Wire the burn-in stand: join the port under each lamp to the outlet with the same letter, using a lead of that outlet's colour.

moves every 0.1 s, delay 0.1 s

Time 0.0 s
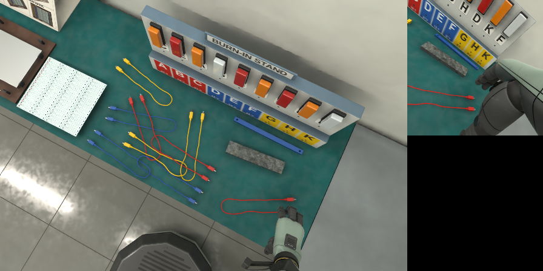C577 R559761232500600500543500590115t519487648i527625649m505626650r484626645e481747174

hold
Rm500498500
Ri497500500m500477498r500488501
Ri495500500m501448482r500451492
Ri493500499m502436455r502430465
Rm502453450r503440438
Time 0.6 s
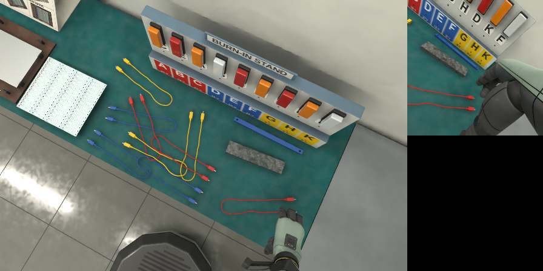C577 R559761232500600500543500590099t519487648i523624649m506585640r483592643e481747174

Rm502480464r504472445
hold
Rm500498492r500500491
Rm500500495
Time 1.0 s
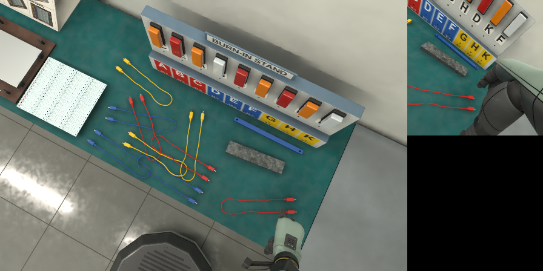C577 R559761232500600500543500590081t520487647i520621650m508553595r487548581e481747174

Rm500500496 B500500502
B500500508
B500500516
B500500525
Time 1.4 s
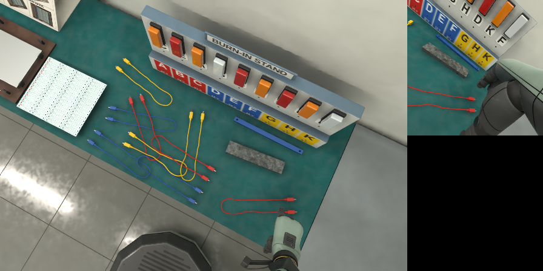C577 R558761233500600500541500591081t520487647i520621650m508552590r487548580e481747175

R499500501 B500500532
B500500539
B500500545
B500500550
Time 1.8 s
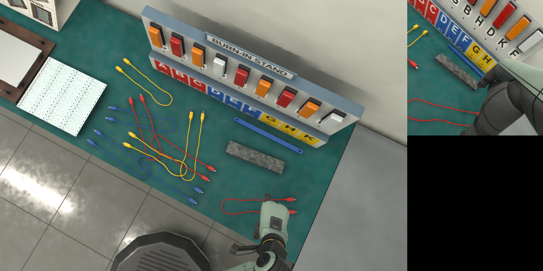C577 R547761246500600500531500595081t520487647i520621650m508552590r487548580e478747179

B500500555
R499500501 B500500560
B500500563
B500500565
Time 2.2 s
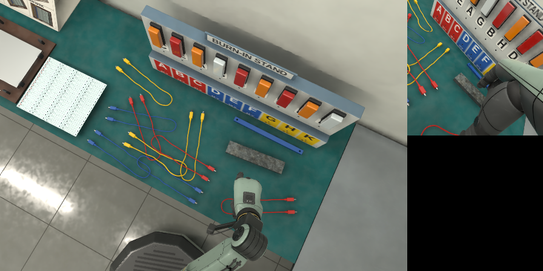C577 R527761263500600500514500599081t520487647i520621650m508552590r487548580e471747184

B500500566
B500500566
B500500566
B500500565
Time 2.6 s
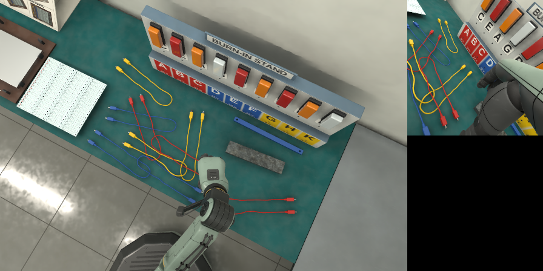C577 R501761278500600500494500600081t520487647i520621650m508552590r487548580e462747190

B500500561
B500500557
B500500553
B500500548
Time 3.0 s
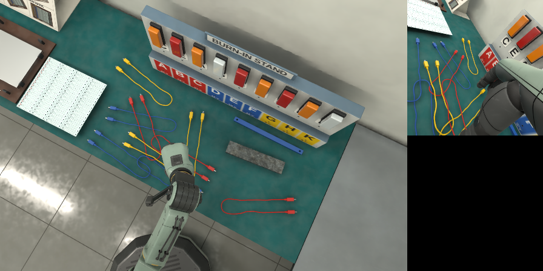C577 R475761287500600500476500597081t520487647i520621650m508552590r487548580e453747194

B500500542
B500500536
R501500500 B500500529
B500500521
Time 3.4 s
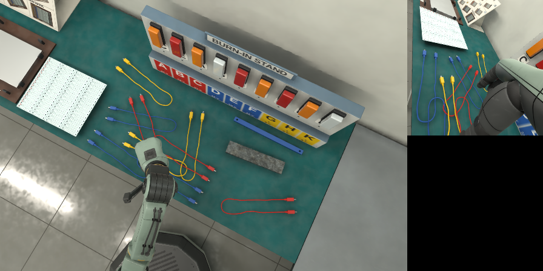C577 R457761291500600500464500593081t520487647i520621650m508552590r487548580e446747195

R501499500 B500500512
R502499499 B501500505
B507500502
R500501500 B519500503
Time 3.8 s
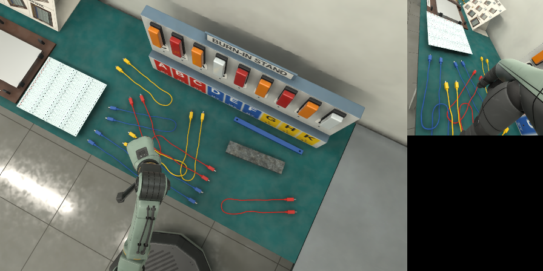C577 R453761291500600500461500592081t520487647i520621650m508552590r487548580e444747195

B532500504
B542500506
R498502504 B548500508
B552500509
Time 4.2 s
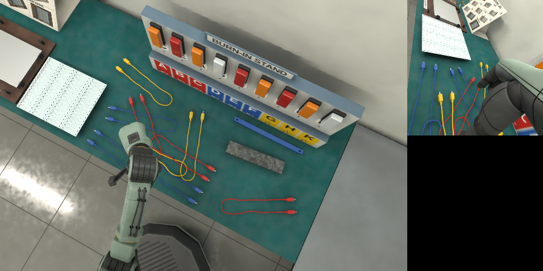C577 R445761305500600500460500592081t520487647i520621650m508552590r487548580e438747207

B552500508
B547500508
B539500507
B529500505
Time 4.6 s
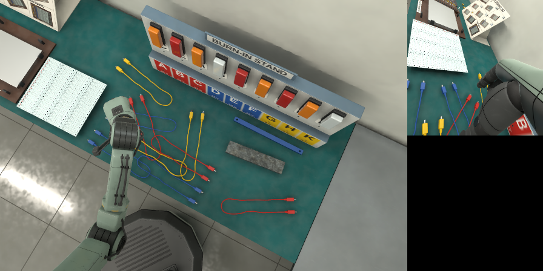C577 R432761326500600500458500591081t520487647i520621650m508552590r487548580e428747227

B516500503
hold
hold
hold
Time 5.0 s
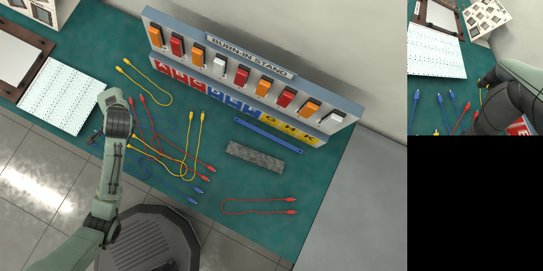C577 R428761331500600500457500590081t520487647i520621650m508552590r487548580e424747235

hold
hold
hold
hold
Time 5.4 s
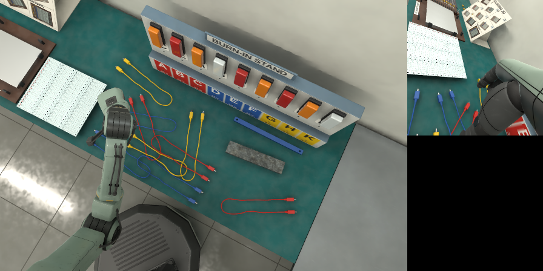C577 R428761331500600500457500590081t520487647i520621650m508552590r487548580e424747234

hold
hold
hold
R500502500
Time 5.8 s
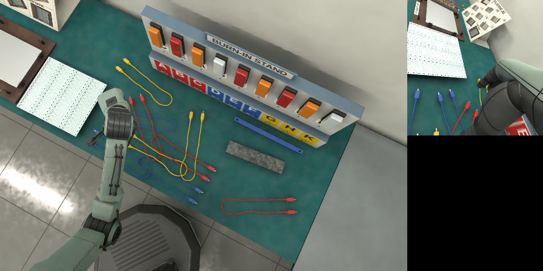C577 R429761331500600500457500590081t520487647i520621650m508552590r487548580e424747234

R500507500e500508500
R500515500e500516501
R500522500e500521500
R500526500e499522498
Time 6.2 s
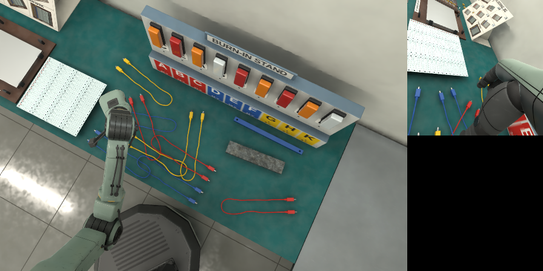C577 R429766331500600500457500590081t520487647i520621650m508552590r487548580e424750234

R500525500e499522498
R500522500e500521499
R500520500e500520500
R500519500e500520500
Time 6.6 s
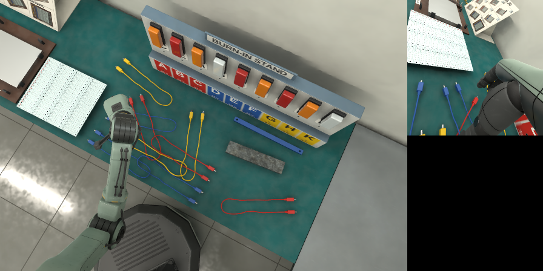C577 R429777331500600500457500590081t520487647i520621650m508552590r487548580e424760234

R500519500e500520500
R500518500e500520501
R500513499e501519503
hold
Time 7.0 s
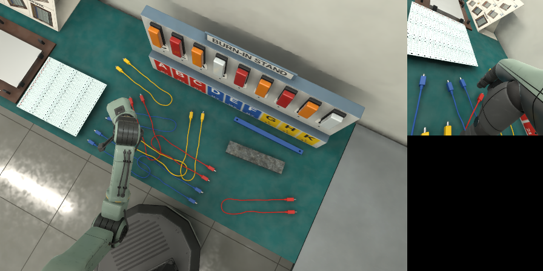C577 R429785331500600500457500590081t520487647i520621650m508552590r487548580e424769234

R500501500
hold
hold
hold
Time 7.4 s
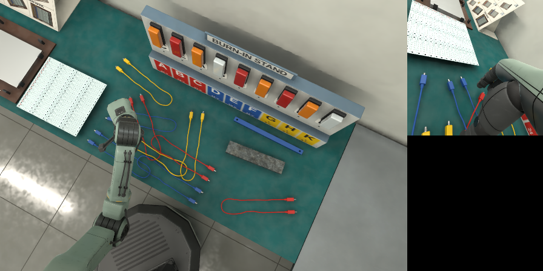C577 R429786331500600500457500590081t520487647i520621650m508552590r487548580e424771234

R505499495499504501500t500503501i500497500
R512497488499509503500t500507501i500494500
R522494479499516505500t500510501i500492500
R531493471498522507500t500511500i500494499
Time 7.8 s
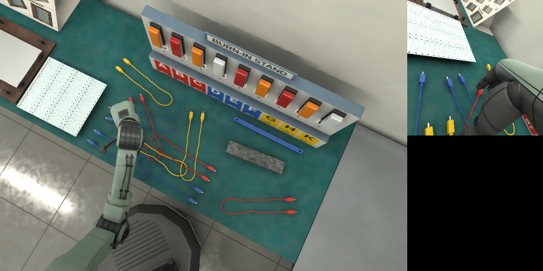C577 R432785327497600499466500594072t520492649i520615651m508552590r487548580e424772232

R535491466498526508500t500510500i500493499
R537491464498527508500t500510500i500492500
R537492463499527508500t500510500i500490500
R537492462500528508500t500511500i500489500
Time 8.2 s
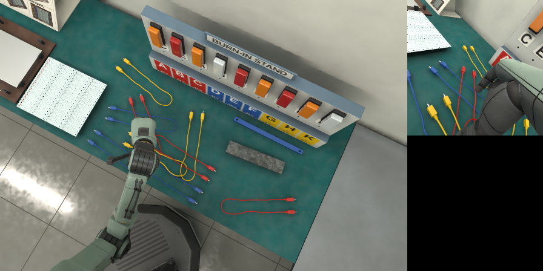C577 R447781312484599501505499600055t520505649i520605650m508552590r487548580e425775222

R537491462501528508500t500511500i500489500
R537491462502527508500t500510500i500489500
R536492462503527508500t500510500i500489500
R535492462504528507500t500509500i500489500
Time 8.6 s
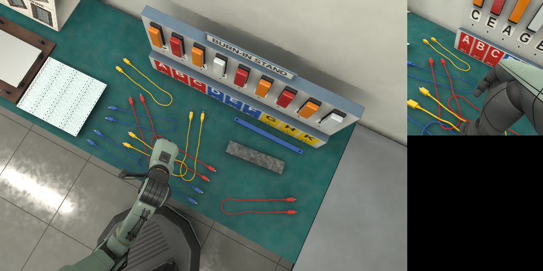C577 R463776296474596514545499589035t520518649i520591650m508552590r487548580e423777211

R534492463504527506500t500510500i500495500
R531493465504524505500t500510500i500495500
R523495474503518504500t500502499i500494499r500500499
R515497484502512502500t501513496i502480495m500500497r500500497
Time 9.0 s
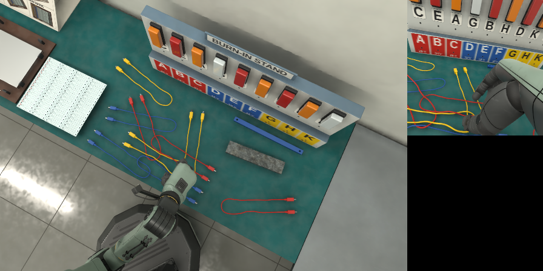C577 R477773281473591531575500566019t520530649i520583650m508552590r487548580e418778204

R507498493t500501500i500498500m500501500r500501500
R502500498500502500500t500502500i500499500m500500501r500500501
Rt500511498i501492498m500500499r500500499
Rt499499501i499504501m500500501r500500501
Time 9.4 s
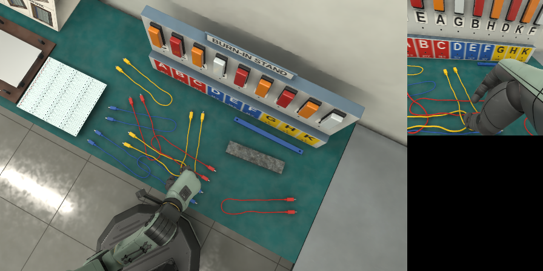C577 R480772278475590535581500559011t520534648i521575649m508553589r487549580e417778202

Rt500495501i499507501
Rt500486503i498517504r500500501
Rt500478503i498526503
Rt500467502i499535501
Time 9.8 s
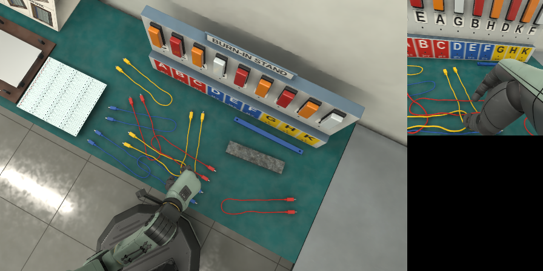C577 R480772278475590534581500559020t520529649i520583651m508553590r487549580e417778202

Rt500465499i500533498
Rt500473496i500524496
hold
hold
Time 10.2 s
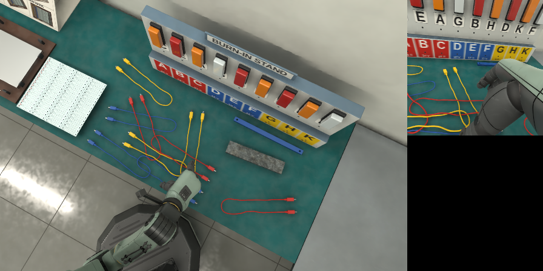C577 R480772278475590534581500559078t520491649i519622649m508553590r487548580e417778202

hold
hold
R501503500498504499500t500507501i500497501
R503508500497510498500t500511501i500493501
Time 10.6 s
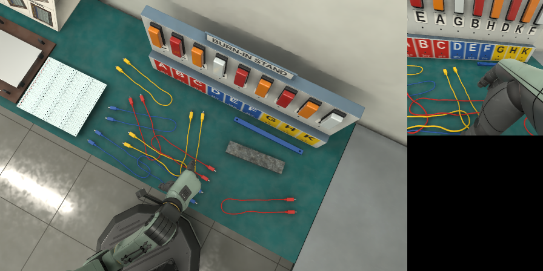C577 R480772278475591534581500559082t519487647i519623649m508553590r487548580e417778202

R504514500496517497500t500513501i500490501
R505518500494523497500t500511500i500490500
R506520500492526497500t500511500i500491499
R508521500492526498500t500510499i500490499
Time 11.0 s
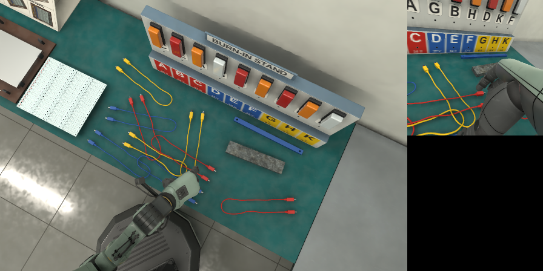C577 R483779278488594532594501533060t520503649i519610650m508553590r487548580e412778199

R509522501492527498500t500510494i500490495
R509524502491529499500t501511487i501490490
R509524502490530500500t502510483i502490485
R510523502490529501500i502491486
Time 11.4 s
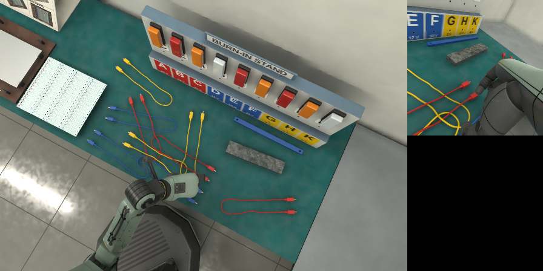C577 R487790278501598522600501491038t520517640i520596642m508553590r487548580e414778201

R509520502492525502500t501506492i502491491
R507514501494518502500t501508497i502491496
R504508500496511501500t500510498i501491499
Rt500508500i501490500
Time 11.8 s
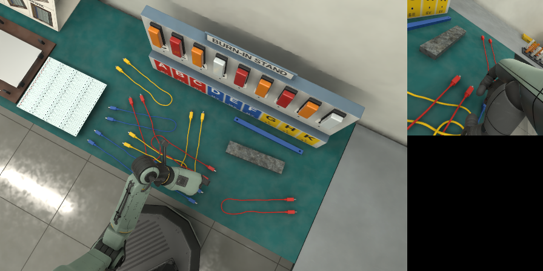C577 R491797278505599511591500459023t522526629i523584630m508553590r487548580e420777212

Rt500505500i500495500
R500500500t500505500i500495500
Rt500507500i500496500
Rt501498499i501496499m500500499
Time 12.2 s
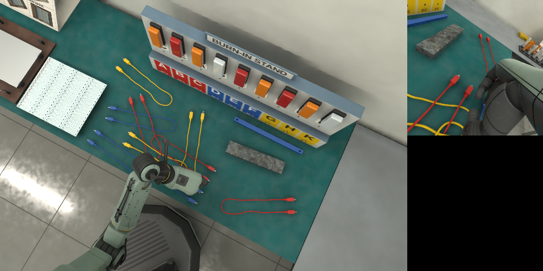C577 R491798278505599510590500457011t522535629i523576631m508553590r487548580e421777213

Rt500497500i500499500
Rt500499500
R500504500t500503500
R500508499t500505500m500500501
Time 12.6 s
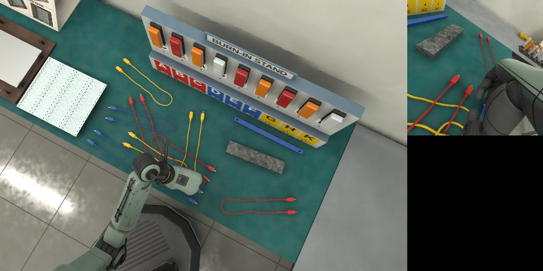C577 R491798278505599510590500457010t522535629i524574631m508553589r487548580e421777213

R500514499t500502499i500497499m500499500
R501517499t500505497i501493497m500500497r500500497
R500517499t500501500i500499500m499500500r499500500
R500513500t500501500i500499500m500500501r500500501
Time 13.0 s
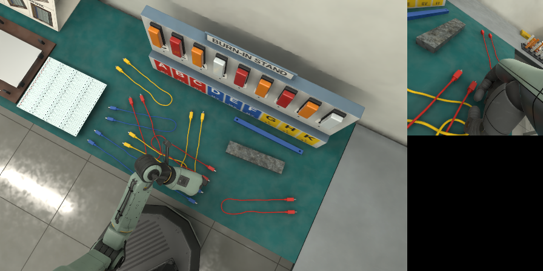C577 R491804278505599509590500457003t522539627i524570629m508552588r487548578e420777211

R500509500t500499502i499504502
R500505500
hold
hold
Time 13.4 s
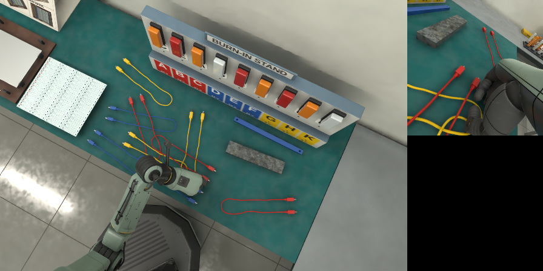C577 R491807278505599510590500457004t522540628i524572630m508552589r487548580e419777210

Rt500501501i500500501
Rt500504501i501496501
Rt500505500
Ri501495500
Rt500504500i500495500
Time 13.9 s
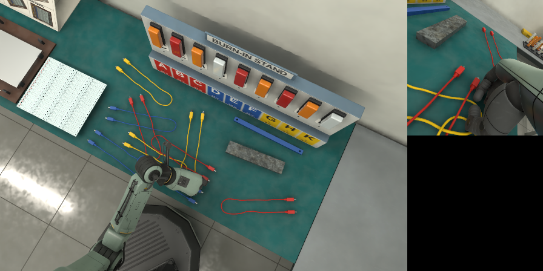C577 R491807278505599510590500457000t522543629i525570631m508552589r487548580e419777210

Ri500495500
Rt500503500i500495500
Rt500503500i501496500
Rt500504500i501496499
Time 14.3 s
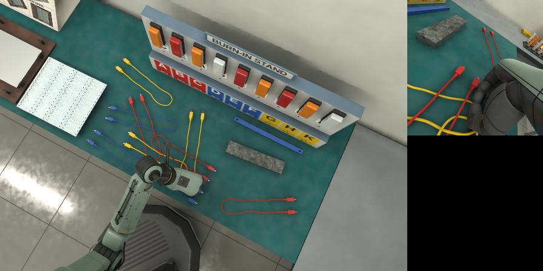C577 R492807278505599510590500457000t523546628i525564630m508552589r487548580e419777210

R500501500i501496499
R500499500t499500500i500499500
R500497500t500502498i500497498m500500499r500500499
R500496500t500505497i500495497m500500496r500500496
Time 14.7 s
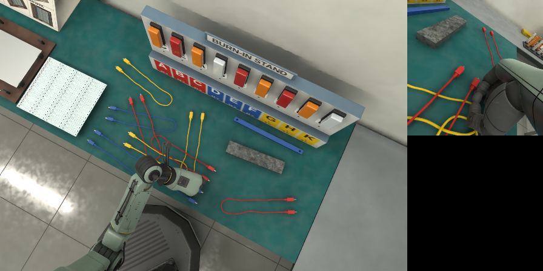C577 R491807278505599510590500457000t523547629i526563631m508552589r487548580e419777210

R500496500
Rt500504498i501496498m500500496r500500496
Rt500503499i501497499m500500496r500500497
Rm500500496r500500497
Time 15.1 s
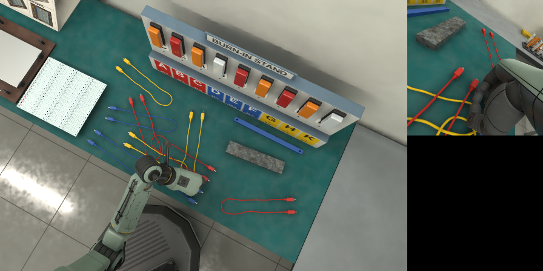C577 R491806278505599510590500457000t523547629i525563631m508552585r487549576e419777211

Rr500501498
R501496499i500497498
R504490498
R510483495500498500500
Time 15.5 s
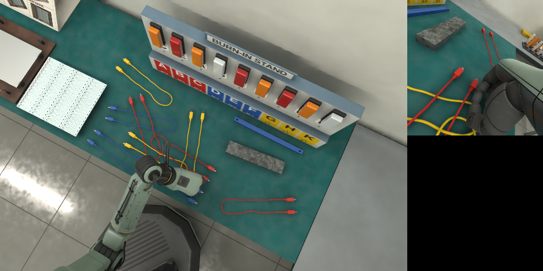C577 R492805278505599510590500457000t523547629i525563631m508552582r487549573e419777211

R517477491500496500500m500500501
R525474487500494500500
R530474484499492500500t500503498
R532475483499491500500t500504498i501496498m500501499
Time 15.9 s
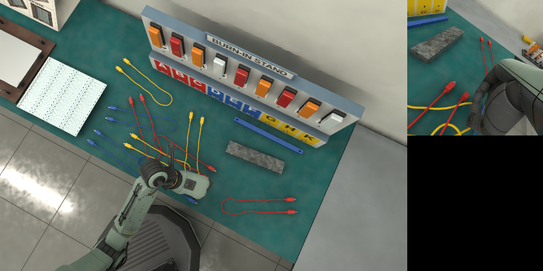C577 R499796274504599510593500463000t522547629i525563631m508552582r487549573e422777212

R533476482500491500500m500501498r500501499
R533476483500492499500i501495497m500501497r500501498
R532476483500492499500t500505497m500500497r500501497
R532475484500494499500m500500497r500501497
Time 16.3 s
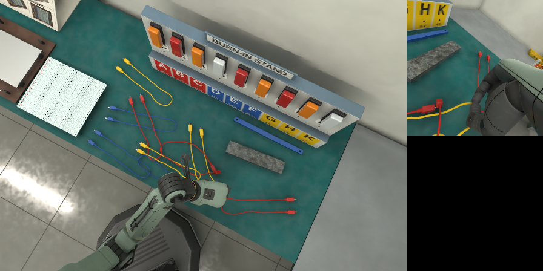C577 R513785266502599510597501475000t523547629i525563631m508553580r487550572e429776215

R533475485500497499500m500500497r499501497
R533476485m500501498
R533475486
R533475486
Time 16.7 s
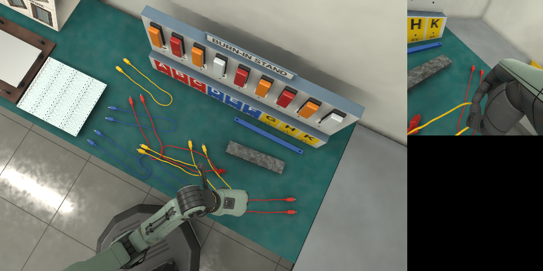C577 R528774259502599510598500482000t523547629i525562631m508554577r486551568e441772218

R533474486t500503498i501497498m500500501
R532474487m500499503r501499502
R531474487m500499504r501499503
R528471490503499499500r500499504
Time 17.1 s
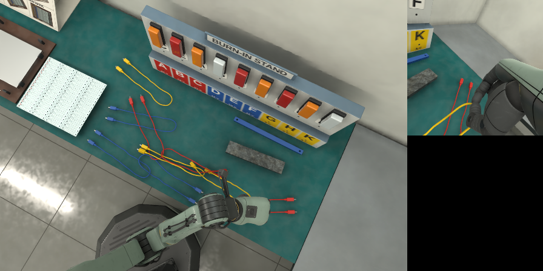C577 R542763253502599510598500481000t523546629i525562631m508554577r486551568e456766221

R524468494507500498500m500500502r500499503
R518464498510500497500m500500502
R513461501513500497500
R511460503514500497500
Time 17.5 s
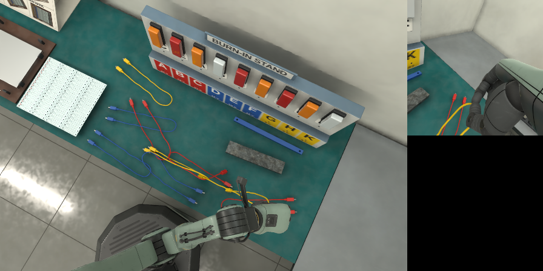C577 R553749251504598519598500482000t523546629i526562631m508553581r486550572e468759221

R510462503514500498500
R508470502511500498500
R505480501508500498500
R502489501
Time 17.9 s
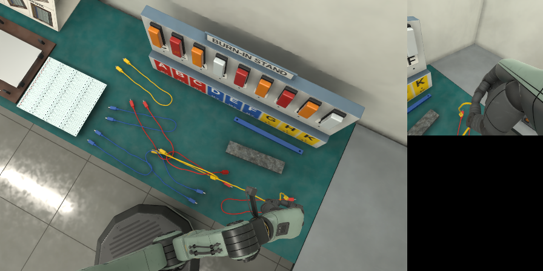C577 R558733253507592538598500482000t523546629i526562631m508553582r487550572e477753219

hold
R500500501501500500500
hold
hold
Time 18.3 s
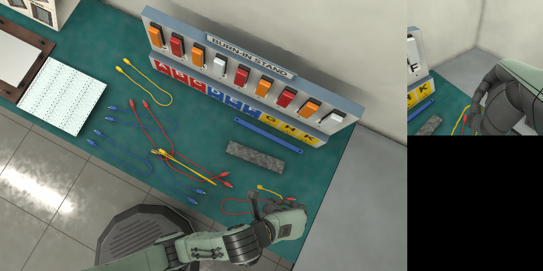C577 R558730254508591542598500482000t523546629i526562631m508553582r487550572e478752218

hold
hold
hold
hold
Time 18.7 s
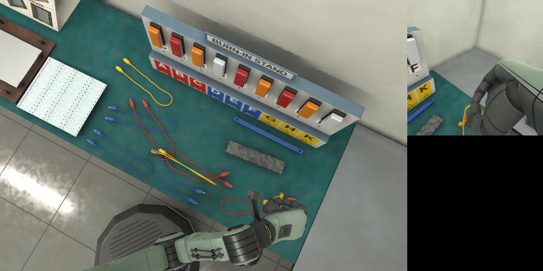C577 R558730254508590542598500482000t523546629i526562631m508553582r487550572e478752218

hold
hold
hold
hold
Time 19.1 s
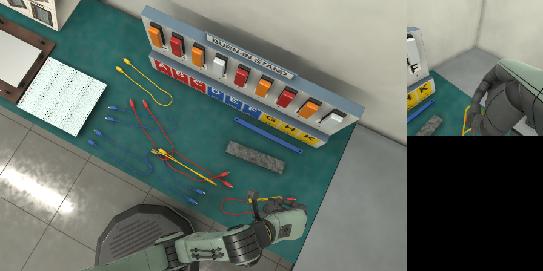C577 R558730254508591542598500482000t523546629i526562631m508553582r487550572e478752218

hold
hold
hold
hold
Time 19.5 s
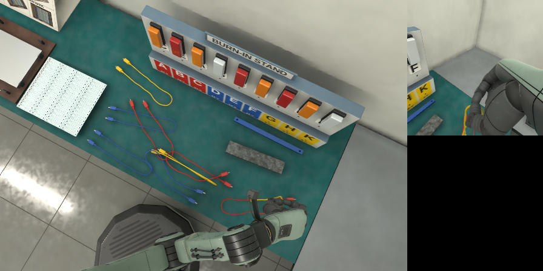C577 R558730254508591542598500482000t523546629i526562631m508553582r487550572e478752218

hold
hold
hold
hold
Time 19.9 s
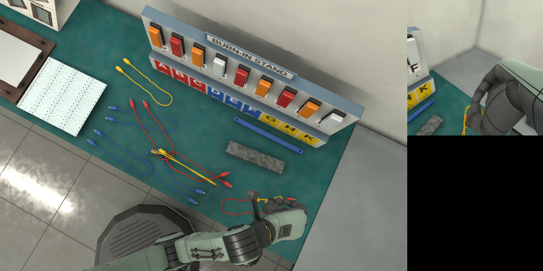C577 R558730254508591542598500482000t523546629i526562631m508553582r487550572e478752218

hold
hold
hold
hold
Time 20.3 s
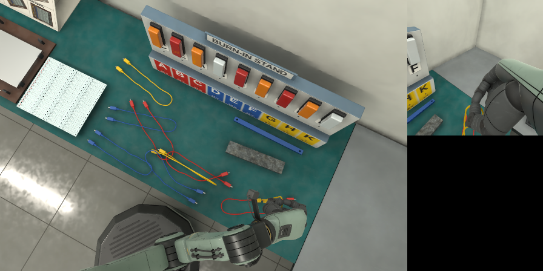C577 R558730254508591542598500482000t523546629i526562631m508553582r487550572e478752218

hold
hold
hold
hold
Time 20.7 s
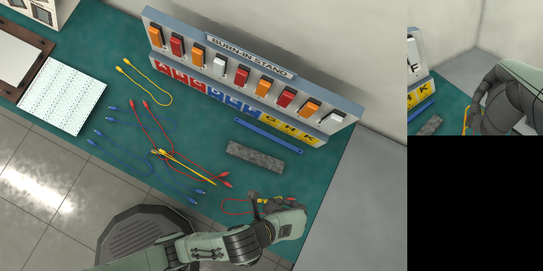C577 R558730254508591542598500482000t523546629i526562631m508553582r487550572e478752218

hold
hold
hold
hold
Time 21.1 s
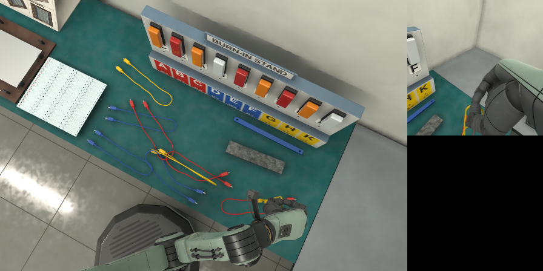C577 R558730254508591542598500482000t523546629i526562631m508553582r487550572e478752218

hold
R497499505501500500500
R492498511503500500500
R486497520505500499500
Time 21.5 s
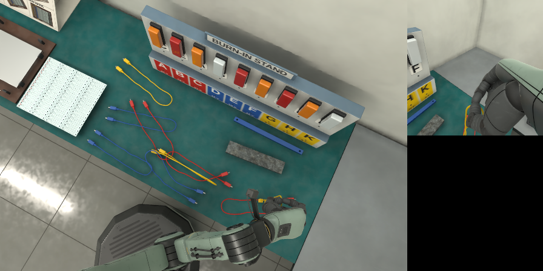C577 R557730255508590543598500482000t523546629i526562631m508553582r487550572e478752219

R481496527507500499500
R478495532508500499500
R477495534509500498500
R477495534509500498500
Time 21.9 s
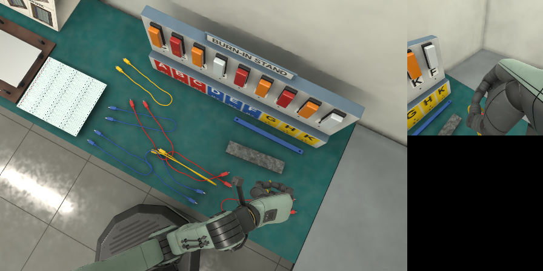C577 R549728268510585552598500482000t523546629i526562631m508553582r487550572e473755223

R477495533509499499500
R480498531507499499500
R485501527504500499500
R496509516498500501500
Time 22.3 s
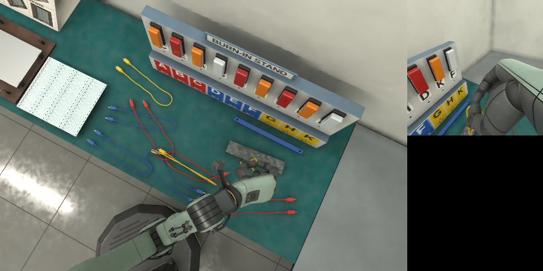C577 R540726282512578561598500482000t523546629i526562631m508553582r487550572e466759228

R508518506491499502500
R517524497487499503500
R523528490486500503500
R525528484489501502500
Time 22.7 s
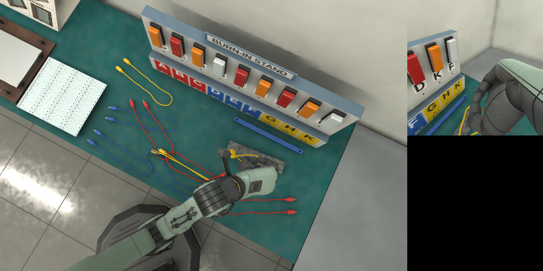C577 R544735284508586550598500483000t523546629i526562631m508553582r487550572e465758231

R524526481493500501500
R523524476t500504498i500496498m500500499
R521523472m500500498r500501499
R518523469t500505498m500500497r500501498
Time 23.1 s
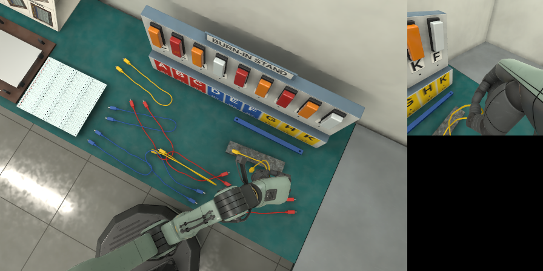C577 R555747274506591542599501483000t523546629i525562631m508553581r487550572e467758227

R516523468i501495497m500500497r500501497
R514522467500501499500t500505497m500500497r500501497
R513521466m500501497r500501497
R513522466
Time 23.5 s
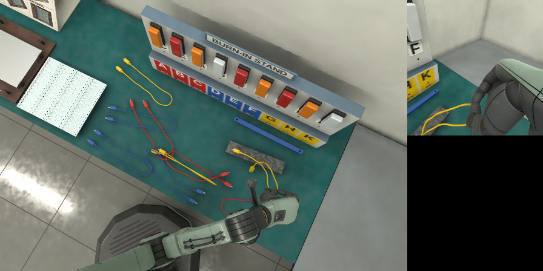C577 R562757260507591542598501482000t523547629i525562631m508553578r486551569e465762218

R513523467
R512526469
R510528471
R509530473
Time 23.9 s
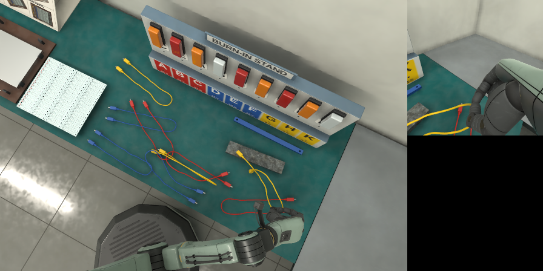C577 R567768246507591542598501482000t523547629i525562631m508554576r486552568e463765210

R509533475
R509534476
R508533475
R508533475
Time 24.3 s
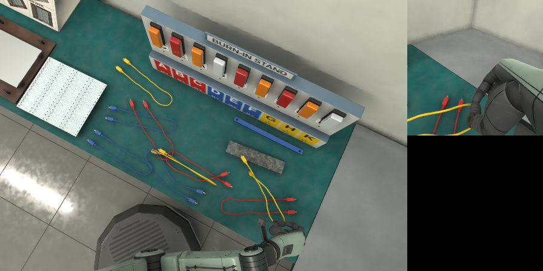C577 R572782235507591542598501482000t523547629i525562631m508554576r486552568e459767205

R508533476
R508532477
R507531477
R506527481
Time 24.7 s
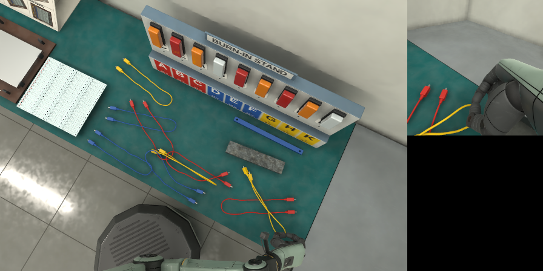C577 R575797224507590542598501482000t523546629i525562631m508554576r486552568e457768201

R504522486
R503514491
R501508496
R500503499t500505498i501496498
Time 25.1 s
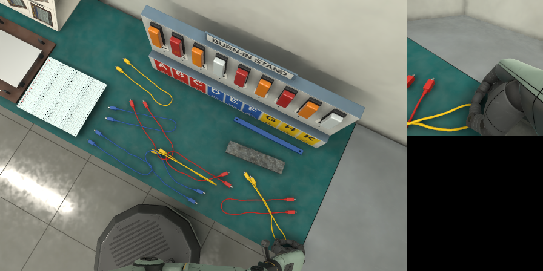C577 R577805218507591542598500482000t523546629i525562631m508554576r486552568e457768198

Rt500503498i501497498m500499501r500499501
R500500500m500499503r500499503
R500500500m500499504r500499504
Rm500500504r500499503
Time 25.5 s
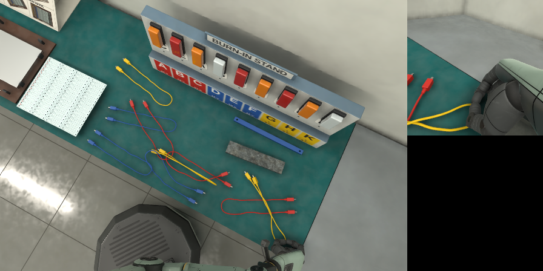C577 R577806218508591542598500482000t523546629i526562631m508553578r487551570e457768198

Rt500502499i500498499m500500503r500499502
Rt499498499i499504499m500499505r500499504
Rt499493500i498510500m500500507r500499506
Rt499491500i498512500r500499507
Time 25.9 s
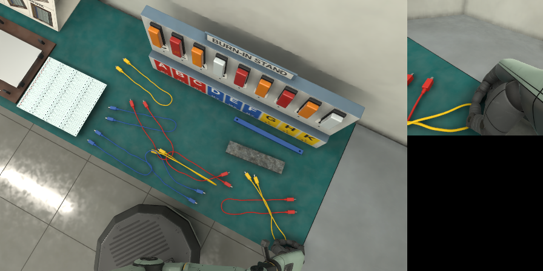C577 R577806218508591542598500482000t523546628i525564630m508552584r487549574e457768198

Rm499499504
Rt500497500m499500502
hold
hold
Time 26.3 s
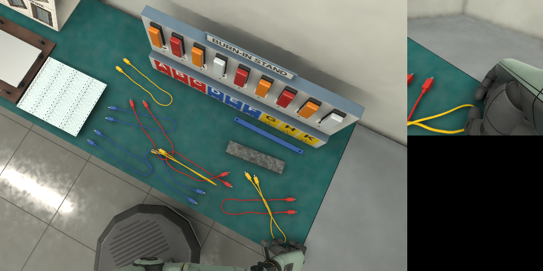C577 R577806218508591542598500482007t522538629i524575631m508552589r487548580e457768198

Rm500500501
hold
R500499500
R500497500
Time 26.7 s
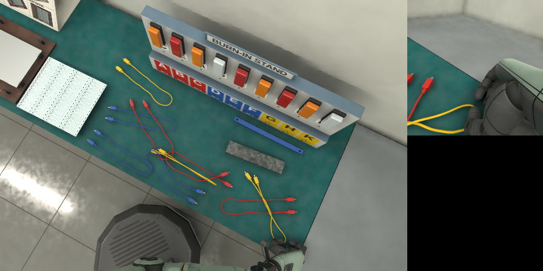C577 R577806218508591542598500482007t522538629i524575631m508552590r487548580e457768198

R500493500
R500488500
R500481500
R500474500
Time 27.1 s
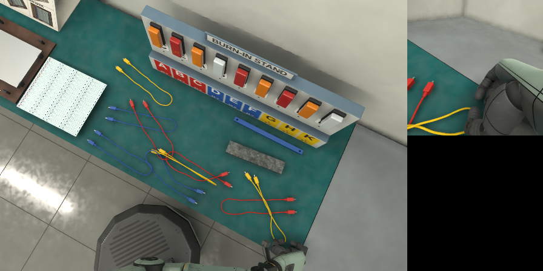C577 R577802218508591542598500482007t522538629i524575631m508552590r487548580e457768198

R500474500
R500480500
R500488500
R500495500
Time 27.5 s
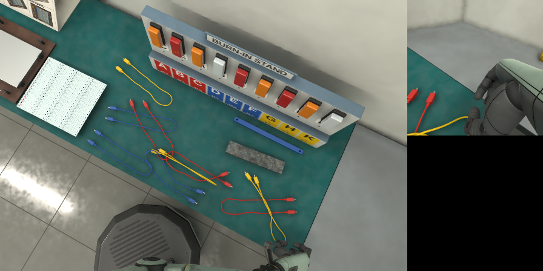C577 R577792218508591542598500482007t522538629i524575631m508552590r487548580e459767198

hold
hold
R493500504t500501500i500499500
R484500510499499500500i500498499m500500499
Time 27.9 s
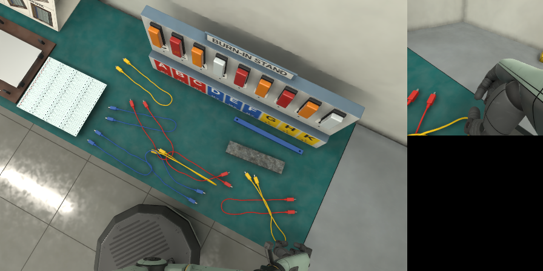C577 R577791218508591542598500482007t522538629i524575631m508552590r487548580e460767198

R471501518497498500500t501504498i501495498m500500497r500500498
R462501524497498501500t501500500i500499500m501500500r500499500
R456502528497497501500t501503499i501497499m500500499r500500499
R453503530497497501500t500499501i500502501m500500502r500500501
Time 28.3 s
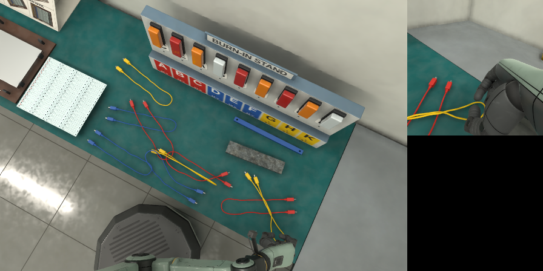C577 R563792227506592538599500484003t523540628i524572630m508552588r487548579e450771201

R452503530497497501500
R452502530497497501500i499502501
R452502531497496501500
R453503531497496501500
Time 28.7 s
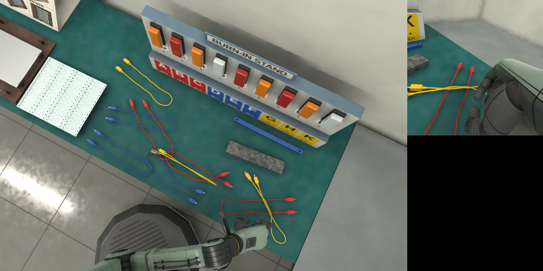C577 R542793240505594534599499488005t523539629i524574630m508552590r487548580e434776204

R453503530497497501500
R452502530497497502500
R452502530497497502500
R453503531497497501500
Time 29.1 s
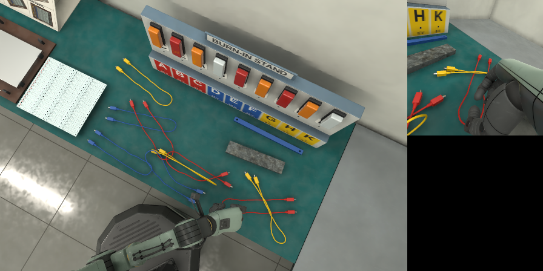C577 R521794253503596529600499492005t523539629i524574631m508552590r487548580e419778202

R453503531497496501500
R453502530497496501500
R454502529497497501500
R456503529497497501500
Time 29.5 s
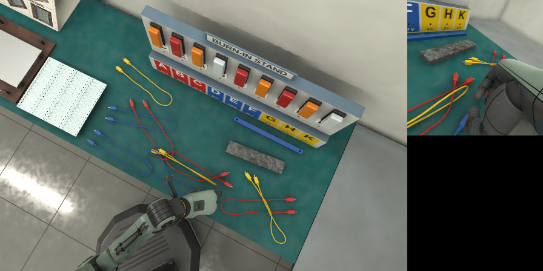C577 R500795266502597523600499497005t523539629i524574631m508552590r487548580e411778198

R457503528497497501500
R457502528498497501500
R456502528498497502500
R456503528497497502500
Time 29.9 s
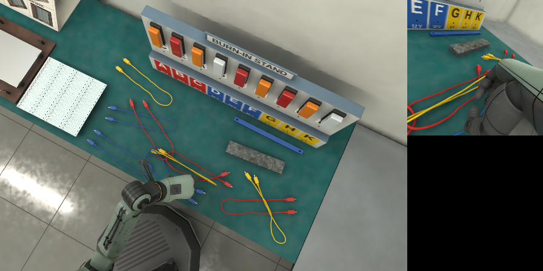C577 R481796278501598519600499500005t523539629i524574631m508552590r487548580e410778195

R456503529497497501500
R454502530497497501500
R453503530496497501500
R455502530497496501500
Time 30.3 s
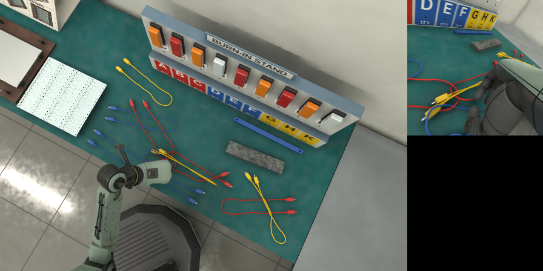C577 R461797290501599514600499504005t523539629i524574631m508552590r487548580e413778199

R461502526497497502500
R472502518498498502500
R484501511
R494500505500499501500
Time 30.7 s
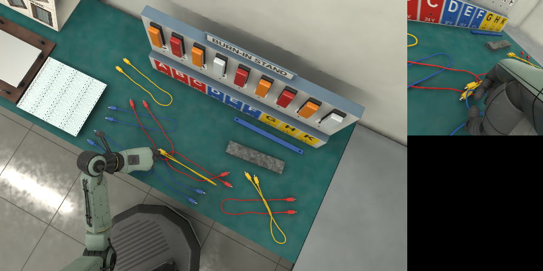C577 R446798299500599511600499508005t523539629i524574631m508552590r487548580e414778208

hold
hold
R501502501501503500500t500499500i500501500
R501504501501506500500t500497500i500502500
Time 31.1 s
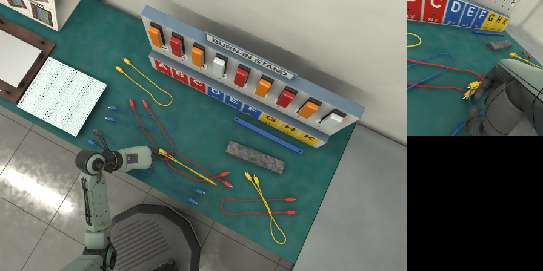C577 R445798300499599511600500508005t523539629i524574631m508552590r487548580e414777209

R501506500502508500500
R501507500502508500500
R501508500501505500500
R500507500
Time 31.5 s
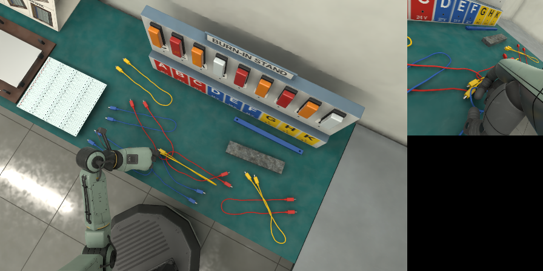C577 R446800300501599513600500496008t522536629i524576631m508552590r487548580e413777210

R500506500
R500506500
R500505500
R500503500
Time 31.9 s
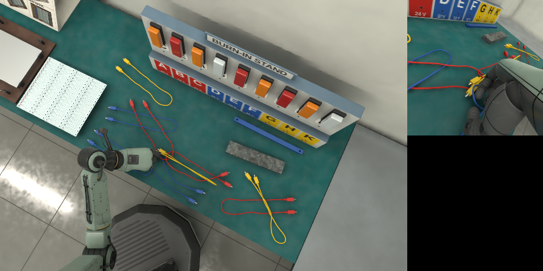C577 R446803300501599513600500496008t522536629i524576631m508552590r487548580e413777209

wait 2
R500500500
hold
Rt500502500i500498500
Rt500505500i501495500
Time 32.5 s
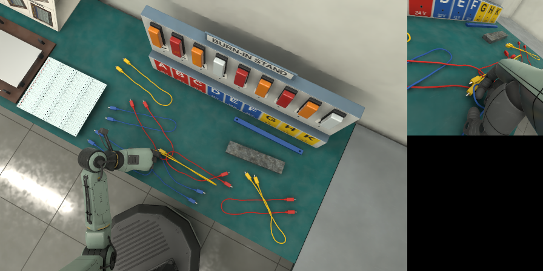C577 R446804300501599514600500496008t522536629i524576631m508552590r487548580e413777209

hold
Ri501495500
Rt500502500i500495500
Rt500502500i500495500
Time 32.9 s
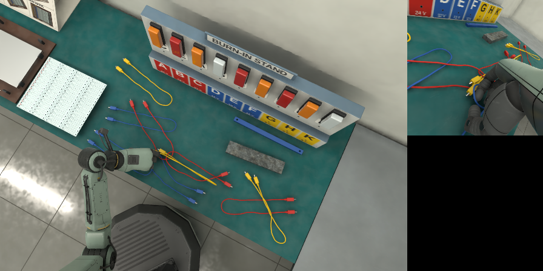C577 R446804300501599514600500496001t523541629i525571631m508552590r487548580e413777208

Rt500503500i500495500
Rt500504500i501495500
Rt500504500i501495499
Rt500505500i501495499
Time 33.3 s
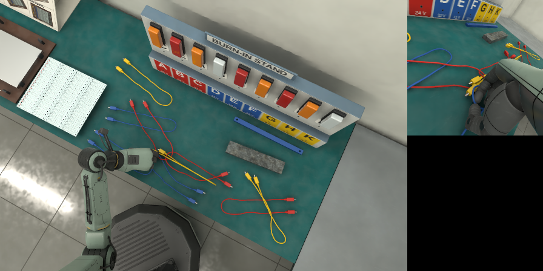C577 R446804300501599514600500496000t522544629i525565631m508552590r487548580e413777209

Rt500505499i501495498
Rt500501499i500499499
Rt500503498i500496498m500500499r500500499
Rt500505497i500494497m500500496r500500496
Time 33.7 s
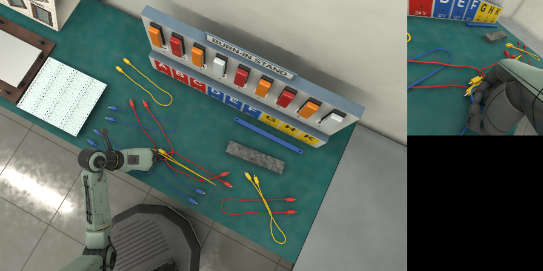C577 R446804300501599514600500496000t522545630i526564632m508552590r487548580e413777209

Ri501494497
Rm500500496r500500496
Rm500500496r500500497
Rm500500496r500500497
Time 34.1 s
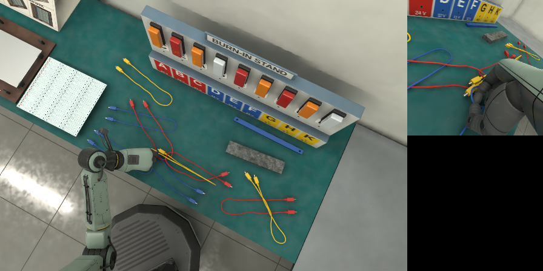C577 R446804300501599514600500496000t522545629i525562631m508552586r487548575e413777209

Rm500500496r500501497
R500498500m500500496r500501497
R500496500m500500496r500501497
R500495500m500500497r500501497
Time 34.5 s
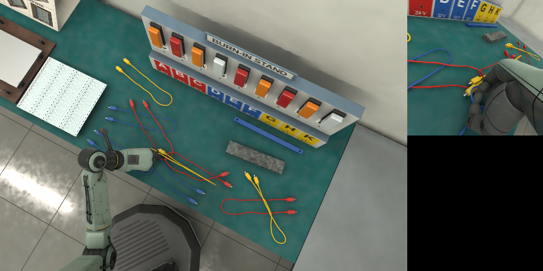C577 R446804300501599514600500496000t522545629i525562631m508552580r487549572e413777209

R500496500m500501497
R500498500r500501498
Rm500501498r500502498
hold
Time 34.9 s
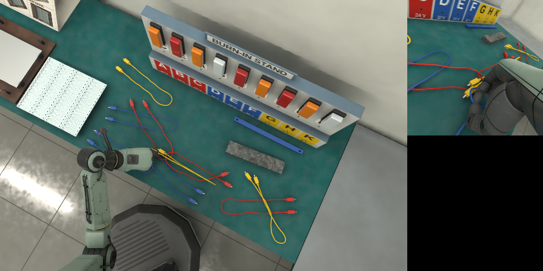C577 R446802300501599514600500496000t522546629i525562631m508553576r487550568e413777209

hold
R499494501503500500500
R497487503506500500500
R495478505510500500500
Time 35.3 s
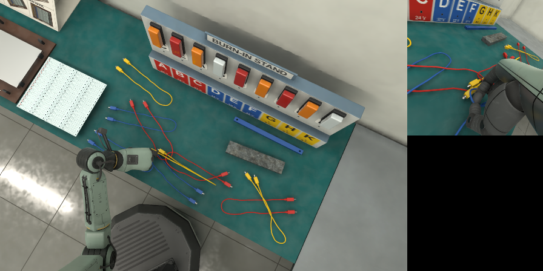C577 R446800301501599517600500496000t522546629i525562631m508554575r487552567e413777209

R494470508514500499500
R493465509517500499500
R492463509517500500500
R492463509517500500500
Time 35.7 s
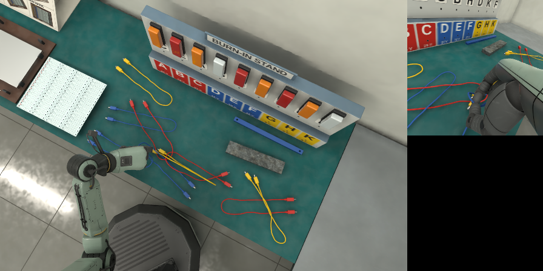C577 R443786305502593538600500496000t522546629i525562631m508554575r487552567e413778206

R493464510518500499500
R493465511517500499500
R493464511516500499500
R494464513514500499500
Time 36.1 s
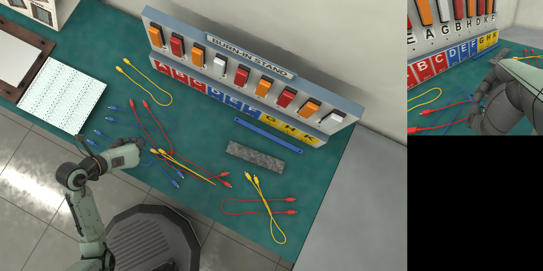C577 R440770310503580560600500496000t522546629i525562631m508554575r487552567e413778205

R495464515511500500500
R496464517509500500500
R497464517507500500500
R497464517506500500500
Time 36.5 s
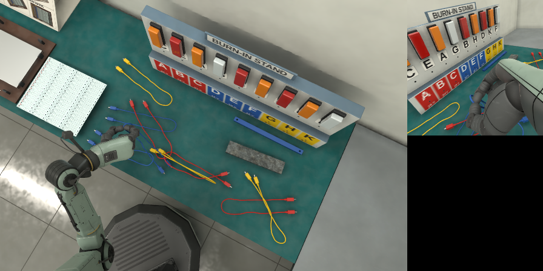C577 R438753318503570572600500495000t522546629i525562631m508554575r487552567e412777212

R497464517506500499500
R497463518507499499500
R497464517507499500500
R497466516506500500500
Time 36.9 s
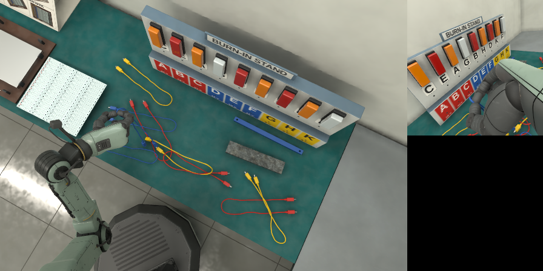C577 R436737326503562578600500496000t522546629i525562631m508554575r487552567e410774227

R497468515506500500500
R497476512505500499500
R498485508503500499500
R499492503
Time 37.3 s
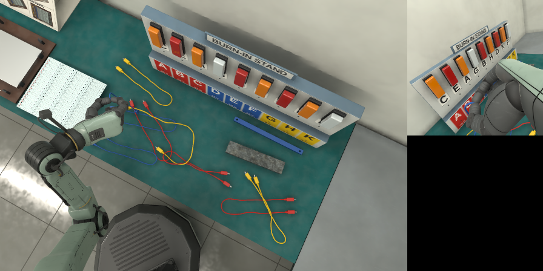C577 R435724332504557582600500496000t522546629i525562631m508554575r487552567e408770239

hold
hold
hold
hold
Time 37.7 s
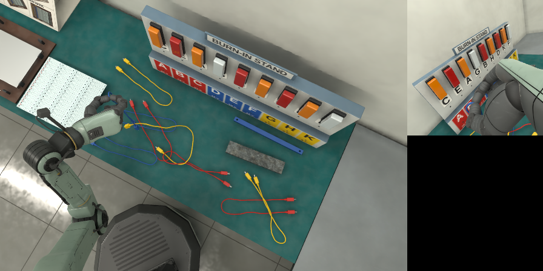C577 R435723332504556583600500496000t522546629i525562631m508554575r487552567e408769241

hold
hold
hold
hold
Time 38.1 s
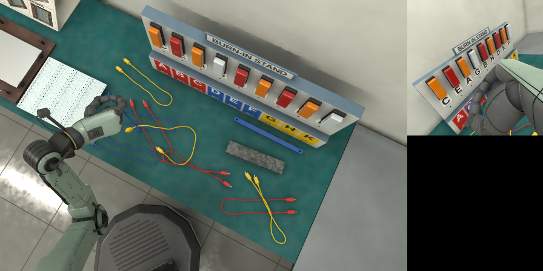C577 R435723332504556583600500496000t522546629i525562631m508554575r487552567e408769241

hold
hold
hold
hold
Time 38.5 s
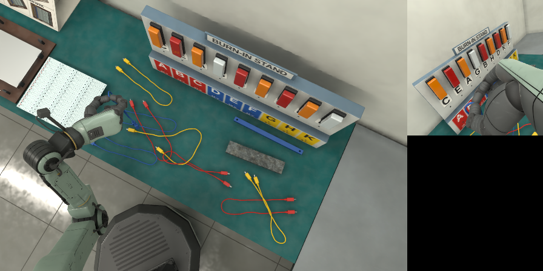C577 R435723332504556583600500496000t522546629i525562631m508554575r487552567e408769241

hold
hold
hold
hold
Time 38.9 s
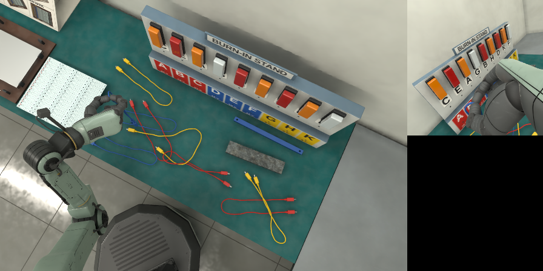C577 R435723332504556583600500496000t522546629i525562631m508554575r487552567e408769241

hold
hold
hold
hold
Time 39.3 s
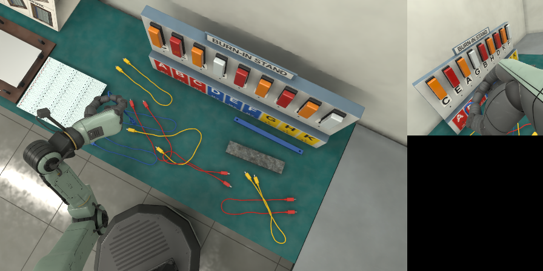C577 R435723332504556583600500496000t522546629i525562631m508554575r487552567e408769241

hold
hold
hold
hold
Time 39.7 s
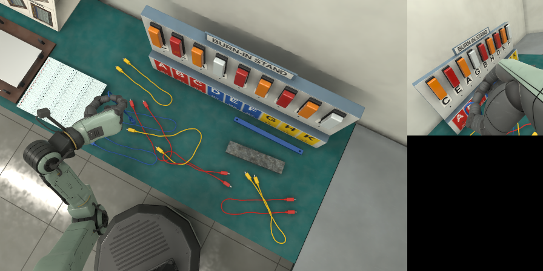C577 R435723332504556583600500496000t522546629i525562631m508554575r487552567e408769241

hold
hold
hold
hold
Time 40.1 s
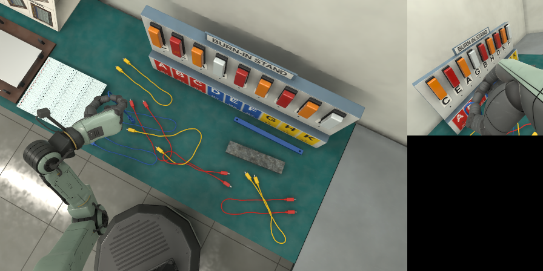C577 R435723332504556583600500496000t522546629i525562631m508554575r487552567e408769241

hold
hold
hold
hold
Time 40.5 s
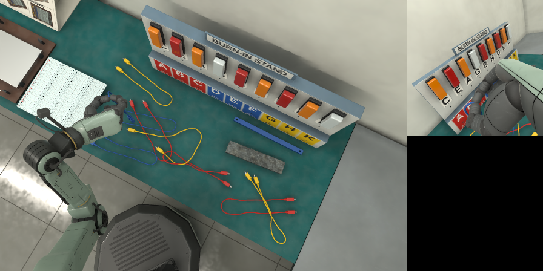C577 R435723332504556583600500496000t522546629i525562631m508554575r487552567e408769241

hold
R503501496500503500500
R507501490500507500500
R512503481500512500500
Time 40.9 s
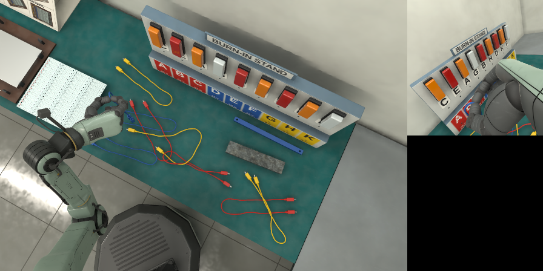C577 R436723331506556583600500493000t522546629i525562631m508554575r487552567e408769240

R516504474500517500500
R519505471500519500500
R520505470500520500500
R521505470500521500500
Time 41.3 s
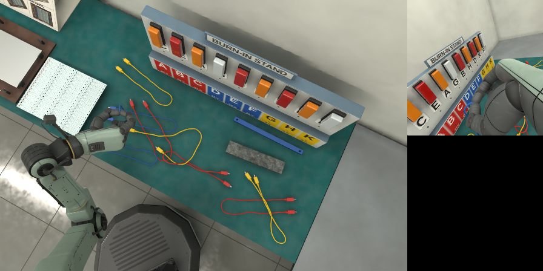C577 R444725319526556579595500468000t522546629i525562631m508554575r487552567e407770238

R521506470501520499500
R521508469503518498500
R521510468505516497500
R521511468506514495500
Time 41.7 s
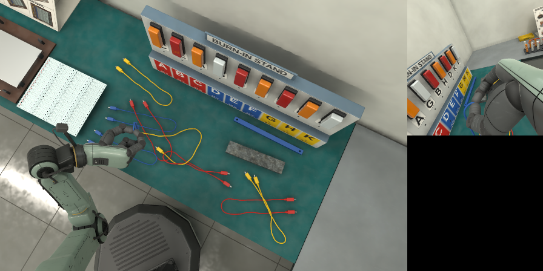C577 R454728305548552570582500443000t522546629i525562631m508554575r487552567e408772233

R521511469507513494500
R521512470506511494500
R522514471505509495500
R523517473504507496500
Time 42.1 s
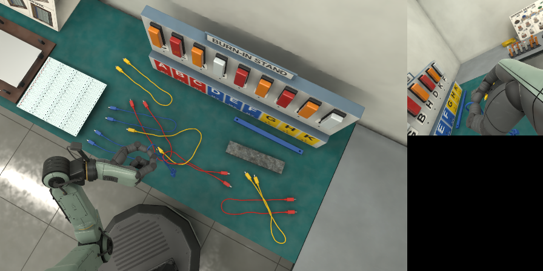C577 R465733291564541565571500430000t522546629i525562631m508554575r487552567e411776218

R524519475
R525520476498502502500
R525521478495501505500
R525521480491500509500
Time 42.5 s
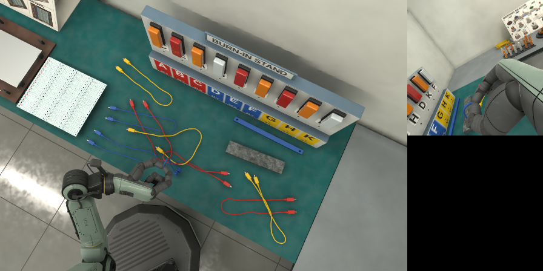C577 R476741280567540562568500426000t522546629i525562631m508554575r487552567e413778202

R525522481488500513500
R525522482486501515500
R526522483486501515500
R526523483488500513500
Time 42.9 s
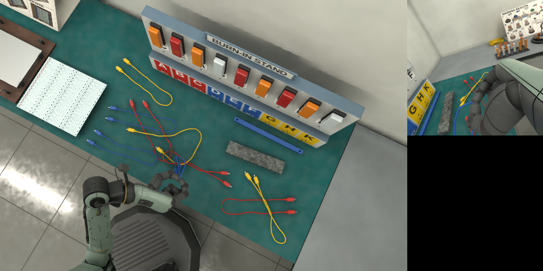C577 R486752272557562553568500426000t522546629i525562631m508554575r487552567e413778200

R526523482491500509500
R526523482494500505500
R526524482
R526524481
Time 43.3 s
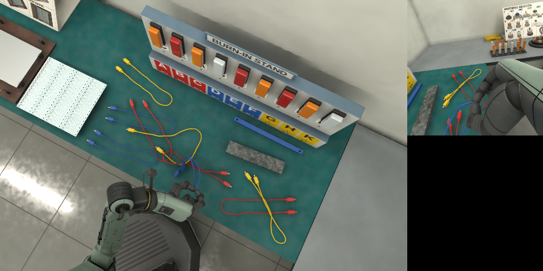C577 R498763263549574546568500427000t522546629i525562631m508554575r487552567e414778201

R526524481
R527523481
R527523482
R526525482
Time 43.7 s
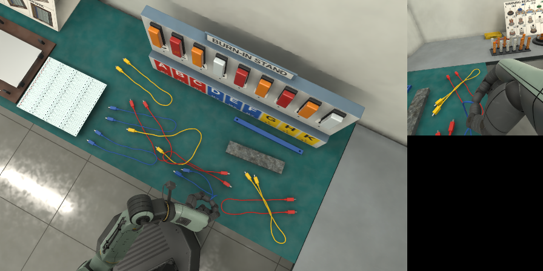C577 R510774255549574546568500427000t522546629i525562631m508554575r487552567e409778195

R525526482
R525526482
R525527483
R524528484
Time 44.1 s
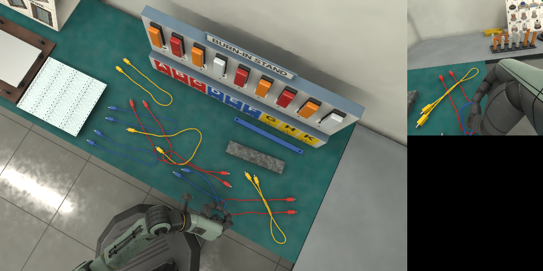C577 R521785247549574546568500427000t522546629i525562631m508554575r487552567e405777194

R524527484
R524526484
R523526485
R518524487
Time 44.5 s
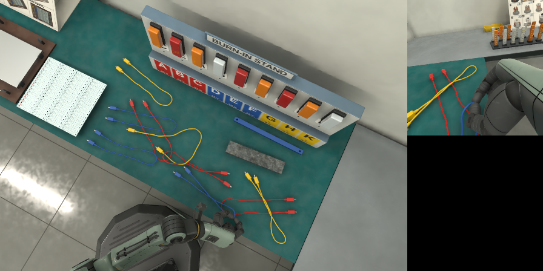C577 R531797240549574546568500427000t522546629i525562631m508554575r487552567e405777196

R513519490
R508513494
R504507498
R502503499
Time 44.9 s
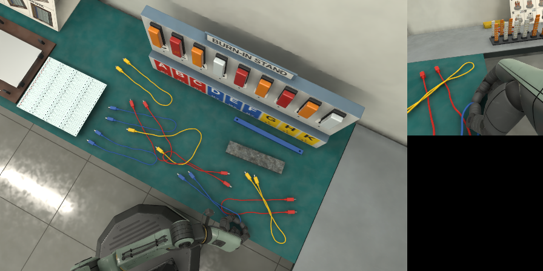C577 R536805236549574546568500427000t522546629i525562631m508554575r487552567e406778197

hold
hold
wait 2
Rt500502498i500499498m500500503r500499503
Rt500497499i499507499m500498508r500498506
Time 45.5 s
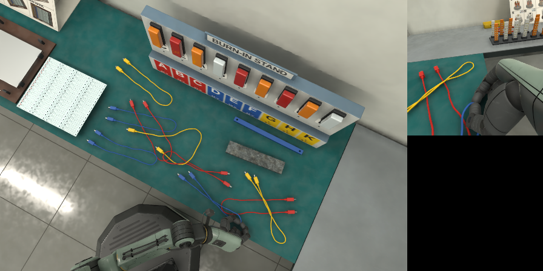C577 R536806236549574545568500426000t522546629i525562631m508554575r487552567e407778197

Rt500493500i499512500m500499509r500496509
Rt500492501i498512501r500499508
Rm500500503r500499507
Ri500502500m500500505
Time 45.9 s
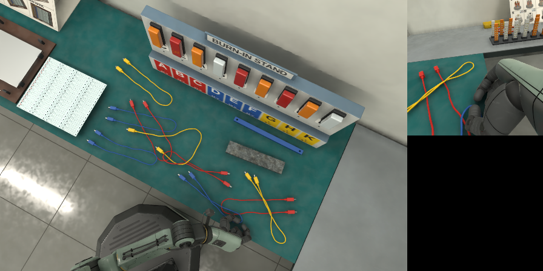C577 R536806236549574545568500426004t522540629i524573631m508552584r487549576e407778197

hold
hold
hold
hold
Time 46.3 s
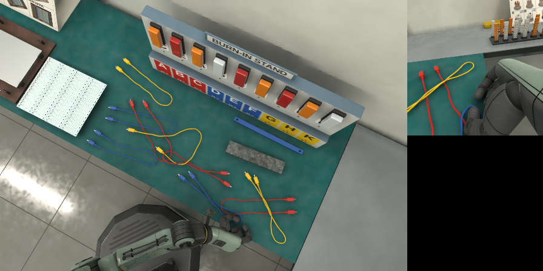C577 R536806236549574545568500426007t522537629i524575631m508552589r487548580e407778197

R500499500
R500496500
R500490500
R500484500
R500478500
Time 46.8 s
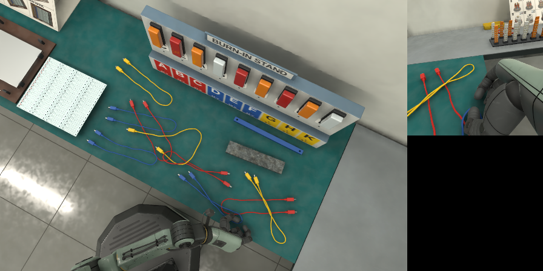C577 R536802236549574545568500426007t522537629i524575631m508552589r487548580e407778197

R500473500
R500477500
R500484501
R500491501
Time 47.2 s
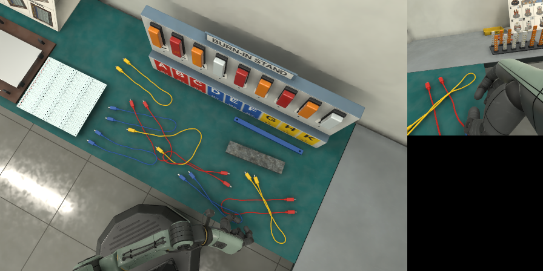C577 R536793236549574545568500426007t522537629i524575631m508552589r487548580e409778198

hold
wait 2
Rt500497504i498504506
Rt500485514i496518516
Rt500467519i496537518
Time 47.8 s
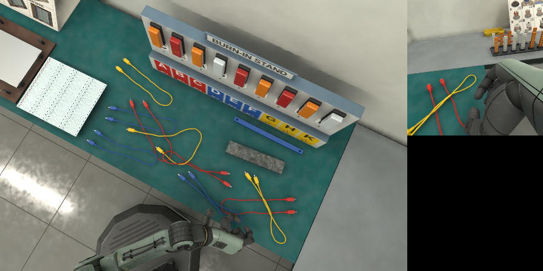C577 R536791236549574545568500426009t522537630i524576632m508552589r487548580e410778198

Rt500461515i498542510
Rt499470506i500527502
Rt498482499i501513498
Rt498491498i500503499
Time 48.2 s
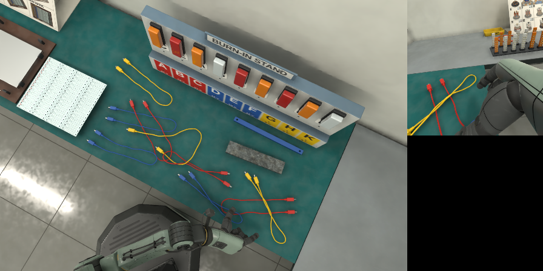C577 R536791236549574545568500426072t522496650i520622649m508552589r487548580e410778198

hold
Rt499501500i500499500
R502500502500496500500t500506501i500496501
R505500506500491500500t500510501i500493502
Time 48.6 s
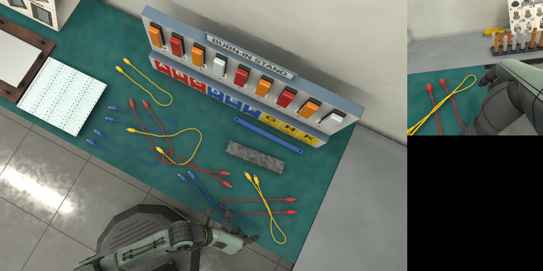C577 R536791236549574545568500426081t520488648i520624649m508552589r487548580e410778198

R509499510500483500500t500511500i500490501
R511499514500477500500t499511500i499489501
R513498516500474500500t499510500i499489500
R514497517500473500500t500510500i500490500
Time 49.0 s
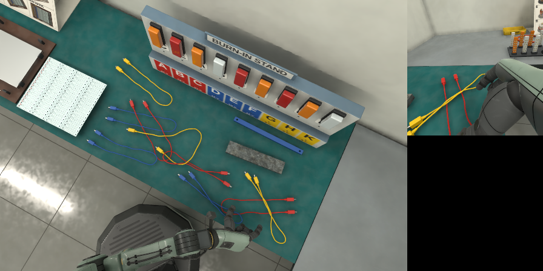C577 R539791241537575555583500445062t520501649i520613650m508552589r487548580e412778200

R514497517501472500500t500511500i500491500
R515498518501471500500t500511500i500491500
R516498520500470500500t500510500i500490500
R517498522500469500500t500509500i500490500
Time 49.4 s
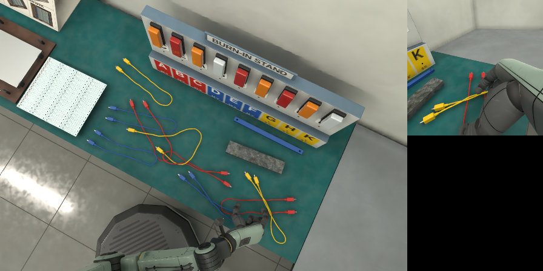C577 R544791249511574566599500484043t519514649i519601650m508552589r487548580e427777202

R517497523500468500500t500509500i500490500
R516497522500469500500t500509500i501490500
R514498522501471500500t500509500
R509501522501475500500t500503500i500493500
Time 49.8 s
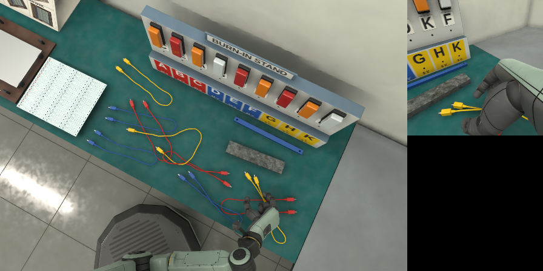C577 R550790259479575563595500531026t519525649i519588650m508552589r487548580e451771203

R504505521500480500500t500503500i500494500
R499508517500489500500t500502499i500495499
R497507511500496500500t501509498i502490498m500500498r500500498
R497504505t500502500i500499500m500500501r500499500
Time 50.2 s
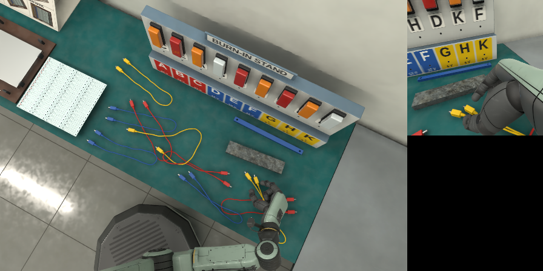C577 R552792267461574555582500557017t519531649i520580650m508552589r487548580e466763206

Rt500503500i500497500m499500500r500500499
R500501500t499497501i499504501m500500501r500500501
hold
R499501501t500498500m500500501
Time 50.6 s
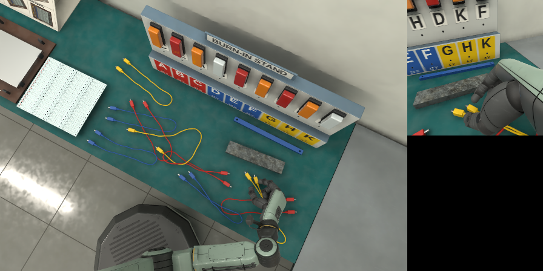C577 R551793268461574555582500558011t520534648i521577650m508552589r487548579e466763206

R496503505500502500500
R492506509500504500500
R489511513500505499500
R488514515500506500500
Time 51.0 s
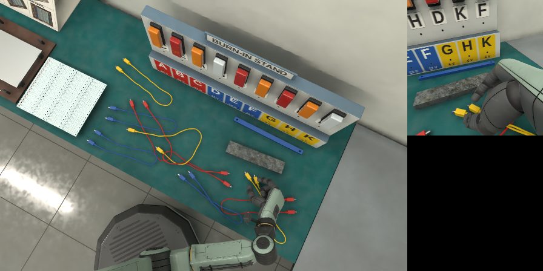C577 R550795271463574556583500555014t519532648i520579650m508552590r487548580e463765207

R490515513500505500500
R494514508
R498510504
R499506501
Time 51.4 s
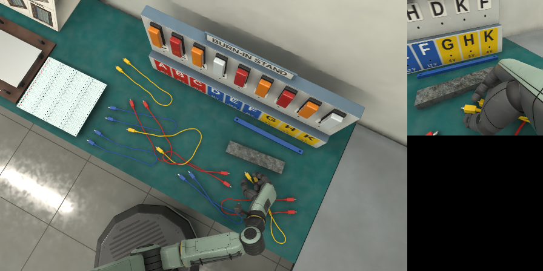C577 R546801276467574558587500550014t519532648i520579650m508552590r487548580e456768208

hold
Ri499502500
hold
Ri499503500
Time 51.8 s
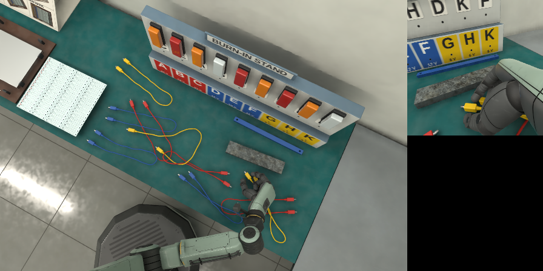C577 R545802276467574558587499550014t519532648i521578650m508552590r487548580e456768208

hold
Ri499502500
R500502501500499501500t500504500i500498500
R500501501500498501500
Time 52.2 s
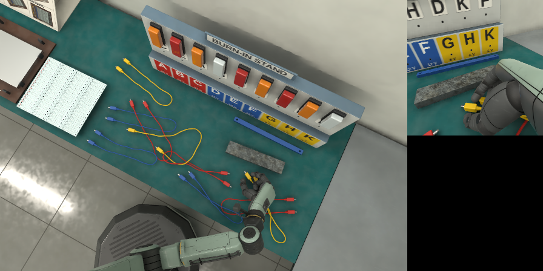C577 R545802276467574558587499550013t520533648i521578650m508552590r487548580e456768208

R501500501500498500500i500498501
R501500501500498500500t499504500i500497500
R500500501t499504500i500496500
Ri500495500
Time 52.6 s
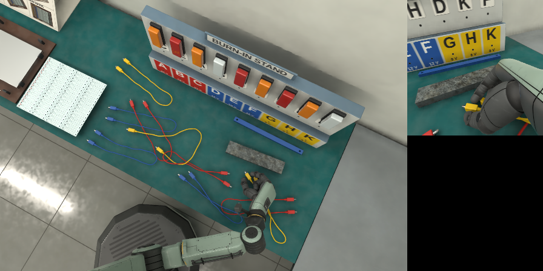C577 R546802277465574557585500552008t520536648i521575650m508552590r487548580e457767208

Rt499504500
Rt499504500i500496500
Rt499504500i500495500
Rt499501500i500498500
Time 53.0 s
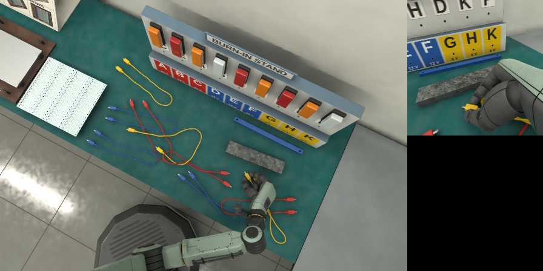C577 R545802277465574557585500553002t520540649i521571650m508552590r487548580e458767209

Rt500508497i501492497m500500498r500500498
Rt501515495i503485494m500499496r500500496
R500499500t501512496i502489496
R500496500t500508498i501493498m500500496r500500496
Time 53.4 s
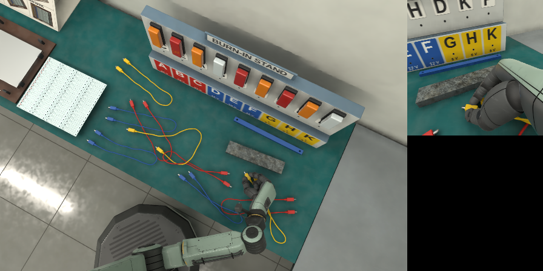C577 R545802277465574557585500553000t520541648i522568650m508552588r487548578e458767209

R500489500m500500496r500500497
R500481500m500500496r500500497
R500478500m500500496r500501497
R500481500t501508498i501492497m500500496r500501497
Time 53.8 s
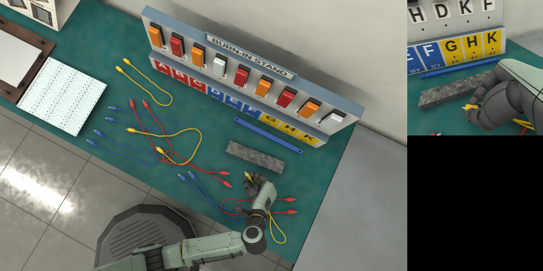C577 R545797277465574557585500552000t519541648i522569650m508552583r487548573e458767209

R500488500t502510497i502490496m500500496r500501497
Rt501507498i501493498m500500496r500501497
Ri501493498m500501497
Rr500501498
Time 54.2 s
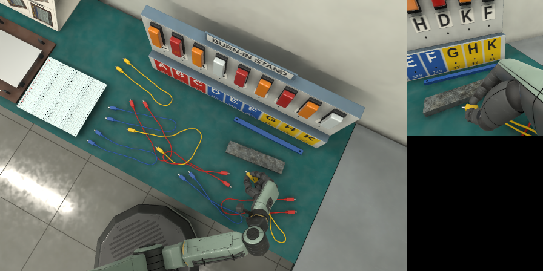C577 R546792277465574557585500552000t520541648i522569650m508552578r487550569e459767209

Rm500502499r500502499
R505499502500504500500
R512497504500509500500
R522494506500518500500
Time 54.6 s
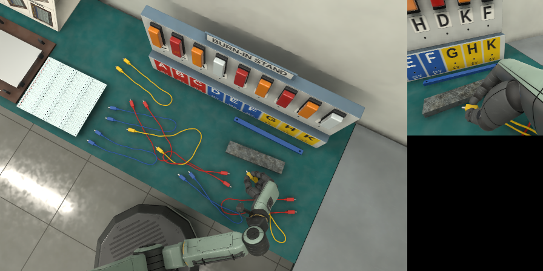C577 R547792277466574558586500551001t520541648i522569650m508554576r487552568e459767209

R533492509500526500500t502508497
R537491511500530500500t502510497i502490496
R537490511499530499500t502512496i502488495
R535491511499529499500t502514496i502486495
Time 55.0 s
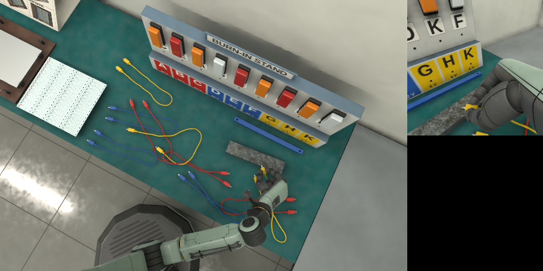C577 R560789281487574566598501518001t520542648i522569650m508554576r487552568e458767212

R533491512500528499500t502516495i502485495
R532491512500526499500t502518494i503483494
R533493513500526499500
R534496515499526499500
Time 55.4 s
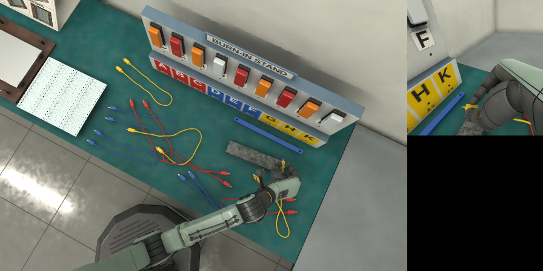C577 R576785286514574566597501478000t520542648i522569650m508554576r487552568e461764220

R530503519499521499500
R523513522500513499500
R517520521500507499500
R513521520
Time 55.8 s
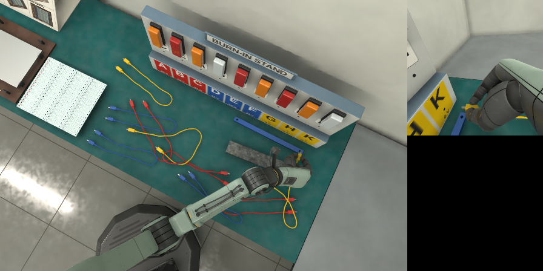C577 R590787294533574559587501451000t520542648i522569650m508554576r487552568e468756230

R509517516
R505510510
R502504505
Rt503514496i502485495
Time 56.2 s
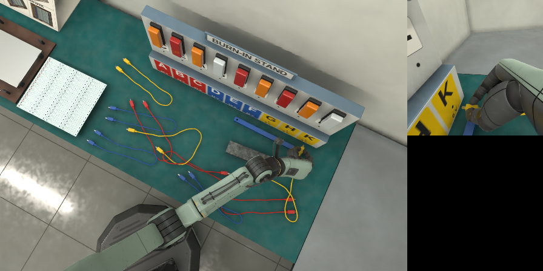C577 R595794300535574558586500448000t520542648i522569650m508554576r487552568e473750236

R500500500499501500500t502508498i501491497m500500499r500500499
Rt502506499i501493498
Rt502507498
R501500502
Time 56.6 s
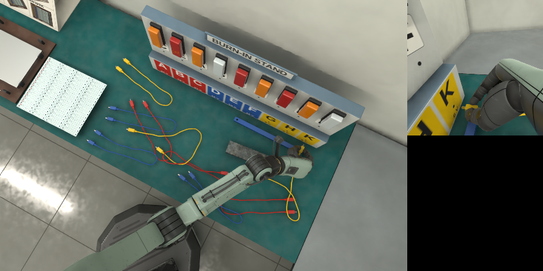C577 R595794301535574557585500448001t520541648i522569650m508554575r487552567e474749237

R502500504501499500500
R503500507
R504500508
R504500509
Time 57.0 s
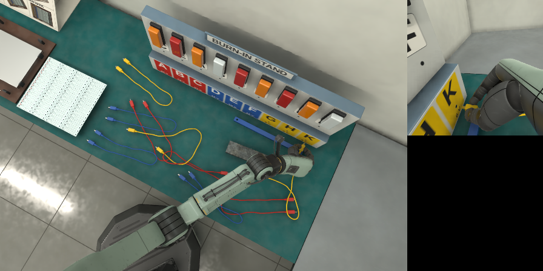C577 R596795303535574558586500448001t521542648i522569650m508554575r487552567e475748238

R504500507
R502499505500501499500
R501499504
R501500503t502509498i502491497r500500501
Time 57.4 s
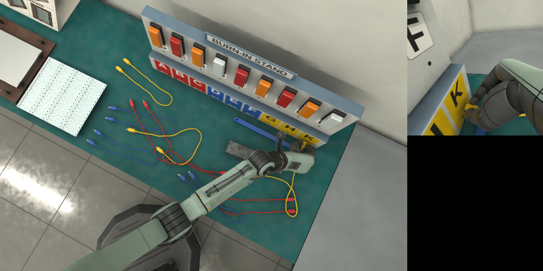C577 R597795306535574558585500448001t520542648i522569650m508554575r487552567e477744240

Rt502511497i502489496
Rt503513496i502487495
Rt503515495i502485494
Rt503517495i502484494
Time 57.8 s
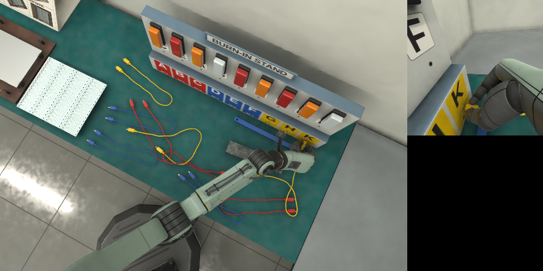C577 R598795306536573558585500448000t520542648i522568650m508554575r487552568e478744241

R500500502t503517494i503483493
R500500503
R500500504500501500500
R500500504
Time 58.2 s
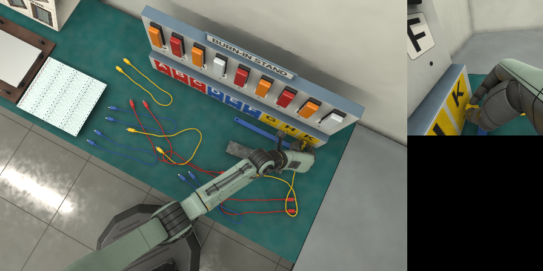C577 R598795306536574558585500447000t520543648i522569650m508554575r487552568e478744241

R500500504500501500500
hold
hold
hold
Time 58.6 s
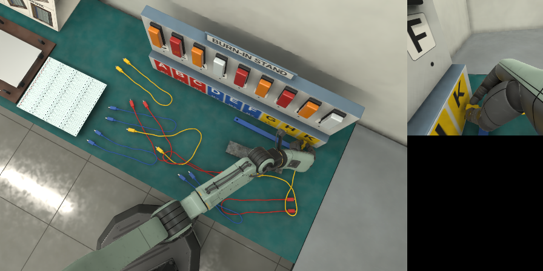C577 R598794306537574557584500446000t519543648i522569650m508554575r487552568e478743242

Rt503512496i502487495
Rt501504499i501495499
Rt500499500i500501500
hold
Rt501499500
Rt501499500i500500499
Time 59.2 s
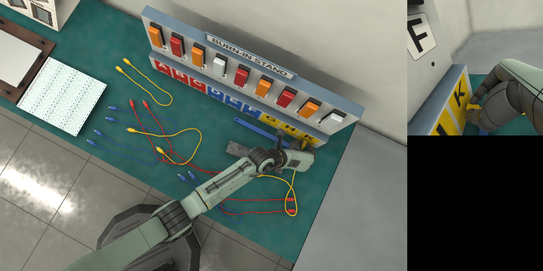C577 R598794307537574557584500446002t519541648i521571650m508554575r487552568e478743242

Rt501497500i500502500
Rt500494500i499506500m500498503r500498503
Ri499507500m500500505r500497507
Ri499504500m500499510r500497508
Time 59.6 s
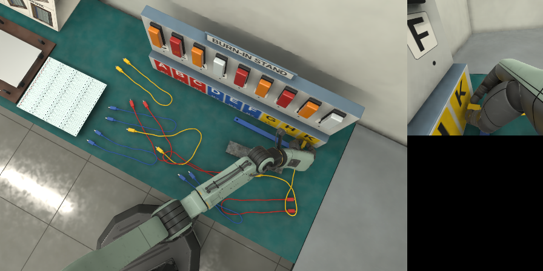C577 R598795307537574557584500446006t520538648i521573650m508554576r487551568e478743242

Rt500499501m500501506r500499507
Rm500500503r500500505
Rm500500503
R499502497500499500500m500500503r500500502
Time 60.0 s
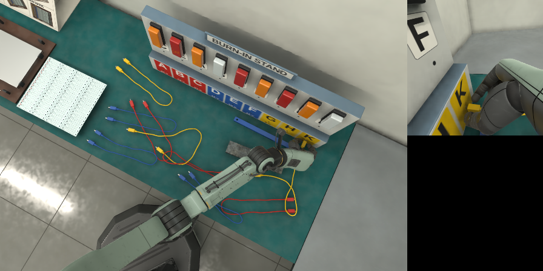C577 R598795307537574557584500446012t519535649i520578650m508553584r487549578e478743242

R498504495
R498504495499499501500m500500503
R499502497
R499501498
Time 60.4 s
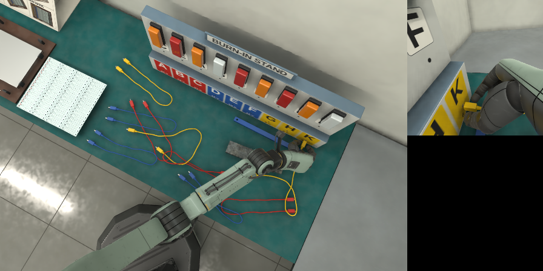C577 R597796306535574557585500447011t519535649i521578650m508553587r487549579e477744241

Rm500500501
hold
hold
Rt500504500i500498501
Rt500506500i500497501
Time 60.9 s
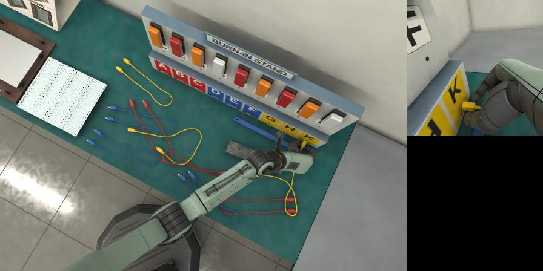C577 R597796305535574557585500448011t519535649i521578650m508553589r487549579e477745240

Rt500506500i500495500
Rt500505500i501493500
Rt500505500i501493500
Rt500505500i501494500
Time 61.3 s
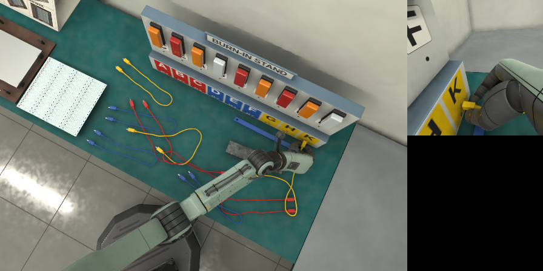C577 R597796305535574557585500448003t519541649i521573651m508553589r487549579e477745240

Rt501505498i501494498
Rt502514494i503485494m500500497r500500497
Rt503523491i504477490m500500496
Rt503526490i504475489r500500496
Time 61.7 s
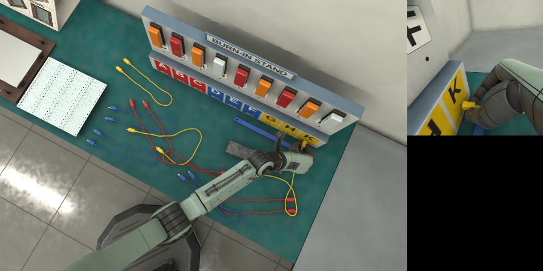C577 R597797305535574557585500448000t519543649i522570650m508553589r487549579e477745240

R500499500t503525491m500500496r500500497
Rm500500496r500500497
Rm500500496r500500497
Rm500500496r500501497
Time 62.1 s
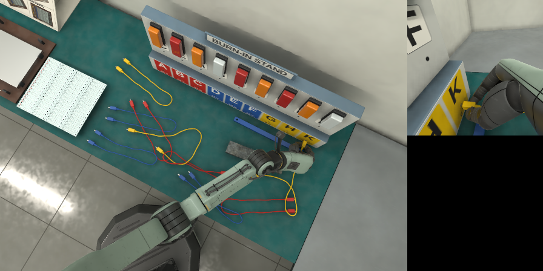C577 R597797305535574557585500447000t519544648i522569650m508553583r487549574e477744240

hold
Rm500500497r500501497
Rm500500497r500501497
hold
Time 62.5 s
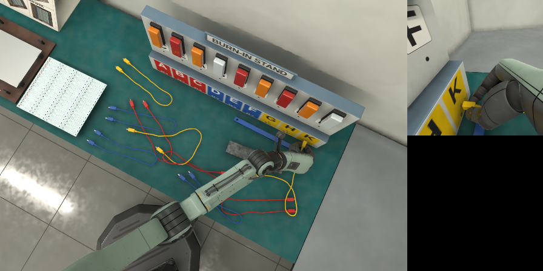C577 R597797305535574557585500447000t519544648i522569650m508553579r487550570e477744240

Rm500501498r500501498
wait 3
R500499501
R501499503500501500500
R501499505500502500500
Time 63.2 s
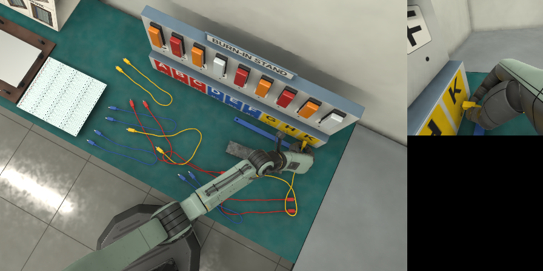C577 R597796305535574557585500447000t519544648i522569650m508554576r487551568e477744240

R501499506500502500500
R502500507500502500500
R502500508
R502499509501501499500t507523491
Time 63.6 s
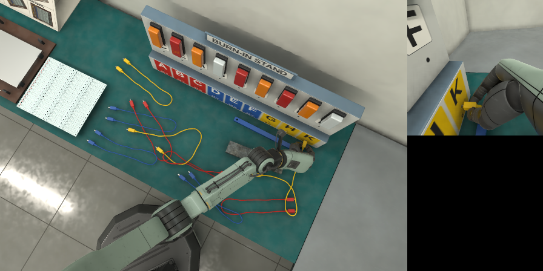C577 R598797306537575555583500445000t516544648i522569650m508554576r487551568e478742242

R502499509501501499500
R501499507500499500500t509523491
R500498504500497500500t507523491
R500498502
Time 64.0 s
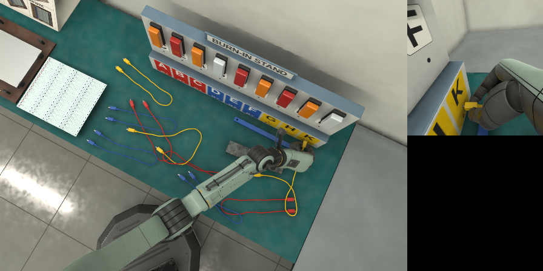C577 R598797306537575555583500444000t515545647i521570650m508554576r487551568e479741243

R500499501501497499500
hold
hold
R499499503t504517494i503480493
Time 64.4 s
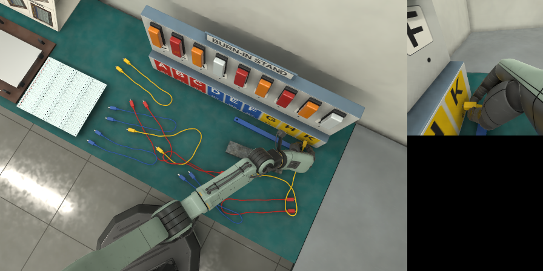C577 R598796306536574556584500446000t516545648i522570650m508554576r487551568e478743241

Rt501506498i501493498
Rt500499500i501500500
Ri500500499
Rt501499500i500500499
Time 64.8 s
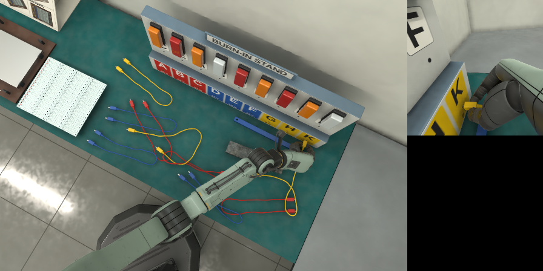C577 R597796306536574557585500447000t515544648i521572651m508554576r487551568e478743241

R500500501t501499500i500500499
Rt501497500i500502500
Rt501492500i499506500m500499503r500499503
Rt502493501i499506500m500499504r500499506
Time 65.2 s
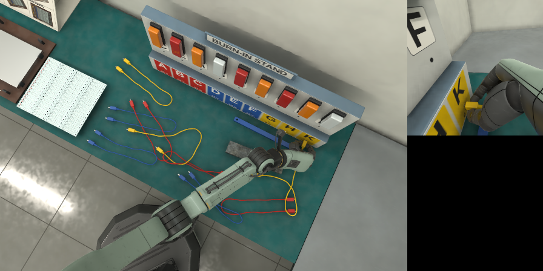C577 R597796307536574557585500447003t516542648i521573650m508554576r487551568e478743242

Rt502495501i499503500m500499509r500499506
Rt502498501m499500506r500499507
Ri500499500m499500505r500499506
R500500499m500500503r500499505
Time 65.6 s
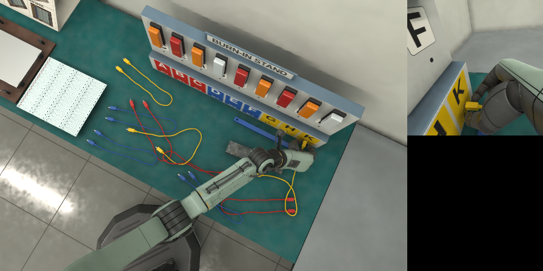C577 R597796307536574557585500447012t518535649i520579650m508553584r487550575e478743242

R498500497t501500500
R497500494m500500503
R496500492500499500500
R495499492m500500502
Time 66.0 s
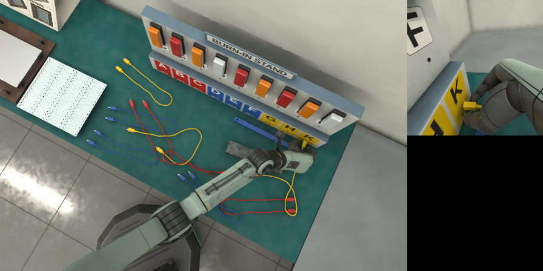C577 R597796305536574557585500447011t519535649i521578650m508553587r487549580e477745240

R496501493
R497501495m500500501
R499500497
hold
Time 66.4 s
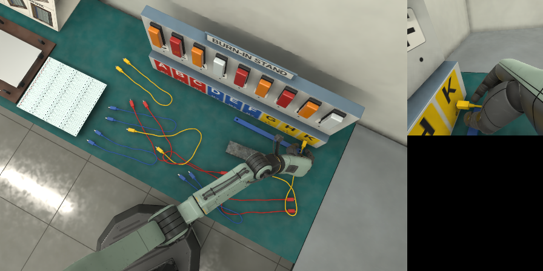C577 R595796302535574557585500448011t519535649i521578650m508552589r487549580e475748238

hold
hold
Rt500504500i500497500
Rt500506500i500495500
hold
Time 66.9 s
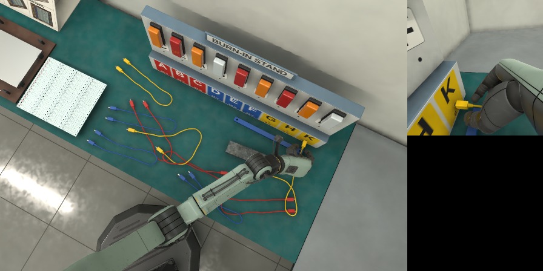C577 R595796302535574557585500448009t519537649i521577650m508552589r487549580e474748238

Rt500505500i501495500
Rt500505500i501495500
Rt500505500i501495500
Rt500505500i500495500
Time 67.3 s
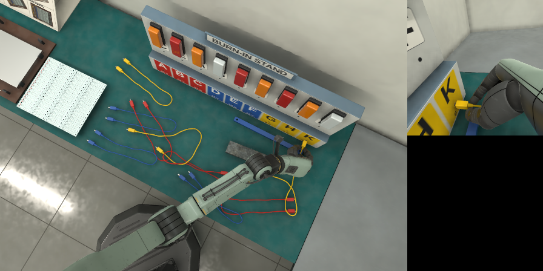C577 R595796302535574557585500448000t520543649i522570650m508552589r487549580e474748238

Rt500505500i500495500
Rt500502500i500499500
Rt501508497i502492497m500500499r500500499
Rt502519493i503481493m500500496r500500496
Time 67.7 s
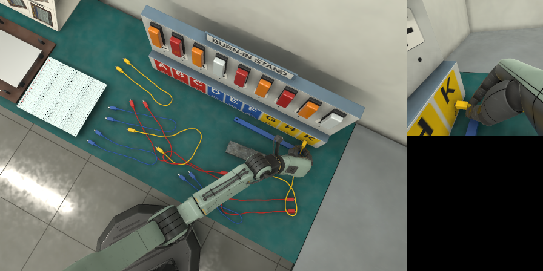C577 R595796302535574557585500448000t519546649i522568651m508552589r487549580e474748238

Rt503526490i505474490
Rm500500496r500500496
Rt503525490i505475489m500500496r500500497
Rt503525490i505474489m500500496r500500497
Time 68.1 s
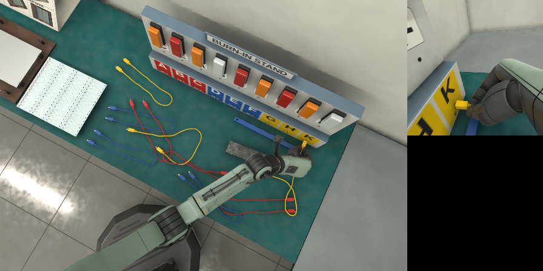C577 R595796302535574557585500447000t519548649i522566651m508553585r487549575e474748238

Rm500500496r500500497
Rm500500496r500501497
hold
Rm500500497r500501497
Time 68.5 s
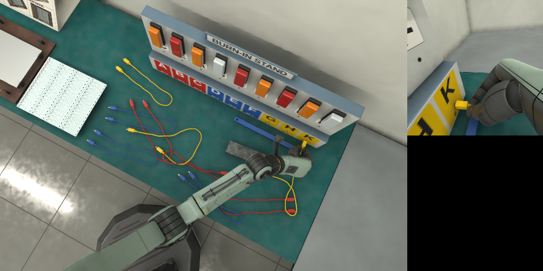C577 R595796302535574557585500447000t519548649i522566651m508553579r487549571e474748238

hold
Rm500501498r500501498
hold
Rm500501499r499502499
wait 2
R499500502500503500500t504530486i506469485
R499500504500507500500t504532486i506468485
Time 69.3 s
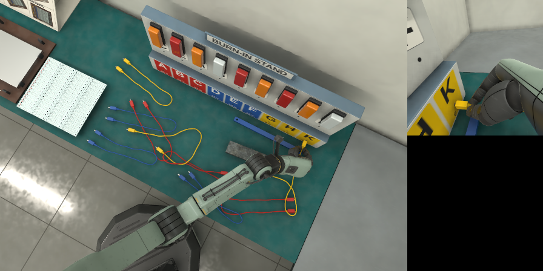C577 R595796302535574557585500447000t519548649i522566651m508554576r486552568e474748238

R499499507500510500500t504533485i506467484
R500498509500510500500
R501498509500503500500i506466483
R501496510500497499500
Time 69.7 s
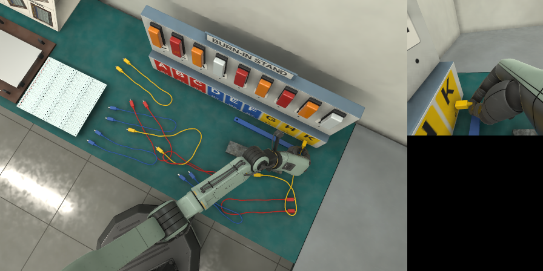C577 R595797302542574552577500437000t516554647i523563650m508554576r486552568e475745242

R501497509500496499500
R500499510
hold
R502499509
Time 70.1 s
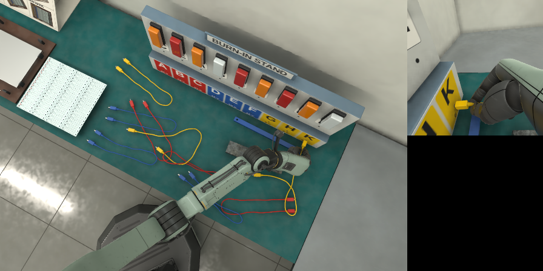C577 R595797302541575552579500438000t514555646i523563650m508554576r486552568e475746242

R503498509
R503497509
R503496508
R502495508
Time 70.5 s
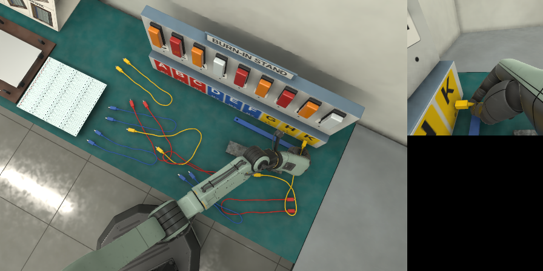C577 R595797302541575552579500438000t514555646i523563650m508554576r486552568e475745242

R501495509
R500495510
hold
R500496510
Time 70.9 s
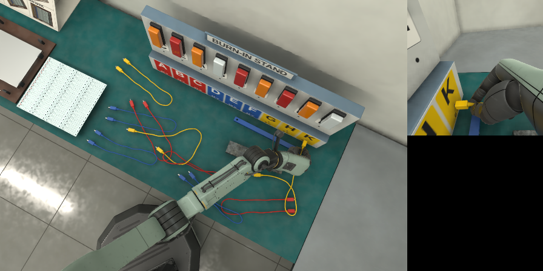C577 R595797302541575552579500438000t514555646i523563650m508554576r486552568e475745242

R501496507501497499500
R501496504501495499500
R501497503501494499500
R501497502501494499500
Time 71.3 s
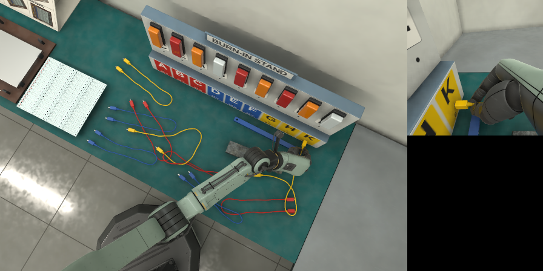C577 R595797302539575553580500441000t514555646i523563650m508554576r486552568e475746240

hold
hold
hold
Rt509522490i505473487m500500501r501499501
Rt507505497i502489494m500499505r501498505
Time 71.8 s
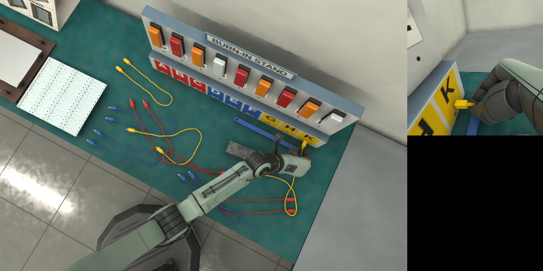C577 R595797302537574555583500444000t514555646i523563650m508554576r486552568e475747239

Rt506486501i499508499m500499510r501497510
Rt506479502i498515500m500501509r500499508
Rt505478503i497516501m500500507r500499506
Rt501489502i498512501m500499504r500499504
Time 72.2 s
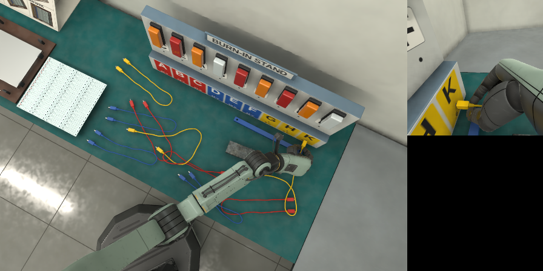C577 R595796303537574556583500445005t519540648i521573649m508554586r487549577e475747239

Ri500503501m500499503
R500500499
Rt500501500i500498500
hold
hold
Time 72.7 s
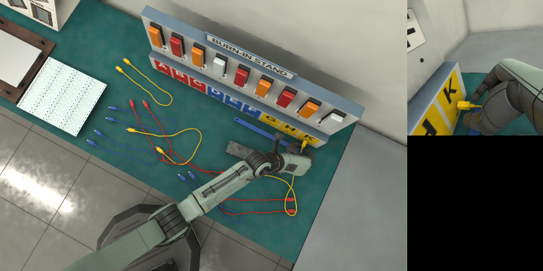C577 R595796303537574556584500445014t520533649i520579650m508553590r487548580e475747239

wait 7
Rt500501500i500499500
hold
hold
hold
R500500499500498500500
R499499498500497500500
R499499498500497500500
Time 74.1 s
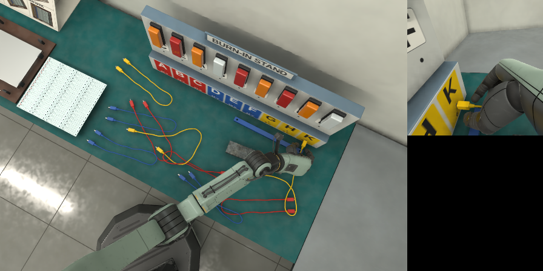C577 R595796303537574556584500446012t520534649i520578650m508553590r487548580e475747239

R500499498
hold
hold
hold
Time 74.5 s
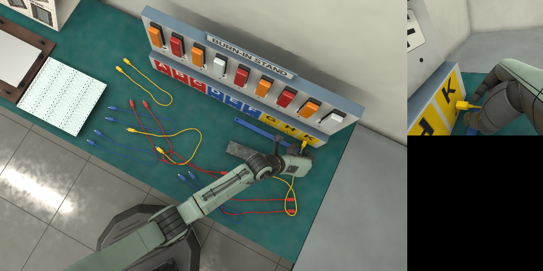C577 R595796302535574557586500448012t520534649i520578650m508553590r487548580e475748238

Rt499504500i500496500
Rt500505500i501495500
Rt500505500i501494500
Rt500505500i501494500
Rt500505500i501495500
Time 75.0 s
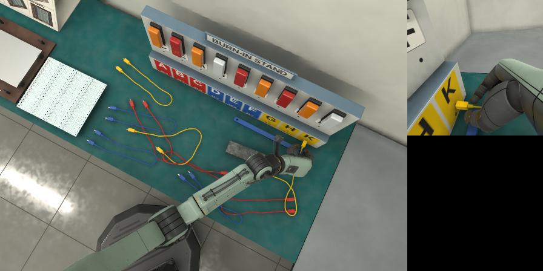C577 R595796302535574557586500448005t520539649i521573650m508553590r487548580e474748238

Rt500505500i501495500
Rt500505500i500495500
Rt500505500i500494500
Rt500501499i500498499
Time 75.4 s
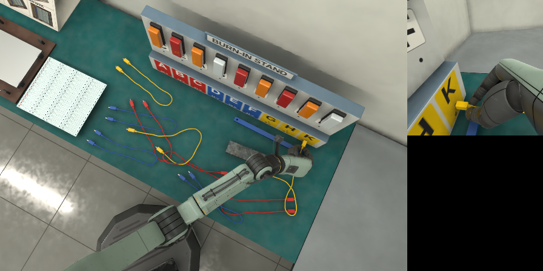C577 R595796302535574557586500448000t520544649i522568651m508553590r487548580e475748238

Rt501509497i502491496m500500498r500500498
R500500501t502520493i504480492m500499496r500500496
Rt502526491i504474490
Ri504474490m500500496r500500496
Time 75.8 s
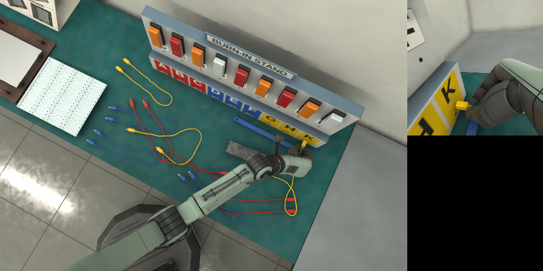C577 R595796302535574557585500448000t520546649i523566650m508553588r487548578e475748238

Rt503526490i503472488m500500496r500500497
Rt503526489m500500496r500500497
Rm500500496r500500497
Rm500500496r500501497
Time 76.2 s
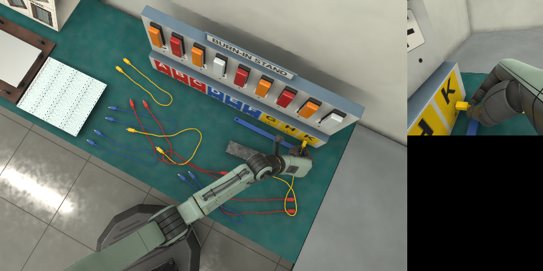C577 R595796302535574557585500448000t519547649i522565651m508552583r487548574e475748238

hold
Rm500500497r500501497
hold
Rm500501498r500501498
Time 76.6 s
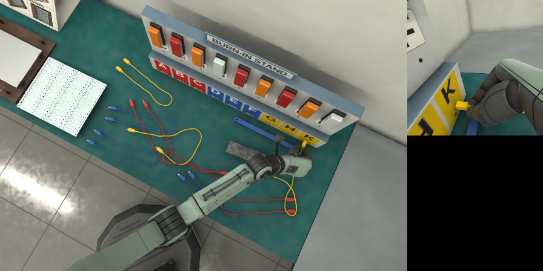C577 R595796302535574557585500448000t519547649i522566651m508552578r487549570e475748238

hold
Rm500501499r499502499
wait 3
R499500503500504501500t504530487i506469485r500500499
R499501505500508501500t505532485i507466483
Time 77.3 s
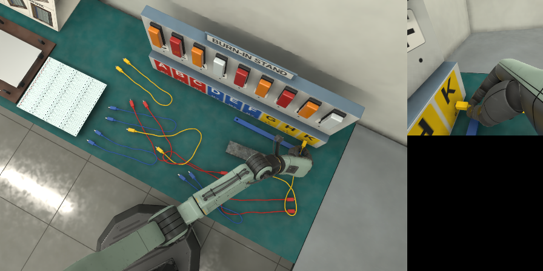C577 R595796302536574557585500447000t519547649i522566651m508554576r486552568e475748238

R499500507500510500500t505533485
R500499509500509499500
R501498509500503499500
R500499508500497500500
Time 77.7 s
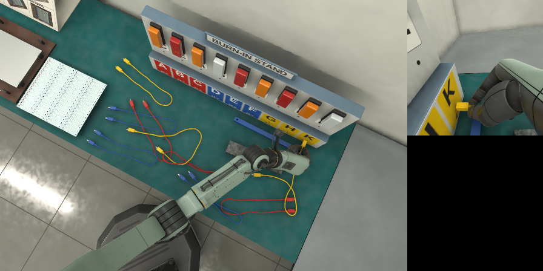C577 R595796303543574552577500437000t517548648i522566651m508554576r486552567e475745242

R500500506
hold
R500501505
R501501505
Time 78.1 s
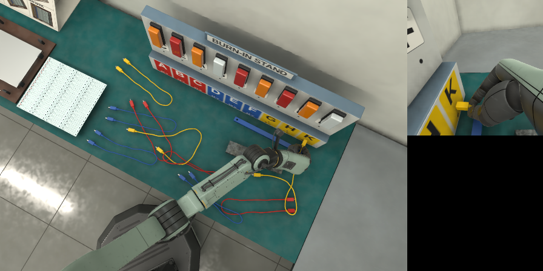C577 R595796304541575552579500438000t517548648i522566651m508554576r486552567e475745242

R502500504
hold
R502499505
R501498505
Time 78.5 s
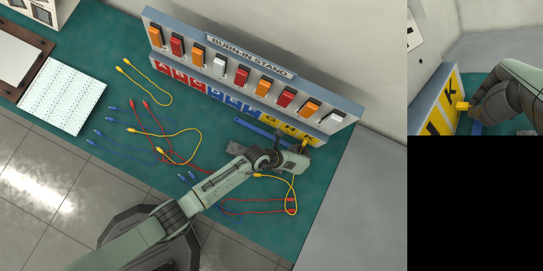C577 R596796303541575552579500439000t517548648i522566651m508554576r486552567e476745242

hold
R500498506
R499498506
hold
R500499503501497499500
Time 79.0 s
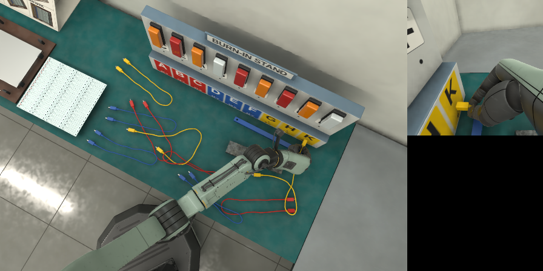C577 R596796303541575552579500438000t517548648i522566651m508554576r486552567e476745242

R500499500501495499500
R500499499500494500500
R500499498500495500500
hold
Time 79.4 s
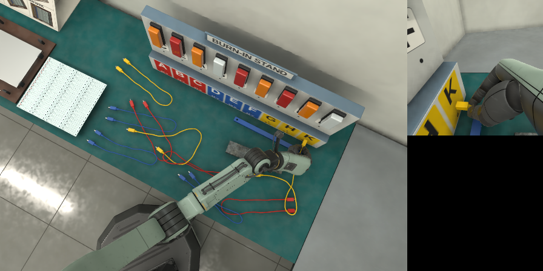C577 R596796303538574555582500443000t518548648i522566651m508554576r486552567e475746240

hold
R499499500500499500500
Rt505530487i506469485r500500501
Rt503514494i503485493m500499505r501498505
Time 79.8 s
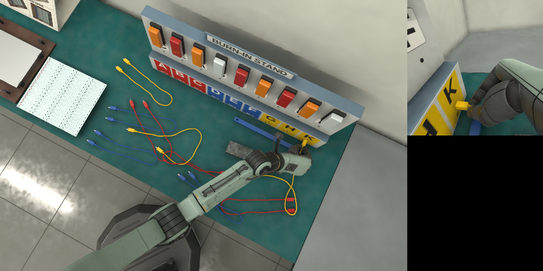C577 R596796303537574556583500445000t518548648i522565651m508554576r486552567e475747239

Rt502494499i500505498m500499510r501497509
Rt501485500i498514499m500501509r500500508
Rt501484501i498515500m500501505r500499507
Rt500488501m500500503r500499505
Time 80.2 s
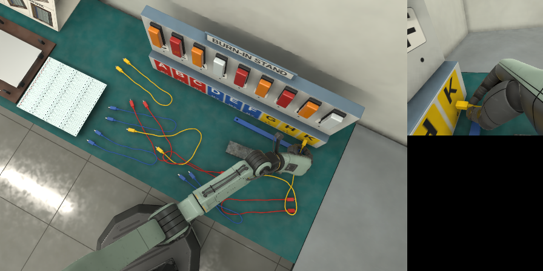C577 R596796303537574556584500445000t519542648i522570649m508553585r487549575e475747239

Rt500496500i499503500m499500502
Rt500501500m499500502
Rt500501500i500499500m500500502
hold
R499500499m500499501
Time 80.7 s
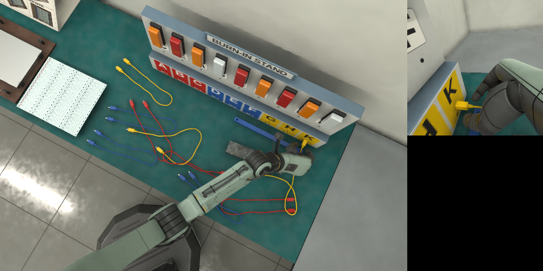C577 R595796303537574556584500445016t520532649i520581650m508553588r487548580e475747239

R499499498
R498496495
R495491491
R491486485
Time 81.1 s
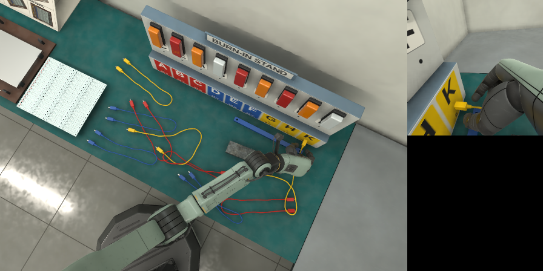C577 R595795302537574556584500445015t520532649i520580650m508552589r487548580e474748238

R488478477
R484475472500499500500
R480475471500497500500
R476477472500495500500
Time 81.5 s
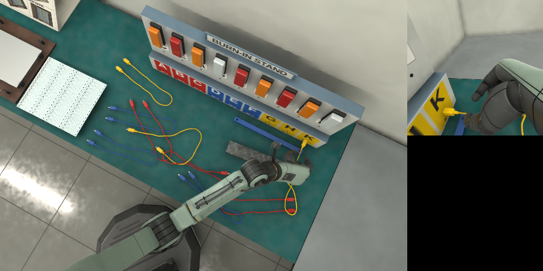C577 R590787293537574556584500445015t520532649i520580650m508552589r487548580e467756231

R467485476500489500500
R458495481500482501500
R452502485500477501500
R449504488500475500500
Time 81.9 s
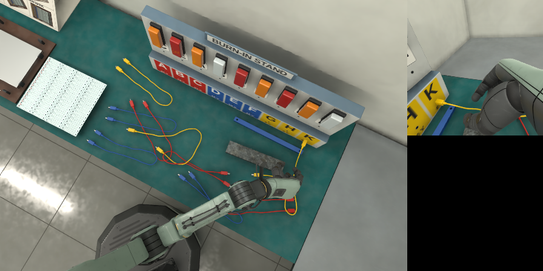C577 R575780282527574561591500459015t520532649i520580650m508552589r487548580e456766221

R448506489500474500500
R448507489501474501500
R449506490501474501500
R449506490500473500500
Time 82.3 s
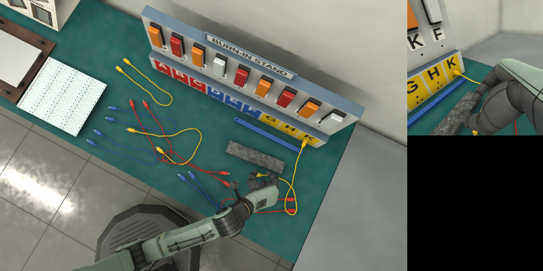C577 R551782278503575566600500495015t520532649i520580650m508552589r487548580e443773210

R448507491500473501500
R448507491501474501500
R448506491501474501500
R448506491500473501500
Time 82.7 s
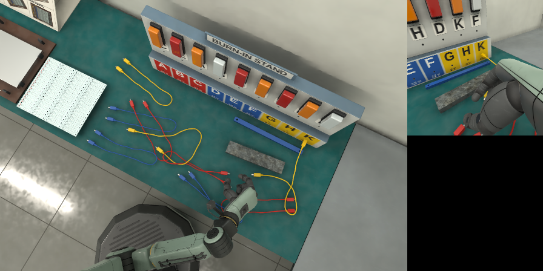C577 R527785273479575563594499533015t520532649i520580650m508552589r487548580e434776205

R448507492500473501500
R449508493500475501500
R454510497500479502500
R462512501500483502500
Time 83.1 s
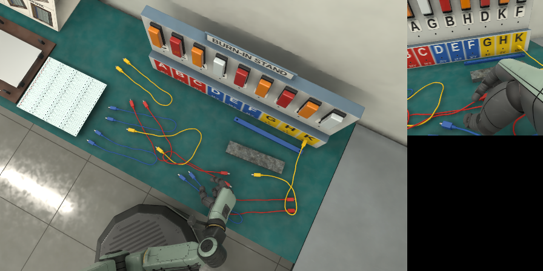C577 R503788269457575550575499566015t520532649i520580650m508552589r487548580e428777203

R475511504500490501500
R486509505500495501500
R495505503
R499502501
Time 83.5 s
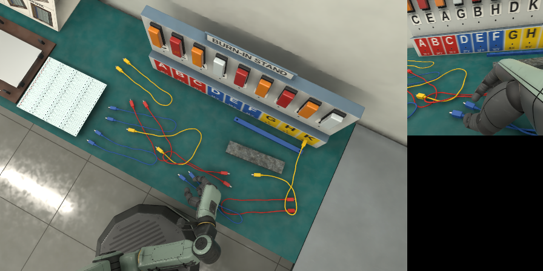C577 R491792270449575543563499577015t520532649i520580650m508552589r487548580e424777202

hold
hold
R493502503500501500500
R486504507500503500500
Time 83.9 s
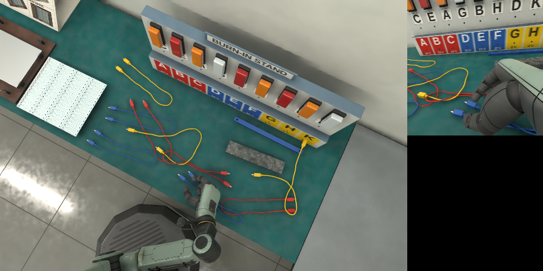C577 R491793271448574542563500577015t520532649i520580650m508552589r487548580e424777202

R480506511500504500500
R478508512500504500500
R483513509
R492515504
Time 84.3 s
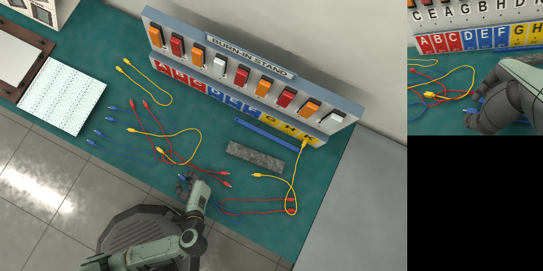C577 R482796275450574545567500574015t520532649i520580650m508552589r487548580e415778200

R498514501
R500510500
R502505500
R505501499
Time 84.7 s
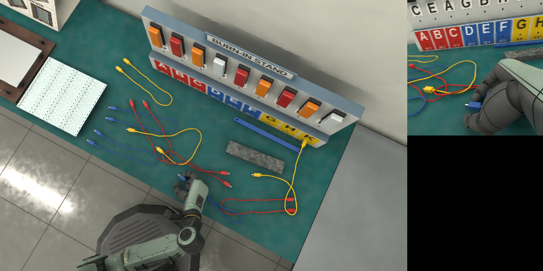C577 R481802276450574545567500574015t520532649i520580650m508552589r487548580e411778199

R508500500
R508500501
R505500502
R501500503
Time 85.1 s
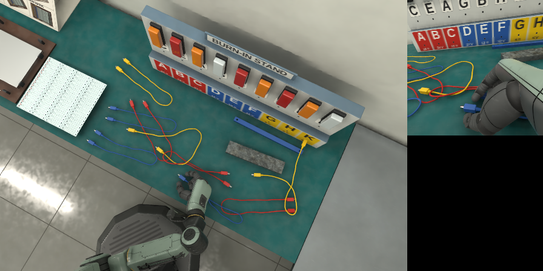C577 R484802276450574545567500574015t520532649i521580650m508552589r487548580e414778200

R497500504
R494500503
R497500499
R501500496
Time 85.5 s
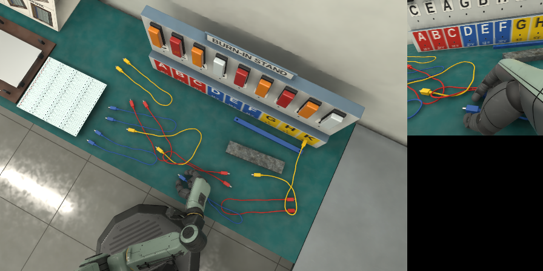C577 R483802277450574545567500574015t520532649i521580650m508552589r487548580e414778200

R502501496
R501502498
hold
hold
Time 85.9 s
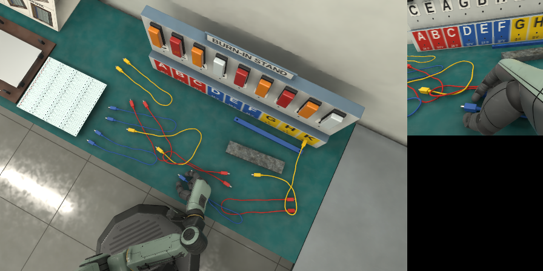C577 R483802276450574545567500574014t521533649i521580650m508552589r487548580e414778200

R500501500500499500500t499501500i500499500
R500500500500497500500t498504500i500496500
R501500500500497500500
Rt498504500i500495500
Rt499505500i501495500
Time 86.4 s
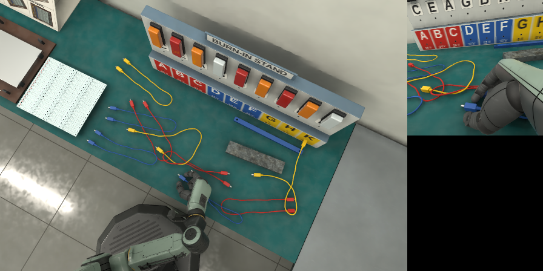C577 R483802276449574543565500576010t521535649i521577650m508552589r487548580e415778200

Ri501495500
R500501501t499505500i501495500
Rt499505500i500495500
Rt498505500i500495500
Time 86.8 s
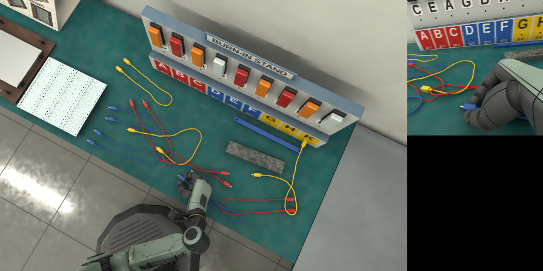C577 R484802276449574543565500576004t521539649i522571650m508552589r487548580e415778201

Rt499502499i500499500
R499500500t499509497i501493497m500500499r500500498
R499497500t500516494i503486494m500500496r500500496
R500488500t501517494i503484494
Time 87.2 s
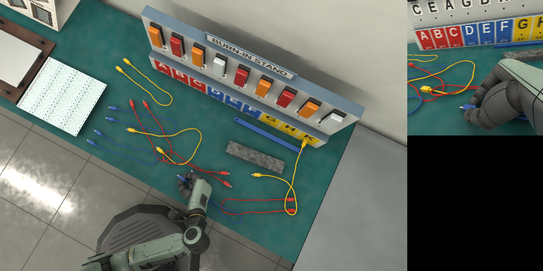C577 R484802276449574543565500576001t521541649i521569650m508552589r487548580e415778201

R500480500t501510497i502490497m500500496r500500496
R500479500t501507498i501492498m500500496r500500497
R500482500500499500500t501508498i501491497m500500496r500500497
R500489501t501510497i501488496m500500496r500501497
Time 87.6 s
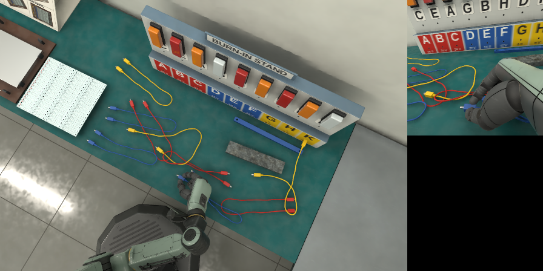C577 R483795276449574543565500576000t520542648i522570650m508552584r487548574e417778201

Rt501508498i501491497m500500496r500501497
R500499500r500501497
Rm500500497r500501497
Rm500501497r500501497
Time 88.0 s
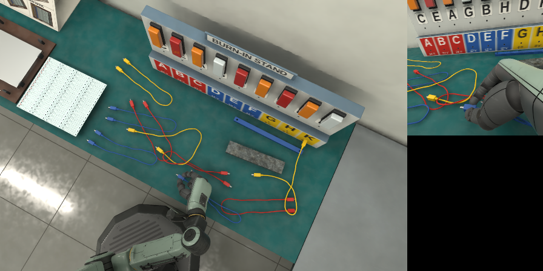C577 R483792276449574543564500577000t520542649i522569650m508553579r487549571e418778201

R503500502500503500500
R509499506500507500500m500501498r500502499
R517497512500514500500
R526494520500522500500
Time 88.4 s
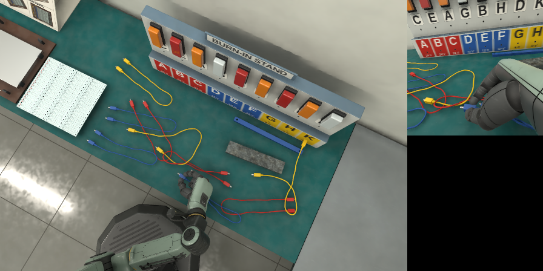C577 R485792277451574545568500573001t520542649i522569650m508554576r487551568e418778201

R532493525500528500500t501509497
R535493526500530499500t502511496i502489496
R534493526501530499500t502514495i502486495
R532493526501529499500t502516495i502485494
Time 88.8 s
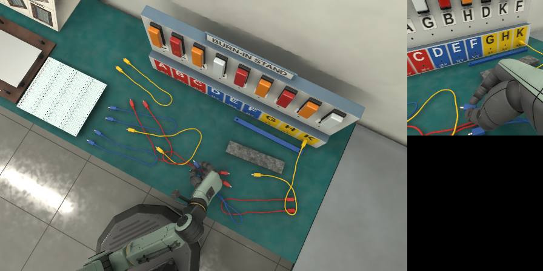C577 R500789288470574560590501543000t520542648i522569650m508554576r487552568e418778202

R530493525500527499500t502518495i503483494
R528494524500526499500t502518494i503482493
R528494524501525499500
R528494525500526499500
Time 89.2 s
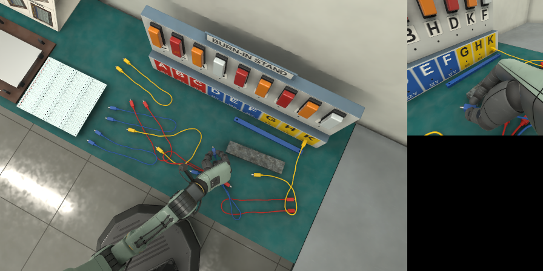C577 R514787299497574567600501504000t521543648i522569650m508554576r487552568e422777207

R529493526500527499500
R530493528500527499500
R530497529500525499500
R529502530500522499500
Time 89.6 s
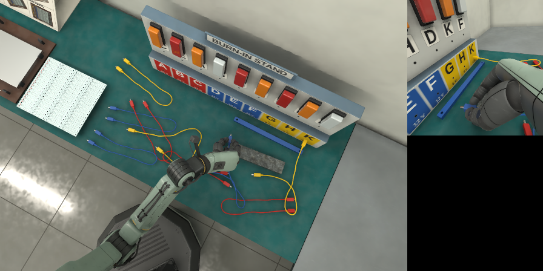C577 R528784310523574564594501465000t520543648i522569650m508554576r487552568e432774221

R524511528500515499500
R517518524499508500500
R512521520
R510518517500501500500
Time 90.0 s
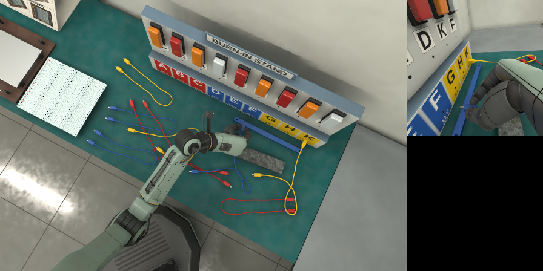C577 R539789322537574557583500445000t520543648i522569650m508554576r487552568e440767236

R506513512
R504507507
R502503503t502515495i503484494
Rt502509497i502490496r500500499
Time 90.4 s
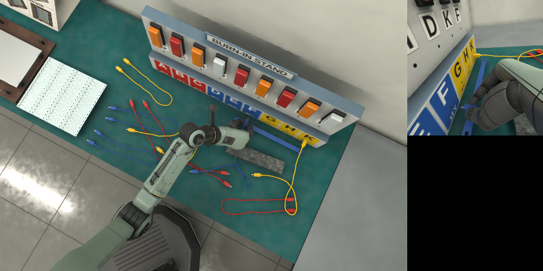C577 R543794328538574556583500444000t520543648i522569650m508554576r487552568e443764241

R499500500t501507498i501492497
Ri501492498
Rt501508498
hold
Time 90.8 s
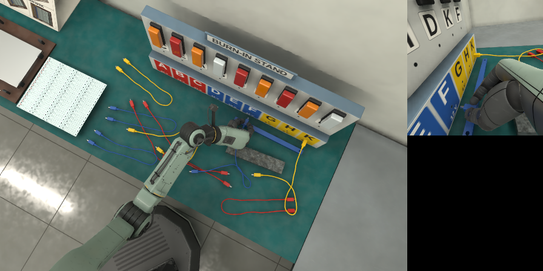C577 R543795328538574556583500444001t521542648i522569650m508554576r487552567e443764241

R501500502
R503500505499499500500
R505500508499498500500
R505500509499497500500
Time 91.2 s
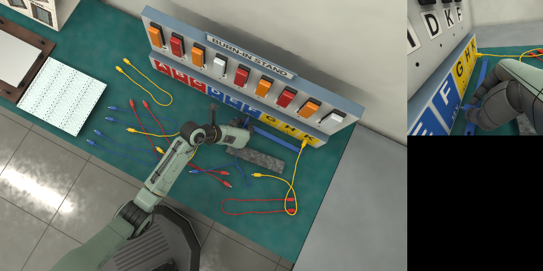C577 R543795329537574556583500445001t521542649i522569650m508554575r487552567e444764242

R504500508
R503500506
R502500504
R501500504500501500500
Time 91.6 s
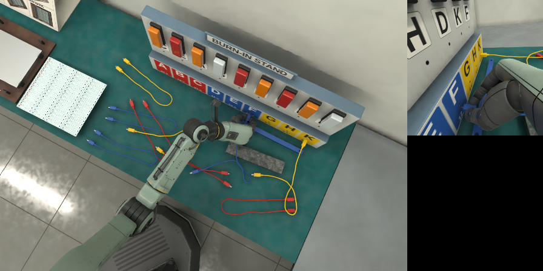C577 R545795332536574557585499447001t521542649i522569650m508554575r487552567e446762245

R501500503t502510498i502491497
Rt502511497i502489496
Rt503513496i502486495
Rt503515495i502485494
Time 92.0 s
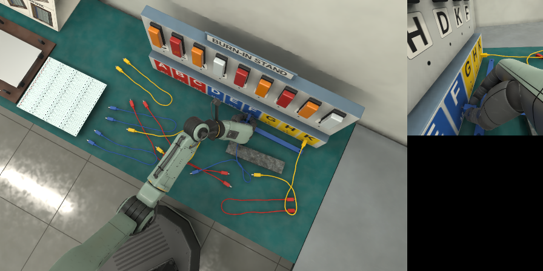C577 R546795333536574556584499446000t520542649i522569650m508554575r487552567e447761245

Rt503518494i503482493
R500500503t503519493i503481492
R501500504500502500500
R501500506500503500500
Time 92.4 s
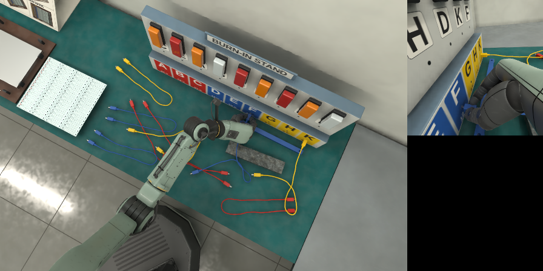C577 R546795333536574556584499446000t520543648i522569650m508554575r487552567e447761246

R501501508500503500500
R502501508500503500500
R503501508
hold
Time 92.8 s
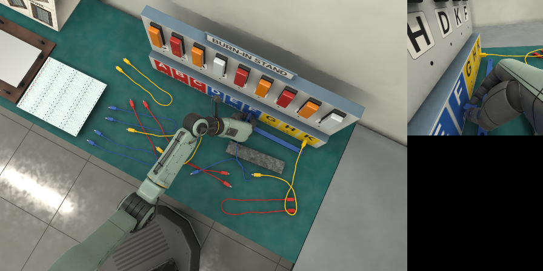C577 R546795335539575554581499442000t520543648i522569650m508554575r487552567e447759249

R501501502500498500500
R500501500501496500500
R500500498501496500500
R500500498500497500500
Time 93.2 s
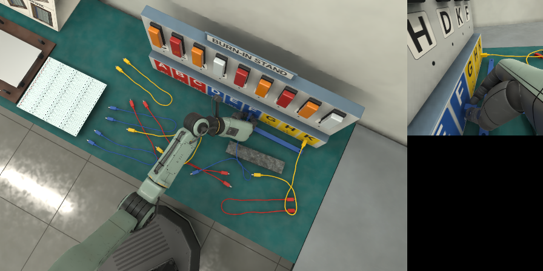C577 R546795335538574555583500444000t520543648i522569650m508554575r487552567e447759248

R499500499t504514496i503484494
Rt503508498i502490497
Rt502508498
Rt502509497i502489496
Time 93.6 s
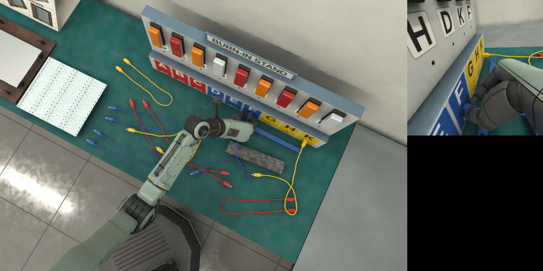C577 R546795334536574556584499446000t521542648i522569650m508554575r487552567e447760247

Rt500504499i500495499
Rt499500500i499500500
Rt500499500
Ri500500499
Rt500499500i500500499
Rt500498500i500502500
Rt500495500i500506500m500500502r500499502
Rt499493500i499509500r500498506
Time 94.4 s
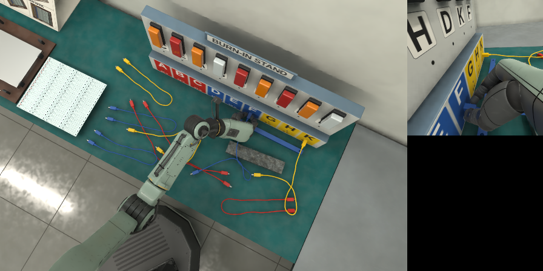C577 R546795334536574556584500446004t521540649i521572650m508554575r487552567e447760247

Rt499494500i499507500m500499508r500499507
Ri499503500m500499505r500499506
Rm500499508r500499506
Rm500500506r500498505
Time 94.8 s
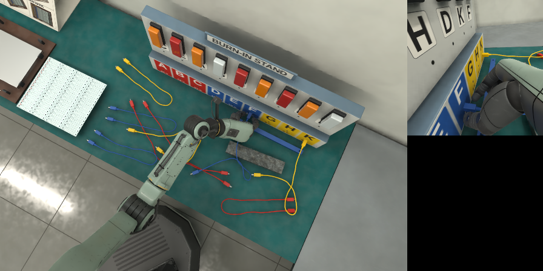C577 R546795334536574556584500446014t520533649i521580650m508553582r487550574e447760247

Rm500500506r500499504
Rm500500503
R500499499m500500502
R499497497
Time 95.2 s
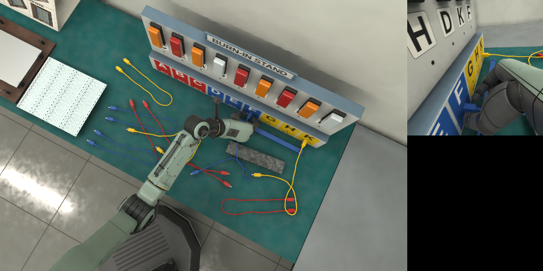C577 R546795334536574556584500446014t520533649i520580650m508552588r487549579e447760247

R496493493
R493489488
R489482481
R486475473t499500500
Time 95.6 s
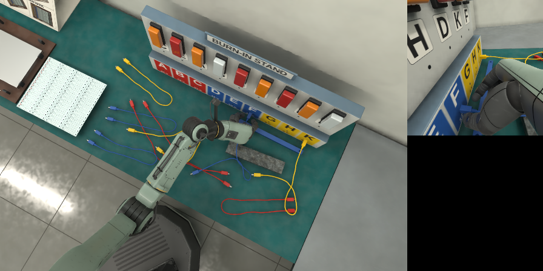C577 R544792331536574556584500446014t520533649i520580650m508552589r487549579e445762244

R480472471500499500500
R474474473500497500500
R465483484499493500500
R456493499499488501500
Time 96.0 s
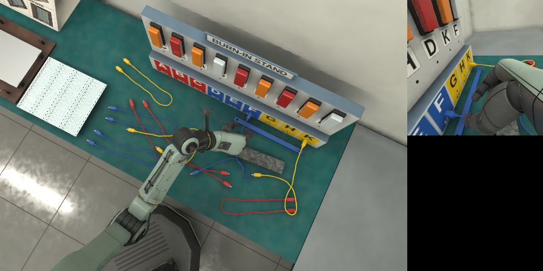C577 R535781319535574557585500448014t519533649i520580650m508552589r487549579e439768235

R451501511499485501500
R449506517499484500500
R449507521499483500500
R449507524500482501500
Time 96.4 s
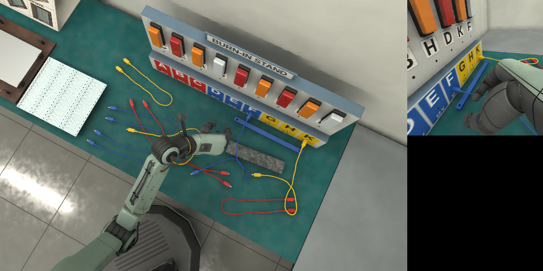C577 R514780322523575562594499466014t519533649i520580650m508552589r487549579e430773227

R450507526500482501500
R450507528499482501500
R452507530499482501500
R453507532499482501500
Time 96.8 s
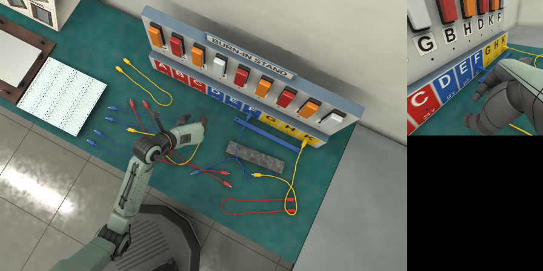C577 R492783334506576564600499491014t519533649i520580650m508552589r487549579e424774224

R454507534500482500500
R455506536500482500500
R457507538500482501500
R458506539500482501500
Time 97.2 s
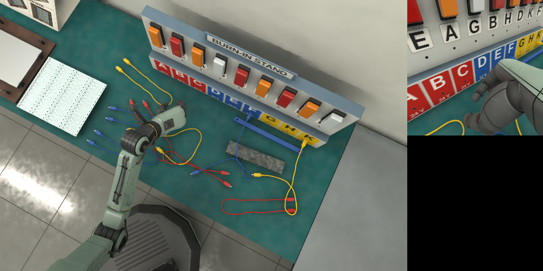C577 R471786348489577563598499518014t519533649i520580650m508552589r487549579e422774227

R459507541499483500500
R460506543499483500500
R461506544500483500500
R463506545500484500500
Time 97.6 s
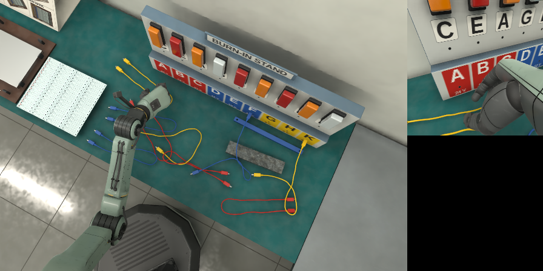C577 R452789365474578556591500542014t519533649i520580650m508552589r487549579e422771237

R465505545500484500500
R469504544500485500500
R476504536500488500500
R484502525500492500500
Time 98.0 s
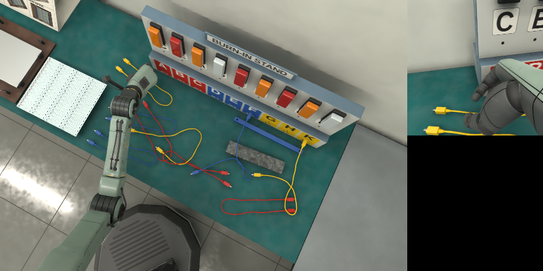C577 R436792384462579548578500563014t519533649i520580650m508552589r487549579e422763252

R491501513
hold
hold
hold
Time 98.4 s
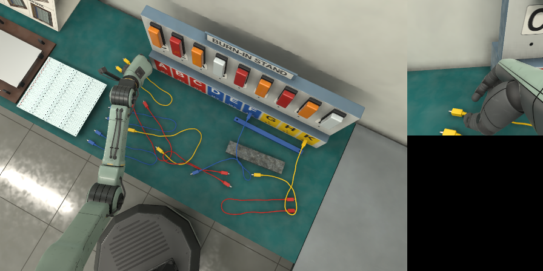C577 R431792391458579545573500568014t519533649i520580650m508552589r487549579e422759258

R497504505
R492508509
R488512512
R487516513
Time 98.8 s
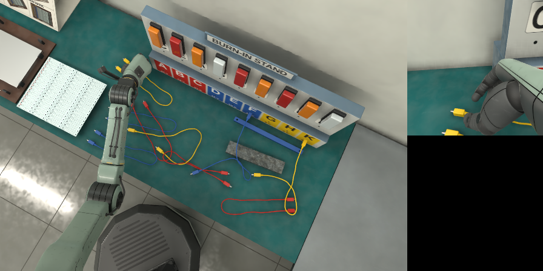C577 R430794393458579545573500568014t519533649i520580650m508552589r487549579e422758259

R490516510
R494513506
R497509502
R499505501
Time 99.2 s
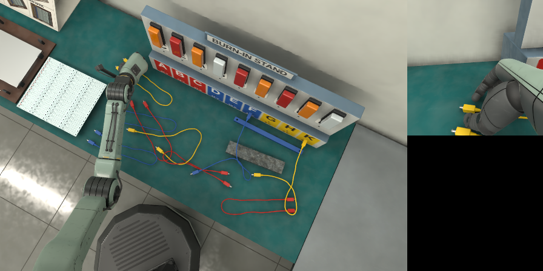C577 R425801398458579545573500568014t519533649i520580650m508552589r487549579e420756263

R500502500
hold
Rt500499500
hold
Rt500501500i500499500
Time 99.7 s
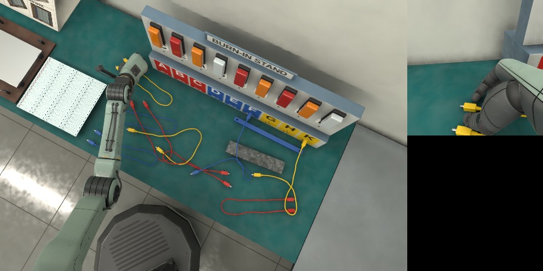C577 R425802398458579545573500568014t520533649i520580650m508552589r487549579e420756263

R500501500500502500500t499504500i500496500
R500500500500503500500
Rt499505500i500496500
Rt499504500i500496500
Rt499504500i500496500
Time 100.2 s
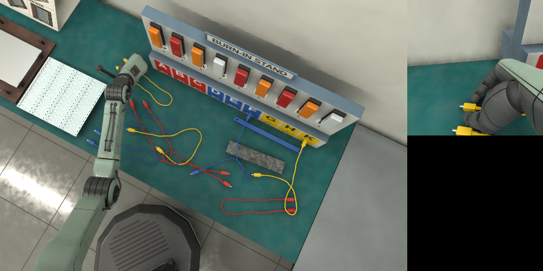C577 R425802398459579546575500566009t520536649i521576650m508552589r487549579e420756263

Rt499505500i500495500
Rt499505500i500495500
Rt499505500i500495500
Rt499501500i500499500
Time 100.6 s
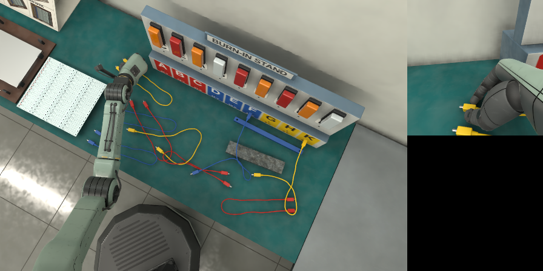C577 R425802398459579546575500566002t520541649i521571650m508552589r487549579e420756263

Rt500508497i501493497m500500499r500500499
R500500501t501514495i503486495m500500496r500500496
R500497501t500511496i502490496
R500488500t500508498i501493498m500500496r500500496
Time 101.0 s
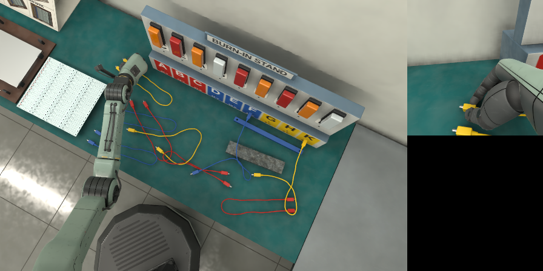C577 R425802398459579546575500566000t520542649i522569650m508552588r487549578e420756263

R499480500m500500496r500500497
R499478500m500500496r500500497
R500481500i501492498m500500496r500501497
R500489500
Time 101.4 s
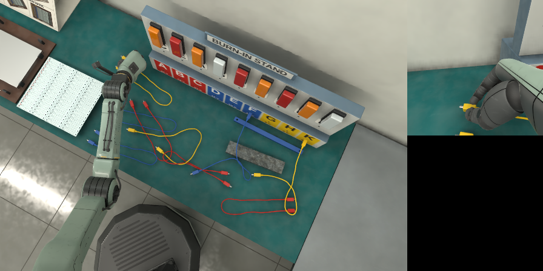C577 R425795398459579546575500566000t520542649i522570650m508553583r487549573e419756263

R500496500m500500496r500501497
hold
Rm500500497r500501497
R500500499m500501498
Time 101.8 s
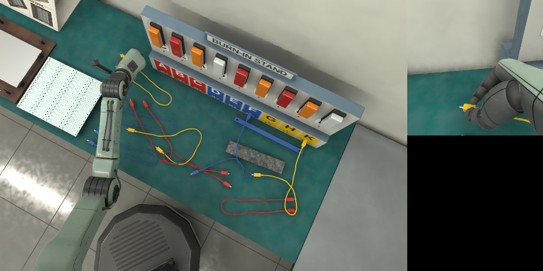C577 R425792398459579546575500566000t520542649i521570650m508553578r487550570e420756263

R502499495500501500500
R504499488500502500500m500501499r499501499
R508498478500504500500
R512496469501506501500t501509497i501491497
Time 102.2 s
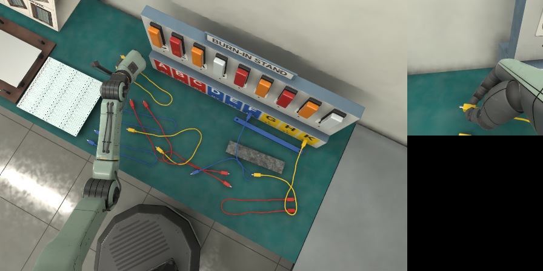C577 R426792395460579547576500565000t520542649i521570650m508554576r487551568e419757261

R516495462501507501500
R519495457501508500500t502511496i502489496
R522495456501509501500t502513496i502488496
R524495457500509501500t502515495i502486495
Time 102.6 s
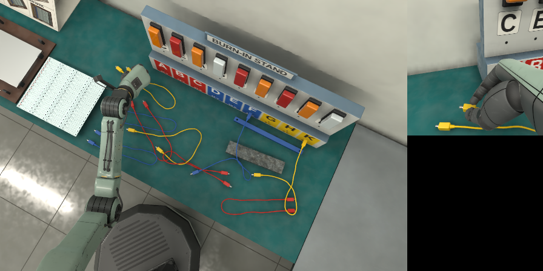C577 R433789380465578552583499556000t520542648i522569650m508554576r486552567e419766246

R527494459500509501500t502517494i503485494
R529494461500510500500t502519494i503483494
R531495463501510500500
R533494465501510501500t502518494
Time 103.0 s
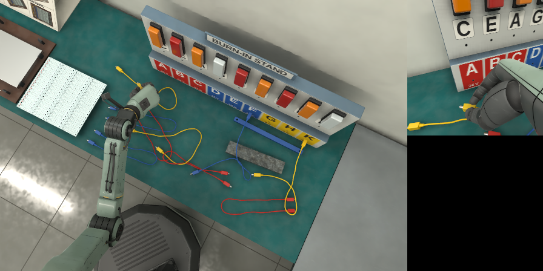C577 R445787361472577558590500544000t520543648i522569650m508554576r486552567e419773232

R536494468500511501500i503482493
R538493471500511500500
R540494474501511500500
R541494477501511500500
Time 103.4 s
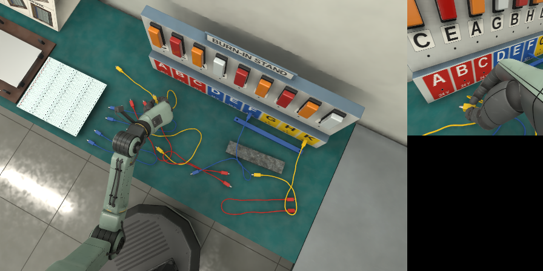C577 R461784347481576562596500529000t520543648i522569650m508554576r486552567e420775223

R543494480501511500500
R545494482501511500500
R548496482500512500500
R549498481499512499500
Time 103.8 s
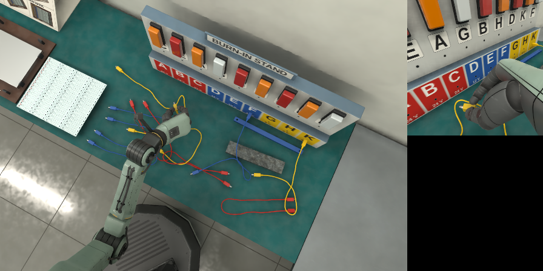C577 R480781338491574566599500513000t520543648i522569650m508554576r486552567e423775221

R550499479499512499500t502516495i502484494
R551500477499513499500t502517494i502482493
R552501476499513500500
R551500477499513500500
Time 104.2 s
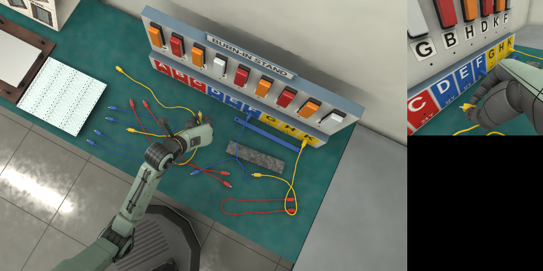C577 R503781329503575566600500495000t520543648i522569650m508554576r486552567e428774222

R551501477499513499500
R551501477499513499500
R551500477499513500500
R551500477499513500500
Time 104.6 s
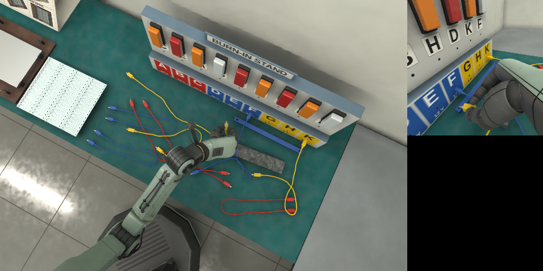C577 R526781318515576564597500476000t520543648i522569650m508554576r486552567e435772225

R552501477499513500500
R552501477499512499500
R551501478499512499500
R548502480499512500500
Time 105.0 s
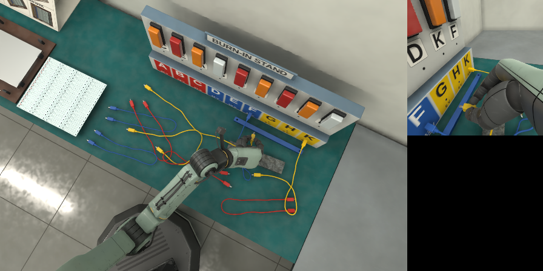C577 R550782308526576559591501459000t520543648i522569650m508554576r486552567e445768229

R543506487499511500500
R537511495499509500500
R528517505499506499500
R519520514
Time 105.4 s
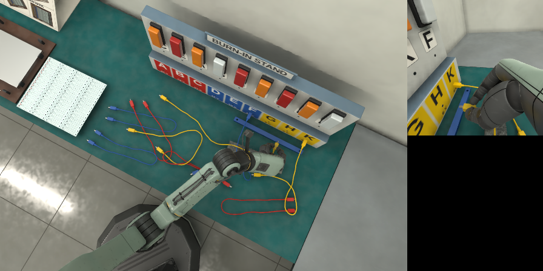C577 R569785301534577553584501445000t520543648i522569650m508554576r486552567e456762233

R512520517
R508516516
R504510512
R502505508
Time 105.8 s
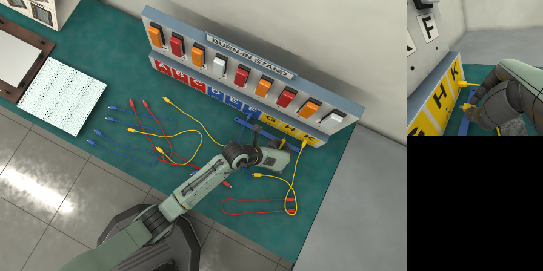C577 R576793307536577552582500443000t520543648i522569650m508554576r486552567e461757238

Rt502515495i502485495
Rt502509497i502491497m500500499
Rt502507498i501493498
hold
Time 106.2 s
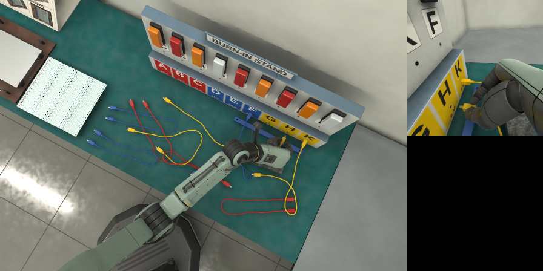C577 R577794309536577552582500443000t521543648i521569650m508554576r486552567e462756240

Rt501508498
hold
R501500503500499501500
R503501506499498501500
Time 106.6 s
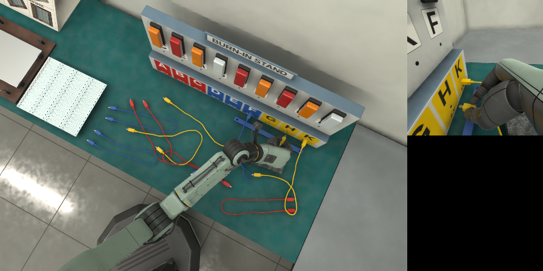C577 R577794309536577552582500443001t521542649i521570650m508554575r486552567e462756240

R505500508499497501500
R505500509499496501500
R504500508499498501500
R503499506
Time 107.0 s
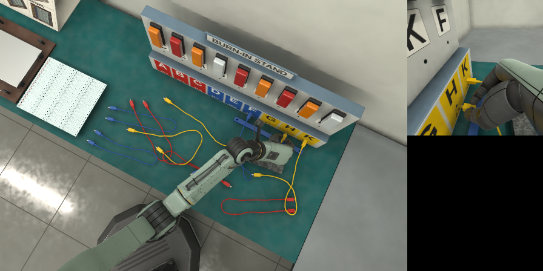C577 R579795313533578553585500447001t521542649i521570650m508554575r486552567e465753242

R502499504
R501500503
Rt500510497i501490496m500500501
Rt501512497i502488496
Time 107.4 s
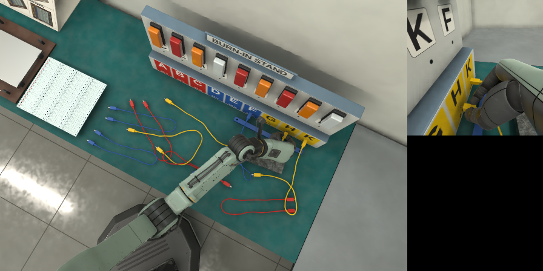C577 R580795314532579552585500447000t521542649i521570650m508554575r486552567e467751243

Rt501513496i502486495
R500500502t502515495i503485495
Rt502518494i503481493
R500500503500501500500t502518493
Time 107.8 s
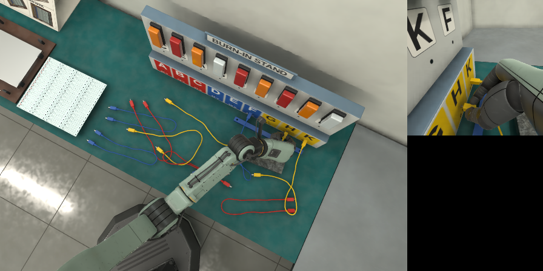C577 R580795314532579552585500447000t520543649i522570650m508554576r486552567e467751243

R500501504500503500500i503480492
R501501506500503500500
R501501508500503500500
R502501509
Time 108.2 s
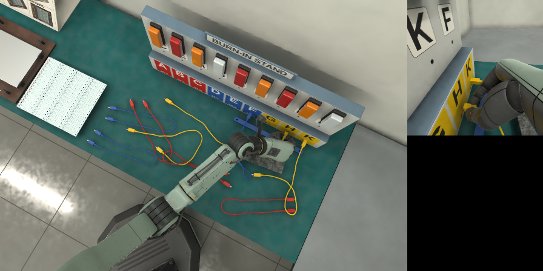C577 R580795315534579551583500444000t520543648i521569650m508554576r486552567e467750245

R502501509500501500500
R501501506500500500500
R500500502500497500500
R499500500501496500500
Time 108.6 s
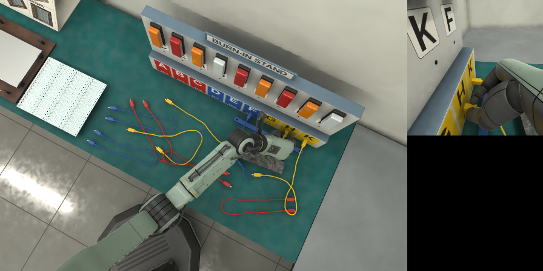C577 R580795316535579550582500442000t519544648i521570650m508554576r486552567e468748247

R499500498501496500500
hold
hold
R498499500t502514495i503484494
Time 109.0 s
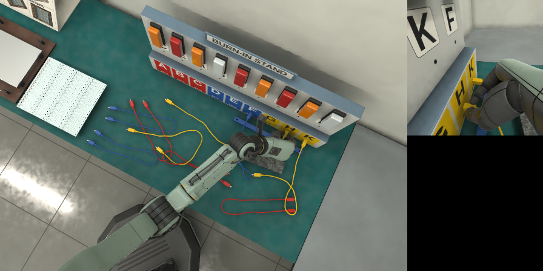C577 R580795316533579552584501446000t521544648i521570650m508554576r486552567e467750245

Rt501505498i501494498
Rt500499500i500501500
hold
Rt500499500
Rt500499500i500500499
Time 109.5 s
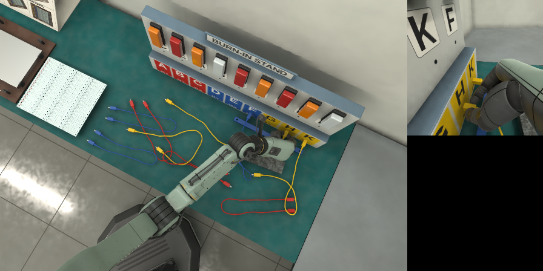C577 R580794316533579552584501446002t521542648i521572650m508554576r486552567e467750245

Rt500497500i500501499
Rt500494500i499506499m500500502r500499503
Rt500492500i499508500m500501505r501498507
Rt499494501m500499505r501497508
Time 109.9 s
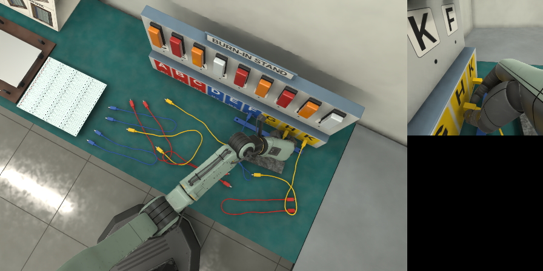C577 R580794316532579552584501446008t520538648i521576649m508554577r486551569e467750245

Ri499502501m499498509r501498508
Rm499499507r500499505
Rt500499500i500499500m500501504r500500503
R500499499m500500503r500500502
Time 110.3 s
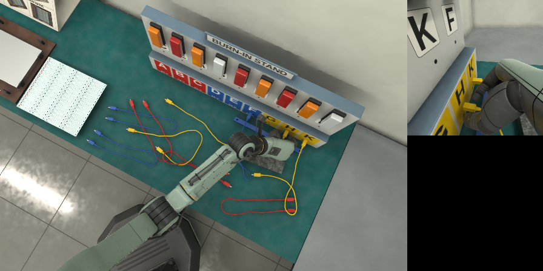C577 R580794316532579552584501446014t520533649i520580650m508552586r487548578e467750245

R499498497m500500502
R496494493m500500502
R494489489m500500502
R490482482
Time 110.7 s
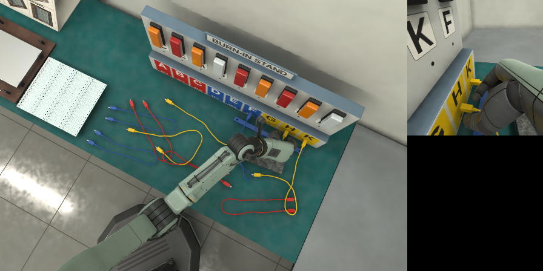C577 R579793314532579552584501446015t520532649i520580650m508553588r487548580e466752243

R487477475
R485473470499498500500
R484472469498495500500
R486479474497488501500
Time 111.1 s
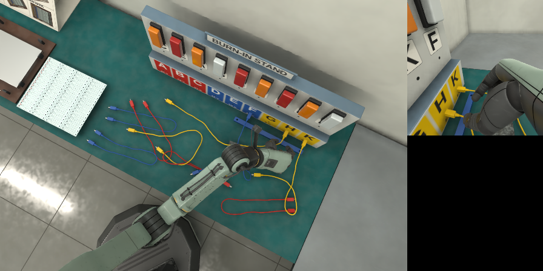C577 R573782302532579552585500448015t520532649i520580650m508552590r487548580e461759236

R491488480495481503500
R495496486493475503500
R497501490492472503500
R498502492492471502500
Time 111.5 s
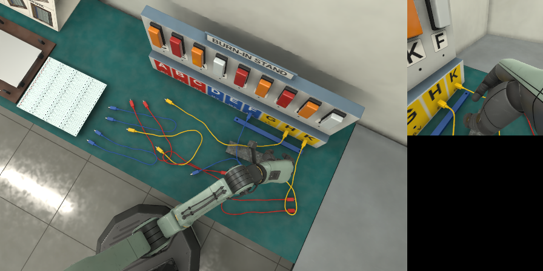C577 R568778295513585552597500476015t520532649i520580650m508552590r487548580e460762228

R498501493492470501500
R497502493492470500500
R496502493492469499500
R496502494492468498500
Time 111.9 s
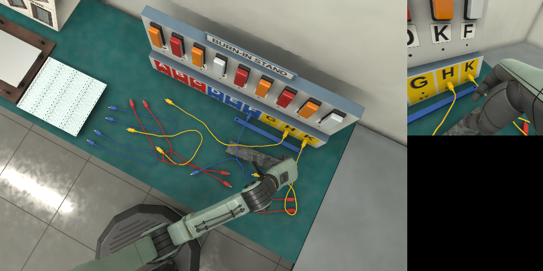C577 R565780291491591541598500521015t520532649i520580650m508552590r487548580e467759224

R495502494492469496500
R495502494492469495500
R494503494493469495500
R493503494494469495500
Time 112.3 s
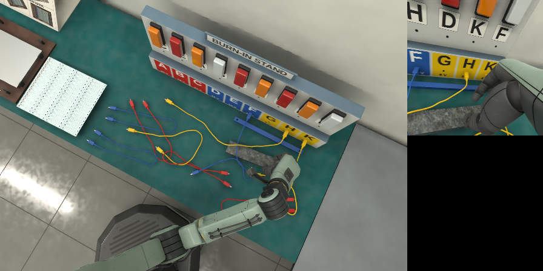C577 R563781288482596522577500564015t520532649i520580650m508552590r487548580e475754223

R493502494494469494500
R493502493495469492500
R492503493496469492500
R491503493497469492500
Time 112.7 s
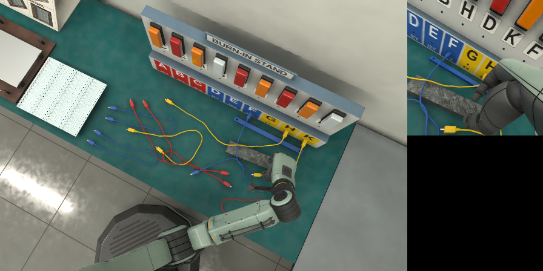C577 R560782284486599506539500592015t520532649i520580650m508552590r487548580e481748223

R491503492498469492500
R492506493499472492500
R493511494500478494500
R494513496500485496500
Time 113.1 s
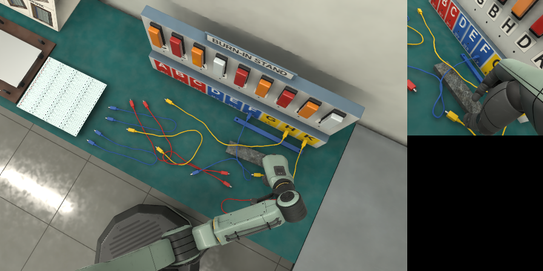C577 R556785281498600500496500600015t520532649i520580650m508552590r487548580e484745224

R496512498500492498500
R498509499
hold
hold
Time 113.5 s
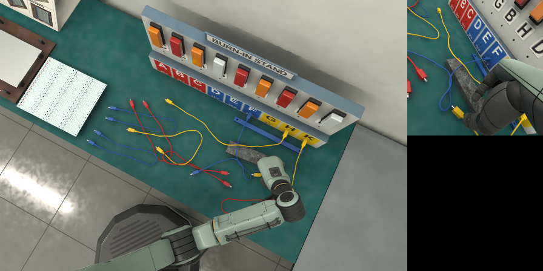C577 R555789280500600500485500599015t520532649i520580650m508552590r487548580e484745224

R500501500
R499506500500499500500
R498512499500497500500
R498518499500497500500
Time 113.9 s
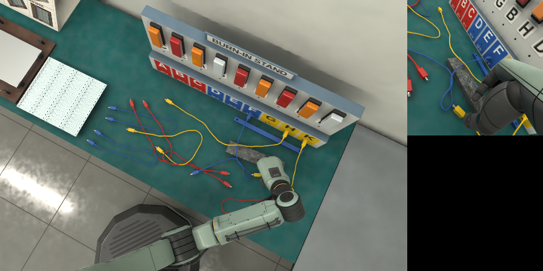C577 R555791280500600500484500599015t520532649i520580650m508552590r487548580e484745224

R498522499500497500500
R498520499
R499515499
R499509500
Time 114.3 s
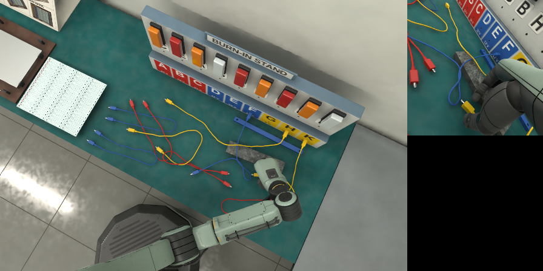C577 R554800279500600500480500598015t520532649i520580650m508552590r487548580e484746223

R499505500
hold
hold
R500501500500502500500t500504500i500497500
R501501500500505500500t500505500i501496500
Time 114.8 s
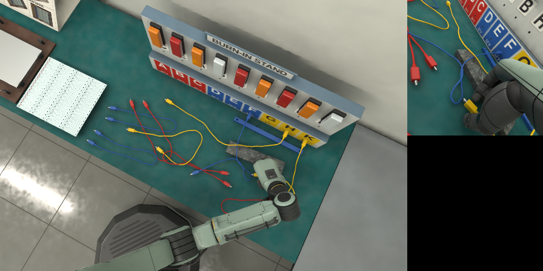C577 R554802279500600500480500598015t520532649i520580650m508552590r487548580e484746223

R501501500500505500500i500496500
R500501500500503500500t500505500i501496500
Rt500505500i500496500
Rt500505500i501495500
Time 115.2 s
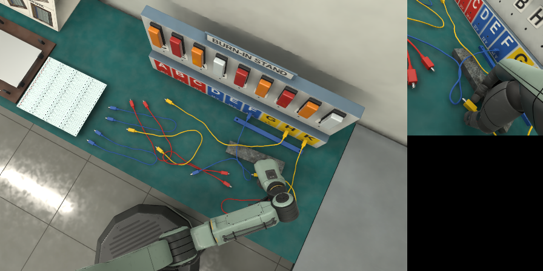C577 R554802279500600500486500599009t520537649i521576650m508552590r487548580e482747223

Rt500506500i500495500
Rt499506499i500495500
Rt500506499i501495500
Ri501495498m500500499
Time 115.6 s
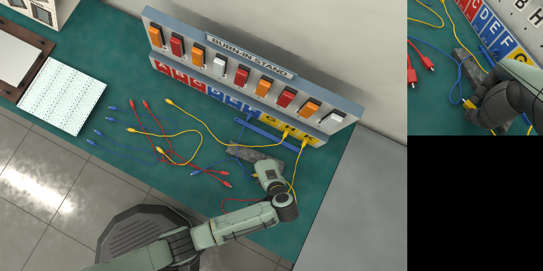C577 R554801279500600500486500599002t520541649i521572651m508552590r487548580e482748223

Rt502512496i502489496m500500497r500500497
R499501500t503519493i503482493m500499496r500500496
R499499500t503520493m500500496
R500495500i503482493m500500496r500500496
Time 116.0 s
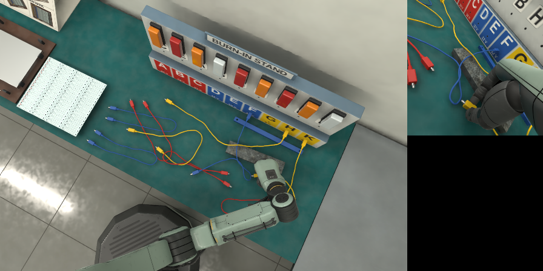C577 R554802279500600500486500599000t519543649i522570650m508552587r487548577e482748223

R500487500m500500496
R500480500m500500496r500500497
R500479500m500500496r500501497
R500482500
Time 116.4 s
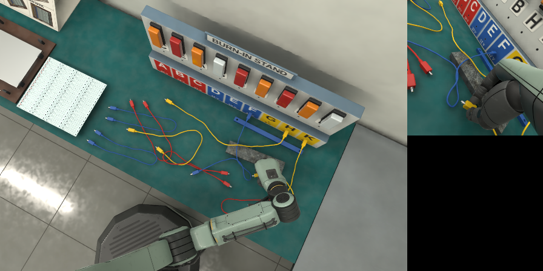C577 R554797279500600500486500599000t518544648i522570650m508552582r487548573e482748223

R500490500t504518494m500500496r500501497
R500497500
Rt505518494m500501497r500501497
hold
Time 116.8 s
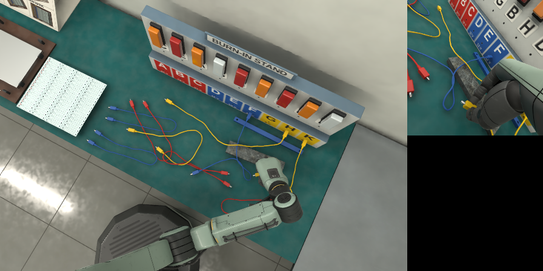C577 R554792279500600500486500599000t518544648i522570650m508553578r487550570e483747223

R500500500500501500500
R500500499500505500500m500501499r499502499
R501500498500510500500
R501501495500518500500
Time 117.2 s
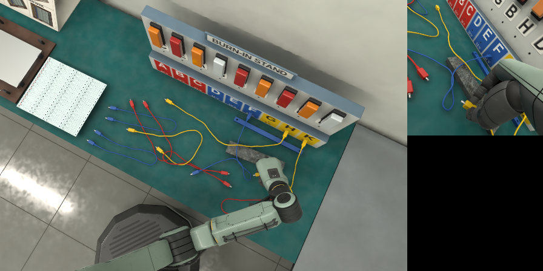C577 R555792279500600500490500599000t519544648i522570650m508554576r487551568e482748223

R502502494500525500500
R502503493500528500500
R502502493500530500500
R502503492500531500500
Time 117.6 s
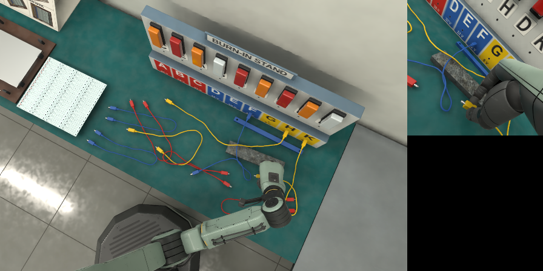C577 R556792277500600500524500597000t519544648i522570650m508554576r486552567e474755220

R502503492500531499500
R502502492499531499500
R502503493499530500500t505519494
R502506494500526500500
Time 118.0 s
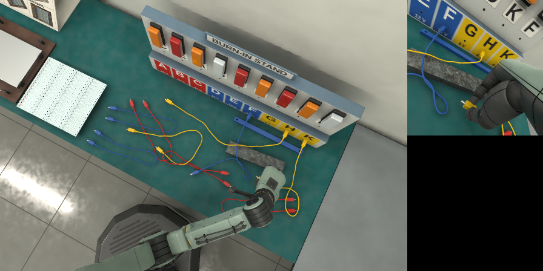C577 R557793273500600500566500575000t519544648i522570650m508554576r486552567e464763219

R502510495499522499500
R501514497499514499500
R501516499499507500500
R500513499
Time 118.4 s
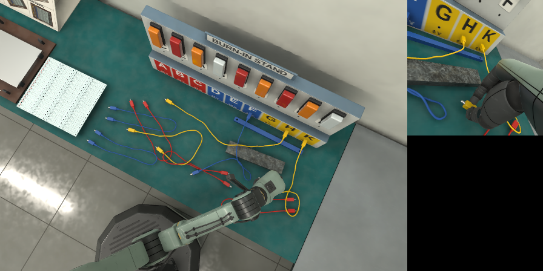C577 R557797271500600500587500550000t519544649i522570650m508554576r486552567e458765219

R500507500t506519494
R500503500500500499500
hold
hold
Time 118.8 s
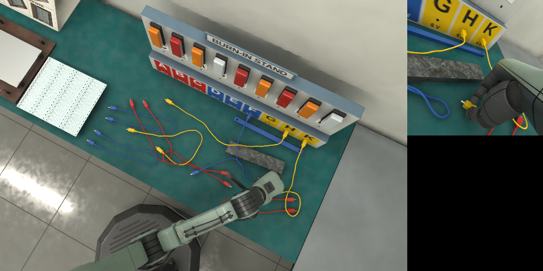C577 R558801271500600500588500548000t520544649i522570650m508554576r486552567e457766219

R500500500
Rt504514495i502487495
Rt501505499i500495499
Rt500499500i500501500
hold
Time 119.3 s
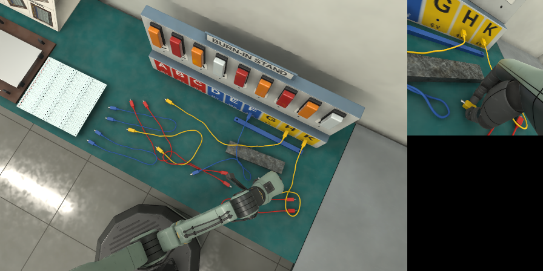C577 R558801271500600500588500548001t520543649i522571650m508554576r486552567e457766219

Rt500499500
Ri500501500
Rt501497500i500503500
Rt501492500i499507500m500498503r500498503
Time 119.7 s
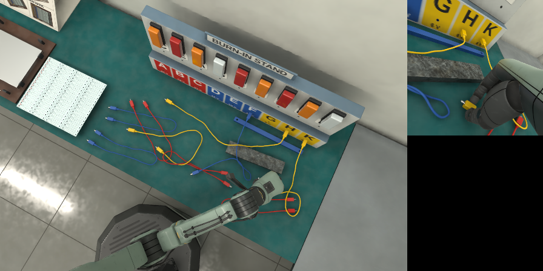C577 R558801271500600500588500548003t519541649i522572650m508554576r486552567e457766219

Rt500490500i498509500m500499505r500499506
Rt499494500i498506500m500499509r500499506
Ri499502500m500500508r501499507
Ri500499500r501499506
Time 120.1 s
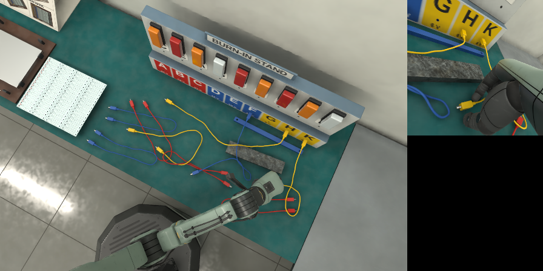C577 R558801271500600500588500548015t519532649i520581650m508553583r486551573e457766219

Rr500498505
Rm500500503r500499503
hold
R500499500501500501500
R500498499503500502500m500500502
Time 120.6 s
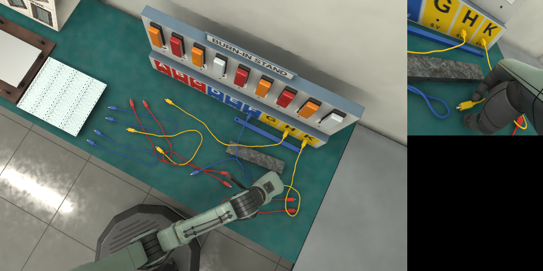C577 R558801271500600500588500548015t519532649i521580650m508552588r487549579e457766219

R501497498509500505500
R502497496516500508500
R503499494521500512500
R503501493525500514500
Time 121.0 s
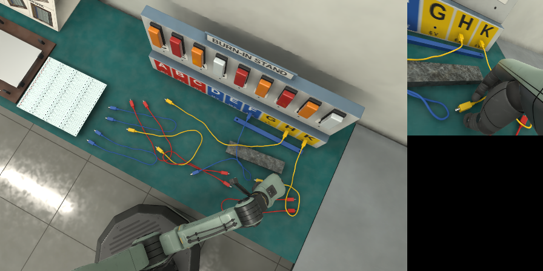C577 R558800271493599513588500548015t519532649i521580650m508552590r487549579e459766216

R503502493527500514500
R503503494527500514500
R503502495521500511500
R502501497513501507500
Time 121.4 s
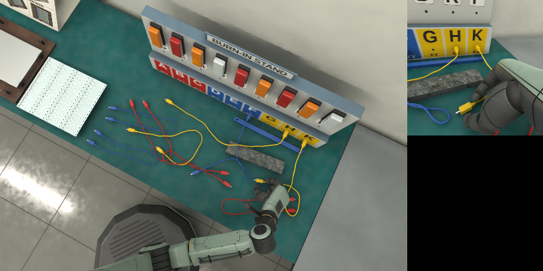C577 R558801270473583548588500548015t519532649i521580650m508552590r487549579e465764209

R500500499507501504500
hold
hold
R500501500
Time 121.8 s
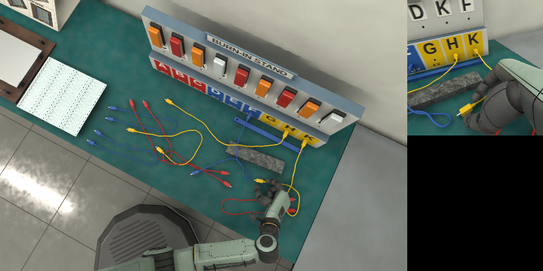C577 R558800270468574559588500548015t519532649i521580650m508552590r487549579e467763207

hold
hold
hold
R500496500
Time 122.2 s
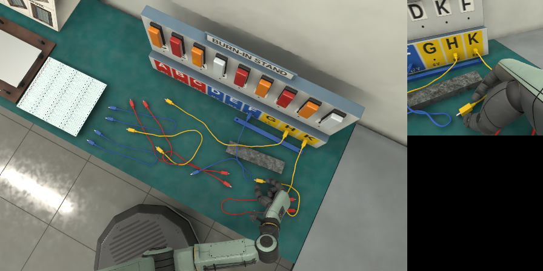C577 R558801270468574559588500548015t519532649i521580650m508552590r487549579e467763207

R500492500
R500485500499499500500
R500478501498496499500
R502478502496490497500
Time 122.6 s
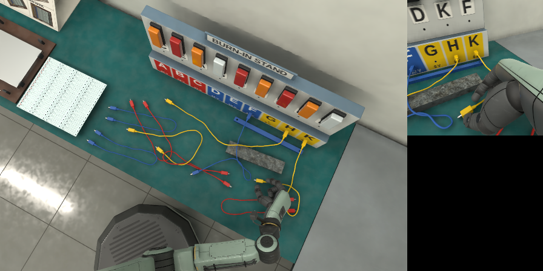C577 R558797270468575558588500548015t519532649i521580650m508552590r487549579e467762207

R503483503493484495500
R504490505491478493500
R504496506490474490500
R504498506490472488500
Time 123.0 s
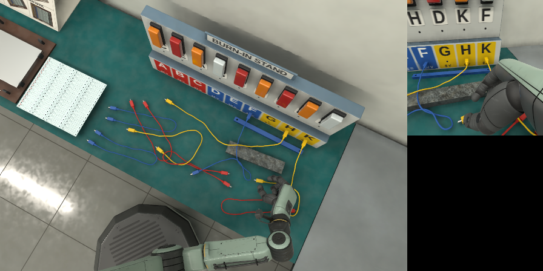C577 R559790270462582543574500567015t519532649i521580650m508552590r487549579e477755210

R502497506490472488500
R501497504492473487500
R501498504494475487500
R501499503496482490500
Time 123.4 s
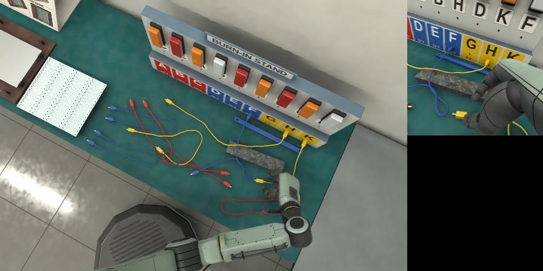C577 R560790272467593515540500592015t519532649i521580650m508552590r487549579e488744216

R500499502498489494500
R500500501500494497500
R500500500500498499500
hold
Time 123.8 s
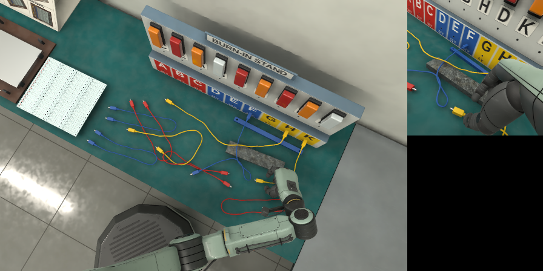C577 R561790272475597506521500598015t519532649i521580650m508552590r487549579e490740218

hold
R497505501
R494512501
R491518502
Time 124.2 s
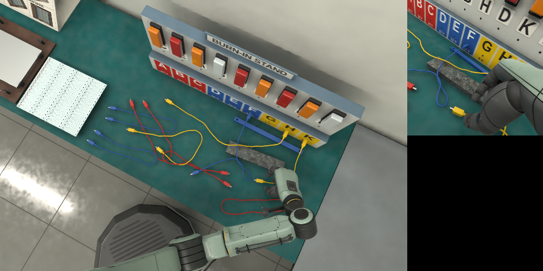C577 R561791272475597505521500598015t519532649i521580650m508552590r487549579e490741218

R490520503
R493519502
R496516501
R498510500
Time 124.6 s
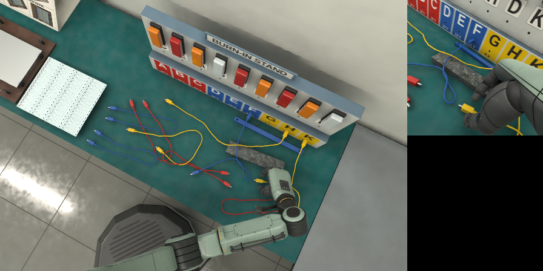C577 R557799273475597505521500598015t519532649i521580650m508552590r487549579e487744218

R499505500
hold
hold
R500501500500501500500t500505500i500496500
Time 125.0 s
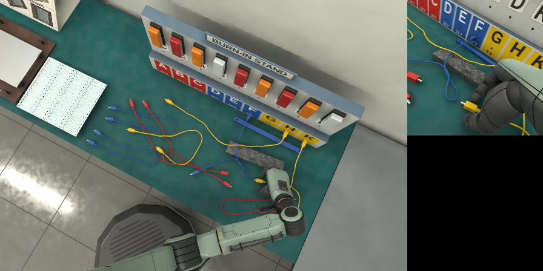C577 R557801273475597505521500598015t519533649i521580650m508552590r487549579e486745218

R500501500500502500500t500506500i500495500
Rt500507499i500495500
R500501500t500507499i501495500
Rt500506500i501495500
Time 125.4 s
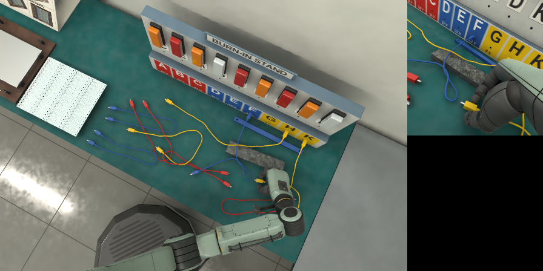C577 R557801273475597506523500597008t520537649i521575650m508552590r487549579e486745218

Rt500504500i501495500
R500500500t499504500i500495500
Rt500501500i500499500
Rt500508497i501493497m500500498r500500499
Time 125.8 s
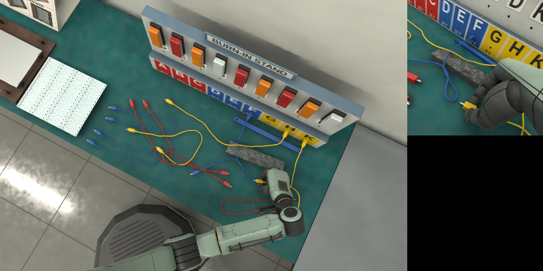C577 R557801273475597506523500597002t520541649i521571651m508552590r487549579e486745218

Rt501515495i502486495m500499496r500500496
R500499500t502520493i503481493
R500496500t502516495i503485495m500500496r500500496
R500488500t501510497i501491497m500500496r500500497
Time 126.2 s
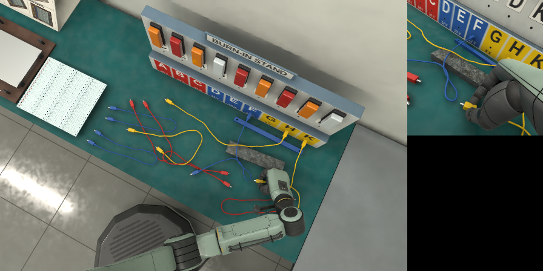C577 R557801273475597506523500597000t519543648i521569650m508552586r487549576e486745218

R499480500t501508498i501493498m500500496r500500497
R499478500m500500496r500501497
R500482500t501509497i501491497m500500496r500501497
R500489500t501508497i501492497m500500496r500501497
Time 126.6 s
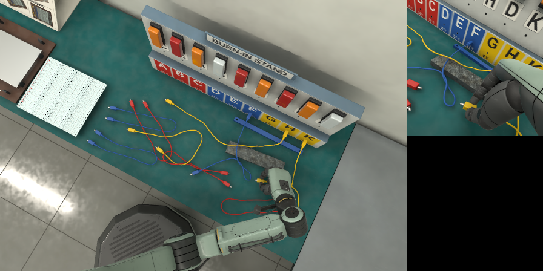C577 R557794273475597506523500597000t519543649i521570650m508552582r487549572e486746218

R500496500m500500496r500501497
Rt501508498m500501497
Rr500501498
R500500500500501500500
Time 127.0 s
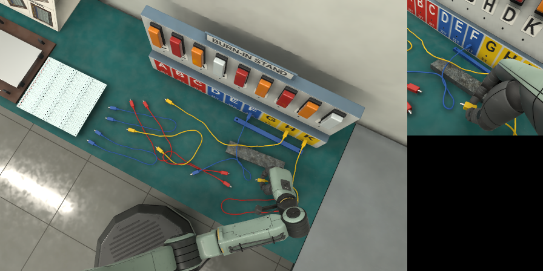C577 R557792273475597506523500597000t519543648i521570650m509552577r487551569e486745218

R500500499500505500500
R499500498500510500500
R499501496500519500500
R499502495500526500500t502509497i502491497m500501499r500501500
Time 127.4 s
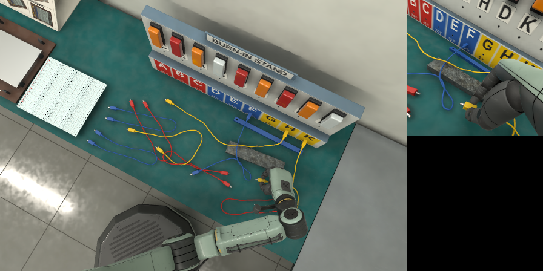C577 R557792273475597508530500595000t519543649i521570650m509553576r487551568e484748217

R498502494500530500500t502511497i502489497
R498502494500532500500t502513496i502487496
R498503494500533500500t502515495i502485495
R498503494500533500500t502516495i502484494
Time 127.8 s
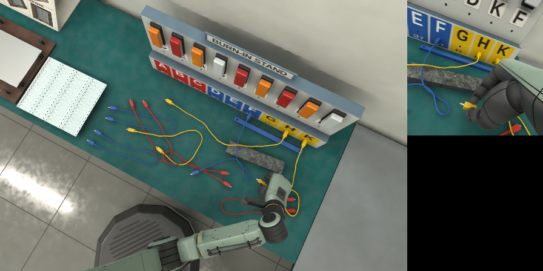C577 R557792271481597517568500573000t520543648i522570650m509554575r487552567e470759215

R498502495500532499500t503518494i503482493
R498502495500532499500
R497502495499532500500
R497503496499532500500
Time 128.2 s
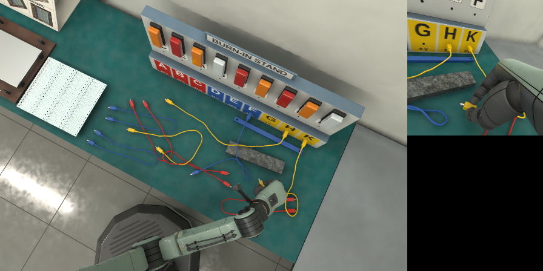C577 R556793269492596525595500531000t520543648i522569650m509554575r487552567e457767214

R498506497499529500500
R499510498499524500500
R499514498499516500500
R499517499499508500500
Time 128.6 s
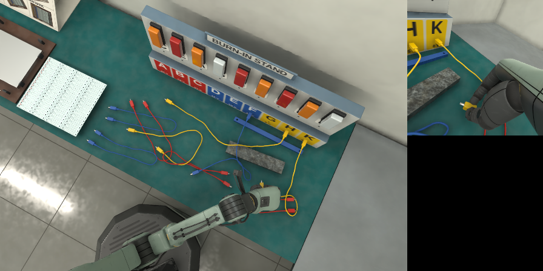C577 R556796267503596526599500488000t520543648i522569650m509554575r487552567e450769217

R500514500499503500500t503515495i503485495
R500508500500501500500t502509497i501491497
Rt502508498i501493498
hold
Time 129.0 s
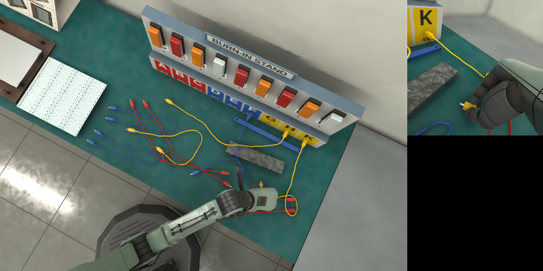C577 R556801267505597526598500480000t520543648i522570650m509554575r487552567e448770217

Rt502508498
R500500500
hold
hold
Rt501505499i501495499
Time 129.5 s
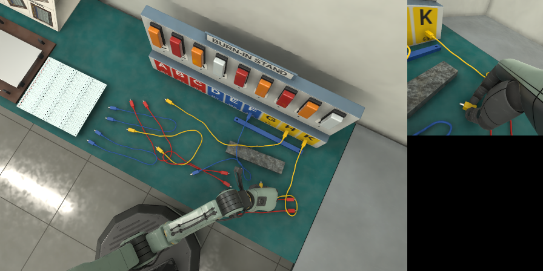C577 R556802267505597526598500480000t520543649i522570650m509554575r487552567e448770217

Rt500501500i500499500
Rt500499500i500501500
hold
Rt500499500
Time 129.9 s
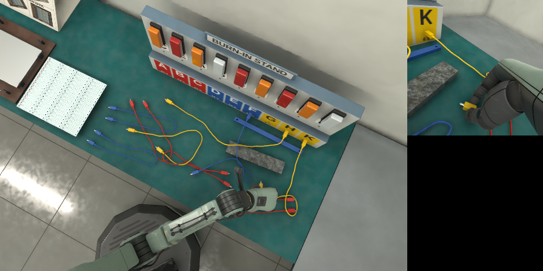C577 R556801267505597526598500480002t520541649i522571651m509554575r487552567e448770217

Ri500501500
Rt500496500i499504500
Rt500492499i498508499m500499505r500498504
Rt500492500r500497507
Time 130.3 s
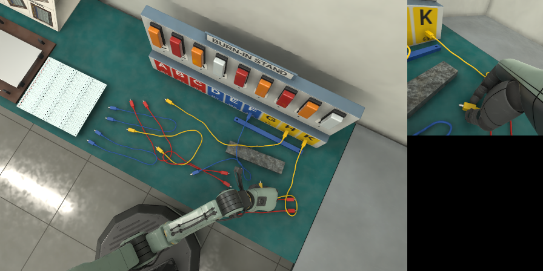C577 R556801267505597526598500480006t519539649i521574650m509554575r487552568e448770217

Rt500495500m499499509r500497508
Ri500502500m499500506r500499507
Rm500501505r500500505
Rm500500503r500500503
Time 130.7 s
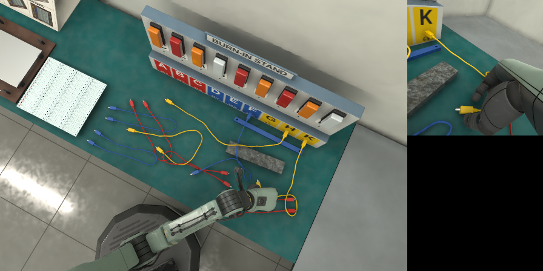C577 R556802267505597526598500480015t519533649i520580650m508553584r487549577e448770217

Rm500500503
Rr500500501
R500499500501500500500m500500502
R500498499504500499500m500500502
R499497497511500497500
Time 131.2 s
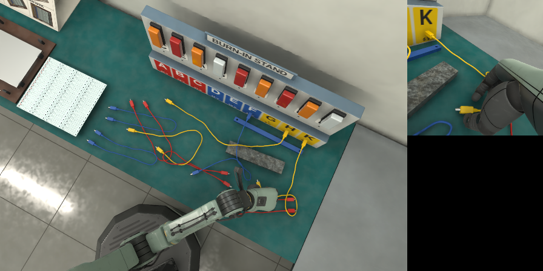C577 R556801267505596526598500480015t519532649i521580650m508553588r487549579e448770217

R499498495518500496500
R498501494523500496500
R498502495525500495500
R499502496520500496500
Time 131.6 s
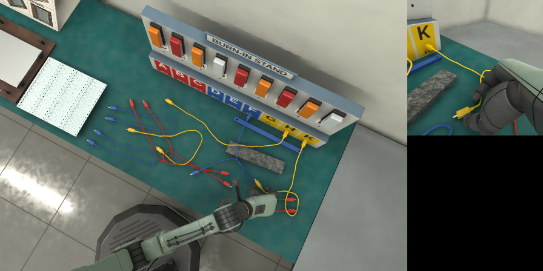C577 R556800266509587548598500481015t519532649i521580650m508553589r487549580e442773211

R500502497513501497500
hold
R499501499502500500500
hold
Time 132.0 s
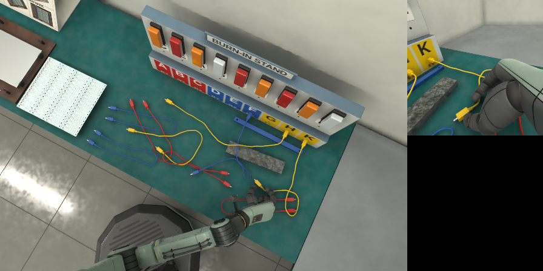C577 R556801266513575565598500480015t519532649i521580650m508553589r487549580e436775207

R500500500
hold
hold
R500498500
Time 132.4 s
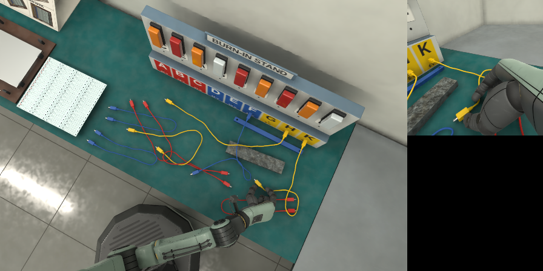C577 R556801266513574566598500480015t519532649i521580650m508553589r487549580e436775207

R500494500
R500487500
R500481500500498500500
R502480499500492500500
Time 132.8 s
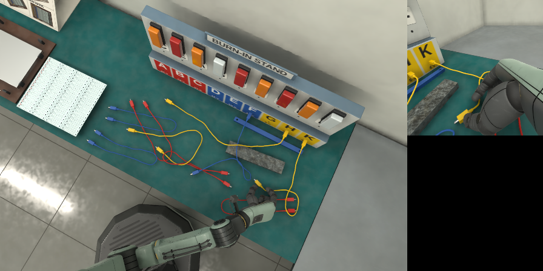C577 R556798266513574566598500480015t519532649i521580650m508553589r487549580e437775207

R505484498500486500500
R508492496500480500500
R509499496500474501500
R509502496500471500500
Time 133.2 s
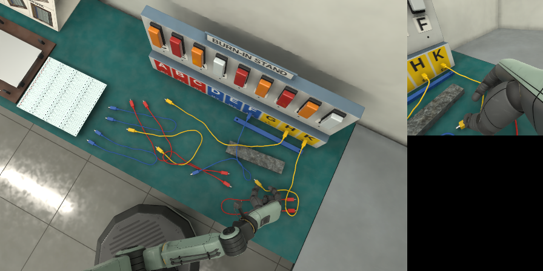C577 R557791265500574567600500500015t519532649i521580650m508553589r487549580e445773206

R510503496500470500500
R509502496500472500500
R508501497500476500500
R507502498500478500500
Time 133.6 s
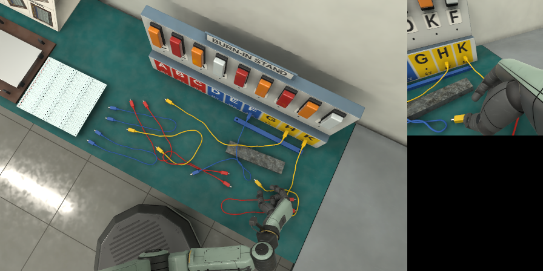C577 R560792263472574561591500542015t519532649i521580650m508553589r487549580e465764205

R505501498500483500500
R503500499500488500500
R501500500
hold
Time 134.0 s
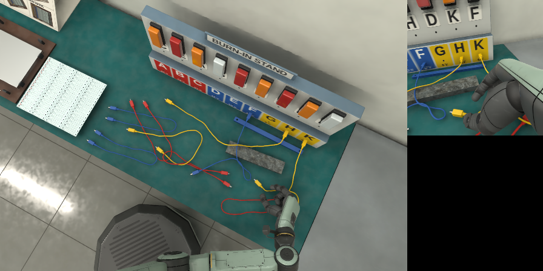C577 R561793262457574551576500565015t519532649i521580650m508553589r487549580e480753204

hold
R496504504
R492508509
R489512513500501500500
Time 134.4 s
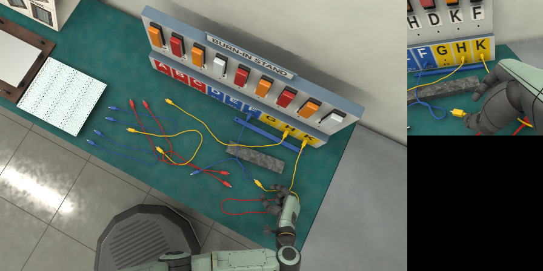C577 R561793263456574551576500565015t519532649i521580650m508553589r487549580e480753205

R487514515500502500500
R489515512
R493513507
R498509503
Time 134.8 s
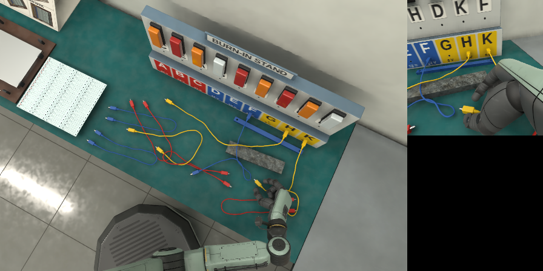C577 R556799269457574551577500564015t519532649i521580650m508553589r487549580e474757207

R499506501
hold
hold
Rt499500500
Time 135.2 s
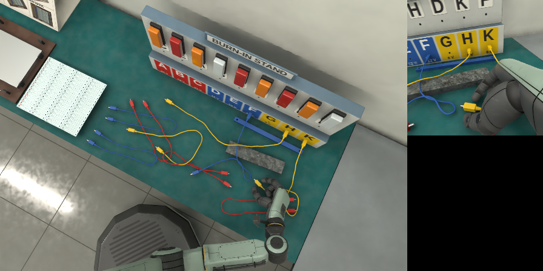C577 R555802269457574551577500564015t520533649i521580650m508553589r487549580e474758207

hold
Rt499501500
R500501501t499504500i500497500
hold
R500501501500501500500t499505500i500497500
R500500501t499505500i500497501
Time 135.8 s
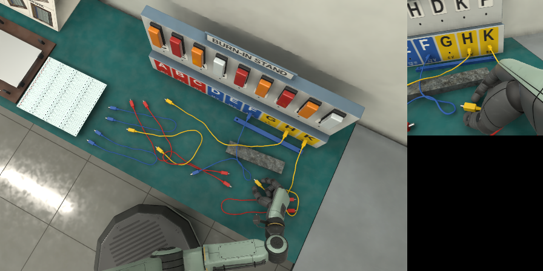C577 R555802269457574551577500564011t521535649i521578650m508553589r487549580e474757207

Rt499505500i500497501
Rt499505500i500495500
Rt499505500i501493500
Rt499505500i501493500
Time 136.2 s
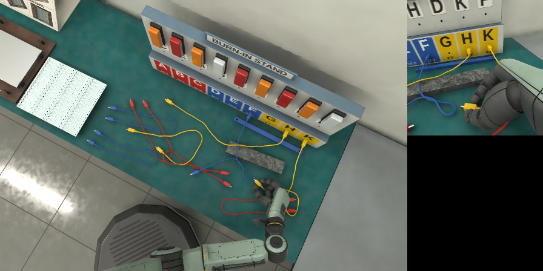C577 R555802270457574552577500564004t521540649i521574650m508553589r487549580e474758207

Rt499505500i501494500
Rt499505498i501495498
R500500500t500512496i502488496m500500497r500500497
R500497500t501518493i503482493m500500496
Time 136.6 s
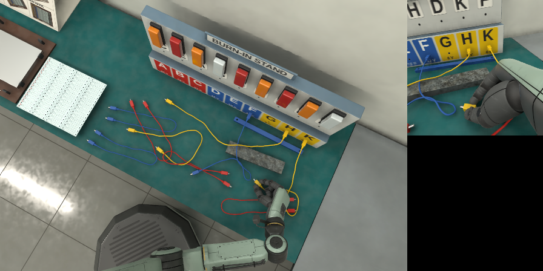C577 R555802270457574552577500564000t521542649i522570651m508553589r487549580e474758207

R500488500t500514495i502486495r500500496
R500480500t500508497i501491497m500500496r500500497
R499479500m500500496r500500497
R499482500t501511497i502490497m500500496r500500497
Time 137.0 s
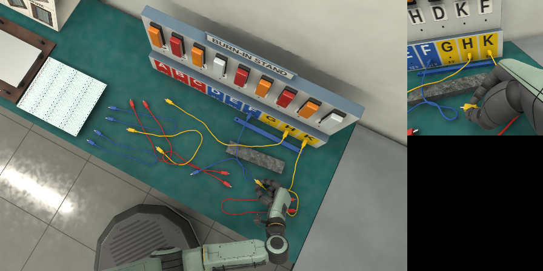C577 R555796270458574552577500563000t520543649i521570650m508553584r487549575e473758207

R500489500t502513496i502488496m500500496r500500497
Rt502511497i502490497m500500496r500501497
Rt501509497i501492497r500501497
Rm500500497r500501497
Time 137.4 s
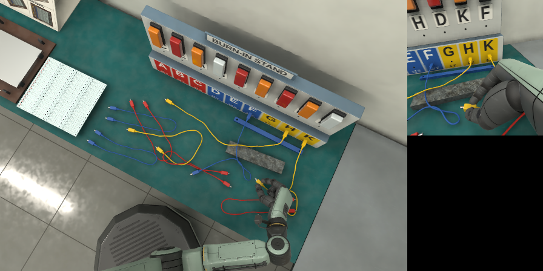C577 R555792270458574552577500564000t520543649i522570650m508553579r487549571e474758207

R500499501m500501497r500501497
R502496504500504500500t501508498
R504492508500510500500
R506487515500519500500
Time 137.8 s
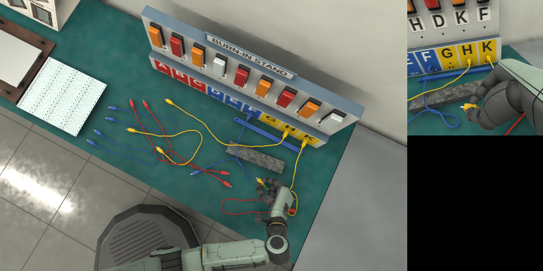C577 R556791271460574553580500560000t520543648i521570650m508554576r487551568e473758208

R509482521500526500500
R510479523500528500500t502511497i502489497r500501500
R510479524501528500500t502513496i502487496
R510480524501527500500t502515495i502485495
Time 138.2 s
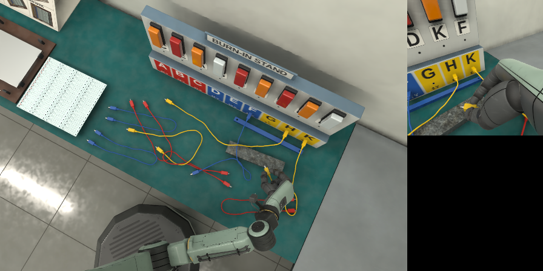C577 R561783280482574564596501526000t520543648i522570650m508554576r487551568e464764211

R510480523500526499500t502516495i503483494
R509481523500526499500t502518494i503481493
R509481524500526499500
R509481524500526499500
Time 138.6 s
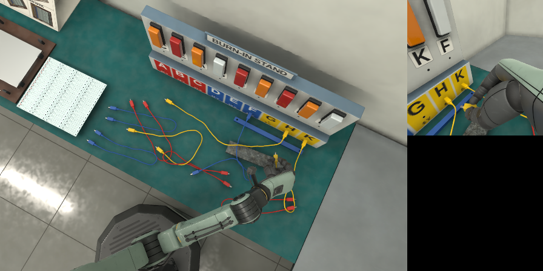C577 R567775290508574567599501487000t521543648i521570650m508554576r487552568e458766218

R510481526500526500500
R512481529500526500500
R514486531500522499500
R515494532500515499500
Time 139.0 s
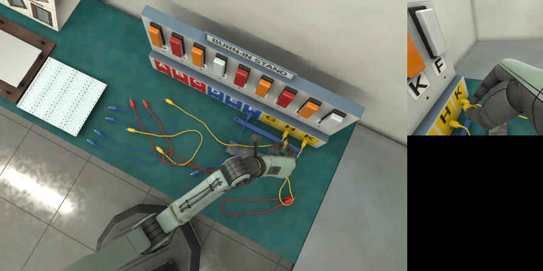C577 R573766302533573560587501451000t520543648i521570650m508554576r487552568e460761231

R515500530499508500500
R514502526
R510503519
R506502512
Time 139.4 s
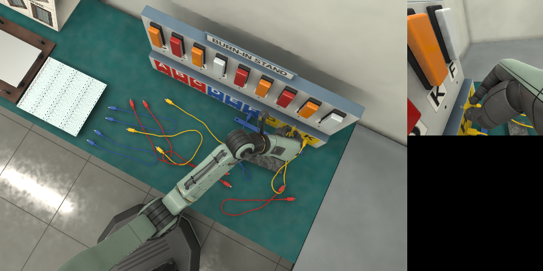C577 R579767314539574555582500442000t520543648i521570650m508554576r487552568e466752243

R503501506
R501500502t502513496i502487495
Rt501508498i501492498r500500499
hold
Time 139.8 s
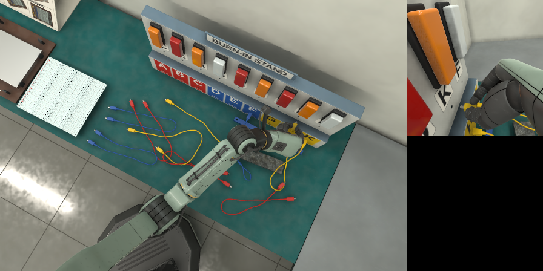C577 R581767316539574555582500442000t521543648i521570650m508554576r487552568e468749246

hold
Ri501491497
R501500502500499500500
R502499504500497500500
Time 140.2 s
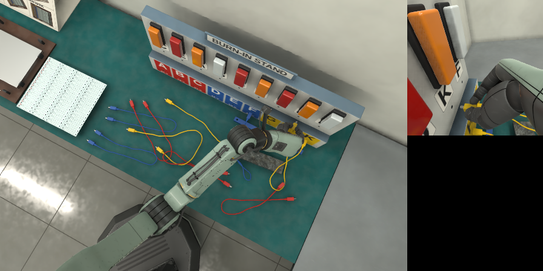C577 R581767316539574555582500443000t520543649i521570651m508554576r487552567e468749246

R504499506500495500500
R505500508500494500500
R504500508500496500500
R503500506
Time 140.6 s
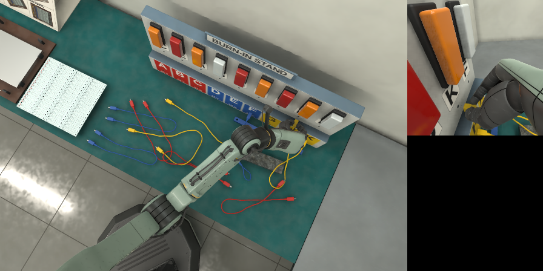C577 R582767319535574558586500449000t520543649i521570650m508554576r487552567e469748246

R502500505
R501499504
R501500503t502509497i502490497
Rt502511496i502488496r500500501
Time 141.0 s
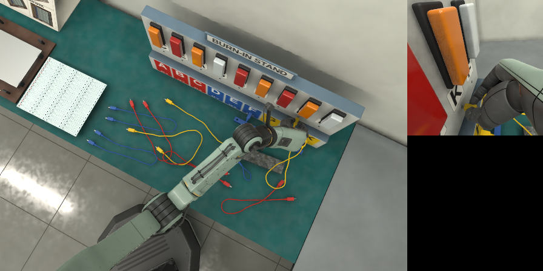C577 R583767321535574558586500449000t520543649i521570650m508554576r487552567e471746247

Rt502513496i502486495
Rt503515495i503484494
Rt503517495i503483494
Rt503519494i503481493
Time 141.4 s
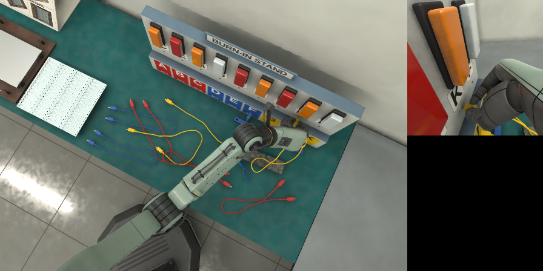C577 R583767321535574558586500449000t520543648i522570650m508554576r487552568e471746247

R499501502500501500500t503519493
R500501503500502500500t503519493i503480492
R500501505500503500500
R500501507500503500500
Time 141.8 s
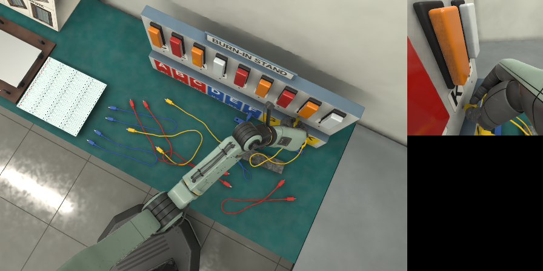C577 R583767321536574557585500447000t520544648i521570650m508554576r487552568e471745248

R501501508500503500500
R502501508
R502502508
R501502504500498500500
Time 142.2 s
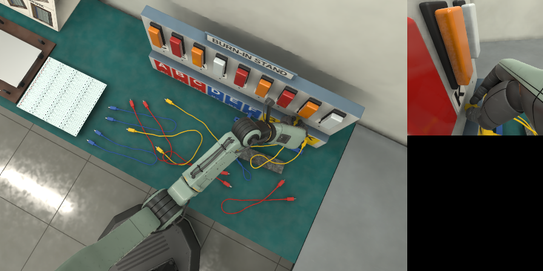C577 R584767323538574556583500444000t520544648i521570650m508554576r487552568e471743250

R500500501501497500500
R500500499501496500500
R499499498500497500500
R499499499t503517494i503481493
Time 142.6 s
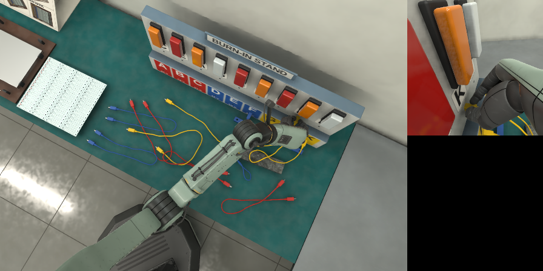C577 R584767323535574558585500448000t521544648i521570650m508554576r487552568e471744249

R499499500500499500500
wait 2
Rt503519493i504479492
Rt502516495i503482494
Rt501507498i501492498
Rt500499500i499500500
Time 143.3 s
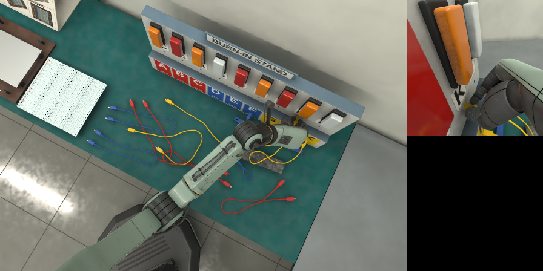C577 R584767323535574558586500448000t521544648i521570651m508554576r487552568e471745248

Ri500501500
Rt500499500
Ri500500499
Rt500498500i500501499
Rt500494500i499505499m500500502r500499502
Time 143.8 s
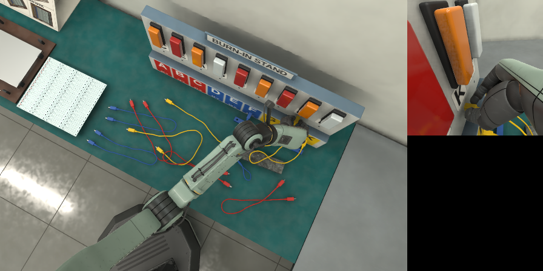C577 R584767323535574558586500449002t521542649i521573650m508554576r487552568e471745248

Rt499491500i499509499m500499506r500498506
R500500499i499507500m500497507r500499506
Ri500503500m500499508r500499507
Rm500501505r500499506
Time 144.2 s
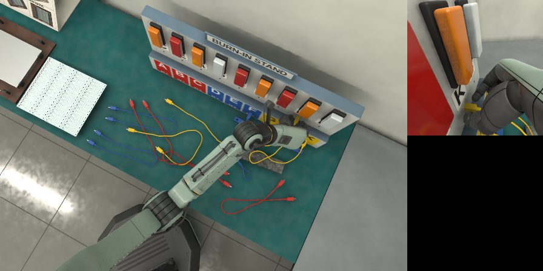C577 R584767323535574558586500449014t520534649i520581650m508552582r487550573e471745248

Ri500499500m500501505r500499505
Rr500499503
Rm500500503
hold
R499499499
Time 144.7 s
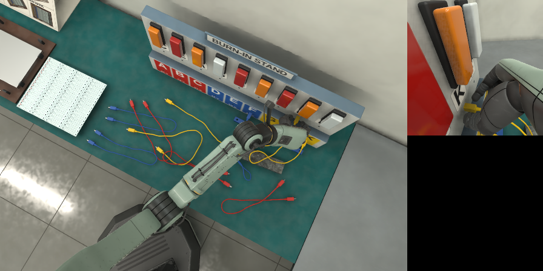C577 R584767322535574558586500449014t520533648i520580650m508552588r487548580e471745248

R497496495
R495492491m499500501
R491490484
R487489476
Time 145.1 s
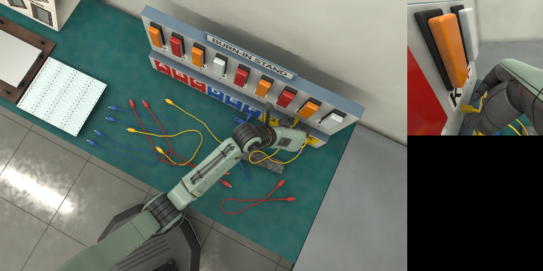C577 R582765320535574558586500449014t520533648i520580650m508553589r487548580e470746247

R483491469
R481493464
R484496469
R489498478
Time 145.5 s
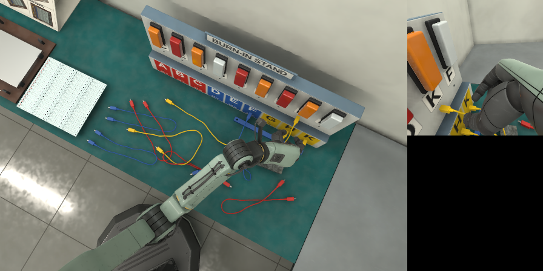C577 R574761306535573558586500448014t520533648i520580650m508553590r487548580e464755239

R494500489
R498500497
hold
R500500500
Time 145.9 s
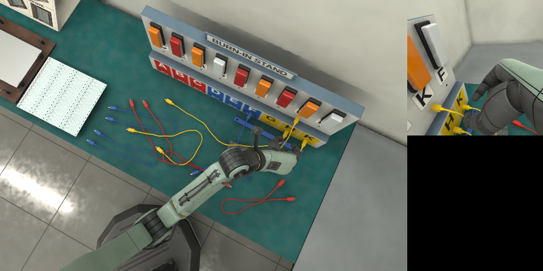C577 R572761302535574558586500449014t520533648i520580650m508553590r487548580e462758235

hold
R500496500e500497500
R500489500e500489500
R500480500e500482500
R500475500e501479501
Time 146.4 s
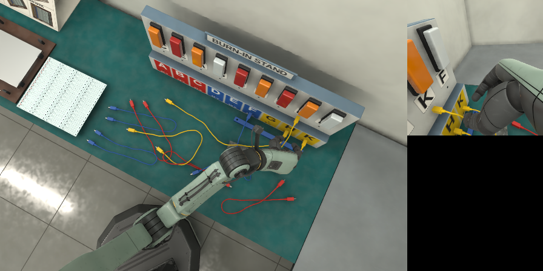C577 R572757302535574558586500449014t520533648i520580650m508553590r487548580e462756235

R499476500e501480501
R500479500e500481500
R500482500e499481500
R500486500e498482499
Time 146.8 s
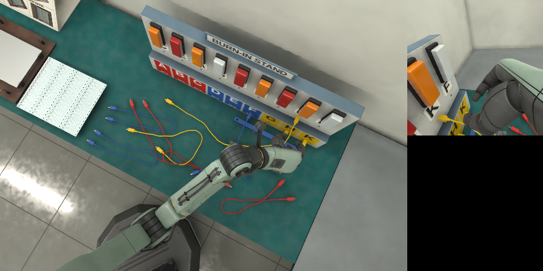C577 R572747302535574558586500449014t520533648i520580650m508553590r487548580e462747236

R500493500e498488499
hold
hold
hold
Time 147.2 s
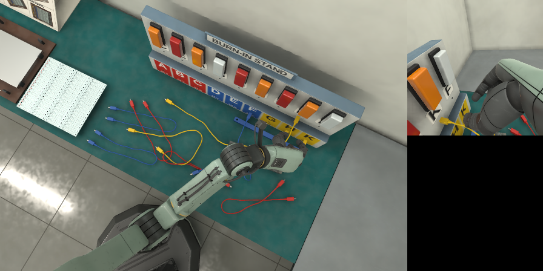C577 R572745302535574558586500449014t520533648i520580650m508553590r487548580e462742235

hold
R495502498500495500500
R490507496500489500500
R484513493500481500500
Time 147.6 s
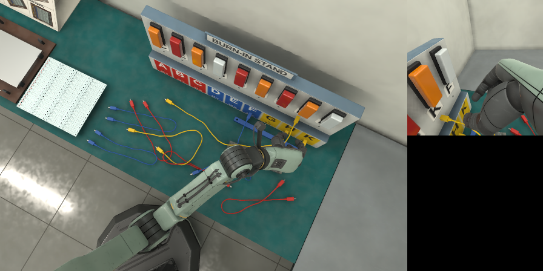C577 R571746301531574560588500453014t520533648i520580650m508553590r487548580e461743234

R479517491500474500500
R476519491500471500500
R476518491501470500500
R476519492501469500500
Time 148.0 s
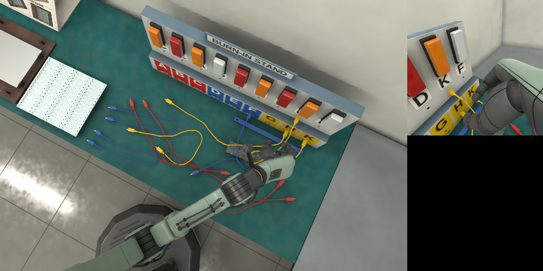C577 R560753298507574566599500490014t520533648i520580650m508553590r487548580e457749224

R476520492500469500500
R475520493500468501500
R473521493501466501500
R472521493501465501500
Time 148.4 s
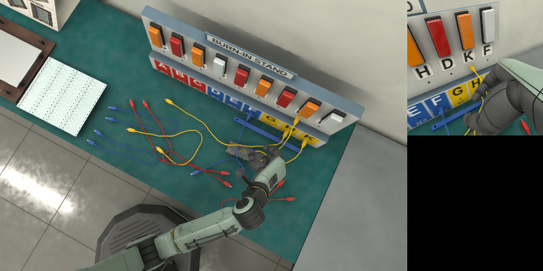C577 R548762295476574562593500536014t520533648i520580650m508553590r487548580e458750217

R471522494500465500500
R471522495500465500500
R471521495500465501500
R471521495500465501500
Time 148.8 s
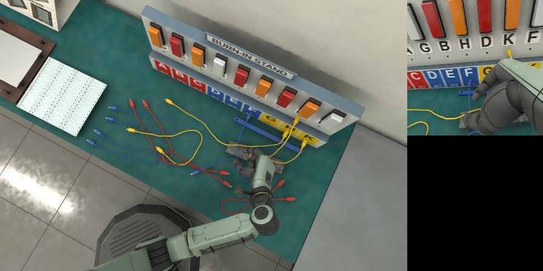C577 R534772292448574542562499578014t520533648i520580650m508553590r487548580e465746216

R470522496500465500500
R468522497499465500500
R467521497499465500500
R468521497500468500500
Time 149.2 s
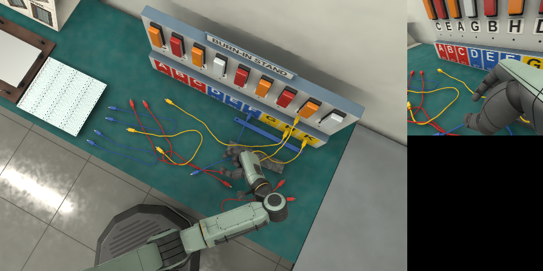C577 R520782289434574510515499599014t520533648i520580650m508553590r487548580e475738222

R469522496499474500500
R473520496499481500500
R481514497500490500500
R489508498500496500500
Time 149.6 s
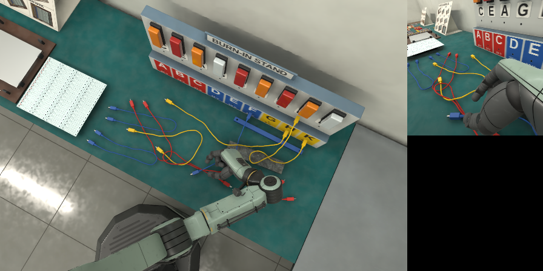C577 R507791286434574487480499598014t520533648i520580650m508553590r487548580e479732229

R495504499
hold
R500500500
hold
R498501499t499495500i499504500
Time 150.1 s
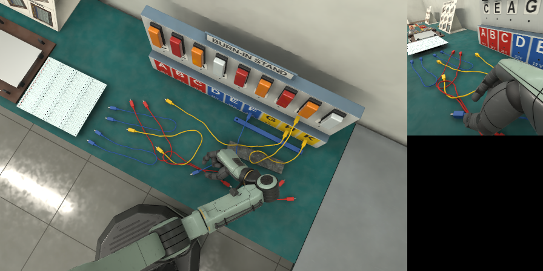C577 R505793286435574486479500598014t520533648i520580650m508553590r487548580e477733230

R493505497500501500500t499492500i499507500
R488509496500502500500
R483513495500502500500
R484515496
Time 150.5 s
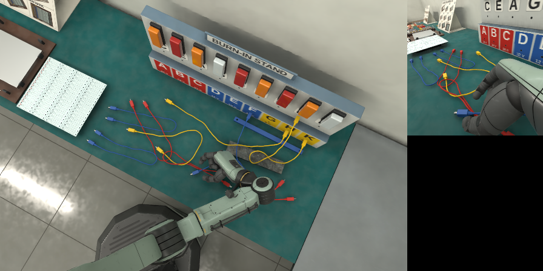C577 R502796285434574487481500598025t519526649i520587650m508553590r487548580e474737228

R488515497500501500500
R494512499
R497508499
R500503500
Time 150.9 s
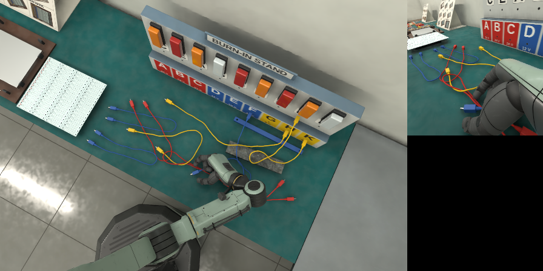C577 R497802283434574488482500598026t519525648i520587650m508553590r487548580e469741226

hold
Rt500499500
hold
hold
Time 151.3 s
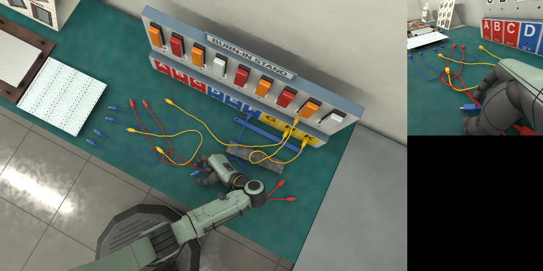C577 R497802283434574488482500598026t520525648i520587650m508553590r487548580e469741226

hold
R499500500500498500500t499502500i500498500
R500500500500497500500t499504500i500496500
R500500500500497500500i500496500
Rt499504500i500496500
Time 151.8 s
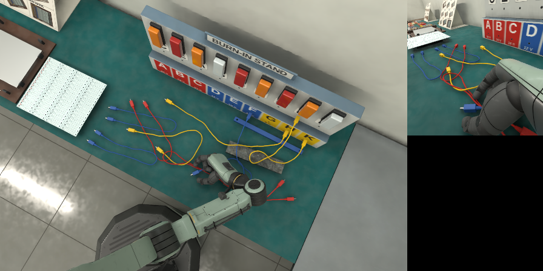C577 R497802283435574486479500598024t520526648i520586650m508553590r487548580e470740227

Rt499504500i500496500
Ri500495500
Rt499504500i500495500
Rt499504500i500495500
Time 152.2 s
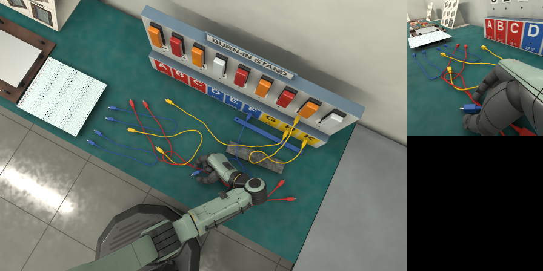C577 R497802283435574485478500598017t520531649i520582650m508552590r487548580e471740227

R500500500t500504500i501494500
Rt500504500i501494500
Rt500504500i501494500
Rt499504500i500494500
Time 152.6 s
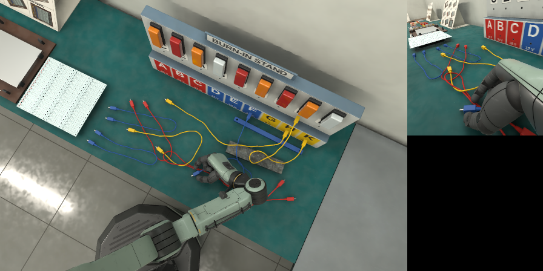C577 R497802283435574485478500598010t520535649i521576651m507553590r487548580e471740227

Rt499504500i500493500
Rt499504500i500493500
R500499500t500505500i501491499
R500496500t500505500i501491499
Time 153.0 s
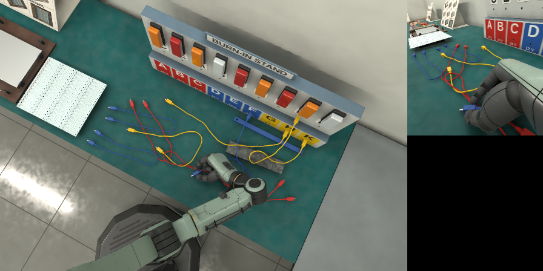C577 R497802284435574486478500598004t520539649i521572652m507553590r487548580e471740227

R500488499t500504499i501491498
R500480500t501513496i503484495m501500497r500500497
R499479500t502520493i504479492m501500496r500500496
R499482500t503521493i504479492
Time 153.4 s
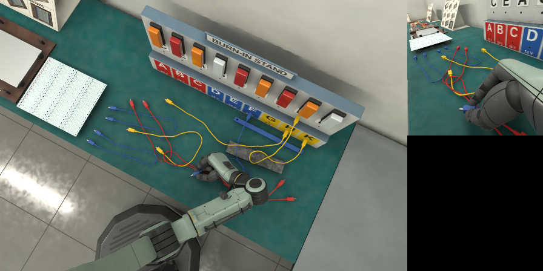C577 R498797283435575486478500598000t519540649i522565651m508553589r487548579e469741226

R500489500m500500496r500500496
Rm500500496
Rm500500496r500500497
Rt508519494i497482492m500500496r500501497
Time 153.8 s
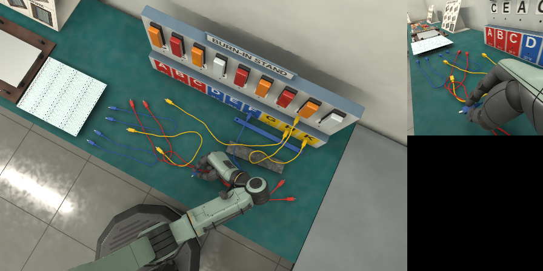C577 R497792283435575485478500598000t516543648i529562651m508553583r487548574e468742226

hold
Rt511517494i495482491m500500496r500501497
R501500500t504508497i494493496m500500498
R505500501500501500500t504498500i494503500m500500502r500499502
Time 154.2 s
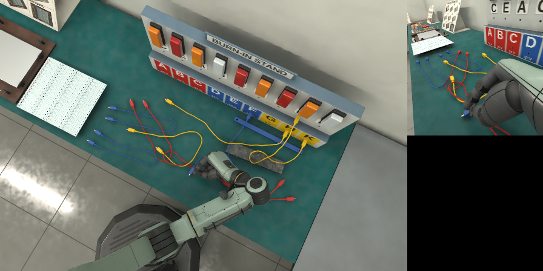C577 R497792283435574485478500598000t517553645i530554648m508553579r487549570e468741226

R511501502t507486503i497517502m500499508r500499507
R516502503500502500500t507481504i496523503m500500511r500500508
R518502503500502500500t507482504i496522502r500500507
R515501503500502500500
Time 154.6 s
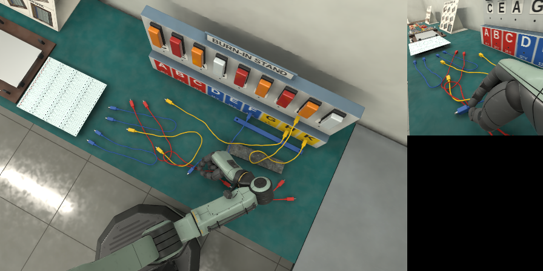C577 R502792284434574486480500598000t518542647i523568649m508552586r487549576e473738227

R510500502
hold
hold
hold
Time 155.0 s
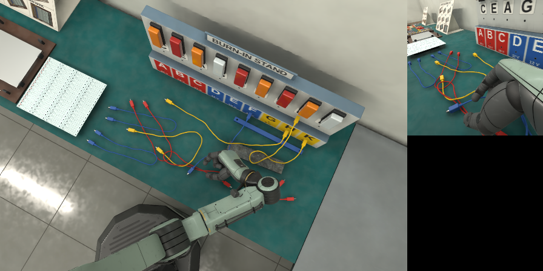C577 R506793285434574488481500598014t519533649i521579650m508553589r487548579e478734229

hold
hold
R498500500501498497500
R495500500503495492500
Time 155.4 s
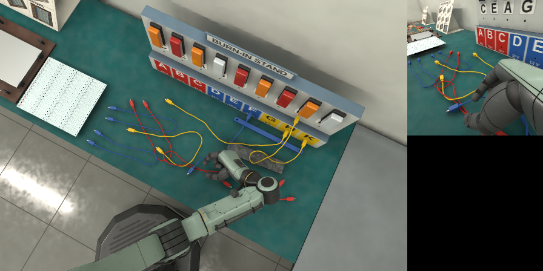C577 R506793285434574488481500598014t519533649i521580650m508553590r487548579e477734229

R490500500505491487500
R487499500506488484500
R484498500508485482500
R483498499509484480500
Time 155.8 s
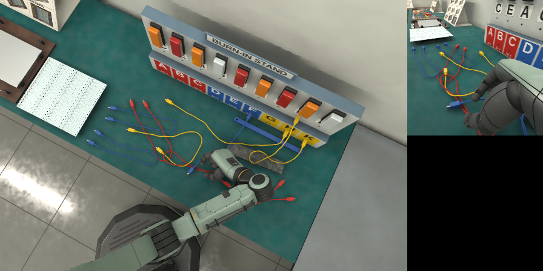C577 R503793285450586486469498595014t519533649i521580650m508553590r487548579e469741227

R482497499511483480500
R482497498512483480500
R482496497513483481500
R482496496513484482500
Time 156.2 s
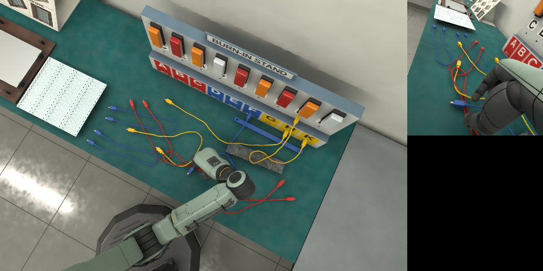C577 R497792285483598493445497584014t519533649i521580650m508553590r487548579e454750224

R482496496513484483500
R483496495513484484500
R487496496511488488500
R491497498507492493500
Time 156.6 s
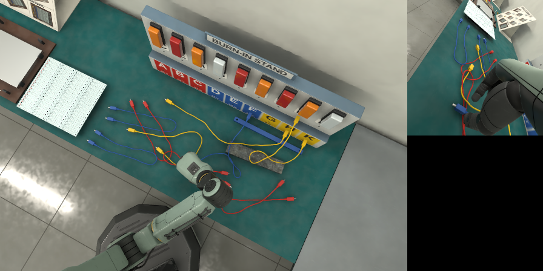C577 R491790284510599512426499567014t519533649i521580650m508553590r487548579e441757217

R496499499504496497500
hold
hold
hold
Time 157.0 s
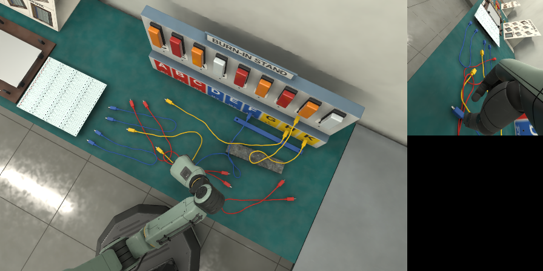C577 R488789284516596521421500561014t519533649i521580650m508553590r487548579e437758214

R500506501499501500500t500502500
R501512502500502500500t500503500i500497500
R502518503500503500500t500505499
R502521502500504500500t500501500i499500500
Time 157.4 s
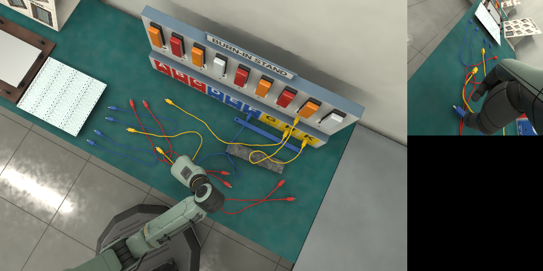C577 R489792284516597520422500563013t520534649i521579650m508553590r487548579e436758214

R501519502i500499500
R501515501t501505499i501494499m500500499r500500499
R500509500t500500501i500499500m499500500r500500501
R500505499t500502500i500498500r499500500
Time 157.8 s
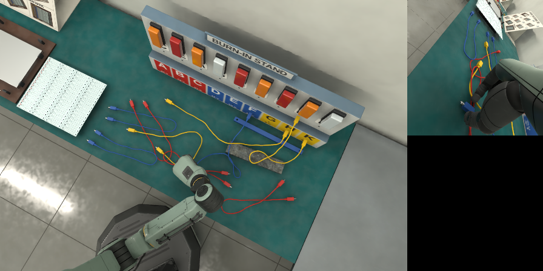C577 R490800285516597520424500565009t520537648i521576650m508553589r487548579e435759213

Rt500497501i500502501r500500501
R500500500
Rt500498500i500501500
hold
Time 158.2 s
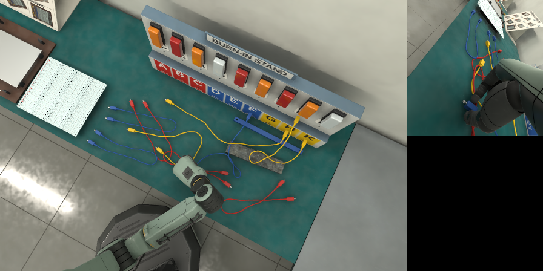C577 R490801285517597520424500565008t520537649i521575650m507553589r487548580e434759213

Rt500503500i500499500
R499500500500496500500t500506500i500497500
R499500499500493500500
R499500499500493500500t500505500i500496500
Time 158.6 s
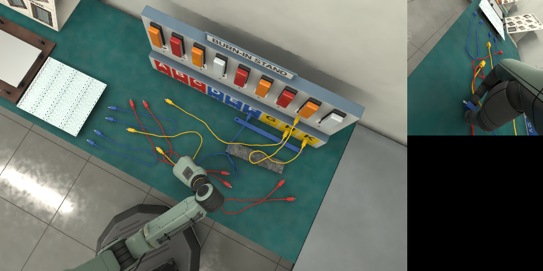C577 R489801285516597520422500562004t520540649i521574650m507553589r487548580e435758213

R499499499500494500500t500505500i500496500
Rt500503500i500498500
Rt500507498i501494498m500500499r500500499
Rt501513495i502488495m501500496r500500496
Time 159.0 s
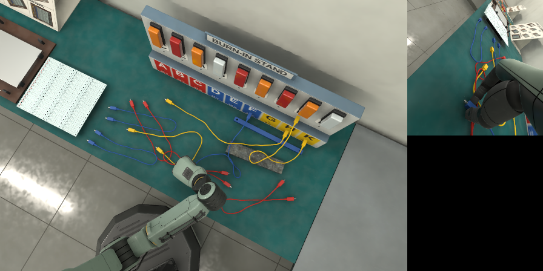C577 R489801285515597522418500557001t520542649i521572650m507553589r487548580e437758214

Rt501510496i501491497
Rt501507497i501494498m500500496r500500496
Rt502507498m500500496r500500497
R500499500m500500496r500500497
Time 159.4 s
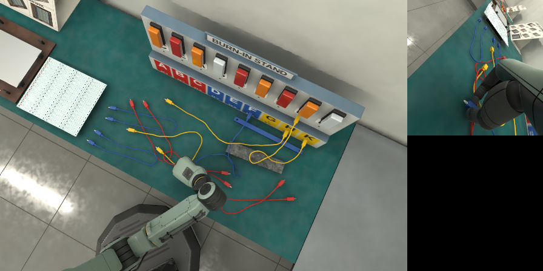C577 R489801285515597521418500557000t519543648i521571650m508553585r487549575e437758214

R500496500m500500496r500500497
R500488500m500500496r500501497
R500480500
R500479500m500500497r500501497
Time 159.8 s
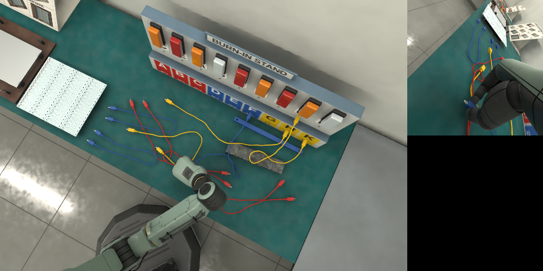C577 R489797285515597522418500557000t519543648i521571650m508553580r487549572e437758214

R500482500m500500497r500501497
R500490500m500501497
Rr500501498
Rr499502499
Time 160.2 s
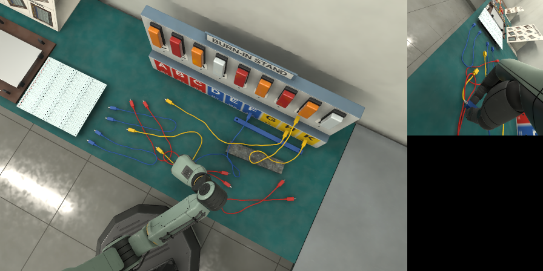C577 R489791285515597521418500557000t519543648i521571650m508554576r487551568e438757215

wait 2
R499500503500505500500
R498500507500511500500
R497501512500518500500
R495502517500525500500t502508498i501493498
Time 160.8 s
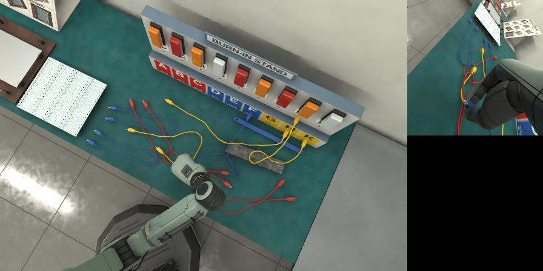C577 R489791286516597520423500563000t519543648i521571650m508554576r486552568e437758215

R495501520500530500500
R495501521501532499500t502510497i501491497
R495502521501532499500t503512496i502489496
R495502521501532499500t503514496i502487496
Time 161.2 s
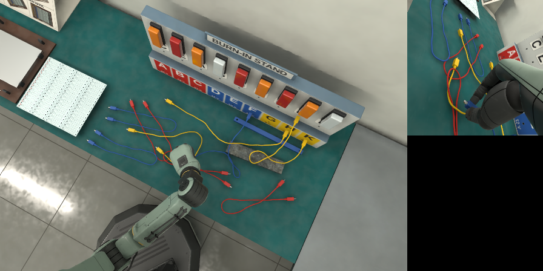C577 R487792294523597511456500590000t519543648i521571650m508554576r486552568e428760211

R496501520501531499500t503516495i502486495
R496501519501529499500t503517494i503484494
R497501519501528499500
R497502519501528499500
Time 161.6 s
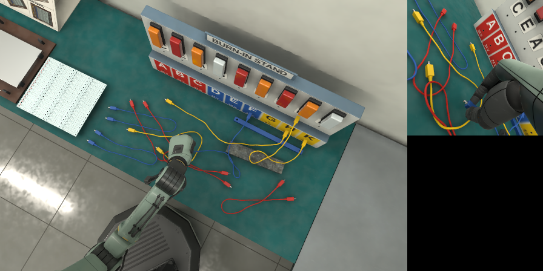C577 R486793302525597499502501600000t520544648i522570649m508554576r486552568e422761210

R497503518501527499500i502484494
R497506517501525499500
R498510514500520499500
R498515508500513500500
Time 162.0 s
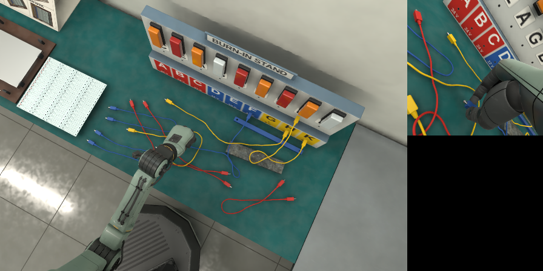C577 R485795309523597490541500591000t520544648i522570649m508554576r486552568e422760214

R499515504500506500500
R500510501t503514495i502486495
R500505500t503509497i501492497r500500499
Rt502506498i500494498
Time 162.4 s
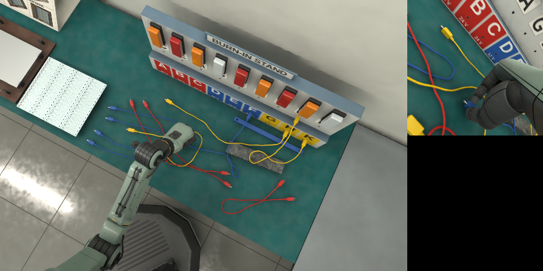C577 R484801312522597486552500585000t520544648i522570649m508554576r486552568e422760216

hold
Rt502507498
hold
Rt501504499i500497499
Rt500501500i500499500
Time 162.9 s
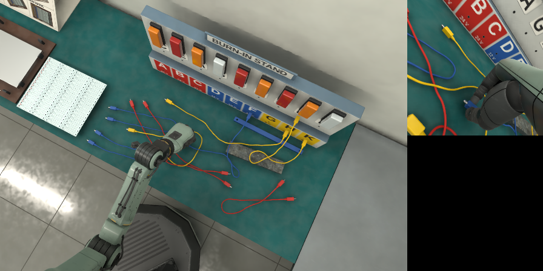C577 R484801312522597487552500585000t520543648i521571649m508554576r486552567e421760216

Rt500499500i500501500
hold
Rt500499500i500501500
Rt500499500i500501500
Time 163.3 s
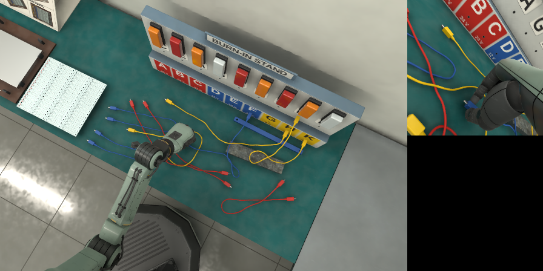C577 R484801312522597487552500585003t520542648i521572650m508554576r486552567e421760216

Rt500495500i499505500
Rt500492500i499507500m500498504r500498505
Rm500499504r500498506
Rm500499509r500499506
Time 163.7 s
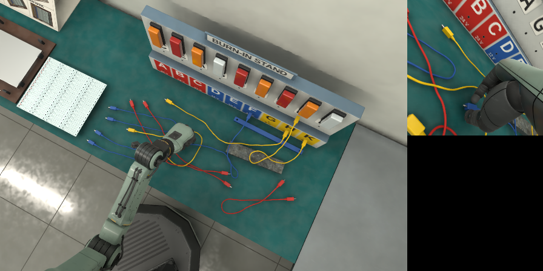C577 R484801312522597487552500585009t520537648i521577650m508554577r486552568e421760216

Rt500498500m500500505r501499507
Rm500497505r501499506
Rm500499504r500498505
Rm500501505r500499503
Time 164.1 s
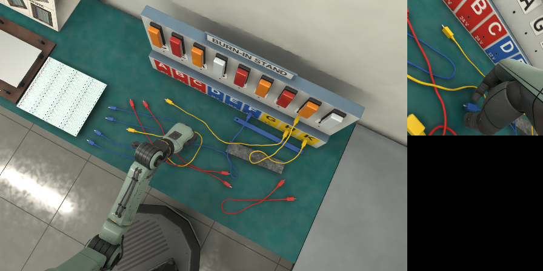C577 R484801312522597487552500585014t520533648i520580650m508552584r487549577e421760216

hold
R500499500501500501500m499501502
R501497499504500505500
R503496498507500512500
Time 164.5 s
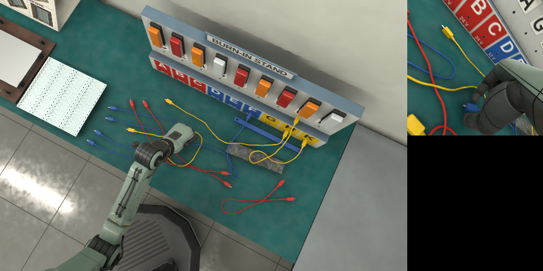C577 R484801312521597487552500585014t519533648i520580650m508553589r487548580e421760216

R505497497510500518500
R505499497513500522500
R505501496515500524500
R506501496515500525500
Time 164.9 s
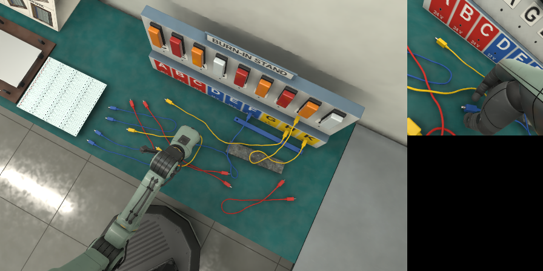C577 R485800311497600502552500586014t520533648i521580650m508552589r487548580e424760215

R506502496515501525500
R506502497516501525500
R505503497515500525500
R504502497512500519500
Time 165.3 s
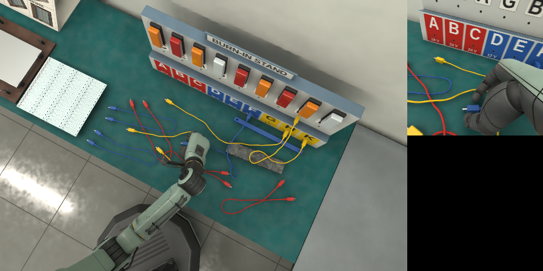C577 R485800311460589524552500585014t520533648i521580650m508552589r487548580e430759214

R503501498508500513500
R501500499504500507500
hold
hold
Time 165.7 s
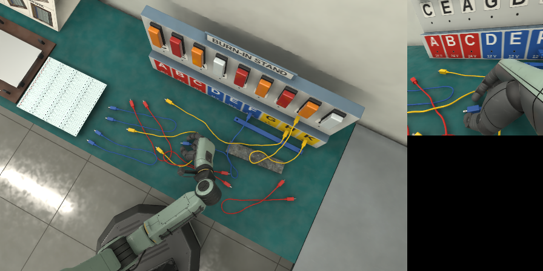C577 R486800310443574535552500586014t520533648i521580650m508552589r487548580e435758215

R501501501500495499500
R502501502500489500500
R504501502500483500500
R504502502499478500500
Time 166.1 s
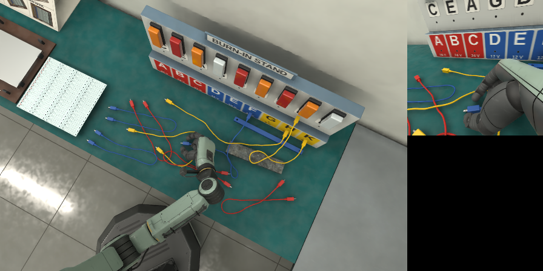C577 R486800311440574530545500589014t520533648i521580650m508552589r487548580e439757217

R504502502500479500500
R503502502500484500500
R501502501500491500500
R500501500
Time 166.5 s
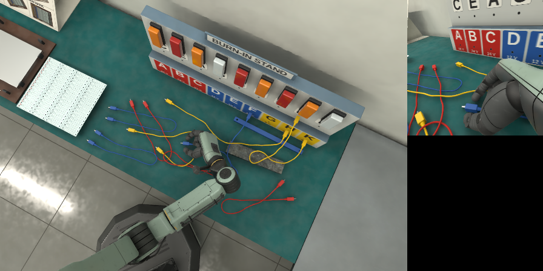C577 R487802311434574512517500599014t520533648i521580650m508552589r487548580e453750226

hold
hold
R500501500
hold
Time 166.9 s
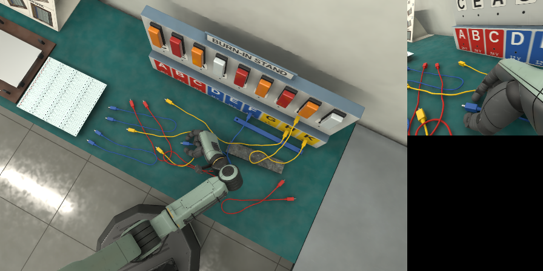C577 R488802311434574510515500599014t520533648i521580650m508552589r487548580e454749227

Rt500501500
R500500500500502500500t499504500i500497500
R500499500500504500500
R499499499500503500500t499504500i500497500
R500500500500502500500t499504500i500496500
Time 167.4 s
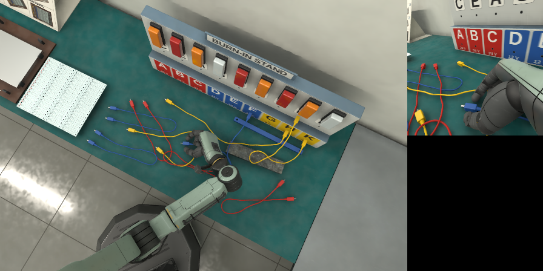C577 R488802311434574512517500598011t520536649i521578650m508552589r487548580e453750226

R500500500t500504500
R500500500t500504500i500496500
Rt500504500i500496500
Rt500504500i501496500
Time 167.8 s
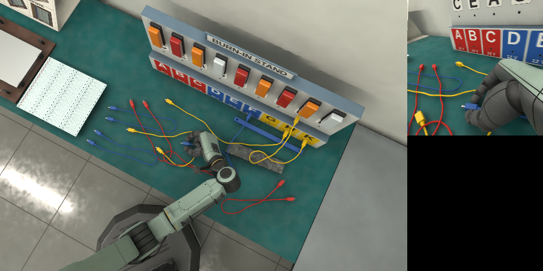C577 R488802311434574513519500598004t520540649i521574650m508552589r487548580e452750226

Rt500504500i501496500
Rt499500500i500499500
R500498500t500506498i500493498m500500499r500500499
R500496500t501513495i502486495m501500496r500500496
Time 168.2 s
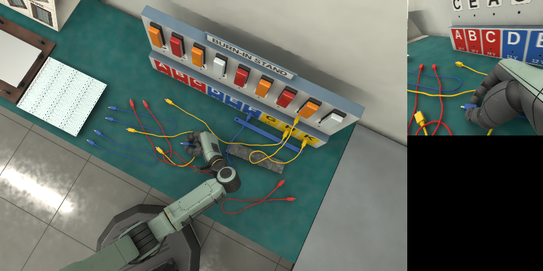C577 R488802311434574513519500598001t520542649i522572650m507552589r487548580e452750226

R500489500t502519493i503482493
R500481500m500500496r500500496
R499479499i503483494m500500496r500500497
R499481500m500500496r500500497
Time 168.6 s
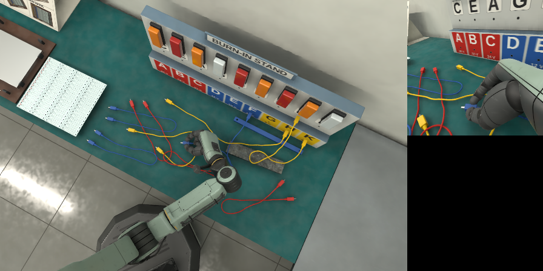C577 R488797311434574513519500598000t519544648i521570650m508552585r487548576e452751225

R500489500t503518494m500500496r500500497
Rm500500496r500501497
hold
Rm500500497r500501497
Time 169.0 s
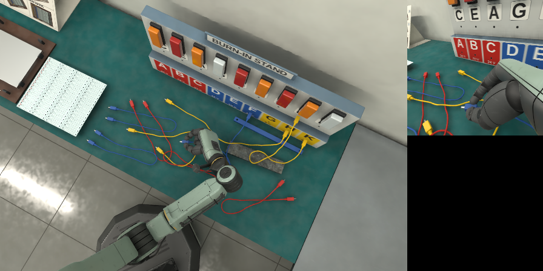C577 R488792311434574513519500598000t519544648i522570650m508553580r487549572e452751225

R501499500
R507495498500504500500m500501498r500501498
R516490496500509500500
R529483493500516500500m500501499r500502499
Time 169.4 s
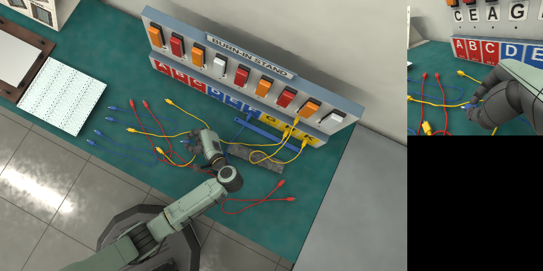C577 R489791311434574515522500598000t519544648i522570650m508553577r487550569e452751225

R540477490500522500500
R547476488500525500500
R549476488500527500500
R551477489500529500500
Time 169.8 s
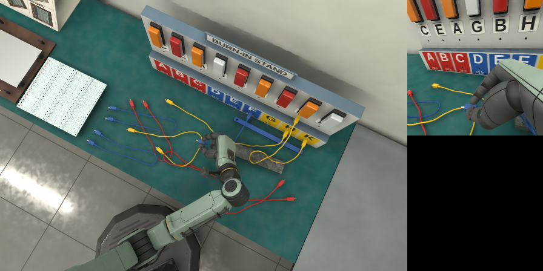C577 R506782307442574534550500587000t519544648i522570650m508554576r487552568e452752220

R551479489500529500500
R551481489500529500500
R552482489500530499500
R552484489500531499500
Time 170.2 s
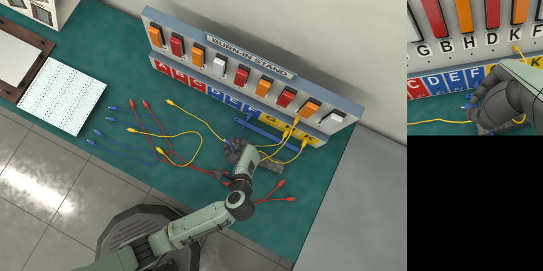C577 R529773303461573555582501558000t519544648i522570650m508554576r487552568e452752217

R552486490500531499500
R552488491500531499500
R553490492500531499500
R554492492500531499500
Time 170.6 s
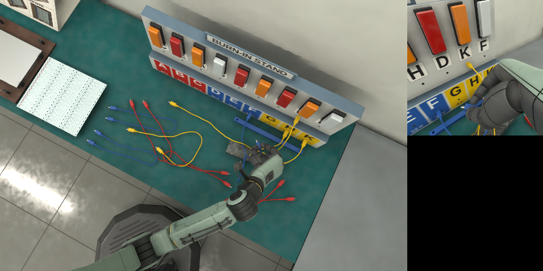C577 R553766299489573567599501515000t519544648i522570650m508554576r487552568e455751219

R553495493500532499500
R552498495500531499500
R550500498499529499500
R543503508499522499500
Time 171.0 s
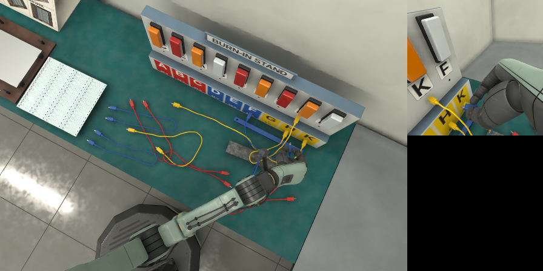C577 R578764295520573566595501469000t520544648i522570650m508554576r487552568e463745225

R534506517499515499500
R524507523499508499500
R516505525
R509503520t504517494
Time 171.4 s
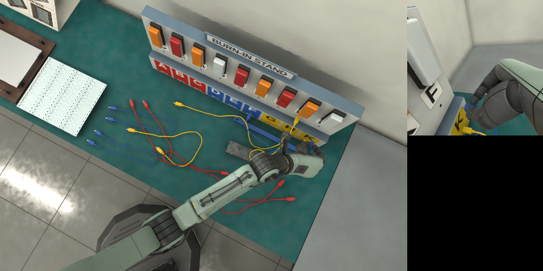C577 R595766301535573559585501448000t520544648i522570650m508554576r487552568e473734236

R504501512
R501501505
hold
hold
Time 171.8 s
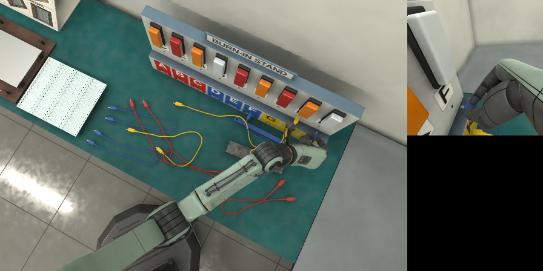C577 R598767306536573558585500448000t521544648i522570650m508554576r487552568e477728240

hold
hold
R501499504
R503499508499500500500
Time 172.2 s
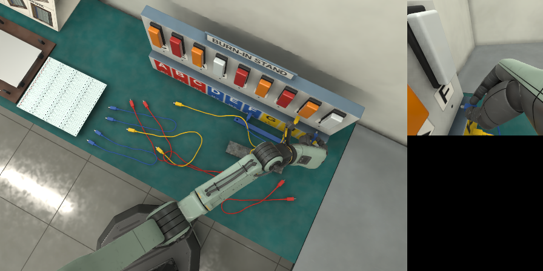C577 R598767307536573558585500448000t521544648i522570650m508554576r487552568e477728240

R504499510
R504500510499500501500
R504499508
R502500506
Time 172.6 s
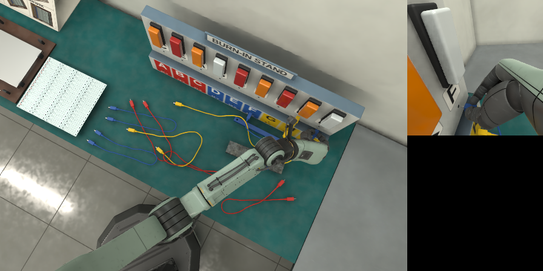C577 R599767311535574558585500448000t521544648i522570650m508554576r487552568e480724244

R501500504
R501500503
R501500503
hold
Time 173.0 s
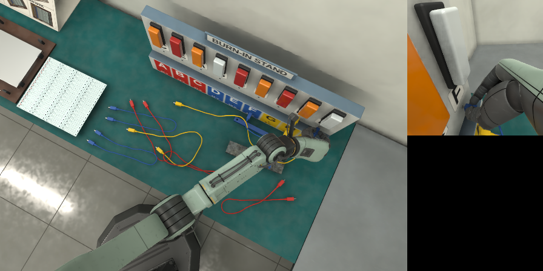C577 R600767312535574557585500448000t521544648i522570650m508554576r487552568e481721245

hold
hold
hold
R500500503500501500500
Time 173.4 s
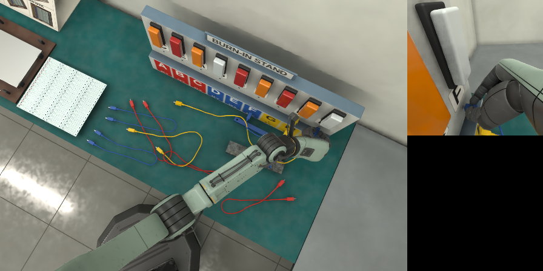C577 R600767312535574557585500447000t521544648i522570650m508554576r487552568e481721245

R500500505500503500500t502518494i503481493
R500501507500503500500
R501501509500503500500
R502502509500503500500
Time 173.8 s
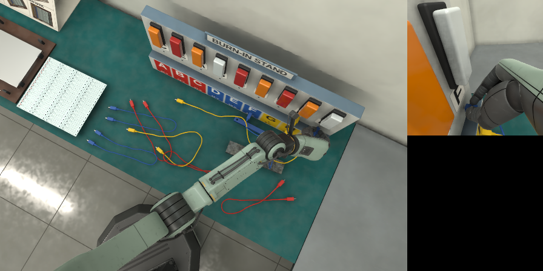C577 R600767313537574556583500445000t520545648i521570650m508554576r487552568e481720247

R502501509
R501501505500499500500
R499501502500497500500
R499501500500496500500
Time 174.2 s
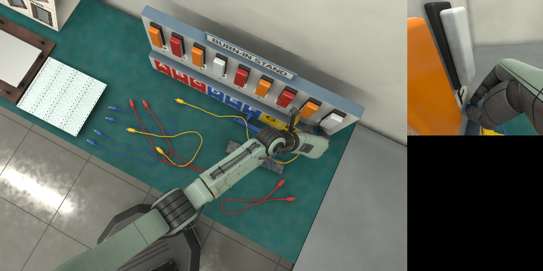C577 R601767314539574555582500443000t519546648i521571650m508554576r487552568e482717249

R499501499500496500500
R498500499500497500500
R498500500
hold
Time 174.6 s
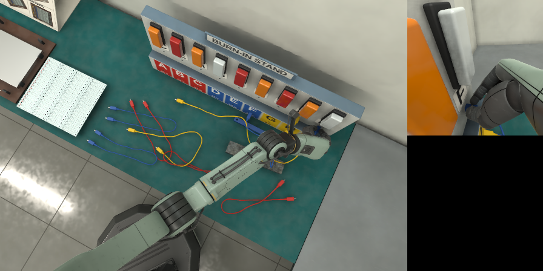C577 R601767314536574557585499447000t520546648i521571650m508554576r487552568e482719247

hold
Rt501508498i502490497
Rt499500500i500499500
Rt500499500i500501500
hold
Rt500499499i500500499
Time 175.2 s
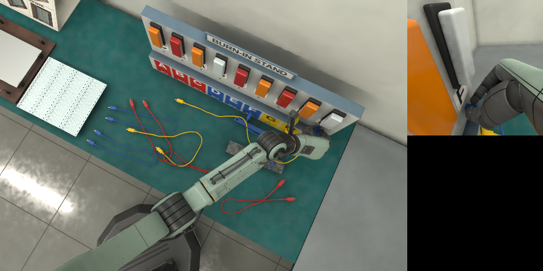C577 R601766314536574557585500447000t520544648i521573651m508554576r487552568e482720246

Rt500499500i500500499
Rt500495500i499504499m500500501r500500501
Rt500490501i499508500m500501504r500498505
Ri499509500m500498508r500497508
Ri499504500m500499505r500497508
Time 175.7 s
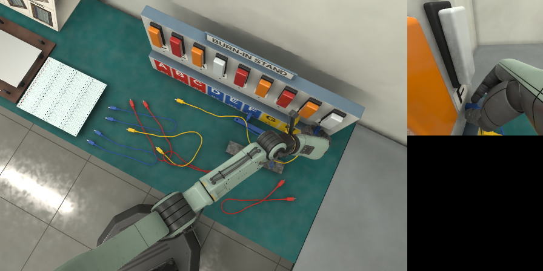C577 R600767314536574557585500447007t520539648i521577650m508554578r487551569e482720246

Rt500497500i500499500m500497506r500499506
Rm500499505r500500504
hold
hold
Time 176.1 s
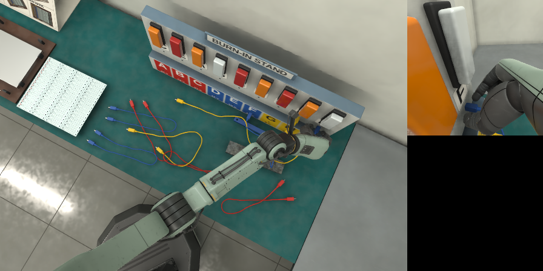C577 R600767314536574557585500447014t520533649i520581650m508551586r487549578e482720246

Rm499501502
R499498498
R497495494
R494492489
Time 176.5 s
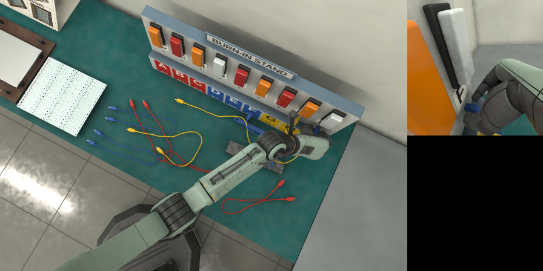C577 R600766313536574557585500447014t520533649i520580650m508552589r487549579e481720246

R491490482
R487491475
R482492470
R476495470500497500500
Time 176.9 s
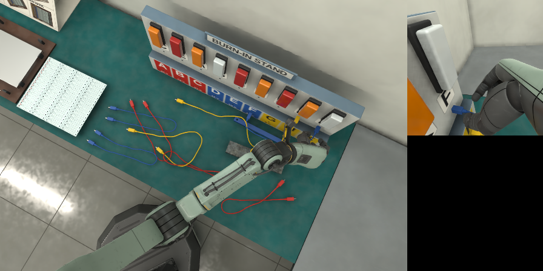C577 R595762304536574557585500447014t520533649i520580650m508552589r487549579e476729240

R471499473500494500500
R463504483500490500500
R455508496500485500500
R450510505500481501500
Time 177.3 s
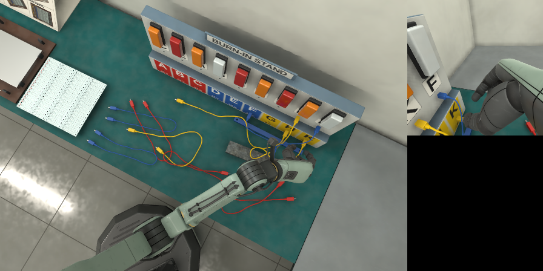C577 R580762295529574560590499457014t520533649i520580650m508552589r487549579e464743230

R448511508500479501500
R447511510501478500500
R447511510501478500500
R447511510500479501500
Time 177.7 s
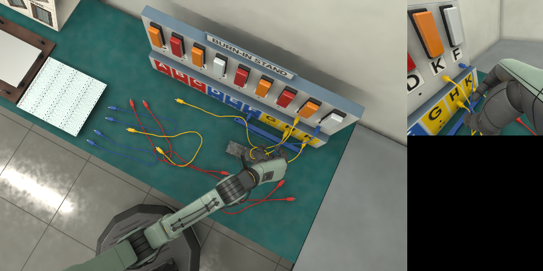C577 R557767299510574566599499486014t520533649i520580650m508552589r487549579e451752222

R448511511500479501500
R448511512501478501500
R447511512501478501500
R447511512500478501500
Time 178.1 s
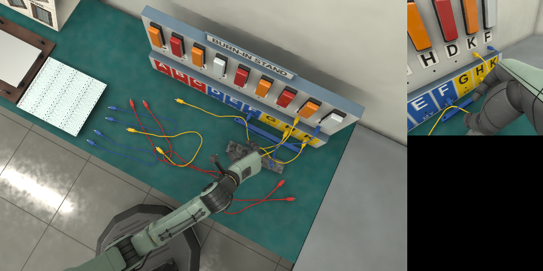C577 R533772304489574566599499517014t520533649i520580650m508552589r487549579e440757216

R447511512500478501500
R447511512501479501500
R447512512501479501500
R447511513500478500500
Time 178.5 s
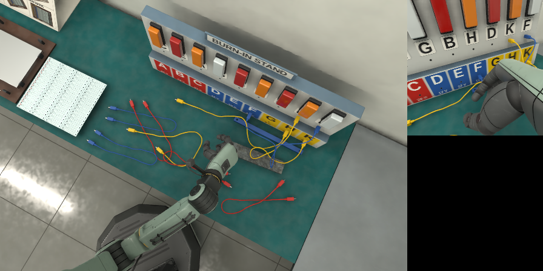C577 R509776308469574559589500547014t520533649i520580650m508552589r487549579e432759212

R447511513500478500500
R447511513500479501500
R447512513500479501500
R447511513500479501500
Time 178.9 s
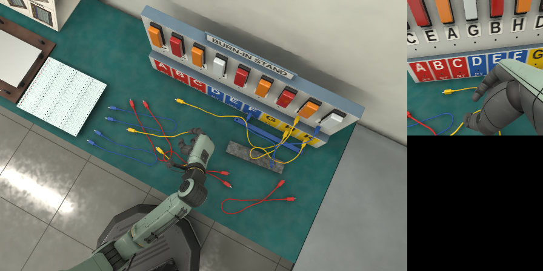C577 R485781313452575546570500572014t520533649i520580650m508552589r487549579e428760211

R446511513500479501500
R446512514500479501500
R446512514500479501500
R451513513501482501500
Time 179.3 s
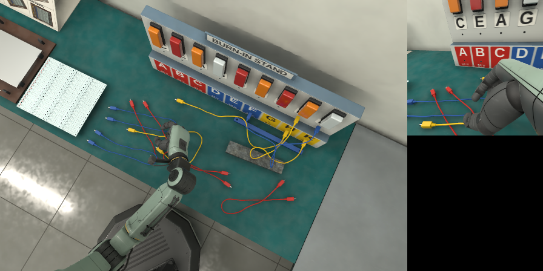C577 R460786318440575529544500590014t520533649i520580650m508552589r487549579e425760212

R457514511501486501500
R469513508500492501500
R482511505500497500500
R492507503500499500500
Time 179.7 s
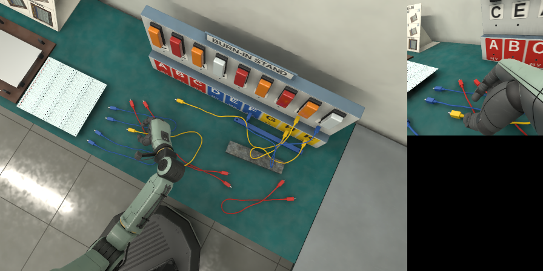C577 R444792322436574518527500596014t520533649i520580650m508552589r487549579e424760214

hold
hold
hold
R495503501500501500500t500503500i500498500
R489507502500502500500t500501500i500499500
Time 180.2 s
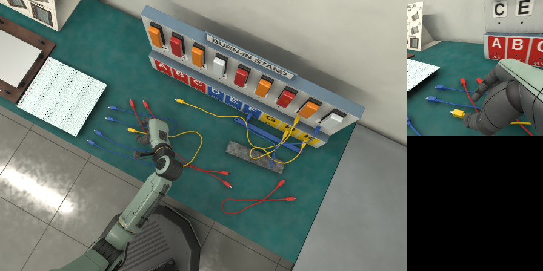C577 R443793323436574518527500596014t520533649i520580650m508552589r487549579e423760213

R483512503500503500500t500507499i501493499m500500499r500500499
R480515503500503500500t499502500i500498500m500500501r500500501
R484515503t500503499i500497499r500499500
R491514502t501509498i501492498m500500498r500500498
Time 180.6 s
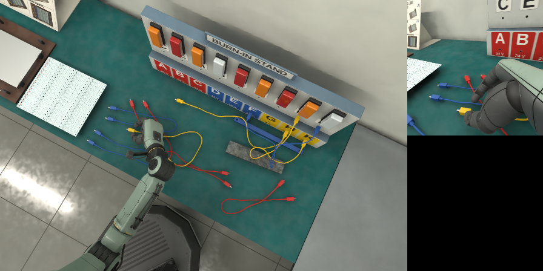C577 R436798324436574520530500595007t520538648i521576649m508552588r487549579e420761210

R496510501t500499500i500501500m500501500r500500501
R499505500t500504499i500496499m500500499r500500499
R500502500t499494502i499504502m500500502r500500502
hold
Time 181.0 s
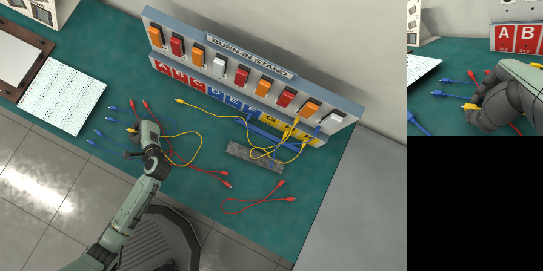C577 R434802324436574520531500595004t520540647i521574649m508552588r487548579e419761210

Rt499495501r500500501
Rt499496501
Rt499501501i500497500
Rt499504501i501494500
R499500499500499500500t499505500i501493500
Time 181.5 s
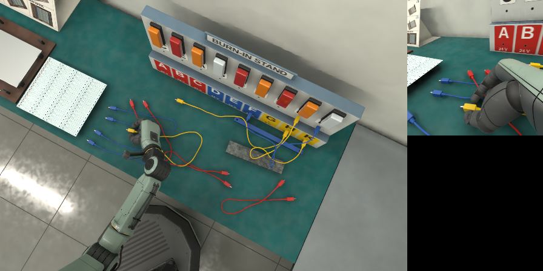C577 R434802325436574521531500595007t520538649i521576651m508552590r487548580e419761210

Rt499507499i501493499
Rt499507499i500493499
Rt500506498i501495498
Rt500512496i502488496m500500497r500500497
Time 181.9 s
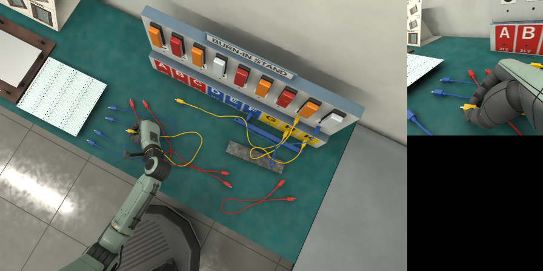C577 R433802324436574520530500595001t520541650i521570651m508552590r487548580e419761210

Rt501518493i503483493m500500496r500500496
Rt500512496i502489496
Rt500509497i501491497m500500496r500500496
Rm500500496
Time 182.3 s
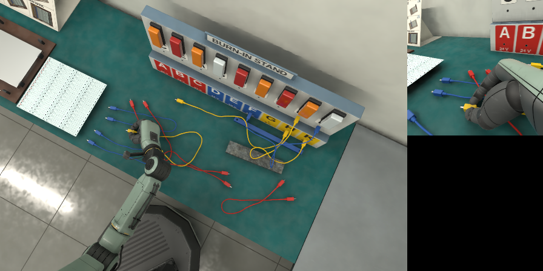C577 R433802324436574520530500595000t520543649i522569650m508552586r487548576e419761210

R500498500m500500496r500500497
R500495500m500500496r500501497
R500487500
R499480500m500500496r500501497
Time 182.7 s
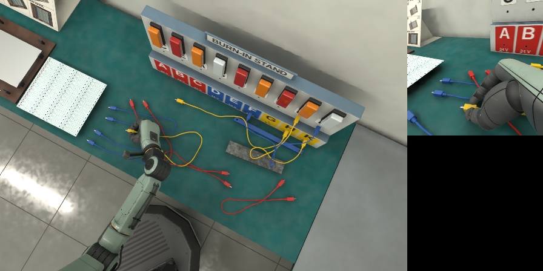C577 R433801324436574520530500595000t520542649i521569650m508552581r487549572e419761210

R500479500500499500500
R500482500t501511497i502489497m500501497r500501497
R500490500t501509497i502491497m500501498
Rm500501498r500501498
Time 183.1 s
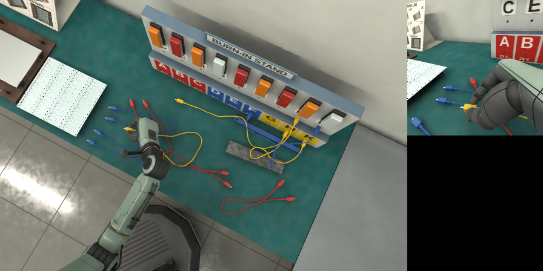C577 R433793324436574520529500596000t520542649i521569650m508553577r487550569e420761210

Rt501509498i501491497r500501499
hold
R501499500500501500500
R508499499500504500500
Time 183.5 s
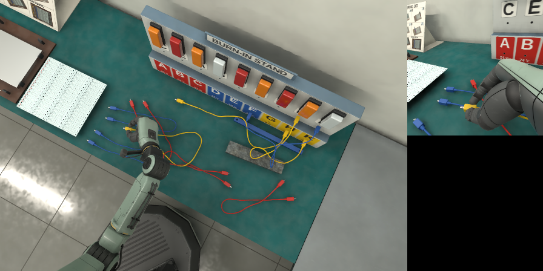C577 R433792324436574520529500596000t520542649i522569650m508554576r487551567e420761210

R518498498500508500500
R533497496500514500500
R546496494500520500500
R553495493500524500500t501510497i502490497
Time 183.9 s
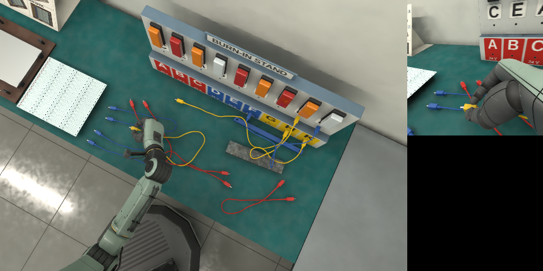C577 R442791324439574528541500591000t520542649i521569650m508554576r487551567e419761208

R555494493500525500500t501512496i502488496
R555495494500525500500t501514495i502486495
R555495494500526500500t502515495i503484494
R556494494500526499500t502517494i503482493
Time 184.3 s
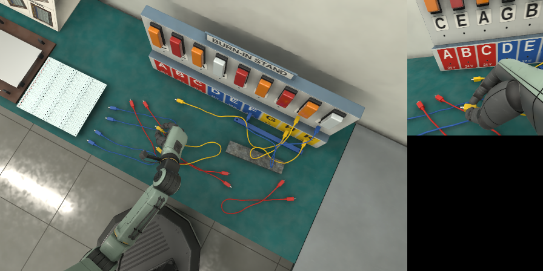C577 R466789322452574548571501571000t520543649i522569650m508554576r487551567e419761206

R555494495500526499500t502519494i503481493
R555495495500526499500
R555495495500526499500
R555494496500526499500
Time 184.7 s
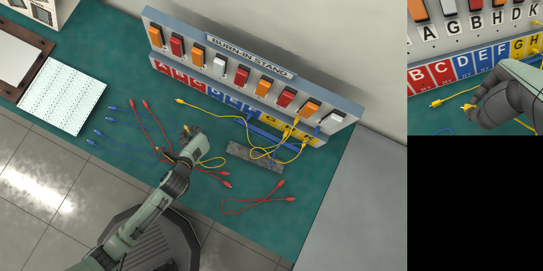C577 R491786320473573563592501538000t520543649i522569650m508554576r487551567e421761208

R555494496500526499500
R555495497500526499500
R554495497500526499500
R554494498500526499500
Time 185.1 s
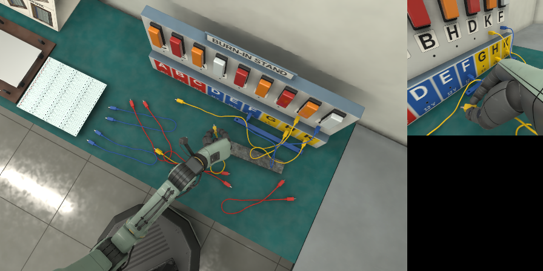C577 R517784318499573568600501501000t520543649i521569650m508554576r487551567e428760215

R555494498499526499500
R555494498499526499500
R553495499500526499500
R545501501500522499500
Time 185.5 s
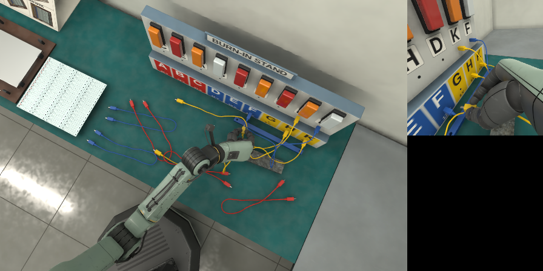C577 R542782317524573564593501464000t520543649i521569650m508554576r487551567e439755227

R535508503499516499500
R522517504499510500500
R510522505499505500500
R503522504
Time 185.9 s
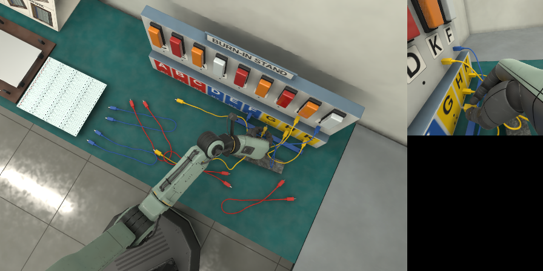C577 R559785317539573556582500443000t520543649i521569650m508554576r487551567e450747238

R501518503
R500513502
R500509501t502513496i502486495
Rt501509497i502491497
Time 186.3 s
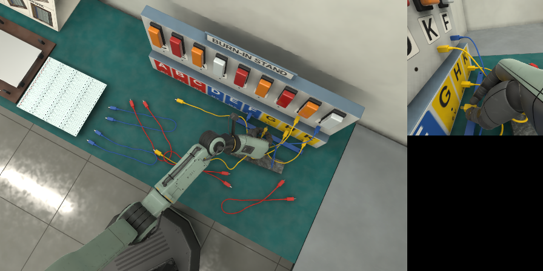C577 R560793319540573555581500441000t520543649i521569650m508554576r487551567e451745240

hold
hold
hold
R501500503
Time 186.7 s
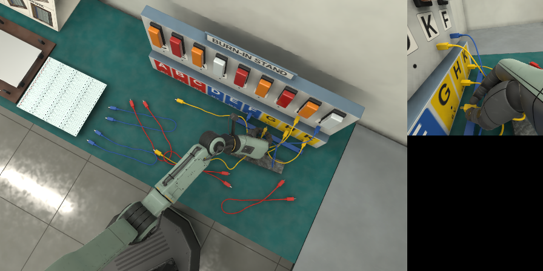C577 R560794319540573555581500441000t520543649i522570650m508554576r487551567e451745240

R503500506500499500500
R504500509
R505501510500499500500
R504500509
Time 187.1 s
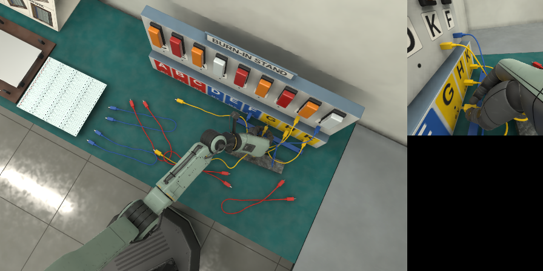C577 R561794321540573555581500442000t520543649i522570650m508554576r487551567e453744242

R503499506
R501500503
R501500503500501500500
Rt501511497i501488497
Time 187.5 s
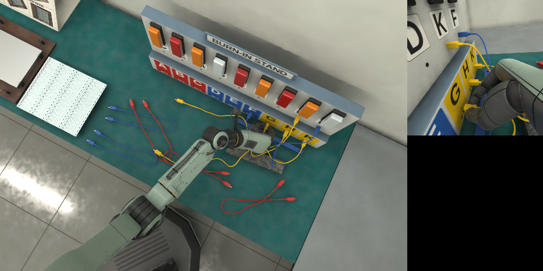C577 R562795324539573556582500442000t520543648i522570650m508554576r487551567e455741245

Rt501513496i501486496
Rt502515496i502484495
Rt502516495i503483494
Rt503520493i504479492
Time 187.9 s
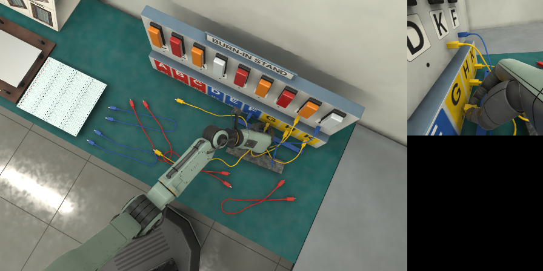C577 R562795324540573555581500442000t519543649i521570651m508554575r487551567e455741246

R500501503500501500500
R501501504500502500500
R501501506500503500500t503520493i503478491
R502501508500503500500
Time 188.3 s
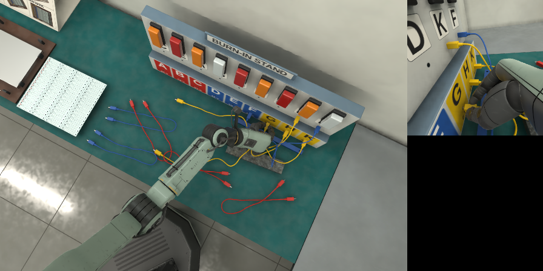C577 R563795324541573554580500440000t519544648i523570651m508554575r487551567e456740247

R503501509500502500500
R503501508
R501501504
R500500501501497500500
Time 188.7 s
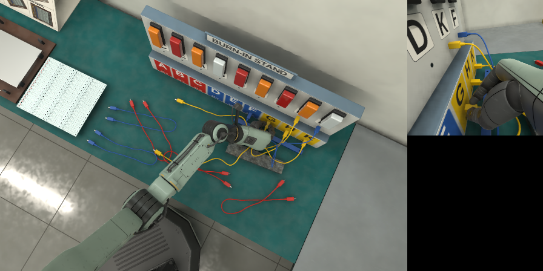C577 R563795326543573553578499437000t518544648i522569650m508554575r487551567e457737250

R500500500501496500500
R499500498500496500500
hold
hold
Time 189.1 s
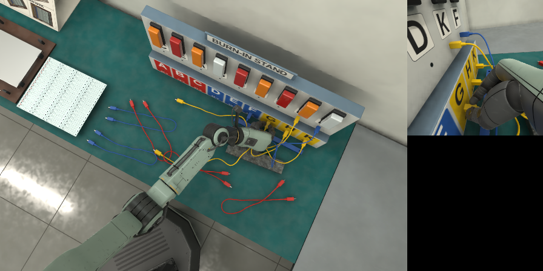C577 R563795325540573555581500441000t519544648i522569650m508554575r487551567e456739247

hold
Rt502518494i503481493m500500501r500500501
Rt501506497i501492496m500501504r500498505
Rt501494500i499505499m500499510r500497508
Rt500489500i498510499m500499508r500499507
Rt500488500i498511500r500499507
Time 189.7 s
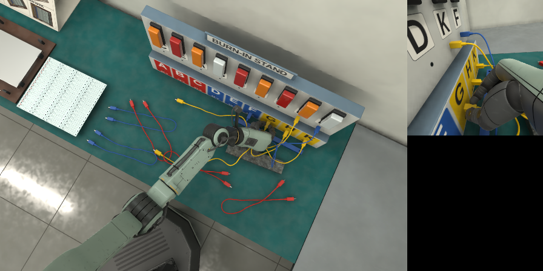C577 R563795325540573555581500441001t520542648i522571650m508554580r487549572e456739247

Rt500493501m500500503r500500505
Rt500498500i500502500
Ri500499500m500500503
Rt500501500m500500503
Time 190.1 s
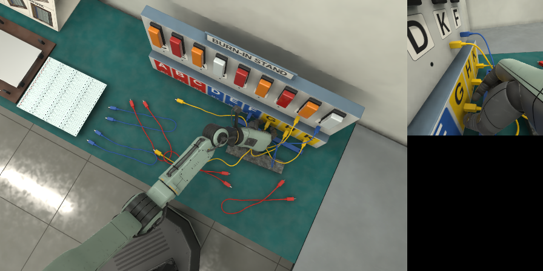C577 R563795325540573555581500441016t519532649i520581650m508553587r487549579e456740247

hold
R500499499
R499498498
R497495494
R493490489
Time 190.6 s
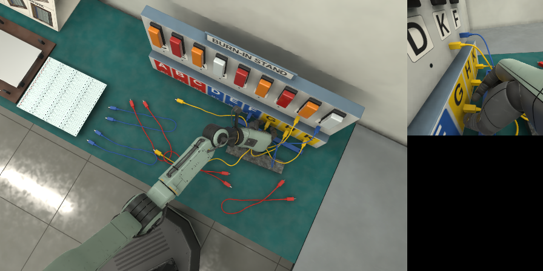C577 R562794325540573555581500442015t520533649i520580650m508553589r487549579e456740246

R490484482
R488478477
R485476475500499500500
R481476476500495500500
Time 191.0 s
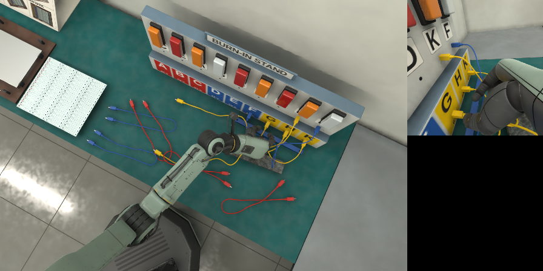C577 R558786316540573555581500442015t520533649i520580650m508553589r487549579e450747239

R477479481500490500500
R472488496500482500500
R468498511500475500500
R467504519500471500500
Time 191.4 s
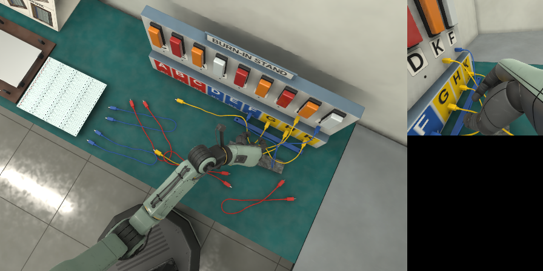C577 R546779312528573562591500459015t520533649i520580650m508553589r487549579e441754228

R469506522500470500500
R469507523500470500500
R469507524500469501500
R469506525500469501500
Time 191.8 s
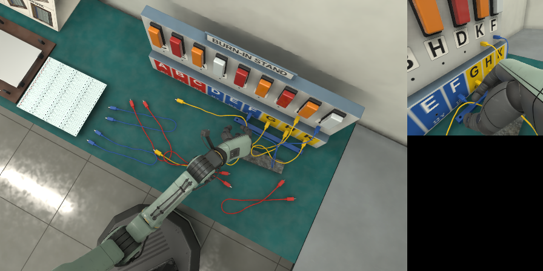C577 R531782322498574567600500503015t520533649i520580650m508553589r487549579e438756222

R469506526501470500500
R469507526501470500500
R467507528500467501500
R465507530500466501500
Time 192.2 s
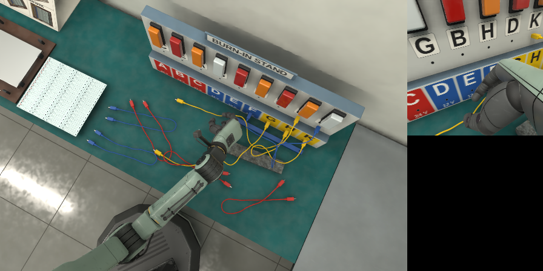C577 R515785333469574559588500547015t519533649i520580650m508553589r487549579e442754225

R464507531500466500500
R463508531500467500500
R465510528501472500500
R470512522500480501500
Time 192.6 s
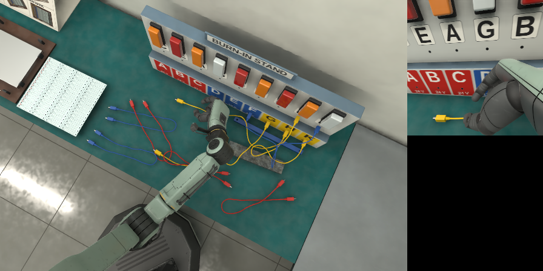C577 R498788345445575537555500583015t520533649i520580650m508553589r487549579e453747236

R478511515500489501500
R487508508500495500500
R494505503
hold
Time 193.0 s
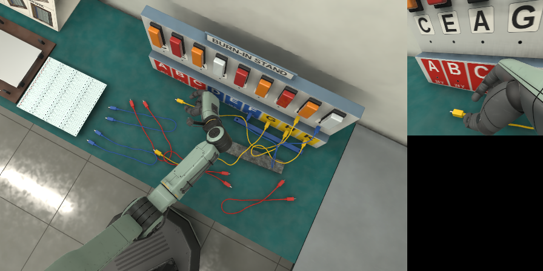C577 R490793350439574528542500591015t520533649i520580650m508553589r487549579e456741244

hold
R495503502500501500500
R489507504500502500500
R484512505500503500500
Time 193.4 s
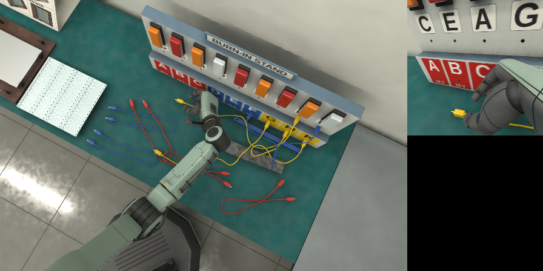C577 R489794351439574529543500590015t519533649i520580650m508553589r487549579e456741244

R481515506500504500500
R485515506
R492514504
R497510502
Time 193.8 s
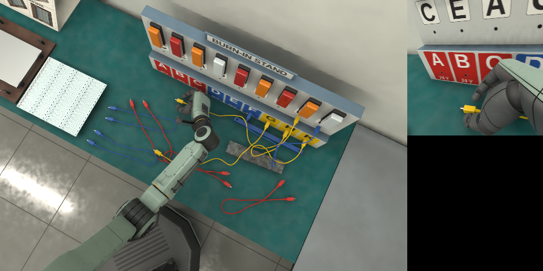C577 R482800353441574531546500589015t520533649i520580650m508553589r487549579e450744243

R499505500
hold
hold
R500501500
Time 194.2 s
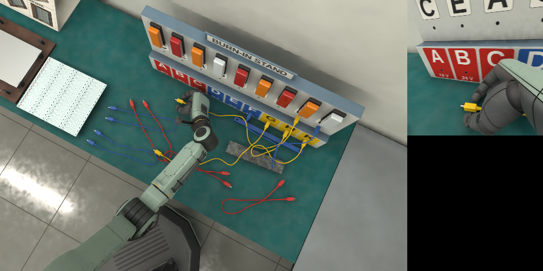C577 R481802354441574531546500589014t520533649i520580650m508553589r487549579e450744243

Rt500501500
R500500501500498500500t499505500i500496500
R499499501500496500500t499505500
Rt499505500
R501500501500499500500t500505500i501496500
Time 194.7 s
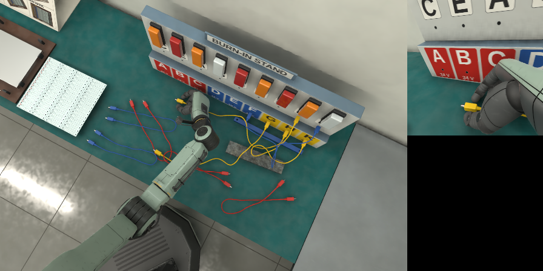C577 R481802354440574529544500590010t520536649i521577650m508553589r487549579e452743245

R501500500500499500500t500505500
Rt500505500i501496501
Rt500505500i500496501
Rt499505500i500495500
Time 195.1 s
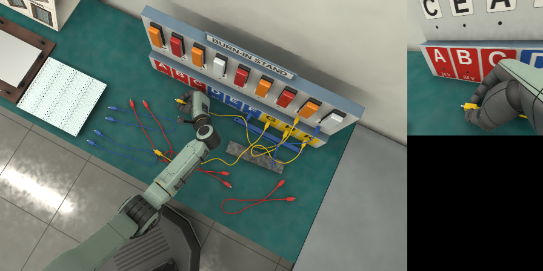C577 R482802354439574528542500591002t520542649i522574650m508553589r487549579e452742245

Rt500501499i500497499
R499500500t500508497i501491497m500500499r500500499
R499499500t501515494i502484494m500500496r500500496
R500496500t502520493i503481493
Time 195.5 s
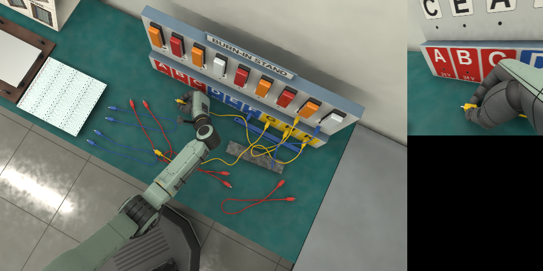C577 R481802354439574528542500591000t520543649i521571650m508553589r487549579e452742245

R500488500m500500496r500500496
R500481500m500500496r500500497
R500478500m500500496r500500497
R500481500m500500496r500501497
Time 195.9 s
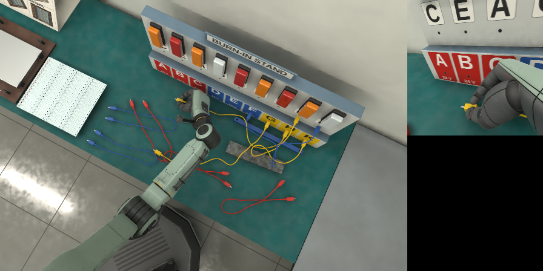C577 R481797354439574528542500591000t519544648i521570650m508553584r487549574e451743244

R500489500
Rm500500496r500501497
hold
Rm500500497r500501497
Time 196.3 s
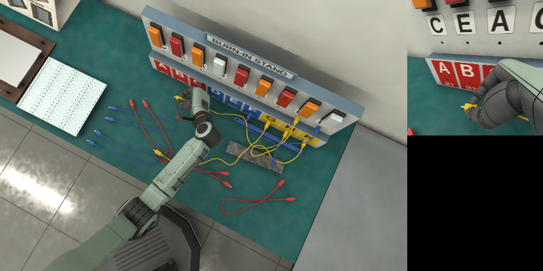C577 R482792354439574528542500591000t519544648i521570650m508553580r487550571e451744244

R500499499m500501497
R503498495500503500500
R507496490500506500500
R511492482500511500500
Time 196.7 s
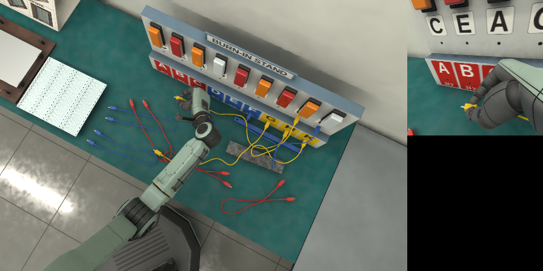C577 R482791353440574529544500590000t519544648i521570650m508554576r487551568e451744243

R516488474500516500500
R521487467500520500500
R524485463500523500500
R525484461500524500500
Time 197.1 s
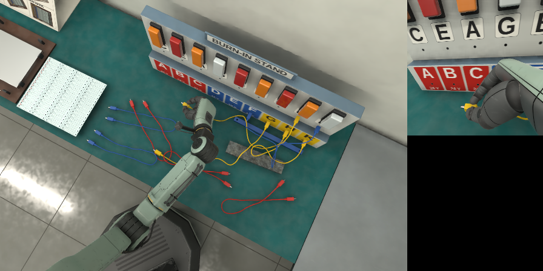C577 R490787343448574542563500577000t519544648i521570650m508554575r487551568e443752231

R525484462500523500500
R525484463500523500500
R525484463500524500500
R525484462500524500500
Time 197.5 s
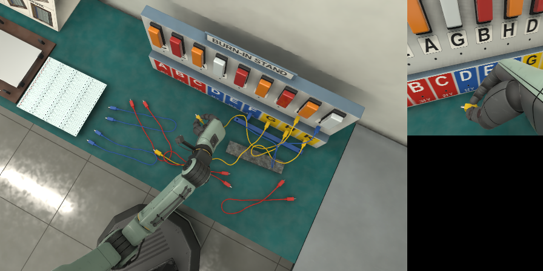C577 R501780327467574558587500550000t519544648i521570650m508554575r487551568e434758219

R524484463500524500500
R524484465500524500500
R525484468499524500500
R526486480499525500500
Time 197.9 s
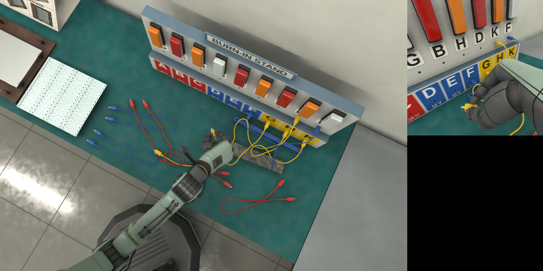C577 R513772311489574567599500516000t519544648i521570650m508554575r487551568e427760212

R528488494499526500500
R529490512499527500500
R530492527499527500500
R529494536500524499500
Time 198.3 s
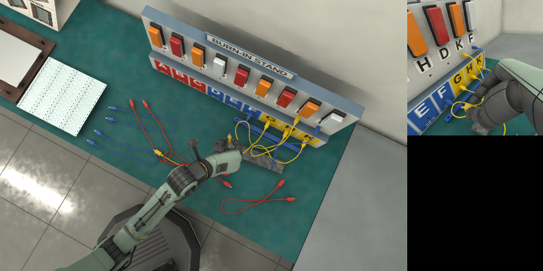C577 R526767307515574566597501477000t519544648i521570650m508554575r487551568e431759217

R527496540500521499500
R525499540499516499500
R522501538499510500500
R517503531500505500500
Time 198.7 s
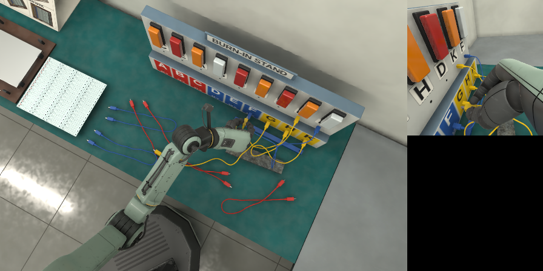C577 R539765323535574558586500448000t519544648i521570650m508554575r487551568e442750237

R513503524t504518493r500501499
R508502517
R504501510
hold
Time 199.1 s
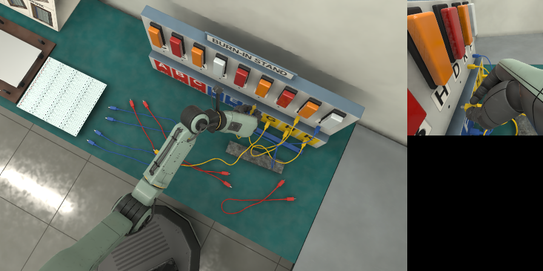C577 R546767334537574556583500445000t520544648i521570650m508554575r487552567e448743247

R500499502
hold
R500500500
hold
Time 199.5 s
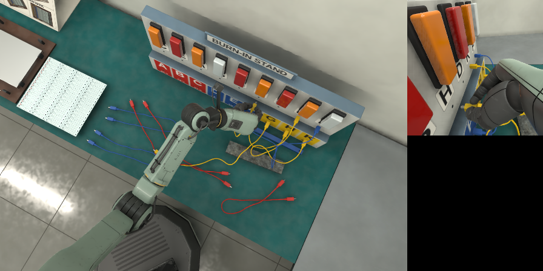C577 R546767335537574556583500445000t520544648i521570650m508554575r487552567e448743248

hold
R502500503
R504500506499499500500
R505500509499498500500
R505501510499498501500
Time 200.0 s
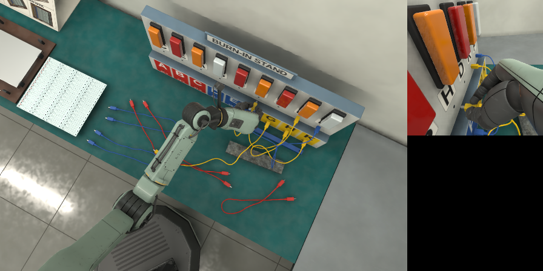C577 R547767336537574556584500445000t520544648i521570650m508554575r487552567e449742249

R504499508
R502499505500500500500
R501500504
R501500503
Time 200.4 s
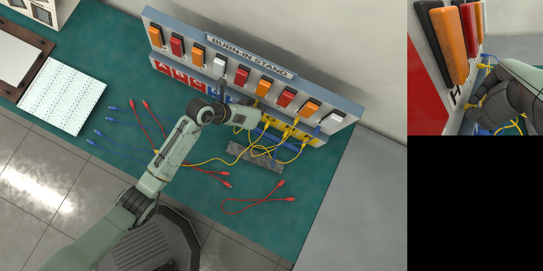C577 R549767339535575556585500447000t520544648i521570650m508554575r487552567e451739252

R501500503
hold
hold
hold
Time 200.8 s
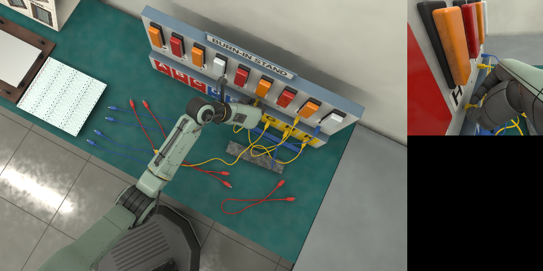C577 R549767340536575556584500446000t520545648i521571650m508554575r487552567e451738253

R500501503500502500500t503518494i503480493
R500501504500503500500
R501501506500503500500
R502502508500503500500
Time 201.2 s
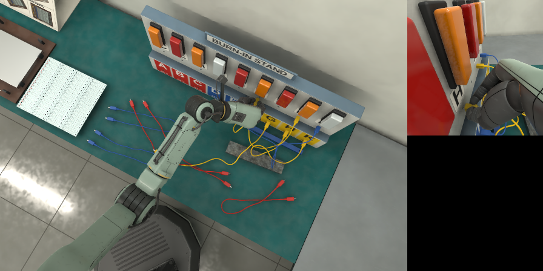C577 R549767340537575555583500444000t519545648i521571650m508554575r487552567e451738254

R502502509
R502502508500501500500
R501502505500499500500
R500501502501497500500
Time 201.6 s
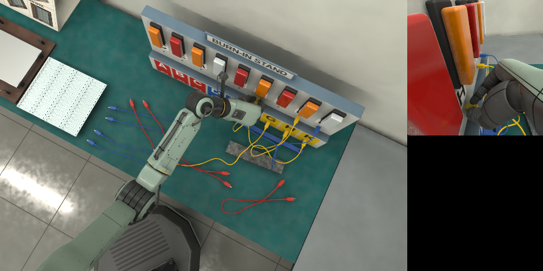C577 R550767342539575553581499441000t518545648i521571650m508554575r487552567e452735256

R500500500501496500500
R500500499500496500500
R499500499
hold
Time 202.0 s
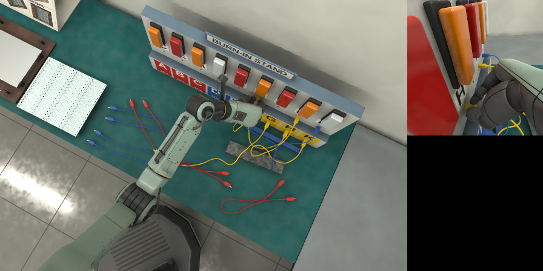C577 R549767341536575556584500446000t520545648i521571650m508554575r487552567e452737254

R499500500
hold
Rt503514495i503484494
Rt501505499i501495499
Rt500499500i500501500
hold
Rt500499500
Rt500499500i500500499
Rt500497500i499502500
Rt500493500i499506499m500498503r500499503
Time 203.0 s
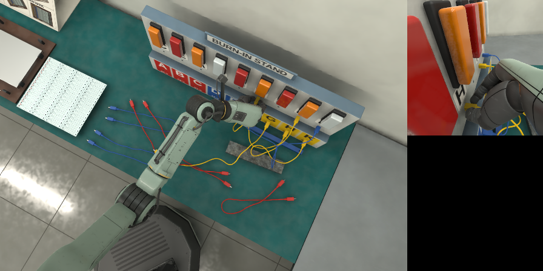C577 R549767341536575556584500446002t520543648i521573651m508554575r487552567e451737254

Rt500491500i499508499m500499505r500497507
Ri500505499m500499510r500497508
Ri500502500r500498508
Rt500498500m500500504r500500506
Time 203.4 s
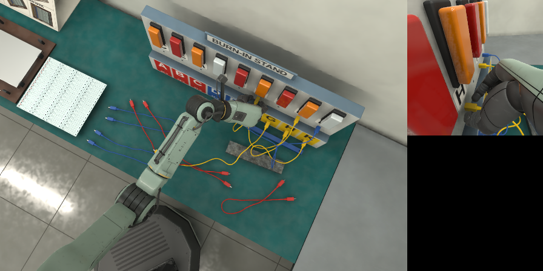C577 R549767342536575556584500446013t520534648i520580649m508553581r487549573e451737254

Rm500500503r500500504
hold
Ri500499500m499500503
R500499499m499500503
R499497497
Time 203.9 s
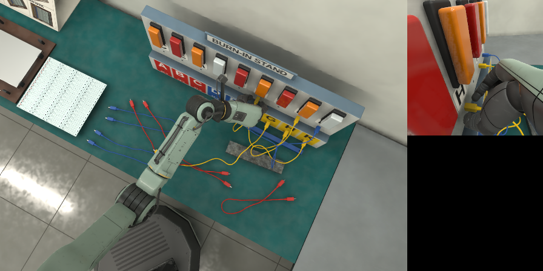C577 R549767341536575556584500446015t520533648i521580650m508552587r487548580e451737254

R496494493
R493491488
R489490480
R484490472
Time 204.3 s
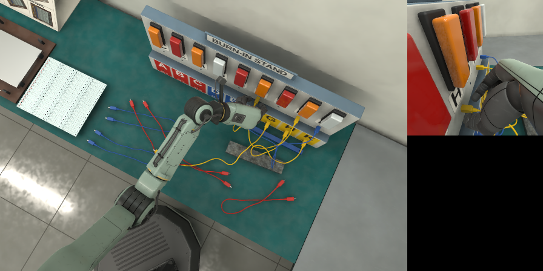C577 R548765338536575556584500446014t520533648i521580650m508552589r487548580e450740251

R477494466500498500500
R471499467500496500500
R464505478500492500500
R458510492500487500500
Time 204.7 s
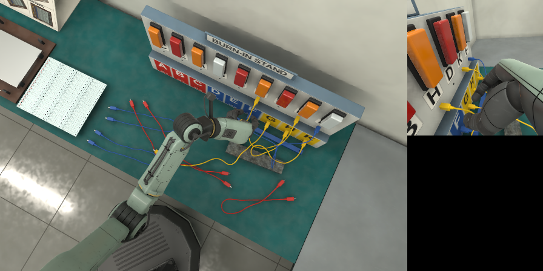C577 R538762325535575557586500448014t520533648i521580650m508552589r487548580e442749239

R454515502500483500500
R452517508500481500500
R451517510500480501500
R451517510500480501500
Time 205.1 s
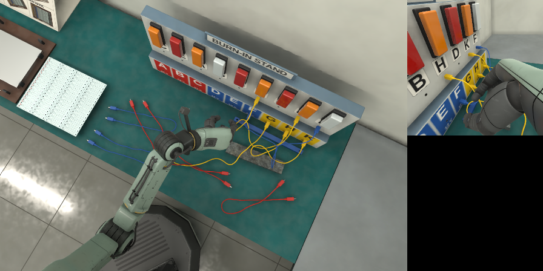C577 R518767324521575563595499469014t520533648i521580650m508552589r487548580e431756227

R451517510501480500500
R451517511501480500500
R451517511500480500500
R450518511500480501500
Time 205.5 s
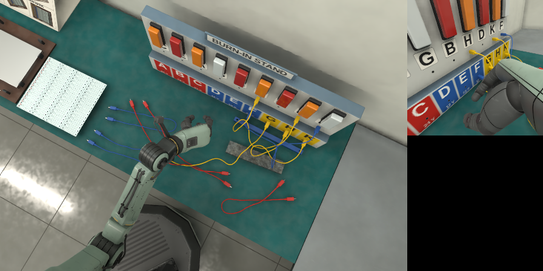C577 R496775329502575566600499498014t520533648i521580650m508552589r487548580e423760217

R450517511501480501500
R451517511501480501500
R451517511501480501500
R452517512501481501500
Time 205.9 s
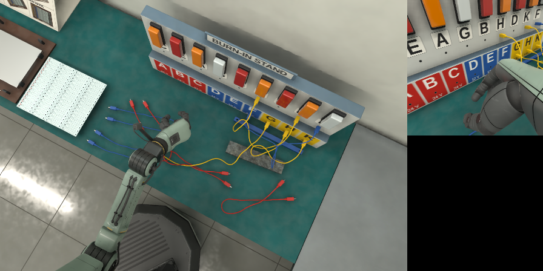C577 R473782334482575564596500527014t520533648i521580650m508552589r487548580e418761210

R457518514500483501500
R465519515500487500500
R477516513501492500500
R488511509
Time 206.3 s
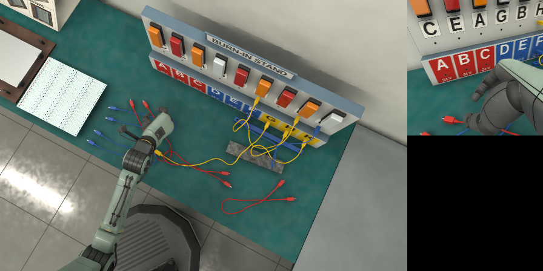C577 R454790339467575558587499550014t520533648i521580650m508552589r487548580e417761209

R496506505500499501500
hold
R500500500
hold
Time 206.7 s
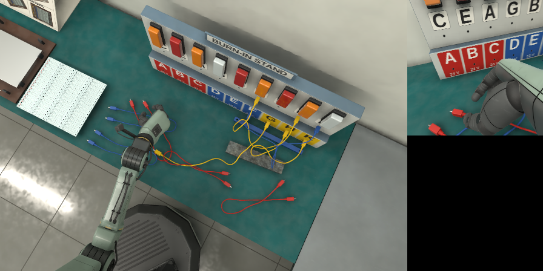C577 R451793342465574557585500552014t520533648i521580650m508552589r487548580e417761210

R499500501
R496503505500501500500
R493507509500502500500
R490512514500503500500
R489514516500503500500
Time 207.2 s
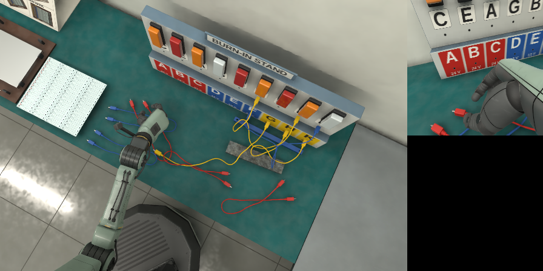C577 R449794344466574558586500551014t520533648i521580650m508552589r487548580e417761211

R491515513
R495514508
R499509503
R500505500
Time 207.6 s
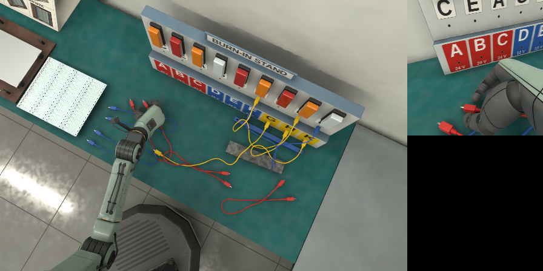C577 R445801349467574558587500549014t520533648i521580650m508552589r487548580e417760215

R500502500
hold
hold
R500500500500499500500t500502500i500498500
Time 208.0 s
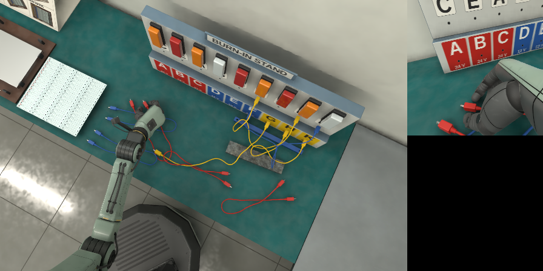C577 R446802349467574558587500549014t520533648i521580650m508552589r487548580e417760215

R501500500500498500500t500504500i500496500
hold
R500499501500499500500t499504500i500496500
Rt499503500i500496500
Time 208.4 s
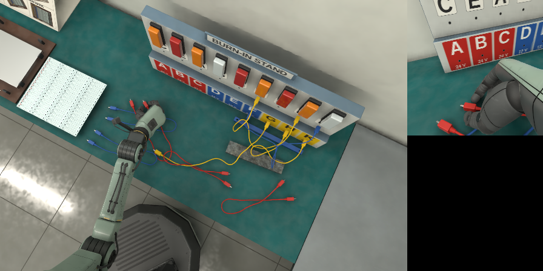C577 R446802349466574558586500551009t520536648i521577650m508552589r487548580e418760215

R500500500t499503500i500496500
Rt500503500i500496500
Rt500504500i500496500
Ri500496500
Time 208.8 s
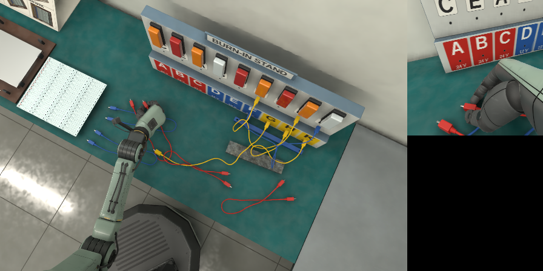C577 R446802350466574558586500551003t519540648i521572650m508552589r487548580e418760215

Rt500504500i501495500
R500499500t500503499i500496499
R500496500t501510497i502490496m500500497r500500497
R500488500t502517494i503483493m501500496r500500496
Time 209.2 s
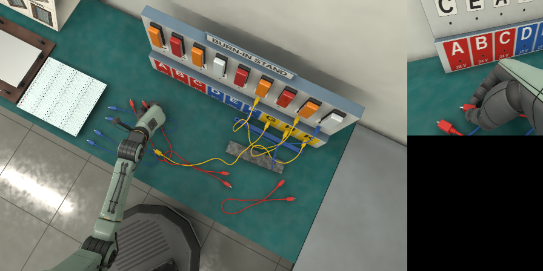C577 R446801350466574558586500551001t519541649i521570650m508552589r487548580e418760215

R500481500t502518493i503483493
R500479500t502518494i503483494m500500496r500500497
R500481500m500500496r500500497
R500489500m500500496r500500497
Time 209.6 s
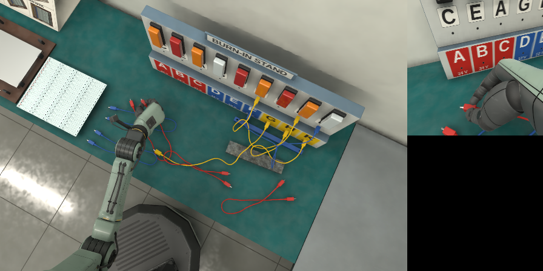C577 R446794350466574558586500551000t519543648i522569650m508552584r487549575e418760216

R500496500m500500496r500501497
Rt503517494m500500496r500501497
hold
R501500500500501500500m500500497r500501497
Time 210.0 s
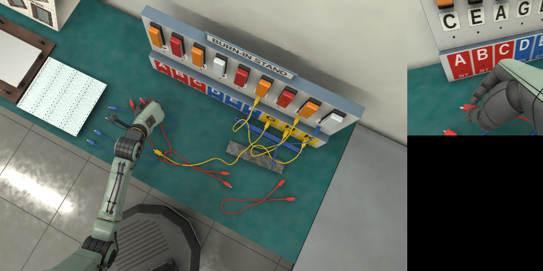C577 R446792349466574558586500551000t519543648i522569650m508553579r487549571e418760216

R505499499500504500500
R510497498500509500500m500501498r500501498
R518495497500517500500
R525493495500524500500t504517494m500501499r500501499
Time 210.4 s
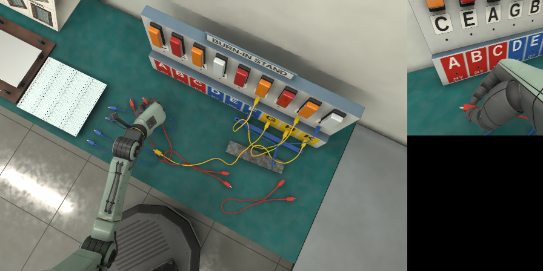C577 R449791349472574561591500542000t519543648i522569650m508553577r487551568e418760216

R529492495500528500500
R532491496500530499500
R533490497500532499500
R533490496500532499500
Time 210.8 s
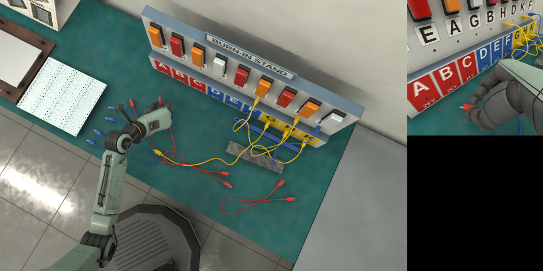C577 R464787347499574567600500501000t519543648i522569650m508554576r487551568e417760220

R532490497500531499500
R533491498500531500500
R530496502499527500500
R526502506499522500500
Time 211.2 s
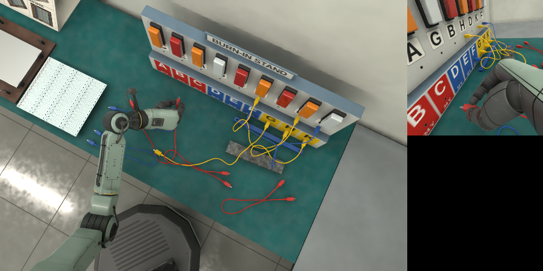C577 R479783346530573561590501456000t519543648i522569650m508554576r487551568e419755235

R521512512499514500500
R516519517499507500500
R512520517
R509517516
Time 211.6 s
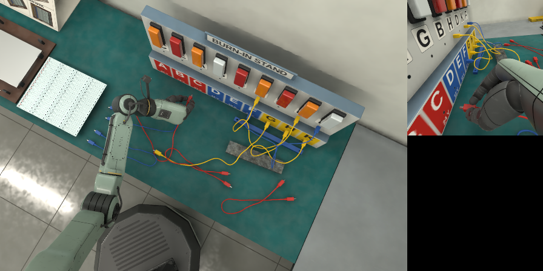C577 R489790351540574554580500440000t519543648i522569650m508554576r487551568e422748250

R506512512
R503507507
R501502503
hold
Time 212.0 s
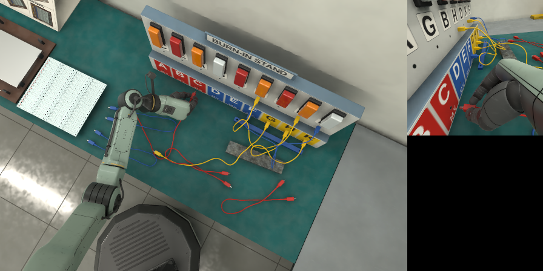C577 R491794356540574554580500440000t519543648i522569650m508554576r487551568e424744257

hold
R500500500
Rt505517494
R502501503
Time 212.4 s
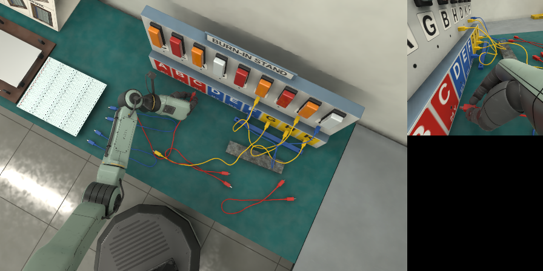C577 R491794356540574554580500441000t519543648i522569650m508554576r487551568e425744257

R503501506501499500500
R504500508
R505501509500499500500
R505501508
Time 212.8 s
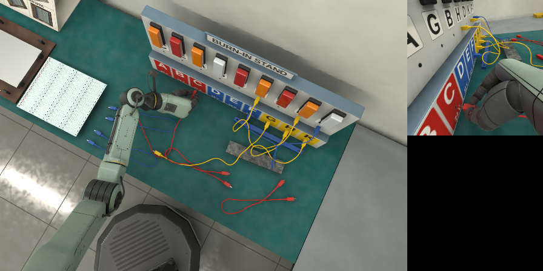C577 R492794359540573555581500441000t521543648i522569650m508554576r487551568e425742259

R503500506500500500500
R502499504
R502500503
hold
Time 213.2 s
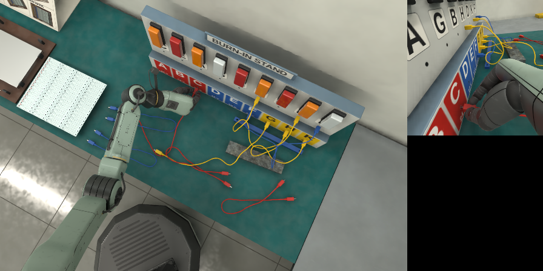C577 R494795361540574555581500442000t520543648i522569650m508554576r487551568e426740262

hold
hold
R501500503500502500500
R501500505500503500500t504518494i502482493
R502501507500503500500
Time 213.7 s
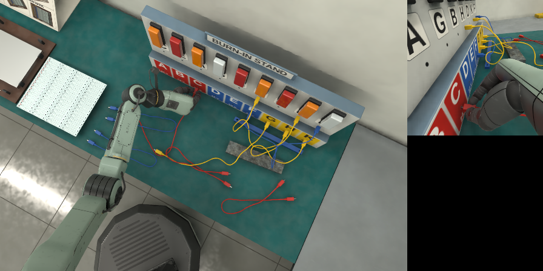C577 R494795361540574555581500441000t520543648i522569650m508554576r487551568e427739263

R503502508500504500500
R503501508
R503502507
R502502504500499500500t507518494
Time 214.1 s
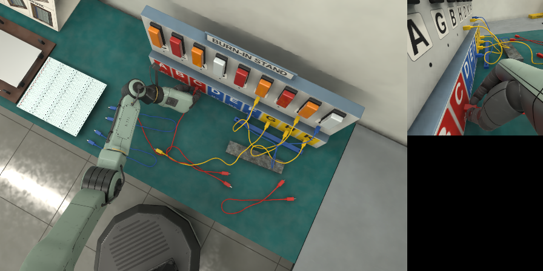C577 R494795363543574552578500437000t518544648i522569650m508554576r487551568e427734268

R502501502501497500500
R501501500501496500500
R501501499500497500500
R500501499500498500500
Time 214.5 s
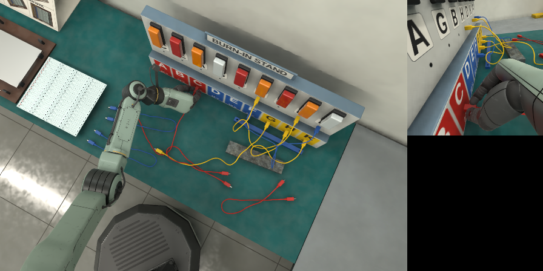C577 R494795362541573554580500440000t519543648i522569650m508554576r487551568e427737266

R500500500
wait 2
Rt503509497i502490497
Rt499500500i500499500
Rt500499500i500501500
hold
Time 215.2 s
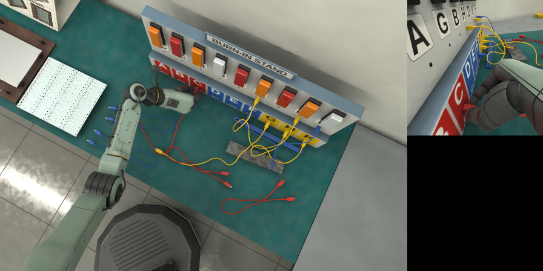C577 R494794362540573555581500441002t519542648i521571650m508554576r487551568e427738264

Rt501500500i500501500
Rt501499500
Rt501495500i499505500m500500501r500500501
Rt500492500i499507499m500500502r500498505
Rt500494500m500499508r500499506
Rt499498500i499503500m500499505r500499506
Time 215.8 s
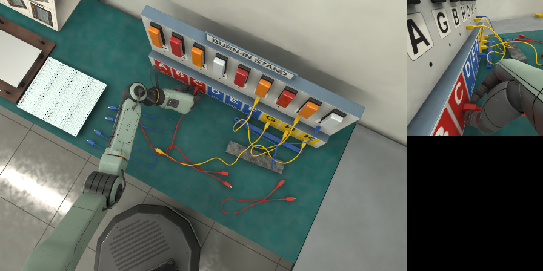C577 R494795362540573555581500441010t520536648i521576650m508554577r487550571e427738264

Rm500499508r500499506
Rm500500506r500499506
R500500499i500499500m499500506r500499504
R499501497500498500500
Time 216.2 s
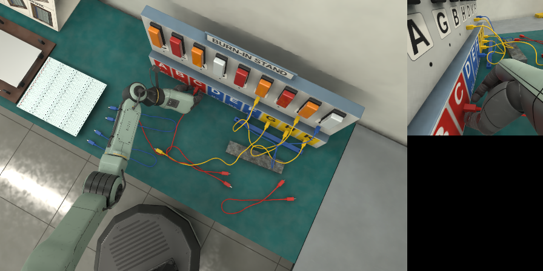C577 R494795362540573555581500441011t519535648i520579650m508552587r487549578e427738264

R498502494499497500500m500500502
R497502492499496500500m500500501
R497501492500495500500
R498502493500496501500
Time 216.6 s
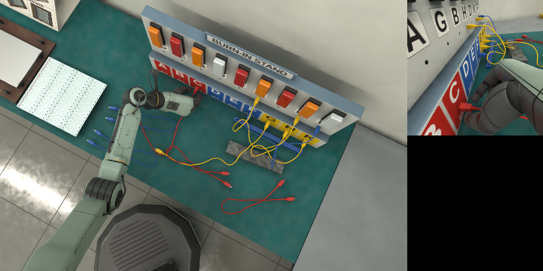C577 R493795360537574556584500445011t519535648i520578650m508552589r487549579e426741260

R499501496
R499500499500499500500
hold
hold
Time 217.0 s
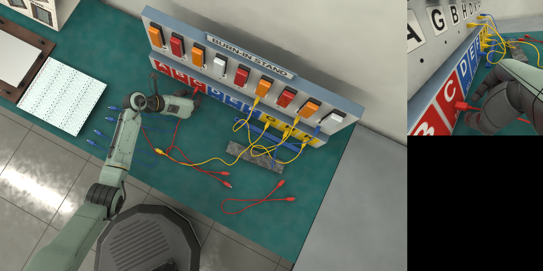C577 R493796358535574557585500448011t519535648i520578650m508552589r487549579e426744256

hold
Rt500502500i500497500
Rt500503500i500495500
Ri501495500
Rt500503500i501495500
Rt500503500i501495500
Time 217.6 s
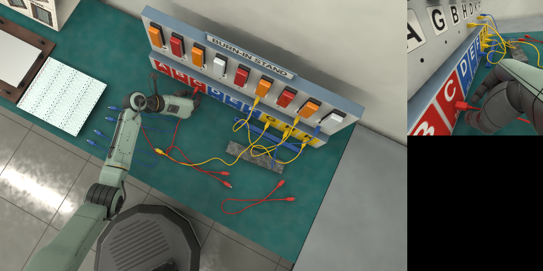C577 R493796358535574557585500448007t519537648i521574650m508552589r487549579e426744256

Ri500495500
Rt500503500i500495500
Rt500503500i500495500
Rt500503500i501495500
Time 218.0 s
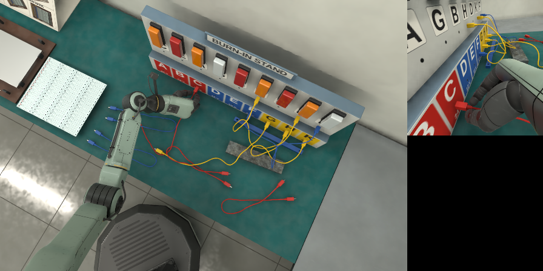C577 R493796358535574557585500448001t520540648i522568650m508552589r487549579e426744256

Rt500503501i500498500
Rt500503500i500500499
Rt500504500
Rt500505498i501492498
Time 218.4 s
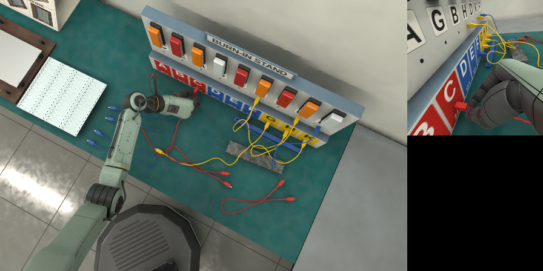C577 R493796358535574557585500448000t520544649i522566651m508552589r487549579e426744256

Rt501514495i503482495m500500497r500500497
Rt502522491i505474490m500500496
Rt502524490i505473488r500500496
Rm500500496r500500497
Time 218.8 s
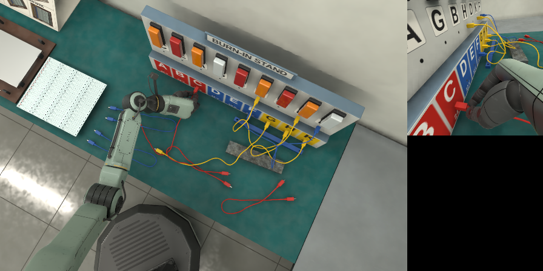C577 R493796358535574557585500448000t520545648i522564651m508552587r487549577e426744256

Ri505474488m500500496r500500497
Rr500500497
Rm500500496r500501497
hold
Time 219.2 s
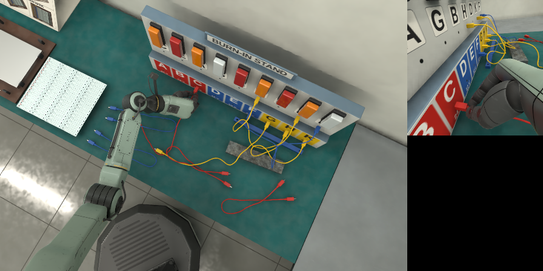C577 R493796358535574557585500448000t520546648i522563650m508552582r487549573e426744256

Rm500500496r500501497
hold
Rm500501497r500501497
hold
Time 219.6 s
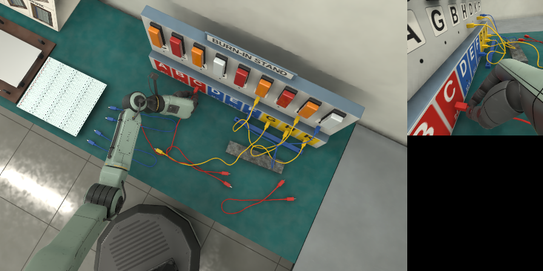C577 R493796358535574557585500448000t520546648i522563650m508552578r487550569e426744256

hold
R500501503500504500500t503529488i506469485r500501499
R499501505500508500500t503530487i506467484
R498501506500510500500
R499501507500509500500t504526489i506471486
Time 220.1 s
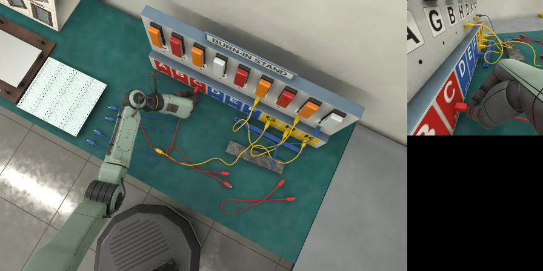C577 R493796358538574555582500443000t519546648i522563650m508553576r487551567e426742259

R500500507500503500500t504521492i504476490m500500501r500500501
R500501507499497500500t505513495i503484493m500500502r500499502
R501502507t504508498i502488496m500500503r500499503
R501504506m500500504r500499503
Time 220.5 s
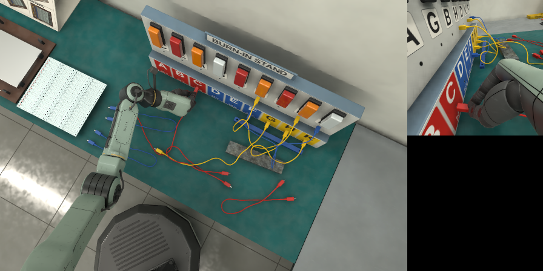C577 R492795359542574552578499438000t516550647i523560650m508553577r487551568e426738264

R502504506t505512497r500499503
R503505505i503486495m500499502
R503504505t505513496i503485494
R504503505t505514496i503484494
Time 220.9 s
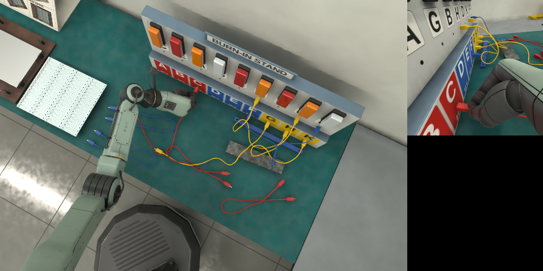C577 R492796359542574552579499438000t516549648i523560650m508553581r487550572e426738264

R504501506t504511497i500488495
R503500507501499500500t504506499i499494498m500500501r500500501
R502499508m500500502r500500502
Rt504508498i501493498m500500503r500499503
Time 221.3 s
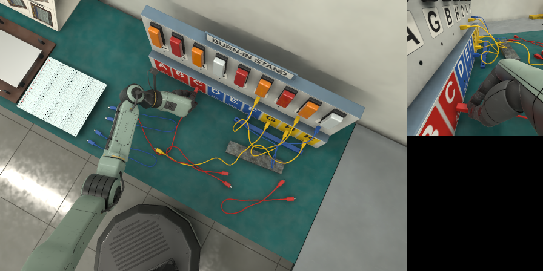C577 R493795359541574553579499439000t516547648i523559649m508552581r487550572e426739263

R501502506t504509498i501491497
R501502506t504510497i501489496r500500501
R501503503500498501500t504506499i501496499
R502503500500496501500t504504499i500497499m500500501r500500501
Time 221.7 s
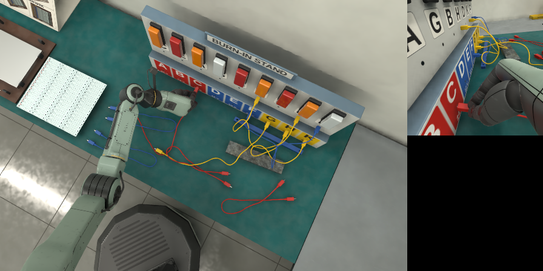C577 R492795359542574553579499439000t516548648i523560650m508552584r487549575e426739263

R503503498500495500500
R502503498500495500500m500500501
R501502499500497500500m500500501r500500501
Rm500500502r500500501
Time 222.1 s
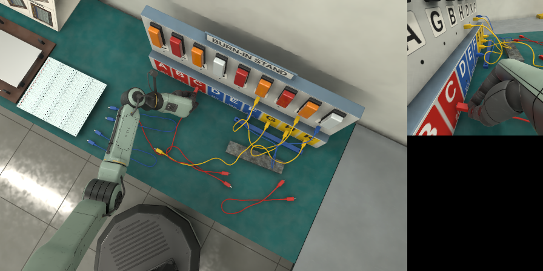C577 R492795359538574555583500444000t516547649i523560650m508552585r487549576e426742259

Rt504506499i500497499m500500501
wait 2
R501502500500500500500t504504499i500499500
Rt504502499i500501500m500500501r500500501
Rt504496500i499507501
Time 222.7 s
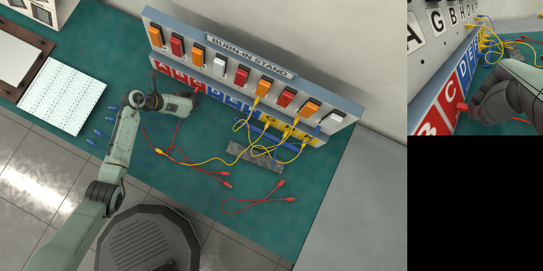C577 R492795359537574556583500445000t516548649i523561650m508552586r487549577e426743258

Rt504489501i498517502m500500502r500500502
R501502500t503487500i497520501m500500502r500500502
Ri498516500m500500502
Ri499505499
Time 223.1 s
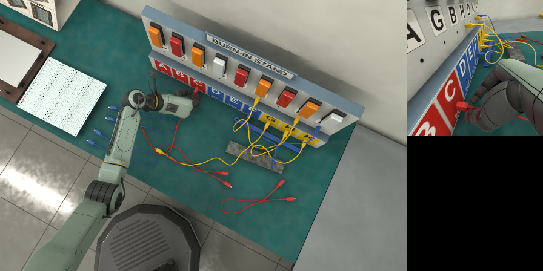C577 R492796359537574556583500445009t520537649i520577651m508552589r487549579e426743258

Rt500498500i500500499
hold
hold
hold
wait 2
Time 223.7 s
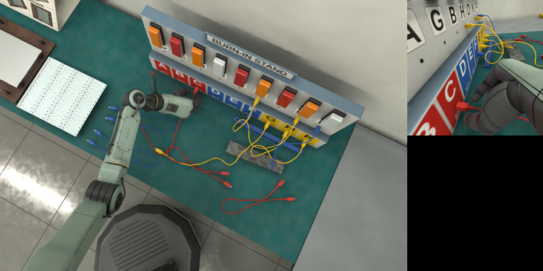C577 R493796359537574556583500445013t520534649i521579650m508552590r487549579e426743258

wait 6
Rt500501500
Rt500505499i500496499m500500499r500500499
Rt500501500i500501500m500501500r500500501
Rt500505499i500496499m500500499r500500499
R500501499500499500500t501508498i501492498m500500496r500500496
R500501499500497500500t501511497i502488497r500500496
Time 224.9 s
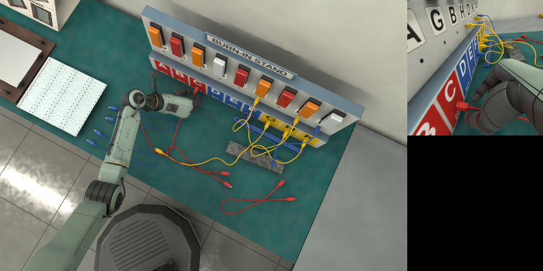C577 R493796359537574556583500445008t520538648i521576649m508553589r487549579e426743258

R500501499500497500500t499495501i499504501m500500502r500499502
R500500499m500500503
Rt499491502r500500503
Rm500500501
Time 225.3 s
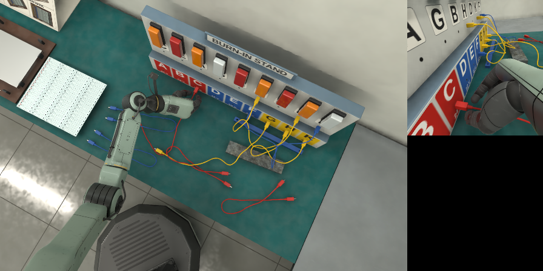C577 R493796358535574557585500447009t519536648i521576650m508553589r487548579e426744256

hold
Rt500504500i500499500
Rt500505500i500497500
hold
Rt500504500i500496500
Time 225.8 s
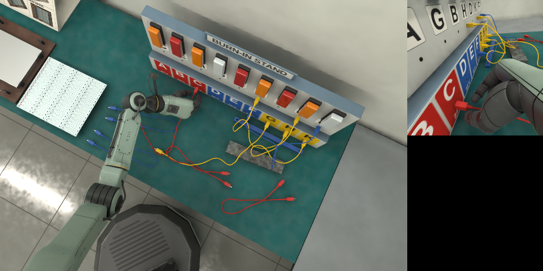C577 R493796358535574557585500447007t519539648i521576650m508552590r487548579e426744256

Rt500503500i500496500
Rt500503500i500496500
Rt500503500i500496500
Rt500503500i500496500
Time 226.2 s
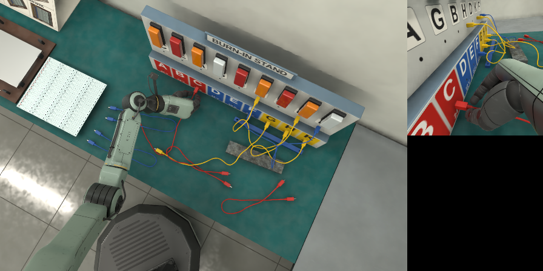C577 R493796358535574557585500447001t520542648i521572650m508553590r487548579e426744256

Rt500503500i501496500
Rt500503500i501496500
Rt500504500i501496500
Rt500501500i500498500
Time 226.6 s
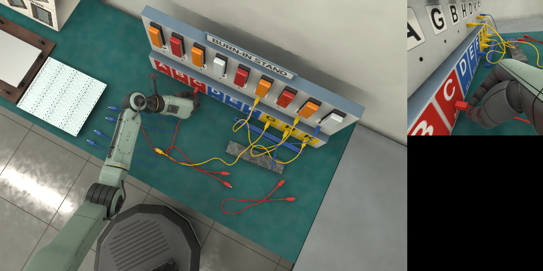C577 R492796358535574557585500447000t520545649i522567650m508553590r487548579e426744256

Rt501511496i502488496m500500498r500500498
Rt502521492i503479491m500499496r500500496
Rt503526490i505474489
Rm500500496r500500496
Ri505476489m500500496r500500497
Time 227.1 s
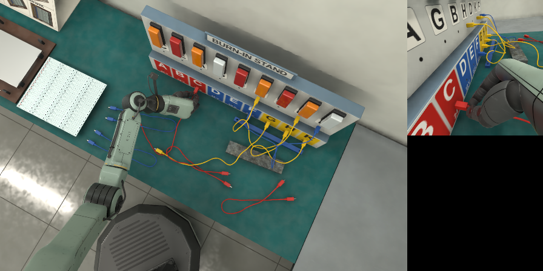C577 R493796358535574557585500447000t520547648i522565650m508552586r487548576e426744256

Ri505475489m500500496r500500497
Rt502520493i504480492m500500496r500501497
Rt501512496i502488496m500500496r500501497
Rt501507498i501493498m500500496r500501497
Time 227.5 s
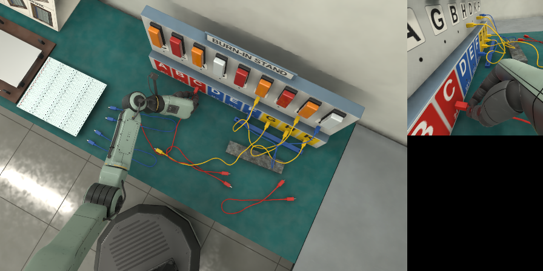C577 R493796358535574557585500447000t520547649i523565650m508552581r487549572e426744256

Rt500507498m500501499r500501499
Rm500501501r500501501
Rm500501502r500500502
Rt501509497i501491497
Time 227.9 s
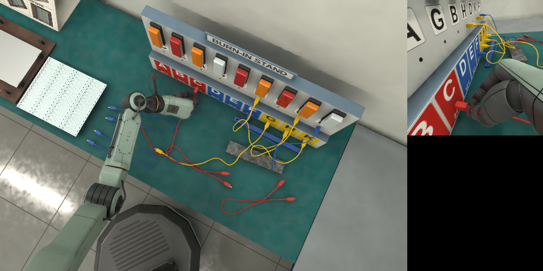C577 R493796358535574557585500447000t519547649i523566651m508553579r487550570e426744256

Rt501508497r499500500
Rt501507498i501492498
Rm500500501r500500501
Rt501508498i501492497
R500500501500501500500m500500501
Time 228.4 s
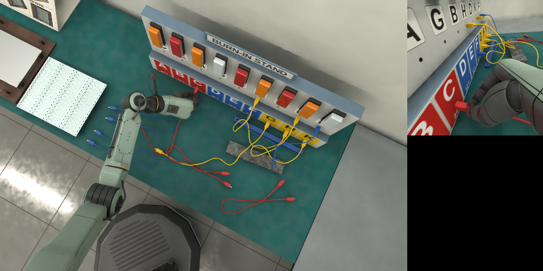C577 R493796358535574557585500447000t519546649i522565651m508553580r486550572e426744256

R500501503500504500500m500499502r500500501
R500500504500506500500
R501499505500505500500
R501499506500504500500
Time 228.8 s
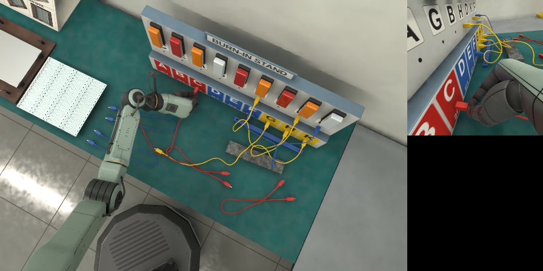C577 R492796358539574555582500442000t518547649i522566651m508552582r486550573e426742259

R501498506m500500501r500499501
R501499506
R502500506501499500500m500500501r500499501
Rm500500501r500500501
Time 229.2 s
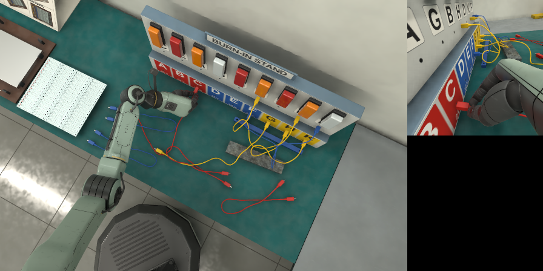C577 R492796359540575553580500440000t517548648i522567651m508552583r486549574e426739262

R502500505
R503500505r500500501
R503500504
hold
R503499504
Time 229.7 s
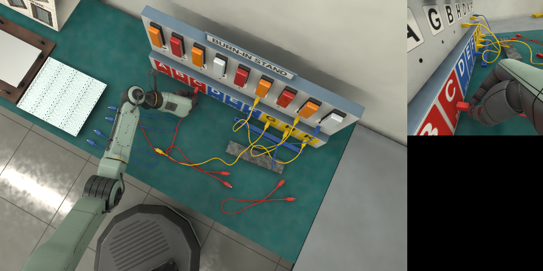C577 R492796359540574554580500440000t517548648i522567651m508552584r486549575e426740262

hold
R503498505
R502498505
R501499505
R501500505500499500500
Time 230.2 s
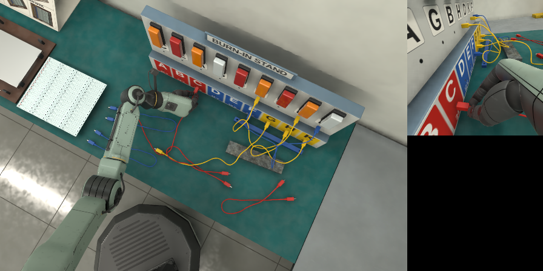C577 R492796359540574554580500440000t517548648i522567651m508552584r486549575e426740262

R502500502500497500500
R502500500501496499500
R501500499501497499500
R501500499500498500500
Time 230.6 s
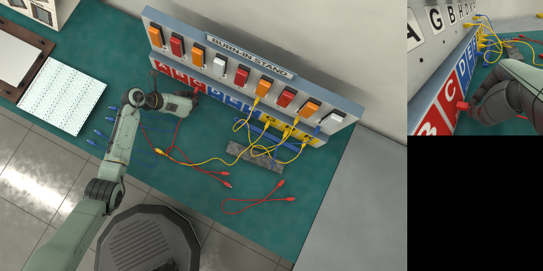C577 R492796359538574555582500443000t518548649i522566651m508552584r486549575e426741260

R501500500500498500500
hold
R500500500
hold
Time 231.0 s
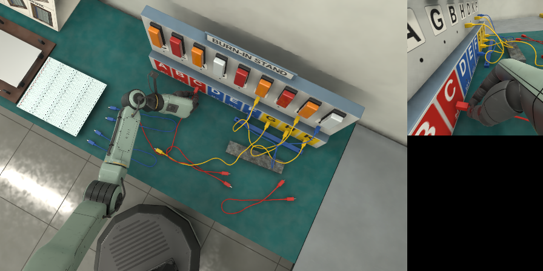C577 R492796359537574556584500445000t518548649i522566651m508552584r486549575e426743258

Rt502506498i501493498m500500501
Rt502500499i500499499m500500502r500500502
Rt501491500i499507500m500500504r500500504
Rt501488500i498511499m500500505r500500504
Rt501488501i499512500m500500503
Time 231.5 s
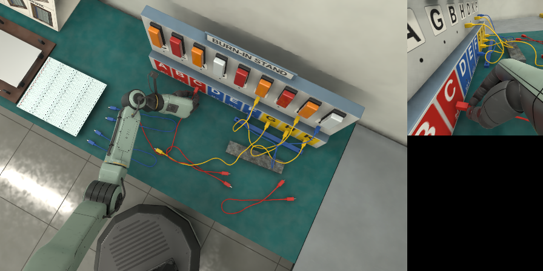C577 R493796359537574556584500445000t519543648i521569650m508552587r486549578e426743258

Rt500494500i499507500
Ri500502500
hold
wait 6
R501500502
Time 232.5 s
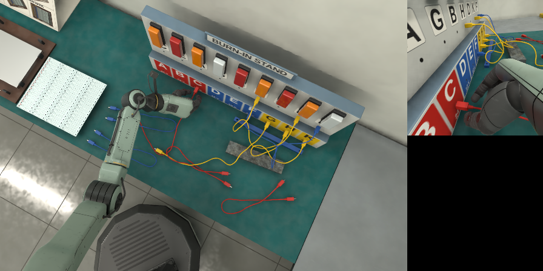C577 R493796359537574556584500445011t519535648i521578650m508552589r486549579e426743258

R503500505500499500500
R505500506500498500500
R504500505500497500500
R502500504
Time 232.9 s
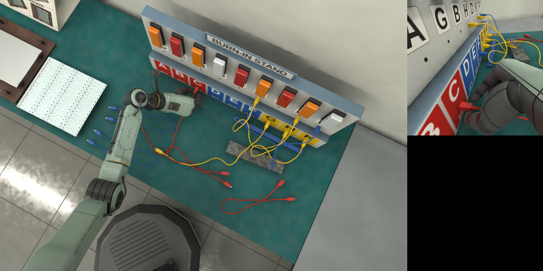C577 R494796361536574557585500447011t519535648i521578650m508552589r486549579e427742259

hold
hold
Rt500501500
Rt500504500i500497500
Rt500505500i500496500
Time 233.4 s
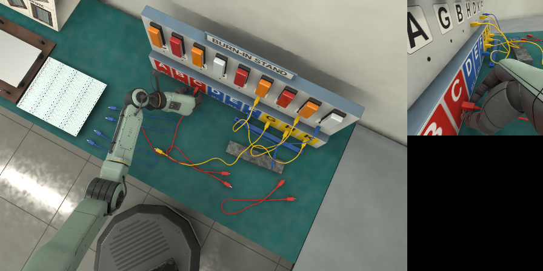C577 R494796361535574557585500448011t519535648i521577650m508552589r486549579e427741260

hold
Rt500504500i500496500
Rt500503500i500496500
Rt500504500i500496500
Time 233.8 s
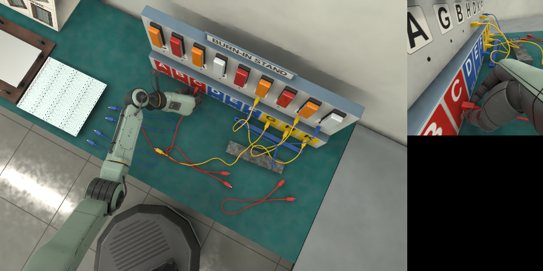C577 R494796361535574557585500448003t519541648i521573650m508552589r486549579e427741260

Rt500501500i501496500
Rt500502499i500497499
Rt501512496i502488496m500500497r500500498
Rt502521492i503480492m500500496r500500496
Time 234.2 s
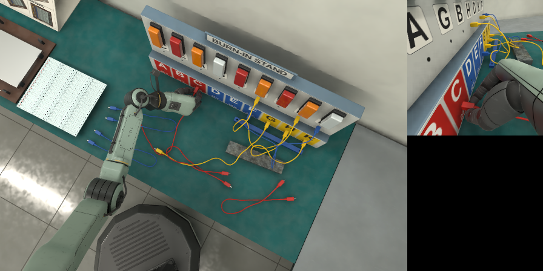C577 R494796361535574557585500448001t519541648i521570650m508552589r486549579e427741260

Rt503524491i504477491
Rt503524491m500500496r500500497
Ri504477490m500500496r500500497
Rm500500496r500500497
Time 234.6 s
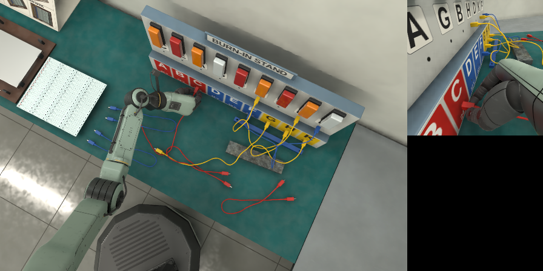C577 R494796361535574557585500448000t520543648i522569650m508552584r486549575e427741260

Rm500500496r500501497
Rm500500496r500501497
hold
Rm500500497r500501497
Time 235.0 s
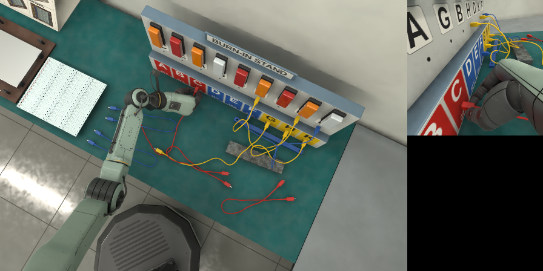C577 R494796361535574557585500448000t520543648i522569650m508553579r486550571e427741260

hold
Rm500501498r500501498
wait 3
R500499501500502500500
R500499502500504500500t503525490i504476489r500501499
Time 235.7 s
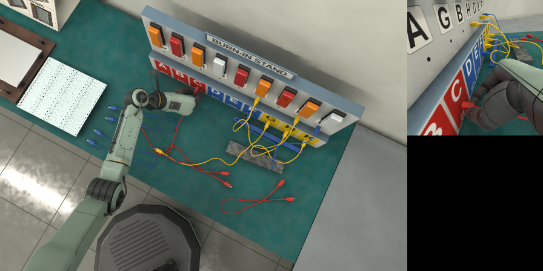C577 R494796361535574557585500447000t520543648i522569650m508554576r486551568e427741260

R500499504500504500500
R500499505
R501499505500501500500
R501500505
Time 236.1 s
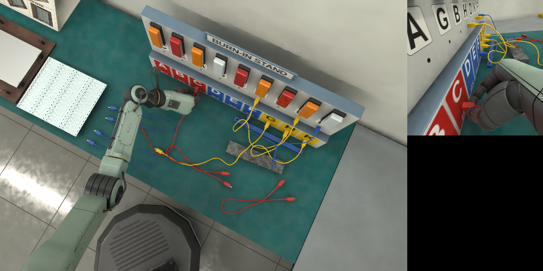C577 R494796362538574555582500443000t518545647i524570650m508554576r486552567e427739263

R501501505
R502501505t506523491i503474489
hold
R503500504
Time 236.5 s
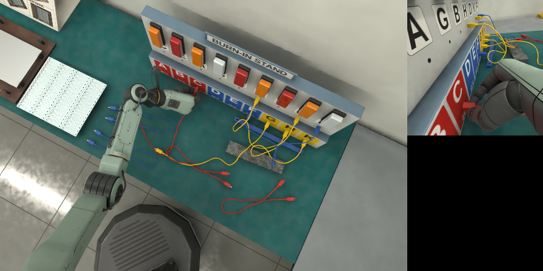C577 R495796362539574555582500443000t517544647i521570649m508553576r486552567e427738264

hold
R503500505
R502500505
R502500506
Rt508524491
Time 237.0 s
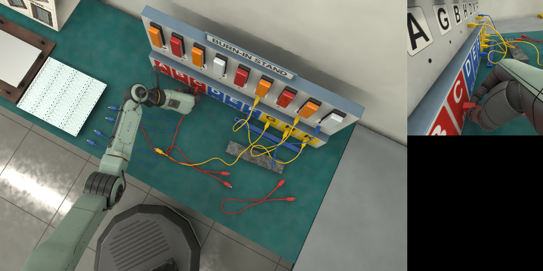C577 R495796362538574555582500443000t517545647i521570650m508553576r486552567e427738264

R503501507
hold
Rt505524491
R502501503501497500500
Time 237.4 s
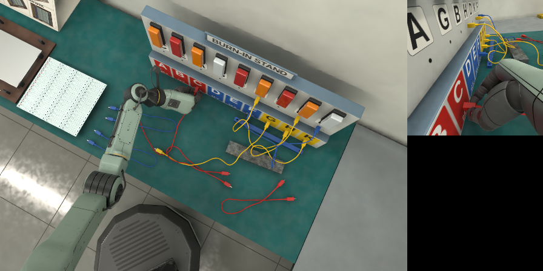C577 R495796362539575554582500443000t517545647i521570650m508553576r486552567e428737265

R501500500501496500500
R500500500500497500500
hold
hold
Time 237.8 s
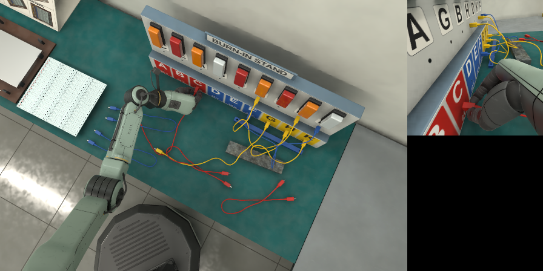C577 R495796362536574556584500446000t518544648i522570650m508553576r486552567e427740262

R500501501
R499501502i505475489
R499501503500500500500
R500501504500501500500
R500501504500502500500
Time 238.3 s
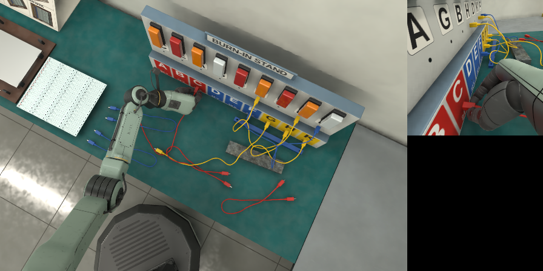C577 R494796362537574556584500445000t518544648i521570650m508553576r486552567e427739262

R500501505500502500500
R500501506
R501501506
hold
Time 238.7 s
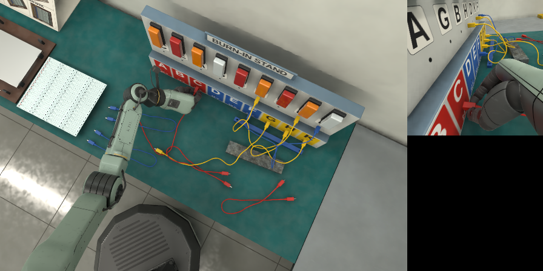C577 R494796362538575554582499443000t517545647i521570650m508553576r486552567e427737265

hold
R501501503501498500500
R500501501501497500500
R500500501500497500500
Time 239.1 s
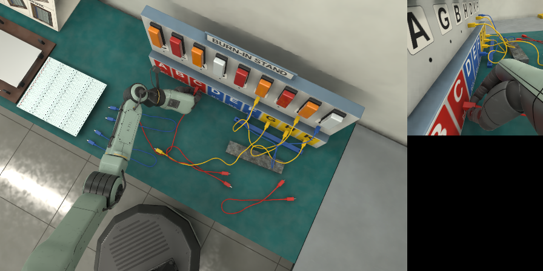C577 R494796362538574555582500443000t517545647i522570650m508553576r486552567e427738264

hold
hold
R500500501
hold
R499500500
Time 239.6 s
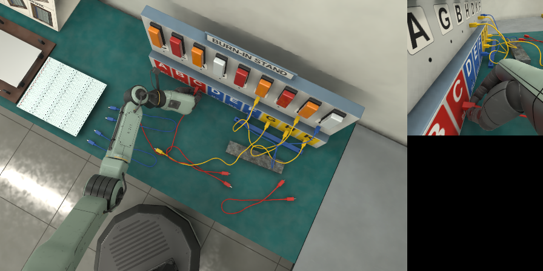C577 R494796362537574556584500445000t518545648i522570650m508553576r486552567e427739262

R499500499
R499500499
R499500498500499500500
hold
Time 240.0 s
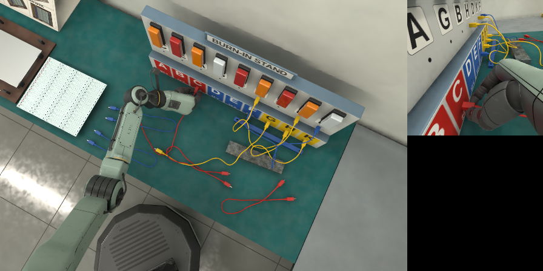C577 R494796362537574556584500445000t519544648i522570650m508553576r486552567e427740262

hold
Rt502519493i503480492
Rt501506498i501493498
Rt500499500i500501500
hold
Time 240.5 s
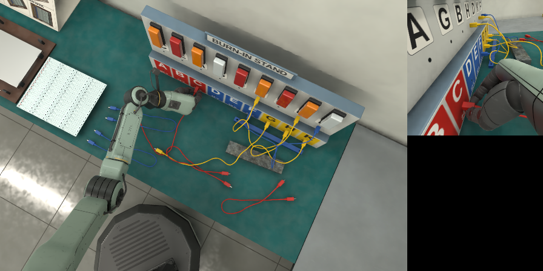C577 R494796362536574556584500446000t519544648i521570650m508553576r486552567e427740261

R499500499i500501500
Rt500499500
Rt500497500i500502500
Rt500492500i499507500m500500502r500498503
Rt501491500i499509499m500500505r500497507
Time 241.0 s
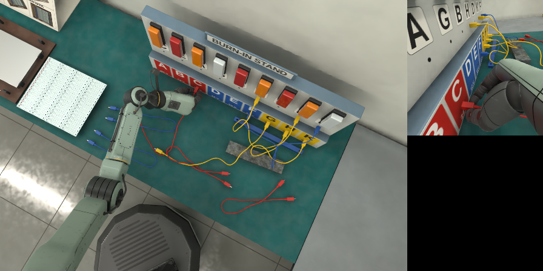C577 R494796361536574556584500446003t519541648i522573650m508553576r486552567e427740261

Ri499506500m500499505r500497508
Ri499502500m500499508r500498508
Rt500499501m500500505r500499506
Ri500499500m500501505
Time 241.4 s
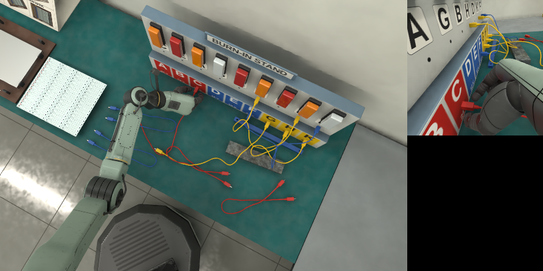C577 R494796361536574556584500446015t519533648i520581650m508552582r486548576e427740261

Rm500500503
Rm499500503
R499499499
R498497497m500500502
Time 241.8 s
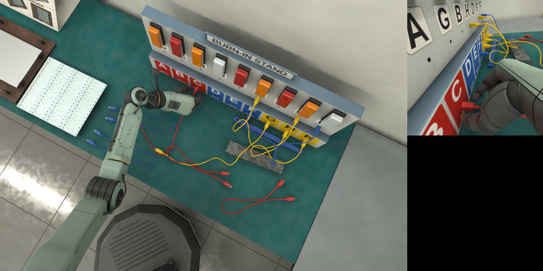C577 R494796361536574556584500446015t519532649i521580650m508552588r486548579e427740261

R496493492
R494488488m500500501
R490483481
R486477476
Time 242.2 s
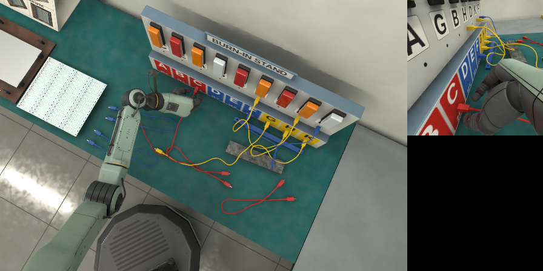C577 R492793358536574556584500446015t519532649i521580650m508552589r486548579e426744256

R484475473500498500500
R483476473500497500500
R479482477500491500500
R475490485500482500500
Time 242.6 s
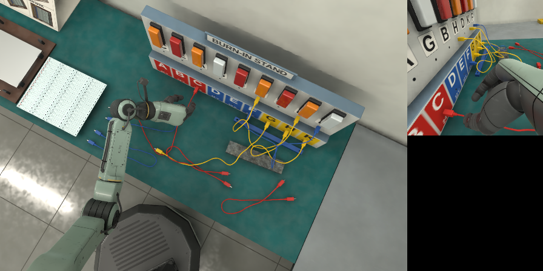C577 R485783347534575557586500448015t519532649i521580650m508552589r486548579e422752243

R473498492500474499500
R471503496501470499500
R471506499501468500500
R470506501500467501500
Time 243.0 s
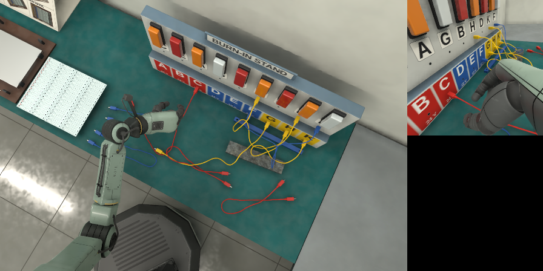C577 R472781343513575565598500481015t519532649i521580650m508552589r486548579e418758225

R472505501501468500500
R474505501501470500500
R475505502501472501500
R476505503501473501500
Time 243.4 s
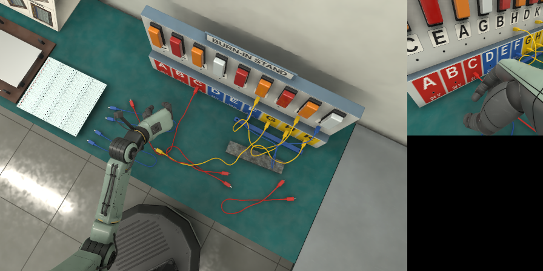C577 R459783343482575564596500528015t519532649i521580650m508552589r486548579e417761214

R476505503500473500500
R476505503500473500500
R474505504501472501500
R473506505501470501500
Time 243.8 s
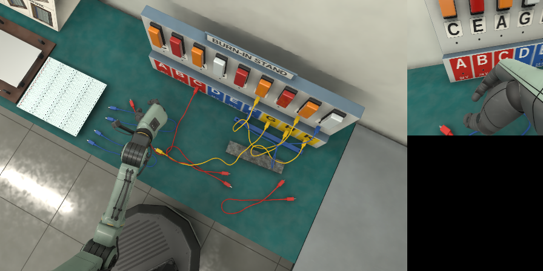C577 R446785344458575551577500564015t519532649i521580650m508552589r486548579e419761213

R471506505500468501500
R470507506500470501500
R470510506500475501500
R474511505500483501500
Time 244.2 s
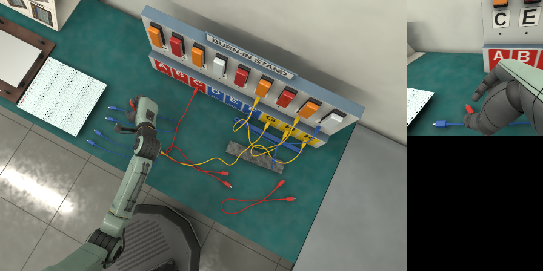C577 R433788345439574528541500591015t519532649i521580650m508552589r486548579e423759222

R482510504500491500500
R490508503500496500500
hold
R500501500
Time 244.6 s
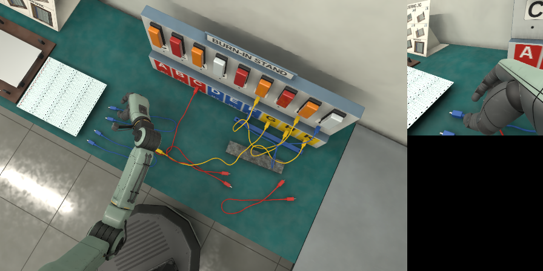C577 R424793346435574517525500597015t519532649i521580650m508552589r486548579e424757227

hold
hold
R494503501500501500500
R488507502
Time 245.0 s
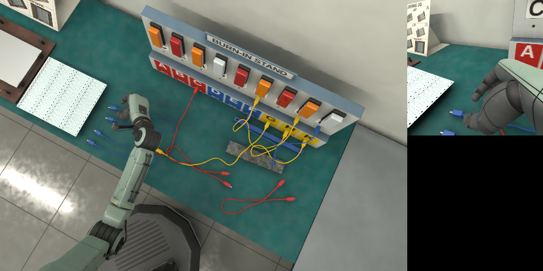C577 R424793346435574517525500597015t519532649i521580650m508552589r486548579e424757227

R482512502500501500500
R480515503500502500500
R484515503
R491513502
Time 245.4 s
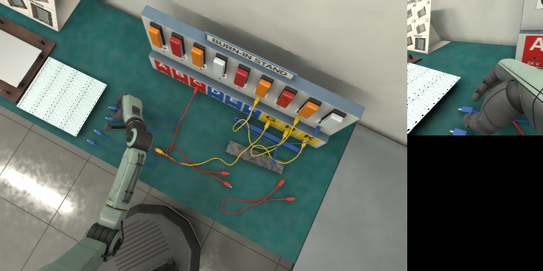C577 R416798347435574518527500596015t519532649i521580650m508552589r486548579e422758225

R496510501
R499505500
hold
Rr500501501
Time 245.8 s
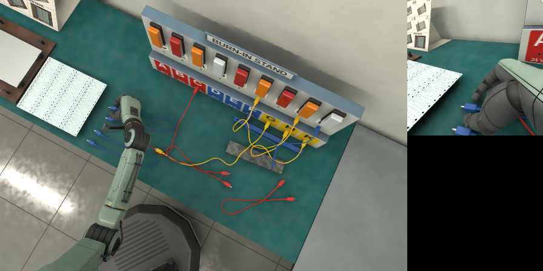C577 R415801348436574519527499596015t519532649i521580650m508552589r486548579e421758225

hold
R500502500
Rt500503500i500499500
R500502501499499501500t500506499i500496500
R500501501499498501500
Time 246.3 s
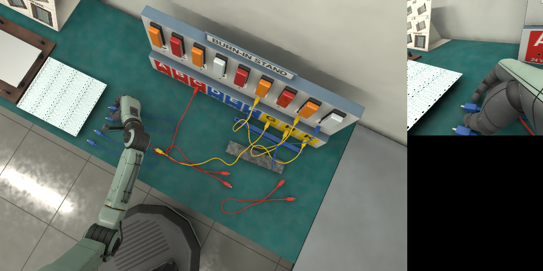C577 R415801348436575519527499596014t519533649i521580650m508552589r486548580e421758225

Rt500505500i500496500
R500501500500498501500i500495500
Rt500503500
Rt500504500i501495500
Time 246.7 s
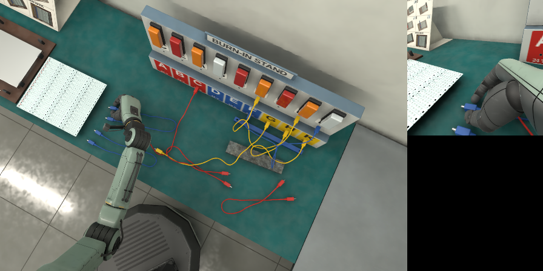C577 R415801348436575517525499597006t519539649i521575650m508552589r486549580e422758226

Rt500505500i501495500
Ri501495500
Rt500502499i500497499
Rt501509496i501490496m500500497r500500497
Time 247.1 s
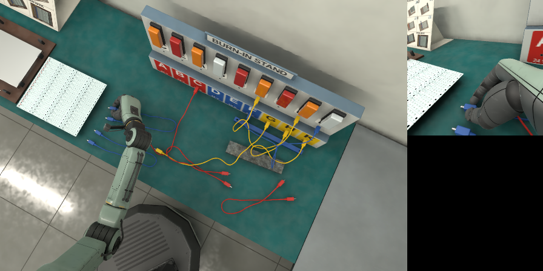C577 R415801348435575517524499597000t520542649i522571651m508552589r486549580e422758226

R499500500t502516494i503484494m500500496
R499497500t502519493i503483493r500500496
R500489500t502518494m500500496r500500496
R501481500t501512496i501489496m500500496
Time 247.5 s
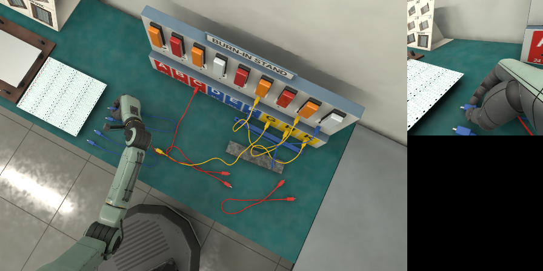C577 R414801348435574517524499597000t519543648i522569650m508553586r486549577e422758226

R500478500t502507498i501494498m500500496r500500497
R500481500t502508498i501493498m500500496r500501497
R500489500t502507498i501494498m500500496r500501497
Ri501493498r500501497
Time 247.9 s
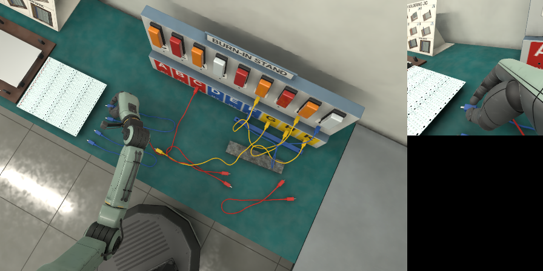C577 R415793348435574517525499597000t519543648i522570650m508553581r486549573e422758226

Rm500500497r500501497
Rm500501497r500501497
R500499500r500501498
R502495500500502500500
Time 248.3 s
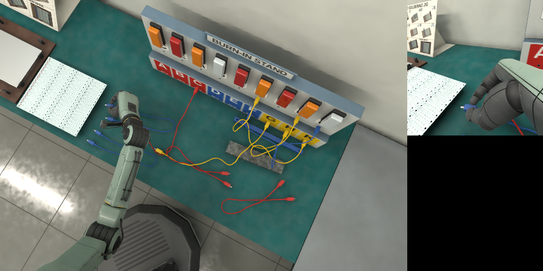C577 R415792348435574517524500597000t519543648i522570650m508554577r486551568e422758226

R505489500500505500500
R510480499500509500500
R514471499500512500500
R518464499500515500500t502510497i501491497r500501500
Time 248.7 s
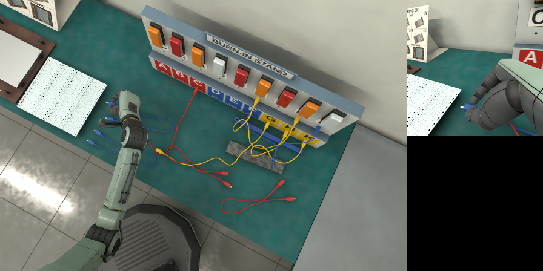C577 R418785348437574523534500594000t519543648i522570650m508554576r486551568e421758225

R520460499500516500500t503512497i502489497
R520458499500517500500t503513496i502488496
R520457500500518500500t503515495i503486495
R520457500499518500500t502517494i502484494
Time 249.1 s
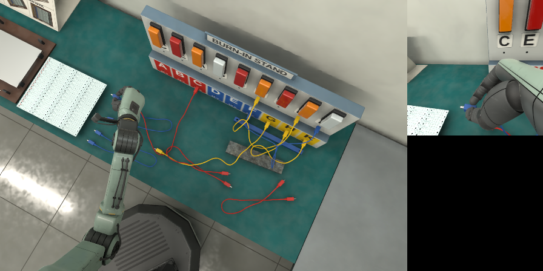C577 R427767348445574538557500582000t520543648i522569650m508554576r486552568e420759223

R520458500499518500500i502483494
R522462499500518500500t503518494
R525468498500518500500
R530480495500519499500
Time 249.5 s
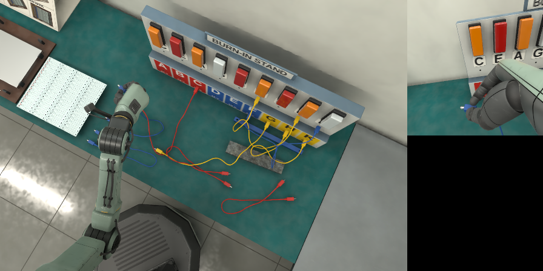C577 R437750348457574552577500564000t519544648i522569650m508554576r486552568e421758227

R535495492500520499500
R540509489500520500500
R544519486500521500500
R547524485500521500500
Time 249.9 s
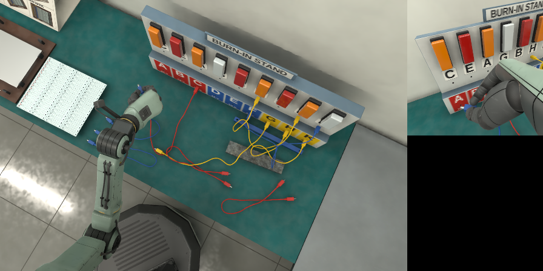C577 R454749345474574563592500538000t519544648i522569650m508554576r486552568e421758227

R547525485500521500500
R547525485500522499500
R547525486500522499500
R546525486500522499500
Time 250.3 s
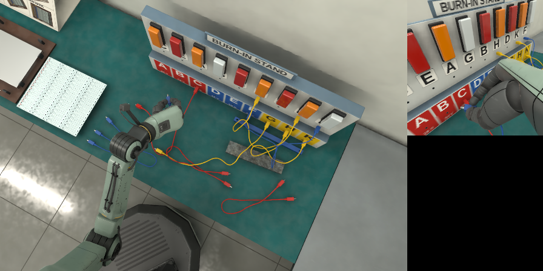C577 R476760338495573568600500507000t519544648i522569650m508554576r486552568e421759222

R547525486500522499500
R547525487500522500500
R547525487500522500500
R546526487499522499500
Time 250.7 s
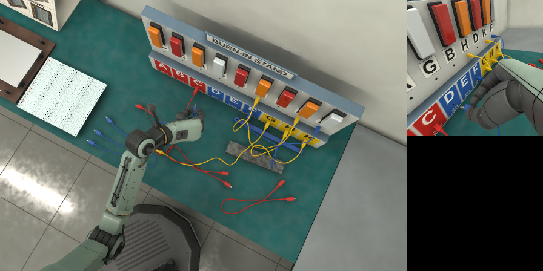C577 R497770332517573567597501475000t519544648i522569650m508554576r486552568e424758223

R545525490499521499500i503483493
R540526495500517499500t501512496
R534526501500513499500t499494502i499505502m500499514r500496512
R525527509499509500500t499498502i499502502
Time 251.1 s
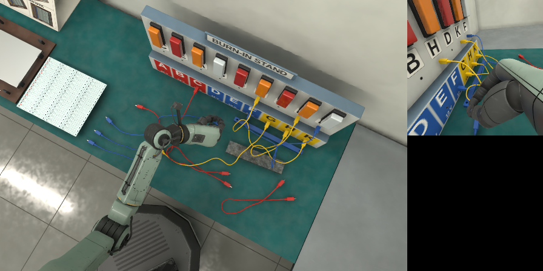C577 R517781329535572560586500450000t520550647i523564648m508554576r486552568e429756231

R518526516499505500500t499499502
R512522516t500503501i500497501
R508517514t500502500i500496500
R505511510t501509497i502491497m500500498r500501499
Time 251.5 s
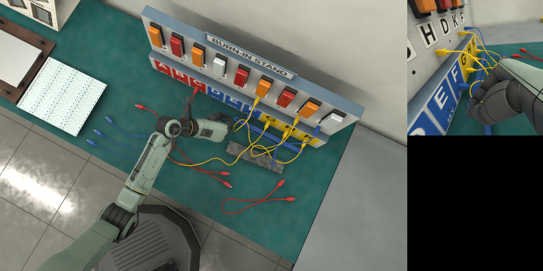C577 R524792335539572557583500444000t519548649i522566651m508553590r486548580e434751240

R503506505t502517494i503484494m500499496r501500496
R501502502t502521492i504480492
Rm500500496r500500496
R500500500m500500496r500500497
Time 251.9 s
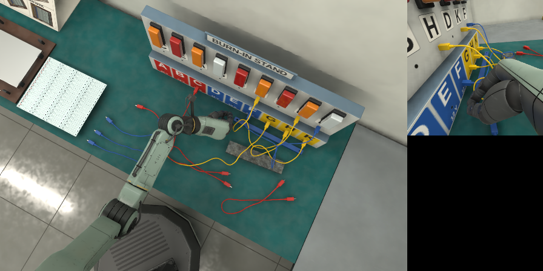C577 R525794337539573557583500444000t521551648i529562650m508552586r487548576e436749243

Ri494485493m500500496r500500497
R500500499i495492496r500500497
R497500493t505500500i495498498m500499500r500501500
R492499486500499500500t507485503i497512501m500499504r500500504
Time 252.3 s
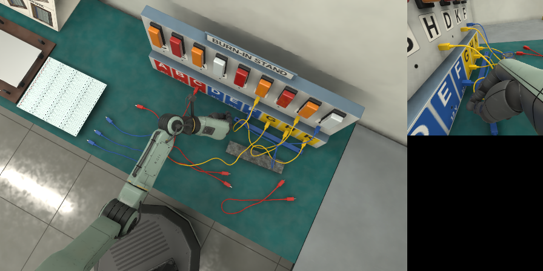C577 R525794337538573557583500444000t513560644i526555648m508553582r487548572e436749243

R486498474500497500500t506475504i496523503m500498505r500500507
R481497464500496500500t506475504i496525503r500500506
R478497457500496500500m500501504
R477496456500495500500t503491502m500501502
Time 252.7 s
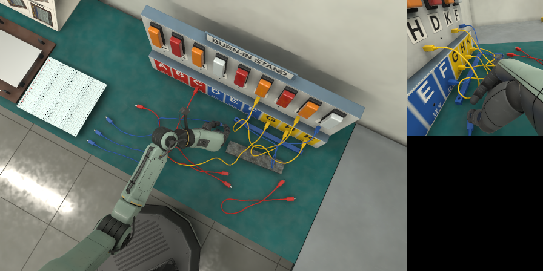C577 R518793324536573558585500448007t517537648i522576650m508551587r487549579e430755231

R477496456500494500500
R478495457500493500500t502499500m500501501
R483493465499490500500
R490491477499487501500
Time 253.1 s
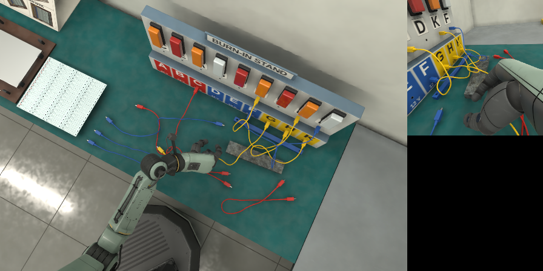C577 R508791305530573561590500457014t519533649i521580650m508552589r487549580e419761210

R502490498499487501500
R511491516500488500500
R513494521500492500500
R510497517499496500500
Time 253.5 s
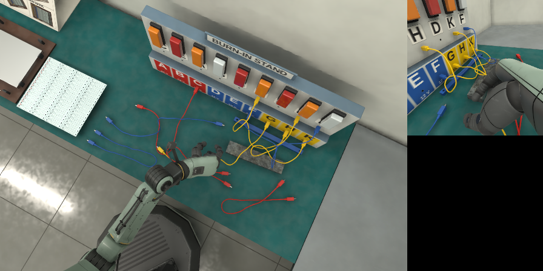C577 R509787306517574565597500474015t519532648i521580650m508552590r487549580e417761205

R505498509
hold
hold
hold
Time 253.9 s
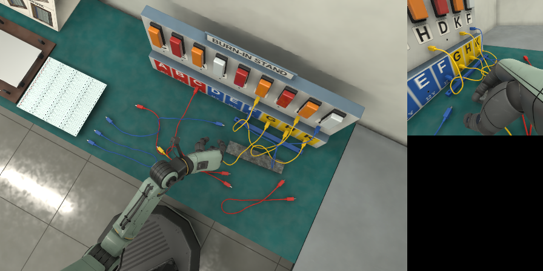C577 R511786309516575565597500476015t519532648i521580650m508552590r487549580e420761209

R501500502498496500500
R502499505495491501500
R504499508491486501500
R505500511487481501500
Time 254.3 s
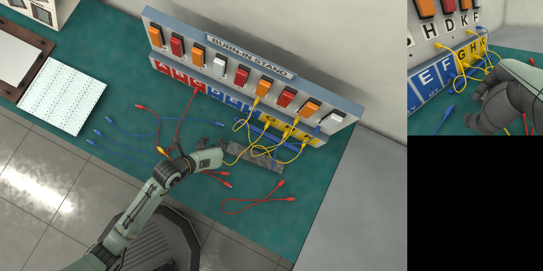C577 R511786311509578562599500485015t520532648i521580650m508552590r487549580e422761210

R506500514484477500500
R505500515483476499500
R504500516483475497500
R504500516483475496500
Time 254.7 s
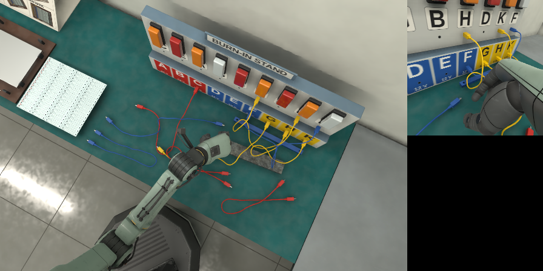C577 R513787316492591541598499520015t520532648i521580650m508553590r487549580e431758219

R503500515483475494500
R502500516484475492500
R501501516486475491500
R500501515487475490500
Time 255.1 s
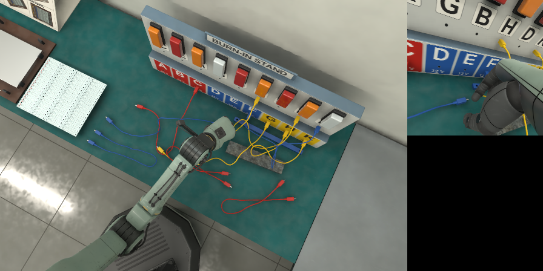C577 R514788322491599514583500556015t520532648i521580650m508553590r487549580e440753230

R500501515488475488500
R500502515489475487500
R499502513490476486500
R499502512492477487500
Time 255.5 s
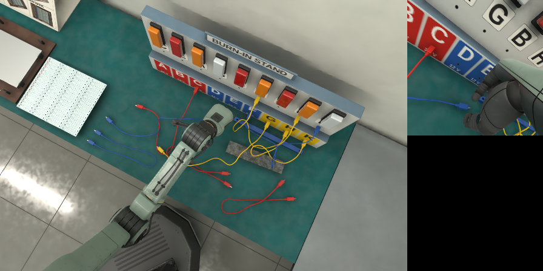C577 R515789328508600495556500583015t520532648i521580650m508553590r487549580e444749237

R499502509495483490500
R499501505498489493500
R499500502499494496500
hold
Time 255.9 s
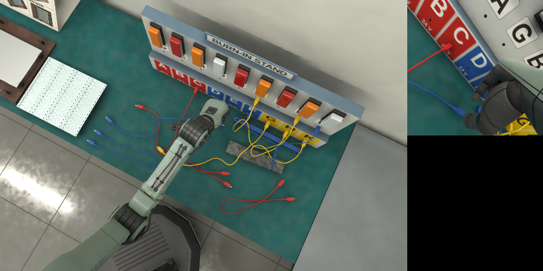C577 R515789331524597491535500594015t520532648i521580650m508553590r487549580e444749239

R500500500
hold
R500501500
R501505500
R502511499500499500500
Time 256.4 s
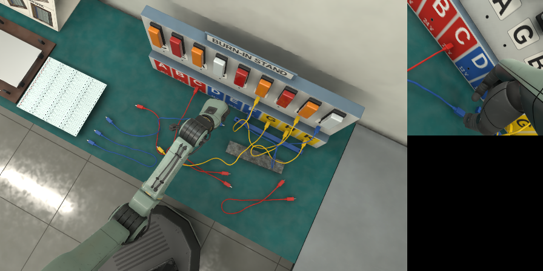C577 R515790331524597491535500594015t520532648i521580650m508553590r487549580e444749239

R503517499
R504521498500498500500
R503520499
R501515499
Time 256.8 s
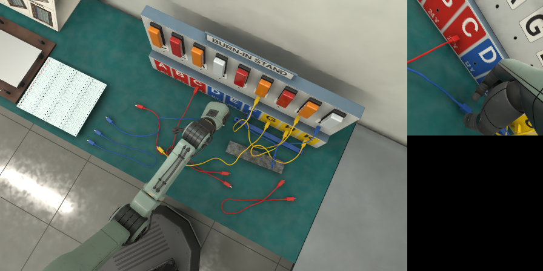C577 R517798331524597491533500595015t520532648i521580650m508553590r487549580e444749239

R500509499
R500505500
hold
hold
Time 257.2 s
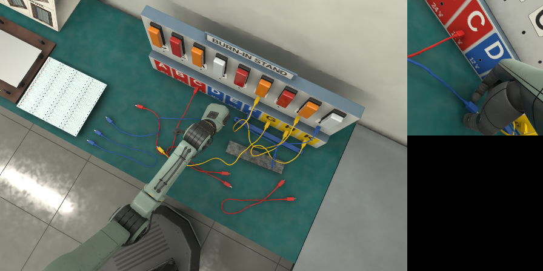C577 R517801331524597491533500595015t520532648i521580650m508553590r487549580e444749238

R500500500
hold
Rt500501500
R500500500500501500500t500505500i500497500
hold
Rt500504500i500496500
Rt500504500i500496500
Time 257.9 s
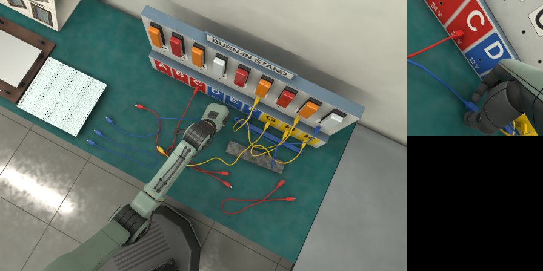C577 R517801331524597491533500594010t520536648i521578650m508553590r487549580e444749238

Ri500496500
Rt500503500i501496500
Rt500504500i501496500
Ri501496500
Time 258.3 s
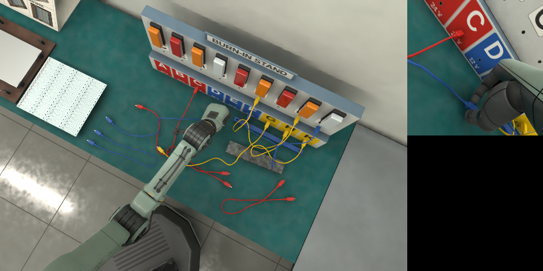C577 R517801331524597491533500594005t520540649i521574650m508553590r487549580e444749238

Rt499504500i500495500
R500500499t500499500i500497500
R500499499t501506498i501494498m500500499r500500499
R500497500t501513495i502488495m500499496r500500496
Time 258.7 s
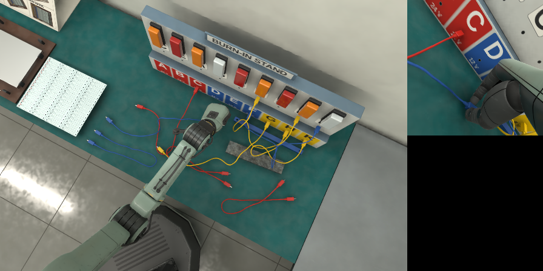C577 R517801331524597491533500594001t519542649i521572651m508553590r487549580e444749238

R500489500t501515495i502488495
R500481500t501507498i501494498m500500496r500500496
R500478500i501493498m500500496r500500497
R500481500m500500496r500500497
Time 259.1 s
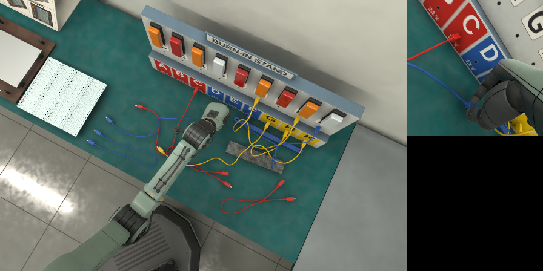C577 R517797331524597491533500594000t519544648i522571650m508552586r487549575e444749238

R500488500m500500496r500500497
Rm500500496r500501497
hold
Rm500500496r500501497
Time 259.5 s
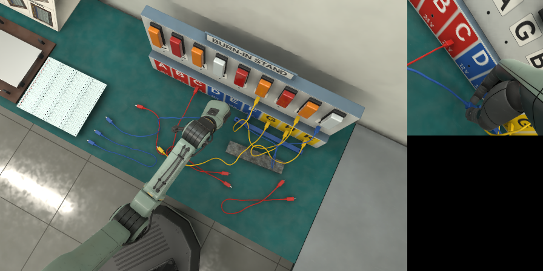C577 R517791331524597491533500594000t520543648i522571650m508552581r487549572e444749239

hold
R500500500500499500500
R500500501500494500500m500501498r500501498
R499501502500486500500
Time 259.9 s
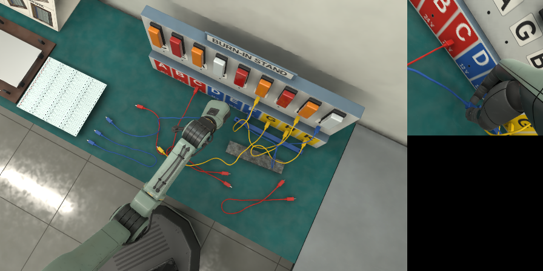C577 R517791331524597491533500594000t520543648i522571650m508552577r487550569e445749239

R498501502500477500500t501507498i501492498m500501499r499501499
R498501502500471500500t501509497i501490497
R498502502501469501500t501511496i502488496
R498503503501467501500t502514496i503486495
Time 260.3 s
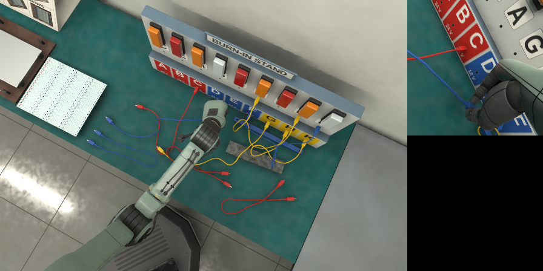C577 R516792332526596499502500600000t520543648i521571650m508554576r486551567e448747239

R498502503500466500500t502516495i503484494
R498502503500466501500t502517495i503483494
R498502503500467501500
R499502503500468501500t502516494
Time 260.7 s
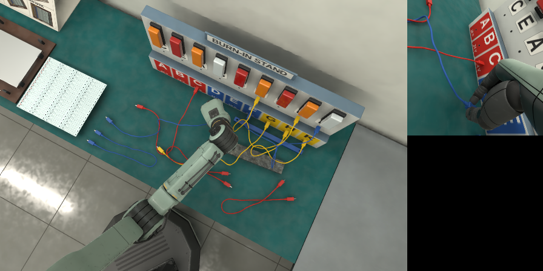C577 R515793334523596512453500588000t520544648i522570650m508554576r486551567e458740243

R499504503500473501500
R499505502500478501500
R499509501499483500500
R500513501499489500500
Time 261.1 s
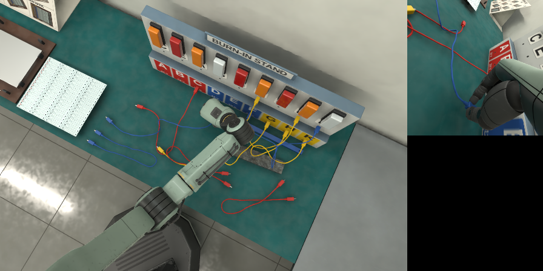C577 R514795336516597521421500561000t520545648i523571650m508554576r486551567e470728251

R499514501500494501500
R499510500
R500505499
R500502499t502511497i501488496
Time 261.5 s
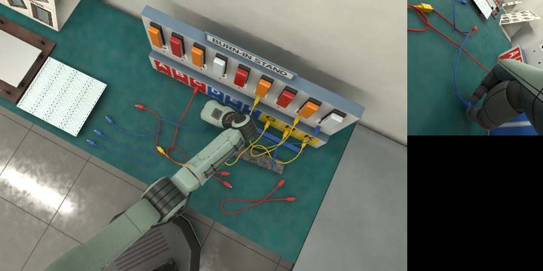C577 R514801336513597522415499552000t520545648i523571650m508554576r486551567e475719256

R500500500500500499500t502505499i500493498r500501500
hold
hold
R500500500
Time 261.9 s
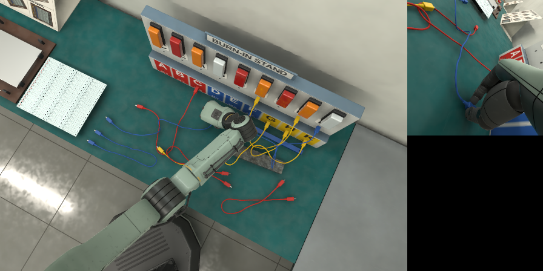C577 R514801336513597522415500552000t521543648i522571650m508554576r486552567e475719256

Rt500505499i500495499
Rt500501500i500499500
Rt500499500i500501500
hold
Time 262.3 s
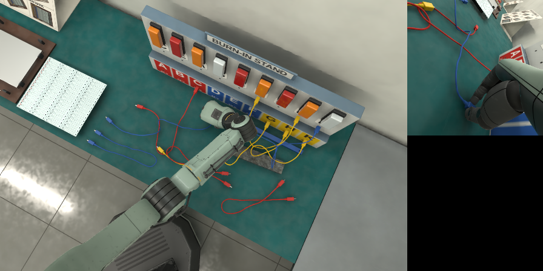C577 R514801336513597522415500552001t521543649i521571650m508554576r486552567e475719256

Rt500499500i500501500
Rt500499500
Rt500496500i500504500
Rt499492500i499507500m500499505r500498504
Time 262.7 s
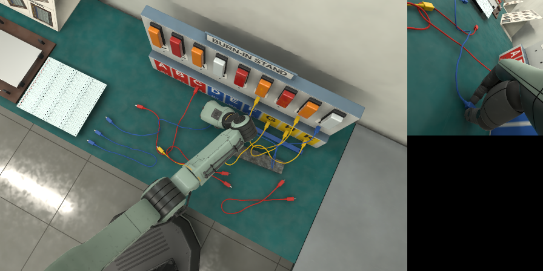C577 R514801336513597522415500552003t521541649i522573650m508554576r486552567e475719256

Rr501497508
Rt499495500m500499509r501497508
Rm500500507r500499507
Rr500499505
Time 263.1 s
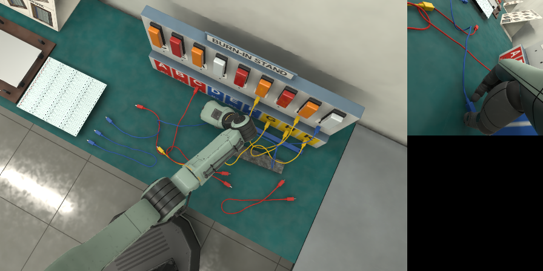C577 R514801336513597522415500552013t520534649i521580650m508552582r487549574e475719256

Rm500500503
Rm500500503
R500499500
R500498500
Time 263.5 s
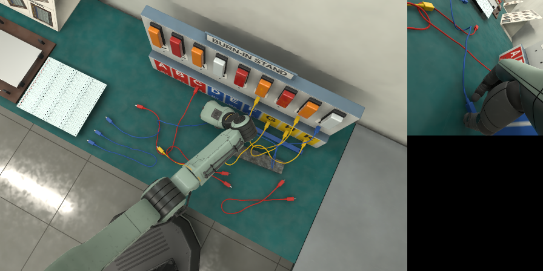C577 R514801336513597522415500552014t520533649i521580650m508552588r487548579e475719256

R500494500
R500486500m500500501
R499480500499503501500
R499479500497509502500
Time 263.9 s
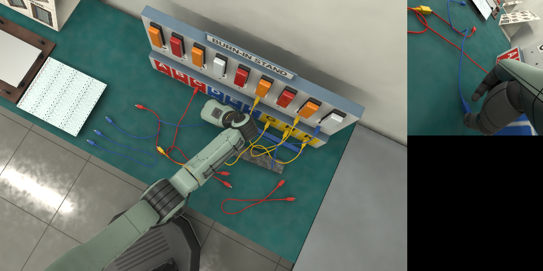C577 R514797336514597522415500553014t520533649i521580650m508552589r487548579e474721255

R499482500496516503500
R499490499495524505500
R498498499494529507500
R499500499494532508500
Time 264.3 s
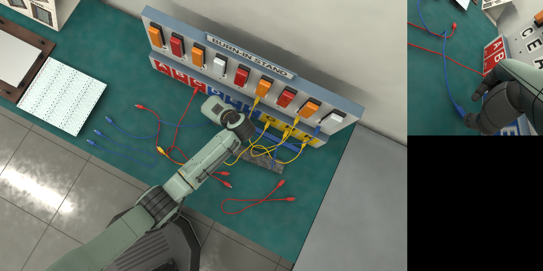C577 R514791335512599511434500575014t520533649i521580650m508552590r487548579e469728251

R500500498495532509500
R499501498496532510500
R500501498497532510500
R500501497499532509500
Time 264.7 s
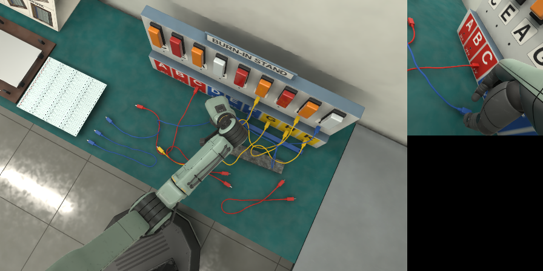C577 R513791334500600500477500597014t520533649i521580650m508552590r487548579e463735247

R500501496500532509500
R499501495501532510500
R499501495502532510500
R499501495503531509500
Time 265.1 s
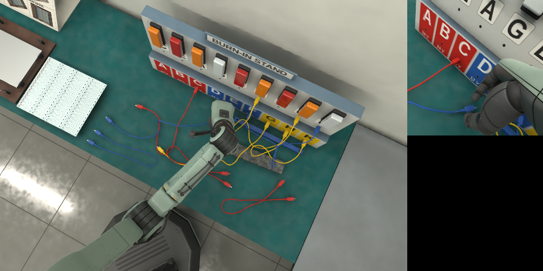C577 R513791332486599504526500597014t520533649i521580650m508552590r487548579e457742241

R499501495505531508500
R499501494506532508500
R498502494506532508500
R497502494507530506500
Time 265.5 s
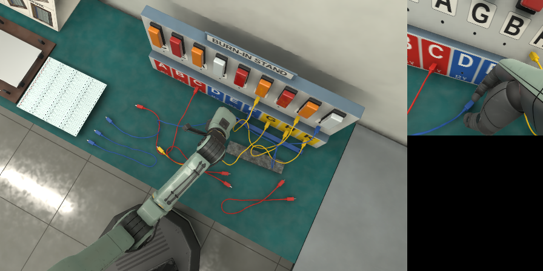C577 R512791331478595521568500573014t520533649i521580650m508552590r487548579e448749234

R497502495507529505500
R497501495508528504500
R496501495508527503500
R495502495508526503500
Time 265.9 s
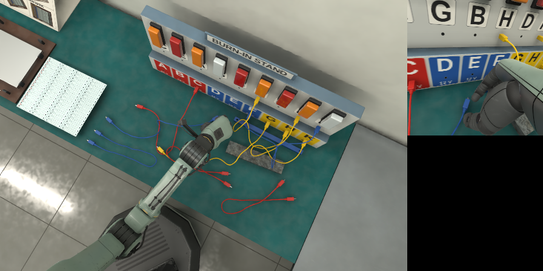C577 R511792329485590540593499537014t520533649i521580650m508552590r487548579e438755228

R495502496508525502500
R496502497507525501500
R496502497507524500500
R495502497507524499500
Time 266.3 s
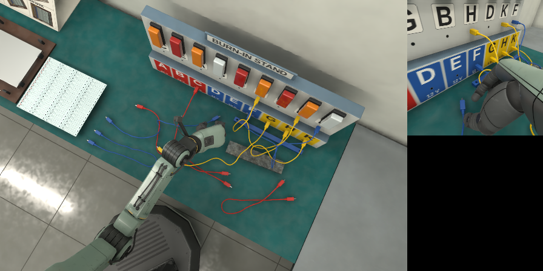C577 R510792328501584554600500499014t520533649i521580650m508552590r487548579e431757224

R494502497507524499500
R494502498507524498500
R495502499507524497500
R496502500505519498500
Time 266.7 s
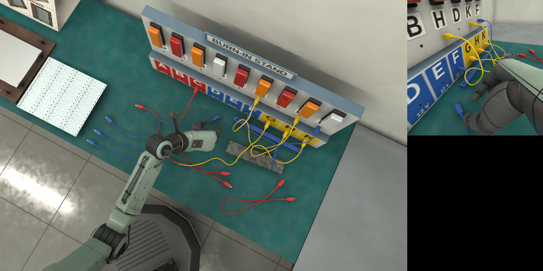C577 R508792326523577559593500463014t520533649i521580650m508552590r487548579e426758224

R497501500503513499500
R499501500502508499500
hold
R500500500
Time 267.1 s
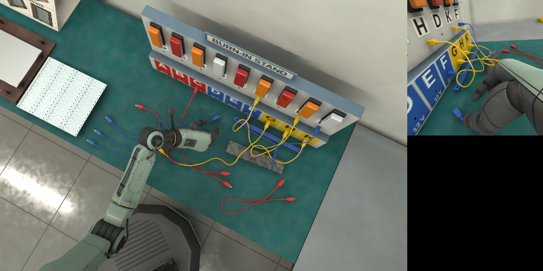C577 R508793326536574557585500447014t520533649i521580650m508552590r487548579e426757228

hold
hold
R500502503500506500500
R501504507500513500500
R501506511499517501500
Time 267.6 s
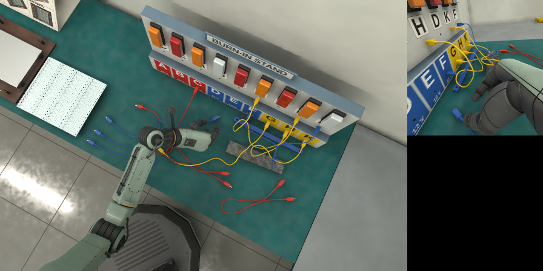C577 R508793326538574556583500444014t520533649i521580650m508552590r487548579e426756230

R501506512499519501500
R501505512500520500500
R501504510500518500500
R501504509499515501500
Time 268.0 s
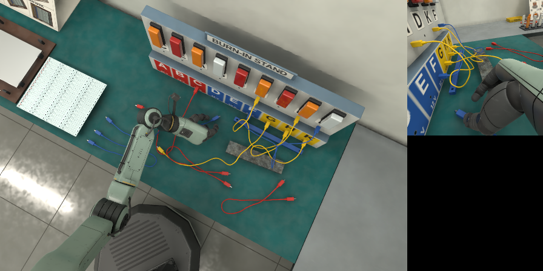C577 R509796331552574543564500423014t520533649i521580650m508552590r487548579e429749246

R502505508499513501500
R502505508500512500500
R503508507500509500500
R504511505500505501500
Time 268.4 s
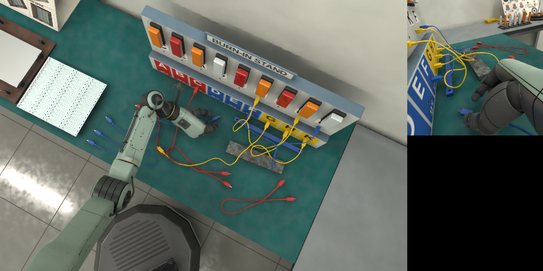C577 R511798334560574532547500412014t520533649i521580650m508552590r487548579e433738263

R503510502
R502506500
R500503500
hold
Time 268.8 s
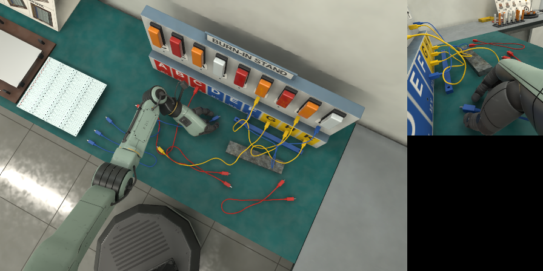C577 R512802335561574529543500410014t520533649i521580650m508552590r487548579e436731269

hold
Rt499499500
Rt499500500i500498500
R500500500499501500500t499504500i500494500
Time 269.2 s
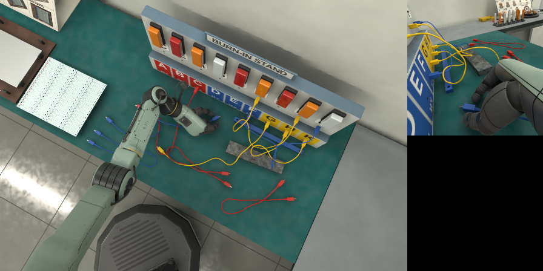C577 R512802335561574529543500410013t520534649i521580650m508552590r487548579e436731270

Ri500494500
R500500500500501500500t499505500i500493500
Rt500504500i501493500
Rt500504500i501493500
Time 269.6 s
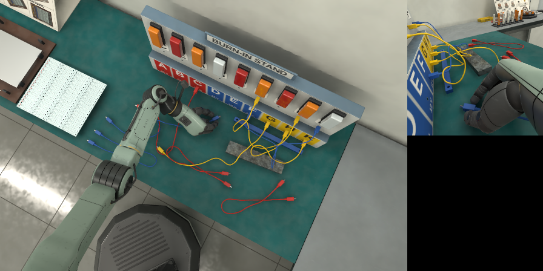C577 R512802335561574528542500409006t520537649i521573651m508552590r487548579e436729271

Rt499505500i501493500
Rt499500500i500497500
Rt500508498i502490497m500500499
Rt501516495i503482494m500500496r500500497
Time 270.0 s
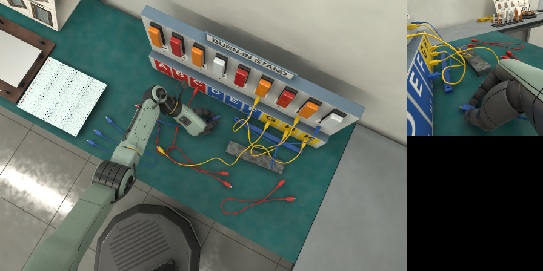C577 R512802335561574528541500409002t520539649i521568651m508552590r487548579e436729271

Rt501523493i504477491r500500496
R500499500t501521493i503480492m500500496
R500497500t501514496i503486495m500500496r500500497
R501490500t501511497i502489496m500500496r500500497
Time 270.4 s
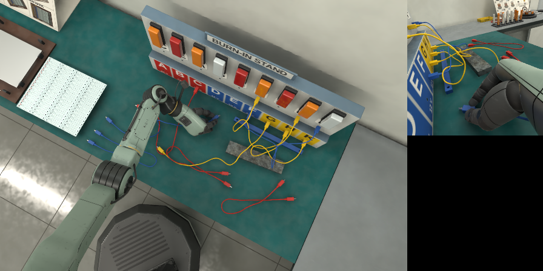C577 R512802335561574528541500409000t519540649i522566651m508552585r487548575e436729271

R500481500m500500496r500500497
R500478499m500500496r500501497
R500480499t502513497i502487496m500500496r500501497
R500488500t502515496i503484495m500500496r500501497
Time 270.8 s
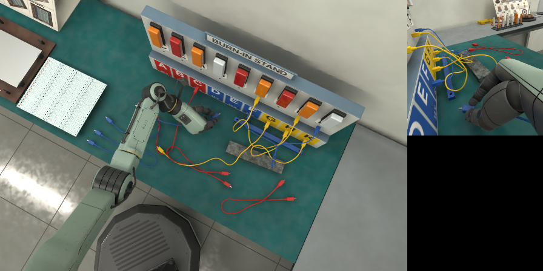C577 R512794335561574528542500409000t519540649i522567651m508552580r487549572e435733267

R500496501t501513497i502486496m500501497r500501497
hold
Rt502511497i501489496m500501499r500502498
hold
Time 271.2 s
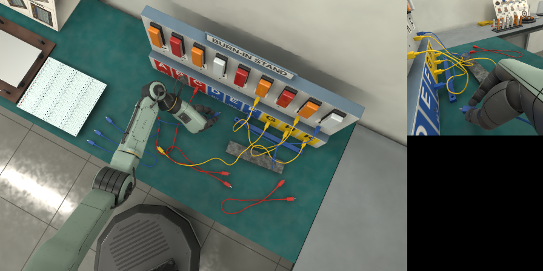C577 R512792335561574528541500409001t518540649i522566651m508553576r487550568e435734267

R501499499500498500500
R504498497500494500500
R508497495500489499500
R512495493501485499500t503514496i502486495
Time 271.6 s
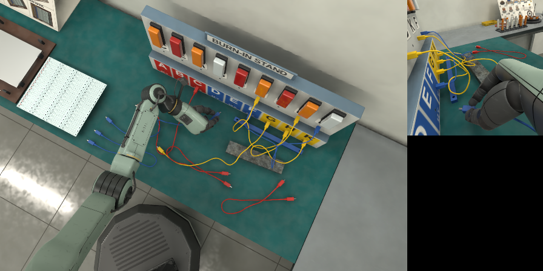C577 R513791335559574531547500412001t519540649i522567651m508554576r487551567e435736264

R513494491501482499500t503516495i503484494
R514494492501481499500t503518494i503482493
R517497494501479499500t503520493i503480492
R519501498501479498500t503522493i502479492
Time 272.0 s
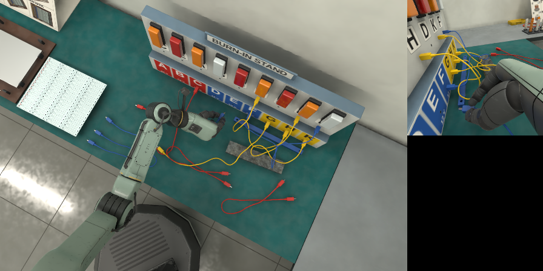C577 R519789332549574547569500428000t519540649i523566651m508554576r487551567e433747248

R517508504501485498500i503479492
R513513511501492499500
R508513512
R504508508
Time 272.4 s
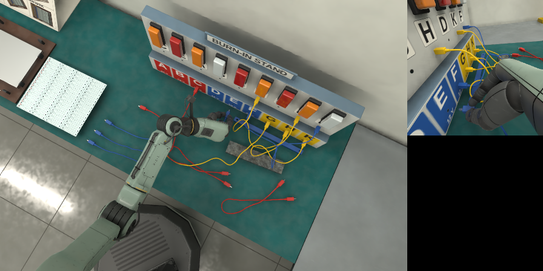C577 R525793335540573556582500443000t518541649i522566651m508554576r487551567e435750242

R501503504
hold
hold
hold
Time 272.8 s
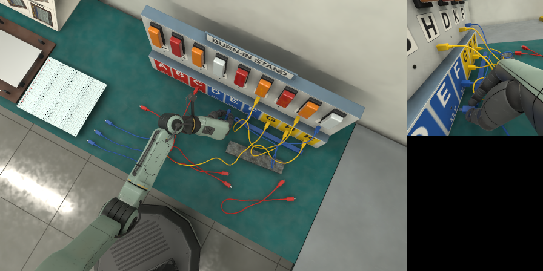C577 R526794337540572556582499443000t518541649i523566651m508554576r487551567e436749244

R502501503501501500500t505522493
R503501506502502499500
R504500508503502499500
R504500508502502499500
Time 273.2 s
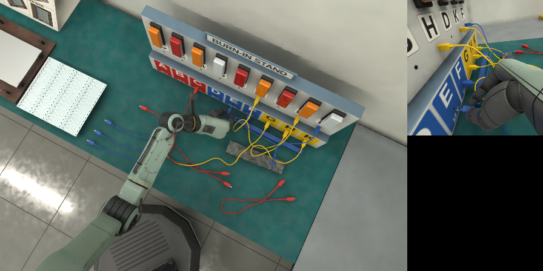C577 R527794339542571557581500441000t518541649i523566651m508554576r487551567e437748245

R503501507501502499500
R502500506
R502500504
R502500503
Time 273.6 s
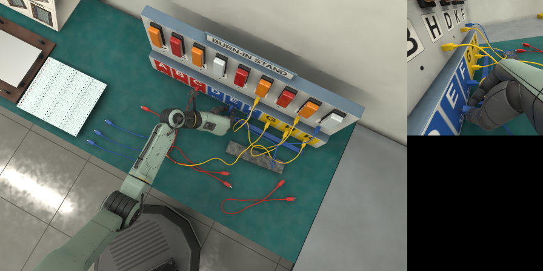C577 R528795341544570557579500439000t518541649i523566651m508554576r487551567e438746249

hold
hold
Rt507521493
hold
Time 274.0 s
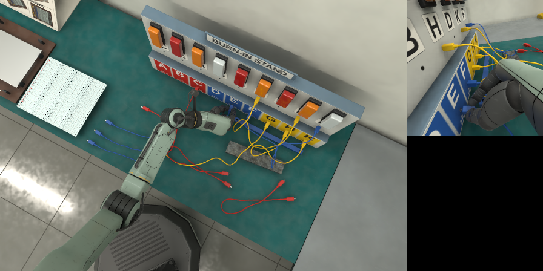C577 R528795341543570557579500439000t518541649i523566651m508554576r487551567e439745250

hold
R501500503500502500500t507523492i503478491
R501500505500503500500
R502500507500503500500
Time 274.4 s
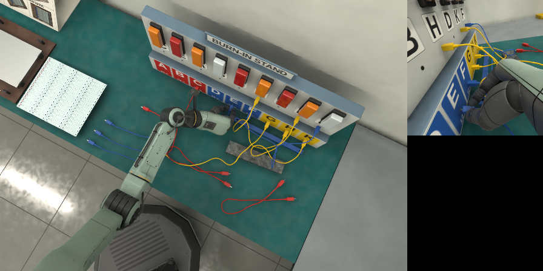C577 R528795342544570556578500438000t518541649i522566651m508554576r487551567e439745250

R503501508500503500500
R503501509501503500500
R504501508
R503501504500499500500
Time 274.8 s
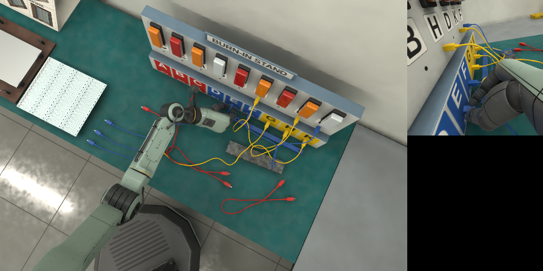C577 R529795343547570554575500434000t517542649i522567651m508554576r487551567e440742254

R502500502500497500500
R501500500500496500500
R501500499500496500500
R500500499
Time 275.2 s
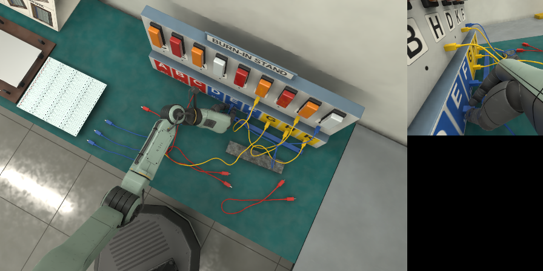C577 R529794343544570556578500438000t518541649i522566651m508554576r487551567e439743252

hold
R500500500
hold
Rt505517495i502483494
Rt502506498i501494498
Rt500499500i501500500
Ri500501500
Ri500501500
Rt501500500i500501500
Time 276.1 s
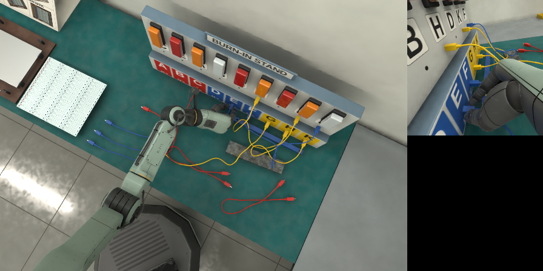C577 R529794343544570557579500439003t518539649i522568651m508554576r487551567e439744251

Rt501498500i500503500
Rt501494500i499508499m500499503r500499503
Rt501491499i498511498m500500505r500499506
Ri498509499m500497507r500499506
Rt500497500i499505500m500499508r500499507
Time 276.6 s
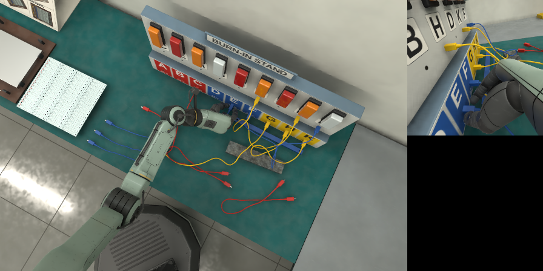C577 R529794343544570557579500439011t519534649i521575650m508553578r487550570e439744251

Rt500501500m499501505r500499506
Rm499501505r500498505
Rt500502500r500499503
Rm500500503
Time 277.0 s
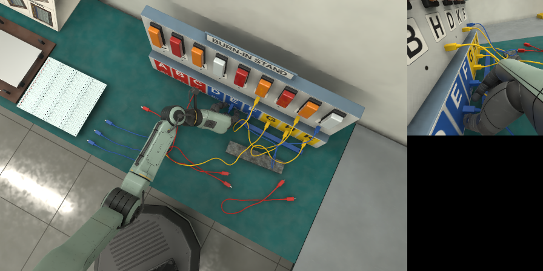C577 R529794343544570557579500439016t519531649i520580650m508553586r487549578e439744251

R499499499m500500502
R498498497
R496494493
R494488488
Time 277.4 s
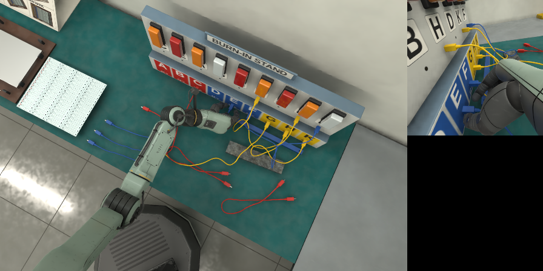C577 R528794342544570557579500439015t519532649i520580650m508552589r487548579e439745251

R490482481
R486477475
R482475472500499500500
R479475471500497500500
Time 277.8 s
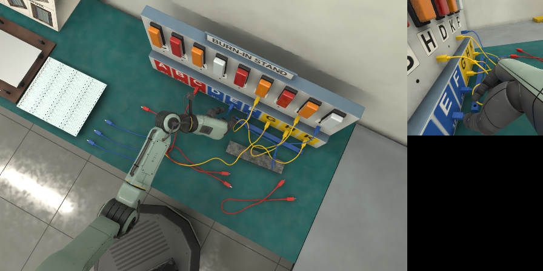C577 R524787334544570557579500439015t519532649i520580650m508552589r487548579e434750242

R471482476500492500500
R461491483499487500500
R454499488498482500500
R450505493498478501500
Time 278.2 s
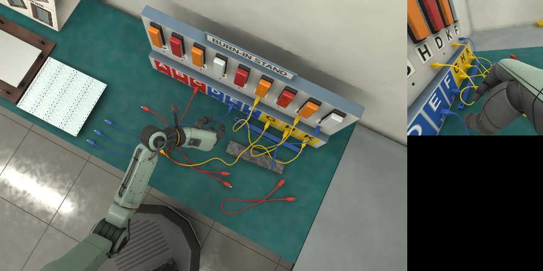C577 R511779324537570561586500448015t519532649i520580650m508552589r487548579e426757226

R448507495499477501500
R448508496499477500500
R447508496498476500500
R447508497498476501500
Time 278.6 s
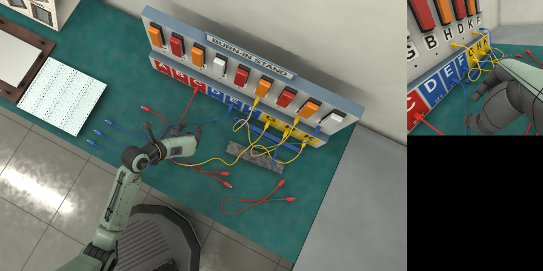C577 R487781322515572567598500479015t519532649i520580650m508552589r487548579e417761209

R447508497499476501500
R448508497499477500500
R447508497499476500500
R447508498498476500500
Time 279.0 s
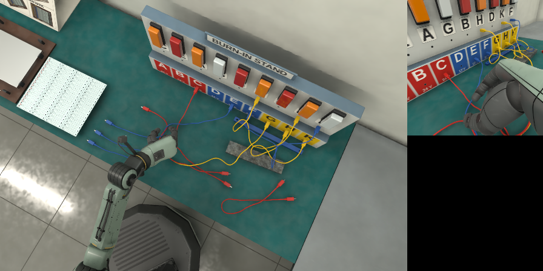C577 R463785320492575566599499513015t519532649i520580650m508552589r487548579e412762195

R446508498498476500500
R446507498499476500500
R447508498499476500500
R447508499498476500500
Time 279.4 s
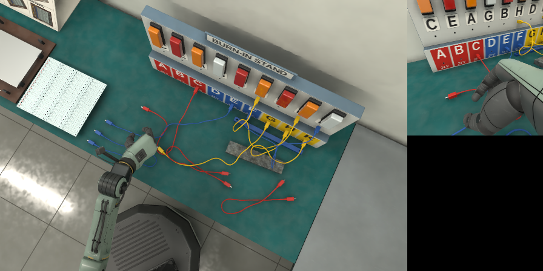C577 R439788319470577557588499547015t519532649i520580650m508552589r487548579e410761186

R448507499498477500500
R450507499499478500500
R459506499499482500500
R472504500500488500500
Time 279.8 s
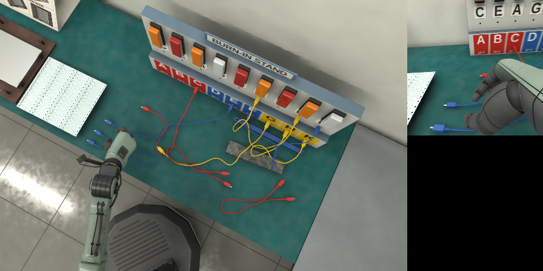C577 R416791317455578542568499574015t519532649i520580650m508552589r487548579e411760184

R485503500500493500500
hold
hold
R496504503500500501500
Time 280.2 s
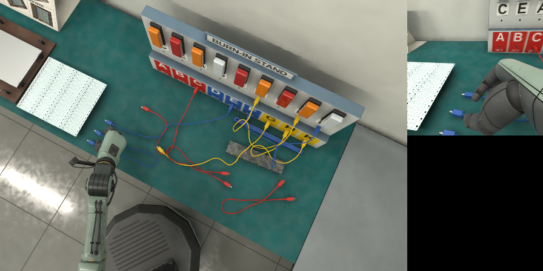C577 R408792317451579536559499581015t519532649i520580650m508552589r487548579e412761184

R490508506
R486513509500501500500
R484516510
R488516508
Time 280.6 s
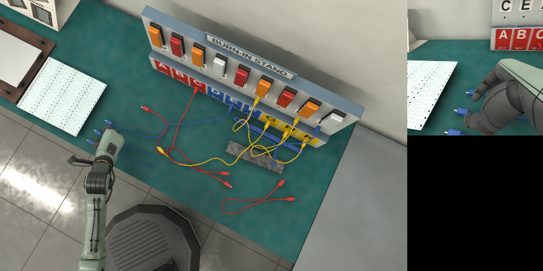C577 R404796319450579537559500581015t519532649i520580650m508552589r487548579e413761186

R493514504
R497509502
R499505501
hold
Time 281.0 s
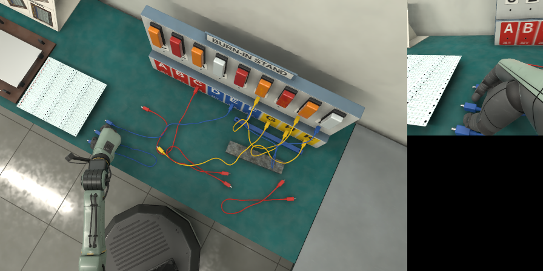C577 R400802322451579537559500580015t519532649i520580650m508552589r487548579e413761188

hold
R500501500500501500500t499503500i500496500
R500500500500502500500t499505500i500495500
Rt500505500i501494500
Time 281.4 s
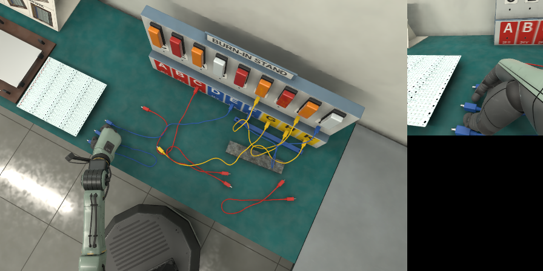C577 R400802322451579537560500580013t520533649i520579650m508552589r487548579e413761188

Rt500505500i501494500
R500500500t500505500i501494500
Rt499505500i500494500
Rt499505500i500494500
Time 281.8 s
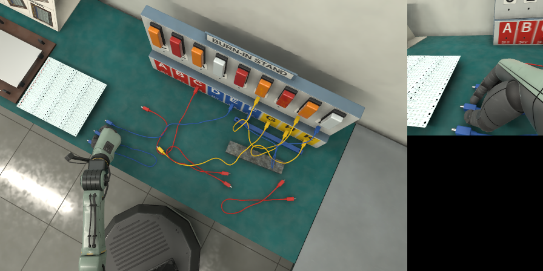C577 R400802322451579538561500579003t520540649i522571650m508552589r487548579e413761188

Rt500503500i500499500
Rt500507497i501492497m500500499r500500499
R500500500t501513495i502486494m500500496r500500496
R500499500t501510496i502489496
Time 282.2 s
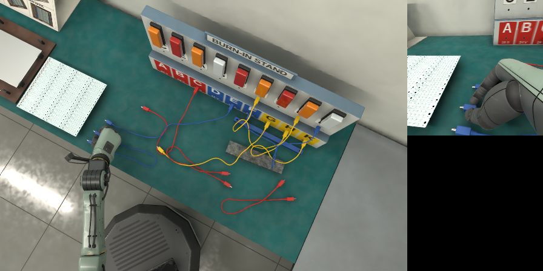C577 R400802322451579538561500579000t520541649i521569650m508552589r487548579e413761188

R500496500t501508498i501492498m500500496r500500496
R500488500i501493498m500500496r500500497
R500480500r500500497
R500479500m500500496r500501497
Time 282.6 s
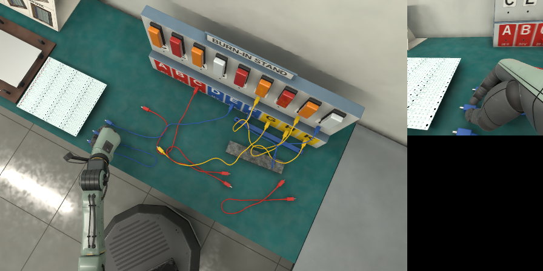C577 R400798322451579538561500579000t519541649i522569650m508552583r487549574e413761188

R500481501
R500489501m500500496r500501497
R500496500
Rm500500497r500501497
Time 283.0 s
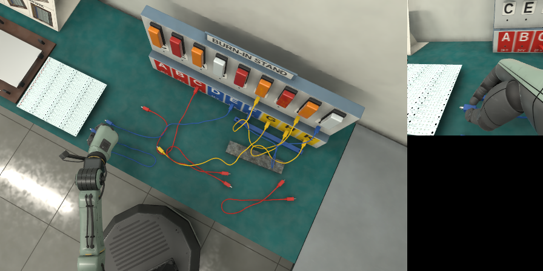C577 R400792322451579538561500579000t519541649i522569650m508553579r487550570e413761189

Rm500501497
hold
R503496501500502500500r500501499
R507490502500504501500
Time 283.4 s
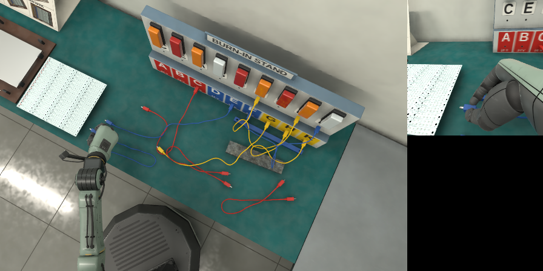C577 R400791322451579538561500579001t519541649i522569650m508554576r487551568e413761189

R513482504501508501500
R519474506501511501500
R524468507501514501500t501510497i501492497
R527464508501516501500t502512496i502490496
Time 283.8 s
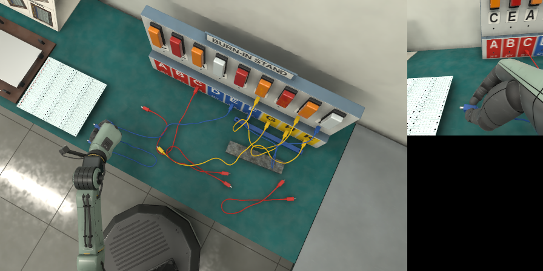C577 R407782324456577545571500570001t519541649i522569650m508554576r487551568e413761190

R527462508501517501500t502514496i502488496
R528461509501517501500t502515495i502486495
R528462509502517500500t502516495i502484494
R530466508502517500500t502518494i503481493
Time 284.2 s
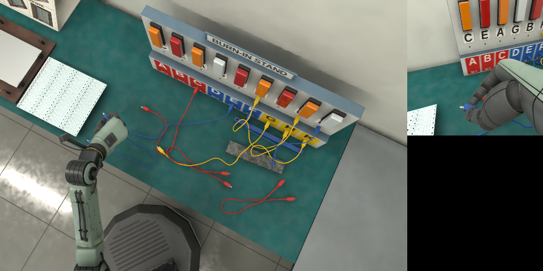C577 R420765328467575557587500550000t520542648i522569650m508554576r487551568e413762198

R533475507501518500500
R538486507500519500500i503482493
R543500506500519500500t503518494
R548511504500520499500
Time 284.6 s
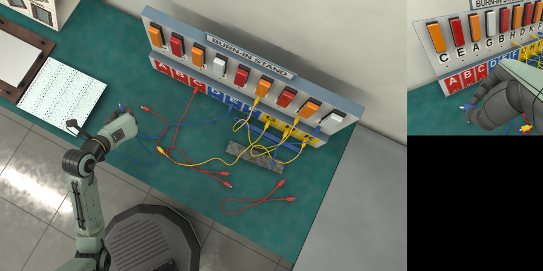C577 R436756331483574565597500525000t520542648i522568650m508553576r487551568e414761209

R551518503499520499500
R551521503499520499500
R552523503499521499500
R552522503499521500500
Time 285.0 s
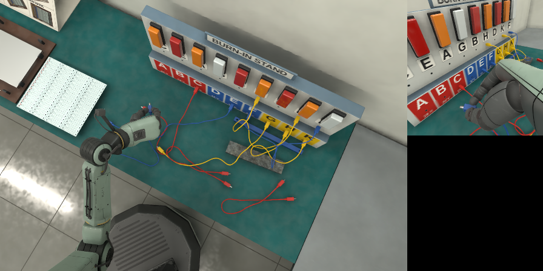C577 R459764333503575566600500496000t520542648i522568650m508553576r487551568e415761215

R552522503499521500500
R552522504499520499500
R552523504499520499500
R551523505499520500500
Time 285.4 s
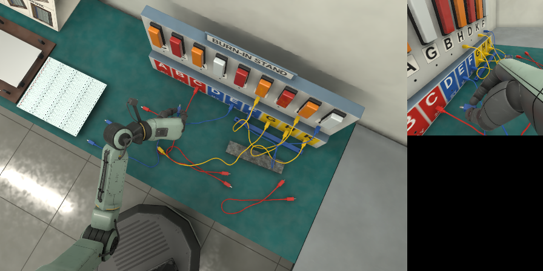C577 R483774334522576562594500466000t520542648i522568650m508553576r487551568e419758225

R545523508499517500500
R538524511499513500500
R529526515499509500500
R520526518500505499500
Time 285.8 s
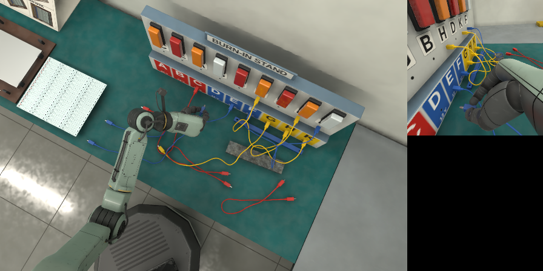C577 R502784338535576554584500445000t520542648i522568650m508553576r487551568e426753239

R513523518
R509518515
R505511510
R503506506
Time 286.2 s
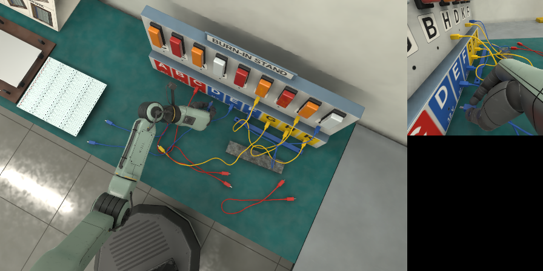C577 R508793345537576553582500443000t520542648i522568650m508553576r487551568e430748248

Rt502515495i502485495m500501500
Rt502509497i502491497
Rt502507498i501493498
hold
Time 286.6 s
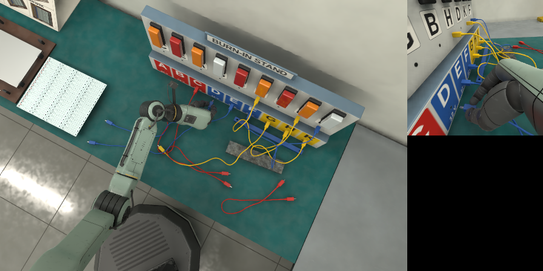C577 R509794346537576553582500443001t520542648i522569650m508554576r487551568e431747250

R500500501t501508498
R501500504499499501500
R503500507
R505500509499499501500
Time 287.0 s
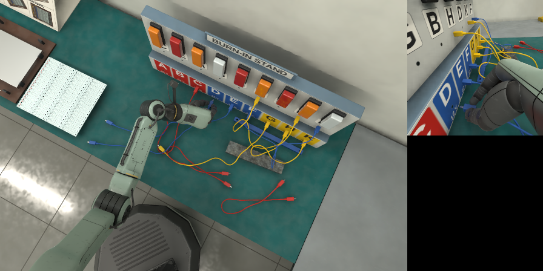C577 R509794347536577553583500444001t520541648i522569650m508554576r487551568e432746251

R505501509499499501500
R504500508
R502500506
R502500504
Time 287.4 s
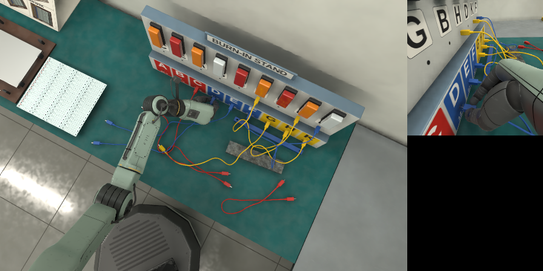C577 R511795351535577553583500444001t520541648i522569650m508554576r487551568e434743255

R501499503
R501500502t502510497i502490497
Rt502512497i502488496
Rt502514496i502486495
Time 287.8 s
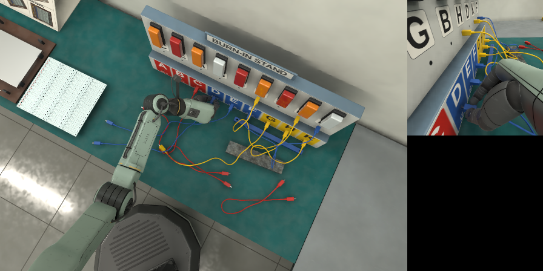C577 R511795352535577553583500444001t520542648i522569650m508554576r487551568e434742256

Rt502515495i502484494
R500500502500501500500t503518494i503481493
R501501503500502500500t503519493i503481492
R501501504500502500500
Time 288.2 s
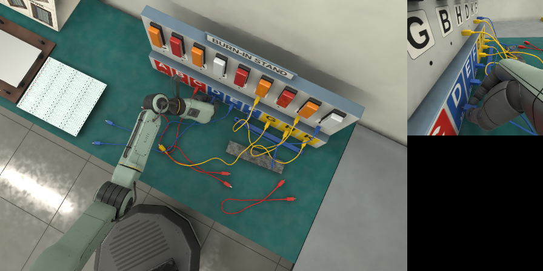C577 R511794352536577552583500444000t519543648i522569650m508554576r487551568e434742256

R501501506500503500500
R502501508500503500500
R502501508500502500500
R502501508
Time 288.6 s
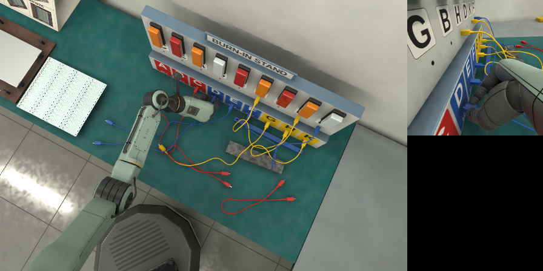C577 R512795353538578550580500440000t518544648i521569650m508554576r487551568e435739260

R502500505t505517495
R500500501501497500500
R500500499501496500500
R500500498500496500500
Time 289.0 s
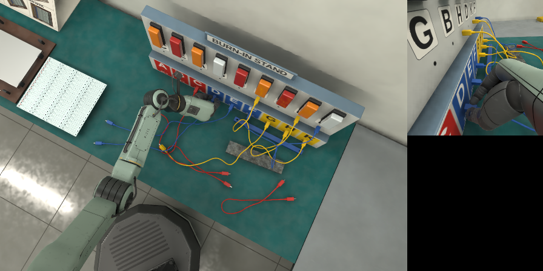C577 R512795353537577552581500442000t519543648i521569650m508554576r487551568e435739260

R499500499
Rt503512496i502486495
Rt502507498i501491498
Rt502509497i502489496
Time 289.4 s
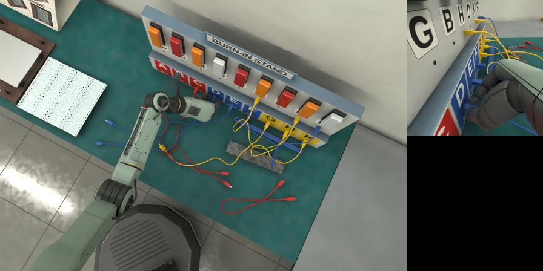C577 R512794353535577552583500444000t520543648i522569650m508554576r487551568e435741258

Rt502508498i502490497
Rt501503499i501497499
Rt499500500i499500500
Rt500499500i500501500
Ri500501500
Rt500499500
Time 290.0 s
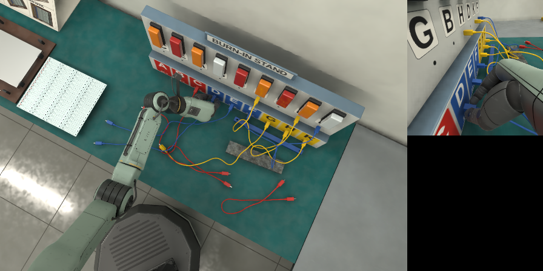C577 R512794353536577552583500444003t520541649i522571650m508554576r487551568e435741258

Rt500497500i499502500
Rt500494500i499507499m500498503r500499503
Rt500493500i498510499m500499504r500498507
Ri499506500m500499509r500497508
Rm500501506r500498508
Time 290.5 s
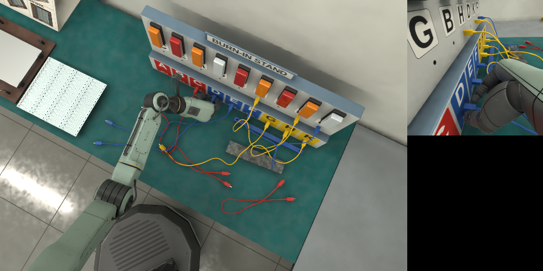C577 R511795353535577552583500444010t520536649i521578650m508553578r487550571e434741258

Rm500500503
Rt500499500m500500503r500500503
Rm500500503
Rr500500501
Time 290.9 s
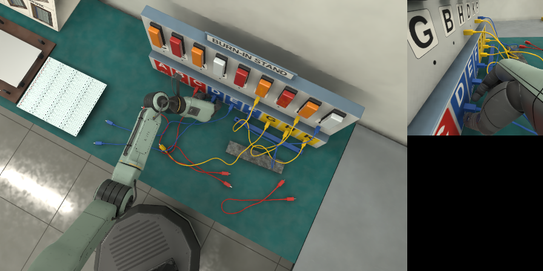C577 R512795353535577552583500444014t520533649i520580650m508553585r487548579e434741258

R499498498m500500503
R498496496
R495492491
R492487486m500500501
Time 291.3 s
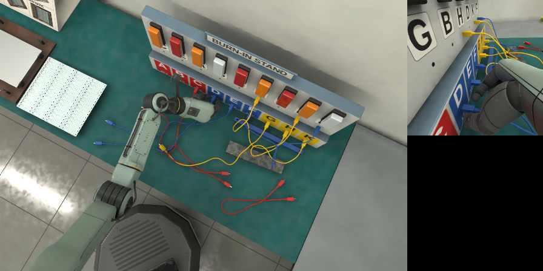C577 R511793352535577552583500444014t520533649i520580650m508553588r487548579e434742257

R489481479
R487476475
R483477473500498500500
R479479473500494500500
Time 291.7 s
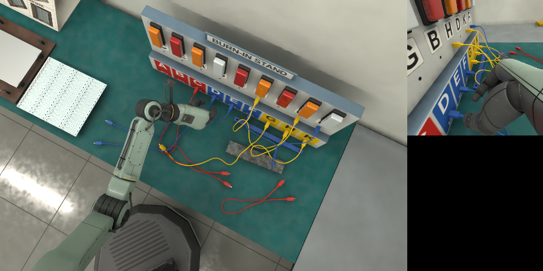C577 R506784342535577553583500444014t520533649i520580650m508553589r487548579e430748247

R475484475500490500500
R468492478500482500500
R462499481501474499500
R457504483501469499500
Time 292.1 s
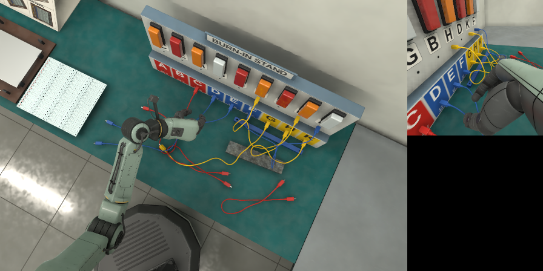C577 R492779332523578559593500463014t520533649i520580650m508553589r487548579e424756231

R455506484501467500500
R456507486501467500500
R458507488502467500500
R460507489502468501500
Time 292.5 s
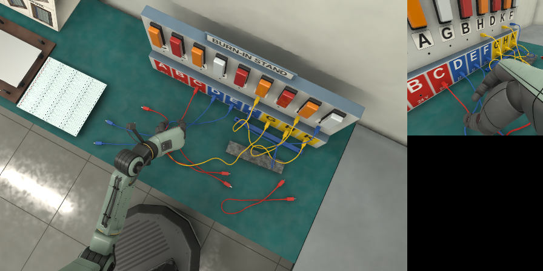C577 R472781326493577563599500511014t520533649i520580650m508553589r487548579e416761208

R461506489501470501500
R461506490501471501500
R461506491501471501500
R461506491501470501500
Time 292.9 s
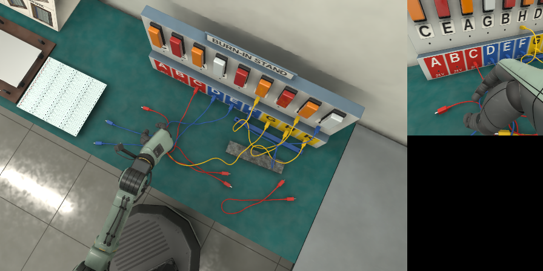C577 R453784321466576555585500553014t520533649i520580650m508553589r487548579e411762196

R459506491501469501500
R456507490501467502500
R453507491501466502500
R453507492501466502500
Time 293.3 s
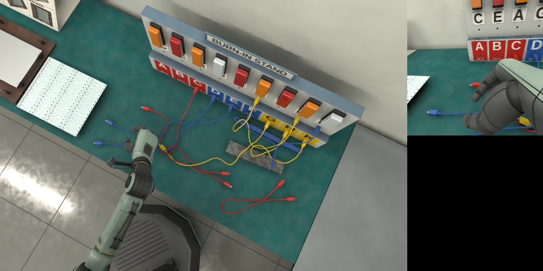C577 R433787316444576534551500586014t520533649i520580650m508553589r487548579e410762195

R455510494500471502500
R461512496500477502500
R472511498500486501500
R484509499500494501500
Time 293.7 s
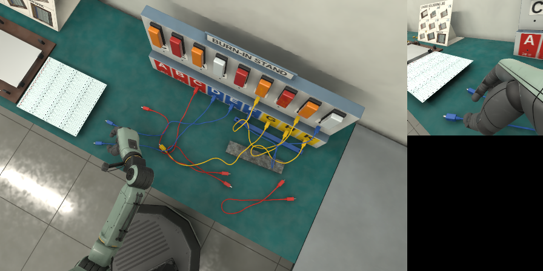C577 R415791312434575510514499599014t520533649i520580650m508553589r487548579e413762199

R492506499
hold
R500501501
hold
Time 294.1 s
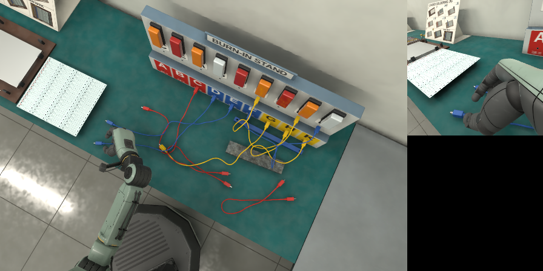C577 R412793312433574508512500599014t520533649i520580650m508553589r487548579e413762199

R499501500
R494503500
R488507500
R483511501
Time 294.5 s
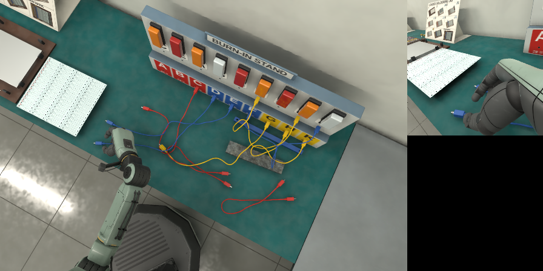C577 R410794312433574508512500599014t520533649i520580650m508553589r487548579e413762199

R481514501500499500500
R485515501
R491514501
R496510500
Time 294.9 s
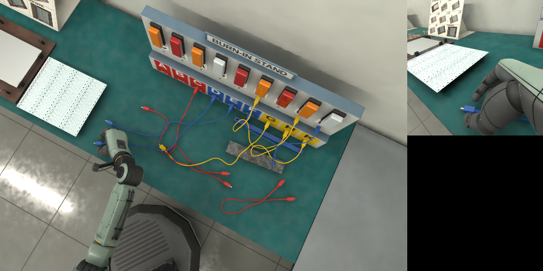C577 R403800313433574507510500599014t520533649i520580650m508553589r487548579e412762197

R498506499
hold
Rt499500500
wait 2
R500500501t499503500i500496500
R500500501500499500500t499504500i501494500
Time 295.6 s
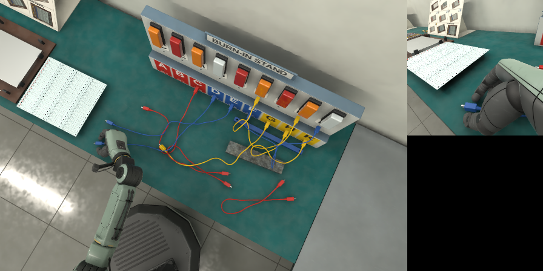C577 R402802312433574507511500599014t520533649i520580650m508553589r487548579e412762197

hold
Rt499504500i501494500
Rt499504500i500495500
Rt499504500i500495500
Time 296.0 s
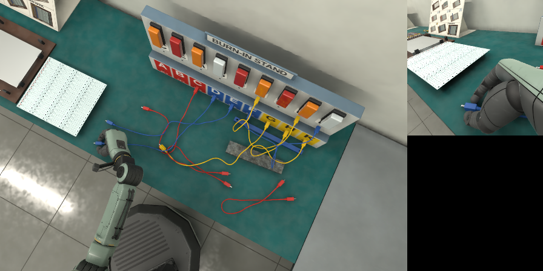C577 R402802313433574506510500600008t520536649i521574650m508553589r487548579e412762197

Rt499505500i501494500
Rt499505500i501494500
Rt499502499i500498499
R499500500t500508497i501492497m500500499r500500499
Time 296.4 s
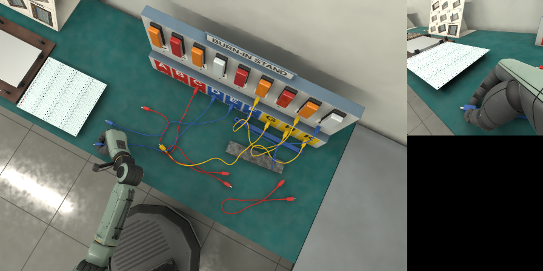C577 R402802313433574507510500600002t520540649i522569651m508553589r487548579e412762197

R499499500t500515495i502486494m500500496r500500496
R500496500t501511497i502490497
R500488500t501508498i502492497m500500496r500500496
R500481500m500500496r500500497
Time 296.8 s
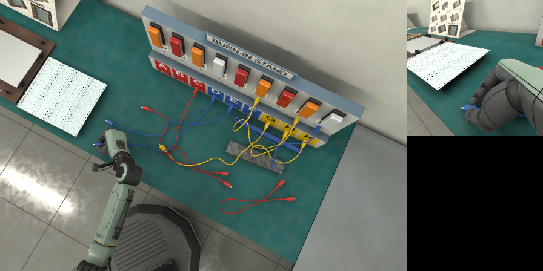C577 R402801313433574507510500600000t520541648i522568650m508553586r487548576e412762197

R500479500i501492497m500500496r500500497
R500481500t501509497i501491497m500500496r500501497
R500489500500499500500t501511497i501489497m500500496r500501497
Rt501509497i501491497r500501497
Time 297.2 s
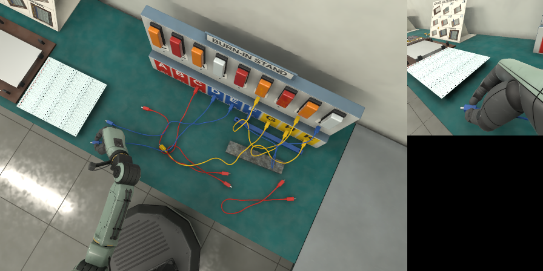C577 R402793313433574507510500599001t520541649i522568650m508553581r487548572e412762198

Rt501508498i501492497m500500497r500501497
Rm500501497
R501499500500501500500r500501498
R507497500500503500500t502508498i501492498r500502499
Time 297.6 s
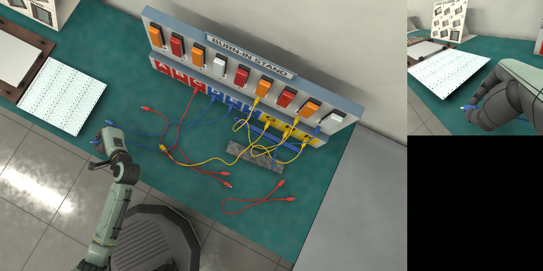C577 R402792313433574506509500600001t520541648i522568650m508553577r487550569e413762198

R517493499500506500500
R531488498500512500500
R543483497500517500500
R550481497500520500500t501509498i501491497
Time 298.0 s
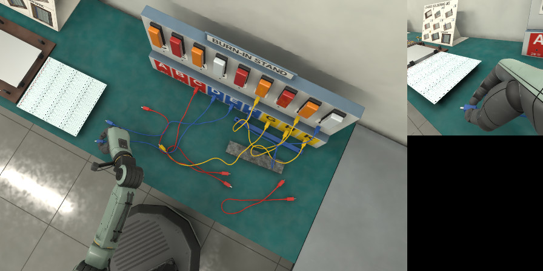C577 R410789313434574513520500598001t520541649i522568650m508554576r487552568e412762196

R553482497500521500500t501511497i502489496
R554483497500521500500t501513496i502487495
R554483498500521500500t502515495i503486494
R554484498500522499500t502517494i503484494
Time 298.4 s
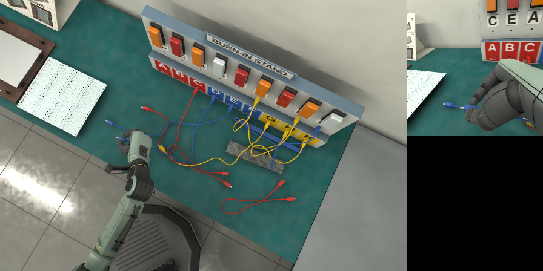C577 R433781312441574533549500587001t520541649i522568650m508554576r487552568e410762195

R554485498500522499500t502518494i503482493
R554486498500522500500
R555486499500523500500
R555487499500523499500
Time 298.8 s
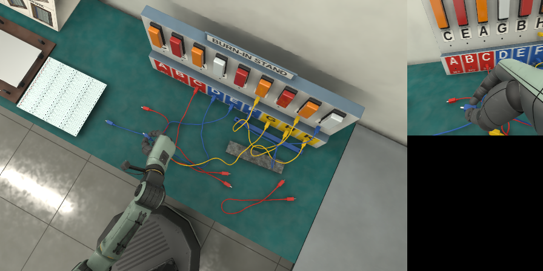C577 R457774312454573550574500567000t520542648i522568650m508554576r487552568e411762197

R554488499500522499500
R554489499500522499500
R555491499499523499500
R555492499499523499500
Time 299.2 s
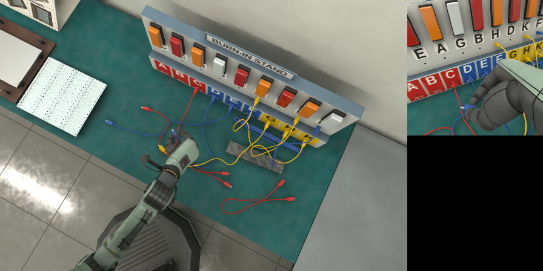C577 R482769312473573563592500539000t520542648i522568650m508554576r487552568e416762203

R555492500500523499500
R555493500500523499500
R555493501500523499500
R555495501500524499500
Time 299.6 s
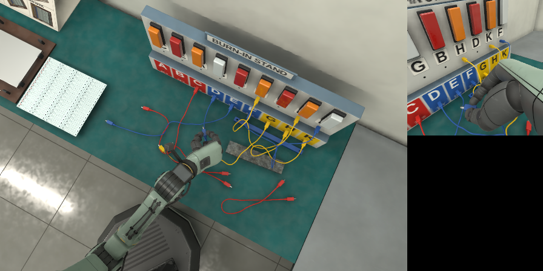C577 R507766311495573568600500506000t520542648i522568650m508554576r487552568e424761211

R554496501500524500500
R554497502500523500500
R555498503499523499500
R554499504499523499500
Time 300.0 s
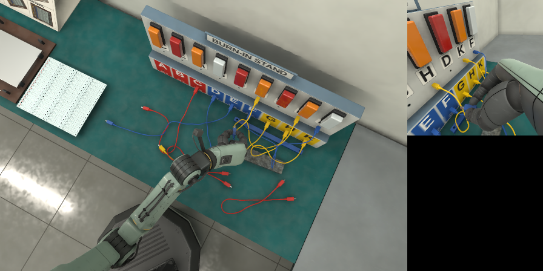C577 R532764311518573566596501472000t520542648i522568650m508554576r487552568e435757222

R551501506500521499500
R542503513500516499500
R533505521499510499500
R524505526499505499500
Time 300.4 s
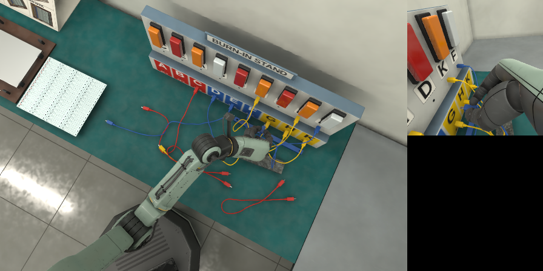C577 R555765314536573558584501446000t520542648i522568650m508554576r487552568e448749236

R516505525
R509503519
R504501511
R501499505t503515495i503485494
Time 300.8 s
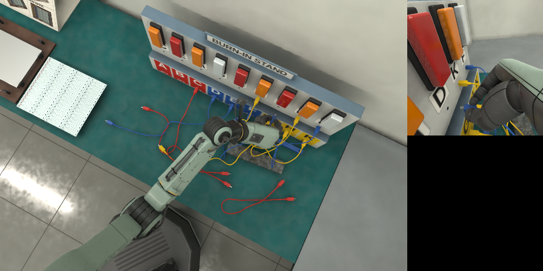C577 R563767324539573556582500442000t520542648i522568650m508554576r487552568e456741245

R500500502t502509498i501490497r500500499
Rt502507498i501492498
hold
hold
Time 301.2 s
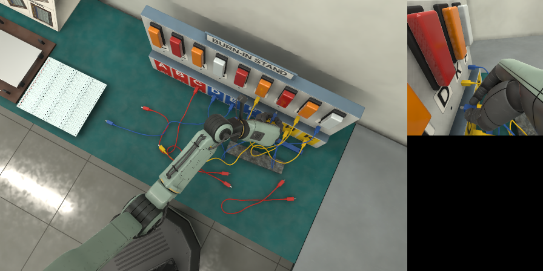C577 R564767325540573556582500442001t521541649i522568650m508554576r487552567e456740246

R501499503500498500500
R503499506499496501500
R505500508499496501500
R506500510499496501500
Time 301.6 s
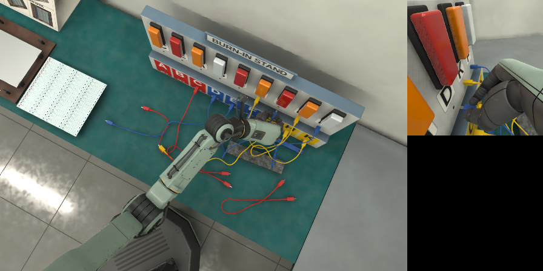C577 R564767326537574556583500445001t521541648i522568650m508554576r487552567e457739246

R505500508499497501500
R503500505t501509498i502491497
R502499504t500508498i501491497
R501499504
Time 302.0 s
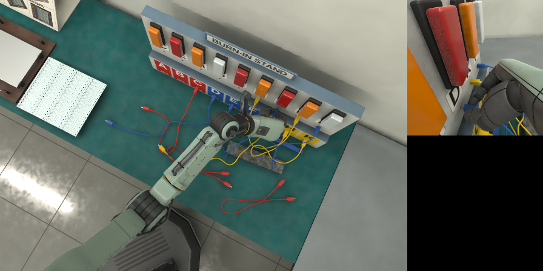C577 R566767330534575557585500448001t521541648i522568650m508554576r487552567e460736249

Rt501510497i501490496
Rt502512497i502488496
Rt502514496i502486495
Rt503515495i503484494
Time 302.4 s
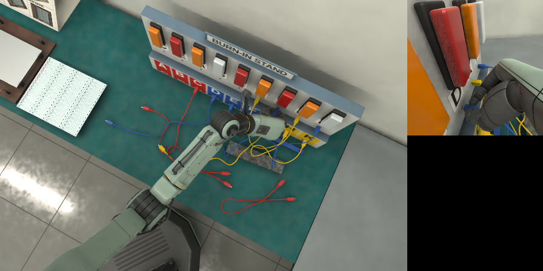C577 R567767330534575557585500448001t520541648i522568650m508554576r487552567e460736249

Rt503518494i504481493
R500501503500502500500i504480492
R500501505500503500500t503518494
R500501507500503500500
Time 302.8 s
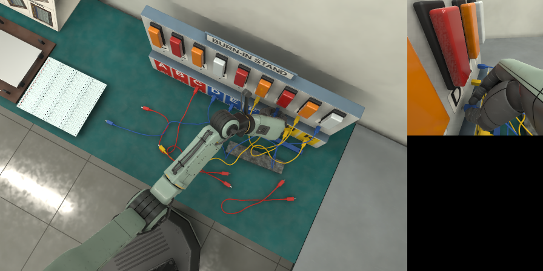C577 R567767330535575556585500447000t521542648i524568650m508554576r487552567e460736250

R501501509500503500500
R502501509500502500500
R502502509
R501501505500499500500
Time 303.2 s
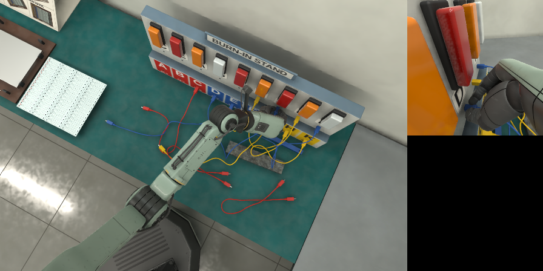C577 R567767332538575554582500443000t520542648i524568650m508554576r487552567e461733252

R500500502501497500500
R500500501501496500500
R499499500500496499500t505518494
R499499500
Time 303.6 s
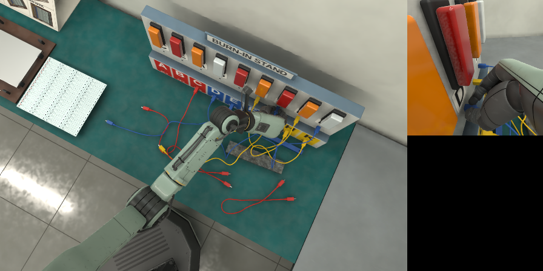C577 R567767332536575556584501446000t520542648i524568650m508554576r487552567e461734251

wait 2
Rt501510497i500490496
Rt499500500i500499500
Rt500499500i500501500
hold
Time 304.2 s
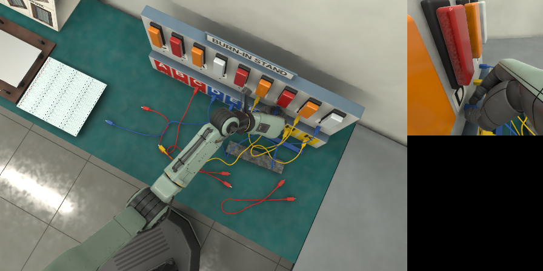C577 R567767332535575556585500447002t520541649i523569651m508554576r487552567e460735250

Rt501499500i501500500
hold
Rt500495500i500504499m500500501r500500501
Rt499492500i498510499m500499506r500498506
Ri497511499m500498509
Ri497506500m500498509r500499506
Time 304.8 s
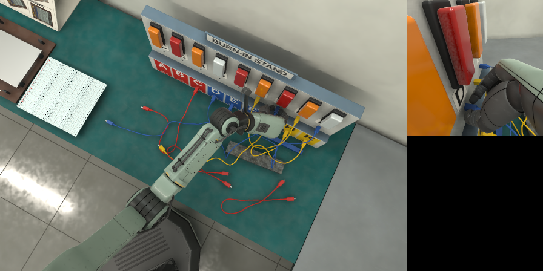C577 R567767332535575556585500447009t521536649i523574650m508553578r487551569e460735250

Rt499499500i498501500m500500507r500499506
Rm500500503r500499506
Rm500500503r500499505
Ri500499500m499500502
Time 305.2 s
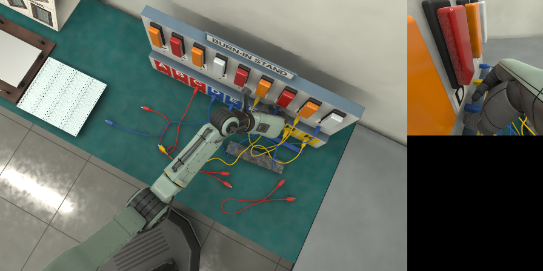C577 R567767332535575556585500447015t520532649i520581650m508552587r487549577e460735250

R499499499
R499498497
R497495493
R493491488
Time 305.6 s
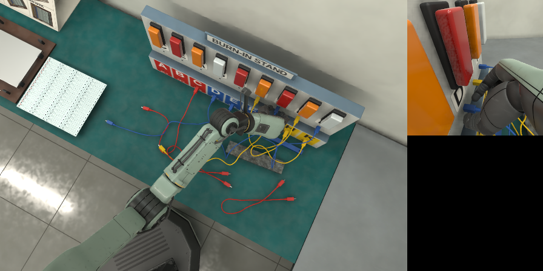C577 R566766331535575556585500447015t520532649i521580650m508552589r487549580e460735250

R488489479
R483489469
R476494463500498501500
R469500462500494501500
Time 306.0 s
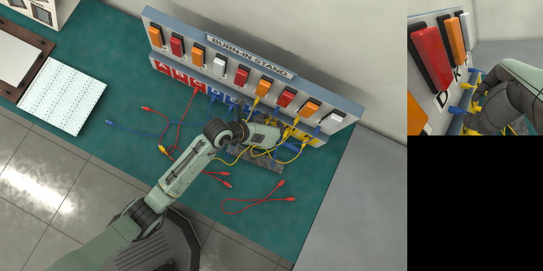C577 R560762320535575557585500448015t520532649i521580650m508552589r487549580e455742243

R462506468500488500500
R455513477500482500500
R450517483500479500500
R448518487500477500500
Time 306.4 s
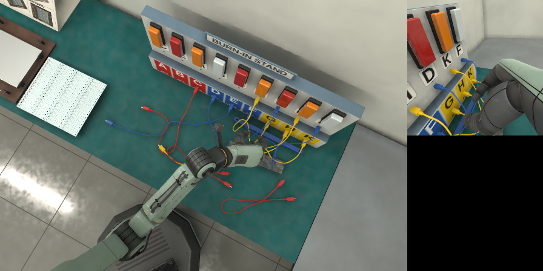C577 R542765308523575562594500466014t520532649i521580650m508552589r487549580e442754227

R448519488501476500500
R449519488501475501500
R448518489501475501500
R448518489501475500500
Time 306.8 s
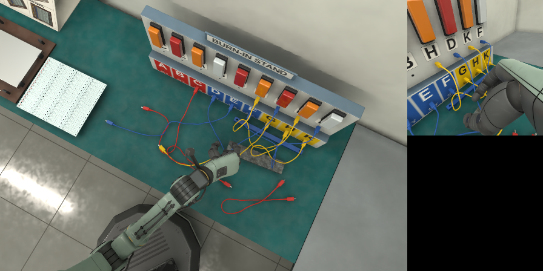C577 R518773303499575566600500501014t520532649i521580650m508552589r487549580e427760211

R448519490500475500500
R448519490500476501500
R448519490501476501500
R448519491501475501500
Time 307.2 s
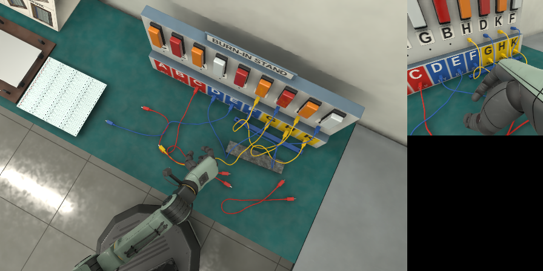C577 R494781298476575562593500536014t520532649i521580650m508552589r487549580e414762201

R451519493500477501500
R457520498500481501500
R468519503500487501500
R480515505500493501500
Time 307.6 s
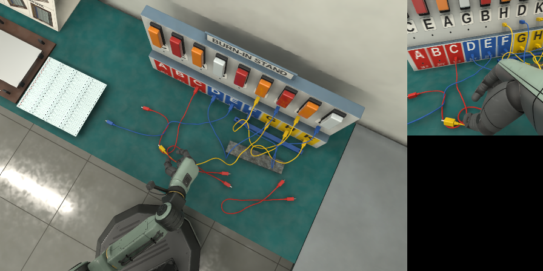C577 R473790296459575552578500563014t520532649i521580650m508552589r487549580e407761195

R490509504
R497504502
hold
R500500500
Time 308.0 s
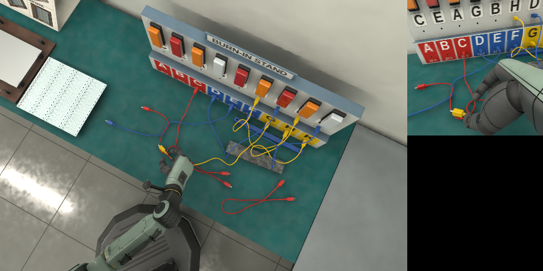C577 R469793297456574550575500566014t520532649i521580650m508552589r487549580e406761194

hold
R498502502
R494505506500502500500
R489509511500503500500
R486513514500504500500
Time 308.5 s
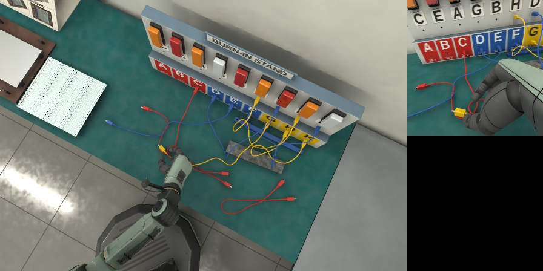C577 R468794299457574551577500564014t520532649i521580650m508552589r487549580e406761194

R487515513501504500500
R492515509
R496511505
R498507502
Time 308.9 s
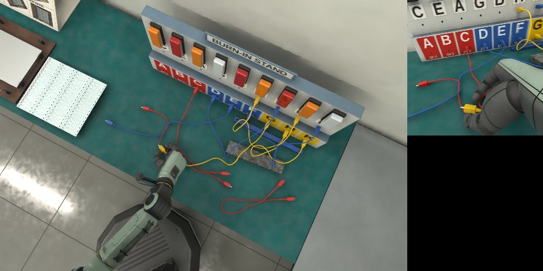C577 R463801304459574553579500561014t520532649i521580650m508552589r487549580e405761191

R500504501
hold
hold
R501501500499496500500t499501500i500499500
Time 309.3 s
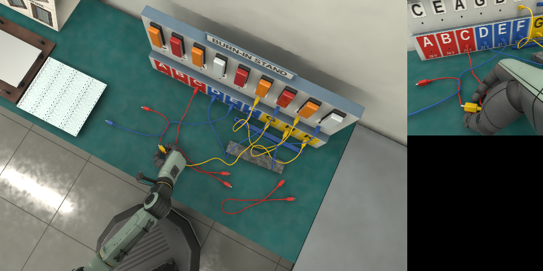C577 R463802305459574553579500561015t520532649i521580650m508552589r487549580e405761191

R501500501499492500500t499505500i500496500
R501500501500490500500
R502500500500489500500t499505500i500495500
R502500500500492500500t499505500i501495500
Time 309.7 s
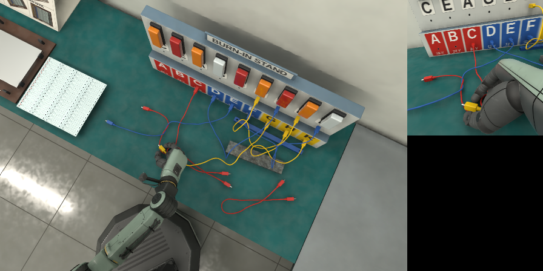C577 R463802305453574548571500570009t521536649i521577650m508552589r487549580e408761194

Ri500495500
R500500500500499499500t499504500i501495500
Rt498505500i500495500
Rt499505500i501495500
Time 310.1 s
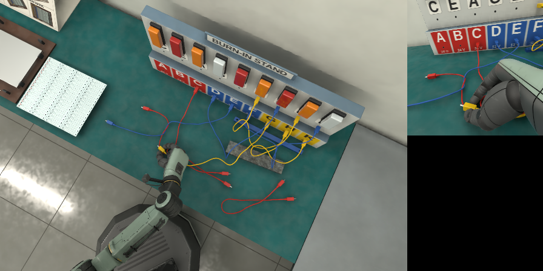C577 R463802304451574545567500574003t521540649i521571650m507552589r487549580e410762197

R500500501t499505499i500496499
Rt500512496i502490496m500500497r500500497
Rt501519493i503484493m501500496r500500496
R500499500t501514495i502489496
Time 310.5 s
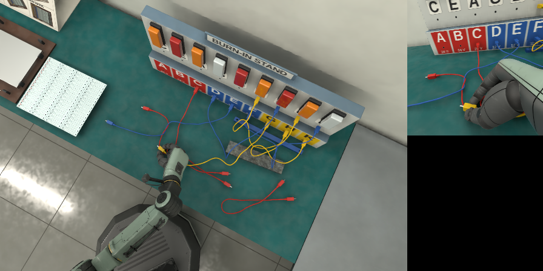C577 R463802305451574545567500574000t520542649i522569650m508552588r487549578e410762197

R500496500t501508497i501494498m500500496r500500497
R500488500i500494498m500500496r500500497
R500481500m500500496r500500497
R500479500m500500496r500501497
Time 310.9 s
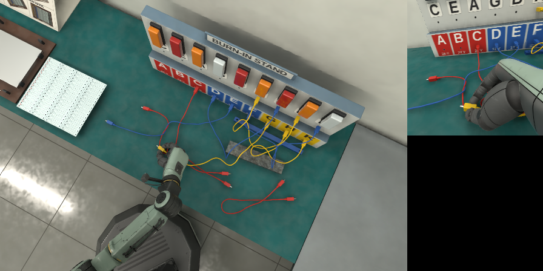C577 R463798305451575545567500574000t519542648i522569650m508552583r487549574e410762197

R500481500t502509498i501493498m500500496r500501497
R500489500t502508498m500500496r500501497
Rm500501497r500501497
Rm500501498r500501497
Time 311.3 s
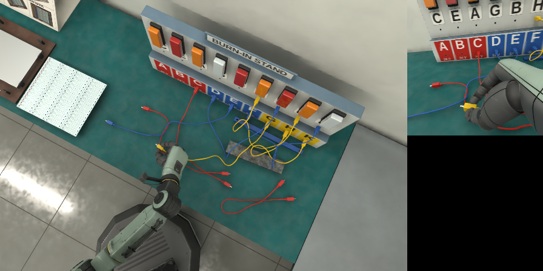C577 R463792305451575545567500574000t520542649i522569650m508552578r487550570e410762197

Rm500501498
R500499501m500501499r500501499
R504496504500505500500
R510493508500510500500
R516489513499517500500
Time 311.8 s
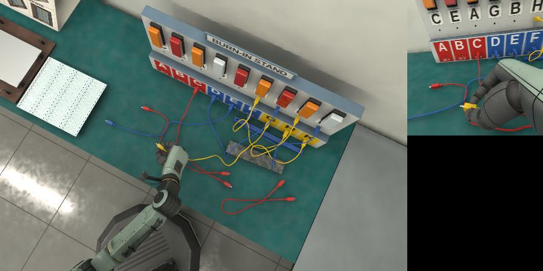C577 R464791306452575546570500572001t520542649i522569650m508554576r487551567e410762197

R521485517499522499500
R522483519499523499500t503509497
R522484519499523499500t503511497i501491497
R522484520499524499500t503513496i502489496
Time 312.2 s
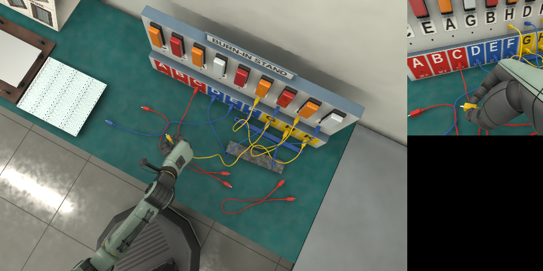C577 R473786313468575557587501549001t520542649i522569650m508554576r487551568e412762198

R522483521500524499500t502515495i502487495
R522483521499524499500t503516495i503485495
R523483522498525499500t503518494i503484494
R525481524499528500500
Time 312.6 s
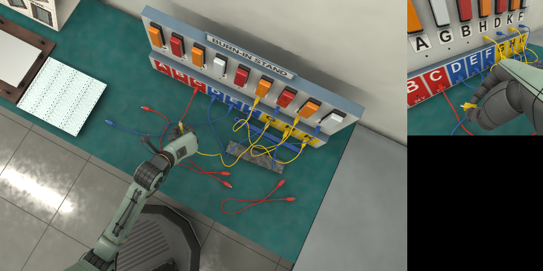C577 R484778322490576564599500515000t520542648i522569649m508554576r487551568e417761207

R527480527499530500500
R527481528498529500500
R526482528498527500500
R525485528498523500500
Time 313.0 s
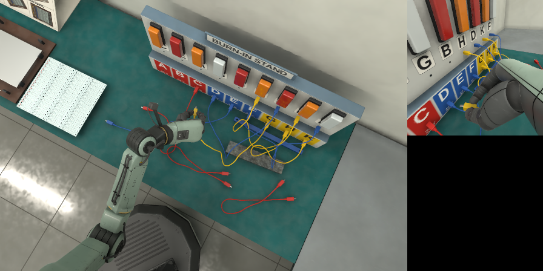C577 R497770333517577561596501472000t521543648i522569650m508554576r487551568e425757228

R524491530498517500500
R522497531499511500500
R518502529
R513504523
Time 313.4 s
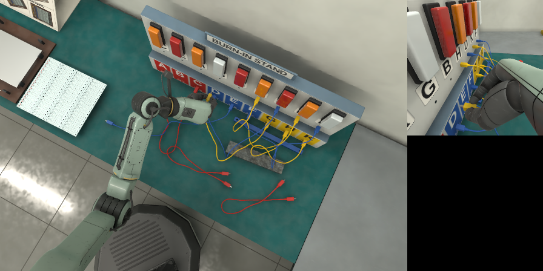C577 R508766346533578553585500448000t521543648i522569650m508554576r487551568e432746251

R508502514500500500500
R504500507
R501501502t504517494i502486495
Rt503511497i500491497m500500499
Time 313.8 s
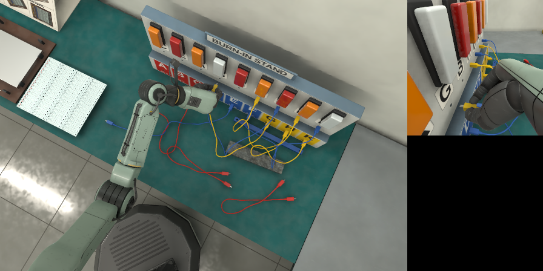C577 R512767353533578553585500447000t521543648i522569650m508554576r487551568e435741257

R500500500t503507498i500494498
hold
hold
R502500503499498500500
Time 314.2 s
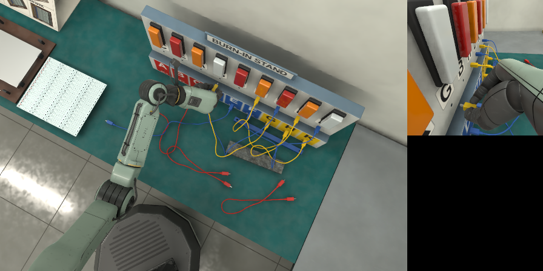C577 R512767353533578553585500447001t522542649i521570650m508554575r487551568e435741257

R503500506499497500500
R505500509499497500500
R505501509499496501500
R504500508
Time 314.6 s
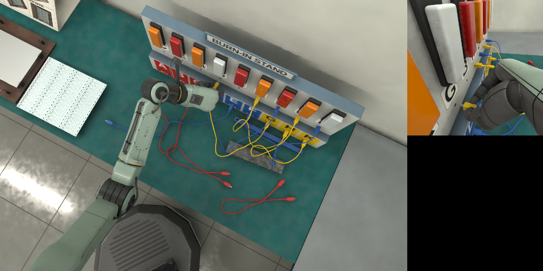C577 R514767356531579553586499450001t522542649i521570650m508554575r487551568e436740259

R502499506
R501499504
R501500503500501499500
Rt501510497i501491497m500500501
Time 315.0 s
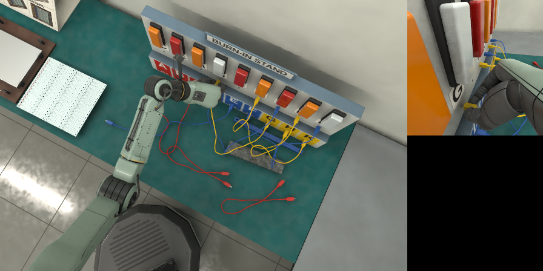C577 R515768358529579553588500452001t522542648i521570650m508554575r487551568e438738261

Rt502511497i502489497
Rt502513496i502488496
Rt503515495i503486495
Rt503518493i503482493
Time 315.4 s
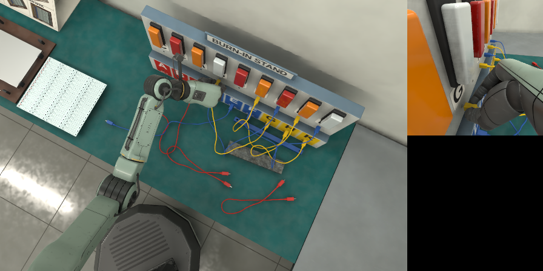C577 R515767358530579553587499451000t521543648i522570650m508554576r487551568e438738261

R500500503500501500500
R500500505500502500500
R500500506500503500500
R500500508501503500500
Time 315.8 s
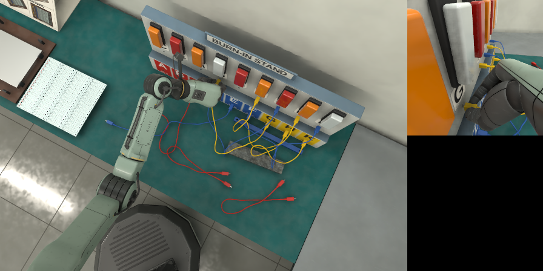C577 R515767359531579552586499450000t520543648i522569650m508554576r487551568e438737262

R501501509501502500500
R502501509500501500500
R502501506500499500500
R500500502501497500500
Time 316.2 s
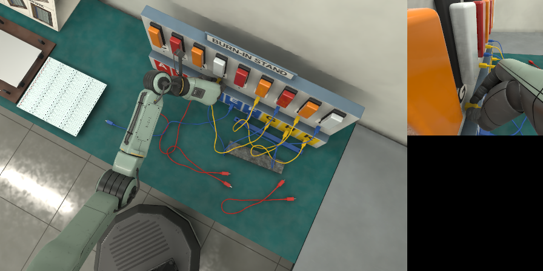C577 R516767360533579551584499446000t520544647i521570650m508554576r487551568e438734265

R499500500501496500500
R499499499500496500500
R499499499
hold
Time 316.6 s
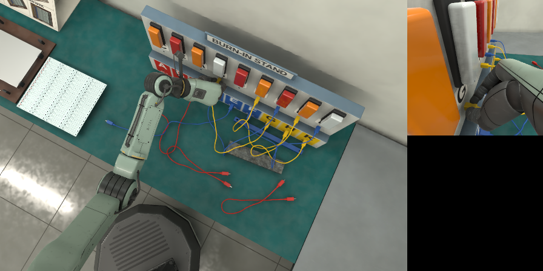C577 R516768360531579553587499450000t521544648i521570650m508554576r487551568e438736263

hold
Rt502509498i502490497
Rt499500500i500499500
Rt500499500i500501500
hold
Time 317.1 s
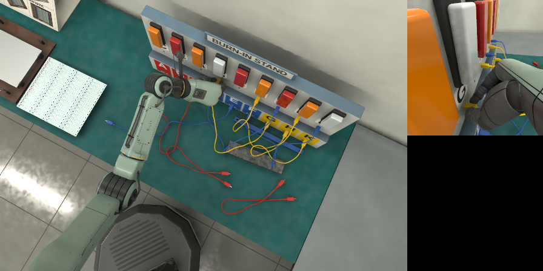C577 R515767360531579553587499451001t521542648i521571650m508554576r487551568e438736263

Rt500499499i500500499
Rt500499500i500500499
Rt500495500i499504499m500500501r500500501
Rt500493501i499507500m500501504r500498505
Rt499493501i499507501m500499508r500499506
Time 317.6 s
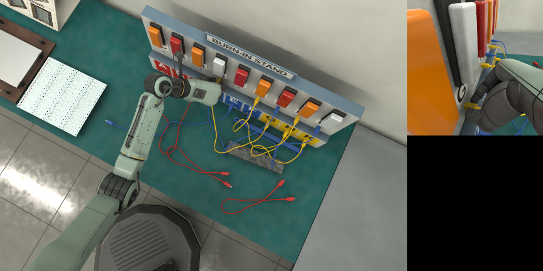C577 R515767360530579553587499451004t521541648i521574649m508554576r487552568e438736263

Rt499495501i499504501m500496507r500499506
Rm500499507r500499506
Ri500499500m499500506r500499505
R500499499r500499504
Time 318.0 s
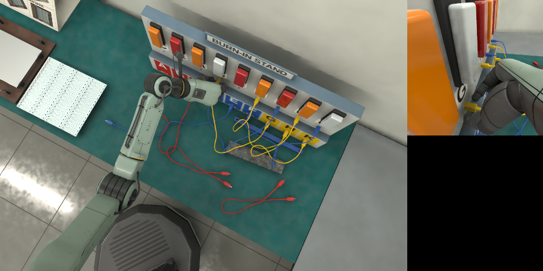C577 R515767360530579553587499451014t520533649i520581650m508551585r487550575e438736262

R499498498
R497495494m500500501
R494492489r500500501
R489490481
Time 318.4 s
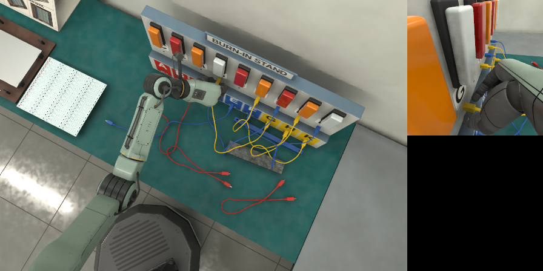C577 R515766359531579553587499451014t520533649i520580650m508552589r487549579e438737261

R484490472
R482491462500502500500
R482494454500506500500
R486499449501513500500
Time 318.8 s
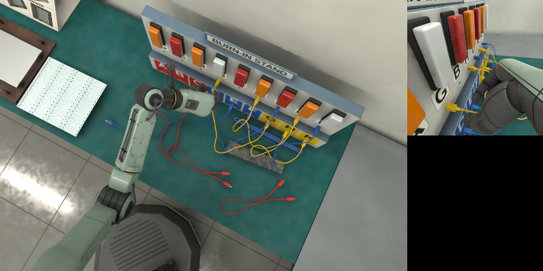C577 R508762347531579553587500450014t520533649i520580650m508552589r487549580e433745252

R493504447501520499500
R499510447501525499500
R502516449501528499500
R504522451500529499500
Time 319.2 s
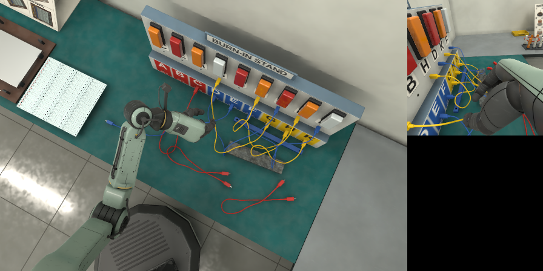C577 R505763323545578545570500429014t520533649i520580650m508552589r487549580e428752242

R504527452500528498500
R504531454500527498500
R504534456500526499500
R505536459499524499500
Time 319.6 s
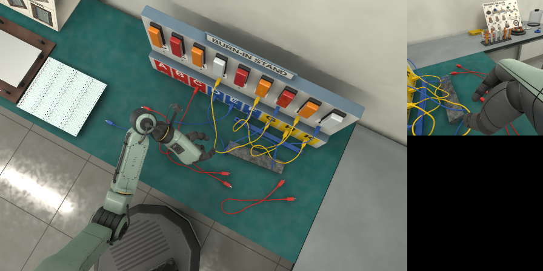C577 R507774302561576524536501407014t520533649i520580650m508552589r487549580e428753238

R504537463499522499500
R503532470499518499500
R502522480500512499500
R501512489500506500500
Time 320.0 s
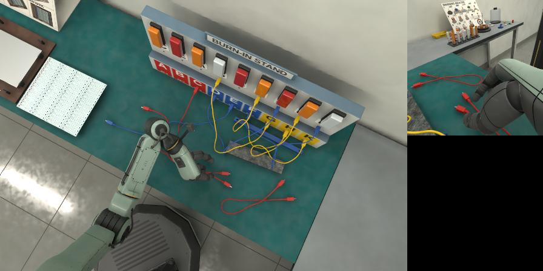C577 R509790285567574503504500400014t520533649i520580650m508552589r487549580e430754236

hold
R500501499
hold
hold
R507501501500499500500
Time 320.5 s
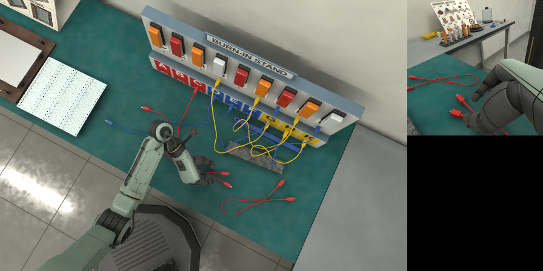C577 R509793282567574499499500400014t520533649i520580650m508552589r487549580e431754236

R516503502500498500500
R523506503500496500500
R526508503500495500500
R520511502500496500500
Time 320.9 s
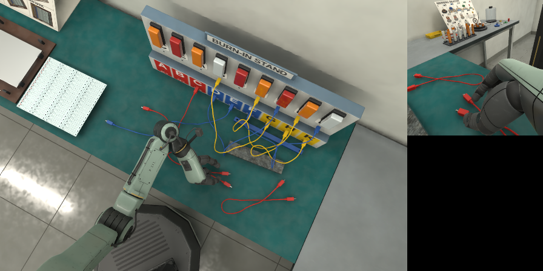C577 R516795283567574501502500400014t520533649i520580650m508552589r487549580e433753237

R510514501
R503514500
R500510500
R500505499
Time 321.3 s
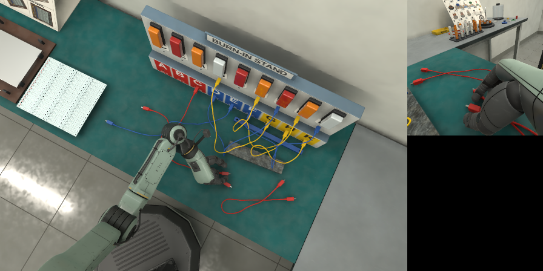C577 R521800283567574503506499400014t520533649i520580650m508552589r487549580e435752238

R502502497
R505501495
R507500495
R507500496
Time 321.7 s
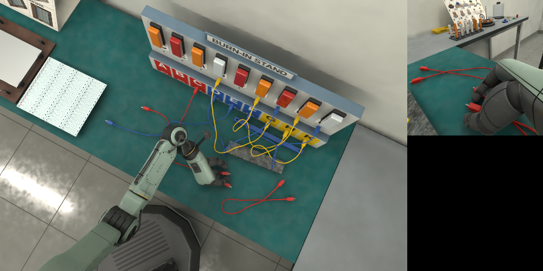C577 R523802282567574504506500400014t520533649i520580650m508552589r487549580e436752237

R507500497
R503500498
R497500499
R492500501
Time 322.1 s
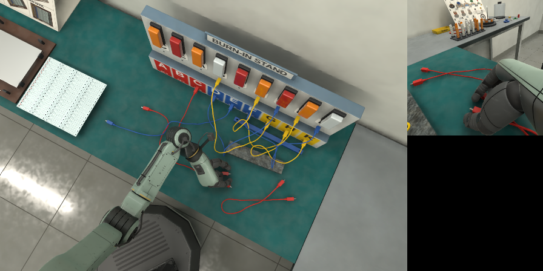C577 R525802281567574504506500400014t520533649i520580650m508552589r487549580e436752237

R490500501
R490500501
R492500502
R494501501
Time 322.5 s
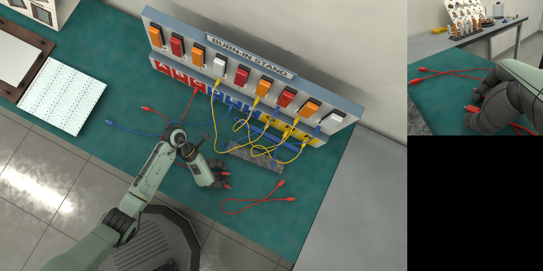C577 R521802281567574504506500400014t520533649i520580650m508552589r487549580e434753236

R497501500
R499501500
hold
Rt498499500
hold
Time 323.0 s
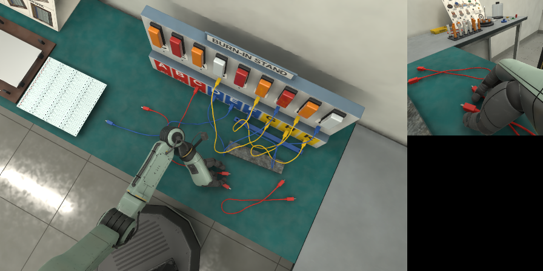C577 R520802281567574504506500400014t521533649i520580650m508552589r487549580e434753236

Rt498502500i500497500
Rt499505500i501494500
R500500499500499500500
Rt499506500i501494500
R501500499t499506500i500494500
Rt499505500i500494500
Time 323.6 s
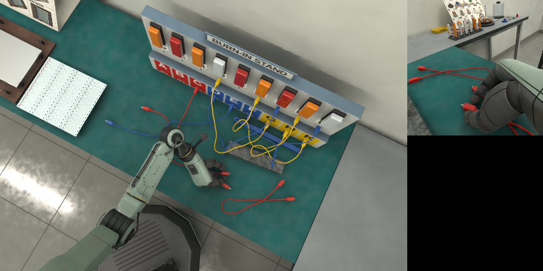C577 R520802281567574504507500400007t521537649i521574650m508552589r487549580e433753235

Rt499506500i501494500
Rt499505499i501496499
Rt500512496i502489496m500500498r500500497
Rt501518493i503483493m500500496r500500496
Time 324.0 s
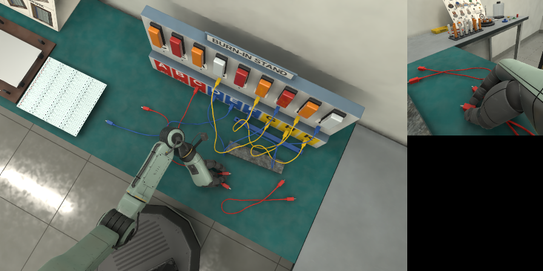C577 R520802281567574504507500400001t520541650i522570651m508552589r487549580e434753235

Rt500514495i502486495
R500499500t500508497i501492497m500500496r500500497
R500496500m500500496r500500497
R500488500r500500497
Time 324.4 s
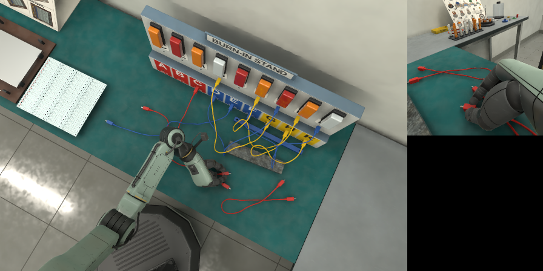C577 R520802281567574504507500400000t520542649i522569650m508552585r487549576e434753235

R500481500m500500496r500500497
R500479500t502509498m500500496r500501497
R500481500
R500489500m500500497r500501497
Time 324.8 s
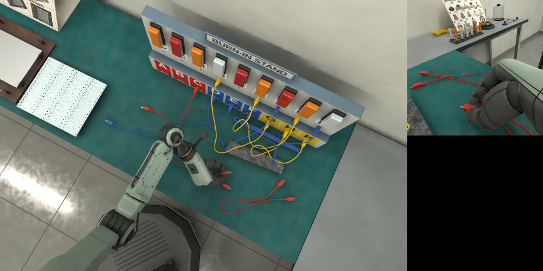C577 R520795281567574504507500400000t519542648i522569650m508553580r487549572e433753235

hold
Rm500501498r500501498
hold
R499499501m500501499r500502499
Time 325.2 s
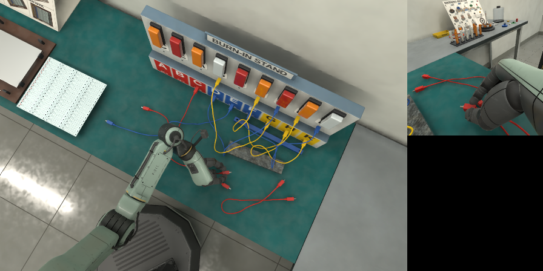C577 R520792281567574504507500400000t520542649i522569650m508553577r487550569e433753235

R495498503500499500500
R490497506500497500500
R482496511500493500500
R475494516500490500500
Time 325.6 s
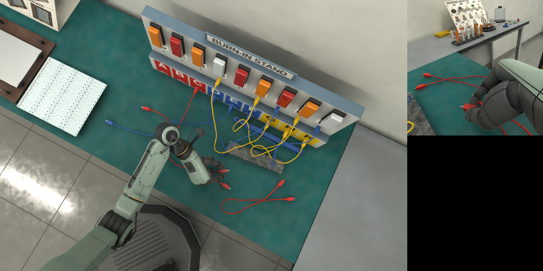C577 R517791283567574507510500401001t520542649i522569650m508554576r487552568e432754234

R468491520500489500500
R464490523500487500500t503508498
R462490525500486500500t503510497i501490497
R462491525500486500500t503512496i502488496
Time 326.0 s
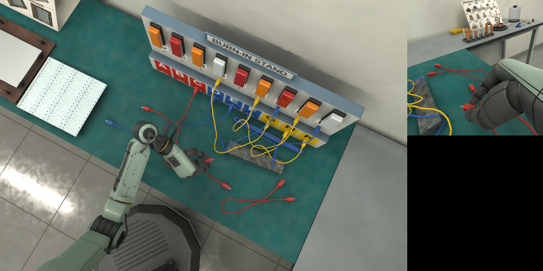C577 R502787293564574519528500404001t520542649i522569650m508554576r487552568e425756231

R462491525500486500500t502514495i502486495
R463491525500486500500t503516495i503484494
R467492528500486500500t503517494i503482493
R471494533501486500500t503518494i503481493
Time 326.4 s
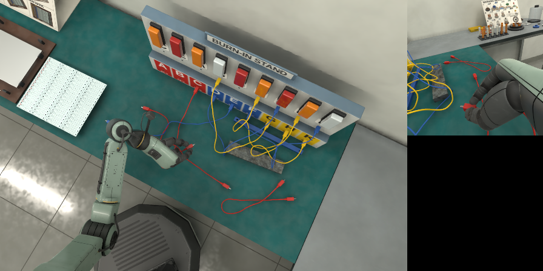C577 R485783305559574532548499412000t521543648i522569650m508554576r487552568e419757229

R477496540501485500500
R482498545500484500500
R485500549500483500500
R488500552501483501500
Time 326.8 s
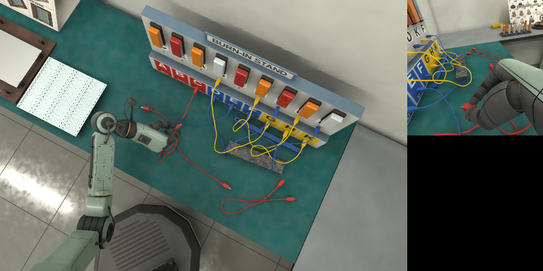C577 R475782324551574544567499425000t521542648i522569650m508554576r487552568e416756233

R490501553501484501500
R491503552501484500500
R494507547501486500500
R499512541500489500500
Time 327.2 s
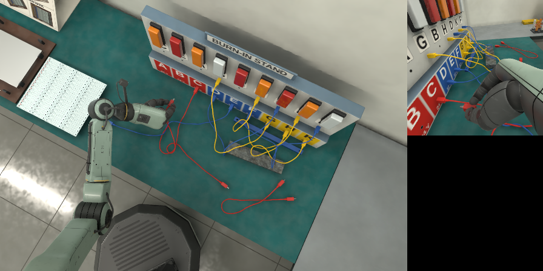C577 R470783347539574555582499443000t521542648i522569650m508554576r487552568e416752244

R505517533500493500500
R508521527501497501500
R509520520501499501500
R509516515
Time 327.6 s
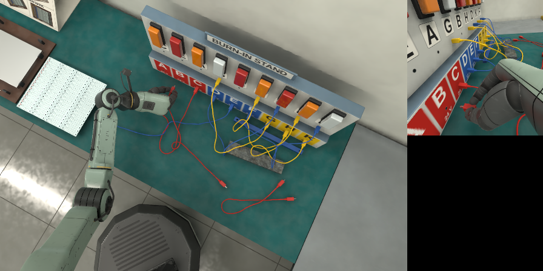C577 R472791362534574558587500450000t521542648i522569650m508554576r487552568e417746254

R507510509
R504505505
Rt503515495i503484494
Rt502509498i502490497m500500499r500500499
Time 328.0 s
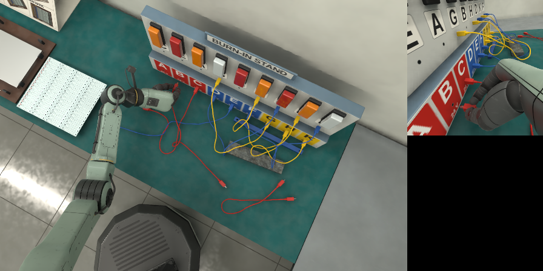C577 R474795365534574559587500450000t521542648i522569650m508554576r487552568e419742260

Rt502507498i501492497
hold
R501500500
R502501503
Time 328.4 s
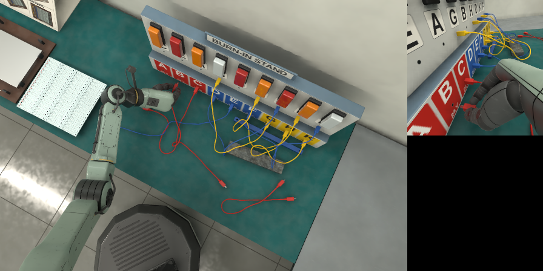C577 R474795365534574559587500450001t521542649i522569650m508554575r487552567e419742260

R504501506500501500500
R505500508500502500500
R505500509500502500500
R504501507
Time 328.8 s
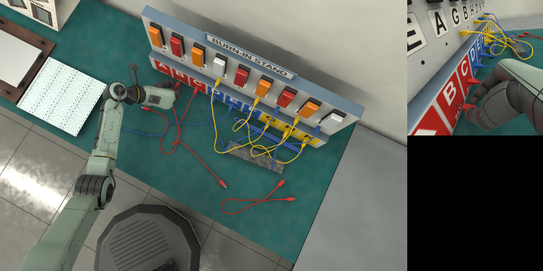C577 R476795368535574558586500449001t521542649i522569650m508554575r487552567e419739263

R503500505500501500500
R502499503
R502499503t502509497i501491497
R502500503t503511497i502489497
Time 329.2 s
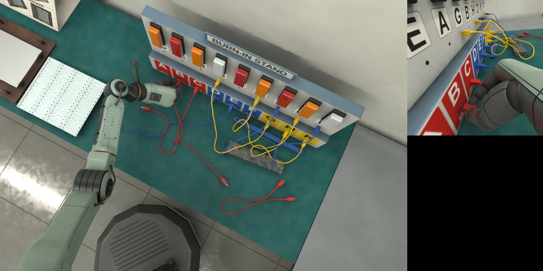C577 R477795370536574557585500448001t520542648i522569650m508554575r487552567e420736267

R501501502t502509498i501491498
Rt503511497i502489496
Rt503513496i502486495
R501500501500501500500t504516495i503483494m500500501
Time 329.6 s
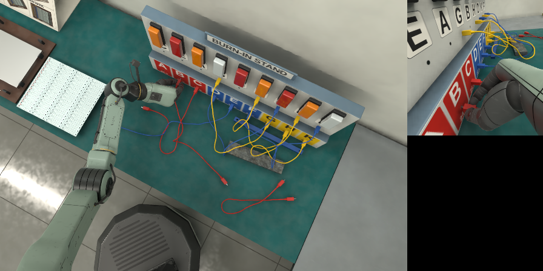C577 R477795370536574557585500448000t520542648i522569650m508554575r487552567e420736268

R501500502500502500500t503518494i503481493
R500500504500502500500t504519493
R501500506500503500500i503481492
R502501508500504500500
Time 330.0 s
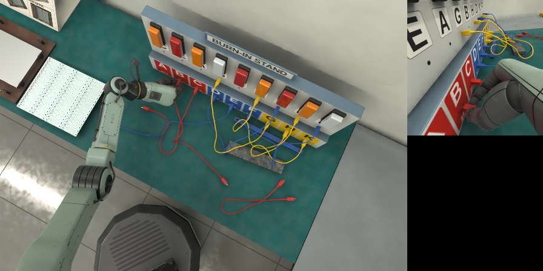C577 R477795370537574556584500445000t520543648i522569650m508554576r487552567e420734270

R503500509t505518494
R503501507500501501500
R502501503500499501500
R501500501500497500500
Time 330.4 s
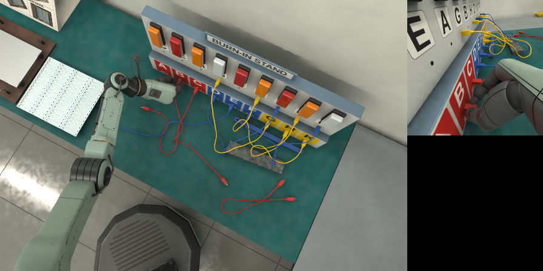C577 R478795372539574555582500442000t520543648i522569650m508554576r487552567e421729275

R501501500500496500500
R500500499500496500500
R500500498
R500500499t503515496i503483494
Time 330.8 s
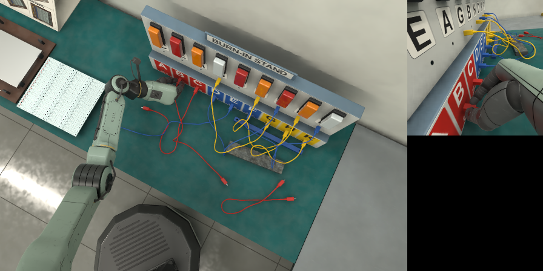C577 R478795371536574557585500447000t521543648i522569650m508554576r487552567e421733270

Rt503510498i502489497m500500499
Rt502508498i501491497
Rt502506499i501493498
Rt500502499i500497499m500500501
Rt500500499i500500499
Ri500501500
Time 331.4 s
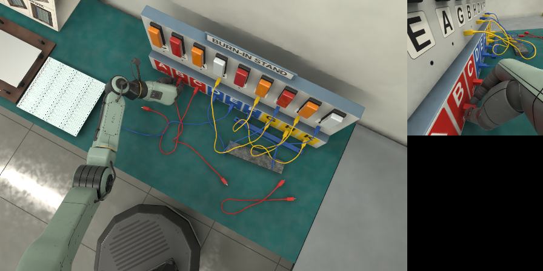C577 R478795371536574557585500447001t521541649i521569650m508554575r487552567e421734270

Rt500499500
Ri500501500
Rt500497500i500502499
Rt500494500i499508499m500500502r500498504
Rt499493500i498509500m500501505r500497507
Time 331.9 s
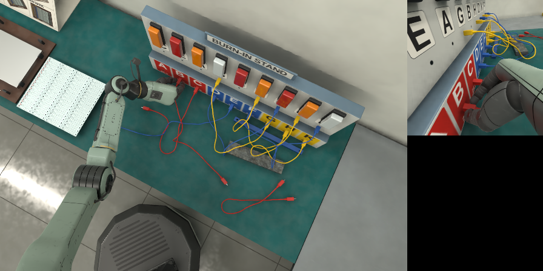C577 R478795371536574557585500447004t521539649i522571650m508554576r487552567e421734270

Rm500500506r500497509
Ri500502500m500496507r500498507
Rm500498507r500499505
Ri500499500m500500506r500500503
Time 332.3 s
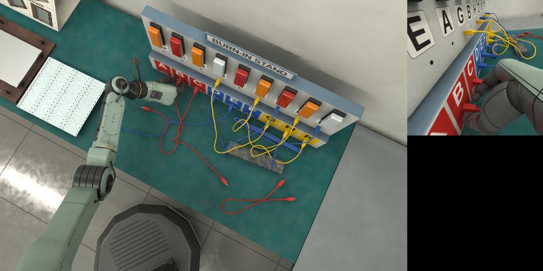C577 R478795371536574557585500447015t520533648i520580650m508553583r487548576e421734270

Rr500500502
Rm500501502
R499498499r500500501
R498496496m500500501
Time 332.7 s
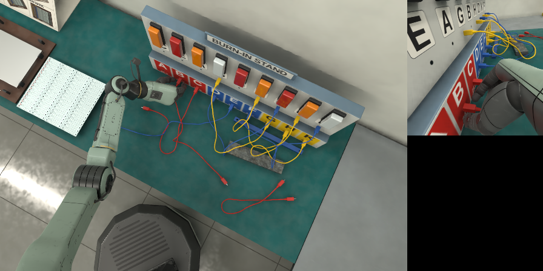C577 R478795371536574557585500447015t520533649i520580650m508553588r487548579e421734270

R495493491
R492487486
R489482481
R488480478
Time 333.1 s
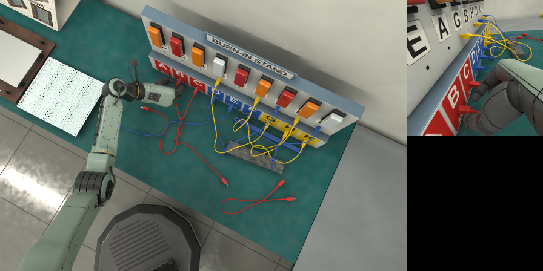C577 R475792368535574557585500447014t520533649i520580650m508553589r487548580e419739264

R489479476500499500500
R493480473498498501500
R496481470496497502500
R505485467493493503500
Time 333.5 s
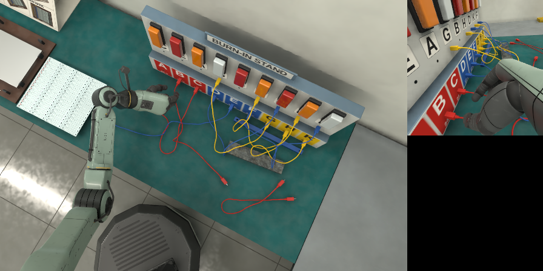C577 R471782357534575557586500449014t520533649i520580650m508553589r487548580e417747252

R517492463488488505500
R525498461484484507500
R529501461482483507500
R530502462482482505500
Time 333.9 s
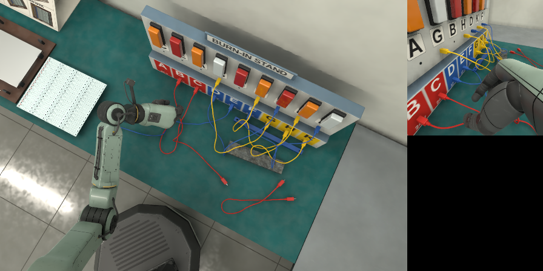C577 R476779341518586548593500464014t520533649i520580650m508553589r487548580e420754239

R529503463481482504500
R529504462480482503500
R530504461479481501500
R531504459478480499500
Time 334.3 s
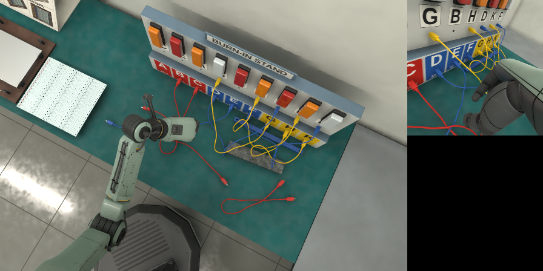C577 R488781323502597524600500491014t520533649i520580650m508553589r487548580e426755233

R531505458477479498500
R531506457477479496500
R530506457477479494500
R529506456478478492500
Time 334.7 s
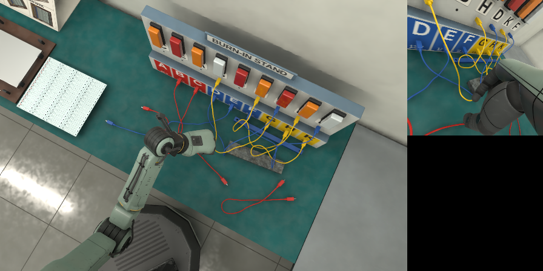C577 R502783303502600490597500523014t520533649i520580650m508553589r487548580e431756228

R527509458480480491500
R523513463484484491500
R517514472489488493500
R510513483494493496500
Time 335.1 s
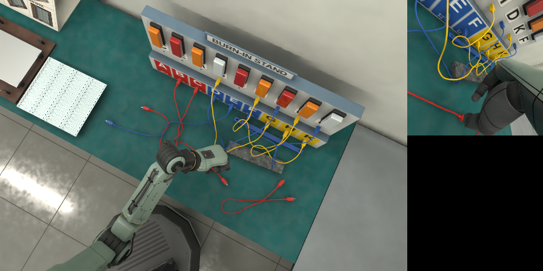C577 R515787284520591465587500550014t520533649i520580650m508553589r487548580e429758220

R504509493497498498500
R501504498
hold
hold
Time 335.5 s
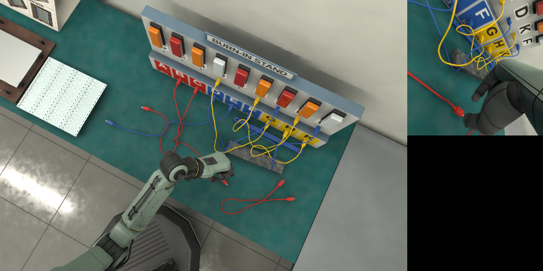C577 R518790279526588461583500555014t520533649i520580650m508553589r487548580e427759217

R501505498
R503511495500499500500
R505517493500498500500
R505519493
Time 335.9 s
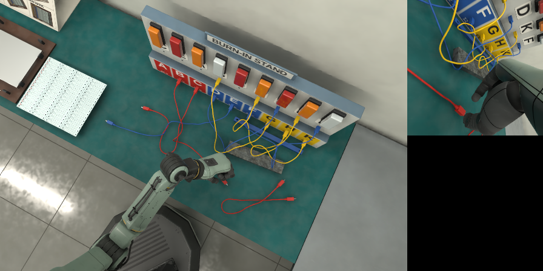C577 R519793278526588461583500556014t520533649i520580650m508553589r487548580e427760216

R503517495
R501514497
R501509498
R500505499
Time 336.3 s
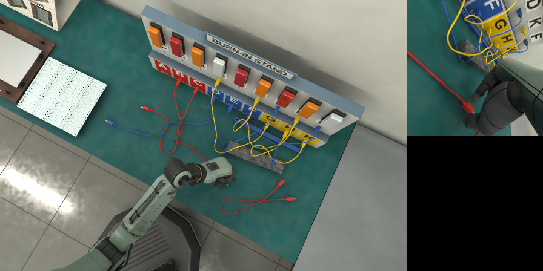C577 R520800275526588461582500557014t520533649i520580650m508553589r487548580e426760214

hold
hold
R501500500
R501501500
R500501500500501500500
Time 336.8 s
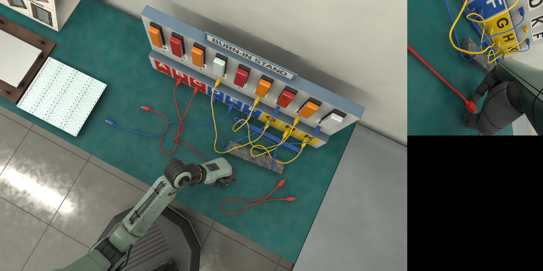C577 R520802275527588461582500557014t520533649i520579650m508553589r487548580e425760213

R500502500i500501500
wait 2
R500501500t500501500i500500501
R500500500t500505500i500497500
Ri500496500
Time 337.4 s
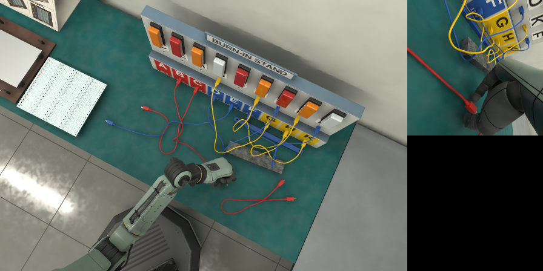C577 R520802275526588461583500556014t519532649i520579650m508553589r487548580e426760214

Rt500504500i501494500
Rt500504500
Ri501494500
Rt500504500i501494500
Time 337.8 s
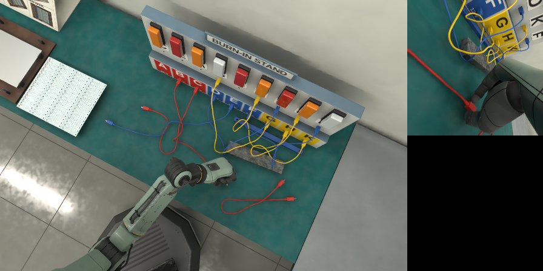C577 R521801275526588461583500556007t520538649i521575651m508553589r487548580e426760214

Rt500504500i501493500
Rt500504500i501493499
Rt500501500i501495499
R500500499t500506498i501490497m500500499r500500499
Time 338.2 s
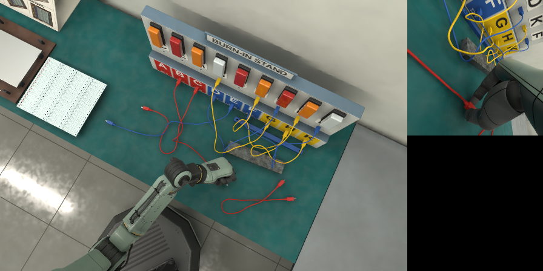C577 R521801275527588461583500556001t520541649i521571651m508553589r487548580e426760214

R500497499t501513495i503484494m500500496r500500497
R500489500t501516494i503482493r500500496
R500481500t501510497i502489497m500500496
R500479500t501508498i501492498m500500496r500500496
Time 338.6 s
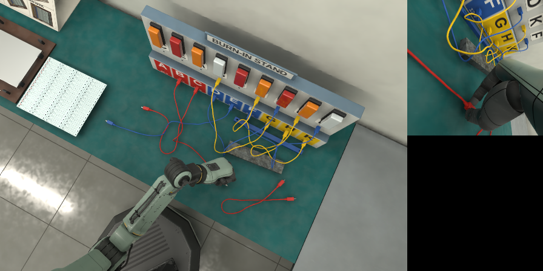C577 R521799275526588461583500556000t520542648i522568650m508553586r487548577e426760214

R500481500m500500496
R500488500500500500500m500500496r500500497
Rm500500496r500501497
hold
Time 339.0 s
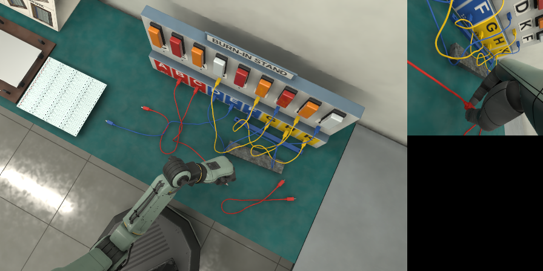C577 R520792275526588461583500556000t519542648i521569651m508553581r487548573e427760215

Rm500500497r500501497
R500500500500499500500
R497500501500495500500m500501497r500501498
R494500502500489500500
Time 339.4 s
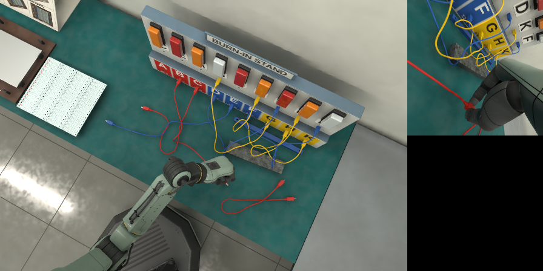C577 R520792275527588462582500558000t519542648i521569651m508553577r487550569e427760215

R490501503500480500500r500502498
R486501504500473500500t502510497i502490496
R485501504501470500500t502512497i502489496
R486501504501469500500t502514496i502486495
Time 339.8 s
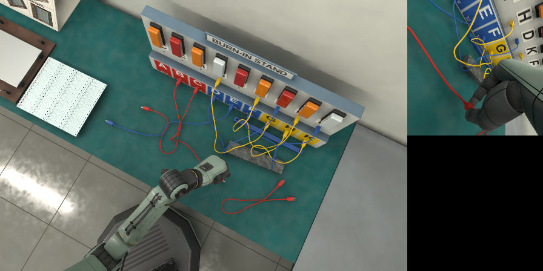C577 R516792277538588472559500581001t520542648i522569650m508554576r487552567e422761209

R486502505500470500500t502516495i502484495
R486502505500470500500t502517494i503482493
R486502504501469501500t502518494i503481493
R487501504501469501500
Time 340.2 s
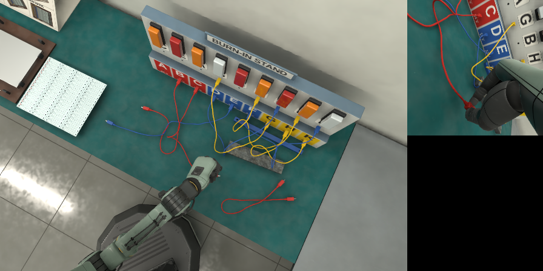C577 R510793280547588492516500599000t520542648i522568650m508554576r487552567e417762203

R488501505500469501500
R487501505500467501500t503518494
R487502505500465501500
R487502506500465501500
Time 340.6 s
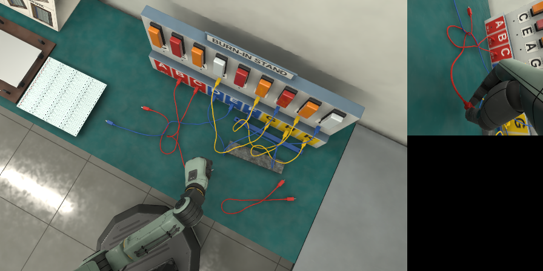C577 R504793283545588515468500595000t520542648i522568650m508554576r487552567e420761204

R487501506500465501500
R488501506500465501500
R488502506499466501500
R490505506499469501500
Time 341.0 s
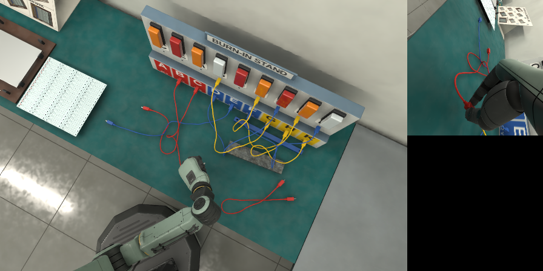C577 R498794287532588536425500566000t520542648i522568650m508554576r487552567e430760209

R492509505499474501500
R494514503499483501500
R496516502499491501500
R498512501i503482493
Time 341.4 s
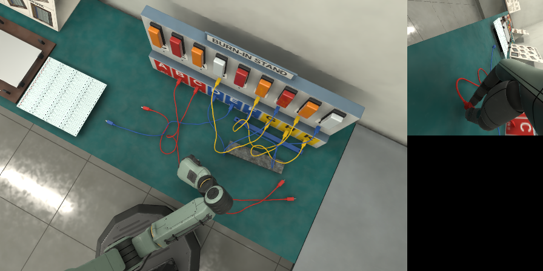C577 R494799289518588544407500538000t520542648i522568650m508554576r487552567e440757215

R500506500t502512496i502488496
Rt501508498i501492498
hold
Rt502508498
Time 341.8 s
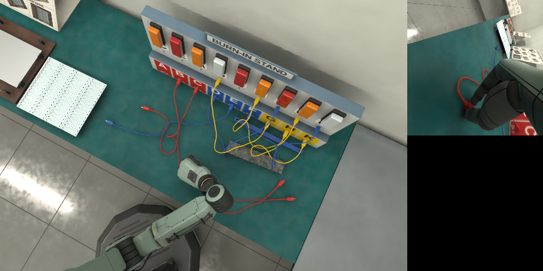C577 R494801289517588543407500536000t520542648i521569651m508554576r487552567e440757215

hold
Rt501505498i501494498
Rt500501500i500499500
Rt499500500i500501500
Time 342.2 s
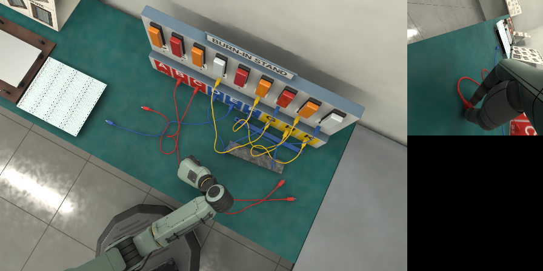C577 R494801289517588543407500536001t520541648i521569651m508554576r487552567e440757215

Rt499500500
Rt500499500i500501500
Ri500501500
Rt500496500i499504500
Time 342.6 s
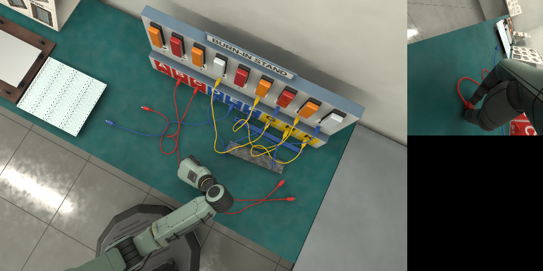C577 R494801289517588543407500537003t520540649i521571651m508554576r487552567e440757215

Rt500493500i499508499m500499505r500498504
Rt500492500i499509499r500498506
Rt500495500m500499509r500499506
Ri500502500m500500506r500499507
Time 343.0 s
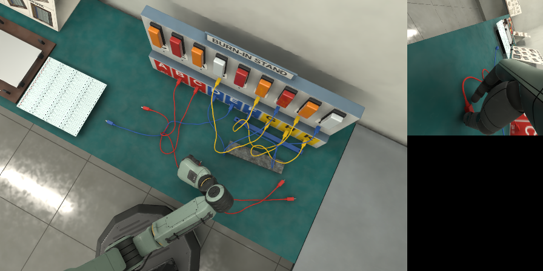C577 R494801289517588543407500537014t520533649i520579650m508553580r487550572e440757215

Rt500501500m499501505r500499506
Rt500501500m499500503r500499505
Rm500500503
hold
R500498500m500500502
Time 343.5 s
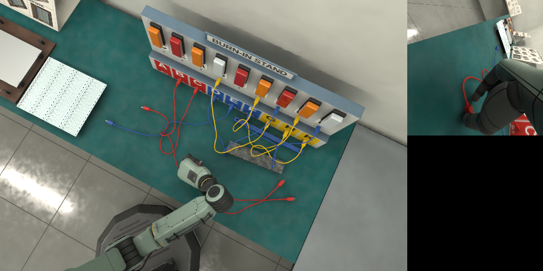C577 R494801289517588543407500537014t520533649i521580650m508553587r487549579e440757215

R500494500m500500502
R500485500500501500500
R499479500499504501500
R499479500497510502500
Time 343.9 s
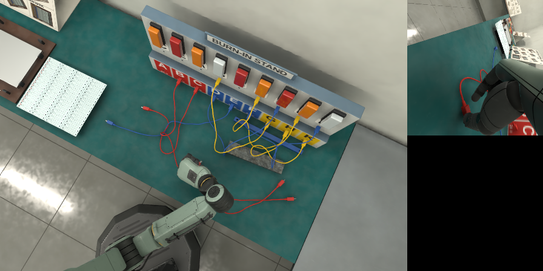C577 R494798289517588543407500537014t520533649i521580650m508552589r487549579e440757215

R498483500494517503500
R498490500492524505500
R498497500491529507500
R499500500492531509500
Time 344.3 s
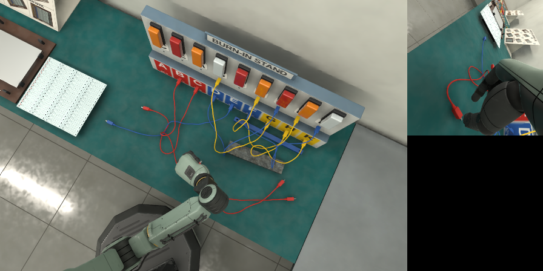C577 R494791289522593530419500559014t520533649i521580650m508553590r487549579e437758214

R500500500493532510500
R500500499494532510500
R500500499495531511500
R500500498496531512500
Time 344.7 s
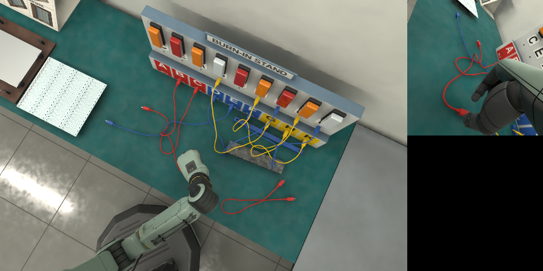C577 R493791287517598509456500590014t520533649i521580650m508553590r487549579e432759212

R501500497498532512500
R501500497499532512500
R501500496501532511500
R501501495502532511500
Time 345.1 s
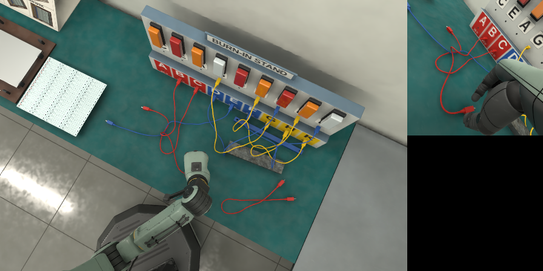C577 R493791286500600500503500600014t520533649i521580650m508553590r487549579e429760210

R501501495504531511500
R500502495505531511500
R500501494506532511500
R499501493508532509500
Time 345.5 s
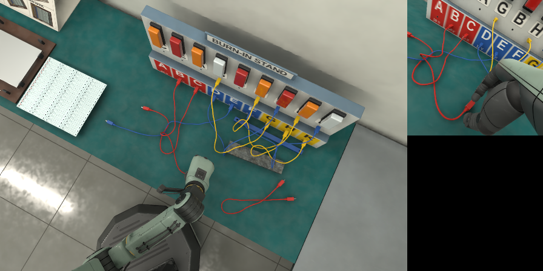C577 R493792284484598509550500587014t520533649i521580650m508553590r487549579e422761205

R498502493509532508500
R497502493510531507500
R497502494510530506500
R497502494510529504500
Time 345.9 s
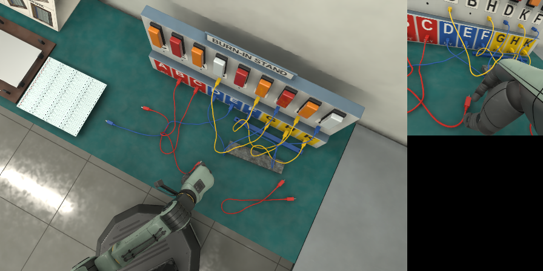C577 R492792282481593531585500553014t520533649i521580650m508553590r487549579e411762198

R497502495510527503500
R496502496509524502500
R496502496508521501500
R496501496508520500500
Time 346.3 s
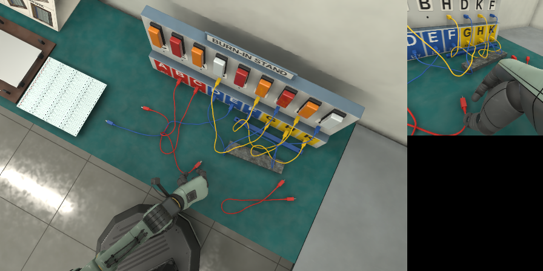C577 R491792281493586550599500515014t520533649i521580650m508553590r487549579e401760190

R497501497507520500500
R496502498507519500500
R496502498507518499500
R497502497506517498500
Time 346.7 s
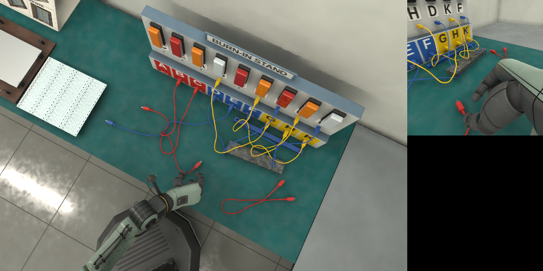C577 R491792280509580559599500485014t520533649i521580650m508553590r487549579e398759183

R498501498506514498500
R498501500504510499500
R499501500502505500500
hold
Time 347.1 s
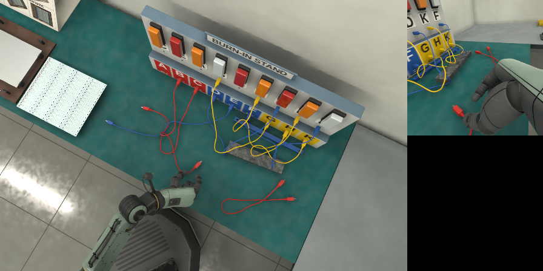C577 R490793279524574562593500464014t520533649i521580650m508553590r487549579e400759179

hold
R500502504500506500500
R501504508500513500500
R502507513499520500500
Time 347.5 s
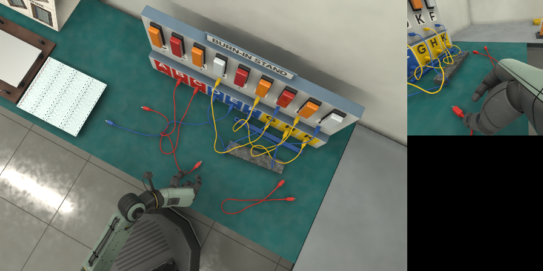C577 R490793279527574562592500460014t520533649i521580650m508553590r487549579e401759180

R503509517499525501500
R504510518500525500500
R504511516500522500500
R504512511499514501500
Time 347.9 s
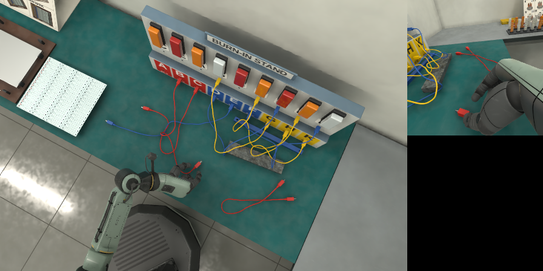C577 R492797285546574549573500432014t520533649i521580650m508553590r487549579e411762195

R504512506499505501500
R503509502
R501505501
hold
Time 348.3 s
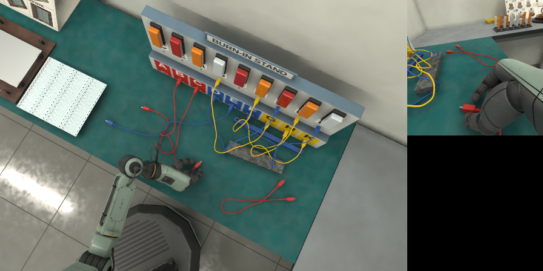C577 R494802288552574543564500423014t520533649i521580650m508553590r487549579e415762204

Rt499499500
R500501500
hold
Rt499501500i500497500
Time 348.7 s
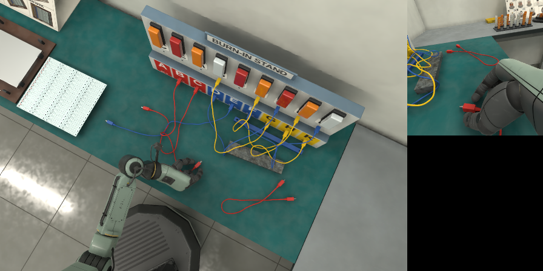C577 R494802288552574543564500423014t520534649i521580650m508553590r487549579e415762204

R500500500500498500500t499504500i500494500
R501500500500497500500i500494500
R501500499500497500500t499504500i501494500
Rt499504500i501494500
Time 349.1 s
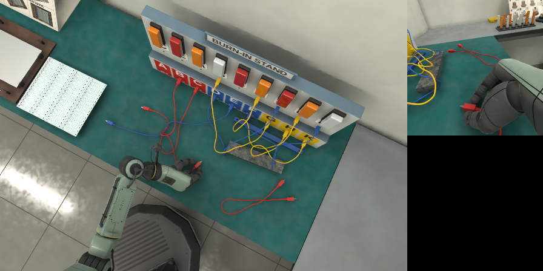C577 R494802288550574544566500425008t520536649i521574651m508553590r487549579e414762203

Rt499504500i501494500
Rt499504500i500494500
Rt499505500i500495500
Rt500505499i501494498
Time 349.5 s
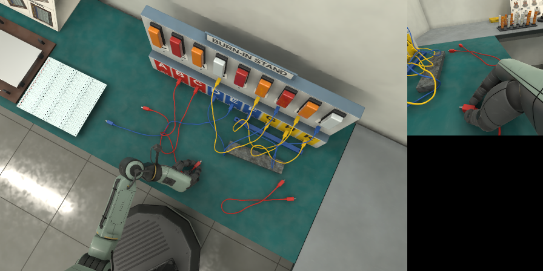C577 R494802288550574545567500426002t520539649i521569651m508553590r487549579e414762202

Rt500511496i502488495m500500497r500500497
Rt501518493i503481492m500499496
R500499501t500514495i502487495r500500496
R500496500t500508498i501492498m500500496r500500497
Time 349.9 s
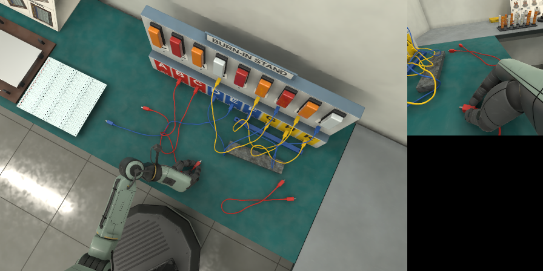C577 R494802288550574545567500426000t520541648i522567650m508552586r487549577e414762202

R500488500i501492497m500500496r500500497
R500481500m500500496r500500497
R500479500t502508498m500500496r500501497
R500481500
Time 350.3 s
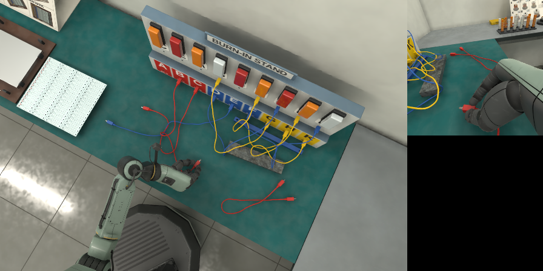C577 R494796288550574545567500426001t519540649i522567650m508552582r487549573e414762202

R501489500m500500496r500501497
hold
R500500500m500501497r500501497
hold
R500499501i501493498m500502498r499501498
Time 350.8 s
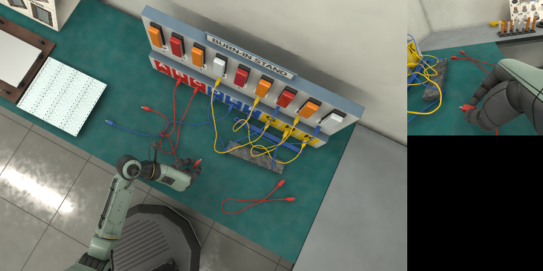C577 R494792288550574545567500426001t520540649i522567650m508553577r487550568e414762203

R504495506500498500500m500501499
R510491513500497500500
R517484524500495500500
R523477534500493500500
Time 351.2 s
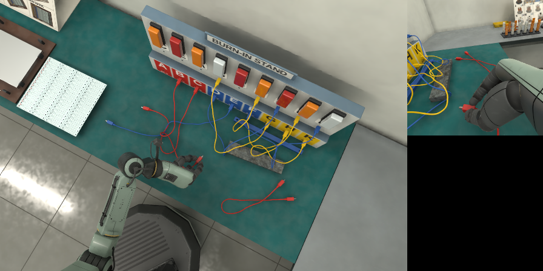C577 R497789292548574546569500428002t520540649i522568650m508554576r486551567e415762205

R527473539500492500500t501510497i501491497r500501500
R529472542500491500500t502512496i502489496
R529472542500491500500t502513496i502487495
R529471541500492500500t502515496i502485495
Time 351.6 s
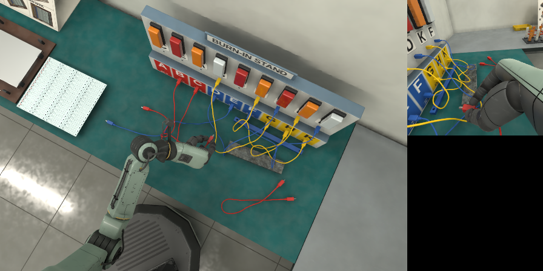C577 R509778310542575552578500437001t520541648i522567650m508554576r486552567e422759220

R528472541500492500500t503517495i503484494
R527475541500492500500t503519494i503482493
R525484539500494500500
R523493537500496500500
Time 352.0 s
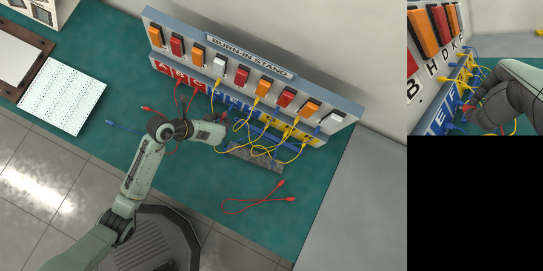C577 R521767329535575556585500447001t520541648i522567650m508554576r486552567e433753236

R518500533
R514503527
R509503518
R505502510
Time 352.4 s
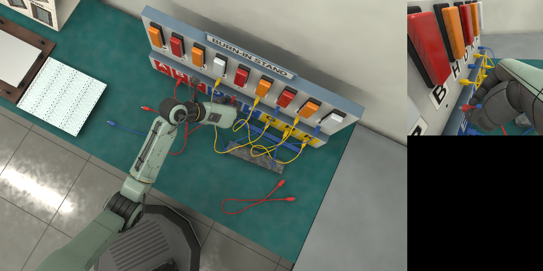C577 R529767342534575556586500449001t520541648i522567650m508554576r486552567e440745248

hold
Rt502513496i502488496
R499500500t502508498i501493498
hold
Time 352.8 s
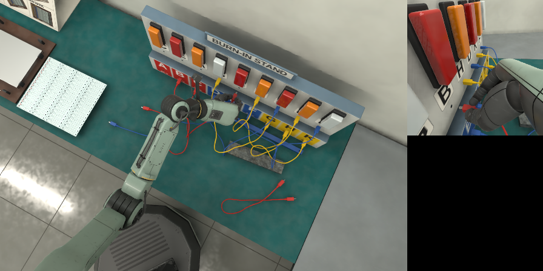C577 R530767343534575557586500449001t520541648i522567650m508554576r486552567e441744250

R500500501
R501500503i501491497
R502500506500501500500
R503500508500502500500
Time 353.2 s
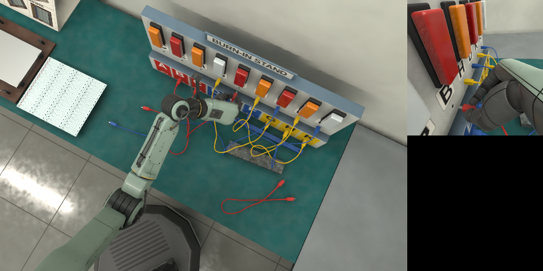C577 R530767344534575557586500448001t520541649i522568650m508554576r486552567e441744251

R504500510500502500500
R504500508
R503499505500501500500
R502500503
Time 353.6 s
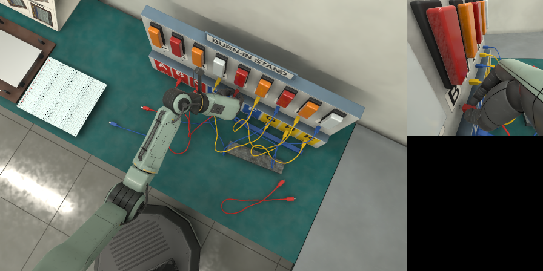C577 R532767348535575556584500446001t520540649i522568650m508554576r486552567e443740255

R501500503t501509497
R501500503t502511497i502489496
Rt502513496i502487495
Rt503514495i503485494
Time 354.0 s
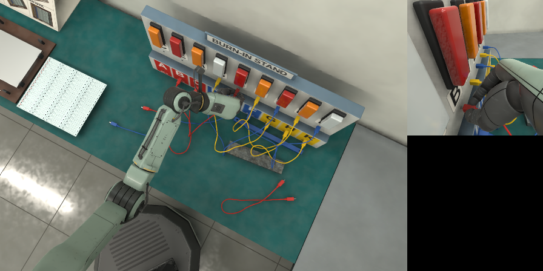C577 R532767349536575555584500446001t520541648i522568650m508554576r486552567e443739256

Rt503516495i503483494
Rt503519494i503481493
R501500503500501500500
R501501504500503500500
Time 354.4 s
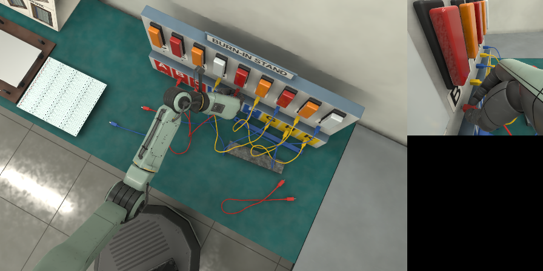C577 R532767349536575555584500446000t520541648i522567650m508554576r486552567e443739256

R501501506500503500500i504480492
R502501508500503500500t504518494
R503502508500503500500
R503502508
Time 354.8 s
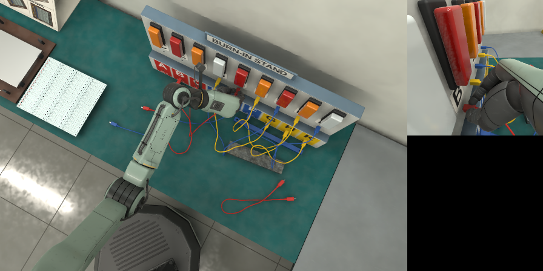C577 R532767350539575553581500441000t519542648i523568650m508554576r486552567e444737259

R501501505500499500500
R500500502501497500500
R500500500501496500500
R500500499500496500500t506518494
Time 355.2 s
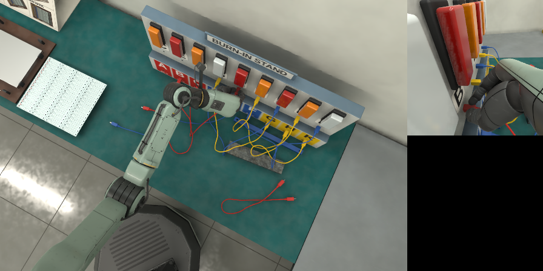C577 R533767350538575554582500443000t519542648i524568650m508554576r486552567e444737259

R500499500500497500500
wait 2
Rt503514495i501485494
Rt501505499i500495499
Rt500499500i500501500
R499500500
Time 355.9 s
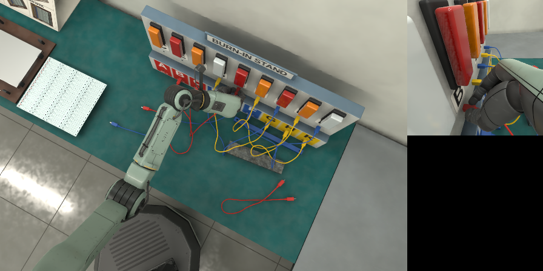C577 R533767350536575555584500445001t520541648i523568651m508554576r486552567e444738257

Rt501499500
Ri500500499
R500500500t500497500i500502500
Rt500493500i499509499m500499504r500498503
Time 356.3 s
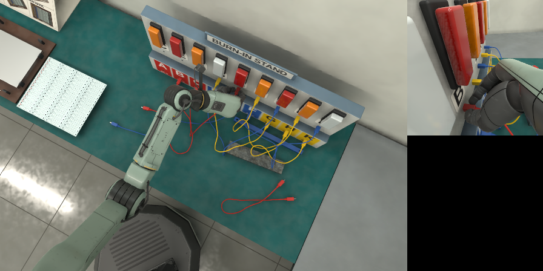C577 R532767350536575555584500445003t520540648i524570651m508554576r486552567e444738257

Rt500492500i498511499m500498508r501497507
Rt499495500i497508499m500498509r501497509
Ri498503500m500499508r501498508
Rm500500506r500500505
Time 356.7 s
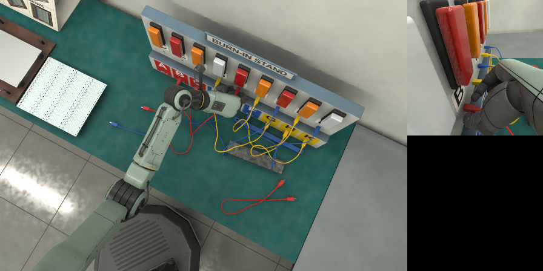C577 R532767350536575555584500445015t520532648i522580649m508552583r487549574e444738257

Rm500500503r500500503
Rm499501502
Rr500500501
R499499498
R498497496m500500501
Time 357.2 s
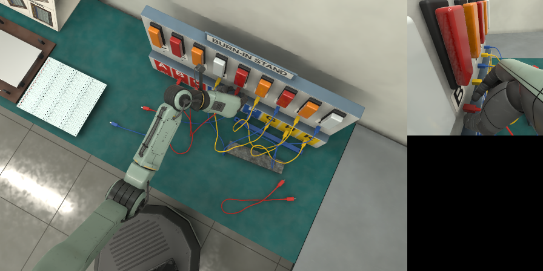C577 R532767350536575555584500445015t519532648i521581650m508552589r487548579e444738257

R495493492
R492490486
R487489476
R484491466
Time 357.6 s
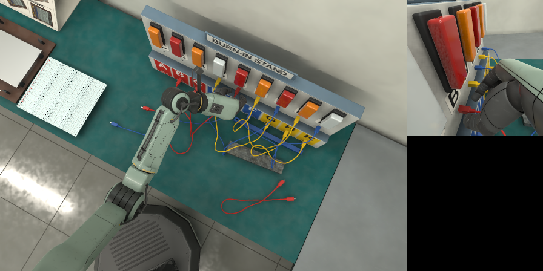C577 R530764346536575555584500445015t519532648i521581650m508552590r487549579e442741254

R485495458500501500500
R492500454500502500500
R506506453500503500500
R519511453500505500500
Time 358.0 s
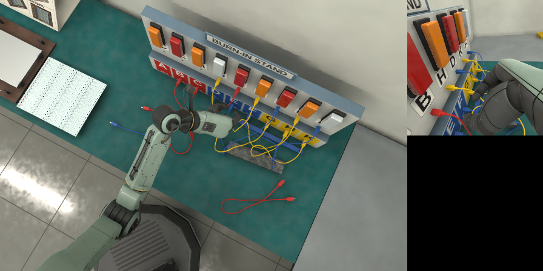C577 R525762329537575555583500444015t519532648i521581650m508552590r487549579e436750241

R527514454500506500500
R530515455500505499500
R531515454500506499500
R531514454500506500500
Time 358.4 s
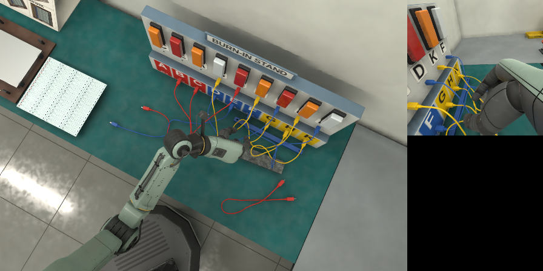C577 R535767308541575553579500439015t519532648i521581650m508552590r487549579e436755230

R531514454500506500500
R530515454500506499500
R530515454500506499500
R530514455500506500500
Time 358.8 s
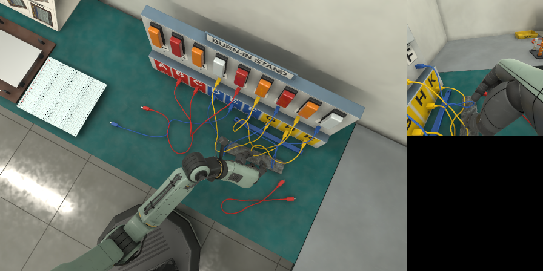C577 R549774288545574549574500432015t519532648i521581650m508552590r487549579e437756222

R529514456500506500500
R527513460500506499500
R520510470499504499500
R513505481499503499500
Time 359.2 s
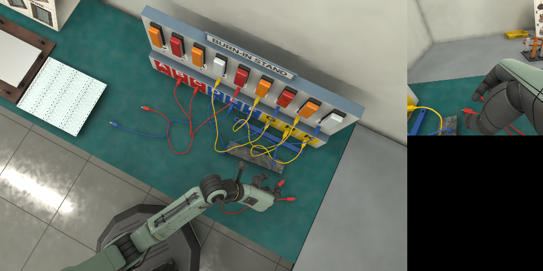C577 R562780269549574546568501426015t519532648i521581650m508552590r487549579e440757217

R506502491
hold
hold
R500500500
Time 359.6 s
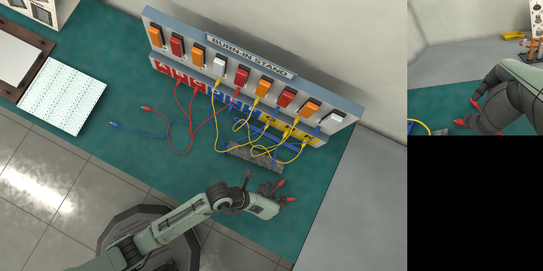C577 R566782263551574544566500425015t519532648i521581650m508552590r487549579e441757216

hold
R500505500e500505500
R499513500e500513500
R499520500e500519500
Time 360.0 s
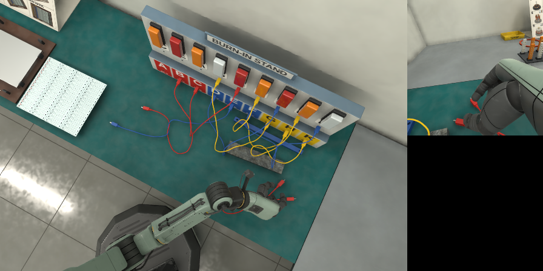C577 R566783263551574544566500425015t519532648i521581650m508552590r487549579e441757216

R500522500e500521500
R500520500e501521500
R500513500e501516500
hold
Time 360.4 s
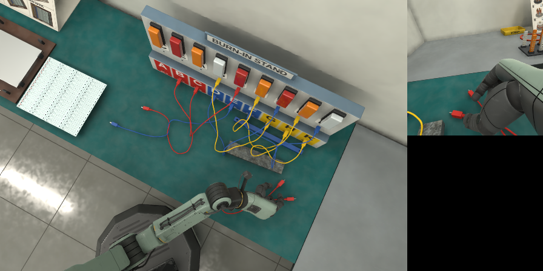C577 R566793263551574544566500425015t519532648i521581650m508552590r487549579e441766216

hold
hold
hold
R504504503
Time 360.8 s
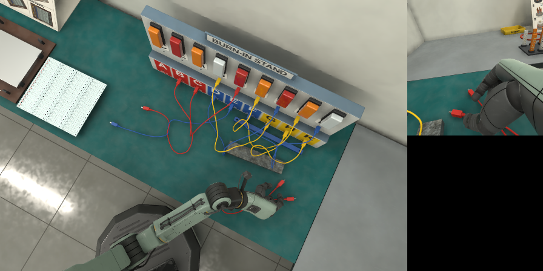C577 R566793263551574544566500425015t519532648i521581650m508552590r487549579e441768216

R509508508500500501500
R513511512
R515514513
R512515510
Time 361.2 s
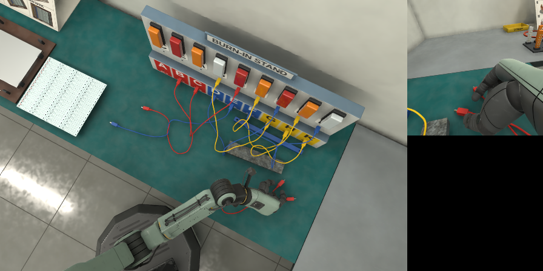C577 R570797267550575544566500425015t519532648i521581650m508552590r487549579e445766219

R507514506
R503509503
R500505501
hold
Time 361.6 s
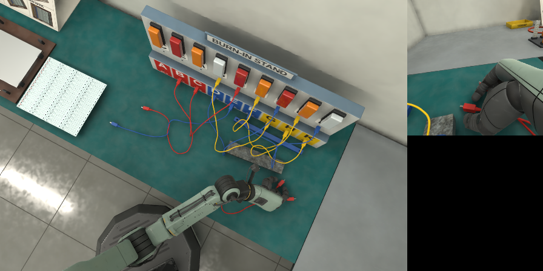C577 R573802270550574544566500425015t519532648i521581650m508552590r487549579e448764221

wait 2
R501501500t499502500i500498500
Rt499504500i500496500
R501501499
Rt499504500i500496500
Rt499504500i500496500
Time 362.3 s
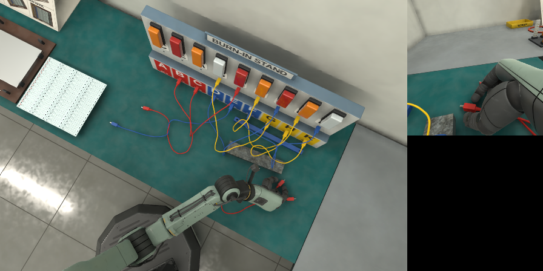C577 R573802270550574544566500425011t521535649i521578650m508552590r487549579e448764221

Rt499504500i500496500
Rt498504500i500496500
Rt498505500i500496500
Rt498505500i500496500
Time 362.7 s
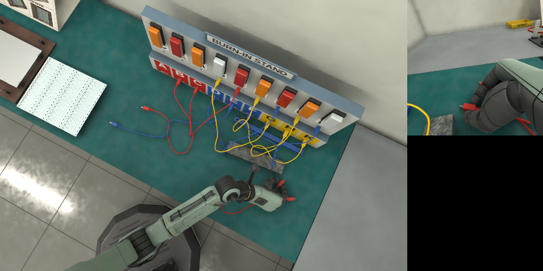C577 R573802269550574544566500425006t521538649i521573650m508552590r487549579e448764221

Rt499506499i501496500
R500499500t499506499i501495500
R500497500t499505498i501496499
R500489500500499500500t500511496i501489496m500500497r500500497
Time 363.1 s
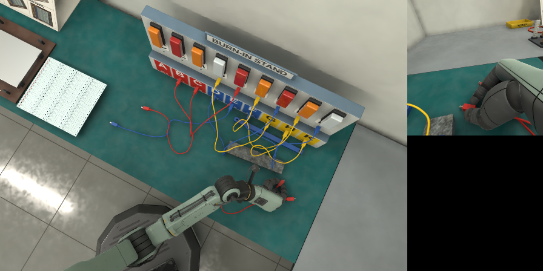C577 R573802269550574544566500425001t521541649i522570651m508552590r487549579e448764221

R500480500m500499496r500500496
R500478500t501509498i501492497
R500481500m500500496r500500497
R500489501m500500496r500500497
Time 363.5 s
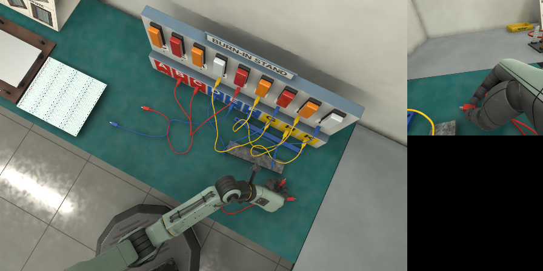C577 R573795269550574544566500425000t520542648i522569650m508552586r487549576e449764221

R501496501m500500496r500500497
Rm500500496r500501497
Rm500500496r500501497
R499499500
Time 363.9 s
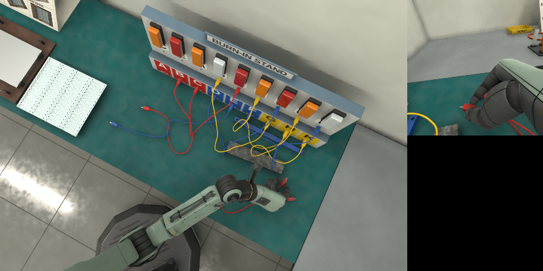C577 R574792270550575544566500425000t520542649i521569650m508552582r487549572e449764221

R494499501m500500497r500501497
R488498503
R478496505500499500500m500501498
R468494507t502508497r499501499
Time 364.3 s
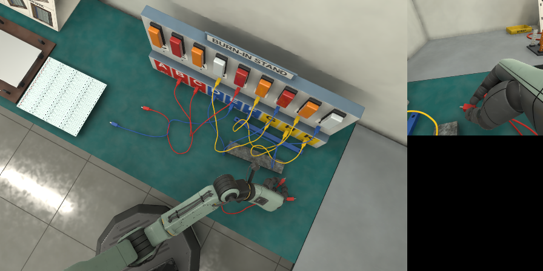C577 R571792270550575544566500425000t520542649i521570650m508552578r487550569e447765221

R460493510500498500500t502509497i501491497m500502498
R455492511t502511496i502489496m500501499
R453492511500498500500t502513496i502487496
R453492512500497500500t502515496i502486495
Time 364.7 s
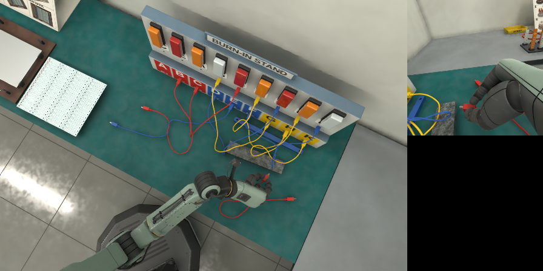C577 R554789274549574545568500427000t520542648i522569650m508554576r486551568e436769218

R453491512t502517495i502484494
R453491512500498501500t502518494i503482493
R453492512500497501500
R453492512t503518494
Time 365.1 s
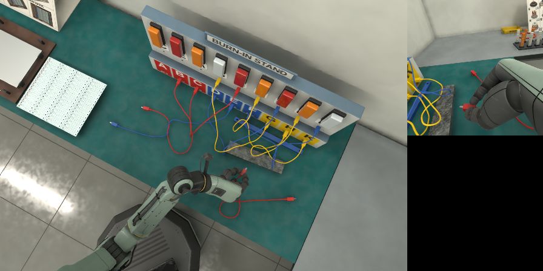C577 R533785279548574547570500429000t520543649i522569650m508554576r486551568e426771213

R453492512500498500500
R453492512501497500500
R453492512500497501500
R453492512500498501500
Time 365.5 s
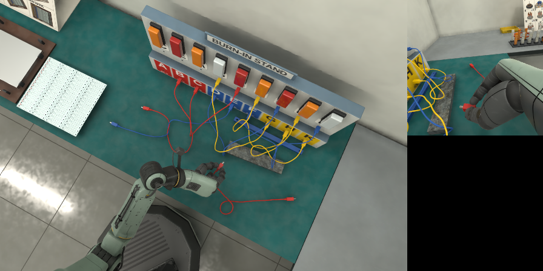C577 R512781284547574549572500431000t521543649i522569650m508554576r486551568e418772208

R453492512500498501500
R452492512500497501500
R452492512500497501500
R453492513500497501500
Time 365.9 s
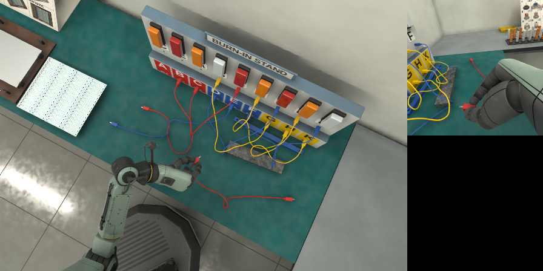C577 R491777289545574550574500433000t521543649i522569650m508554576r486551568e415773205

R456493515
R458494520500497501500
R464497528
R472500537500497501500
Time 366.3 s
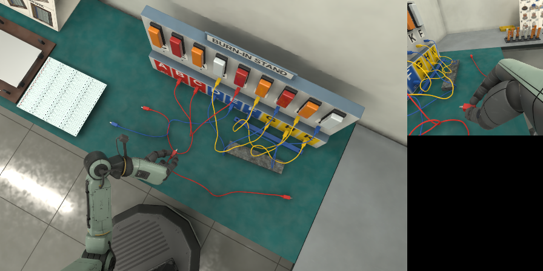C577 R472774296543574551576500435000t521543649i522569650m508554576r486551568e414773207

R479504547501497502500
R485506553501497503500
R487507556501497502500
R488507557501497502500
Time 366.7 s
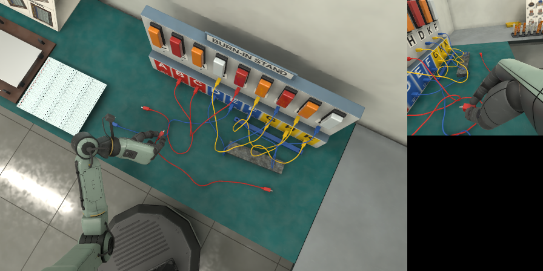C577 R462775315540575553578502438000t521543649i522569650m508554576r486551568e413770223

R488507556501497502500
R488507556501497502500
R488508557501497502500
R489509555501497502500
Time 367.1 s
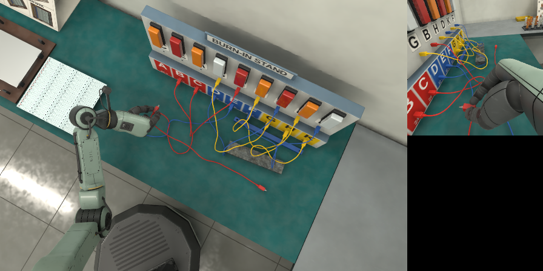C577 R456779340537575555580504441000t521543649i522569650m508554576r486551568e412764242

R492512550501497502500
R497515545501497502500
R503519537
R507522529
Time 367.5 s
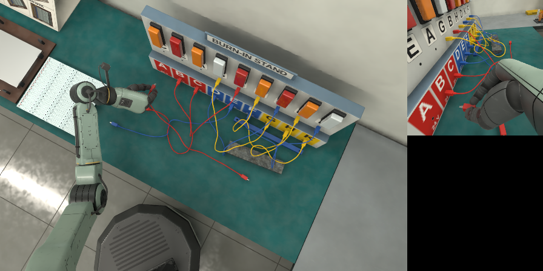C577 R453784362534575557582506443000t521543649i522569650m508554576r486551568e410754260

R509520522
R508516516
R506510510
R504505506
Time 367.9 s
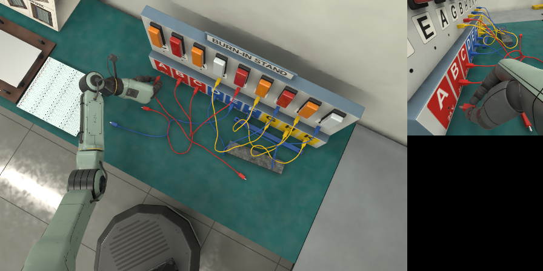C577 R456793373533575557582507444000t521543649i522569650m508554576r486551568e412746269

R502502503
Rt502512496i502488495
Rt502507498i501492497m500500499r500501499
hold
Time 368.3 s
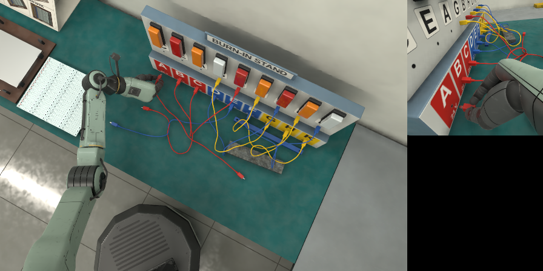C577 R457795375533575557583507444000t521543649i522569650m508554576r486551568e412744271

Ri501492498
hold
R502500502500498500500
R504500504500496500500
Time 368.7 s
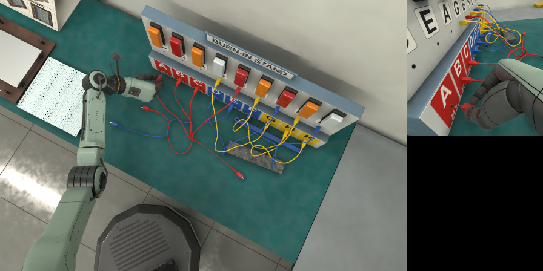C577 R457795375532575557583507444001t522542649i521570650m508554575r486552567e412744271

R505500506500495500500
R505500508501495500500
R504501507
R502501505500499500500
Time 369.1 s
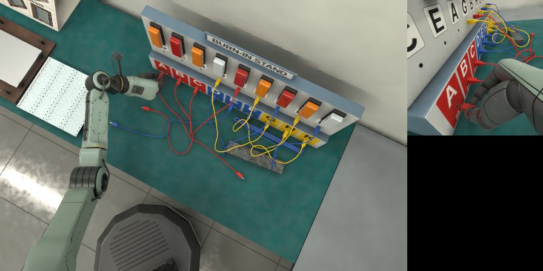C577 R459795377529575560586507450000t522542649i521570650m508554575r486552567e414745270

R502499504
R502499503
R501500502t501509497i501490496m500500501
Rt502511497i502488496
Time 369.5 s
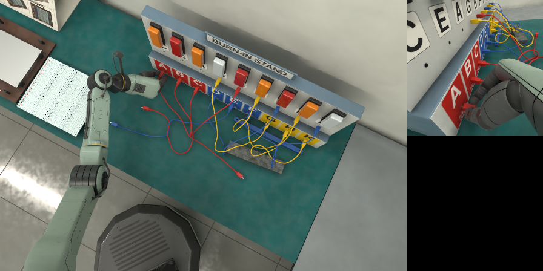C577 R460795379528575560587507451000t521542649i521570650m508554575r486552567e414743272

Rt502513496i502486495
Rt502515495i503484494
Rt502517495i503482494
Rt502517494i503482493
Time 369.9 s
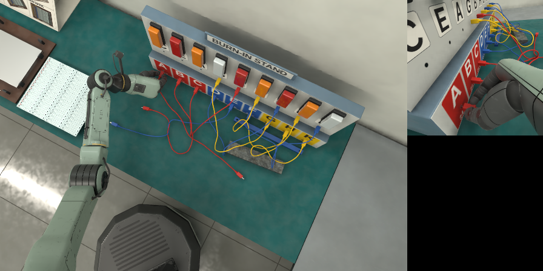C577 R460795379528575560587507451000t521543648i522569650m508554576r486552567e414743272

R500500502500501500500t502518494i503481493
R500501504500502500500
R500501506500503500500t503518494
R501501507500504500500
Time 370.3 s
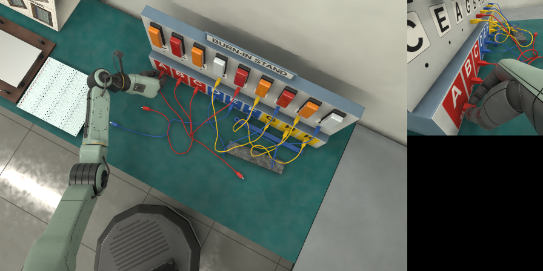C577 R460795379529575559586507449000t521543648i522569650m508554576r486552567e414742273

R502500508
R502501509501501500500
R502501506
R501500503500498501500
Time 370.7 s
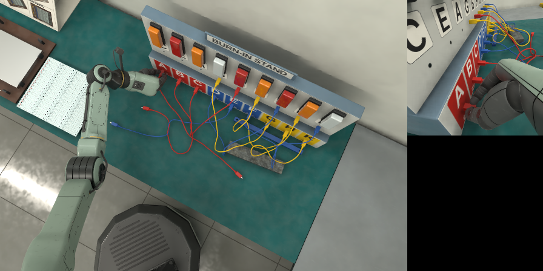C577 R460795381532575558584507446000t520544648i521569650m508554576r486552567e414737278

R500500501500496501500
R500500499500496500500
R500500499
R499500499501499500500
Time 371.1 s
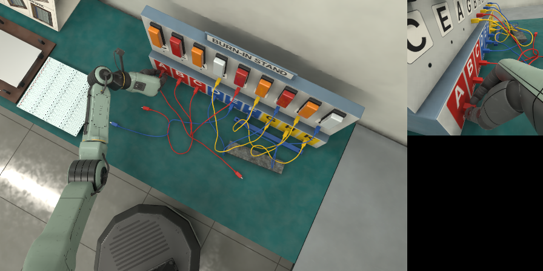C577 R460795381529575559586507449000t521543648i522569650m508554576r486552567e414740275

Rt502512496i502486495
Rt502510497i502488496
Rt501511496i502486495
Rt501506498i501493498
Rt500501500i500499500
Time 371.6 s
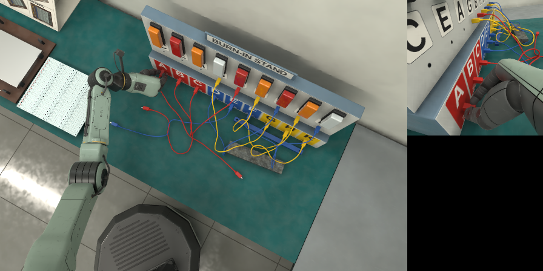C577 R460795380528575560586508450000t522543648i521569650m508554576r486552567e414741274

Rt500499500i500501500
hold
Rt500499500i500500499
R500500500t500499500i500501500
Rt500495500i499505500m500500501r500499501
Rt499492500i499509500m500498505r500498506
Rm500497507
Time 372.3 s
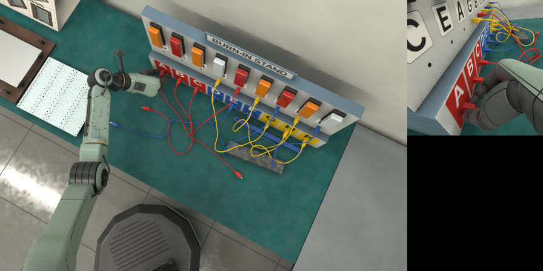C577 R460795380528575560586508450007t521539649i521575650m508554577r486552567e414742274

Rt498496500i499504500m500500506r501499506
Rm500500504r501499506
Rt499499500i500499500m500500503r500499506
Rm500500503r500499505
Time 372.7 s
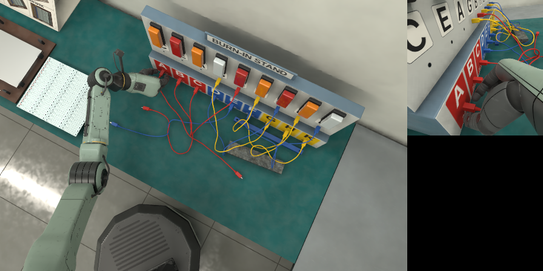C577 R460795380528575560586508450014t520533649i520581650m508552584r487549576e414742274

Rm500500503
R500499499m500500503
R499498498m500500503
R497495495
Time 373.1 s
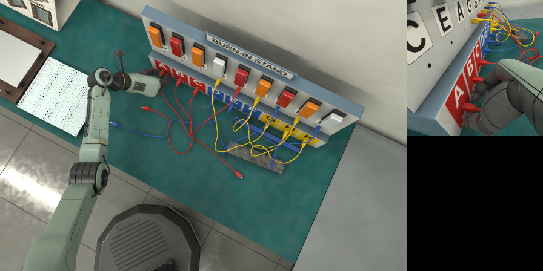C577 R460794380528575560586508450014t520533649i520580650m508552587r487549580e414742273

R494491490m500501502
R491485484
R488479478
R486476473500499500500
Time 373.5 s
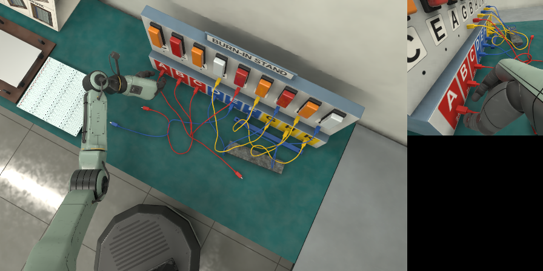C577 R457789375528575560586508450015t520533649i520580650m508552589r487549580e413747268

R486476471499497499500
R488479473499493499500
R493489477500485499500
R500498480500477499500
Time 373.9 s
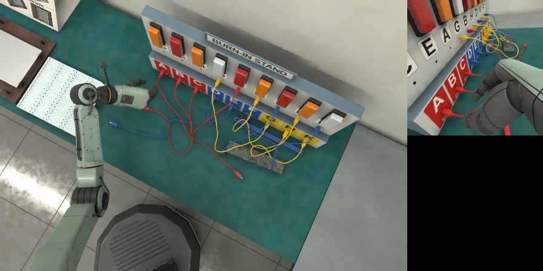C577 R451779363523575562590507458015t520533649i520580650m508553590r487549580e411756256

R505505484500471499500
R508508487500469499500
R508510489501469499500
R507509490501470499500
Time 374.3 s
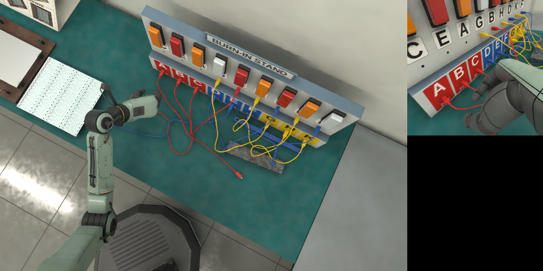C577 R452782356496576565600506499015t520533649i520580650m508553590r487549580e416766237

R507509491501472499500
R507508492502473499500
R506508492502474499500
R506507493501475499500
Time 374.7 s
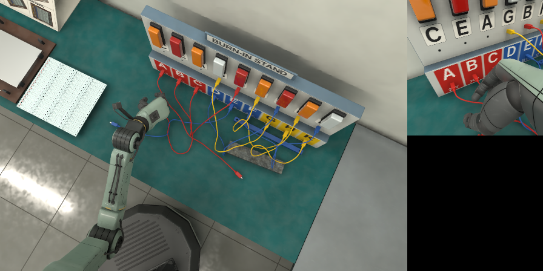C577 R454786352470575559591504541015t520533649i520580650m508553590r487549580e420770225

R506508493501476500500
R506508494501476500500
R506508494501475500500
R506508494501474500500
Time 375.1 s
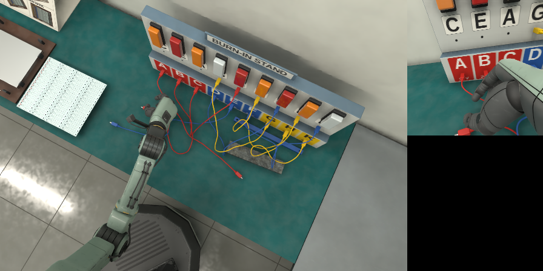C577 R455789349452575545570502571015t520533649i520580650m508553590r487549580e425769224

R506508494501473500500
R505508495501473500500
R504505496501479500500
R503503497501486500500
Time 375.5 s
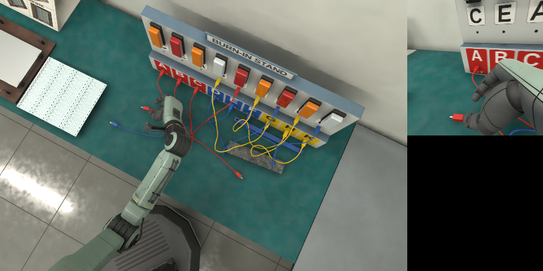C577 R456792345438575524537500593015t520533649i520580650m508553590r487549580e434766231

R501502498500493500500
hold
hold
R499500501
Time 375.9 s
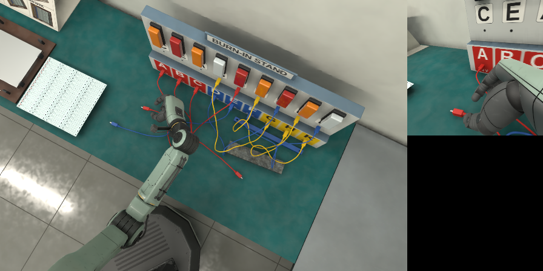C577 R457793344436575519528500596015t520533649i520580650m508553590r487549580e438764234

R495503502500501500500
R489507503500502500500
R483512503500503500500
R481514504500503500500
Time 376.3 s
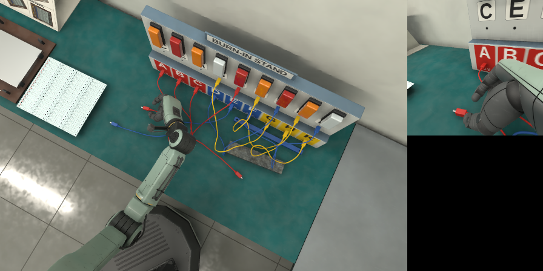C577 R454795345436575520530500595015t520533649i520580650m508553590r487549580e437764234

R484515504
R491514503
R496510501
R499506500
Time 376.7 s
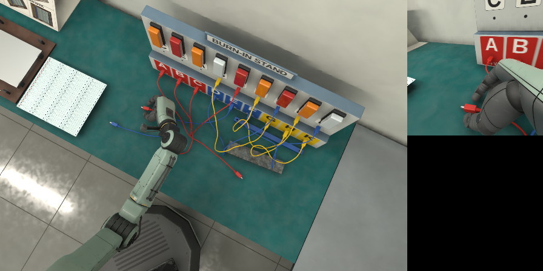C577 R448802347437575521532500595015t520533649i520580650m508553590r487549580e433766232

hold
hold
hold
R499501500t499503500i500496500
Rt499505500i500495500
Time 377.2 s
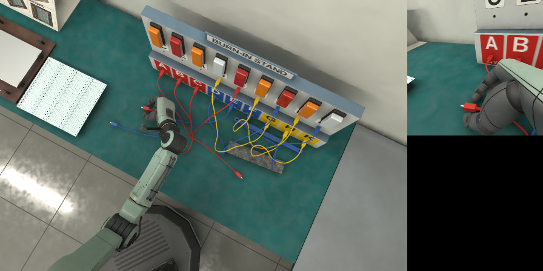C577 R448802347437575521532500595015t521533649i520580650m508553590r487549580e433766232

R499501501500499500500i501495500
Rt499505500i501495500
Rt499505500i501495500
Ri500495500
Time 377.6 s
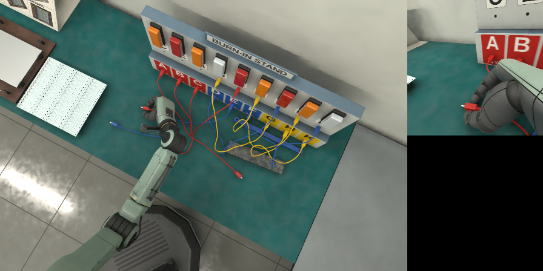C577 R447802347437575521531500595008t521537649i521574650m508553590r487549580e433766232

Rt498506500i500495500
Rt498506500i500495500
Rt498504500i500499500
R500501500t499508497i501492497m500500499r500500499
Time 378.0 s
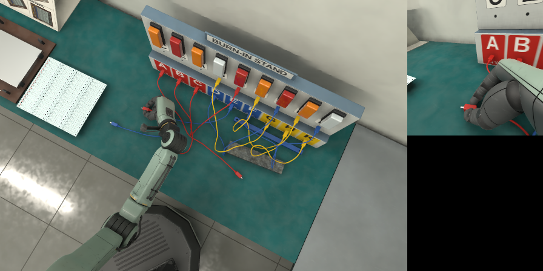C577 R448802347437574521531500595002t521540650i521570651m508553590r487549580e433766232

R500500500t500515494i503485494m500499496r500500496
R500497500t500520492i503480492
R500488500t501517494i503484494m500500496r500500496
R500480500t501510497i502490497m500500496r500500497
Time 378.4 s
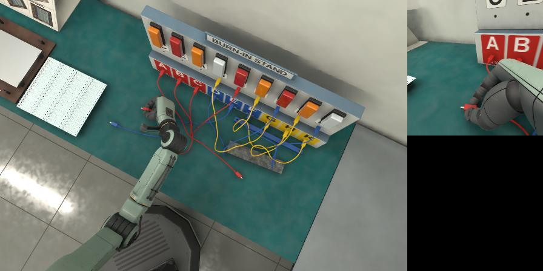C577 R448802347437574521531500595000t520542649i522568650m508552587r487549576e433766232

R500478500t500508498i501492498m500500496r500500497
R500481500t500509497i501491497m500500496r500501497
R500489500t500508498i501491497m500500496r500501497
Rt501508498m500500496r500501497
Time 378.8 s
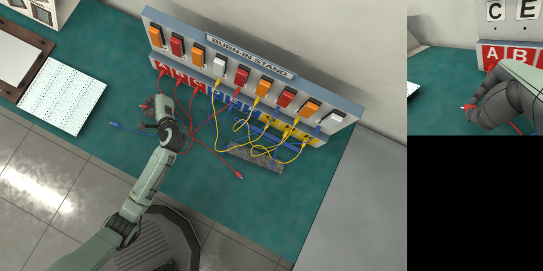C577 R448793347437575521532500595000t520542649i521569650m508552582r487549573e433765233

Rm500500496r500501497
Rt501509497m500501497r500501497
Rr500501498
R500498501500503500500
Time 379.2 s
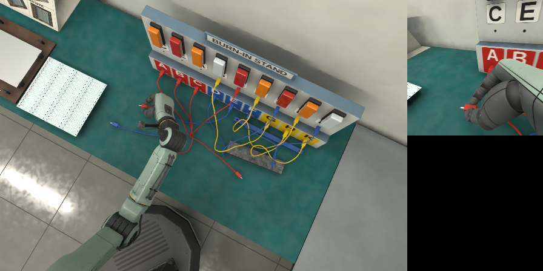C577 R448792347437575521531500595000t520541649i522568650m508553577r487551569e433765233

R500496502500507500500
R501493504500514500500
R501489506500523500500
R501485507500527500500t502511497i502490497m500501499
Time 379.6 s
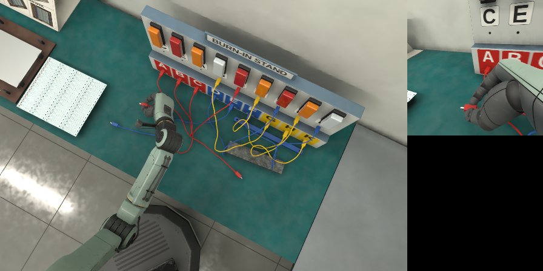C577 R448791348439574528542501591001t520541648i522568650m508553576r487551568e431767230

R501485507500528500500t502513497i502488496
R501486508500527500500t502515496i502486495
R500486508500526500500t502516495i502484494
R500486509500526499500t502518494i503482493
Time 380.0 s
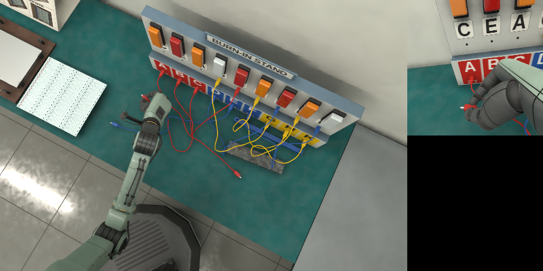C577 R450784353455574549575501566000t521542649i522568650m508554576r487551568e424769225

R500486509500527499500
R500486510500527500500t503519494
R500486511500528500500i503482493
R500485512500530499500
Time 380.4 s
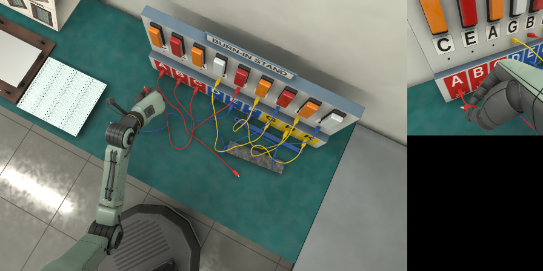C577 R451778357478574563595501532000t521542649i522568650m508554576r487551568e419768229

R499483513500532499500
R499482514500533500500
R499482515499533500500
R500484516499530499500
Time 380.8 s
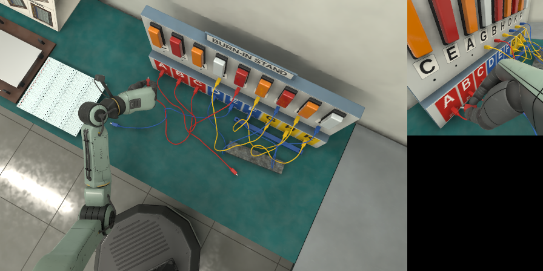C577 R452771362509574567599501485000t521542649i522568650m508554576r487551568e414762245

R502486517499527499500
R506492521499521500500
R510497525499513500500
R513502526499507500500t503516495i503483494
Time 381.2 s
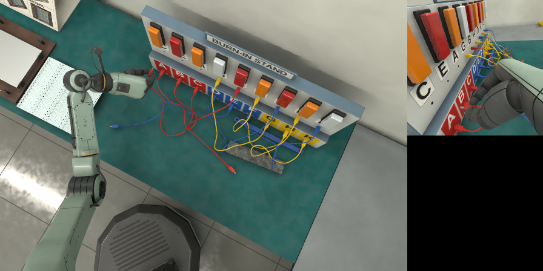C577 R455766370535574558585501448000t521542649i522568650m508554576r487551568e410748267

R513504525t503518494i503482493
R510502518
R505500510
R502500504t503516495i503484494r500501499
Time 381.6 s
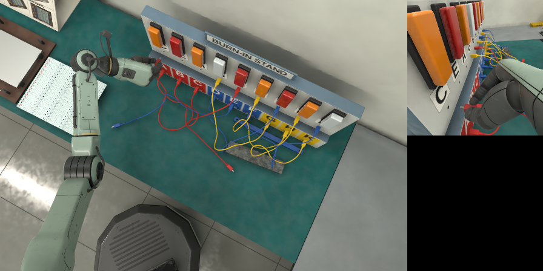C577 R460767380539574555582500442000t521542649i522568650m508554576r487551568e412736278

Rt503510497i502489497
Rt502508497i501492497
Rt502508498
hold
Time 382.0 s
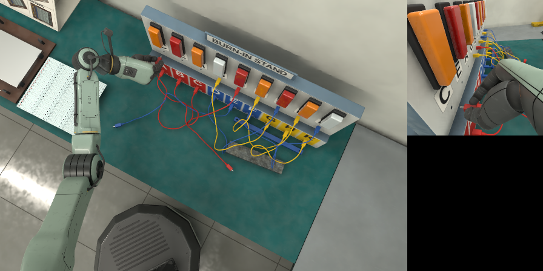C577 R461767381538574555582500443001t521542649i522569651m508554576r487552567e412736279

R501500503500498500500
R503500506500496500500
R505500508500495500500
R505499509500495500500
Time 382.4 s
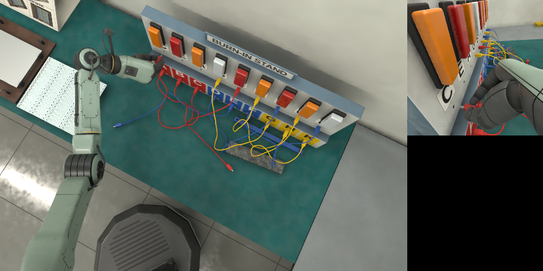C577 R461767382537574556584500445001t521542649i522569650m508554576r487552567e413736279

R504500508
R502500506
R501499504
R501499503
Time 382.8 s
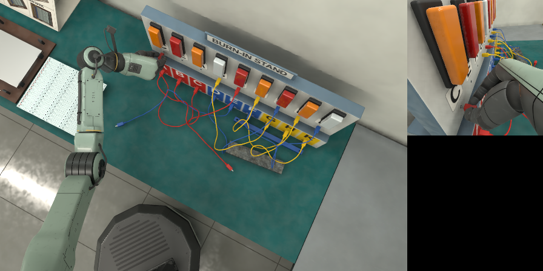C577 R463767386534574557586500449001t521542649i522569650m508554576r487552567e414734280

Rt502510497i502489497
Rt502512496i502487496
Rt502514495i502486495
Rt503515495i503484494
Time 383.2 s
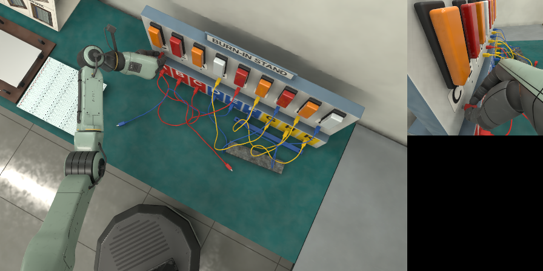C577 R463767386534574557586500449000t521542649i522569650m508554575r487552567e414733281

Rt503518493i504480492
R500501502501501500500t503519493
R500501504501502500500
R501501507500503500500i502480492
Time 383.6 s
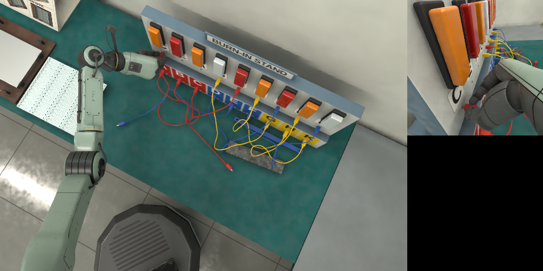C577 R464767386535574558586500448000t522543648i523569650m508554575r487552567e414733281

R501501508500503500500
R502501508500502500500
R503501508500501500500
R502501505500499500500
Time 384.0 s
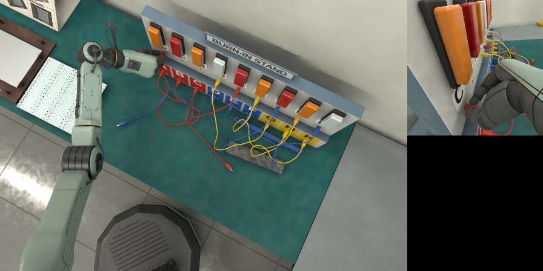C577 R464767388537574556583500445000t521543648i522569650m508554575r487552567e414728285

R500501501500497501500
R500500500500496501500
R499500498500496500500
hold
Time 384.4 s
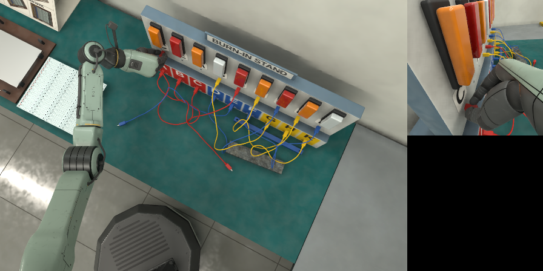C577 R464767388535574557585500447000t521543648i522569650m508554575r487552567e415730283

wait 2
Rt502510497i502489496
Rt500501500i500499500
Rt500499500i500501500
hold
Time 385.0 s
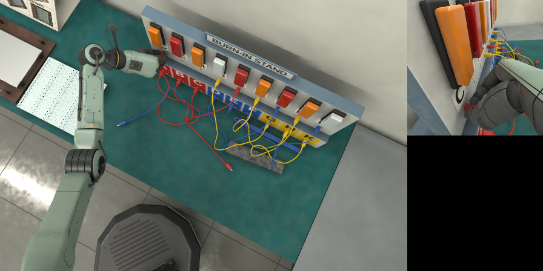C577 R464767388534574558586500449001t522542649i521570651m508554575r487552567e415732282

Rt500499500i500500499
Rt500499500
Rt500496500i499503500
Rt499492500i499509500m500499506r500498505
Ri499510499m500499505r500498506
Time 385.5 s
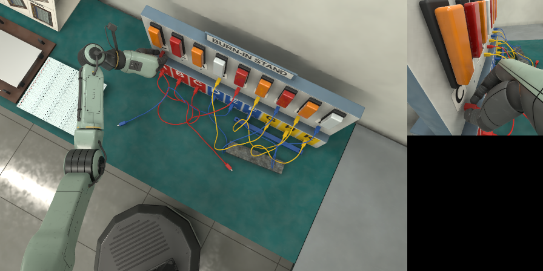C577 R464767388534574558586500449006t521539648i521573650m508554576r487552567e415732282

Rt498495500i499505500m500499509r500499506
Rt499498500m499501505r500499507
Rm499502505r500499506
Rm500500503r500498505
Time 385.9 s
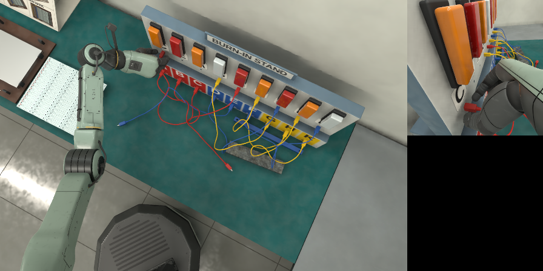C577 R464767388534574558586500449015t520533648i520581650m508553585r487550576e414732282

Ri500499500m500500502
R500499499m500500502
R500498498m500500502
R498496495
R495492491m500499501
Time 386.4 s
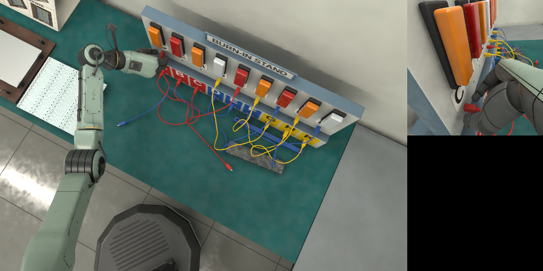C577 R464767387534574557586500449015t520533648i520580650m508554588r487548579e415732281

R490490483m500499501
R485490474
R482492468500499500500
R482494466500496500500
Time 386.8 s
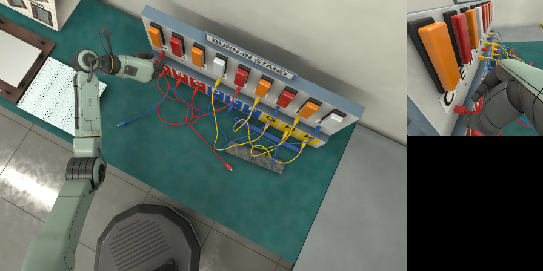C577 R460763380534574558586501449014t520533648i520580650m508553589r487548579e413740275

R484496467500493499500
R488498473500486499500
R492499480500479500500
R496501483500474500500
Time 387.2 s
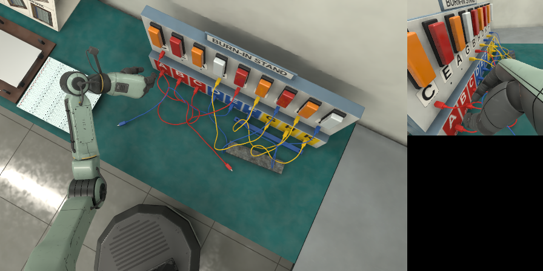C577 R452761366526574562592500460014t520533648i520580650m508552589r487548579e411753260

R497502484500470500500
R498503485500468500500
R497504487500468500500
R497506488500469500500
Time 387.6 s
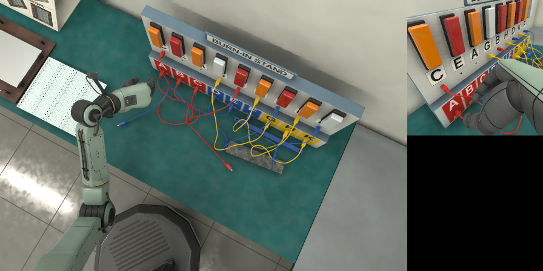C577 R449761359498575567600500503014t520533648i520580650m508552589r487548579e416764242

R497508489501470500500
R497509490501471501500
R497510490500471501500
R497510490500471500500
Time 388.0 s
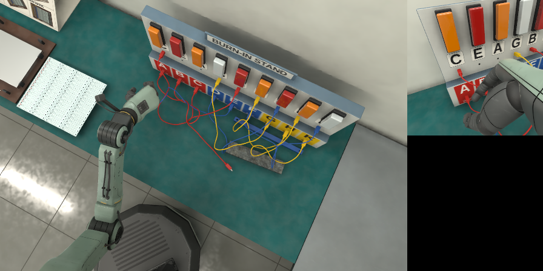C577 R446765354469575559588500547014t520533648i520580650m508552589r487548579e421768231

R497512491500470501500
R497514491500470501500
R496516491500469501500
R495518491500467501500
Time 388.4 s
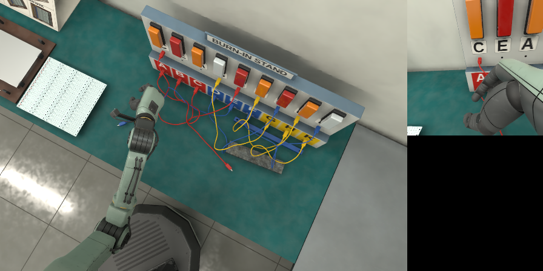C577 R444770349446575539559500580014t520533648i520580650m508552589r487548579e427767230

R495520492500467501500
R494521492500467500500
R493523492499467500500
R493524492499468500500
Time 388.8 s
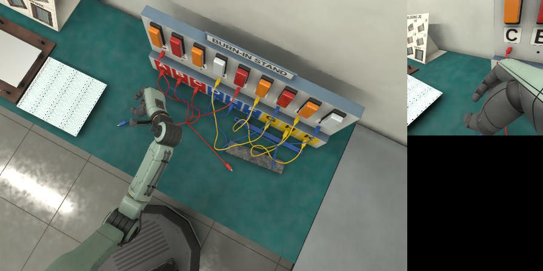C577 R440778344434575509514500599014t520533648i520580650m508552589r487548579e436763237

R491524491499472501500
R487525491499478500500
R487521493500486500500
R489514495500493500500
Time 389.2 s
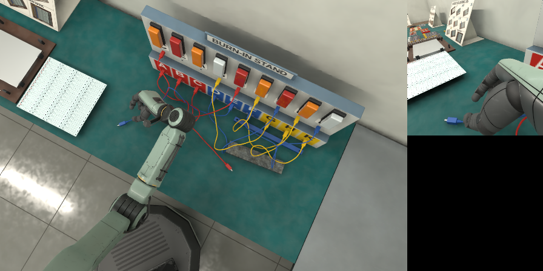C577 R436789339436574481472500596014t520533648i520580650m508552589r487548579e442756248

R494507497
hold
R500500500
hold
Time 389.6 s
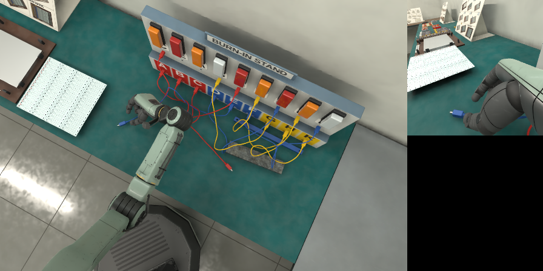C577 R433793337437574477466500594014t520533648i520580650m508552589r487548579e441756248

hold
R496502498
R491506496
R485510494
R481514492
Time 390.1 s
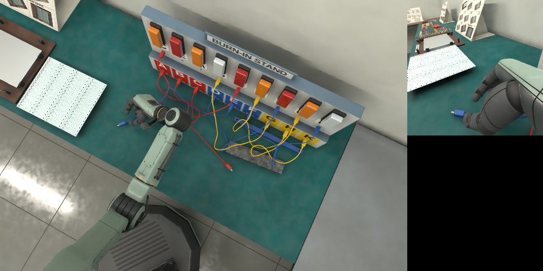C577 R431794337437574477466500594014t520533648i520580650m508552589r487548579e440757247

R484515493
R490515495
R495511498
R498507499
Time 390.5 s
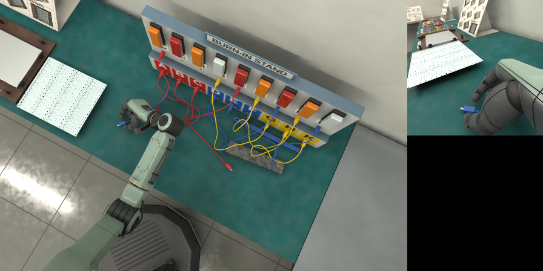C577 R425800334437574477466500594014t520533648i520580650m508552589r487548579e436761243

hold
R500501500
hold
Rt499499500
Ri500498499
Rt499503500i500495500
R499501500t499504500
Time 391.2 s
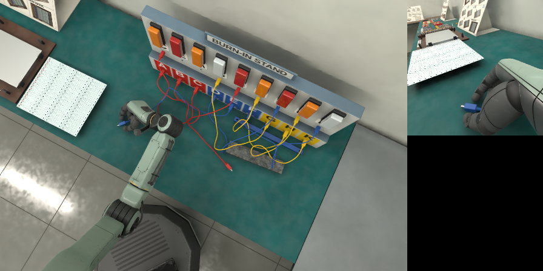C577 R424802334437574477466500594014t520533648i520579650m508552589r487548579e435761243

Ri500496500
Rt499504500i501494500
Rt499504500i501494500
Rt499504500i501495500
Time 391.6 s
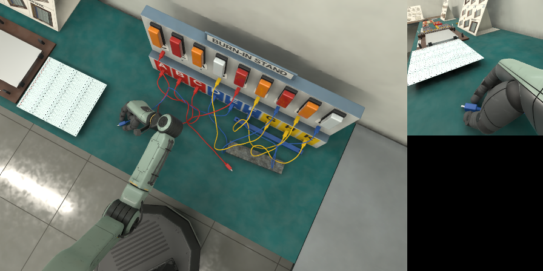C577 R424802334437574477466501594009t521536649i521574650m508552589r487548579e435761243

Rt499505500i501494500
Rt498505500i500495500
Rt498506500
Rt499506498i501494498
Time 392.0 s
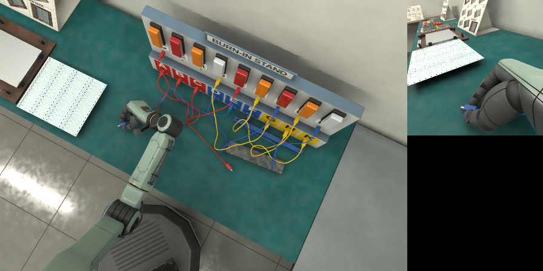C577 R424802334437574477466501594003t521538649i522568651m508552589r487548579e435761243

R499500500t499513495i502487495m500500497r500501497
R499498500t500520493i503481492m500500496r500500496
R500491500t501516495i503485494
R500482500t501509498i501491497m500500496r500500497
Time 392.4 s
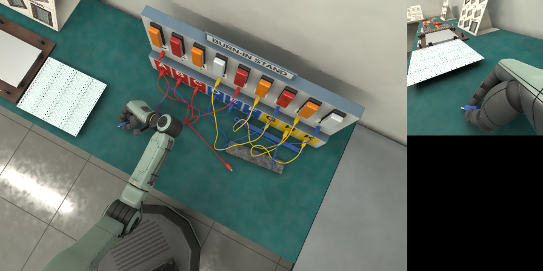C577 R424802334437574477466501594000t520540649i522566650m508553587r487549577e435761243

R500478500t501508498i501492497m500500496r500500497
R500480500m500500496r500500497
R500487500t502511496i502490496m500500496r500501497
Rt502509497i502492497m500500496r500501497
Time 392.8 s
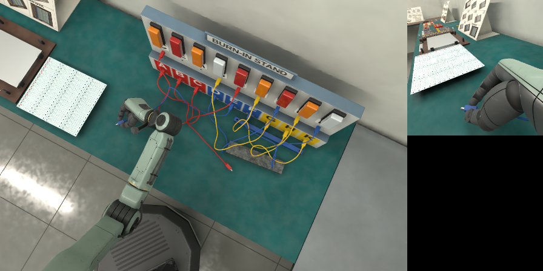C577 R424794334437575477466500594001t520540649i522567650m508553582r487548573e435761243

R500499500r500501497
Rt501508498i501492497m500500497r500501497
Rm500501497
R502497501500503500500
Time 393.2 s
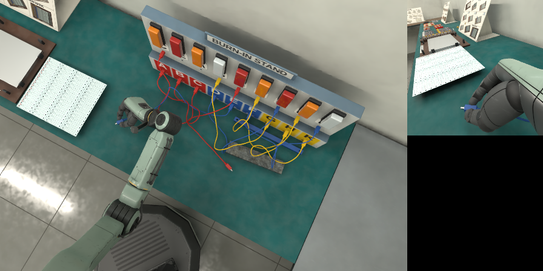C577 R424792334437574477466500594001t520540648i522567650m508553578r487550569e435761243

R506492502500508500500m500501499r500502499
R513486503500517500500
R518480505500526500500
R521476506500531500500t502510497i501491497
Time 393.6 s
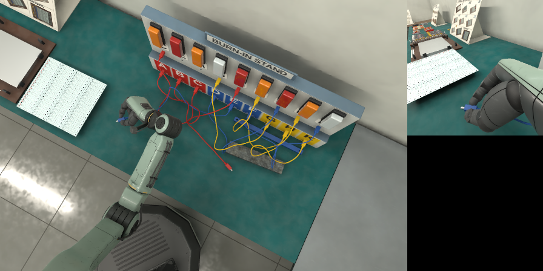C577 R427789335435575486479501598002t520540648i522567650m508554576r487552567e434763239

R522476507500533500500t502512497i502489496
R522478507500534500500t502514496i502487495
R521480508500535500500t502515496i502485495
R520482508500534500500t503517495i503483494
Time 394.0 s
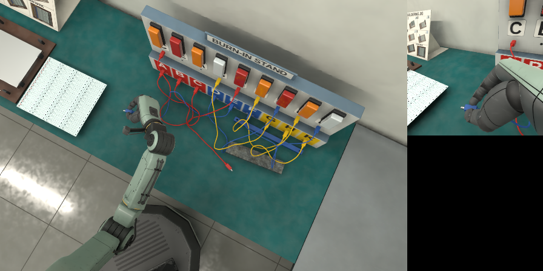C577 R437778339436575518528501596001t521540648i522567650m508554576r487552567e429768228

R518484508501533500500t502518494i503482493
R518486508501533500500
R517487509500531500500
R516489509500530500500t503518494
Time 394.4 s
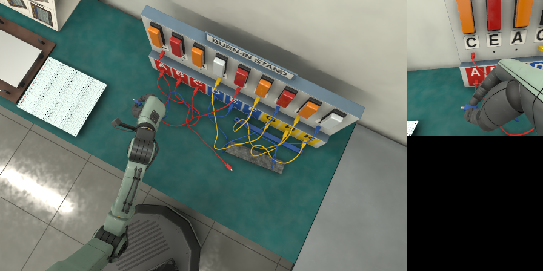C577 R446771344452574548571501570001t521541648i522567650m508554576r487552567e423770223

R516490510500531499500
R515492510500531499500
R515493511500531499500
R516494512499533499500
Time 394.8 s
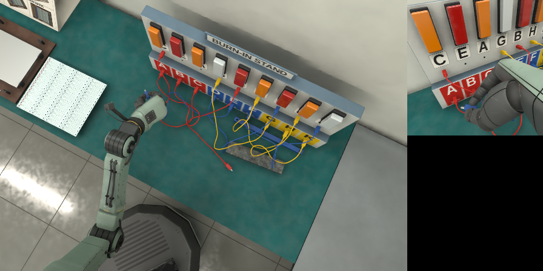C577 R455766349478574564595501531001t521541648i522567650m508554576r487552567e420769227

R517495513499534500500
R517497514499534500500
R517499515499533499500
R516500516499530499500
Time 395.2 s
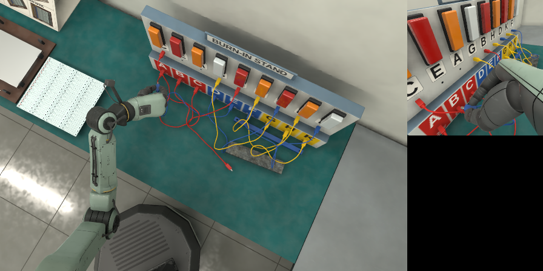C577 R464764354511574567598502481001t521541648i522567650m508554576r487552567e418764242

R516502520499524499500
R518505525499518499500
R517506527500510500500
R515506526
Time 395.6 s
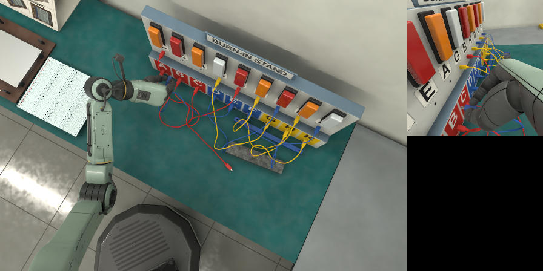C577 R473765362536574557585500447001t521541648i522567650m508554576r487552567e418752261

R511504520
R507501512500500500500
R503500506
Rt502514496i502485495
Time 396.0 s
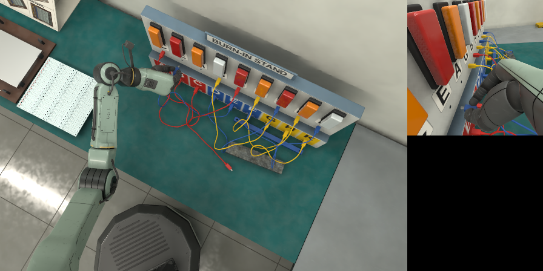C577 R478767371538574556583501444001t521541648i522567650m508554576r487552567e420745270

Rt502508498i502491497
Rt502507498i501492497
hold
Rt501508498
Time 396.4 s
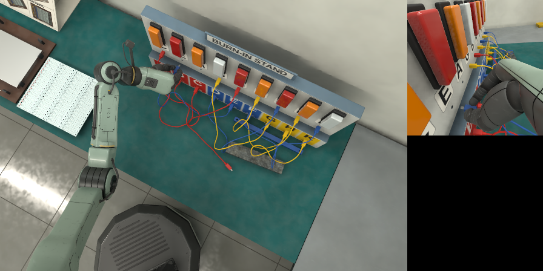C577 R478767372537574556583501444001t522540649i522567650m508554576r487552567e421745270

R501500501499499500500i501492498
R503499504499497500500
R505499507500496500500
R506499509500495500500
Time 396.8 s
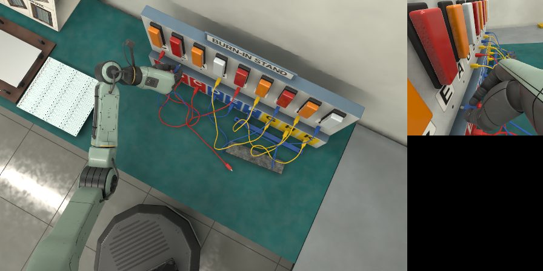C577 R479767373536574556584500446002t522540649i522567650m508554576r487552567e421744270

R505500509499496500500
R503500507
R502500505
R502500503
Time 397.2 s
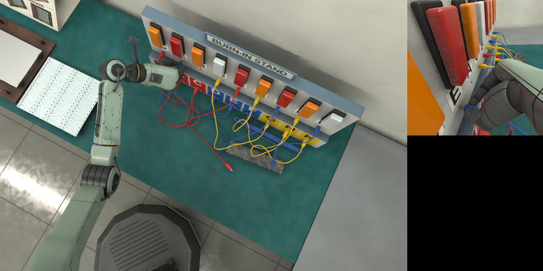C577 R481767376533575558587500450002t522540649i522567650m508554576r487552567e422743272

R501500503t501509498i502490497
Rt501511497i502488496
Rt501513496i502487495
Rt502515495i503485494
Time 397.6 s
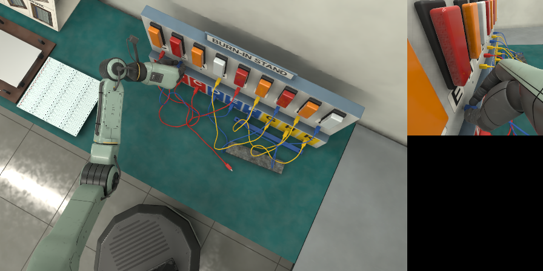C577 R481767377533575558587500450001t521540649i522567651m508554576r487552567e423742273

Rt502516495i503483494
Rt502518494i503481492
R500500502500501500500
R500500503
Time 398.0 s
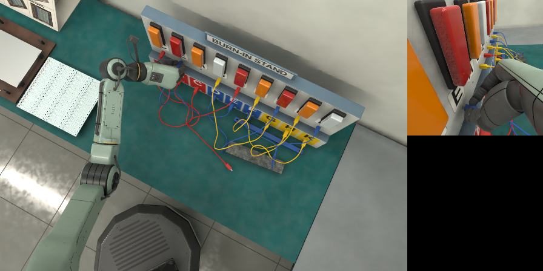C577 R481767377533575558587500450000t521541648i522567650m508554576r487552567e423742273

R500500504500501500500i503482493
hold
hold
hold
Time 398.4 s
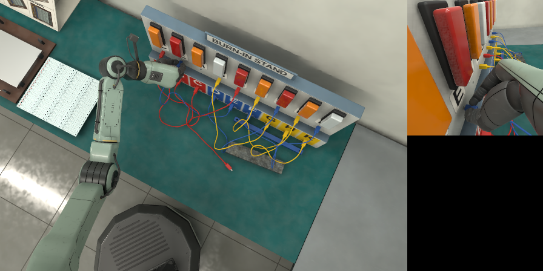C577 R481767377534575557586499449000t521541648i522567650m508554576r487552567e423741274

Rt501509498i501490497
Rt501500500i500499500
Rt500499500i500501500
hold
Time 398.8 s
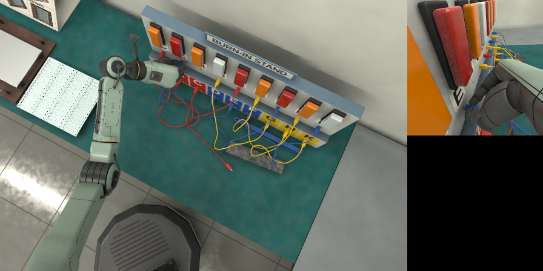C577 R481767378534575557586499449001t521541649i522568651m508554576r487552567e423741274

Rt500499500
Ri500501500
Rt500495500i499505500m500500501r500500501
R500500500t500493500i499510499m500500502r500498505
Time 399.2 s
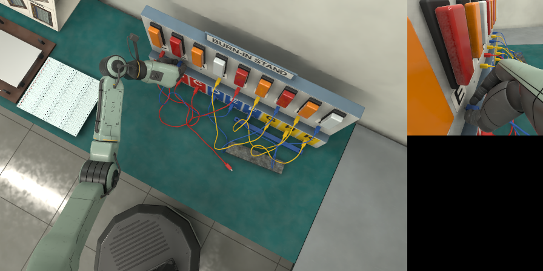C577 R481767378534575557586499449004t520539649i522570651m508554576r487552567e423740274

Rt500495500i499508499m500499508r500499506
Rt499498500i499504500m500499505r500499506
Rt500501500m500499508r500499506
Rt499502500i500499500m500500506r500498505
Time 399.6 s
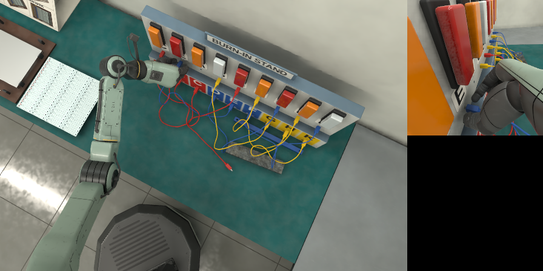C577 R481767378534575557586500449014t520533649i520579650m508553582r487551573e423740274

Rt500501500m499500506r500498504
hold
R499501499m500500502
R498503498501501500500r500500501
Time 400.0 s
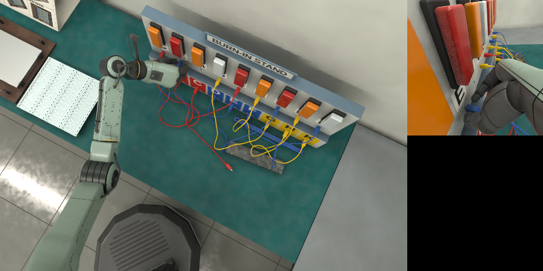C577 R481767378534575557586500449012t520534649i521578650m508552588r487548579e423740274

R498504497m500500501
R498504496
R498502497
R499501499500501501500
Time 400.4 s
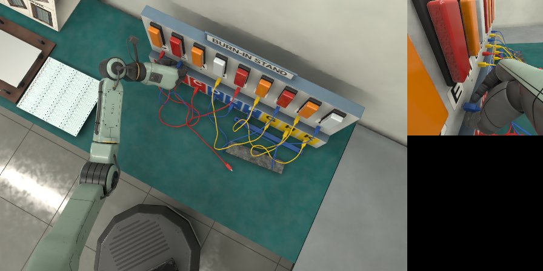C577 R481769377535574557586500448012t520534649i521578650m508552589r487548580e422742273

hold
R500500500500500500500
hold
Rt500503500i500498500
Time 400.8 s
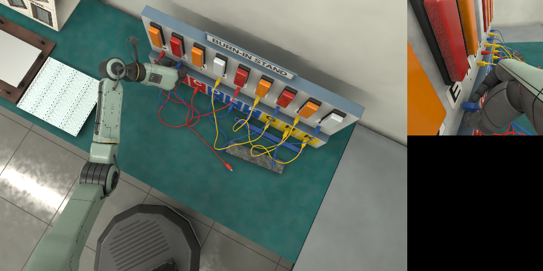C577 R480769377535574557585501448012t520534649i521578650m508552589r487548580e422742273

Rt500505500i501496500
hold
Rt499504500i500496500
Rt500504500i500496500
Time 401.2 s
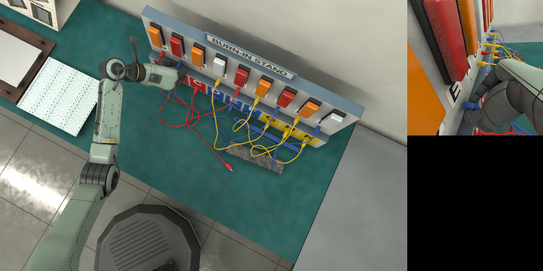C577 R480769377535574557585501448006t520538649i521575650m508552590r487548580e422742273

Rt500504500i500496500
Rt500505500i500496500
Rt500501500i500499500
Rt501509497i501492497m500500498r500500499
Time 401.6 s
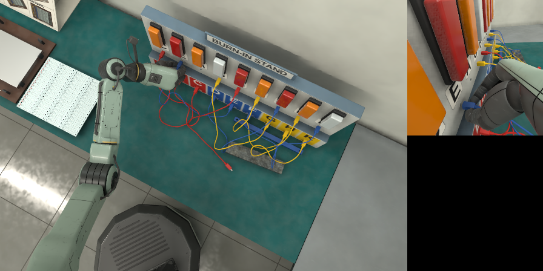C577 R480769377535574557585501448001t519541649i521571650m508552590r487548580e422742273

Rt502518493i503482493m500500496r500500496
Rt503525490i504476490
Rm500500496r500500496
Rm500500496r500500497
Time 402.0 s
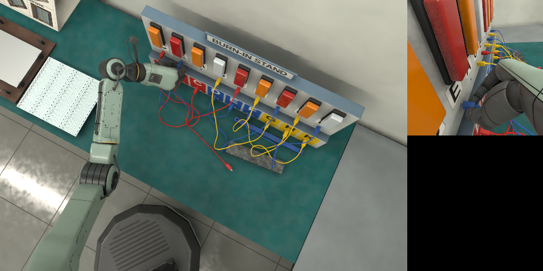C577 R480769377535574557585501448000t519544648i521570650m508553586r487548576e422742273

Rm500500496r500500497
Rm500500496r500501497
Rm500500496r500501497
hold
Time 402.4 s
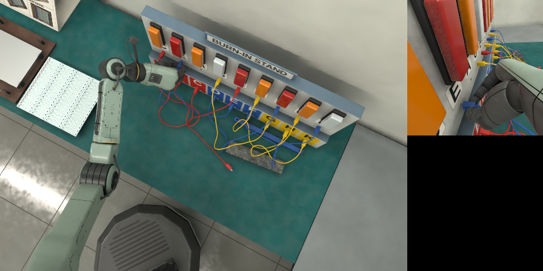C577 R480769377535574557585501448000t519544648i521570650m508553582r487549573e422742273

Rm500500497r500501497
Rm500501497r500501497
hold
Rm500501498r500501498
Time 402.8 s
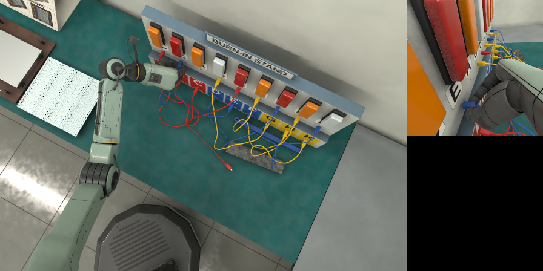C577 R480769377535574557585501448000t519544648i521570650m508553578r487550569e422742273

hold
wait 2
R501499501
R501499503500501500500
R501499504500502500500
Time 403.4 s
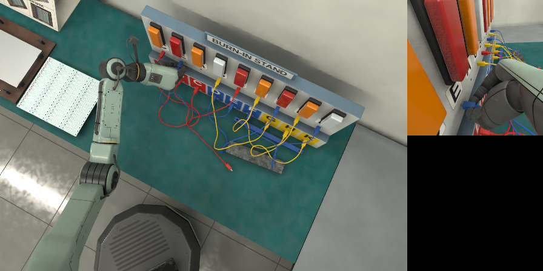C577 R481769377535574557585500447000t519544648i521570650m508554576r487551567e422742273

R502499506500503500500
R503500508
R502500508500501500500
R502500508501501500500t507522492r500501500
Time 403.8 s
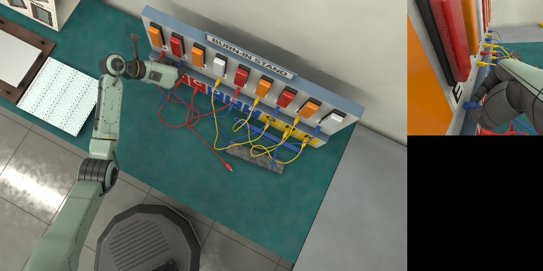C577 R481769378537575555583500444000t517545648i521570650m508554576r487551567e422739276

R502500507501501500500
R502499504
R501500502500498500500
R501500501500496500500
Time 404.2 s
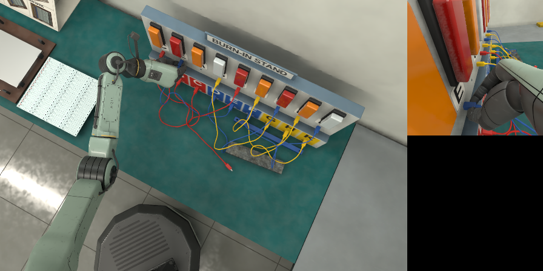C577 R481769378537575555582501443000t518545648i521570650m508554576r487552567e422737277

R500499499
R500499499501498499500
hold
hold
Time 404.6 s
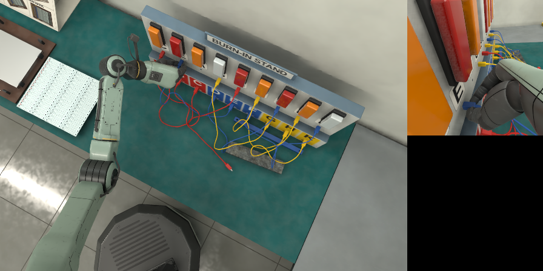C577 R481769378536574557585500447000t519544648i521570650m508554576r487552567e422740275

Rt504517494i503482493
Rt501506498i501494498
Rt500499500i500501500
hold
Ri500501500
Rt501500500
Rt501497500i500502500
Rt501492500i499507500m500498503r500498504
Rt501491500i499509500m500499504r500497507
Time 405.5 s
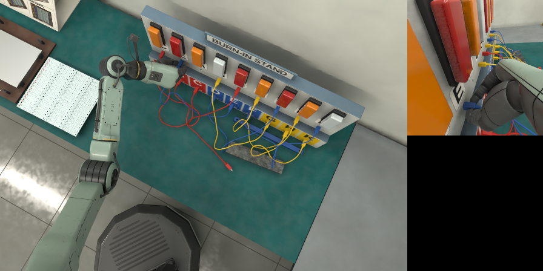C577 R481769378536574557585500447004t519540648i521573650m508554576r487552567e422740274

Ri499506500m500499509r500497508
Rt500497500m500500506r500499507
Rm500500503r500500505
Ri500499500m500500503r500500504
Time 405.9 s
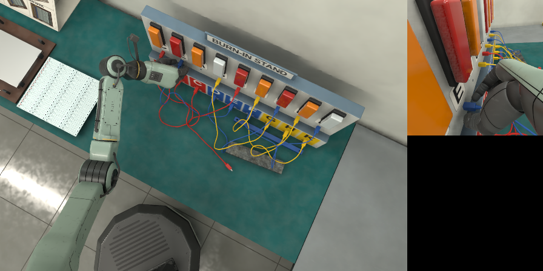C577 R481769378536574557585500447015t519533648i520580650m508552584r487549577e422740274

hold
hold
R499499499m500500503
R498497497
R495493492m500500503
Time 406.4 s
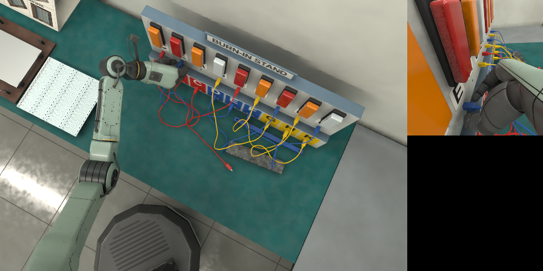C577 R481768378536574557585500447015t519532648i520580650m508552587r487549580e422740274

R492490485
R487489475
R483490466499500501500
R487492461497497502500
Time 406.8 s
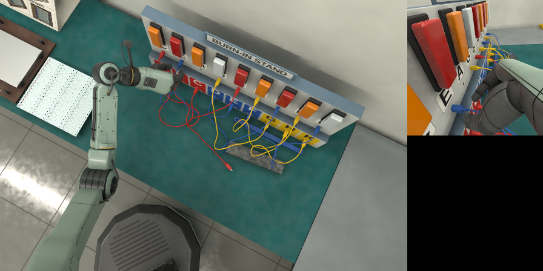C577 R476764369535574557585501447015t519532648i520580650m508552590r487549580e420746269

R494494458494494503500
R507495459490490505500
R521496462486485506500
R530498463482481507500
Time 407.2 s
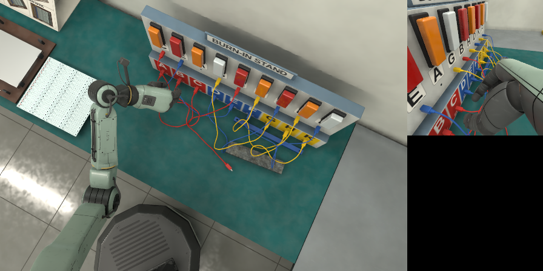C577 R475761351524582552591500458015t519532648i521580650m508552590r487549580e420755257

R532500464480480506500
R533503465479480505500
R534506464478479503500
R534509464477478501500
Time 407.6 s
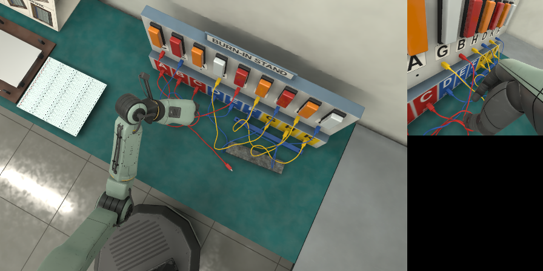C577 R489763334503596529599500487015t519532648i521580650m508552590r487549580e430758251

R534514463477477499500
R533517462477477497500
R532521462477478495500
R530524463478478494500
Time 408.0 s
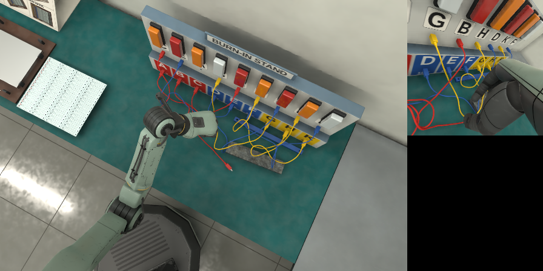C577 R504770316501600494597500522015t519532648i521580650m508552590r487549580e438758246

R528527463479478492500
R527529465481480490500
R523531469485483491500
R518530474489487492500
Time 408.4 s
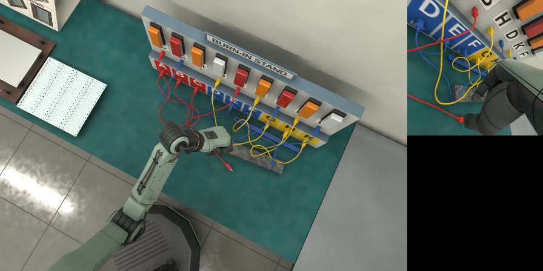C577 R517782299519593467586501552015t519532648i521580650m508552590r487549580e438763236

R512524483494492495500
R506516491498496497500
R502508497
hold
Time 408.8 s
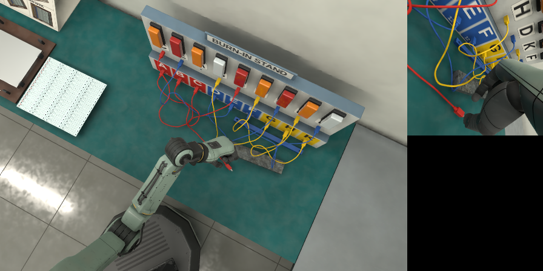C577 R522791292528588462580500561015t519532648i521580650m508552590r487549580e435766228

hold
R500499500
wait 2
R501503498
R503508496
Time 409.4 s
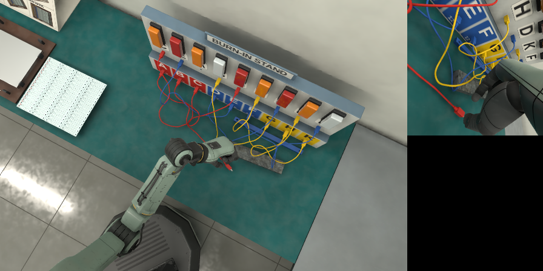C577 R522791292529588463580500560015t519532648i521580650m508552590r487549580e435767228

R505514493499499500500
R507518492500498500500
R506519493
R503516495
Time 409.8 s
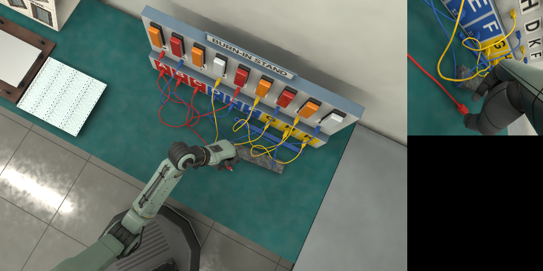C577 R524796290529588463579500562015t519532648i521580650m508552590r487549580e434767225

R501511498
R500507499
hold
hold
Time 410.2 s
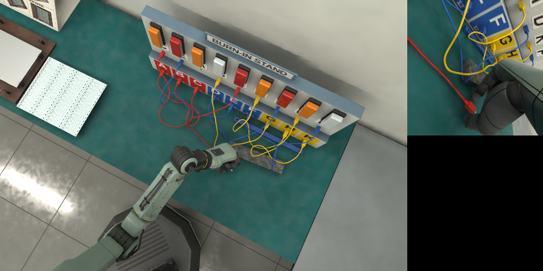C577 R525802289529588463579500562015t519532648i520580650m508552590r487549580e433768224

R500500501500501500500t500501500i500499500
Rt500504500i500496500
R500500501500501500500i500496500
Rt500504500i500495500
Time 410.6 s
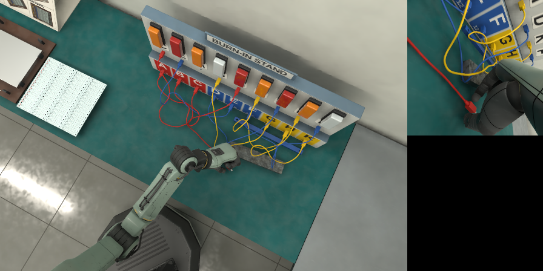C577 R525802289529588463579500561013t519533648i520579650m508552590r487549580e433768224

Rt500503500i501495500
Rt500503500i501495500
Rt500503500i501495500
Rt500503500i501494500
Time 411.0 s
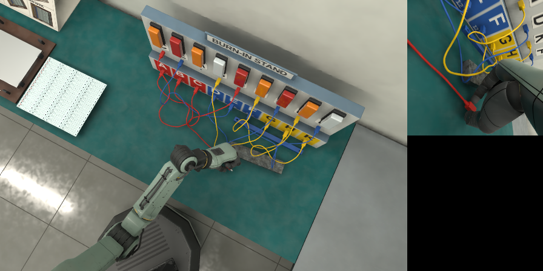C577 R525801289529588463580500561006t520538648i521574650m508552590r487549580e434768224

Rt500503501i501494500
Rt500503500i501493499
R499500499t499500500i500496499
R499497499t500507498i501491497m500500498r500500499
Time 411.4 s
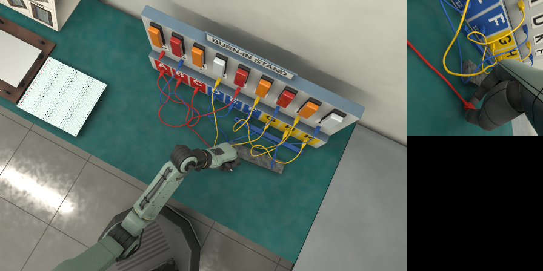C577 R525801289529588463579499561002t520540649i522570651m508552590r487549580e434768224

R500489500t501514495i502485494m500499496r500500496
R500481500t502512496i502489496
R500478500t501509497i501492497m500500496r500500496
R500481500m500500496r500500497
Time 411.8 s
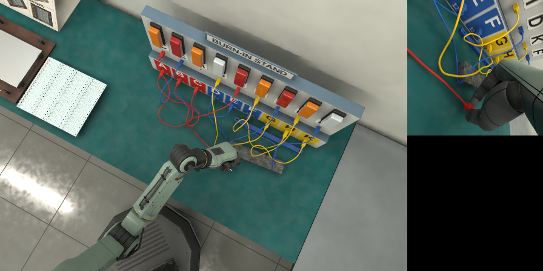C577 R525797289529588463579499561000t519541648i522568650m508551586r487549576e434768225

R501489501m500500496r500500497
Rm500500496r500501497
R500499500
Rm500500496r500501497
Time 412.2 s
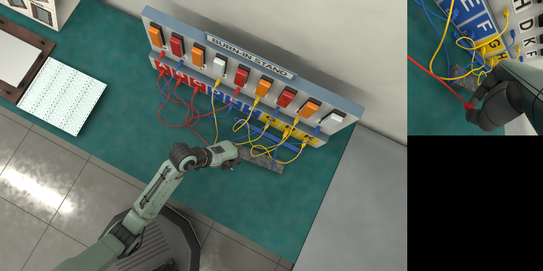C577 R525792289529588463579500561000t519541648i522568650m508552582r487549573e435767226

R499500500
R497501501499495500500t502508498m500501497r500501497
R494501501499489500500
R490500502500481500500t502509497m500502498r500501498
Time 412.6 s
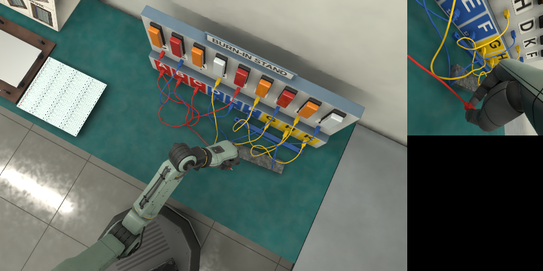C577 R525792289530588463578500563000t519541648i522568650m508552578r487550569e435767226

R486500503501473500500r500501499
R484501502501469500500t502511497i502489497
R484502503500467501500t501513497i502487496
R485502503500466501500t502514496i503485495
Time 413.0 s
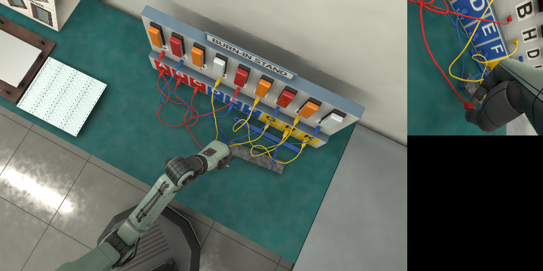C577 R519792291541588477549500587001t520541648i522568650m508554576r487551568e430770217

R485502503501466500500t502516495i503483494
R485502503501466500500t502518494i503481493
R485501503500466501500
R486501503500466501500
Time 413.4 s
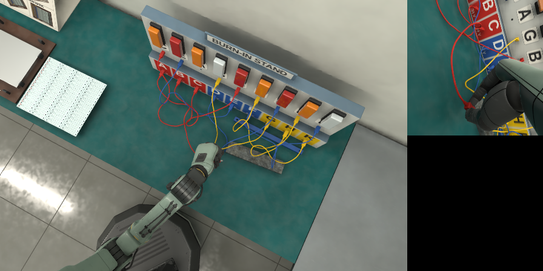C577 R513793294548588500500500600000t520542648i522568651m508554576r487551567e428771212

R487502504500466501500
R487502504500467501500
R487501504500467501500
R488501504499466501500
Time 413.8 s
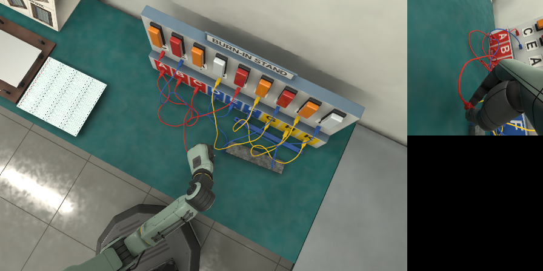C577 R506794296542588523451500587000t519542648i522568650m508554576r487551567e434770214

R488502504499466501500
R489505504499469502500
R491508504499474502500
R494512503500482501500
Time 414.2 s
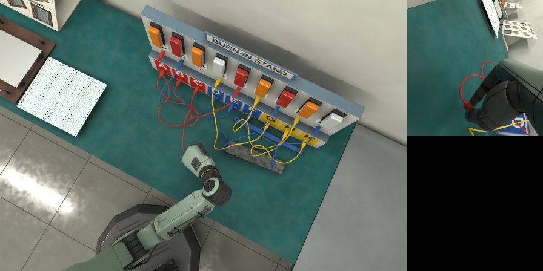C577 R500795299526588540415501553000t519542648i522568650m508554576r487551567e444766219

R496515501500490501500
R498513500t503515495i503484494
R500508500t502509497i502490496
Rt502507498i501492497
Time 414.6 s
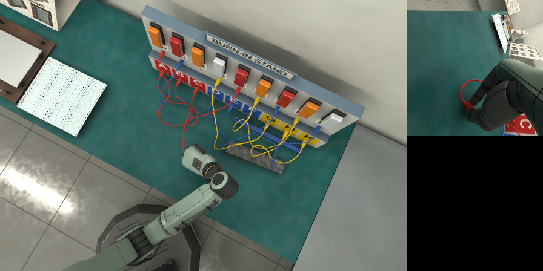C577 R498800300517588544407500537000t519542648i522568650m508554576r487551567e448764222

R500501500
hold
hold
Rt501506498i501494498
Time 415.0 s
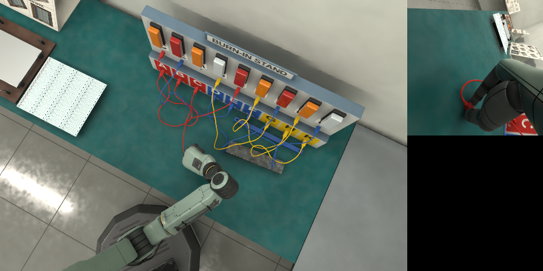C577 R498801300517588544407500537001t520541648i522568650m508554576r487551567e448764222

Rt500502499i500498499
Rt500499500i500501500
hold
Rt500499500i500501500
Rt500499500i500501500
Rt500497500i499503500
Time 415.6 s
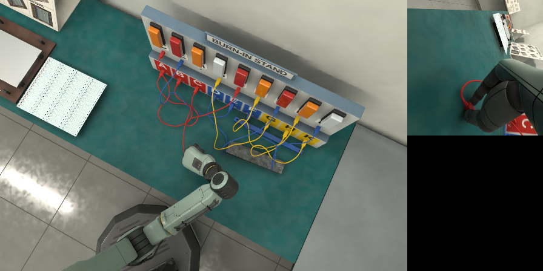C577 R498801300517588544407500537004t520539648i522570650m508554576r487551567e448764222

Rt500494500i499508500m500499503r500499503
Rt500493500i499509499m500500505r500497507
Ri499507500m500499509r500497508
Rt500498500m499500506r500498507
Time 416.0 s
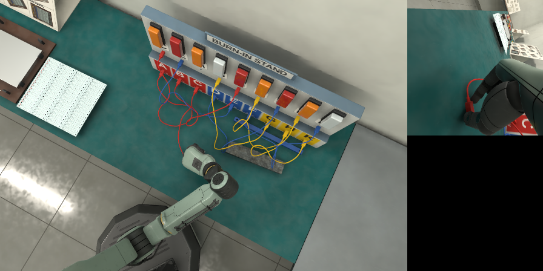C577 R498801300517588544407500537012t520534648i521577650m508553578r487550571e448764222

Rt500501500m499501505r500500505
Rm500500503
Rm500500503r500500502
hold
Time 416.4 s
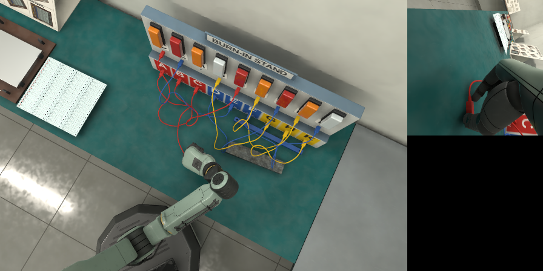C577 R498801300517588544407500537016t520532648i520581650m508554586r487548578e448764222

R500498500m500500502r500500501
R500495500m500500502
R500487500
R499480500499502500500
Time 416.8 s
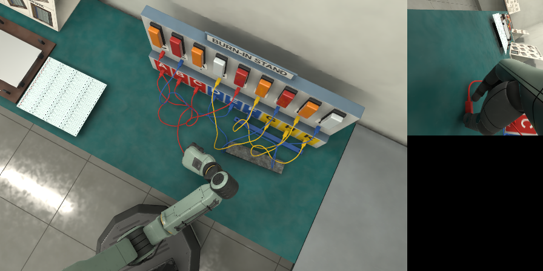C577 R498800300517588544407500537015t520533648i520581650m508553588r487548580e448764222

R499478500497508501500m500500501
R499481500494516503500
R498489500492523505500
R498496500491529507500
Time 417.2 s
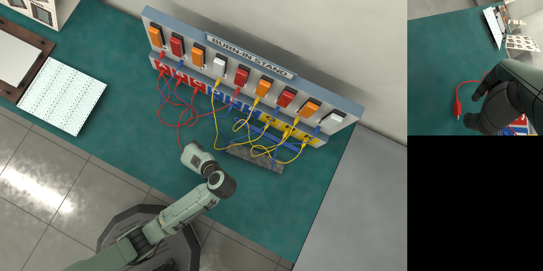C577 R498792299521591537413500549015t520533648i520580650m508553589r487548580e447764222

R499499500491531508500
R499499500492531509500
R500500499494532510500
R501500499495532511500
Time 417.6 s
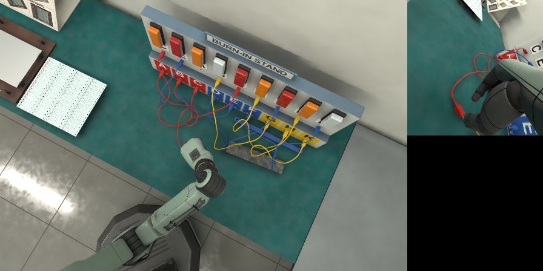C577 R498791298521597514443500582015t520533648i520580650m508553589r487548580e443766221

R501500498496532511500
R501500498498532511500
R501501497499531512500
R501501496500531512500
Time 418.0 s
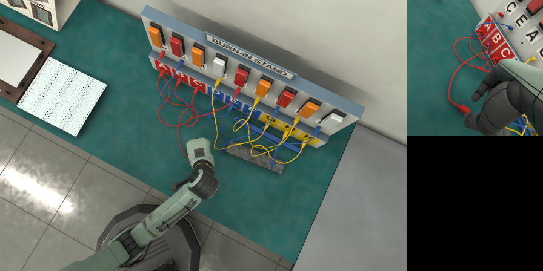C577 R497791297507600501489500599015t520533648i520580650m508553589r487548580e439768219

R501501495502532512500
R501500495504532511500
R500501495505532511500
R500501494506531510500
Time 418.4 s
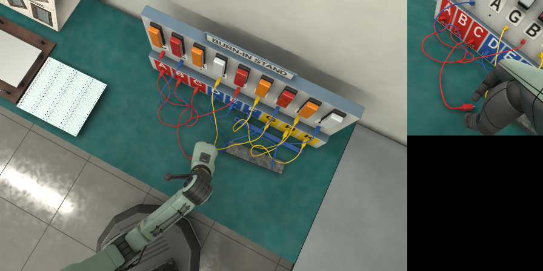C577 R497792295489599504537500593015t520533648i520580650m508553589r487548580e434770216

R499502493507531509500
R498502493508532509500
R498502494510532508500
R497502494511531506500
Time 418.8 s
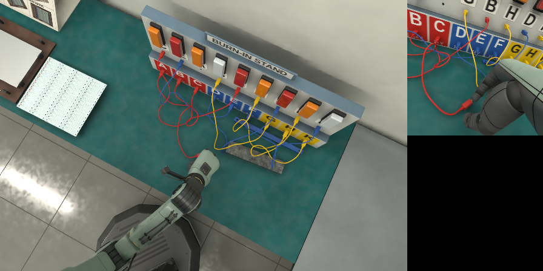C577 R497792293480595523576501565015t520533648i520580650m508553589r487548580e425772209

R496502494510530505500
R496501494510528503500
R496502495510526502500
R496502495510525501500
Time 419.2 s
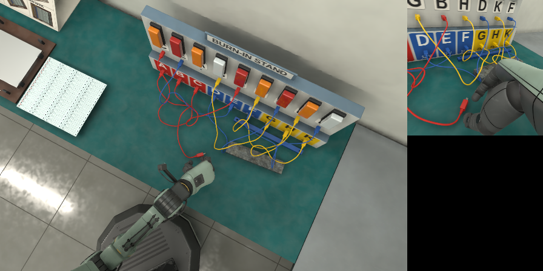C577 R496792292488588546597500524015t520533648i520580650m508553589r487548580e414773200

R496502496509524500500
R496502497509523500500
R496502497509522499500
R496502498508520498500
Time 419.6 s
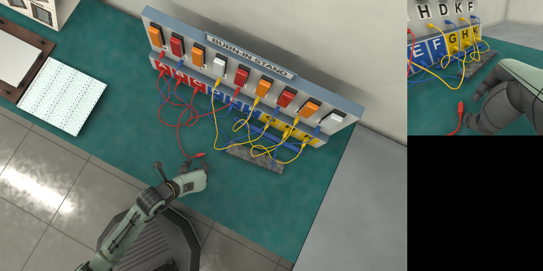C577 R495793290507581559599500487015t520533648i520580650m508553589r487548580e408772193

R496501498506516498500
R498500499504510499500
hold
hold
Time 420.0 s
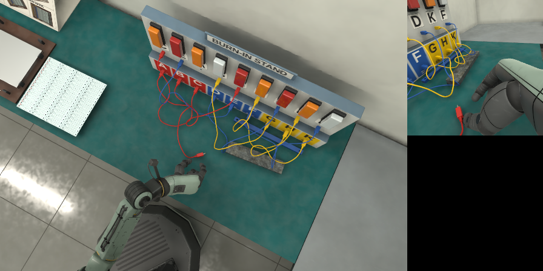C577 R494793289524574562593500464015t520533648i520580650m508553589r487548580e407772190

hold
R498501501500505500500
R495501503500511500500
R492501506501519500500
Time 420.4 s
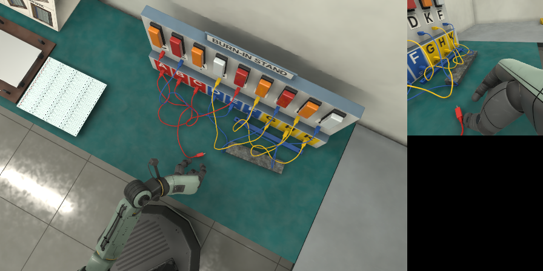C577 R494793289526574562592500461015t520533648i520580650m508553589r487548580e408772190

R489502508502526499500
R488502511502530499500
R488502512501532499500
R488501511501532499500
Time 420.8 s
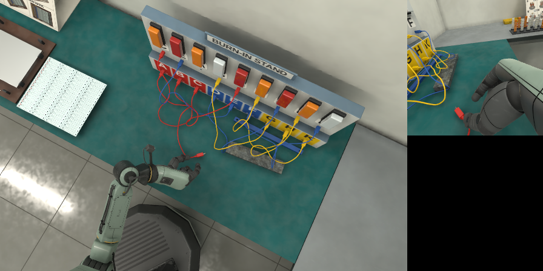C577 R491793292548572551572501431015t520533648i520580650m508553589r487548580e414773202

R489501511501529499500
R492500508500522499500
R495500505499514500500
R497500502499507501500
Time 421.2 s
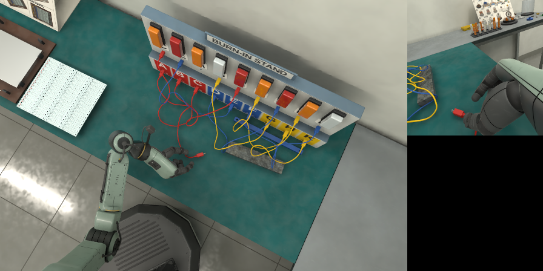C577 R487794295567569528537501407015t520533648i520580650m508553589r487548580e418770224

hold
hold
R500500500500500500500
hold
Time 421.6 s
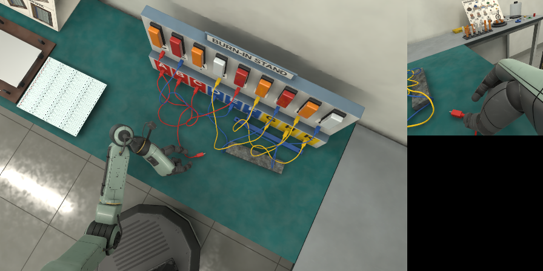C577 R486794296568570523531500405015t520533648i520580650m508553589r487548580e418769228

R501501501
R506503502
R512506504
R517510506
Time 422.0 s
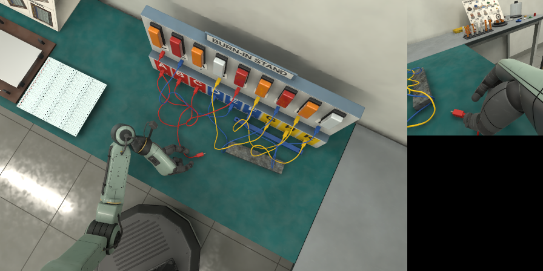C577 R488795296568570523531500405015t520533648i520580650m508553589r487548580e419769228

R520513506500499500500
R516514505
R509513503
R503509502
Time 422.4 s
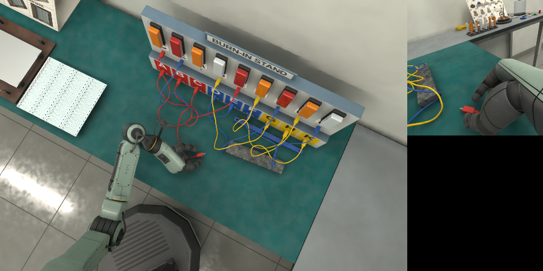C577 R495800299568570523532500405015t520533648i520580650m508553589r487548580e421768231

R501505500
R500502500
hold
Rt499499501i500499500
hold
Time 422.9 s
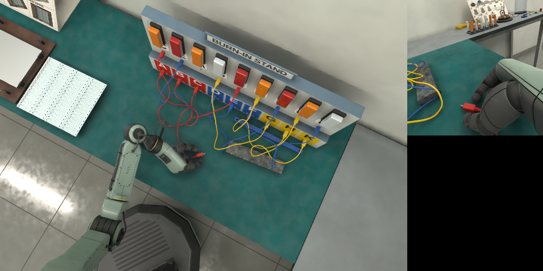C577 R496802299568569523532500405014t520533649i520580650m508553589r487548580e422768231

Rt499500500i500497499
R501501500t499504500i501494500
Rt499505500
R501500499i501496500
Rt498506500i500494500
Rt498506500
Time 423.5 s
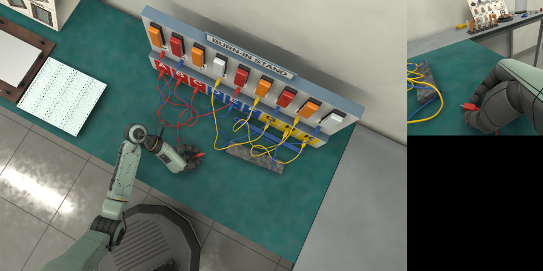C577 R496802299568570524532500405008t521537649i521574650m508553589r487548580e422768231

Rt499506500i500495500
Rt499507499i501494500
Rt499506498i501494498
Rt500512495i502487495m500499497r500500497
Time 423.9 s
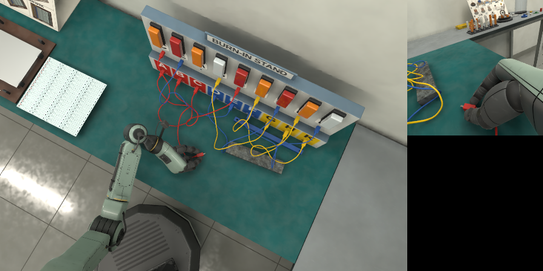C577 R496802299568570523532500405002t521541650i521570651m508553590r487548580e422768231

Rt500517494i503483493m500499496r500500496
R500499500t500511496i502490496
R500496500t499509497i501492497m500500496r500500497
R500488500t500509498m500500496r500500497
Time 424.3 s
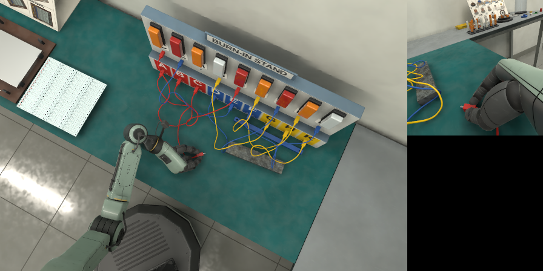C577 R496802299568570523532500405000t520542649i522568650m508552586r487548576e422768231

R500481500t501508498m500500496r500500497
R500479500m500500496r500501497
R500481500m500500496r500501497
R500489500
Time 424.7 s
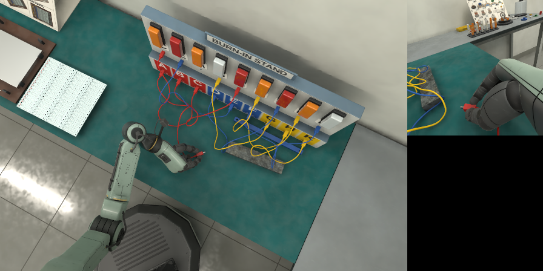C577 R496795299568570523532500405000t520542649i522569650m508552581r487549572e422768231

Rm500500497r500501497
hold
Rm500501498r500501498
R500498501
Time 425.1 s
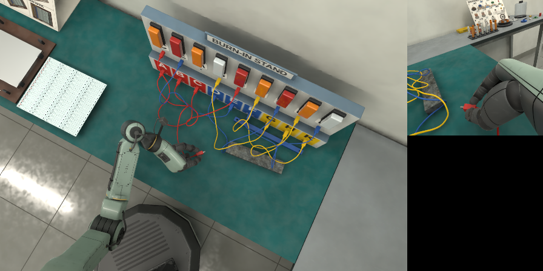C577 R496792299568570523532500405000t520542649i522569650m508552577r487550569e422767232

R500493505500498500500m500501499r500501499
R499487511500496500500
R497478520500492500500
R495470528500488500500
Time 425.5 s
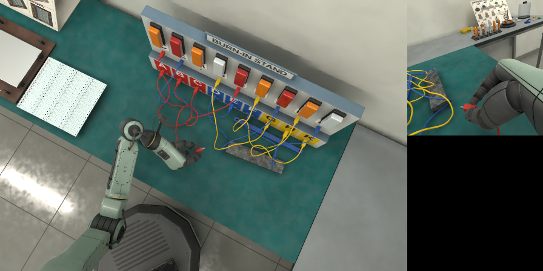C577 R496788303567570526537500407001t520542649i522569650m508554576r487551568e422767233

R494467533500486500500
R494467536501485500500t502509498
R494470539501484500500
R494473542500483500500t502511497i501489497
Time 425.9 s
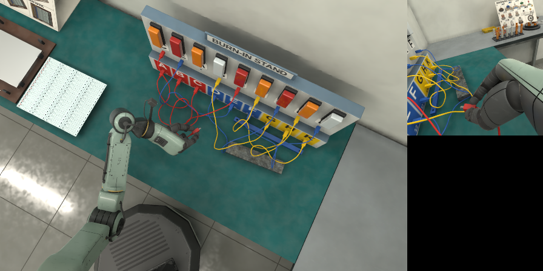C577 R493774318559570540556501417000t520542649i522569650m508554576r487551568e422765239

R493478544500481500500t502509497i502490497
R493483546501481500500t502511496i502488496
R495490546501482499500t502513496i502486495
R498496545501483499500t502515495i502485494
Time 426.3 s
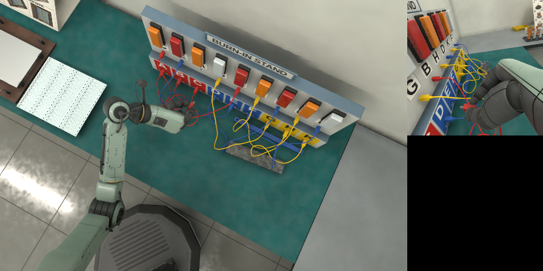C577 R489765339546570554576500435000t521542648i522569650m508554576r487551568e422761246

R503502541501488500500t502517495i503483494
R509506536501493500500t502519494i503482493
R512507529
R512506523
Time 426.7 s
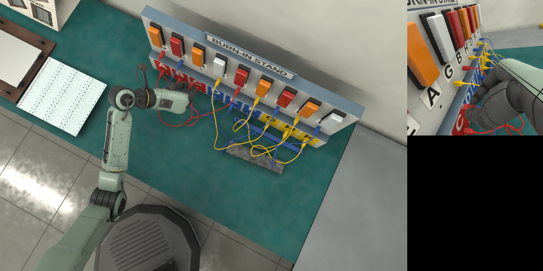C577 R491766357538570561585500448000t520543648i522569650m508554576r487551568e424757254

R509504515t503518494i503481493
R506502508
Rt503515495i503484494
Rt502510497i502490496m500501499
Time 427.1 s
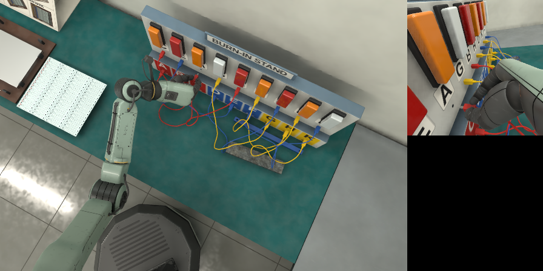C577 R495767363538569561585500448000t521542649i522569650m508554576r487551568e427752260

R500500500t501508498i501492497
hold
hold
R502500502500499500500
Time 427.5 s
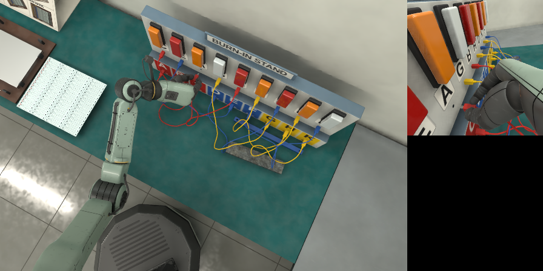C577 R495767363538569562585500448001t521542649i522569650m508555575r487551568e427752260

R504500505
R505500508499499500500
R505500509
R504500507500499500500
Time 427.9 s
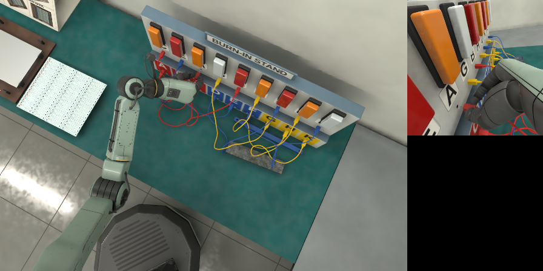C577 R496767365537570561586500449001t521542649i522569650m508555575r487551568e428751261

R502500505
R501500503
R501500503500501500500t502509497i501490497
Rt503511497i502488497
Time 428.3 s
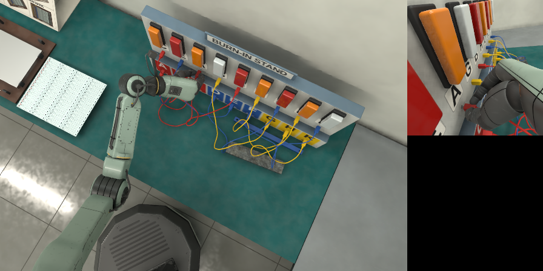C577 R497767367536570562586500449001t520542649i522569650m508555575r487551568e429749263

Rt503513496i502486496
R501501501t503514495i503484494
Rt503516494i503482493
Rt503519493i504480492
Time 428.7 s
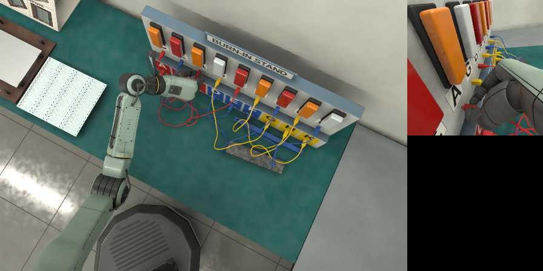C577 R498767367537570561586500449000t521542648i522569650m508555575r487551568e429749264

R500501503500501500500
R500501504500502500500
R501500507500503500500
R501501509500503500500t503519494
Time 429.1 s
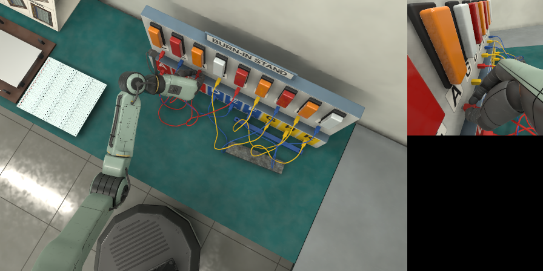C577 R498767368538570560585500447000t521543648i523569650m508555575r487551568e429748265

R501502509500502500500
R502502508
R501501505501499501500
R500500502501497500500
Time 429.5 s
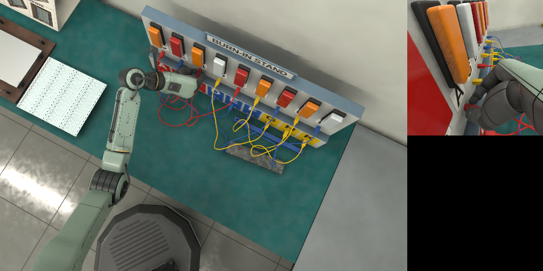C577 R498768369540570559583500444000t520543648i523569650m508555575r487551568e429746268

R500500501500496500500
R500499500500496500500
R499499499
R499499500t505519494i502479492
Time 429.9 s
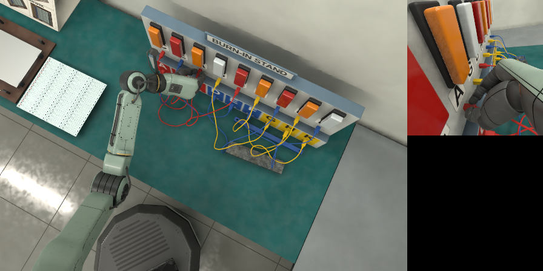C577 R498768369537570561585500448000t521543648i523569650m508555575r487551568e429748265

R499499500500499500500
R499499500
hold
hold
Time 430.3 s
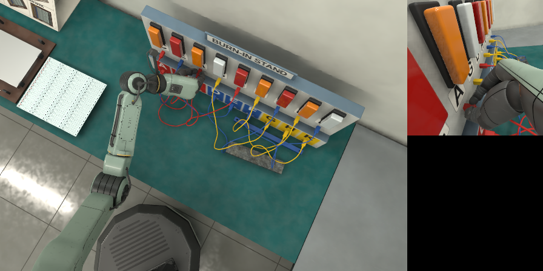C577 R498767369537570561586500449000t521543649i522569650m508555575r487551568e429748265

Rt503517494i502481493
Rt502508498i501491497
Rt500499500i501500500
Ri501500500
Rt500499500i500501500
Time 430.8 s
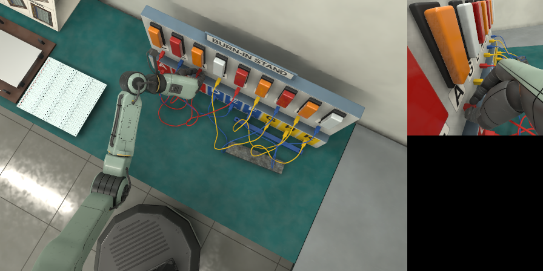C577 R498767369537570561586500449001t521542649i522570651m508555575r487551568e429748265

hold
Rt501498500i500501500
Rt500495500i499505499m500499502r500499502
Rt499492500i498509499m500496505r500498506
Rt499490500i498511499m500497509r500499506
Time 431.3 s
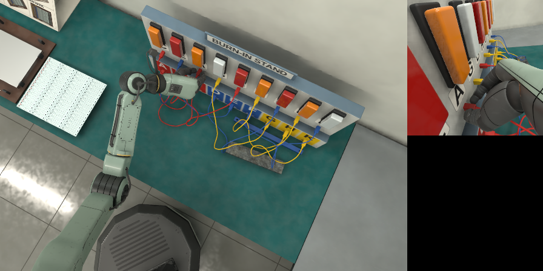C577 R498767369537570562586500449007t521538649i522574650m508554576r487551569e429748265

Rt499489500i499511500m500500509r500499507
Rt499489500i499510500m500501507r500499506
Rt499491500i499507500m499502504r500499505
R500500500m499500504
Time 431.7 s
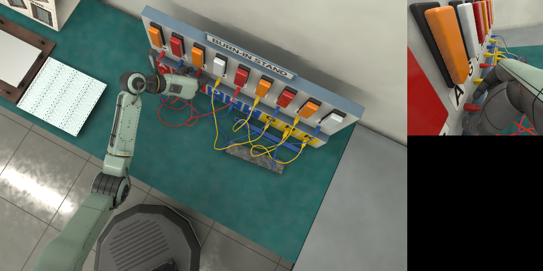C577 R498767369537570562586500449026t520525649i520588650m508552586r487549578e429748265

Rt500498500
Rr500500501
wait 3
R500499499
R499498498
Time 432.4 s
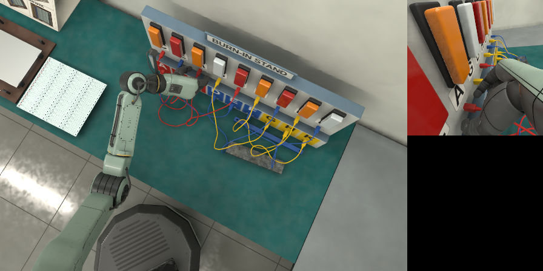C577 R498767369537570562586500449031t519522649i519591650m508552590r487549580e429748265

R497495494
R494492489
R489490481
R484490472
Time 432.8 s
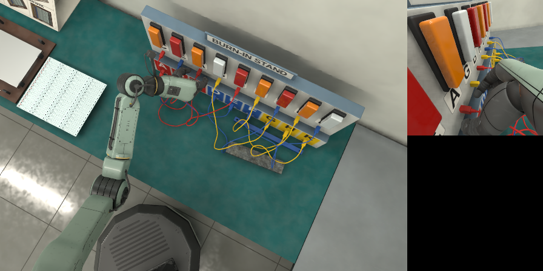C577 R496765365537570562586500449031t519522649i519591650m508552590r487549580e428750263

R481490464500499500500
R478492459499497500500
R478491457499494501500
R480488458498491501500
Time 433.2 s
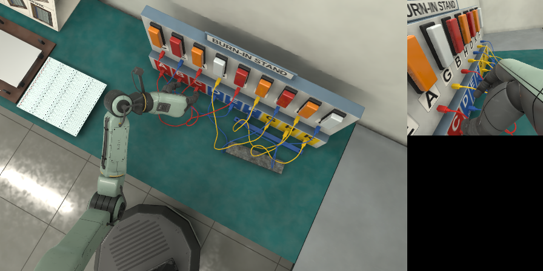C577 R487761349534570562588500452031t519522649i519591650m508552590r487549580e424759251

R481487459497488501500
R480485459497485501500
R480484458497483501500
R480483457496483501500
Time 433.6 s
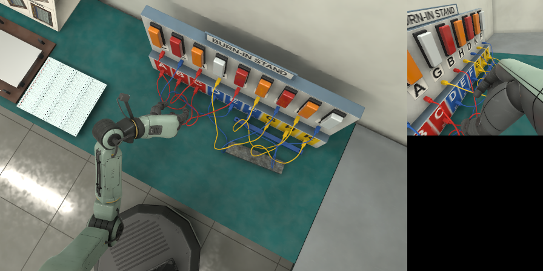C577 R477754330520573565595500470031t519522649i519591650m508552590r487549580e421767234

R481483459496484501500
R485487468497487501500
R490492479498491501500
R495496490498495500500
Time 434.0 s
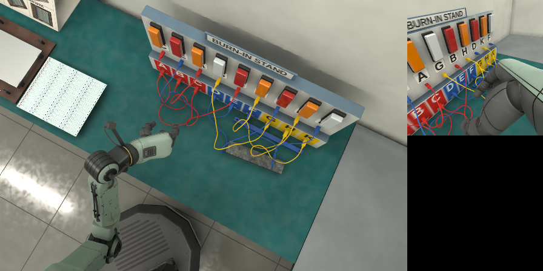C577 R469748315506576565600500491031t519522649i519591650m508552590r487549580e419770222

R498499498499498500500
hold
R500500500
hold
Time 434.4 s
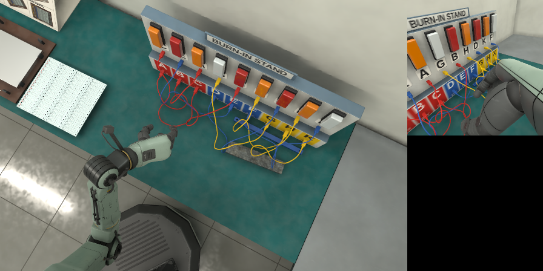C577 R468748313503577564600501494031t519522649i519591650m508552590r487549580e419771220

hold
hold
hold
hold
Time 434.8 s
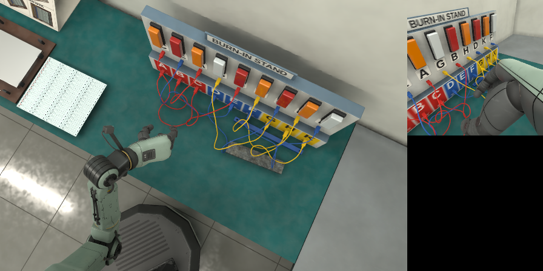C577 R468747313503577564600501494031t519522649i519591650m508552590r487549580e419771220

hold
hold
hold
hold
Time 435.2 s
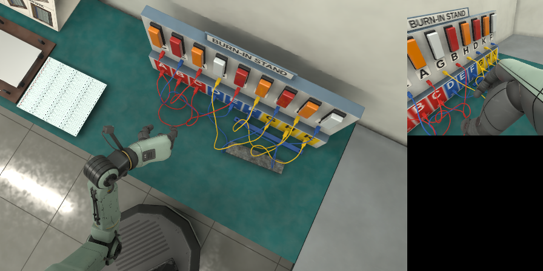C577 R468747313503577564600501494031t519522649i519591650m508552590r487549580e419771220

done
